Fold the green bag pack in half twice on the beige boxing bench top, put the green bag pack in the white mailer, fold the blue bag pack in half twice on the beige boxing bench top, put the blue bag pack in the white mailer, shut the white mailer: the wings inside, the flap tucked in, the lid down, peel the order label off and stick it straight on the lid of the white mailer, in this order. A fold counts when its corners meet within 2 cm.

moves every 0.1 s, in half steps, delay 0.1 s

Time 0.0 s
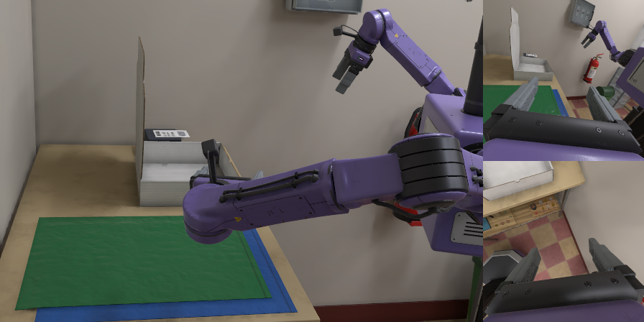C519 R578586707462590521502478597094e661589673 L501597520516507598599494484094e564559437

hold
R500494500 L500494500
R500480500e500482500 L500480500e500482500
R500462500e500464500 L500462500e500464500
R500446500e498450502 L500446500e502450500
R502446500e498450502 L502446498e502452498
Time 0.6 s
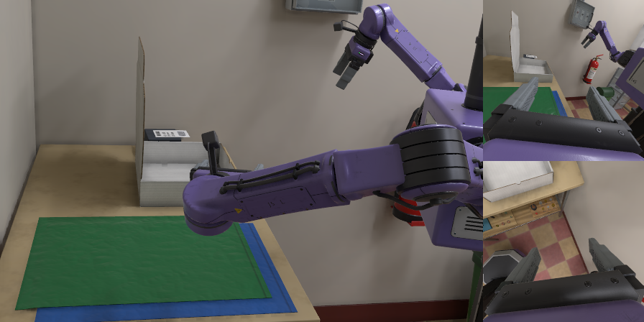C519 R578580707462590521502478598094e661583674 L501591520516507598599495484094e564554437

R500450500e498452502 L500450500e502452498
R500454500e500452500 L500454500e500452500
R500464500e505458497 L500464500e496456501
R500480500e505474497 L500480500e496472501
hold
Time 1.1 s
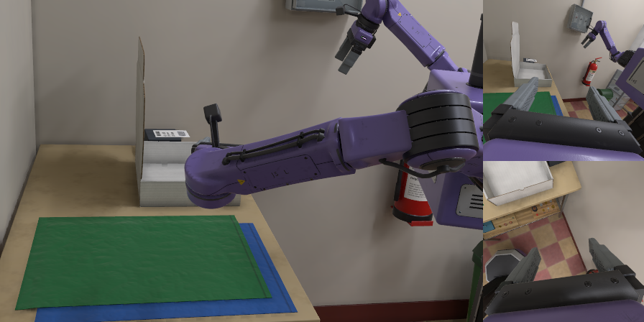C519 R578571707462590521502478597094e661573673 L501581520516507598599495484094e564544437

hold
hold
hold
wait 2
L495496503502498500500
L482488511503492505500
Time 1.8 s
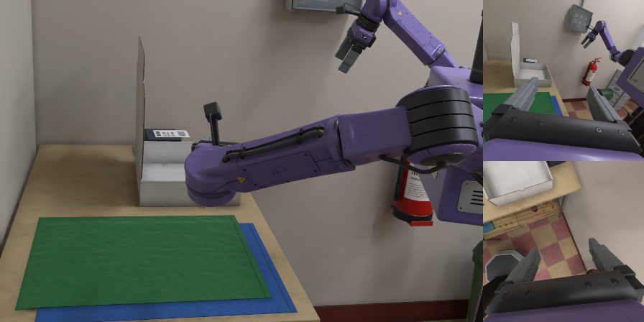C519 R578570707462590521502478597094e661573673 L501581520516507598599495484094e563544437

L461478524507484507500e498508500
L441464534510474512500e496516497
L422450539514464515500e494522497
L406438536515454517500e495524495
L394430528515446517500e495526495
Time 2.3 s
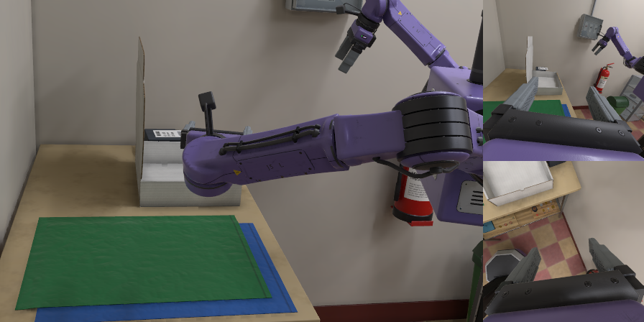C519 R578571707462590521502478597094e661573674 L489574527498500600600503502094e562547438

L388426515514442515500e495528495
L387426496512440512500e495530495
L394428479508440510500e497528493
L405436465507440505500e499528492
L419446455504446501500e501524492
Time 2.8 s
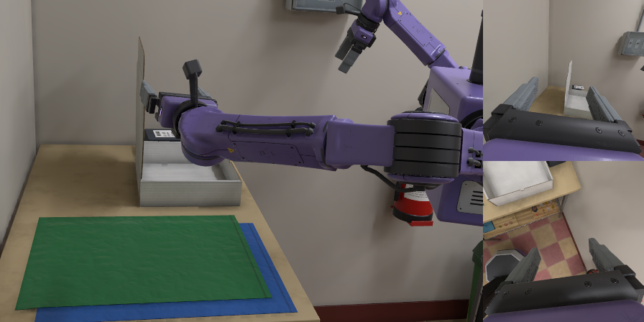C519 R578570707462590521502478597094e661573673 L464557528455489589588511546094e560553437

L435458454502454498500e503520492
L451468457500464498500e501520494
L467480468500476498500e501514496
L481490480500486498500
hold
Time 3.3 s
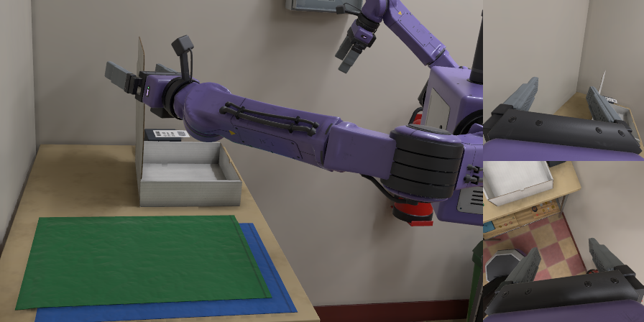C519 R578570707462590521502478597094e661573673 L451550519431489572571510570094e560557436

hold
hold
hold
L498498502498498502500
L488492510491494503500
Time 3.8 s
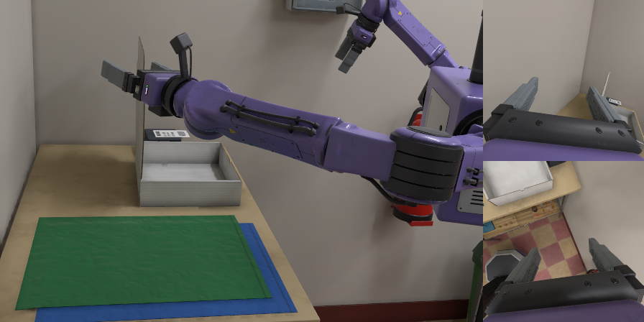C519 R578570707462590521502478597094e661573673 L450549519430489570570510571094e560557436

L476482522483486507500
L462466532474476512500
L453450534471466517500e462494544
L452430530472460521500e461492550
L456414519479458525500e462490552
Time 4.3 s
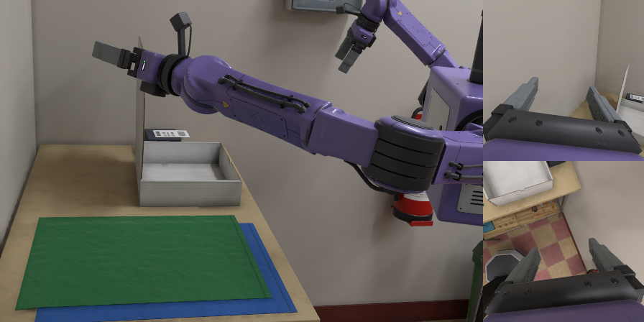C519 R578571707462590521502478597094e661573673 L442541525418493557553531579094e554555444

L468414511488460524500e467494547
L479424504494466521500e475500538
L490448500497476516500e483502526
L496472499
hold
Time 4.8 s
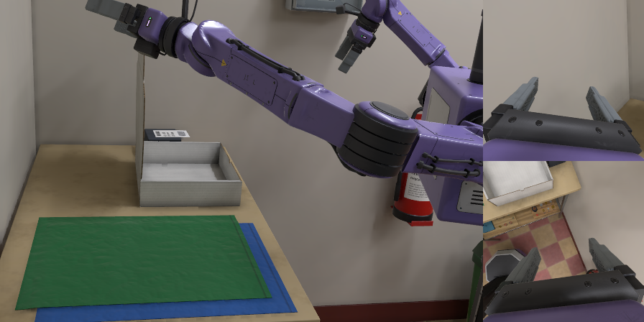C519 R578571707462590521502478597094e661573673 L437526527409484538528542586094e549554452

hold
L500500498
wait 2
R496500499
R487500496
R471502493502502498500
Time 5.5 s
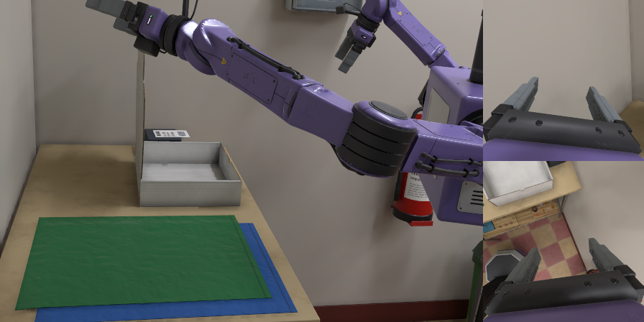C519 R577571707462590521502478597094e660573674 L437526527409483538528542587094e549554452

R451504487505502497500
R432506482505502495500
R413508475507502493500
R398512466509504494500
R385518451511504496500
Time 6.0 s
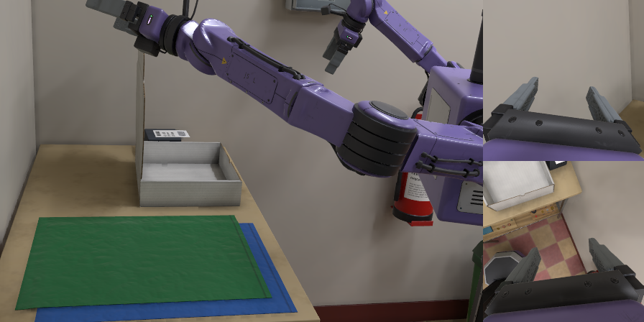C519 R563572703466591525503474597094e648569679 L437526527409483537528542587094e549554452

R373524435511504498500
R364532419513502498500
R357540402514500500500
R356550381513498504500e370484500
R360558362511496506500
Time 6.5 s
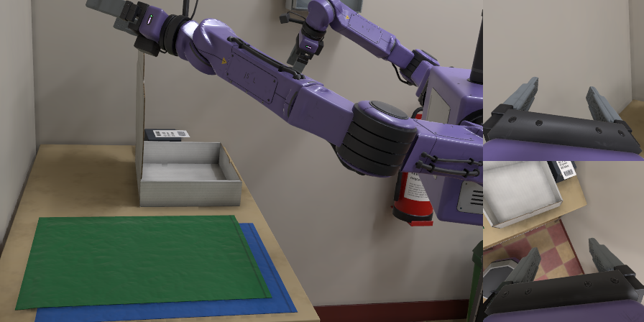C519 R532579686469588535505465594094e622563682 L437526527409483537528542587094e549554452

R368566341510494510500
R379572324508492514500
R394576307505490515500
R412580296501488516500
R432582285499486518500
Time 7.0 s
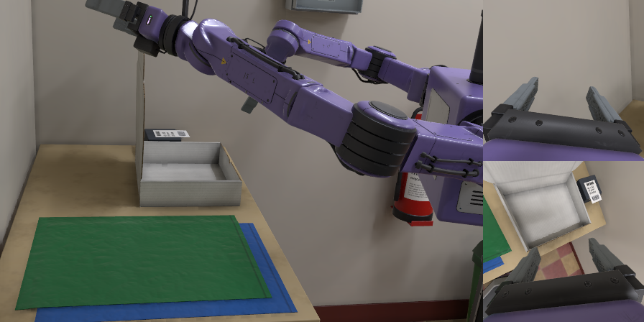C519 R503595648461583539503459591094e589564673 L437526527409483537528542587094e549554452

R453582283495484519500
R475576284490482521500
R494570290487482518500
R511564301483482515500
R522556315481484513500
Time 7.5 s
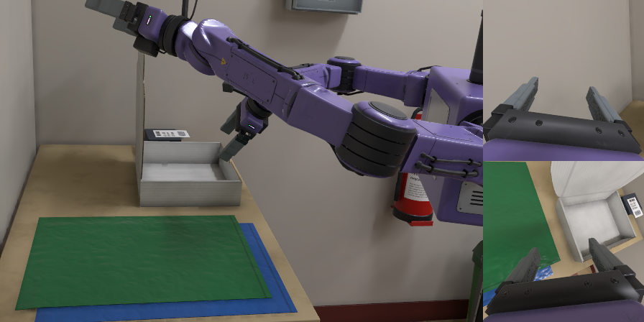C519 R495613598445578529498464593094e567572652 L437526527409483537528542587094e549554452

R531548335481484513500e457530421
R535538356484486511500e466522429
R535530380484488507500e476516443
R533522406487490506500
R524516433489492504500
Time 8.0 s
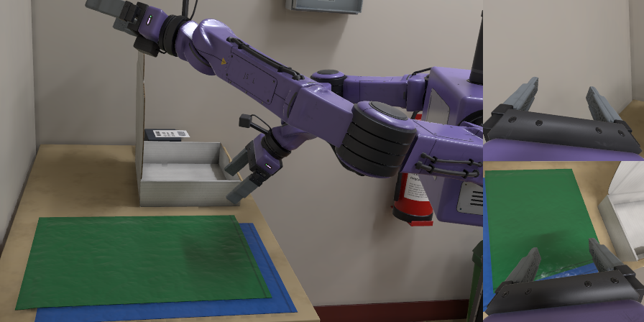C519 R501623564436576513490475596094e559577636 L437526527409483537528542587094e549554452

R515510460
R507504483
hold
hold
hold
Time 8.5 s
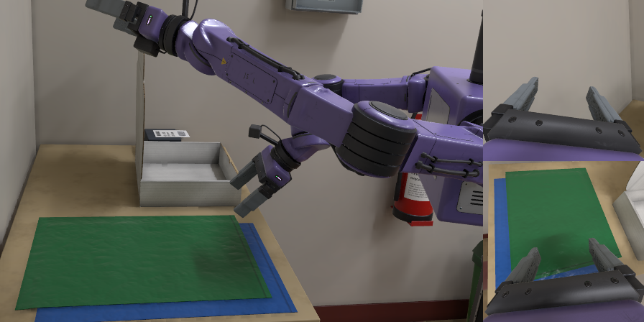C519 R504625556435575509488478597094e558578633 L437526527409483538528542587094e549554452

B497500497
B490500489
B479500477
R506496503 L508494503 B468501464
L511492506 B458502453
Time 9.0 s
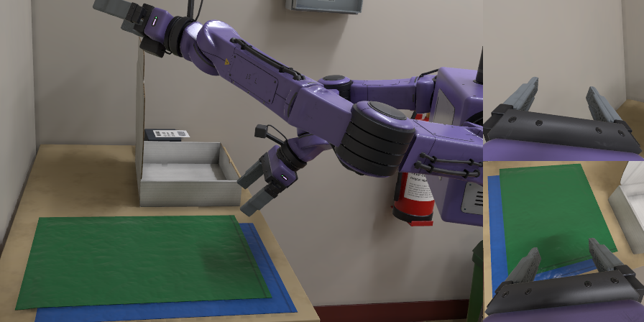C519 R512625563436576513494478597094e572578637 L443527537411484543533541585094e551554456

B450503444
R506498503 L508496503 B443503438
B438504433
R502498498 L503498496 B435504429
L504498499 B433504427
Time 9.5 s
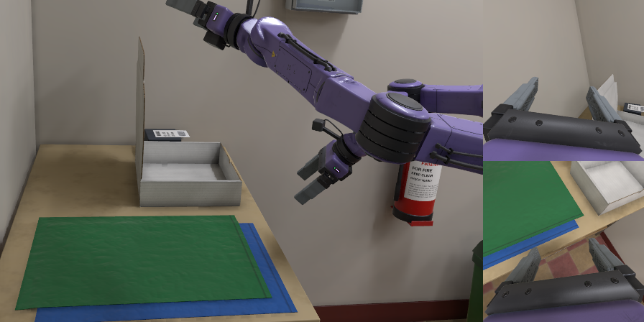C519 R551625585440575528517478596094e626578643 L478526577424483563553542574094e562554472

B433504428
B436504430
L498500498 B441504436
B448503443
B456502453
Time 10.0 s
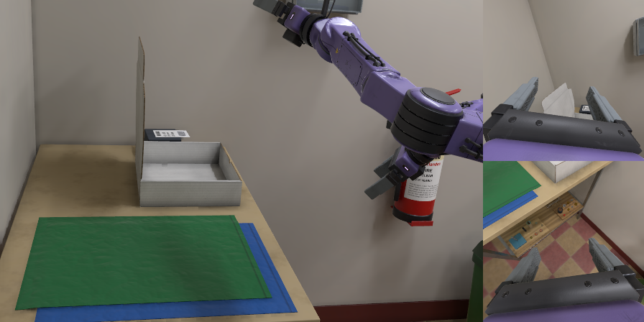C519 R596624597449575542541479589094e682578634 L524525607442483580569542559094e578554485

L492504499 B465502463
R494502499 L492504499 B475501473
B486501485
R494504499 L492504499 B497501495
R494504501 B507501498
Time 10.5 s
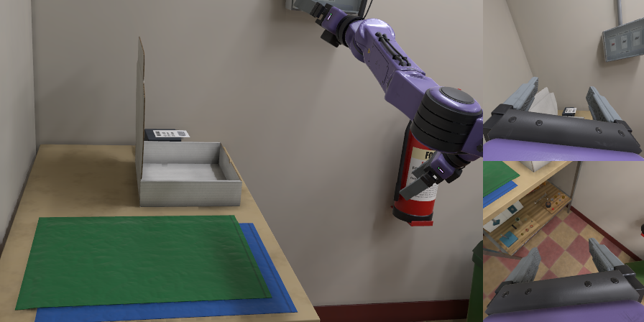C519 R611624598453575546549478585094e700578627 L540525614450483585574542553094e584554488

B516501496
B524501491
B532500487
B540500484
B547500484
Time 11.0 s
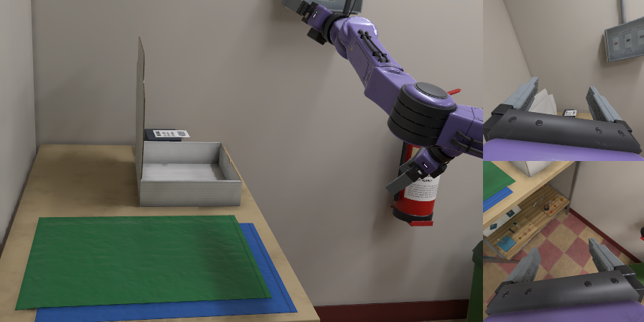C519 R603624610454575547550478584094e693578637 L532525627452483586575542551094e573554500

B553500484
B559499482
B564499480
L501500506 B567499480
B569498480
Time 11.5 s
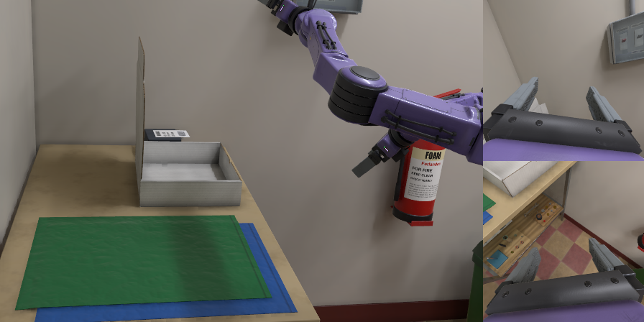C519 R586624639457575550555478581094e677578661 L516526661456483588578542546094e550554531

B570498479
B571498481
B570498482
L498500498 B568498482
L500500498 B566498484
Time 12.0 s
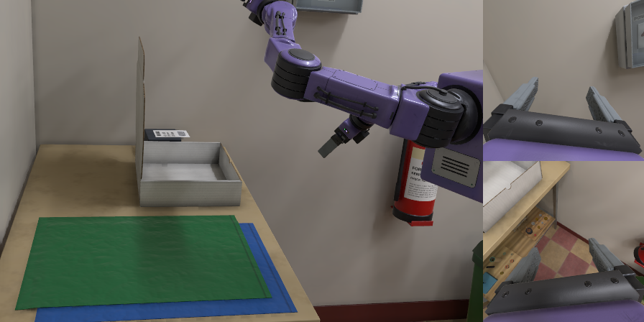C519 R569625675461575553561478576094e662578690 L501526702463483591582542540094e526554570

B562499485
B557499487
B551499487
B544499489
B537499491
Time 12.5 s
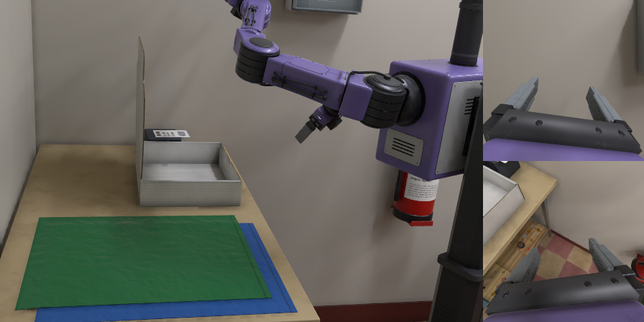C519 R557625704464575555565478573094e651578714 L491526735468484593584542536094e508554601

B529499494
B521499496
B512499499
hold
B501500505
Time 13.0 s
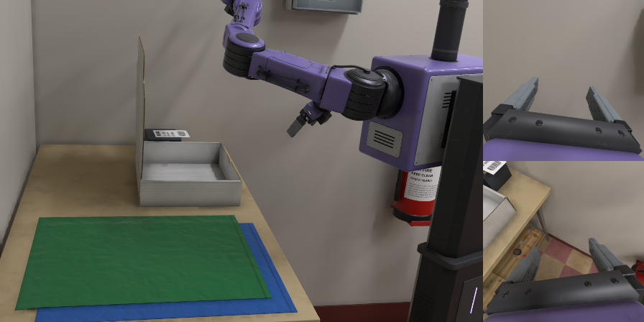C519 R553625713465576555566478572094e647578722 L487526745470484594584542535094e503554611

B501500512
B503500521
L494502501 B504500529
R496502499 L494502499 B505500537
B506500544
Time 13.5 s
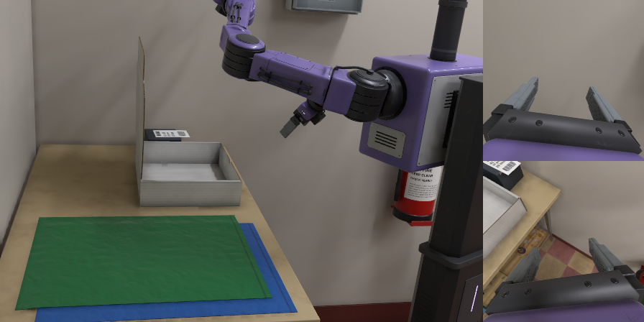C519 R544625708460575552560478577094e637578724 L475526733462483591581542542094e502554601

B507500551
R500498498 B508500557
L498500498 B509500562
R498500500 B510500567
B511500573
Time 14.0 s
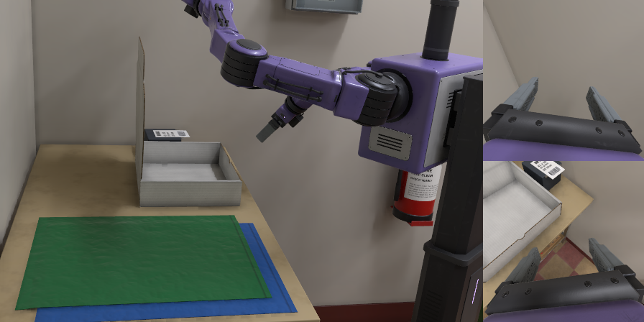C519 R521625689450575542542478588094e608578725 L449526700443483580570542558094e503554577

B511500577
L500500498 B511500581
L500500498 B511500583
R500498498 L500500498500498500500 B512501585
B513501586
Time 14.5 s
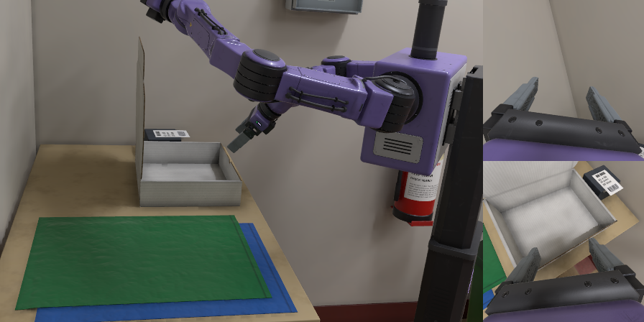C519 R498625658439575526514478597094e570578718 L425526646422483560549542576094e514554545

B512501586
B512501585
B512501583
B512501581
B511501578
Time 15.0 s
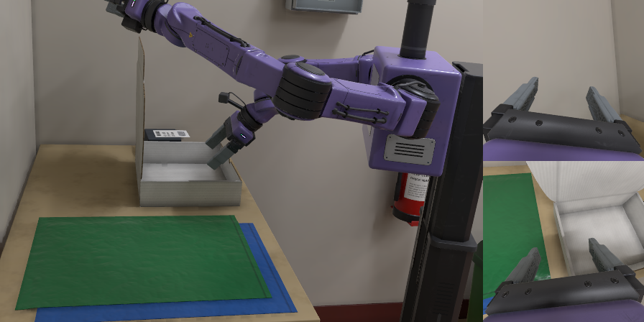C519 R484624619434575506484478596094e534578698 L419526585407483533523542588094e534554516

B511500574
B510500569
R502500502 L502498502 B509500565
B508500559
L502498502 B508500552
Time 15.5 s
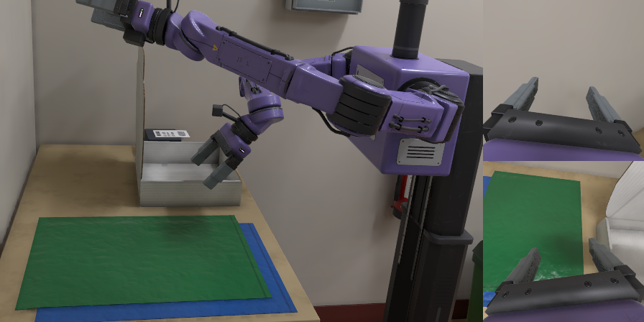C519 R482625586435575489460478589094e511578675 L427526537402483508501542591094e556554499

B507500545
L497500504 B505500538
R500500502 B504500530
L501498504 B503500521
B502500513
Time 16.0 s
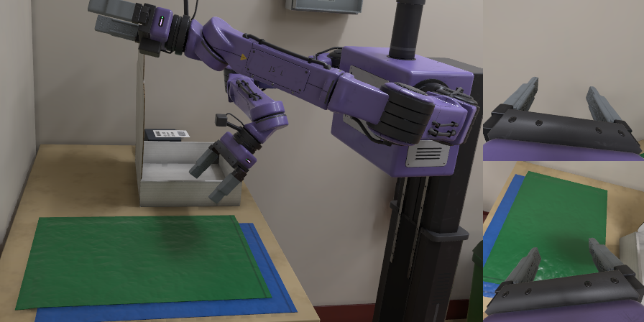C519 R485625568437575481449478583094e502578661 L436526513402483495489542590094e569554492

R499500504 L499500506500502500500 B501500505
hold
hold
hold
hold
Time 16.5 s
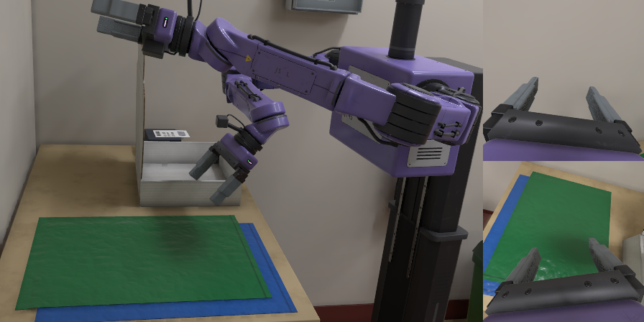C519 R485625567437575480448478583094e501578660 L437526512402483495489542590094e570554492

hold
R500500500500500500497 L497522504503500496497
R500500500498500500492 L494548509506500491492
R502502498498502500500 L491584517511498484500
R502504498498502500494 L488608520514498478494
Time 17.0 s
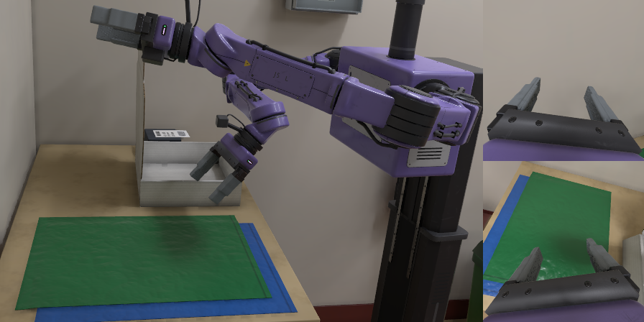C519 R485625567437575480448479583086e501579660 L436534513401488494490539592086e569555492

R502504498498502500500 L488624524514498476500
R500504498498502500495 L488626524514498476495
R500502498498502500500 L488626524517498474500
R502502498498502500495 L488626524517498474495
R502502498498502500500 L488626524517498474500
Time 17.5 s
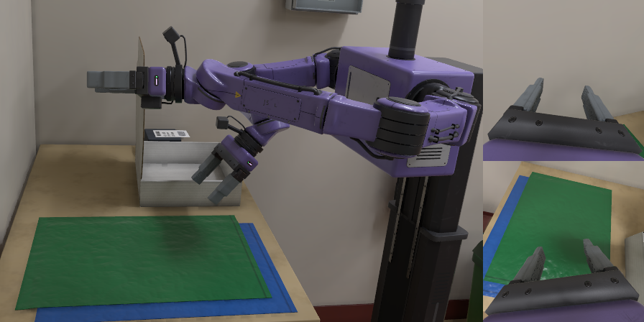C519 R485626567437575480450480584070e501579660 L433563519401509493496529596070e566561493

R502502498496502497494 L490626525514498476494
R502502498 L489626527514498476500
R502502498498504500495 L489626527517500474495
R502504498498504500500 L489624527517500474500
R500504498498502500494 L490626525517498474494e471536527
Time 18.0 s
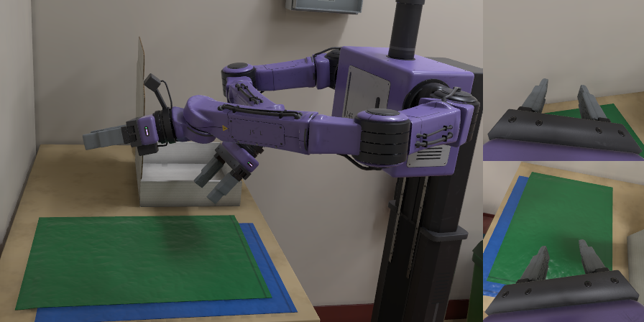C519 R486626566437575480451483586059e501580659 L430592525405529494499517599059e561567497

R502504498498502500500 L490624525514498476500
R502504498496502499497 L491624529514498476497
R505508497494506497500 L489614539514498478500
R507512493490508496500 L487604551514498478500
R510518488485514495500 L481586572511500482500
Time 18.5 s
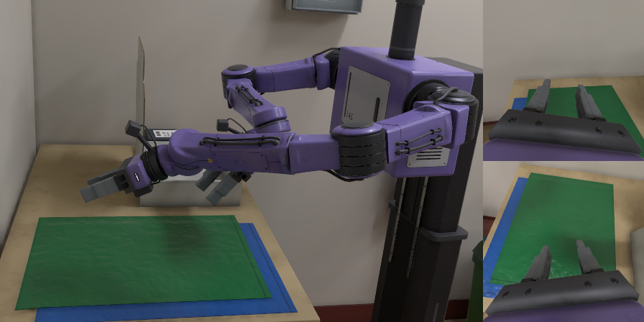C519 R487628566438576479454487588050e502582659 L428620533412547497500505600050e553576506

R513524486481518495500 L479570588509500485500
R515524486483518493500 L481552586506500491500
R510518490485514493500 L486536567503498492500
R507510493490508496500 L493518537
R503504496496504499500
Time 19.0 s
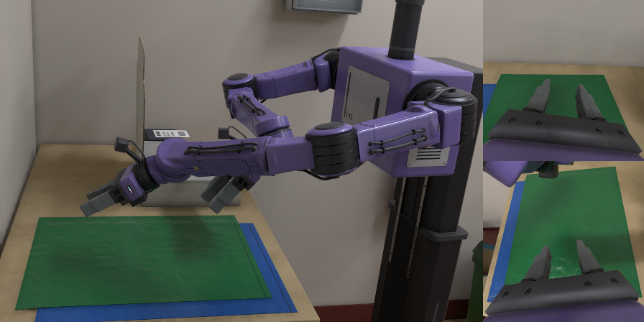C519 R489632563439576477465500594050e503588657 L424632549416555499499500600050e546580520

L500500502
hold
hold
hold
Le504518499
Le513540498
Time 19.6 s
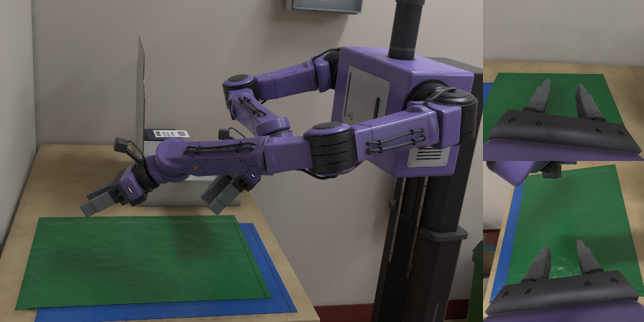C519 R489633563438575477465500594050e504588657 L424632549416555499499500600050e546581520

L500500500502500500500e514548500
Le513548504
Le511546508
Le512548512
Le511546516
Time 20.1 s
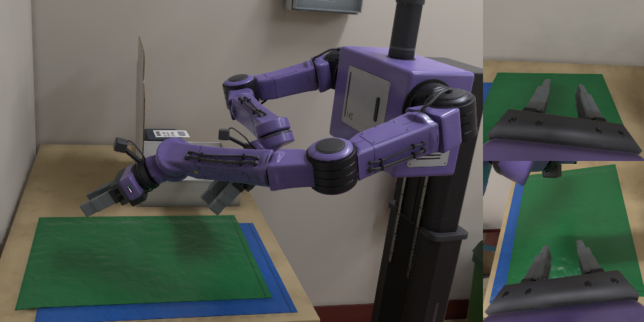C519 R489633563438575477465500594050e504588657 L424632549416555500500500600050e548592522

L500500498e509536516
Le506520509
hold
hold
R498522502500500502500 L501522504500502500500
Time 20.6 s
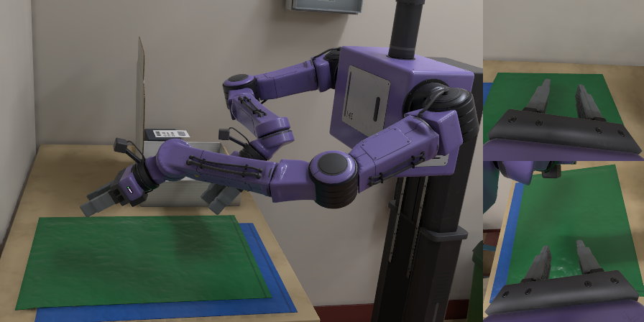C519 R489633563438575477465500594050e504587657 L424632549416555500499500600050e550596524

R495548503497498506500 L503548509498504498500
R491582506496496510500 L502584513499504496500
R486602510494496511500 L502602514499506496500
R488602510496496510500 L502604514
R493586507497498508500e523552510 L503588509500504498500
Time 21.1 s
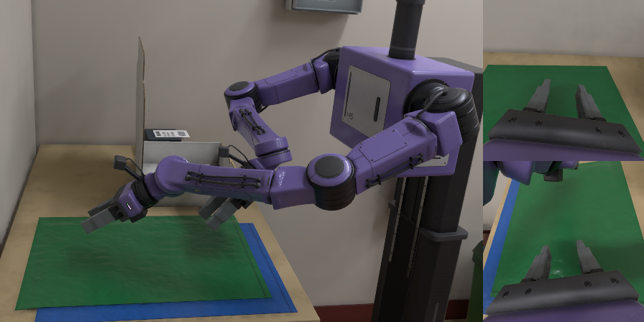C519 R487648564435571474464500593050e507597659 L424648551418557502503500600050e549601531

R500560502e517538505 L503560505500502498500
R502540500 L504538501
R500520500 L502518500
hold
hold
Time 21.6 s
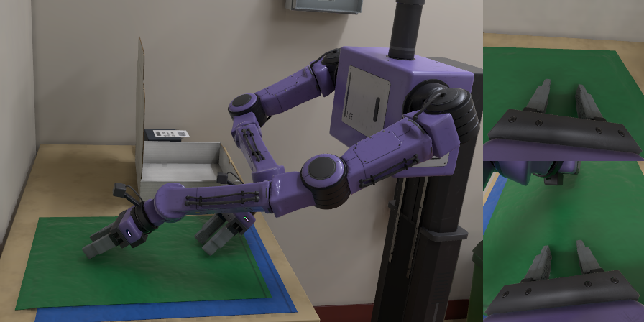C519 R487659564433569473463500593050e509602660 L424659552418557503504500600050e548602536

hold
R500502500 L500502500
R500504500 L500504500
R500508500
R500508500 L500504500
R500508502 L498506500
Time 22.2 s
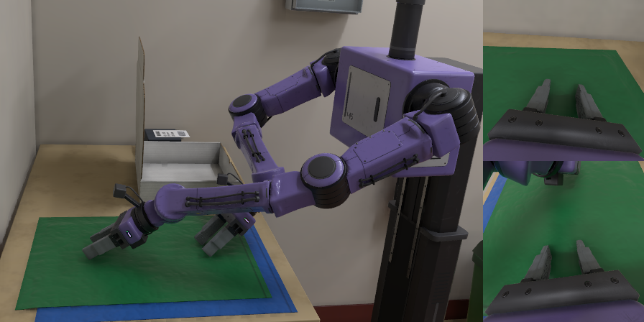C519 R487660564433569473463500593050e509602659 L424659552418557503504500600050e548602537

hold
R500508502500500498490 L498506500500500500490
R500510500500500498490 L500508500500500500490
R500510500500500498490 L500508500500500500490
R500508500502500498490 L500506498500500498490
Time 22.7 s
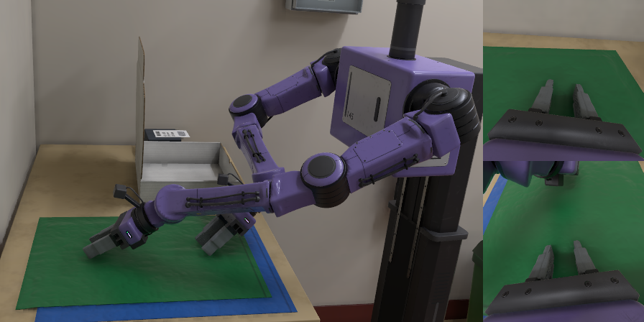C519 R487660564433569472463501593033e509603660 L424659552418556503504500600040e548603537

R498508502502500498490 L498508498500500498490
R498510502500500498490 L498508498500500498490
R498510502500500498490 L498508498500500498490
R498508502500500498490 L500508500500500498490
R498508502502502498493 L498508500500498498490
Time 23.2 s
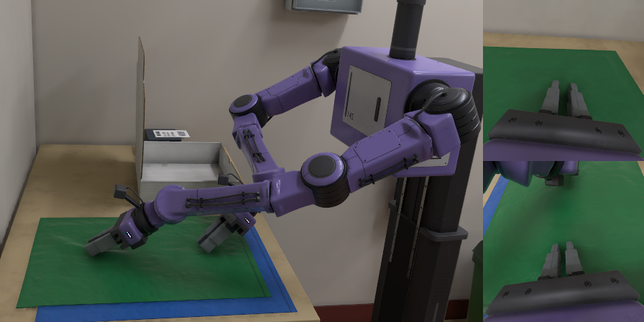C519 R487660564433568472462500593013e509603660 L424659553418557504504500600013e548602537

R498510502502502498494 L498510498498498498494
L498510498500500498494
R498510500500500498495 L499510496
hold
hold
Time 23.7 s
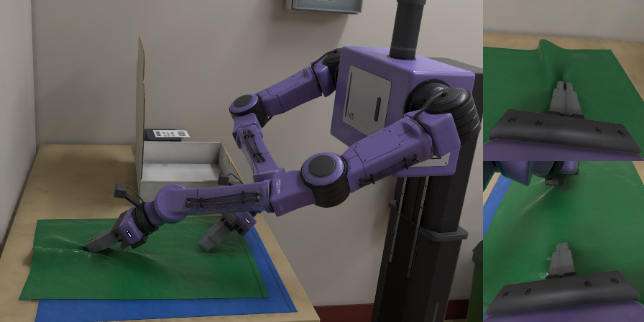C519 R487660564432568473463500593000e509603660 L424659553418557504505500600004e548602537

hold
hold
hold
L499510496498498498500
hold
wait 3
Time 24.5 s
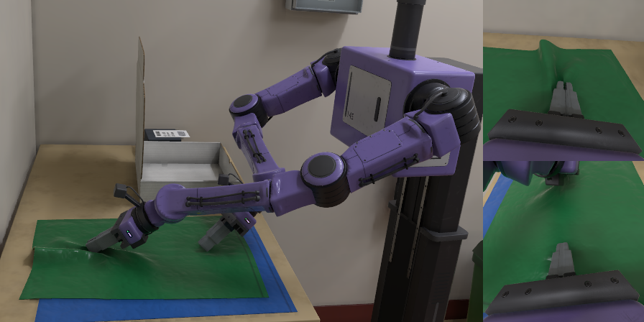C519 R487660564432568473463500593000e509603660 L424659553418557503504500600004e548602537

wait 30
R498500500
R498498500
R498494500
R498490500500500498540
R498490500500500498540
R498496500500500498540
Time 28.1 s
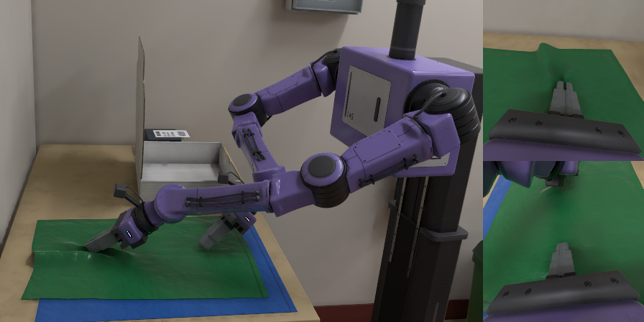C519 R487658565433569473463500593016e509601660 L424659553418557503504500600004e548602537

R498500500500500500519
hold
hold
R496502497
R496506497
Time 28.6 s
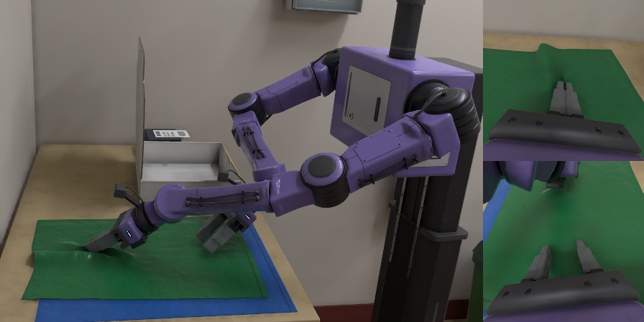C519 R487658565433569473463500593050e509601660 L424659553418557503504500600004e548602537

R498510498
R498514500
R498514500
R498510500
hold
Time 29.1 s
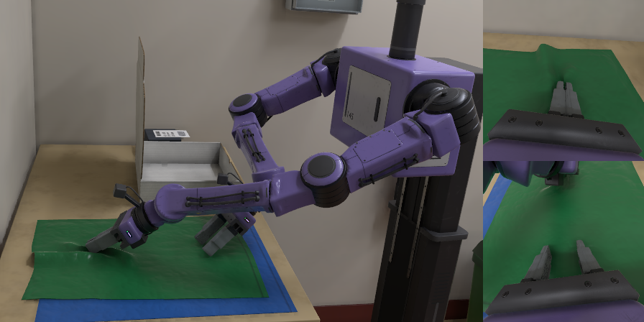C519 R487660564433569473463500593050e509602660 L424659553418557503504500600004e548602537

hold
R498508500
hold
R498510500
hold
R498510500
hold
R498512500502500498490
R498512500502500498490
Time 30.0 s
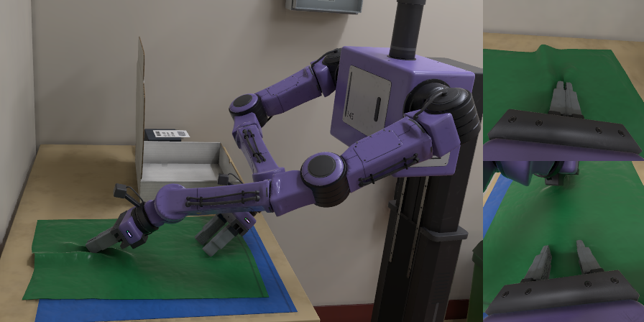C519 R487660564433569473463500593041e509602660 L424659553418557503504500600004e548602538

R498510500500500498495
hold
R498512502
hold
R498512502502502498490
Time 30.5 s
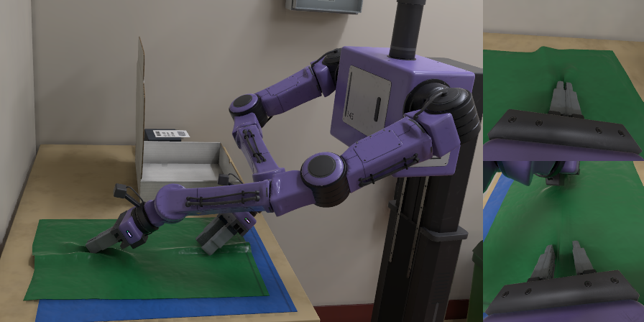C519 R487660564433568472462501593036e509602660 L424659553418557503504500600004e548602537

hold
R498510502503500496497
hold
R498512502501500496490
R498512502500502498490
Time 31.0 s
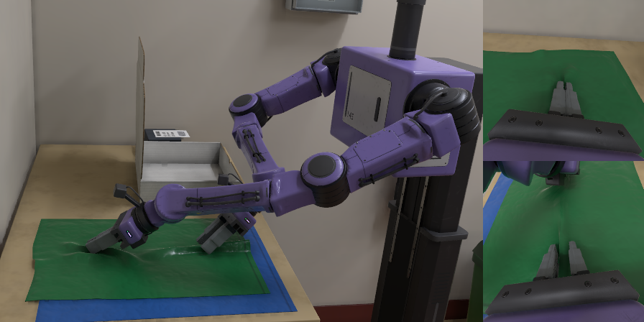C519 R487660564433569472462500593016e509602660 L424659553418557503504500600004e548602537

R498512502502502498495
hold
R498512500502500498492
R498510502500500498492
R498512502501500496493
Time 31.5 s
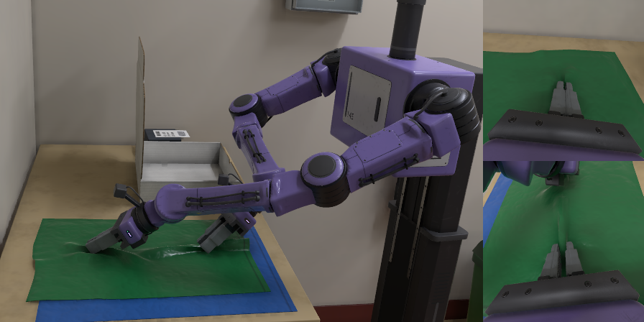C519 R487660564432568473463500593015e509602659 L424659553418557503504500600004e548602538

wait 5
R498504500500500498500
R498506502
R498506502502500498500
hold
hold
hold
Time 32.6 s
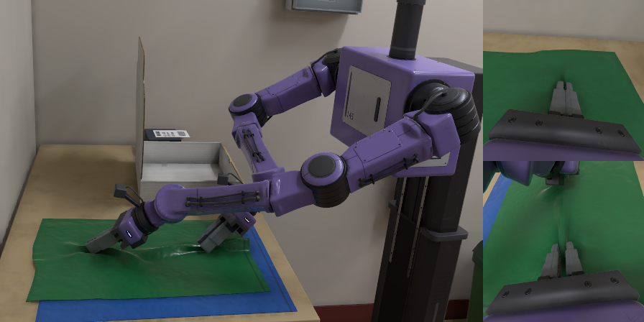C519 R487660564433569473462500593015e509602660 L424659553418557503504500600004e548602537

hold
R498500500 L499502496
R498492500500502498500 L499494494
R496478499 L497480493
R498460500500502498500 L499462496
R500442500503500496500 L500442498
R502432502503500494500 L502430500
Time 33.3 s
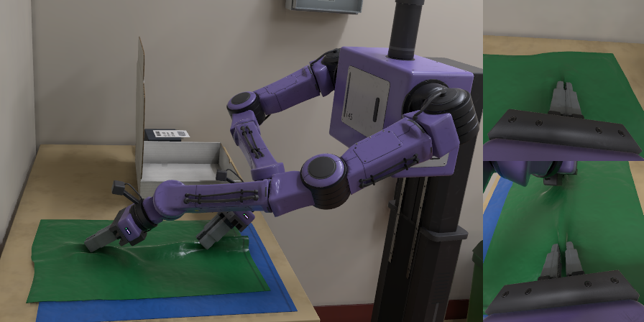C519 R486655564434570474463500593015e507599660 L424655552418558503504500600004e549601532

R500436500503500494500 L500434500
R498450500503500494500 L498450500
R498472500 L498472500
hold
hold
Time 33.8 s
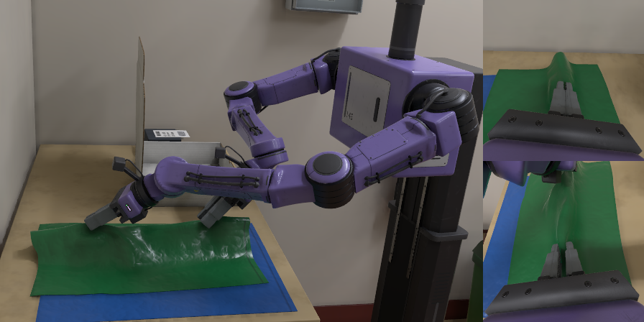C519 R486643564436573475463500593015e505593660 L424643552418558503504501600004e549598527

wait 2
R502498500 L502498500
R509480506500500498500 L509480508
R516458515501500496500 L516458515502500500500
R524428525501500492500 L526426525
R533406532504500490500e484452520 L533404534e509478461
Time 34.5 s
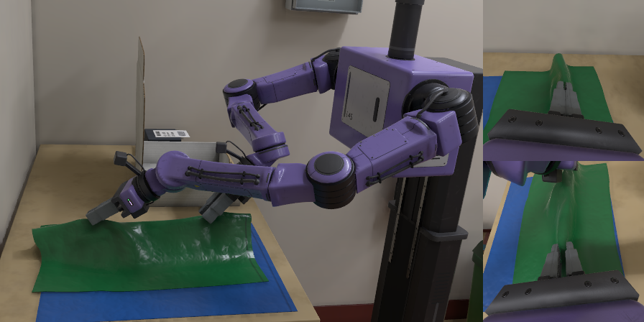C519 R488638566438574475463500593015e503589662 L426638553418557503504500600004e550596523

R538392535506500491500 L537390541e507470463
R540394539506500491500 L539392543e501466470
R542406548504500490500 L542404550
R547422559503502492500 L547422559
R552444574 L552444576
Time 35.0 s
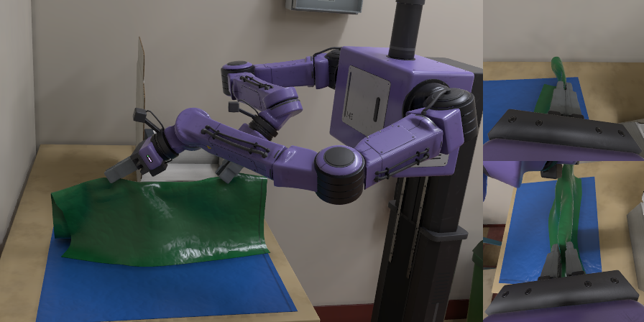C519 R497615575443579476463501593015e500576668 L435615563418557503504499600004e550589516

R556462587 L556460587
R557476589502500498500 L557474589
R553486580 L555484581
R540510548 L542508550
R527532511502500500500 L526530513
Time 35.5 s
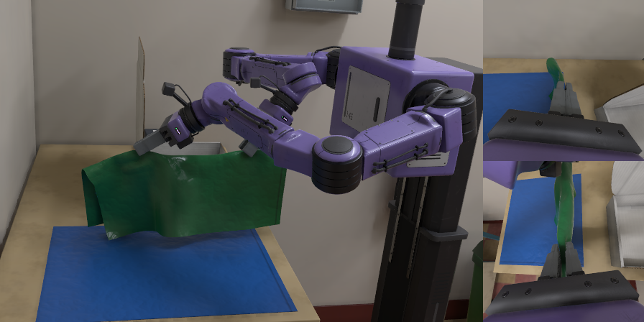C519 R510608594444580477463501593015e501571680 L448607582418557503504500600004e548586517

R519548473504498503500 L517548473504500499500e524534478
R515552448505494505500 L514554446506502499500
R516552432505492507500 L516554432508502499500
R519552428505490509500 L517552428508500499500
R519552428505490509500 L516554430510500500500
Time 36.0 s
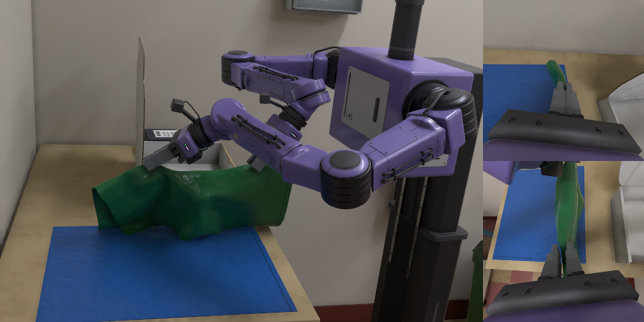C519 R514619585442579478460496592015e500574666 L452618573418557506504496600004e557594509

R518554430505490509500 L514556429510500500500
R516558432505488509500 L514560431510500500500
R516562432504488511500 L514562433510500500500
R518562434504488511500e524538435 L515564436510500500500
R517562436504488511500 L515564436510500500500
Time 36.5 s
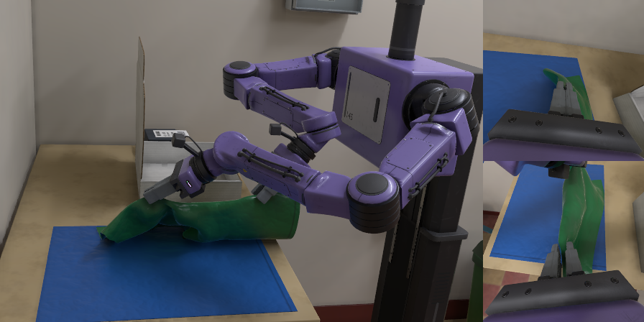C519 R517633569438575477453488588015e504580648 L455632557419557510504488599004e568600501

R517562436504486511500 L515564436510500500500e546524482
R517562436504486511500 L513564435510500500500e543522485
R517560438504486511500 L513560437510500500500
R514556442505488509500 L512556441510500500500
R513550448505488509500 L511550447510500500500
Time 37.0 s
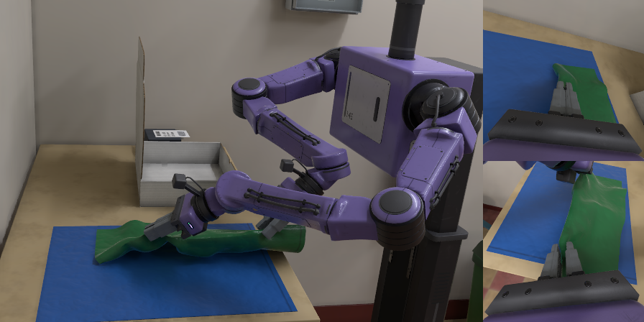C519 R521647554433570474447480582015e512588634 L458647542419556515504479598004e578604497

R512544453503490507500 L510544455508500501500
R511536463503490505500 L508536465506500501500
R508526475501492504500 L506526475504500501500
R504514487502496502500 L503514484
R503506494
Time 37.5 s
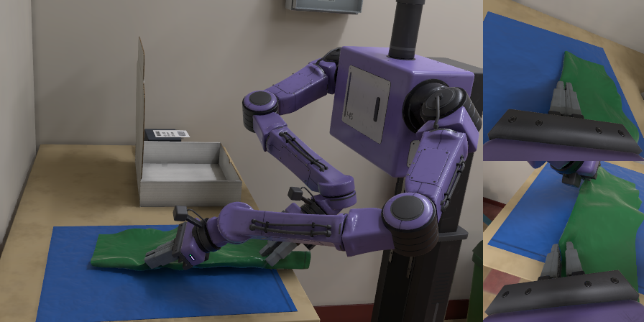C519 R523656545432567471442475578015e517593628 L460655533419555519504474596004e581604495

hold
hold
hold
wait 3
R499488506498502498500 L499488506
R498474510497504495500 L496474511496498499500
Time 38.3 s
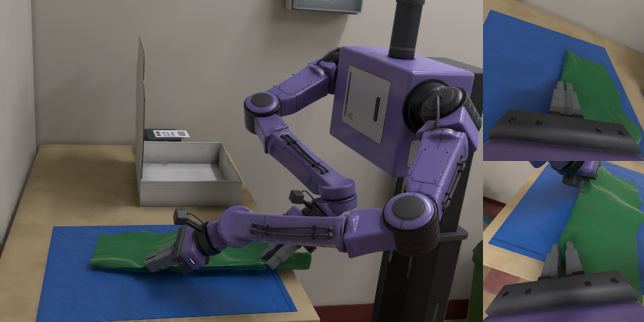C519 R523656545432567472442474578015e517593628 L460656533419555518504474596004e581604495

R495456517495508493500 L495456517492498499500
R494444521495510491500 L494444523490500500500
R493438527494512489500 L493436527488500500500
R492434531494512489500 L492434531488500500500
R489432539495512491500 L491430539490500500500
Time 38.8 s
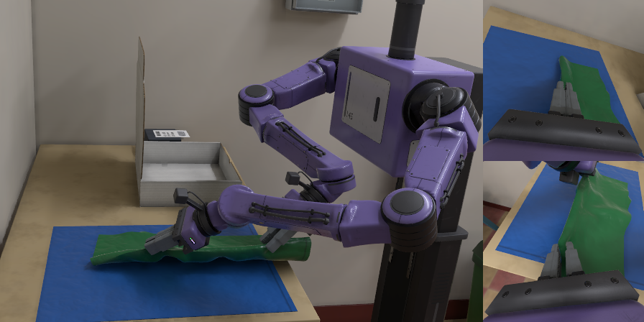C519 R522645549435571473446482582015e512587633 L459644537419557514504481598004e578600494

R488428545495512491500 L490428545492500501500e472486507
R487428549496510489500 L489426549492500501500
R487428551496510489500 L489426551490500500500
R487428552498510489500 L489426553490500500500
R487428552497510491500 L489428553492500501500
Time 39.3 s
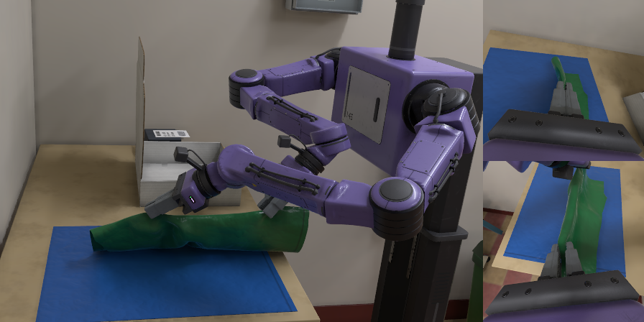C519 R519628560439575475452490587015e505578643 L457628548419557510504488599004e571595496

R487430551497510491500 L489432551492500501500
R489436549497510493500 L489436549492500501500
R490440547497508495500 L490440547493500503500
R490444547497506495500 L492444545495498503500
R490446545497506495500 L492446545495498505500e467482525
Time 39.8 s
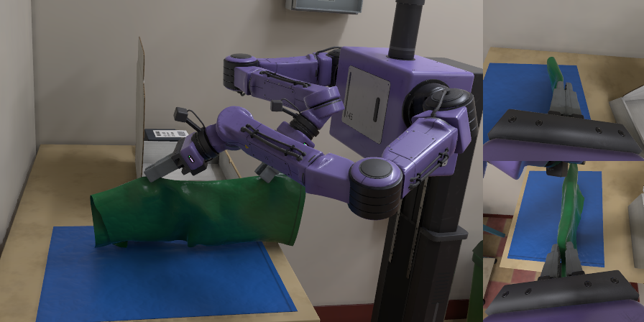C519 R517613571441578477457495590015e501570654 L455612559418557506504494600004e561589501

R490448545496506497500 L490446547495500505500e467480527
R490448545496506497500 L490446547495500505500e467478529
R490450545496506497500 L490448543495500503500e469474527
R491456537496504497500e497492540 L493456537495500503500
R493468529498504498500 L495466528
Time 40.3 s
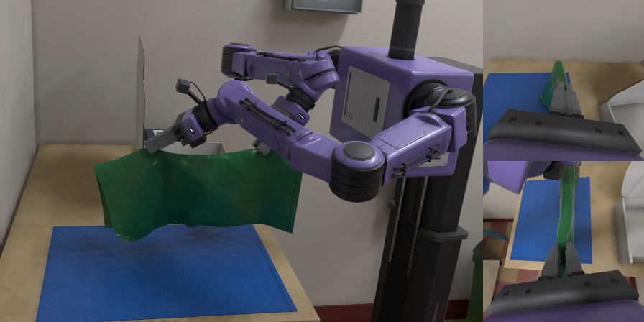C519 R515601582443578476461499592015e500566665 L452600570416554504503498600004e554583507

R495482515 L497482516498500502500
hold
L500498500
hold
hold
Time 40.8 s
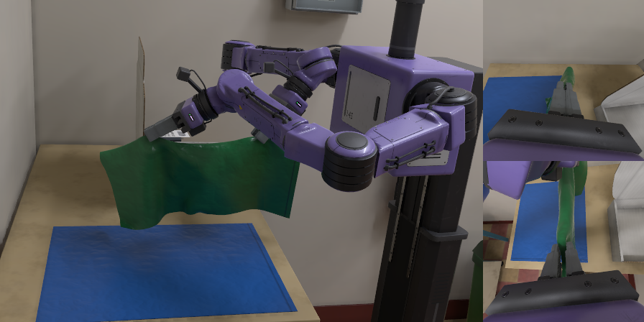C519 R514598585443579477463500593015e500565667 L452597573416554503503500600004e553582509

hold
hold
hold
hold
hold
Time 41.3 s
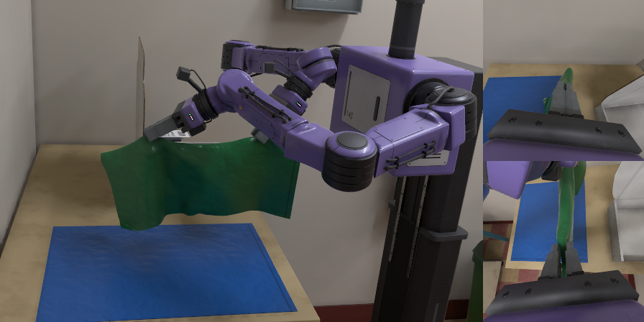C519 R514598585443579477463500593015e500565667 L452597573416553503503500600004e553582509

hold
hold
hold
hold
hold
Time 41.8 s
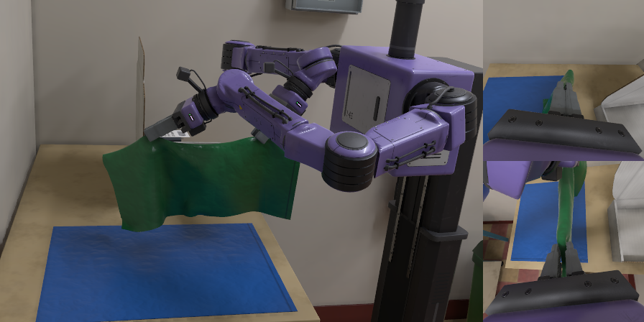C519 R514598585443579477463500593015e500565667 L452597573416553503503500600004e553582509

hold
hold
hold
hold
hold
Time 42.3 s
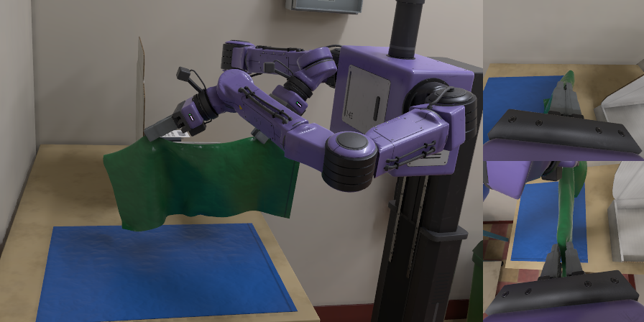C519 R514598585443579477463500593015e500565667 L452597573416553503503500600004e553582509

hold
hold
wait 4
R492500511 L492502511
R482502523 L480502523
R468506541 L466506541
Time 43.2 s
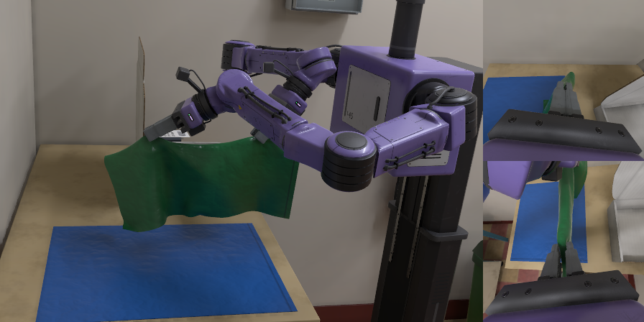C519 R512598586443579477463500593015e500566670 L450597574416553503503500600004e551582511

R458508556 L456506555
R453508561 L451508560500502502500
R455510557 L452510556
R467516537 L463516536
R479526515500500500500 L478524512500500502500
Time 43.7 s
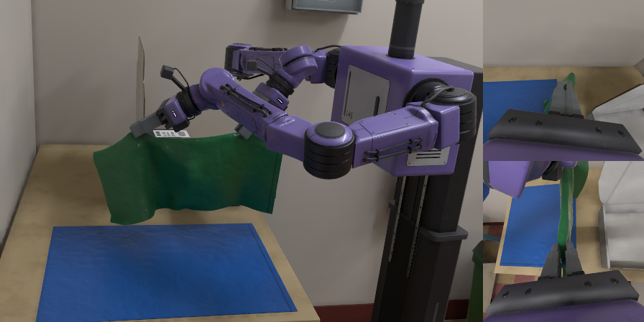C519 R502600599443579477463500593015e503571688 L440600587415553504504500600004e544581524

R496534489 L492534486
R505538470 L504538468e513530482
R516534456 L514534458
R523528451 L520528453500500500500
R527520450 L525520452
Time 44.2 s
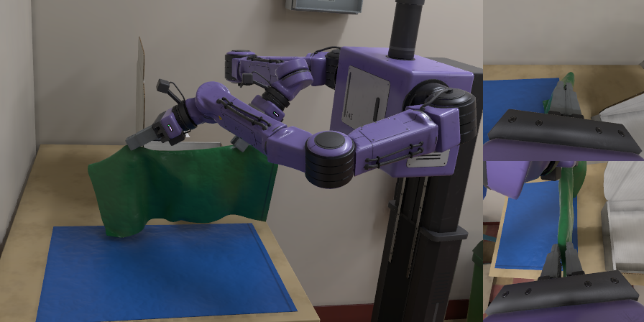C519 R503608592443579477463500593015e502574682 L441607580415553503504500600004e547587520

R529518450 L527518450
R529518448500498500500 L527518450
R530518446 L525520448500500498500
R528522446 L526522446
R530524446498498502500 L528524444
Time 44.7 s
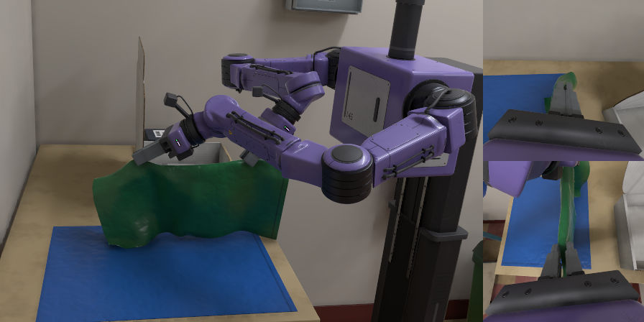C519 R509613580443579477462500593015e500575666 L447612568416554503504500600004e554589509

R532526445 L530528444
R532526447497498504500 L528528446498500498500e541516463
R526524454 L522524453
R518518465 L516518464
R511510482 L509510481
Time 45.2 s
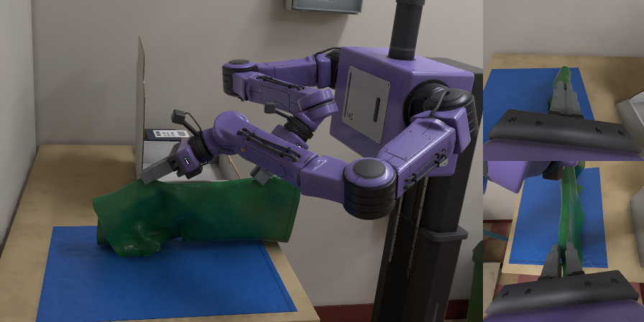C519 R515618569442577476461500592015e502577653 L453618557416554503504500600004e563592501

hold
L500500500
hold
hold
hold
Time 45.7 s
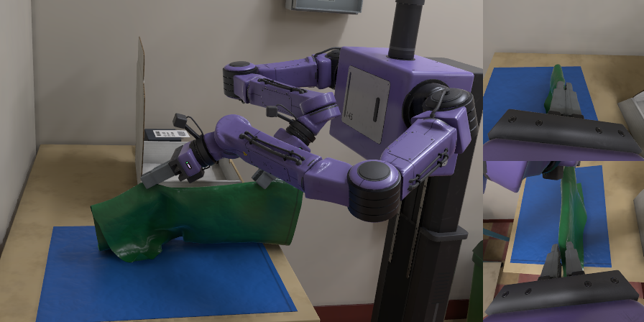C519 R516619568442577475461500592015e502578652 L453618556416555503504500600004e564592500

hold
hold
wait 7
R499494508 L499494508
R497488516 L495488517
R495480530500500498500 L493480529
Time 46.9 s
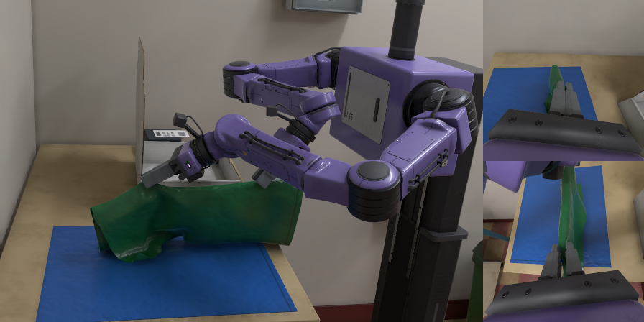C519 R516618569442577475461500592015e502577653 L453617557416555503504500600004e563591501

R493476539 L491478539
R490476545503500496500 L488478545
R488480547e493500550 L486480546
R486488546e495504554 L485488548
R485498548 L483496548
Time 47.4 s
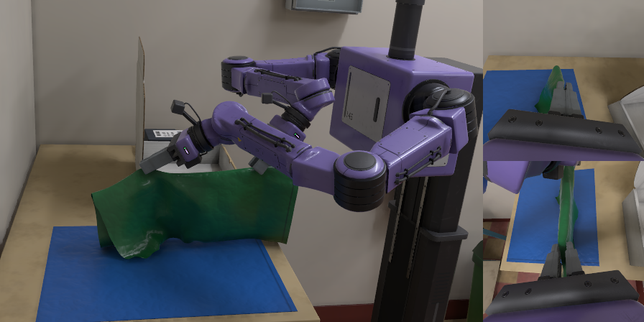C519 R513613579443579476461500592015e500576664 L450613567416555503504500600004e556589507

R483502550500500500500 L483500550
R483504550 L481502549
R483502550 L481504549
R485504548 L483504548
R487502540 L487502540
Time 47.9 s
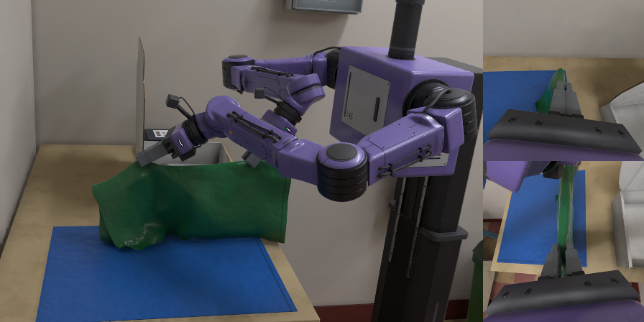C519 R509614590443578475461500592015e501577678 L446614578416555503504500600004e550589516

R491502531 L489500530502500502500
R495500517 L493500517
hold
L500500500500500500500
hold
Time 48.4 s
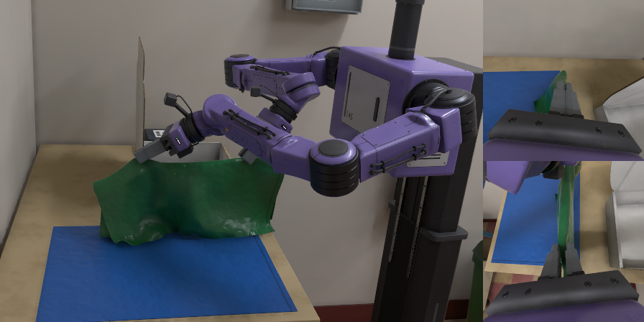C519 R508614595443579475461500592015e502577683 L445614583416554503504500600004e548589519

hold
hold
hold
hold
hold
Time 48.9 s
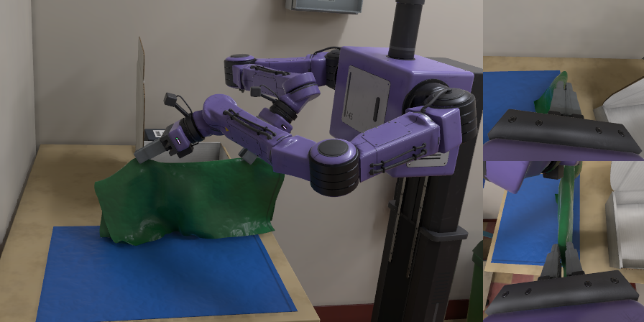C519 R508614595443579476461500592015e502577683 L445614583416555503504500600004e548589519

hold
hold
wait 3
R501504496 L501504496
R501510492500500502500 L501508492
R504516489 L502516486
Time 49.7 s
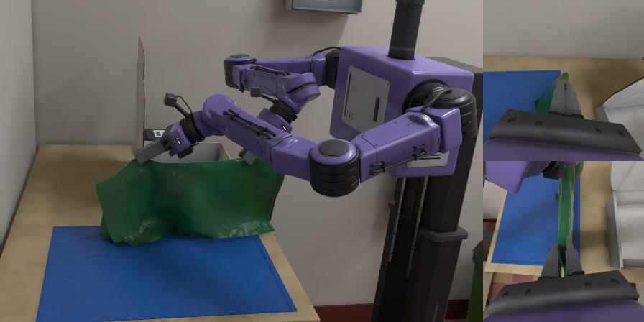C519 R508615594443578476461500592015e502578683 L445615582416555503504500600004e549589519

R505520485500500502500 L503520482e510516492
R506522479500500502500 L504524478e512518490
R506524477 L504524474e515516486
R506522475500500502500 L505522472e515514484
R509522473498500502500 L507522471
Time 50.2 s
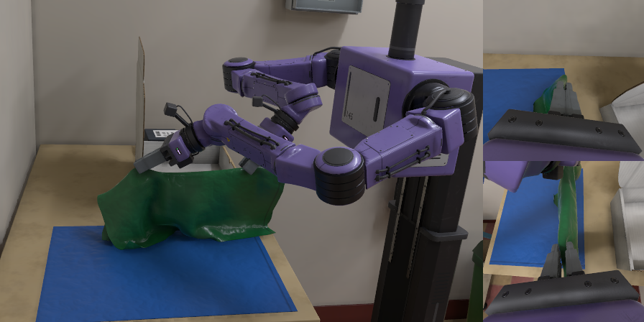C519 R509620589441577476461500592015e502580677 L446620577416554503504500600004e552593516

R509520471 L507522471
R509520471498500502500 L507522473
R506516475500500502500 L504520476
R505512481 L503514480
hold
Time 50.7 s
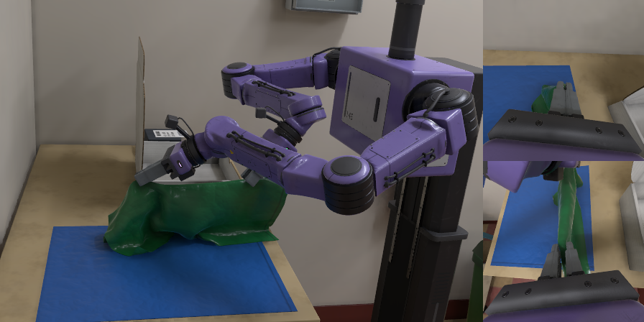C519 R510625583440576475461500592015e501582670 L447624571416554503504500600004e555595512

hold
R502500500
hold
hold
hold
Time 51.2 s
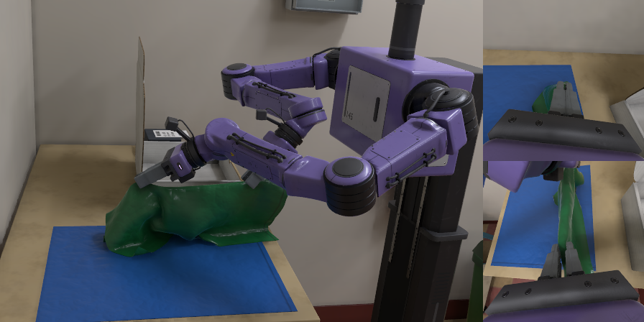C519 R510625583440576475461500592015e501582669 L448624570416555503504500600004e555595512

hold
hold
hold
hold
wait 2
R499504506 L497504504
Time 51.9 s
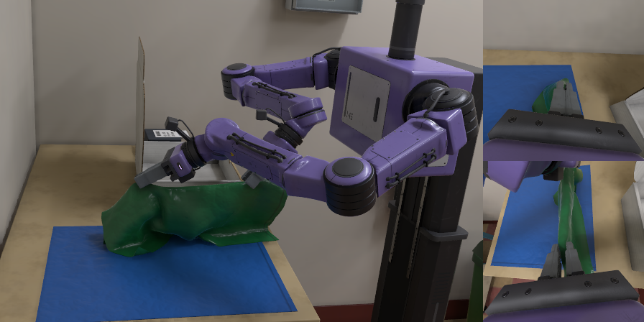C519 R510625583440576475461500592015e501582669 L448624570416555503504500600004e555595512

R496508511500500502500 L494508509498500500500
R495514517 L493514517
R494516521 L492518523
R494518525498500502500 L490520525
R491518527 L490520525
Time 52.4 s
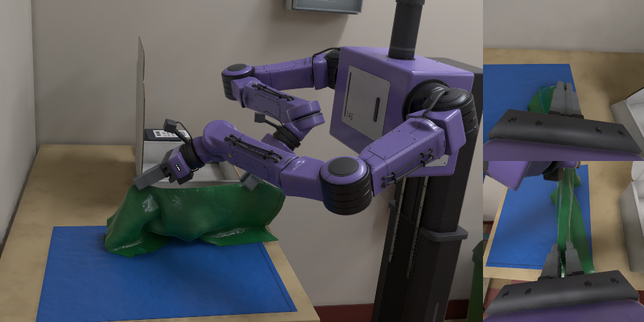C519 R509628586439575475461500592015e502584674 L446628574416555503504501600004e553596515

R491520527 L490520525
R492520525500500502500 L490522525
R494522523 L490522523
R494524521500500502500 L492524521
R495524519500500502500 L493524519
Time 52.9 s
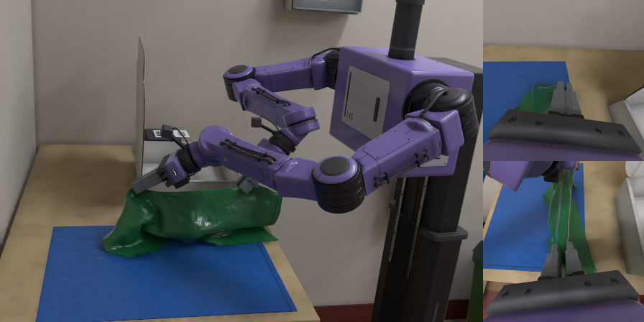C519 R507633592438574474461500592015e504586681 L444633580417555503504501600004e551598521

R495524519 L493526519
R494526521500500502500 L493526519
R494526521498500502500 L493526519
R495526519497500504500 L492526521
R495526519e514518527 L491526519
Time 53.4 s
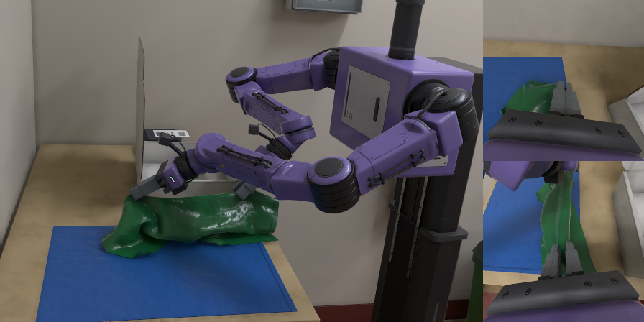C519 R505639597437573473461500592015e506588687 L442639584417555503504500600004e550600527

R495520515 L493522515
R498516514 L494516511
hold
hold
hold
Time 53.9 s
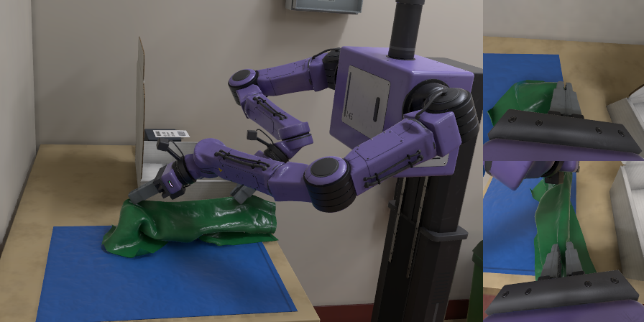C519 R504643599436572473461500592015e508591691 L441642587417555503504500600004e550601530

R502500500
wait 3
L498500498500498500531
hold
L500500500500500500500
hold
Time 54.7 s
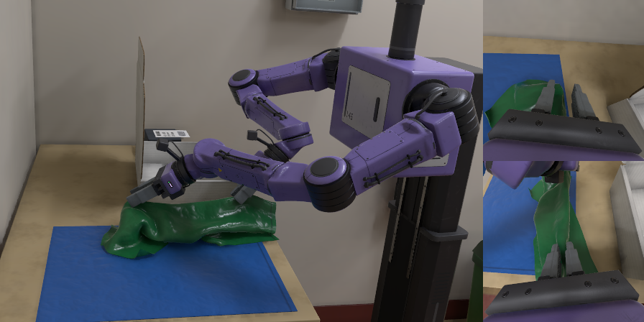C519 R504643599436572473461500592015e508591691 L441642587417555502503500600035e549601530

hold
L500486498
L501470494500500498500
L503450484500500498504e500482476
L507438473501502496507e502478464
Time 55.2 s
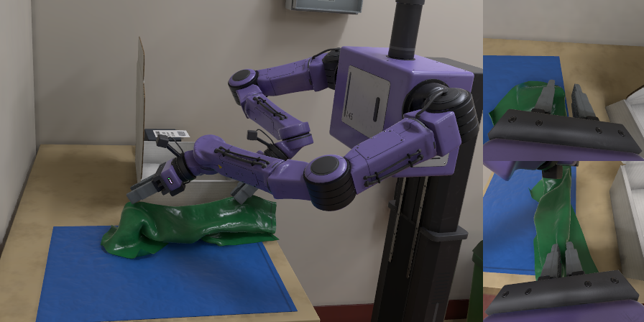C519 R504643599436572473461500592015e508591691 L441638586417556503504500600036e549599528

L510452453501508496500
L516482432499514494506
L521510416499520492500
L522520410499522492500
L520520420499520494500
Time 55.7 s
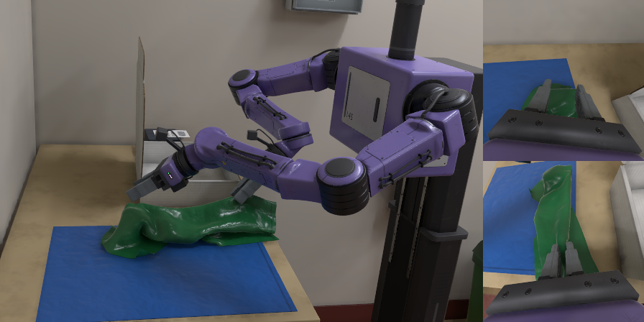C519 R504643599436572473461500592015e508591691 L445634570421560512515500599048e555596513

R500500500 L515518436499516494500
R500500500500500502500 L511510461501510496500
L503504482500504498505
L501502496
L500502500500500500497
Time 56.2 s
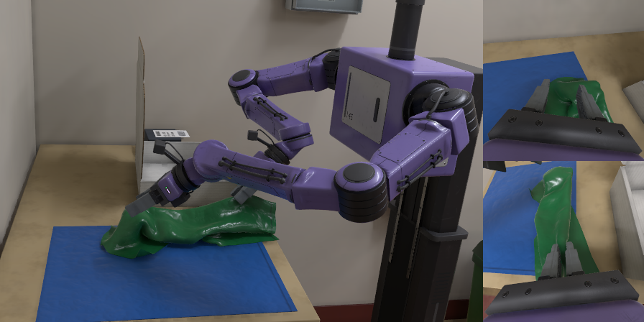C519 R504643599436572473461500592015e507591690 L447636562423562517522500598053e560595506

hold
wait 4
L500498500
hold
L500500500500500500503
L503506494500492500500
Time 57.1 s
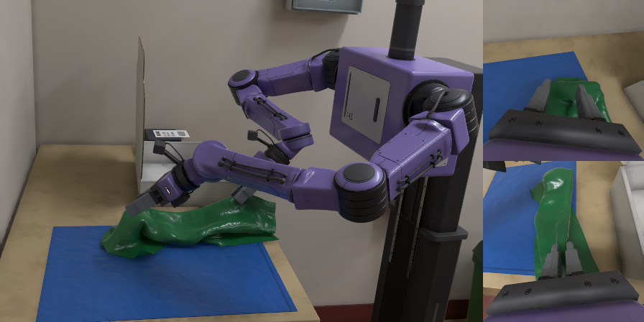C519 R504643599436572473461500592015e507591690 L447636562423562517522500598050e560595506

L504516489500480502496
L507528481499464504500
L510536475499452504495e502536525
L515540472499444504500
L515540470499442506497
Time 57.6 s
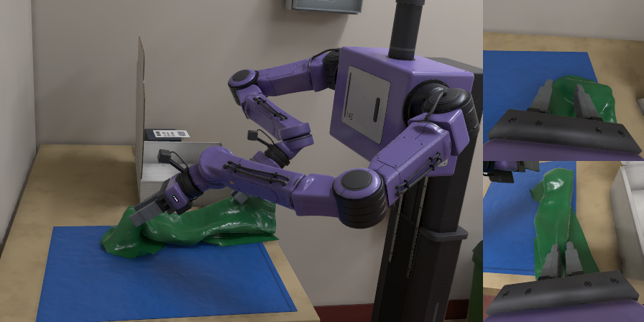C519 R504643599436572473461500592015e508591690 L449642557420560495494500600043e560601510

L517540471499444506500
L515540474499450506500
L511542482499464504500
L508542489498478502500
L503540494
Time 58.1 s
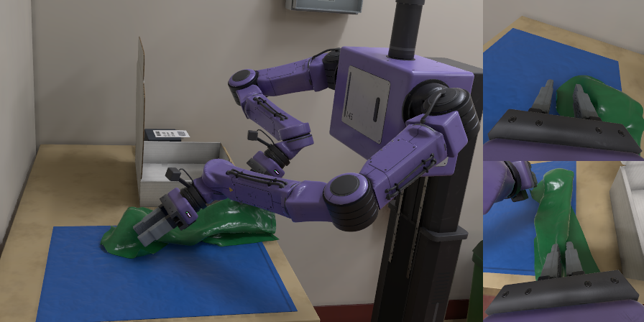C519 R504643599436572473461500592015e507591690 L452652552425557468461500592040e558605518

L502536498
L500532498
L502524500
L500514502
L500504500500500500493
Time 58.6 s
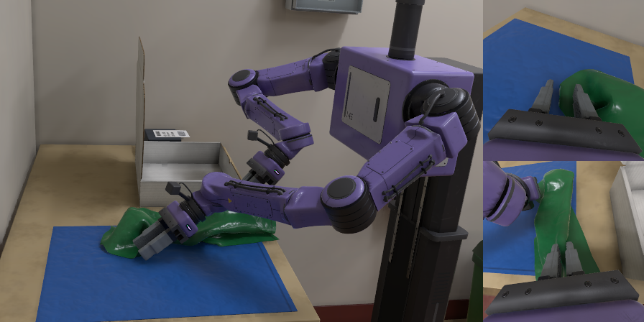C519 R504643599436572473461500592015e508591690 L452659552425557467460500591040e558608520

L500500500
L502500500500500500487
hold
L500500500500500500490
L500500500500500500490
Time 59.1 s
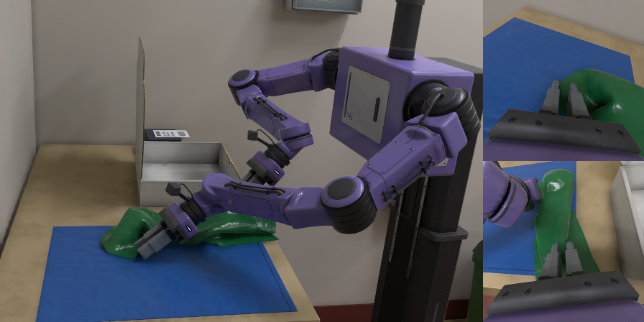C519 R504643599436572473461500592015e508591690 L452659552425557467460500591010e558608520

L500500500500500500497
hold
hold
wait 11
L500500500500500500495
hold
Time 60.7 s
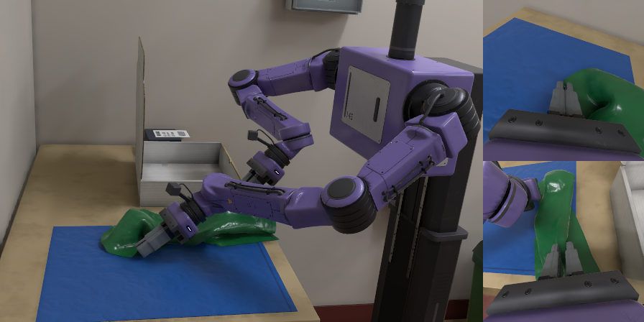C519 R504643599436572473461500592015e508591690 L452659552425557467460500591005e558608520

L500502498
hold
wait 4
R502496500 L497492493
R504492501500500498500 L496482489500502498500
R506486501 L493466483e503490482
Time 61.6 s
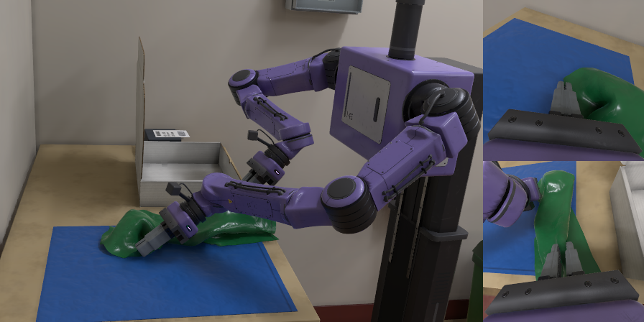C519 R505642599436572473461500592015e507590690 L452658551425557467460500591002e558607519

R508482501502498498500 L489454480502504500500e504488478
R508480501502498498500 L488450476502504500500
R508480501 L486452473500506500500
R511484496500500498500 L484462465500506498500
R514486490500500498500 L479472460500508498500
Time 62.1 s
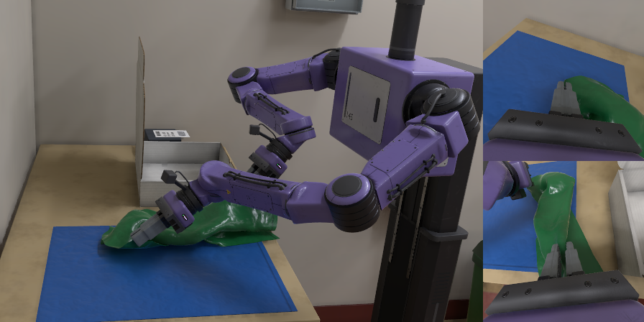C519 R506638600437573473461500592015e506588690 L449648546424558470463500593002e559603514

R517488485 L475480455500510498500
R517490483500500498500 L474484453502512498500
R518492481 L474488451503514496500
R515492482500500498500 L474488451501514496500
R515490482 L474488453501512496500
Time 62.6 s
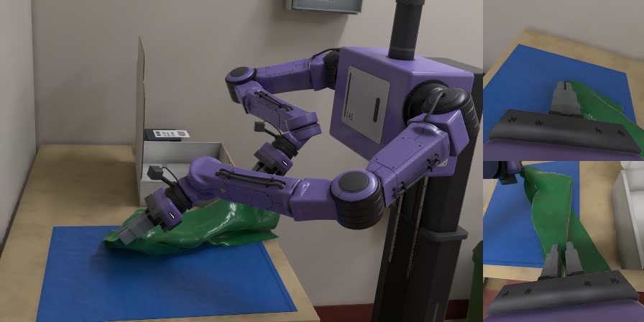C519 R510636596438574474461500592015e504588684 L443644535423560477471500596002e560600509

R517490483 L474486453500512498500
R515492486 L479488460502510498500
R510494490500500498500 L485492469500508498500
R507496493 L491494482
R504498499
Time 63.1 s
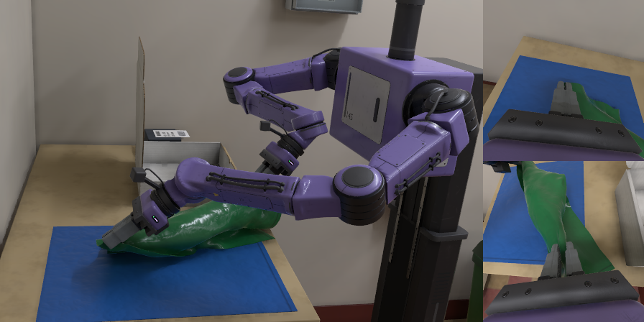C519 R513634592438574474461500592015e503587678 L439641526423562484479500598002e559597508

hold
hold
hold
hold
hold
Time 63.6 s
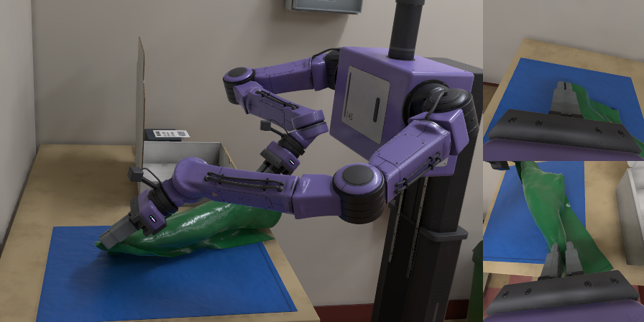C519 R513634592439575474461500592015e503587678 L438641526423562484479500598002e559597508

L500502500
hold
L500502502
hold
hold
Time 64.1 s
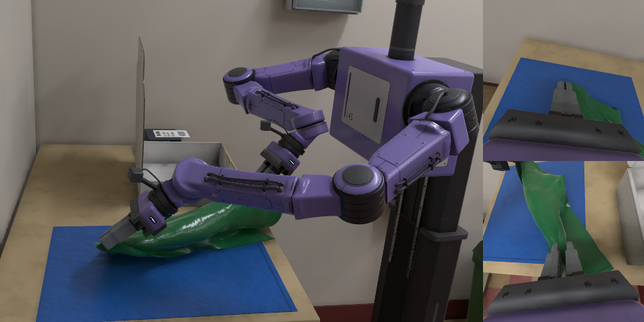C519 R513634592439575474461500592015e503587678 L438641526423562484479500598002e559597508

L502500500
hold
hold
hold
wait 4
R495502507500498500500 L500498502
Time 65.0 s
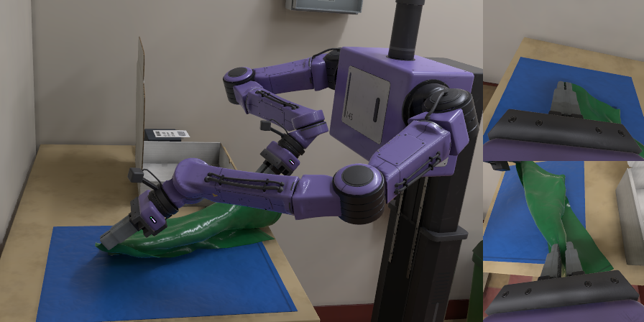C519 R513634592439575474461500592015e503587678 L438642526423562484479500598002e559597508

R485502516500496500500 L499498506
R475504526500492500500 L498498512
R467506535500490502500 L497498516
R464508540500490502500 L497498516
R464508540500490502500 L497498516500502502500
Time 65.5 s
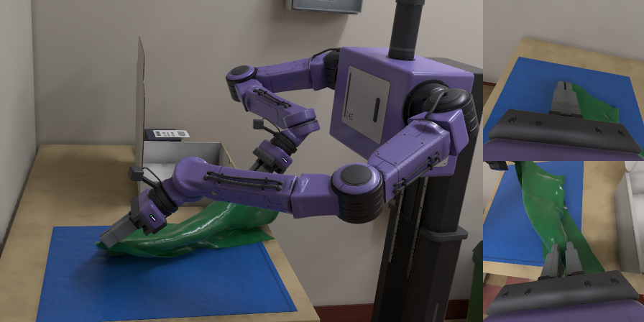C519 R507635598440574470456500590015e507587691 L438641528423562484479500598002e558597509

R465510538500490500500 L498498514
R466512535500490500500 L498500514
R468518531500490500500 L498500512
R471526525500490500500 L498500510
R474530522500490500500 L499498508
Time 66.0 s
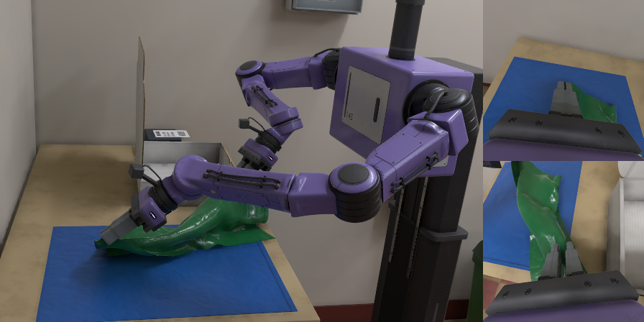C519 R500639606443574466448500586015e514586706 L437641531423561484480500598002e558597510

R474532520500490500500 L499498508
R474532520500492500500 L499500508
R474532520500492500500 L499500506
R479526517500492500500 L499500506
R486520512500494500526 Le501508506
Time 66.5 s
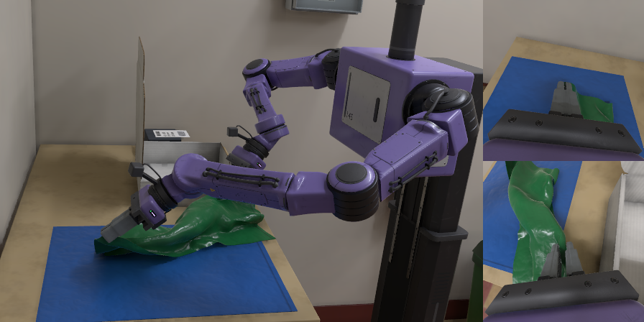C519 R494646611445574462443500582015e519585713 L437641533423561484480500598002e557597511

R491510506
L500500500
hold
R500496500
R500478498500496500500
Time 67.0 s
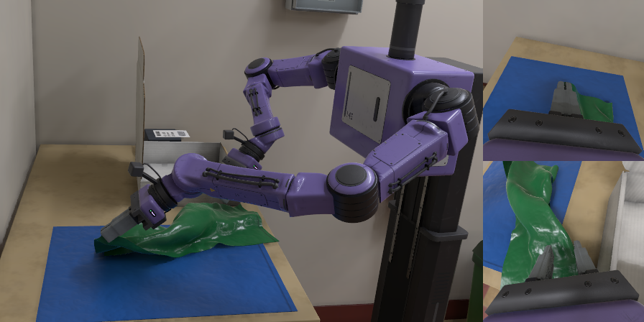C519 R493647612446574461442500581041e520585714 L437641533423561484480500598002e557598512

R499456494502490498500e503484509
R502430486505484497500e499476506
R512420476509478497516e488468498
R536438458514472498500e468476472
R563470440520466501516
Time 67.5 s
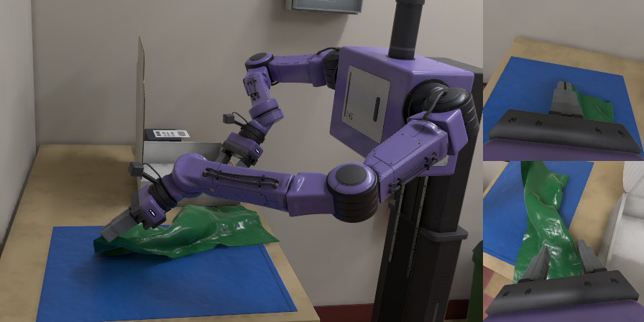C519 R495634608452577458431497572057e518580714 L437641533423561484480500598002e557598512

R584496427524462504500
R588506424525460506508
R578508437521466506500
R559508452516476503500
R533504473508486501500
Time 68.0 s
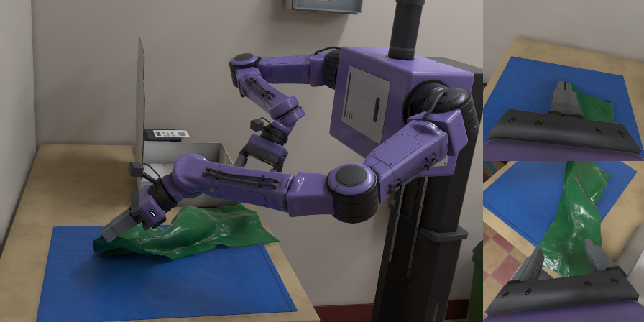C519 R513634592461583460414483549080e505579692 L437641533423562484480500598002e557598512

R514502490504494501500
hold
hold
hold
hold
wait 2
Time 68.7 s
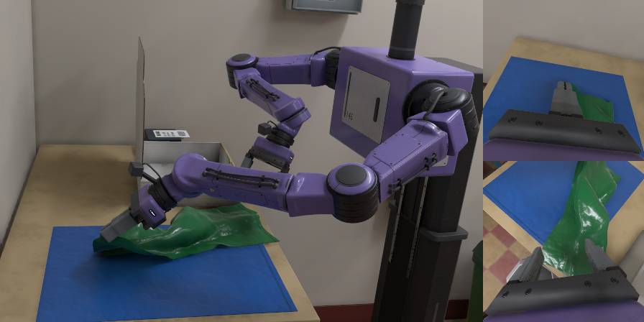C519 R514634591461583460413482546080e504579690 L437641533423561484480500598002e557598512

L500498500
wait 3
R511512494501496504500 L504500501
R522524490505494509500 L506500501
R538542482509488518500 L510500502
R549552476512486522500 L512500500
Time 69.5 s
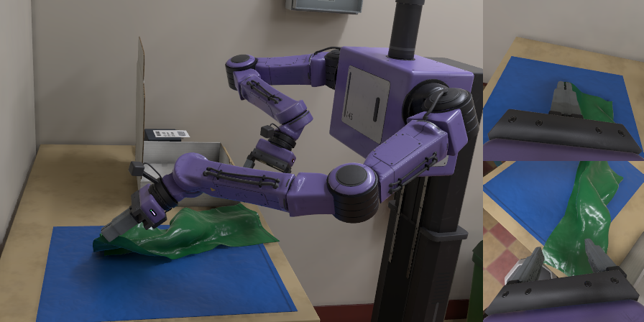C519 R517637590459583461413478544080e503580684 L437641533423561484480500598002e558598511

R555560473514484527500e490520393 L516502501500498500500
R555560473514484527500 L516502503
R553560475514484527500 L515502505
R549558478512484522500 L511500504
R535556484509488516500 L508500501
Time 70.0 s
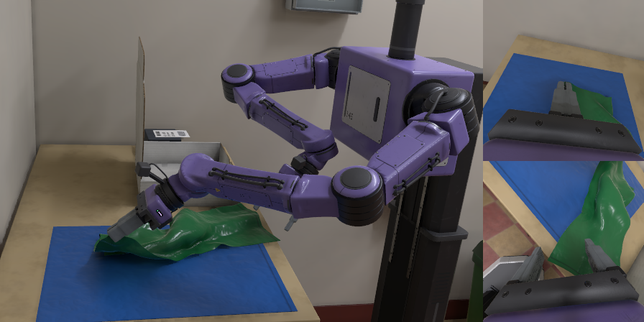C519 R529651583447577464415456529080e502584659 L441641534423561483479500598002e560598509

R520552491
R509548497502498502500 L502500502
R502544500
R502536500
R500528500
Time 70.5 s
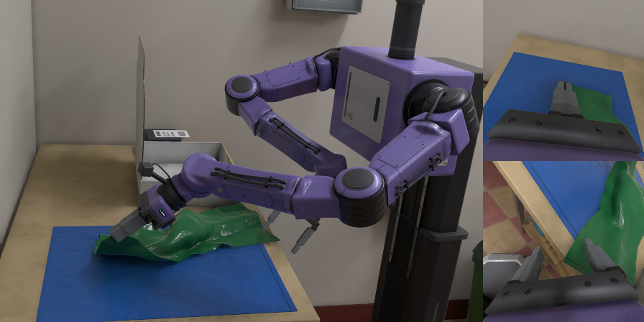C519 R532663582445575464417450524080e505590653 L441641534423561483479500598002e560598508

hold
hold
hold
R500500500
R500502500
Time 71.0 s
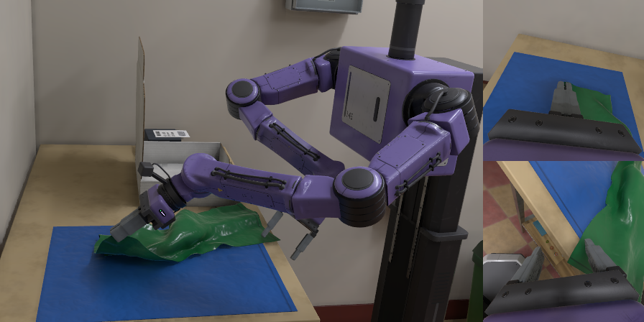C519 R532665582445575464417450524080e505591653 L441641534423561483479500598002e560598508

hold
R500502500
R502504500
R508504499
R514504498
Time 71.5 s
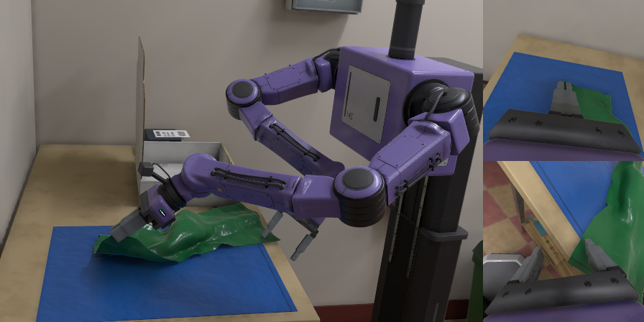C519 R533666582445575464417450524081e506591652 L441641534423561483479500598002e560598508

R519504497
R519502497
R519502497
R521502498
R521502498
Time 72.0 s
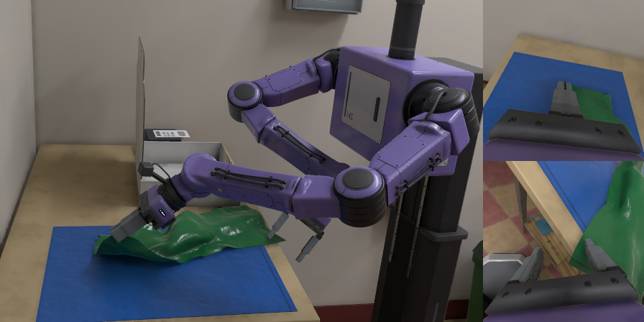C519 R537666581444575464417450524081e507592649 L441641534423561483479500598002e560598509

R518502499
R513502498
hold
hold
hold
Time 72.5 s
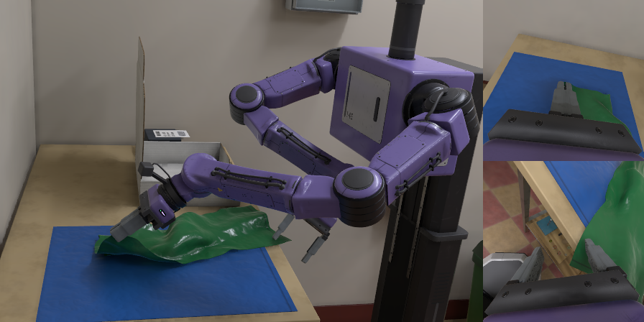C519 R539666580444575464417450524081e508593647 L441641534423561483479500598002e560598508

hold
hold
hold
R498498502
R495496503500500500494
R491492505
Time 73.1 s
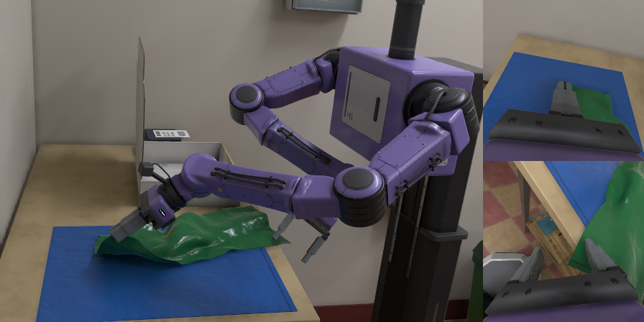C519 R539666581445575464417450524080e507592647 L441641534423561483479500598002e560598508

R489488504500500500487
R485488503
R485490503500500498486
R483490503
R485488503500500500486
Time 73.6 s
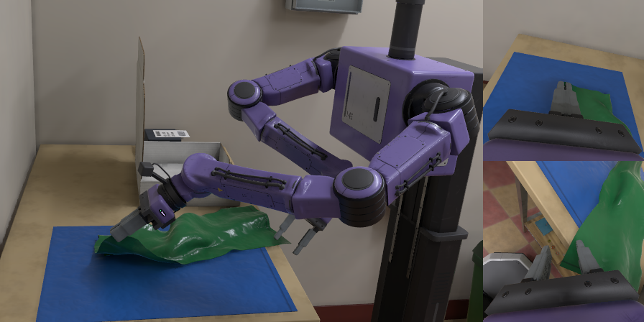C519 R536664582445575464417450524048e506590650 L441641534423561483479500598002e560598508

R485488505
R485490505500500500487
R485490505
R485490503500500500490
R487490504500500500490
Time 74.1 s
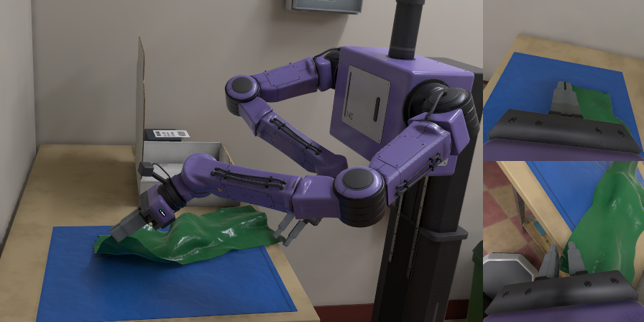C519 R533661583445575464417450524011e504588654 L441641534423561483479500598002e560598508

R489494502500500500497
R494496501
hold
hold
R500500500500500500495
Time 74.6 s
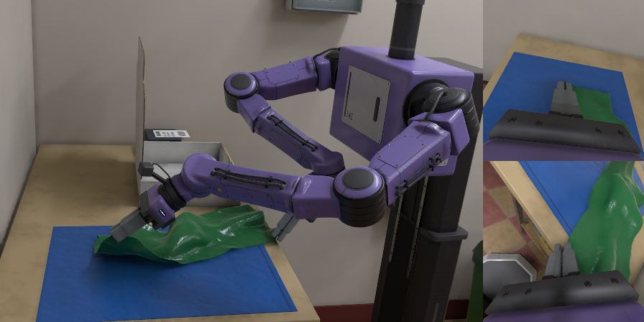C519 R531660583445575464416450524006e504587655 L441641534423561483479500598002e560598508

hold
hold
hold
hold
hold
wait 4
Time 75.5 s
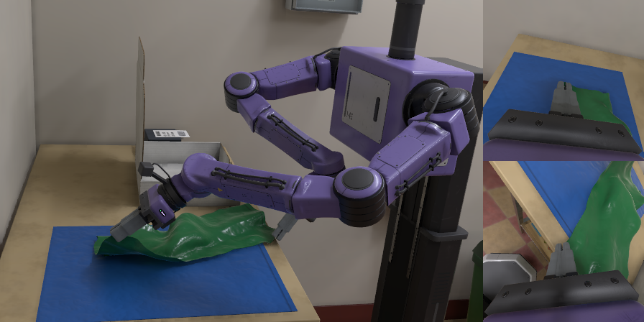C519 R531660583445575464417450524002e504586655 L441641534423561483479500598002e560598508

R503488496499502496500 L496492501
R504472490495504493500 L492484501
R505450483492506488500 L484472501
R506432477490508486500 L479466502
R505422472489508484500 L475460504
R505420470489508484500 L475460504
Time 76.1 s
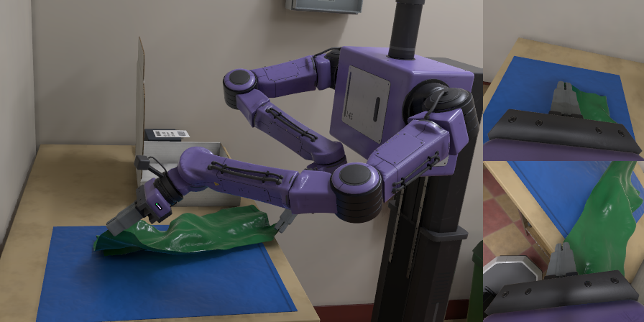C519 R532650579449577462414458530002e502583657 L438636534423562483479500598002e557595510

R506420468487510483500 L475456504502502500500
R508416469486512485500 L478450500500504500500
R508412465486516485500 L482436501500508502500
R511408461486518485500e500482478 L486426500499510504500
R511404459486520485500e504484468 L488418498501512506500
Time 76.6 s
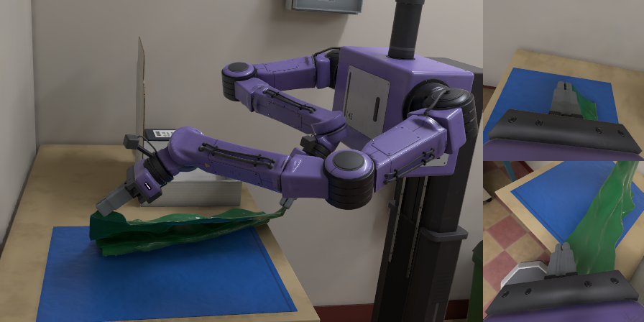C519 R533630572455579459413472542002e502578656 L433624535422561486482500598002e554589511

R512404457484522485500e504480464 L488414498501514506500
R512402457484522485500 L488414498499514506500
R512402457484522485500 L488412498499514506500
R512402457484522485500 L490412498499514506500e497472493
R511404459484522485500 L490412498499514506500
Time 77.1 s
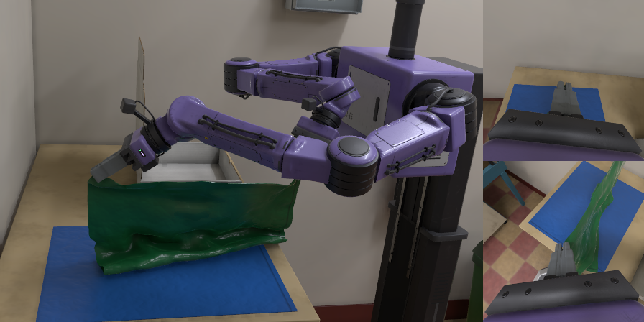C519 R535607562457579457420488559002e503572647 L431604535419558494493499600002e553582508

R511406461488518486500 L491414494499512504500
R511408463490514490500 L492416488499508504500
R510412467 L497416481
R511416471 L500416476500502502500
R511418473500500498500 L503416472
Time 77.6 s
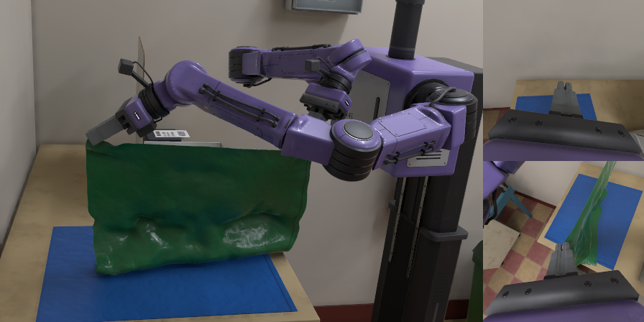C519 R537586553457579455427500569002e506561638 L430585532417556500500500600002e552573507

R510420475 L503418472
R510420475 L501418472
R510420475 L501418472
R510418475 L501418472
R510420475 L503420472
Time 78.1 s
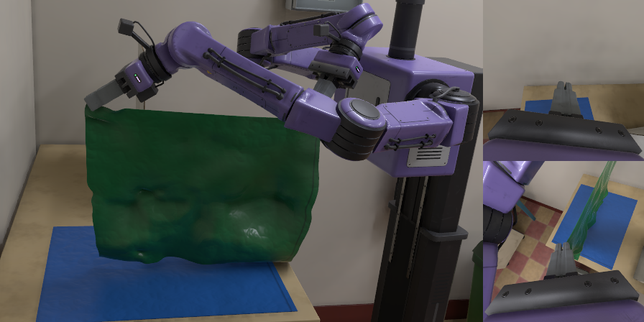C519 R539567547458579456427500569002e512549632 L430566526418557500500500600002e552563507

R508432479 L502432478e494474513
R507450485 L501450484e494480511
R503472492 L498474489
hold
hold
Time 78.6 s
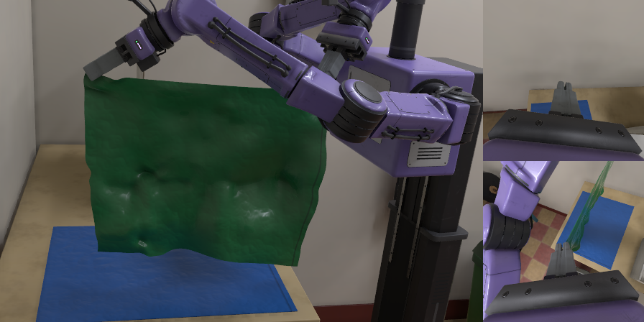C519 R540555543458579456427500569002e516542630 L431553522417556500500500600002e551558509

R502500500 L498500500
R502500500
hold
hold
hold
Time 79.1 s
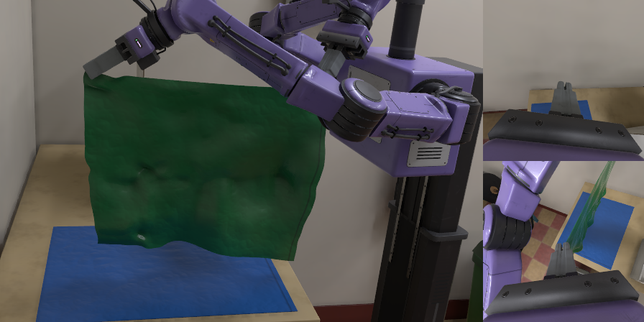C519 R540554543458579455427500569002e516542630 L431553522417556500500500600002e552558509

hold
hold
hold
hold
hold
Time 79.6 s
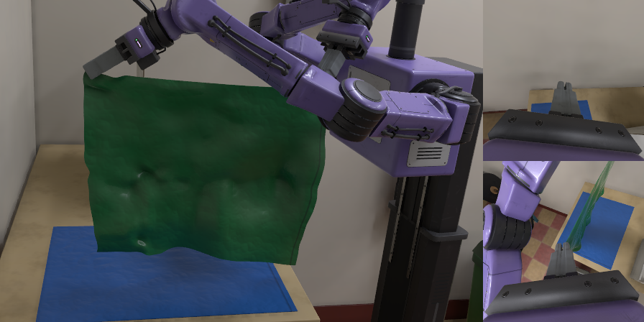C519 R540554543458579455427500569002e516542630 L431553522417556500500500600002e552558509

hold
hold
hold
hold
hold
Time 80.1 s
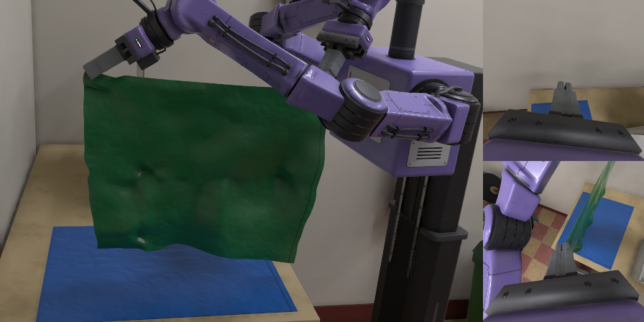C519 R540554543458579455427500569002e516542630 L431553522417556500500500600002e552558509

hold
hold
hold
hold
hold
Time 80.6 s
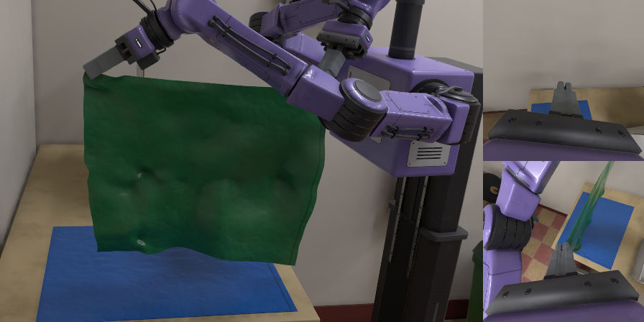C519 R540554543458579455427500569002e516542630 L431553522417556500500500600002e552558509

hold
hold
hold
hold
hold
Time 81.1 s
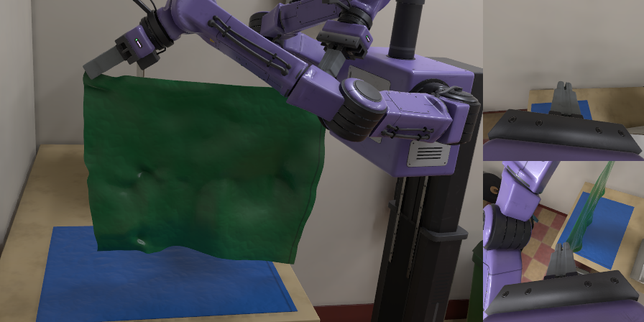C519 R540554543458579455427500569002e516542630 L431553522417556500500500600002e552558509

hold
hold
hold
hold
hold
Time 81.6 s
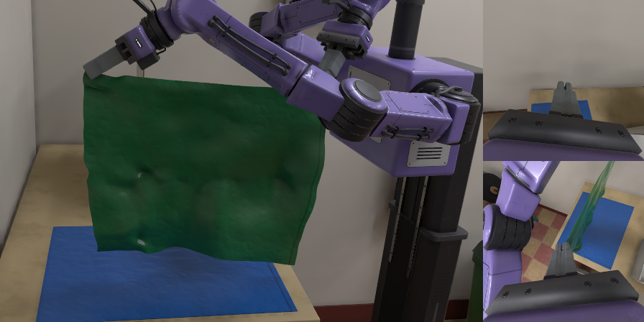C519 R540554543458579455427500569002e516542630 L431553522417556500500500600002e552558509

hold
hold
R504508501500500498500 L502510500
R508518503501500494500 L506520501
R511530504504500490500 L512532502500500502500
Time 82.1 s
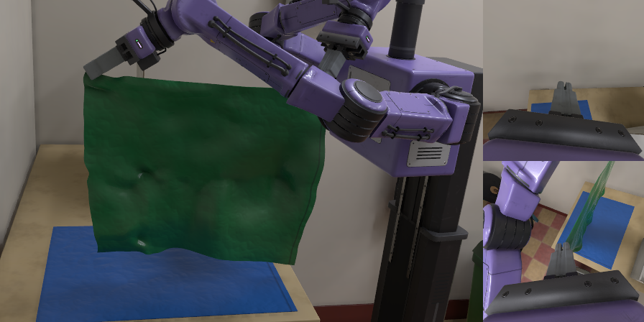C519 R541556544459580455427501569002e515543629 L432555522417556500500500600002e552559508

R513536508504500489500 L513540506
R511540516504500489500 L509542516
R506538525504500489500e482538509 L506540525
R502538535504500489500 L500538535
R499536540504500489500 L497536540
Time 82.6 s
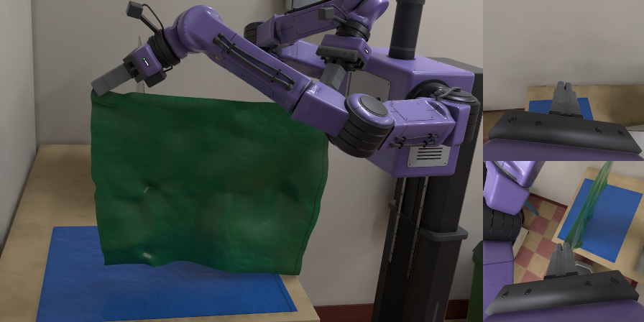C519 R543564547466584458428505569002e512550631 L434563526417556500500500600002e554564504

R498536544504502489500 L497536542
R498538544506500489500 L497536542
R496540546506500489500 L494540546
R491542549506500487500 L489542549
R489544553507500485500 L487544551
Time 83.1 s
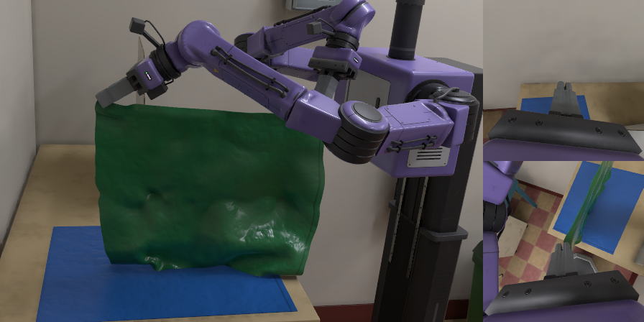C519 R542572557473588460429509569002e507558638 L434571536417556500500500600002e553568506

R488546555507500485500 L485544552
R489548553506500487500 L487546552
R489550551506500487500 L487548552
R491552551507500485500 L487550551
R491554551505500485500 L487552551
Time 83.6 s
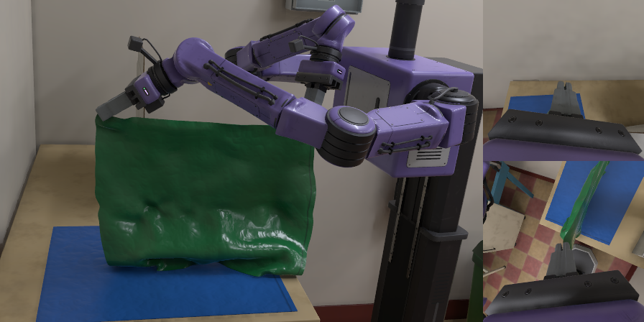C519 R539583569482592464430514570002e502569649 L431582548417556500500500600002e549571512

R489554551504500487500 L487554551
R489554551504500487500 L487552549
R491554549506498489500 L490552547e487528530
R494552546506498491500 L490550543e489530530
R494552544503498492500 L491548541
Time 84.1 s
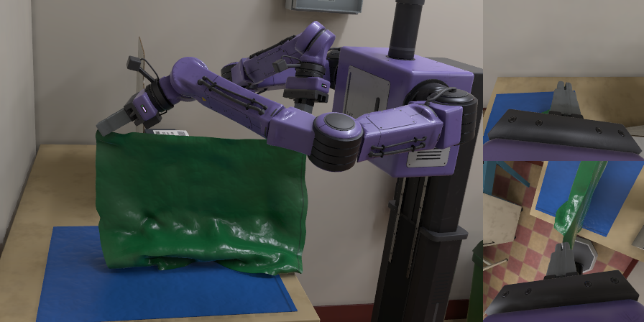C519 R536595580491594466431518570002e501581662 L429593559417556500500500600002e546577518

R493550541503500492500 L489550539
R493550541503500492500 L489550539
R495548540503498492500e515544553 L489548539
R496542534503498494500 L492540533
R497532526 L494532525
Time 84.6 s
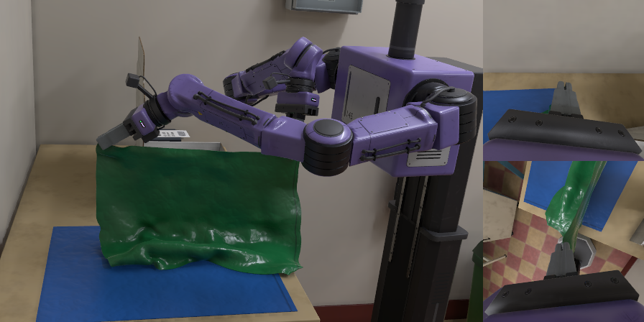C519 R534605589495595468432521570002e504590674 L427604568417556500500500600002e544581525

R501520516503500496500
hold
L498502500
hold
L498502500
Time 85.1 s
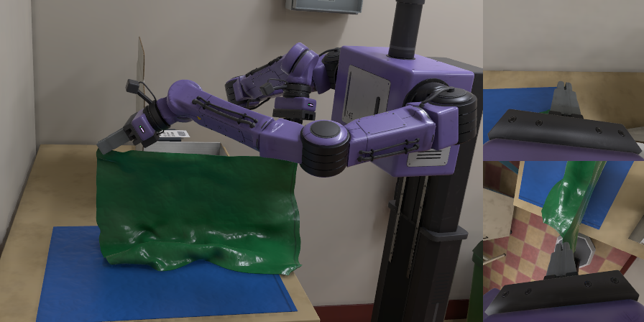C519 R534607591496595469433521571002e505592677 L426606570417556500500500600002e543582526

hold
hold
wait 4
R501490506 L497488504
R498474512 L496472510
R497454520502498500500 L493450519
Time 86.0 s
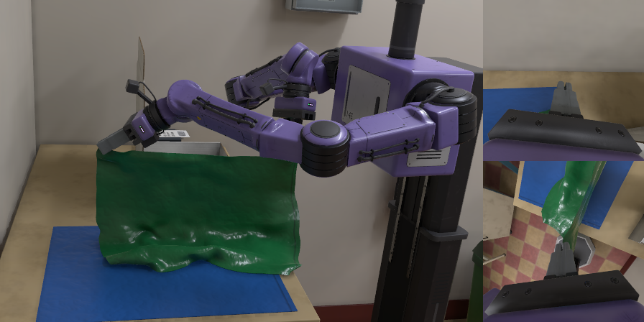C519 R534606591496595469433521571002e504591677 L426605570417556500500500600002e543581527

R496440526 L492436525
R495432528504498501500 L491428527
R495428530 L491426527
R495428530504498501500 L491426527498498502500
R495430530504500503500e492440513 L489426527
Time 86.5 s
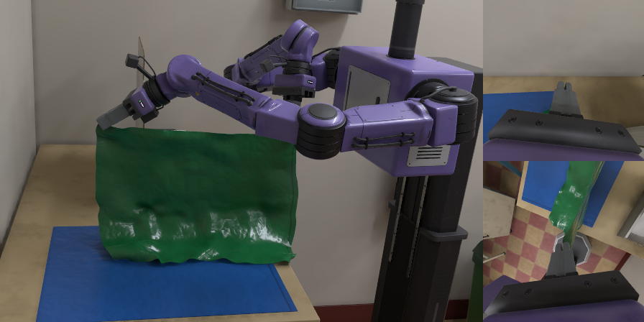C519 R532591597495595470432519571002e502580679 L425590576417556500500500600002e540572533

R495432528504500503500e495430515 L491428527
R495434528504500503500e497422526 L491430527500500502500
R495434528504500503500e505422531 L493432527
R497436528503500505500e509424530 L494436525
R497436528503500505500e513428531 L494436525
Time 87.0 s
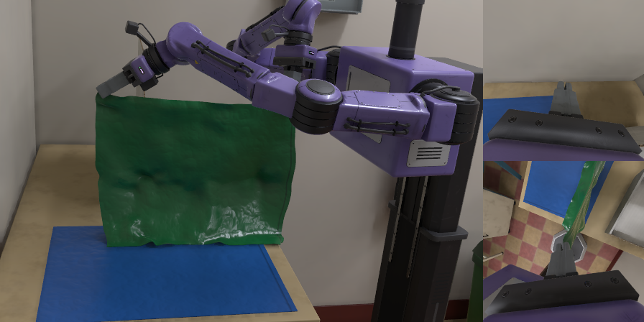C519 R531575603492596472431515571002e502563684 L423574583417556500500500600002e538562541

R495438528503500505500e517432531 L492436525
R496436526503500505500e523428532 L492434525
R496438526503500505500e523436530 L492436525
R498448522503500505500 L494446521
R499462518e517466519 L497462516
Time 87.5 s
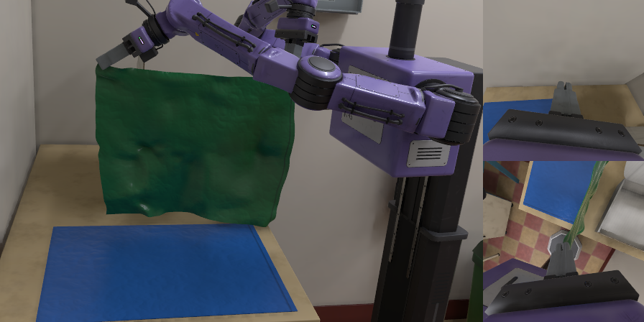C519 R530561609487596474431510572002e506548691 L422559589417556500500500600002e539552554

R499488508e511482516 L497486506
R498512500e506496513 L496510497
R501532492500498500500 L497532491
R502544488500496500500 L498546486
R506550479 L502552476
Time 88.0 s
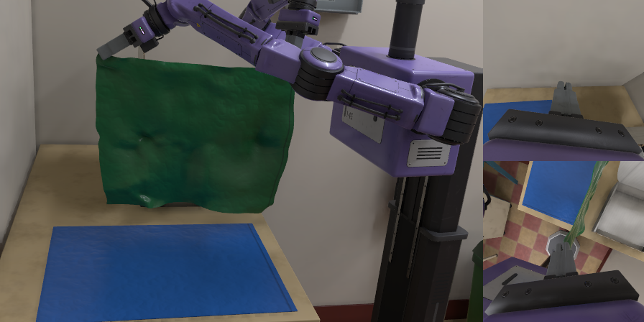C519 R530561610486596474430509571002e507547693 L422559590417556499500500600002e539554553

R508552469502496498500 L506552467
R512550455502494498500 L508550455
R513550448500494498500 L510550445
R514548444 L512550441e506544432
R514550444500494500500 L512550441
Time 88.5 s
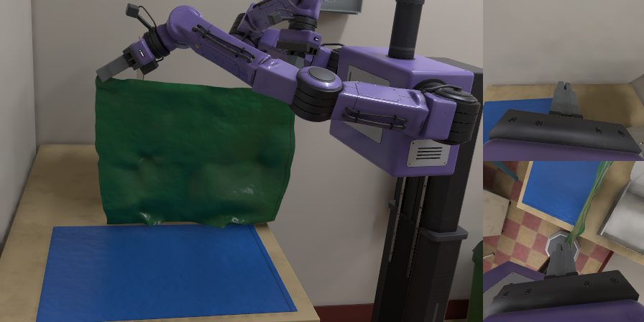C519 R531572601487596474428509569002e503551684 L423570581417555499500500600002e539562538

R514552444500492502500 L512552443
R516554442498492502500 L512554441
R517558440497490506500 L513560437
R517560438497488508500 L513562435
R517564436496486510500 L513566435
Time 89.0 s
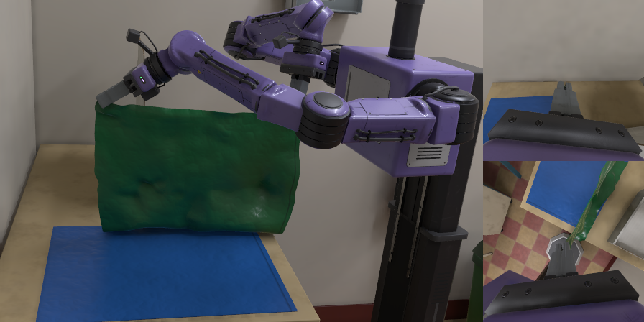C519 R534584588486595473424507564002e501555671 L426582567417555499500501600002e543571524

R517564436495486507500 L513564435
R517564436495486507500 L513564435
R517562438494486509500 L513564435
R517562438494486509500 L513566437
R517562438494486509500 L515564438
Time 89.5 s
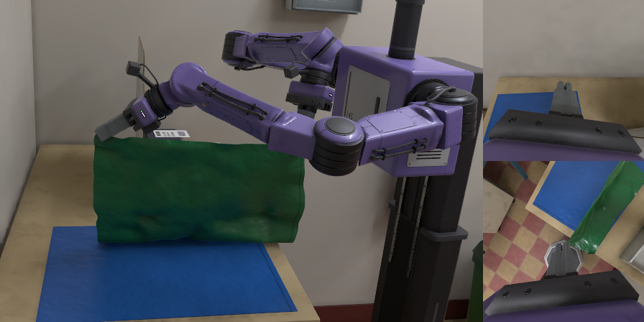C519 R538598573482593468417503556002e501560658 L429596552417555499500500600002e549579513

R517562438494486509500 L513562437e530540469
R517560440494484509500 L513560439500498500500
R516556444495480507500 L512558443
R516552446495478507500 L514556446500496500500
R517552448495476507500 L513554448500496498500
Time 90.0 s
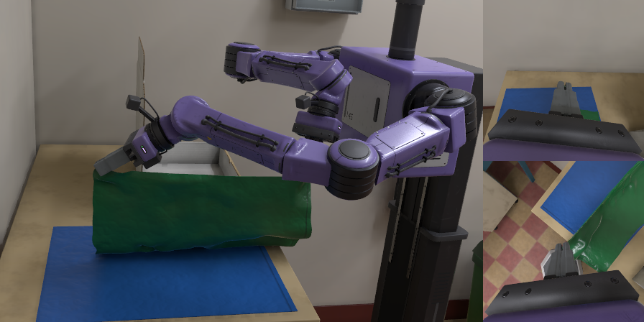C519 R541611559480591463411499545002e503566646 L432610538417556499499500600002e556587507

R517552448492476509500 L511554447
R517552448493476507500e514540468 L512554445500496498500
R515550450493476507500 L511552447500496500500
R514544458495480505500 L510544455500496500500
R512534468495484505500 L508534467
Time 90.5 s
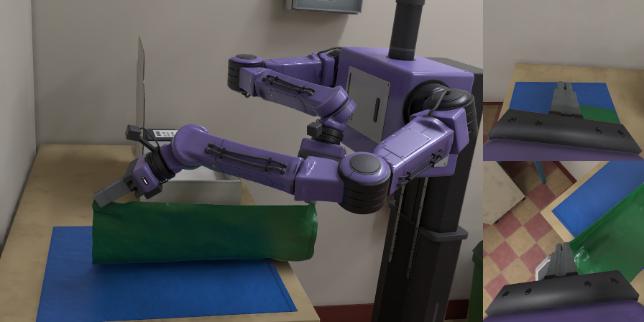C519 R544623547481588456404494529002e506573639 L435622526418557496495500600002e560591503

R509520483 L505520483
hold
hold
L500502500
hold
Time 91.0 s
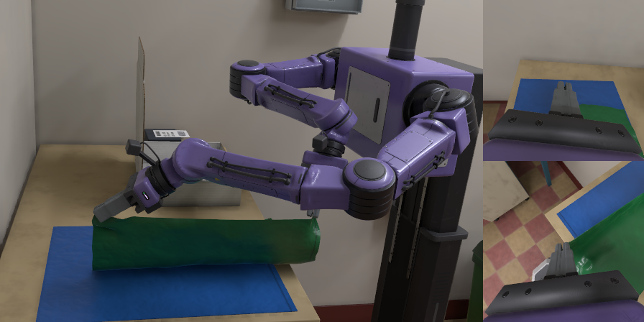C519 R545626543482587453403493525002e507574638 L435625523418557496495500600002e561592503

R504502501 L500500500
R504494499500502498500 L502492498
R505484497503506496500 L505482497
R507472493503510492500 L508470491
R510464490506514491500 L508462489500502502500
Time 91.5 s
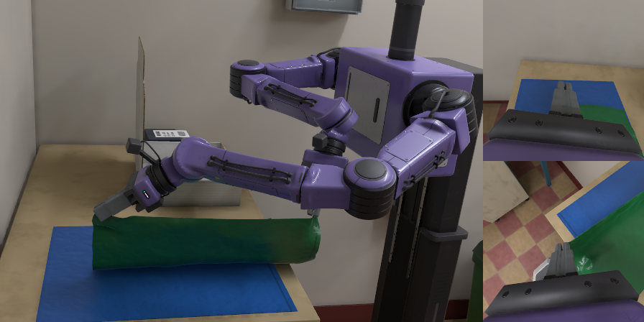C519 R545624543482587454404494527002e507573636 L436623522418557496495500600002e562591501

R510458488506516489500 L510458488
R510456490506518491500 L510456490500502502500
R507454493506518491500 L507454493500502502500
R506454499505520493500 L506452499
R503454505507520495500 L503450505e501486496
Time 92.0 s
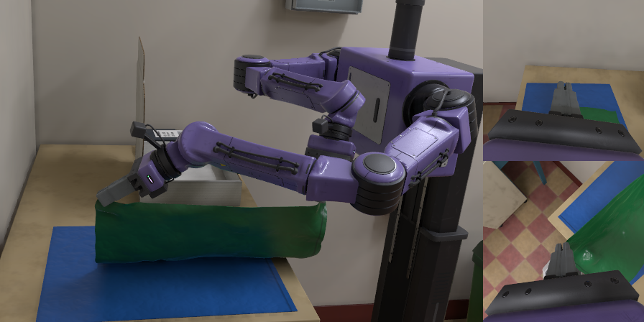C519 R547614540482590461409500540002e510567631 L438613520417556497496500600002e564586498

R503454507507522495500 L503454507
R503460507507518495500 L503460507
R503472507507514497500 L503470505
R501484504504508499500
L500494502
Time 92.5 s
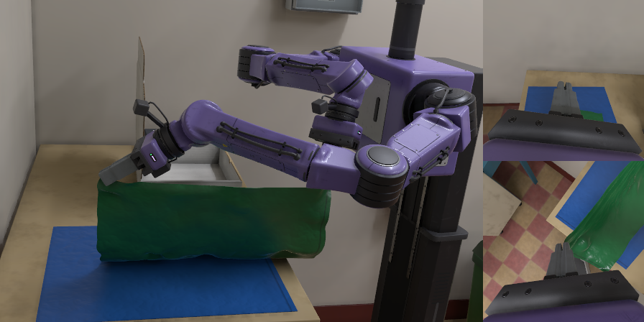C519 R547605542480593468415500553002e512561628 L439603521417556497496500600002e563583497

hold
hold
hold
hold
R496510511498506498500 L498510512
R492520523498512498500 L494520523498502500500
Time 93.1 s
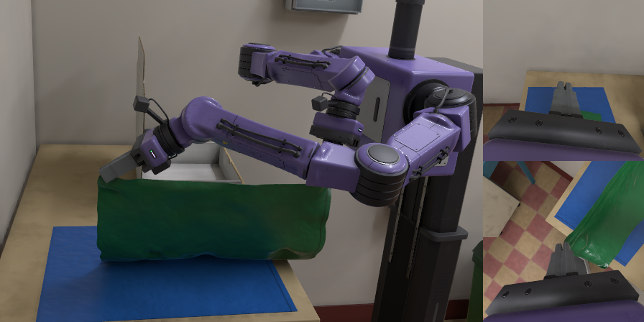C519 R547604542480593468416500554002e511561629 L438603521417556497496500600002e563583497

R485532540497522495500 L489532541
R480540553497528495500 L487540552496504501500
R479546561495530493500 L486546558496504501500
R481548562495530493500 L486548558494504501500
R481550560495530493500 L486548558
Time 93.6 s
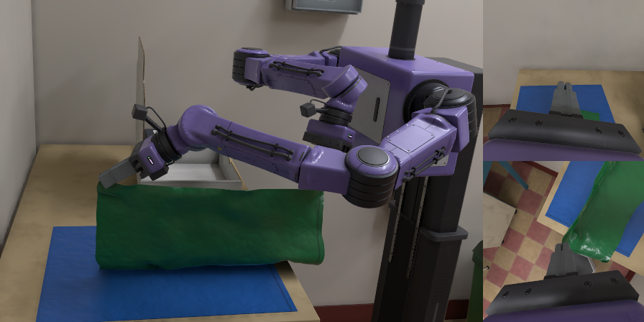C519 R544612552478592469428506569002e506567638 L436611531417556497499503600002e559587503

R483554560493530495500 L486550558496502499500
R483554560493528495500 L488554557494504497500
R483554560491528494500 L488554557e479526541
R482552558491528492500e489546561 L488552557494504499500
R482554556491528494500e494548560 L490554555494502499500
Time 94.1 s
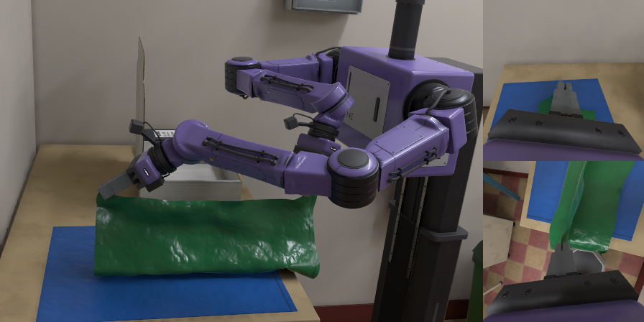C519 R540625566475592469446514583002e502577651 L433623545418557497501507600002e554592512

R481554549491526494500 L493552552494502499500
R480554545489526496500 L498554548494502499500
R479554541488526498500 L501554543494502499500
R477554539488524500500 L503554541494502499500
R477554537488524500500 L503554541494502499500
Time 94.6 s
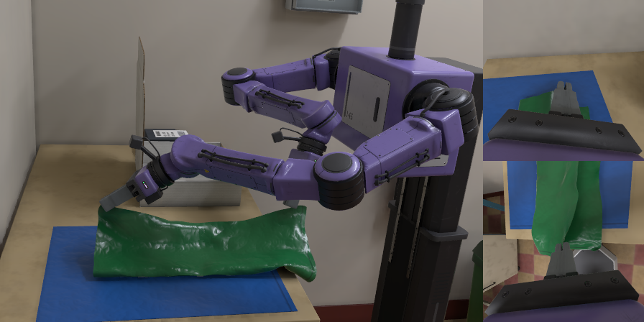C519 R535637577471590466465523591002e502586665 L432636556418557496503511599002e551596521

R477554537488524498500 L503554541494502499500
R476550532490522498500 L506550536494502499500
R475546526490518500500 L509548530
R477542516494514501500 L513544520496500499500
R478540510496512501500 L515542517
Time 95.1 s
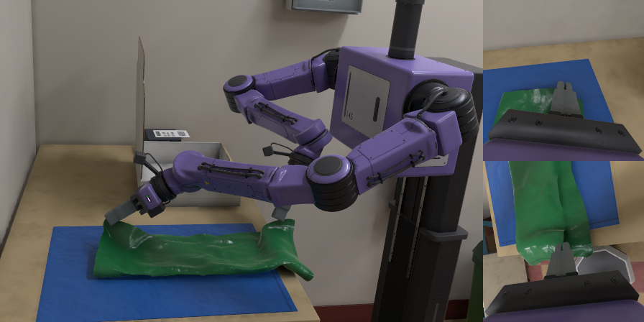C519 R529649584466587464481532593002e505593676 L433648564419558494504515599002e550601528

R476540508496510501500 L516540513
R476538508496508501500 L516538513498500500500
R481532507496506501500 L514532513
R485524505498506502500 L510526510
L505514505
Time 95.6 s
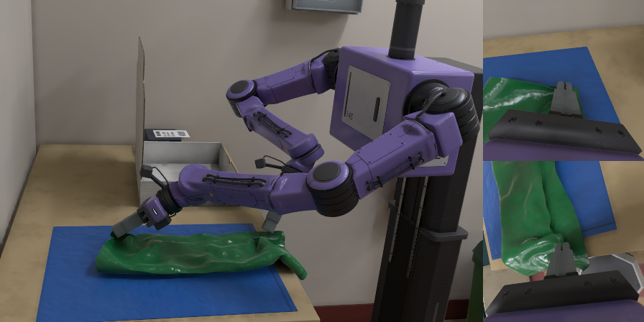C519 R524658586462585463487534593002e507597680 L436657567419558493504517598002e551604530

hold
hold
hold
L500504500
hold
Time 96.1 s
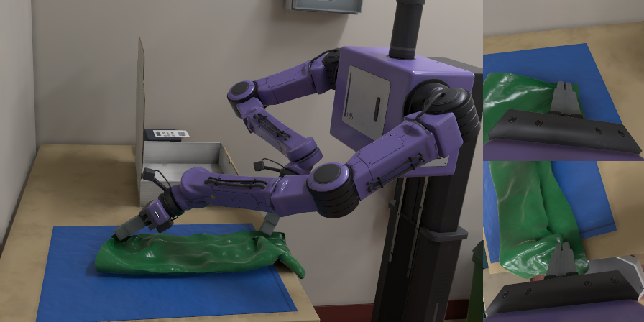C519 R524658586462585463488535593002e508597680 L437657568419558493504517598002e551604530

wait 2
R498504500
L498504498
R502502500 L492504497
R504502503 L484504497
R508504503 L478502496
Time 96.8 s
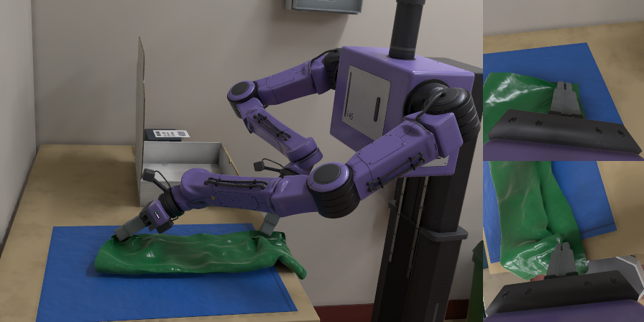C519 R524658586462585463488535593002e508597680 L437658567419558493504517598002e551604531

R508504503 L478502496
R510504502 L478502496
R510502502 L479502494
R510502502 L477502494
R510504502 L479502494
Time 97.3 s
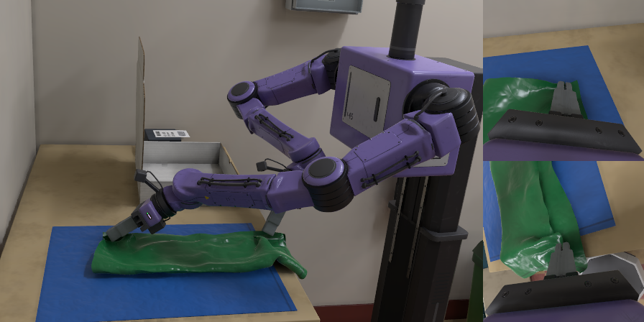C519 R526659587461585464488535593002e508598679 L432658566419558493504517598002e549603536

R510504502 L478502496
R510504504 L478504496
R508502503 L484502497
hold
hold
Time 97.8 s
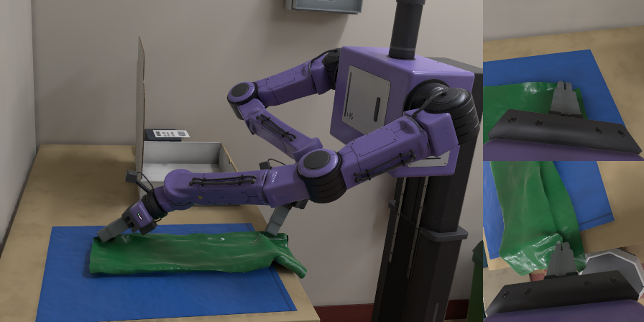C519 R528659587461585463488535593002e508598679 L427659566419558493504517598002e547601541

hold
hold
hold
hold
hold
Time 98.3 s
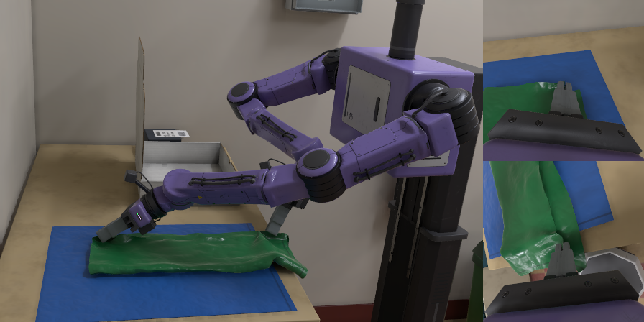C519 R528659587461585463488535593002e508598679 L427658566419558493504517598002e547601541

hold
hold
R498500502 L502498502
R493496503 L505494507
R485494505 L508492514498500500500
R481492507500500498500 L511492516
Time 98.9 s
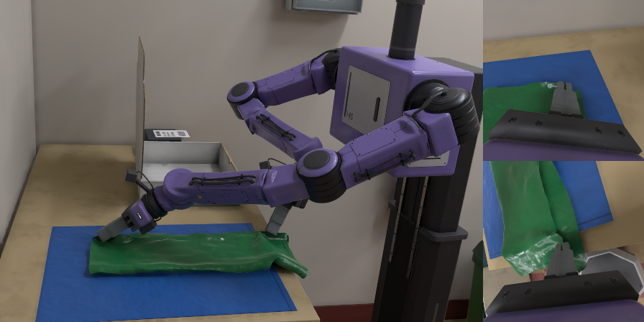C519 R527658588462585464488535593002e508597680 L428658566419558493504517598002e547601540

R476498508498500498500 L511496516
R478504508496500499500 L512502514
R481508507496500499500 L510506512
R485506503496500499500 L509506508
R489504502
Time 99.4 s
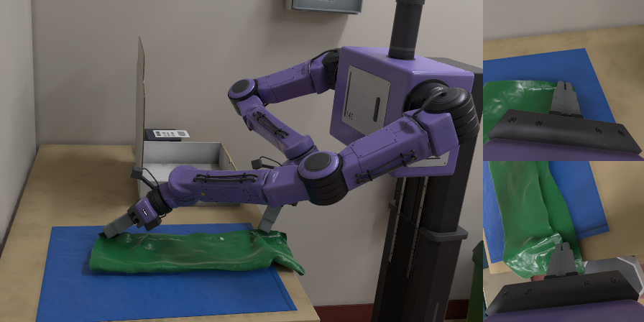C519 R522658589463585462489536592002e508597686 L430658570419558493504518598002e548602539

L502504500
hold
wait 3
R500504500 L500502500
L500504500
R500506500
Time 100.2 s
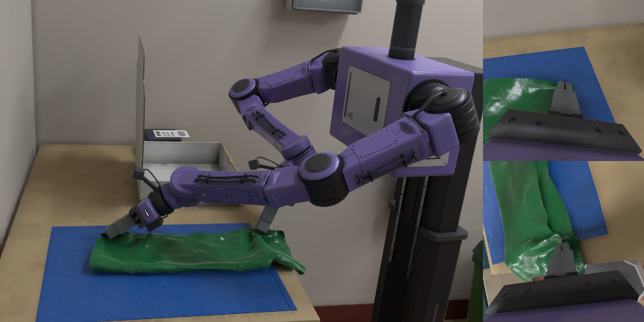C519 R521659589463584461489537592002e509597686 L431658570419558493504518598002e548602539

L498504500
R506504501 L496504499
R511504504 L494506499
R515506505 L494504499
R517506505 L492504499
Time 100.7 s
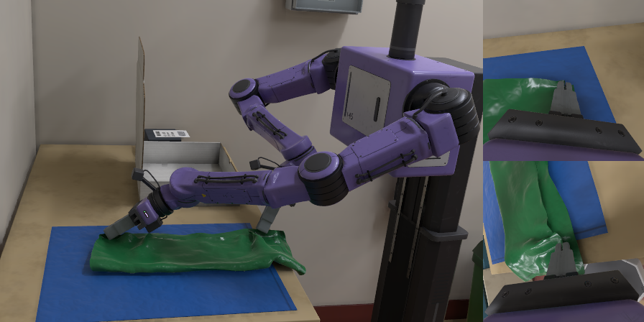C519 R523659590462584461489538592002e509597686 L430659570419558493504518598002e547602540

R518504503 L492502499
R518504503 L492504499
R518506503 L492504497
R517506505 L492504497
R514506502
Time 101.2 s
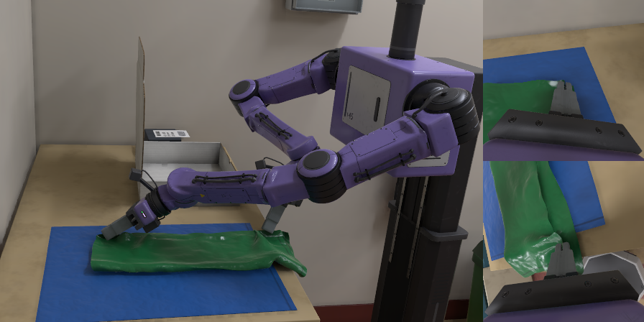C519 R526659590462584461489538592002e509598685 L429659570419558493504518598002e547602542

hold
L496504499
hold
hold
R504500503504502499500 L498498500502498500500
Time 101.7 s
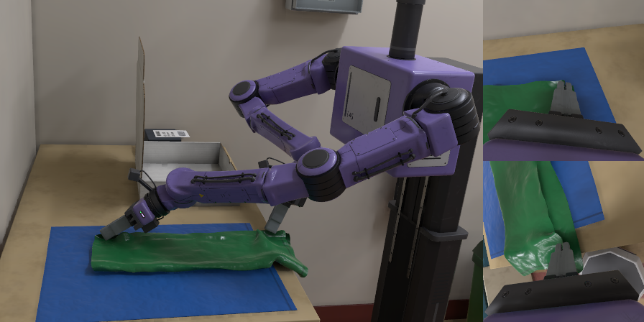C519 R527659591462584461489538592002e509598685 L428659569419558493504518598002e547602543

R505494505508506499500 L498492500504498501500
R509488508512508500500 L496484501506496499500
R512482510512510500500 L495480503506494499500
R516484515510510500500 L497482508506494499500
R519490520510510502500 L496490511506494501500
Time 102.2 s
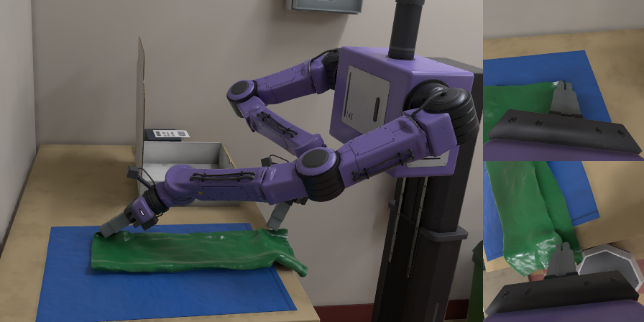C519 R529657592461586469494531595002e507596680 L428656570419558492501514599002e546600542

R518496524508510501500 L496496511
R519500522508508501500 L494500511504496501500
R517500519506506499500 L496500510504496501500
R514500515504504499500 L497500508
hold
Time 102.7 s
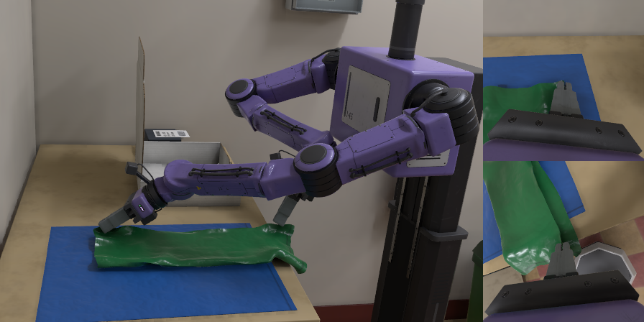C519 R533656597458588476500526597002e506595676 L427656572419559492497510599002e546600546

hold
hold
hold
hold
hold
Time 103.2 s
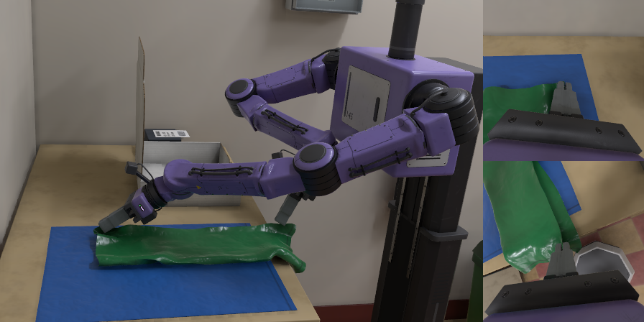C519 R534656598458588477500526597002e506595676 L427656573419558491497510599002e545600546

hold
hold
hold
hold
hold
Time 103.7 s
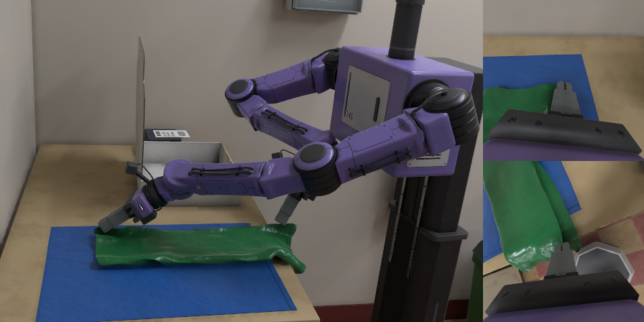C519 R534656598458588477500526597002e506595676 L427656573419558491497510599002e545600546

hold
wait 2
R504502503502500498500 L504500503
R508502503 L508502503
R513504504505500495500 L513504504
R515506505505500493500 L517504505
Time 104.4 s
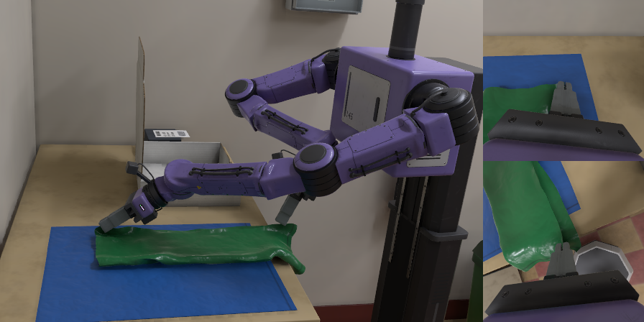C519 R534656598459588478500525597002e506595676 L428656573419558491497511599002e546600545

R517506505506498491500 L519504505500498500500
R517506505506498491500 L519504507
R515506505 L515504505
R511506504503498494500 L511504504
L506502501
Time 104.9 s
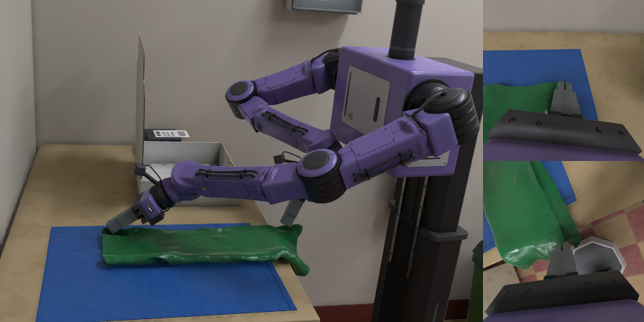C519 R538657599465592481501521598002e506597675 L432657574419558491496511599002e547602541

hold
hold
L500500500
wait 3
R494498499 L498500500
R488498500500502502500 L496500501
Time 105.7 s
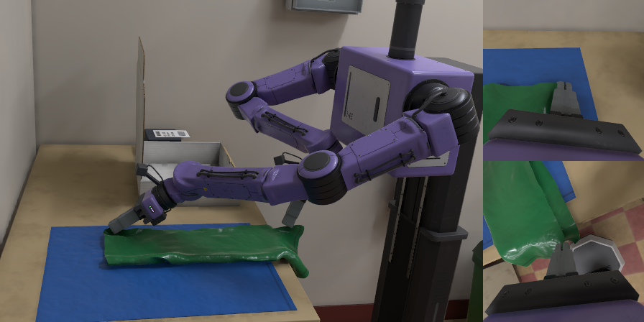C519 R538658599466592481500520598002e507597676 L432657574419558491496510599002e547602541

R478498500497502504500 L491498503
R471498501497502506500 L489498502
R467498500497502506500 L487498502
R469498501497502506500 L487498502500502500500
R473502503497500506500 L489500502
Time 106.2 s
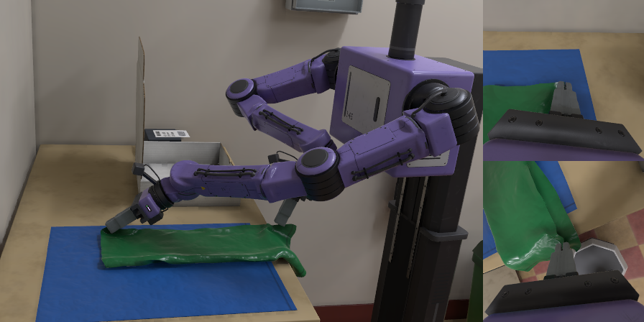C519 R532657599462590479501523597002e506595679 L430657575419558491496510599002e546601544

R479506506497500504500 L493504503
R486508508 L497504506
R493506507500500502514 L497506504500500500514
R497504508500500500506 L499504506502500500506
R499502508502500500500 L499502506502500500506
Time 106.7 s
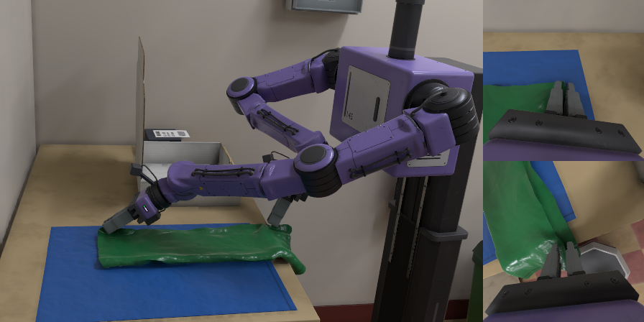C519 R529659601461589478500524597006e507595683 L429658576419558492497510599016e546601547

R498502510504500501510 L499500508504500501500
R498500510504500501516 L498500510504500501505
R498500510504500499500 L498500510504500499500
R498500510504500499500 L499500508
R498500512506500499500 L496498511504500501500
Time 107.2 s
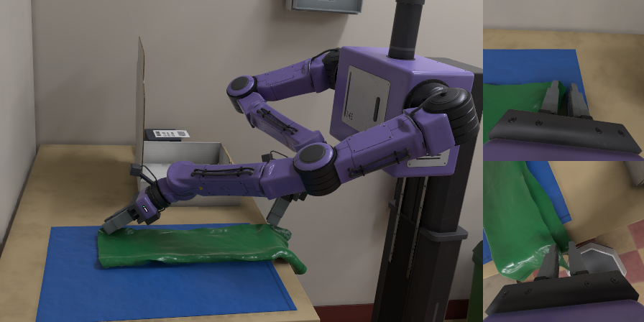C519 R529659603461590481500521598022e507594684 L428658578419559493497507600022e546601549

R497500516508500499500 L495500515506502501500
R498502522511500498500 L492500523508504503500
R497500528515500497500 L491498529508504503500
R495492530517498495500 L492490531508504503500
R490480525517494495500 L496478526506504501500
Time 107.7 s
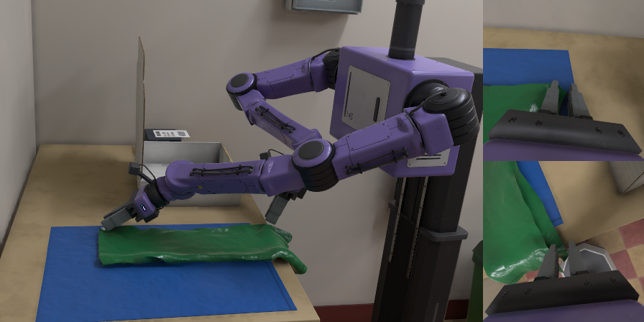C519 R528659608463592490500511599022e506592685 L427657583418558498499502600022e545600554

R483460515515490497500 L503460517504506501500
R479444504513486498505 L513442506502506500505
R477434494512482500500 L523434496502506500500
R480436484510478502504 L529434485500508498505e509498416
R483446469505474507500 L534442465500512498500
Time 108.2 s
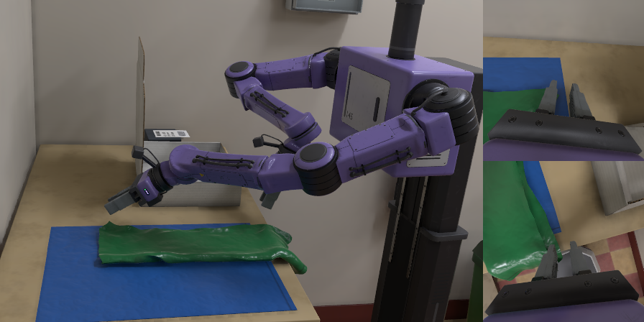C519 R523646609465594495488501599031e504582685 L430645585418557503504500600031e546599540

R486454451500470510508 L542450448499514496508
R488460439498466514500 L546456435499514496500
R489462435496464513507 L549458431499516496507
R489462435494464513500 L549458429501516494500
R491464437494464513504e497490473 L547458431501516494504
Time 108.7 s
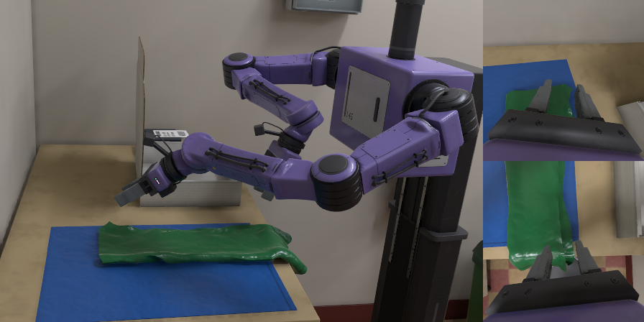C519 R520637596459590483462500593046e501576678 L440634571421560512516500599046e553596517

R493468448496470511500 L541466442501514496500
R495476460496478510500 L530474457498510498500
R496486477497488506500 L517486474498506498500
hold
L502500498
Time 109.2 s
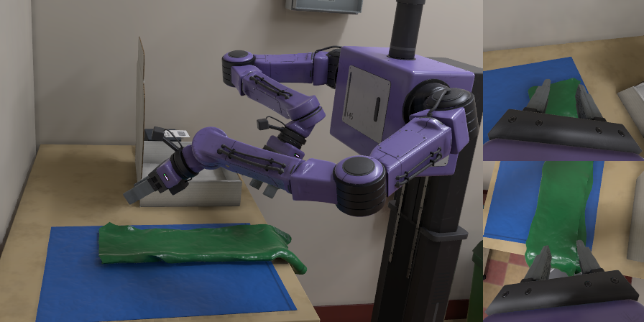C519 R519632588457587474448499585050e500574674 L446629561423561518522500597050e558592506

hold
hold
R499512496500504500505 L497512504502496500506
R494526489500508502516 L495528507502490500516
R489546482497516504500 L491550515502484502500
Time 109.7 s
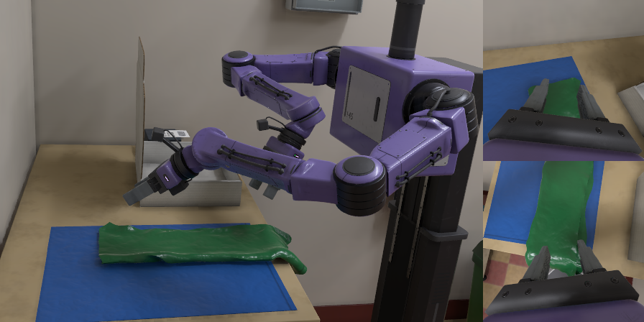C519 R519634587456586475450500586066e500575673 L446631562423561516520500598066e558593507

R486558477497522508511 L487564516500478502511
R486564475497524508500 L486572520499476504500e489548551
R486564475497522508508 L488574520499476504508
R488562478495520507500 L491570519501478504500
R491558482497518506500 L491564517501480504500
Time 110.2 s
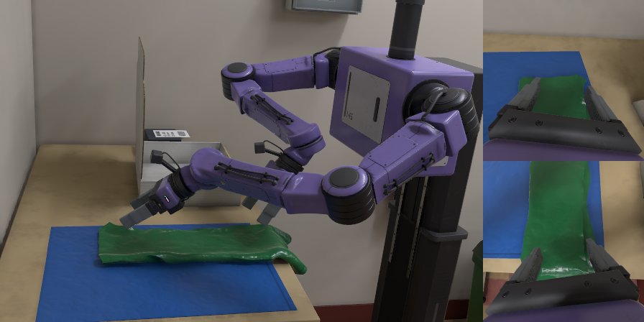C519 R515648581448583481466500594085e502583662 L443647566420560503503500600085e556602518

R494552489497512504500 L494556511500486502500
R497544493 L499548506
R500534498 L500534500
R500524500 L502524500
L502514500
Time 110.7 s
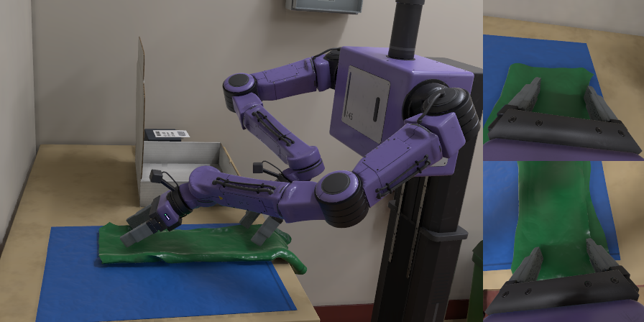C519 R514658580445582483471500596085e504588658 L442657568419559498497500600085e555607524

R500504500
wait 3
R500502500
R500504500 L498502500
hold
R500504500
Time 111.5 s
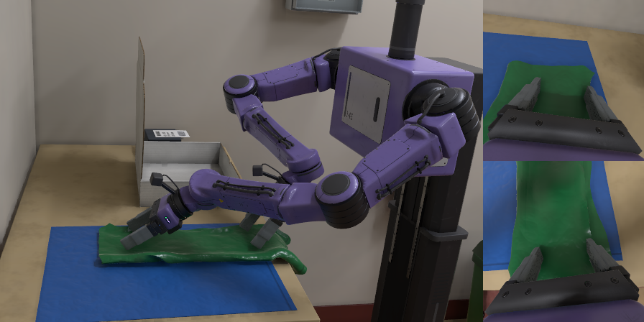C519 R514659580445582483471500596085e504589659 L442658568419559498497500600085e555607525

R494506499 L496502499
R490506498 L490502498
R484504497 L484502497
R484504497 L483502495
R482504497 L484502497
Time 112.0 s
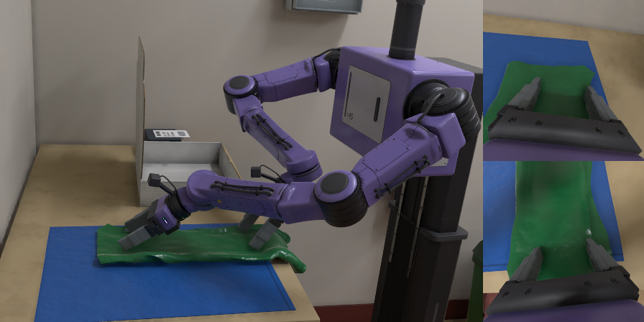C519 R512659580445582483471500596085e504589659 L440658567419559498497500600085e554607527

R482504497 L485502495
R482504497 L485502495
R485504495 L484502497
R488504498 L488504498
hold
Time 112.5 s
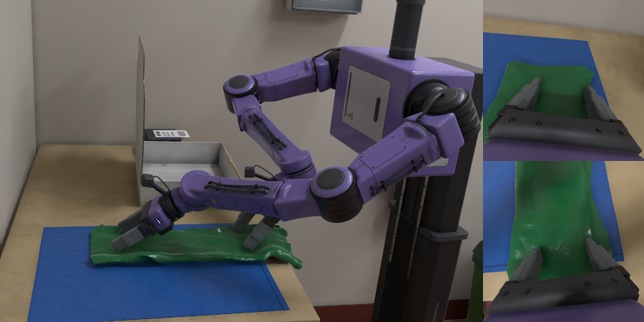C519 R509660579445582483471500596085e504589660 L437658567419559498497500600085e553606529

hold
hold
R498504500
R500498502502498500500 L498498502500502500495
R501490504504492501500 L493492503500504500500
R505478509508484499500 L487484506498506502493
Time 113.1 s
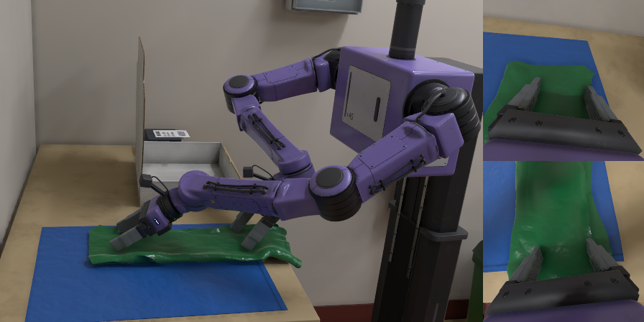C519 R509659579445582483470500595085e503589660 L436658567419559498497500600080e552606529

R508464514512474500500 L482476511497510504500
R513462519513464504500 L479474515497510504500
R521476522515456509500 L479480515497510504500
R526492525516452515503 L480488513497508504494
R530500526515448517500 L481496513497508504500
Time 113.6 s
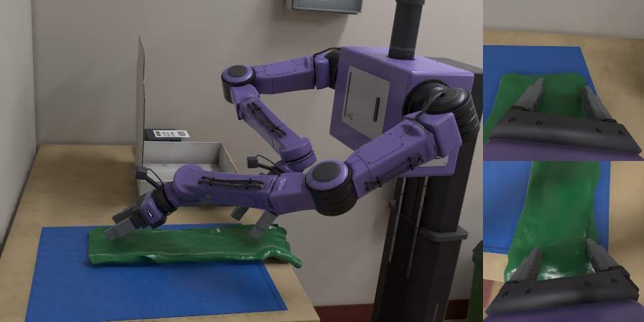C519 R512653583448582477446489584087e501581665 L432654569418557503505502600067e550603532

R532504528515446519495 L481500513497506504496
R532506528515446519500 L481500513497506504500
R533508530515446519496 L481500515497506504496
R534508528513448519500 L481500513497506504500
R534506528513448519500 L481500513497506504496
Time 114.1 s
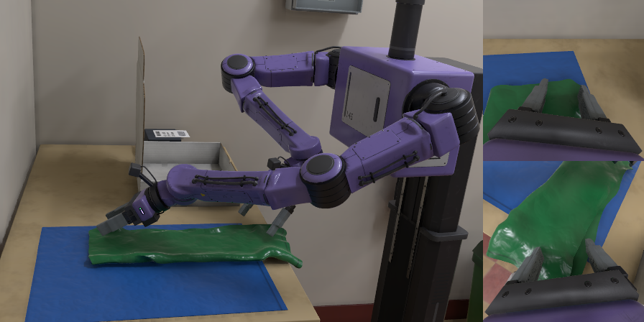C519 R519654589448578464420470551082e500575668 L427654573417555506510504599059e547601538

R534506528515446519500 L481500513497506504500
R534508528515446519500 L481500513497506504496
R534508528515448517500 L481500515499506504500
R530512526512454514503 L485502514500506502500
R523520520508466512500 L490504508
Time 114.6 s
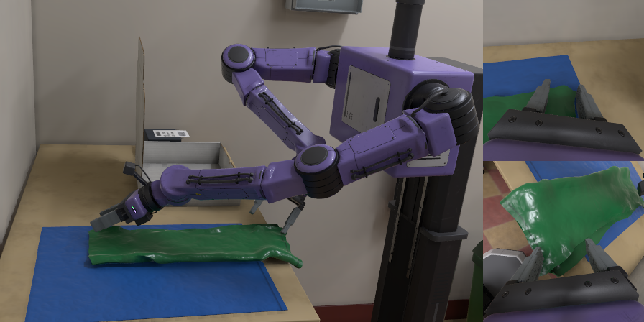C519 R527656596455575452412454510083e500568670 L423654576415553509514506599051e545599546

R514528513505480507495 L493508503498502502500
R507534507 L496512501
R503534505 L500514500500500500503
R501530504500500500505 L500512500
R502520502 L500508502500500500497
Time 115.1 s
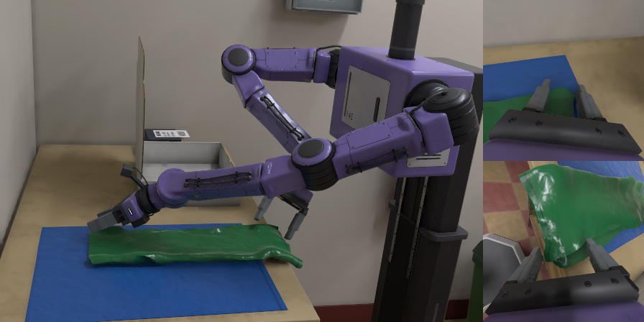C519 R530662598458575448414450497084e500572669 L422656576415552510516507599054e545599552

L500504500
hold
hold
hold
R500500500
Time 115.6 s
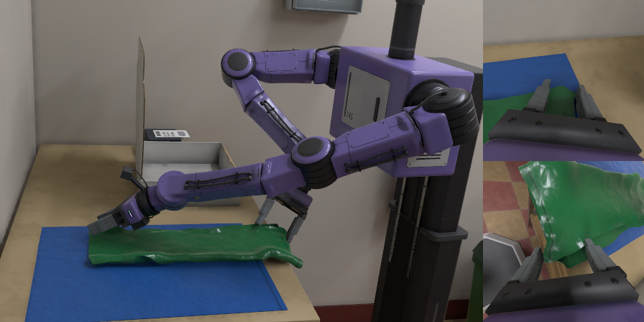C519 R530664598458575448414450497080e500573668 L422657577415552510516507598051e545598553

hold
hold
R500504502 L498502500
R499510504 L496506499
R499514506
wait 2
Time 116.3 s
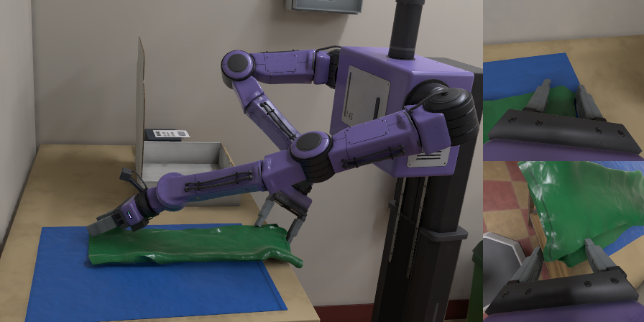C519 R530666599458574448414450498080e500574669 L421658577415552510516507598051e544597558

hold
L500502498
hold
hold
L500500498500500500479
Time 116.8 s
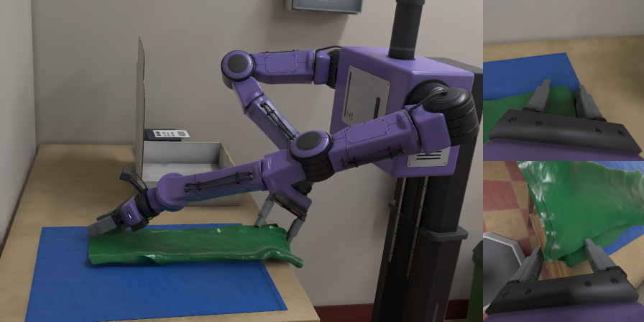C519 R530666599458574448414449498080e500574669 L421658577415552510516507598051e544597558

L501498496500500500493
L503496494500500502500
L509498495502500502515e503512438
L511500494502500502500e504508444
L511504496e502502464
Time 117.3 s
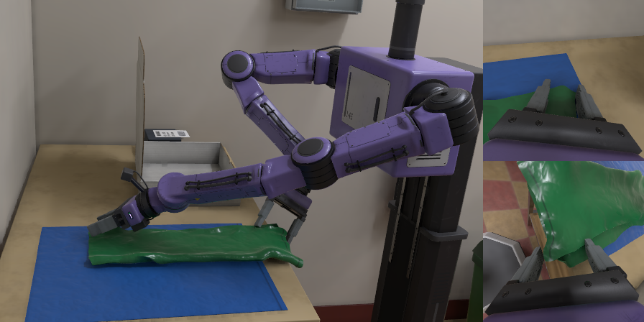C519 R530666599458574448414449498080e500574669 L423658575415551510516507599050e545599549

L506502499
hold
hold
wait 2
R500504500 L500502500
R500506500
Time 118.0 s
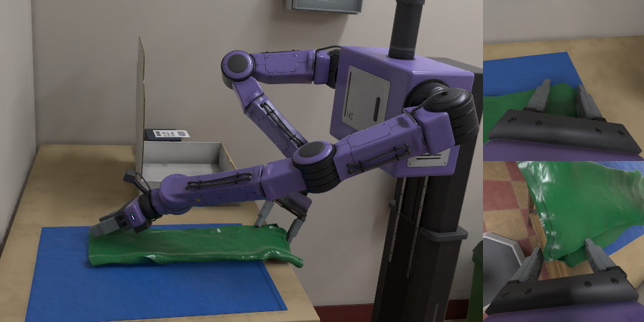C519 R530666599458574448414449498080e500574669 L423658575415551510516507599050e545599547

hold
R504506499 L500502498500500500497
R510506500 L499504496
R518506499 L499502492500500500490
R522506500 L499502492500500500490
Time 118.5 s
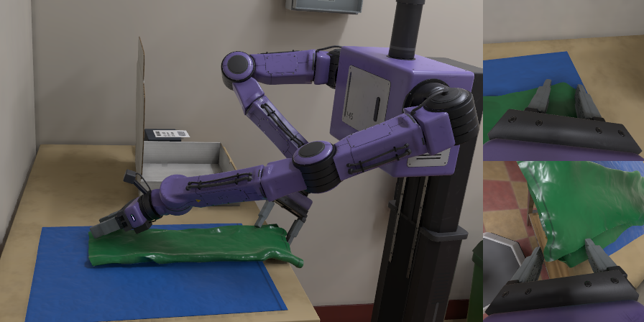C519 R530666599457574448414448498081e500575667 L423658575415551510516506599038e545599547

R524506500 L502502490500500500496
R522504500 L501502492
R522504500 L502502490500500500492
R522506500 L499502492
R518506499 L499502492500500500496
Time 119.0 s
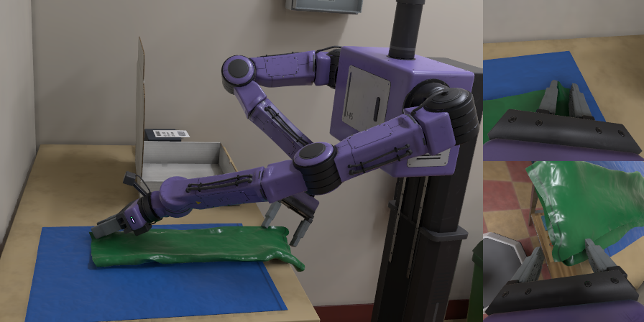C519 R535666599457574448414448498081e501578664 L424659573415551511516506599026e545599545

hold
R506504501
L498504498
hold
hold
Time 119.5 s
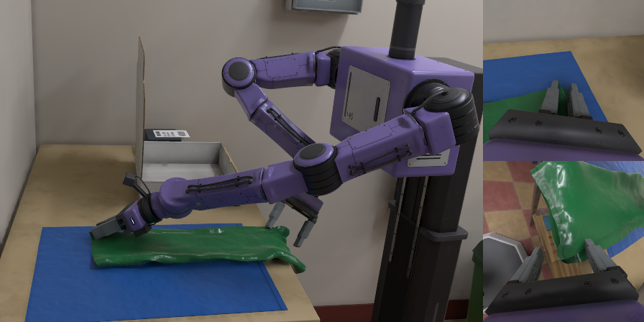C519 R537666599457574448414448498081e501578663 L423659572414551511516506598022e545599545

L500502500500500500504
hold
L500502500500500500496
hold
hold
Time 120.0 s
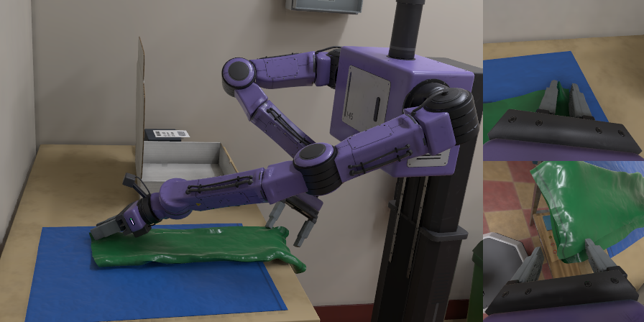C519 R537666599457574448414449498081e501578663 L424659572414550511516506598022e545599545

hold
hold
hold
L500502500500500500504
hold
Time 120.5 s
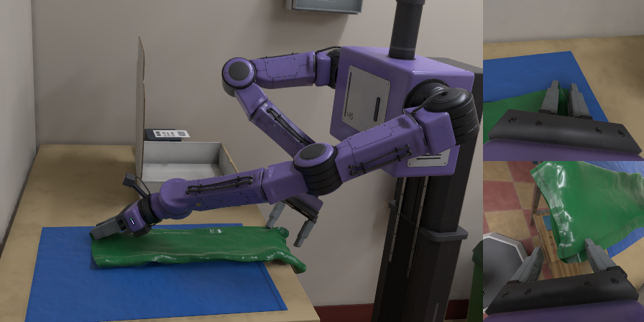C519 R537666599457574448414449498081e501578663 L424659572414550511516506599022e545599545

hold
L500500500498500500496
hold
hold
hold
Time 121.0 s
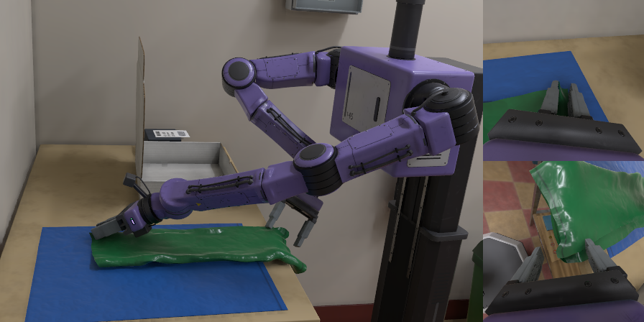C519 R537666599457574448414449498081e501578663 L424659572414550510516507598022e545600545

R502502500 L500496500502500498500
R502500500503500496500 L502488500502500498503
R502494498 L504478501503500496500
R501490496501500494500 L506472501503500496503
R501486494501498496500 L513466498503500494500
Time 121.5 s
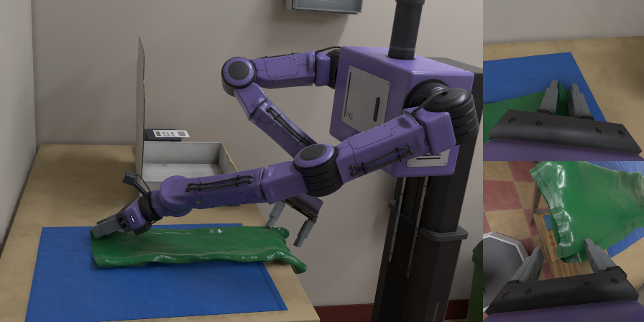C519 R537666599458575449414450497080e501577663 L424656572415552511516505599028e545598540

R501486494501498496500 L520464500503500492509
R502486490500496498500 L537462498504502490500
R502488488500494500500 L551460497502504490509
R502490486500492500500 L562458495502506488500
R502492486500492500500 L564458495502506488504
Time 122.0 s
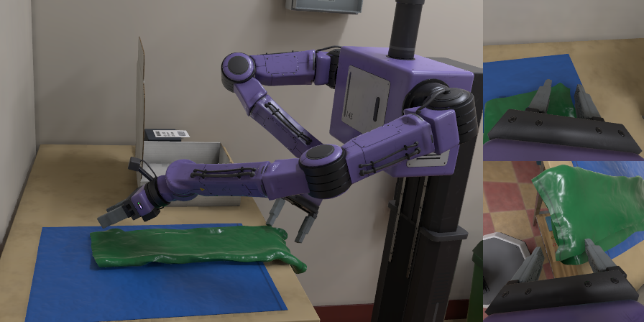C519 R537663596461576448413451494080e500574664 L432648572418556513517503598046e548593524

R502492488500494500500 L556466496502506488500
R500494490500496500500 L541476499
L522486500501504494500
hold
hold
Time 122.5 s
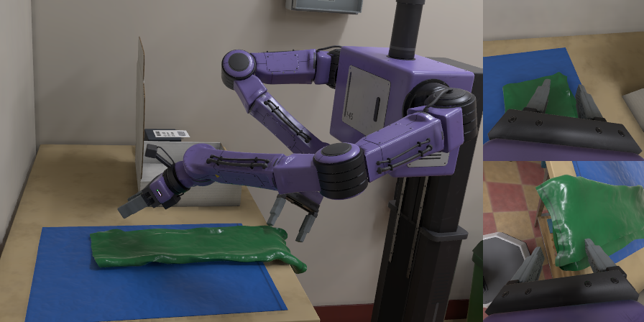C519 R537661594463576446413451491080e500573664 L442641571423562516521500598050e551588515

hold
hold
L520494491498506500505
L544486479498514498507
L573478464498526498500
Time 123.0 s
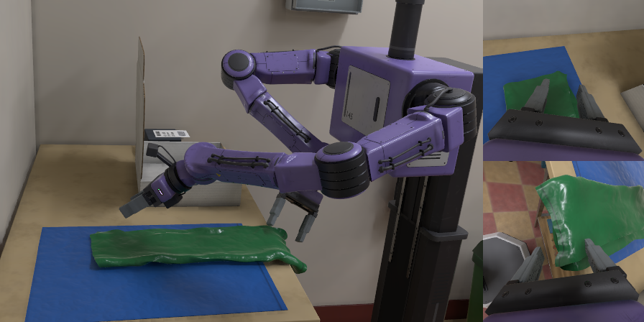C519 R537661594463576446413451491080e500573664 L445640569424562519524501597057e553587511

L595472454499534496505
L609470448497540493500e582454405
L613468449497542493505e588452414
L615468449497542493500
L614470451497542493505
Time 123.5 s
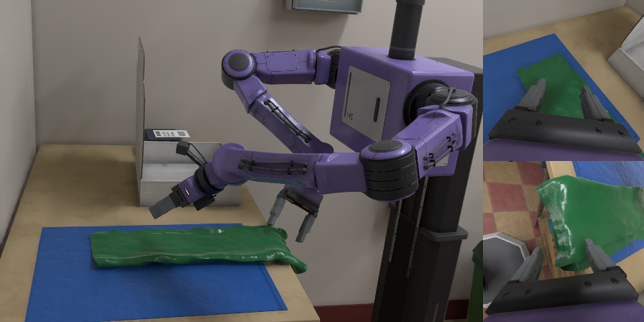C519 R537661594463576446413451491080e500573664 L469633558435566538552502585067e571577490

L614476461497542493500
L614488475495542495504
L614506500492542499500
L612524520490540500505
L612534532489540502500
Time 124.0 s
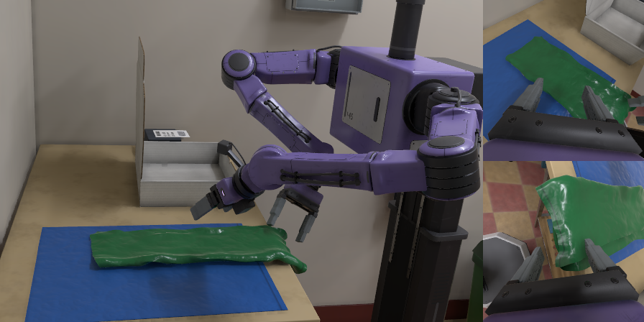C519 R537661594463576446413451491080e500573664 L495632553451569553576505565081e590572481

L613538536489542502504
L613538536487542502500
L613538536487540502505
L610538534487538504500
R500498500500498500505 L606542533489536506500
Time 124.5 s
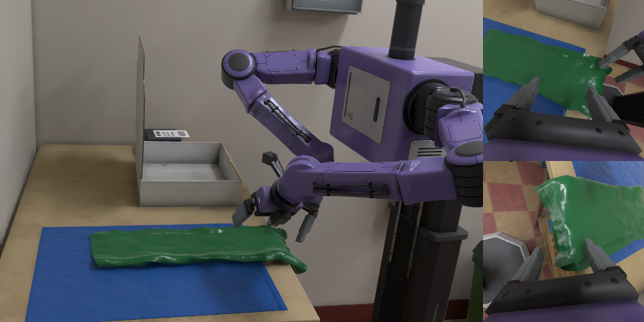C519 R537661594463576446413451491080e500573664 L521640561466574559592513537090e601573479

R502496500500496502500 L592546530488526512500e541516497
R502496500498494502506 L576552528489516518503
R502496500498492502500 L563554525490506525500
R500496500498492502503 L555552524491502527500
R500496500498492502500 L543542520494500523500
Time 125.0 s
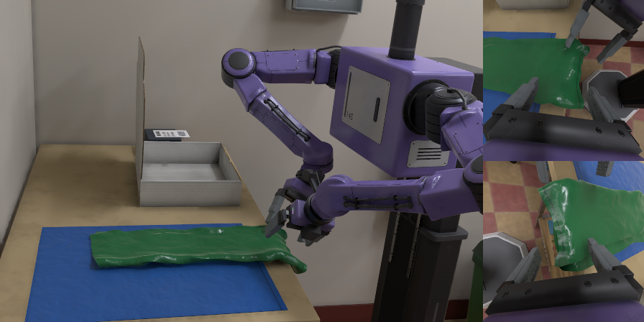C519 R538660594465575444414450487094e500572665 L538652567462573556592530523093e609577478

R500496500498494500500 L532532514495500517500
R500498500498496500500 L519518507
L508508503499500504500
hold
hold
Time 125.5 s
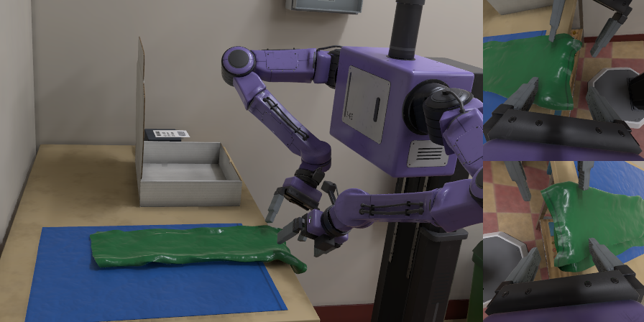C519 R538660594467574442415450485094e500571666 L543656569456571555590538523093e612580479

hold
R500510500499500508500
R498522500497500518500
R488530498493500529500
R476532496492500533500
R463522491493500527500
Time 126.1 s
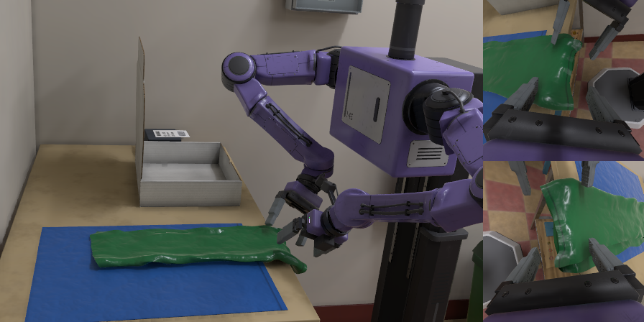C519 R536664594458568440422439487094e501578659 L542656569456571555590538523093e612580479

R457512490497500518500
R461502491 L500500502
R468500494499502504500
hold
R492500499
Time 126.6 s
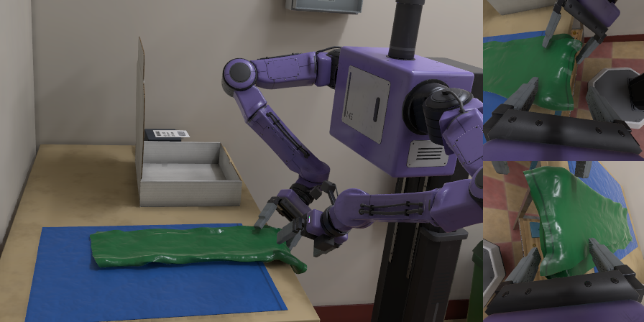C519 R528666592450561439429431489094e501577659 L542656569456571555590538523093e612580479

hold
hold
hold
R504496501500498500494
R508490501500498500481
R512484502
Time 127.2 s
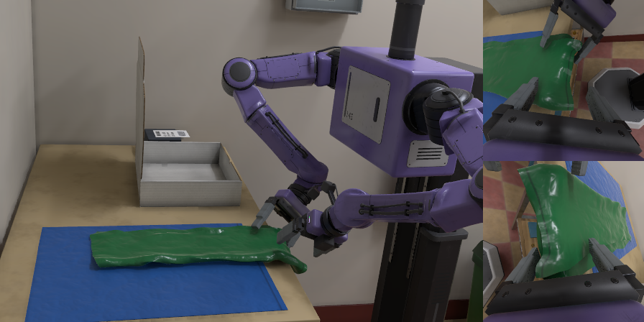C519 R528666592450561438429431488076e501577659 L542656569456571555590538523093e612580479

R514480502500500500490
R518478503500500500483
R518478503500500498490
R518480503501500494474
R516482503502500490460
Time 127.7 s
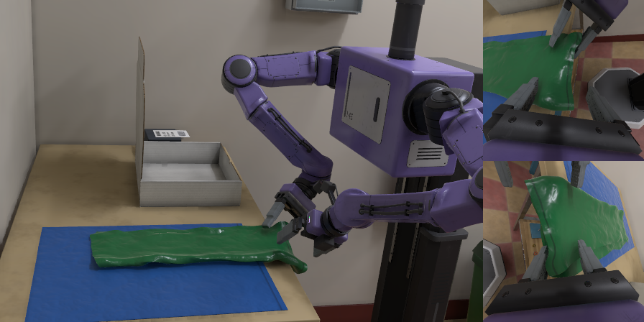C519 R531661593451562438428431488040e501575658 L542656569456571555590538523093e612580479

R512486502502500486468
R506490499502500486500
R504496499502500490500
hold
R500500500500500498500
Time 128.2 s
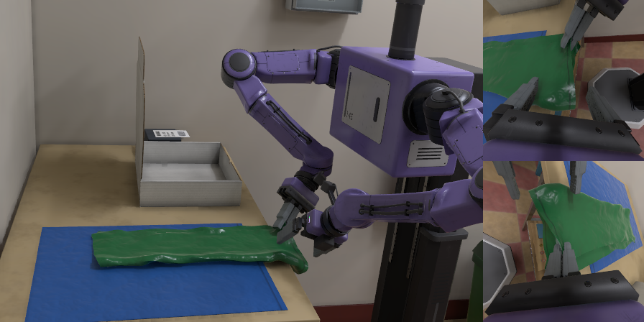C519 R533659593457567439423438487007e500572662 L542656569456571555590538523093e612580479

hold
hold
hold
hold
hold
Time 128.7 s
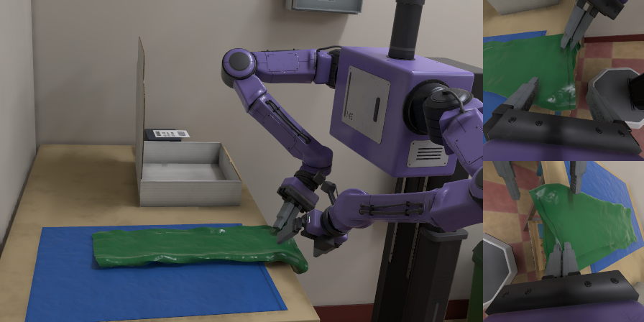C519 R533659593457567439422438487007e500572662 L542656569456571555590538523093e612580479

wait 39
L501504504496500511500
L503508509494500523500
L508512514492500535500
L507510516490500543500
L509512520490500547500e538550517
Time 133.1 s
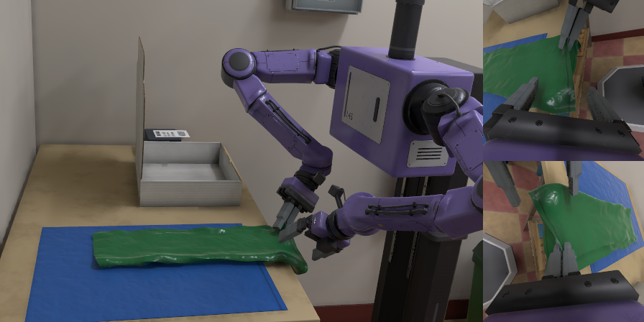C519 R533659593457567439422438487007e500572662 L543658571443564552581555521093e615585480

L509510520489500551500e533552520
L509512520489500553500e529552521
L505514517488500557500e522554524
L503518515488500559500
L498524510488500559500
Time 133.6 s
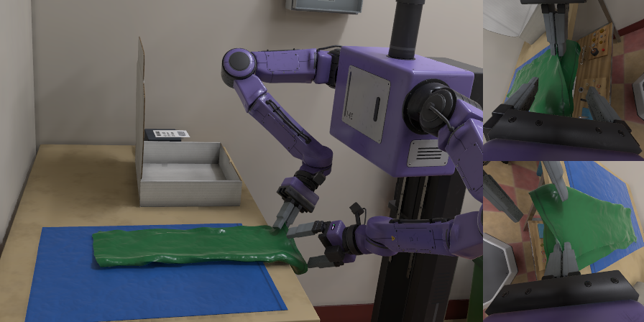C519 R533659593457567439422438487007e500572662 L545662575421539547550585514093e621597485

L491524505488502557500
L478518498491502541500
L465510494494502525500
L459504491
L463500491499500504500
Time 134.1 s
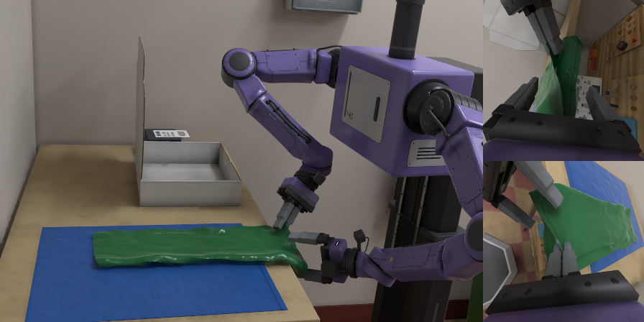C519 R533659593457567440422438487007e500572662 L539666575413517546523597508093e618606490

L478498496
hold
L498500500
hold
hold
L504496501500500500496
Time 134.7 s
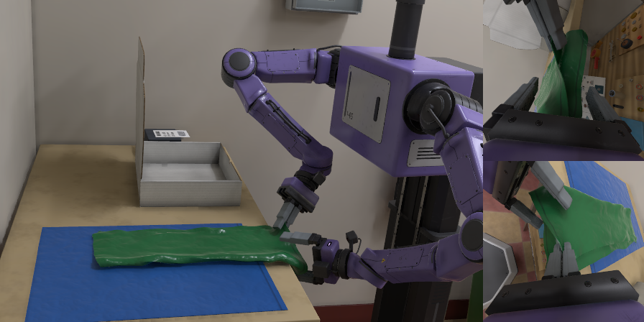C519 R533659593457567439422438487007e500572662 L536666574413517546523597508093e617607490

L508488501500500500485e513496498
L511480504
L515472505500500498469
L515472505502500490500
L515476505503500482470
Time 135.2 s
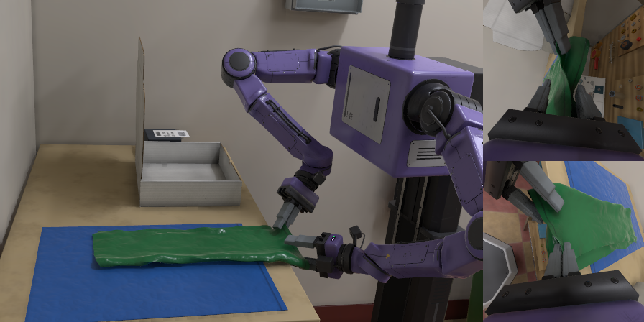C519 R533659593457567439422438487007e500572662 L539661575413518546525596509047e620604488

L510486504505500470500
L504492501509500459489
L498496500511500451500
L494496499511500449500
L496498501510500457500
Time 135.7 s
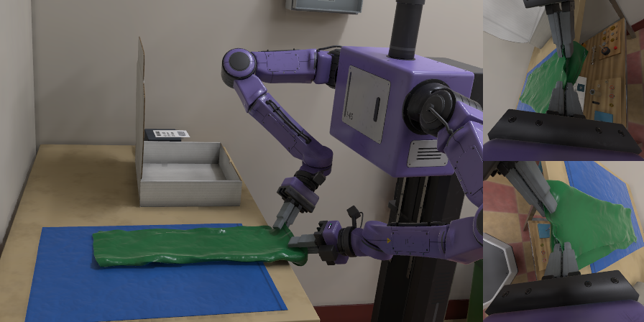C519 R533659593457567439422438487007e500572662 L539659575423542548554583514007e619596484

L498498502508500467495
L500500502505500481500
hold
L500500500501500496500
hold
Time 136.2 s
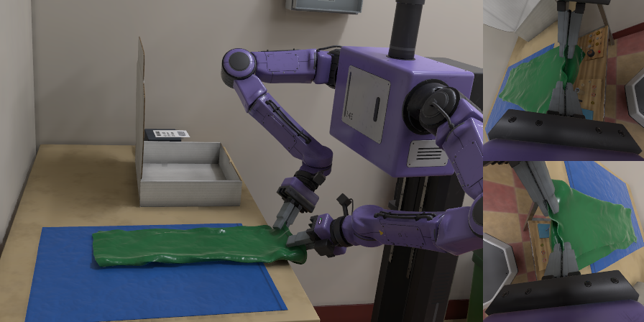C519 R533659593457567440422438487007e500572662 L539659575430552549566573517006e616594483

hold
hold
R502500500497498508500
R502500500491494519500
R502502502486490532500
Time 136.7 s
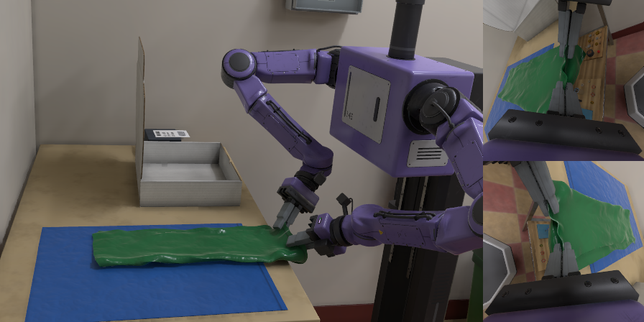C519 R533659593455563437426434487007e500573660 L539659575430552549566573517006e616594483

R504502503483488542500
R506500503480488545500
R506500503478488545500
R506500503481488537500
R506498503485490530514
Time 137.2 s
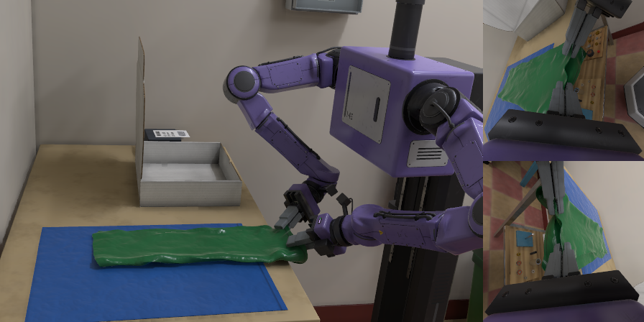C519 R534659593445536425452412493007e504583649 L539659575430552549566573517006e616594483

R502494502490494521506
R499490504493496515527
R502482513495494515500
R508474524493492519535
R523470543491490527500
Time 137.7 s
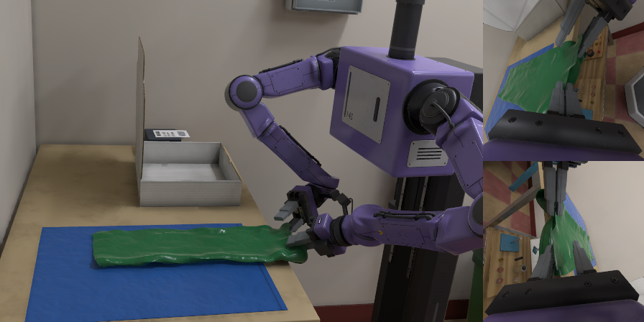C519 R535656596445523420467406496060e505586649 L539659575430552549566573517006e616594483

R532470558490490533516
R536480563489492539500
R532492558488494547509
R528508550486496554500
R523518543486496558510
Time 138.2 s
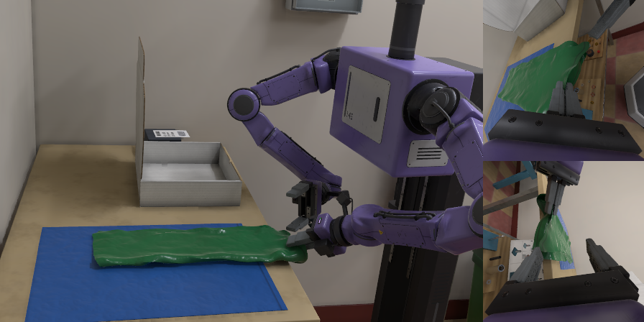C519 R542652608446498416499400503085e508601670 L539659575430552549566573517006e616593483

R516526535485498560500
R509530528487500561500
R495536515488500557500
R480538500489500553500
R471534491490498543500
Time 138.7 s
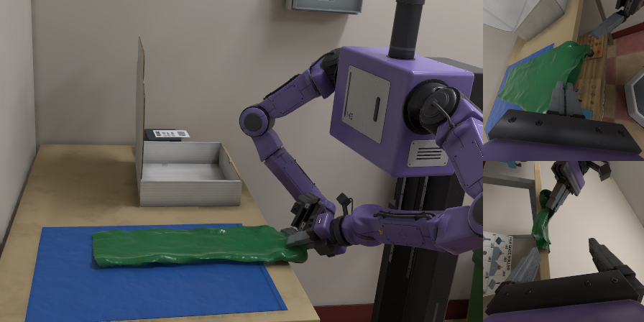C519 R543660613455465417545411513094e519614682 L539659575430552549566573517006e616593483

R475526490494500532500
R485514493497500516500
hold
hold
hold
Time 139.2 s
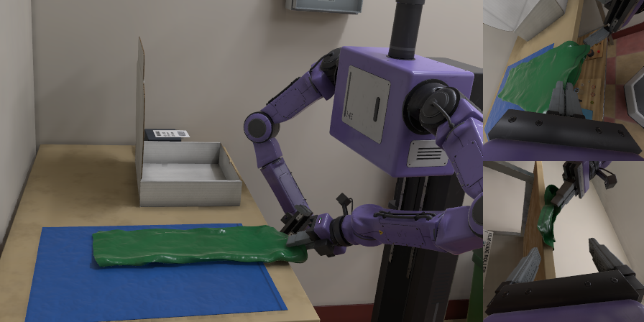C519 R540663612461457419557419516094e521617682 L539659575430552549566573517006e616594483

R498504489502500500500
R498508477502500502500
R497510461
R500510451500500502500
R503506448
R509502449500500500497
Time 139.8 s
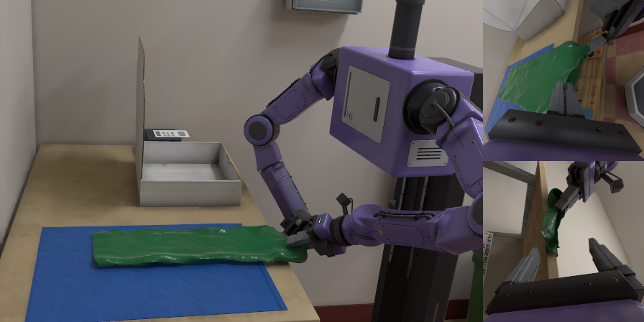C519 R539665605462456418558420516094e522619675 L539659575430552549566573517006e616594483

R510496453
R509492461500500498492
R504488474
R502486488503500496500
hold
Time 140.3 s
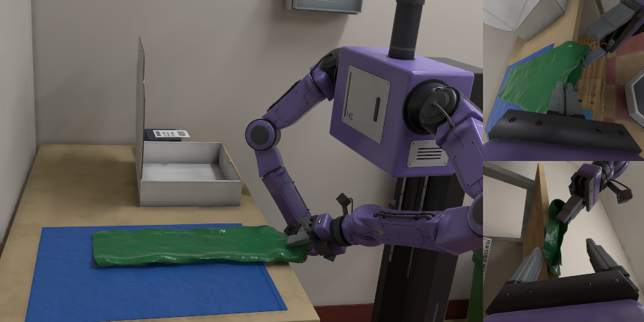C519 R541663596461457419557420516085e522619669 L539659575430552549566573517006e616594483

hold
hold
hold
hold
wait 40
R496496499499498496490
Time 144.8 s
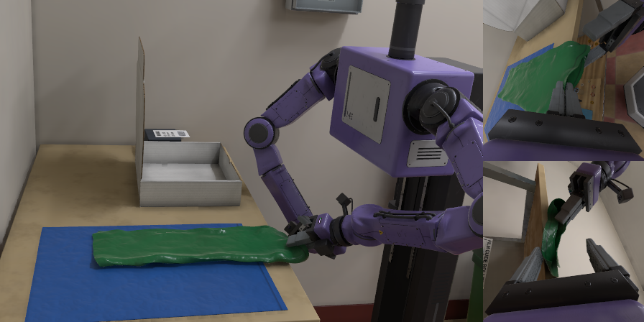C519 R541663596461458418557419515085e521619669 L539659575430552549566573517006e616593483

R492494501500498490466e487488492
R486492500504500478500e480478488
R482494499506500468467e474472485
R480498497507500459500e471466479
R478504496510500455479
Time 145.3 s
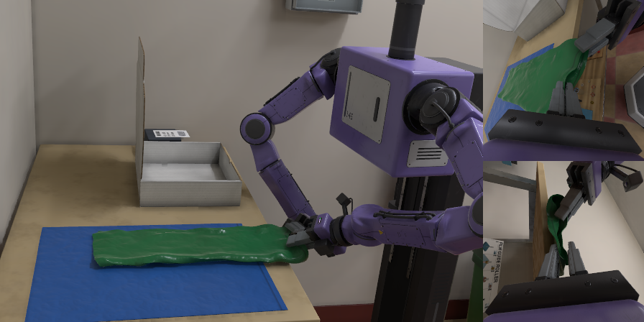C519 R538661595455468417540409513018e516614667 L539659575430552549566573517006e616594483

R482508497509500461500
R486510498507500471500
R492506497503502482500
hold
R500500500
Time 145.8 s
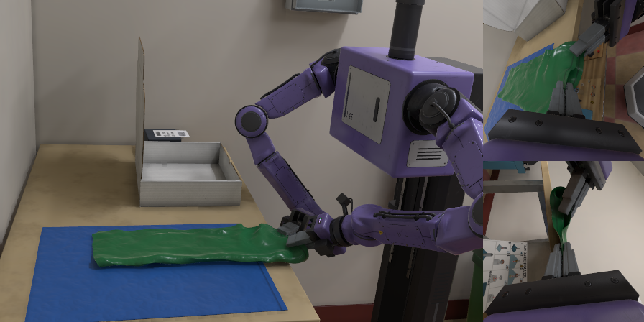C519 R535663595449483416520402508007e513609662 L539659575430552549566573517006e616594483

hold
hold
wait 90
R498498500504498489500
R498494500506498477500 L500498500500500498500
R496490497509500459500 L498496500501500496500
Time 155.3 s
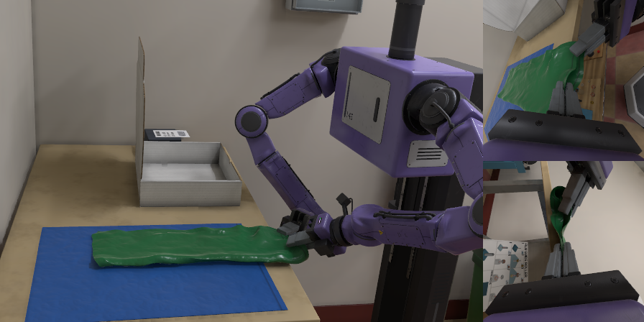C519 R535663595449486415516401507007e511606661 L539659575430552549567573517006e616593483

R496486497511500447500 L498496500501500494500
R496484497512500441500 L498496500503500494500
R498486500515500440500 L498494500503500492500
R498486500515500440500 L498494500502500490500
R498486500515500440500 L496494499502500488500
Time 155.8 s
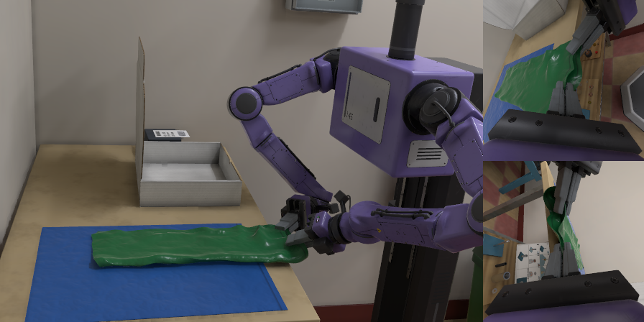C519 R534660594450516415473404498007e505587651 L539658575433555550570569519006e614592482

R494486499515500440500 L496494499503500484500
R492486499515500438500 L494492499506500479500
R490486498515500438500 L492490499506500475500
R490484498513502437500 L490488498507500473500
R490484498513500437500 L490488498505500470500e471476493
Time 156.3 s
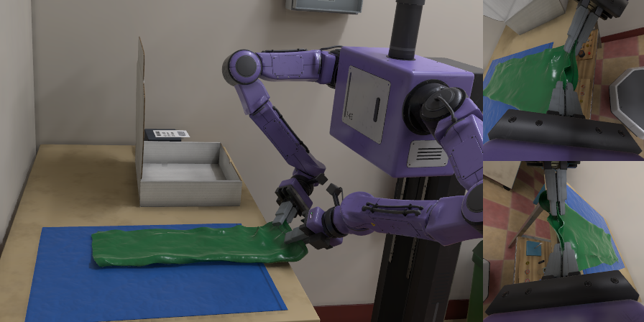C519 R533656594466547419431429488007e502561651 L537656575442563552580557521006e609587481

R488480498513500437500 L490486498506500467500e467474494
R486474498515500438500 L486478498509500459500e456464494
R482466497515500436500 L482470497511500451500e446458497
R480458497513498437500 L480460497512500443500e441458500
R478450496513498439500 L480452497512500441500
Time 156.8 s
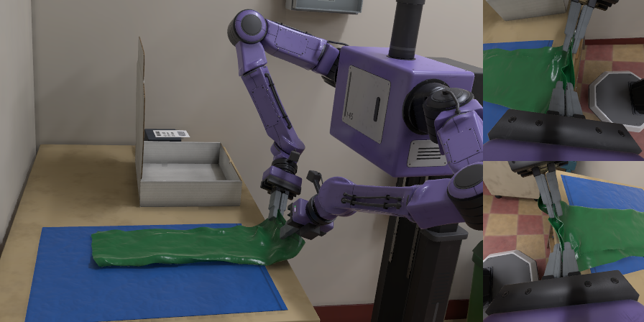C519 R530650593494566425405473484007e505540667 L534651574464574556593528524006e599579480

R478438496511498447500 L478436498514500446500
R476422496510500455500 L480420499512502453500
R476410498509500463500 L480406499509502461500
R480402497508498467500 L482400497508502465500
R484400497505498470500 L484400497508500469500
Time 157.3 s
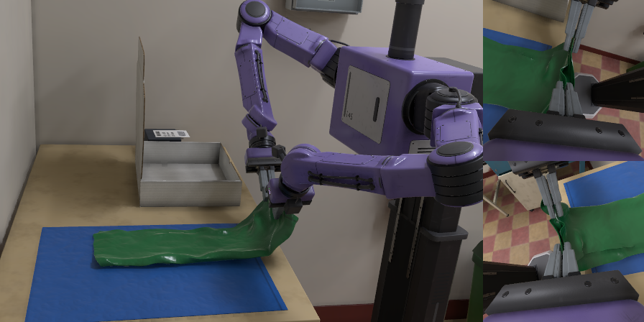C519 R525634592520569431402512484007e511542697 L529634573493578563596489524006e590572481

R488400498504498474500 L488400498507500473500
R496402499503500480500 L496402499505500481500
R504404499503500484500e525480529 L504404501503500484500
R510406500502500488500e526480525 L510406502502500488500
R510406502502498490500e526480523 L510406504502500490500
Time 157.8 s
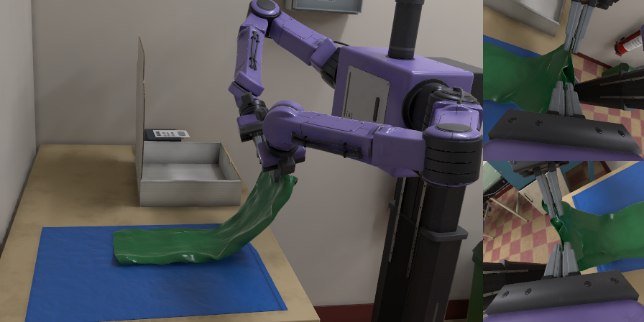C519 R524611592532567433406529484007e517538705 L528611572507575566593471523006e587564481

R508406501502498490500e526476517 L510406504504500490500
R508408501502498490500e529464509 L510410504504500490500
R508422501501500492500e530458503 L508424501502500490500
R508442501501500494500e527462499 L508442501501502492500
R504468499e514478498 L504466501
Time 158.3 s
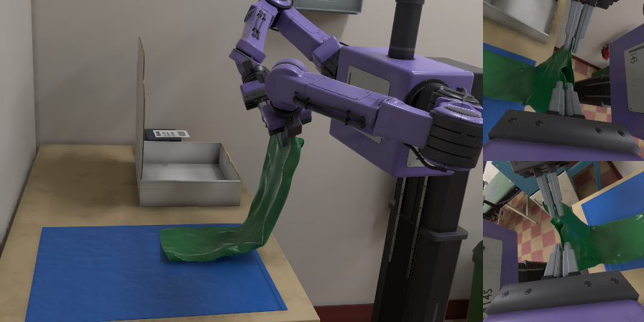C519 R526590593537566434408536484007e524530708 L530591573512573567590464523006e587558482

hold
R498498500
hold
hold
hold
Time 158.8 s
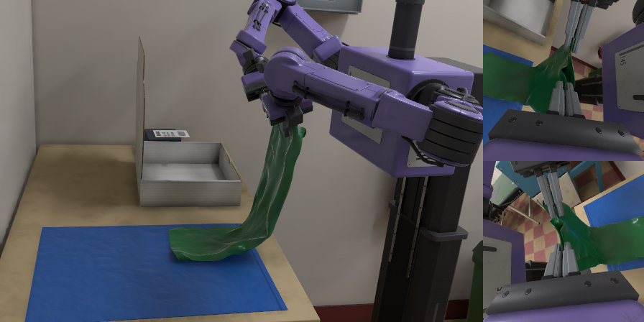C519 R526588593538565434408537484007e525529707 L530588573513573567590463522006e586558482

hold
hold
R500488500 L500486500
R502472500500500498500 L502472500
R504452501 L504452501500498498500
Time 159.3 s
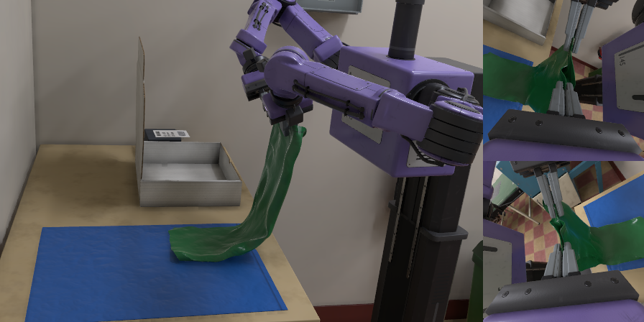C519 R526586593538565434409537484007e526529708 L530586573513573567590463522006e586557483

R504442501 L504442501
R504446501 L504444501
R502458500 L502456500
R502476500 L502476500
L500490500
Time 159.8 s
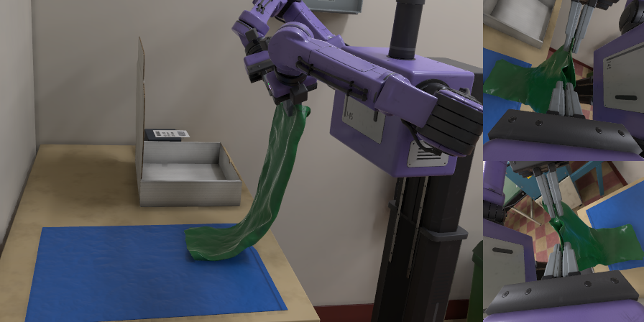C519 R526575593538565434409538484007e529526709 L531575573513573567590463523006e586553483

R500498500
hold
hold
hold
hold
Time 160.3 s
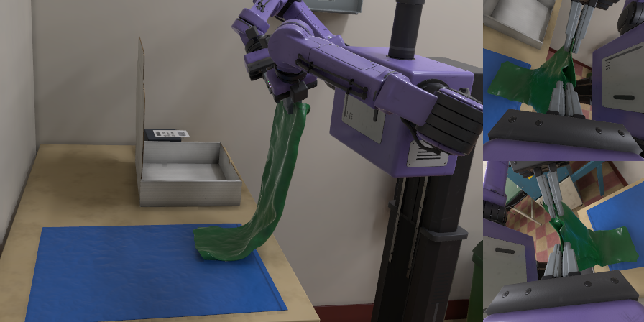C519 R526575593538565434409538484007e529526709 L531575573513573567590462523006e586553483

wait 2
R504514501 L504516501
R508534501 L508534503500500498500
R512558502500500498500e484516499 L511558504
R513574504e481520495 L514572502500500498500
R513582504503500496500e475524494 L511582504501502496500
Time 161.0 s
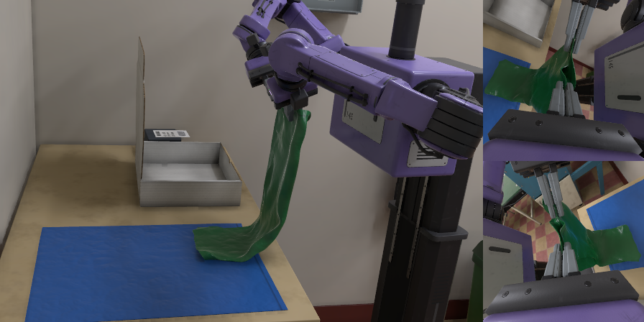C519 R528582593539565434409538484007e527528708 L532582574514572567589462523006e588557482

R510582504503500496500 L510584504
R504580503503500494500 L504580503501500494500
R495578503501500494500 L496576501
R478568500501500494500 L478566496501500494500
R458556495501500494500 L459556493501500494500
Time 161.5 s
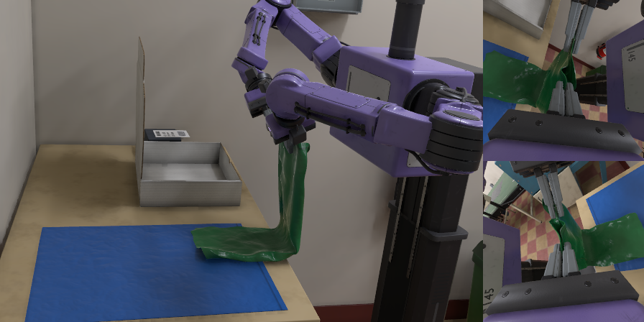C519 R529601594542564435411542484007e520534705 L533601574517571568588458522006e586563482

R439546489501500494500 L439548489501500492500
R427540487501500494500 L429542488501500494500
R425542487e467536470 L427544487501500494500e447522523
R427546487503502496500e467538468 L429548486
R433554486 L433554488
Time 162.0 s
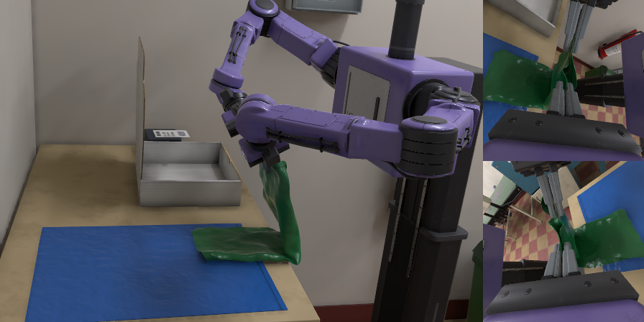C519 R514612591545563436413546484007e511542698 L519612572522569569586453521006e575567487

R437558489 L435558489
R439562489 L439562489
R443564490 L443562488
R453564492 L453562492
R463562493 L461562493
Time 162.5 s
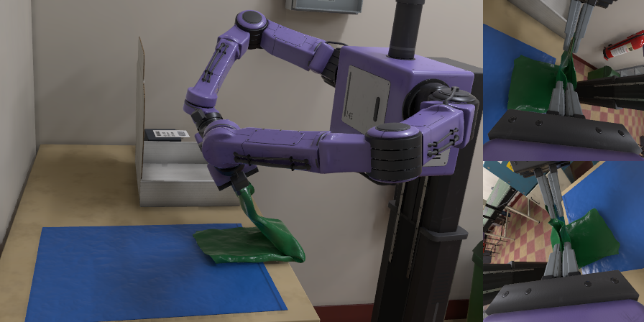C519 R500626589545563436413548485007e505551689 L504626569522569569586453521006e565573494

R470562495 L468562494
R472560495e487544480 L474562496
R478552496 L478552496
R484540497 L484540497
R492522499 L490520498
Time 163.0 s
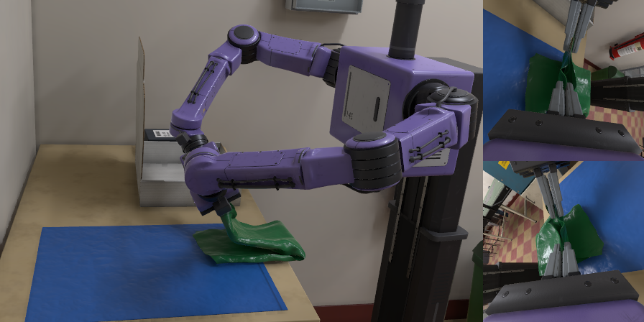C519 R493640588545563436413547485007e502560684 L497640568522569569586453521006e560579500

L498508500
hold
hold
hold
R498508498500496500500 L500508498500496500500
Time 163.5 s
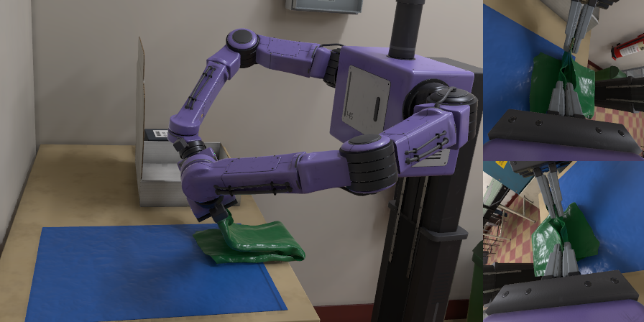C519 R492641587544563436413547486007e502561684 L497642568521570569586453521006e559579500

R497518493498494500500 L501516494500494500500
R496530489498490500500 L502528490500490500500
R494538487500488500500 L502536490500486500500
R494542489500488500500 L504540490500486498500
R497540491500488500500 L505536493500488500500
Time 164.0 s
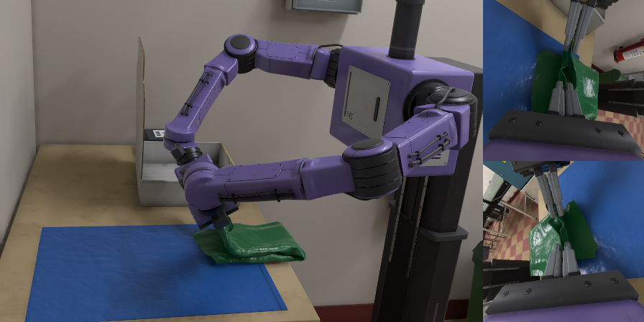C519 R491647586549562439414547479007e501567678 L497647566516570570584453527006e562582498

R499534494500492500500 L505530495500490500500
R501524496500494500500 L504522499
R500514498 L502512498500496500500
hold
L500500500
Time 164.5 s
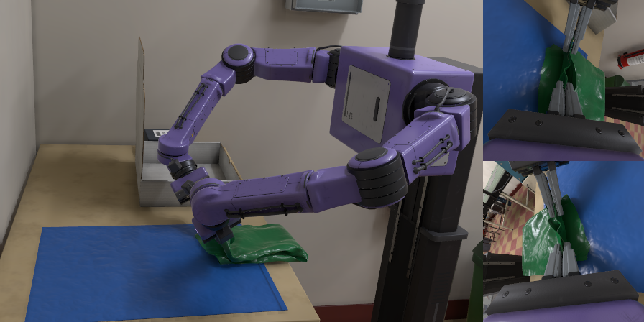C519 R491653584552562442416547475007e500571674 L498653565512569571582453532006e564584497

hold
hold
L500500500
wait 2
R500502500 L500504500
R498508500 L498506500498500498500
R496514499 L496512499
R494516499 L494514499500500498500
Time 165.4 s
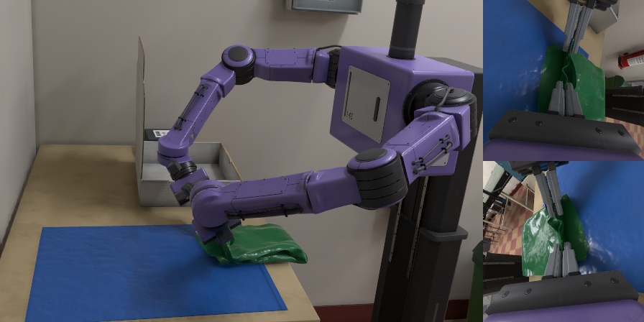C519 R491655584552562442416547474007e500572673 L497654565513570571582453532006e563585498

R494516501502500498500 L496516499500500498500
R496514499502500500514 L496512501500500500514
R494510499498500510507 L494508499496500510507
R490506498492500523528 L489504496492500521528
R480502497488500536500e502488533 L481500493488500536500
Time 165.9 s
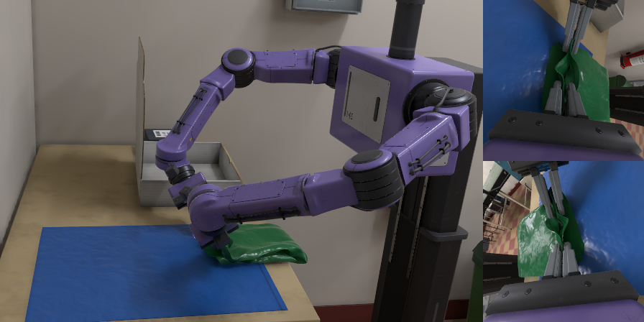C519 R489657584549564441413543474007e500572673 L496657565509571569584457533031e563586498

R473500493484500546529 L473498491484500544505
R463500489486500544500 L466498488485500542500
R458498485488500534500 L458498485488500534500
R456500484492500525500 L454500482492500525500
R456500484493500519500 L454498482495500519500
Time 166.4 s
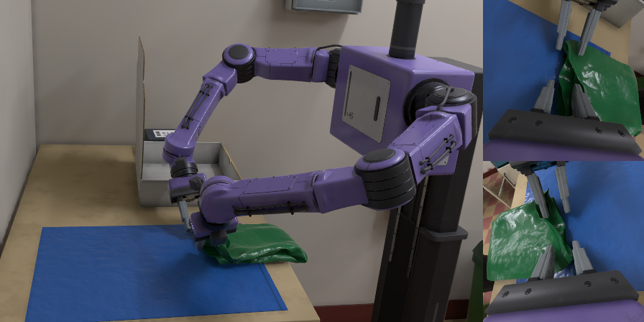C519 R481657582529569434405512471036e501571677 L488656562487578562593487535036e566584495

R460490487495500515500 L460490485495500515500
R463476491496500513500 L468478484495500515500
R474454499495500515500 L478456484493500515500
R483438505493500517500 L491438484493498517500
R490438508493500517500 L496438487495498515500
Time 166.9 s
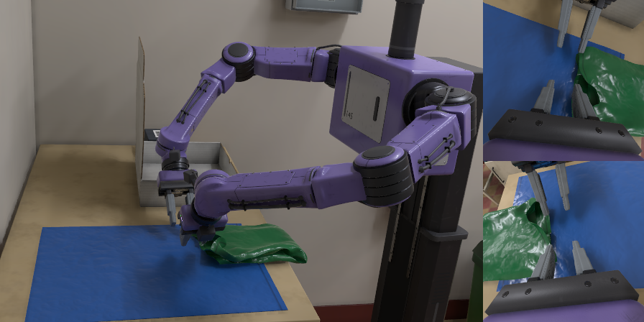C519 R473650580520570431405499470036e501567678 L481649559477578558593501536036e567581494

R495450507496500511500 L500450490496500513500
R495472503499500506500 L499472494
hold
hold
R500500500
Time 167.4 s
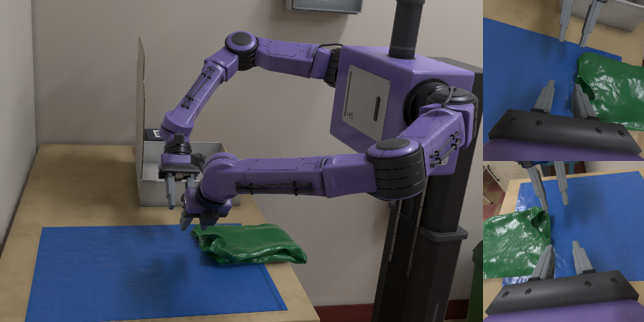C519 R472643581517570430405493470036e501562681 L481643557472578557593507536036e569578492

hold
hold
hold
R506506503510502500506e499490492 L503498496
R511510506520504500519 L505496493502504500500
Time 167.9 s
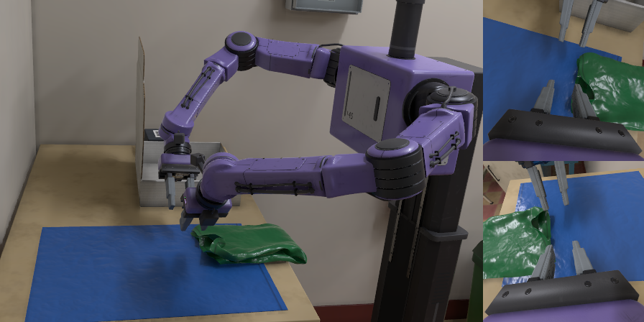C519 R473644581517571431405494471042e501562681 L481643557473578557593507536036e569578491

R517514509536504500500 L511492486502506500500
R522518512549504500512 L513490482502508500500
R524522516555506499500 L518490479502508500500
R523522518557508500512 L516490478502508500500
R523520520559508500500 L516490478502508500500
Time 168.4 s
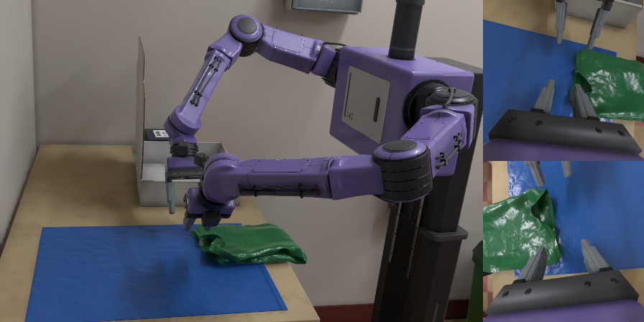C519 R478648584515590460403504474079e503547664 L484641553475577559595507530036e572578489

R525518521557506502511 L516490480502510500500
R525518521553506501500e529480402 L516490478500510500500
R526520517547506498500 L518490479500508500500
R524528512533504496500 L518494477
R525532510519500493500 L521498475
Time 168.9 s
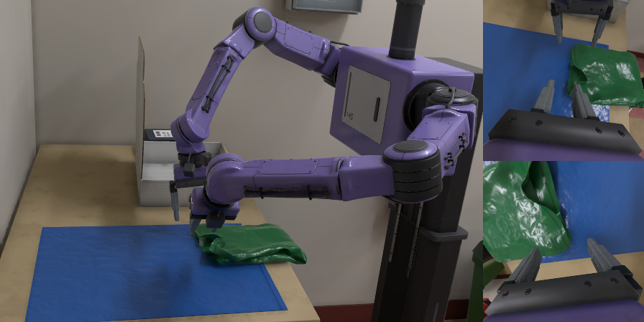C519 R483653588515599496403514483090e509542643 L488639548479576561597507524036e576577487

R521532508509500494500 L518500479
R515524505503500494500 L515500484
R510514502 L508500491
hold
hold
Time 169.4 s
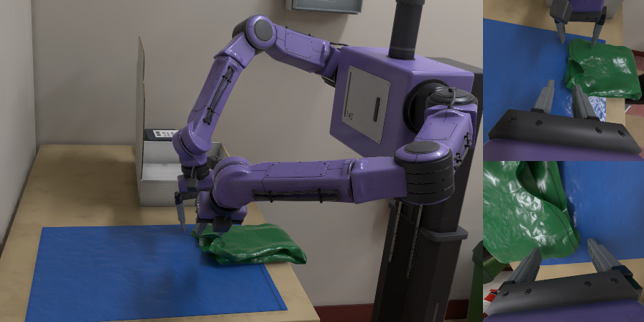C519 R486658589519598500403519483090e509546641 L490639544479576561597507524036e579576485

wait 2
R500500500
R500502500
R500504500
R500508500
R500510500
R500510500
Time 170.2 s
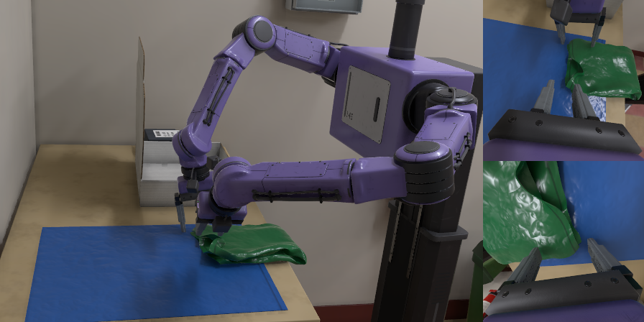C519 R486659589519598500403519483090e508547640 L490639544479576561597507524036e579576485

R500508500502498500500
R500508500
R500508500
R500500500
hold
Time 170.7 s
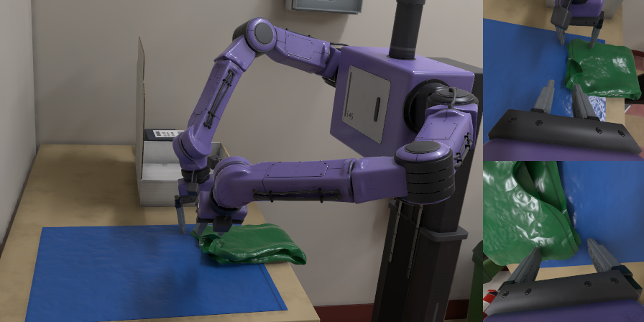C519 R486660589518598501403518483090e509547639 L491638544479576561597507524036e579576485

hold
hold
hold
hold
R502502500498500502500
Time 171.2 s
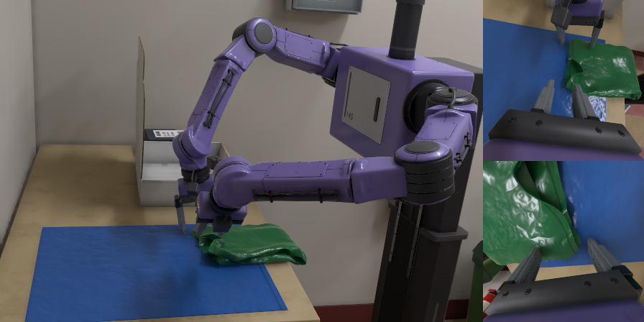C519 R486660589518598501403518483090e509547639 L490639544479576561597507524036e579576485

R504502501497500508500
R504504503496500510500
R504504503496500510500
R502502502499500508500
hold
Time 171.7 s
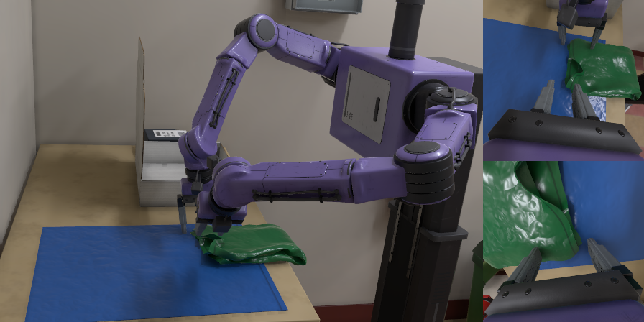C519 R487661589512599498402511483090e510544639 L490639544479576561597507524036e579576485

hold
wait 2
R500500498500502502500
hold
R500502498499502504500
R498502500499500504500
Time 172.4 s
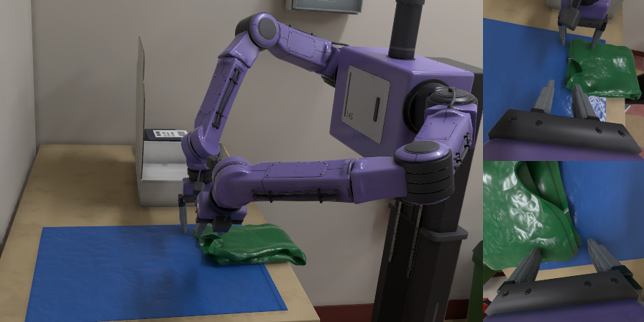C519 R487661589510599498402510483090e511543638 L490639544479576561597507524036e579576485

hold
hold
hold
R502500500
R504500501500500500503
R504500501
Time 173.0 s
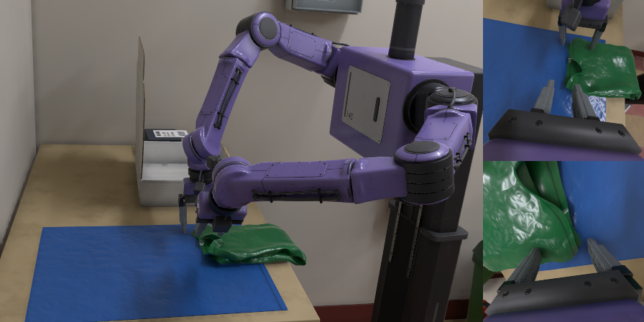C519 R487661589509600498402509483091e511543638 L490639544479576561597507524036e579576485

R506500501500500500492
R506500503
R508500503500500498494
hold
R506500501500500498493
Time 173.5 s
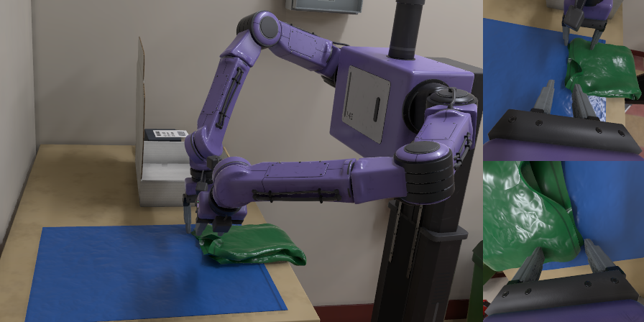C519 R488661590510600498402509483079e511543638 L490639544479576561597507524036e579576485

R506500501
R508500501500500498497
hold
R506500501500500498495
R506502501
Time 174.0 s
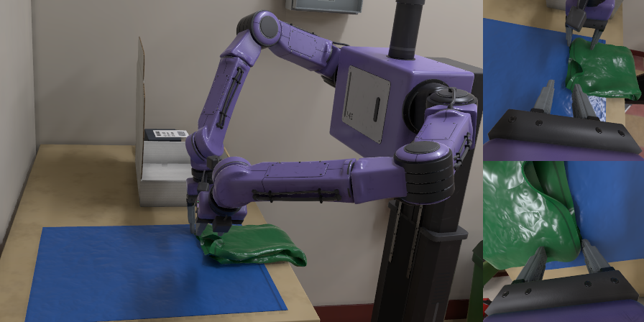C519 R490661590511599499402511483064e511542638 L490639544479576561597507524036e579576485

R504500501500500498500
hold
hold
hold
R502502500500500500497
R502502500500500500509
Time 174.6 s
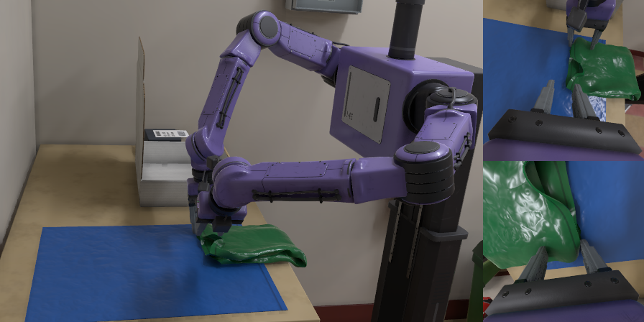C519 R490661590512599499402511483064e511542638 L490639544479576561597507524036e579576485

hold
R500500500
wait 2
R500490500
R498478502500500502500
R497462504497502506505
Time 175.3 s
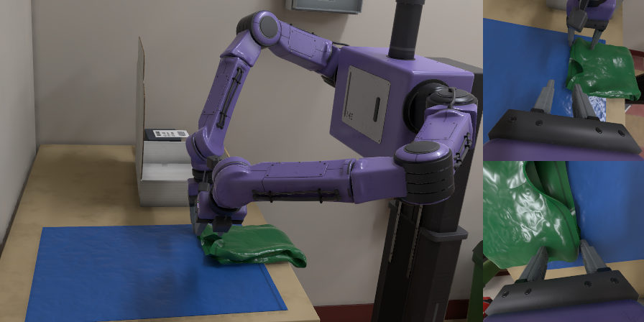C519 R490660590512599499402511483063e511541638 L490639544479576561597507524036e579576485

R495454507493506507500
R495456517483516507500
R493464529472526507497
R489472541464534508500
R488474547460538509500
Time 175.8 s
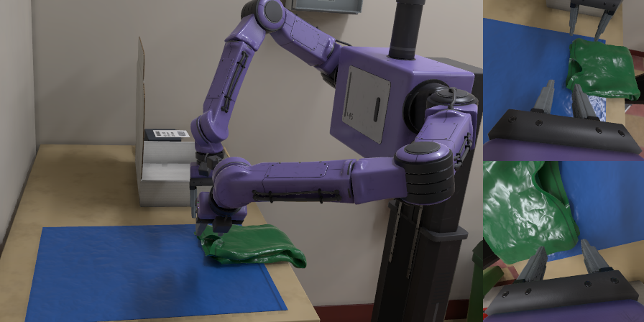C519 R489651594505599485400504494065e513530649 L490639544479576561597507524036e579576485

R488474547458540509500
R488474545458540509500
R489478539464534508500
R493484529473526505500
R495492515485514503500
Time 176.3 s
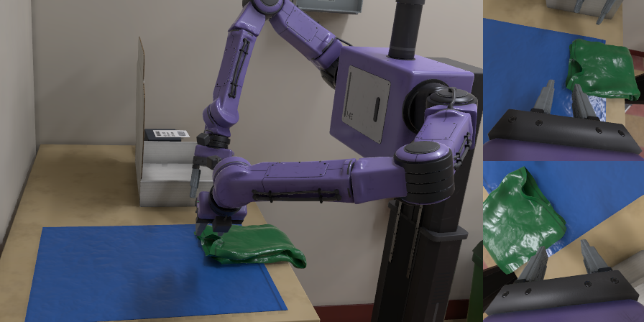C519 R486645604489589456403499524065e513526670 L490639544479576561597507524036e579576485

R497496506
hold
hold
hold
R502506490507504495504
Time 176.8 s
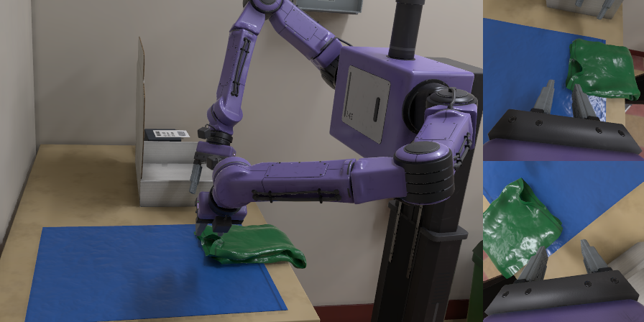C519 R486644605486587453404499528065e513526672 L490639544479576561597507524036e579576485

R502512476516508491513
R506520456527514484500
R506526440534518480521
R510530433538520478500e541512339
R512528433538522478527
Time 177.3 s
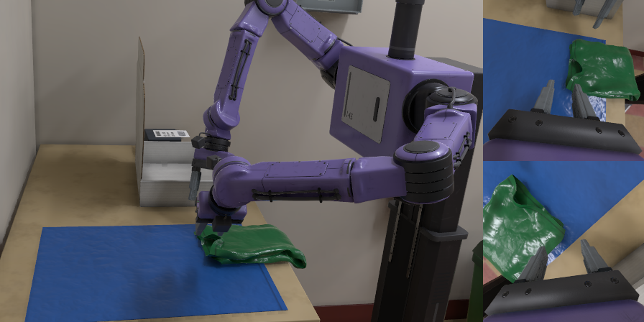C519 R486649597492595470407504537080e517526646 L490639544479576561597507524036e579576485

R510528441536520480500
R511530451529516483500
R506532468520510489500
R503536484
R501534496
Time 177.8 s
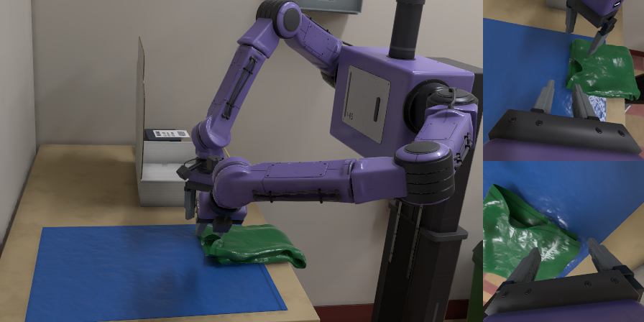C519 R489656585504600494414506550092e522536626 L490639544479576561597507524036e579576485

R500528500
R500520502
R500512500
hold
hold
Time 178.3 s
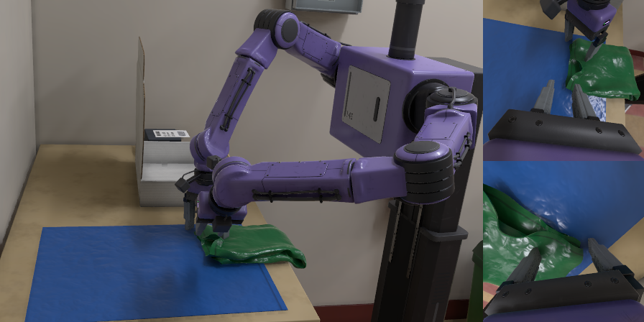C519 R489661585504600494414506550092e521539625 L490639544479576561597507524036e579576485

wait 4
R502502500500500500500
R504502499
R507504497500500498492
R507504497
R507504497500498498495
R507502497498498498492
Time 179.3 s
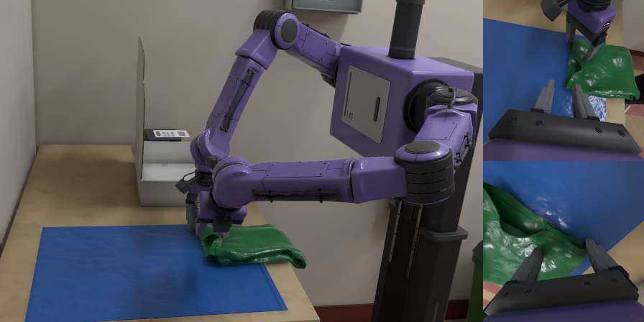C519 R490661584505600493414508550079e521539625 L490639544479576561597507524036e579576485

R507502497498500500490
R507502497498500500496
R507502497500500500497
R507504497500500498500
R507504497500500498493
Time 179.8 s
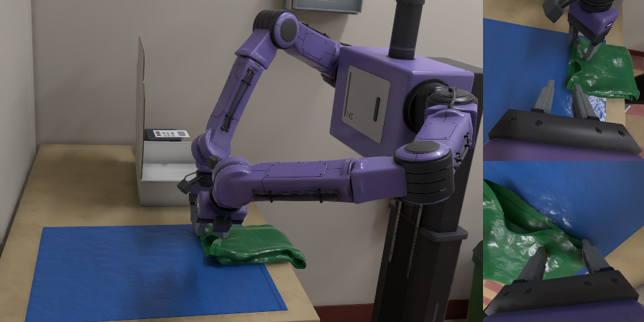C519 R491661583506599492414509550066e521539625 L490639544479576561597507524036e579576485

hold
R504502499
hold
hold
hold
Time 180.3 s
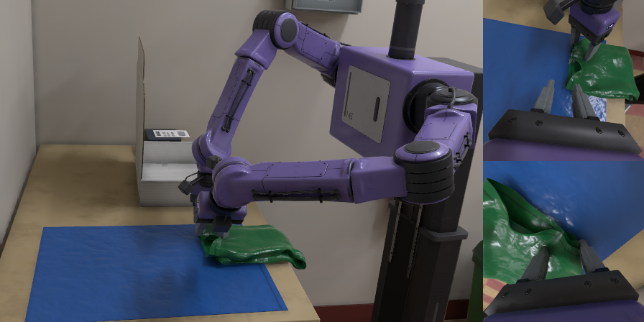C519 R492661583507599492414510550060e521539625 L490639544479576561597507524036e579576485

hold
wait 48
R500492500500500502504
R500480500
R502462502499498506500
R503450507497498508500
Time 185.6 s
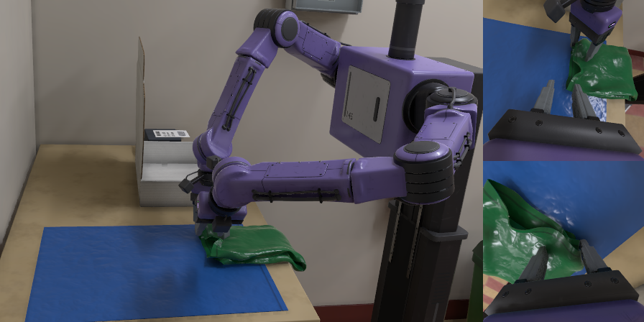C519 R492659583506599492414510550064e522536625 L490639544479576561597507524036e579576485

R510446526487490514500
R518450546476484518500
R527454566466476522504
R530456574461474526500
R529462566464476522500
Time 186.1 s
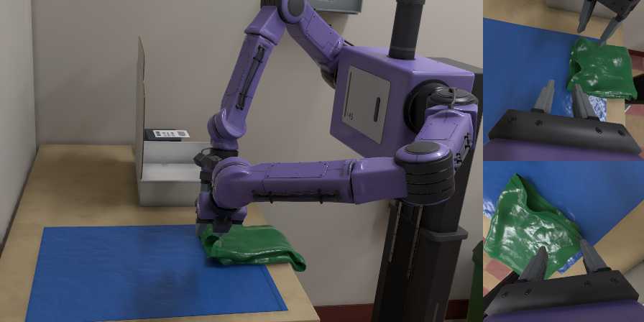C519 R496647592494597476408504538068e523520643 L490639544479576561597507524036e579576485

R524472549473480518500
R516484525484488509500
hold
R502500500500500500503
hold
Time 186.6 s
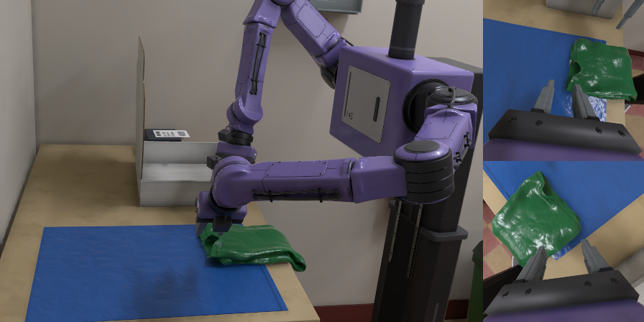C519 R500642600488590459404499527069e520518658 L490639544479576561597507524036e579576485

R500502502500500498495
R500500502
hold
hold
hold
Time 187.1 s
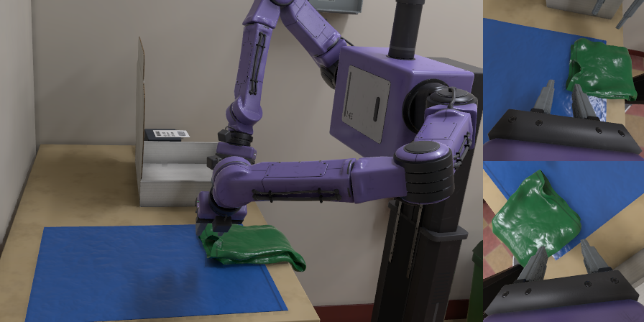C519 R500643600489591459404500527066e520518658 L490639544479576561597507524036e579576485

R496502489500512502500
R489504480497524504495
R484506467495542505500
R479506456493554507496
R476506449492560509500
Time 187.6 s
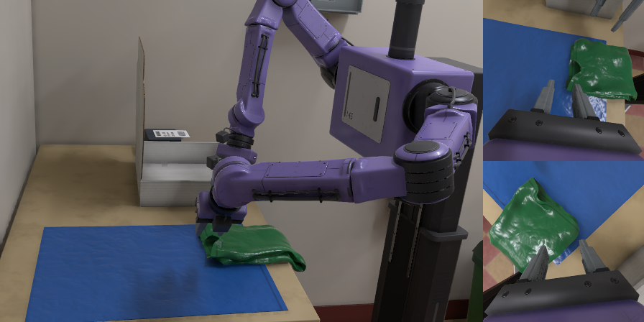C519 R497643596480590460410499544058e524518647 L490639544479576561597507524036e579576485

R478506451492558509500e542510410
R485506469495540507500e518512452
Re488512498
R498500500e470510529
Re462512544
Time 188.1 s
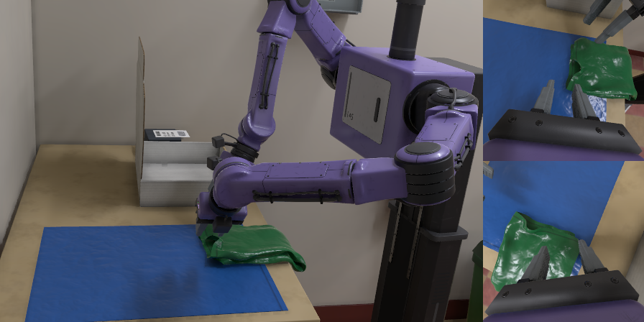C519 R494645588463587466429497571058e526520638 L490639544479576561597507524036e579576485

Re457518549
R497500493500506500497e461522538
R489504480497526504507e480524499
R482508464493548507497e499526457
R480508454492560509500
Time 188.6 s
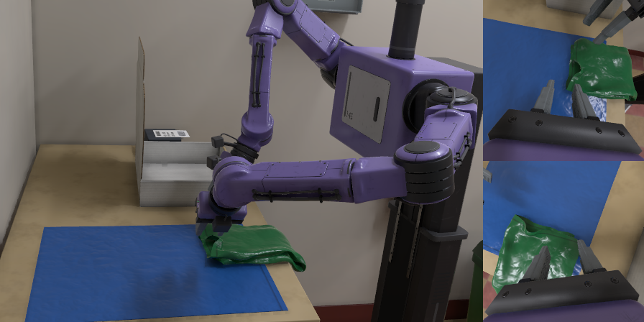C519 R492645586459586469437497577055e520525642 L490639544479576561597507524036e579576485

R482508454493560507500
R487506461493548507500e501534458
R490504474495534505500e489532480
R494502489497520504500
R496500497498508502503
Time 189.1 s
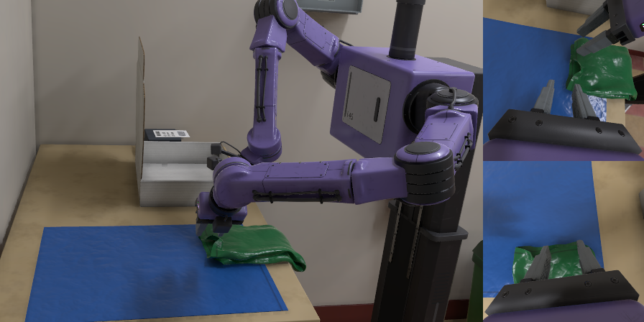C519 R489647578445582484471499596052e520531632 L490639544479576561597507524036e579576485

hold
R502500500500500500496
hold
R500500500
hold
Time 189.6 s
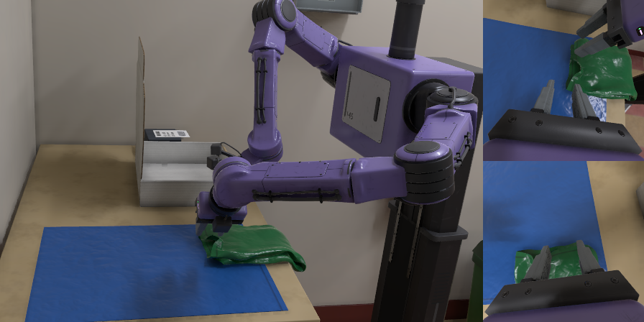C519 R489647577445582485473500596051e520532632 L490639544479576561597507524036e579576485

hold
R500506500
R500514500
R500526502
R500534502500498500500
R498538502e482534497
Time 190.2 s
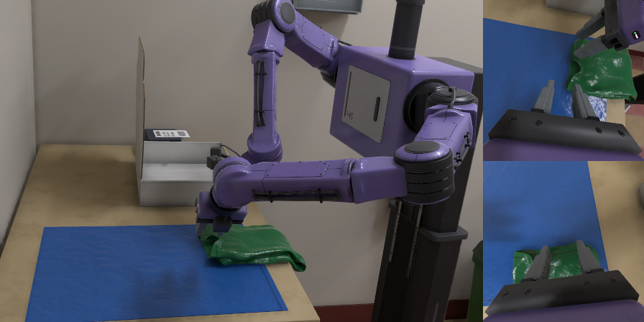C519 R489650578445582485473500596051e519535631 L490639544479576561597507524036e579576485

R500538500e477540504
R500532500e481532505
R500524500e487524502
Re494512499
hold
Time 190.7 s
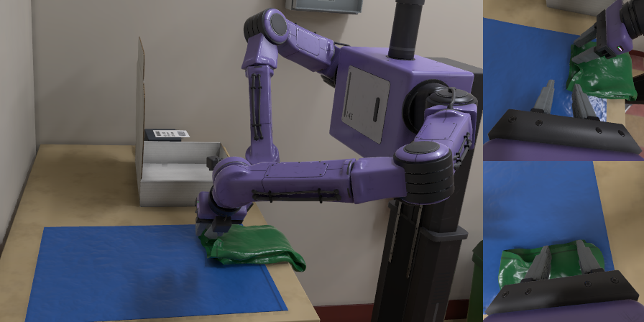C519 R488657578445582484473500596051e515542631 L490639544479576561597507524036e579576485

hold
hold
hold
R500502500
hold
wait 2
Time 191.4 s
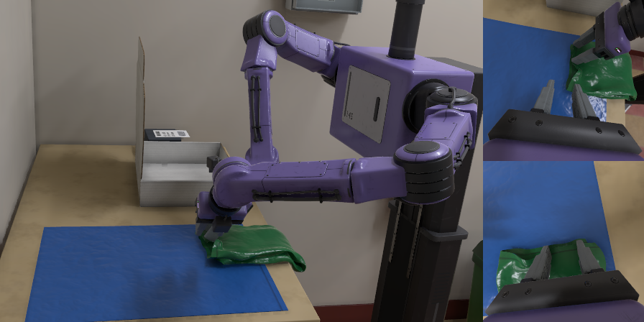C519 R488658578445582484472500596051e515542631 L490639544479576561597507524036e579576485

R502502500
hold
R500502498
R501502496
R503502492500500500490
R504502489500500500490
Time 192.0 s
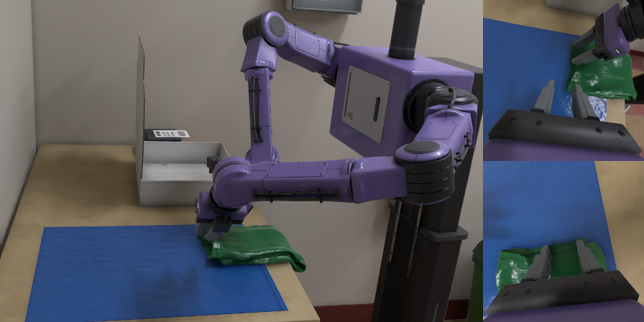C519 R489658577445582484472500596045e515542630 L490639544479576561597507524036e579576485

R505502485500500500490
R505502483500500500490
R507502483500500500490
R505502485498500500490
R504502487498500500490
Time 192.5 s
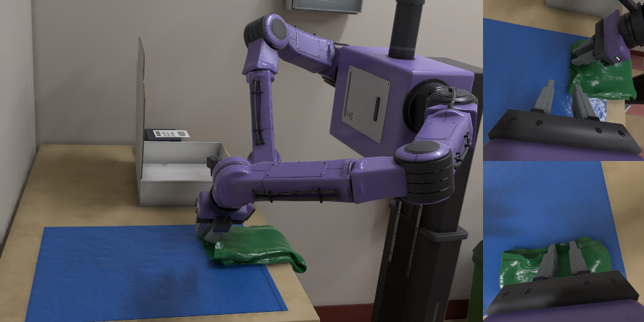C519 R490659573445582484473500596021e516544628 L490639544479576561597507524036e579576485

R504502489500500498490
R503502492500500498492
R501502496500500500495
R500502498
hold
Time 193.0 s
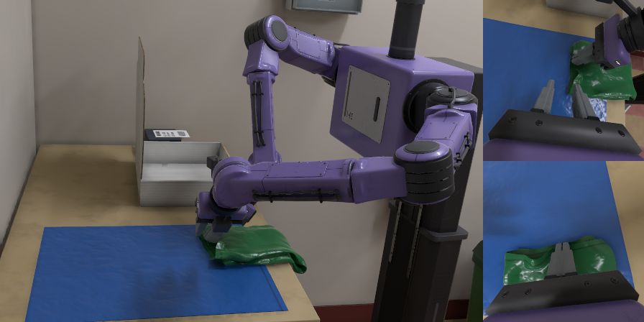C519 R490659572445582484473500596001e516544628 L490639544479576561597507524036e579576485

R500502500
hold
hold
R500502500
hold
R500504500
hold
R500502500
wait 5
R500504500
hold
R500502500
hold
hold
hold
R500504500
hold
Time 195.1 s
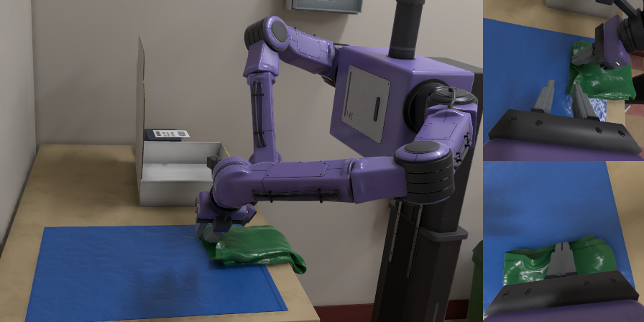C519 R490659572445582484473500596001e516545627 L490639544479576561597507524036e579576485

R500502500
hold
hold
hold
R500504500
hold
R500502500
hold
hold
R500504500
hold
hold
R500502500
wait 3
R500504500
hold
R500502500
hold
hold
R500504500
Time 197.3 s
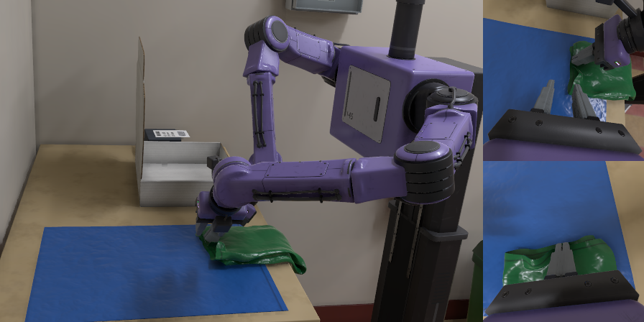C519 R490659572445582484473500596001e516545628 L490639544479576561597507524036e579576485

hold
hold
R500502500
hold
hold
R500504500
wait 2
R500492500
R500484500500500498509e491494515
R497480506
R498480514498500500516
R496484522498500500500
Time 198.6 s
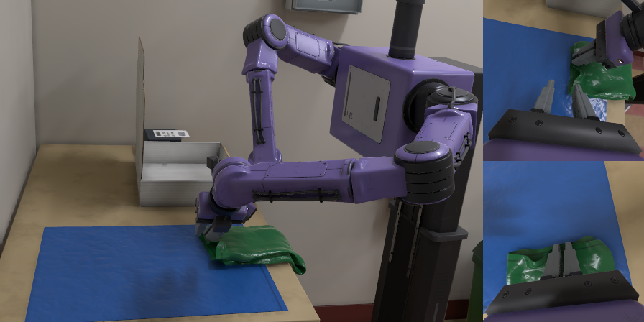C519 R490657572445582484473500596024e515543631 L490639544479576561597507524036e579576485

R496488524496500499515
R496494526
R496496526496500499505
R495506519
R498516514
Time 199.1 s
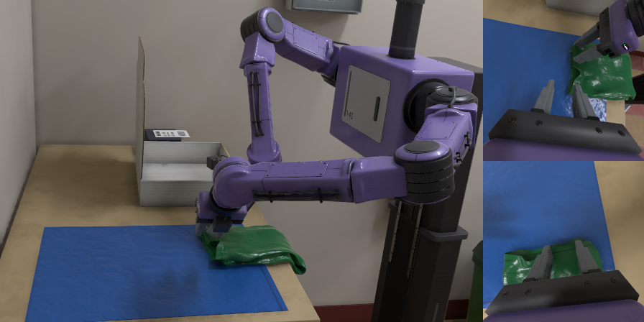C519 R489654578446582482473503596046e513540636 L490639544479576561597507524036e579576485

R499524508
R499524504
hold
R500506500
hold
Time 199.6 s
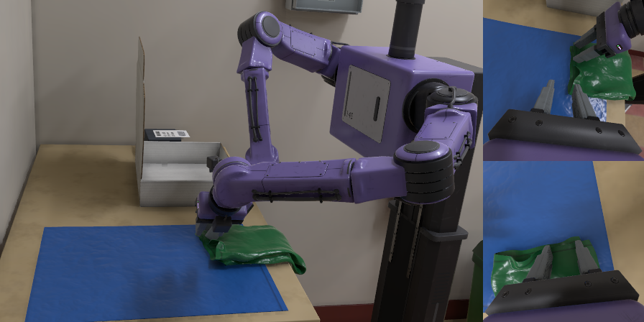C519 R489659579446582482473503596046e512543635 L490639544479576561597507524036e579576485

hold
hold
R500504500
R500506500
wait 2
R500506500
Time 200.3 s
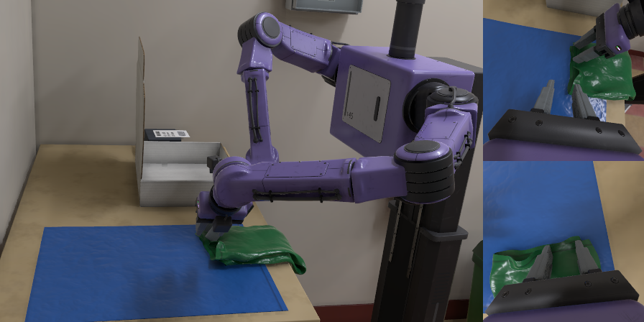C519 R489659579445582482473503596046e512544635 L491639544479576561597507524036e579576485

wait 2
R500506498500500498496
R501506494
R501506492498500498490
R502506490498498500490
R504506490500498500495
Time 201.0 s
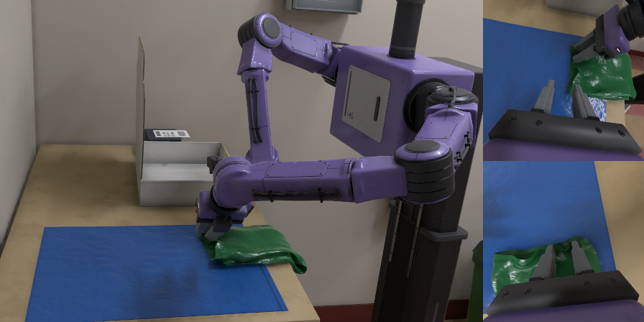C519 R489659578446582481473504596033e512544634 L491639544479576561597507524036e579576485

R504506490
R504506489500500498492
R502506488
R502506490498500498493
R502506490
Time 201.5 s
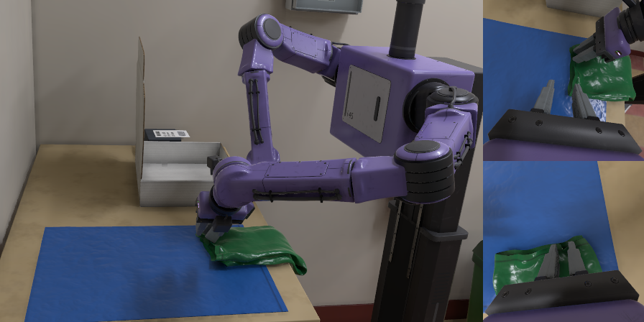C519 R490659576446582482473503596015e512545633 L491639544479576561597507524036e579576485

R504506490498500500494
R504506489
R502506490500500500495
R502506490500500498497
R501506494
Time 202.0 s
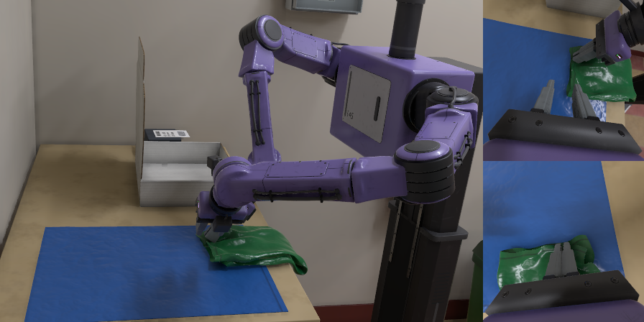C519 R490659574445582481473504596005e513545632 L491639544479576561597507524036e579576485

hold
hold
R502508498
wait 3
R500506500
hold
hold
R502508500
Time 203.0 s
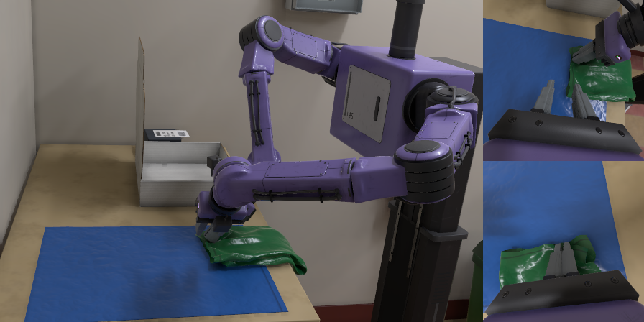C519 R490659574446582481473504596004e513546632 L491639544479576561597507524036e579576485

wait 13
R502506500
hold
hold
R500508500
hold
hold
hold
hold
hold
hold
hold
R502506500
hold
R502508500
hold
hold
hold
hold
hold
hold
hold
hold
hold
hold
R502506500
hold
R502508500
hold
hold
hold
R500502500
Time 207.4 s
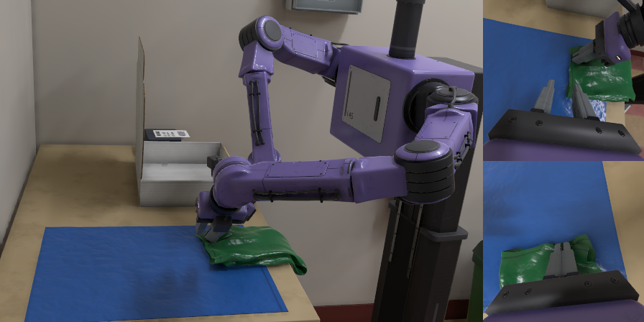C519 R490659574446582481473504596004e513546632 L491638544479576561597507524036e579576485

R502502502502498500505
R502500502
R501494504502498500511
R505480507502496498500
R510464514502492498514
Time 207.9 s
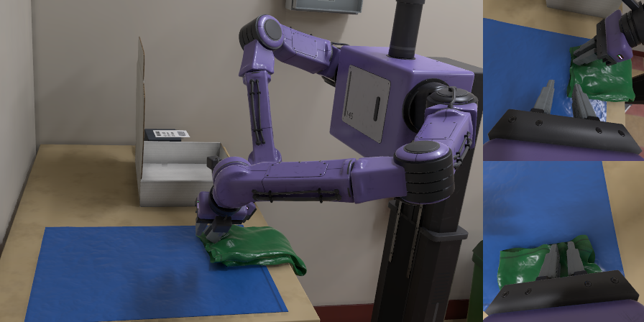C519 R491658574446582481471503596019e513544633 L490639544479576561597507524036e579576485

R525444531502478500500
R541432544504464503507
R545434546504462503500
R538448539504468501500
R522470524502480500500e511464528
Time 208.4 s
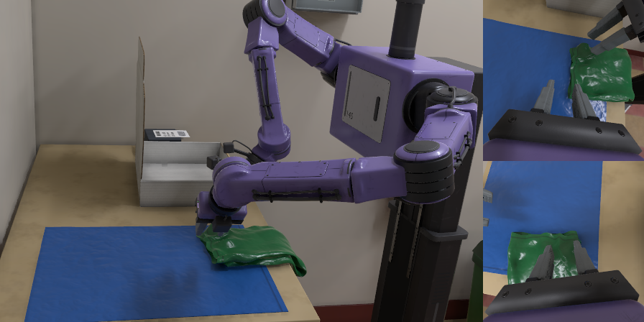C519 R499644583450582471450500587040e515529644 L491638544479576561597507524036e579576485

hold
hold
hold
hold
hold
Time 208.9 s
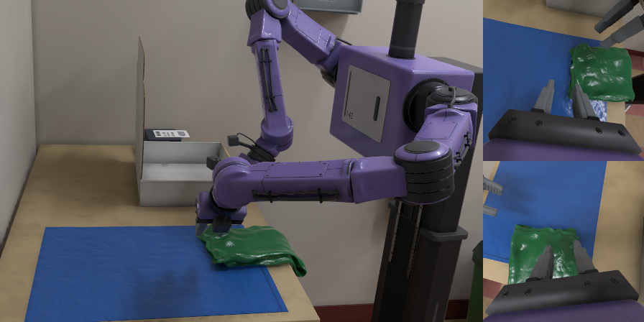C519 R500643584452582469447500585040e516527646 L490639544479576561597507524036e579576485

R496504499505490495505
R492508497512480490514
R486514498521466485500
R484518499526456480509
R484516497526454480500e523486476
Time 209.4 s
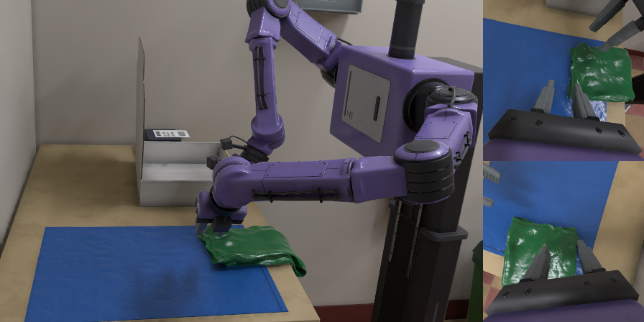C519 R498645584465589472432496573063e517525645 L490639544479576561597507524036e579576485

R485512493522456481500e504502489
R485512493520458481510e473528518
R484514497522456479500
R486518502526454478509
R483518503528450477500
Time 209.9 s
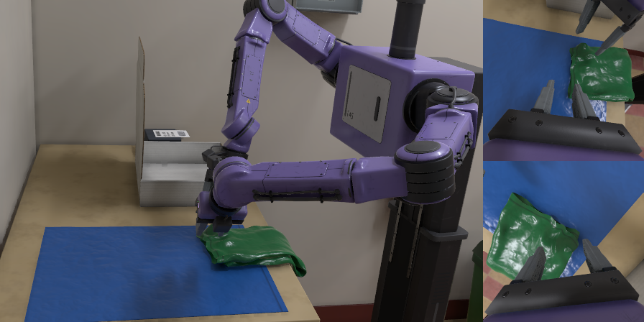C519 R494648583488597480410498544082e511533649 L490639544479576561597507524036e579576485

R483518503527448476504
R487522502522456479500
R492530501517466485500
R496538501
R498542500
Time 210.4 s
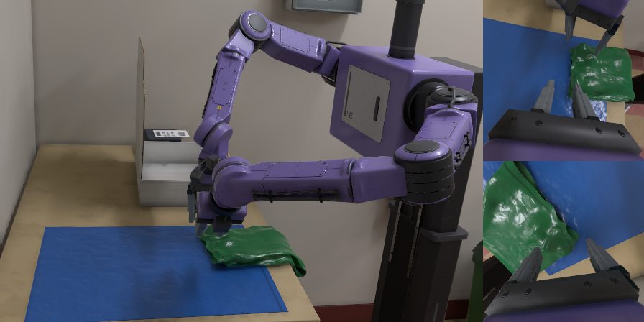C519 R491655583506600496401507515086e505547648 L490639544479576561597507524036e579576485

R498538500
R500530500
R500520500
R500512500
hold
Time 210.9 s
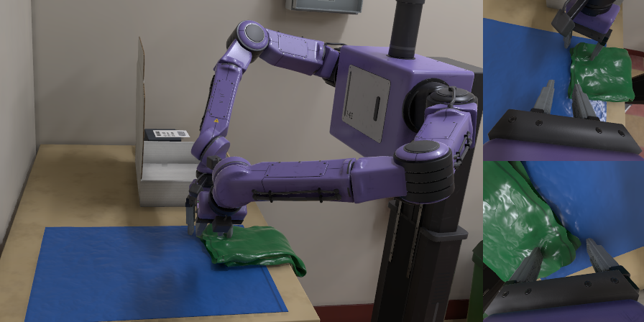C519 R491661583506600496401507515086e505551647 L490639544479576561597507524036e579576485

hold
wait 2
R502504500500498500497
R506504501500498498507
R506504501500500498494
R508504499498500498500
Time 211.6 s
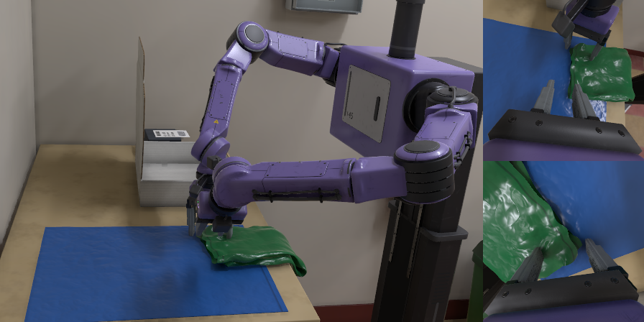C519 R491661583507600496401508514083e504552647 L490639544479576561597507524036e579576485

R508504499498500498492
R510504500
R508504499500500498490
R510502500500500498490
R508504499500500498494
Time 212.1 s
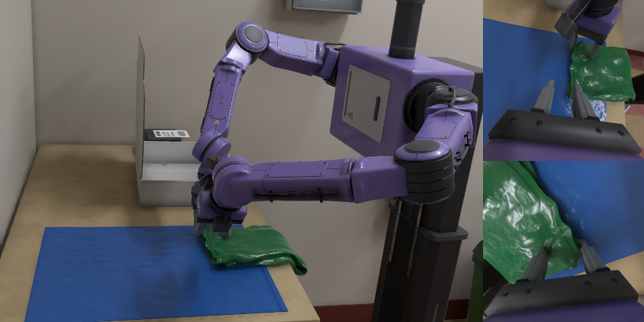C519 R493661583509599495401510514061e504552648 L491639544479576561597507524036e579576485

R508504499
R506504499
R506502499500500500497
hold
hold
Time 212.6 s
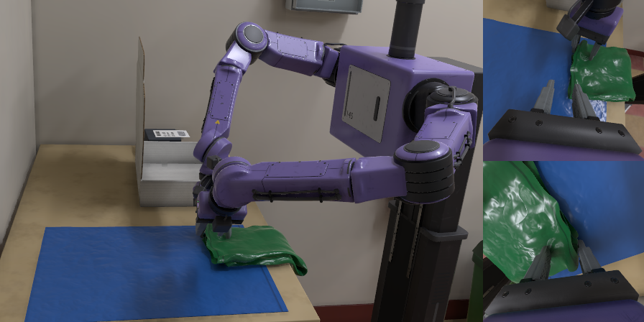C519 R494661583510599495402511514052e504552648 L490639544479576561597507524036e579576485

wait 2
R502494500500500500503
R502480500500500502507
R502464500499500504500e508466503
R502450500497502508503e510452510
R505444509490506510500e511440528
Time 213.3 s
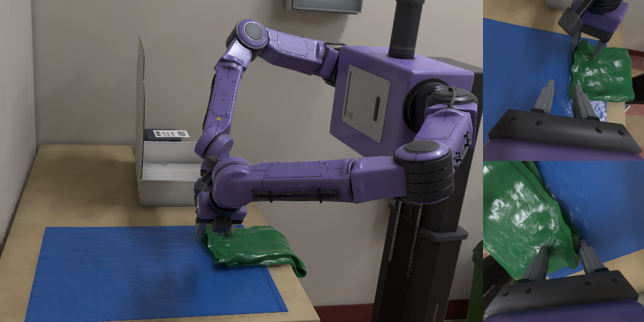C519 R495657583509599495401510514062e505547649 L490639544479576561597507524036e579576485

R507446519481512513500
R512454535469518517500
R517458544460522519504
R519464542463522516500
R517472531470518511500
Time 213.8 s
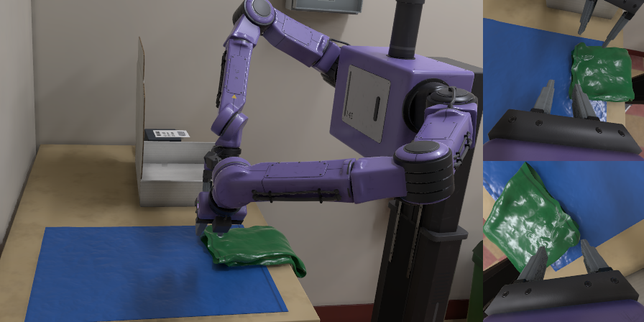C519 R497646589493596473403500525066e510530661 L490639544479576561597507524036e579576485

R511484518
R507496507494504501500
hold
hold
hold
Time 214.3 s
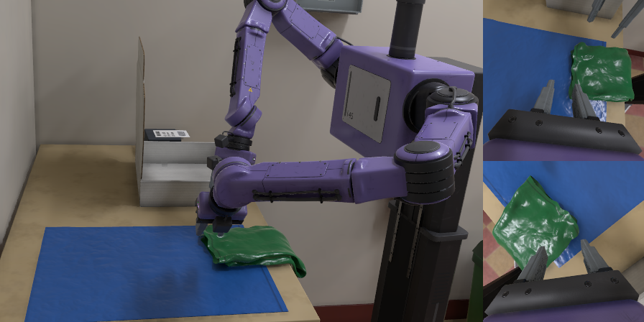C519 R499643592488593464405500531066e514524661 L490639544479576561597507524036e579576485

hold
hold
R495502491498512502497
R493504484495524503492
R492508474493540505500
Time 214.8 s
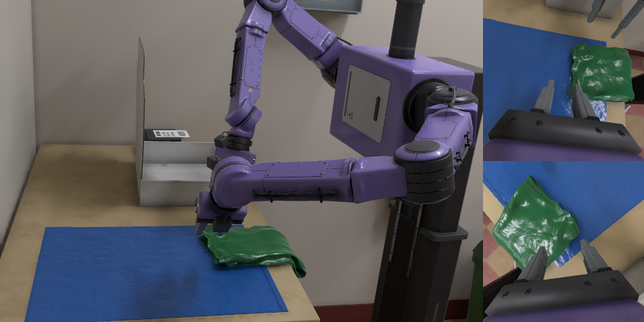C519 R498643592486592464406500535058e515523658 L490639544479576561597507524036e579576485

R490508466490552508495
R485510461488560510500
R483508460486562512495
R485510461486562510500e485542461
R488510461488560510495
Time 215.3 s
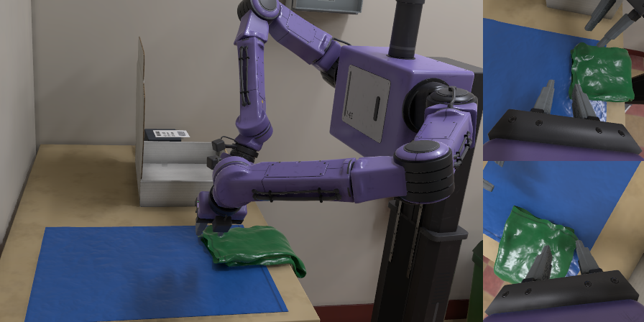C519 R495645584466588467429499571048e509534654 L490639544479576561597507524036e579576485

R488510463488560510500
R490512466490558510500
R491518472490550508500
R493528481493536507500
R496538489495520503500
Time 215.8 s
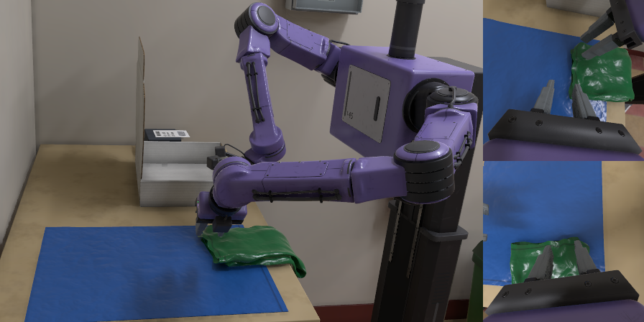C519 R493649576448583480467502594043e510542641 L490639544479576561597507524036e579576485

R499544496500508502503
R500540500
R502532502500500500495
R500518502
R502508500500500500497
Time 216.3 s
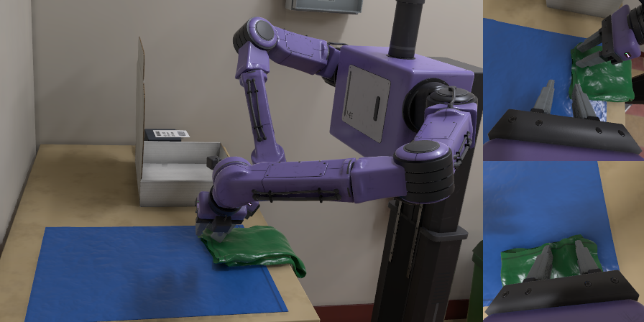C519 R492658575446582483473503596041e509549637 L490639544479576561597507524036e579576485

hold
hold
R500500500
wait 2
R500502500500500500505
R500504500
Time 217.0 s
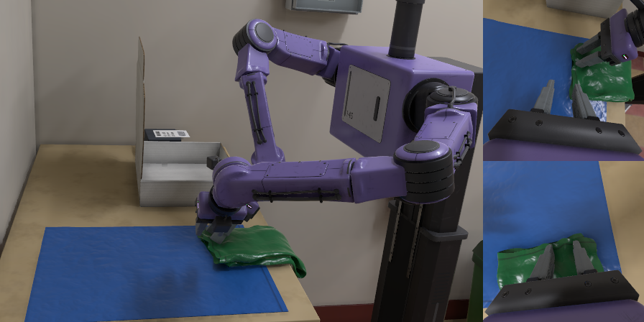C519 R492658575445582483473502596038e509549637 L490639544479576561597507524036e579576485

hold
R500504500500500500496
R500506500
hold
hold
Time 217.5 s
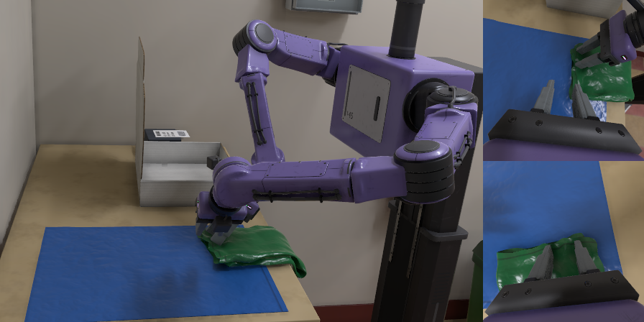C519 R492659575445582483473502596043e509549637 L490639544479576561597507524036e579576485

R500506498
R501506496498498500497
R503506494
R503506492500500500490
R502506490500500498490
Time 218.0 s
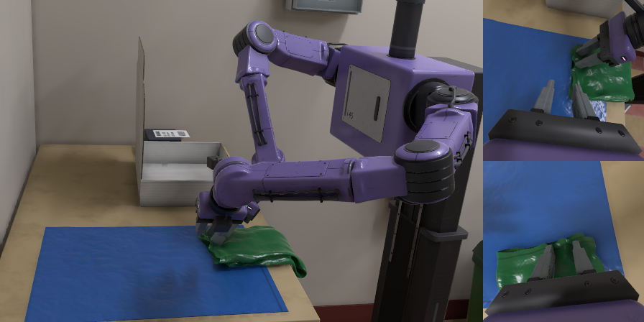C519 R493659574445582482472503596027e509550636 L491639544479576561597507524036e579576485

R502506490500500498495
R502506490
R502506490500500500492
R502506490
R504506490498500500495
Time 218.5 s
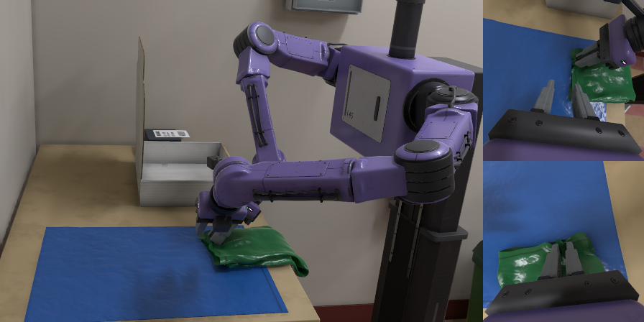C519 R493659572445582482473502596014e510551635 L491639544479576561597507524036e579576485

R504506490
R501506492500500498496
R501506492500498498500
hold
hold
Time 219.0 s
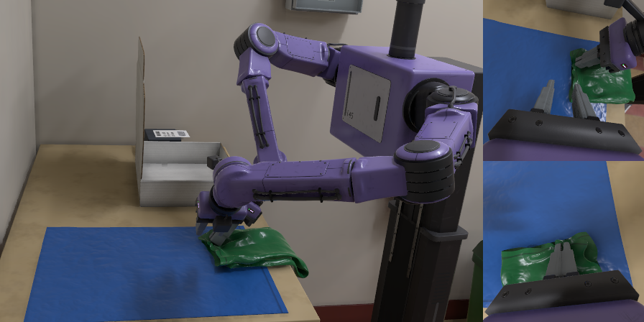C519 R494659571445582482472503596004e510551634 L491639544479576561597507524036e579576485

R500508498
hold
hold
hold
hold
hold
hold
hold
R498506500
hold
hold
hold
R500508500
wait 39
R498502500
R498502500500502498505
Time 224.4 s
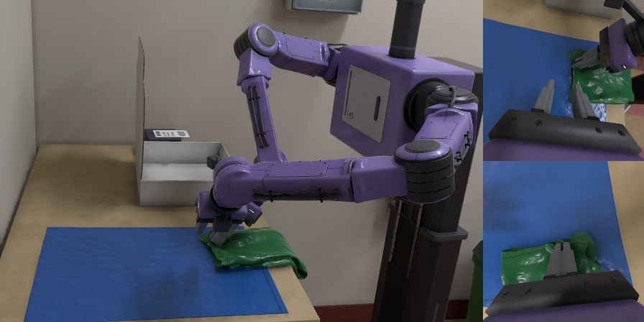C519 R494659570445582481472503596004e510551634 L491638544479576561597507524036e579576485

R498500500
R498496500500502500508
R500486502500500500500
R501478506502498500513
R511464518502488498500
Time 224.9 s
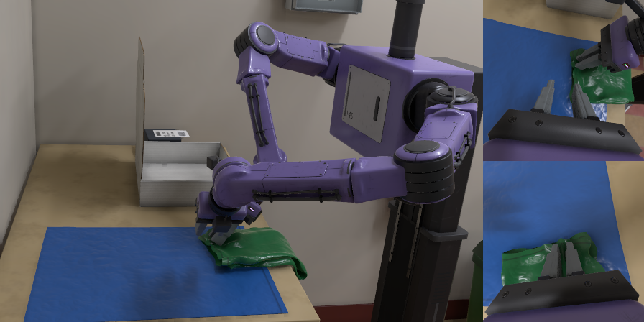C519 R494657571446582482472503596028e510549635 L490639544479576561597507524036e579576485

R523456532502476498515
R536446551505464497500
R546444561505456497508
R545452557505458497500
R535464545504466499500
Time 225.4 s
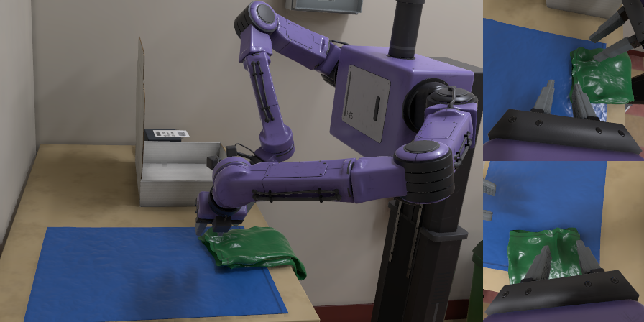C519 R502645581454584471448501585051e509536649 L490639544479576561597507524036e579576485

R520480526502480498500
hold
hold
hold
hold
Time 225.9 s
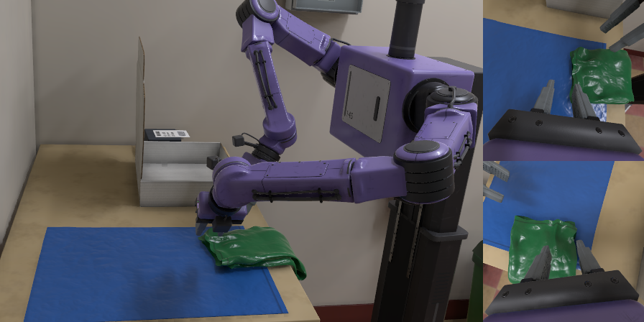C519 R504643585457584467440500580051e510533654 L490639544479576561597507524036e579576485

hold
R506500499501490504503e506494491 L505502507500500500497
R513502498502478511511 L512506512502500498490
R521504496503460517500 L521510522504500499500
R525504494502450523508 L526512527504500499494
R531504495502444525500 L529514531505500497500
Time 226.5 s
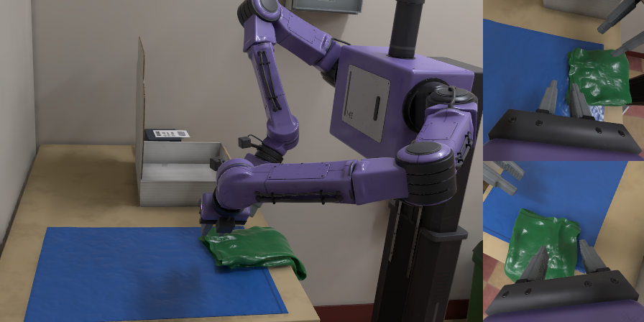C519 R508643584457581460425493565070e511532652 L493640548480575563597506524020e581577485

R534504494504442525507 L531514534505500497494
R534506494504442525500 L531514534507500497500
R534506494504440525508e504498490 L529514531506500499495
R536506494502442525500e501500492 L529514531507502497500
R536506494504442525507e501500492 L531514532505502497491
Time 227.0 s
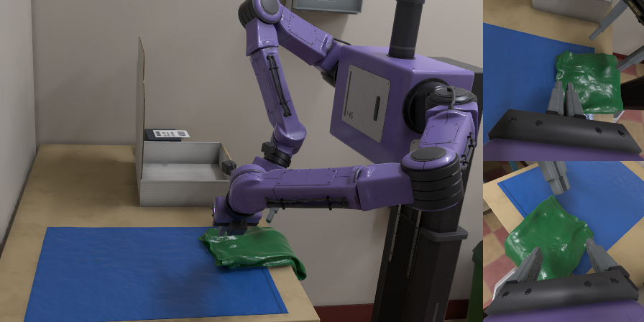C519 R515644582464574443407474524085e512532650 L500643555481573566597503524009e583579484

R537506496504442525500e501502492 L529514531505500497500
R533506498502446523500e499506496 L527514529504500499500
R525504498502464514500e479524527 L519510522504500499500
R513502498501484506500e461546562 L508504510
Re455564581
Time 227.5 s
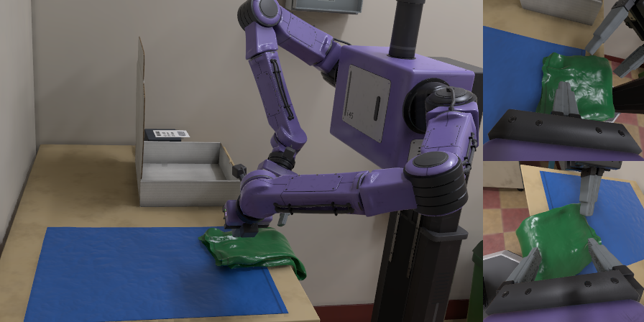C519 R522645581475571434409459491092e508535653 L506646560483571568597500524000e584580484

Re458572588
Re466578588
Re475586585
Re484590582
Re490588579
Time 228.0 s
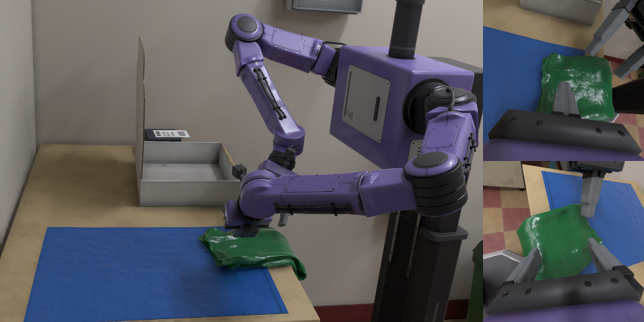C519 R522645581475571434409459491092e501553673 L506646561483571568597500524000e584580484

Re500590571
R502502500500498502503e507590566 Le500502500
R518508501497492516500e508584536 L504508503
R538514501492486533500 L507516505
R557520498487486549500 L507524505
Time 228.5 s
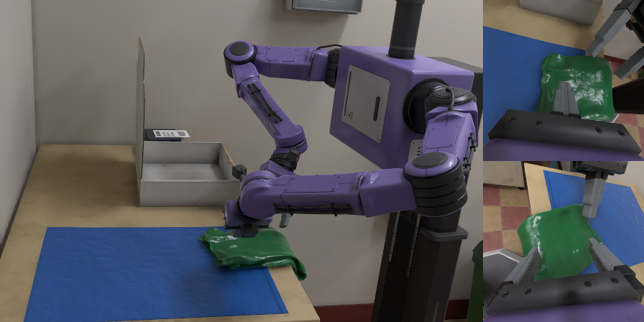C519 R525647582472567432414451488094e502572684 L506647561483571568597500524000e584581484

R567524498484490556500 L506528503
R574524497481492560500 L502530500
R576522497481494562500 L500530500
R569524498481496562500e539610419 L500526500
R559528498481498562500e551612440 L500522500
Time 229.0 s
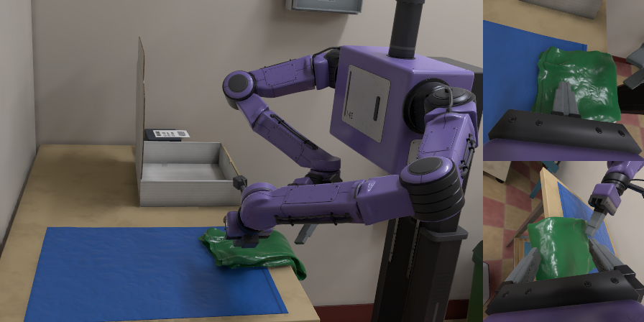C519 R541652581451539422447416491094e505594665 L506654561483571568597500524000e584583485

R545534500483498562500e557606463 L500516502
R535536500483498562500 L500514502
R528538501485500560500 L500512500
R527538499485500560500 L500510500
R522538500487500561500 L500510500
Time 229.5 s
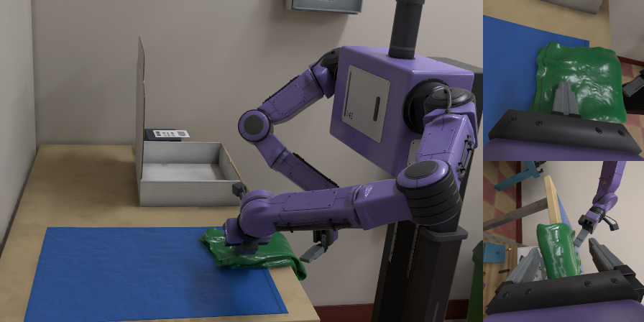C519 R549661581441502420494400502094e519616660 L506657562483571568597500524000e583585486

R514536498487498563500 L500508500
R494532497488498559500 L500506500
R475528494488498557500 L500504500
R467520492490500547500
R469516492492500535500
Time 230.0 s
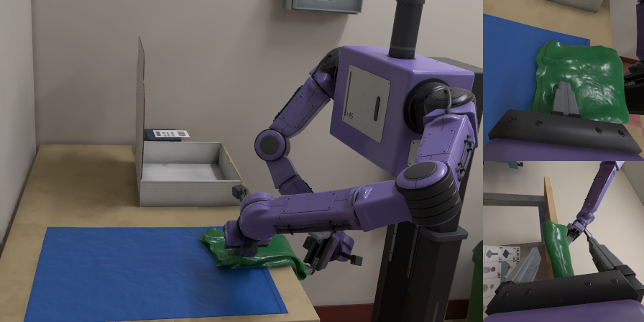C519 R547668580449467421540409512094e530625659 L506658562483571568597501524000e583586486

R481508495496500522500
hold
hold
hold
Re505504509
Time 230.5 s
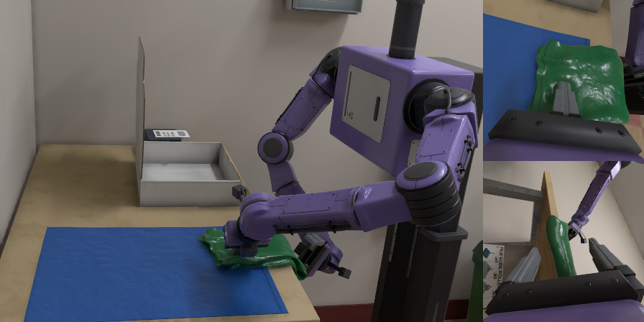C519 R545669579452461422549414514094e531626658 L506658562483571568597501524000e583586486

Re513512529
Re522518547
Re529522556
Re533522557
Re537522555
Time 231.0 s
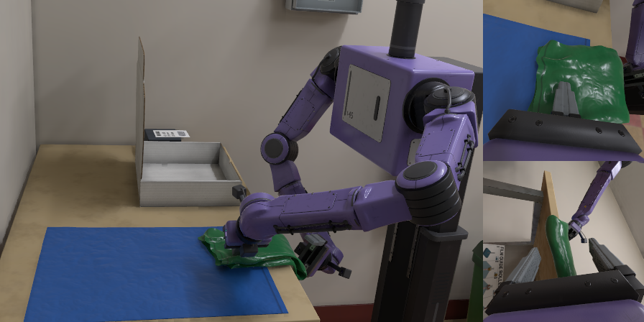C519 R545669579452461422548413513094e536630668 L506658562483571568597501524000e583585486

Re536518547
hold
hold
hold
hold
R496494499497500504500
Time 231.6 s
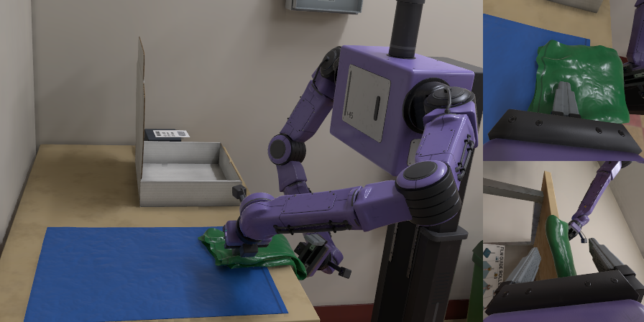C519 R545669579452461422548414513094e541632674 L506658562483571568597501524000e583585486

R494486497497500508500
R492474497496498510500
R494468497499498508491
R496466499501500496500e484490522
R496470499503500484482e483490527
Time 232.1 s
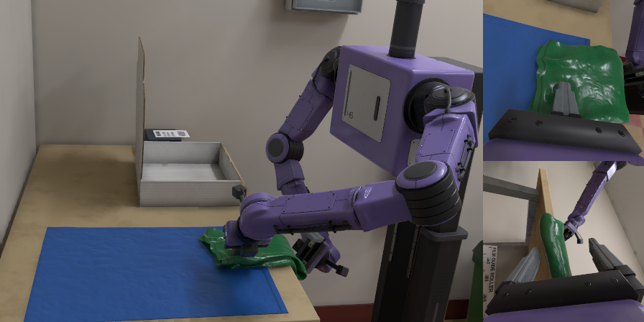C519 R544664578455457422552416515085e538630675 L506658562483571568597501524000e583585486

R492474499505500472500e481486527
R488480498508500465476e477482524
R485486495510500457500e475478524
R481494495511500451469
R483504495511500451500
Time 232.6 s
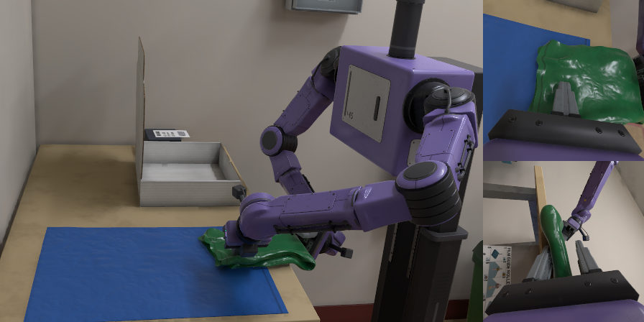C519 R541659578445475420529405510032e533626681 L506658562483571568597501524000e583585486

R485512495510500457490
R489516496508500467492
R490514496506500477493
R494508497502500486494
R498504500501500494495
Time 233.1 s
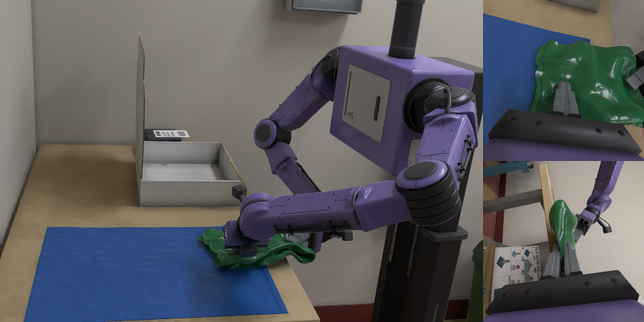C519 R538662577441496419500400504010e529623683 L506658562482571568597501524000e583585486

R500502500500500498495
hold
hold
hold
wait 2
R500500500500500500515
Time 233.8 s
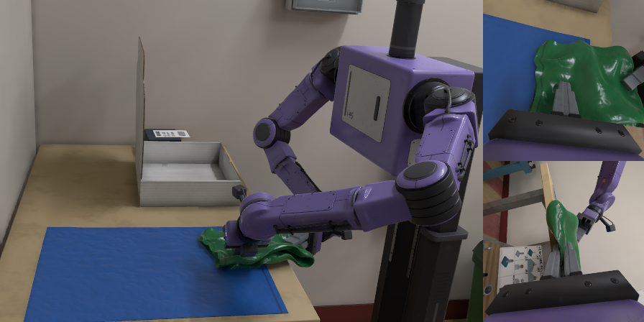C519 R538662577441497419499400504010e529623683 L506658562483571568597501524000e583585486

R500500500500500500507
hold
hold
hold
hold
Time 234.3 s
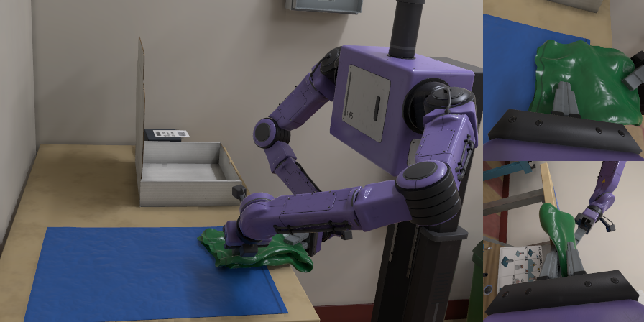C519 R538662577441497419499400504017e529623683 L506658562483571568597501524000e583585486

hold
R502498500
R508498503
R513498504
R517498505
R517498505
R515498505
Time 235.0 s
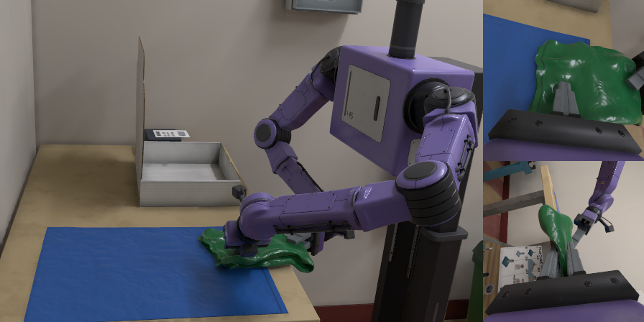C519 R541662578441497419499400504017e530624683 L506658562483571568597501524000e583585486

R513498504
R510498504
hold
hold
R500500500502500500491
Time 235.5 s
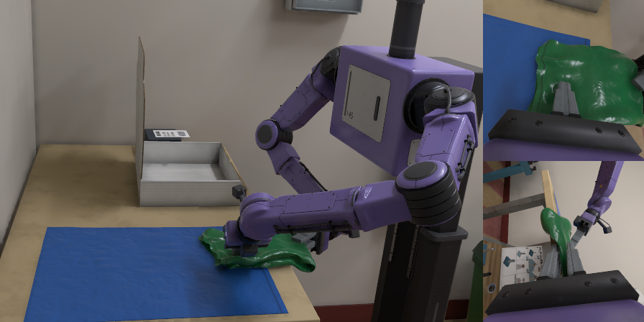C519 R543661579441497419499400504017e531624683 L506658562483571568597501524000e583585486

R500500500502500500492
R500500500500500500492
R500500500500500500495
R500500500500500500495
hold
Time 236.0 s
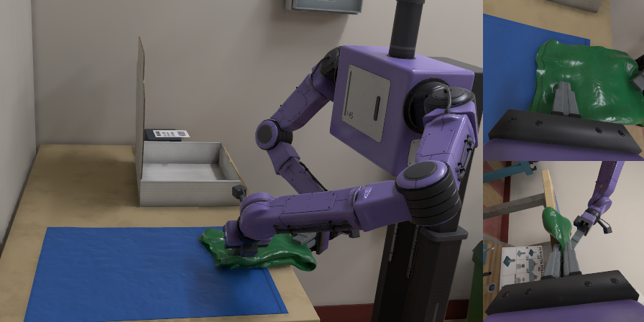C519 R543661579441498419499400503009e531624683 L506658562483571568597501524000e583585486

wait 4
R498498500501500496500 L497492491
R498494500501500492500e501500508 L497480485
R498490498502500486500 L493462472
R500488498503502482500 L490448466
R500486498503500480500 L489442459500500498500
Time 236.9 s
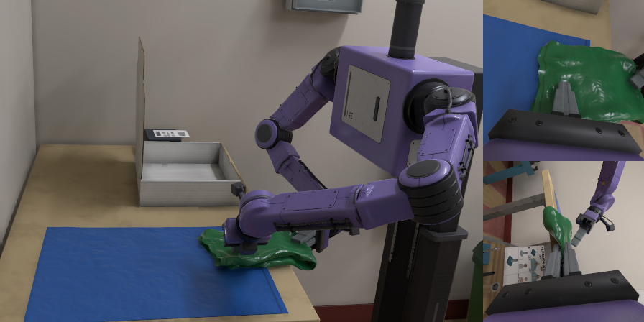C519 R543660578441502419493400502009e530624685 L506654558483571568597500524000e585583484

R500484498504500476500 L488442455500496498514
R496482497508500469500 L487446445500488498509
R495478495509500461500 L489448435498478498517
R493476495510500455500 L491450425496470497500
R493474495510500453500 L492452419496466499509
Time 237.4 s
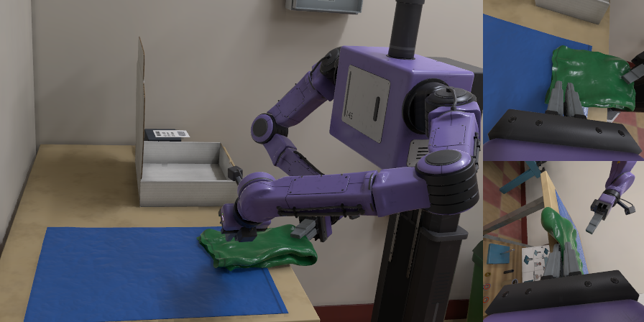C519 R542656578444520420469405497009e525619687 L503641546477572566594499533017e592576481

R493472495511500451500e472466509 L492454419496464499500
R493470493511500451500e470464509 L492454419496464497507
R491468492513500449500e467460504 L491460425496464497500
R488462490513500449500 L490466431498464500507
R482454487513502449500 L490474439498464500500
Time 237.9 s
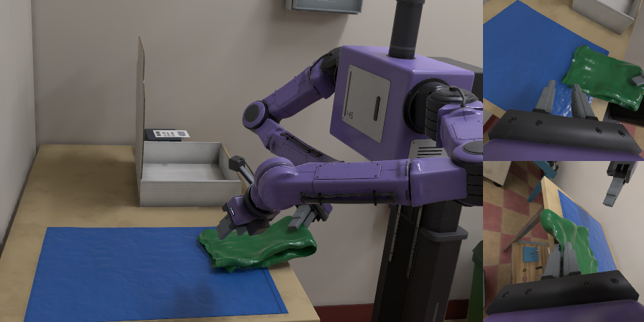C519 R540649576457547423435425490009e518610688 L501630527461574554581499559040e603571478

R480448486515502450500 L491478448500466500506
R480444486515502450500 L490482452500466500500
R480442486515500450500 L490484454500468500504
R478442484514500454500e474454496 L493486460500472500500
R474444485513502460500 L495488471500478500500
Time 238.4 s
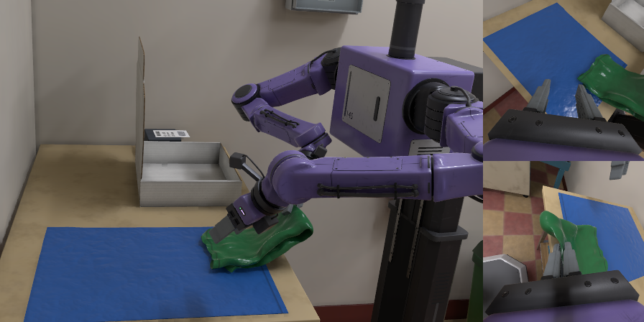C519 R535637573479568430411457485008e509597687 L498625515447574542562499579050e609569478

R468446484512502468500 L497492483500486500500
R464446486510502475500 L497496491
R460446485508500479500
R462446485508500479500
R462446485510500479500
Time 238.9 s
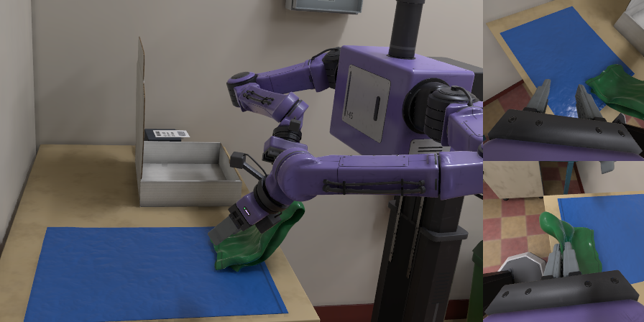C519 R527624569495577436403480483008e505589684 L498624512444574537555499584050e610569478

R464448486509500481500
R475464490
R489484494501500494500
hold
hold
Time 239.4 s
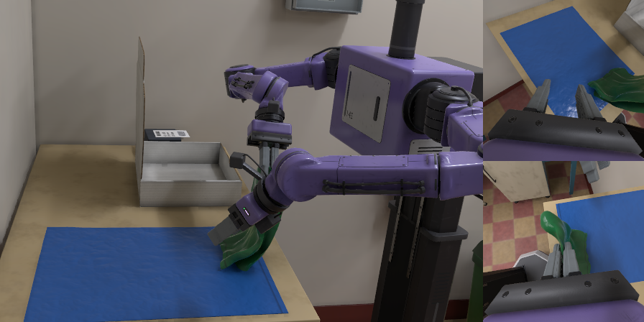C519 R521616567504580440402491483008e503585682 L497624512444574537555499584050e610569478

hold
R484482497503502494500
R467462492508502491500
R455450488508500489500
R449450489507500493500
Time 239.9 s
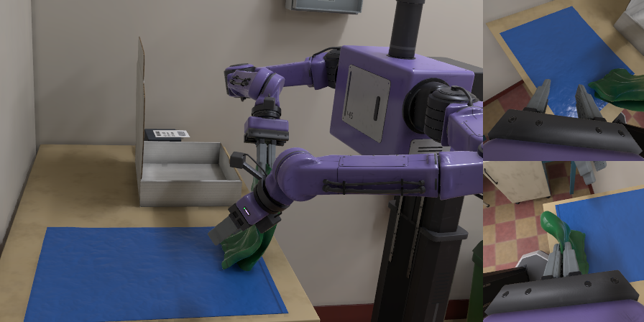C519 R518612566506581441402495483008e502581679 L498624512444574537555499584050e610569478

R447452491505500497500e493476483
R446452493504500499500
R448454495504502499500
R448454497504506499500
R447462511504518499500
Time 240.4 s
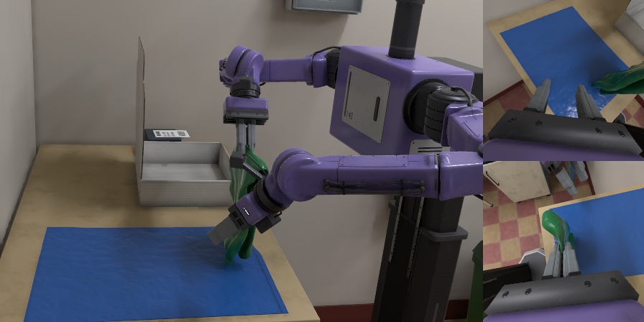C519 R505601564508583445401499483008e501575675 L497624512444574537555499584050e610569478

R448470529502532498500
R451476550500548498500
R452480563500556500500
R454482567500560500500
R454484567500562500500
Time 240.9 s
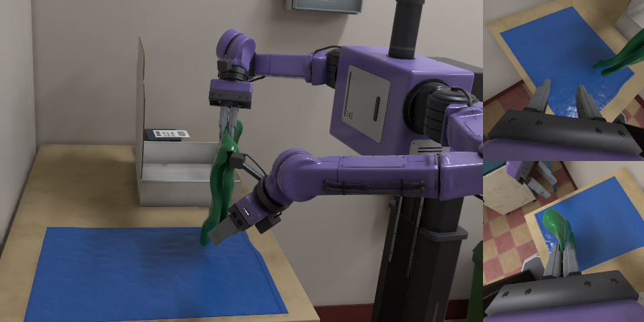C519 R494594573492584446401500515008e502571685 L497624512444574537555499584050e610569478

R454486565502564500500e511486541
R458490566502564500500e510488534
R462492566502562500500
R464496565500562500500
R467496563500562500500
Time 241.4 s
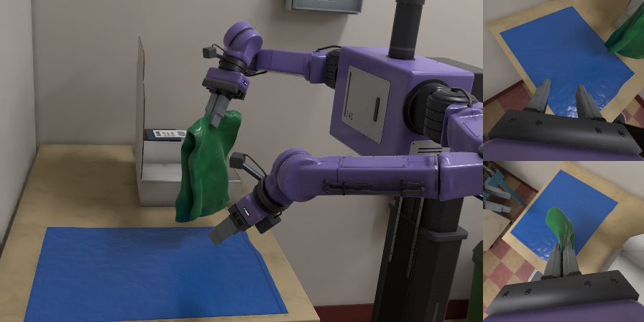C519 R484592589467584457421500561008e505568694 L498624512444574537555499584050e610570478

R469500564502564500500
R471502564502564500500
R471500562502562500500
R477500553502552500500
R483500540502540500500
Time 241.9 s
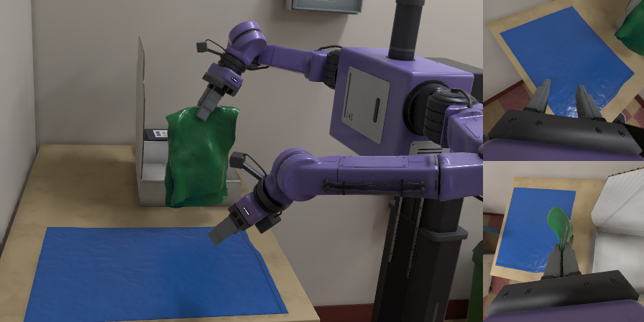C519 R477592603450584478460501592008e507563698 L498624512444574537555499584050e610570478

R492500523502522500500
hold
R500500502500502500500
hold
hold
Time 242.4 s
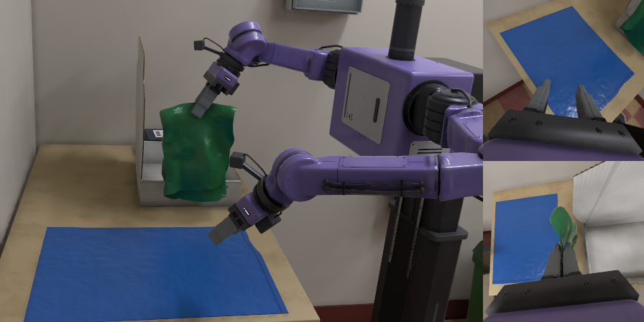C519 R475592608448584485473500596008e507562698 L498624512444574537555499584050e610570478

R500498500
hold
hold
hold
hold
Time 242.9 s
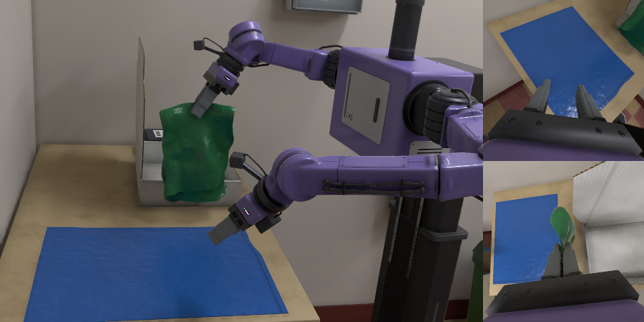C519 R475592607448584485473500596008e507562698 L497624512444574537555499584050e610570478

hold
hold
hold
hold
hold
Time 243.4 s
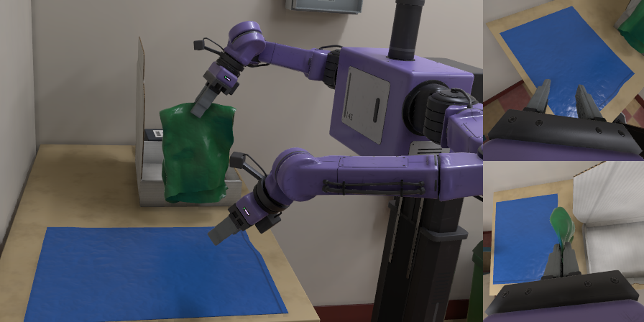C519 R475592607448584485473500596008e507562698 L497624512444574537555499584050e610570478

hold
hold
hold
hold
hold
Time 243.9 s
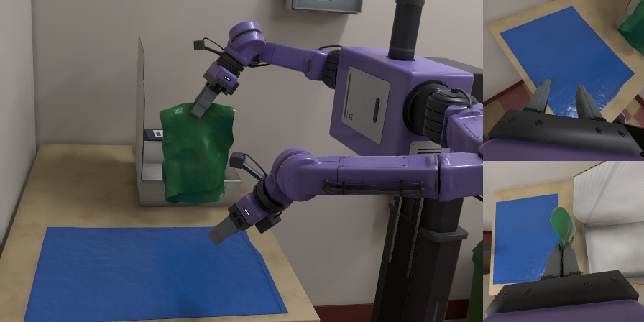C519 R475592607448584485473500596008e507562698 L497624512444574537555499584050e610570478

hold
hold
hold
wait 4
L506502521501498504504
L512506547505498509500
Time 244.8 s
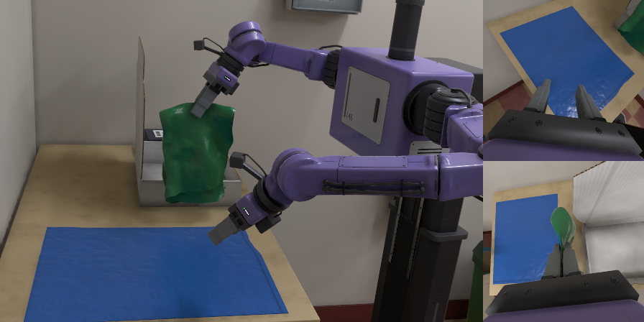C519 R475592607448584485473500596008e507562698 L497624512444574537555499584052e610570478

L523510579508496514500
L527510600509496518500
L531512615510494522500
L530512619512496522505
L531510615512496522500
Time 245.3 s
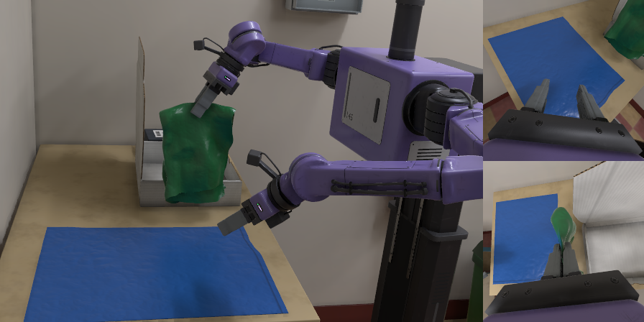C519 R475592608448584485473500596008e507562698 L503627532434564539552501586059e614572478

L529510611513496520500
L531510611513496520500e487546506
Re498504498 L531510615515496521505
L533510615514496523500
L532508617514496525500
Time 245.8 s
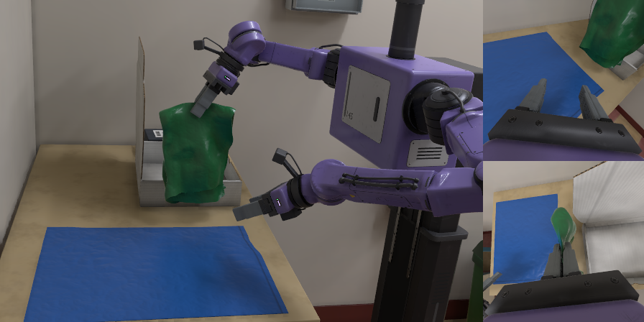C519 R475592607448584485473500596008e507563698 L510630559423548543549501587064e610583479

L530508617512494524500
L530508617512494524505
L532506617512494524500
L533506615512496524500e488616571
L529506601511496520500
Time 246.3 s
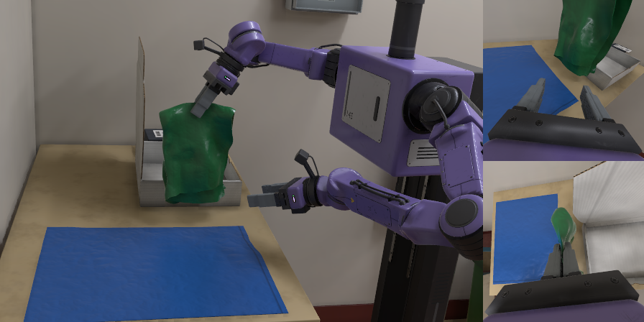C519 R475592607448584485473500596008e507563698 L518632586414528543545501589069e604607490

L525506579509496516500
L516502549506498511500
L508502524503500507504
hold
L500500500500500500497
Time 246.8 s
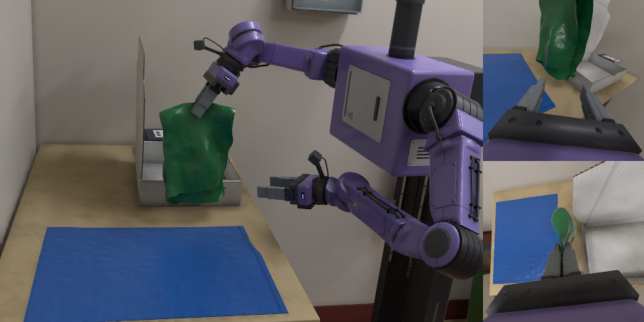C519 R475592608448584485473500596008e507563698 L522633600411517543543500590073e604618499

hold
hold
hold
L495500483497502495500
R502500498500498500500 L490500462495502491500
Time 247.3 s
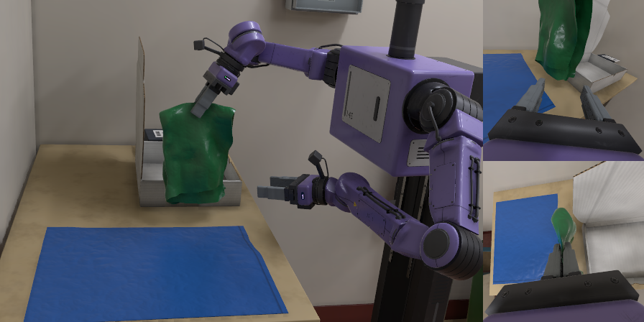C519 R475592608448584485473500596008e507563698 L522633599411518543544500590070e604617498

L483498434492504486500
R505500497500496500500 L476496415491504482500
R505498497500496500500 L474494404490506478500
R507498497500494500500 L473494402488506478500
L473496402488506478500
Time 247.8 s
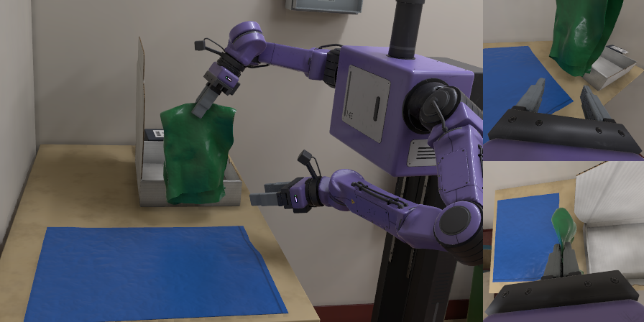C519 R476592607448584483470500595008e507563698 L516632580417534544547500588070e605598485

R507498497500494500500 L475496402488506478500
R511498494500490500500 L475496400488506478500
R520500487500484500500 L475494400488506478500
R534500478500474500500 L475494402488508478500
R550502468500464500500 L476494404488510478500
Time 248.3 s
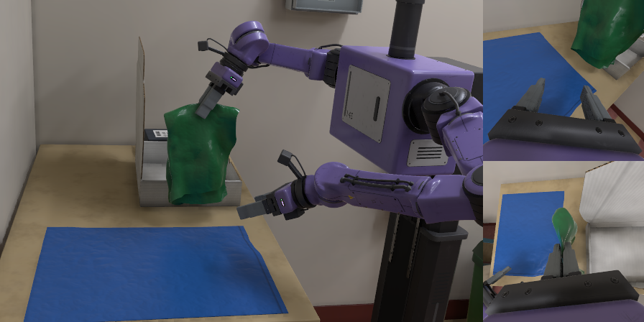C519 R480592605450584478460500592008e507564699 L510631557427552544552501585070e610578479

R562502460500456500500 L476494404487512480500
R568502457500454500500 L478492403487514480500
R573500456500450500500 L478492403487516480500
R575502454500448500500 L480492403485518479500
R579506453498444498500 L488498419487522481500
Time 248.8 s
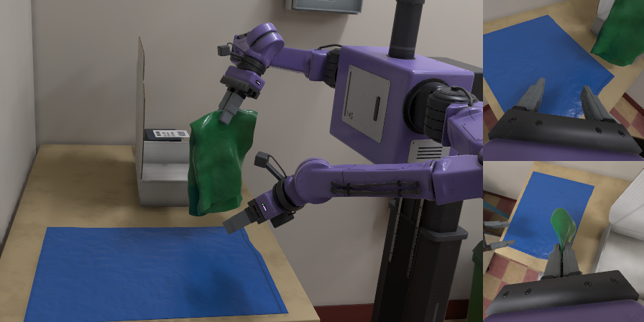C519 R495592595461584462429499570008e506565697 L505630534442568544561501579070e611570478

R585510454497442493500e493530481 L503504450490528486500
R593514455497440491500 L520510481495534493500
R597518456498440489500 L532514504496540497500
R599520456498438489500 L538518513498542500500
R599520458498438487500 L540520517498544500500
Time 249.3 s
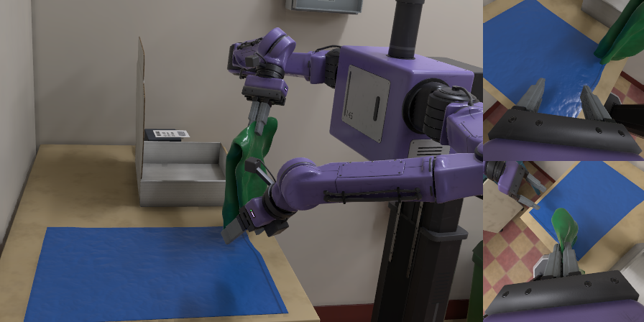C519 R516596584488585448405505530008e504572691 L509632529460574554580500560070e609569478

R596522460496438487500 L540520517498542498500
R594522462496440487500 L540520517498542498500
R573526466498448487500 L534516514500536498500
R537530474500464488500 L525512510500526500500
R498536479500480488500 L513506504500514500500
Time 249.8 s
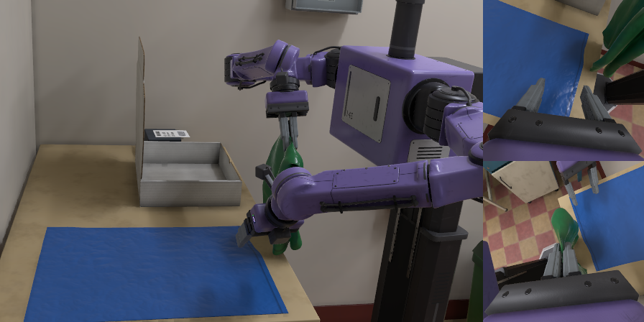C519 R534602575519584449402514487008e502578681 L517636532478574563594500533070e607570478

R468540486500490488500
R449544487502496486500
R435546487503500484500
R429544486503502484500e505526493 L500500500
R426544483503500484500e504526489
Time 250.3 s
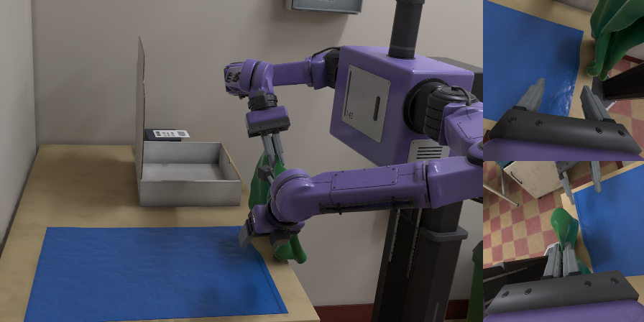C519 R523612572531582451405526484008e503584681 L518636532479574564595500531070e607570478

R426544483503500484500
R425548485502500486500
R427550485502502490500
R429554486
R431556486502500498500
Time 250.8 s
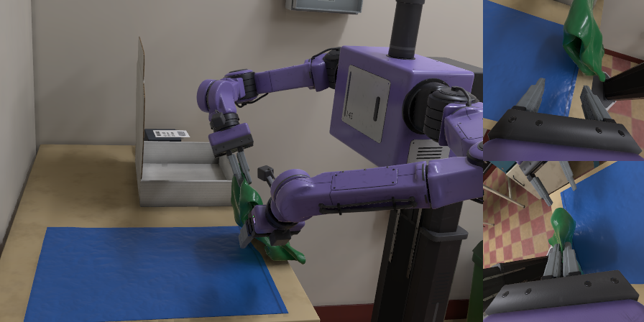C519 R506623568539579452408535484008e503588676 L518637532479574564595500531070e607570478

R429558486502500498500
R431558486
R436560485
R439560487497502504500
R443562488497502508500
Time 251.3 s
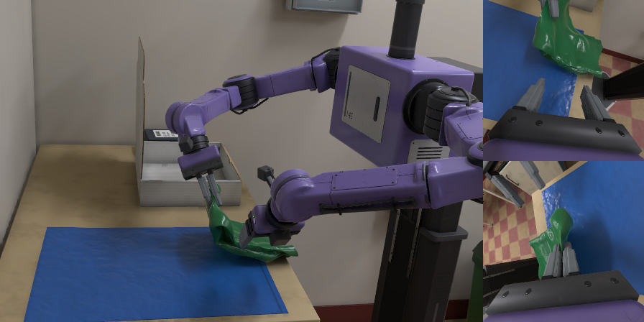C519 R490637565540579453408537484008e504590667 L518637532479574564595500531070e607570478

R447562489498502510500
R451562489498500510500
R457558490498500510500
R465554492498500510500
R472546495
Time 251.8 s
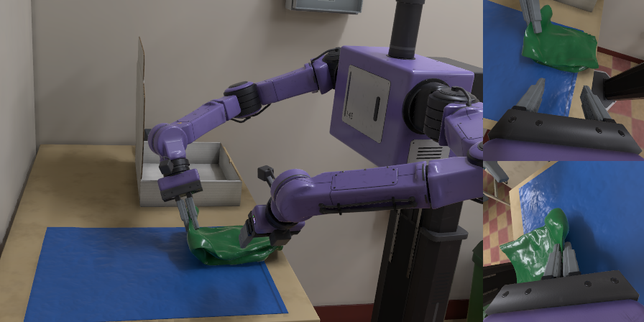C519 R479651563534581452406530484008e505594659 L518637532479574564595500531070e607570478

R482536497499500506500
R488524498
hold
hold
hold
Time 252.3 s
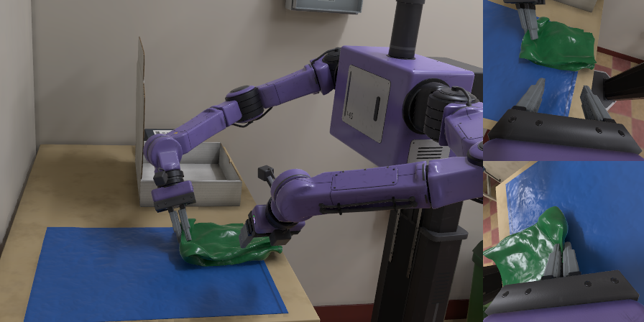C519 R477656562533581451405528483008e506595656 L518636532479574564595500531070e607570478

hold
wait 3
L499500504500500500503
L500502522498502500500
L502504547498504502494
L503508578497504504500
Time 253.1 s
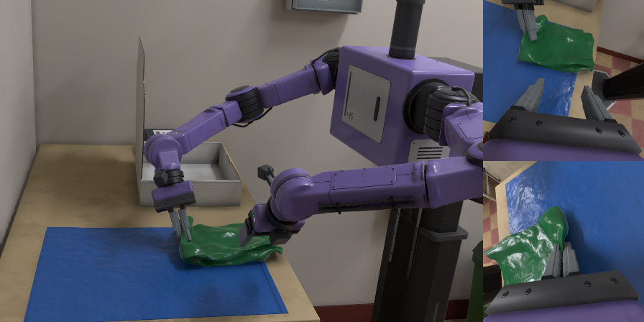C519 R477656562532581451405528484008e506595656 L518637536480575563595500530067e605570478

L502510604497506504500
L502510616497506504500
L501510620497506506496e441510510
L502514616497506506500e439518514
L501518610e432518518
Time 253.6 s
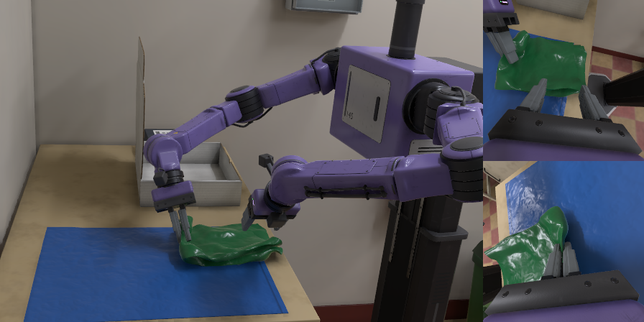C519 R477656562532581451405528484008e506595656 L519640561481576562597504525063e594572480

L497524599499504504500e429514522
L493532588
L490536581497500504500
L488540577
L489540575
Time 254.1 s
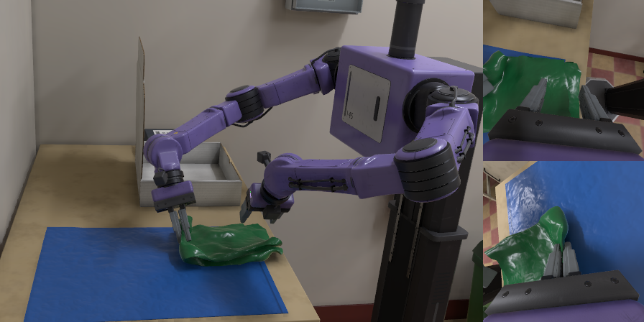C519 R477656562532581451405528484008e506595656 L517647582480576562597507523063e577576487

R500502500500500502514 L490540571
R500502500500500502507 L490540555498498502500
R500500500 L494542535
R500498500500500500507 L497536516
L499528504500500502500
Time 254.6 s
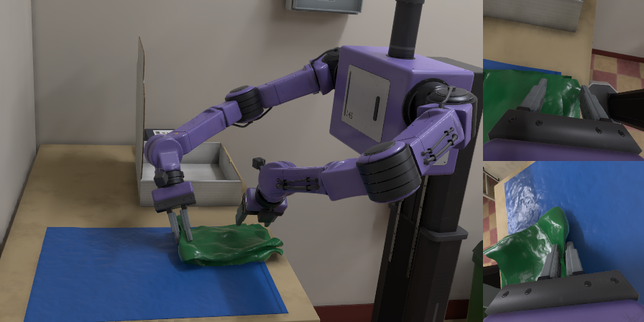C519 R477656562532581451405527484024e506595656 L516656594479577561597507524063e567581494

hold
L500506498
L500502500
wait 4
L500502500
L500504500
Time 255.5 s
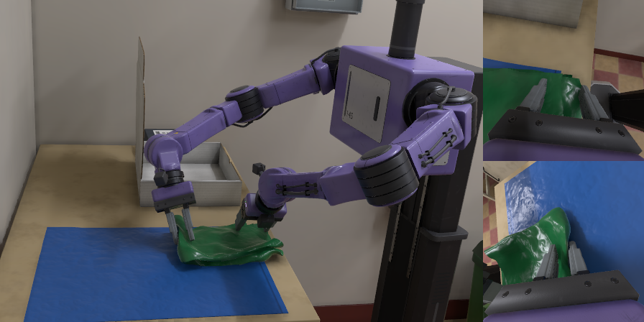C519 R477656562532581451405527483024e506595656 L516658594479577561597508524063e566582495

L500506500
L500508500
L500508500
L500508500
hold
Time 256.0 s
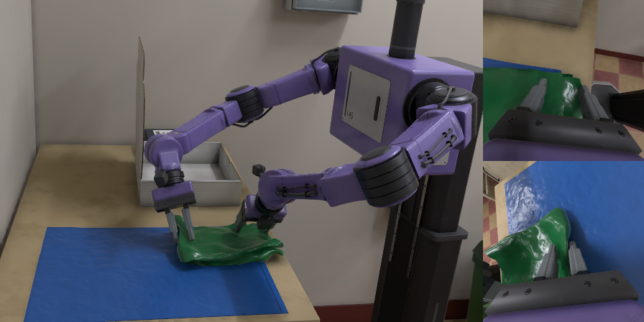C519 R477656562532581451405527483024e506595656 L516659594478576561597508524063e566583495

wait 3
L502506500
L504506501
L506508501500500498495
L508508501
L510508502500500498490
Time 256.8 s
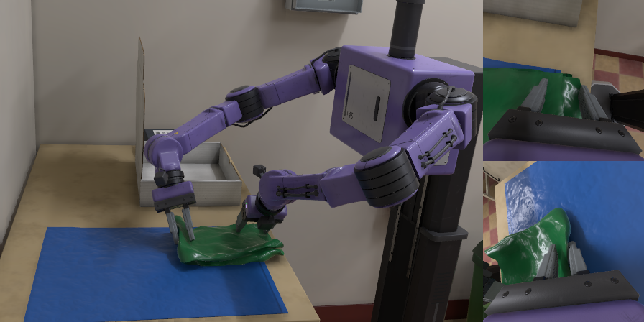C519 R477656562532581451405527483024e506595656 L516659594478576561597508524058e567583495

L508506501498500498495
L508508501498500498497
L508508501
L510508502500500498495
L510506502
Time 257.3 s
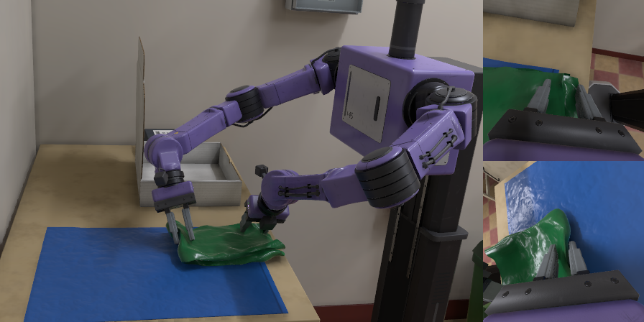C519 R477656562532581451405527483024e506595656 L518659595478576561597509523044e567583494

L510508504500500498495
L510508504
L510508504498500498494
L510508502
L510508502498500498495
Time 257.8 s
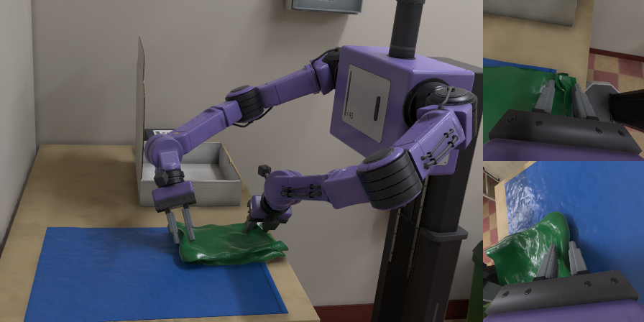C519 R477656562532581451405527483024e506595656 L519659595478576561597509523034e568583494

L510506502
L508508503501500496495
hold
hold
L504506501498500498500
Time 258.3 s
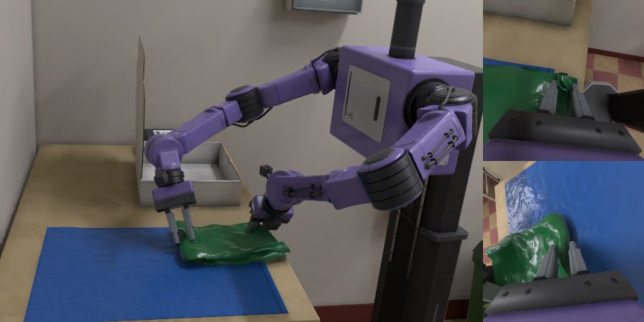C519 R477656562532581451405527483024e506595656 L520659595478576561597509524026e568583494

L504506501498500498497
L504506501498500498496
hold
L502508500500500498503
hold
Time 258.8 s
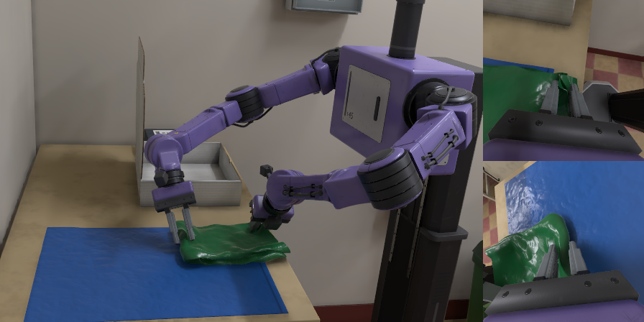C519 R477656562532581451405527483024e506595656 L520659595478576561597509524025e568583494

hold
hold
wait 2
L500506500500500490500
L500506500501500482500
L498506500505500470500
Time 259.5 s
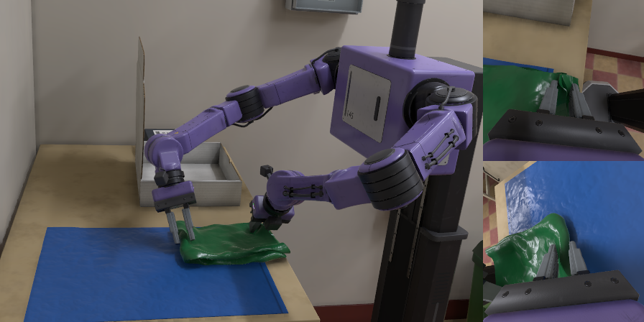C519 R477656562532581451405527483024e506595656 L520659595480576562597506524026e567583494

L496504499507500463500
L496504499508500457500
L498504500508500457500
L496504499506500465500
L496506499505500472497
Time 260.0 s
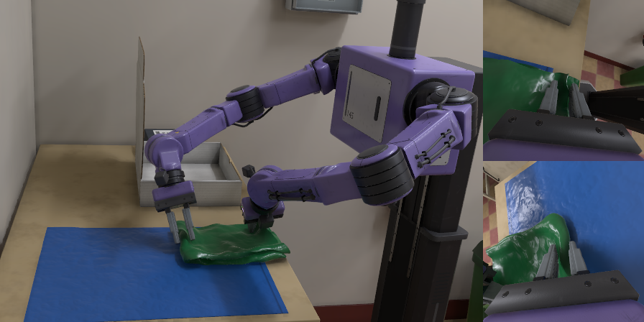C519 R477656562532581451405527483024e506595656 L519658595502575566595478523025e564584497

L496508499
L496510499501500492494
L494512499
L494512499500500498495
L494512499
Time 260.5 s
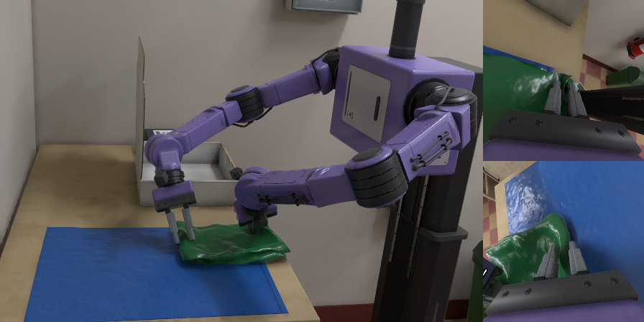C519 R477656562532581451405527483024e506595656 L518658595508574567592469523011e563585498

L494512499498500498497
L492512499
L492512499498500500497
hold
hold
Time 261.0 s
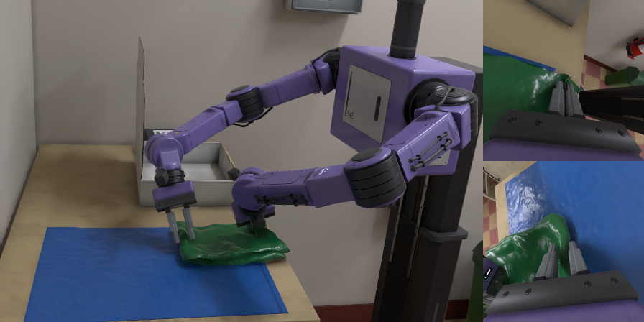C519 R477656562532581451405527483024e506595656 L517658595509573567592468522007e562585499

hold
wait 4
L498510500497500506500
L498508500496498513500
L500504500494498523500
L502500500492498531500
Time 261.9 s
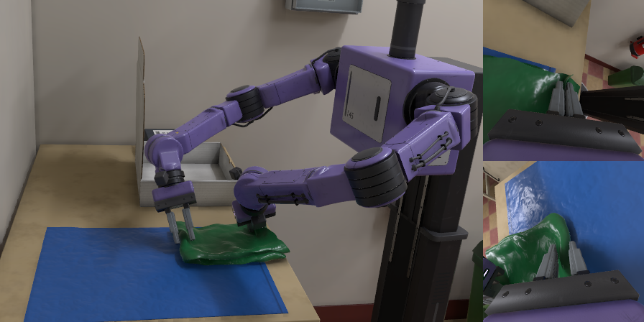C519 R477656562532581451405527483024e506595656 L517658595503575566594475523007e563584498

L502498500493500529500
L502496502494500523500
L502496502
hold
L500500500500500502500
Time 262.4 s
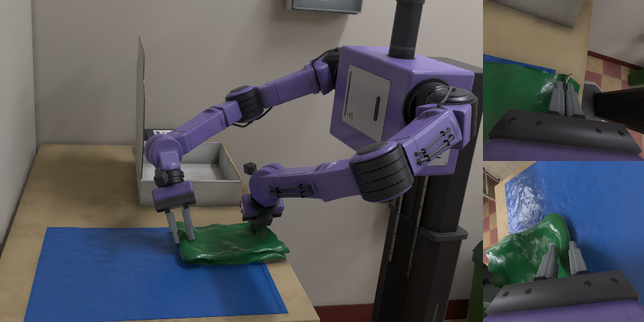C519 R477656562532581451405527483024e506595656 L518657595492577563597491524007e564581496

hold
hold
hold
L502502498499498508500
L507502497495498515500
L511500496493500527500
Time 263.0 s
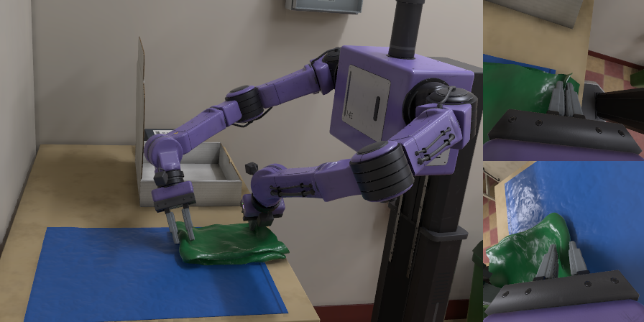C519 R477656562532581451405527483024e506595656 L518658595488577562597496525007e565580495

L515500497492500535500
L519500497493502539500
L519498497493500539500
L515498497494500533500
L511498498496500526500
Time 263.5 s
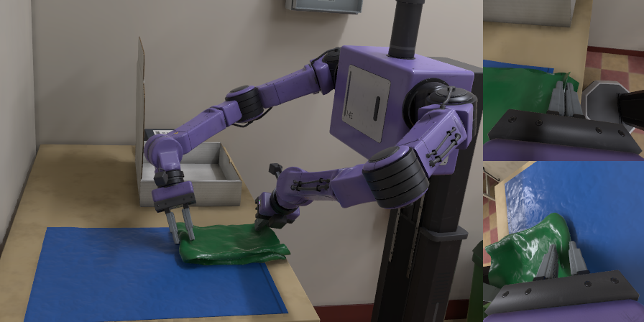C519 R477656562532581451405527483025e506595656 L522657594466574558594525524007e572583491

L504498499497500516500
hold
L500500500
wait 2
L500504500
L500508500
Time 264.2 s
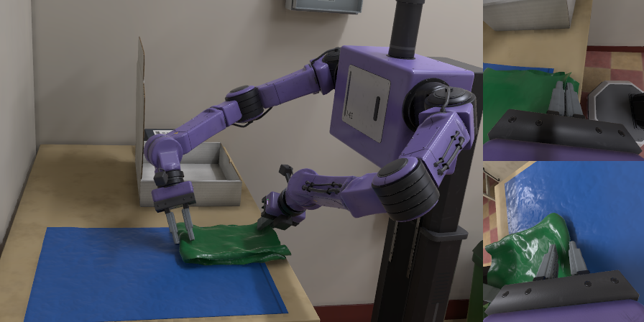C519 R477656562532581451405527483024e506595656 L522657593461572558592531523007e574586490

L502510500
L502510500500500498500
hold
hold
hold
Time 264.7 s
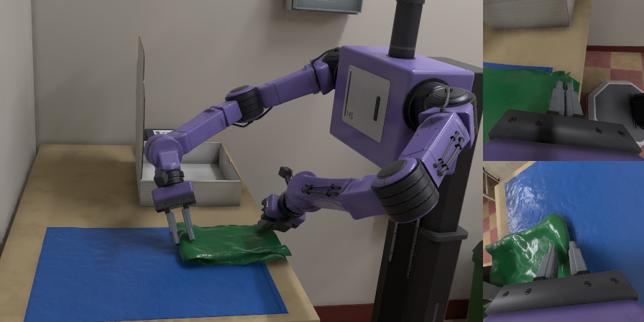C519 R477656562532581451405527483024e506595656 L522659594461572558592531523007e574587491

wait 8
L498502502
L491502503
L487502506
L484502507
L484502507
L484500507
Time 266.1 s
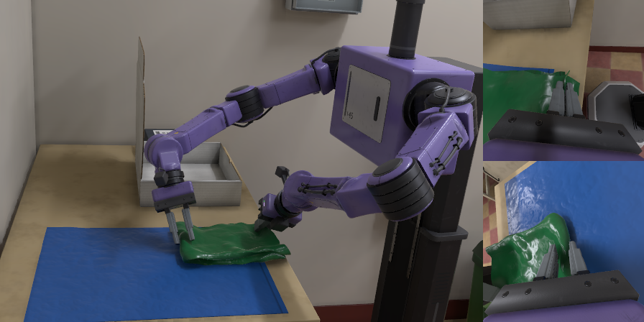C519 R477656562532581451405527483024e506595656 L520659595462572558592530523007e572587492

L484500507
L484502507
L487502506
hold
hold
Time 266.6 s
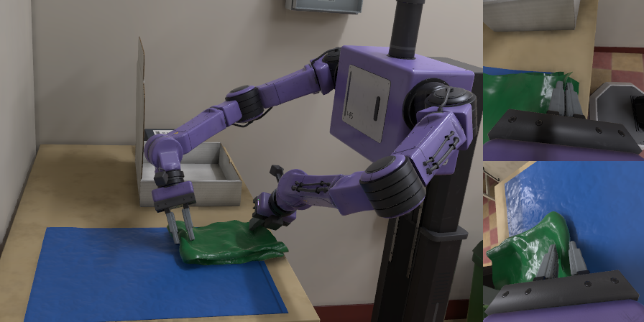C519 R477656562532581451405527483024e506595656 L517659596462572558592530523007e570586494

hold
R496500499500500500512 L498498500501500496500
R490498498500500500531 L498494500501500492500
R484490501 L498490500502502488500
R480480509497502504500 L500488500502502486500
R482462523497502508500 L500490502502500488500
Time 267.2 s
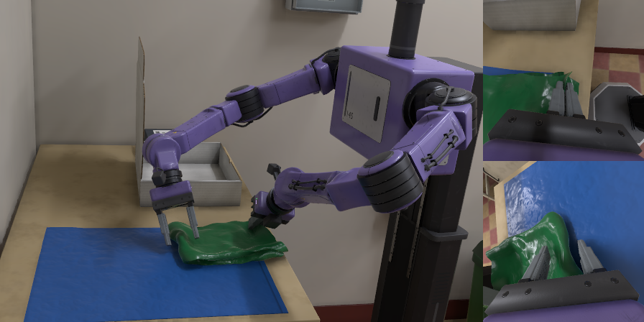C519 R475655562532581451405527484055e506594656 L517658596466573559594525523007e567582494

R485448540496500511500
R489442551496500513500 L500498502498500498500
R496444558494502513496e496492591
R512456569488506510500
R526468582482508509497
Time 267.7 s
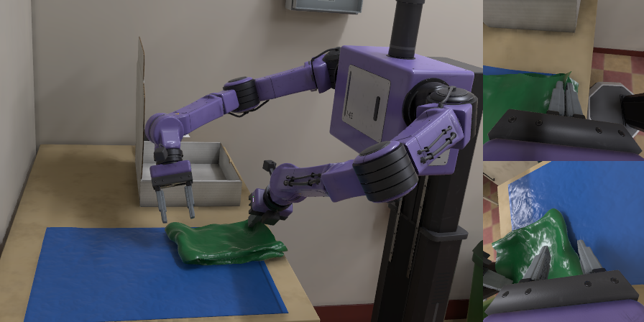C519 R472644572523582447403517484051e505592675 L517657596469575559595521523007e566580495

R535476589478510508500
R539478592476510508497 L502500500
R541480592476510508500
R541480590477510506496
R539480590477510506500
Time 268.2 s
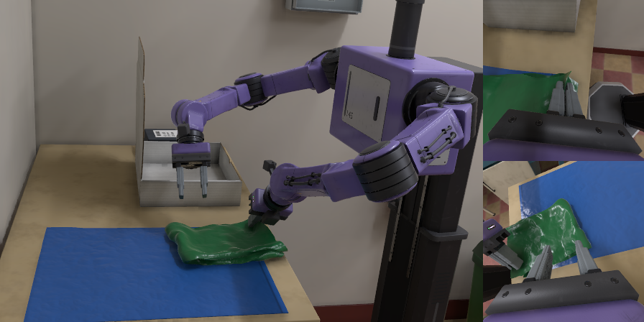C519 R480638593511573432401506491041e516593706 L517657596469575559595521523007e566580495

R537480590477510506500
R533482577481508507500
R524486557485506505500
R515494531
R506498511496500499503
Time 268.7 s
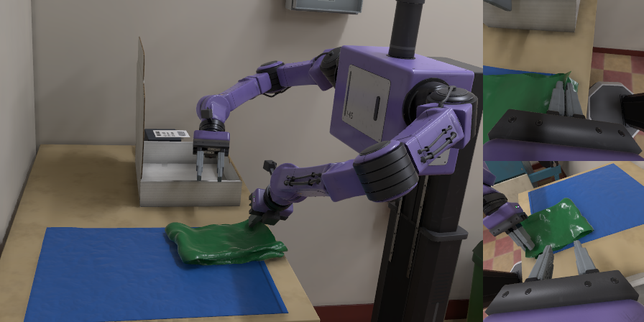C519 R488634610502562422400500497041e531585724 L517657596469575559595521523007e566580495

hold
hold
R500500500500500500496
hold
hold
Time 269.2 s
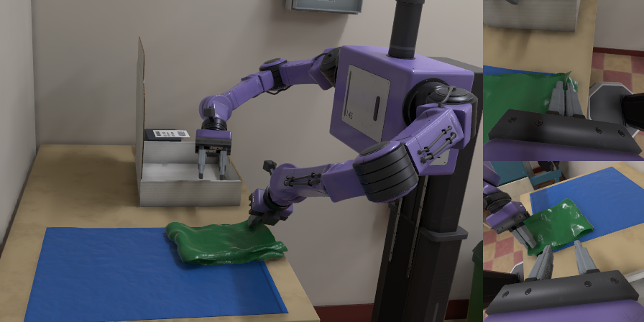C519 R488633611502561421400500497040e531585724 L517657596469575559595521523007e566580495

R516502501502500498492 L498498500501500494500
R536504504505500495476 L494496499504500489500
R562508507509500494500 L490492498506500479500
R578510508512502492484 L488488498507500473500
R586512505512502490500 L484486497507500471500
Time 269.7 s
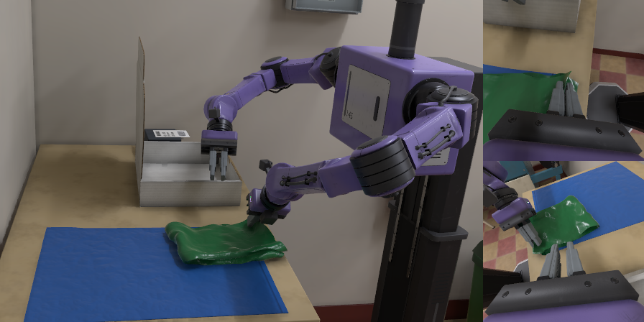C519 R496634612504564424400503497001e533583727 L516656596476576560596512524007e563575496

R585516503512500490500 L484486497507500471500
R572526492512500490500e504510501 L486488500506500475500
R560536482512500490500e494528489 L488490500506500477500
R549544474512500492500 L488494500503500480500
R543548473510500492500 L486494500503500482500
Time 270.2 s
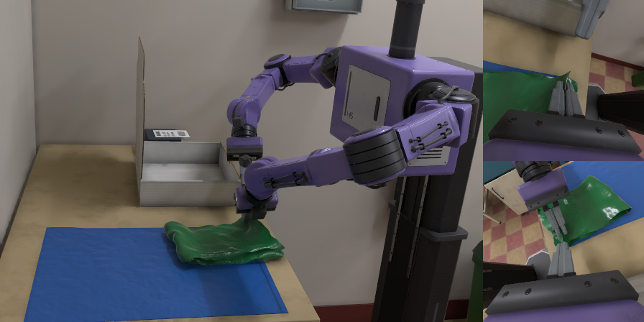C519 R513640610509571430401511499000e533585726 L512653596492576564597490524007e560575498

R541550473510500492500 L486496502503500484500
R539548472509500494500 L487494502505500485500
R535540476509500495500 L490494500504500487500
R525530482507500495500 L494496499504500489500
R514516490 L496498499
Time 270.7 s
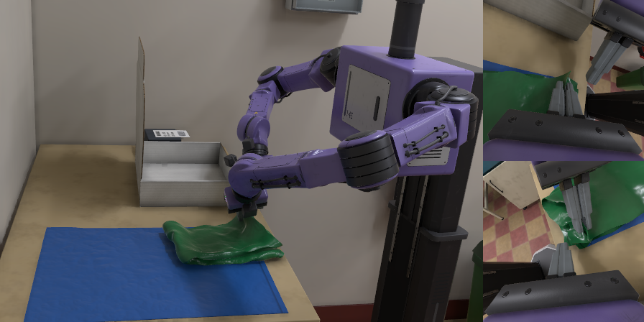C519 R522651604513575435401517500000e530594720 L509652596501575566595478523006e559578501

hold
hold
hold
R499504492 L496496499
R499508484 L490492498
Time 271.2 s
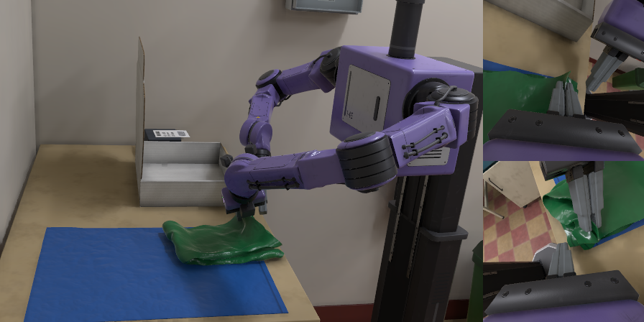C519 R523653603514575436402518500000e529595719 L509652596503575567594476523006e559578501

R499514473 L484486497498500500500
R497520471 L482484497
R498524475500500502500 L484488497
R497528481e501528482 L490494498
R498524489e504520489
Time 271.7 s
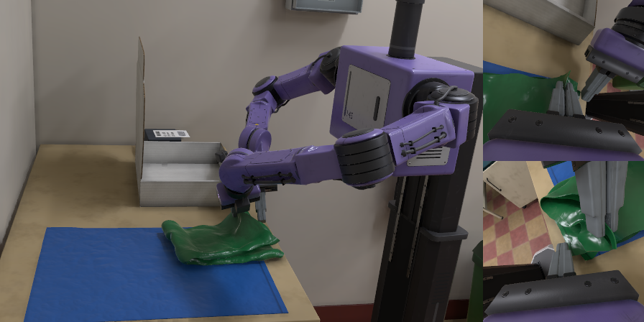C519 R522657597513575436401517500000e527600714 L506649595503575566594476523006e557577502

R497518493
R498510498
hold
hold
R500500500
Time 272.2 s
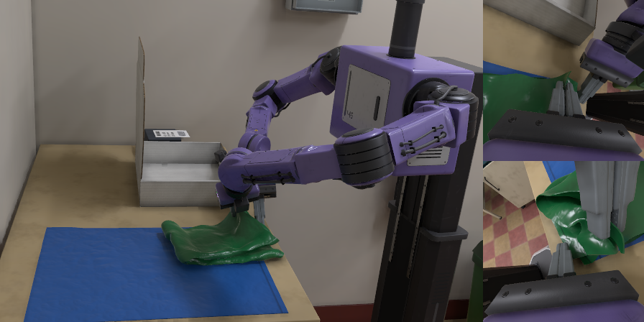C519 R522660596513575436401517500000e528602713 L506649595503575566594476523006e557577502

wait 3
R500502500
hold
hold
R500502500
hold
R497504504
R492504509
R490502512
R487502514
R488502512 L500500500
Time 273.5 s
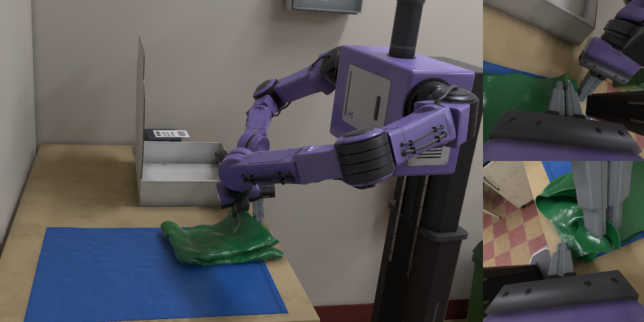C519 R521660598513575436401517500000e528601714 L506649595503575566594476523006e557577502

R488502512
R488502512
R488502512
hold
hold
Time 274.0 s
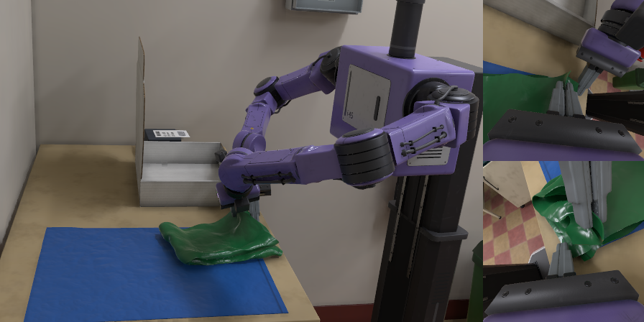C519 R518660600513575435401517500000e528599716 L506649595503575566594476523006e557577502

hold
R504492503 L496494499
R508484503502504500514 L492488499
R506478501504512501509 L490486500
R502478498506524503517 L492488501
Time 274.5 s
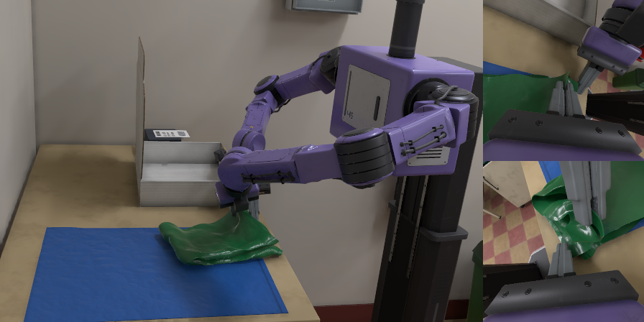C519 R519658601512576436401517501014e529598716 L505648595503575566594476523006e557576502

R495486495509538506500 L494492501
R489494496513548508516
R483498495512554510500e505532483
R481500495512556510513e505542472
R480500497512558510500e500546464
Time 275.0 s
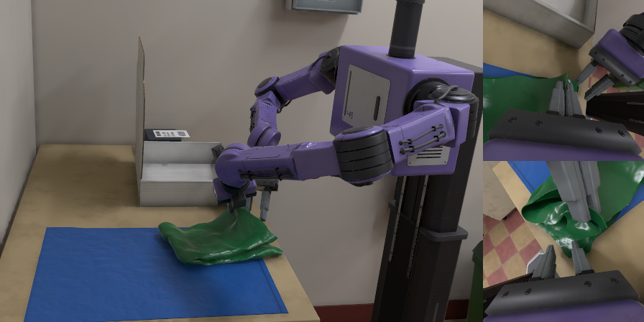C519 R517656600487581443407510535045e530602714 L504646595503575566594476523006e557576502

R482500497513556508507e494544454
R486500500511548508500
R490500498509536506500
R496500499508520503500
hold
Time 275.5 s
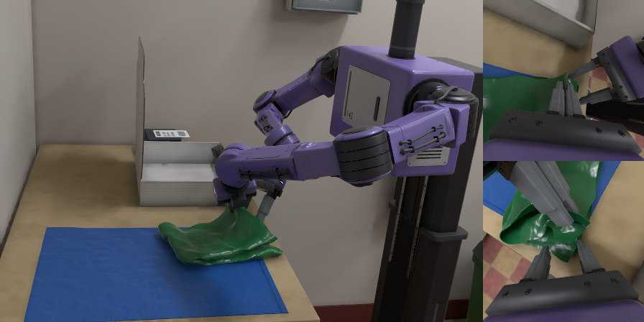C519 R513656600464584459426501567053e528610706 L504646595503575566594476523006e557576502

R500500502502502500500
hold
hold
R498504498
R499508496500502502504
R497514495
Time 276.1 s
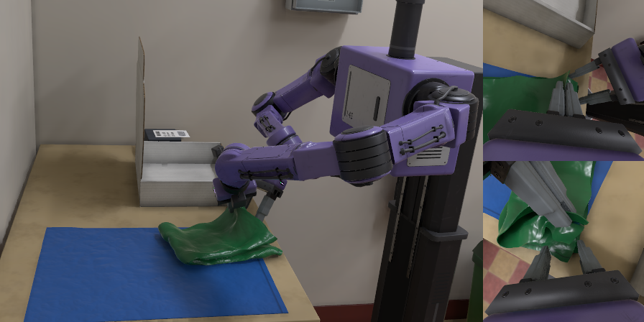C519 R513657600463584461427500569056e528610705 L504646595503575566594476523006e557576502

R495518495500502500497
R495518495
R497514495500502500500
R498508498
hold
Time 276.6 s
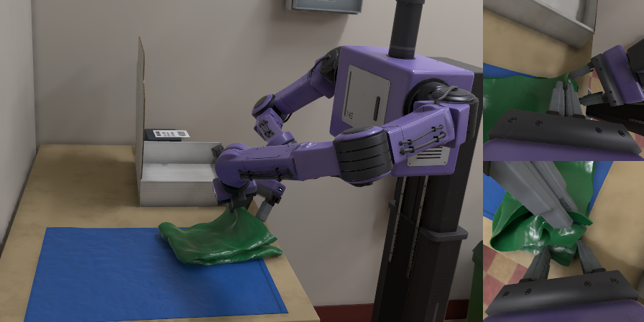C519 R512660598462584461429500570054e528612704 L504646595503575566594476523006e557576502

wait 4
R500502500
R500506500
R500508500
R500508500
hold
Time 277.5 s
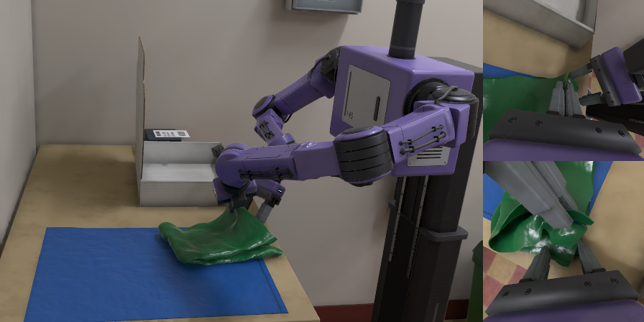C519 R512661598462584461429500570054e528612704 L504646595503575566594476523006e557576502

R500506500500500500490 L500500498
R500506500502500500490
hold
R500506502502500500504
R498506502500500500497
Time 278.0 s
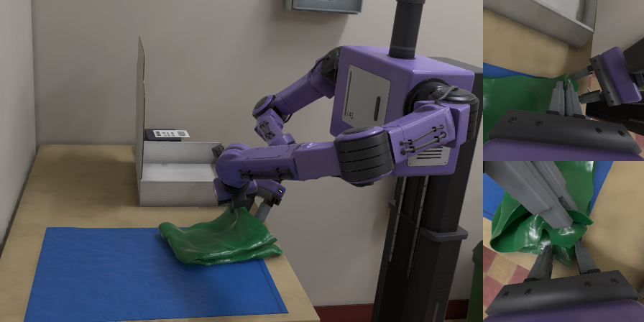C519 R512661598461583461429500570048e528612704 L504646595503575566594476523006e557576502

hold
hold
hold
R500504502502500498492
R500506502
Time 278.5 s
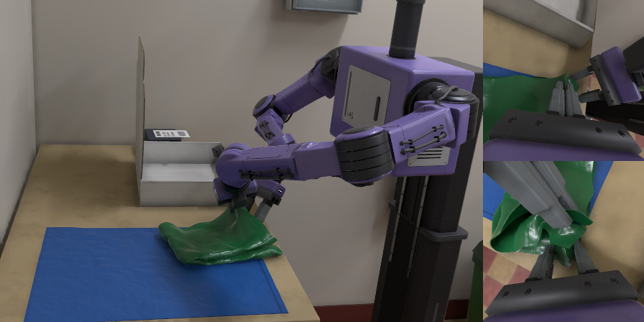C519 R512661598461583460428500570034e528612704 L504646595503575566594476523006e557576502

R498506500502500500494
hold
R498506502502500500493
hold
R498506502500500500494
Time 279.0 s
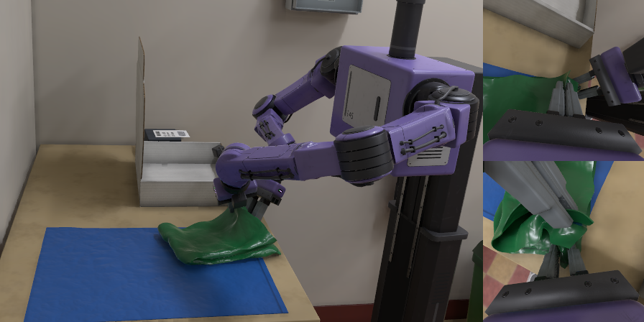C519 R512661598462584461428500570022e528612704 L504646595503575566594476523006e557576502

hold
R500504502500500500493
hold
R500506500502502498500
hold
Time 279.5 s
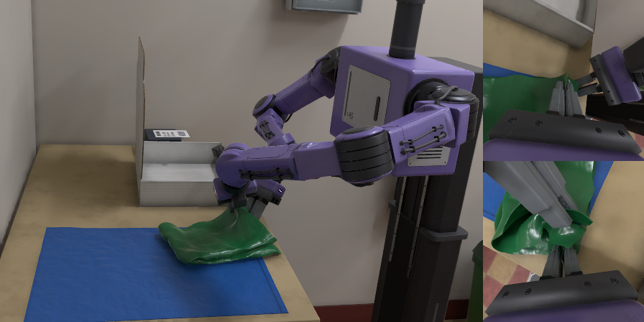C519 R512661598461583460428500570011e528612704 L504646595503575566594476523006e557576502

hold
hold
R502496502500500500505
R503490505500500500529
R508478510
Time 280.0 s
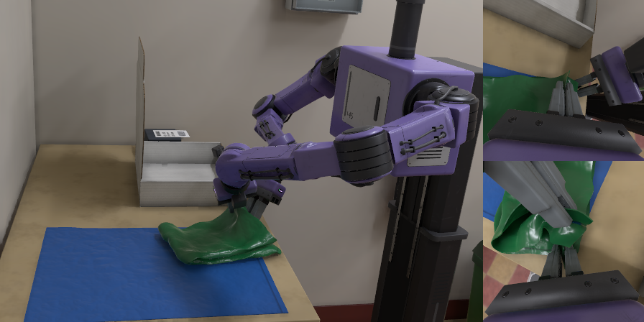C519 R512660599461584461429500570040e528611704 L504646595503575566594476523006e557576502

R513466517500500500521
R515466517
R514472515
R508484510
hold
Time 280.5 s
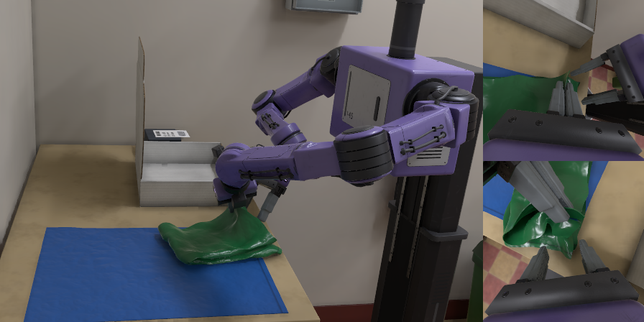C519 R515653602461584461429500570061e527608707 L504646595503575566594476523006e557576502

hold
hold
hold
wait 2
R500498502500488500497 L498496498
R499496506500476500492 L495492495
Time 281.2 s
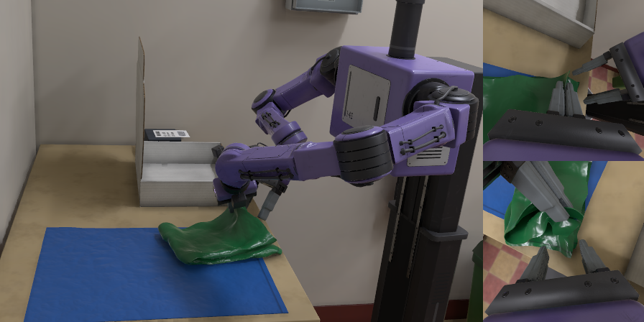C519 R515653602462584461429500570059e527608708 L504646595503575566594476523006e557576502

R498492514500462500500 L492486490502498500500
R499492518500450500495 L490484488
R499490520500442500500e512450549 L488482486
R499492518498440502496 L488482486
R494494513498442502500 L488482486
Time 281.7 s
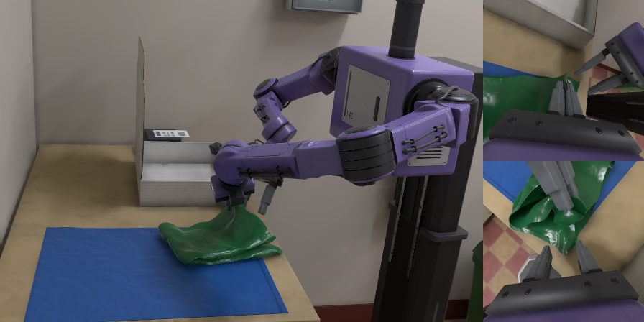C519 R515652605478584450408499540044e529597717 L502643593502575567594476524006e558574501

R489498506497442504500 L490484488
R486504498499442504500 L490486488
R483508493499442506496 L490488488
R481510491499442508500 L490488488
R481510491499440508500e478502478 L490488488
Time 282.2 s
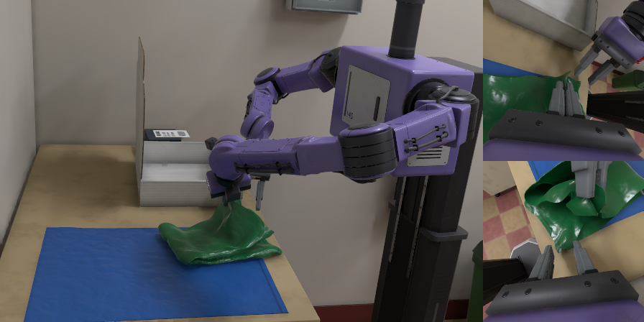C519 R512652606500583444400496495040e526592718 L499640590502575567594476524006e558573500

R481510493501440508500e476506473 L492488490
R483510493501442508497 L492488490
R485508495501452506500 L494490491
R489508496499464504500 L495494493
R494504497500478502500 L497496495
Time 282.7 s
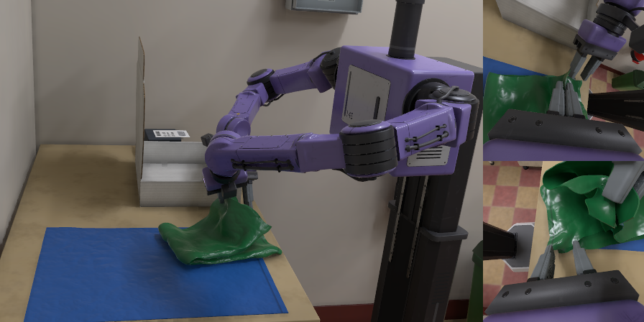C519 R508654604519583448412490453037e521593712 L497637587502575567594476524006e558572500

R498502500
hold
hold
R502500498500492502497
R503500494500480502490
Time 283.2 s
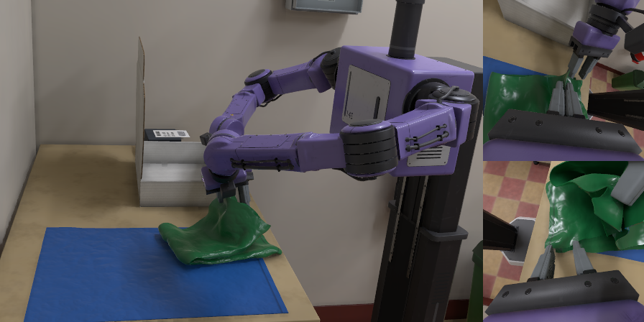C519 R508655604522584449416490447037e520593711 L497637587502575567594476524006e558572500

R506502489498464502495
R506502487497454504497
R509504485497450504500
R506506487497452504500
R506514491498466502500
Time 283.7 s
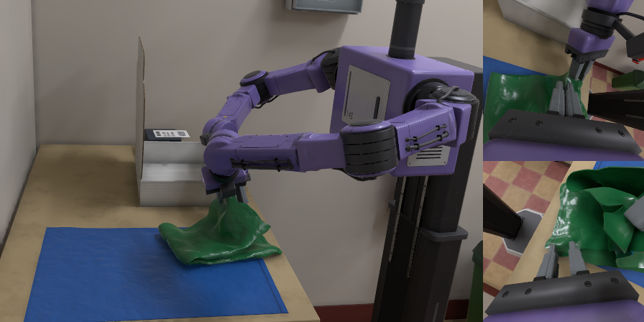C519 R509656602534583457437487424024e515593703 L497637587502575567594476524006e558572500

R503520496498480500500
R502522498
R500518500500498500500
R500512500
hold
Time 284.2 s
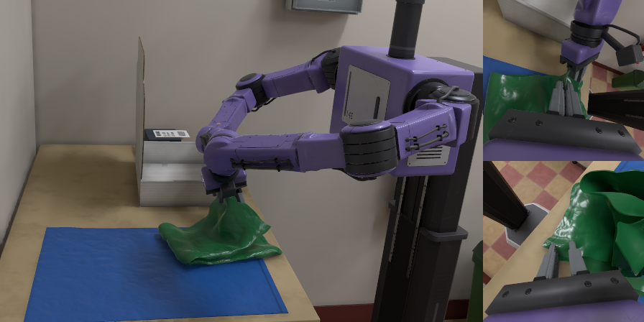C519 R510660601540583461447486416024e513595700 L497637587502575567594476524006e558572500

hold
R500500500
hold
hold
R500502500
R500504500
R500506500
R500506500
R500508500
hold
R500506500
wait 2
R500506500500502500500
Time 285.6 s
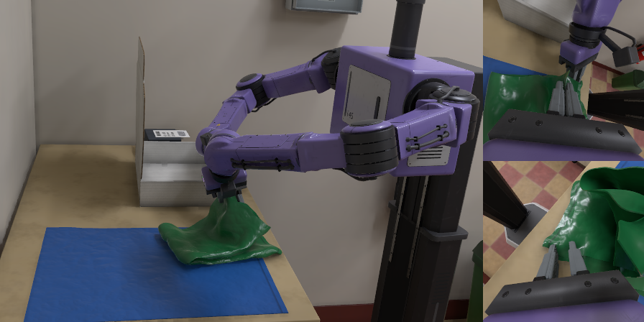C519 R510660601539583461447486417024e513595700 L497637587502575567594476524006e558572500

R498506498502504500500
R496506497502508498505
R495506495502510498500
R493506495502512498503
R493506495502512498500
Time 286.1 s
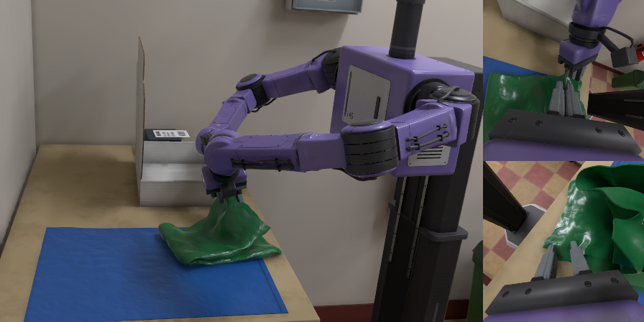C519 R509660600538583460442488420030e514595700 L497637587502575567594476524006e558572500

R493506495502514498505
R493506495504514499500
R493506495504512499505
R493504493502512498500
R493504495502512498505
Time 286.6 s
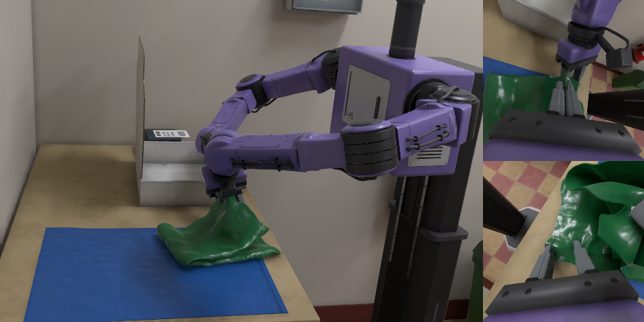C519 R507660599536584458434491426040e513595699 L497637587502575567594476524006e558572500

R495506495502512498500
R496506497502508498504
hold
R500504500
hold
hold
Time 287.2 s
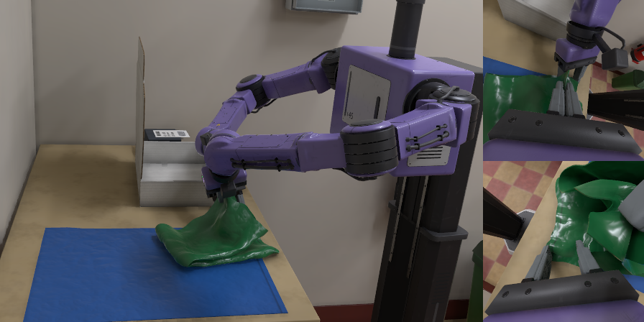C519 R506660598534584457430492429049e514595699 L497637587502575567594476524006e558572500

hold
R500506500500500500505
hold
R500506500500500500496
R500500500
R500496502
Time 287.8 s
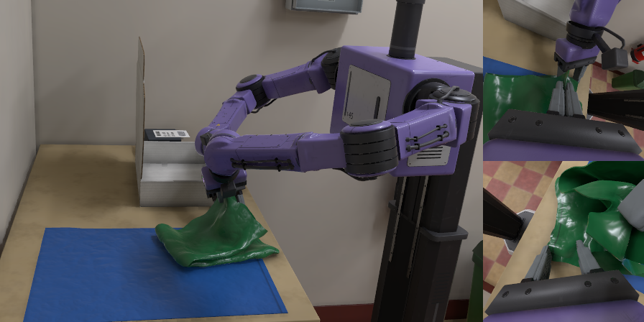C519 R506660598534583457430492429049e514595699 L497637587502575567594476524006e558572500

R500492502
R498482510
R495472519
R494472525500500500504
R492478525
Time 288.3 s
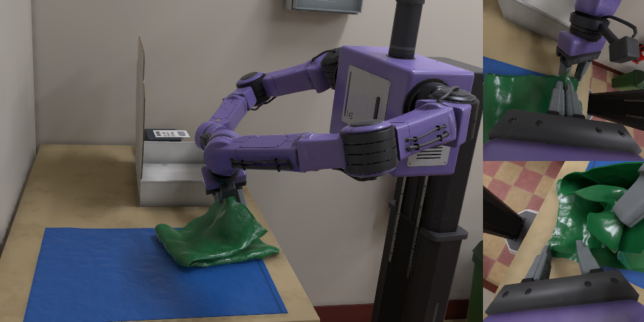C519 R505656601534584457430492429053e514593702 L497637587502575567594476524006e558572500

R495488517500500500497
hold
hold
hold
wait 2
R504492513502510498503 L504506503
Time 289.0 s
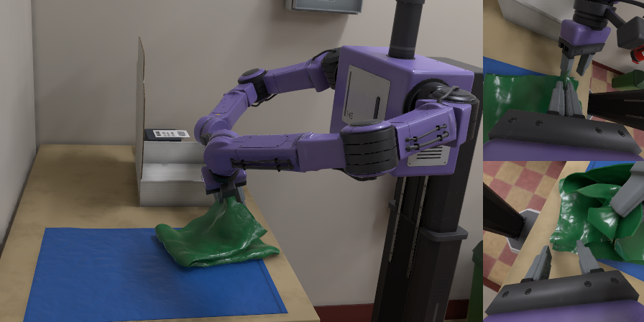C519 R505654603534584457430492429050e515592704 L497637587502575567594476524006e558572500

R507484528503520496492 L507512507500498500500
R514472547503532492500 L510522510500496502500
R518466558504538490500 L514526515497494506500
R517466554504538490500 L519532518497492508500
R513474541503530492500 L521536518496490510500
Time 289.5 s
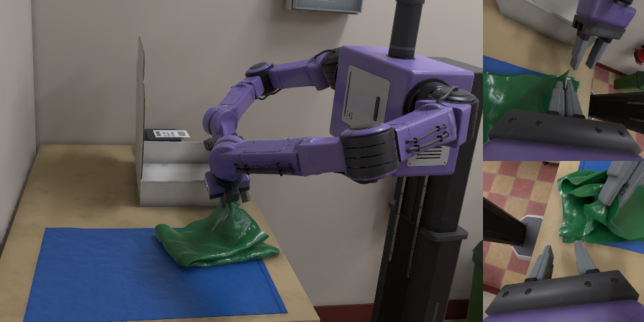C519 R507648613527583452414498448042e522586717 L499642590498575566594479527006e559573499

R508486522 L525542519496490513500
R503496509501506496503 L529544521495488517500
L530544524495488517500
R500500500500500500496 L529540521495490517500
L525536519493492517500
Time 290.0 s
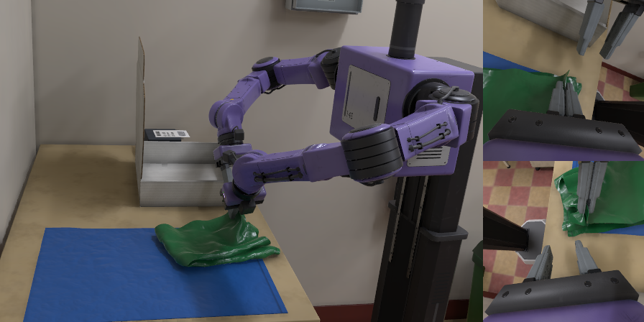C519 R509647616526583450411500455041e525584720 L505652594483577562593492536006e559573499

L522530516493492517500
L516522511496494513500
L513516508496496510500
L508510503497498506500
L504504503
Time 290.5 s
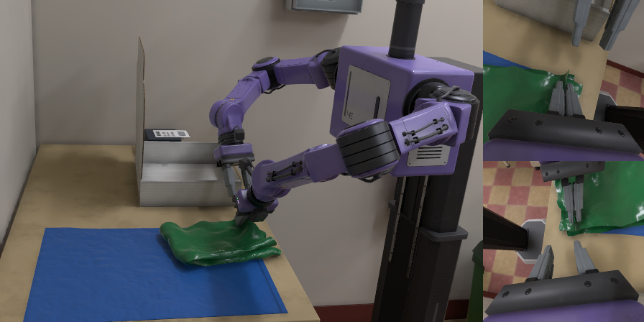C519 R509647616525583450411500455041e525584720 L509657597473577558592503540006e558573500

hold
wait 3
R500500500
hold
L500500500502500498500
L502500500503500494503e495488503
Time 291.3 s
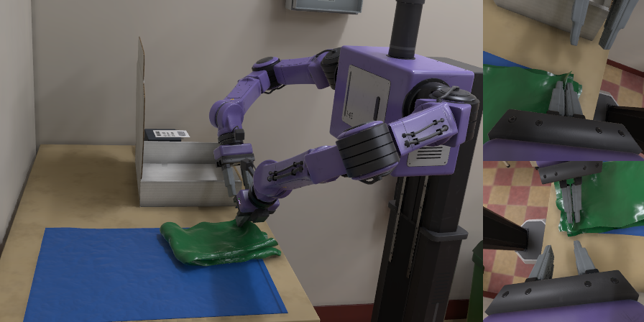C519 R509647616525583450411500454041e525584720 L509657597473577558592503540006e558573500

L502500500504500490500e493484505
L504498501506500487507
L504500501507498485500
L502498500507498485503e498494502
L502498502506500487500
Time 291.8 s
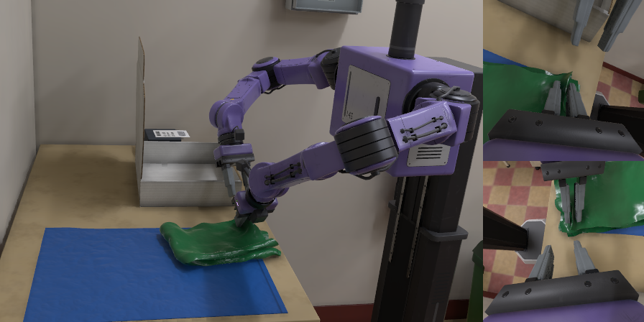C519 R509647616525583450411500455041e525584720 L510657597480577561591492541019e557571501

L502498502506500489500
hold
hold
L502500500
hold
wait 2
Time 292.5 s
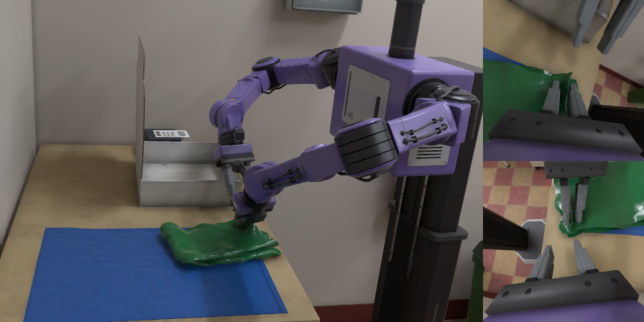C519 R509647616525583450411500455041e525584720 L510656598483576563590486540019e557572501

L498500498
L498500498500500500496
L496500497
L494502497498500500493
L494502497
L494500497
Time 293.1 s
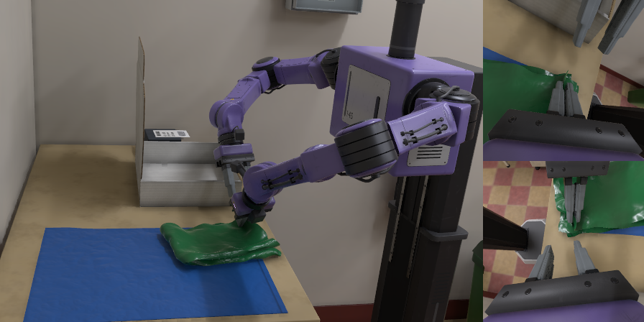C519 R509647616525583450411500455041e525584720 L509657597484576563590486540007e557572501

hold
hold
hold
hold
hold
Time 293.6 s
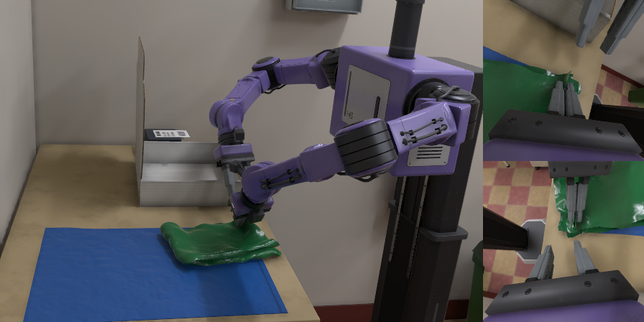C519 R509647616525583450411500455041e525584720 L509657597484576562590486541007e557572501

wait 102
L496494497500502498500
L493484493500504498500
L486472487503504496500
R500502498500498500497 L483462483503506494500
R500506490498488502500 L481460482503506494500
R501512482495476505496 L479462480503508494500
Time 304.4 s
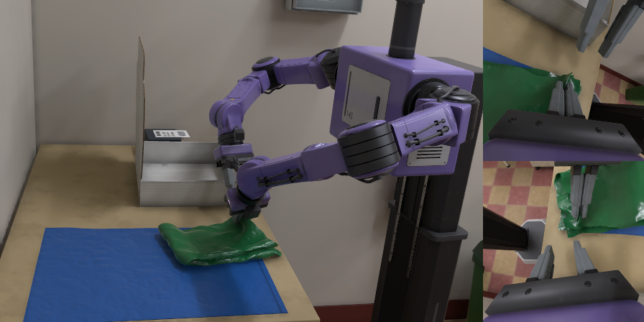C519 R509647616526583451411500454038e524585719 L506651594488576564591483537007e559572499

R501518474494462509500 L479466480503508494500
R502524468494454511496e469526456 L479468480503506492500
R502524464492452511500e468528450 L479468480503506492500
R502524464492452511500 L479470480503506494500
R501520470492460509500 L482472485501506496500
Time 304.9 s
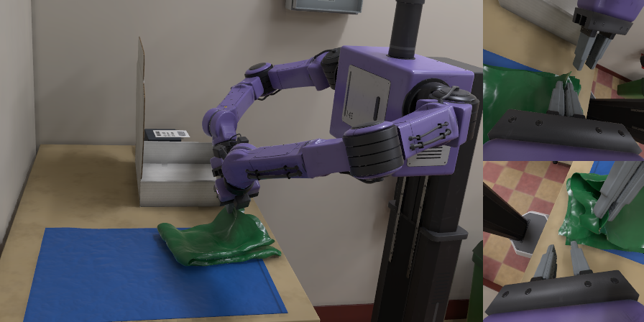C519 R509652609535583456431491428030e517590709 L501643590495575566592478532007e560572498

R500516478495468507500 L488480488501504496500
L493488495
R501502496500492502503 L498496498
hold
R502500500500500500495
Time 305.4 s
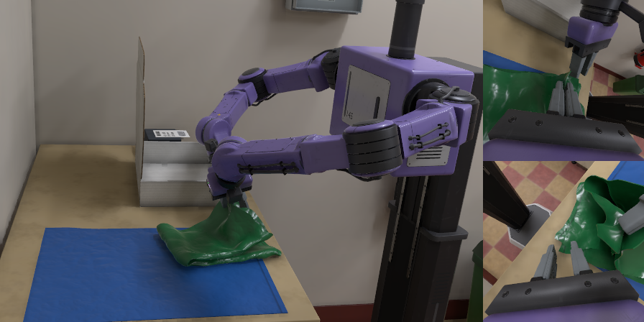C519 R509654605539583461446486417033e515591704 L499640588498575567592476530007e560571498

L500500500
hold
hold
hold
hold
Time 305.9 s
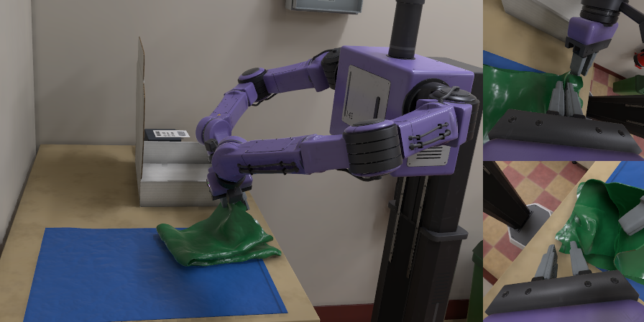C519 R509654605539583461446486417028e515591705 L499640588498575567592476530007e560571499

hold
hold
hold
hold
R497500493500500500506
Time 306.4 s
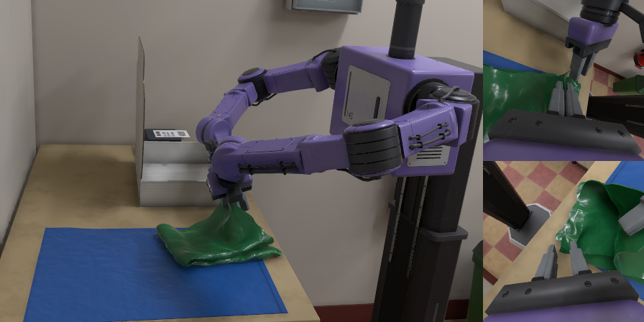C519 R509654605539583461446486417028e515591705 L499640588498575567592476530007e560571499

R494500487502502500519
R491500480502502498500
R490500474504504499511
R490504474
R492508474502504498500
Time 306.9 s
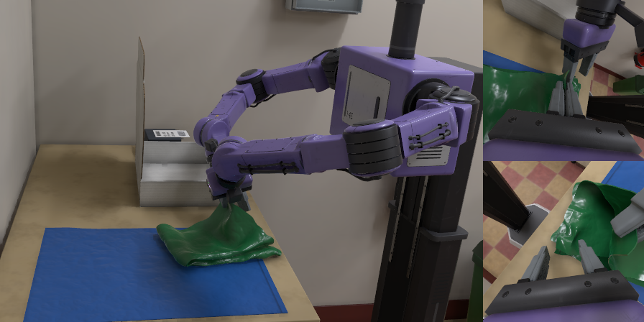C519 R507654601539583461444488418058e512592700 L499640588498575567592476530007e560571499

R495518481
R498524487
R501524494
R501518496
R500510498
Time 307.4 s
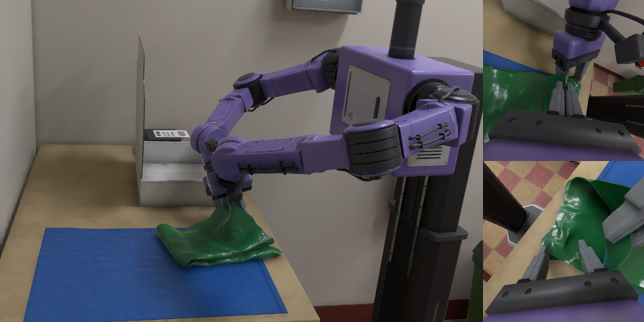C519 R506659598540583462443489418058e512594696 L499640588498575567592476530007e560571499

hold
hold
hold
R500502500
R500504500
R500506500
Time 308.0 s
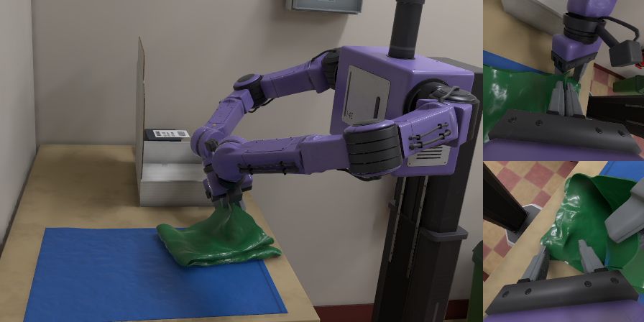C519 R506660598539583461443489419058e512594696 L499640588498575567592476530007e560571499

R502506500
R502508500
hold
R502506498500502500490
R502506498502506500490
R504504499502512500500
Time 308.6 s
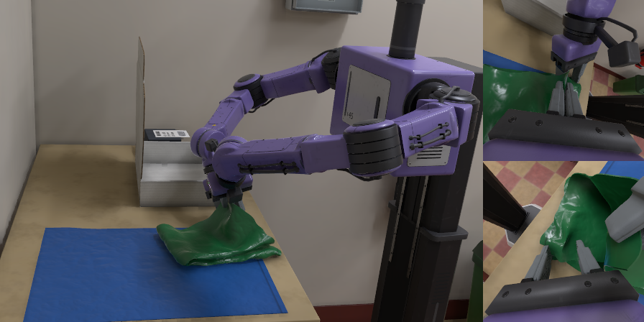C519 R506660598539583461442489419048e512595696 L499640588498575567592476530007e560571499

R506504499500516500500
R508506499500518498514
R508506499500518498500
R506506499502520498503
R507504497502520500500
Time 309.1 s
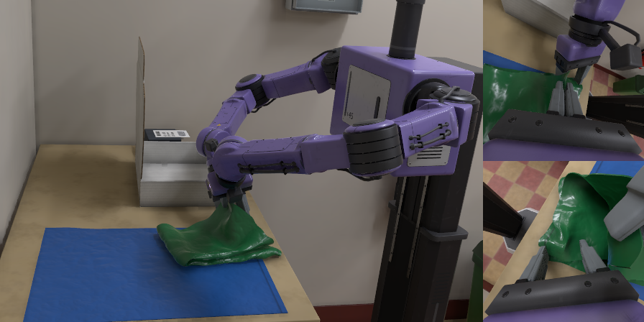C519 R508660597534583457431491428064e513595699 L499640588498575567592476530007e560571499

R506504499500518500504
R506506499500516500500
R504506499500512498503
R504504499
hold
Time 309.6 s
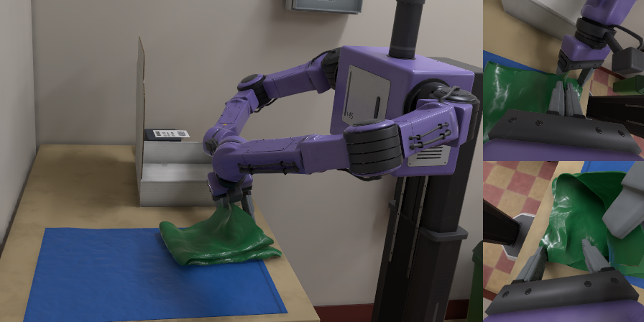C519 R509660597530584454424491436070e515595701 L499640588498575567592476530007e560571499

hold
hold
hold
R500494502
R499488506
R496478513
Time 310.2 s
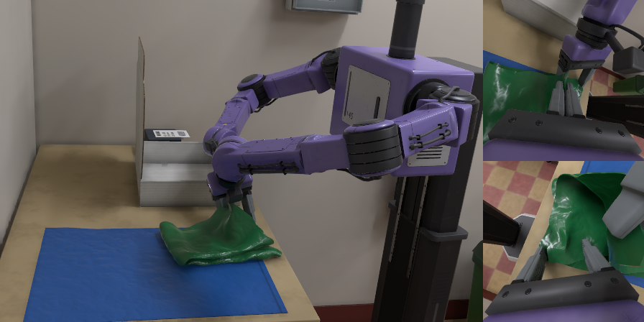C519 R509659597530584454424492436070e515595702 L499640588498575567592476530007e560571499

R492470523
R489470527
R489478527
R493488515
hold
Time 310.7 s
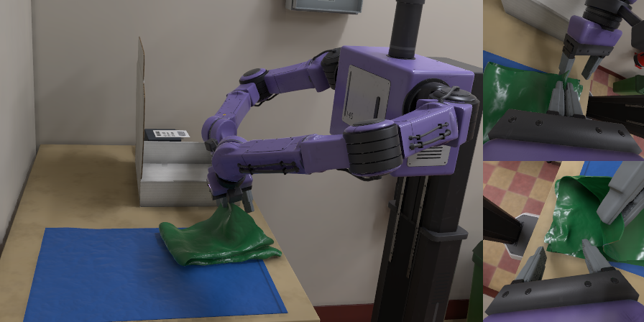C519 R507654603529583453424491436070e516591706 L499640588498575567592476530007e560571498

hold
R500500500
hold
R500500500500502500503
R502498500500510500500
R506498501498522498492
R510496502497538495500
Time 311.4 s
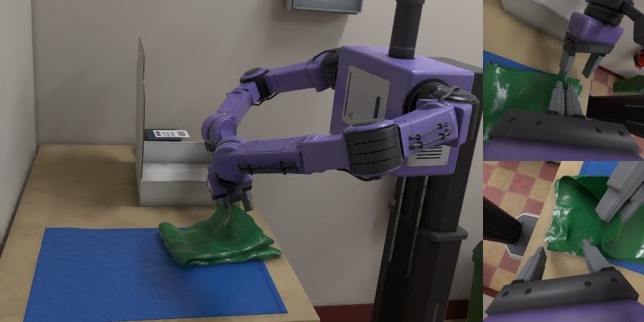C519 R507653603528583452421491439070e517591708 L499640588498575567592476530007e560571499

R512494502497550495487
R512492502495556493500
R514492502495558493495
R511492504495560493500e533504532
R511492504495560493494e532508528
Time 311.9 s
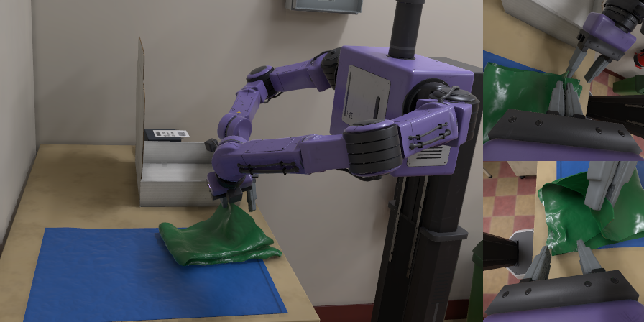C519 R509652603510581442403494476053e524591716 L499640588498575567592476530007e560571499

R511494506495560493500
R511494504495560493500
R512498500497560495500
R511502496496560499497
R508506491496560501500
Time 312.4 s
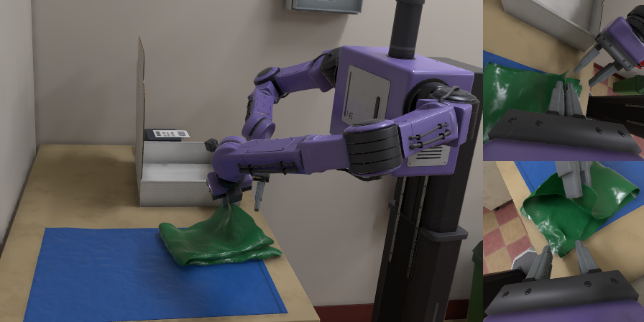C519 R512651604485579441403499524043e528594719 L499640588498575567592476530007e560571499

R506508489495560503500e512558478
R506510489495560505500
R508510489495560505500
R510508490495560505500
R510510490495560505503
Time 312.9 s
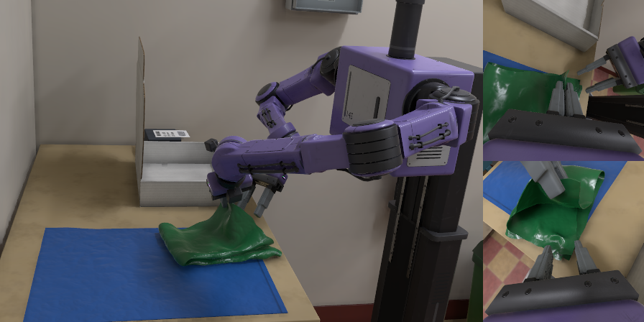C519 R514653602457576451425499566044e530608710 L499640588498575567592476530007e560571499

R508512491495554503500
R507518493497544504497e511550447
R503524496500528502500e512534466
R498528498e511520484
R496528499
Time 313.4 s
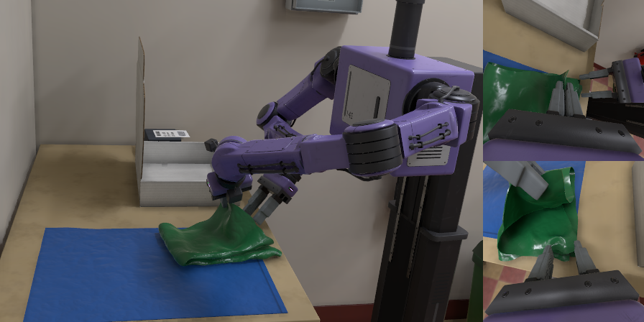C519 R515656600440573467452500588042e532618700 L499640588498575567592476530007e560571499

R496522501500500500500
R498512500
hold
hold
hold
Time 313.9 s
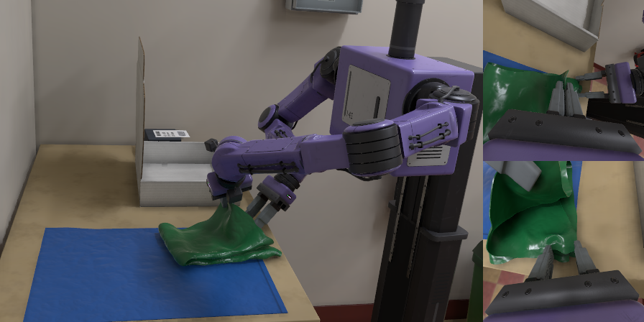C519 R514660600440573467452500588042e533618700 L499640588498575567592476530007e560571499

R500502500
R500504500
hold
R500504500
hold
R500504500500500500490
R500506500500500500490
hold
R500504502502500498503
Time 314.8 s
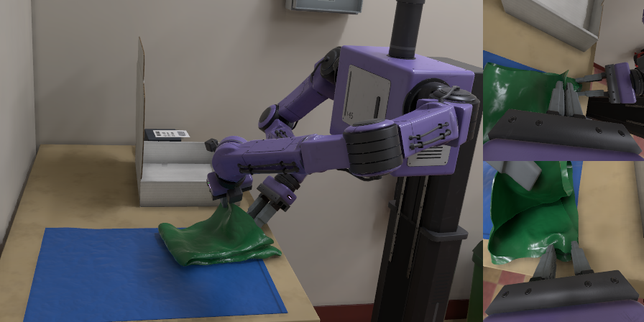C519 R515660600440573467452500588032e533618700 L499640588498575567592476530007e560571499

R500504502502500498496
hold
hold
hold
R498506502500500500492
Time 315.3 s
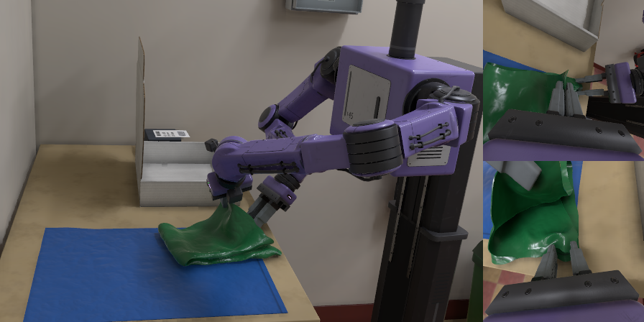C519 R515660600440573467452500588028e533618700 L499640588498575567592476530007e560571499

hold
R498506502502500500494
R500504502
R500504500502500498494
hold
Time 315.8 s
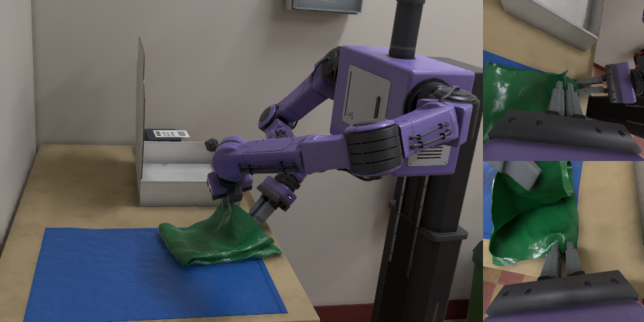C519 R515660600440573467452500588010e533618700 L499640588498575567592476530007e560571499

R498506500
hold
hold
R498504502
R500500500500500500503
R500496502
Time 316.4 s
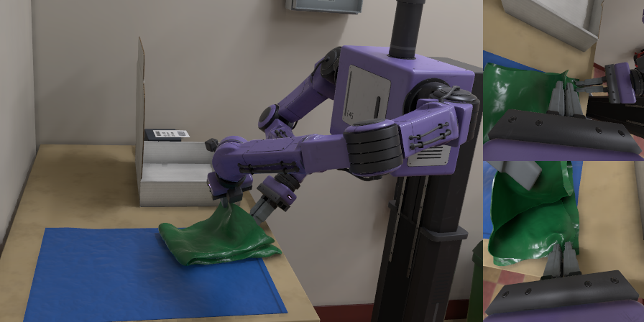C519 R515660600440573467452500588009e533618700 L499640588498575567592476530007e560571499

R502490502500498500511
R501484506502488498500
R501480508505476497515
R498480512505462495500
R497484516507450493515
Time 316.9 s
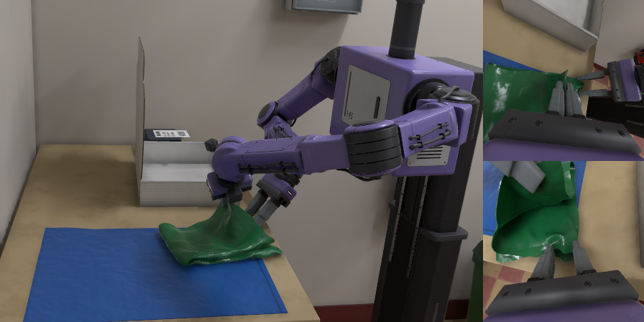C519 R515657601445575463443499582038e531613705 L499640588498575567592476530007e560571499

R495486517507444493500
R497486518507444493507
R498488514503452492500e500446545
R498490510503464494500
R499494506501478496500
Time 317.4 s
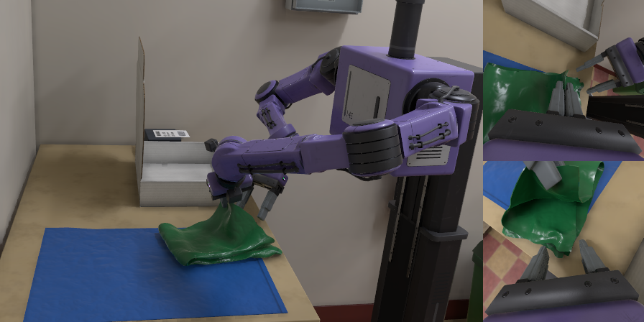C519 R514654605467579449415499553060e530600717 L499640588498575567592476530007e560571498

hold
hold
hold
R497496508502490500503 L502502502
R495490515502478500495 L504506503500500502500
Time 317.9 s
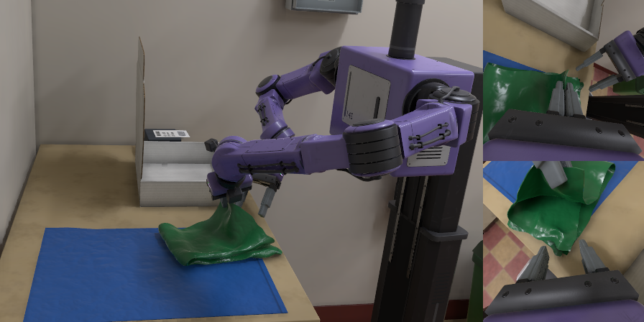C519 R514654605472580447412500547060e530598718 L499640588498575567592476530007e560571499

R491484527504462499500 L507510507
R488478532504450499488 L507512507499498504500
R484474536504444499500 L508514510497498504500
R484474536502444498487 L508516510497498504500
R487480530502450498500 L512522512497498508500
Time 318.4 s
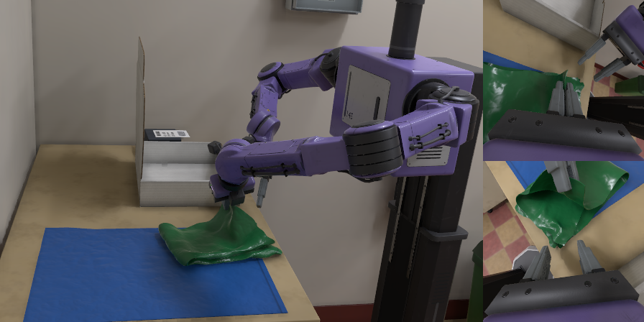C519 R511649612491582443401499514050e531585724 L501643589496575566593478531007e560572499

R490486521502456498500 L518530515496496513500
R494492511502464498500 L523538520495494517500
R495496507502468498500 L525540521495492519500
R497500504502474500500 L525538521492492521500
R497500504502480500500 L523534518492494523500
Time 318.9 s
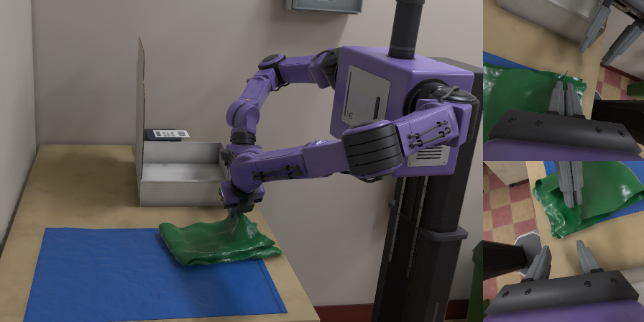C519 R509647616510583445402500483050e529583724 L505650593484577562593490536007e559571499

L522528516490494525500
R500500502500496500500 L520524516490496525500
L516516513492496521500
L509512508495496517500
L504506503496496511500
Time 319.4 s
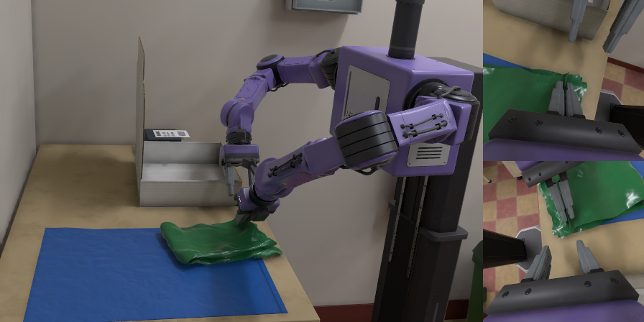C519 R509647616513583446403500476050e529583724 L510656597468576556592510539007e558572500

hold
hold
hold
hold
L500502498506500491500
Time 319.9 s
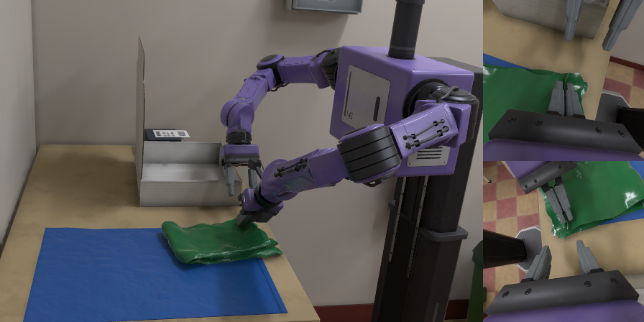C519 R509647616513583446403500476050e529583723 L510657597464576555591514540007e559574500

L502502500510500479497
L502502500513500472500
L502502500511498470500e476460522
Re502506498 L504500503511498473510
L509498506510500479500
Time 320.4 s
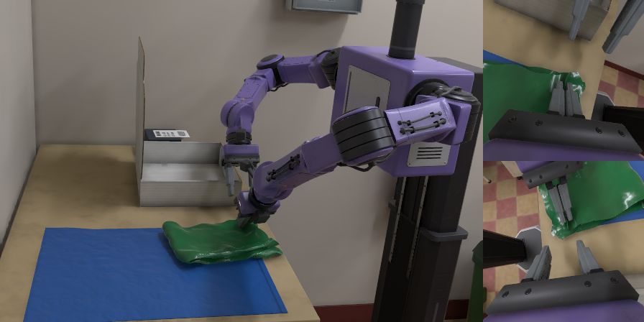C519 R509647617513583446403500476050e529583723 L510657597477577560591495541006e555567503

L513496506507500485518
L513496506504500490500
L513496506503500492506
L511498506503500494500
L510496504
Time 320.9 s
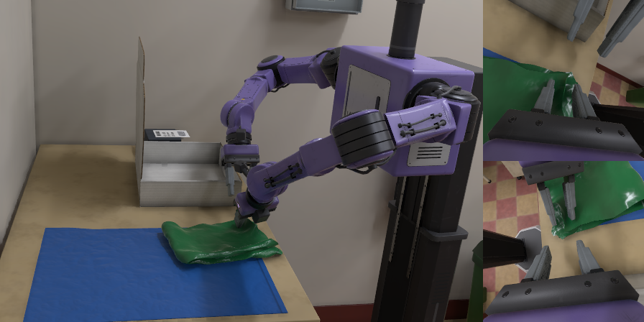C519 R509647616513583446403500476050e529583724 L513656598485576564590484540036e556569502

L510494502500502500500
L512490502497504504500
L515486505496506510500
L515482507493506517500
L511480506492508525500
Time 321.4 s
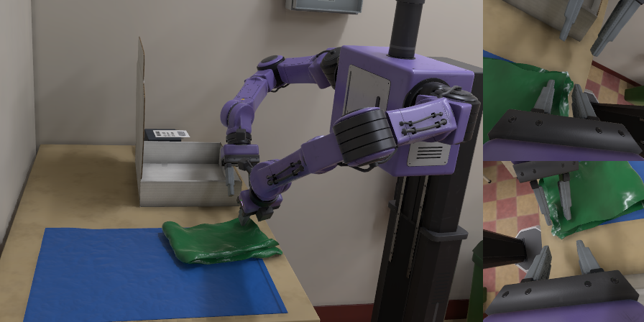C519 R509647616513583446403500476050e529583724 L515654599484576563592487538036e556565503

L505482505489508529500
L501484504491506529500
L498488502492502523500
L496492499495500515500
hold
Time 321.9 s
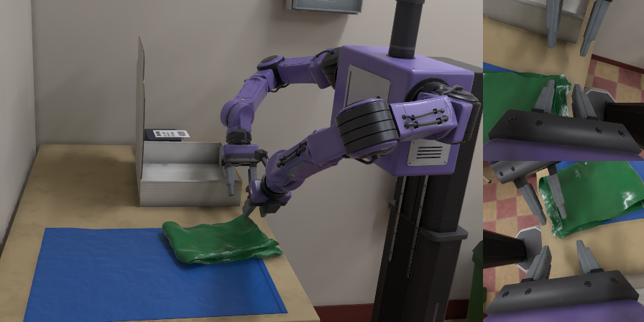C519 R509647616513583446403500476050e529583724 L516651600471576558594509534036e557565501

hold
hold
hold
L490496500496500497483
L476492500493500495464
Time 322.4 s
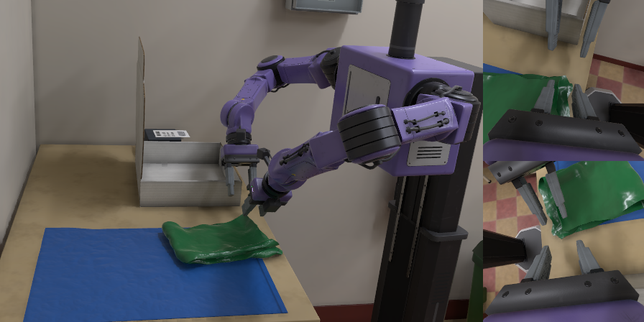C519 R509647616513583446403500476050e529583724 L516650600470576558593511534035e557565501

L459492503491500494500
L450498505491500492500e461444558
L454510508495500491500e464464557
L466518508499500492500
L490526510502500490500
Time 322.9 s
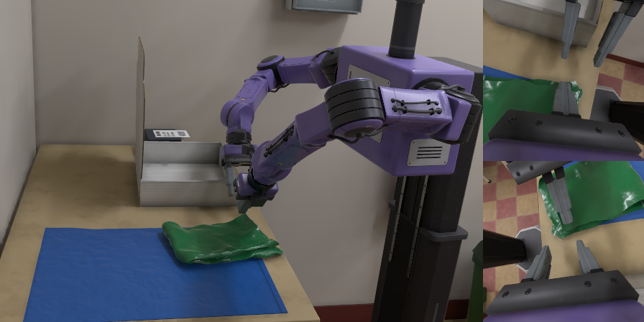C519 R509647617513583446403500476050e529583724 L507651601475580554594507534000e550556512

L508526510502500490500
L523522510503500492500
L527518509503500494500
L527516509
L523516508500500498500
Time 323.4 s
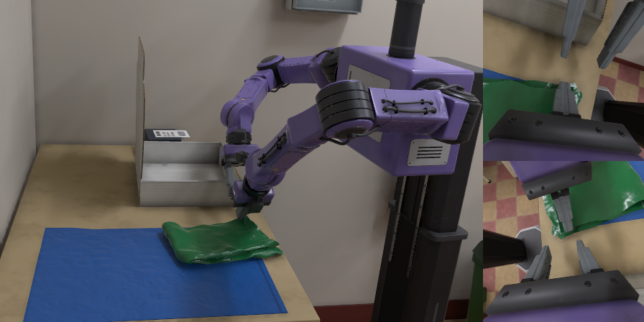C519 R509647616513583446403500476050e529583724 L510656604480581555594500534000e548560513

L517514505
L510512502
L504506501
hold
hold
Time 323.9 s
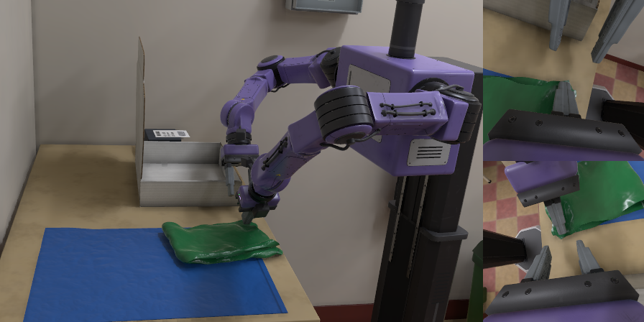C519 R509647616513583446403500476050e529583724 L512659605480581555594500534000e548562513

hold
L502502500
L502504500
hold
L500506500
hold
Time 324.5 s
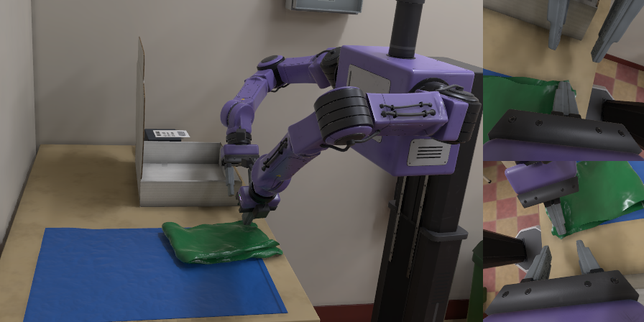C519 R509647616513583446403500476050e529583724 L513659605480581555594500534000e548562513

hold
hold
hold
L500504500
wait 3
L500496498
L502490498
L503480496
L503472494
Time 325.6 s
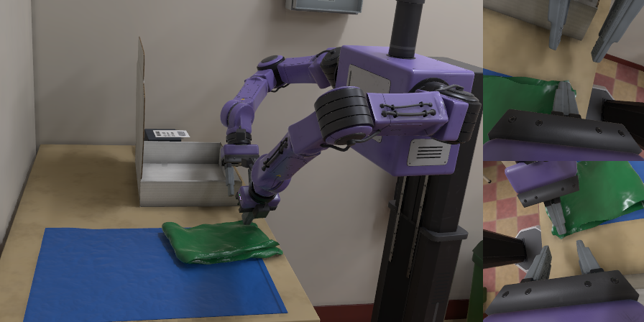C519 R509647616513583446403500476050e529583724 L513658604480581555594500534000e548561513

L503464484
L502464476
L499470473
L498478479
L498488487
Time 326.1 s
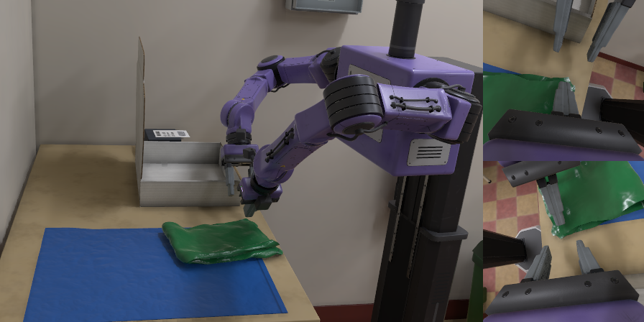C519 R509647616513583446403500476050e529583724 L513651600480581555594500534000e552555509

hold
hold
hold
Le503512492
Le513538474
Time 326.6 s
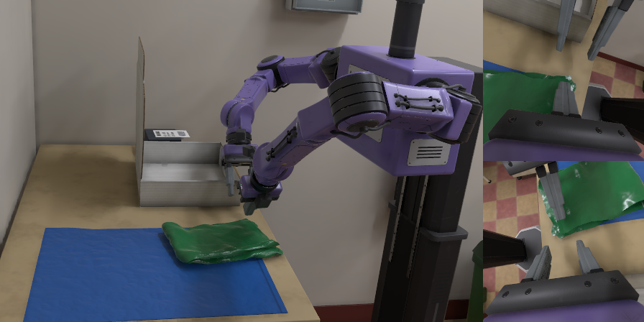C519 R509647616513583446403500476050e529583724 L513650599480581555594500534000e553555508

Le521564463
Le525576462
Re500500500 Le526576466
Le530576471
Le524562482
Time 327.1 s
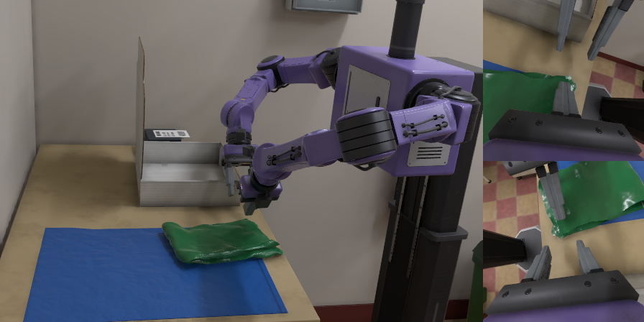C519 R509647616513583446403500476050e529583724 L513650599480581555594500534000e558571500

L500500500500498500500
hold
hold
R497492506496502499500 L500506510500502500500
R494480509492504499500 L498512522500506500500
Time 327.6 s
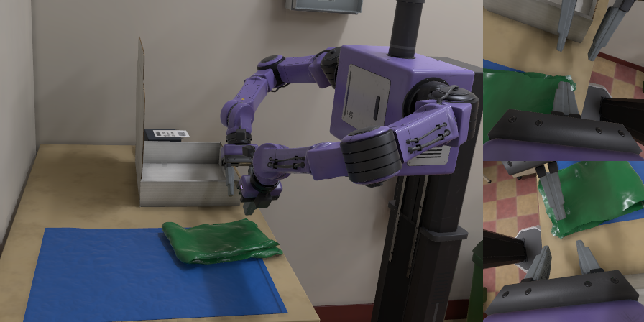C519 R509647617513583445403500476050e529583724 L513650599480581555594500534000e559575499

R491468519488508498500 L495518538500508500500
R488462522487508496500 L494522548500510500500
R488468520487508496500 L494526544500508500500
R492478513 L496526532500506500500
R497488506494504499500 L497526516
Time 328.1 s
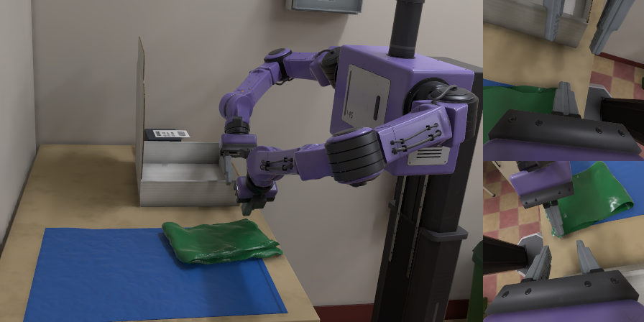C519 R507640621511577437402500482050e535577729 L512655608484581556596499528000e553579507

L499524508
R500498500500500500500 L499522504
L499516504
L500510502
hold
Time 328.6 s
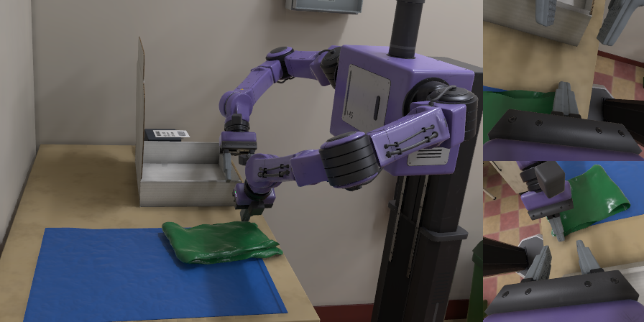C519 R507639621511577437402500482050e535577729 L511660610484581556596499528000e552581509

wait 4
L500502500
hold
L502504500
L506504501
L512504502
L514502502
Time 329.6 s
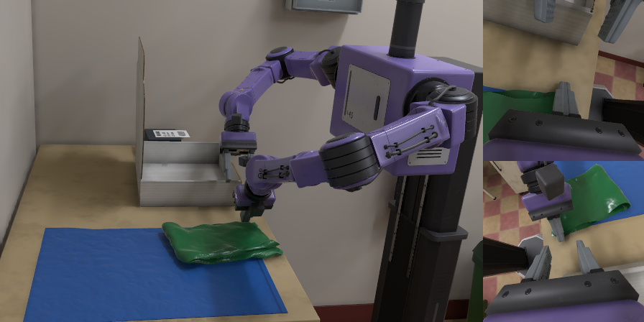C519 R507639621511577437402500482050e535577729 L512660610484581556596500528000e553582509

L516502503
L516502503
L516504503
L514502502
L512502502
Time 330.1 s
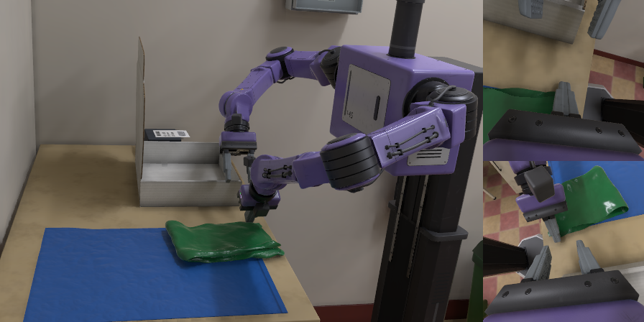C519 R507639621511577437402500482050e535577729 L515660610484581556596500528000e553582508

hold
hold
hold
L502494500
L502486498
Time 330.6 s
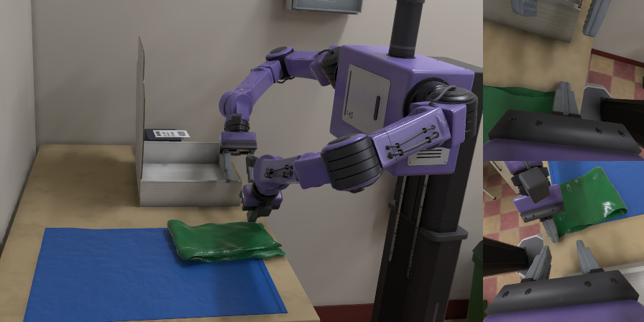C519 R507639621511577437402500482050e535577729 L516660611484581556596500528000e553582508

L501472492
L500464480
L497456459500498500500
L496456444500496500500
L494462444500496500500
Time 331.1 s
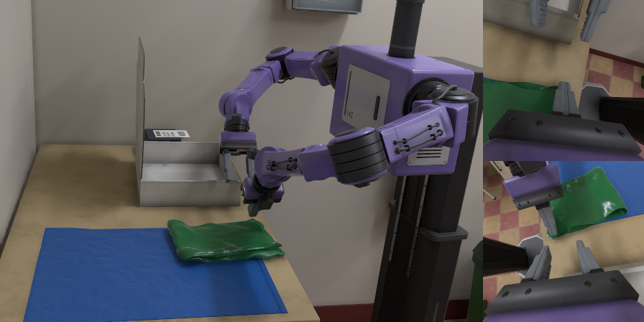C519 R507639621511577437402500482050e535577729 L516652604483581556596500529000e557576502

L495472457500496500500
L498486475
hold
hold
L500500500
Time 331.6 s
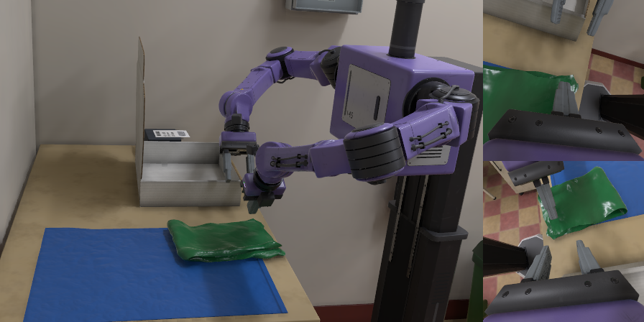C519 R507639621511577437402500482050e535577729 L515648598482581556595500531000e561573498

hold
L498500500500500500514
L488506498500492500507
L474514497500480500505
L458524495500468500500
L450530493500464502500
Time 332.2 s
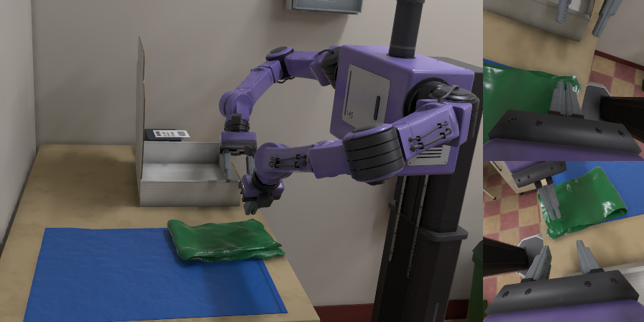C519 R507639621511577437402500482050e535577729 L512650598478581554593500538012e560575499

L460534495500472502500
L474534497500482500500
L488528498
L494520499
L498512500
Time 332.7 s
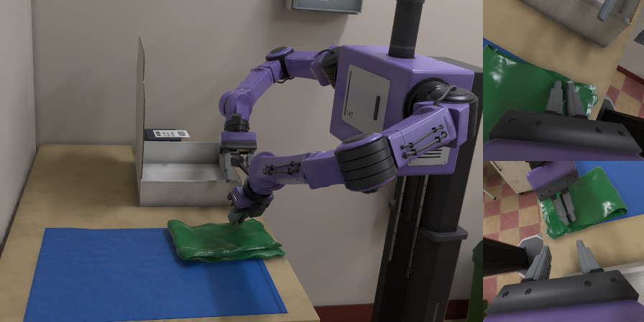C519 R507639621511577437402500482050e535577729 L505657597469581550585500553012e558580502

hold
hold
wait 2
L500502500
L500504500
hold
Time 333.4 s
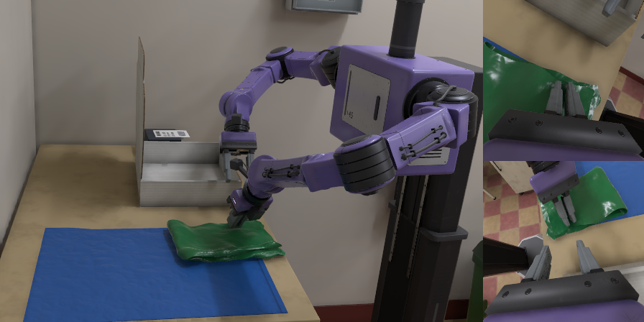C519 R507639621511577437402500482050e535577729 L505658597469581550585500553012e558580502

hold
L500504500
L502504500
L504504501500500502500
L508504503500500502505
L509504506
L511504508500500500513
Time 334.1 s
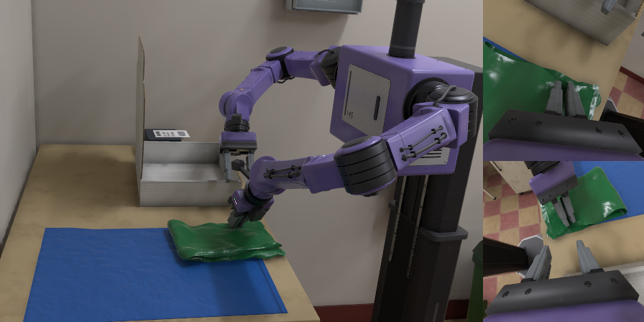C519 R507639621511577437402500482050e535577729 L506659598468581550585501553016e558581502

L511504508
L511504506500500500508
L511506506
L511506506500500500509
L513504508
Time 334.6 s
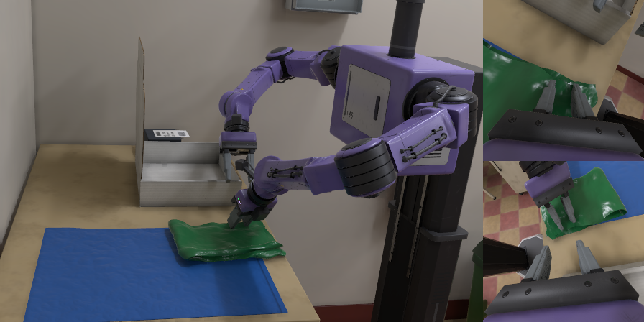C519 R507639621511577437402500482050e535577729 L508659599468580550585502553041e559582502

L511504506498500500508
L511506508
L509506506500500500508
L511504506
L508504503500500498507
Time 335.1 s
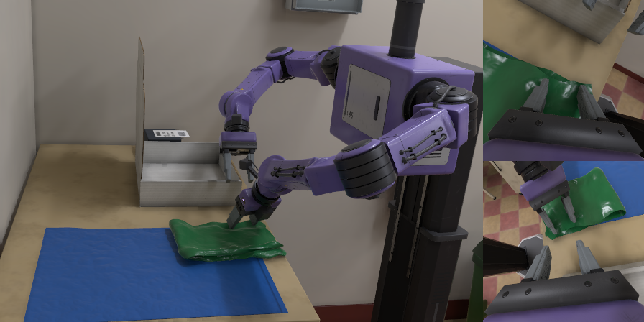C519 R507639621511577437402500482050e535577729 L510659600467580549585502553057e559583502

hold
L504506503
hold
hold
hold
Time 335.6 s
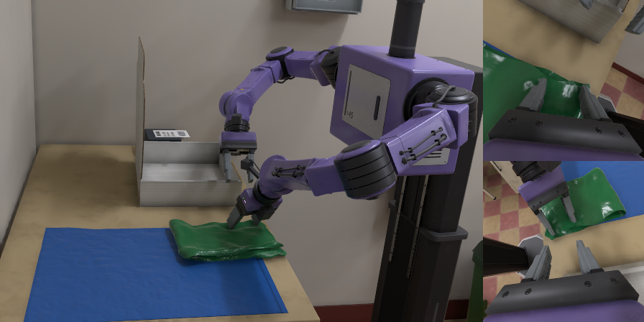C519 R507639621511577437402500482050e535577729 L510659600467581549585502553064e559583502

L502504500500500498505
hold
hold
L500504500500500500496
hold
hold
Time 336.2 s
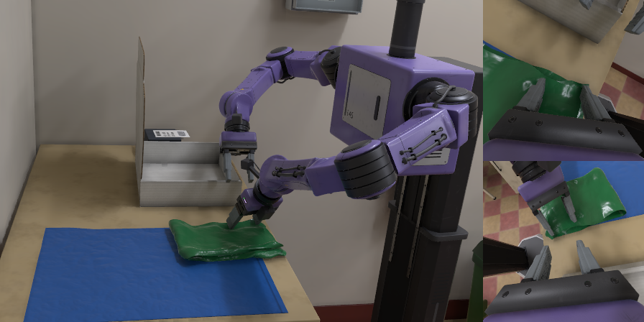C519 R507639621511577437402500482050e535577729 L510659601467580549585502553065e559583502

hold
hold
L500496500
L502492500
L504482501500500498504
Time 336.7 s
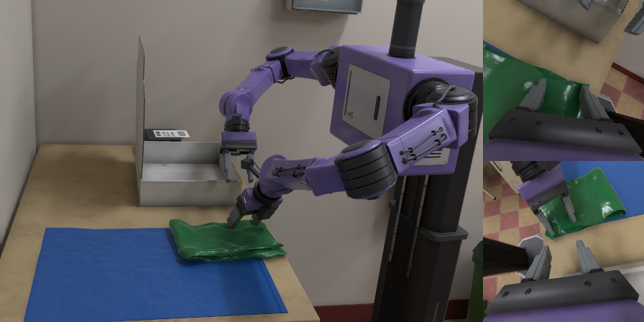C519 R507639621511577437402500482050e535577729 L510658600467580549585502553065e559582502

L506474499
R500500500 L514464492500500500496
L520462487500502500497
L521466485
L518476489
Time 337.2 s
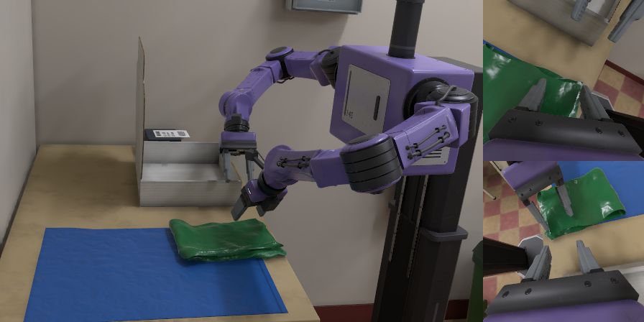C519 R507639621511577437402500482050e535577729 L513651599468581550585502553066e561577498

L511486494
hold
hold
hold
L503502505500510502497
L506502511500524502490
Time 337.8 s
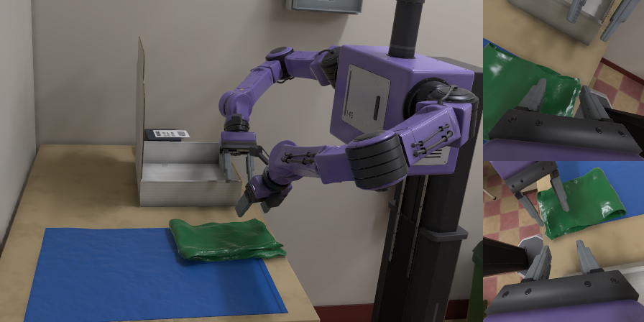C519 R507639621511577437402500482050e535577729 L515649598468581550585502552066e562576497

L511506520500540502500
L512506526499552504493
L515508529499558504500e473482524
L517506529499560506492e475496526
L518508527499562504500
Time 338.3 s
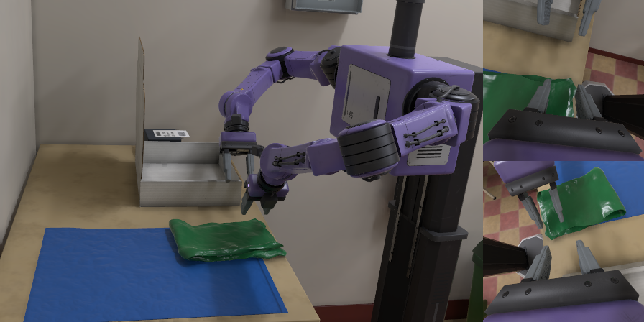C519 R507639621511577437402500482050e535577729 L518650603485580558598504519041e557572502

L518508525499562504493
L518508525501562504500
L518510525501558504500
L513516519501544504500
L508522512500528502500
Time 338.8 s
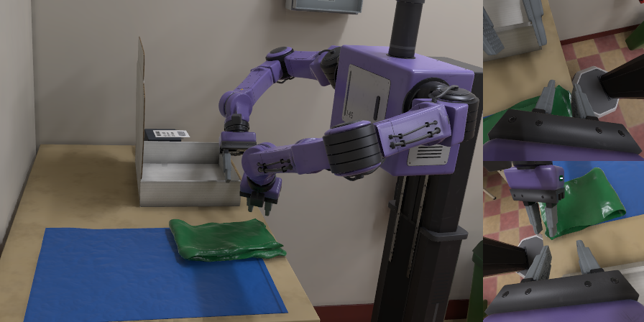C519 R507639621511577437402500482050e535577729 L522653609511580558595508471034e552576509

L503528505500514502500
L502532500500506502503
L500530500
L500522500500500500495
L500512500
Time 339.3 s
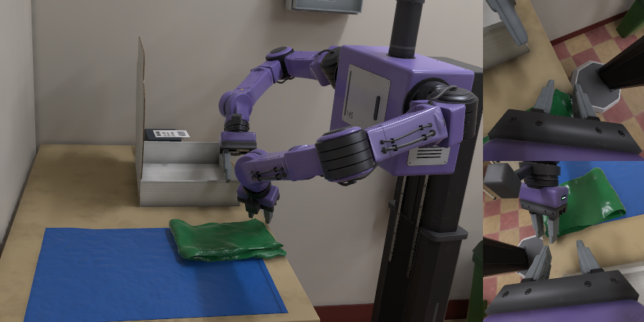C519 R507639621511577437402500482050e535577729 L522659610515581557592509463037e551580512

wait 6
L500502500
L500504500
L502506500
L500506500
hold
L500506500500500500493
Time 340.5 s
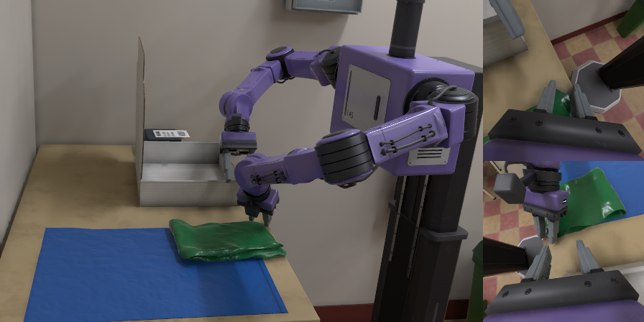C519 R507639621511577437402500482050e535577729 L522660610515580557592509463032e551581512

hold
L500504500
hold
L500504500500500500495
hold
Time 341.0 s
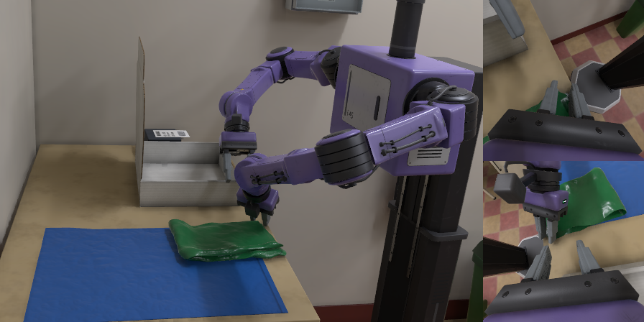C519 R507639621511577437402500482050e535577729 L522660610516580557592509463020e551581512

hold
hold
L500504500498500500494
hold
hold
L500506500
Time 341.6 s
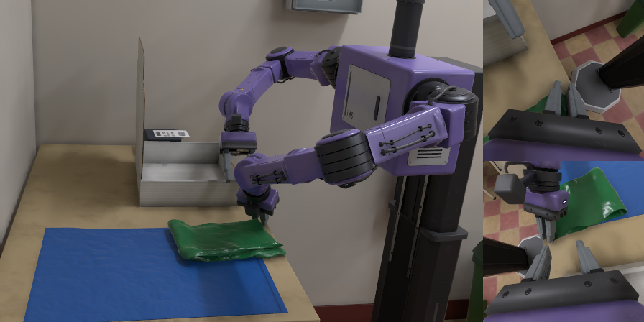C519 R507639621511577437402500482050e535577729 L522660610516581557592508462014e550581512

L500506500500500502495
L500504500
L500504498500500500500
hold
L500506498
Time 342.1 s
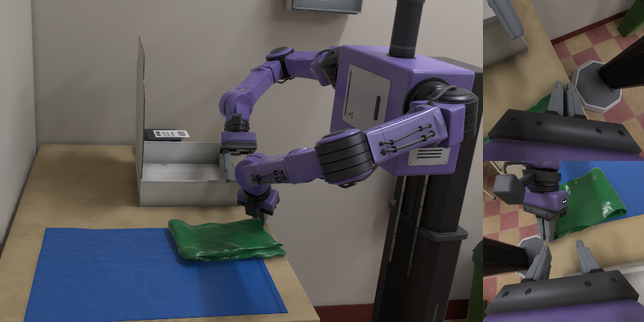C519 R507639621511577437402500482050e535577729 L522660610515581557592509462009e551581512

hold
hold
hold
L500504498
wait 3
L500494500
L500488498498500500505
L498478498500496500500
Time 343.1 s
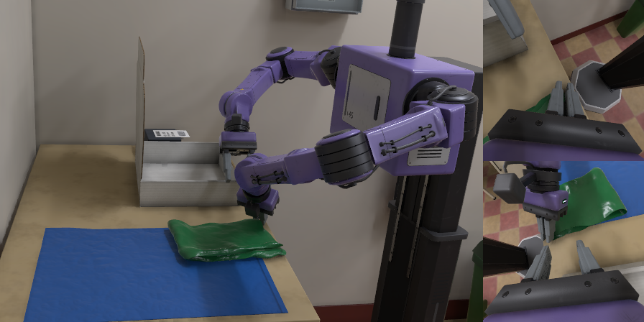C519 R507639621511577437402500482050e535577729 L522660610515581557592509463009e551580511

L497470493500490498518
L493466483499474494500
L489466470499458492534
L485468461500446490500
L485470459500444490514
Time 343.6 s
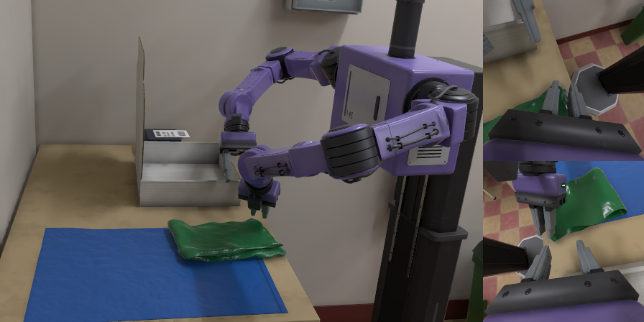C519 R507639621511577437402500482050e535577729 L521653606507581559598505481043e555575505

L486476463497452491500
L489482472499462494500
L493490484499478496500
hold
hold
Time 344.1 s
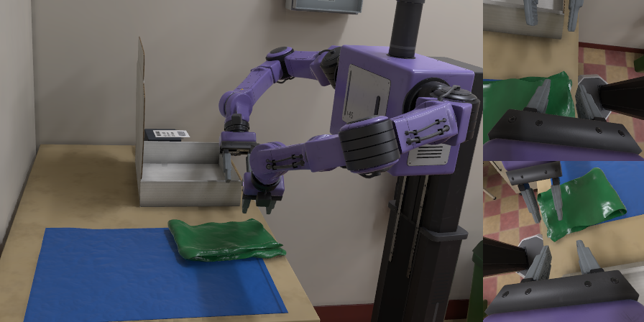C519 R507639621511577437402500482050e535577729 L518648599493581558599500512050e558570500

hold
L503502507500512500497
L504504513498524500490
L506508523498540502495
L507510530498552502496
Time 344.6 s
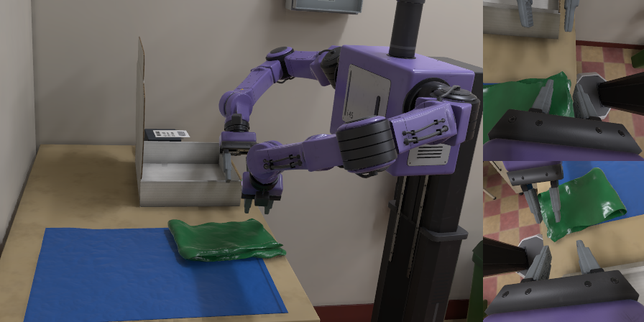C519 R507639621511577437402500482050e535577729 L519649601501582558600500499041e556571502

L511512532496558501500
L511512532496560501494
L511512532496560501500
L509514530498556502500
L506518521498544502500
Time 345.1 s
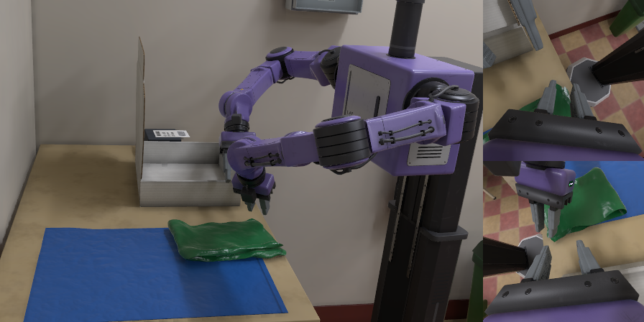C519 R507639621511577437402500482050e535577729 L521652609526583549588500453030e547575515

L504524513498528502500
L501530504498514500500
L500532500500504500503
L500530500
L500522500500500500496
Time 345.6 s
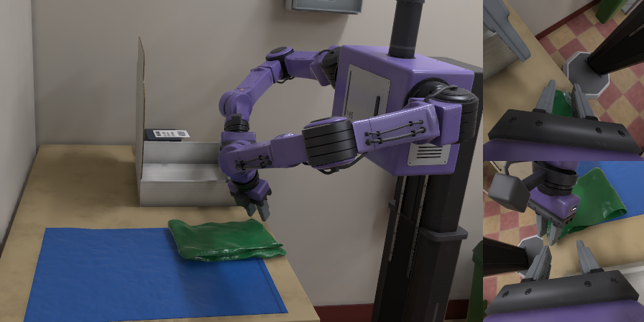C519 R507639621511577437402500482050e535577729 L521659611531584545582500442033e545578521

L500512500
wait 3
L500500500
hold
hold
L500502500
L500504500
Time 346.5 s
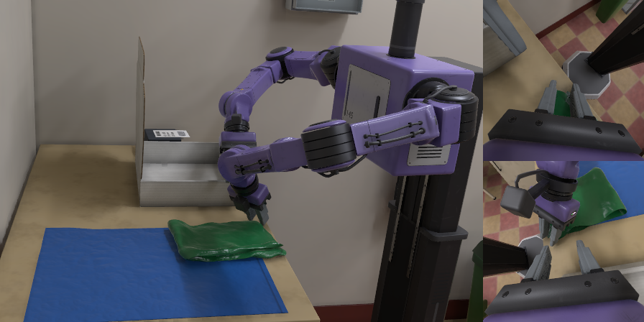C519 R507639621511577437402500482050e535577729 L521660611532584544582500442029e545579522

L500508500
L500508500
L500510500
hold
L500508498500500500492
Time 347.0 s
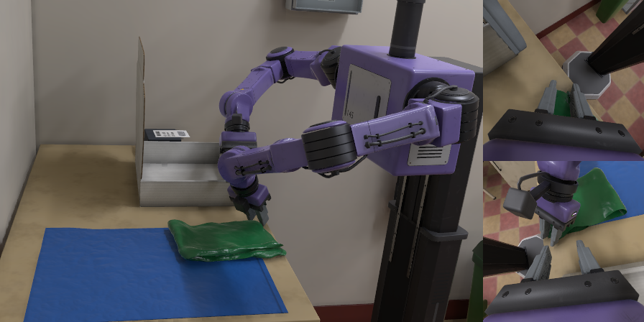C519 R507639621511577437402500482050e535577729 L521661611532584545582500442029e545580522

hold
hold
hold
L502508500500500500496
hold
hold
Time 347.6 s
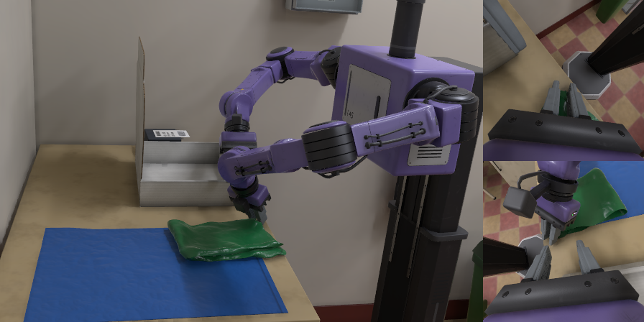C519 R507639621511577437402500482050e535577729 L521661611532584545582500442018e545580522

hold
L500508500498500500492
hold
hold
hold
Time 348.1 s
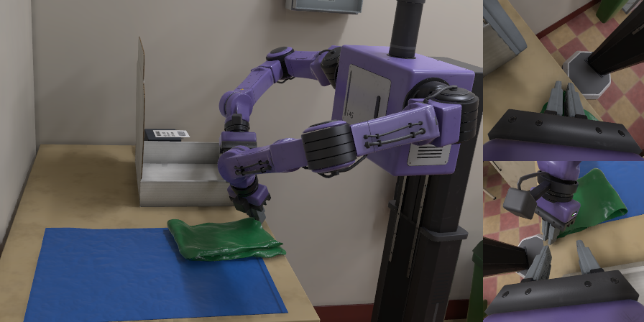C519 R507639621511577437402500482050e535577729 L521661611532584544582500442011e545580522

L502508498500500500497
hold
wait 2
L500500500500500500500
hold
L500500500500500500505
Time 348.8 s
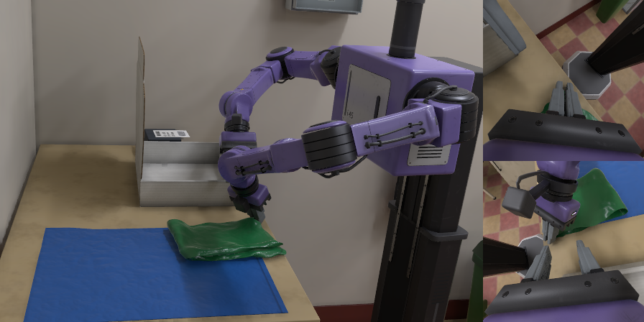C519 R507639621511577437402500482050e535577729 L521661611531584545582500442007e545580522

L500502500
L500502500500500500497
L500502500500500500496
L500496498
L499490496
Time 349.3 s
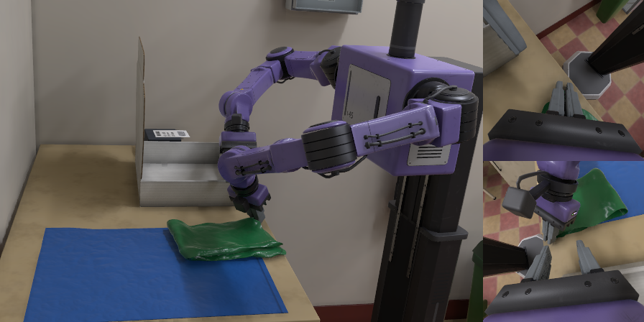C519 R507639621511577437402500482050e535577729 L521660611531584545582500442007e545580522

L497480493
L496472489500500500508
L495468485500492500500
L495470483502480500511
L495476481504464503500
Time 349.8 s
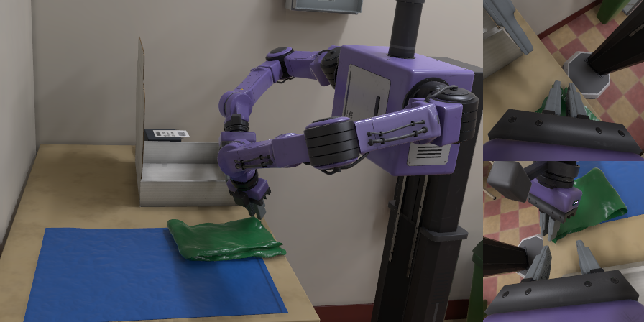C519 R507639621511577437402500482050e535577729 L520655608529584547584501446026e546576517

L494480479504452503512
L494482477505444505500
L494484475505442505512
L495484473505440505500
L493484472506440503505
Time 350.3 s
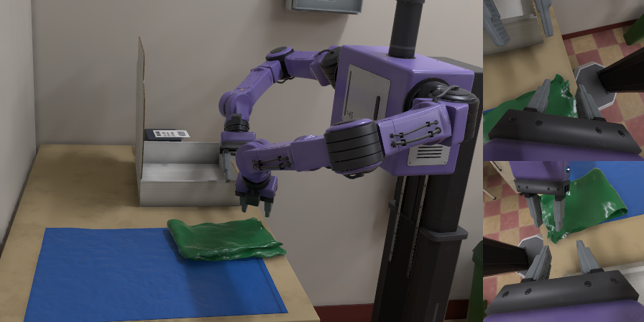C519 R507639621511577437402500482050e535577729 L518650602503583556599505487050e555573504

L494484477506448503500
L497486481506458503500
L498490489504474501500
L499496494502486500500
hold
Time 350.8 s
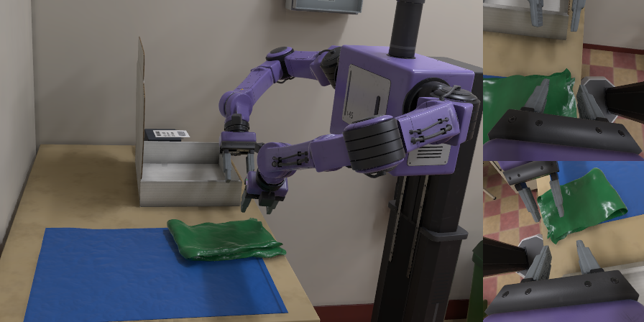C519 R507639621511577437402500482050e535577729 L517648599484580558598507517055e560569498

hold
hold
R496494501500504500500 L503502507496512499500
R491486505498508500500 L503506515494524497503
R486476508496514499500 L504508525492540497500
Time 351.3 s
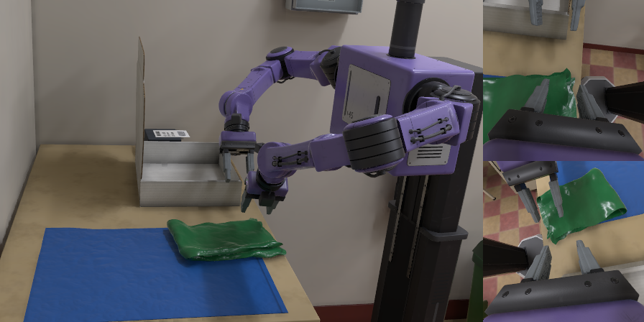C519 R506638621510577436401500485050e536576730 L518648599488581557599507511058e559569500

R482470509496518501500 L505510531490552496495
R480466509496520501500 L506512534489560496500
R480466509496520501500 L508512534489562496500
R480466511494520499500 L508510534488562498500
R480466511494522499500 L506510534490560498500
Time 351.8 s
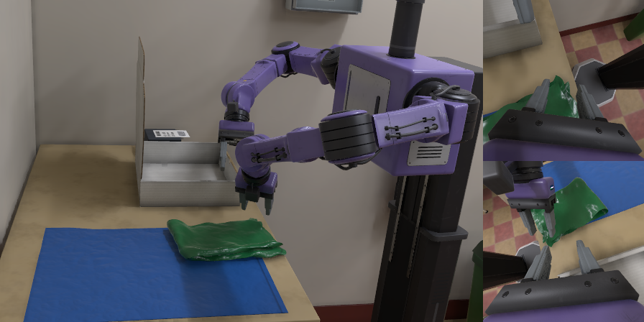C519 R502630623500574433400500500050e540571733 L519651607515586549594503465053e549571513

R480466511494520499500 L507510532490560496500
R480468509496518501500 L505512527490556496500
R486476508498514500500 L504518521492542499503
R491486505498510500500 L502526513494524499500
L501532504498510500496
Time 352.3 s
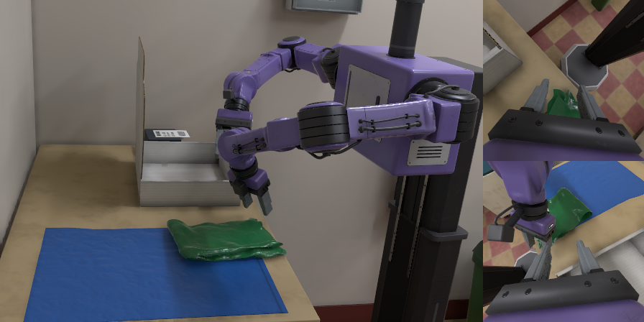C519 R498624626491572431401500514050e544568735 L520655613533588533574497433056e541572528

L500534498
R500500500 L498530498
R500500500 L498522500
L500512500
hold
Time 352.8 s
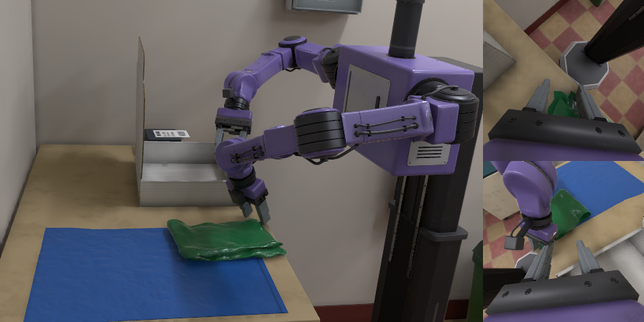C519 R497624626490572431401500514050e544568735 L520661613534588533573497432052e541576530

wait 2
L500500500
L500502500
L500504500
L500506500
L500506500
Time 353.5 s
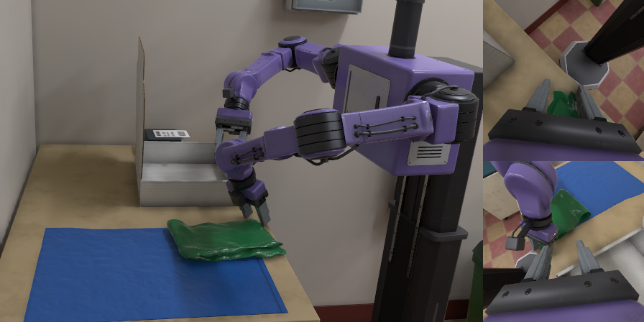C519 R498624626490572431401500514050e544568735 L520661613534588533573497432052e541576530

L500508500
L500506500
L502506498
L505504497500502500497
L505504495
L505504495498500500495
L507504495
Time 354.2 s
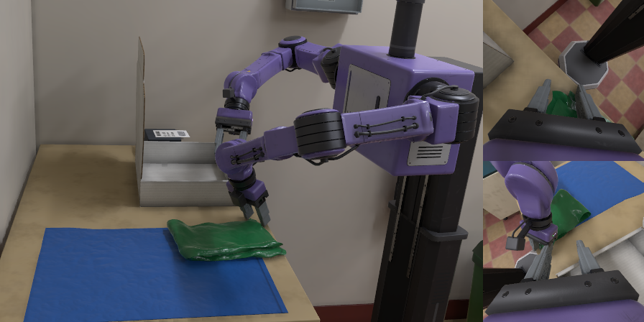C519 R498624626490572431401500514050e544568735 L521661612535588532573496431044e541576530

L507504495500500500493
L507504495500500500500
L505504495500500500496
L505504493
L505506495498500500495
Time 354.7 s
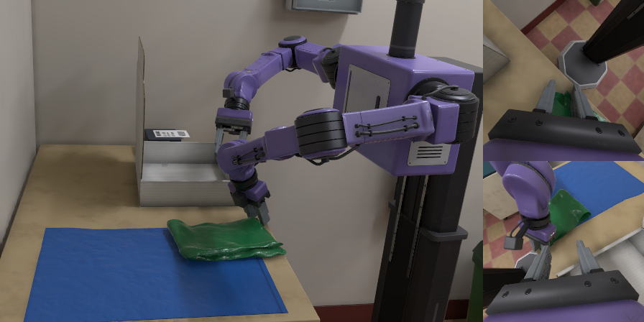C519 R498624626490572431401500514050e544568735 L522661611535588532573496432032e542576529

L505504495
L505504497500500500496
hold
hold
L502506498
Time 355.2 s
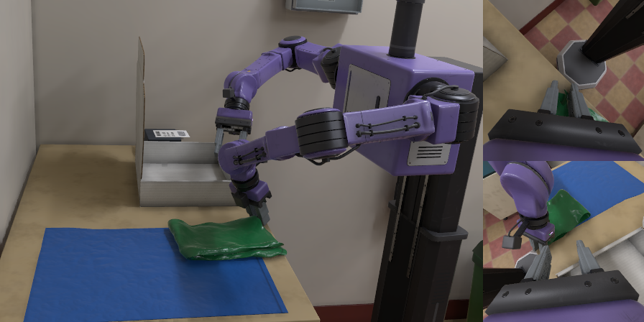C519 R498624626490572431401500514050e544568735 L523661611535588531573496432023e542575528

hold
L502504498
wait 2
L500498498
L502490498
L500478498
R502502498500498500504 L500470498500498500504
R507508497502494500500 L497468493502486500500
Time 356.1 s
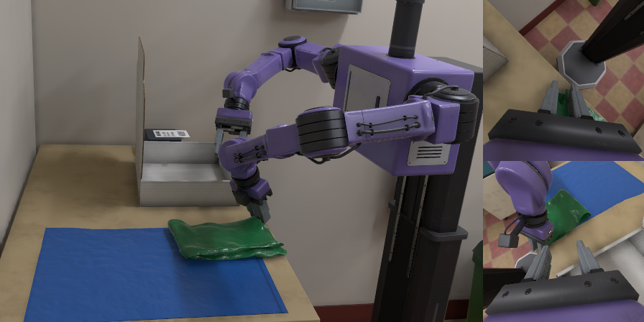C519 R498624626491572431401500514054e544568735 L523658610534588531573496432023e542573527

R513516496502490500500 L498474489506472501510
R517522493504488501500 L493478483508460501500
R522526490504484501500 L492484478510452504506
R524530490504482501500 L490484476510448504500
R524532492504482501503 L490484476511446504506
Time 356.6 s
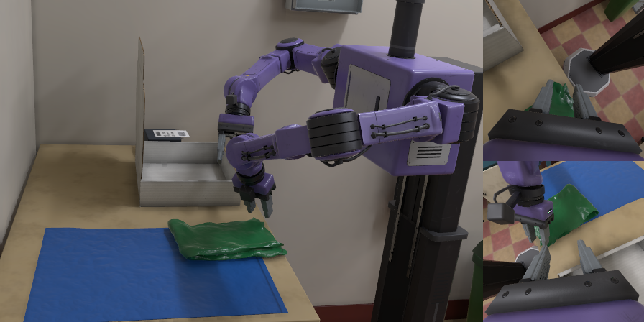C519 R502629624498574432400499503054e542570733 L521653606520587545591500458039e548572514

R524532492504482501500 L490484476511446504500
R524530492504482501505 L490486476511444504507
R526530490504480499500 L490486474511444504500
R524530492504482499500 L490486474510448504503
R519526493504484501500 L492486478510456504500
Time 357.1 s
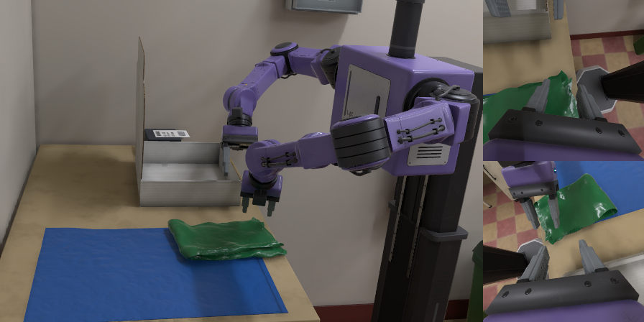C519 R507636622508576435401500488059e538574731 L519649601495583556600506501055e557570501

R515520497504488501500 L493490483508466501500
L495494491504480501500
R504504499500498500504
R500500500 L500500500
R500500500500500500497
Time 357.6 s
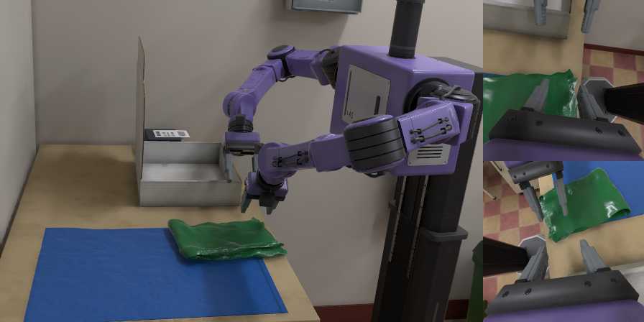C519 R509639621511577437402500483063e537576730 L518648598485581557598506517055e560569498

hold
hold
R500500500500500500507
hold
hold
hold
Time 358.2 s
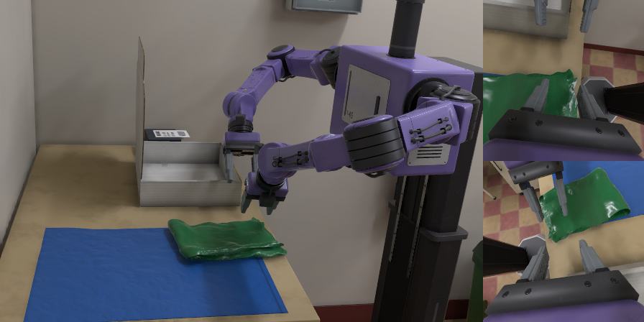C519 R509639621511577437402500483060e536576730 L518648598485581557598506517055e560569498

hold
R507506493500500500492 L504500487502500498496
R517516483500500500476 L509500473502498498488
R531526471 L516500454505498497500
R541534463500500500484 L518498442507498497491
R546538459e483538481 L522498435507498495500
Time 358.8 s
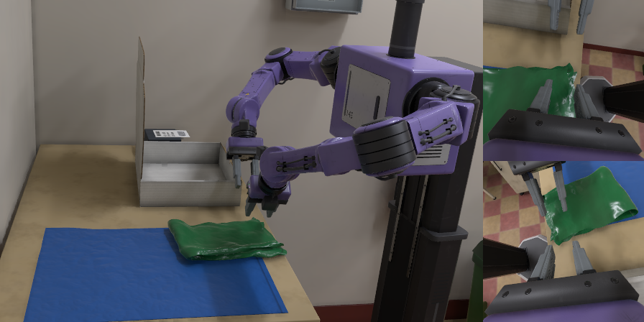C519 R514643617511577437402500483020e534579728 L520648591486579559598504518034e567569493

R546540459500500500487e484544477 L522500435507496495493
R544540459 L523500437507496495500
R539540460500502500495 L521502441
R532538467 L516508454505498497500
R523536474 L511516470
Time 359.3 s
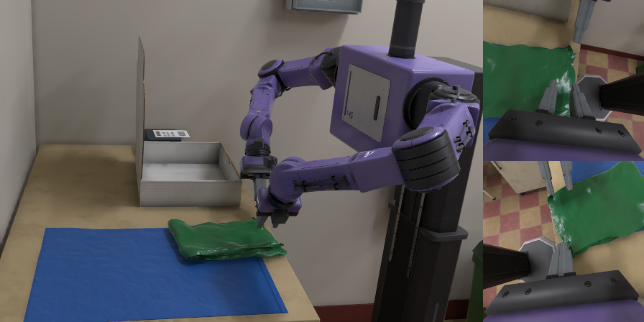C519 R523653607511577437401500483000e530589722 L525648577486577562598501521027e581570484

R513530484 L505520485
R506522489 L501518496500500500503
hold
L500504500500500500495
hold
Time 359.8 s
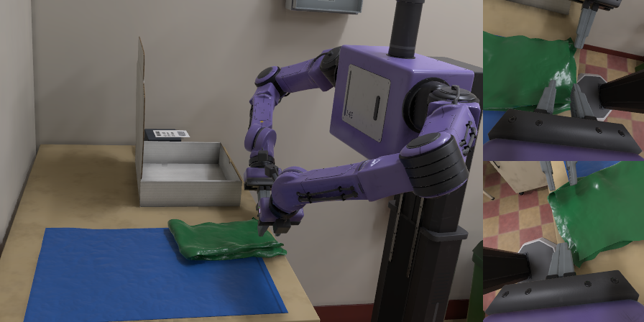C519 R525657605511577437401500483000e529592720 L525651575486576563598500521028e582572484

hold
hold
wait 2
R500504500 L498506500
R500506500 L496512499
R500510500500498500500 L492518497
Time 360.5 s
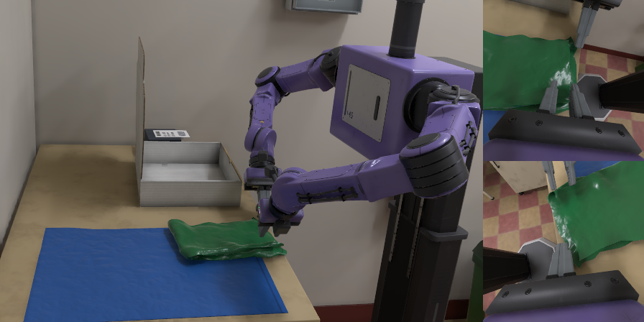C519 R525658605511577437401500483000e529592720 L525652575486576563598500521025e582573484

R500512500 L490522496
R500512500 L492524497498500500500
R500510500 L496522499
R500508502 L500516500
L500512500
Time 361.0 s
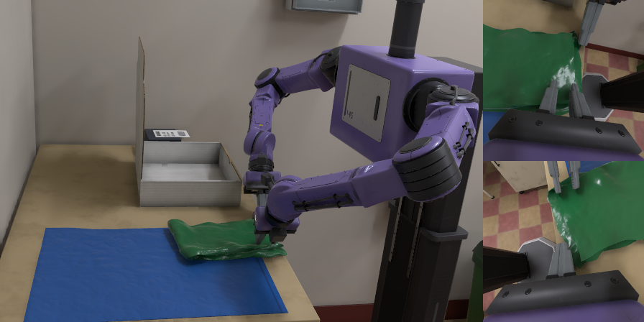C519 R525660605511577437402500482000e529593719 L523657574487577563598500521025e580575485

R500502500
R500502500
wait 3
L502502498
L503502496
L503502492
L504500490
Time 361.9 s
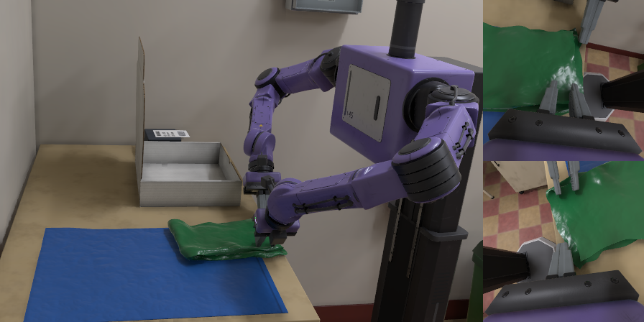C519 R525660605511576437402500482000e529593719 L524658574487577563598500521025e580575485

L506500489
L506500489
L504502489
L504502490
L504502490
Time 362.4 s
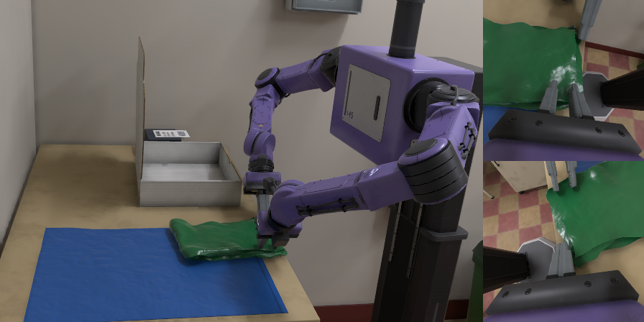C519 R525660605511576437402500482000e529593719 L525658572487577563598500521025e583575484

L506500491
L504500490502500500500
L503500492
hold
hold
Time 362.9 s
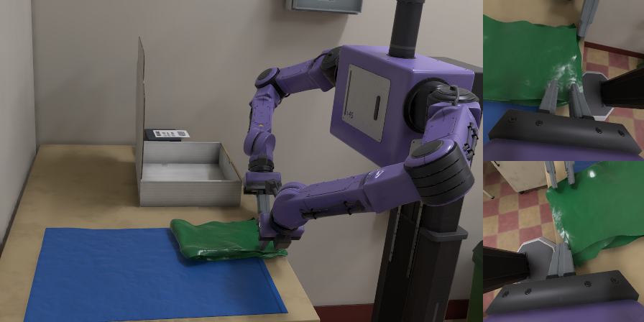C519 R525660605511576437402500482000e529593719 L526658570486576563598500521025e585575483

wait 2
R500498500
R502494502500500500514
R501486504500500500506
R498480510500500500508
R492478523
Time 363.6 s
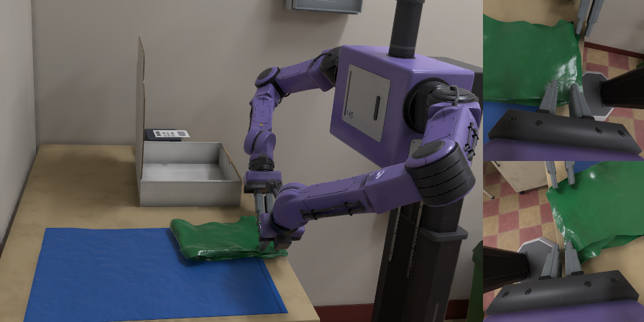C519 R525659606511576437402500482002e529592720 L526658570486576563598500521025e585575483

R488478534500500500528
R482480544
R482480544500500500508
R485484538
R489488529
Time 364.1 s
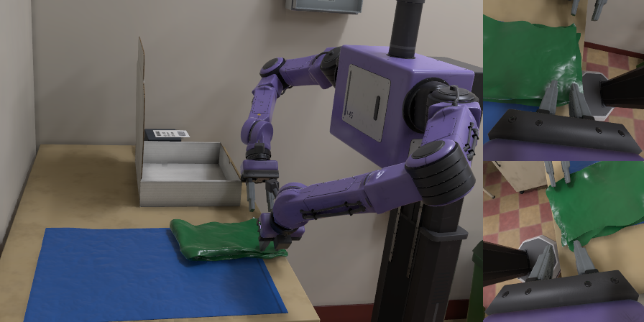C519 R522654614511577437402500483040e534583727 L526658570486576563598500521025e585575483

R493494517
hold
hold
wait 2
L500498498
L500496498
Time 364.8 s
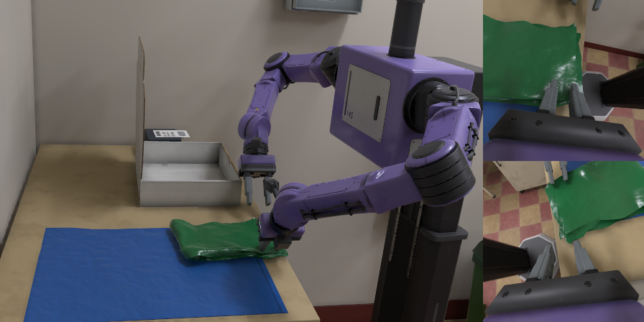C519 R521653617511577437402500483040e535582728 L526658570486576563598500521025e585575483

L500492500498502500500
L500492500
L500492500
L500492500
L500490500
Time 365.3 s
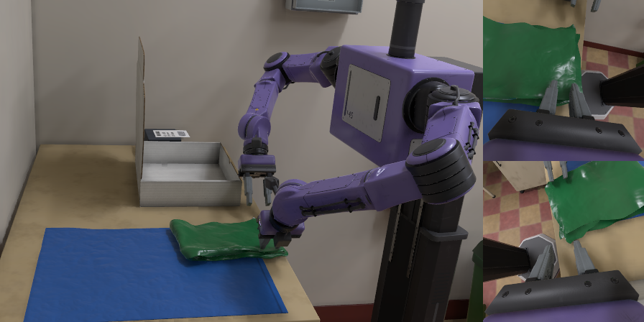C519 R521653617511577437402500483040e535582728 L526656569487577563598500520025e585574483

L500488500
L500484502
L497476506
L496470510500500500504
L494472525
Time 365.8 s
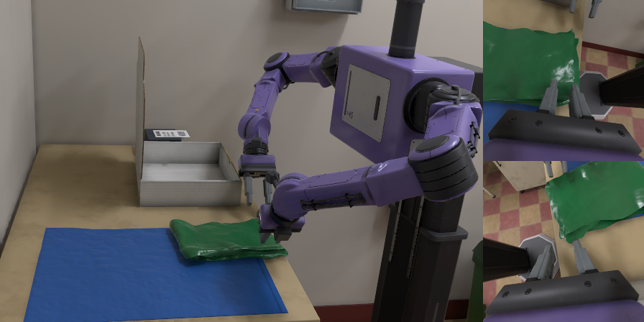C519 R521653617511577437402500483040e535582728 L526652570487577563598500520027e585572482

L489478541500500500508
L481486560
L477490571500500500507
L476494577
L479494575500500500503
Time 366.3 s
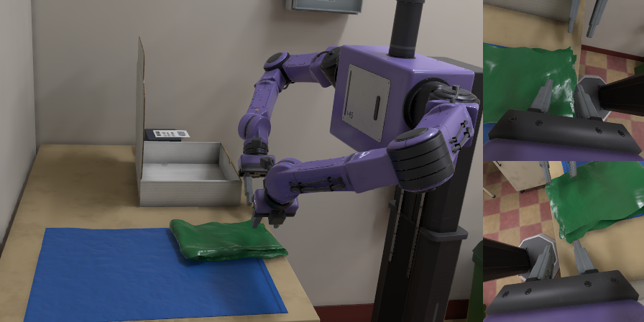C519 R521653617511577437402500483040e535582728 L522648584487577563598500520042e574571488

L483496562
L488496547
L491498527
hold
hold
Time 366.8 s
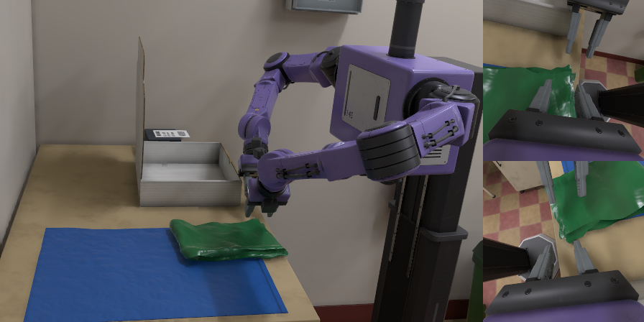C519 R521653617511577437402500483040e535582728 L519648594487577563598500520045e565571494

hold
R503500494500500500494 L510504500500498502503
R506502487500500500482 L518508501499498506493
R510502477498500500500 L530512503501498508500
R511502471498502500488 L538514505502498513495
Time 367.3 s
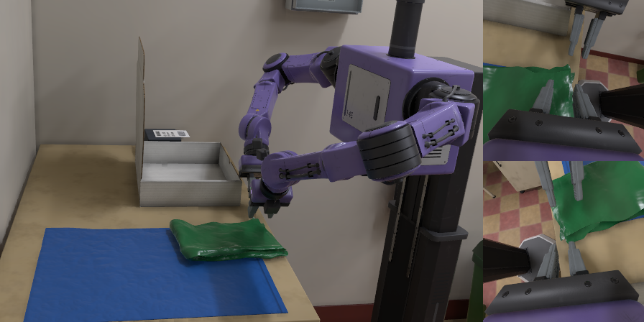C519 R522653615511576436402500482022e534583727 L522649594484577562598503521038e566571493

R513502470496502499500 L544516506502496513500
R514504468496500499490e490526486 L545516508502496513496
R513506470 L541518507502496513500
R511508471498500500500 L533518506500498512500
R508514477 L522524504501498508500
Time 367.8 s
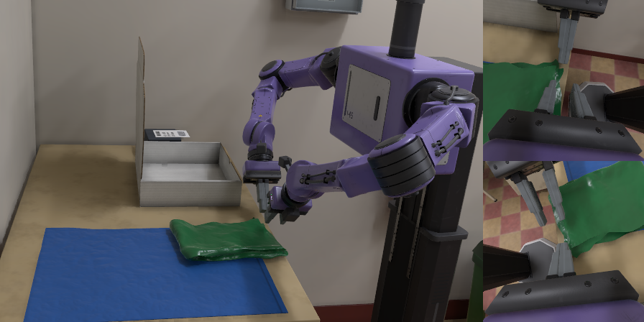C519 R524654608511575435401500483000e531589723 L531653595475574563596512524030e572578490

R505522483 L512530502
R502528488 L506532501
R501526492 L502530500
R501520496 L500522500
R502512498 L500516500
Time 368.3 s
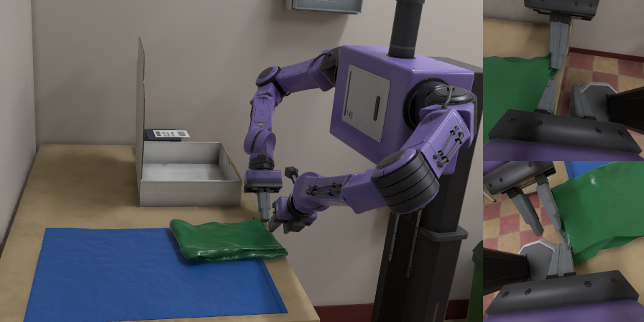C519 R525660605511575434401500483000e529592720 L533660596474573563596514524030e573583490

R500506500
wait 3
R500502500
R500504502 L500502498
hold
L501502494
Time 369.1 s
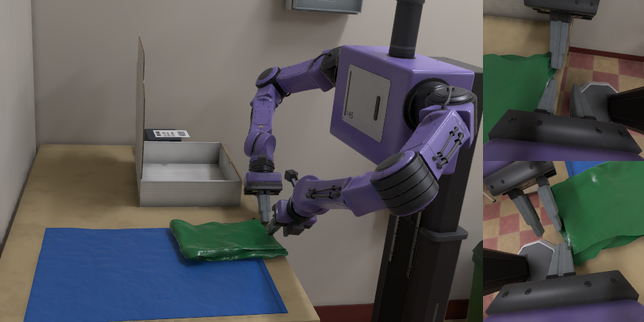C519 R525660605511574434401500483000e529593720 L533661595474573563596514524030e573584490

L501502492
L502502488
R500504500500500498500 L502502488
L502502486
L502502486
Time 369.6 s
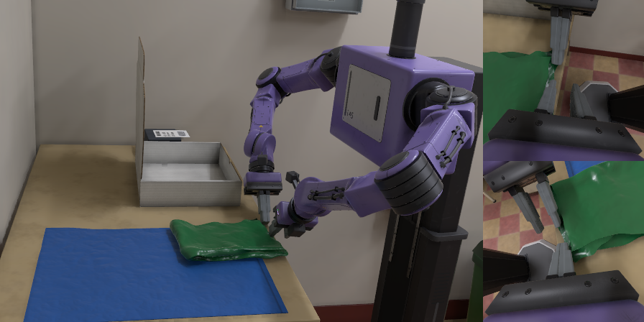C519 R525660605512574434401500483000e529593720 L533661593473573563596514524030e575582489

L500502486
L500502488
L501502492
L501502494
hold
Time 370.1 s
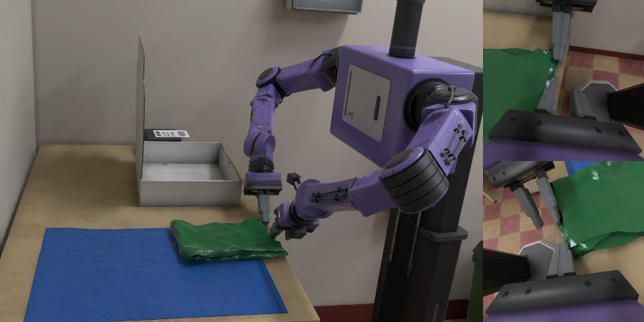C519 R525660605512574434401500483000e529593720 L534661591473573563596514524030e576581488

hold
L498502500498500500500
hold
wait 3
L498500502500500498500
R500498502 L497494504
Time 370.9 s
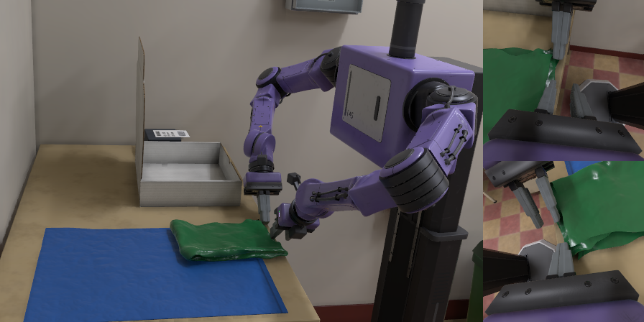C519 R525660605512574434401500483000e529593720 L534661591473573563596514524030e576581488

R501492504502500500514 L497488504500500498503
R501484508502500502509 L493478505500500498500
R500476512502500502515 L487470504499502494510
R494472521 L475466502500502490500
R491472529502500500531 L465466500498504487507
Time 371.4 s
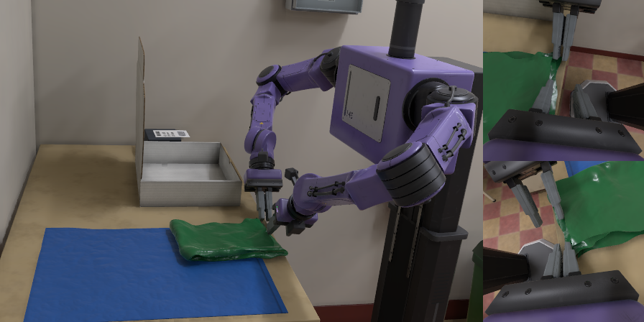C519 R525657607511575435401500483024e530589722 L532656591476574563597511523040e572574489

R486474532504498501500 L457466501498504486500
R488474532504498501509 L455466500498504486504
R489478527 L464470500500502488500
R493484519502500500500 L475476502502502490500
R496492510 L488486500
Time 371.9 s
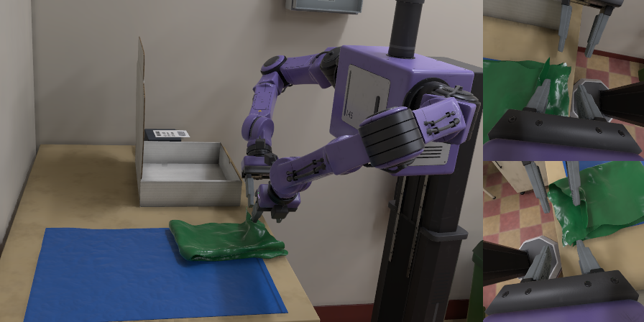C519 R522651614511576436402499483050e534583727 L523649592486577563598501521051e565564493

L494494501500500498500
hold
hold
hold
hold
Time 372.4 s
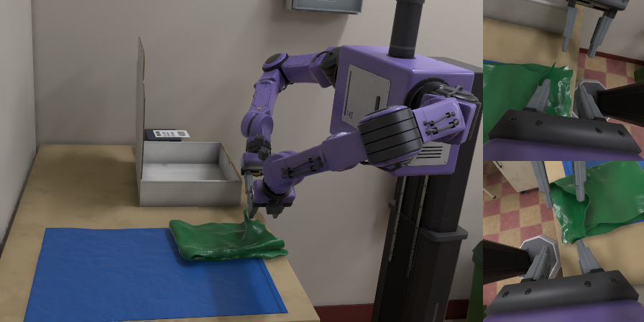C519 R522651615511577437402500483050e534582727 L522648592487577563598500521051e565564494

R500500500
hold
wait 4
L508498501
L514496502
L522492504
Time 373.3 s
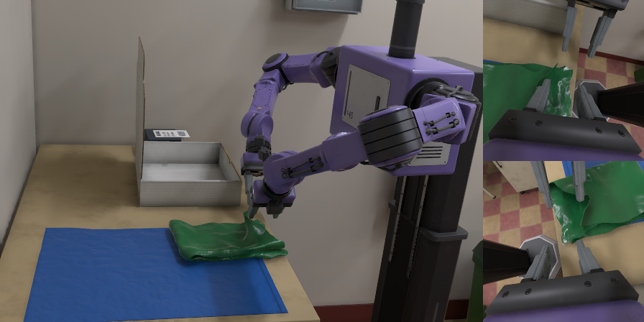C519 R522651615511577437402500483050e534582727 L522648592487577563598500521051e565564493

L524488504500500500493
L518478503
L508470501500500500494
L500468500
L498474500
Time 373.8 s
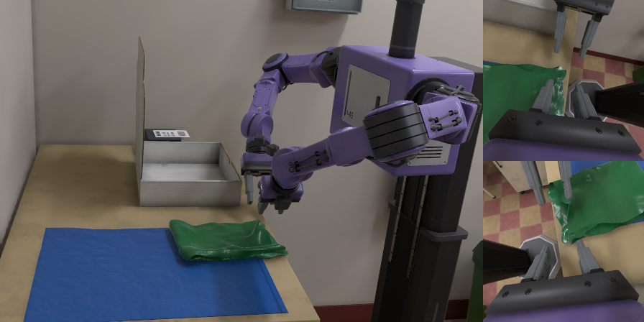C519 R522651615511577437402500483050e534582727 L526643592487577563598500521040e567560492

L498484500
hold
hold
hold
hold
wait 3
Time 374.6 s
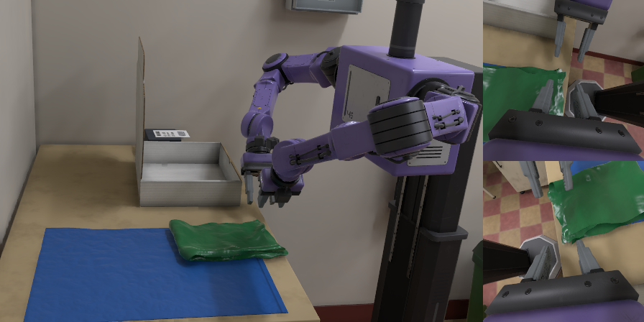C519 R522651615511577437402500483050e534582727 L526640592487577563598500521040e568560492

R491498494500500500492 L498504498500500500494
R478496486500500500475 L495512495500500500480
R462494473 L492520490
R451494465500500498484e471528469 L488526488500500500489
R446494460 L487530483
R446494462500500500492 L486532485500500500493
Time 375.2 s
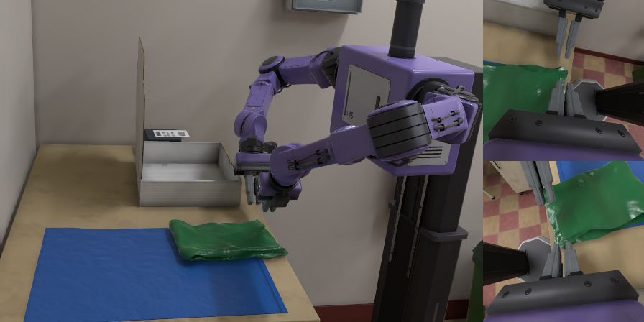C519 R515650610511577437402500483008e529587722 L524644591487577563598500521007e568563492

R453500465 L488528488
R462510471 L493526493
R478524478 L495522495
R487534481 L498520498
R492538486 L498516500
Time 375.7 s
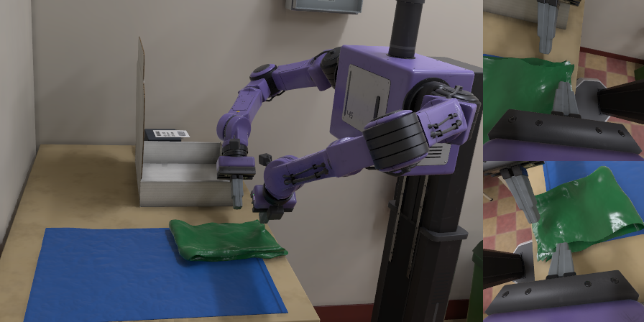C519 R506652603511577437402500482000e523591715 L522651588487577563598500521000e567566492

R496536489 L500516502
R497530493 L501516504
R499524496 L501516504
R500518498 L499512504
R500512500 L500510502
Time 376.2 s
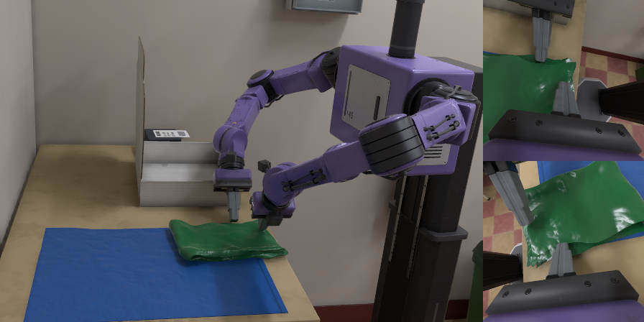C519 R505659601511577437402500482000e522594712 L522654589487577563598500521000e566568493

hold
hold
L500502502
R502502500 L501502504
R506502501 L501504508
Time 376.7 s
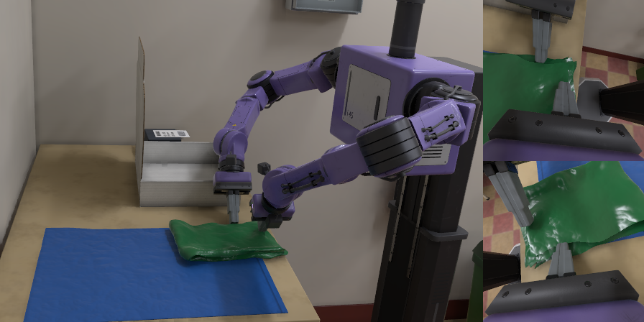C519 R505660600511577437402500483000e522594712 L522656590487577563598500521000e565569494

R508502503 L503504509
R508502503 L500506510
R508502501 L500506510
R510502502 L500506510
R510502502 L503504509
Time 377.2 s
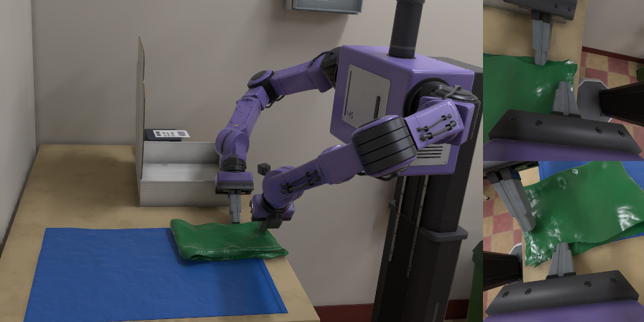C519 R506660601511577437402500483000e523594713 L522657592487577563598500521000e563569495

R508502501 L503504507
R506502501 L501504506
hold
hold
R502502500
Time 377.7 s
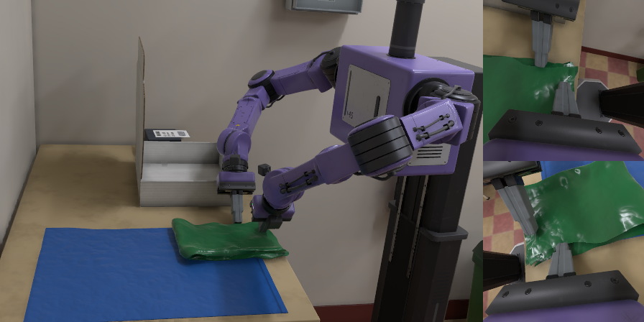C519 R507660601511577437402500483000e523594713 L522658593487577563598500521000e562569496

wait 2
L500494500
L500488500
L500482500
L502478502502500502500
L503480509
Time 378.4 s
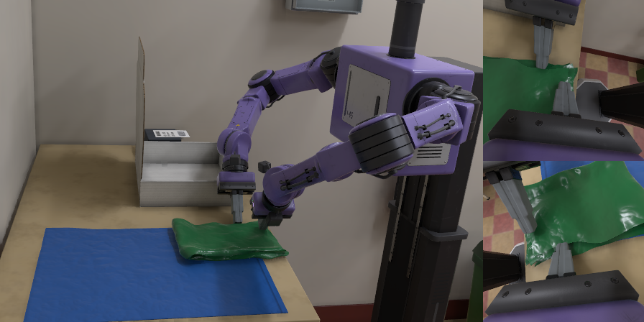C519 R507660601511577437402500483000e523594713 L522655593487576563598500521000e563568496

L503482519504498501500
L507490532506496501500
L511498543510494502500
L516502549510492504500
L515502551511492504500
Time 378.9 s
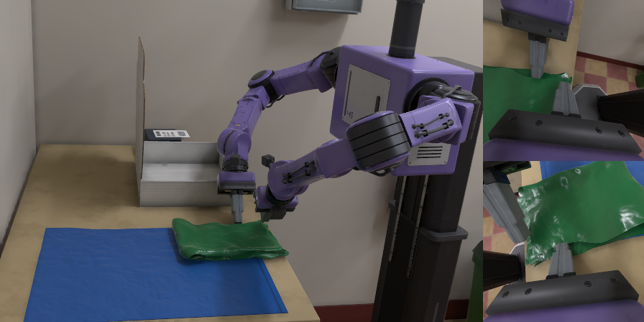C519 R507660601511577437402500483000e523594713 L524653601483573566597500524000e561569497

L513500543510494504500
L509502530508496501500
L505500517
L501500506502498500500
hold
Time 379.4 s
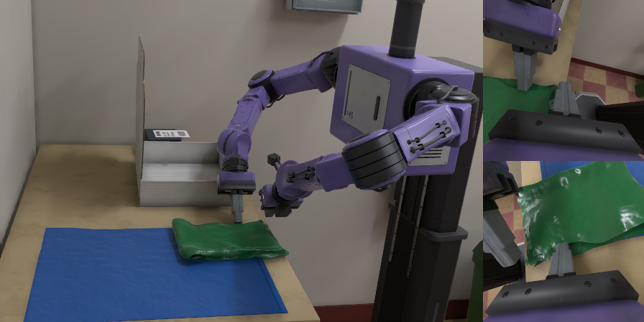C519 R507660601511577437402500483000e523594713 L526653607480569569596500527000e561577498

L500500500
hold
hold
L500506502
L499512504
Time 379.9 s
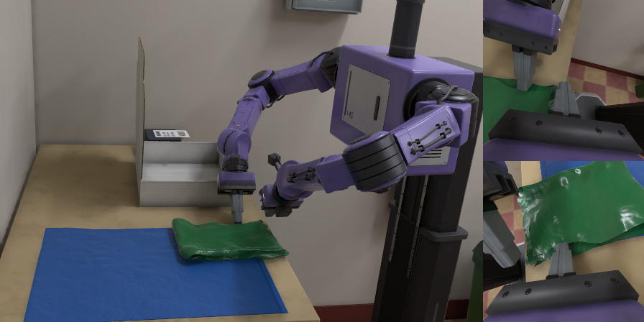C519 R507660601511577437402500483000e523594713 L526653607480569569596500528000e561578498

L499520506
L499526508
L499528508
L499524506
L499518504
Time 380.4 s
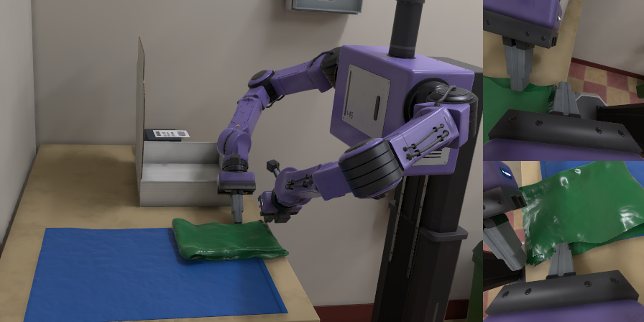C519 R507660601511577437402500483000e523594713 L526659609480569569596500527000e560582500

L500512502
L500508500
R502502500
R504502501 L500504500
R506502501 L500504500498500498500
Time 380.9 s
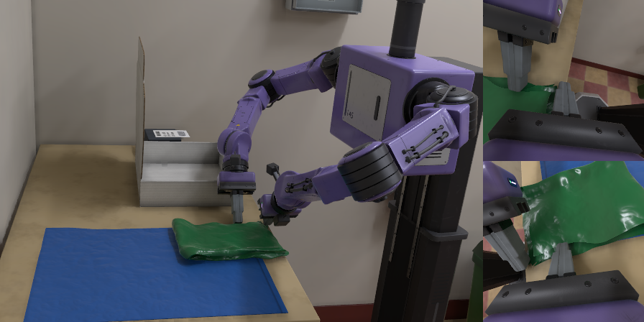C519 R508660601511577437402500483000e523594713 L526660609480569570596501528000e560583500

R508504501502500498500
R512504502
R512504502
R510504502
hold
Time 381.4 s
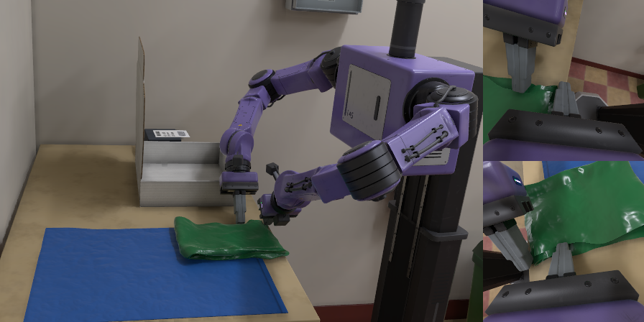C519 R509660602511577437402500483000e523594714 L526660609480569569596500528000e560583501

hold
R502500500
R502494500
R504486501
R504478499e503498505
R509476494
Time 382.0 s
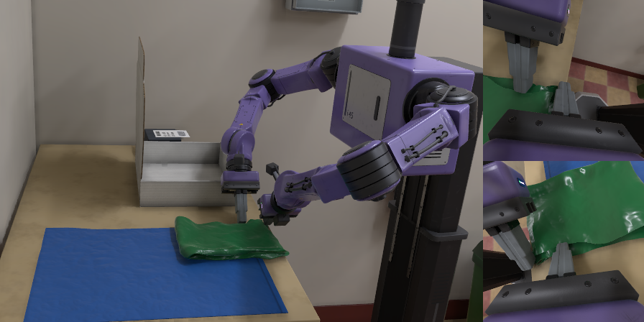C519 R510659602511577437402500483000e524593715 L526660609480569569596500527000e560583501

R515478486
R520484481
R520492479
R519500483
R515504486
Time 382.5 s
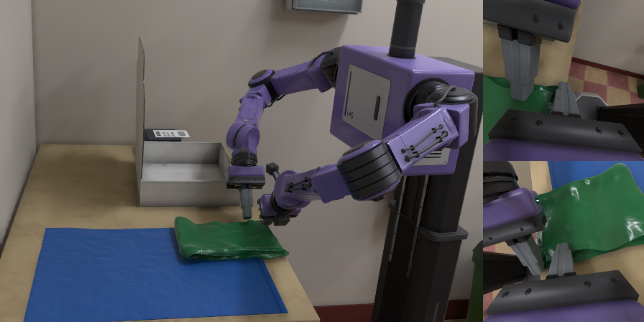C519 R514655598511577437402500483000e523594713 L526660609480569569596500527000e560583501

R509504494
hold
R500502500
hold
hold
R498502500492496499500
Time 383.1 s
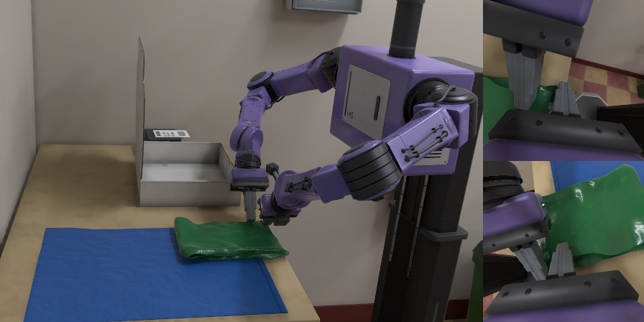C519 R516656597511577437402500483000e522595712 L526660609480569569596500527000e560583501

R496504499486494498500
R494506499483492495500
R492508499480490497500
R494510501
R498510502
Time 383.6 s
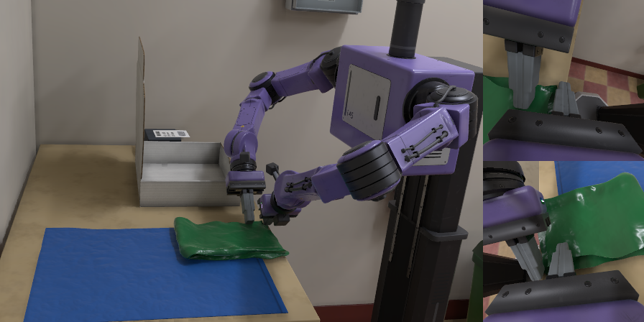C519 R515657597517569429403500476000e524596714 L526660609480569569596500527000e560583501

R501508504498500500500
R503506507
R503504509
R503502509
R505502509
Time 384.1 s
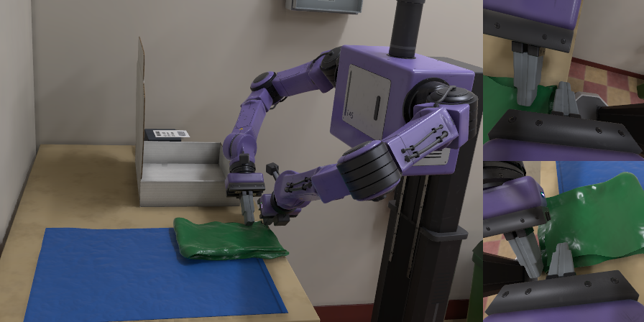C519 R515658598517568429403500476000e525595715 L526660609480569569596500527000e560583501

R505502509
R503502507
R503502505
hold
hold
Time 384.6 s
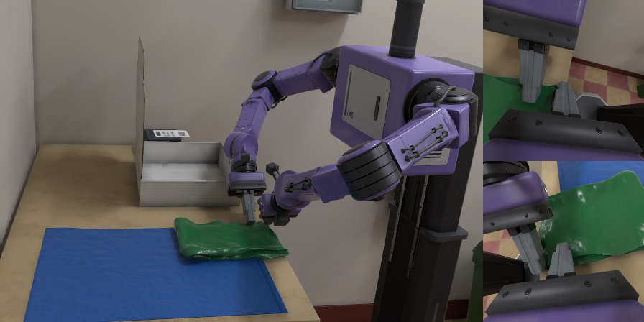C519 R516658599517568429403500477000e526595716 L526660609480569569596500527000e560583501

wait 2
R500496502
R500492502
R498486502
R497482504502498500514
R495478507502500500509 L500502500
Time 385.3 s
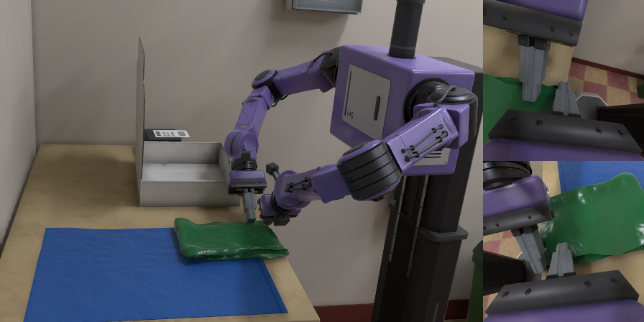C519 R516656600517568429403500476000e526594717 L526660609480569569596500527000e560583501

R492476513504502501522 L502498500
R488474520504502501500 L504494501
R487472526506504501526 L506490501
R491472529506504501500 L507484497498502500500
R494474532508506501514 L509478494
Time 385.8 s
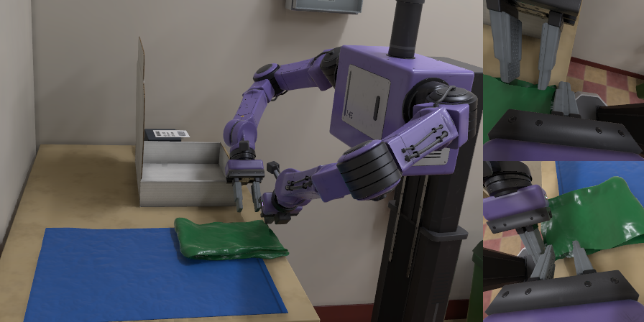C519 R513650605515571431402500479036e527588720 L527658609480570569596500527000e560582500

R502476535508506501500 L512468488496504499500
R510480536506506501505 L513462482494506497515
R511482530504504501500 L508460469494506497500
R508488522 L499466457494506497524
L489470445494506499500
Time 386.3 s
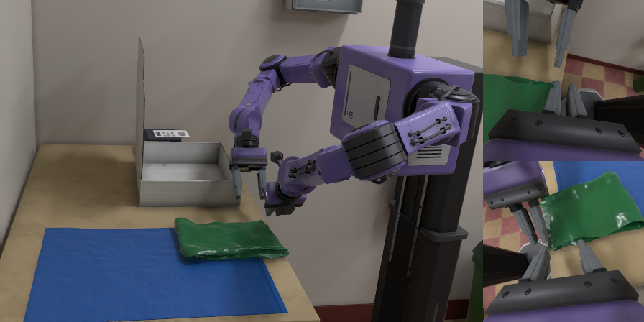C519 R515645612512574434402500482055e532582726 L529650604484572567597500524038e561569497

L482476440494506499512e522442481
L483480446
L487486457
L494492477498502500500
hold
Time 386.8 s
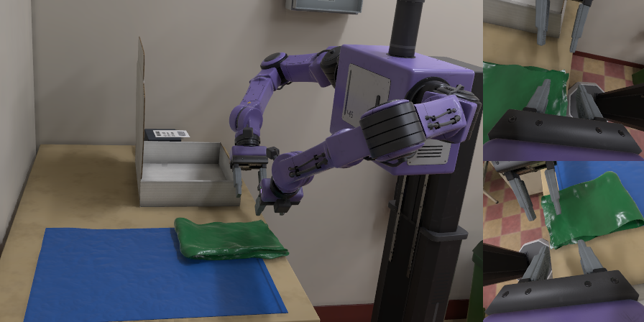C519 R515645612512574434402500482055e532582726 L526646593486574565598500521050e566562493

R500500502
hold
hold
R508504491503500505504e498512498 L507494483502500500500
R515508482504502511511 L514490466504500501500
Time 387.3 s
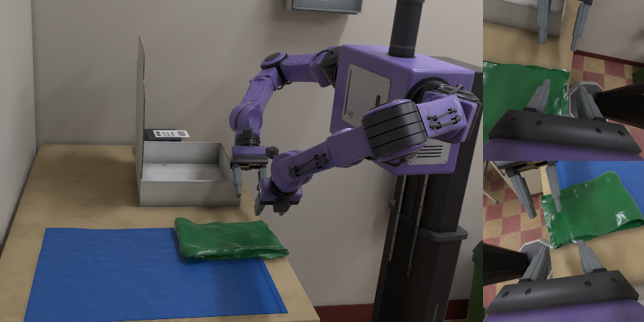C519 R515645612512575434402500482058e532582726 L526646592486575565598500521050e567561492

R526512468505502517500 L525484441506500501500
R534514459506502523507 L533478427506500501500
R536516456507502528500 L539476417508500501500
R536518456507502528504 L539476417508500501500
R532522459505502531500 L538478421508500501500
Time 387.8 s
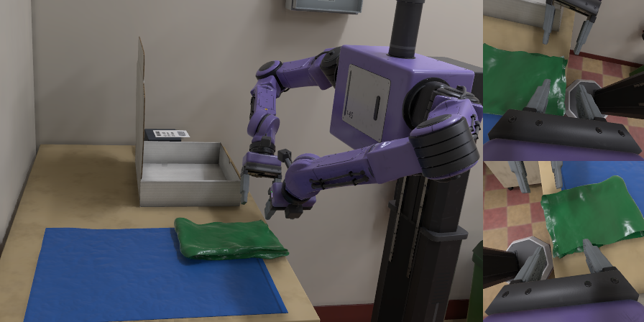C519 R522649604497579438403483483077e528590720 L533641575485571569598500521050e590565481

R527526462502502533500 L536478425508500501500
R520530467499504538500 L535478429508500499500
R515534470499504540500e508564465 L534480431508498499500
R511536473499504542500e516566464 L534482433506498501500
R510536475499504542503 L531484436506498501500
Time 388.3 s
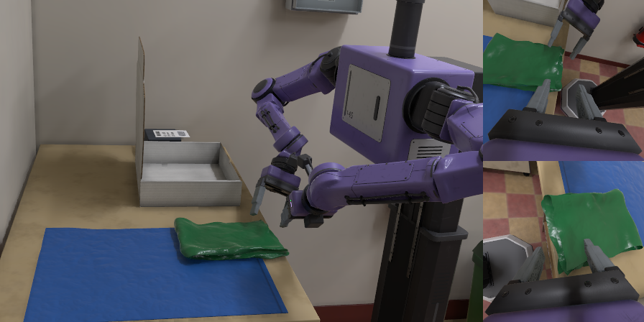C519 R527656596473575439412456485077e527604711 L541636558483566573597500523050e617568478

R510536477497504540500 L525486448506498501500
R507536481498504536500 L519490461
R504534489497502526500 L510496477
R501530494499502518500 L504498490500500498500
R498522498500500510500
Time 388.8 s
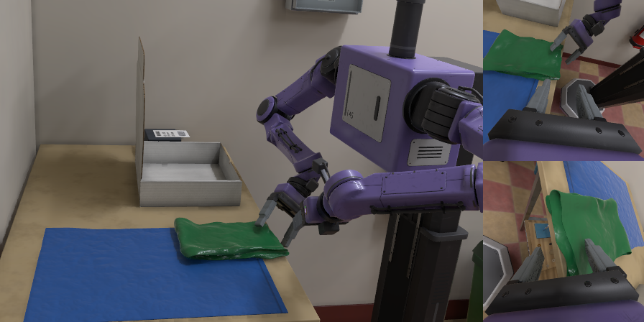C519 R528664592454564439425435488080e532614705 L545633550482564575597500524050e628570480

R500516500
R500508500500500502500
hold
hold
hold
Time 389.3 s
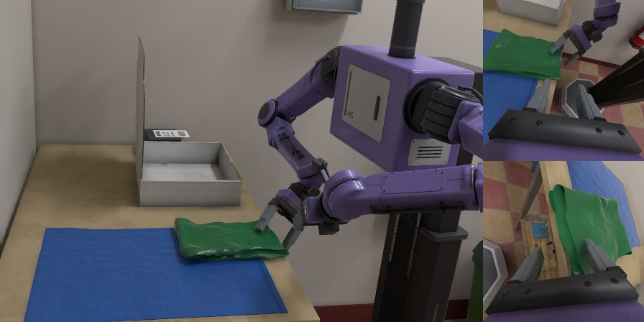C519 R528666591452563439427433488080e532615704 L545633550482564575597500524050e628570480

hold
hold
R500502500
R500504500
R500506500
hold
R500506502
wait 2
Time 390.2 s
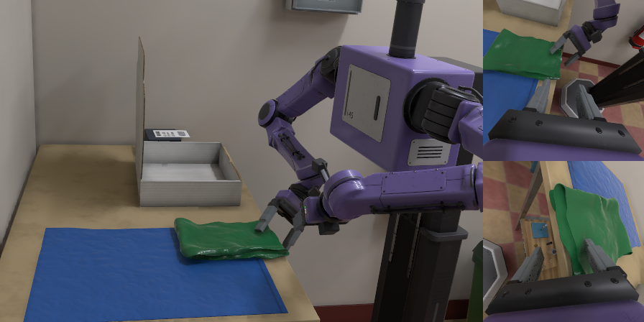C519 R528667592452563439427433488081e533615704 L545633550482564575597500524050e628570480

R500504500
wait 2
R502504502
R508504503
R513504504
R521504506
R525504506
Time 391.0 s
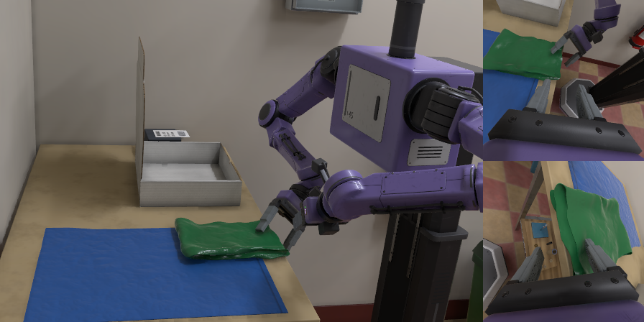C519 R530667592452563439427432488081e533615704 L545633550482564575597499524050e628570480

R527504507
R527504507503500496500
R527504507
R525504506
R521504506
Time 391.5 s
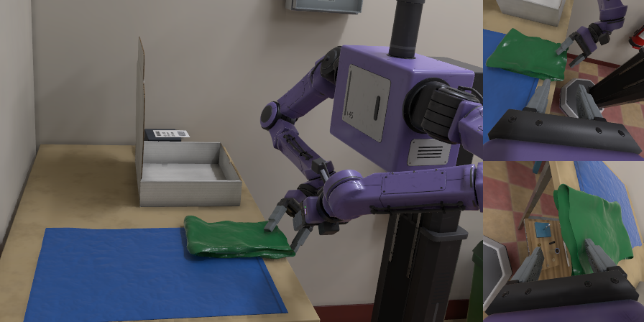C519 R535667593452563439427433488081e535617704 L545633550482564575597500524050e628570480

R515504505
hold
hold
hold
R500502500
R496500499500500498494
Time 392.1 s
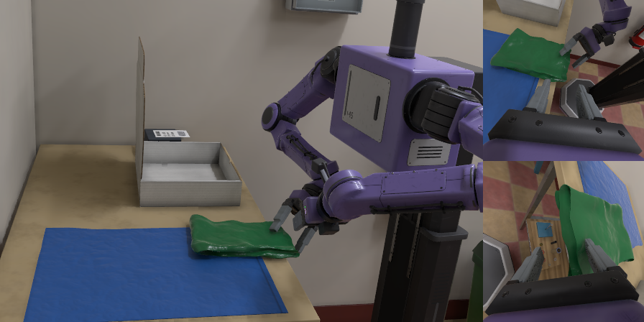C519 R538667594452563439427433488081e535617705 L545633550482564575597500524050e628570480

R492496499
R490494500501500496487
R486490498
R486492498500500498486
R484488497500500498500
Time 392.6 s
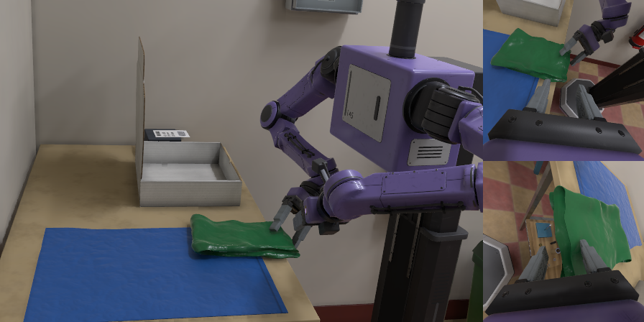C519 R535664593452563439426433488050e534616705 L545633550482564575597500524050e628570480

R486490500500500498485
R486488498
R488492498500500498490
R488490498500500498490
R490494498500500498490
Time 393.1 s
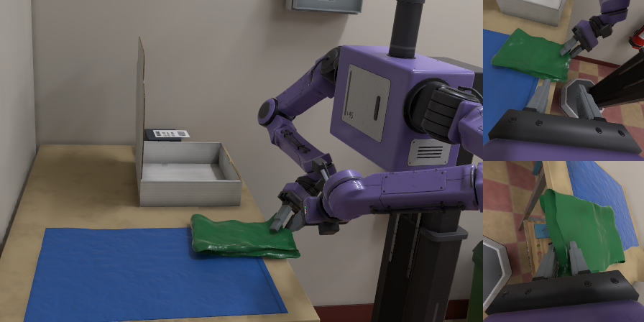C519 R533662593453564439426434488026e532614705 L545633550482564575597500524050e628570480

hold
hold
hold
R500502500502500500490
R500502500502500500490
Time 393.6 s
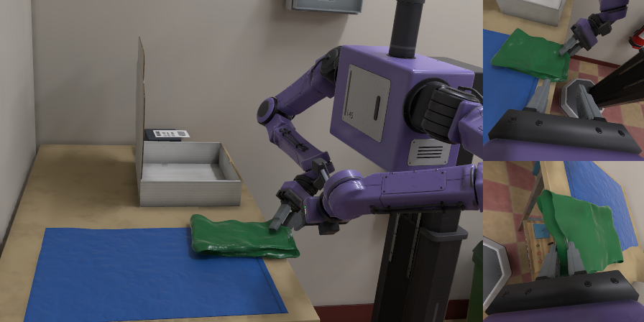C519 R532661593453564439426434488018e531613705 L545633550482564575597500524050e628570480

R500502500500500498491
R500502500500500498491
R500504500500500498491
hold
hold
R500504500502500498493
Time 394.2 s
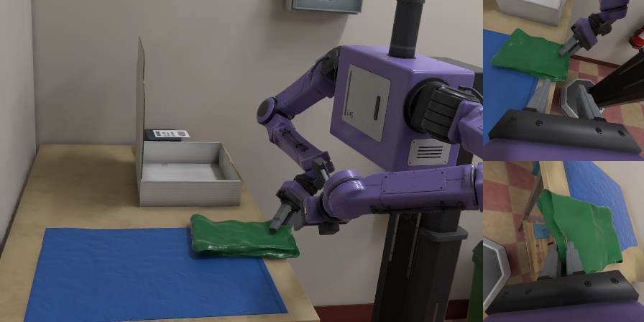C519 R532661593453563439426434488013e531613705 L545633550482564575597500524050e628570480

R500504500502500500494
R500504500500500498495
R502506500500500498495
R502506500500500498495
hold
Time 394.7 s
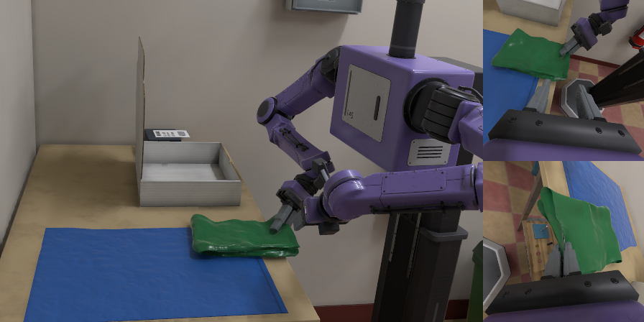C519 R532660593452563439426433489009e531613705 L545633550482564575597500524050e628570480

hold
R496496501503500492500
R492486501504500487500
R486470500507498481500e480480500
R480456497508498477500
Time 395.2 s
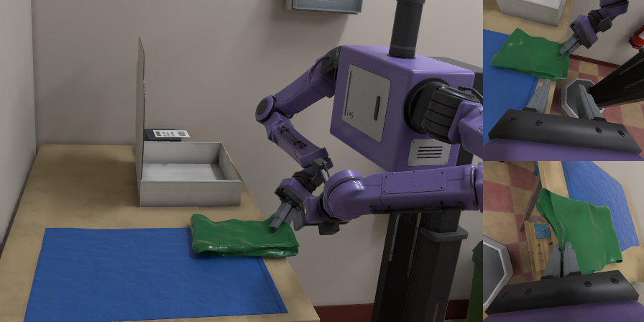C519 R530658593457567440422438487008e529611705 L545633550482564575597500524050e628570480

R475438494507500473500
R469426492508500469500
R465418492508500467500
R465416492508498465500
R469428492505498470500e471462491
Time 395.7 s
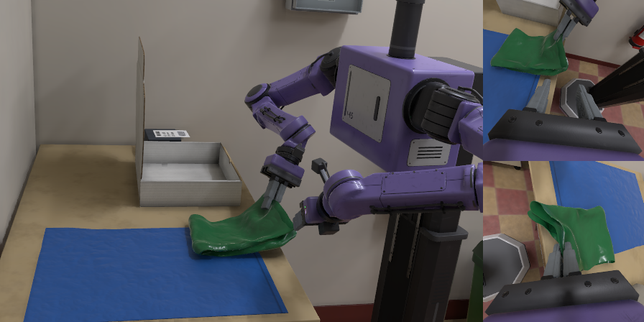C519 R523641591475579444410460484008e519601704 L545633550482564575597500524050e628570480

R477444494504500476500
R489468496502500486500
R496486499
hold
hold
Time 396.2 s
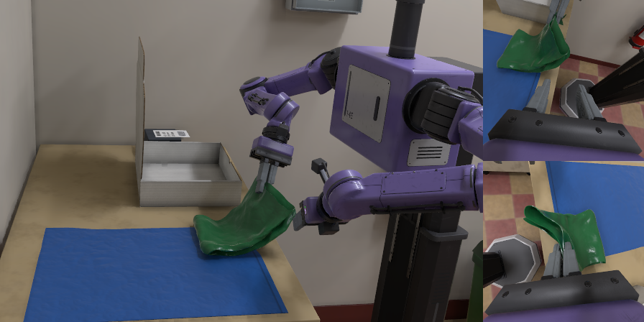C519 R520634590484583446406470483008e517597703 L545633550482564575597499524050e628570480

R500500500
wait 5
R492482499501500494500
R482460497502500490500
R469432492503500482500
R461414491504502478500
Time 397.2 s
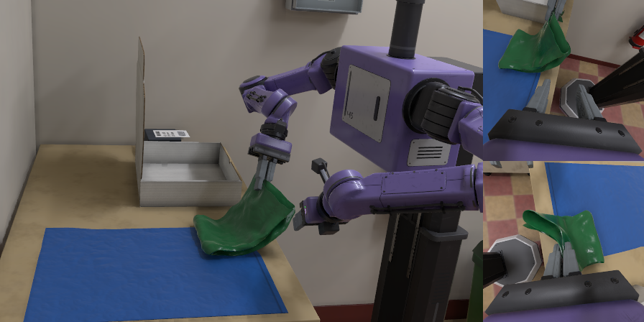C519 R518630590487583447405474483008e514594702 L545633550482564575597500524050e628570480

R457402488504502474500e470464472
R457398490504502474500e473468471
R454398496502508478500
R453398502501514484500
R450398507502520488500
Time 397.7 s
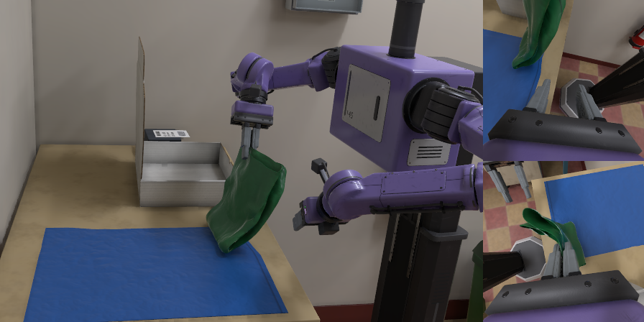C519 R508607589501586449401492486008e508585696 L545633550482564575597499524050e628570480

R449400513502524490500
R448404519501528492500
R450412530499534494500
R452430553499542496500
R454450575500552498500
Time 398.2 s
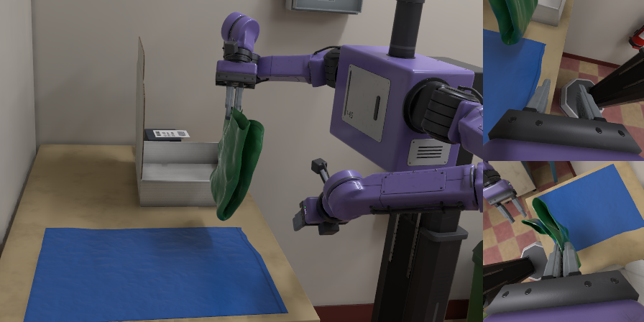C519 R496585593496586450400500508008e506574697 L545634550482564575597499524050e628570480

R457464592500558500500 L502500502
R458470598502562500500e539466576
R460474601502560500500e547460579
R462480603502558500500e554464574
R465488608500554500500
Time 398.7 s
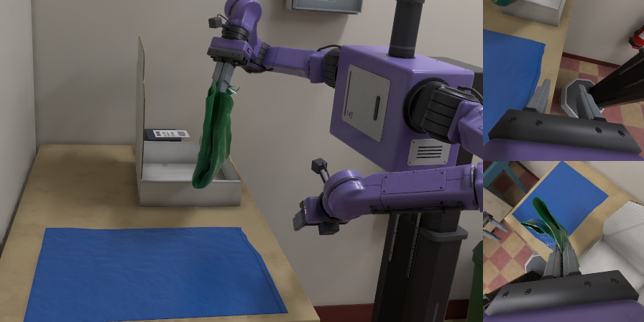C519 R486577615474586457415500552008e516567713 L545634550482564575597499524050e628570480

R468496612500552500500e569480571
R467500616500548500500
R469504616502546500500
R470504614502546500500
R470504613502546500500
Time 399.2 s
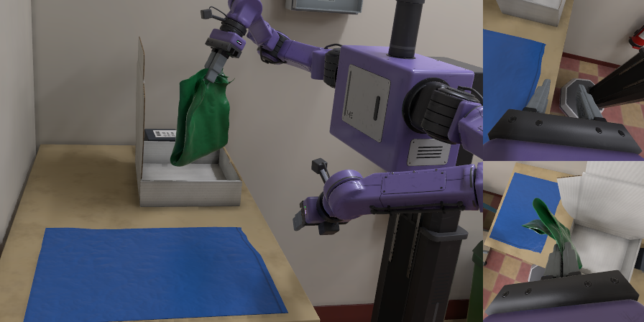C519 R479576641459586470442500581008e533564729 L545633550482564575597500524050e628570480

R473508609500540500500
R476512601500534500500
R478518592500524500500
R481522584502518500500
R482526578502514500500
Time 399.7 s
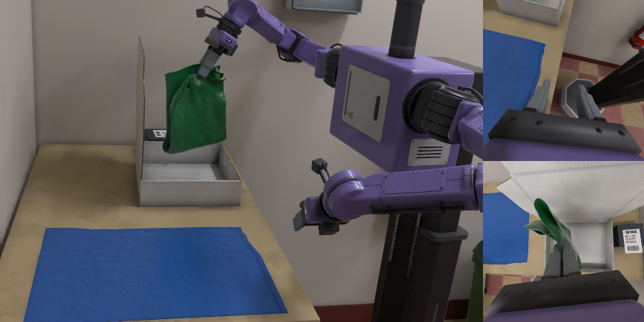C519 R473579665453586482466501594008e549563736 L545634550482564575597499524050e628570480

R483526576502514500500
R482526578500514500500
R485524576500514500500e549492511
R487520565500512500500
R492514547500508500500 L500500500
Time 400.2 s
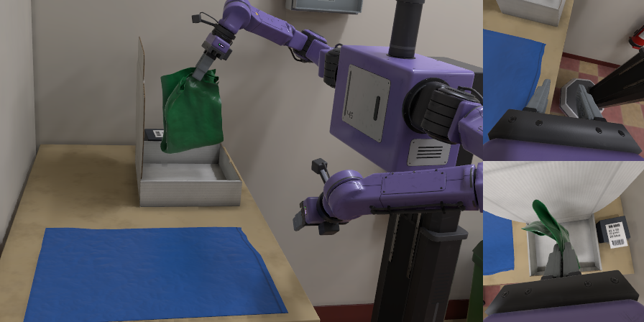C519 R469585683451587488477500597008e560562739 L545633550482564575597500524050e628570480

R495508528
R498502512500502500500
R500500502
hold
hold
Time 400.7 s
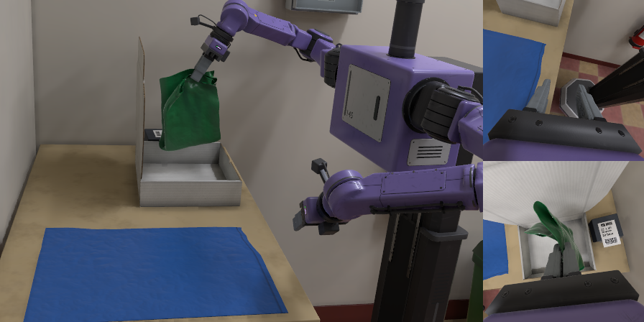C519 R468587688451587489479500598008e562562739 L545634550482564575597499524050e628570480

hold
hold
hold
hold
hold
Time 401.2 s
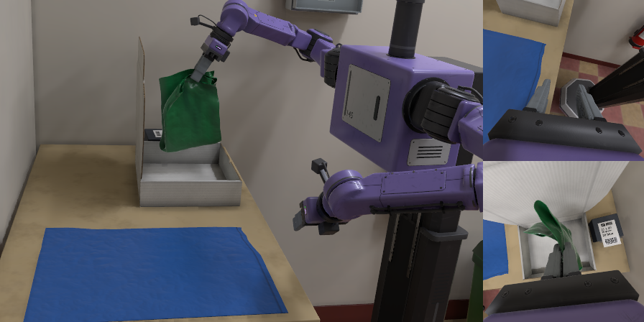C519 R468587688451587489479500598008e562562739 L545634550482564575597499524050e628570480

hold
hold
hold
hold
hold
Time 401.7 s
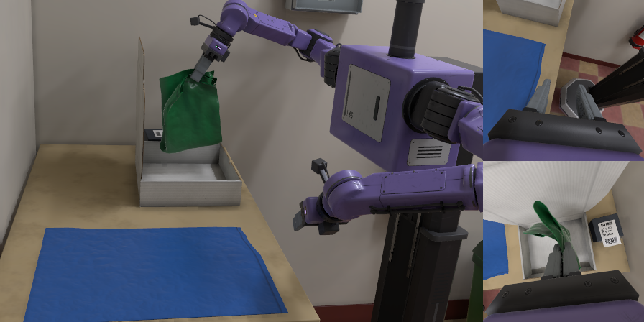C519 R468587688451587489479500598008e562562739 L545634550482564575597499524050e628570480

hold
hold
hold
hold
hold
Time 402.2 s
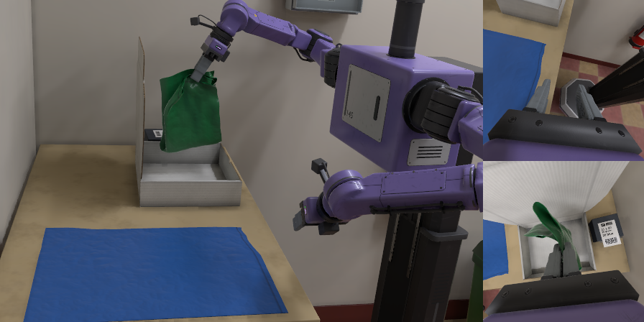C519 R468587688451587489479500598008e562562739 L545634550482564575597499524050e628570480

hold
hold
hold
hold
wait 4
R495508505500504502500
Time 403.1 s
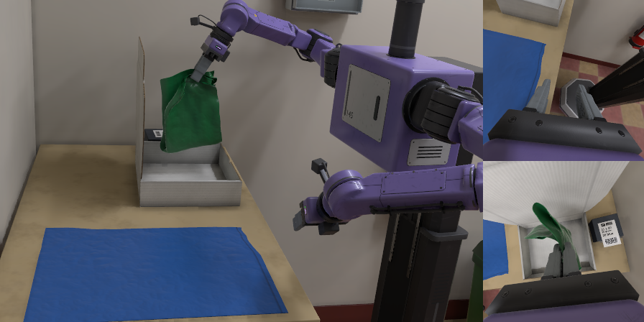C519 R468587688451587489479500598008e562562739 L545634550482564575597499524050e628570480

R487520514500508502500
R479536525500514500500
R474548532500518500500
R474554534502516500500
R478554533502512502500
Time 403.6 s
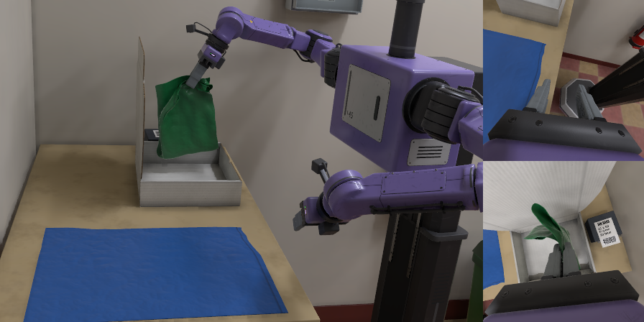C519 R464596693450587494489500599008e562562739 L545634550482564575597499524050e628570480

R485552528
R491550519
R498552498502500500500
R504552476506498501500
R510552457508496501500
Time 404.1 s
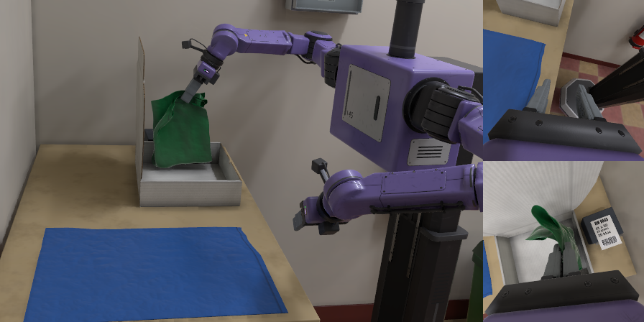C519 R462608696450586497491498600008e562563739 L545633550482564575597500524050e628570480

R511552447508496501500
R514550442506496501500
R515550440506496501500
R515550438506496501500
R513550437506496501500
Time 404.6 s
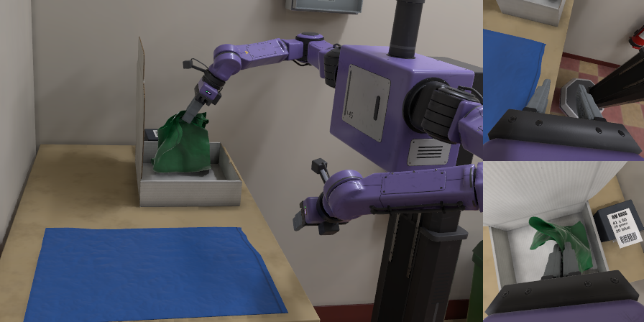C519 R464620682449586500488493599008e555565738 L545634550482564575597500524050e628570480

R515552438506496499500
R515554440506496499500
R514554442506496501500
R512554441506496501500
R512554443504496501500
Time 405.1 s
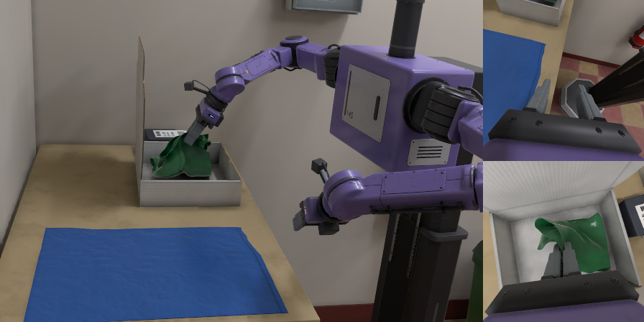C519 R467633668449586503485488598008e543569734 L545634550482564575597500524050e628570480

R511554447504496501500
R512552453502496500500
R511550459502496500500e467528478
R511548463500496500500e473530479
R508548465500496500500
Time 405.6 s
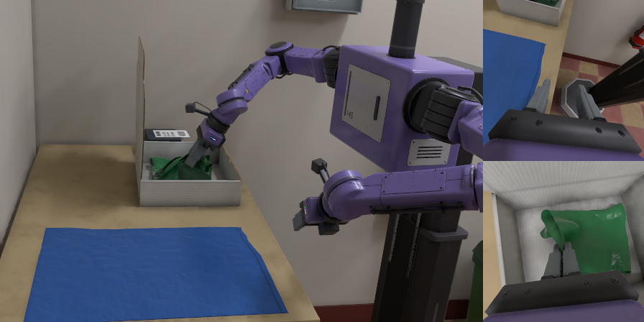C519 R470645657449586503482486597008e533575728 L545634550482564575597499524050e628570480

R505544470500496502500
R506542477
R505532485
R504524489
hold
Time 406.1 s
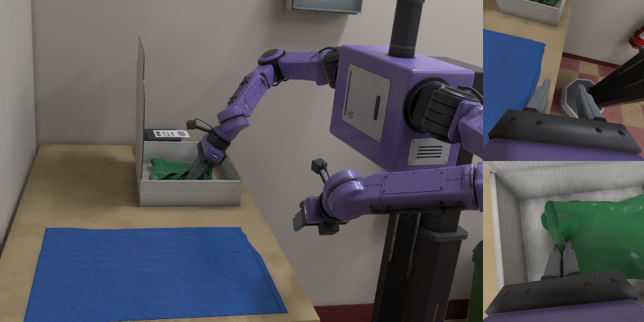C519 R471654652448585502480486597008e529579725 L545634550482564575597500524050e628570480

hold
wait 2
R500500500
hold
R500500500500500500514
R500500500500500498507
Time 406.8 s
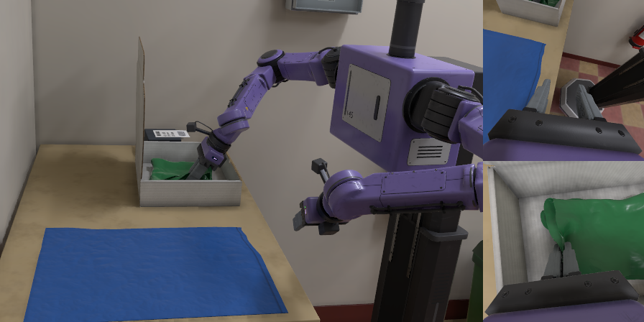C519 R471654652448585502480486597008e529579724 L545634550482564575597500524050e628570480

R500500500500500498526
R498498500
R498498500500498500540
R498498500500498500515
R500496500
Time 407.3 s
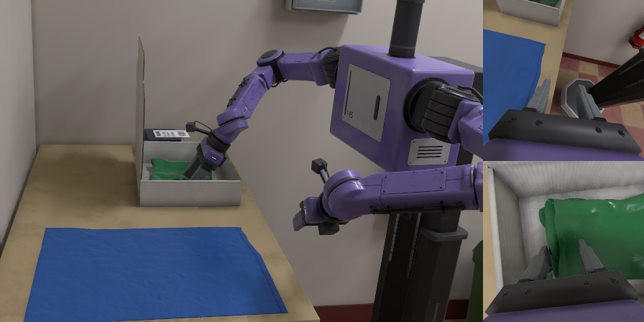C519 R471654652449586502479486597060e529579724 L545634550482564575597499524050e628570480

R500490498498498500500
R501480496
R501468496496498499500
R501460494496496499500
R499456492496492497500
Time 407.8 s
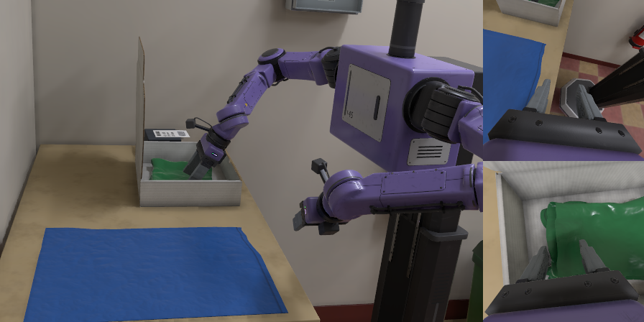C519 R471650651449586499478488597060e530577726 L545634550482564575597499524050e628570480

R499454492496488497500
R501456492494476497500
R505458493492462497500
R507458493490450496500
R507456493491446494500
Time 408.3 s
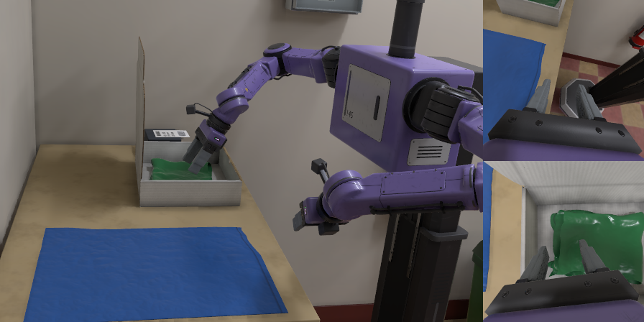C519 R471640649452587487460492591060e536572730 L545634550482564575597499524050e628570480

R507458495491444494500
R507460495493446495500
R507466495492456497500
R507474497494468497500
R504486499496482497500
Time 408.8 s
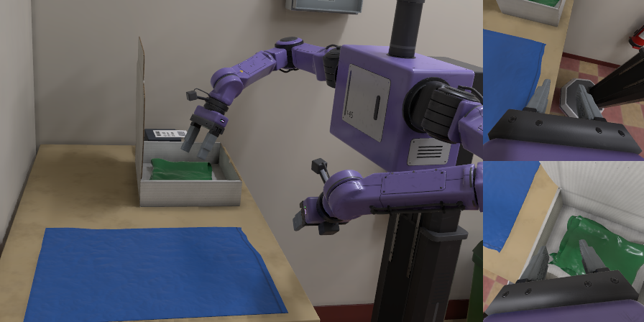C519 R473631648465587464427499568060e542568734 L545634550482564575597499524050e628570480

hold
hold
hold
R503510496503510496489
R508522491508520491466
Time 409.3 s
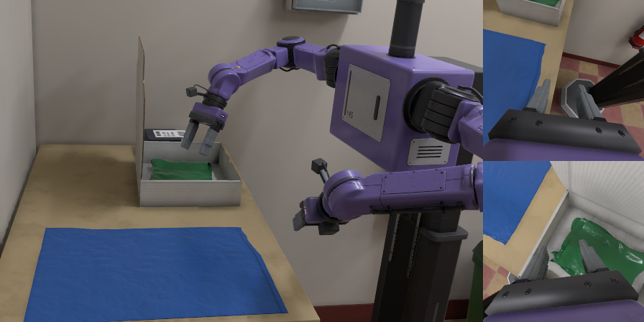C519 R473629648468587462424500564059e542568734 L545634550482564575597499524050e628570480

R513536484513534486500
R518544479516544480481
R520550477516550478500
R520552479516550478495e441536455
R519552483516546480500e448534458
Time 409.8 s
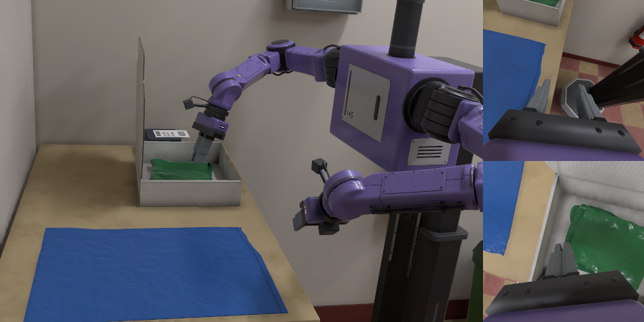C519 R477639644472594480447502585000e530573726 L545634550482564575597500524050e628570480

R519554485511542482500
R516554489509536485500
R514554492506532487500
R511550496504522489500
R507542497501514492500
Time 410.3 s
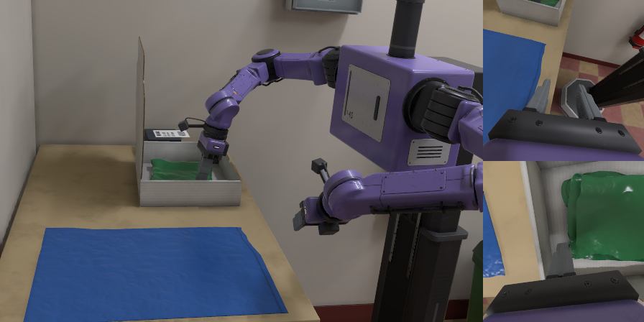C519 R481652641481598495476500597000e522579719 L545634550482564575597500524050e628570480

R502530498
R502522500
hold
R500504500
hold
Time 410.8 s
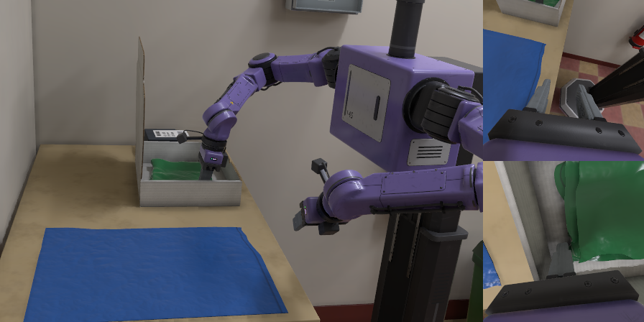C519 R481657641483599496479500598000e522581718 L545634550482564575597500524050e628570480

hold
R500502500
R500506500
R500510500
R500512500502500502500
R500510500
R500508500
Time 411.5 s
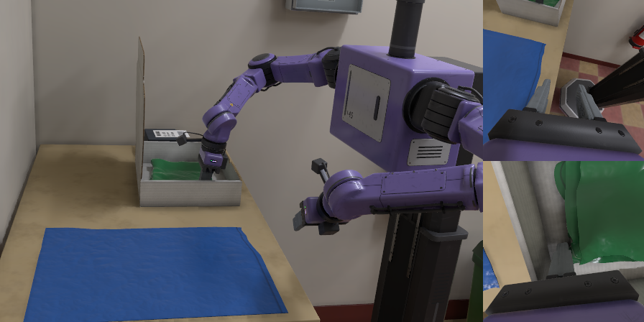C519 R481659641483598497479500598000e521582717 L545634550482564575597499524050e628570480

hold
hold
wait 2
R500502500
hold
hold
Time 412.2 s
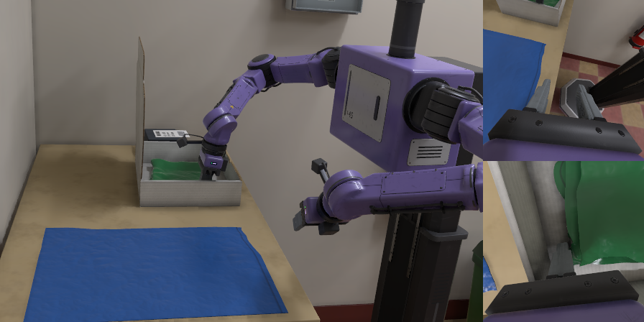C519 R481660641482598497479500598000e521582717 L545634550482564575597500524050e628570480

hold
R500502500
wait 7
R500502500
hold
hold
R500502500
hold
hold
hold
R502502500
hold
R504504503498500498500
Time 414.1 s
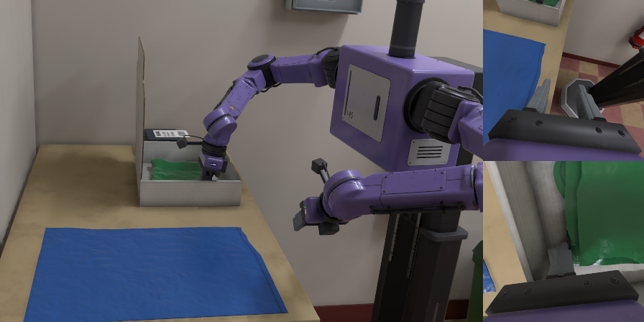C519 R481661641482598497479500598000e521582717 L545634550482564575597500524050e628570480

R506504503
R510502504
R513502504
R513502506
R513502506
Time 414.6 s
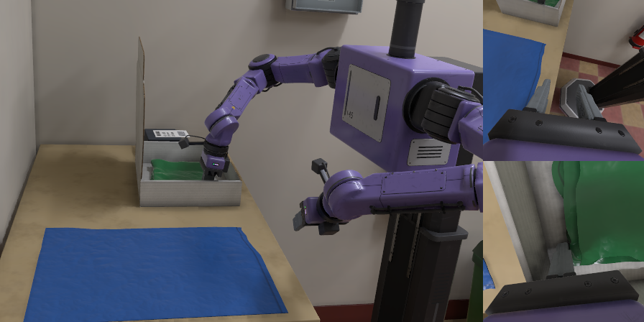C519 R483661641483598496479500598000e522582718 L545634550482564575597499524050e628570480

R513502506
R515502505
R513502504
R510502504
hold
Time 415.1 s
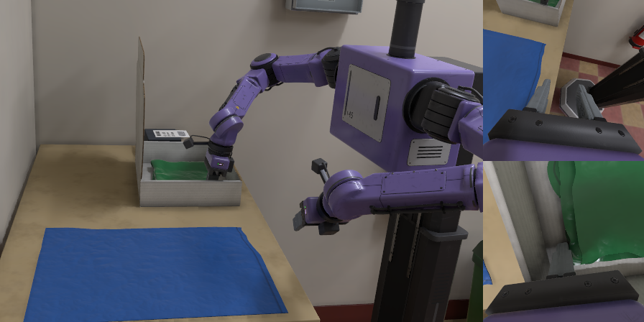C519 R486661642483598496479500598000e524582719 L545634550482564575597500524050e628570480

hold
hold
R500496502
R500490500
R500480500502500500500
R500472500502500500514
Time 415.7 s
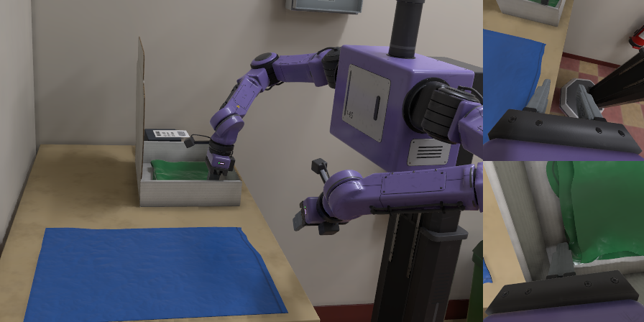C519 R486659642483599496479500598000e524581720 L545634550482564575597499524050e628570480

R498464502502500500510
R495460505500500500522
R492458511
R489462516500500500514
R487470518
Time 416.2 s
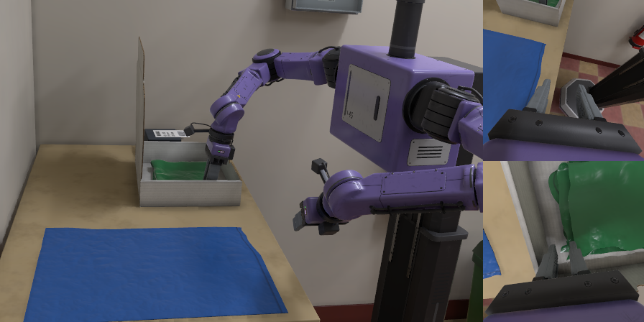C519 R485651644483598497479500598036e525577722 L545634550482564575597499524050e628570480

R487482518
hold
R497498506
hold
hold
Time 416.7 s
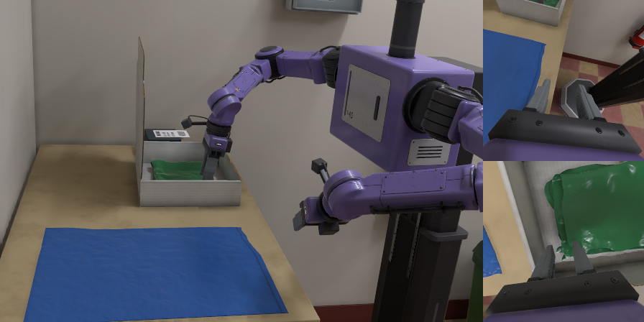C519 R483648646483599497479500598036e526576723 L545634550482564575597499524050e628570480

hold
R504508503507496497507
R507516507513492494514
R508526510516488493500
R508534510515490495500
R505536507511494496500
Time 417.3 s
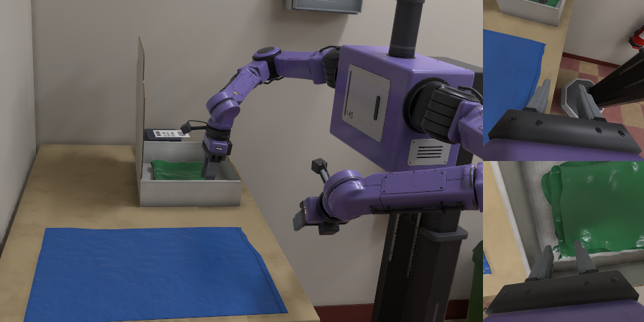C519 R485652648487599504473492596050e524577720 L545634550482564575597499524050e628570480

R502536502506496499500
R500532500
R502528500
R502520500
R500512500
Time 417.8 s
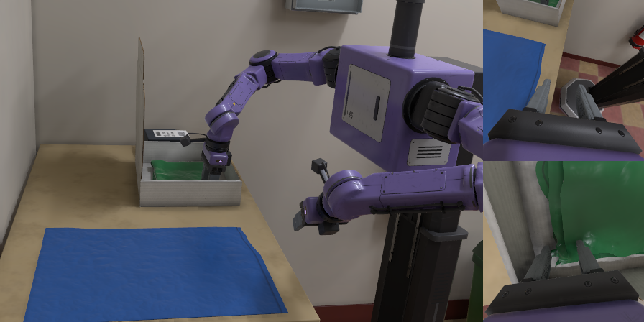C519 R485660648487599507471490595050e522579718 L545634550482564575597500524050e628570480

R500506500
hold
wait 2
R500502500502500500500
R500502498502500500497
R501502496504500501500
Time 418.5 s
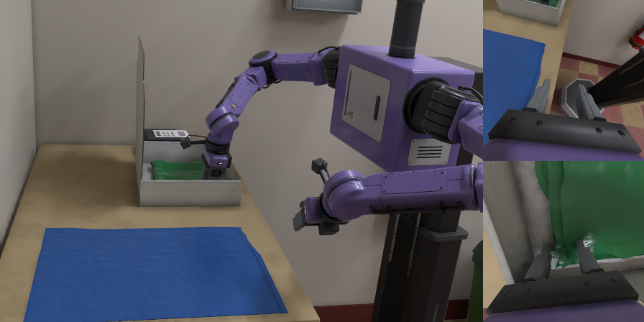C519 R485660648487599508472489595049e522580718 L545634550482564575597500524050e628570480

R501500494504500503496e497512493
R501500492504500503500e495512491
R503502492504500501494e494508491
R501502494506500501500
R501502494506500501495
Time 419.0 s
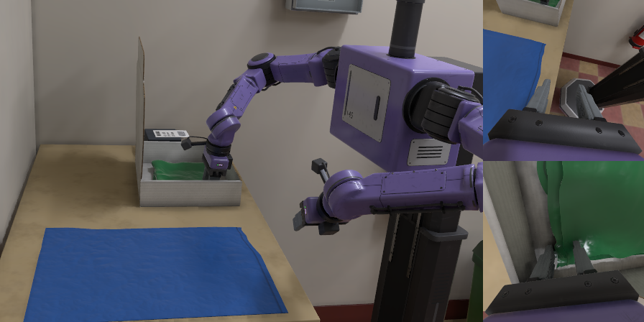C519 R485660647486598511472485595037e520581716 L545634550482564575597500524050e628570480

R501502494
hold
R502502498502500500500
hold
R500502498500500500497
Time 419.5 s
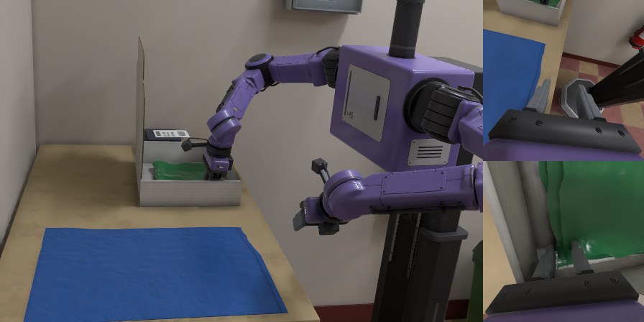C519 R486660646485598514472482594033e519582714 L545634550482564575597500524050e628570480

hold
hold
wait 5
R500498502
R500490502
R500482500
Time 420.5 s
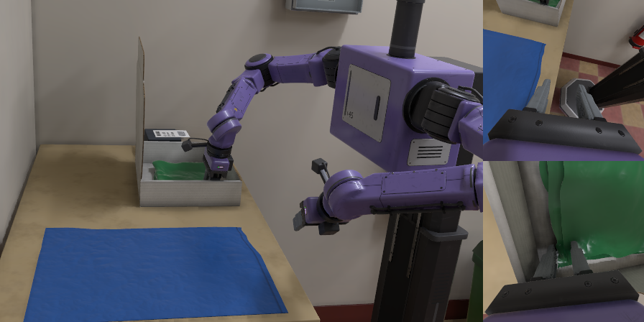C519 R486660646485598514472483594030e519581715 L545634550482564575597500524050e628570480

R500474500500500500507
R500466500
R500458500500500502509
R498452500500498502500
R496448499495492503504
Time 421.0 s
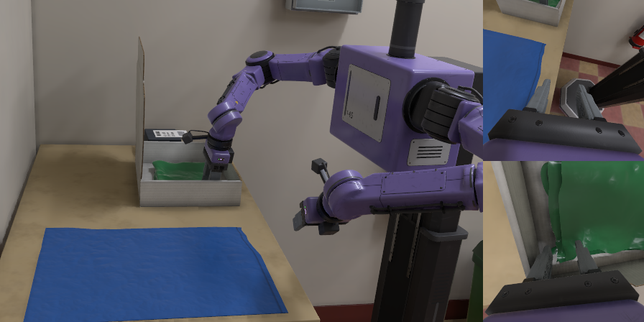C519 R486653646485598513472483594045e520578716 L545634550482564575597499524050e628570480

R490448500489480506500
R484452499482468509504
R478454498476460512500
R476456498473454514505
R476456498471452515500
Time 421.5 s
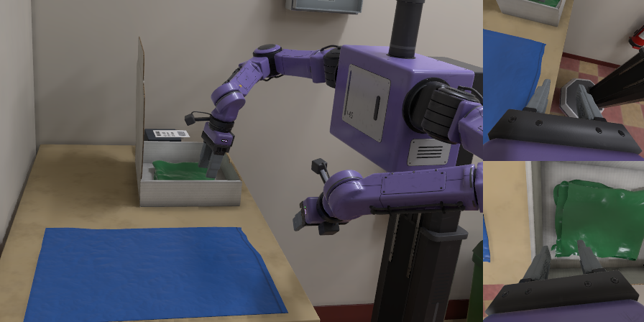C519 R482641646477597497453491588058e528573725 L545634550482564575597499524050e628570480

R476458496473454516500
R480464497475462514500
R486472498482470511500
R492484501489482506500
R496492499496492501505
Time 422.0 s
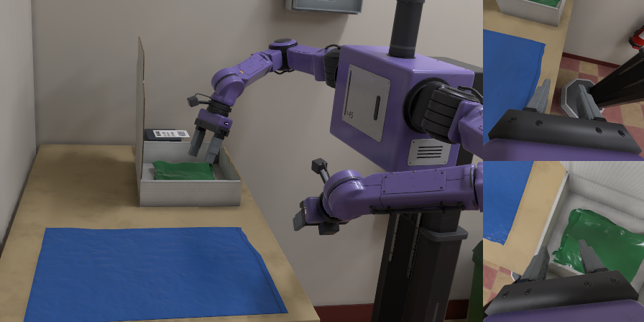C519 R478633645472592472428499570058e538570731 L545634550482564575597499524050e628570480

hold
R500500500500500500497
hold
hold
hold
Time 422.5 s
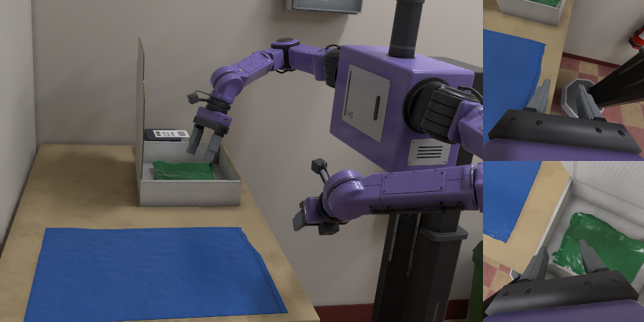C519 R478632645472591470427500568060e538569732 L545634550482564575597499524050e628570480

hold
B500500495
B500500481
B500500463
B500500452
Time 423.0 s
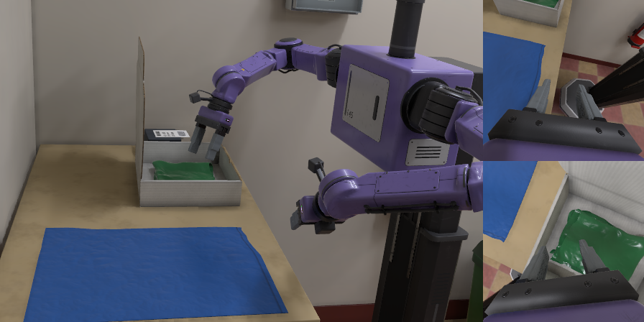C519 R480632652470591472431500572060e544569735 L541634553486564576598500519050e621570479

R499500504 L499500504 B500500454
B500500467
B500500485
R501500494 L501500496
hold
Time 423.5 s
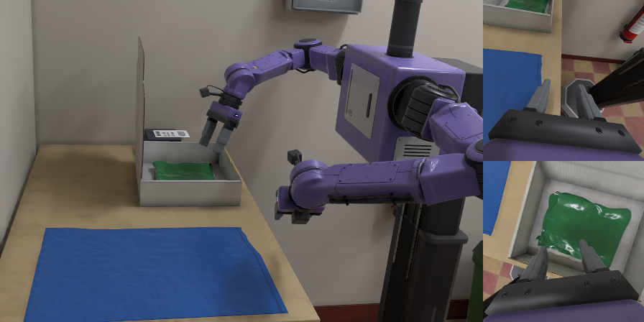C519 R484632665468591475438500579060e557569741 L535634561494564576600499509050e607570478

hold
R500500502
hold
hold
hold
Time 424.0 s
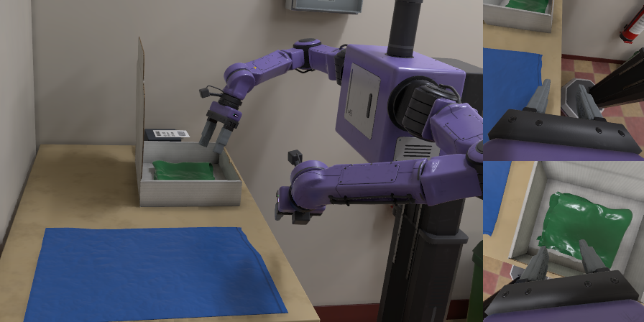C519 R484632665468591475438500579060e556569741 L536634561494564576600500509050e607570478

R501498482500500502503 L484496485500488500500
R502494464497500504496 L465492467498476500500
R505490438495502505500 L439488443498460500500
R504486419495502507496 L422484425498448500500
R504486407495502507500 L413482416498440500500
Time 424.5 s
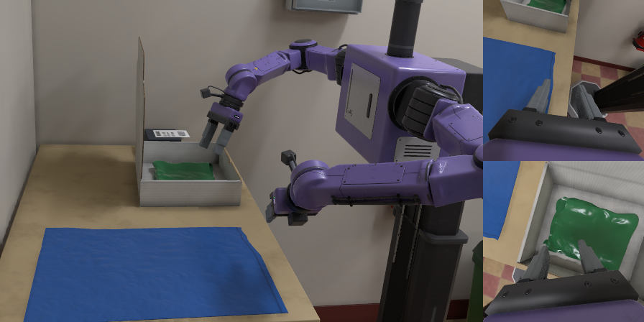C519 R484631655465590473439500579055e551571738 L526632552477565572595499531050e611571479

R504486405495502507497 L410482411498436500500
R506486408493502507500 L412482411498436500500
R506486408492502509500 L410482411498436500500
R509490404492502509500e436522446 L408484421498440500500
R514496399494504509500e432524437 L406490433498444502500
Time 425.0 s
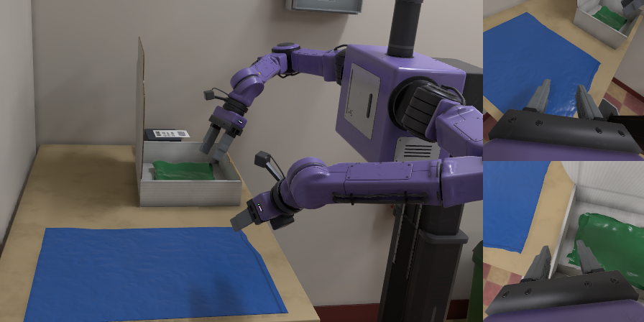C519 R485628633459586469440500580052e535574729 L505628532446566552569499573050e612571479

R521506392494506509500e430530425 L401502452497450504500
R528514387494510509503 L395510471499454504500
R533520384494512509500 L393516487501458506500
R535522382494514509496 L392516493501462506500
R535522382492512509500 L391516495501462506500
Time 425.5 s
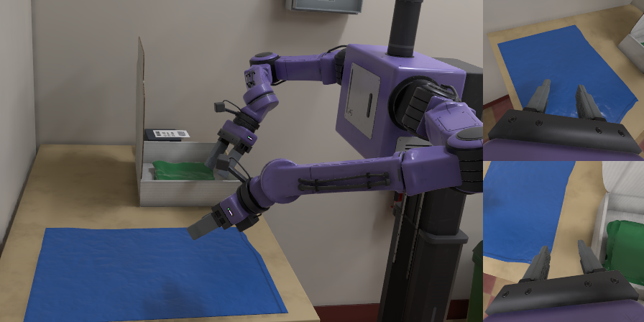C519 R491631606451581470447499585051e519581707 L481630525429565529538500592050e592566479

R537522383492512511500 L392516493503462507500
R537522385494512511500e468528369 L393516495503462509500e404526526
R536524387494512509500 L393518497501464508500
R530530396497512506500 L393528506501468508500
R525536405497512504500 L391538517501476508500
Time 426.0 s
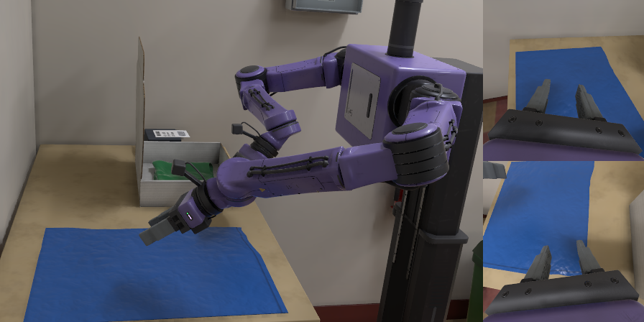C519 R499637579442576472456500590051e511586676 L455634524421561509511500599050e569570485

R521542416498510502500 L394550528501482508500
R519546424500508502500 L392554536499488508500
R519548428500508500500 L394556538499490506500
R518548430500508500500 L396554539499490506500
R515540440500508500500 L413548531499490506500
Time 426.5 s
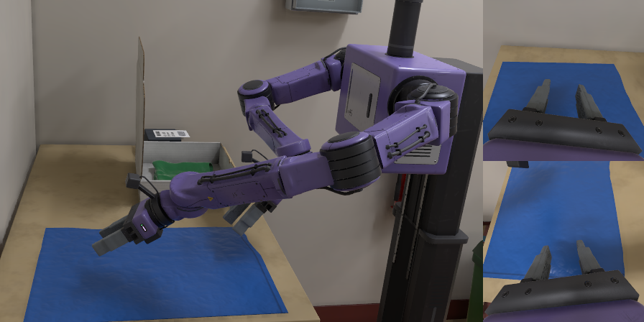C519 R504647561439576476463500593051e516592654 L430646531417557500500500600050e547581504

R512530455500506500500 L437536525499494506500
R506518477 L465520516499496504500
hold
hold
hold
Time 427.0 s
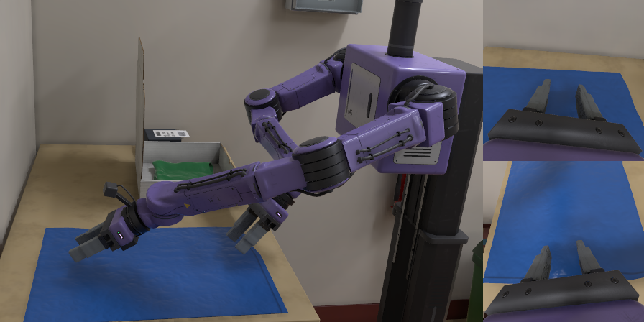C519 R505651555438575478466500594051e519595647 L422651534416554497497500600050e541586514

hold
hold
hold
R500500500
L500500502
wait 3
R500510498 L497510504
R501520494 L493522507
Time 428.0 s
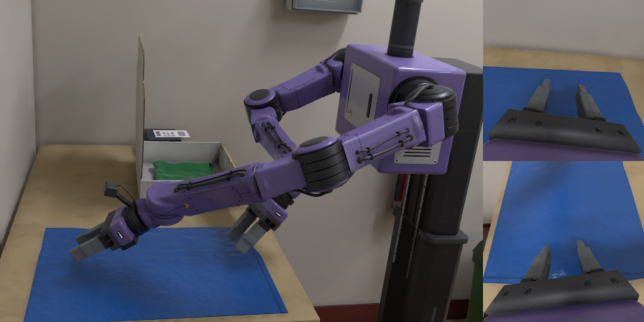C519 R505652555438576478466500594051e519595647 L421651534416554497497500600050e541586515

R501534492 L486536508
R502540490498502500500 L484540507
R503536494 L489536506
R503526496 L495526503
R502514500 L500512500
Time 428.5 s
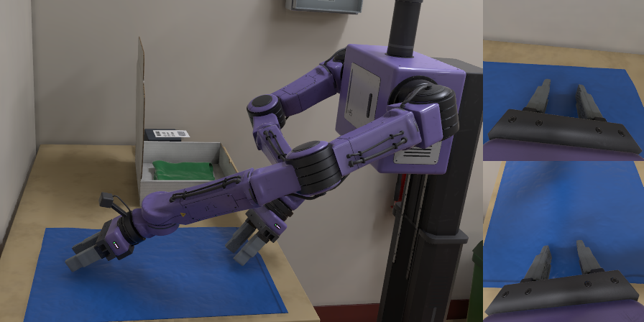C519 R505659553438576478467500594051e522599645 L419659536416554497497500600050e539592523

hold
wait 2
L500502500
R500504500 L500504500
L500506500
R500506500
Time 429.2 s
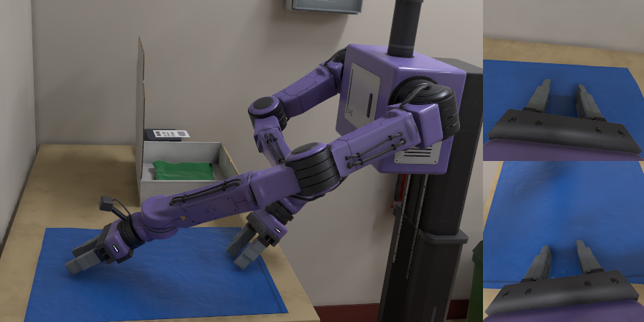C519 R506660553438575478467500594051e522600645 L419660536416554497497500600050e539592523

hold
L500508500
R498508500500500500490 L500508500500500498490
R498508500500500500490 L500508500500500498490
R500508500500500498490 L500508498500500498490
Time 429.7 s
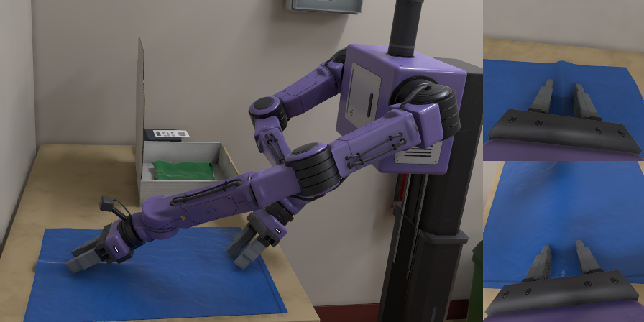C519 R506660553437574477466500594041e523600645 L419660536416554497497500600041e539592524

R500508500500500498490 L500508498500500498490
hold
L498510498
R498508500502500498490 L498508498500500498490
R498508500503500496490 L498508498500500498490
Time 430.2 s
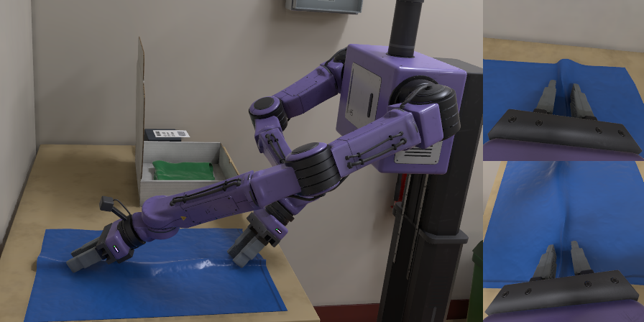C519 R506660553437574477466500594022e523600645 L419660536416554498497500600021e539592524

R498508502501500496493 L498508498500500498493
R498510502500500498500
hold
R498508500
R498508500502500498492 L498510498498500500493
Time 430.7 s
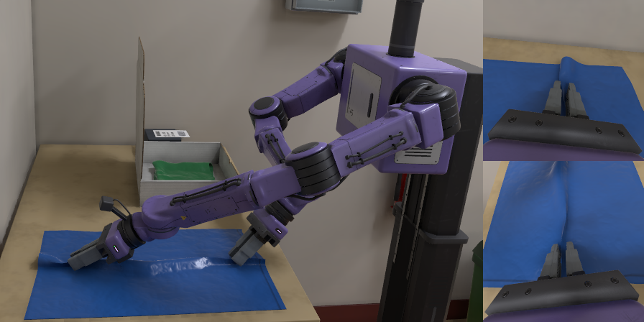C519 R506660553437574477466500594015e523600645 L419660536416554498497500600014e538592523

R498508500502500498492 L498510498498500500493
hold
R498510502 L499508496
hold
hold
R498508502 L499510496
hold
L498508498
R498510502
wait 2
L499510496
hold
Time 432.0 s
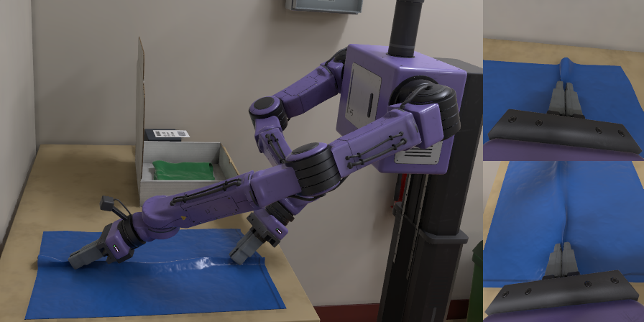C519 R506660553437574477466500594006e523600645 L419660536416554498497500600006e539592523

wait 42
R498490502501502496500 L499490496
R498468502 L497468495501498496500
R498434500501500496495 L493434495500498498495
R504410503 L496410499
R509396516 L502394513500500500500
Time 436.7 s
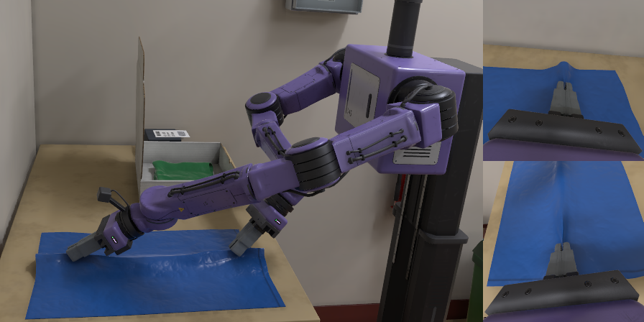C519 R505650553439576478466501594003e519594646 L418650536416555497496500600003e539585518

R513394531 L503392527
R512394547 L507392544500500498500
R516396560 L510392557
R517396566 L513392567
R520400573502502498500 L514398571
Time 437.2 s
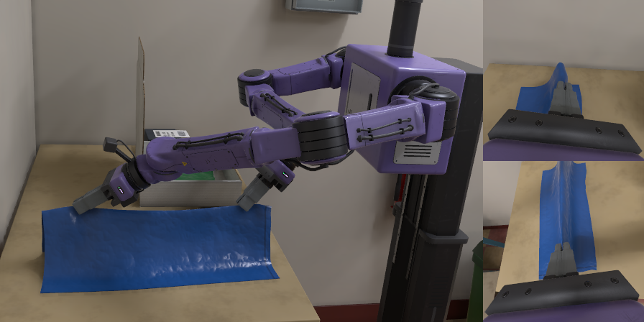C519 R508626564439576477466501594003e512579655 L421626546417556497496500600003e539570513

R520418583 L514416580
R520438593e483462576 L515436590
R519458603 L515454602
R519470609 L513464610
R519474609 L513470610
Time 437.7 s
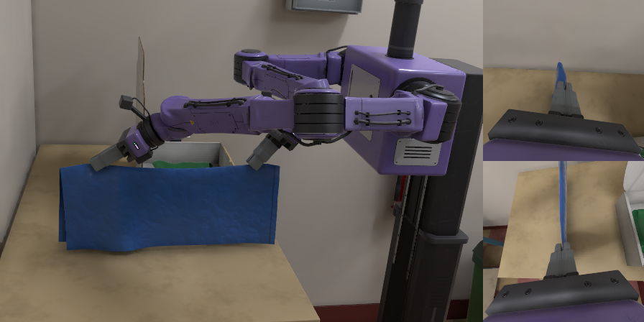C519 R512611585439576477466501594003e508570672 L425611567417556497496500600003e536562519

R520482603 L515480600
R518504572 L512500569
R515528533502500498500 L509524532502500502500
R512546488504498499500 L508546487
R514554456506496501500 L508554455506500501500
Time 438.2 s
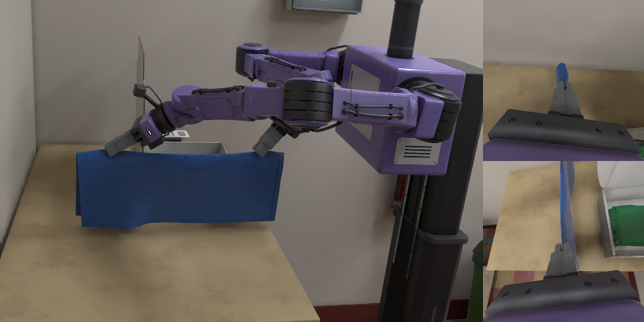C519 R516613599439576478466500594003e509570684 L428613581417556497496500600003e533562525

R518558434508494501500 L512556433508500501500
R521558427508492501500 L515554425508500501500
R521556425508490503500 L515554424508500501500
R521558427508490503500 L513556425510500502500
R518560430508488503500 L512560429510500502500
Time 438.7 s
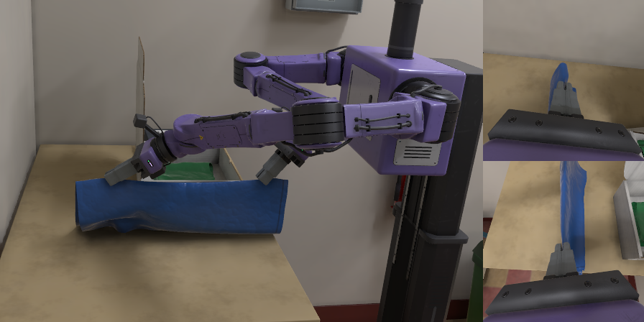C519 R519626582438576480461492592003e509574664 L432626564417556501496493600003e539569513

R518564432508488503500 L512562429510500502500
R520566432508488503500 L512564431510500502500
R520566432508488503500 L512566433512500502500
R520566432510488504500 L514566433512500502500
R520566434510488504500 L514564433512500502500
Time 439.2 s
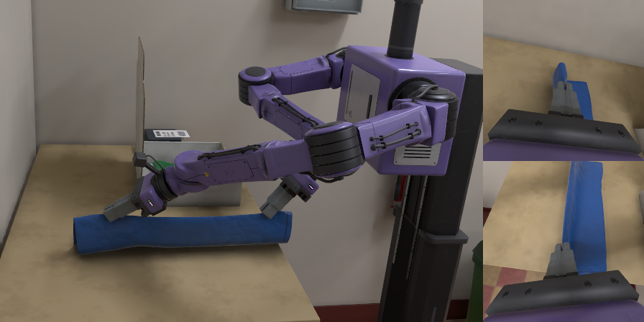C519 R522641567437575480454485587003e514582648 L435641549417555506496485599003e546578504

R520562434509488506500e541546442 L512562433510500502500
R517558438507488505500e542542448 L511558437510500502500
R518554444507488505500 L510554441510500500500
R517546450506488503500 L509546449510498502500
R513536460506490503500 L507536459508498501500
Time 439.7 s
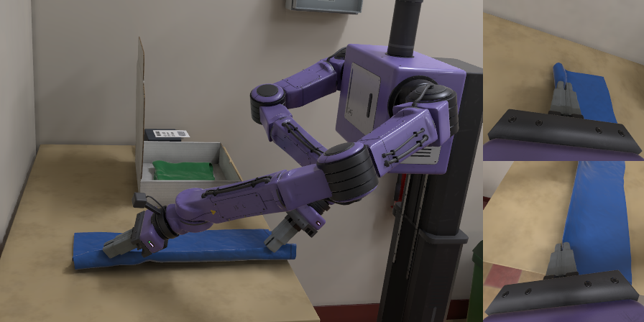C519 R525654553436574480448476582003e523591636 L438654535417554510496476597003e552585500

R511526470504492503500 L505524470506500501500
R507516483 L501514484
hold
hold
L496504497
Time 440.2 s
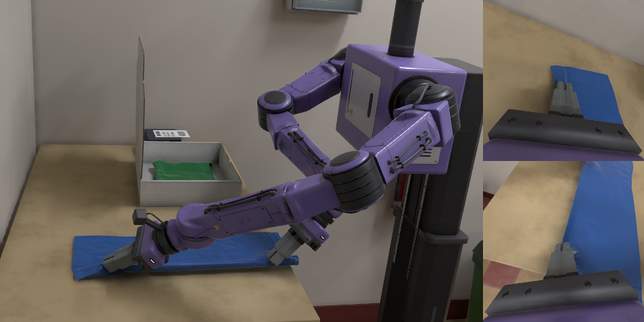C519 R526658549435573479445474580003e526593632 L439657531416554512497474596003e554588500

hold
hold
hold
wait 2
Le506516501
Le514528500
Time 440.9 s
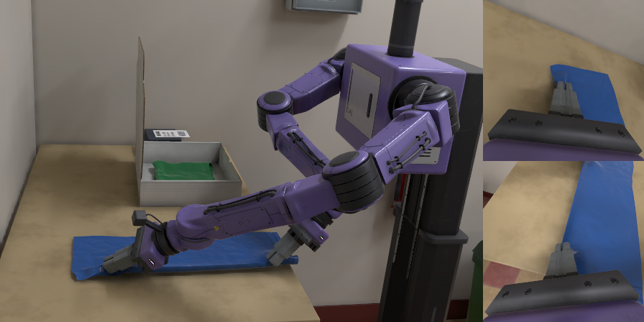C519 R526658549435573479445474580003e526593633 L439658531417554512497474596003e554588500

Le518538501
Le518540503
Le519540505
Le519540507
hold
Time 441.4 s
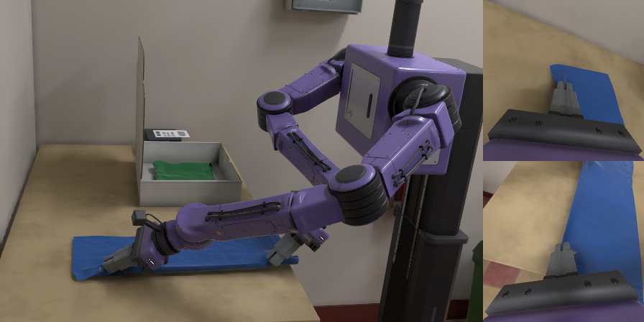C519 R526658549435573479445474580003e526593633 L439657531417554512497474596003e558596500

hold
hold
hold
R504500501500500498532 L498500500500500502532
hold
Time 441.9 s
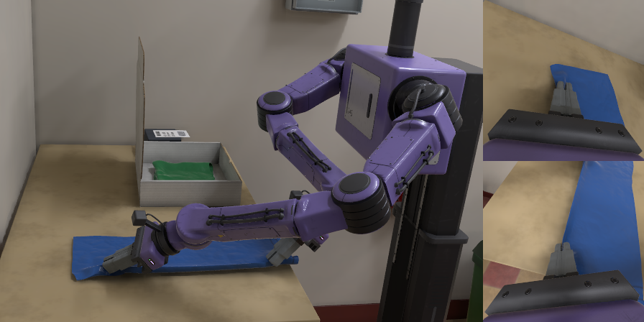C519 R526658549435573479445474580012e526593633 L438657531416554512496474596003e559598500

L498500500
hold
hold
hold
hold
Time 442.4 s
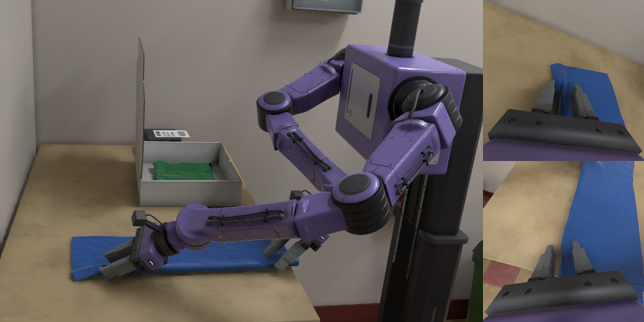C519 R527658549436574479445475580035e526593633 L438658531416553511497474596035e559598500

R500492500500498500500 L502490500500500498500
R500480500498498500500 L506478501499500494500
R500460498496496499500 L510458500495502491500
R500442498494494497505 L516442501492504486504
R499438506495488495500 L530436505491510484500
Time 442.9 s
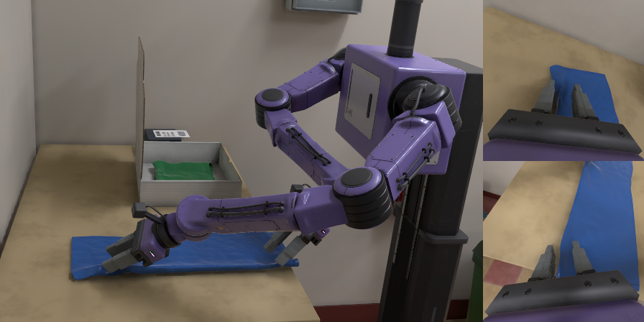C519 R527651549437574476443477579040e524590634 L440651531419558511496476597039e559592497

R496446522494480491510 L545442510487518481507e516438464
R492462543494468489500 L566456516483530479500e525442464
R489478565495456485510 L585468523479542478507
R488486577495448483500 L596476529478548478500
R489490583493444481510 L602480530476552475507
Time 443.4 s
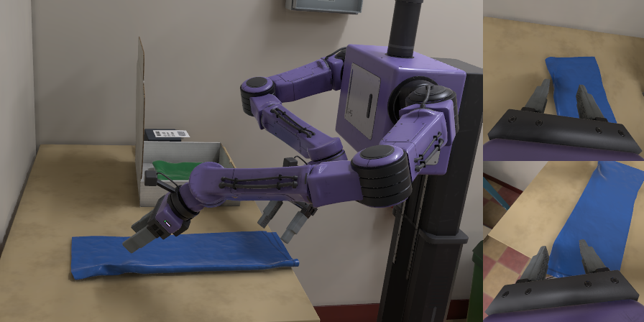C519 R525643559454578458422487561060e513588657 L456641534432571520518490598053e565578488

R491490584493446483500 L604482530476552475500
R494492582495446485500 L605484529478552478503
R500498569497452493500 L608492531482550487500
R507508552497460506505 L611502536487548496504
R516518537499466516500 L614512542491546503500
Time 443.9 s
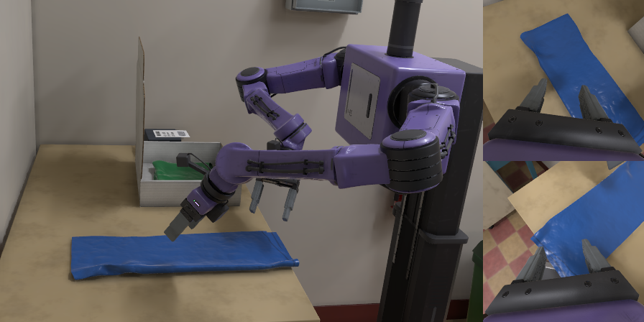C519 R524642577480578441403495525075e513587689 L480638541452583529554502584067e576571483

R521524528502470523500 L614518544497546508503
R522526524503472527500 L616522547498546510500
R522528524503472527504 L616524547500546512504
R522526524501474527500e507506517 L617524549500544512500
R524526525501474527500e509510518 L616524547500544512500
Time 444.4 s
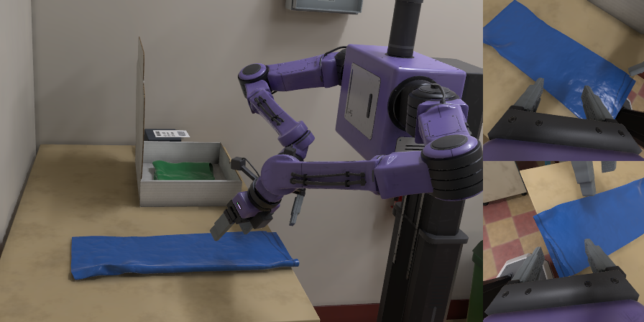C519 R530647583479575438403474502079e515586694 L507643551458580543579509560074e592571479

R521528522501478529500 L607528541495540517500
R517530519501482529500 L594536533491536527504
R514530515501488529500 L579540524488528534500
R510528510499492526504 L562540515487520538500
R509526506498496522500 L553538511489516539500
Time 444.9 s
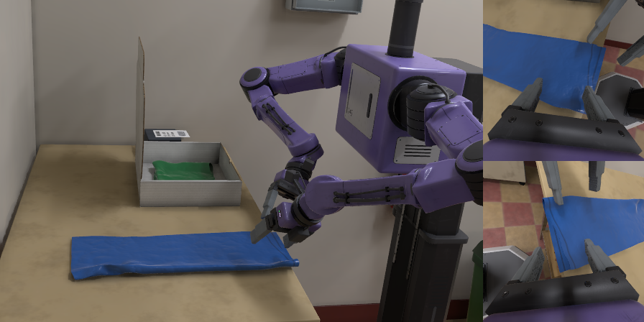C519 R534654587470570435412453489082e516591695 L527651558453573549587532537078e606571478

R507522505499498520500 L545534510490514535500
R505520505499498518497 L541530511491514529500
R505518505499498516500 L535526508491512527504
R505518505499498516500 L533526508491512527500
R505516505499498516500 L533526508491510527500
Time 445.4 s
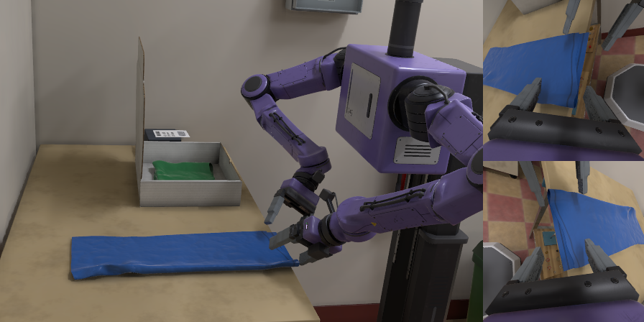C519 R535659588462565434420441488080e518596694 L537658560441564549580555525082e609572479

R505514505500498514500 L529520507492510523500
L519510505495506515500
L508504503
L502500502500500502503
hold
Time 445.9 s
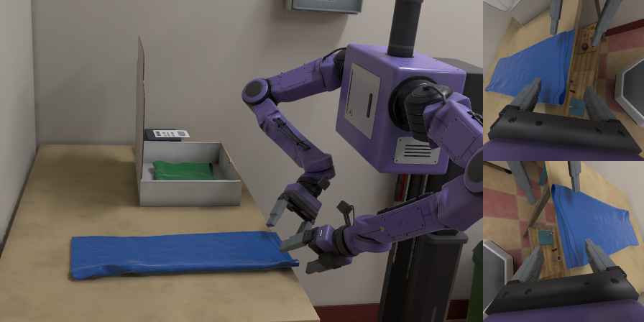C519 R536661588458562433424436487080e519597693 L541660561436559550574564519085e608573479

L500500500500500500495
hold
hold
R496502501 L488492500502500490479
R491502505 L477484502503500482460
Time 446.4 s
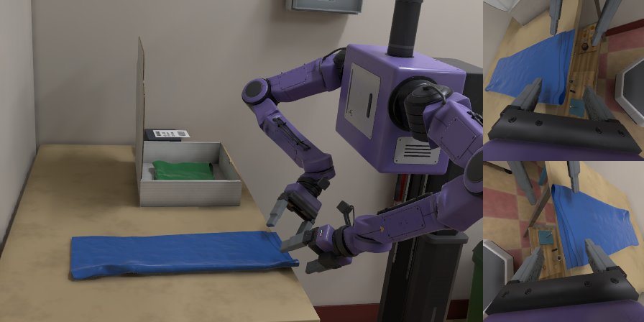C519 R535661588459562433424436487080e519597693 L540660561437560550575563520059e609573479

R487504506 L466476506504500478465
R487504506 L464476510506500479500
R487502506498498500500 L461478512506500477500
R487502506 L461480512506500477500
R489504506 L448482519503500480494e443508500
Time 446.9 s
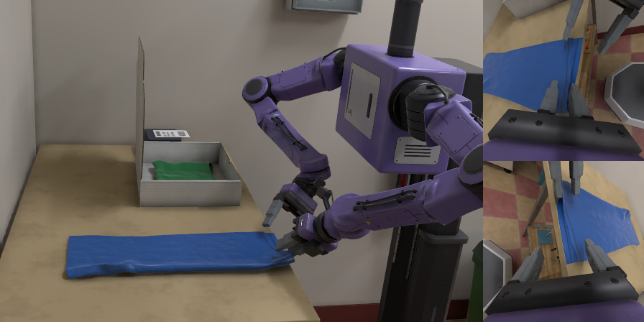C519 R532661590459562433424436487080e519596696 L532655563448568552585548522024e604573478

R491506505 L427486532503500484500e412514503
R493506505 L407494543500500486493e382518512
R491504503 L394496548500500490500
R491504503 L392498550499500492495
R493506503 L394496550499498492500
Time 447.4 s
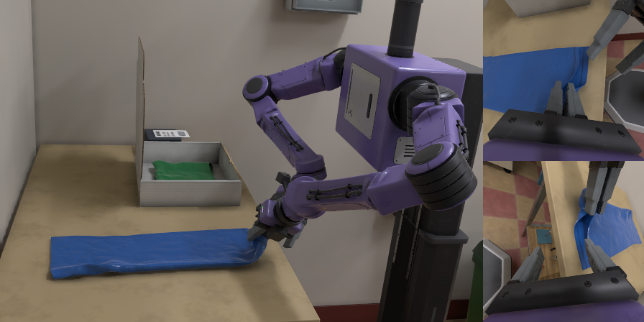C519 R530663591459562433424436487080e519596697 L511654572456573553590539522007e579576482

R495506505 L396498547499498492500
R497506506 L401500546499498494500
R497506504 L412506539499498496500
R498508502 L427516532
R500510500 L448522521
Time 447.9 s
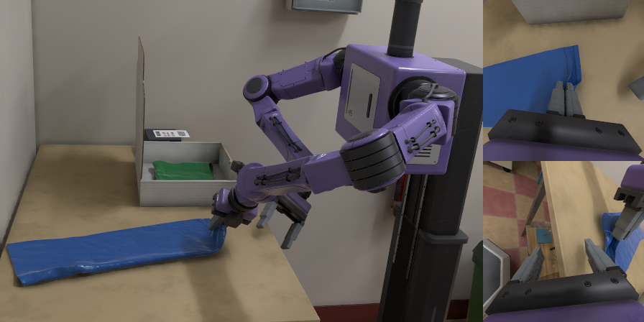C519 R529664591459562433424436488080e520596698 L489655583459575552591534523007e556575494

R500512500 L463526514e473520526
R500512500 L479526506
R500512500 L489522502
L496514499
R500504500
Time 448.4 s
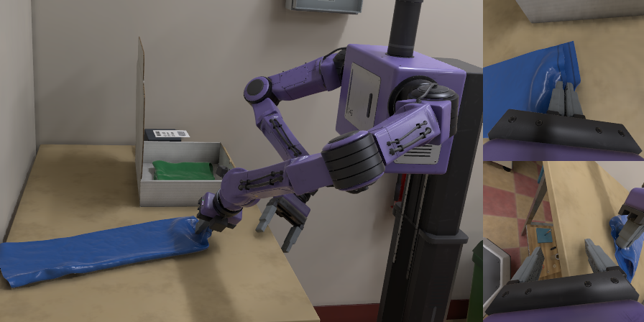C519 R530667591459562433424436487080e520597697 L484659585459575552591534523007e552578498

hold
hold
R500488502501500494500 L504502499
R499474506502500488500 L509498497
R498456512506500479500e488454522 L513494498
R499444518507500471500 L519488497
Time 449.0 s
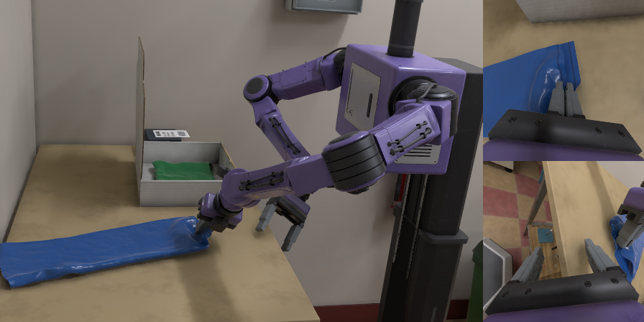C519 R529664592462564433421440487080e519593699 L485659585459575552591534523007e553578497

R496436522508500467500 L532486491
R494436523508500467500 L544488483
R490442523508500469500 L557494477
R488448522507500473500 L563498475
R489462516503500480500 L568500471
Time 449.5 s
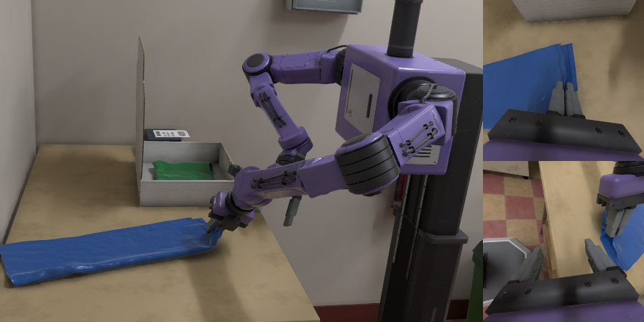C519 R528650597479575437409462484080e517575707 L494657581459575551591534523007e561577491

R494476509502500488500 L568500471
L568502471
L568502471
L568502471
L568500471
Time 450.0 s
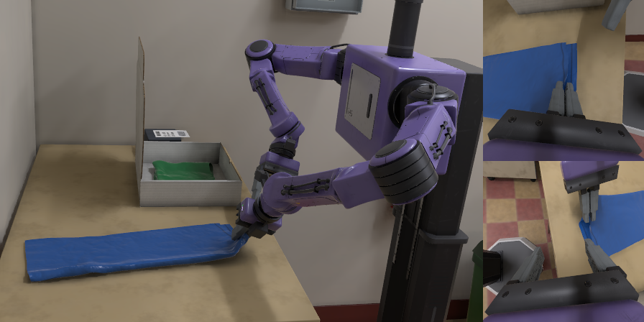C519 R527646599485577438406469484080e518571708 L510657574459575551591534523007e575576483

L566500473
L566502473
L555502477
L542502483
L524500492
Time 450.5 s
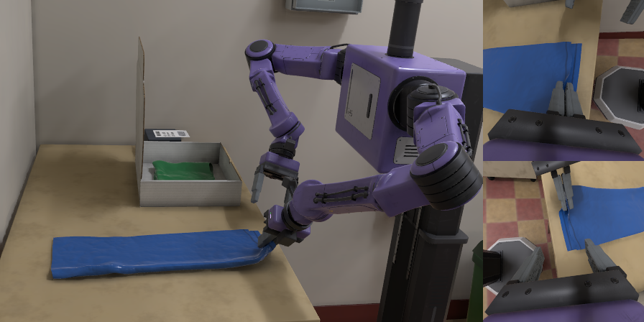C519 R527646599485577438406469484080e518571708 L524657568459575551591535523007e590575479

L511500498
hold
hold
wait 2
L500500498
hold
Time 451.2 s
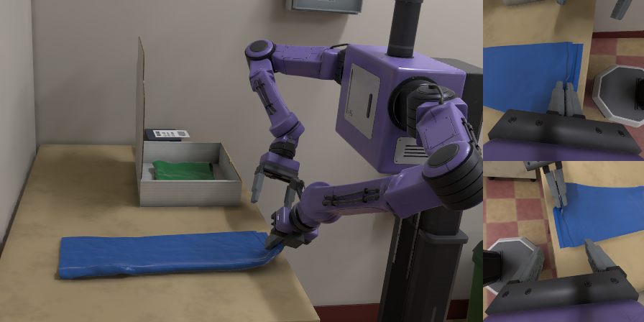C519 R527646599485577438406469484080e518571708 L526657567459575552591534523007e591574479

hold
hold
L500500500500500500525
hold
hold
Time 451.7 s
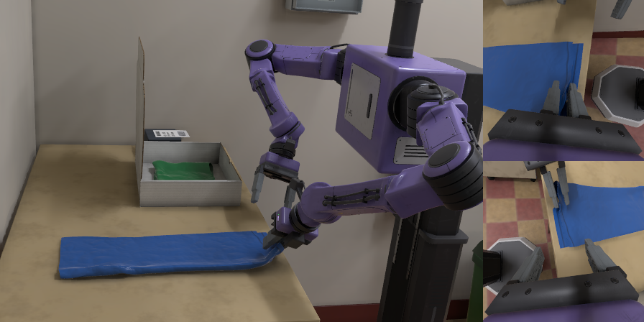C519 R527646599485577438406469484080e518571708 L526657567459575552591534523032e592574479

hold
L498498500
L499490496
L497478491
L496464487
R500500500500500500504 L495454485
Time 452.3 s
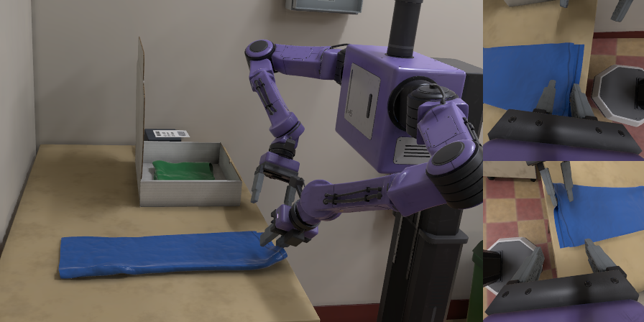C519 R527646599485577438406469484080e518571708 L526653565459575551591534523032e594573479

R500504498 L482454489500500498500
R499510494 L466460498501500496500
R496520487500500498500 L435474513501500494500
R495528483501500496505 L410488529501500492500e398500517
R494534479 L392496538502500490500e375500529
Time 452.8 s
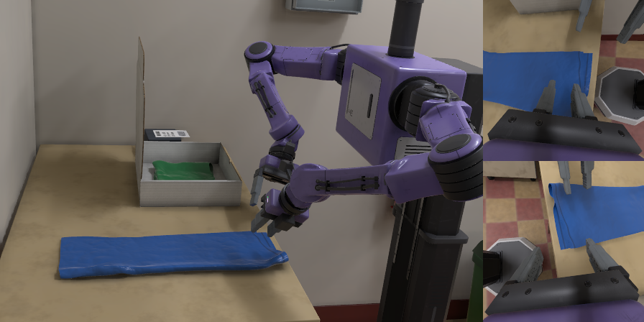C519 R527649597486578439406470484089e517573705 L515646566461576552592531523032e586570480

R494534477501500496503 L390500539504500490500
R496532479501500496500 L394502538503500492500
R497528483 L402508536501500492500
R498524487 L413516531
R497520491 L422524527
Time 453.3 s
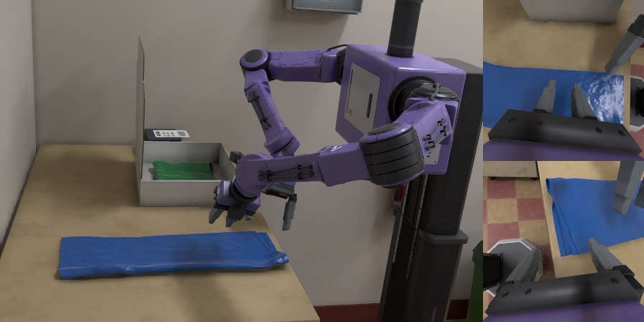C519 R525657592487578439405472484092e515577700 L491647575468578553594524523032e562570490

R499516492 L431532524
R499516494 L435534523
R499514494 L439534522
R501516496 L446532519
R500516498 L465532512
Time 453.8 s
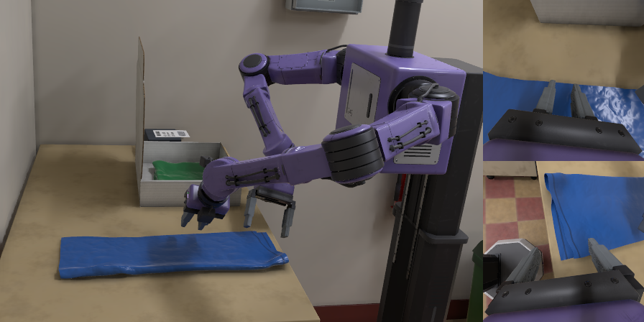C519 R525661591487578439405472484092e514580698 L477654581468578553595523523032e550576500

R500514498 L481528505
R500512498 L494522499
R500508500 L498516498
R500506500
R500502502
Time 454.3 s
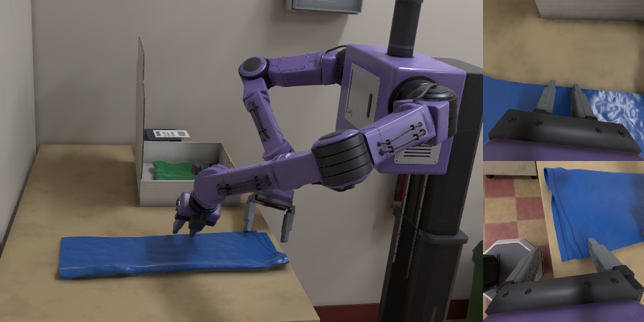C519 R525663591487578439405472484092e514582697 L474659582467578553594524523032e548579502

hold
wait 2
L500504500
R500502500500500498500
R502502498 L502506500
R504502499
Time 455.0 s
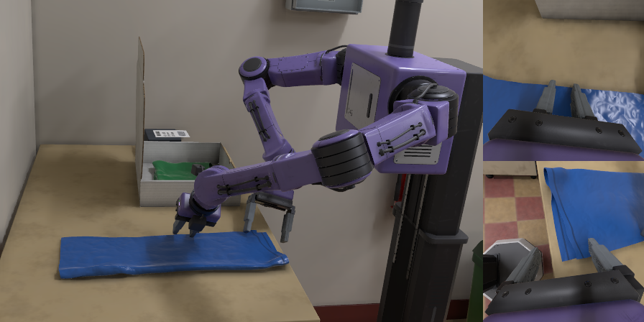C519 R525663591488578439405472484092e514582697 L474659582467578553594524523032e548579502

R508502501 L502506500500500502500
R512502502
R514502502 L502506500500500500500
R514500502
R514500502
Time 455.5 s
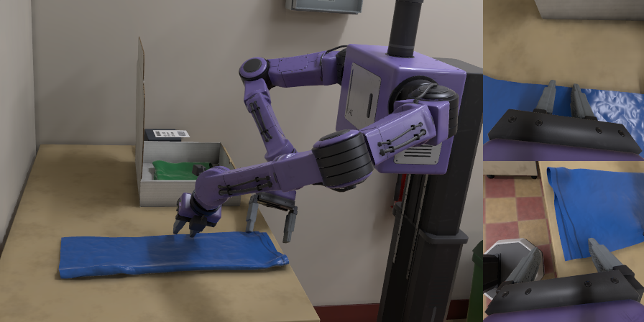C519 R527663591488578439405472484092e515583697 L474659582467578553594525523031e548579502

R516502503
R514502502
R513502504
R512502502
R510502502
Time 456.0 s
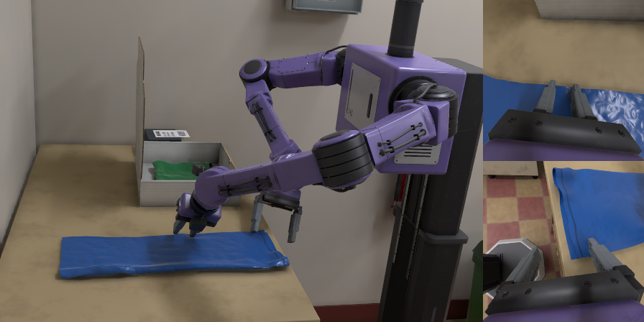C519 R530663592488578439405472484093e515584698 L474659582467578553594524523032e548579502

hold
R504500501
hold
hold
R500502500
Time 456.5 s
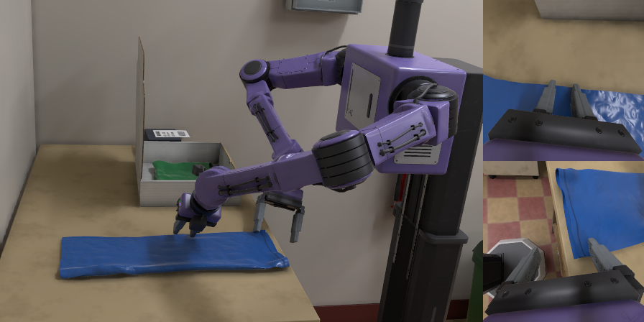C519 R531663592488578439405472484092e515584698 L474659582467578553594524523032e548579502

L500504498
L500496498
L505484495498500500504
R500502500500502500500 L520472487
R500502500500502502500 L540464479500500500511
R500504500499500506500 L572468472502500498500
R498506500498500510500 L598478464503500496508
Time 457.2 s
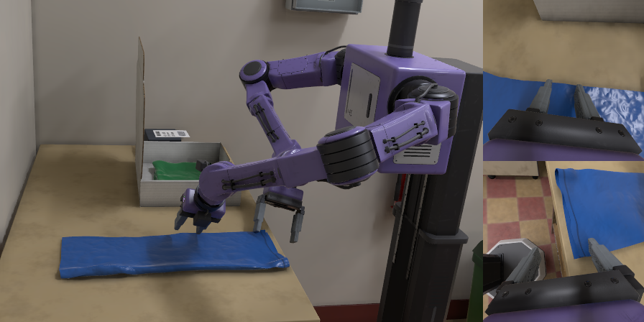C519 R531663592486578439406471484092e516585698 L479654579467578553594524523044e553574496

R498506500498500512500 L614484461
R498506500498500512500 L618486462503500496509
R498508500498500514500e509524506 L618488462502502498500
R498508500496500513495 L616494462502502502509
R496508499495502517500 L616506464500502510500
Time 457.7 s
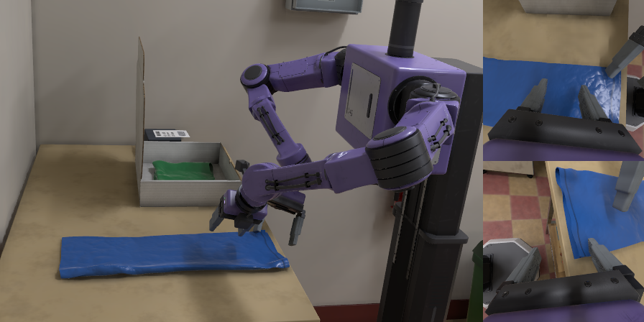C519 R531665592479575437409461484092e517590699 L505650570468577554594523524070e576571483

R496508499495502519496 L613516467497500518509
R494510499496500522500 L611524469496500524500
R494510499496500522497 L600528473495500528500
R494508499497500518500 L571530480495502528500
R496508499498500514500 L541530489496502526500
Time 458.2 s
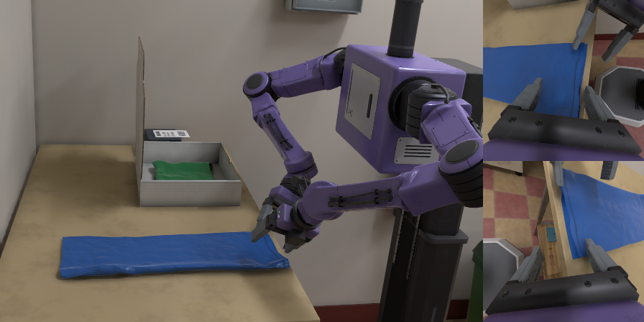C519 R530666592467568434417446486082e520595699 L530654562454572552589540523079e604572478

R496506499498500512500 L519530493494502523500
R496506499496500510500 L513532496494500523500
R496504499496500510500 L511534498494500523500
R498504500499500508503 L508534499496500524500
R498504500499500506500 L504532499497500520500
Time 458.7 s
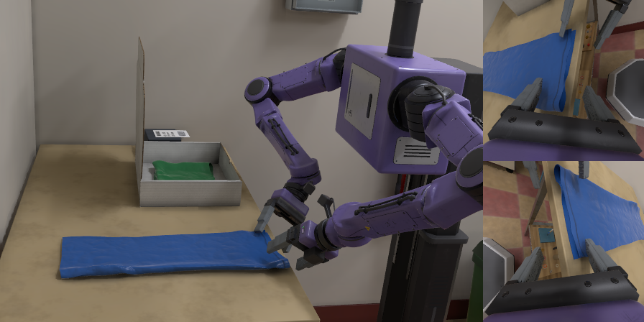C519 R529667591460563433423438488082e521598699 L535662560442564550580557520079e604575479

R498502500499500504495 L502528500498500514500
L500524500499500508500
L500518502
L500510502500502502500
hold
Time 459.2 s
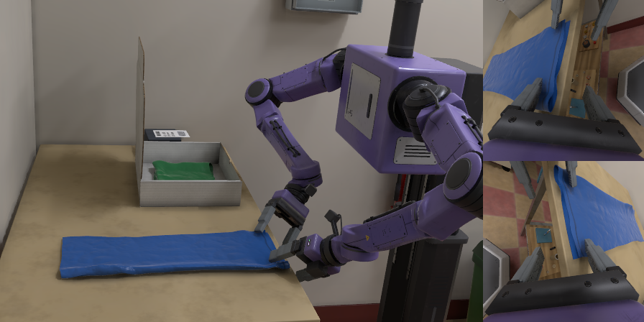C519 R529667591459561433424436488080e521598699 L535667561436559549574564519080e600578479

L500504498500500500500
hold
hold
R500502500 L500504500
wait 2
R504502501 L504504501
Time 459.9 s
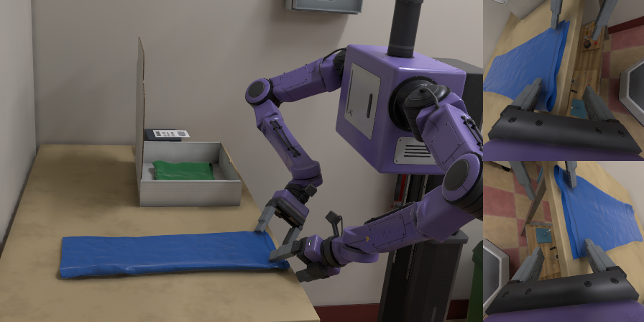C519 R529667591459561432424436488080e521599699 L535667561435558549573565520080e600578479

R510502504 L510504502
R517502505 L518504503
R523502506 L526504503
R528502505 L530504505501500496500
R528502505 L530504505
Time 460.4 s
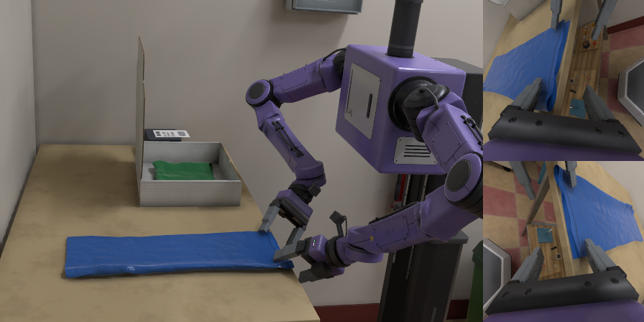C519 R533667592459561432425436488080e522600699 L539667561435558549573565519080e602578479

R528502505 L530504505
R527502507502500498500 L530504505
R523502506 L526504504499500496500
R518502503 L520504503
R508500501 L510502500
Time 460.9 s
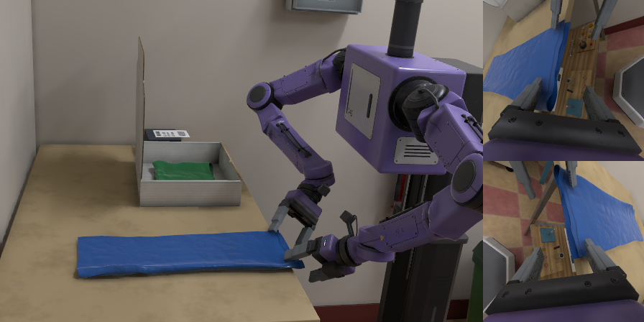C519 R538667593459562433424436488080e523602698 L544667563436559549574564519080e604578479

R500498500500500498493 L502500498500502498493
R492494499 L494496497
R488490498500502498483 L489492496500500498478
R484488497 L485490495
R484492497500500498485 L487494496501500496484
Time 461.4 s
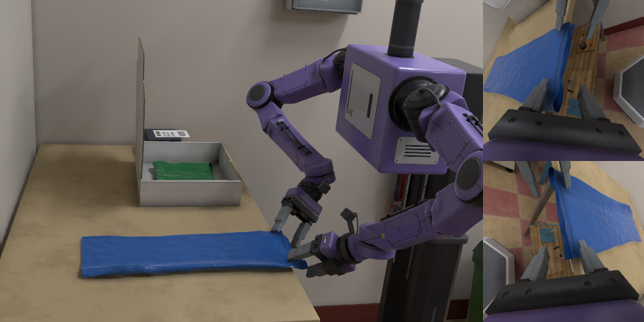C519 R537665593458562433424436488058e522600699 L543665562436559549574564519058e605576479

R482488497 L483490495
R484492497500500498484 L487494496501500496484
R485488495 L483490495
R484492497502500498490e497492504 L485494493498500498490
R484490497502500498490 L487492494498500498490
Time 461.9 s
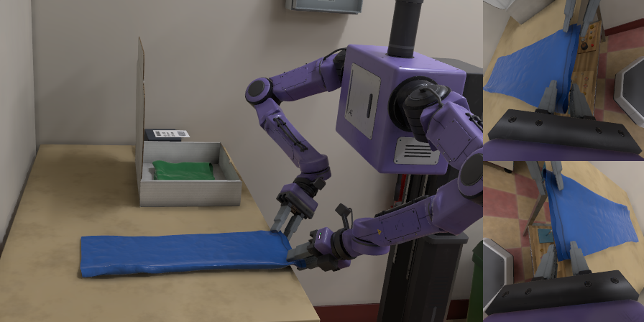C519 R533662593459562433424436488018e521597699 L540662561436559550574564519019e606575479

R488494498500500498492 L490496496500500498491
hold
R496500499500500500500 L496500499
R498500500
R498500500500500500495 L498502500498500500495
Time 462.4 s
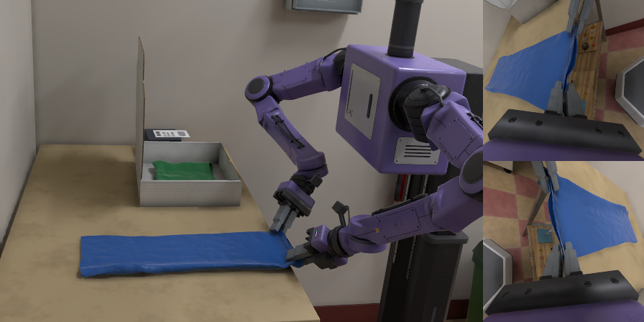C519 R532661592459562433424436488011e521597700 L538661561437559550575564519010e607574479

R500500500500500500495 L500502500498500500495
hold
L500504500500500498500
hold
R502508500501500496490
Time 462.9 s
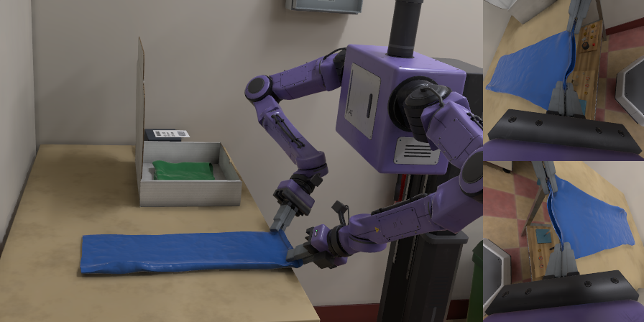C519 R531660592458561433425435488005e521596700 L538661561436559549574564519007e607574479

hold
hold
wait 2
R498504500504500487500 L496498497502500488500
R496500499506500477500 L495492495504500478500
R494496499509500469500 L492488497507500473500
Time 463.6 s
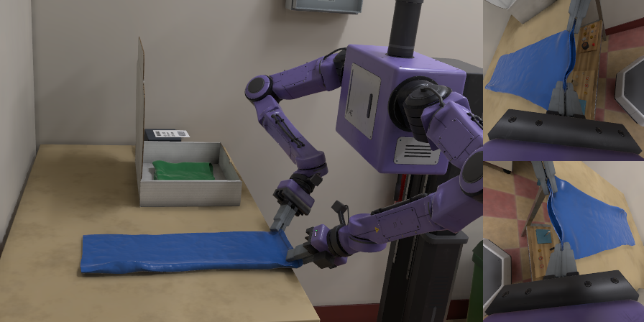C519 R531660592461563433422438487004e520594700 L538661561439562549577561519007e608574479

R494492499507500471500 L490484498506500475500
R494488499507500473500 L490482498506500475500
R494486499506500475500 L492482499506500475500
R492482499507500473500 L494480499506500475500
R490474498508500467500 L492472499508500469500
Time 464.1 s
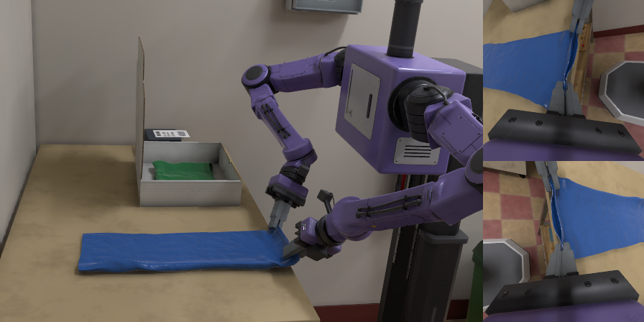C519 R530658592476574437411457485004e517585700 L536657560452571552588543522007e609572479

R488464498509500459500 L488462498509500461500
R484452497510500453500 L486450500512500453500
R480436497511500451500e490422498 L484434501513502449500
R479418494511500451500e495432503 L482418499513502449500
R481402495510500455500 L482402499510502455500
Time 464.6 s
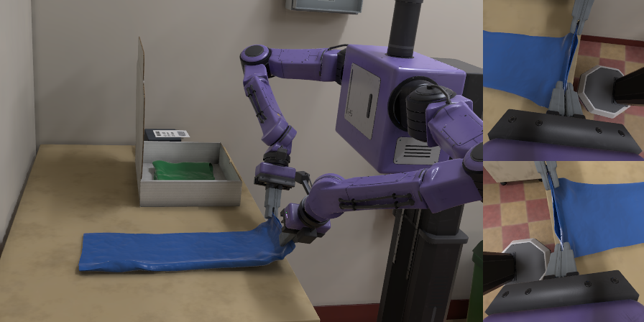C519 R526647592502582443402491483004e514569700 L533646559477578558597510524007e604570478

R485390495507500463500 L484392499509500463500
R490382496505498470500 L488386500507500471500
R496380497504498476500 L494382499506500477500
R500378500503498480500 L498380500503500482500
R502382500502498486500 L500384500502500486500
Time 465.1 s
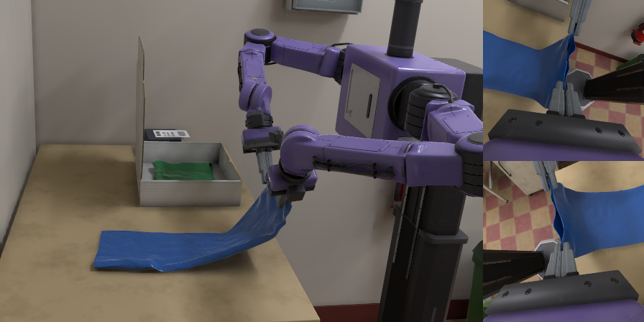C519 R523621591523581447403517484004e515558702 L530620559498578563596484524007e600567478

R504392501502498490500 L502394502502500490500
R504402501503500492500 L504404503501500492500
R504410501 L504410501
R504414501501500496500 L502416500501500496500
R504418501501498496500 L502418500501500496500
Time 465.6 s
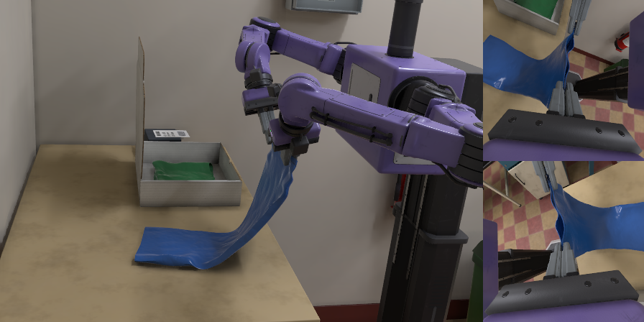C519 R524597591528581448404523484004e517550703 L531596559503577563595478523006e598564478

R504424501 L504424503503500496500
R504436501 L502436502e486494500
R502454500500500498500 L502456500500500498500
L502478500500500498500
R500492500
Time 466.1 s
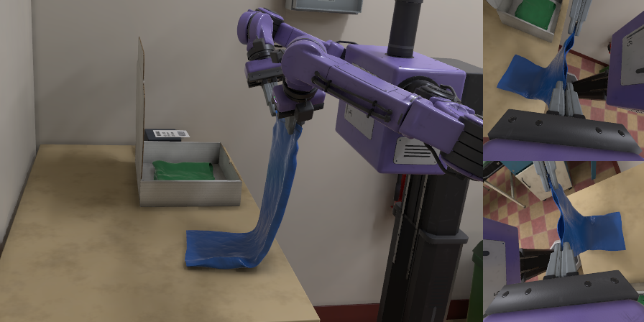C519 R525582591530580449405525483004e518545702 L531581559504577564594476523006e595562478

hold
hold
hold
hold
hold
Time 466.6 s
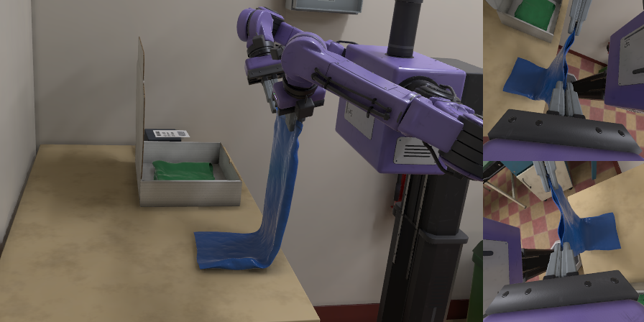C519 R525582591530580449405525483004e518545702 L531581559504577564594475523006e595562478

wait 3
R498518502500500498500 L496518499501500496500
R494540501501500494500 L492540499501500494500
R486566500500500490500 L484568499502500490500
R478584498500502488500 L476586498502500488500
R468592496502502488500 L467594494502500486500
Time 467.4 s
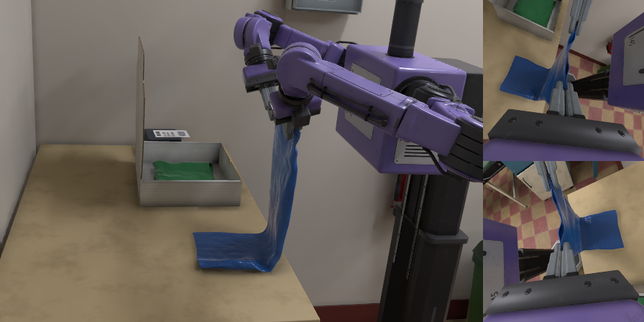C519 R523590591534579449406529483004e517551702 L529589559508576565593471523006e594563479

R460592495502500486500 L457592492502500486500
R451586491502500486500 L449588489502500486500
R447586491502500486500 L443586488502500486500
R443584490504502487500 L439584487502500486500
R443584492504502489500 L439584489502498488500e436526519
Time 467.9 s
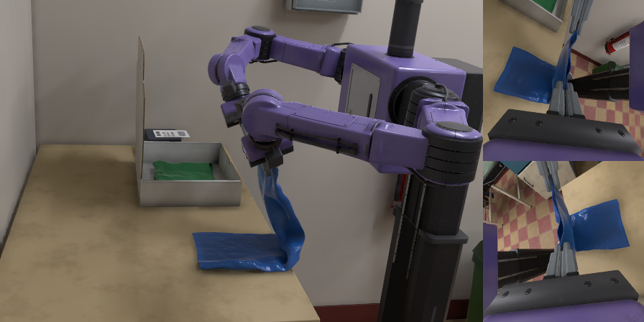C519 R513611589543576450410540484004e512562696 L518610557517573566589460522006e581567481

R444584492502500488500 L439584489502498490500e435530523
R444584492502500490500 L441586488502498490500
R447582491502500490500 L443582488502500490500
R451582491501502492500 L447582491501500492500
R457576492501502492500 L455574492501500494500
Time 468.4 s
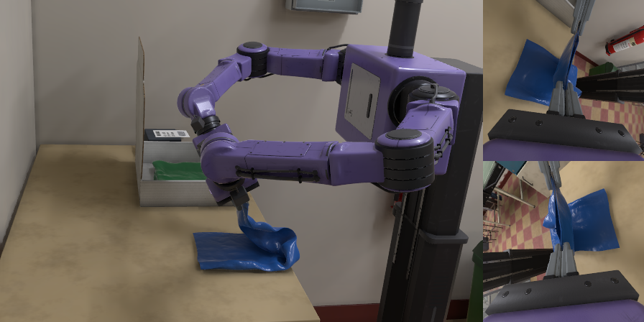C519 R500630587550572452414549485004e510573685 L505630555524570568585451521006e566573487

R463568493 L463568493501498494500
R468562494503500496500 L469562492501498494500
R471558493503500496500 L471558493501498494500
R477550494503500494500 L477548494
R482538497 L480536497500500498500
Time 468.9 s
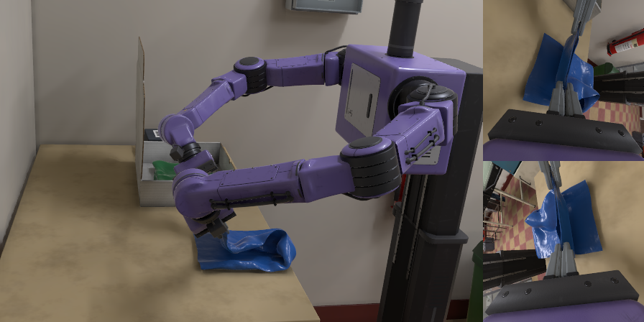C519 R492646586553570453417554486004e510581675 L496646553527567569582446521006e556580495

R490520498 L488520498
hold
hold
hold
hold
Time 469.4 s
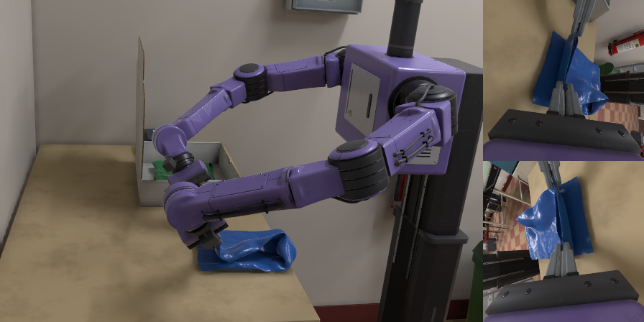C519 R490650585554570453417554486004e510582672 L494649553528567569581446520006e555581496

R498508500 L500508500
R496518499 L498518498
R492528497 L496530497
R491534494498500500500 L493534495498498500500
R490532496 L492530497
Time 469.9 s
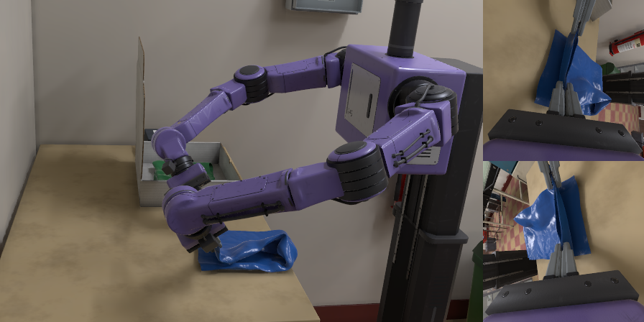C519 R489653585554570453417555486004e511585669 L494653552528567569581446520006e554583498

R492524497 L494524497
R496516499
hold
L498502500
hold
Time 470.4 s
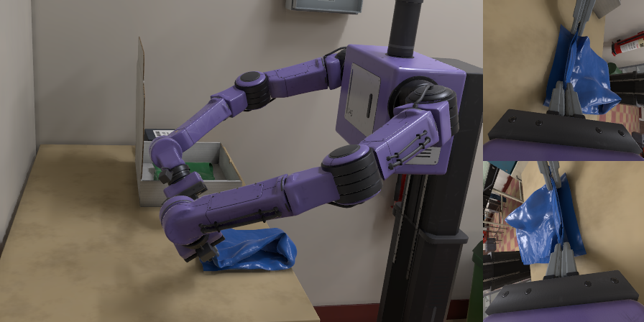C519 R488657584554569452418555486004e512587667 L493657552527568569581446521006e553585499

hold
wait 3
R496504499
R492508497502500502500 L502502500500502498500
R489510494
R489510494501502504500 L502502500
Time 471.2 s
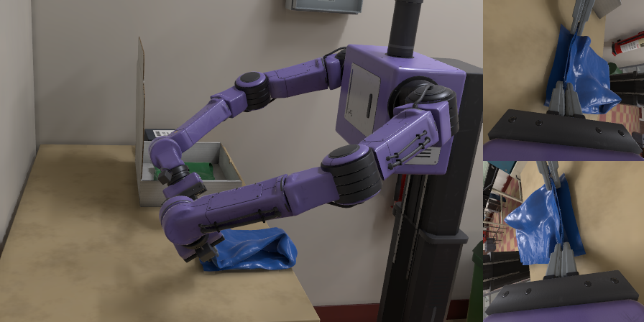C519 R487658584554570453417554486004e512588665 L493657552528567568581445521006e552585500

R492510497 L504500501502500500500
L506498503502500500512
L508496503
L506494501500500500516
L500492498
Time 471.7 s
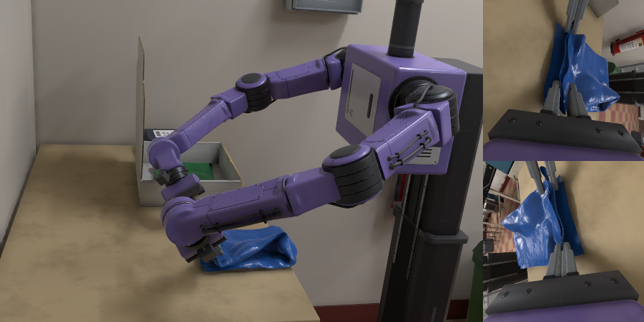C519 R486658584553570452417554486004e512588664 L494657552528567569581445520025e553584498

L490492496
R498508500502500502500 L475494492
L462494487
L460484487499500506500
L467470492496500513500
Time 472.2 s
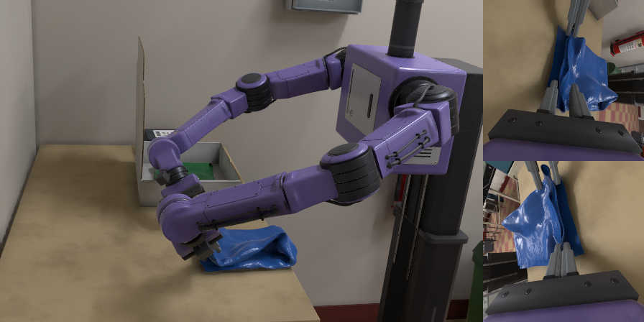C519 R486658584553570452417554486004e512588664 L490655551528567569581445520025e550584502

R498506500 L486454502494500523500
L502446514494500533497
L525452531492500545507
L545462546493500554500
L559472559492498556500
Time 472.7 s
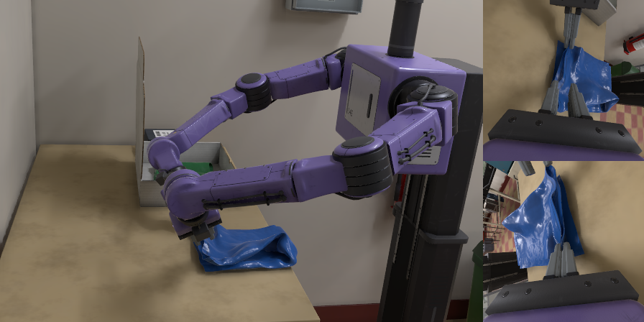C519 R486658583553570453417554486004e512588664 L490645554509575565592469523022e562577490

L564480564495500550500
L567494567498500536500
L569512567500500520503
L571524567
L572530565500500502495e513516498
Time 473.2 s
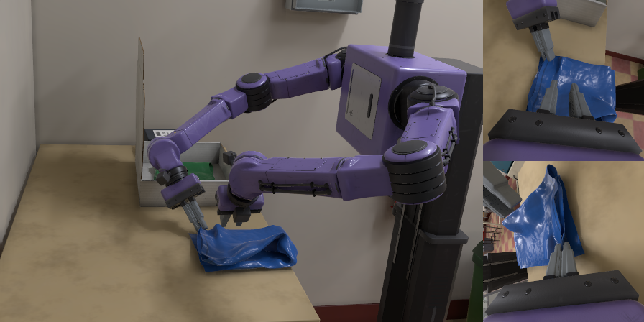C519 R486658583553570452417553486004e512588664 L505643568485577562597500524025e576576483

L566536554
L558540541
L545544522
L537546509
L532540491
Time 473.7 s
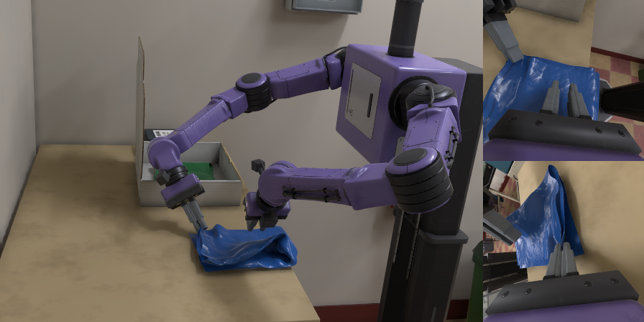C519 R486658583553570452417553486004e512588664 L519652578484577562597500524020e577580483

L528530479
L526516466
L523508459
L524504455
L524504455
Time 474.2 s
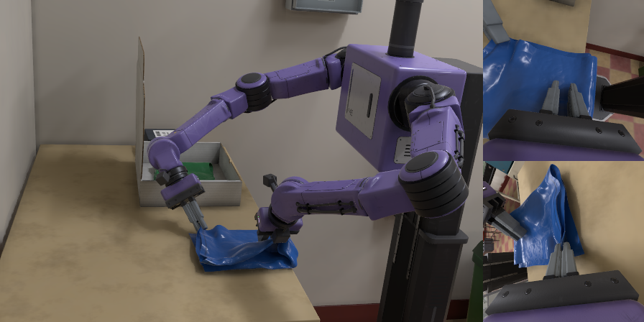C519 R486658583553570452417554486004e512588664 L526657572484577562597500524020e586579481

L522502453
L520502453
L518502452
L517502452
L514498456
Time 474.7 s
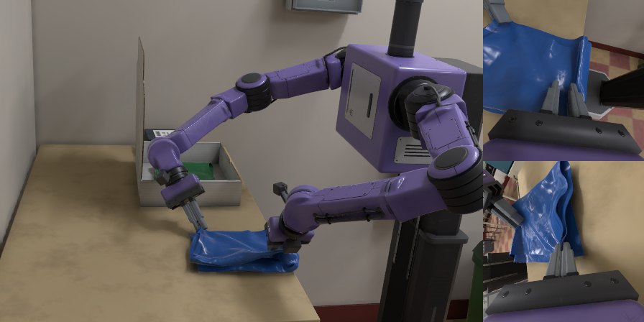C519 R486658583553570452417554486004e512588664 L531657561484577562597500524020e596575479

L509488459
L501468470
L494450479
L490448488
L489460494
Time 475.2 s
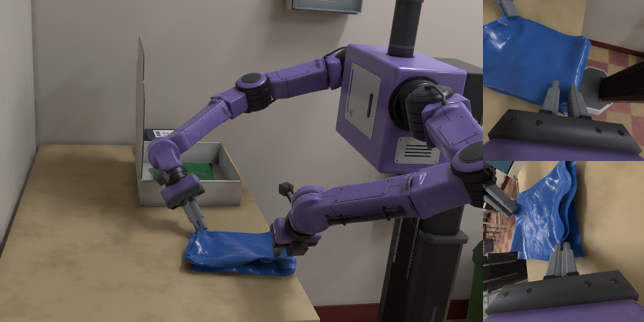C519 R486658583553570452417553486004e512588664 L532651553484577562597500524020e604571478

L492476499
L496490499
hold
hold
hold
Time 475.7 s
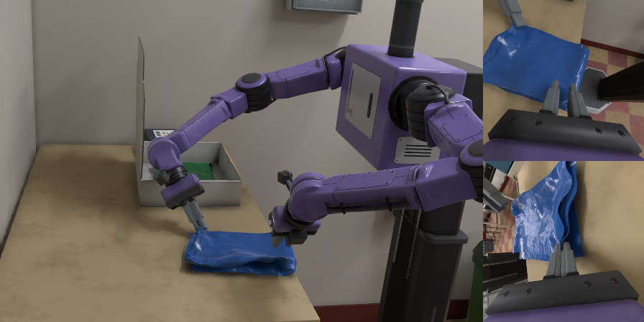C519 R486658583553570452417553486004e512588664 L531647553485577562597500524020e604570478

hold
hold
L498502502
hold
hold
L498500500
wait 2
R500506500502500502514 L492498499502500500503
R502504500502500502513 L486494498502500500496
R506500501 L477490494
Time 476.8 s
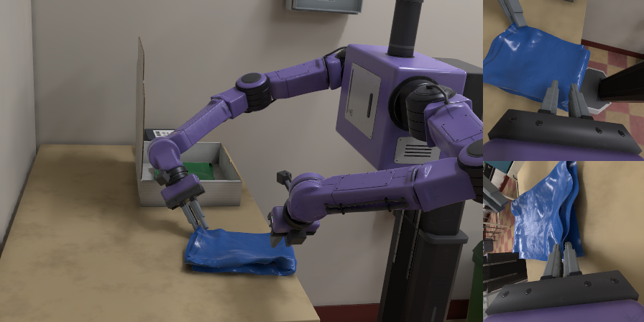C519 R486658583552571453416553487017e512587664 L529646553485576563597500524017e603571478

R510494504500498502505 L469488492500500500496
R509490508 L455488490
R503488515 L441488488500500500496
R494488523500500502500 L422490482
R489486529 L408492480e432518508
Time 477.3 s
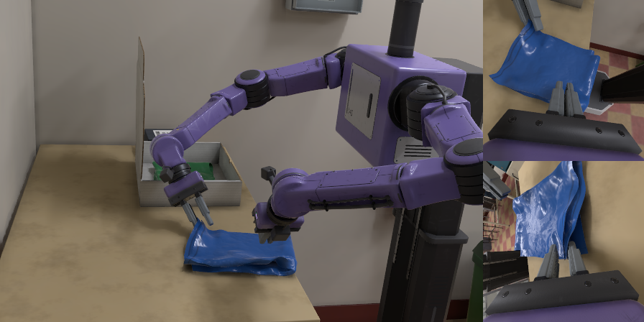C519 R487656586552572453416552486022e511586669 L518644550485576563597500524007e595572479

R487484530499500506500 L398494478500500500500
R489480527496500510505 L398498478500500500493
R492476525496500513500 L396498478
R496476524495500517500 L398502480
R503472519495500528497 L400506482
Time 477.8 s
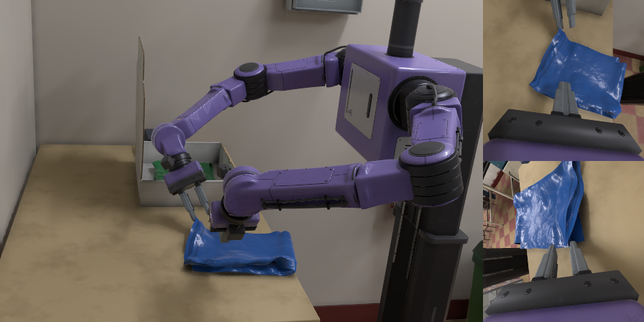C519 R485652592545575451411544485027e510582679 L494643545486576563597499523000e577576483

R510470512494500535500 L407512486
R515470507492500535500 L423512488
R514474502493500527500 L443510492
R510484502495500517500 L468506494
hold
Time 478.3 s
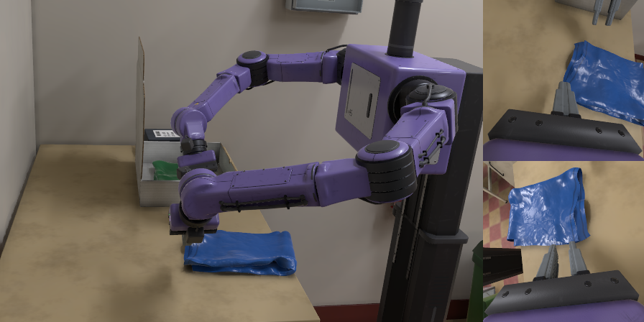C519 R487646594526581447404521484024e512576692 L478645543486576563597499523000e564578489

L498502498
hold
hold
R500500500
hold
L502500500
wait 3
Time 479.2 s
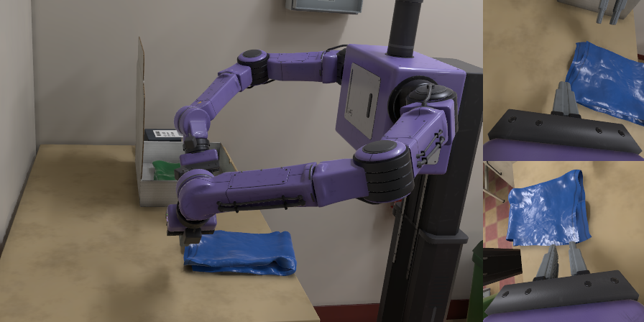C519 R487646594526581447403520484024e512576693 L477645543485576563597500524000e564578489

R511500498499502506495 L495502515
R523500496496504511486 L490506535
R538498492491506519500e509486532 L483512562
R548498490488508524497 L478516577
R557502486488510522500 L477522585
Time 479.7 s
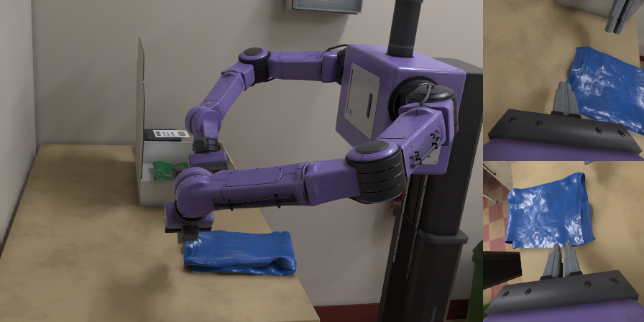C519 R493646592515581443401509487004e513573698 L475647552485576563597499524000e559580493

R562510484489510516495 L480526580498498502500
R564518481490508508500 L483530572
R564526481493506503500 L489534565
R560530482496504501500 L494534558
R551530485496502499500 L499534551
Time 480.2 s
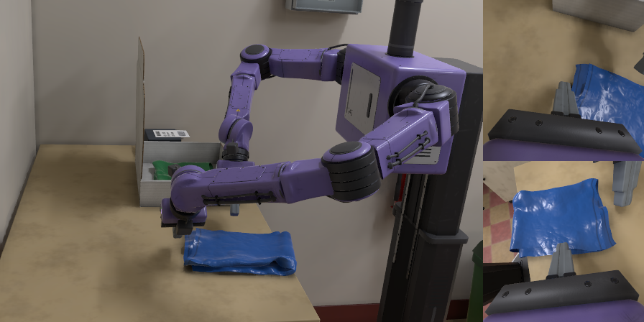C519 R507650588505578437400500492000e514574699 L471655569485577562597500524000e551584501

R538524490 L508526536
R525518494 L518520525
L524510514
L529504511
L531500509
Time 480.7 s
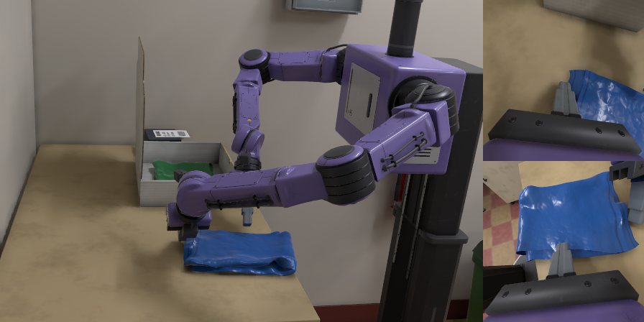C519 R513654587505577436400500493000e514576698 L475659575484577562597500524000e551586501

R500500500 L531500509
L523504506
L517508505
L510510504
L504508501
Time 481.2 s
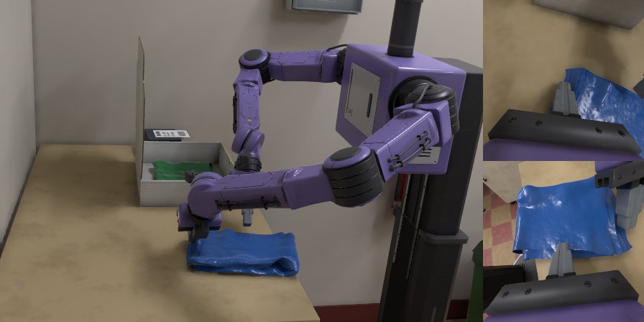C519 R513654587505577436400500493000e514576698 L480660577484577562597501524000e553586499

hold
hold
R506506499500502500500
R513512498500504500500
R521520496500506502500
R525524496500506502500
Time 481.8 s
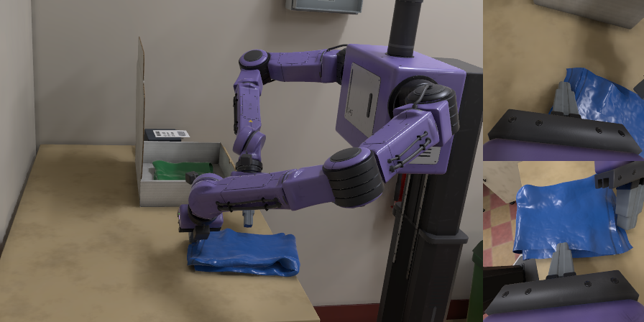C519 R514655586504577436400500494000e514578697 L480660577484577562597500524000e553586499

R519526497
R513522498500502500500
R508514499500502500500
R512508502
R514504502
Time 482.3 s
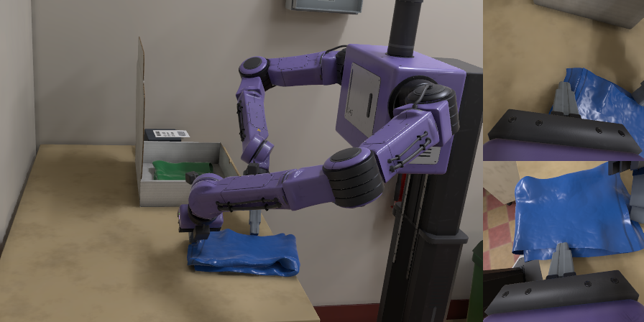C519 R518660586502577436400499497000e515582697 L480660577484577562597500524000e553586499

R516504503
R516504503
R512502502
hold
hold
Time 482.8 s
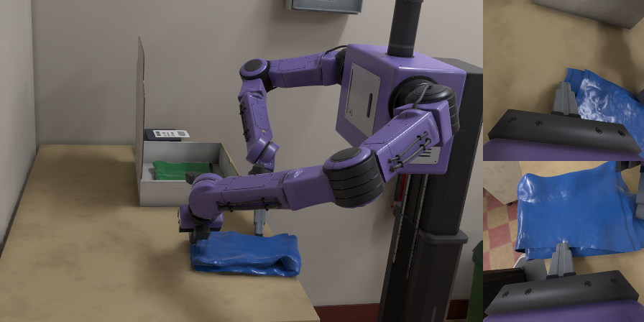C519 R521660586501577436400499497000e515584698 L480660577484577562597500524000e553586499

hold
R502504502 L502496500500504498500
R502506502500500498500 L503488505500508498500
R502508502 L510476514500512500500
L519468528500516500500
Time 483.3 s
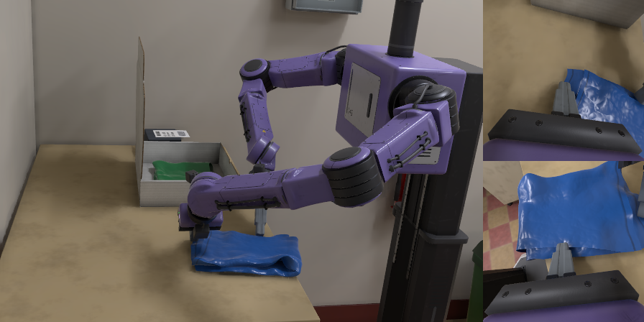C519 R521660586502576435400500497000e515584698 L481658578487577563598500520000e553585499

L532472538500516500500
L541482544500516500500
L543496544500514500500
L541506542500512500500
L533518532500508498500
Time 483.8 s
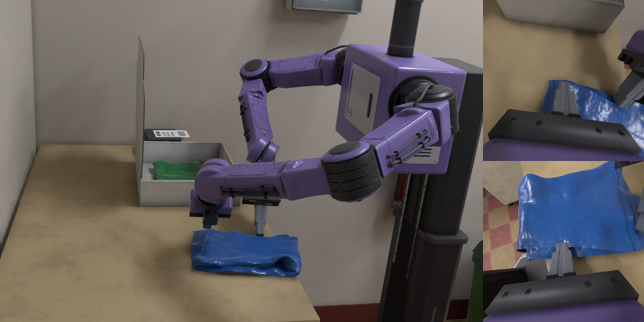C519 R521660586502576435400500497000e515584698 L490655587494577564600500509000e552583500

L521524520
L508524510
L499520504
L492512499
L486506498
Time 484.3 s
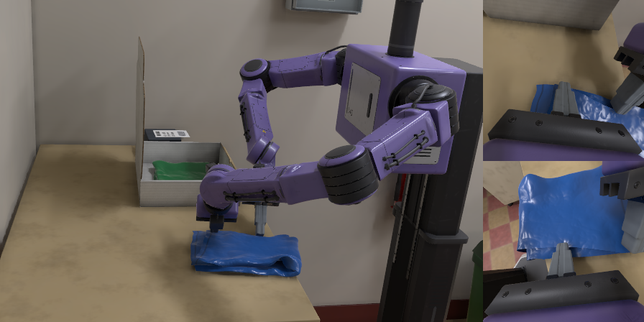C519 R521660586502576435400500497000e515584698 L492659590496577564600499507000e551586501

L480502497
L478502496
L478502496
L478502496
L482502497
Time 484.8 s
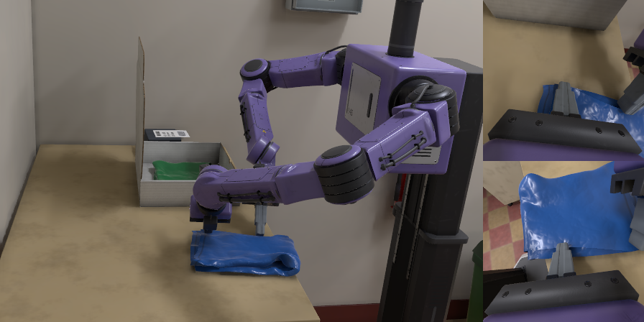C519 R521660586502576435400500497000e515584698 L488659589496577564600499507000e549586503

L486502498
hold
L494502499
hold
hold
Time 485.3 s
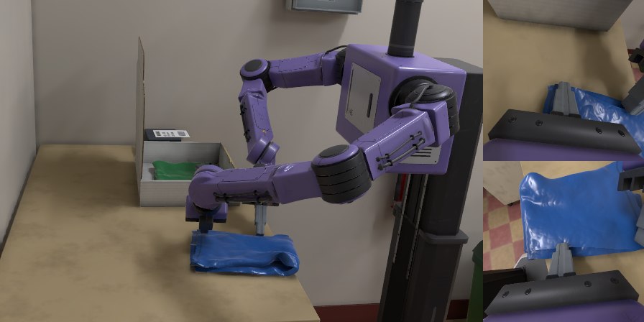C519 R521660586502576435400500497000e515584698 L486659589496577564600499507000e549586504

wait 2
L496502497500500502500
R502504500502498498500 L492498497
R500496502 L492488490500498502500
R497486504504498499514 L491478482500494502500
R489474504504498499509 L492470462500490502500
R483466505504498499513 L493466446500488500500
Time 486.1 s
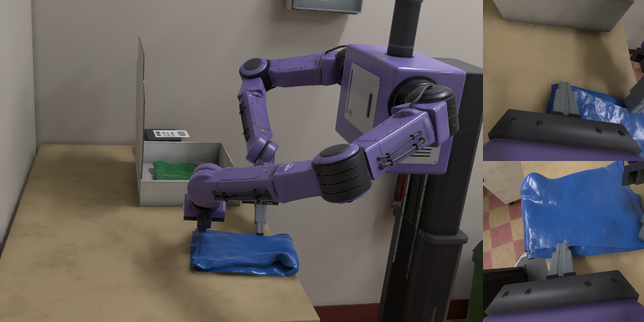C519 R521659587503577436400501496014e515581698 L485657587494577564600500509000e550585502

R477464506504496501500 L494464432500488500500
R477466506504496501504 L496466428500486500500
R479472504504496501500 L497472438500488500500
R483478505 L496478453500492500500
L498488475
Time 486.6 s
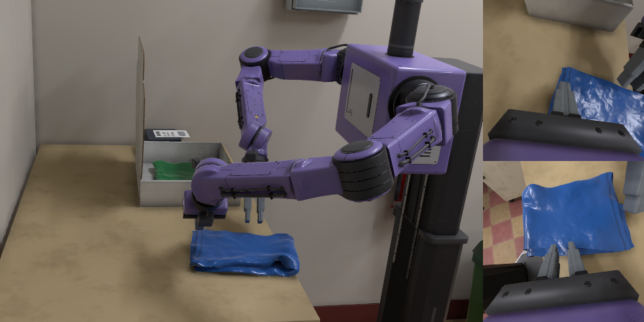C519 R516651588504579439400500494020e513573698 L484649572487577563598501519000e558580494

L500496490500498498500
hold
hold
L500500500
R502498498500500500506 L500498498500500500514
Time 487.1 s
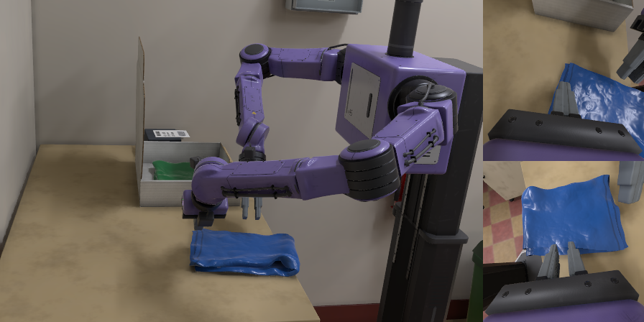C519 R515650588504579439400500493020e513572699 L483648570487577563598500521000e558580493

R514498492501498506500 L507492485500498500507
R525496484500498514515 L514482466500496500511
R545492475500498522500 L523470439500494500500
R559488466499500530512 L530460420500492500507
R566486461498500534500 L534456411500490500500
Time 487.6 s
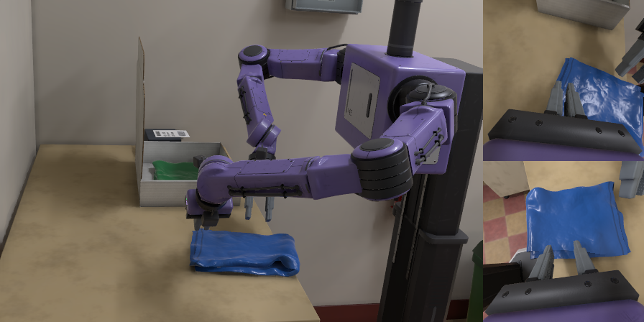C519 R522649584495580440401488492052e512574695 L487643560484577562597500524018e566576488

R564488458495500538511 L538456409500490500508
R560498460497500538500 L536452409500488500500
R554510461497502538510e493538415 L538452411500486500508
R549522462499504538500e499542400 L538450411500482500500
R545532463499504538507 L540450414500480498506
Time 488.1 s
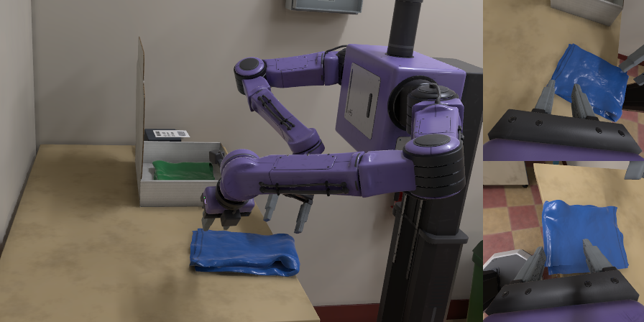C519 R536650575472574439409459493073e510582677 L495632539477577560594501535034e586571480

R543536465499504538500 L536452421500482498500
R536538470500504536500 L530460432500484498500
R527542476499504530500 L520474457500490500500
R515546482498502524500 L510486477
R508546489497500516500
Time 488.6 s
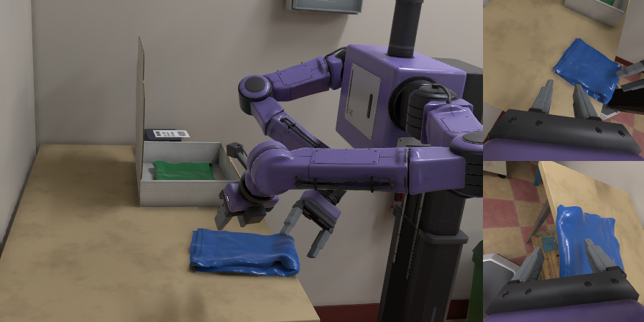C519 R543659568452563439422437496080e515590655 L501624525470577557589501545040e599568478

R503540494
R502532500499500504500
R500522500
R502512500
R500506500
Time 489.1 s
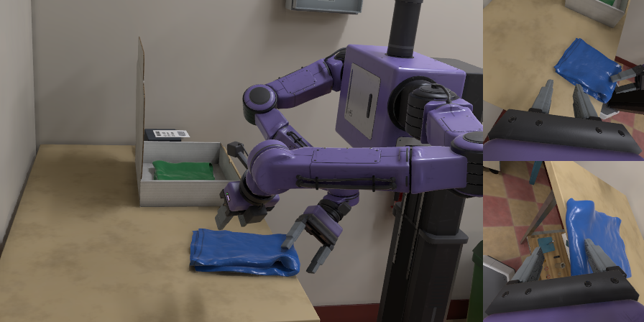C519 R544666567449560439425433497080e517594651 L501624525471577557589501545040e599568478

hold
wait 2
R498498502
R494496501500500498494
R490492500
R486488500500500500487
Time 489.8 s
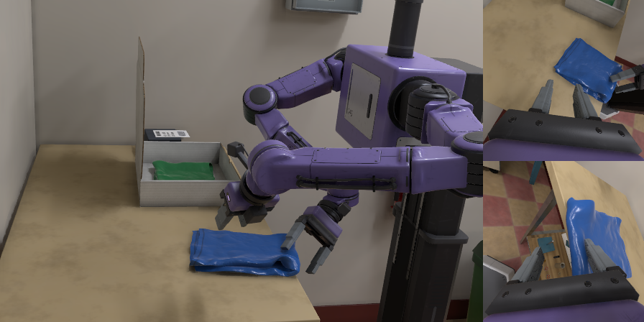C519 R543665567449560439425434497074e517593652 L501624525471577557589501545040e599568478

R484486499
R484488499500500500483
R484488499500500498500
R484488499500500498484
R482486499
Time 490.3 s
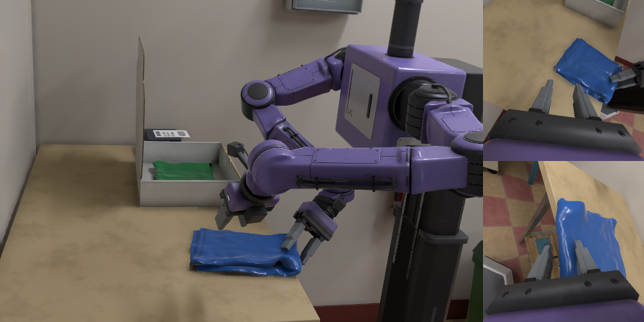C519 R539662567449560439425434497032e515590654 L501624525471577557589501545040e599568478

R484488501500500500490
R486490500500500500490
R490492500500500500490
R494496499500500500490 L500500500
hold
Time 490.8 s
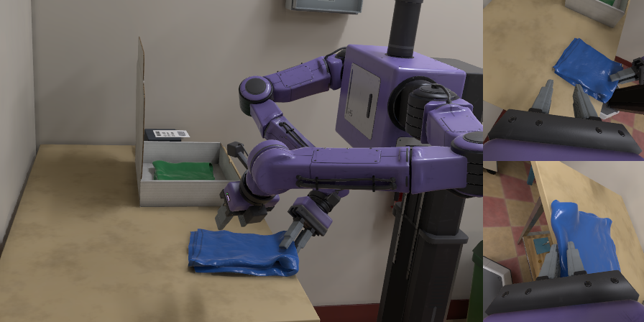C519 R536660567449561439425434496018e514588656 L501624525471577557589501545040e599568478

hold
R500500500500500500491
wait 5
R500498500500500498500
R496490499501500494500
R494478499502500488500
R488462498503500482500
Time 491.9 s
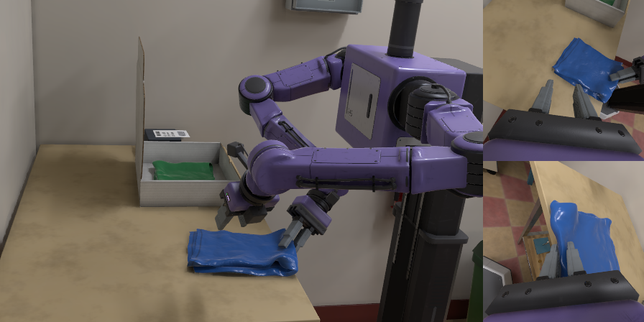C519 R536659567451562439424435496018e513587658 L501624525471577557589501545040e599568478

R484448497504500476500
R474436496505500470500
R468426494508500467500
R465416492508498465500
R463412491506498465500
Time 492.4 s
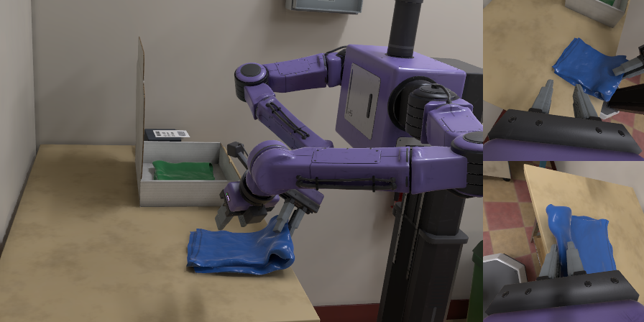C519 R531645566465574442412454494018e509577668 L501624525471577557589501545040e599568478

R461408493506500465500e495458540
R458406495506500467500
R456402496506500468500
R454402498505500470500
R453400502507502473500
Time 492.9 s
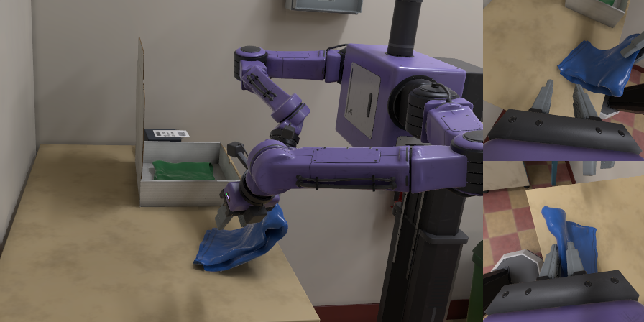C519 R521623565486583446403479492017e508567676 L501624525471577557589500545040e599568478

R454402506506504475500
R452404518503510480500
R450408530500518486500
R448410542500524490500
R447412550502528490500
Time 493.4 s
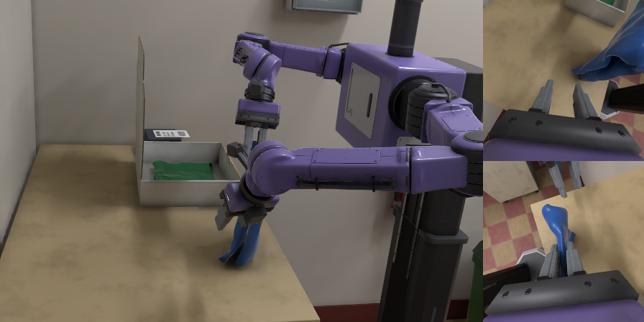C519 R509601569496586449400495500017e509558682 L501624525471577557589500545040e599568478

R448420556501530492500
R450428564501532494500e514474547
R454448579500536498500
R457464594500538498500
R459476605500540500500
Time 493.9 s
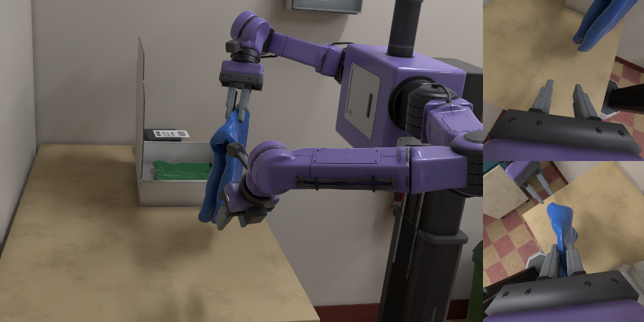C519 R498585584487586451403500526017e513552695 L501624525471577557589500545040e599568478

R461480609502540500500
R461482609502540500500
R461484609502542500500
R462488611502542500500
R464494613502542500500
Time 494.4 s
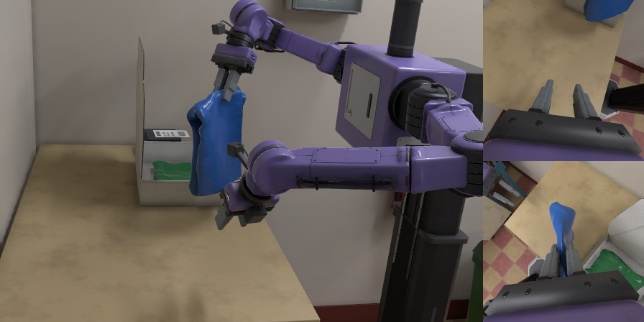C519 R489580609472586457417501555017e523551714 L501624525471577557589500545040e599568478

R466498614502542500492
R468500614500542500495
R468500614502540500500
R467502616502540498500
R467502616502542498500e551522545
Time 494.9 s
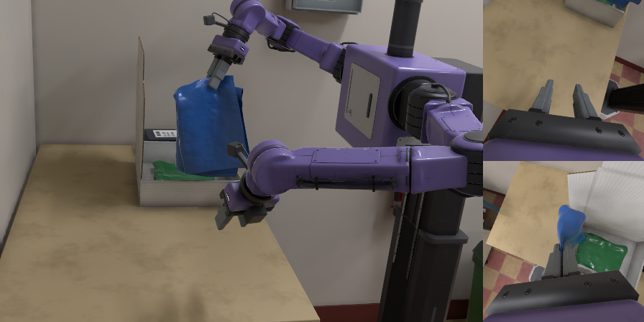C519 R481579636460586468439501579007e537553729 L501624525471577557589501545040e599568478

R467502616500542500500
R470508614502538500500
R470514613502532500500
R472520613502524500500
R472522611502520500500
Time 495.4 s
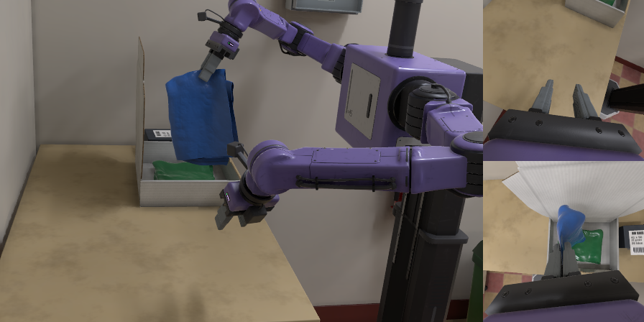C519 R474581662453586481464501593007e549559737 L501624525471577557589501545040e599568478

R472526611502518500500
R473524607502518500500
R478520592500516500500
R484516568500512500500
R491508537
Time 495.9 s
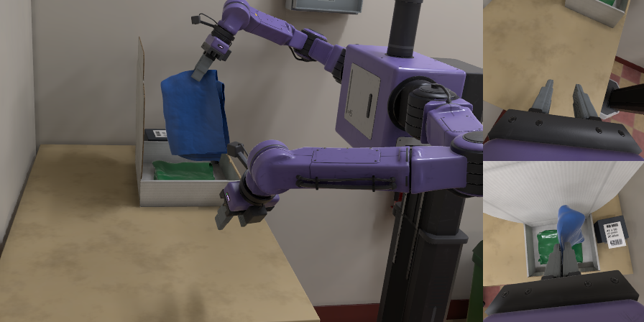C519 R468586686451586488477501597007e559563742 L501624525471577557589501545040e599568478

R497504516
hold
hold
hold
hold
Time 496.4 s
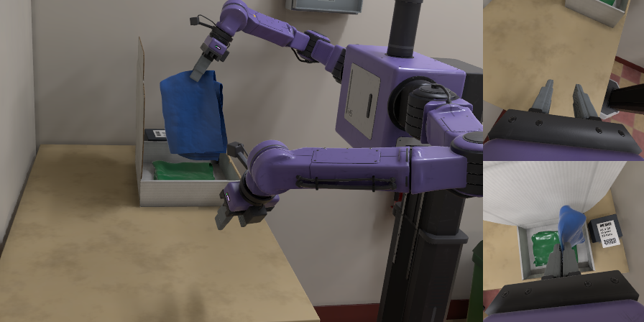C519 R468587690451586489479501598007e560563742 L501624525471577557589501545040e599568478

hold
hold
hold
hold
hold
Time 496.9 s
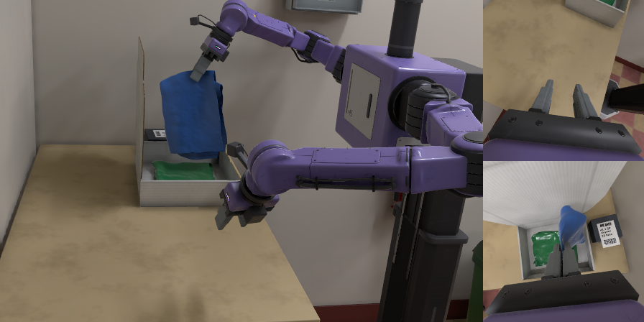C519 R468587689451586489479501598007e560563742 L501624525471577557589501545040e599568478

hold
hold
hold
hold
hold
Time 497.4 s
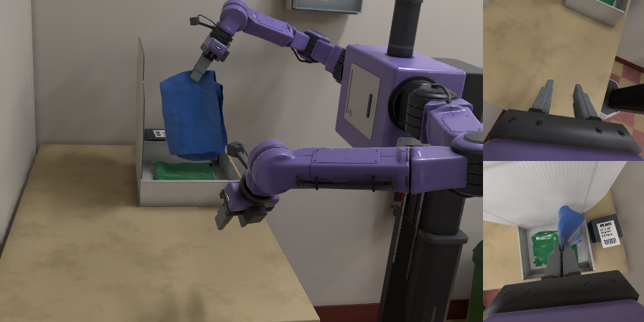C519 R468587689451586489479501598007e560563742 L501624525471577557589501545040e599568478

hold
hold
hold
hold
hold
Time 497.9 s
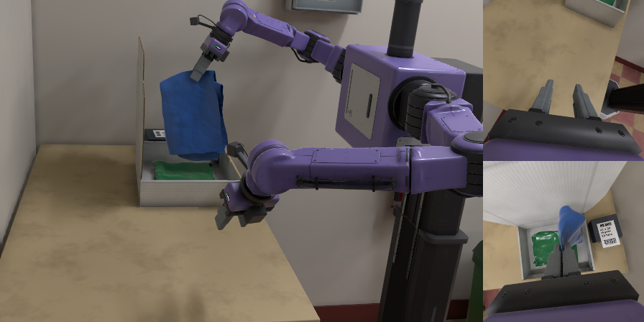C519 R468587689451586489479501598007e560563742 L501624525471577557589501545040e599568478

hold
hold
hold
hold
hold
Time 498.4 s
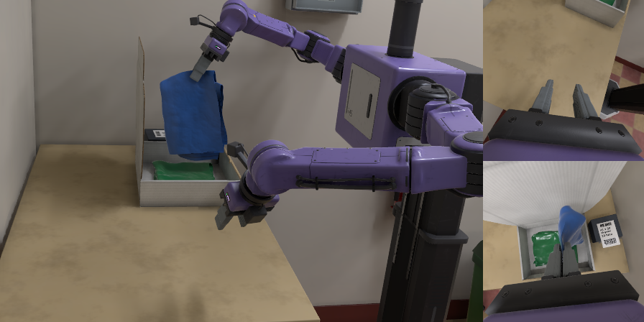C519 R468587689451586489479501598007e560563742 L501624525471577557589501545040e599568478

hold
hold
hold
hold
hold
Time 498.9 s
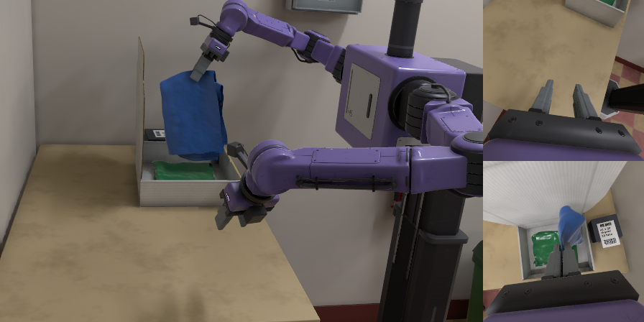C519 R468587689451586489479501598007e560563742 L501624525471577557589501545040e599568478

hold
hold
R490496508500504502500
R478494519501506504500
R464494532501510508500
R456498541500512510500
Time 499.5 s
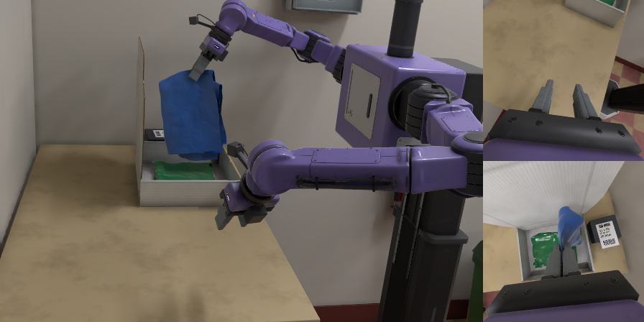C519 R465587692450586490481500598007e560563742 L501624525471577557589501545040e599568478

R458510543500510510500
R465522538501508508500
R478538521503504507500
R490548500505498507500
R502554476509494506500
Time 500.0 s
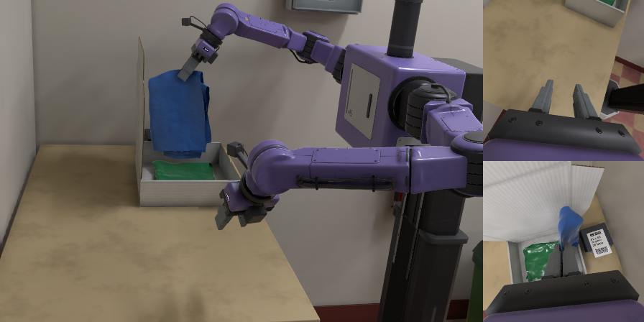C519 R457591699444583494487498599007e560564742 L501624525471577557589501545040e599568478

R511558459510492504500
R516558444510492502500
R519558436510492502500
R520558432508494501500
R522560433508496501500
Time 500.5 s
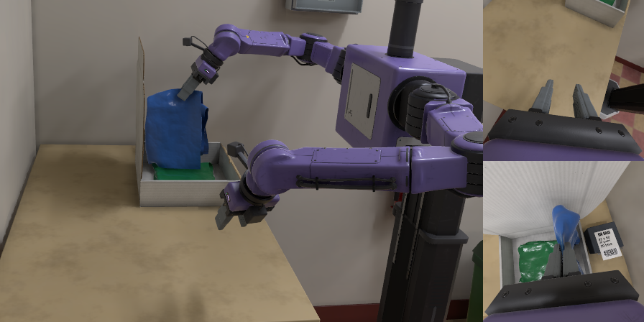C519 R460605688442581497482490598007e557565741 L501624525471577557589501545040e599568478

R522560435508498501500
R520560434508498501500
R519562436506498501500
R519562436506500501500e454514476 Le500498500
R521564439506500501500
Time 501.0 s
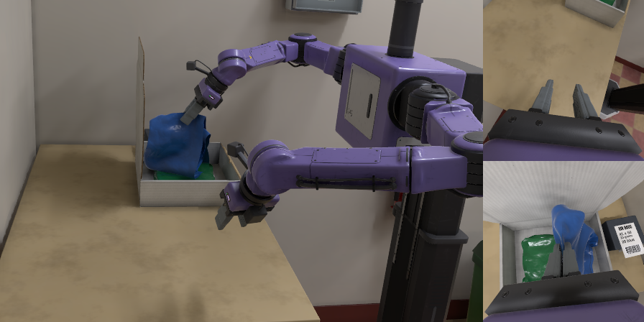C519 R464619673441581501480484597007e548566737 L501624525471577557589501545040e599568478

R521564439506500501500
R519564440506500501500
R518562442506500501500
R517560448
R518554456
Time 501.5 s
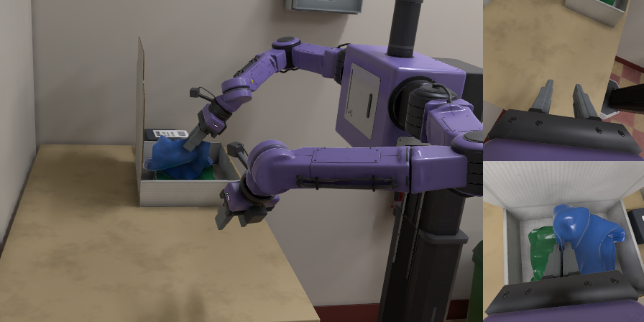C519 R468634659440580505480479596007e535570729 L501624525471577557589501545040e599568478

R517550462
R516550466
R511546471
R508542477500500500500
R505534483
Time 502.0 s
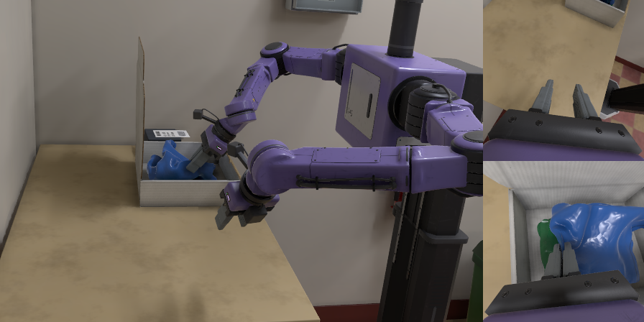C519 R471646651440580505480479596007e529574722 L501624525471577557589501545040e599568478

R504526489
hold
hold
hold
hold
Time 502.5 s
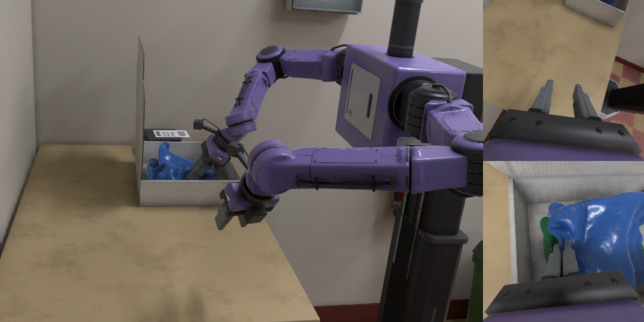C519 R472650649440580505480479596007e527576721 L501624525471577557589501545040e599568478

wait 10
R499486508 L499490508502498500505
R495470515498500500500 L497478516504498501515
R489448529496500499500 L496464526506496503500
R488434536494500499500 L494454533510496504510
R486426546494500499500 L491446541509494506500
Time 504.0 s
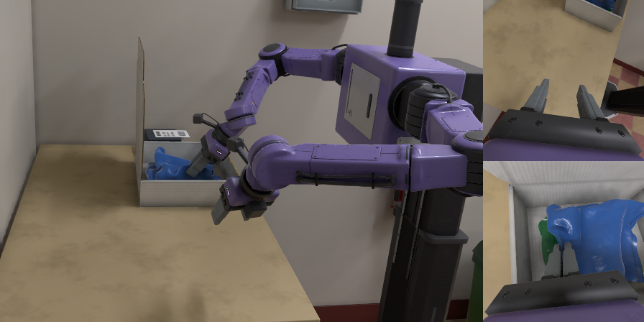C519 R471644652441580504480481596007e532572726 L501620528469575559588500547065e599567478

R483422550494500499500 L490440547511494506509
R480418557494500499500 L489438553511494506500
R479418561494500497500 L488438559511496506508
R479416563492500497500 L487438563511496506500
R478418565492500499500 L485440564511496506507
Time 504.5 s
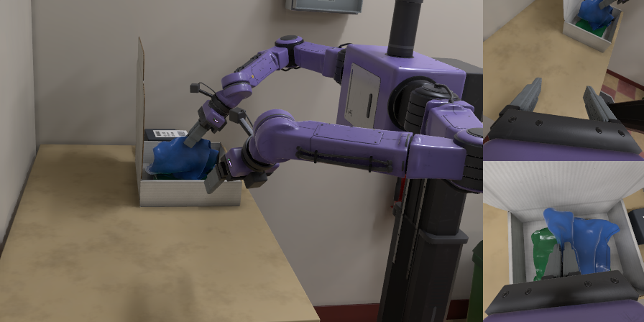C519 R467625665442581499480486597007e545566736 L498606540463568563586500550082e597566478

R478416565492500499500 L486444567511496506500
R481416564492500499500 L486448567509496506505e471500501
R481414562490500498500 L486450569509494508500
R481414560490502498500 L486454569509494506500
R482414556492504499500 L484456570509494506500
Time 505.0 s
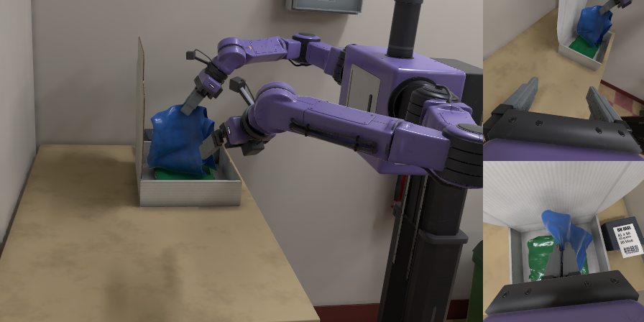C519 R462605680443582494479493598007e556565741 L495593556458561567584500554094e591565479

R485416552492506499500 L486458571509496506500
R485416548494506499500 L486462571507496507500
R486418544494506499500 L486464567509496508500
R489422539496506499500 L487470563509494508500e460500509
R490430533498506500500 L488474557509494506500e464500510
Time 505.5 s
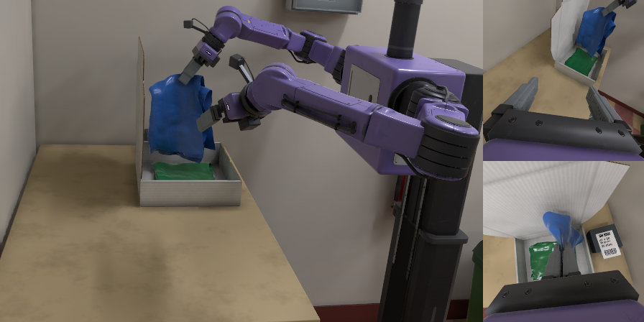C519 R459586692443582491483499599007e557563741 L491584572452555569582500557094e581563481

R494442525 L490482545507494505500
R497458518 L492488531505496505500
R499476508500502500500 L497492518
R500490502
L502498502502500500500
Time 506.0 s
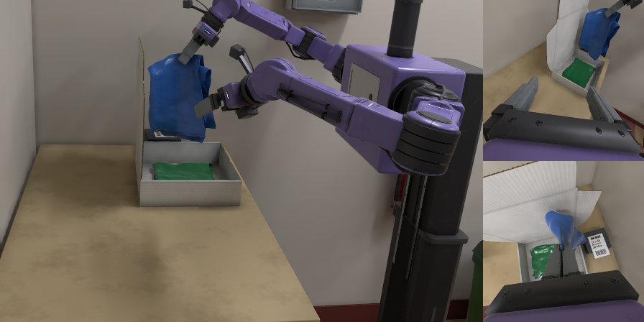C519 R458576696443582492486500599007e556561740 L489581580448550569580500560094e576563482

hold
hold
hold
hold
hold
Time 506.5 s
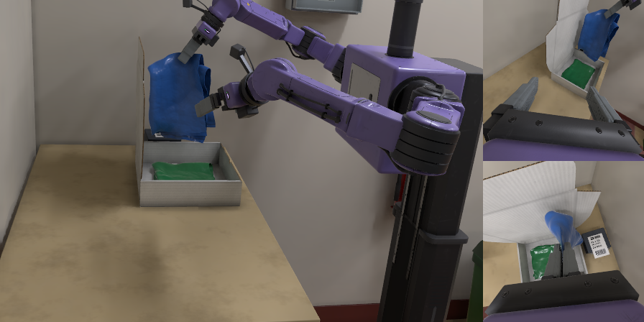C519 R457576696443582492486500599007e556561740 L490581581448550570580500560094e576563482

hold
hold
hold
hold
hold
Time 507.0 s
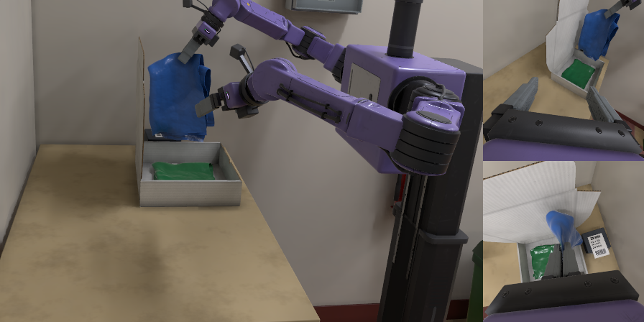C519 R458576696443582492486500599007e556561740 L490581580448550570580500560094e576563482

hold
hold
hold
hold
hold
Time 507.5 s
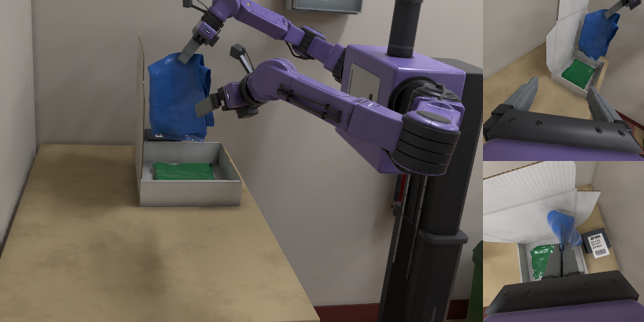C519 R458576696443582492486500599007e556561740 L490581580448550570580500560094e576563482

R503508494500496500500
R508518487498492500500
R513534482498488500500
R515542484498486502500
R511544496500486502500
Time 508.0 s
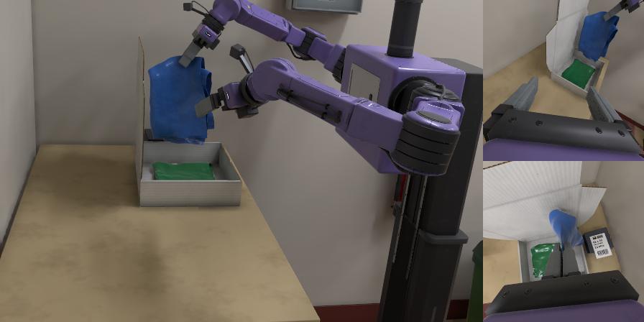C519 R459580694444582489481500598007e558562741 L490581580448550570580500560094e576563482

R508540512500488500500
R501528529500492500500
R495518540500494500500
R492512543
R493512539500498500500
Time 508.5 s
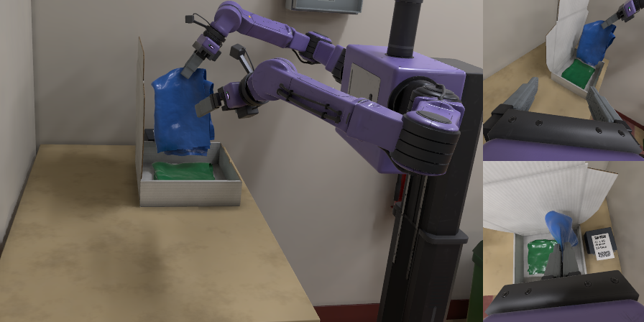C519 R460587699445582485473500596007e563565743 L490581580448550570580500560094e576563482

R495520530
R497530518
R501538508
R502540500
R504538490
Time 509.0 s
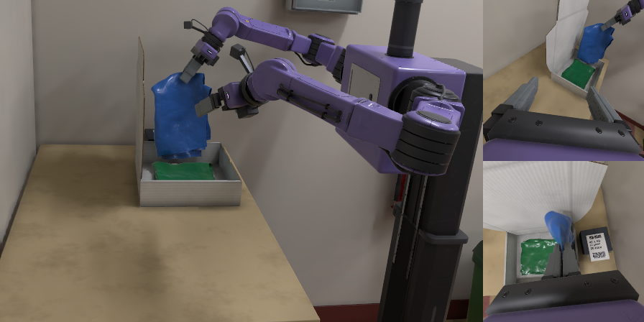C519 R459594704445582484473500596007e565566743 L490581580448550570580500560094e576563482

R505536481502500500500
R508536469504500501500
R509534459506502503500
R511536451508502503500
R512536445508502501500
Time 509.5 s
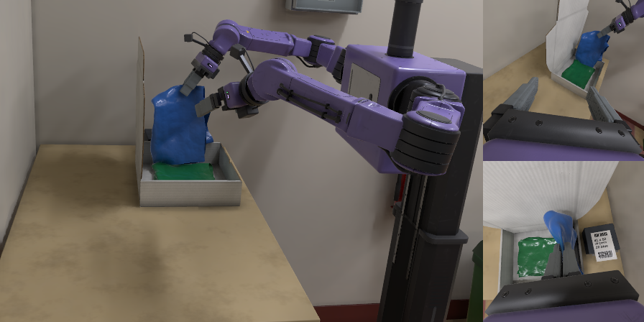C519 R460602698444582487474497596007e565567743 L490581580448550570580500560094e576563482

R514542442508502501500
R515544440508504501500
R513538448508502501500
R511528459506502501500
R506516477
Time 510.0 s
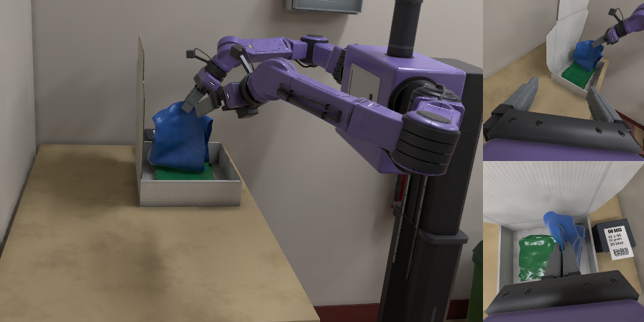C519 R463612685443582494476491597007e559566742 L490581580448550570580500560094e576563482

L500500500
hold
hold
hold
hold
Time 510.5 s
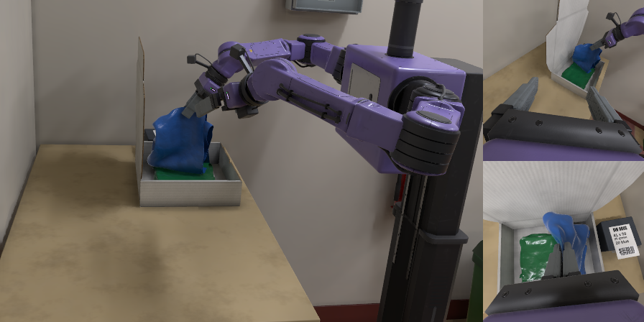C519 R463613683442582494476490597007e558566741 L489581580448550570580500560094e576563482

hold
hold
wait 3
R498490510
R496478522498500500500
R493464537494500499500
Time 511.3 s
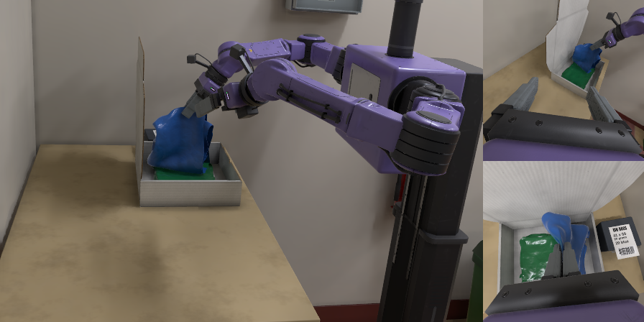C519 R463612684442582494476490597007e559566742 L489581580448550570580500560094e576563482

R492456547492500499500
R489450553492500499500
R486448554494500499500
R486454554494500499500
R488458557
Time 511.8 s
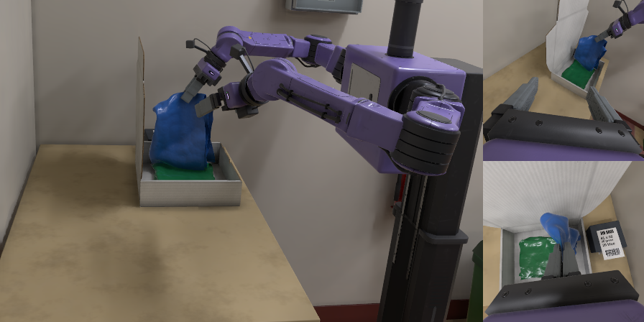C519 R461602695443582490476496597007e564566743 L490581580448550570580500560094e576563482

R488464557496500499500
R488466557496500499500
R488472555496500499500
R489478551
R490492545498500500500
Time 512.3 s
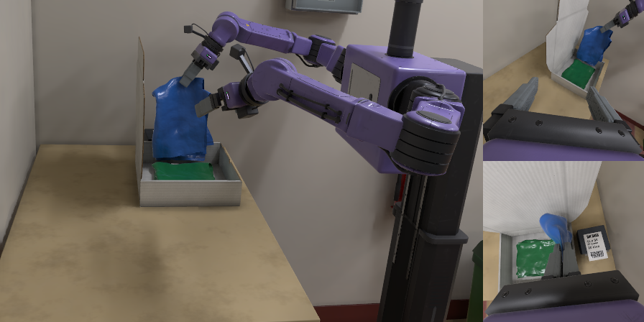C519 R458594708444582487476499597007e566566744 L489581580448550570580500560094e576563482

R491506537
R496522524
R498530512
R500534502
R500536498
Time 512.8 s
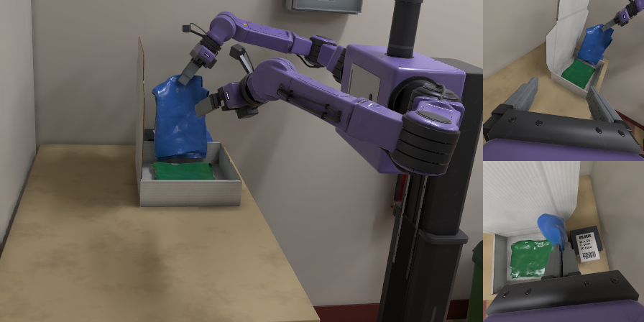C519 R456598715444582486476500597007e567567744 L489581580448550570580500560094e576563482

R500530498
R502522498
R502512500
R502506500
hold
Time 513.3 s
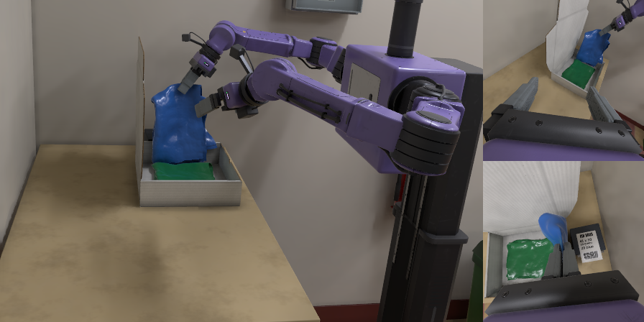C519 R457603715444582486476500597007e568568744 L489581580448550570580500560094e576563482

hold
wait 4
R502502488
R504506476
R509510459
R512512445502500500500
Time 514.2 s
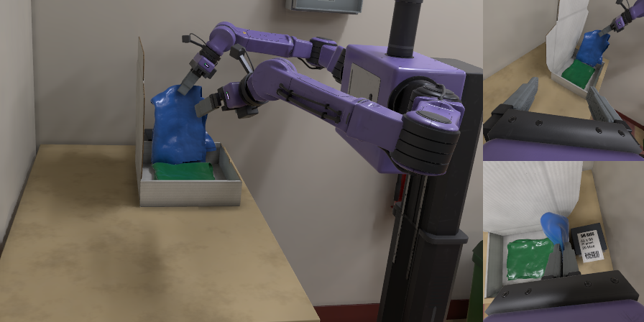C519 R457604712444582486476500597007e568568744 L489581580448550570580500560094e576563482

R514512433504500501500
R517510426506500501500
R517510424508500501500
R518512422508500501500
R517518424508500501500
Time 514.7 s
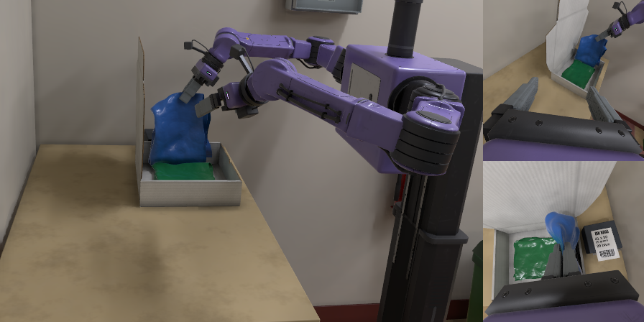C519 R460607696443582490476495597007e563567743 L489581580448550570580500560094e576563482

R517522426508502501500
R517528428508502501500
R516532430506502503500
R516538432506502503500
R517544436508502501500
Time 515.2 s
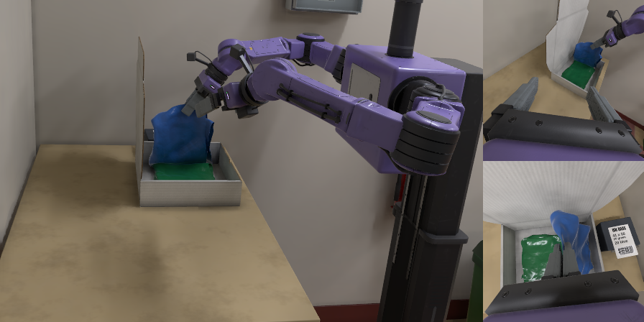C519 R464613679442581496478489597007e554564740 L489581580448550570580500560094e576563482

R517548440508502501500
R516552442508502501500
R516556444
R515560448504500501500
R515560450504500503500e449514465
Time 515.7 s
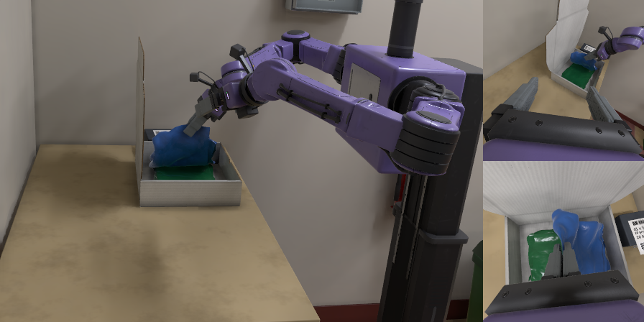C519 R467625665441581501480484597007e542564734 L489581580448550570580500560094e576563482

R515558452504500501500e451516465
R514556456504500501500
R511552461
R512552466
R511550470
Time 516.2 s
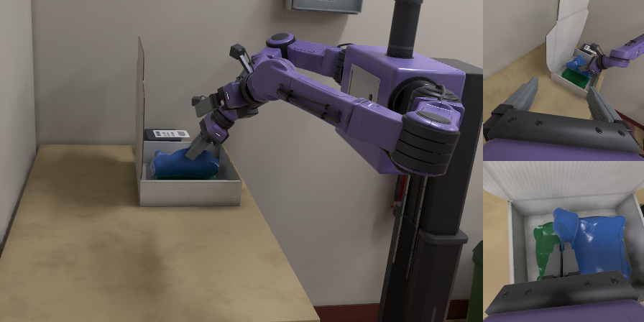C519 R470639655441580504480481596007e531567726 L489581580448550570580500560094e576563482

R511548473
R508542477
R505534483
R502522488
R503512496
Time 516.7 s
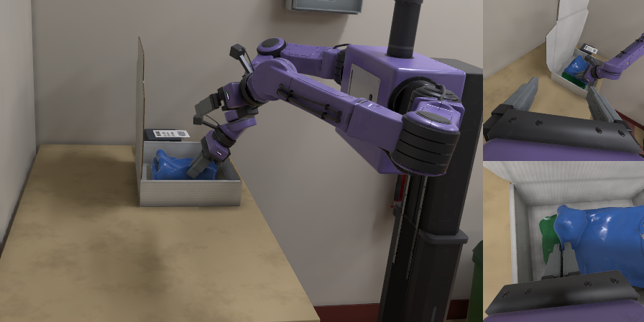C519 R472649649441580504480481596007e527571720 L489581580448550570580500560094e576563482

hold
hold
R500500500
hold
R500500500500500500515
R500500500
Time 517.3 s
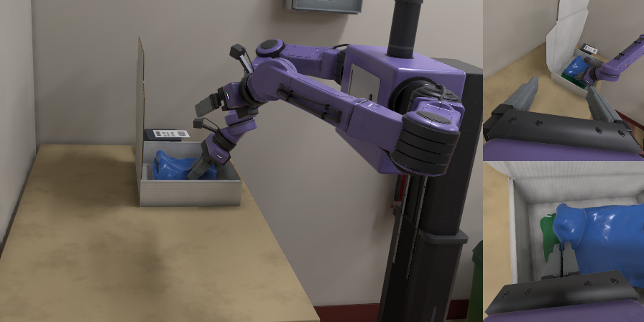C519 R472650649441580503480481596007e526571720 L489581580448550570580500560094e576563482

hold
R500500500498500500500
R500500500496500499515
hold
R500498500496500499509
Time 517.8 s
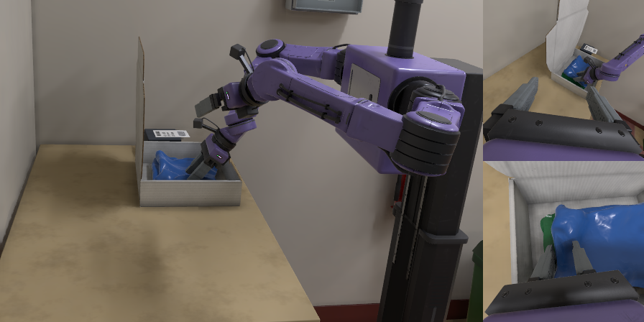C519 R472650649441581502480482596037e527571721 L489581580448550570580500560094e576563482

R500488500496500499500
R500474502494500501503
R499454504492500501500
R499436506490500500511
R497424520489498502500
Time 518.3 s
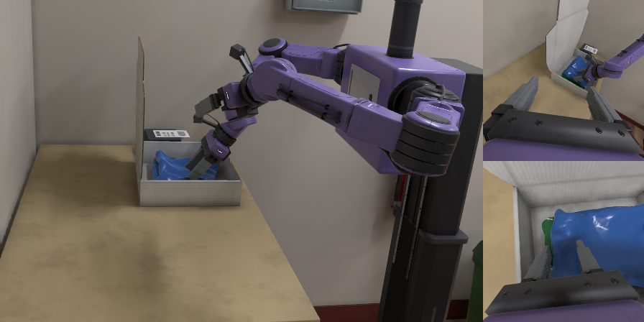C519 R472644649441581498480487597060e531569725 L489581580448550570580500560094e576563482

R492414531487498506514
R488410547484496507500
R486406556483494507510
R485406562484494509500
R482406566488494510507
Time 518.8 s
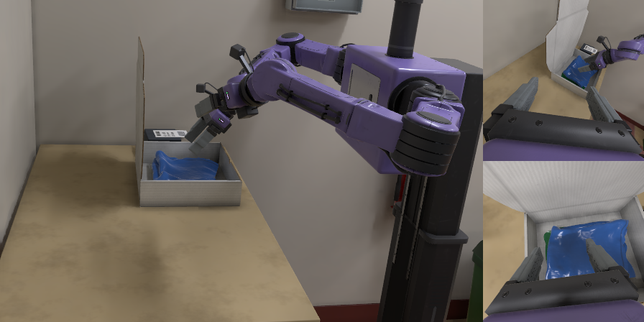C519 R470623659437577487477497597084e549565738 L490581580448550570580500560094e576563482

R482408568494492511500
R482414568496492511503
R484428558496494511500
R488446545497496508500
R492468525499498504500
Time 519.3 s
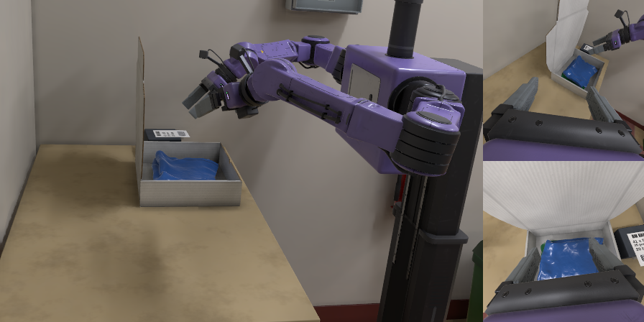C519 R466604674432570480472500596094e565567743 L490581580448550570580500560094e576563482

hold
R498498502
hold
hold
B500500499
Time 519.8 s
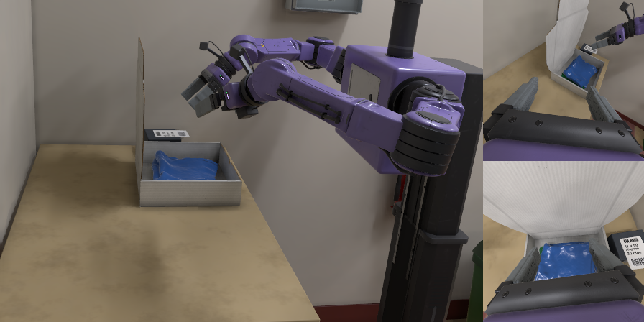C519 R465601676431570479471500596094e565567743 L489581580448550570580500560094e576563482

B499500489
B496500471
R502500502 B494500455
R505500507 L503498507 B494500450
B494500455
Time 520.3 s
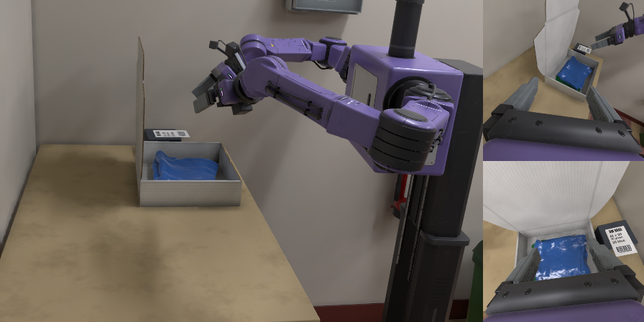C519 R475601692429570487482500598094e582567748 L489581594457550575586500550094e563563487

R500500500 B496500470
hold
R495498493 L497502491
hold
hold
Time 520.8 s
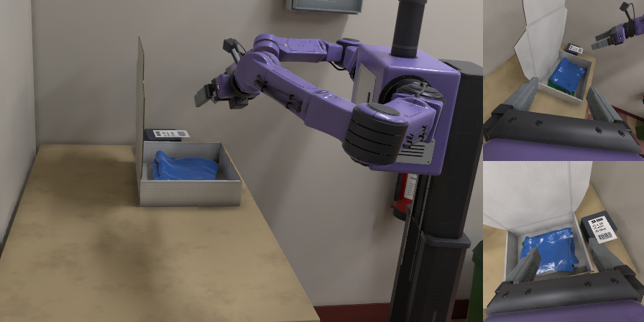C519 R480601699429570491487500599094e590567749 L488581600461550577589500546094e558563490

hold
hold
hold
Re500508500 Le500506500
R500498498e498514500 L500498498e498512502
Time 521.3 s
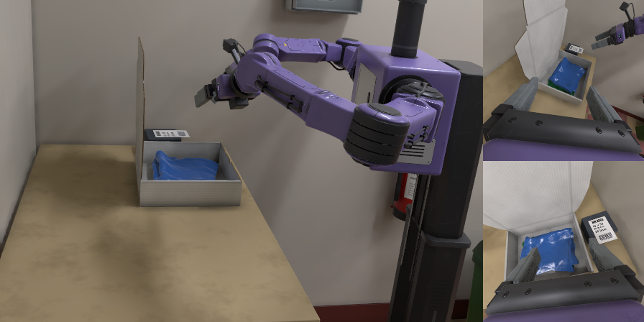C519 R480601699429570491487500599094e590568749 L489581600461550577589500546094e558563490

R500498500e498522500 Le498518502
Re496526499 L500496502e497520504
Re496532499 Le495524503
Re494536499 Le495528503
Re494538499 Le495532503
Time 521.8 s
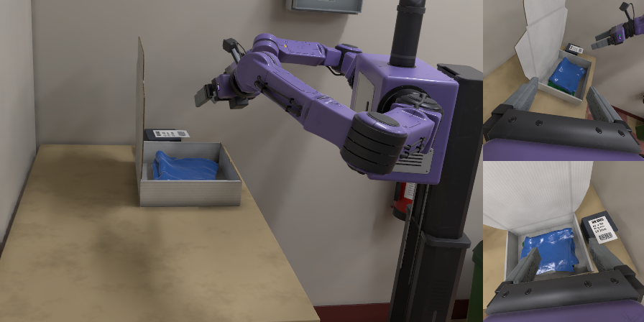C519 R480601699429569491487500599094e589574749 L489581601461550577589500546094e557568490

Re492538499 Le495532503
Re492538499 Le495532505
Re490538498 Le495532505
Re490538498 L500500500e495532505
Re490538498 Le495532505
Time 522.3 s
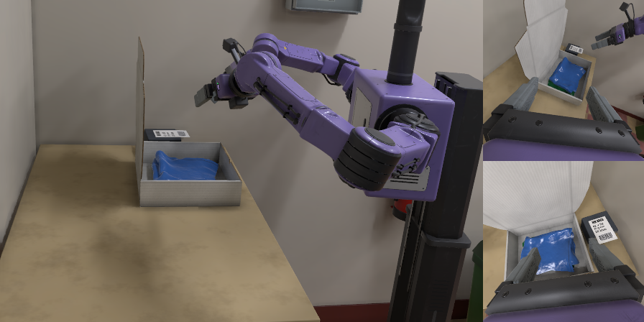C519 R480601699429569491487500599094e587583749 L489581601461550577589500546094e556576491

Re490532498 Le495528505
R500500500e492526499 Le495524505
Re494520499 Le495518503
L500502500
Re496508499 Le500508502
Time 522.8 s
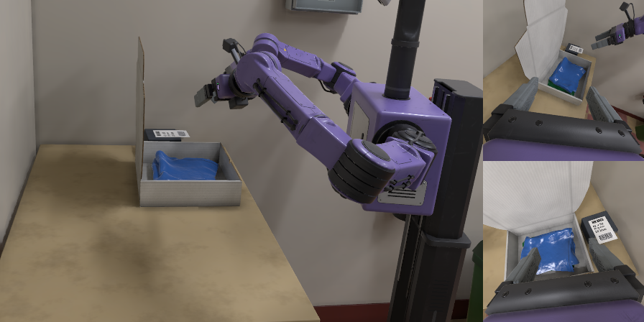C519 R480601699429570491487500599094e586589749 L488581601461550577589500546094e555581493

hold
hold
hold
hold
R500514498501498496492 L501516516496498497493
R501528496501498492476 L502532535491496494480
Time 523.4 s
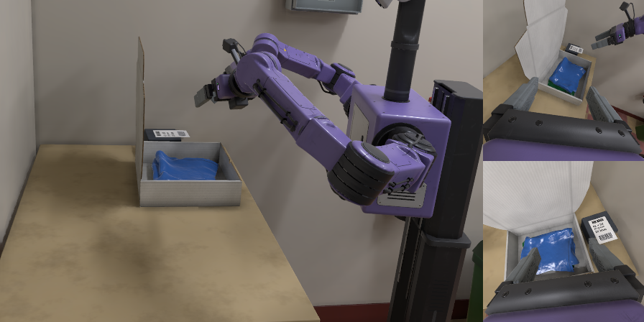C519 R480601699429570491487500599094e585589748 L488581601460550577589500546092e554581493

R499546494502496488500 L503556562484492489500
R499560494503496484484 L503570578478490486487
R499566492503496482500 L505580588474488485500
R500568490503494482485 L505580588474488485486
R500568488503494482500 L507580589474486485500
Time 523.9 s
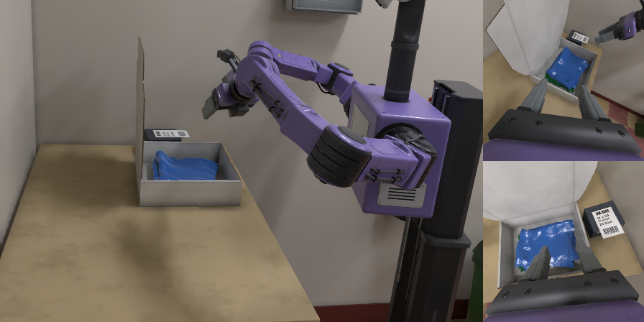C519 R480613697437577491484499599041e582589748 L489595617461565566586499552048e541574506

R500568490503494482488 L505582586476488486489
R499564492503496484500 L504582584476490486500
R501560492503496484493 L502580580476494486490
R501554492502498486500 L502580571478498486500
R503552492502500488492 L500578567480502486491
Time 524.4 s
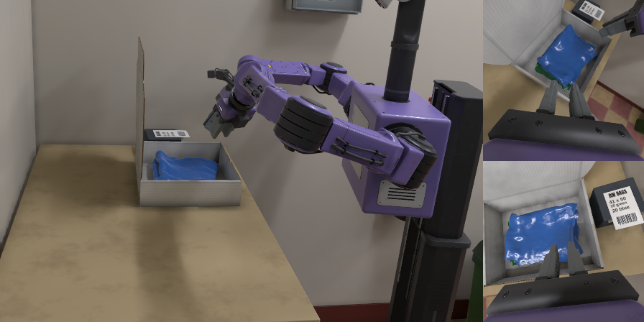C519 R480628695449585490480500598020e577588747 L490614636466580548581500558026e529569530

R503548492502500488500 L499578563482506489500
R503548492502500488496 L499578563482506489492
R501548494502500488500 L499578563482506487500
R501548494502500490494e479508494 L497578562482506487492
R503546494502500490500 L498574557484506489500
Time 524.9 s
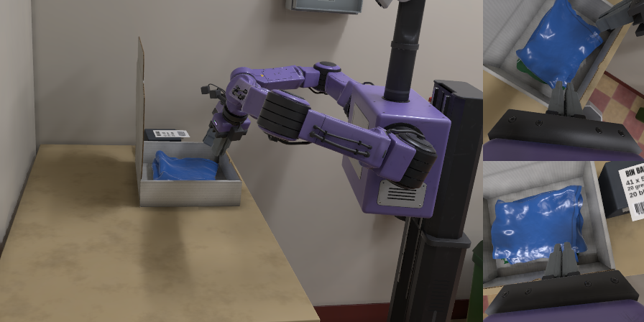C519 R481640693457590491480500598000e573588746 L490633651476590536584500555000e523574552

R503542496501500492500 L497570550485506491500
R503534496501500494500 L498562536491504492500
R503528496501500496500 L498556524495502495500
R503524496 L499550516496500497500
R503522496500500498500 L498546512
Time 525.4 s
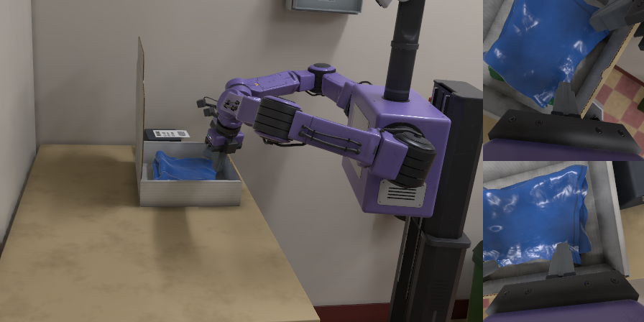C519 R481649692462592492480500598000e570590745 L490648660483595528585500552000e523582566

R502522498 L498540510498500500500
R500524498 L499534506
R500524500 L501528504
R500524500 L500524500
R500520500 L500518500500500500500
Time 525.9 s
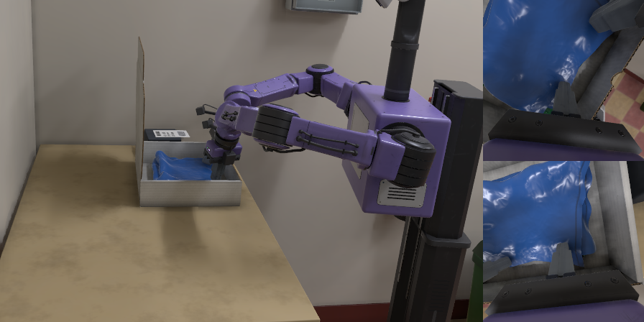C519 R481654692463593492480500598000e569591745 L490656662484595527585500552000e523586569

R500516500 L500512500
L500508500
hold
hold
hold
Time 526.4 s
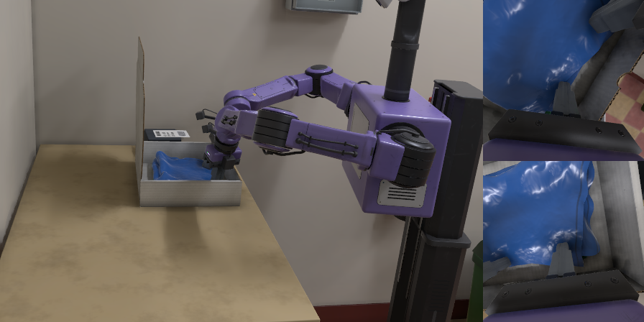C519 R481657692463593492480500598000e569591745 L490659662484595527585500552000e523587569

hold
R500500500500500498500 L500502500
R498502502 L500504500
R495502503502500498500
R491502506 L498504500
R488500510
R486500512
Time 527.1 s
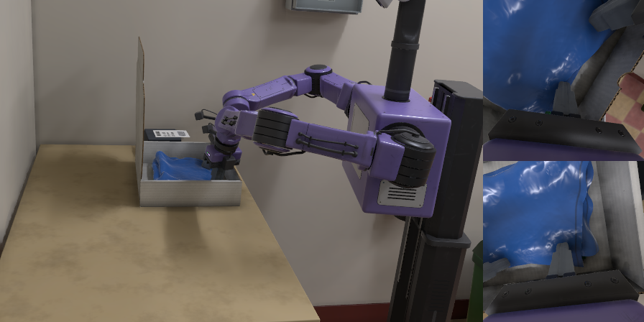C519 R480657693464593493480500598000e568591744 L490659662484595527585500552000e523587569

R485500514
R486500512
R486500512
R483500513
R483502513
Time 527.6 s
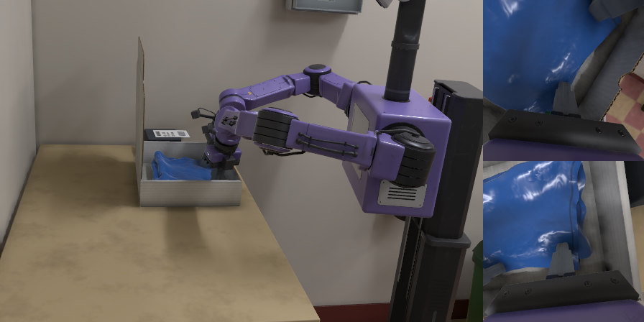C519 R477657696464593493480500598000e567591744 L490659662484595527585500552000e523587570

R488502512
R490502508
hold
hold
hold
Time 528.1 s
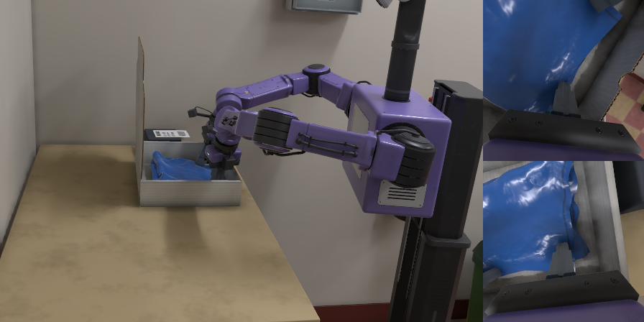C519 R475657698464593493480500598000e566590743 L490659662484595527585500552000e523587570

R498494500 L500492498
R500484500 L501480496
R500470500500498500500 L499462492502498500500
R502462498500494498500 L500448488504498501514
R505460497501484496500 L500434478508500503508
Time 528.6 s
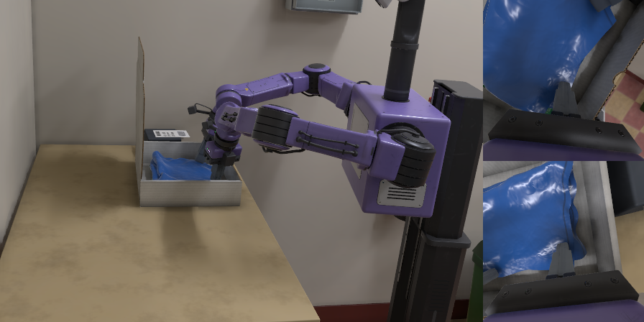C519 R475653698464593493479500598000e567589744 L489653661483595528585500553007e523584567

R509464495501474494500 L498426467509502506506
R511470494503464494500 L495422457513504508500
R512472492503458494500 L496420453515504509513
R514474492503456492500 L497418449516504511500
R513476494503454492500 L496420451517504509506
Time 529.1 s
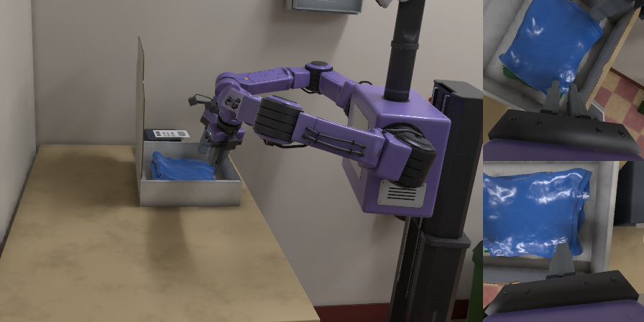C519 R478645697472595485453499588000e567587744 L489635652478590538586500551019e523576550

R513484494503450494500 L496430455517502509500
R513494494503446496500 L495440460515502509506
R513502494505444497500 L494448464515500509500
R513504494505442497500 L494452466513500506505
R513504494505442497500 L494454466513500506500
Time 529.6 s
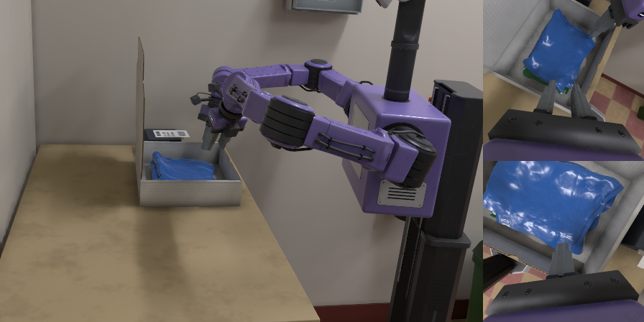C519 R481644695483596479420499560000e566586743 L488621642472583549587500550036e526573534

R513504496504442499500 L494454466513500506506
R515506497504440499500e485502493 L495454469515500509500
R515506497504440499500 L495456469515500509505
R513506496505442497500 L495454469513500508500
R513504496505444497500 L494456466513500506503
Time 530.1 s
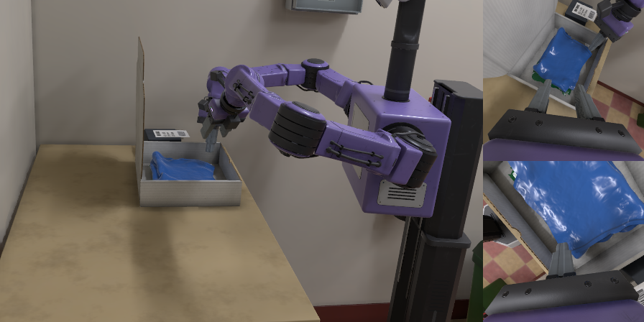C519 R484645694495597477401499516000e563586742 L486610635467575558587500550047e530573523

R511504498504452499500 L495462473511500506500
R509502497504462499500 L498472479510500504500
L500486490
R502500500500492500500 L499494496
hold
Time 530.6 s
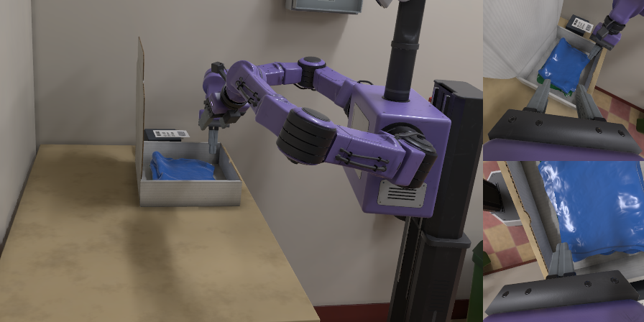C519 R485645694502598479400500491000e560584740 L485604630465570562587499550050e533574517

R500500500500500500500
hold
R500502500
R502510500
R504522499
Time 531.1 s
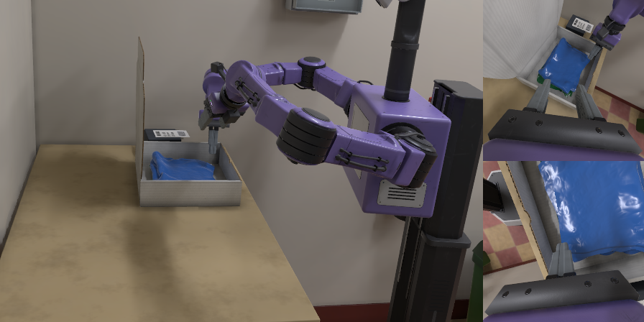C519 R485646694502598479400500490000e560585740 L485604630465570562587499550050e533574517

R508534499
R508544499
R506542501
R504536501
R502530502
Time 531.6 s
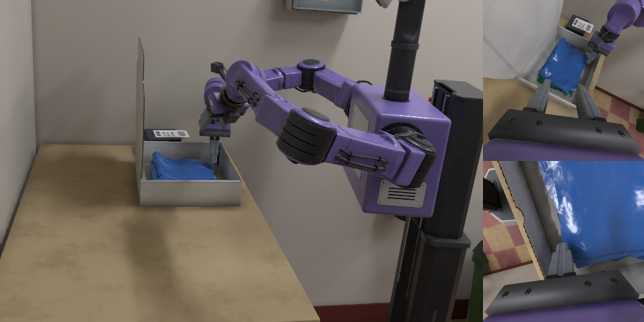C519 R487655694502598479400500490000e561587741 L485604630465570562587499550050e533574517

R502526502
R497518506
R496510511
R495504515
R495502517
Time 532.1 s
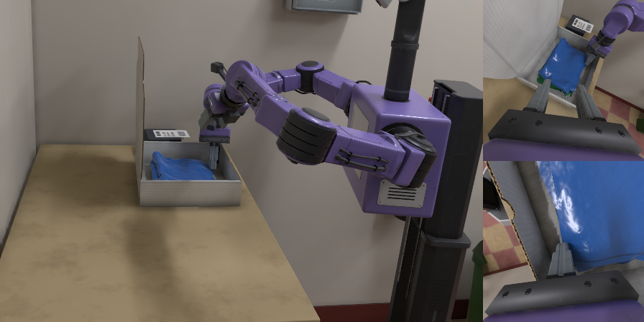C519 R486659696502598479400500491000e560588741 L485604630465570562587499550050e533574517

R493500519
R493500519
R493500519
R495500517
R496500513
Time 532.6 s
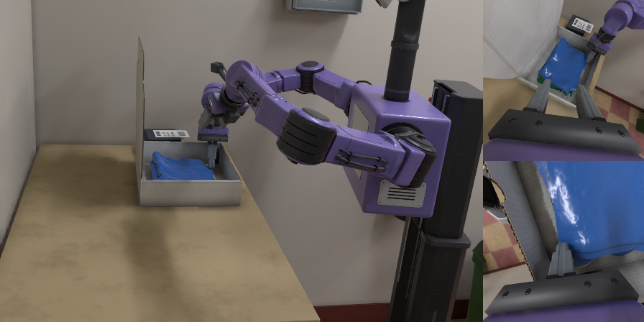C519 R485659700502598479400500490000e561588741 L485604630465570562587499550050e533574517

R498500512
hold
hold
hold
R500500500502500498500
R500502498506500499500
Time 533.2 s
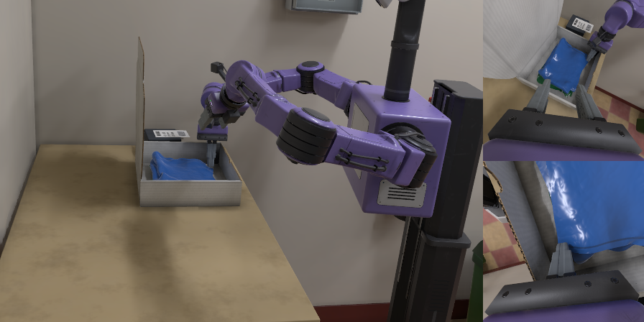C519 R484659702502598479400500491000e561588741 L485604630465570562587499550050e533574517

R500506498510500502500
R502510498512500502500
R502512498514500502500
R503512496516500501500
R503510496516500501500
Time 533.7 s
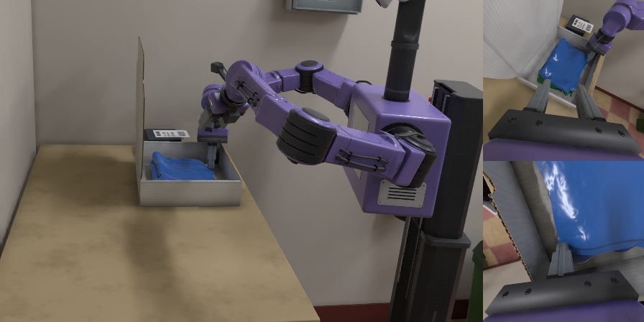C519 R485661701501599488400500491000e559587740 L485604630465570562587499550050e533574517

R502508498514500502500
R502508498508500501500
R500500500498500500500
R500500500494500497500
hold
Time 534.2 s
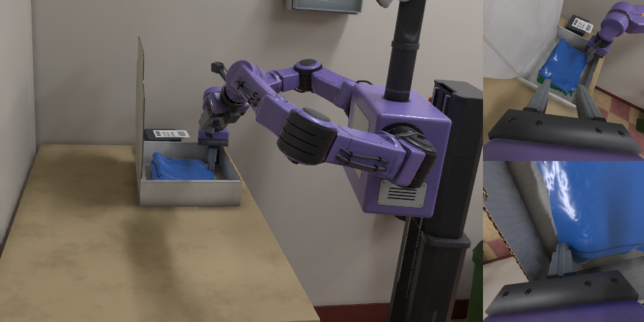C519 R485661701500600494400500491000e558587739 L485604630465570562587499550050e533574517

R500502500498500500500
hold
hold
R499502504498500500500
R499502508
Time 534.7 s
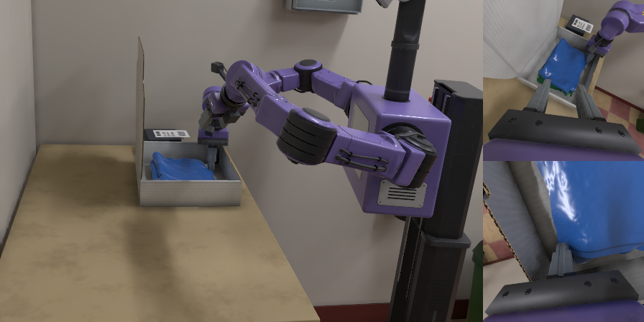C519 R485661701501600492400500491000e559587740 L485604630465570562587499550050e533574517

R496502511
R495502515
R495504515502500500500
R495504517
R495502517
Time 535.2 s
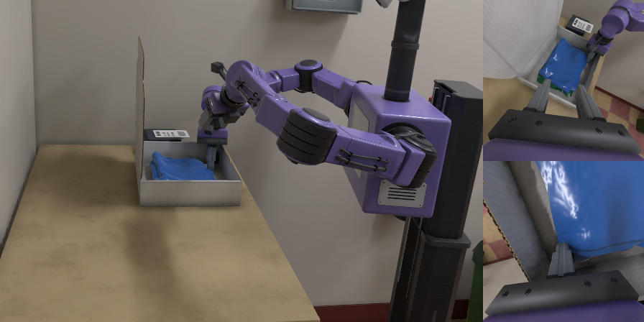C519 R484661704501600492400500491000e559587740 L485604630465570562587499550050e533574517

R495502517502500500500
R496502513
R498502512502500500500
hold
R499502504
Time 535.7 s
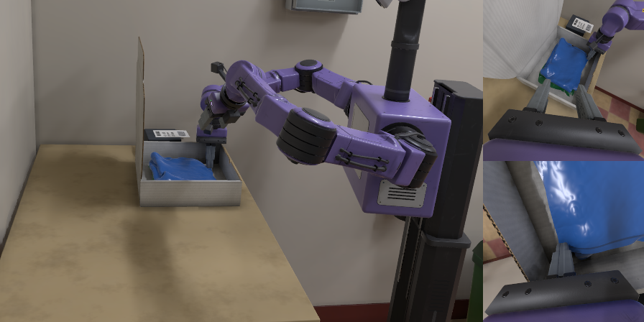C519 R484661707501600493400500490000e559587740 L485604630465570562587499550050e533574517

hold
hold
R496502501
R492502501502500500500
R486502502
R484500501502500500500
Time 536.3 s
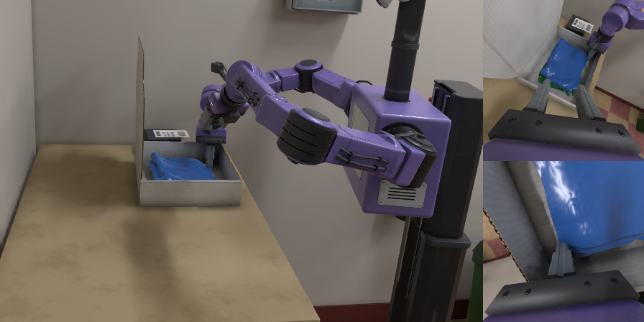C519 R483661707501600494400500491000e558587739 L485604630465570562587499550050e533574517

R488492500
R492480499
R499466496498504500500
R503456492494512501514
R505446485487528502510
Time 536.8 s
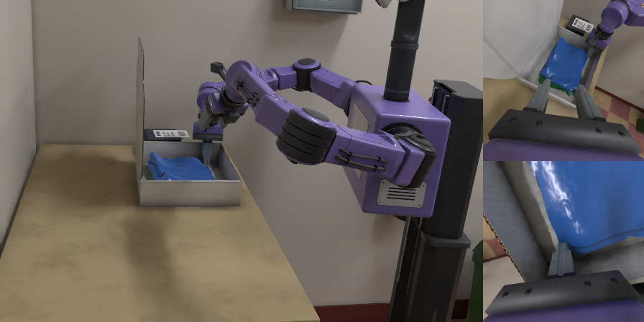C519 R481657707501600494400500492000e558585739 L485604630465570562587499550050e533574517

R503438480482540501509
R504432478477550502500
R502432476477554504512
R501436482479554506500
R498440486480554509510
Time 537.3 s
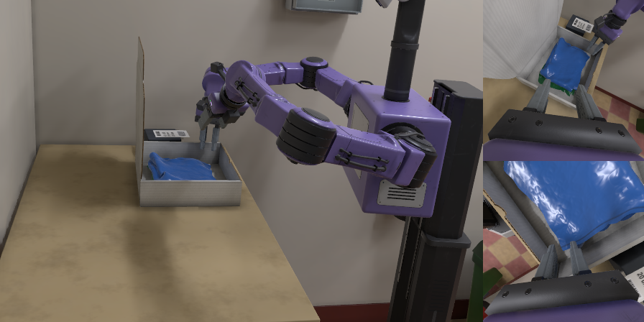C519 R481643702493598479404499527028e565585743 L485604630465570562587499550050e533574517

R497446491480554511500
R495448493481556513509
R494450497481554515500
R494448497483554515509
R494448497483554515500
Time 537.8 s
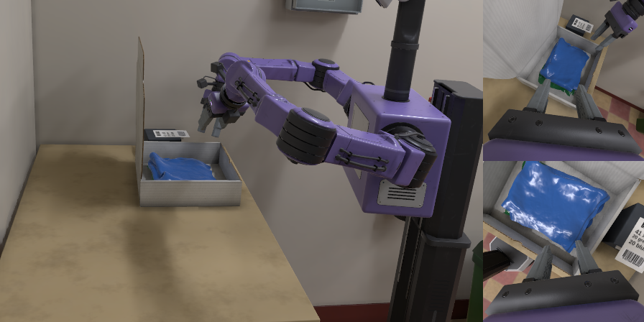C519 R480630701472592473425497566056e575587746 L485604630465570562587499550050e533574517

R494450499483554515505
R496458499486546512500
R498468500488534508500
R498482500493520505500
hold
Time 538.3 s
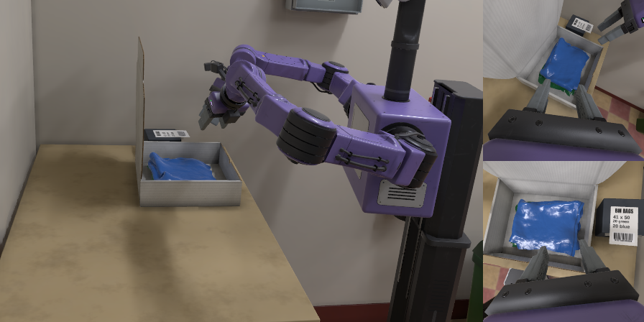C519 R480620701454585476454500589061e580588748 L485604630465570562587499550050e533574517

hold
hold
R483486505497498504503 L489490494502490500504
R463468512495496507510 L474480487504480503513
R437446521490492512500 L457468480507466505500
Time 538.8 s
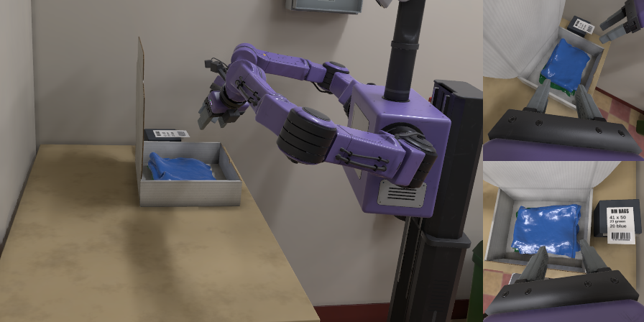C519 R477617702451584475455501589071e579587747 L483603629461569561584499554063e533573517

R418432528485492518507 L444460474509458506509
R407422534482490519500 L436454471509452508500
R404418536482492521506 L435452468509450508509
R405418534484492522500 L436450469509448508500
R405418534484492522507e435482468 L437450467511448508509
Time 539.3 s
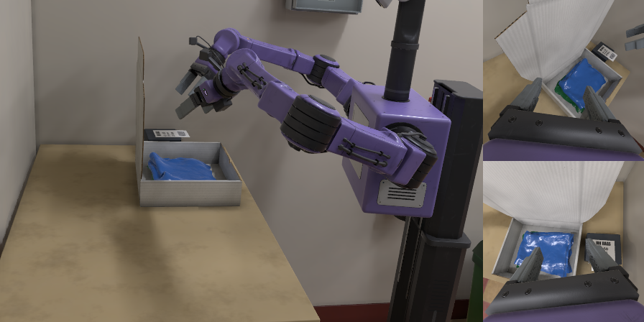C519 R456600709443572461448505585084e568581743 L469592623438563547558498581081e535567520

R405418534484490522500 L439452467511448508500
R407420532482490521504 L441454467509450508504
R420432529484494520500 L450460471507458505500
R439450522489496514500 L463468477505468505500
R465470512494498509500 L480482486504482503500
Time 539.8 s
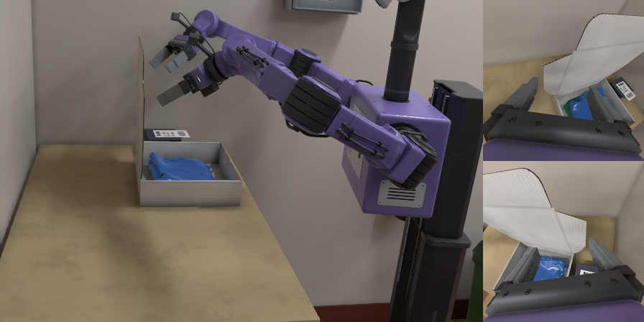C519 R437584716437558449441507581094e551577733 L456583616422557525526493596094e535560526

L493492495502492502500
hold
hold
L500500500
L498502500
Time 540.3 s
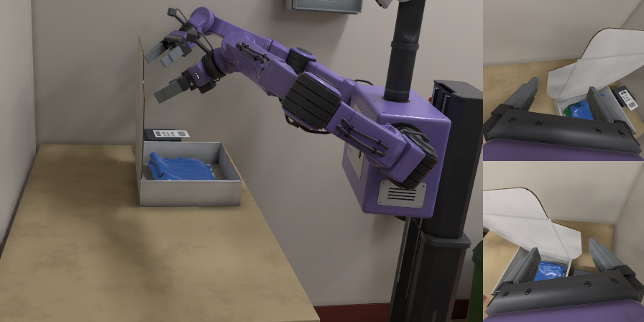C519 R435582717436556448441507580094e549577731 L455582615420556523523493597094e535559527

R493506493 L491506503
R486512487 L483514505
R475522479 L470522509
R468528474 L459530511
R463534469 L455532512
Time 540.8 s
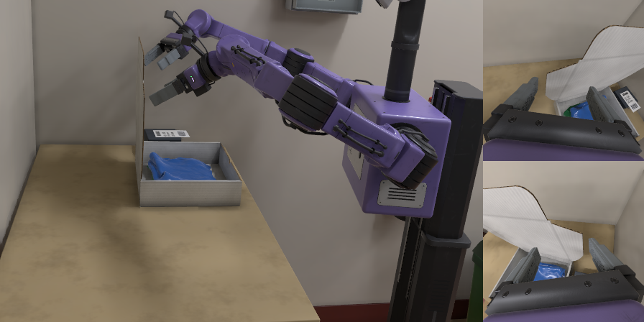C519 R431585714436556448441507580094e546578728 L450585617420556523523493597094e532562530

R461534469 L455534514
R463534469 L455532512
R465530469 L455532512
R470526474 L462528510
R477520480 L472520509
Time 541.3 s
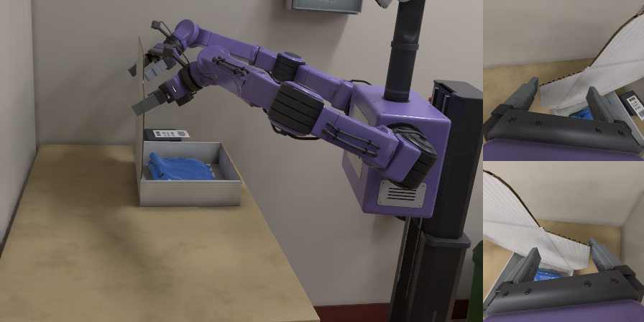C519 R422593707436556448441507580094e539580722 L440593620420556523523493597094e528567536

R488512490 L485512505
hold
R500500498
hold
R500498498500500500460 L500500498500500500460
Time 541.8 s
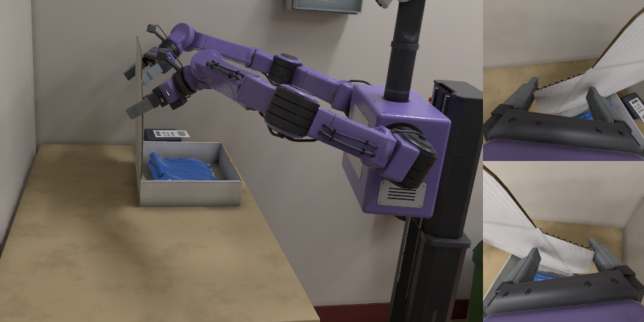C519 R421594706436556448441507580094e537580720 L438595621420556523523493597094e527568538

R500498498500500500460 L500500498500500500460
R501498492498500500460 L502498502500500500460
R500500478498498500460 L503500515500500500460
R497502493498500500460 L499502506500500500460
R497502495500498500476
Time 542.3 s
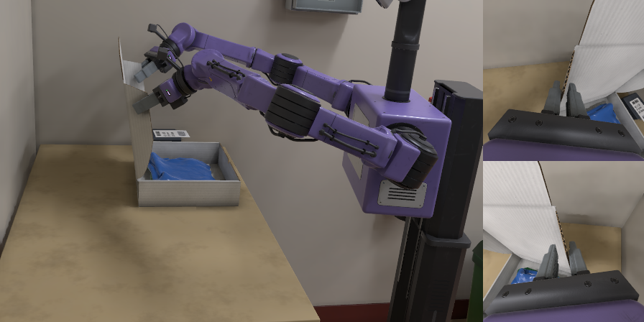C519 R421594706435556448442507581014e538581720 L438594621420556522523493597007e527568538

hold
hold
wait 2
R515504497500510500500 L511506506500488500500
R531508497502522500500 L529510511500478502500
R557516500502534498500 L551516521498464500500
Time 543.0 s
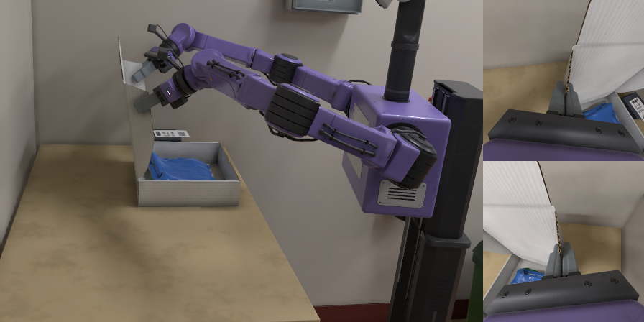C519 R422594706432555451445506583007e543581726 L439594621419555520519494598007e528566539

R575522501502542498500 L568524528496454497500
R586528499501548496500 L576528530499446496500
R587532499499550496500 L580532530500444498500
R587538501496542497500 L582540529502454498500
R587546503494530499500 L585546525504466501500
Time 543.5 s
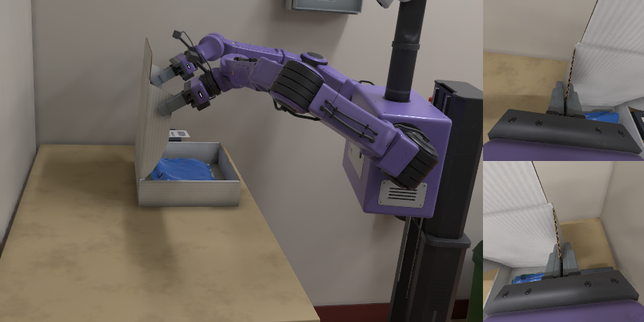C519 R439598707418553480478501597008e566582742 L455598627416552486483499599007e531557559

R588556507494516501500 L589556524506482503500
R589566512493506503500 L590566520505492505500
R583576513493498505500 L586576519505498507500
R575582511493496505500 L576582517503500509500
R559576508495496503500 L560576515501502506500
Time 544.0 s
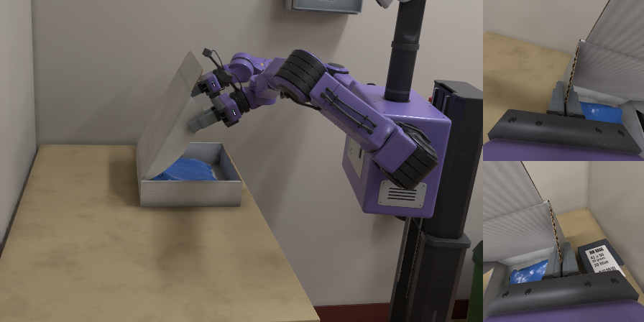C519 R459610710412546486487505599007e587593749 L475611632414547479473494596007e533556567

R542562505495498503500 L545562510499502504523
R524540500 L528538505
L514520502
hold
L502502498
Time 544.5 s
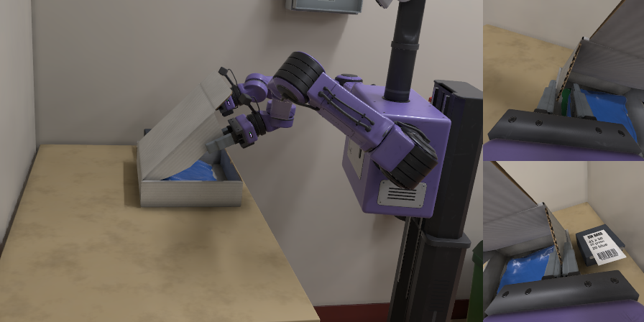C519 R467620711411542484486507599007e594597749 L483621634412543479474493596030e533557571

L518498501
L541492507
L573486511502500500500
L592484510504500499510
L584488494516502491500
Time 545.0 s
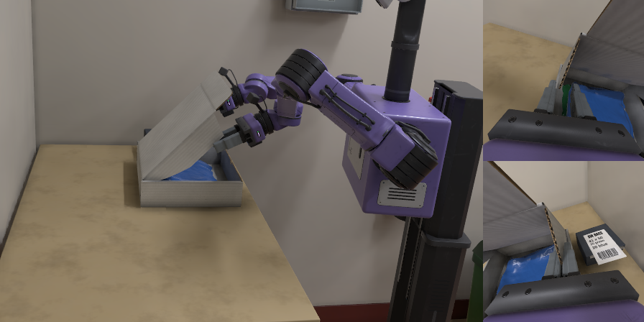C519 R467620711411542484486507599007e594597749 L492619635412544480474492596030e536554573

L561492474531504483512
L537496454545506477500
L524498443551508474512
L517500438554508473500
L517498440554510473507
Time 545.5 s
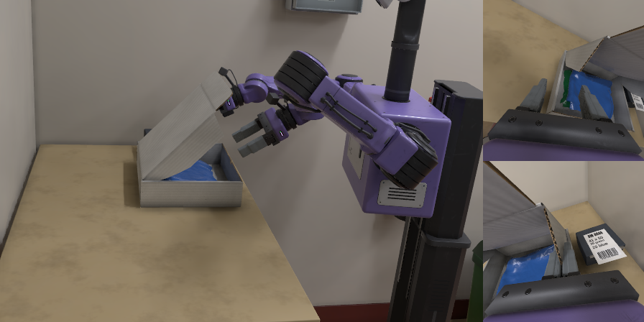C519 R467620711411543484486507599007e594597749 L504617627420560499476469592064e530559546

L511492449554510473500
L507482461555510473500
L498472477555508473500
L492462490555508473500
L488456500554508473500
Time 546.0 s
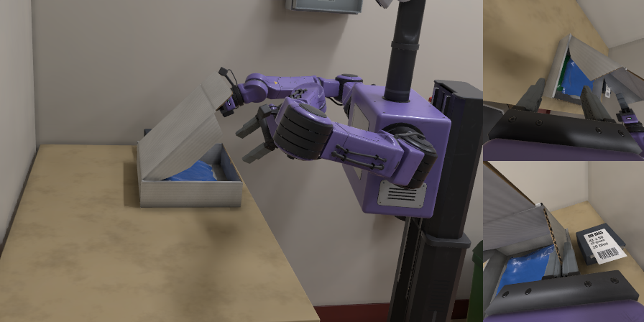C519 R467620711411543484486507599007e594597749 L506613618436569534472438573071e534579514

L486452502554510473500
L486450502555510473500
L486448502555510473500
L486446502555510473500
L486446502555510473500
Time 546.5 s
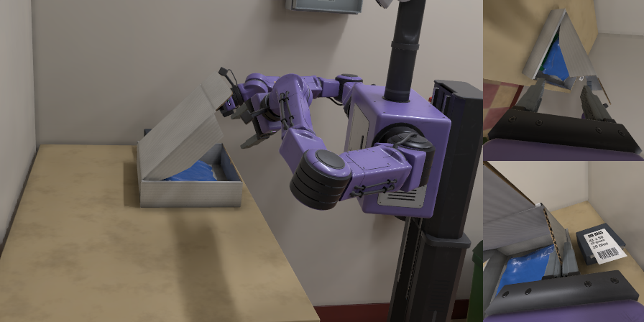C519 R467620711411543484486507599007e594597749 L504602619454559566460420544071e542593502

L485452503555510473500
L484458507555510473500
L481468515557510474500
L480478523557510474500
L479486527556510471500
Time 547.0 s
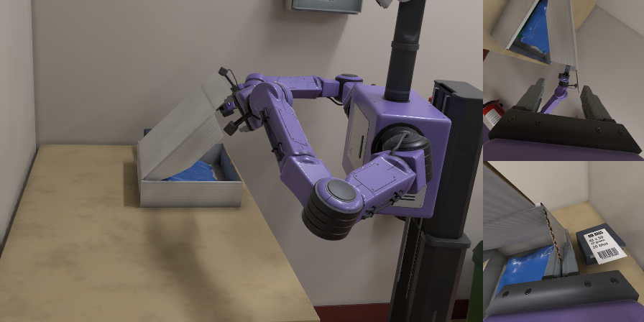C519 R467620711411543484486507599007e594597749 L500592620470532590444418511071e546606499

L479490527554510473500
L480492523547508478500
L483494517538504482500
L490498510522502490500
hold
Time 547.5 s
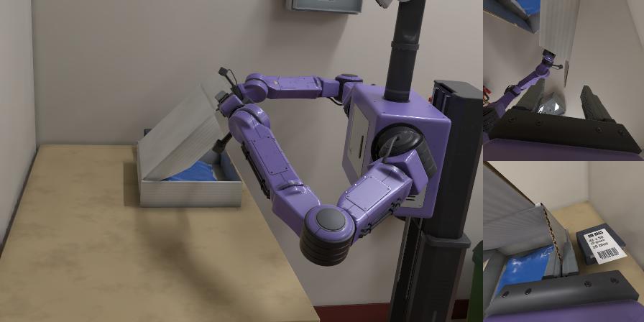C519 R467620711411543484486507599007e594597749 L496589625479502598429431487071e546619504

hold
hold
L499500508
L497500518
L494500532502502500500
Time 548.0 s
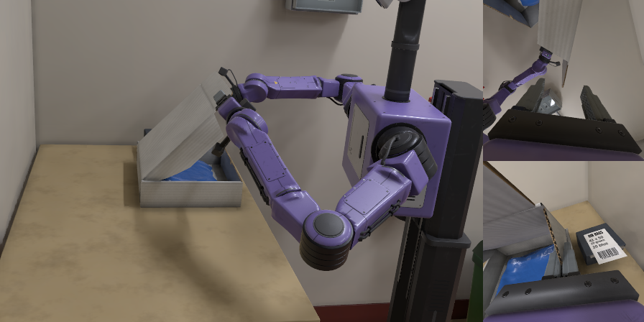C519 R467620711411543484486507599007e594597749 L496589626479500598429431485071e545620505

L491500539
L490498543
L491500541
L492500533
L494500525
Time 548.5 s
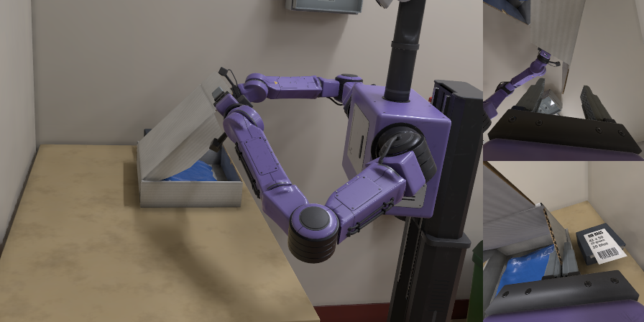C519 R467620711411543484485507599007e594597749 L494589636481500598429431486071e539619512

L496500513
hold
hold
hold
R498504500500500498524 L498500500500500500460
L498500500500500500460
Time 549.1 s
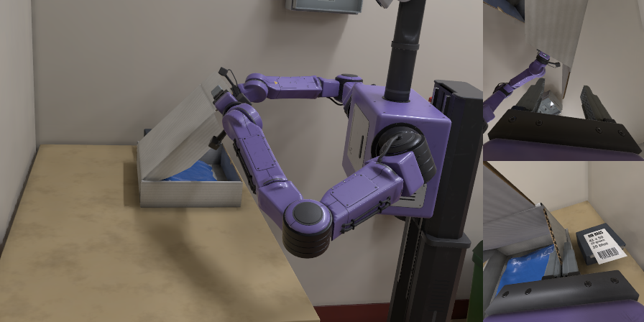C519 R467620711411543484485507599007e594597749 L494589638480500598429431485071e538619513

R498504500 L498500500500500500460
L500502500500500500463
R500500500
L502502500
hold
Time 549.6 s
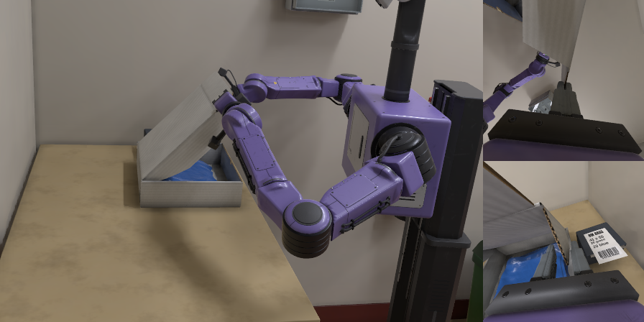C519 R467621710411544484486507599031e594597749 L493589638480500598429431485002e538619513

hold
hold
R522496504
R547492508
R576486517502500498500e581526492
R589480526e598530485
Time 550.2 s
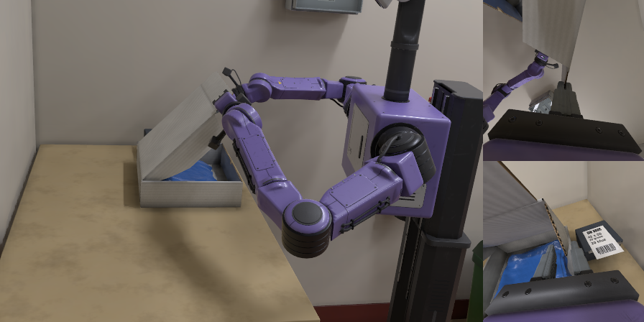C519 R474619712411544484486507599031e602600748 L494589638481500598429431486002e538619513

R570480551e586524483
R538482574500500498503e557512488 L500502500500500500500
R505482588 L502504500499500506500
R489480585500498498493 L504512501498500514500
R488472559503496494500 L514526502495500530500
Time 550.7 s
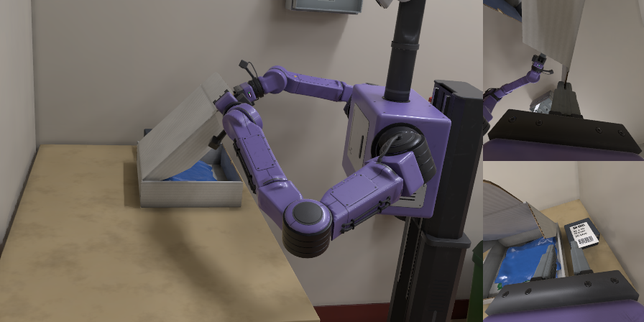C519 R483615728412545484486506599031e613603746 L494589638481500598432428486002e538619513

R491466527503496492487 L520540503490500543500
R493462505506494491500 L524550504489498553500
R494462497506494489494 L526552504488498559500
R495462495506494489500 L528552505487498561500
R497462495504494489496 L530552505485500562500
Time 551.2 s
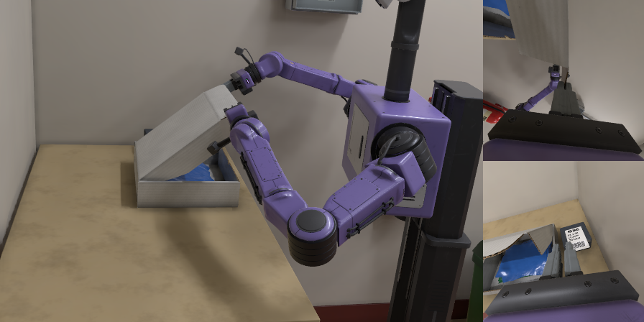C519 R481606731416552482481504598012e608600748 L500600639480500598465407493002e542623511

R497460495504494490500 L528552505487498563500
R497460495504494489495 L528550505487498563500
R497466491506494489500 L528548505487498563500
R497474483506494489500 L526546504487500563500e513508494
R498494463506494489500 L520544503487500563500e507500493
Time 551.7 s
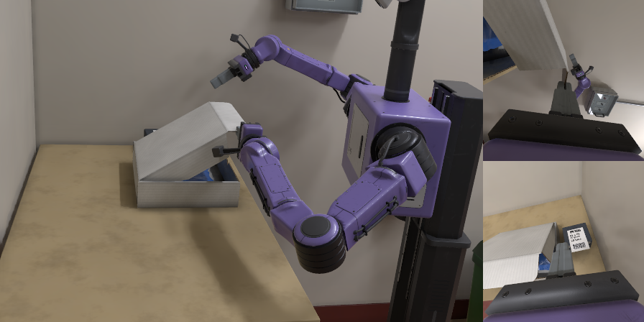C519 R480598729422560480477502597000e601596749 L506612641479501598513401503002e545625508

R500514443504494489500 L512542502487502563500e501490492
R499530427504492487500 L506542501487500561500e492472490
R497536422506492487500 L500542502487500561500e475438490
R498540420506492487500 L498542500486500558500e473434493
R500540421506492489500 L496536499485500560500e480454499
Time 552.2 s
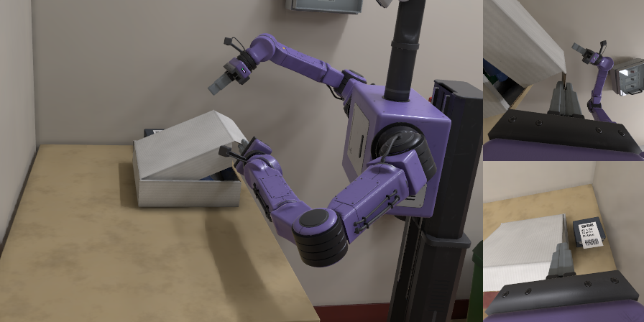C519 R480604713430568479471500596000e594593749 L508621641480500598558419512002e542616507

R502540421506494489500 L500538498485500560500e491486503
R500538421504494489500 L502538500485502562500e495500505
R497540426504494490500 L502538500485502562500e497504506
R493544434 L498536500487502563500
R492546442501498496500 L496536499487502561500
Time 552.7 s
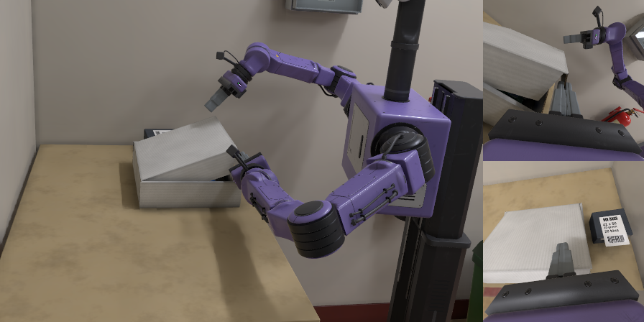C519 R479614696437574478467500594000e585591749 L507630641479500598588457519002e542616507

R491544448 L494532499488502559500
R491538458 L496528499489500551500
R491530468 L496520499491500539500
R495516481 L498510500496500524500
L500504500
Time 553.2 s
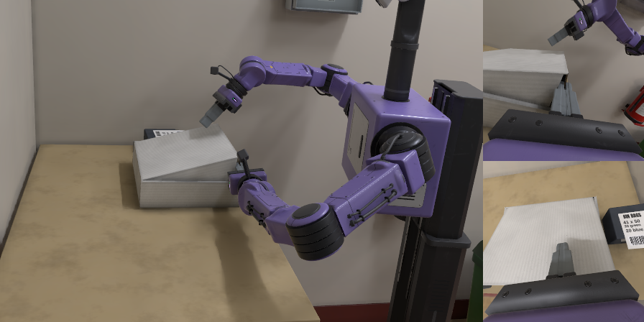C519 R477622687438575478467500594000e579590747 L506636640479500598597491521002e541618508

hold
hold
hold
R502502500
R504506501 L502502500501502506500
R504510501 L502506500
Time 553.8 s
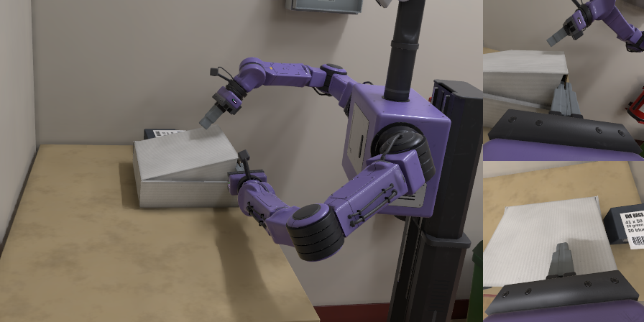C519 R477622687437575478467500594000e579590748 L506636640479500598597492521002e542618508

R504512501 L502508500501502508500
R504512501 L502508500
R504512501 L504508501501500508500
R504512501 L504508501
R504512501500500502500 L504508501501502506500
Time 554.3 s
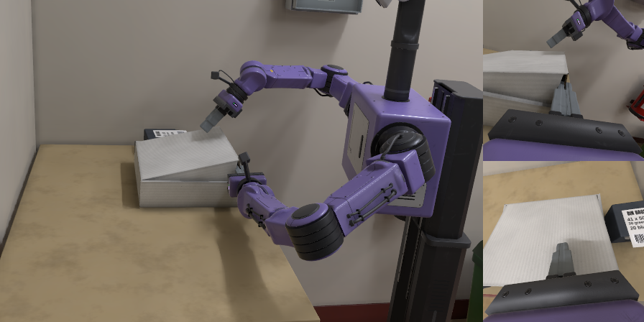C519 R478625687438575478467500594000e580591748 L506638640480500598598495520002e542619509

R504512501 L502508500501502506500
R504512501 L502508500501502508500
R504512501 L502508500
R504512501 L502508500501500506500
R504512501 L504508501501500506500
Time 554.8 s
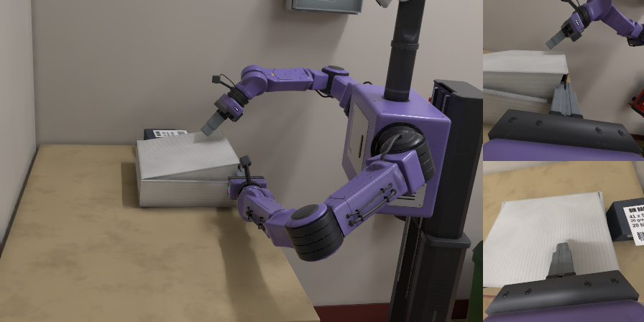C519 R478628687437574478467500594000e582591748 L506641641480500598598498520002e541619509

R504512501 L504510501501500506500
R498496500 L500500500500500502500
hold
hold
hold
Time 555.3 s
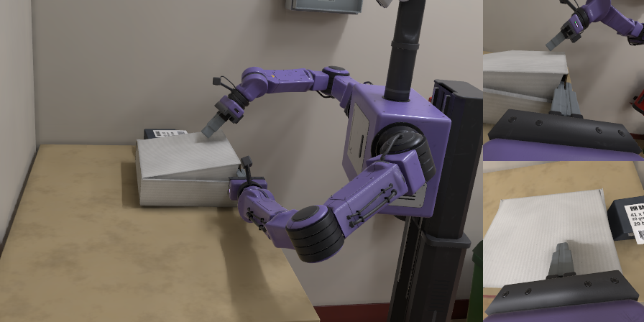C519 R478629687437574478467500594000e582591748 L506641641480500598598498520002e542619509

R502498500
hold
L502498500501502506514
L504498501501502506505
L504498499
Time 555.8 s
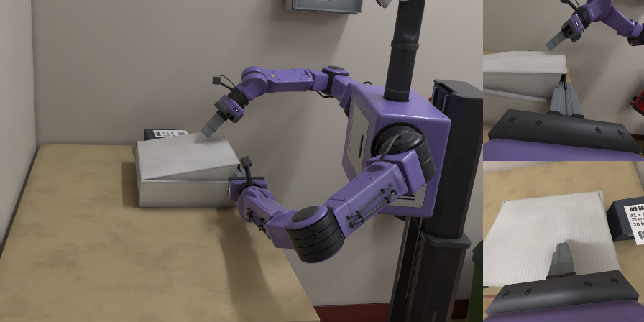C519 R479628687437574478467500594000e582591748 L507640641480499598598500520016e541619509

R502502500 L507496497500500502503
R504508501 L511496484
R506516499 L512494468
R508524499 L512490453
R510530500 L511480451
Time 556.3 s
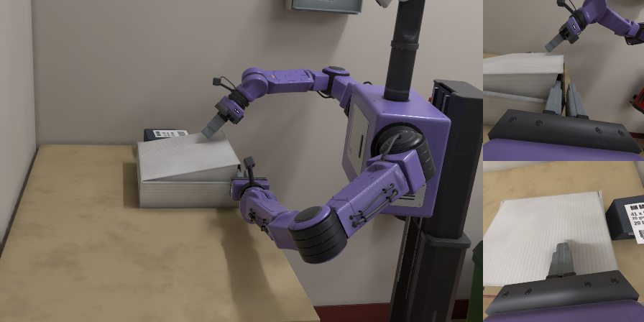C519 R479630687437574478466500594000e583592748 L508640637480500598598501520014e544617505

R512534502 L512466457
R517544505 L510452465
R517554505 L505444470
R517562507 L503444474
R513570508 L503448474
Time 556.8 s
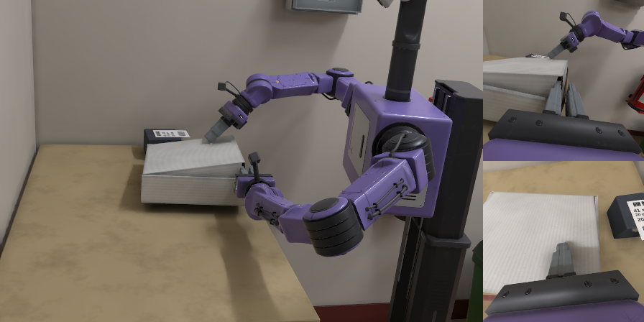C519 R482632687433571476466499594000e587593749 L511632628480501598598500520014e548607498

R495504503500500500514 L495508505500500500500
R491502503500500498505
L492524513
hold
hold
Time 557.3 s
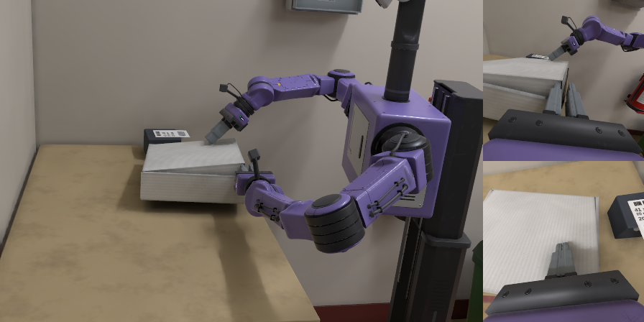C519 R481633687433570476465499594000e587594749 L510632628480502598598500520014e548608498

hold
hold
hold
hold
hold
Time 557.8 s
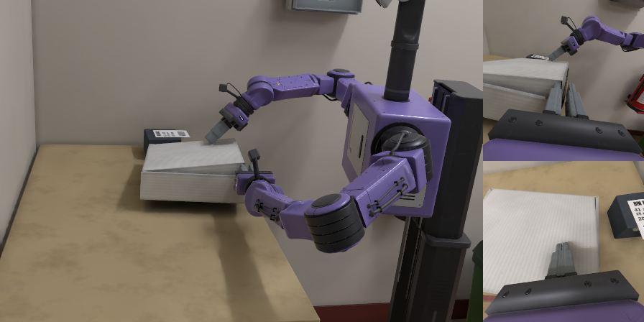C519 R482633687433570476466499594000e587593749 L510632628480501598598500520014e548608498

L500504498
L501510496
L501518494
L503524492
L502524490
L502522490
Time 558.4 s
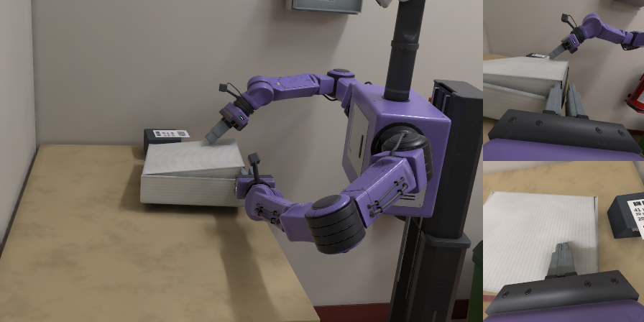C519 R482633687433570476466499594000e587593749 L511636627480501598598500520014e549609498

L501518492
L501518492
L501514492
L501510494
hold
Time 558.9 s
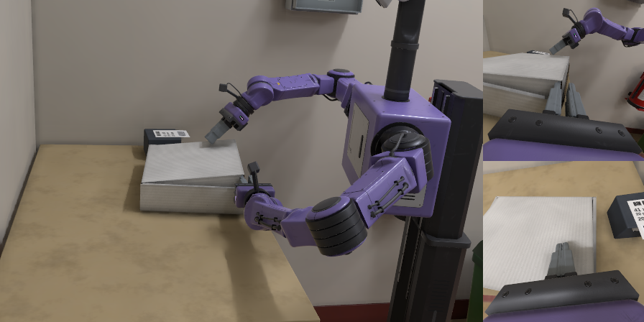C519 R482633687433570476466499594000e587593749 L511640625480501598598500520014e549609498

hold
hold
R493496484500504500511
R484492467500510498533 L500500500
R471488444500516498500
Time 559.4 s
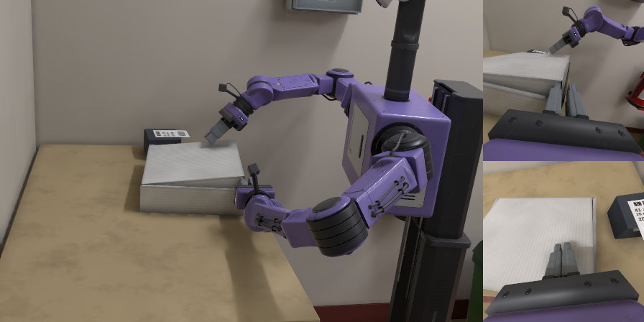C519 R480633685433571478468499595033e583593748 L511640625480501598598500520014e549609498

R463486431500518498522
R457484421498520498500
R455484421498520498512
R449490430500518500500
R441498441500512500510
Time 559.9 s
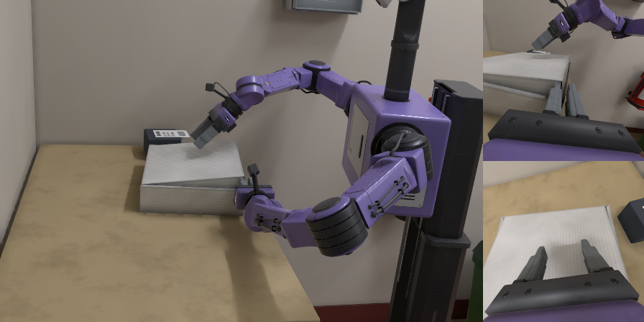C519 R470629668432572488483500598067e560586740 L511640625480501598598500520014e549609498

R433508452500508502500
R428512457500504502509e432500449
R426514459500504502500e436508448
R428516461500502502508
R431516464500502502500
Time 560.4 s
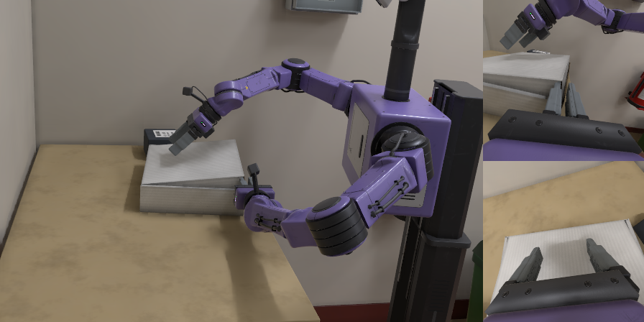C519 R453632657431572491488500599094e543586728 L511640625480501598598500520014e549609498

R436520469
R448526475
R460532483500500502500
R475530492
R484524497
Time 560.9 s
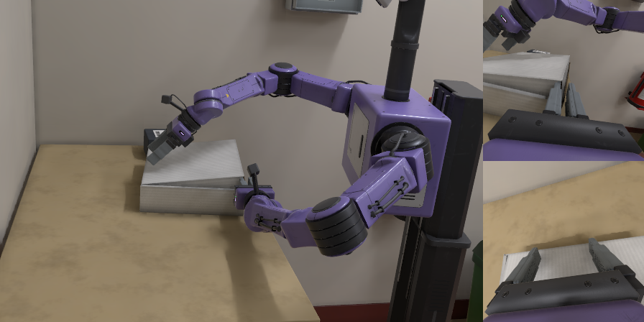C519 R442638652430571491488500599094e535588719 L511640625480501598598500520014e549609498

R492512499
hold
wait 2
R500502502
R500504500
R500506500
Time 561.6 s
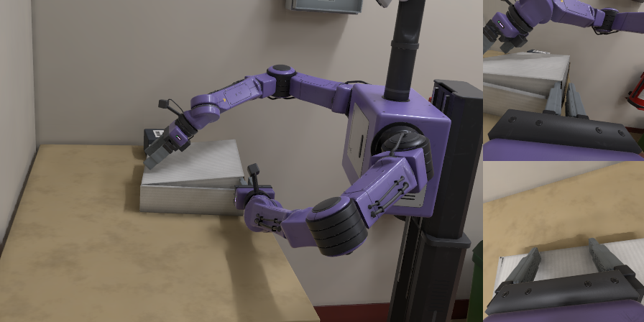C519 R441640651430571491488500599094e535589718 L511640625480501598598500520014e549609498

R500510500
R500512502
R500512500
R500516500
R500520500
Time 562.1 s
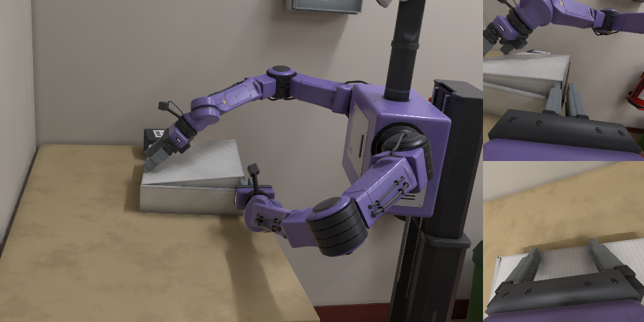C519 R441641651429570491488500599094e535590718 L511640625480501598598500520014e549609498

R502526502
R502530502
R502536502
R498502502500500498500 L498502502500500500500
R502502502
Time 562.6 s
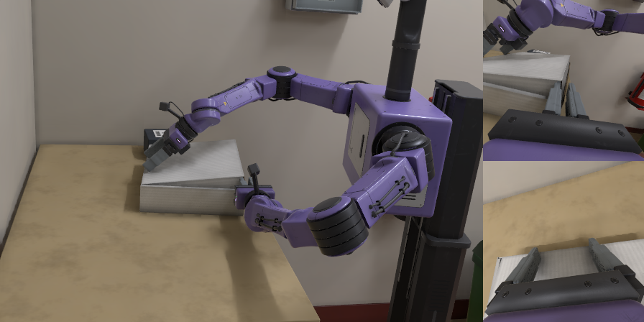C519 R440641651428569491488500599094e535590718 L511640625480501598598500520014e549609498

R500502502501500496500
hold
hold
hold
R502504500 L498502500
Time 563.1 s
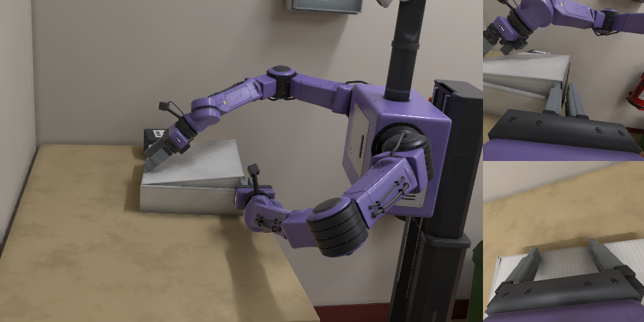C519 R441641651429570491488500599094e535590718 L510640625480501598598500520014e549610498

R502504500502500498500 L498500498
L499500494
L500500490
R500504500 L498500486
L498500486
L498500486
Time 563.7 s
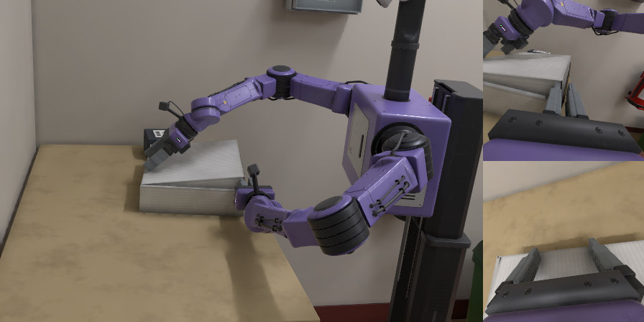C519 R441641651429570491488500599094e535590718 L511640623480501598598500520014e550608497

L498500486
L498500486
L500500486
L500500488
L500500490
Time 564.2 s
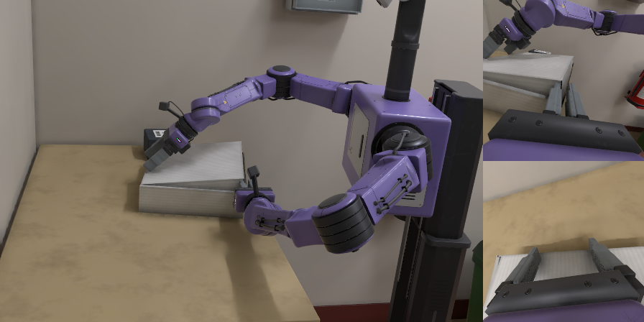C519 R441641651429570491488500599094e535590718 L510640620480501598598500520014e552606495

hold
L499500496
hold
hold
hold
R502498500500508498500
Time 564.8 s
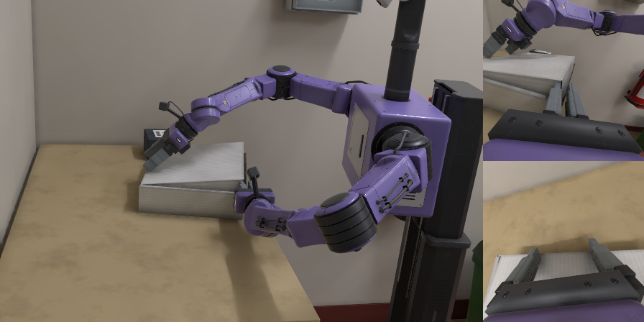C519 R441641651429570491488500599094e535590718 L510640619480501598598500520014e552606495

R506496499500516498500
R509498497502518498500
R511502498502516500500
R508510499500510500500 L502500502
R504514501500504500500 L501500506
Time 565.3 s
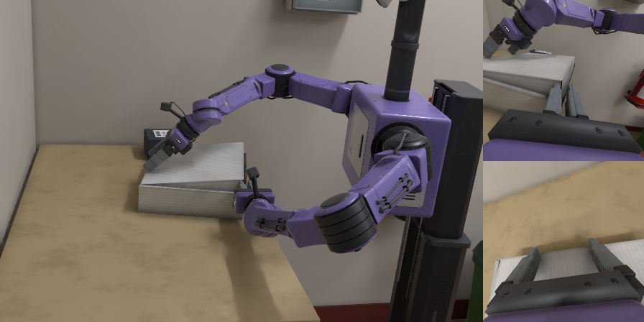C519 R443641651429571499499500600094e533589716 L510640619480501598598500520014e552606495

R497516506500498498500 L500500514
R490516508500494498500 L498500524
R486516512501492496500 L494500532
R485516514501490496500 L492500535
R485516514501490496500 L491500537
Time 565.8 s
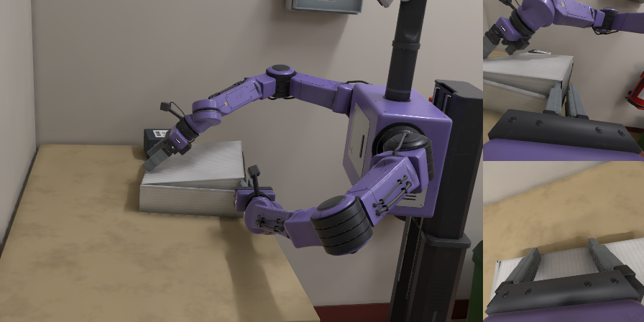C519 R441641652429570496495500600094e534589717 L510640624480501598598500520013e550609497

R485516514500490498500 L492500535
R486516512500490498500 L492500535
R485514514501490496500 L492500535
R487514514501492496500 L489500537
R485514514501492496500 L489500537
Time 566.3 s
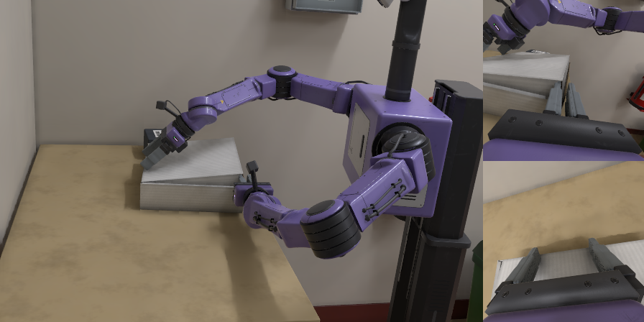C519 R438641655429570491488500599094e535590719 L510640631480501598598500520013e546613502

R488514512502490498500 L490500535
R488514512500490498500 L492500533
R490514510500492498500 L493500529
R492514509503494496500 L494500523
R495514505
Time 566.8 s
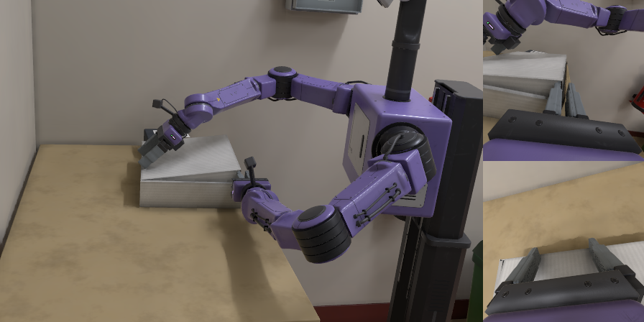C519 R436641657430570486481500598094e536591720 L508640638480501598598500520013e544618506

L497500508
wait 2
R497518504
R497522504
R499526504
R499534504503498496500
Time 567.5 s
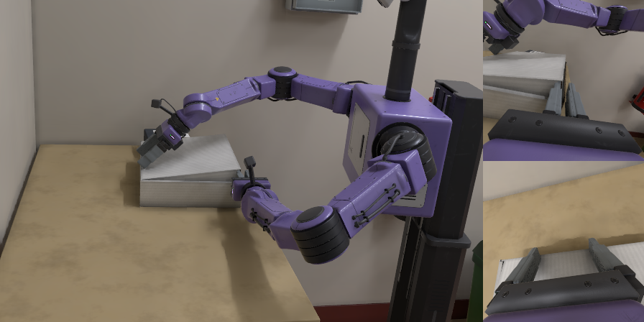C519 R435641657430570486481500598094e536591720 L508640638480501598598500520014e543618507

R499540504
R499546506
R501548506
R501552506
hold
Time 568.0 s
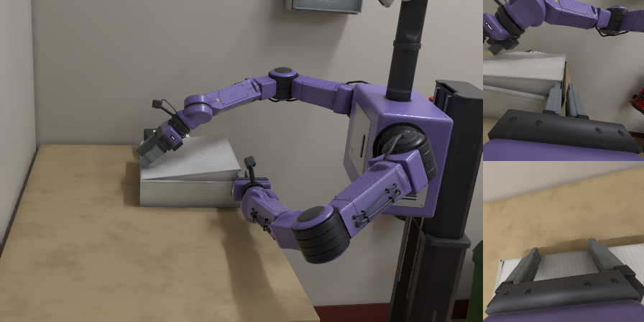C519 R435641657428568485480500598094e536592720 L508640638480501598598500520014e543618507

hold
L496500501
L498500498
L499500492
L498500487
L499500484
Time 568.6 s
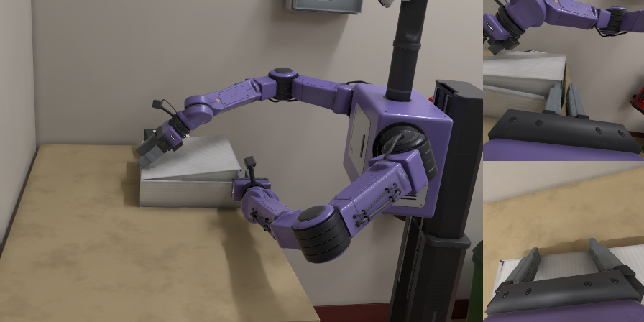C519 R435642657428568484480502598094e536592720 L509640637480502598598499520014e543617506

L499500484
L499500484
L499500484
L498500486
L500502490
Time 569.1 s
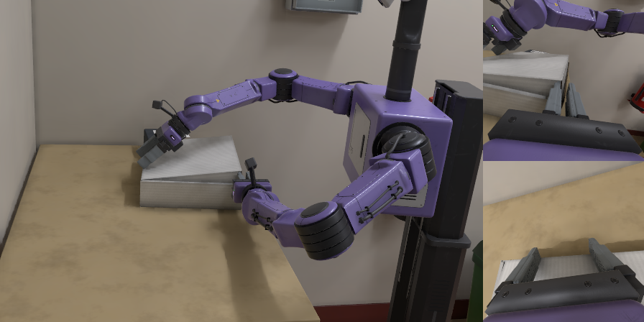C519 R435643657429568483480504598094e536593720 L510640634480501598598500520014e544615504

L495502493
hold
hold
R499528504
R499512504
R499494504
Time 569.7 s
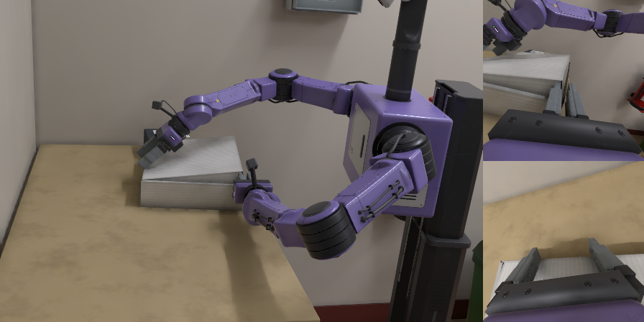C519 R435643657430570483480504598094e536592720 L510640633480501598598500520013e545614503

R499474504
R499456504
R502450502
R502466500
hold
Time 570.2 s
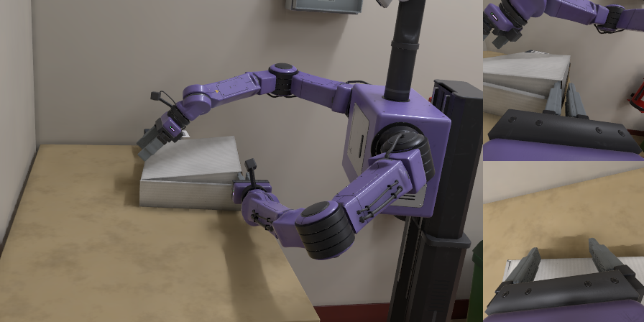C519 R435635658431571486480500598094e536587720 L509640633480501598598500520014e545614503

hold
hold
hold
R516496493503502496489
R533488484506506491466
R558478472509510485500
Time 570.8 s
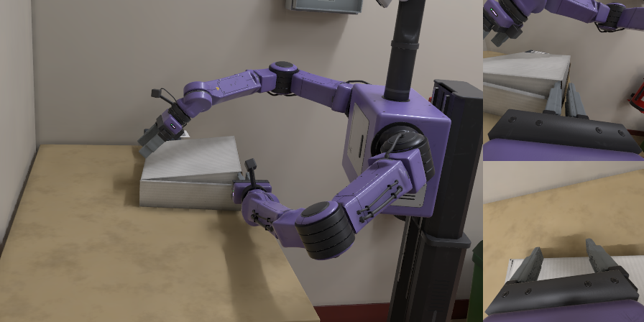C519 R438634656433573488481499598060e536586720 L509640633480501598598500520014e545614503

R575472464509512481478
R585468458512514480500
R587470458514514476486
R585478454515512474500e487458461
R582488449515510472491
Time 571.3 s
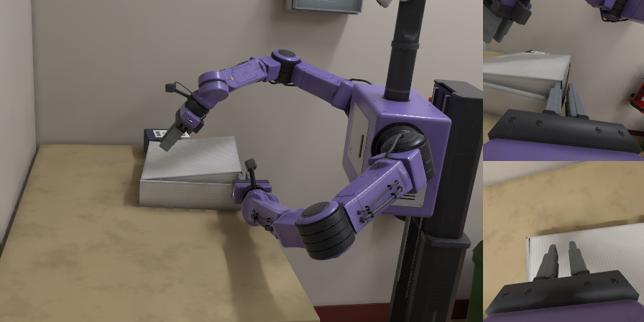C519 R456627647445583502491492599024e535575714 L509640633480501598598500520014e545614503

R579498445515508470500
R577502442516506468493
R575506440516506466500
R574508440516506466494
R571514445516506468500
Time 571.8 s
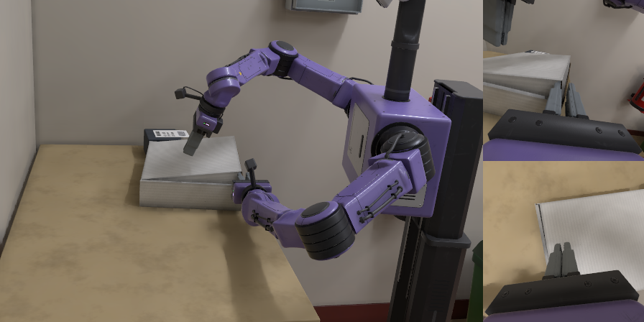C519 R474627634467593515493482598000e530568700 L509640633480501598598500520014e545614503

R563520452513506470500
R555530465511506471500
R545538473508506475500
R535542484505504481500
R524542490505504485500
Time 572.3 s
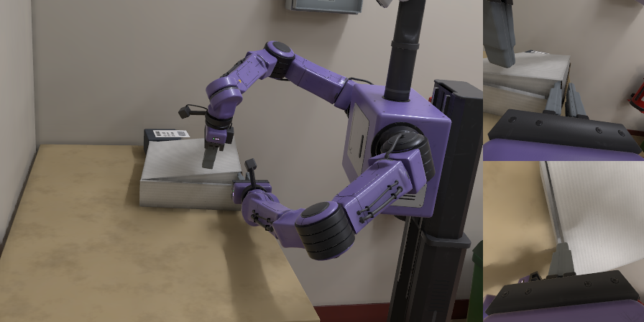C519 R486634625489596524493475597000e526569688 L509640633480501598598500520014e545614503

R513540496
R506536501
R502530502
R500522502
hold
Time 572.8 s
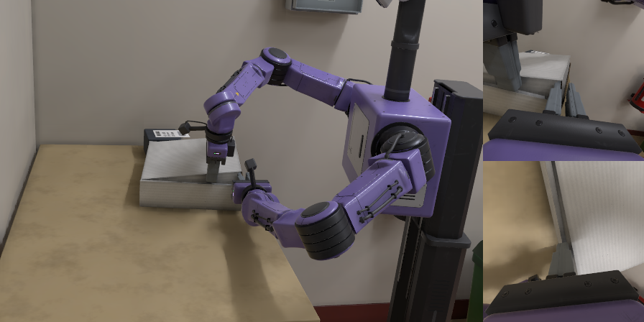C519 R488642625493596525492474596000e525573687 L509640633480501598598500520014e545614503

hold
hold
R500502502
R500512502
R499518504
R500518502
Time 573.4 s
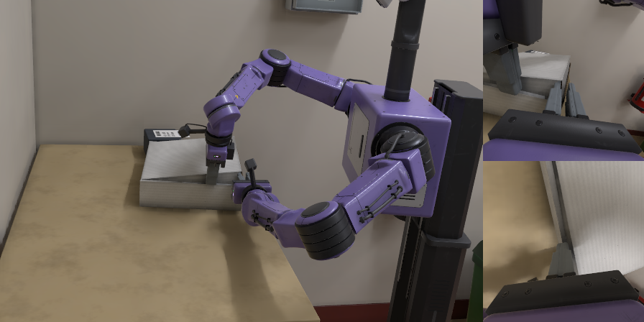C519 R488644625493596525493474596000e525574687 L509640633480501598598500520014e545614503

R500514502
R500516502
R500518502
R500520502
R500522502
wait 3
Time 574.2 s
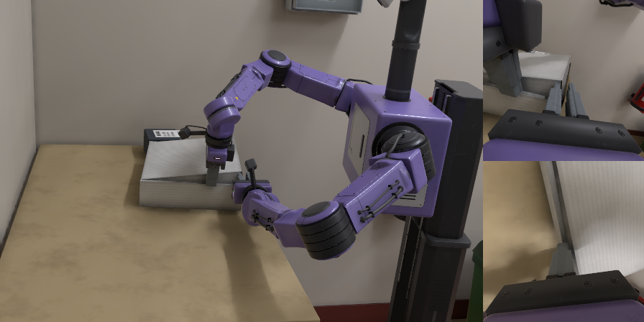C519 R488644625492596526493474596000e525574686 L509640633480501598598500520014e545614503

L499502496
L499502492
L500502486
L501502482
L501502480
R499522504 L504502478
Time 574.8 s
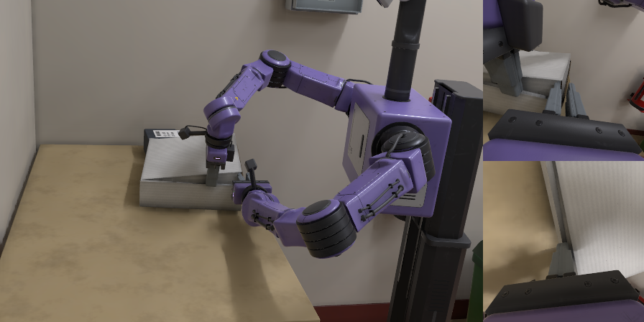C519 R488644625492596525493474596000e524574686 L509640632480501598598500520014e545613502

L504502478
R498524510 L504502476
L502502478
L502502478
L501502482
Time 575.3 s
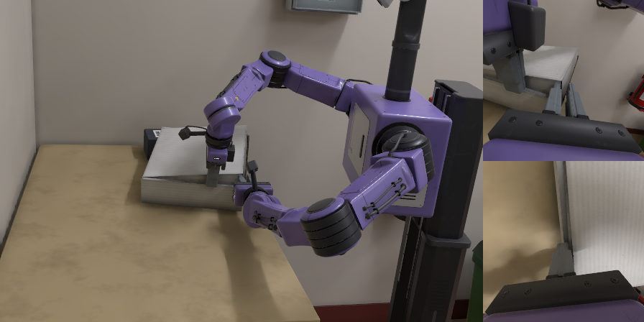C519 R488645625493597525493475596000e524575686 L510640629480502598598500520014e547611500

L500502486
hold
hold
R496524510 L501502496
L500502502
L499502506
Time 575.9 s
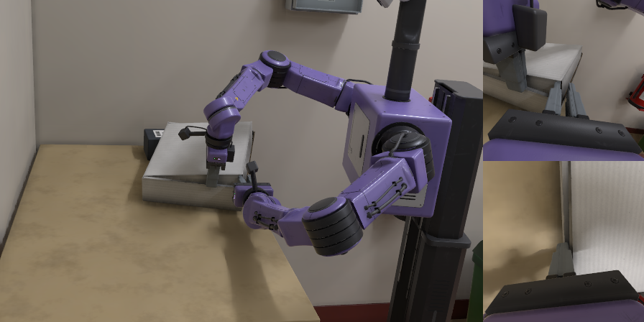C519 R488645625493597525493475596000e524575686 L510640628480502598598500520014e547611500

R497524508 L497502508
L496502510
L496502511
L496502513
L495502519
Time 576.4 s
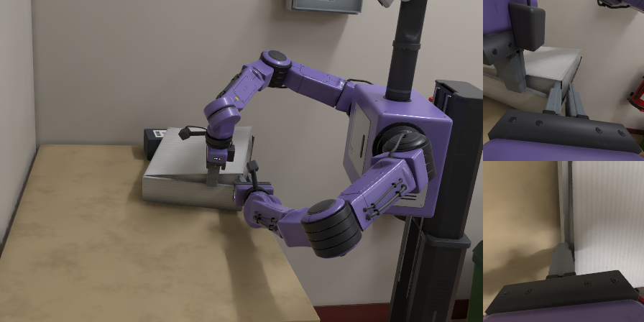C519 R488645625493596526493473596000e524575686 L510640629480501598598500520014e547612501

L494502523
L493502527
hold
hold
hold
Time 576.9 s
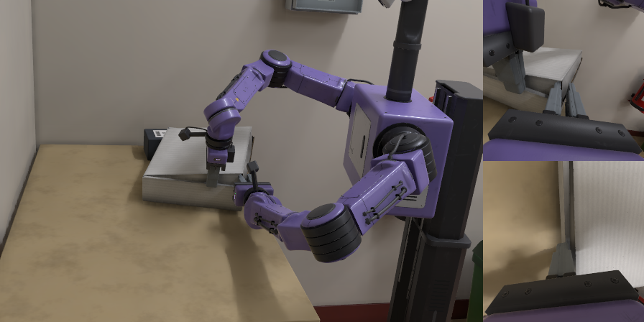C519 R488645625493596527493473596000e524574686 L510640630479501598598500521014e547614502

hold
hold
R495520503 L495500517
R495518503 L496500513
R495516503 L498500512
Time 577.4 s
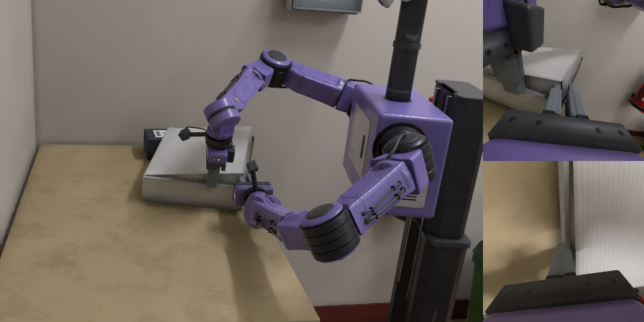C519 R488645625493596527493473596000e524574686 L509640631479501598598500521014e546614502

R496512501 L499500508
R496510501 L499500506
R496508501 L499500504
R496506501 L500500502
R496504501 L500500500
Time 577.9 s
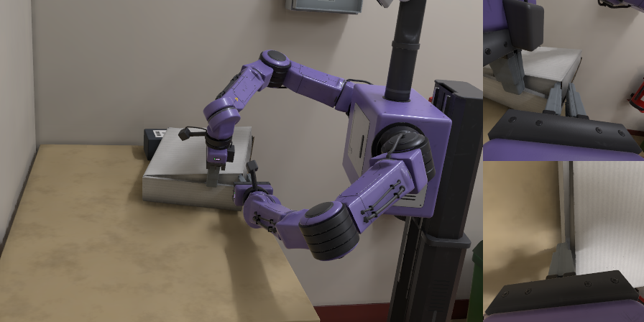C519 R488645625493596526493474596000e525574686 L510640631480501598598500520014e546613501

R496502501 L500500498
R496500501 L501500496
hold
hold
hold
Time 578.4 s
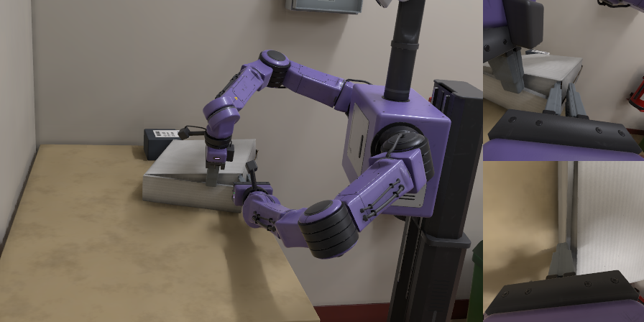C519 R488644625493596525493474596000e525574686 L509640630480502598598499520014e546613501

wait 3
R498506502
R498508502
hold
R498510502 L501500496
L501500494
hold
L501500492
hold
L501500492
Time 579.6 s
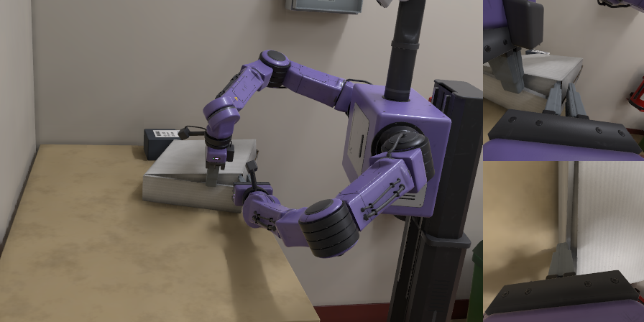C519 R488645625493596525493474596000e524574686 L510640630480502598598500520014e546612501

L501500492
L501500492
L502500490
hold
hold
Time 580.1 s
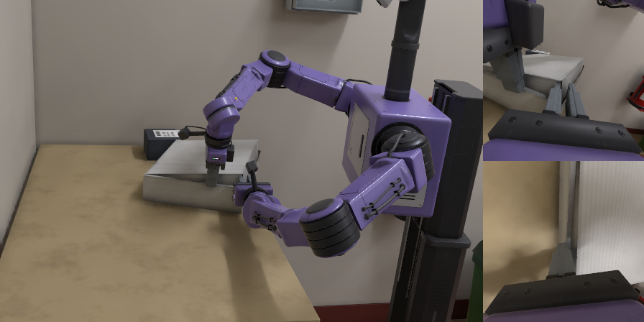C519 R488644625493597525493474596000e524574686 L510640629480502598598500520014e547612501

L501500492
hold
hold
hold
hold
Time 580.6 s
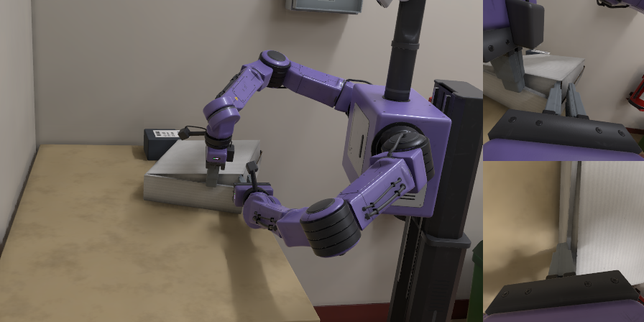C519 R488645625493597525493475596000e524574686 L510640629480502598598500520014e547611500

hold
L500500498
L502500502
R497508506 L501500506
L500500510
L500500514
R499508506 L499500516
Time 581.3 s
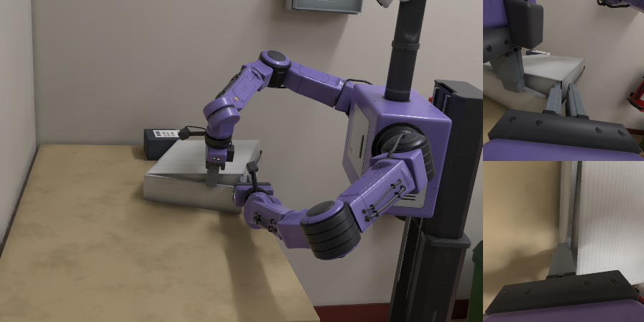C519 R488644625493596526493474596000e524574686 L510640630480501598598500520014e547613501

L499500516
R497510504 L499500516
L499500518
R497508504 L496500522
L496500524
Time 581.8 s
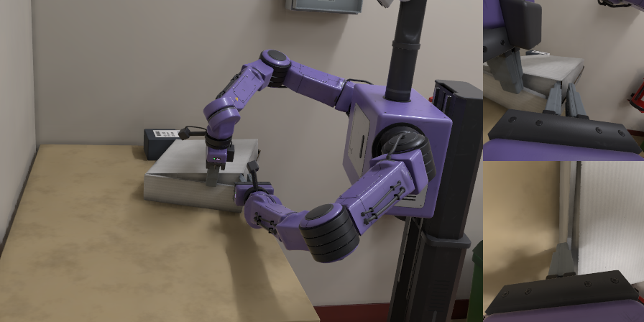C519 R488645625493596526492473596000e525574687 L510640631479501598598500521014e546615502

L496500526
R497508506 L497500526
L497500528
L495500528
L493500527
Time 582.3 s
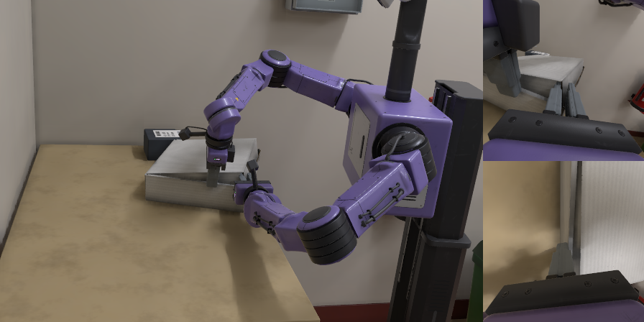C519 R488645625493596526493473596000e525574687 L510640633479501598598500521014e545616504

hold
hold
R495506507 L491500519
hold
hold
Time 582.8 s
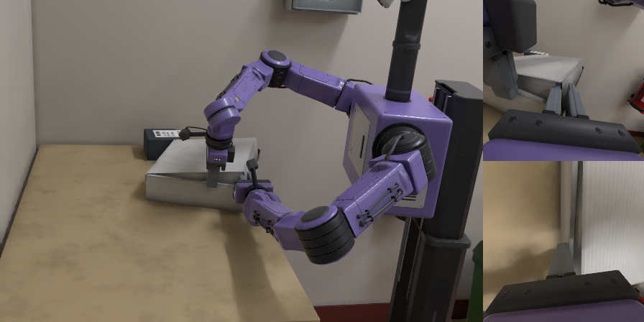C519 R488645625493596526493474596000e525575687 L510640635480501598598500520014e545616504

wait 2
R495502505 L494502511
R495498505 L495502505
R495496503 L498502502
R496494501 L501500496
R498490502 L503500492
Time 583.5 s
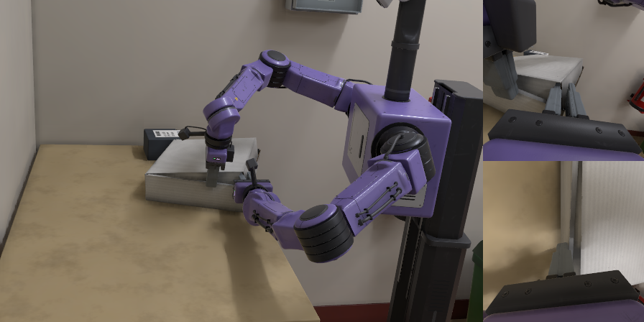C519 R488645626493597525493474596000e525574687 L510640635480501598598500520014e545616504

R500490500 L504500489
L504500490
R501498496
hold
hold
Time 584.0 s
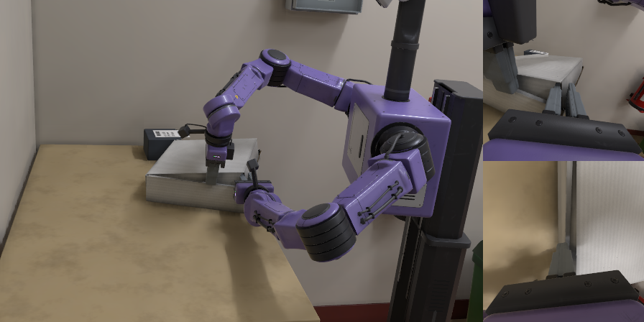C519 R488643625493596525492474596000e525574687 L510640633480501598598499520014e546615503

R500500502
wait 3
R498500500500502500500 L502500500500500500505
R496500501500506500500 L502500500500500500507
R492500501500510500500 L504500501
R487500502500514500500 L506500501500500500505
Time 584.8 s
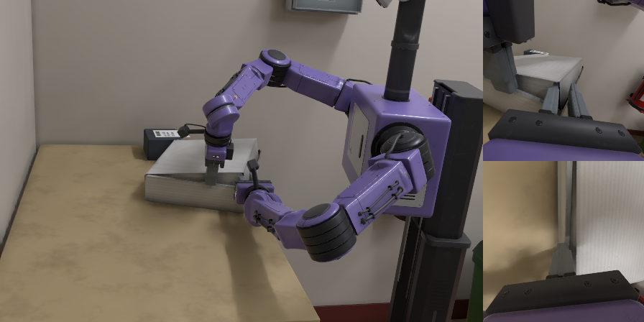C519 R487643625493596526495474596000e525574686 L511640633480501598598499520022e546615503

R487500502500516500500 L508500501
R487500504500518500500 L508500501500500500505
R487500504500516500500 L508500501
R487500504500516500500 L508500501
R489500502500514500500 L506500501
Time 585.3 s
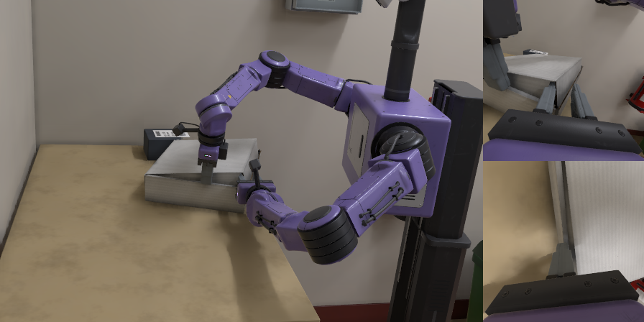C519 R484643626497596526507474596000e524575685 L512640633480502598598499520032e547616502

R492502501500510500500 L506500501
R496506501500506500500
R498510500 L502500500500500500505
R500508500
R500506500 L500500500500500500497
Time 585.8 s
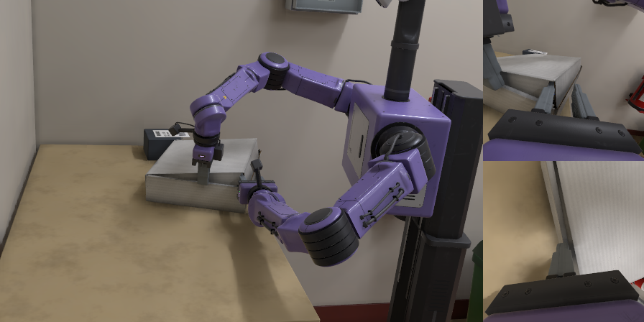C519 R482644626498596526513474596000e524576684 L513640634480502598598499520037e547617502

hold
hold
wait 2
L502496500
L500490500498500498500
L500486500499500496500
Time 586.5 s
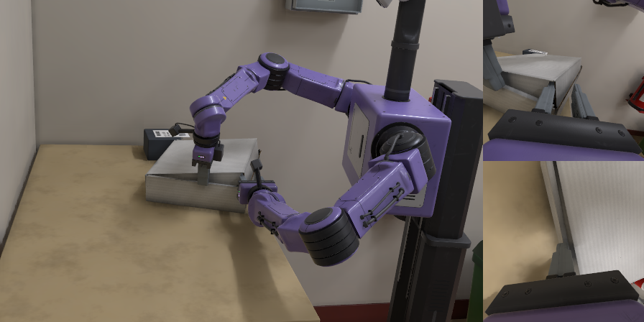C519 R482645626499596527513474596000e524576684 L513640634480502598598498520034e547617502

L500482500499500494500
L500484500
L500484500501500496500
L500484500501500496500
L500484500501500494500
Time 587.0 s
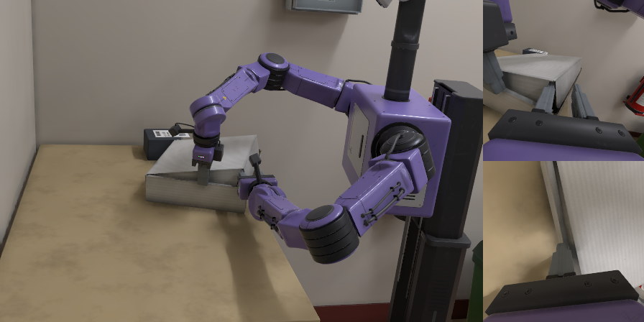C519 R482645626499596527513474596000e524576684 L512637634480504598598494520034e547615502

L498484500499500496500
L498484500499500496500
L498484500499502496500
L498486500501500494500
L498486500501500496500
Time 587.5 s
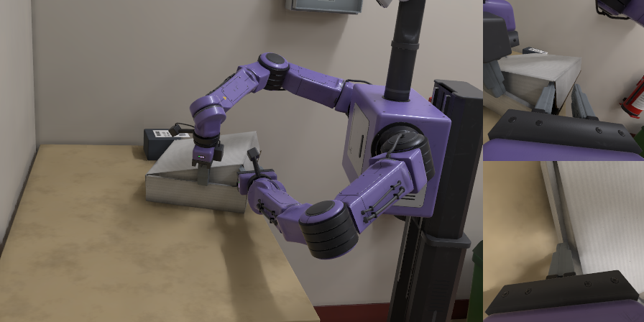C519 R482645626499596526513474596000e524576684 L512633634481505598598490520034e546612501

L496488499499500494500
L496486501
L496488501499500496500
hold
L496496499
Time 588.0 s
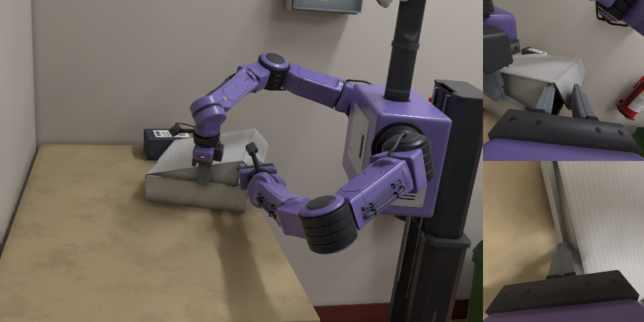C519 R482645626498596527513474596000e524576684 L512631634481506598597486520034e545610501

hold
hold
hold
L498502498501500496500
L499504496501502494500
L499506494502504490500
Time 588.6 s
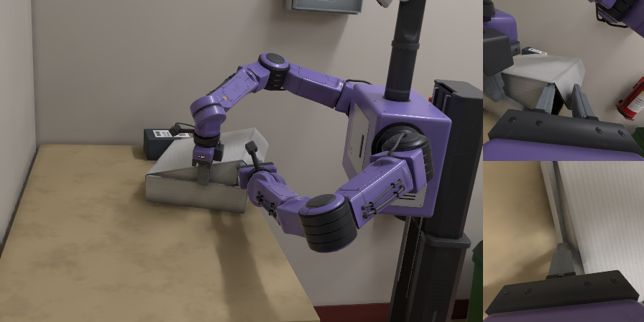C519 R482645626498596526513474596000e524576684 L512630634481506598597485519034e545608501

L499506492502506490500
L502506490500506488500
L502508490500506486500
L502508490500508486500
L502506490502508486500
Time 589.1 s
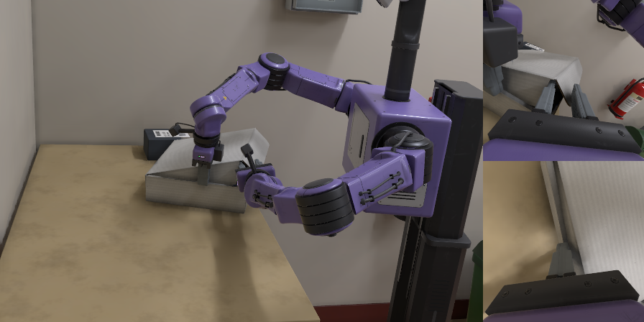C519 R482645626498596526513474596000e524576684 L512632632487506599596476515034e542600502

L501504492500506490500
L501504494499504492500
L499504496
hold
hold
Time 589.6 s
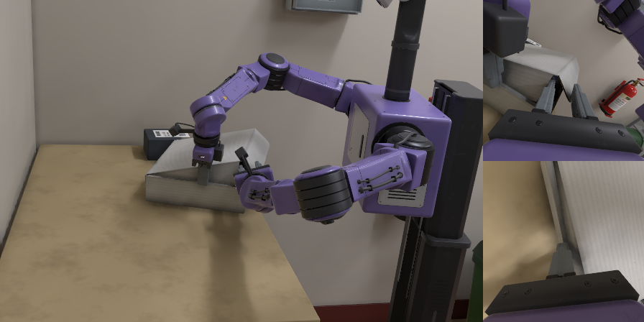C519 R482645626498596526513474596000e524576684 L513632630491506599595470511034e541596502

hold
R495486495
R489462492
R486428489
R487408494500498502500 L500500500500500498500
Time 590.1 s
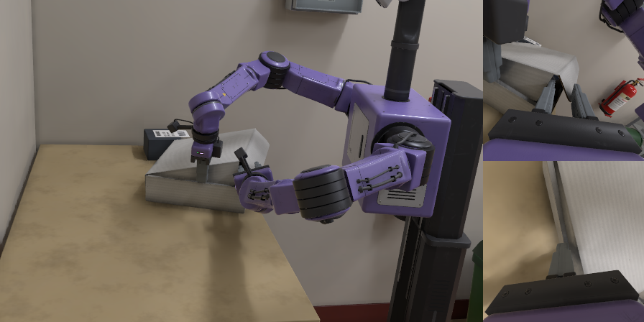C519 R481638625498596526513474596000e524573682 L513633630491507599595470511034e541596502

R493408517497496508500 L502500500501502494500
R500422545494494513500 L502500498502506488500
R507442576490492521500 L504502499501510482500
R510454595488492524500 L504502499502512476500
R512464604487490526500 L506502499503512474500
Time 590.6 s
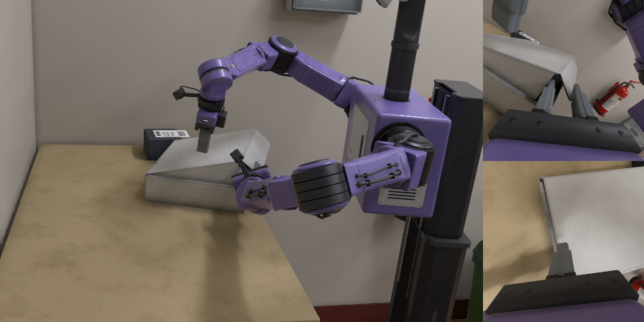C519 R481621637485597521511481598000e531564698 L513633630497506600591459505034e539591504

R517470602487490526500 L505502497503512474500
R523486601490490525500 L505502497502512476500
R529504603490492523500 L503502496504510478500
R533518603490492521500 L504502499504510478500
R535526602490492521500 L502502498501510480500
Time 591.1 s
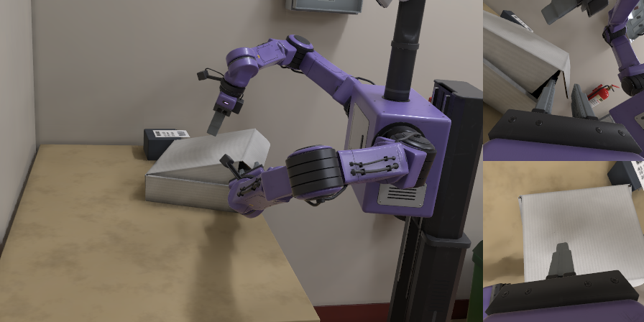C519 R486619661465593510506492599000e549569728 L514633629507503600582442496034e537588508

R535528600490490521500 L503500496501510480500
R536528596491492519500 L505500497501510480500
R531522580493494517500 L503502496503508482500
R522516561496496513500 L502502498502506488500
R512508535
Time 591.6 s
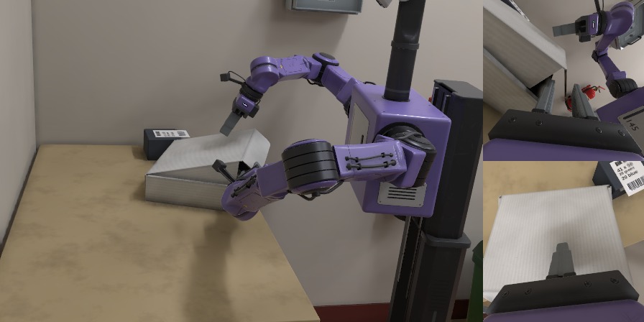C519 R494625681450587501501500600000e574583745 L515633629514500599572431490034e535586510

hold
L500500498500500498500
hold
R500500500500500500500 L500500500
L500500500500500500466
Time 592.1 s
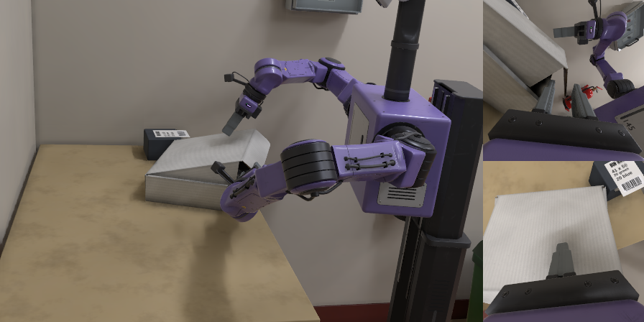C519 R495625683450586500500500600000e576585746 L515634628514500599571430490034e535586510

hold
L500500500
hold
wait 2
L498500502502500511500
L494502501502500521500
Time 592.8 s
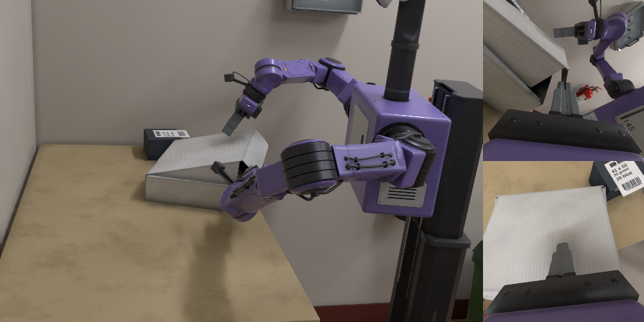C519 R495625683450586500500500600000e576585746 L515634628514500599571430490002e535587510

L489504502506500536500
L487506502506500546500
L485506503509500554500
L485508503509500554500
R502504500 L487510502507500550500
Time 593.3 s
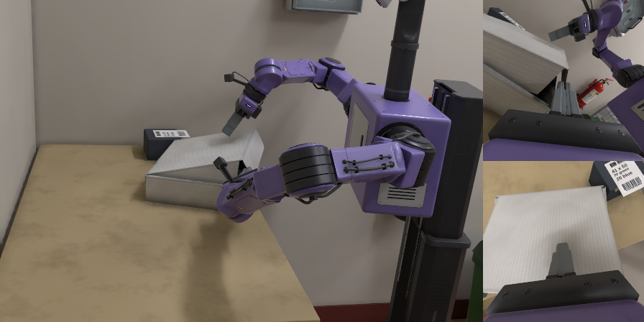C519 R495625683450586500500500600000e576585746 L512635629515500599589457487002e534590511

R504510501 L490514500507500544500
R506518499 L494516501505500531500
R508522499498500498500 L498518500504500521500
R508522499 L502518500502500513500
R506522499 L502516500503500509500
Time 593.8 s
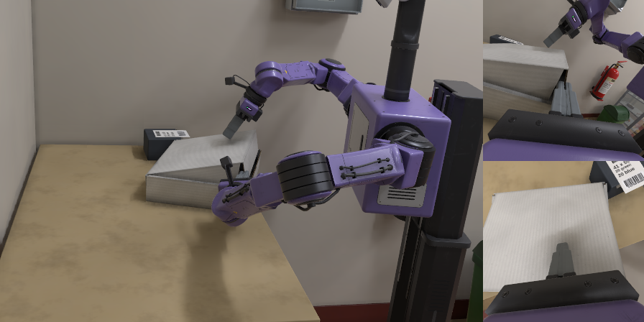C519 R496628683450587500500500600000e577586747 L510638629515500599597483486002e534593511

R504518499 L502512500
R504514499 L502508500501500504500
hold
L500502500
L500502500502500502500
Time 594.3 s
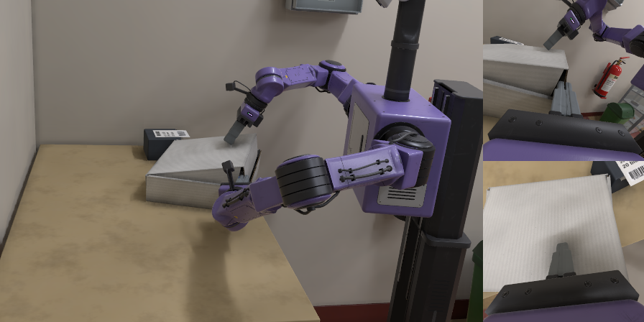C519 R497632683450587500500500600000e578587747 L510641629514500599598486486002e534594512

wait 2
L502502500502500502514
L504502499502500502507
L502502498
L504500499500500500505
L509500497
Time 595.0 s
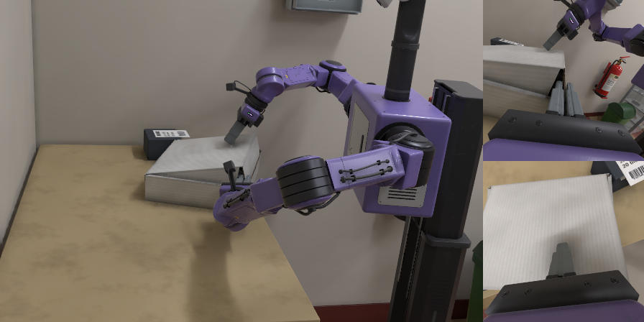C519 R497631683451587500500500600000e578587747 L511640629514500599598487486010e534595511

L509500497
L507500493
L504498487
L500498478
L499498471500502500505
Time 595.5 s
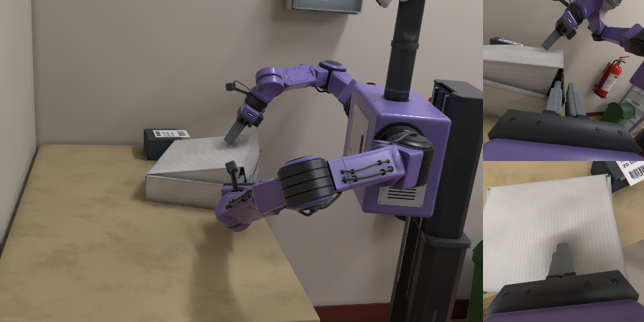C519 R497632683451587500500500600000e578587747 L512640628514500599598487486013e535594509

R500500500 L498498467
L495498469
L496498475500500500497
L497498481
L500500490
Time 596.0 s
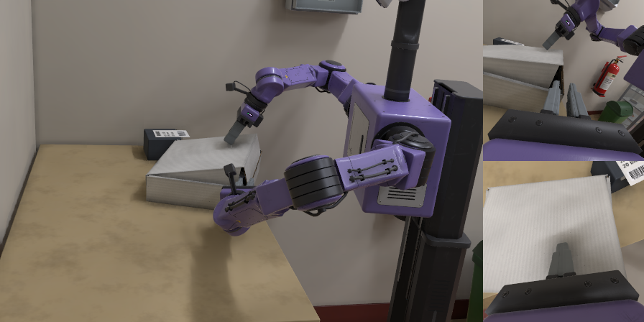C519 R497632683451587500500500600000e578587747 L511640621514500599598487486015e538592506

hold
hold
L500500500
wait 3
R502504498 L497480491
R502508498502500502500 L495458485498498500496
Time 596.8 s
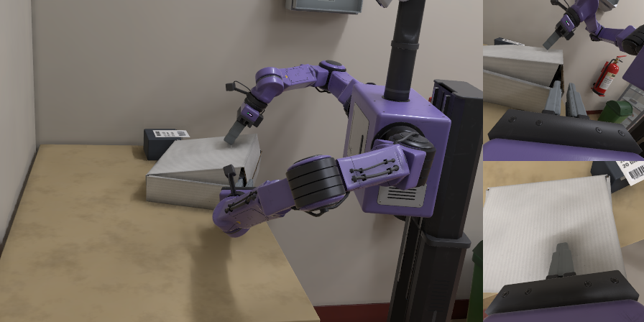C519 R497632683450587500500500600000e578587747 L511639620515500599598487486015e539592505

R504514499 L487440483490492498500
R504520499 L479434490482484499492
R504522499 L470436499472478499500
R504524499 L464444508464472498495
R504522499 L460456517460470497500
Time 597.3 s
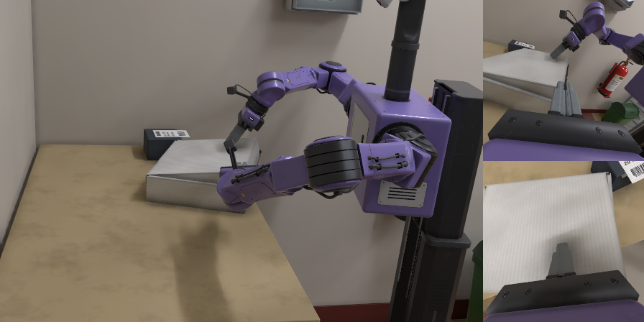C519 R497635682449586501500500600000e578588747 L506625618502517599599485501000e545577501

R504520499 L459468527460470497500
R504516499 L457488539464472498500
R502514500 L455508551466474498500
R502512500 L455520559465474500500
R502510500 L454522563465474500500
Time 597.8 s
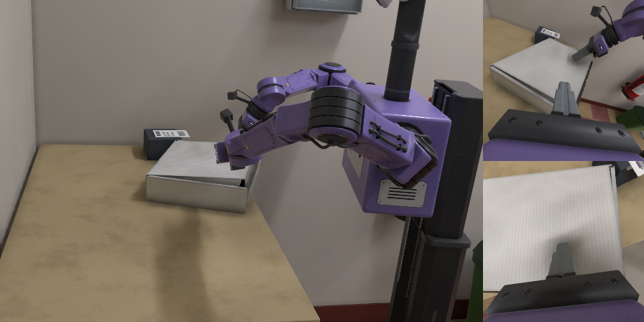C519 R498638682449586500500500600000e578589747 L496623628481545588595487527000e542558515

R502510500 L454524563468474498500
R502510500 L457524561468474498500
R500512500 L457524559468474498500
R500510500 L459524558470476499500
R500510500 L467526547476482500500
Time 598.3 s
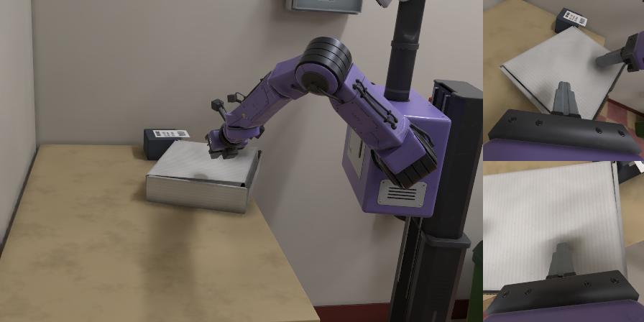C519 R498640682449586500500500600000e578589747 L486628642466565568588496548000e542542549

R500508500 L478530533484488499500
R500510500 L489532516490494500500
R500510500 L495534505
R500510500 L500536500
R500508500 L500534500
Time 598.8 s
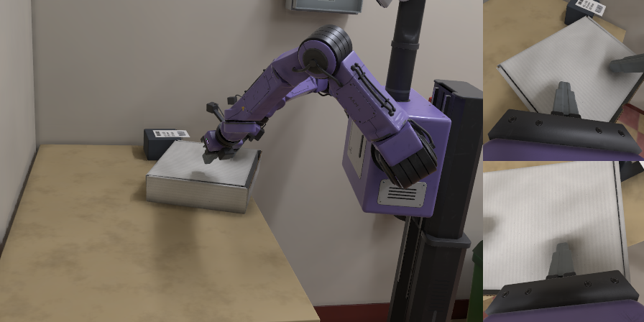C519 R498642682449586500500500600000e578589747 L483636646463571560585500553000e542542562

R500508500 L500530500
R500508500 L500522502
hold
L500504500
hold
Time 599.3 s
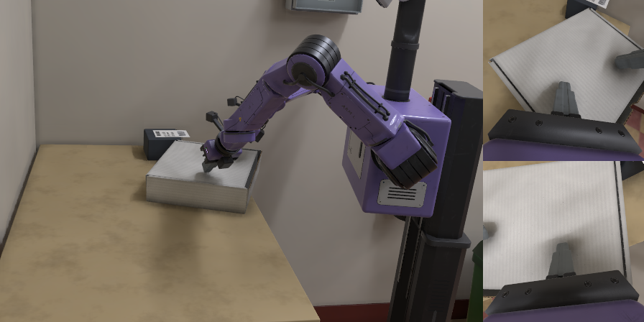C519 R498643682449586500500500600000e578589747 L483640646463570560585500553000e538547559

hold
L500506500
L500514500
R500504500 L500516500
L500514500
L500510500
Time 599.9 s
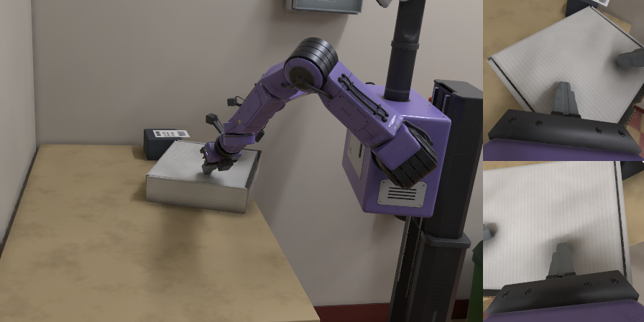C519 R498643682450586500500500600000e578590747 L483642646462570560585500553000e536549558

L500506500
R496502501 L498506500500498498500
R490504500500496500500 L496506497500494498500
R482504501500492500500 L494506497500490498500
R475504502500490500500 L490506496498488500500
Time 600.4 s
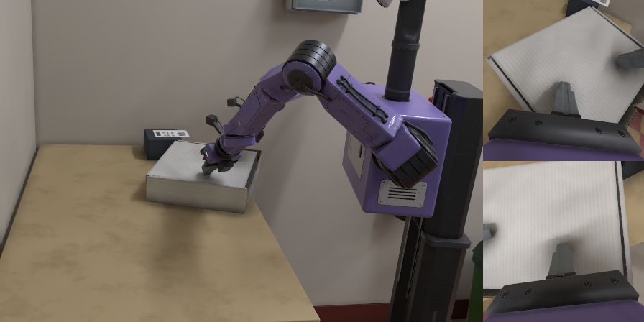C519 R498643682450586500499500600000e578589747 L483642646461570560584500554000e535549557

R469504501500488500500 L489506496498488500500
R467504502500486500500 L487506494500486500500
R465504502500484500500 L487506496500486498500
R463506504500484500500 L484506497500484498500
R460506505500484500500 L484506499498484498500
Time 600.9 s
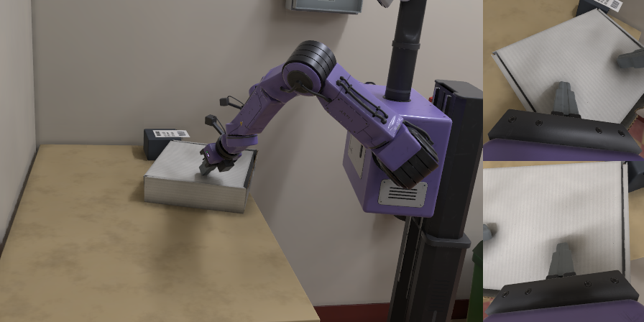C519 R491643682450587494488500599000e575588746 L481642645455570556578500563000e535550558

R458504507500484500500 L484506501498482500500
R460504509500484500500 L483506503500484500500
R462506510500484500500 L485506505500484500500
R464506508500484500500 L487506506500486500500
R466506508500486500500 L484506507498486500500
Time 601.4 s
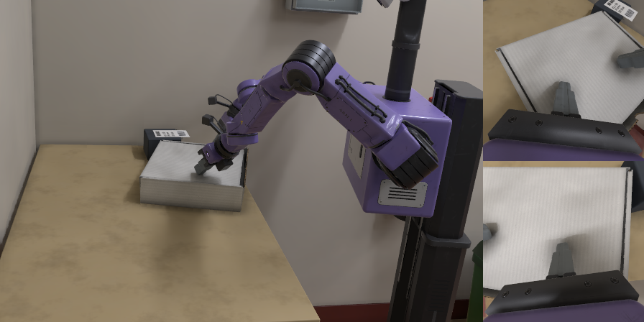C519 R483643684452587488475500597000e572587745 L477642645448570549569500573000e536550562

R466506508500488502500 L484506507498488498500
R472506509500490500500 L486506508498488498500
R479506506500492500500
R485506503 L493506503500496500500
hold
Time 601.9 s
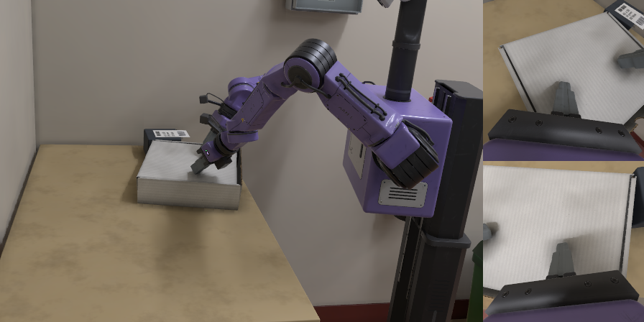C519 R478643686453587484467500594000e570586745 L475642646444570544562500578000e537550566

L498506502
hold
hold
R504494503500502500500
R516482501501504496500
R539476499502508490500
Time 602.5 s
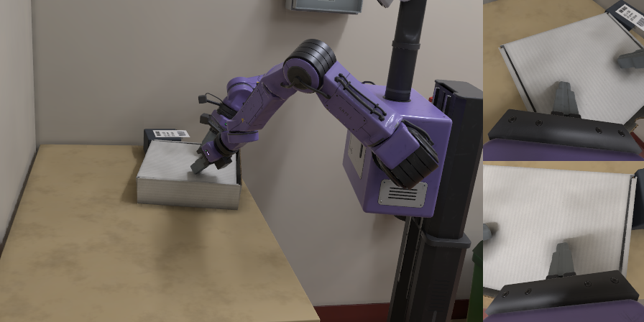C519 R478643686453587484467500594000e571586745 L475642646444570544562500579000e537550566

R560482494503514482500 L498508502
R570492492504518478500
R572498492504520476500
R574502493506520475500
R575502491506520475500 L498510502
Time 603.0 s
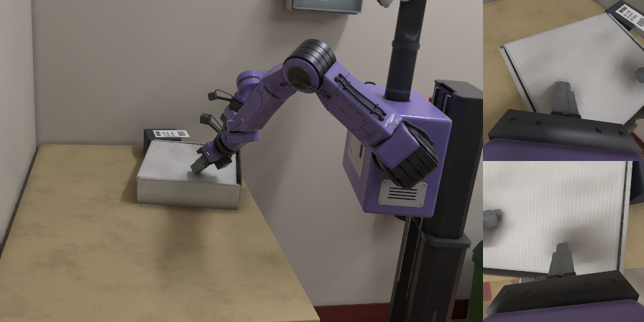C519 R492639684464593491479501598000e574585746 L475642646444570544562500579000e536550566

R575506491504518476500
R570510494504514478500
R562518497503510484500
R551526499
R536534500
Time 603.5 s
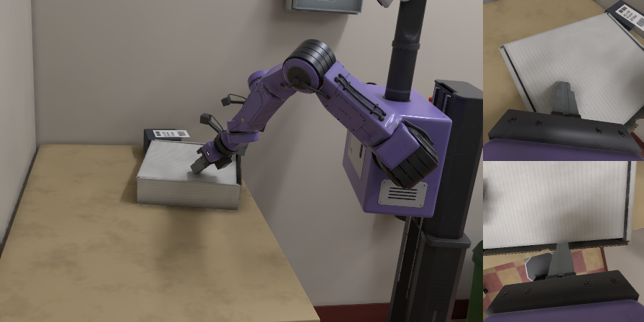C519 R509642682478598498490500600000e577587747 L475642646444570544562500579000e536550566

R520538501
R504534501
R492526501
R481516503
R475506504
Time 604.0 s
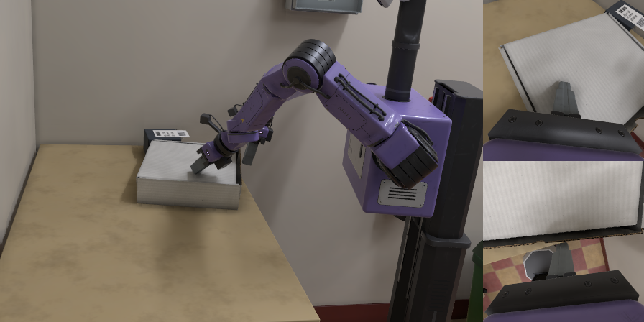C519 R512649682479598498491500600000e577588747 L475642646444570544562500579000e536550566

R472502507
R470500511
R472500511
R472498511
R472498511
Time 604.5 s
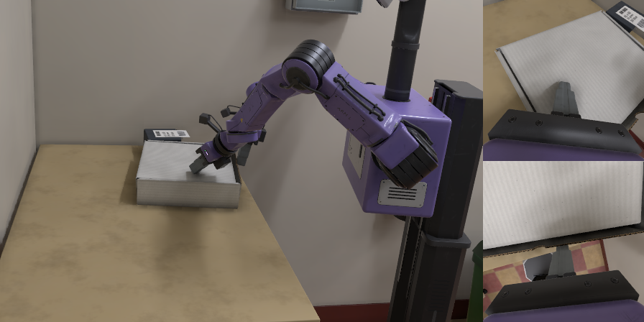C519 R507649684480598498491500600000e575587746 L474642646443570544562501579000e536550566

R472498511
R476500508
R481500507
hold
R489498502
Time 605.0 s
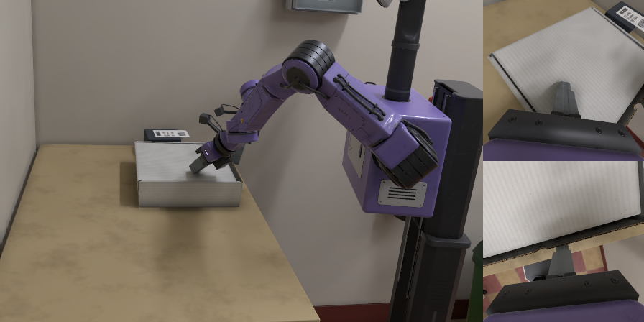C519 R502649687480598498491500600000e573586746 L474642646443570544562501579000e536550566

hold
hold
R500488502 L504502501
R503474509503496505500 L504492499
R500444524506488509500 L505472495
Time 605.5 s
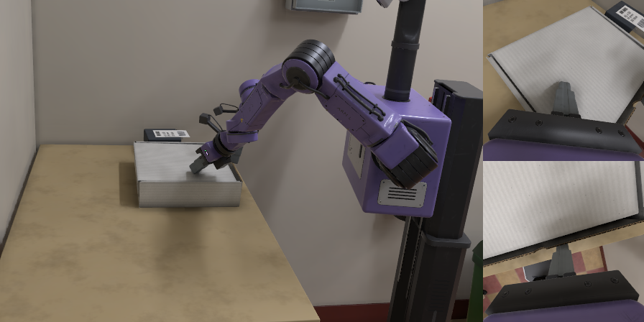C519 R502647687479598498490500600000e574586746 L475642646444570544562500579000e537549566

R491424539512478514514 L504454489
R481422551517468517507 L504452487
R470438558522462522509 L504466489
R459462562526456525500 L501482494
R454480563528454527508
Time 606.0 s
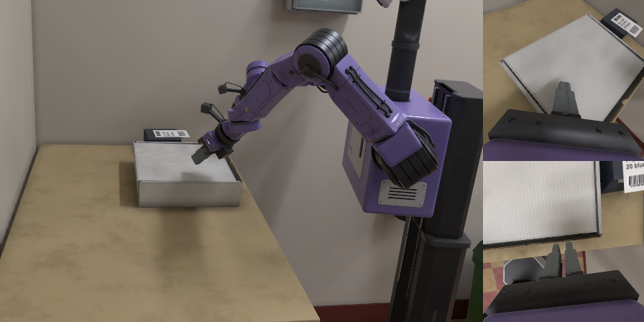C519 R497633699464593504467483593012e583589748 L475634644444570544562500578000e542543565

R454490563530452528500
R457492561529452530508
R457490561529452530500
R457492559529452530507
R457492559529450530500 L498498500500502500500
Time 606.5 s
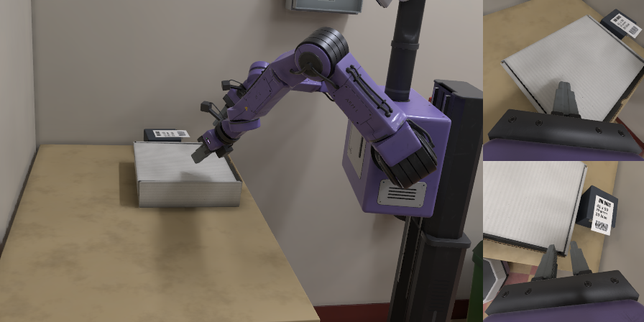C519 R487630713442581507442453567035e592596749 L475634644444570544562500578000e542543565

R459494560527450529500 L496494497500506500500
R461498560527450529500e541524497 L495484493500516500500
R463502561527452529500 L494474489502524500500e511484486
R466506555526454527500 L490468488502528500500e487504445
R469506551524458527500 L490468490502528500500
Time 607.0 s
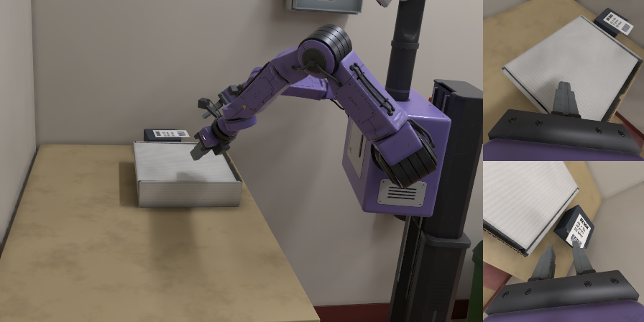C519 R478630728425566496436428528035e600602748 L474629643450570551572500570000e543541561

R469508549524458525500 L490472488502530500500
R466506553526456527500 L489468484502534500500
R471506552524458527500 L491468484502532500500
R476504545521466522500 L494474487502528500500
R484504532514476515500 L495482491500518502500
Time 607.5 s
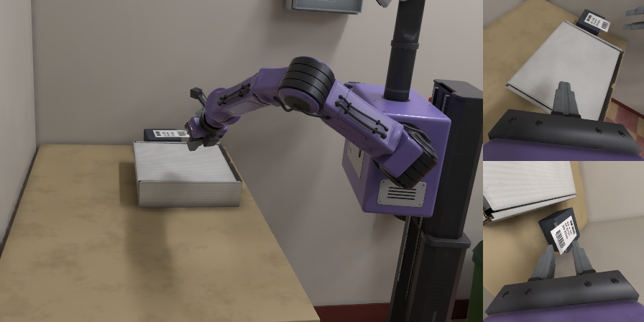C519 R471632739417552481448415494035e601603748 L472622640464569562586499551000e532557537

L499490496500510502500
R499500504504496503500
hold
hold
hold
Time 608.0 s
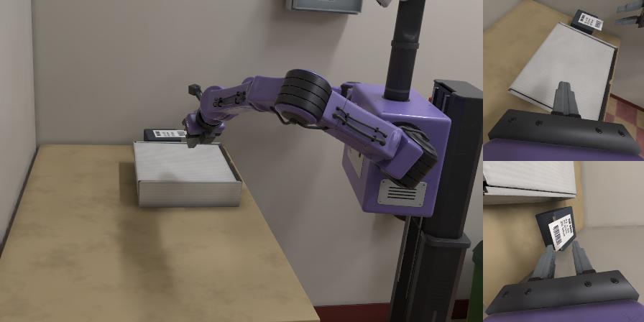C519 R470632741416550478451414488035e600603748 L472621639466569564588500547000e531560535

R494514497
R491528494500502500500
R481542491500504502500
R476550488500506502500
R466542486
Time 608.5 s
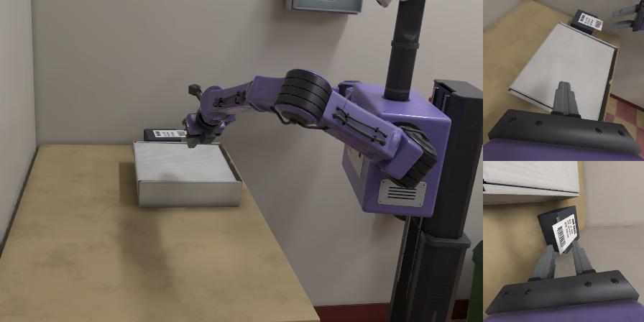C519 R467639740416550480452413489035e597601749 L472621639466569564588500547000e531560535

R462530487
R463516489
R471510491
L500500500
R494500499
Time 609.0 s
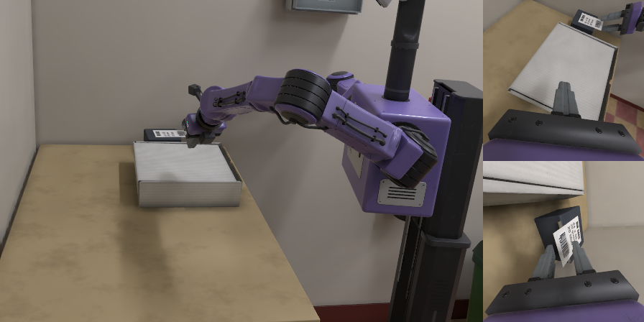C519 R459643737415550481452413489035e587595749 L471621639466569564588500547000e531560535

hold
R500498500500500500465
hold
hold
hold
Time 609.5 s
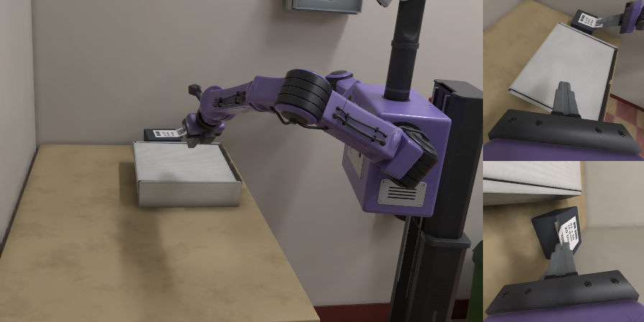C519 R459641737414548481453412488000e587595749 L472621639466569564588500547000e531560535

hold
hold
hold
R504506499498502489500
R502496498496504487500
R497476495
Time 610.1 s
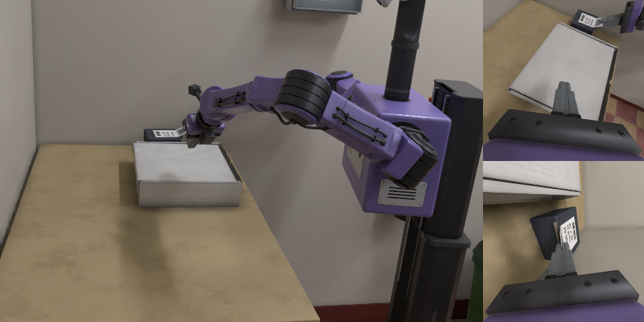C519 R459641737415549481453413488000e587595749 L471621639466569564588500547000e531560535

R489450494495502491500
R475420490
R467406482 L500500500
R479420458500502498500 L495502505
R500446433501504496500 L492502513
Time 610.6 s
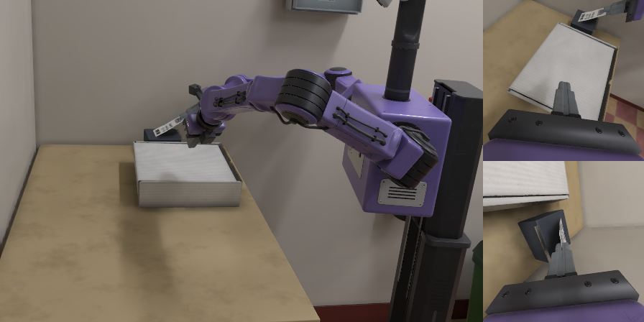C519 R455627735417553481448415490000e583590748 L471621639466569564588500547000e531560535

R523474406501504496500 L493502519
R537492391501504494500 L490500523502498500500
R545502382501504494500 L488502524
R546504378501504494500 L488502524
R546506378501504494500 L488502524500498500500
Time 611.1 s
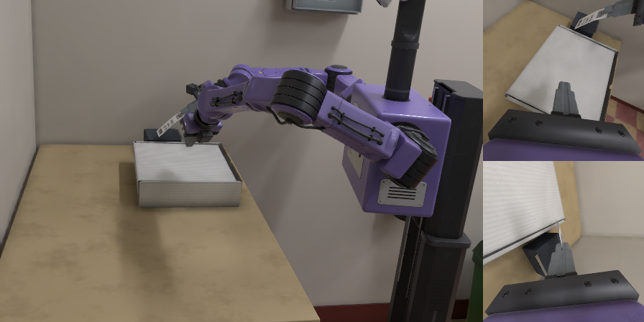C519 R461622712419556484445417491000e584590748 L469622644466569564588499548000e529561540

R546506378501502494500 L488502524
R545506380501502494500 L488502524500496500500
R545506384501504494500 L488502522
R538504401 L488500520502498502500
R529504426499502496500 L491500515
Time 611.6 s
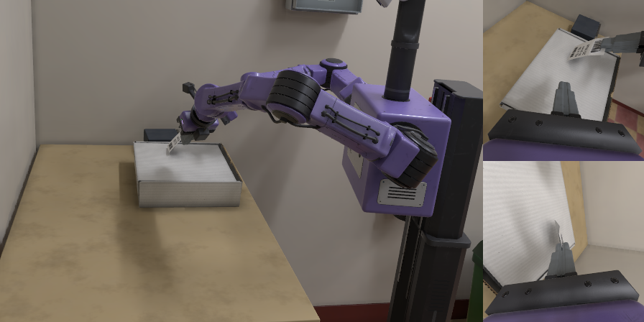C519 R471623684421560487441420492000e576582746 L466622650465569563587499549000e528563546

R518502456
L499500504
hold
hold
hold
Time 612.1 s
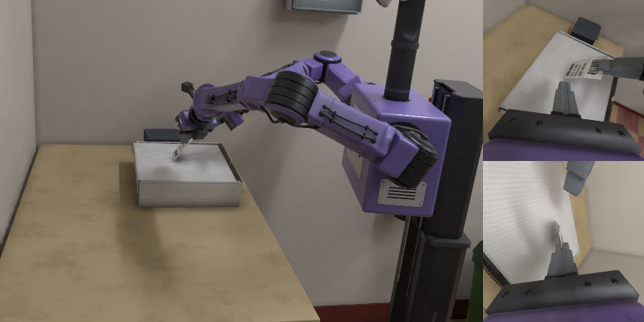C519 R474624676422561487439421493000e573579745 L465622651464568564587500550000e527563547

R498510500 L496506513
R498524500502500502500 L493514529
R498542500 L489524551
R498552500502500502500e486518498 L486528567
R498556500502500502500e486516498 L485532573
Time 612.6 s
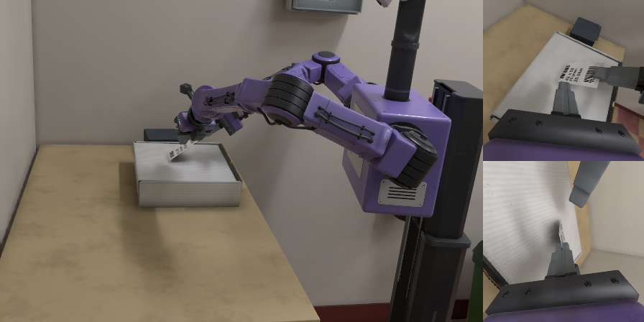C519 R473630676421560488440420492000e571581744 L464626659464568564587499549000e525567555

R498554502501500504500 L486532569500498500500
R498542500 L490530557
R500532500 L494528548
R500524500 L497528540
R500520500 L498530532500500502500
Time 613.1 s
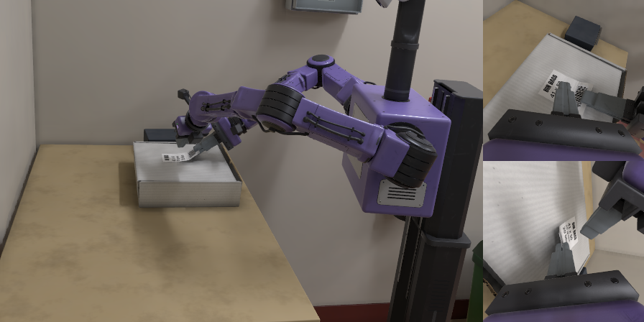C519 R473640676420559488442419492000e569583744 L462633673464569563587499550000e525575569

R500512500 L498536522e503518529
L498540512
R500506500 L499536504
L498528500
L500518500
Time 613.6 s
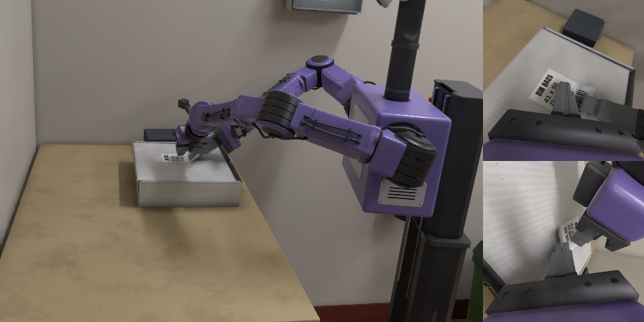C519 R473641676419558488443418491000e569583744 L461641676464568563587500550000e525580573

hold
hold
hold
L500502500
hold
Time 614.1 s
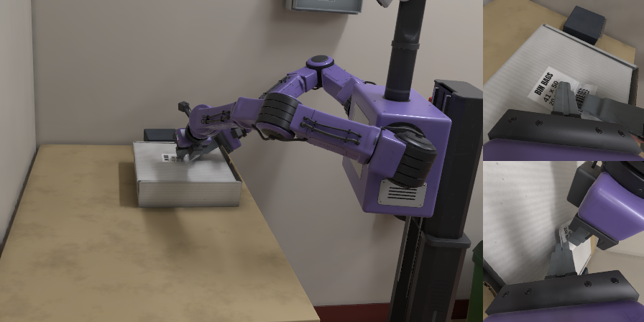C519 R473641676419558488443418491000e569583744 L462642676463568563587500550000e525580573

L498504500
hold
hold
hold
L488506498
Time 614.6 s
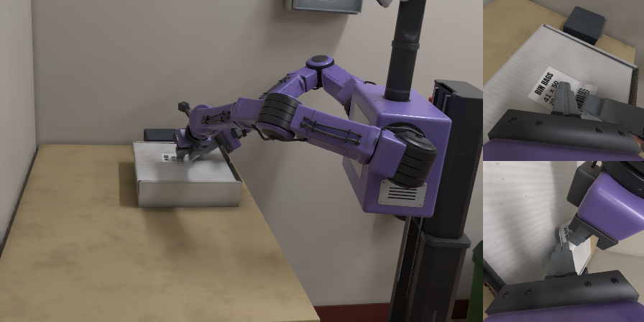C519 R473641676419558489443418491000e569583744 L461642676463568563587500550000e525580573

L468504494
L453504492
L443504488
L451506487
hold
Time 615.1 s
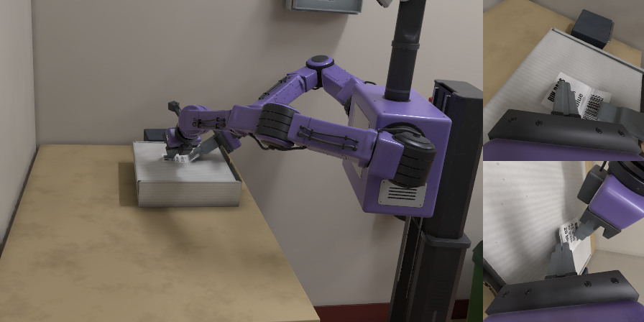C519 R473641676419558489443418491000e569583744 L452642674464568563587500550000e524588576

hold
hold
L498506502
hold
hold
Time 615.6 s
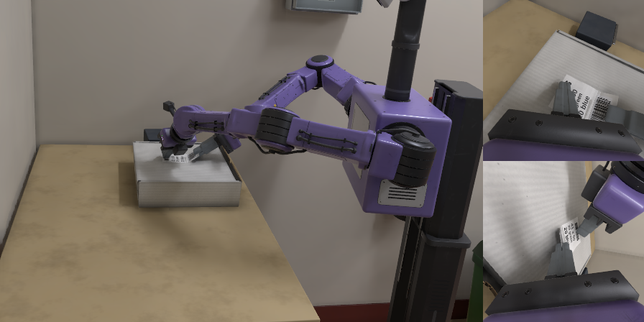C519 R473641676419558489443418491000e569583744 L451642674463568563587500550000e524589576

L500506500
R498502500500500500500
hold
hold
hold
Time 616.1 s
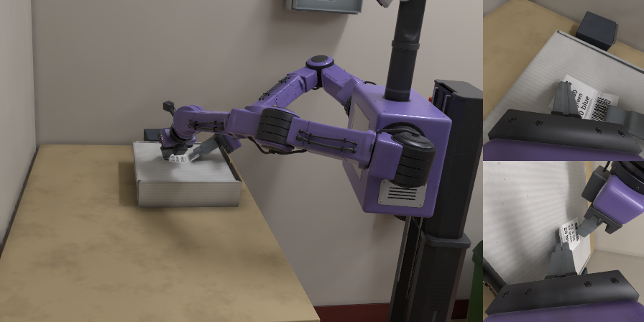C519 R473641676419557489443418490000e569583744 L451642674463568563587500550000e524589576

R498502500500500498516
hold
hold
hold
R504500501
R514500502498502498500
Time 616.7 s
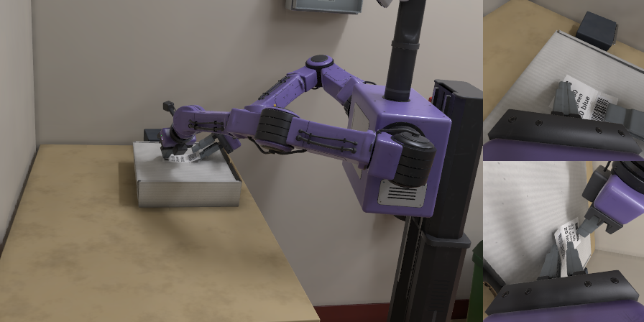C519 R473641676419558489443419490016e568583744 L451642674463568563587500550000e524589576

R527498507497502495500
R538492513497502495500
R541484523 L500502500
R530472538 L500498502
R513462553 L500490502
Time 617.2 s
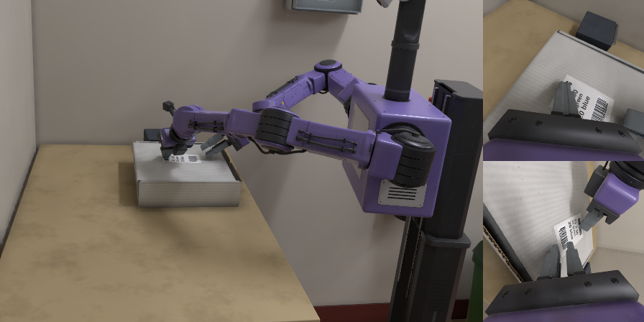C519 R481638680420560489441420492016e580589748 L451642674463568563587500550000e524589576

R501454565 L502484502
R496448570 L506480501
R494448568 L520482503
R493448562 L541486509
R492452556 L567492514
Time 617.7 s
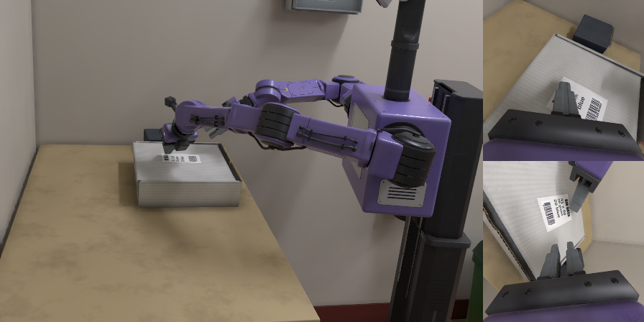C519 R480627696421560489441420492016e593600749 L454638675463568563587500550000e524584574

R492454547 L584496517
R490458543 L590502518
R492464533 L576510515
R494478521 L549522511
R496490511 L524530504
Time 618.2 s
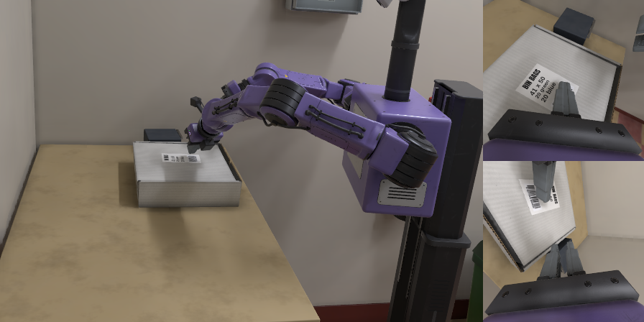C519 R479618705421560489441420492016e596601749 L472639678463568563587500550000e527571574

L506528499
L502522498e501504508
Le501502506
hold
L500512502498500498500
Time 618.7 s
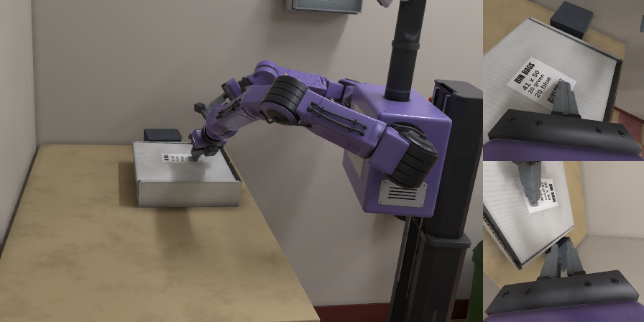C519 R479617705420560489441420492016e596601749 L473642678463568564587500550000e527571575

hold
R498500500
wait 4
R496502501
hold
hold
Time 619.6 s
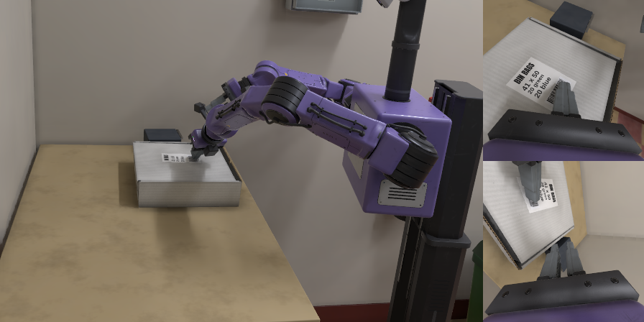C519 R479617705420560489441420492016e595601749 L473642678463568564587500550000e527572575

hold
L501490496
R498502502498500500507 L504468490498500498514
L513440472498500498512
R500498498500500500517 L525424448498500498523
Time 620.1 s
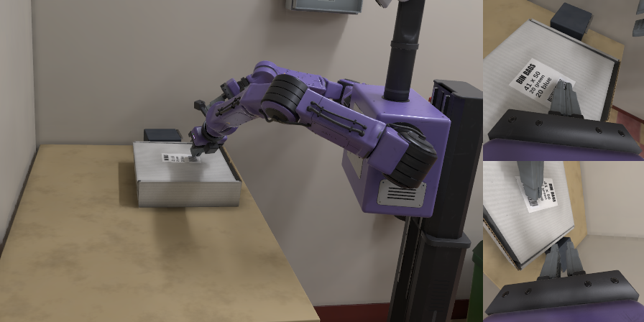C519 R478618706421560488441420493023e596601749 L473638676464569563587500550012e528568572

L537418427e523418427
R500498498500500500509 L541422416500500500526
R500500500 L544428412
R500502500500500500505 L543432414500502500507
L539440428
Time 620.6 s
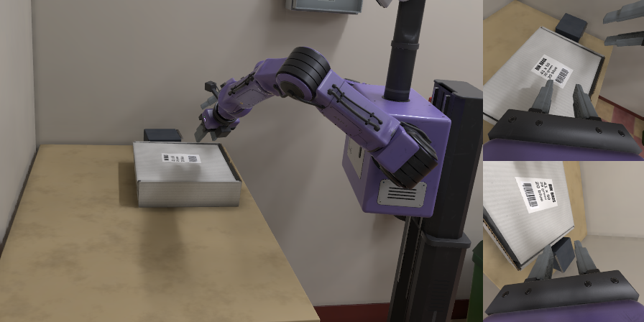C519 R478618705421560488441420493047e595601749 L482620658464568563587500550047e535550552

L530454444
R500500500 L516474468
R500500502
hold
hold
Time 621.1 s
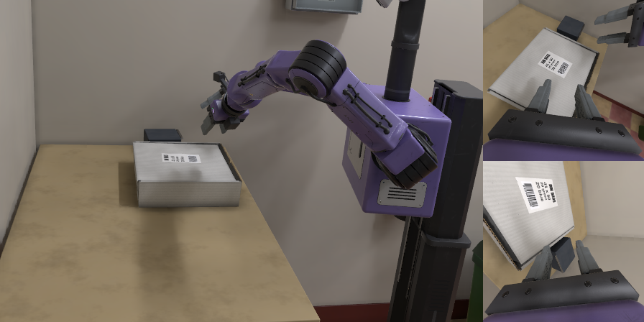C519 R478618705421560488441420493047e595601749 L486614650464569563587500550047e538547544

hold
L502500498
hold
R502500500
R502498498
R502498498
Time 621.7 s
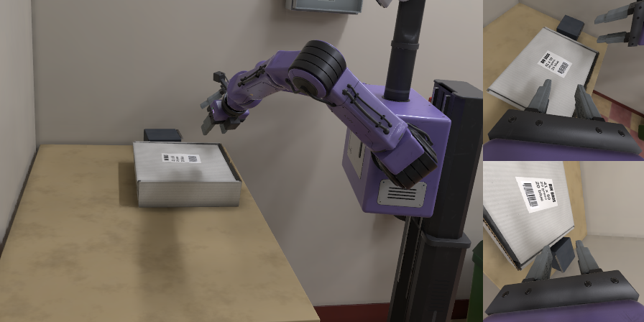C519 R478618705421560488441420493047e596601749 L486614650464569563587500549047e538547544

hold
hold
hold
hold
hold
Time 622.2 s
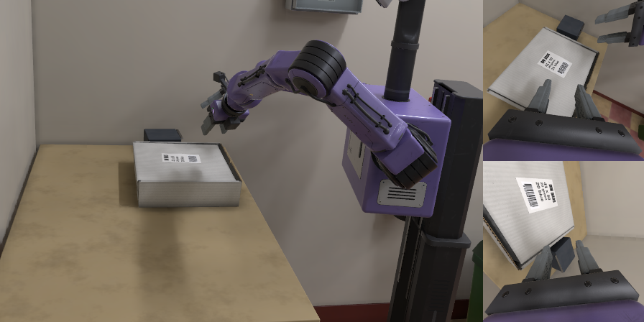C519 R478617705421560488441420493047e596601749 L486614650464569563587500549047e538547544

hold
hold
hold
hold
hold
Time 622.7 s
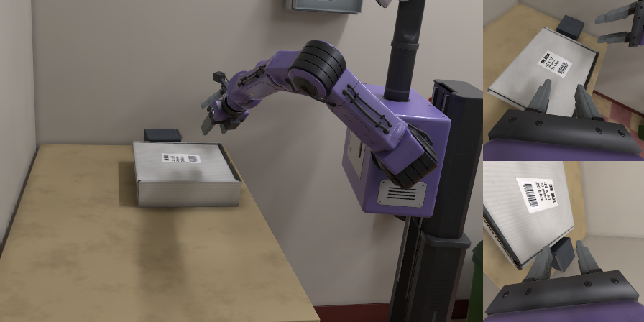C519 R479617705421560488441420493047e596601749 L486614650464569563587500549047e538547544

done
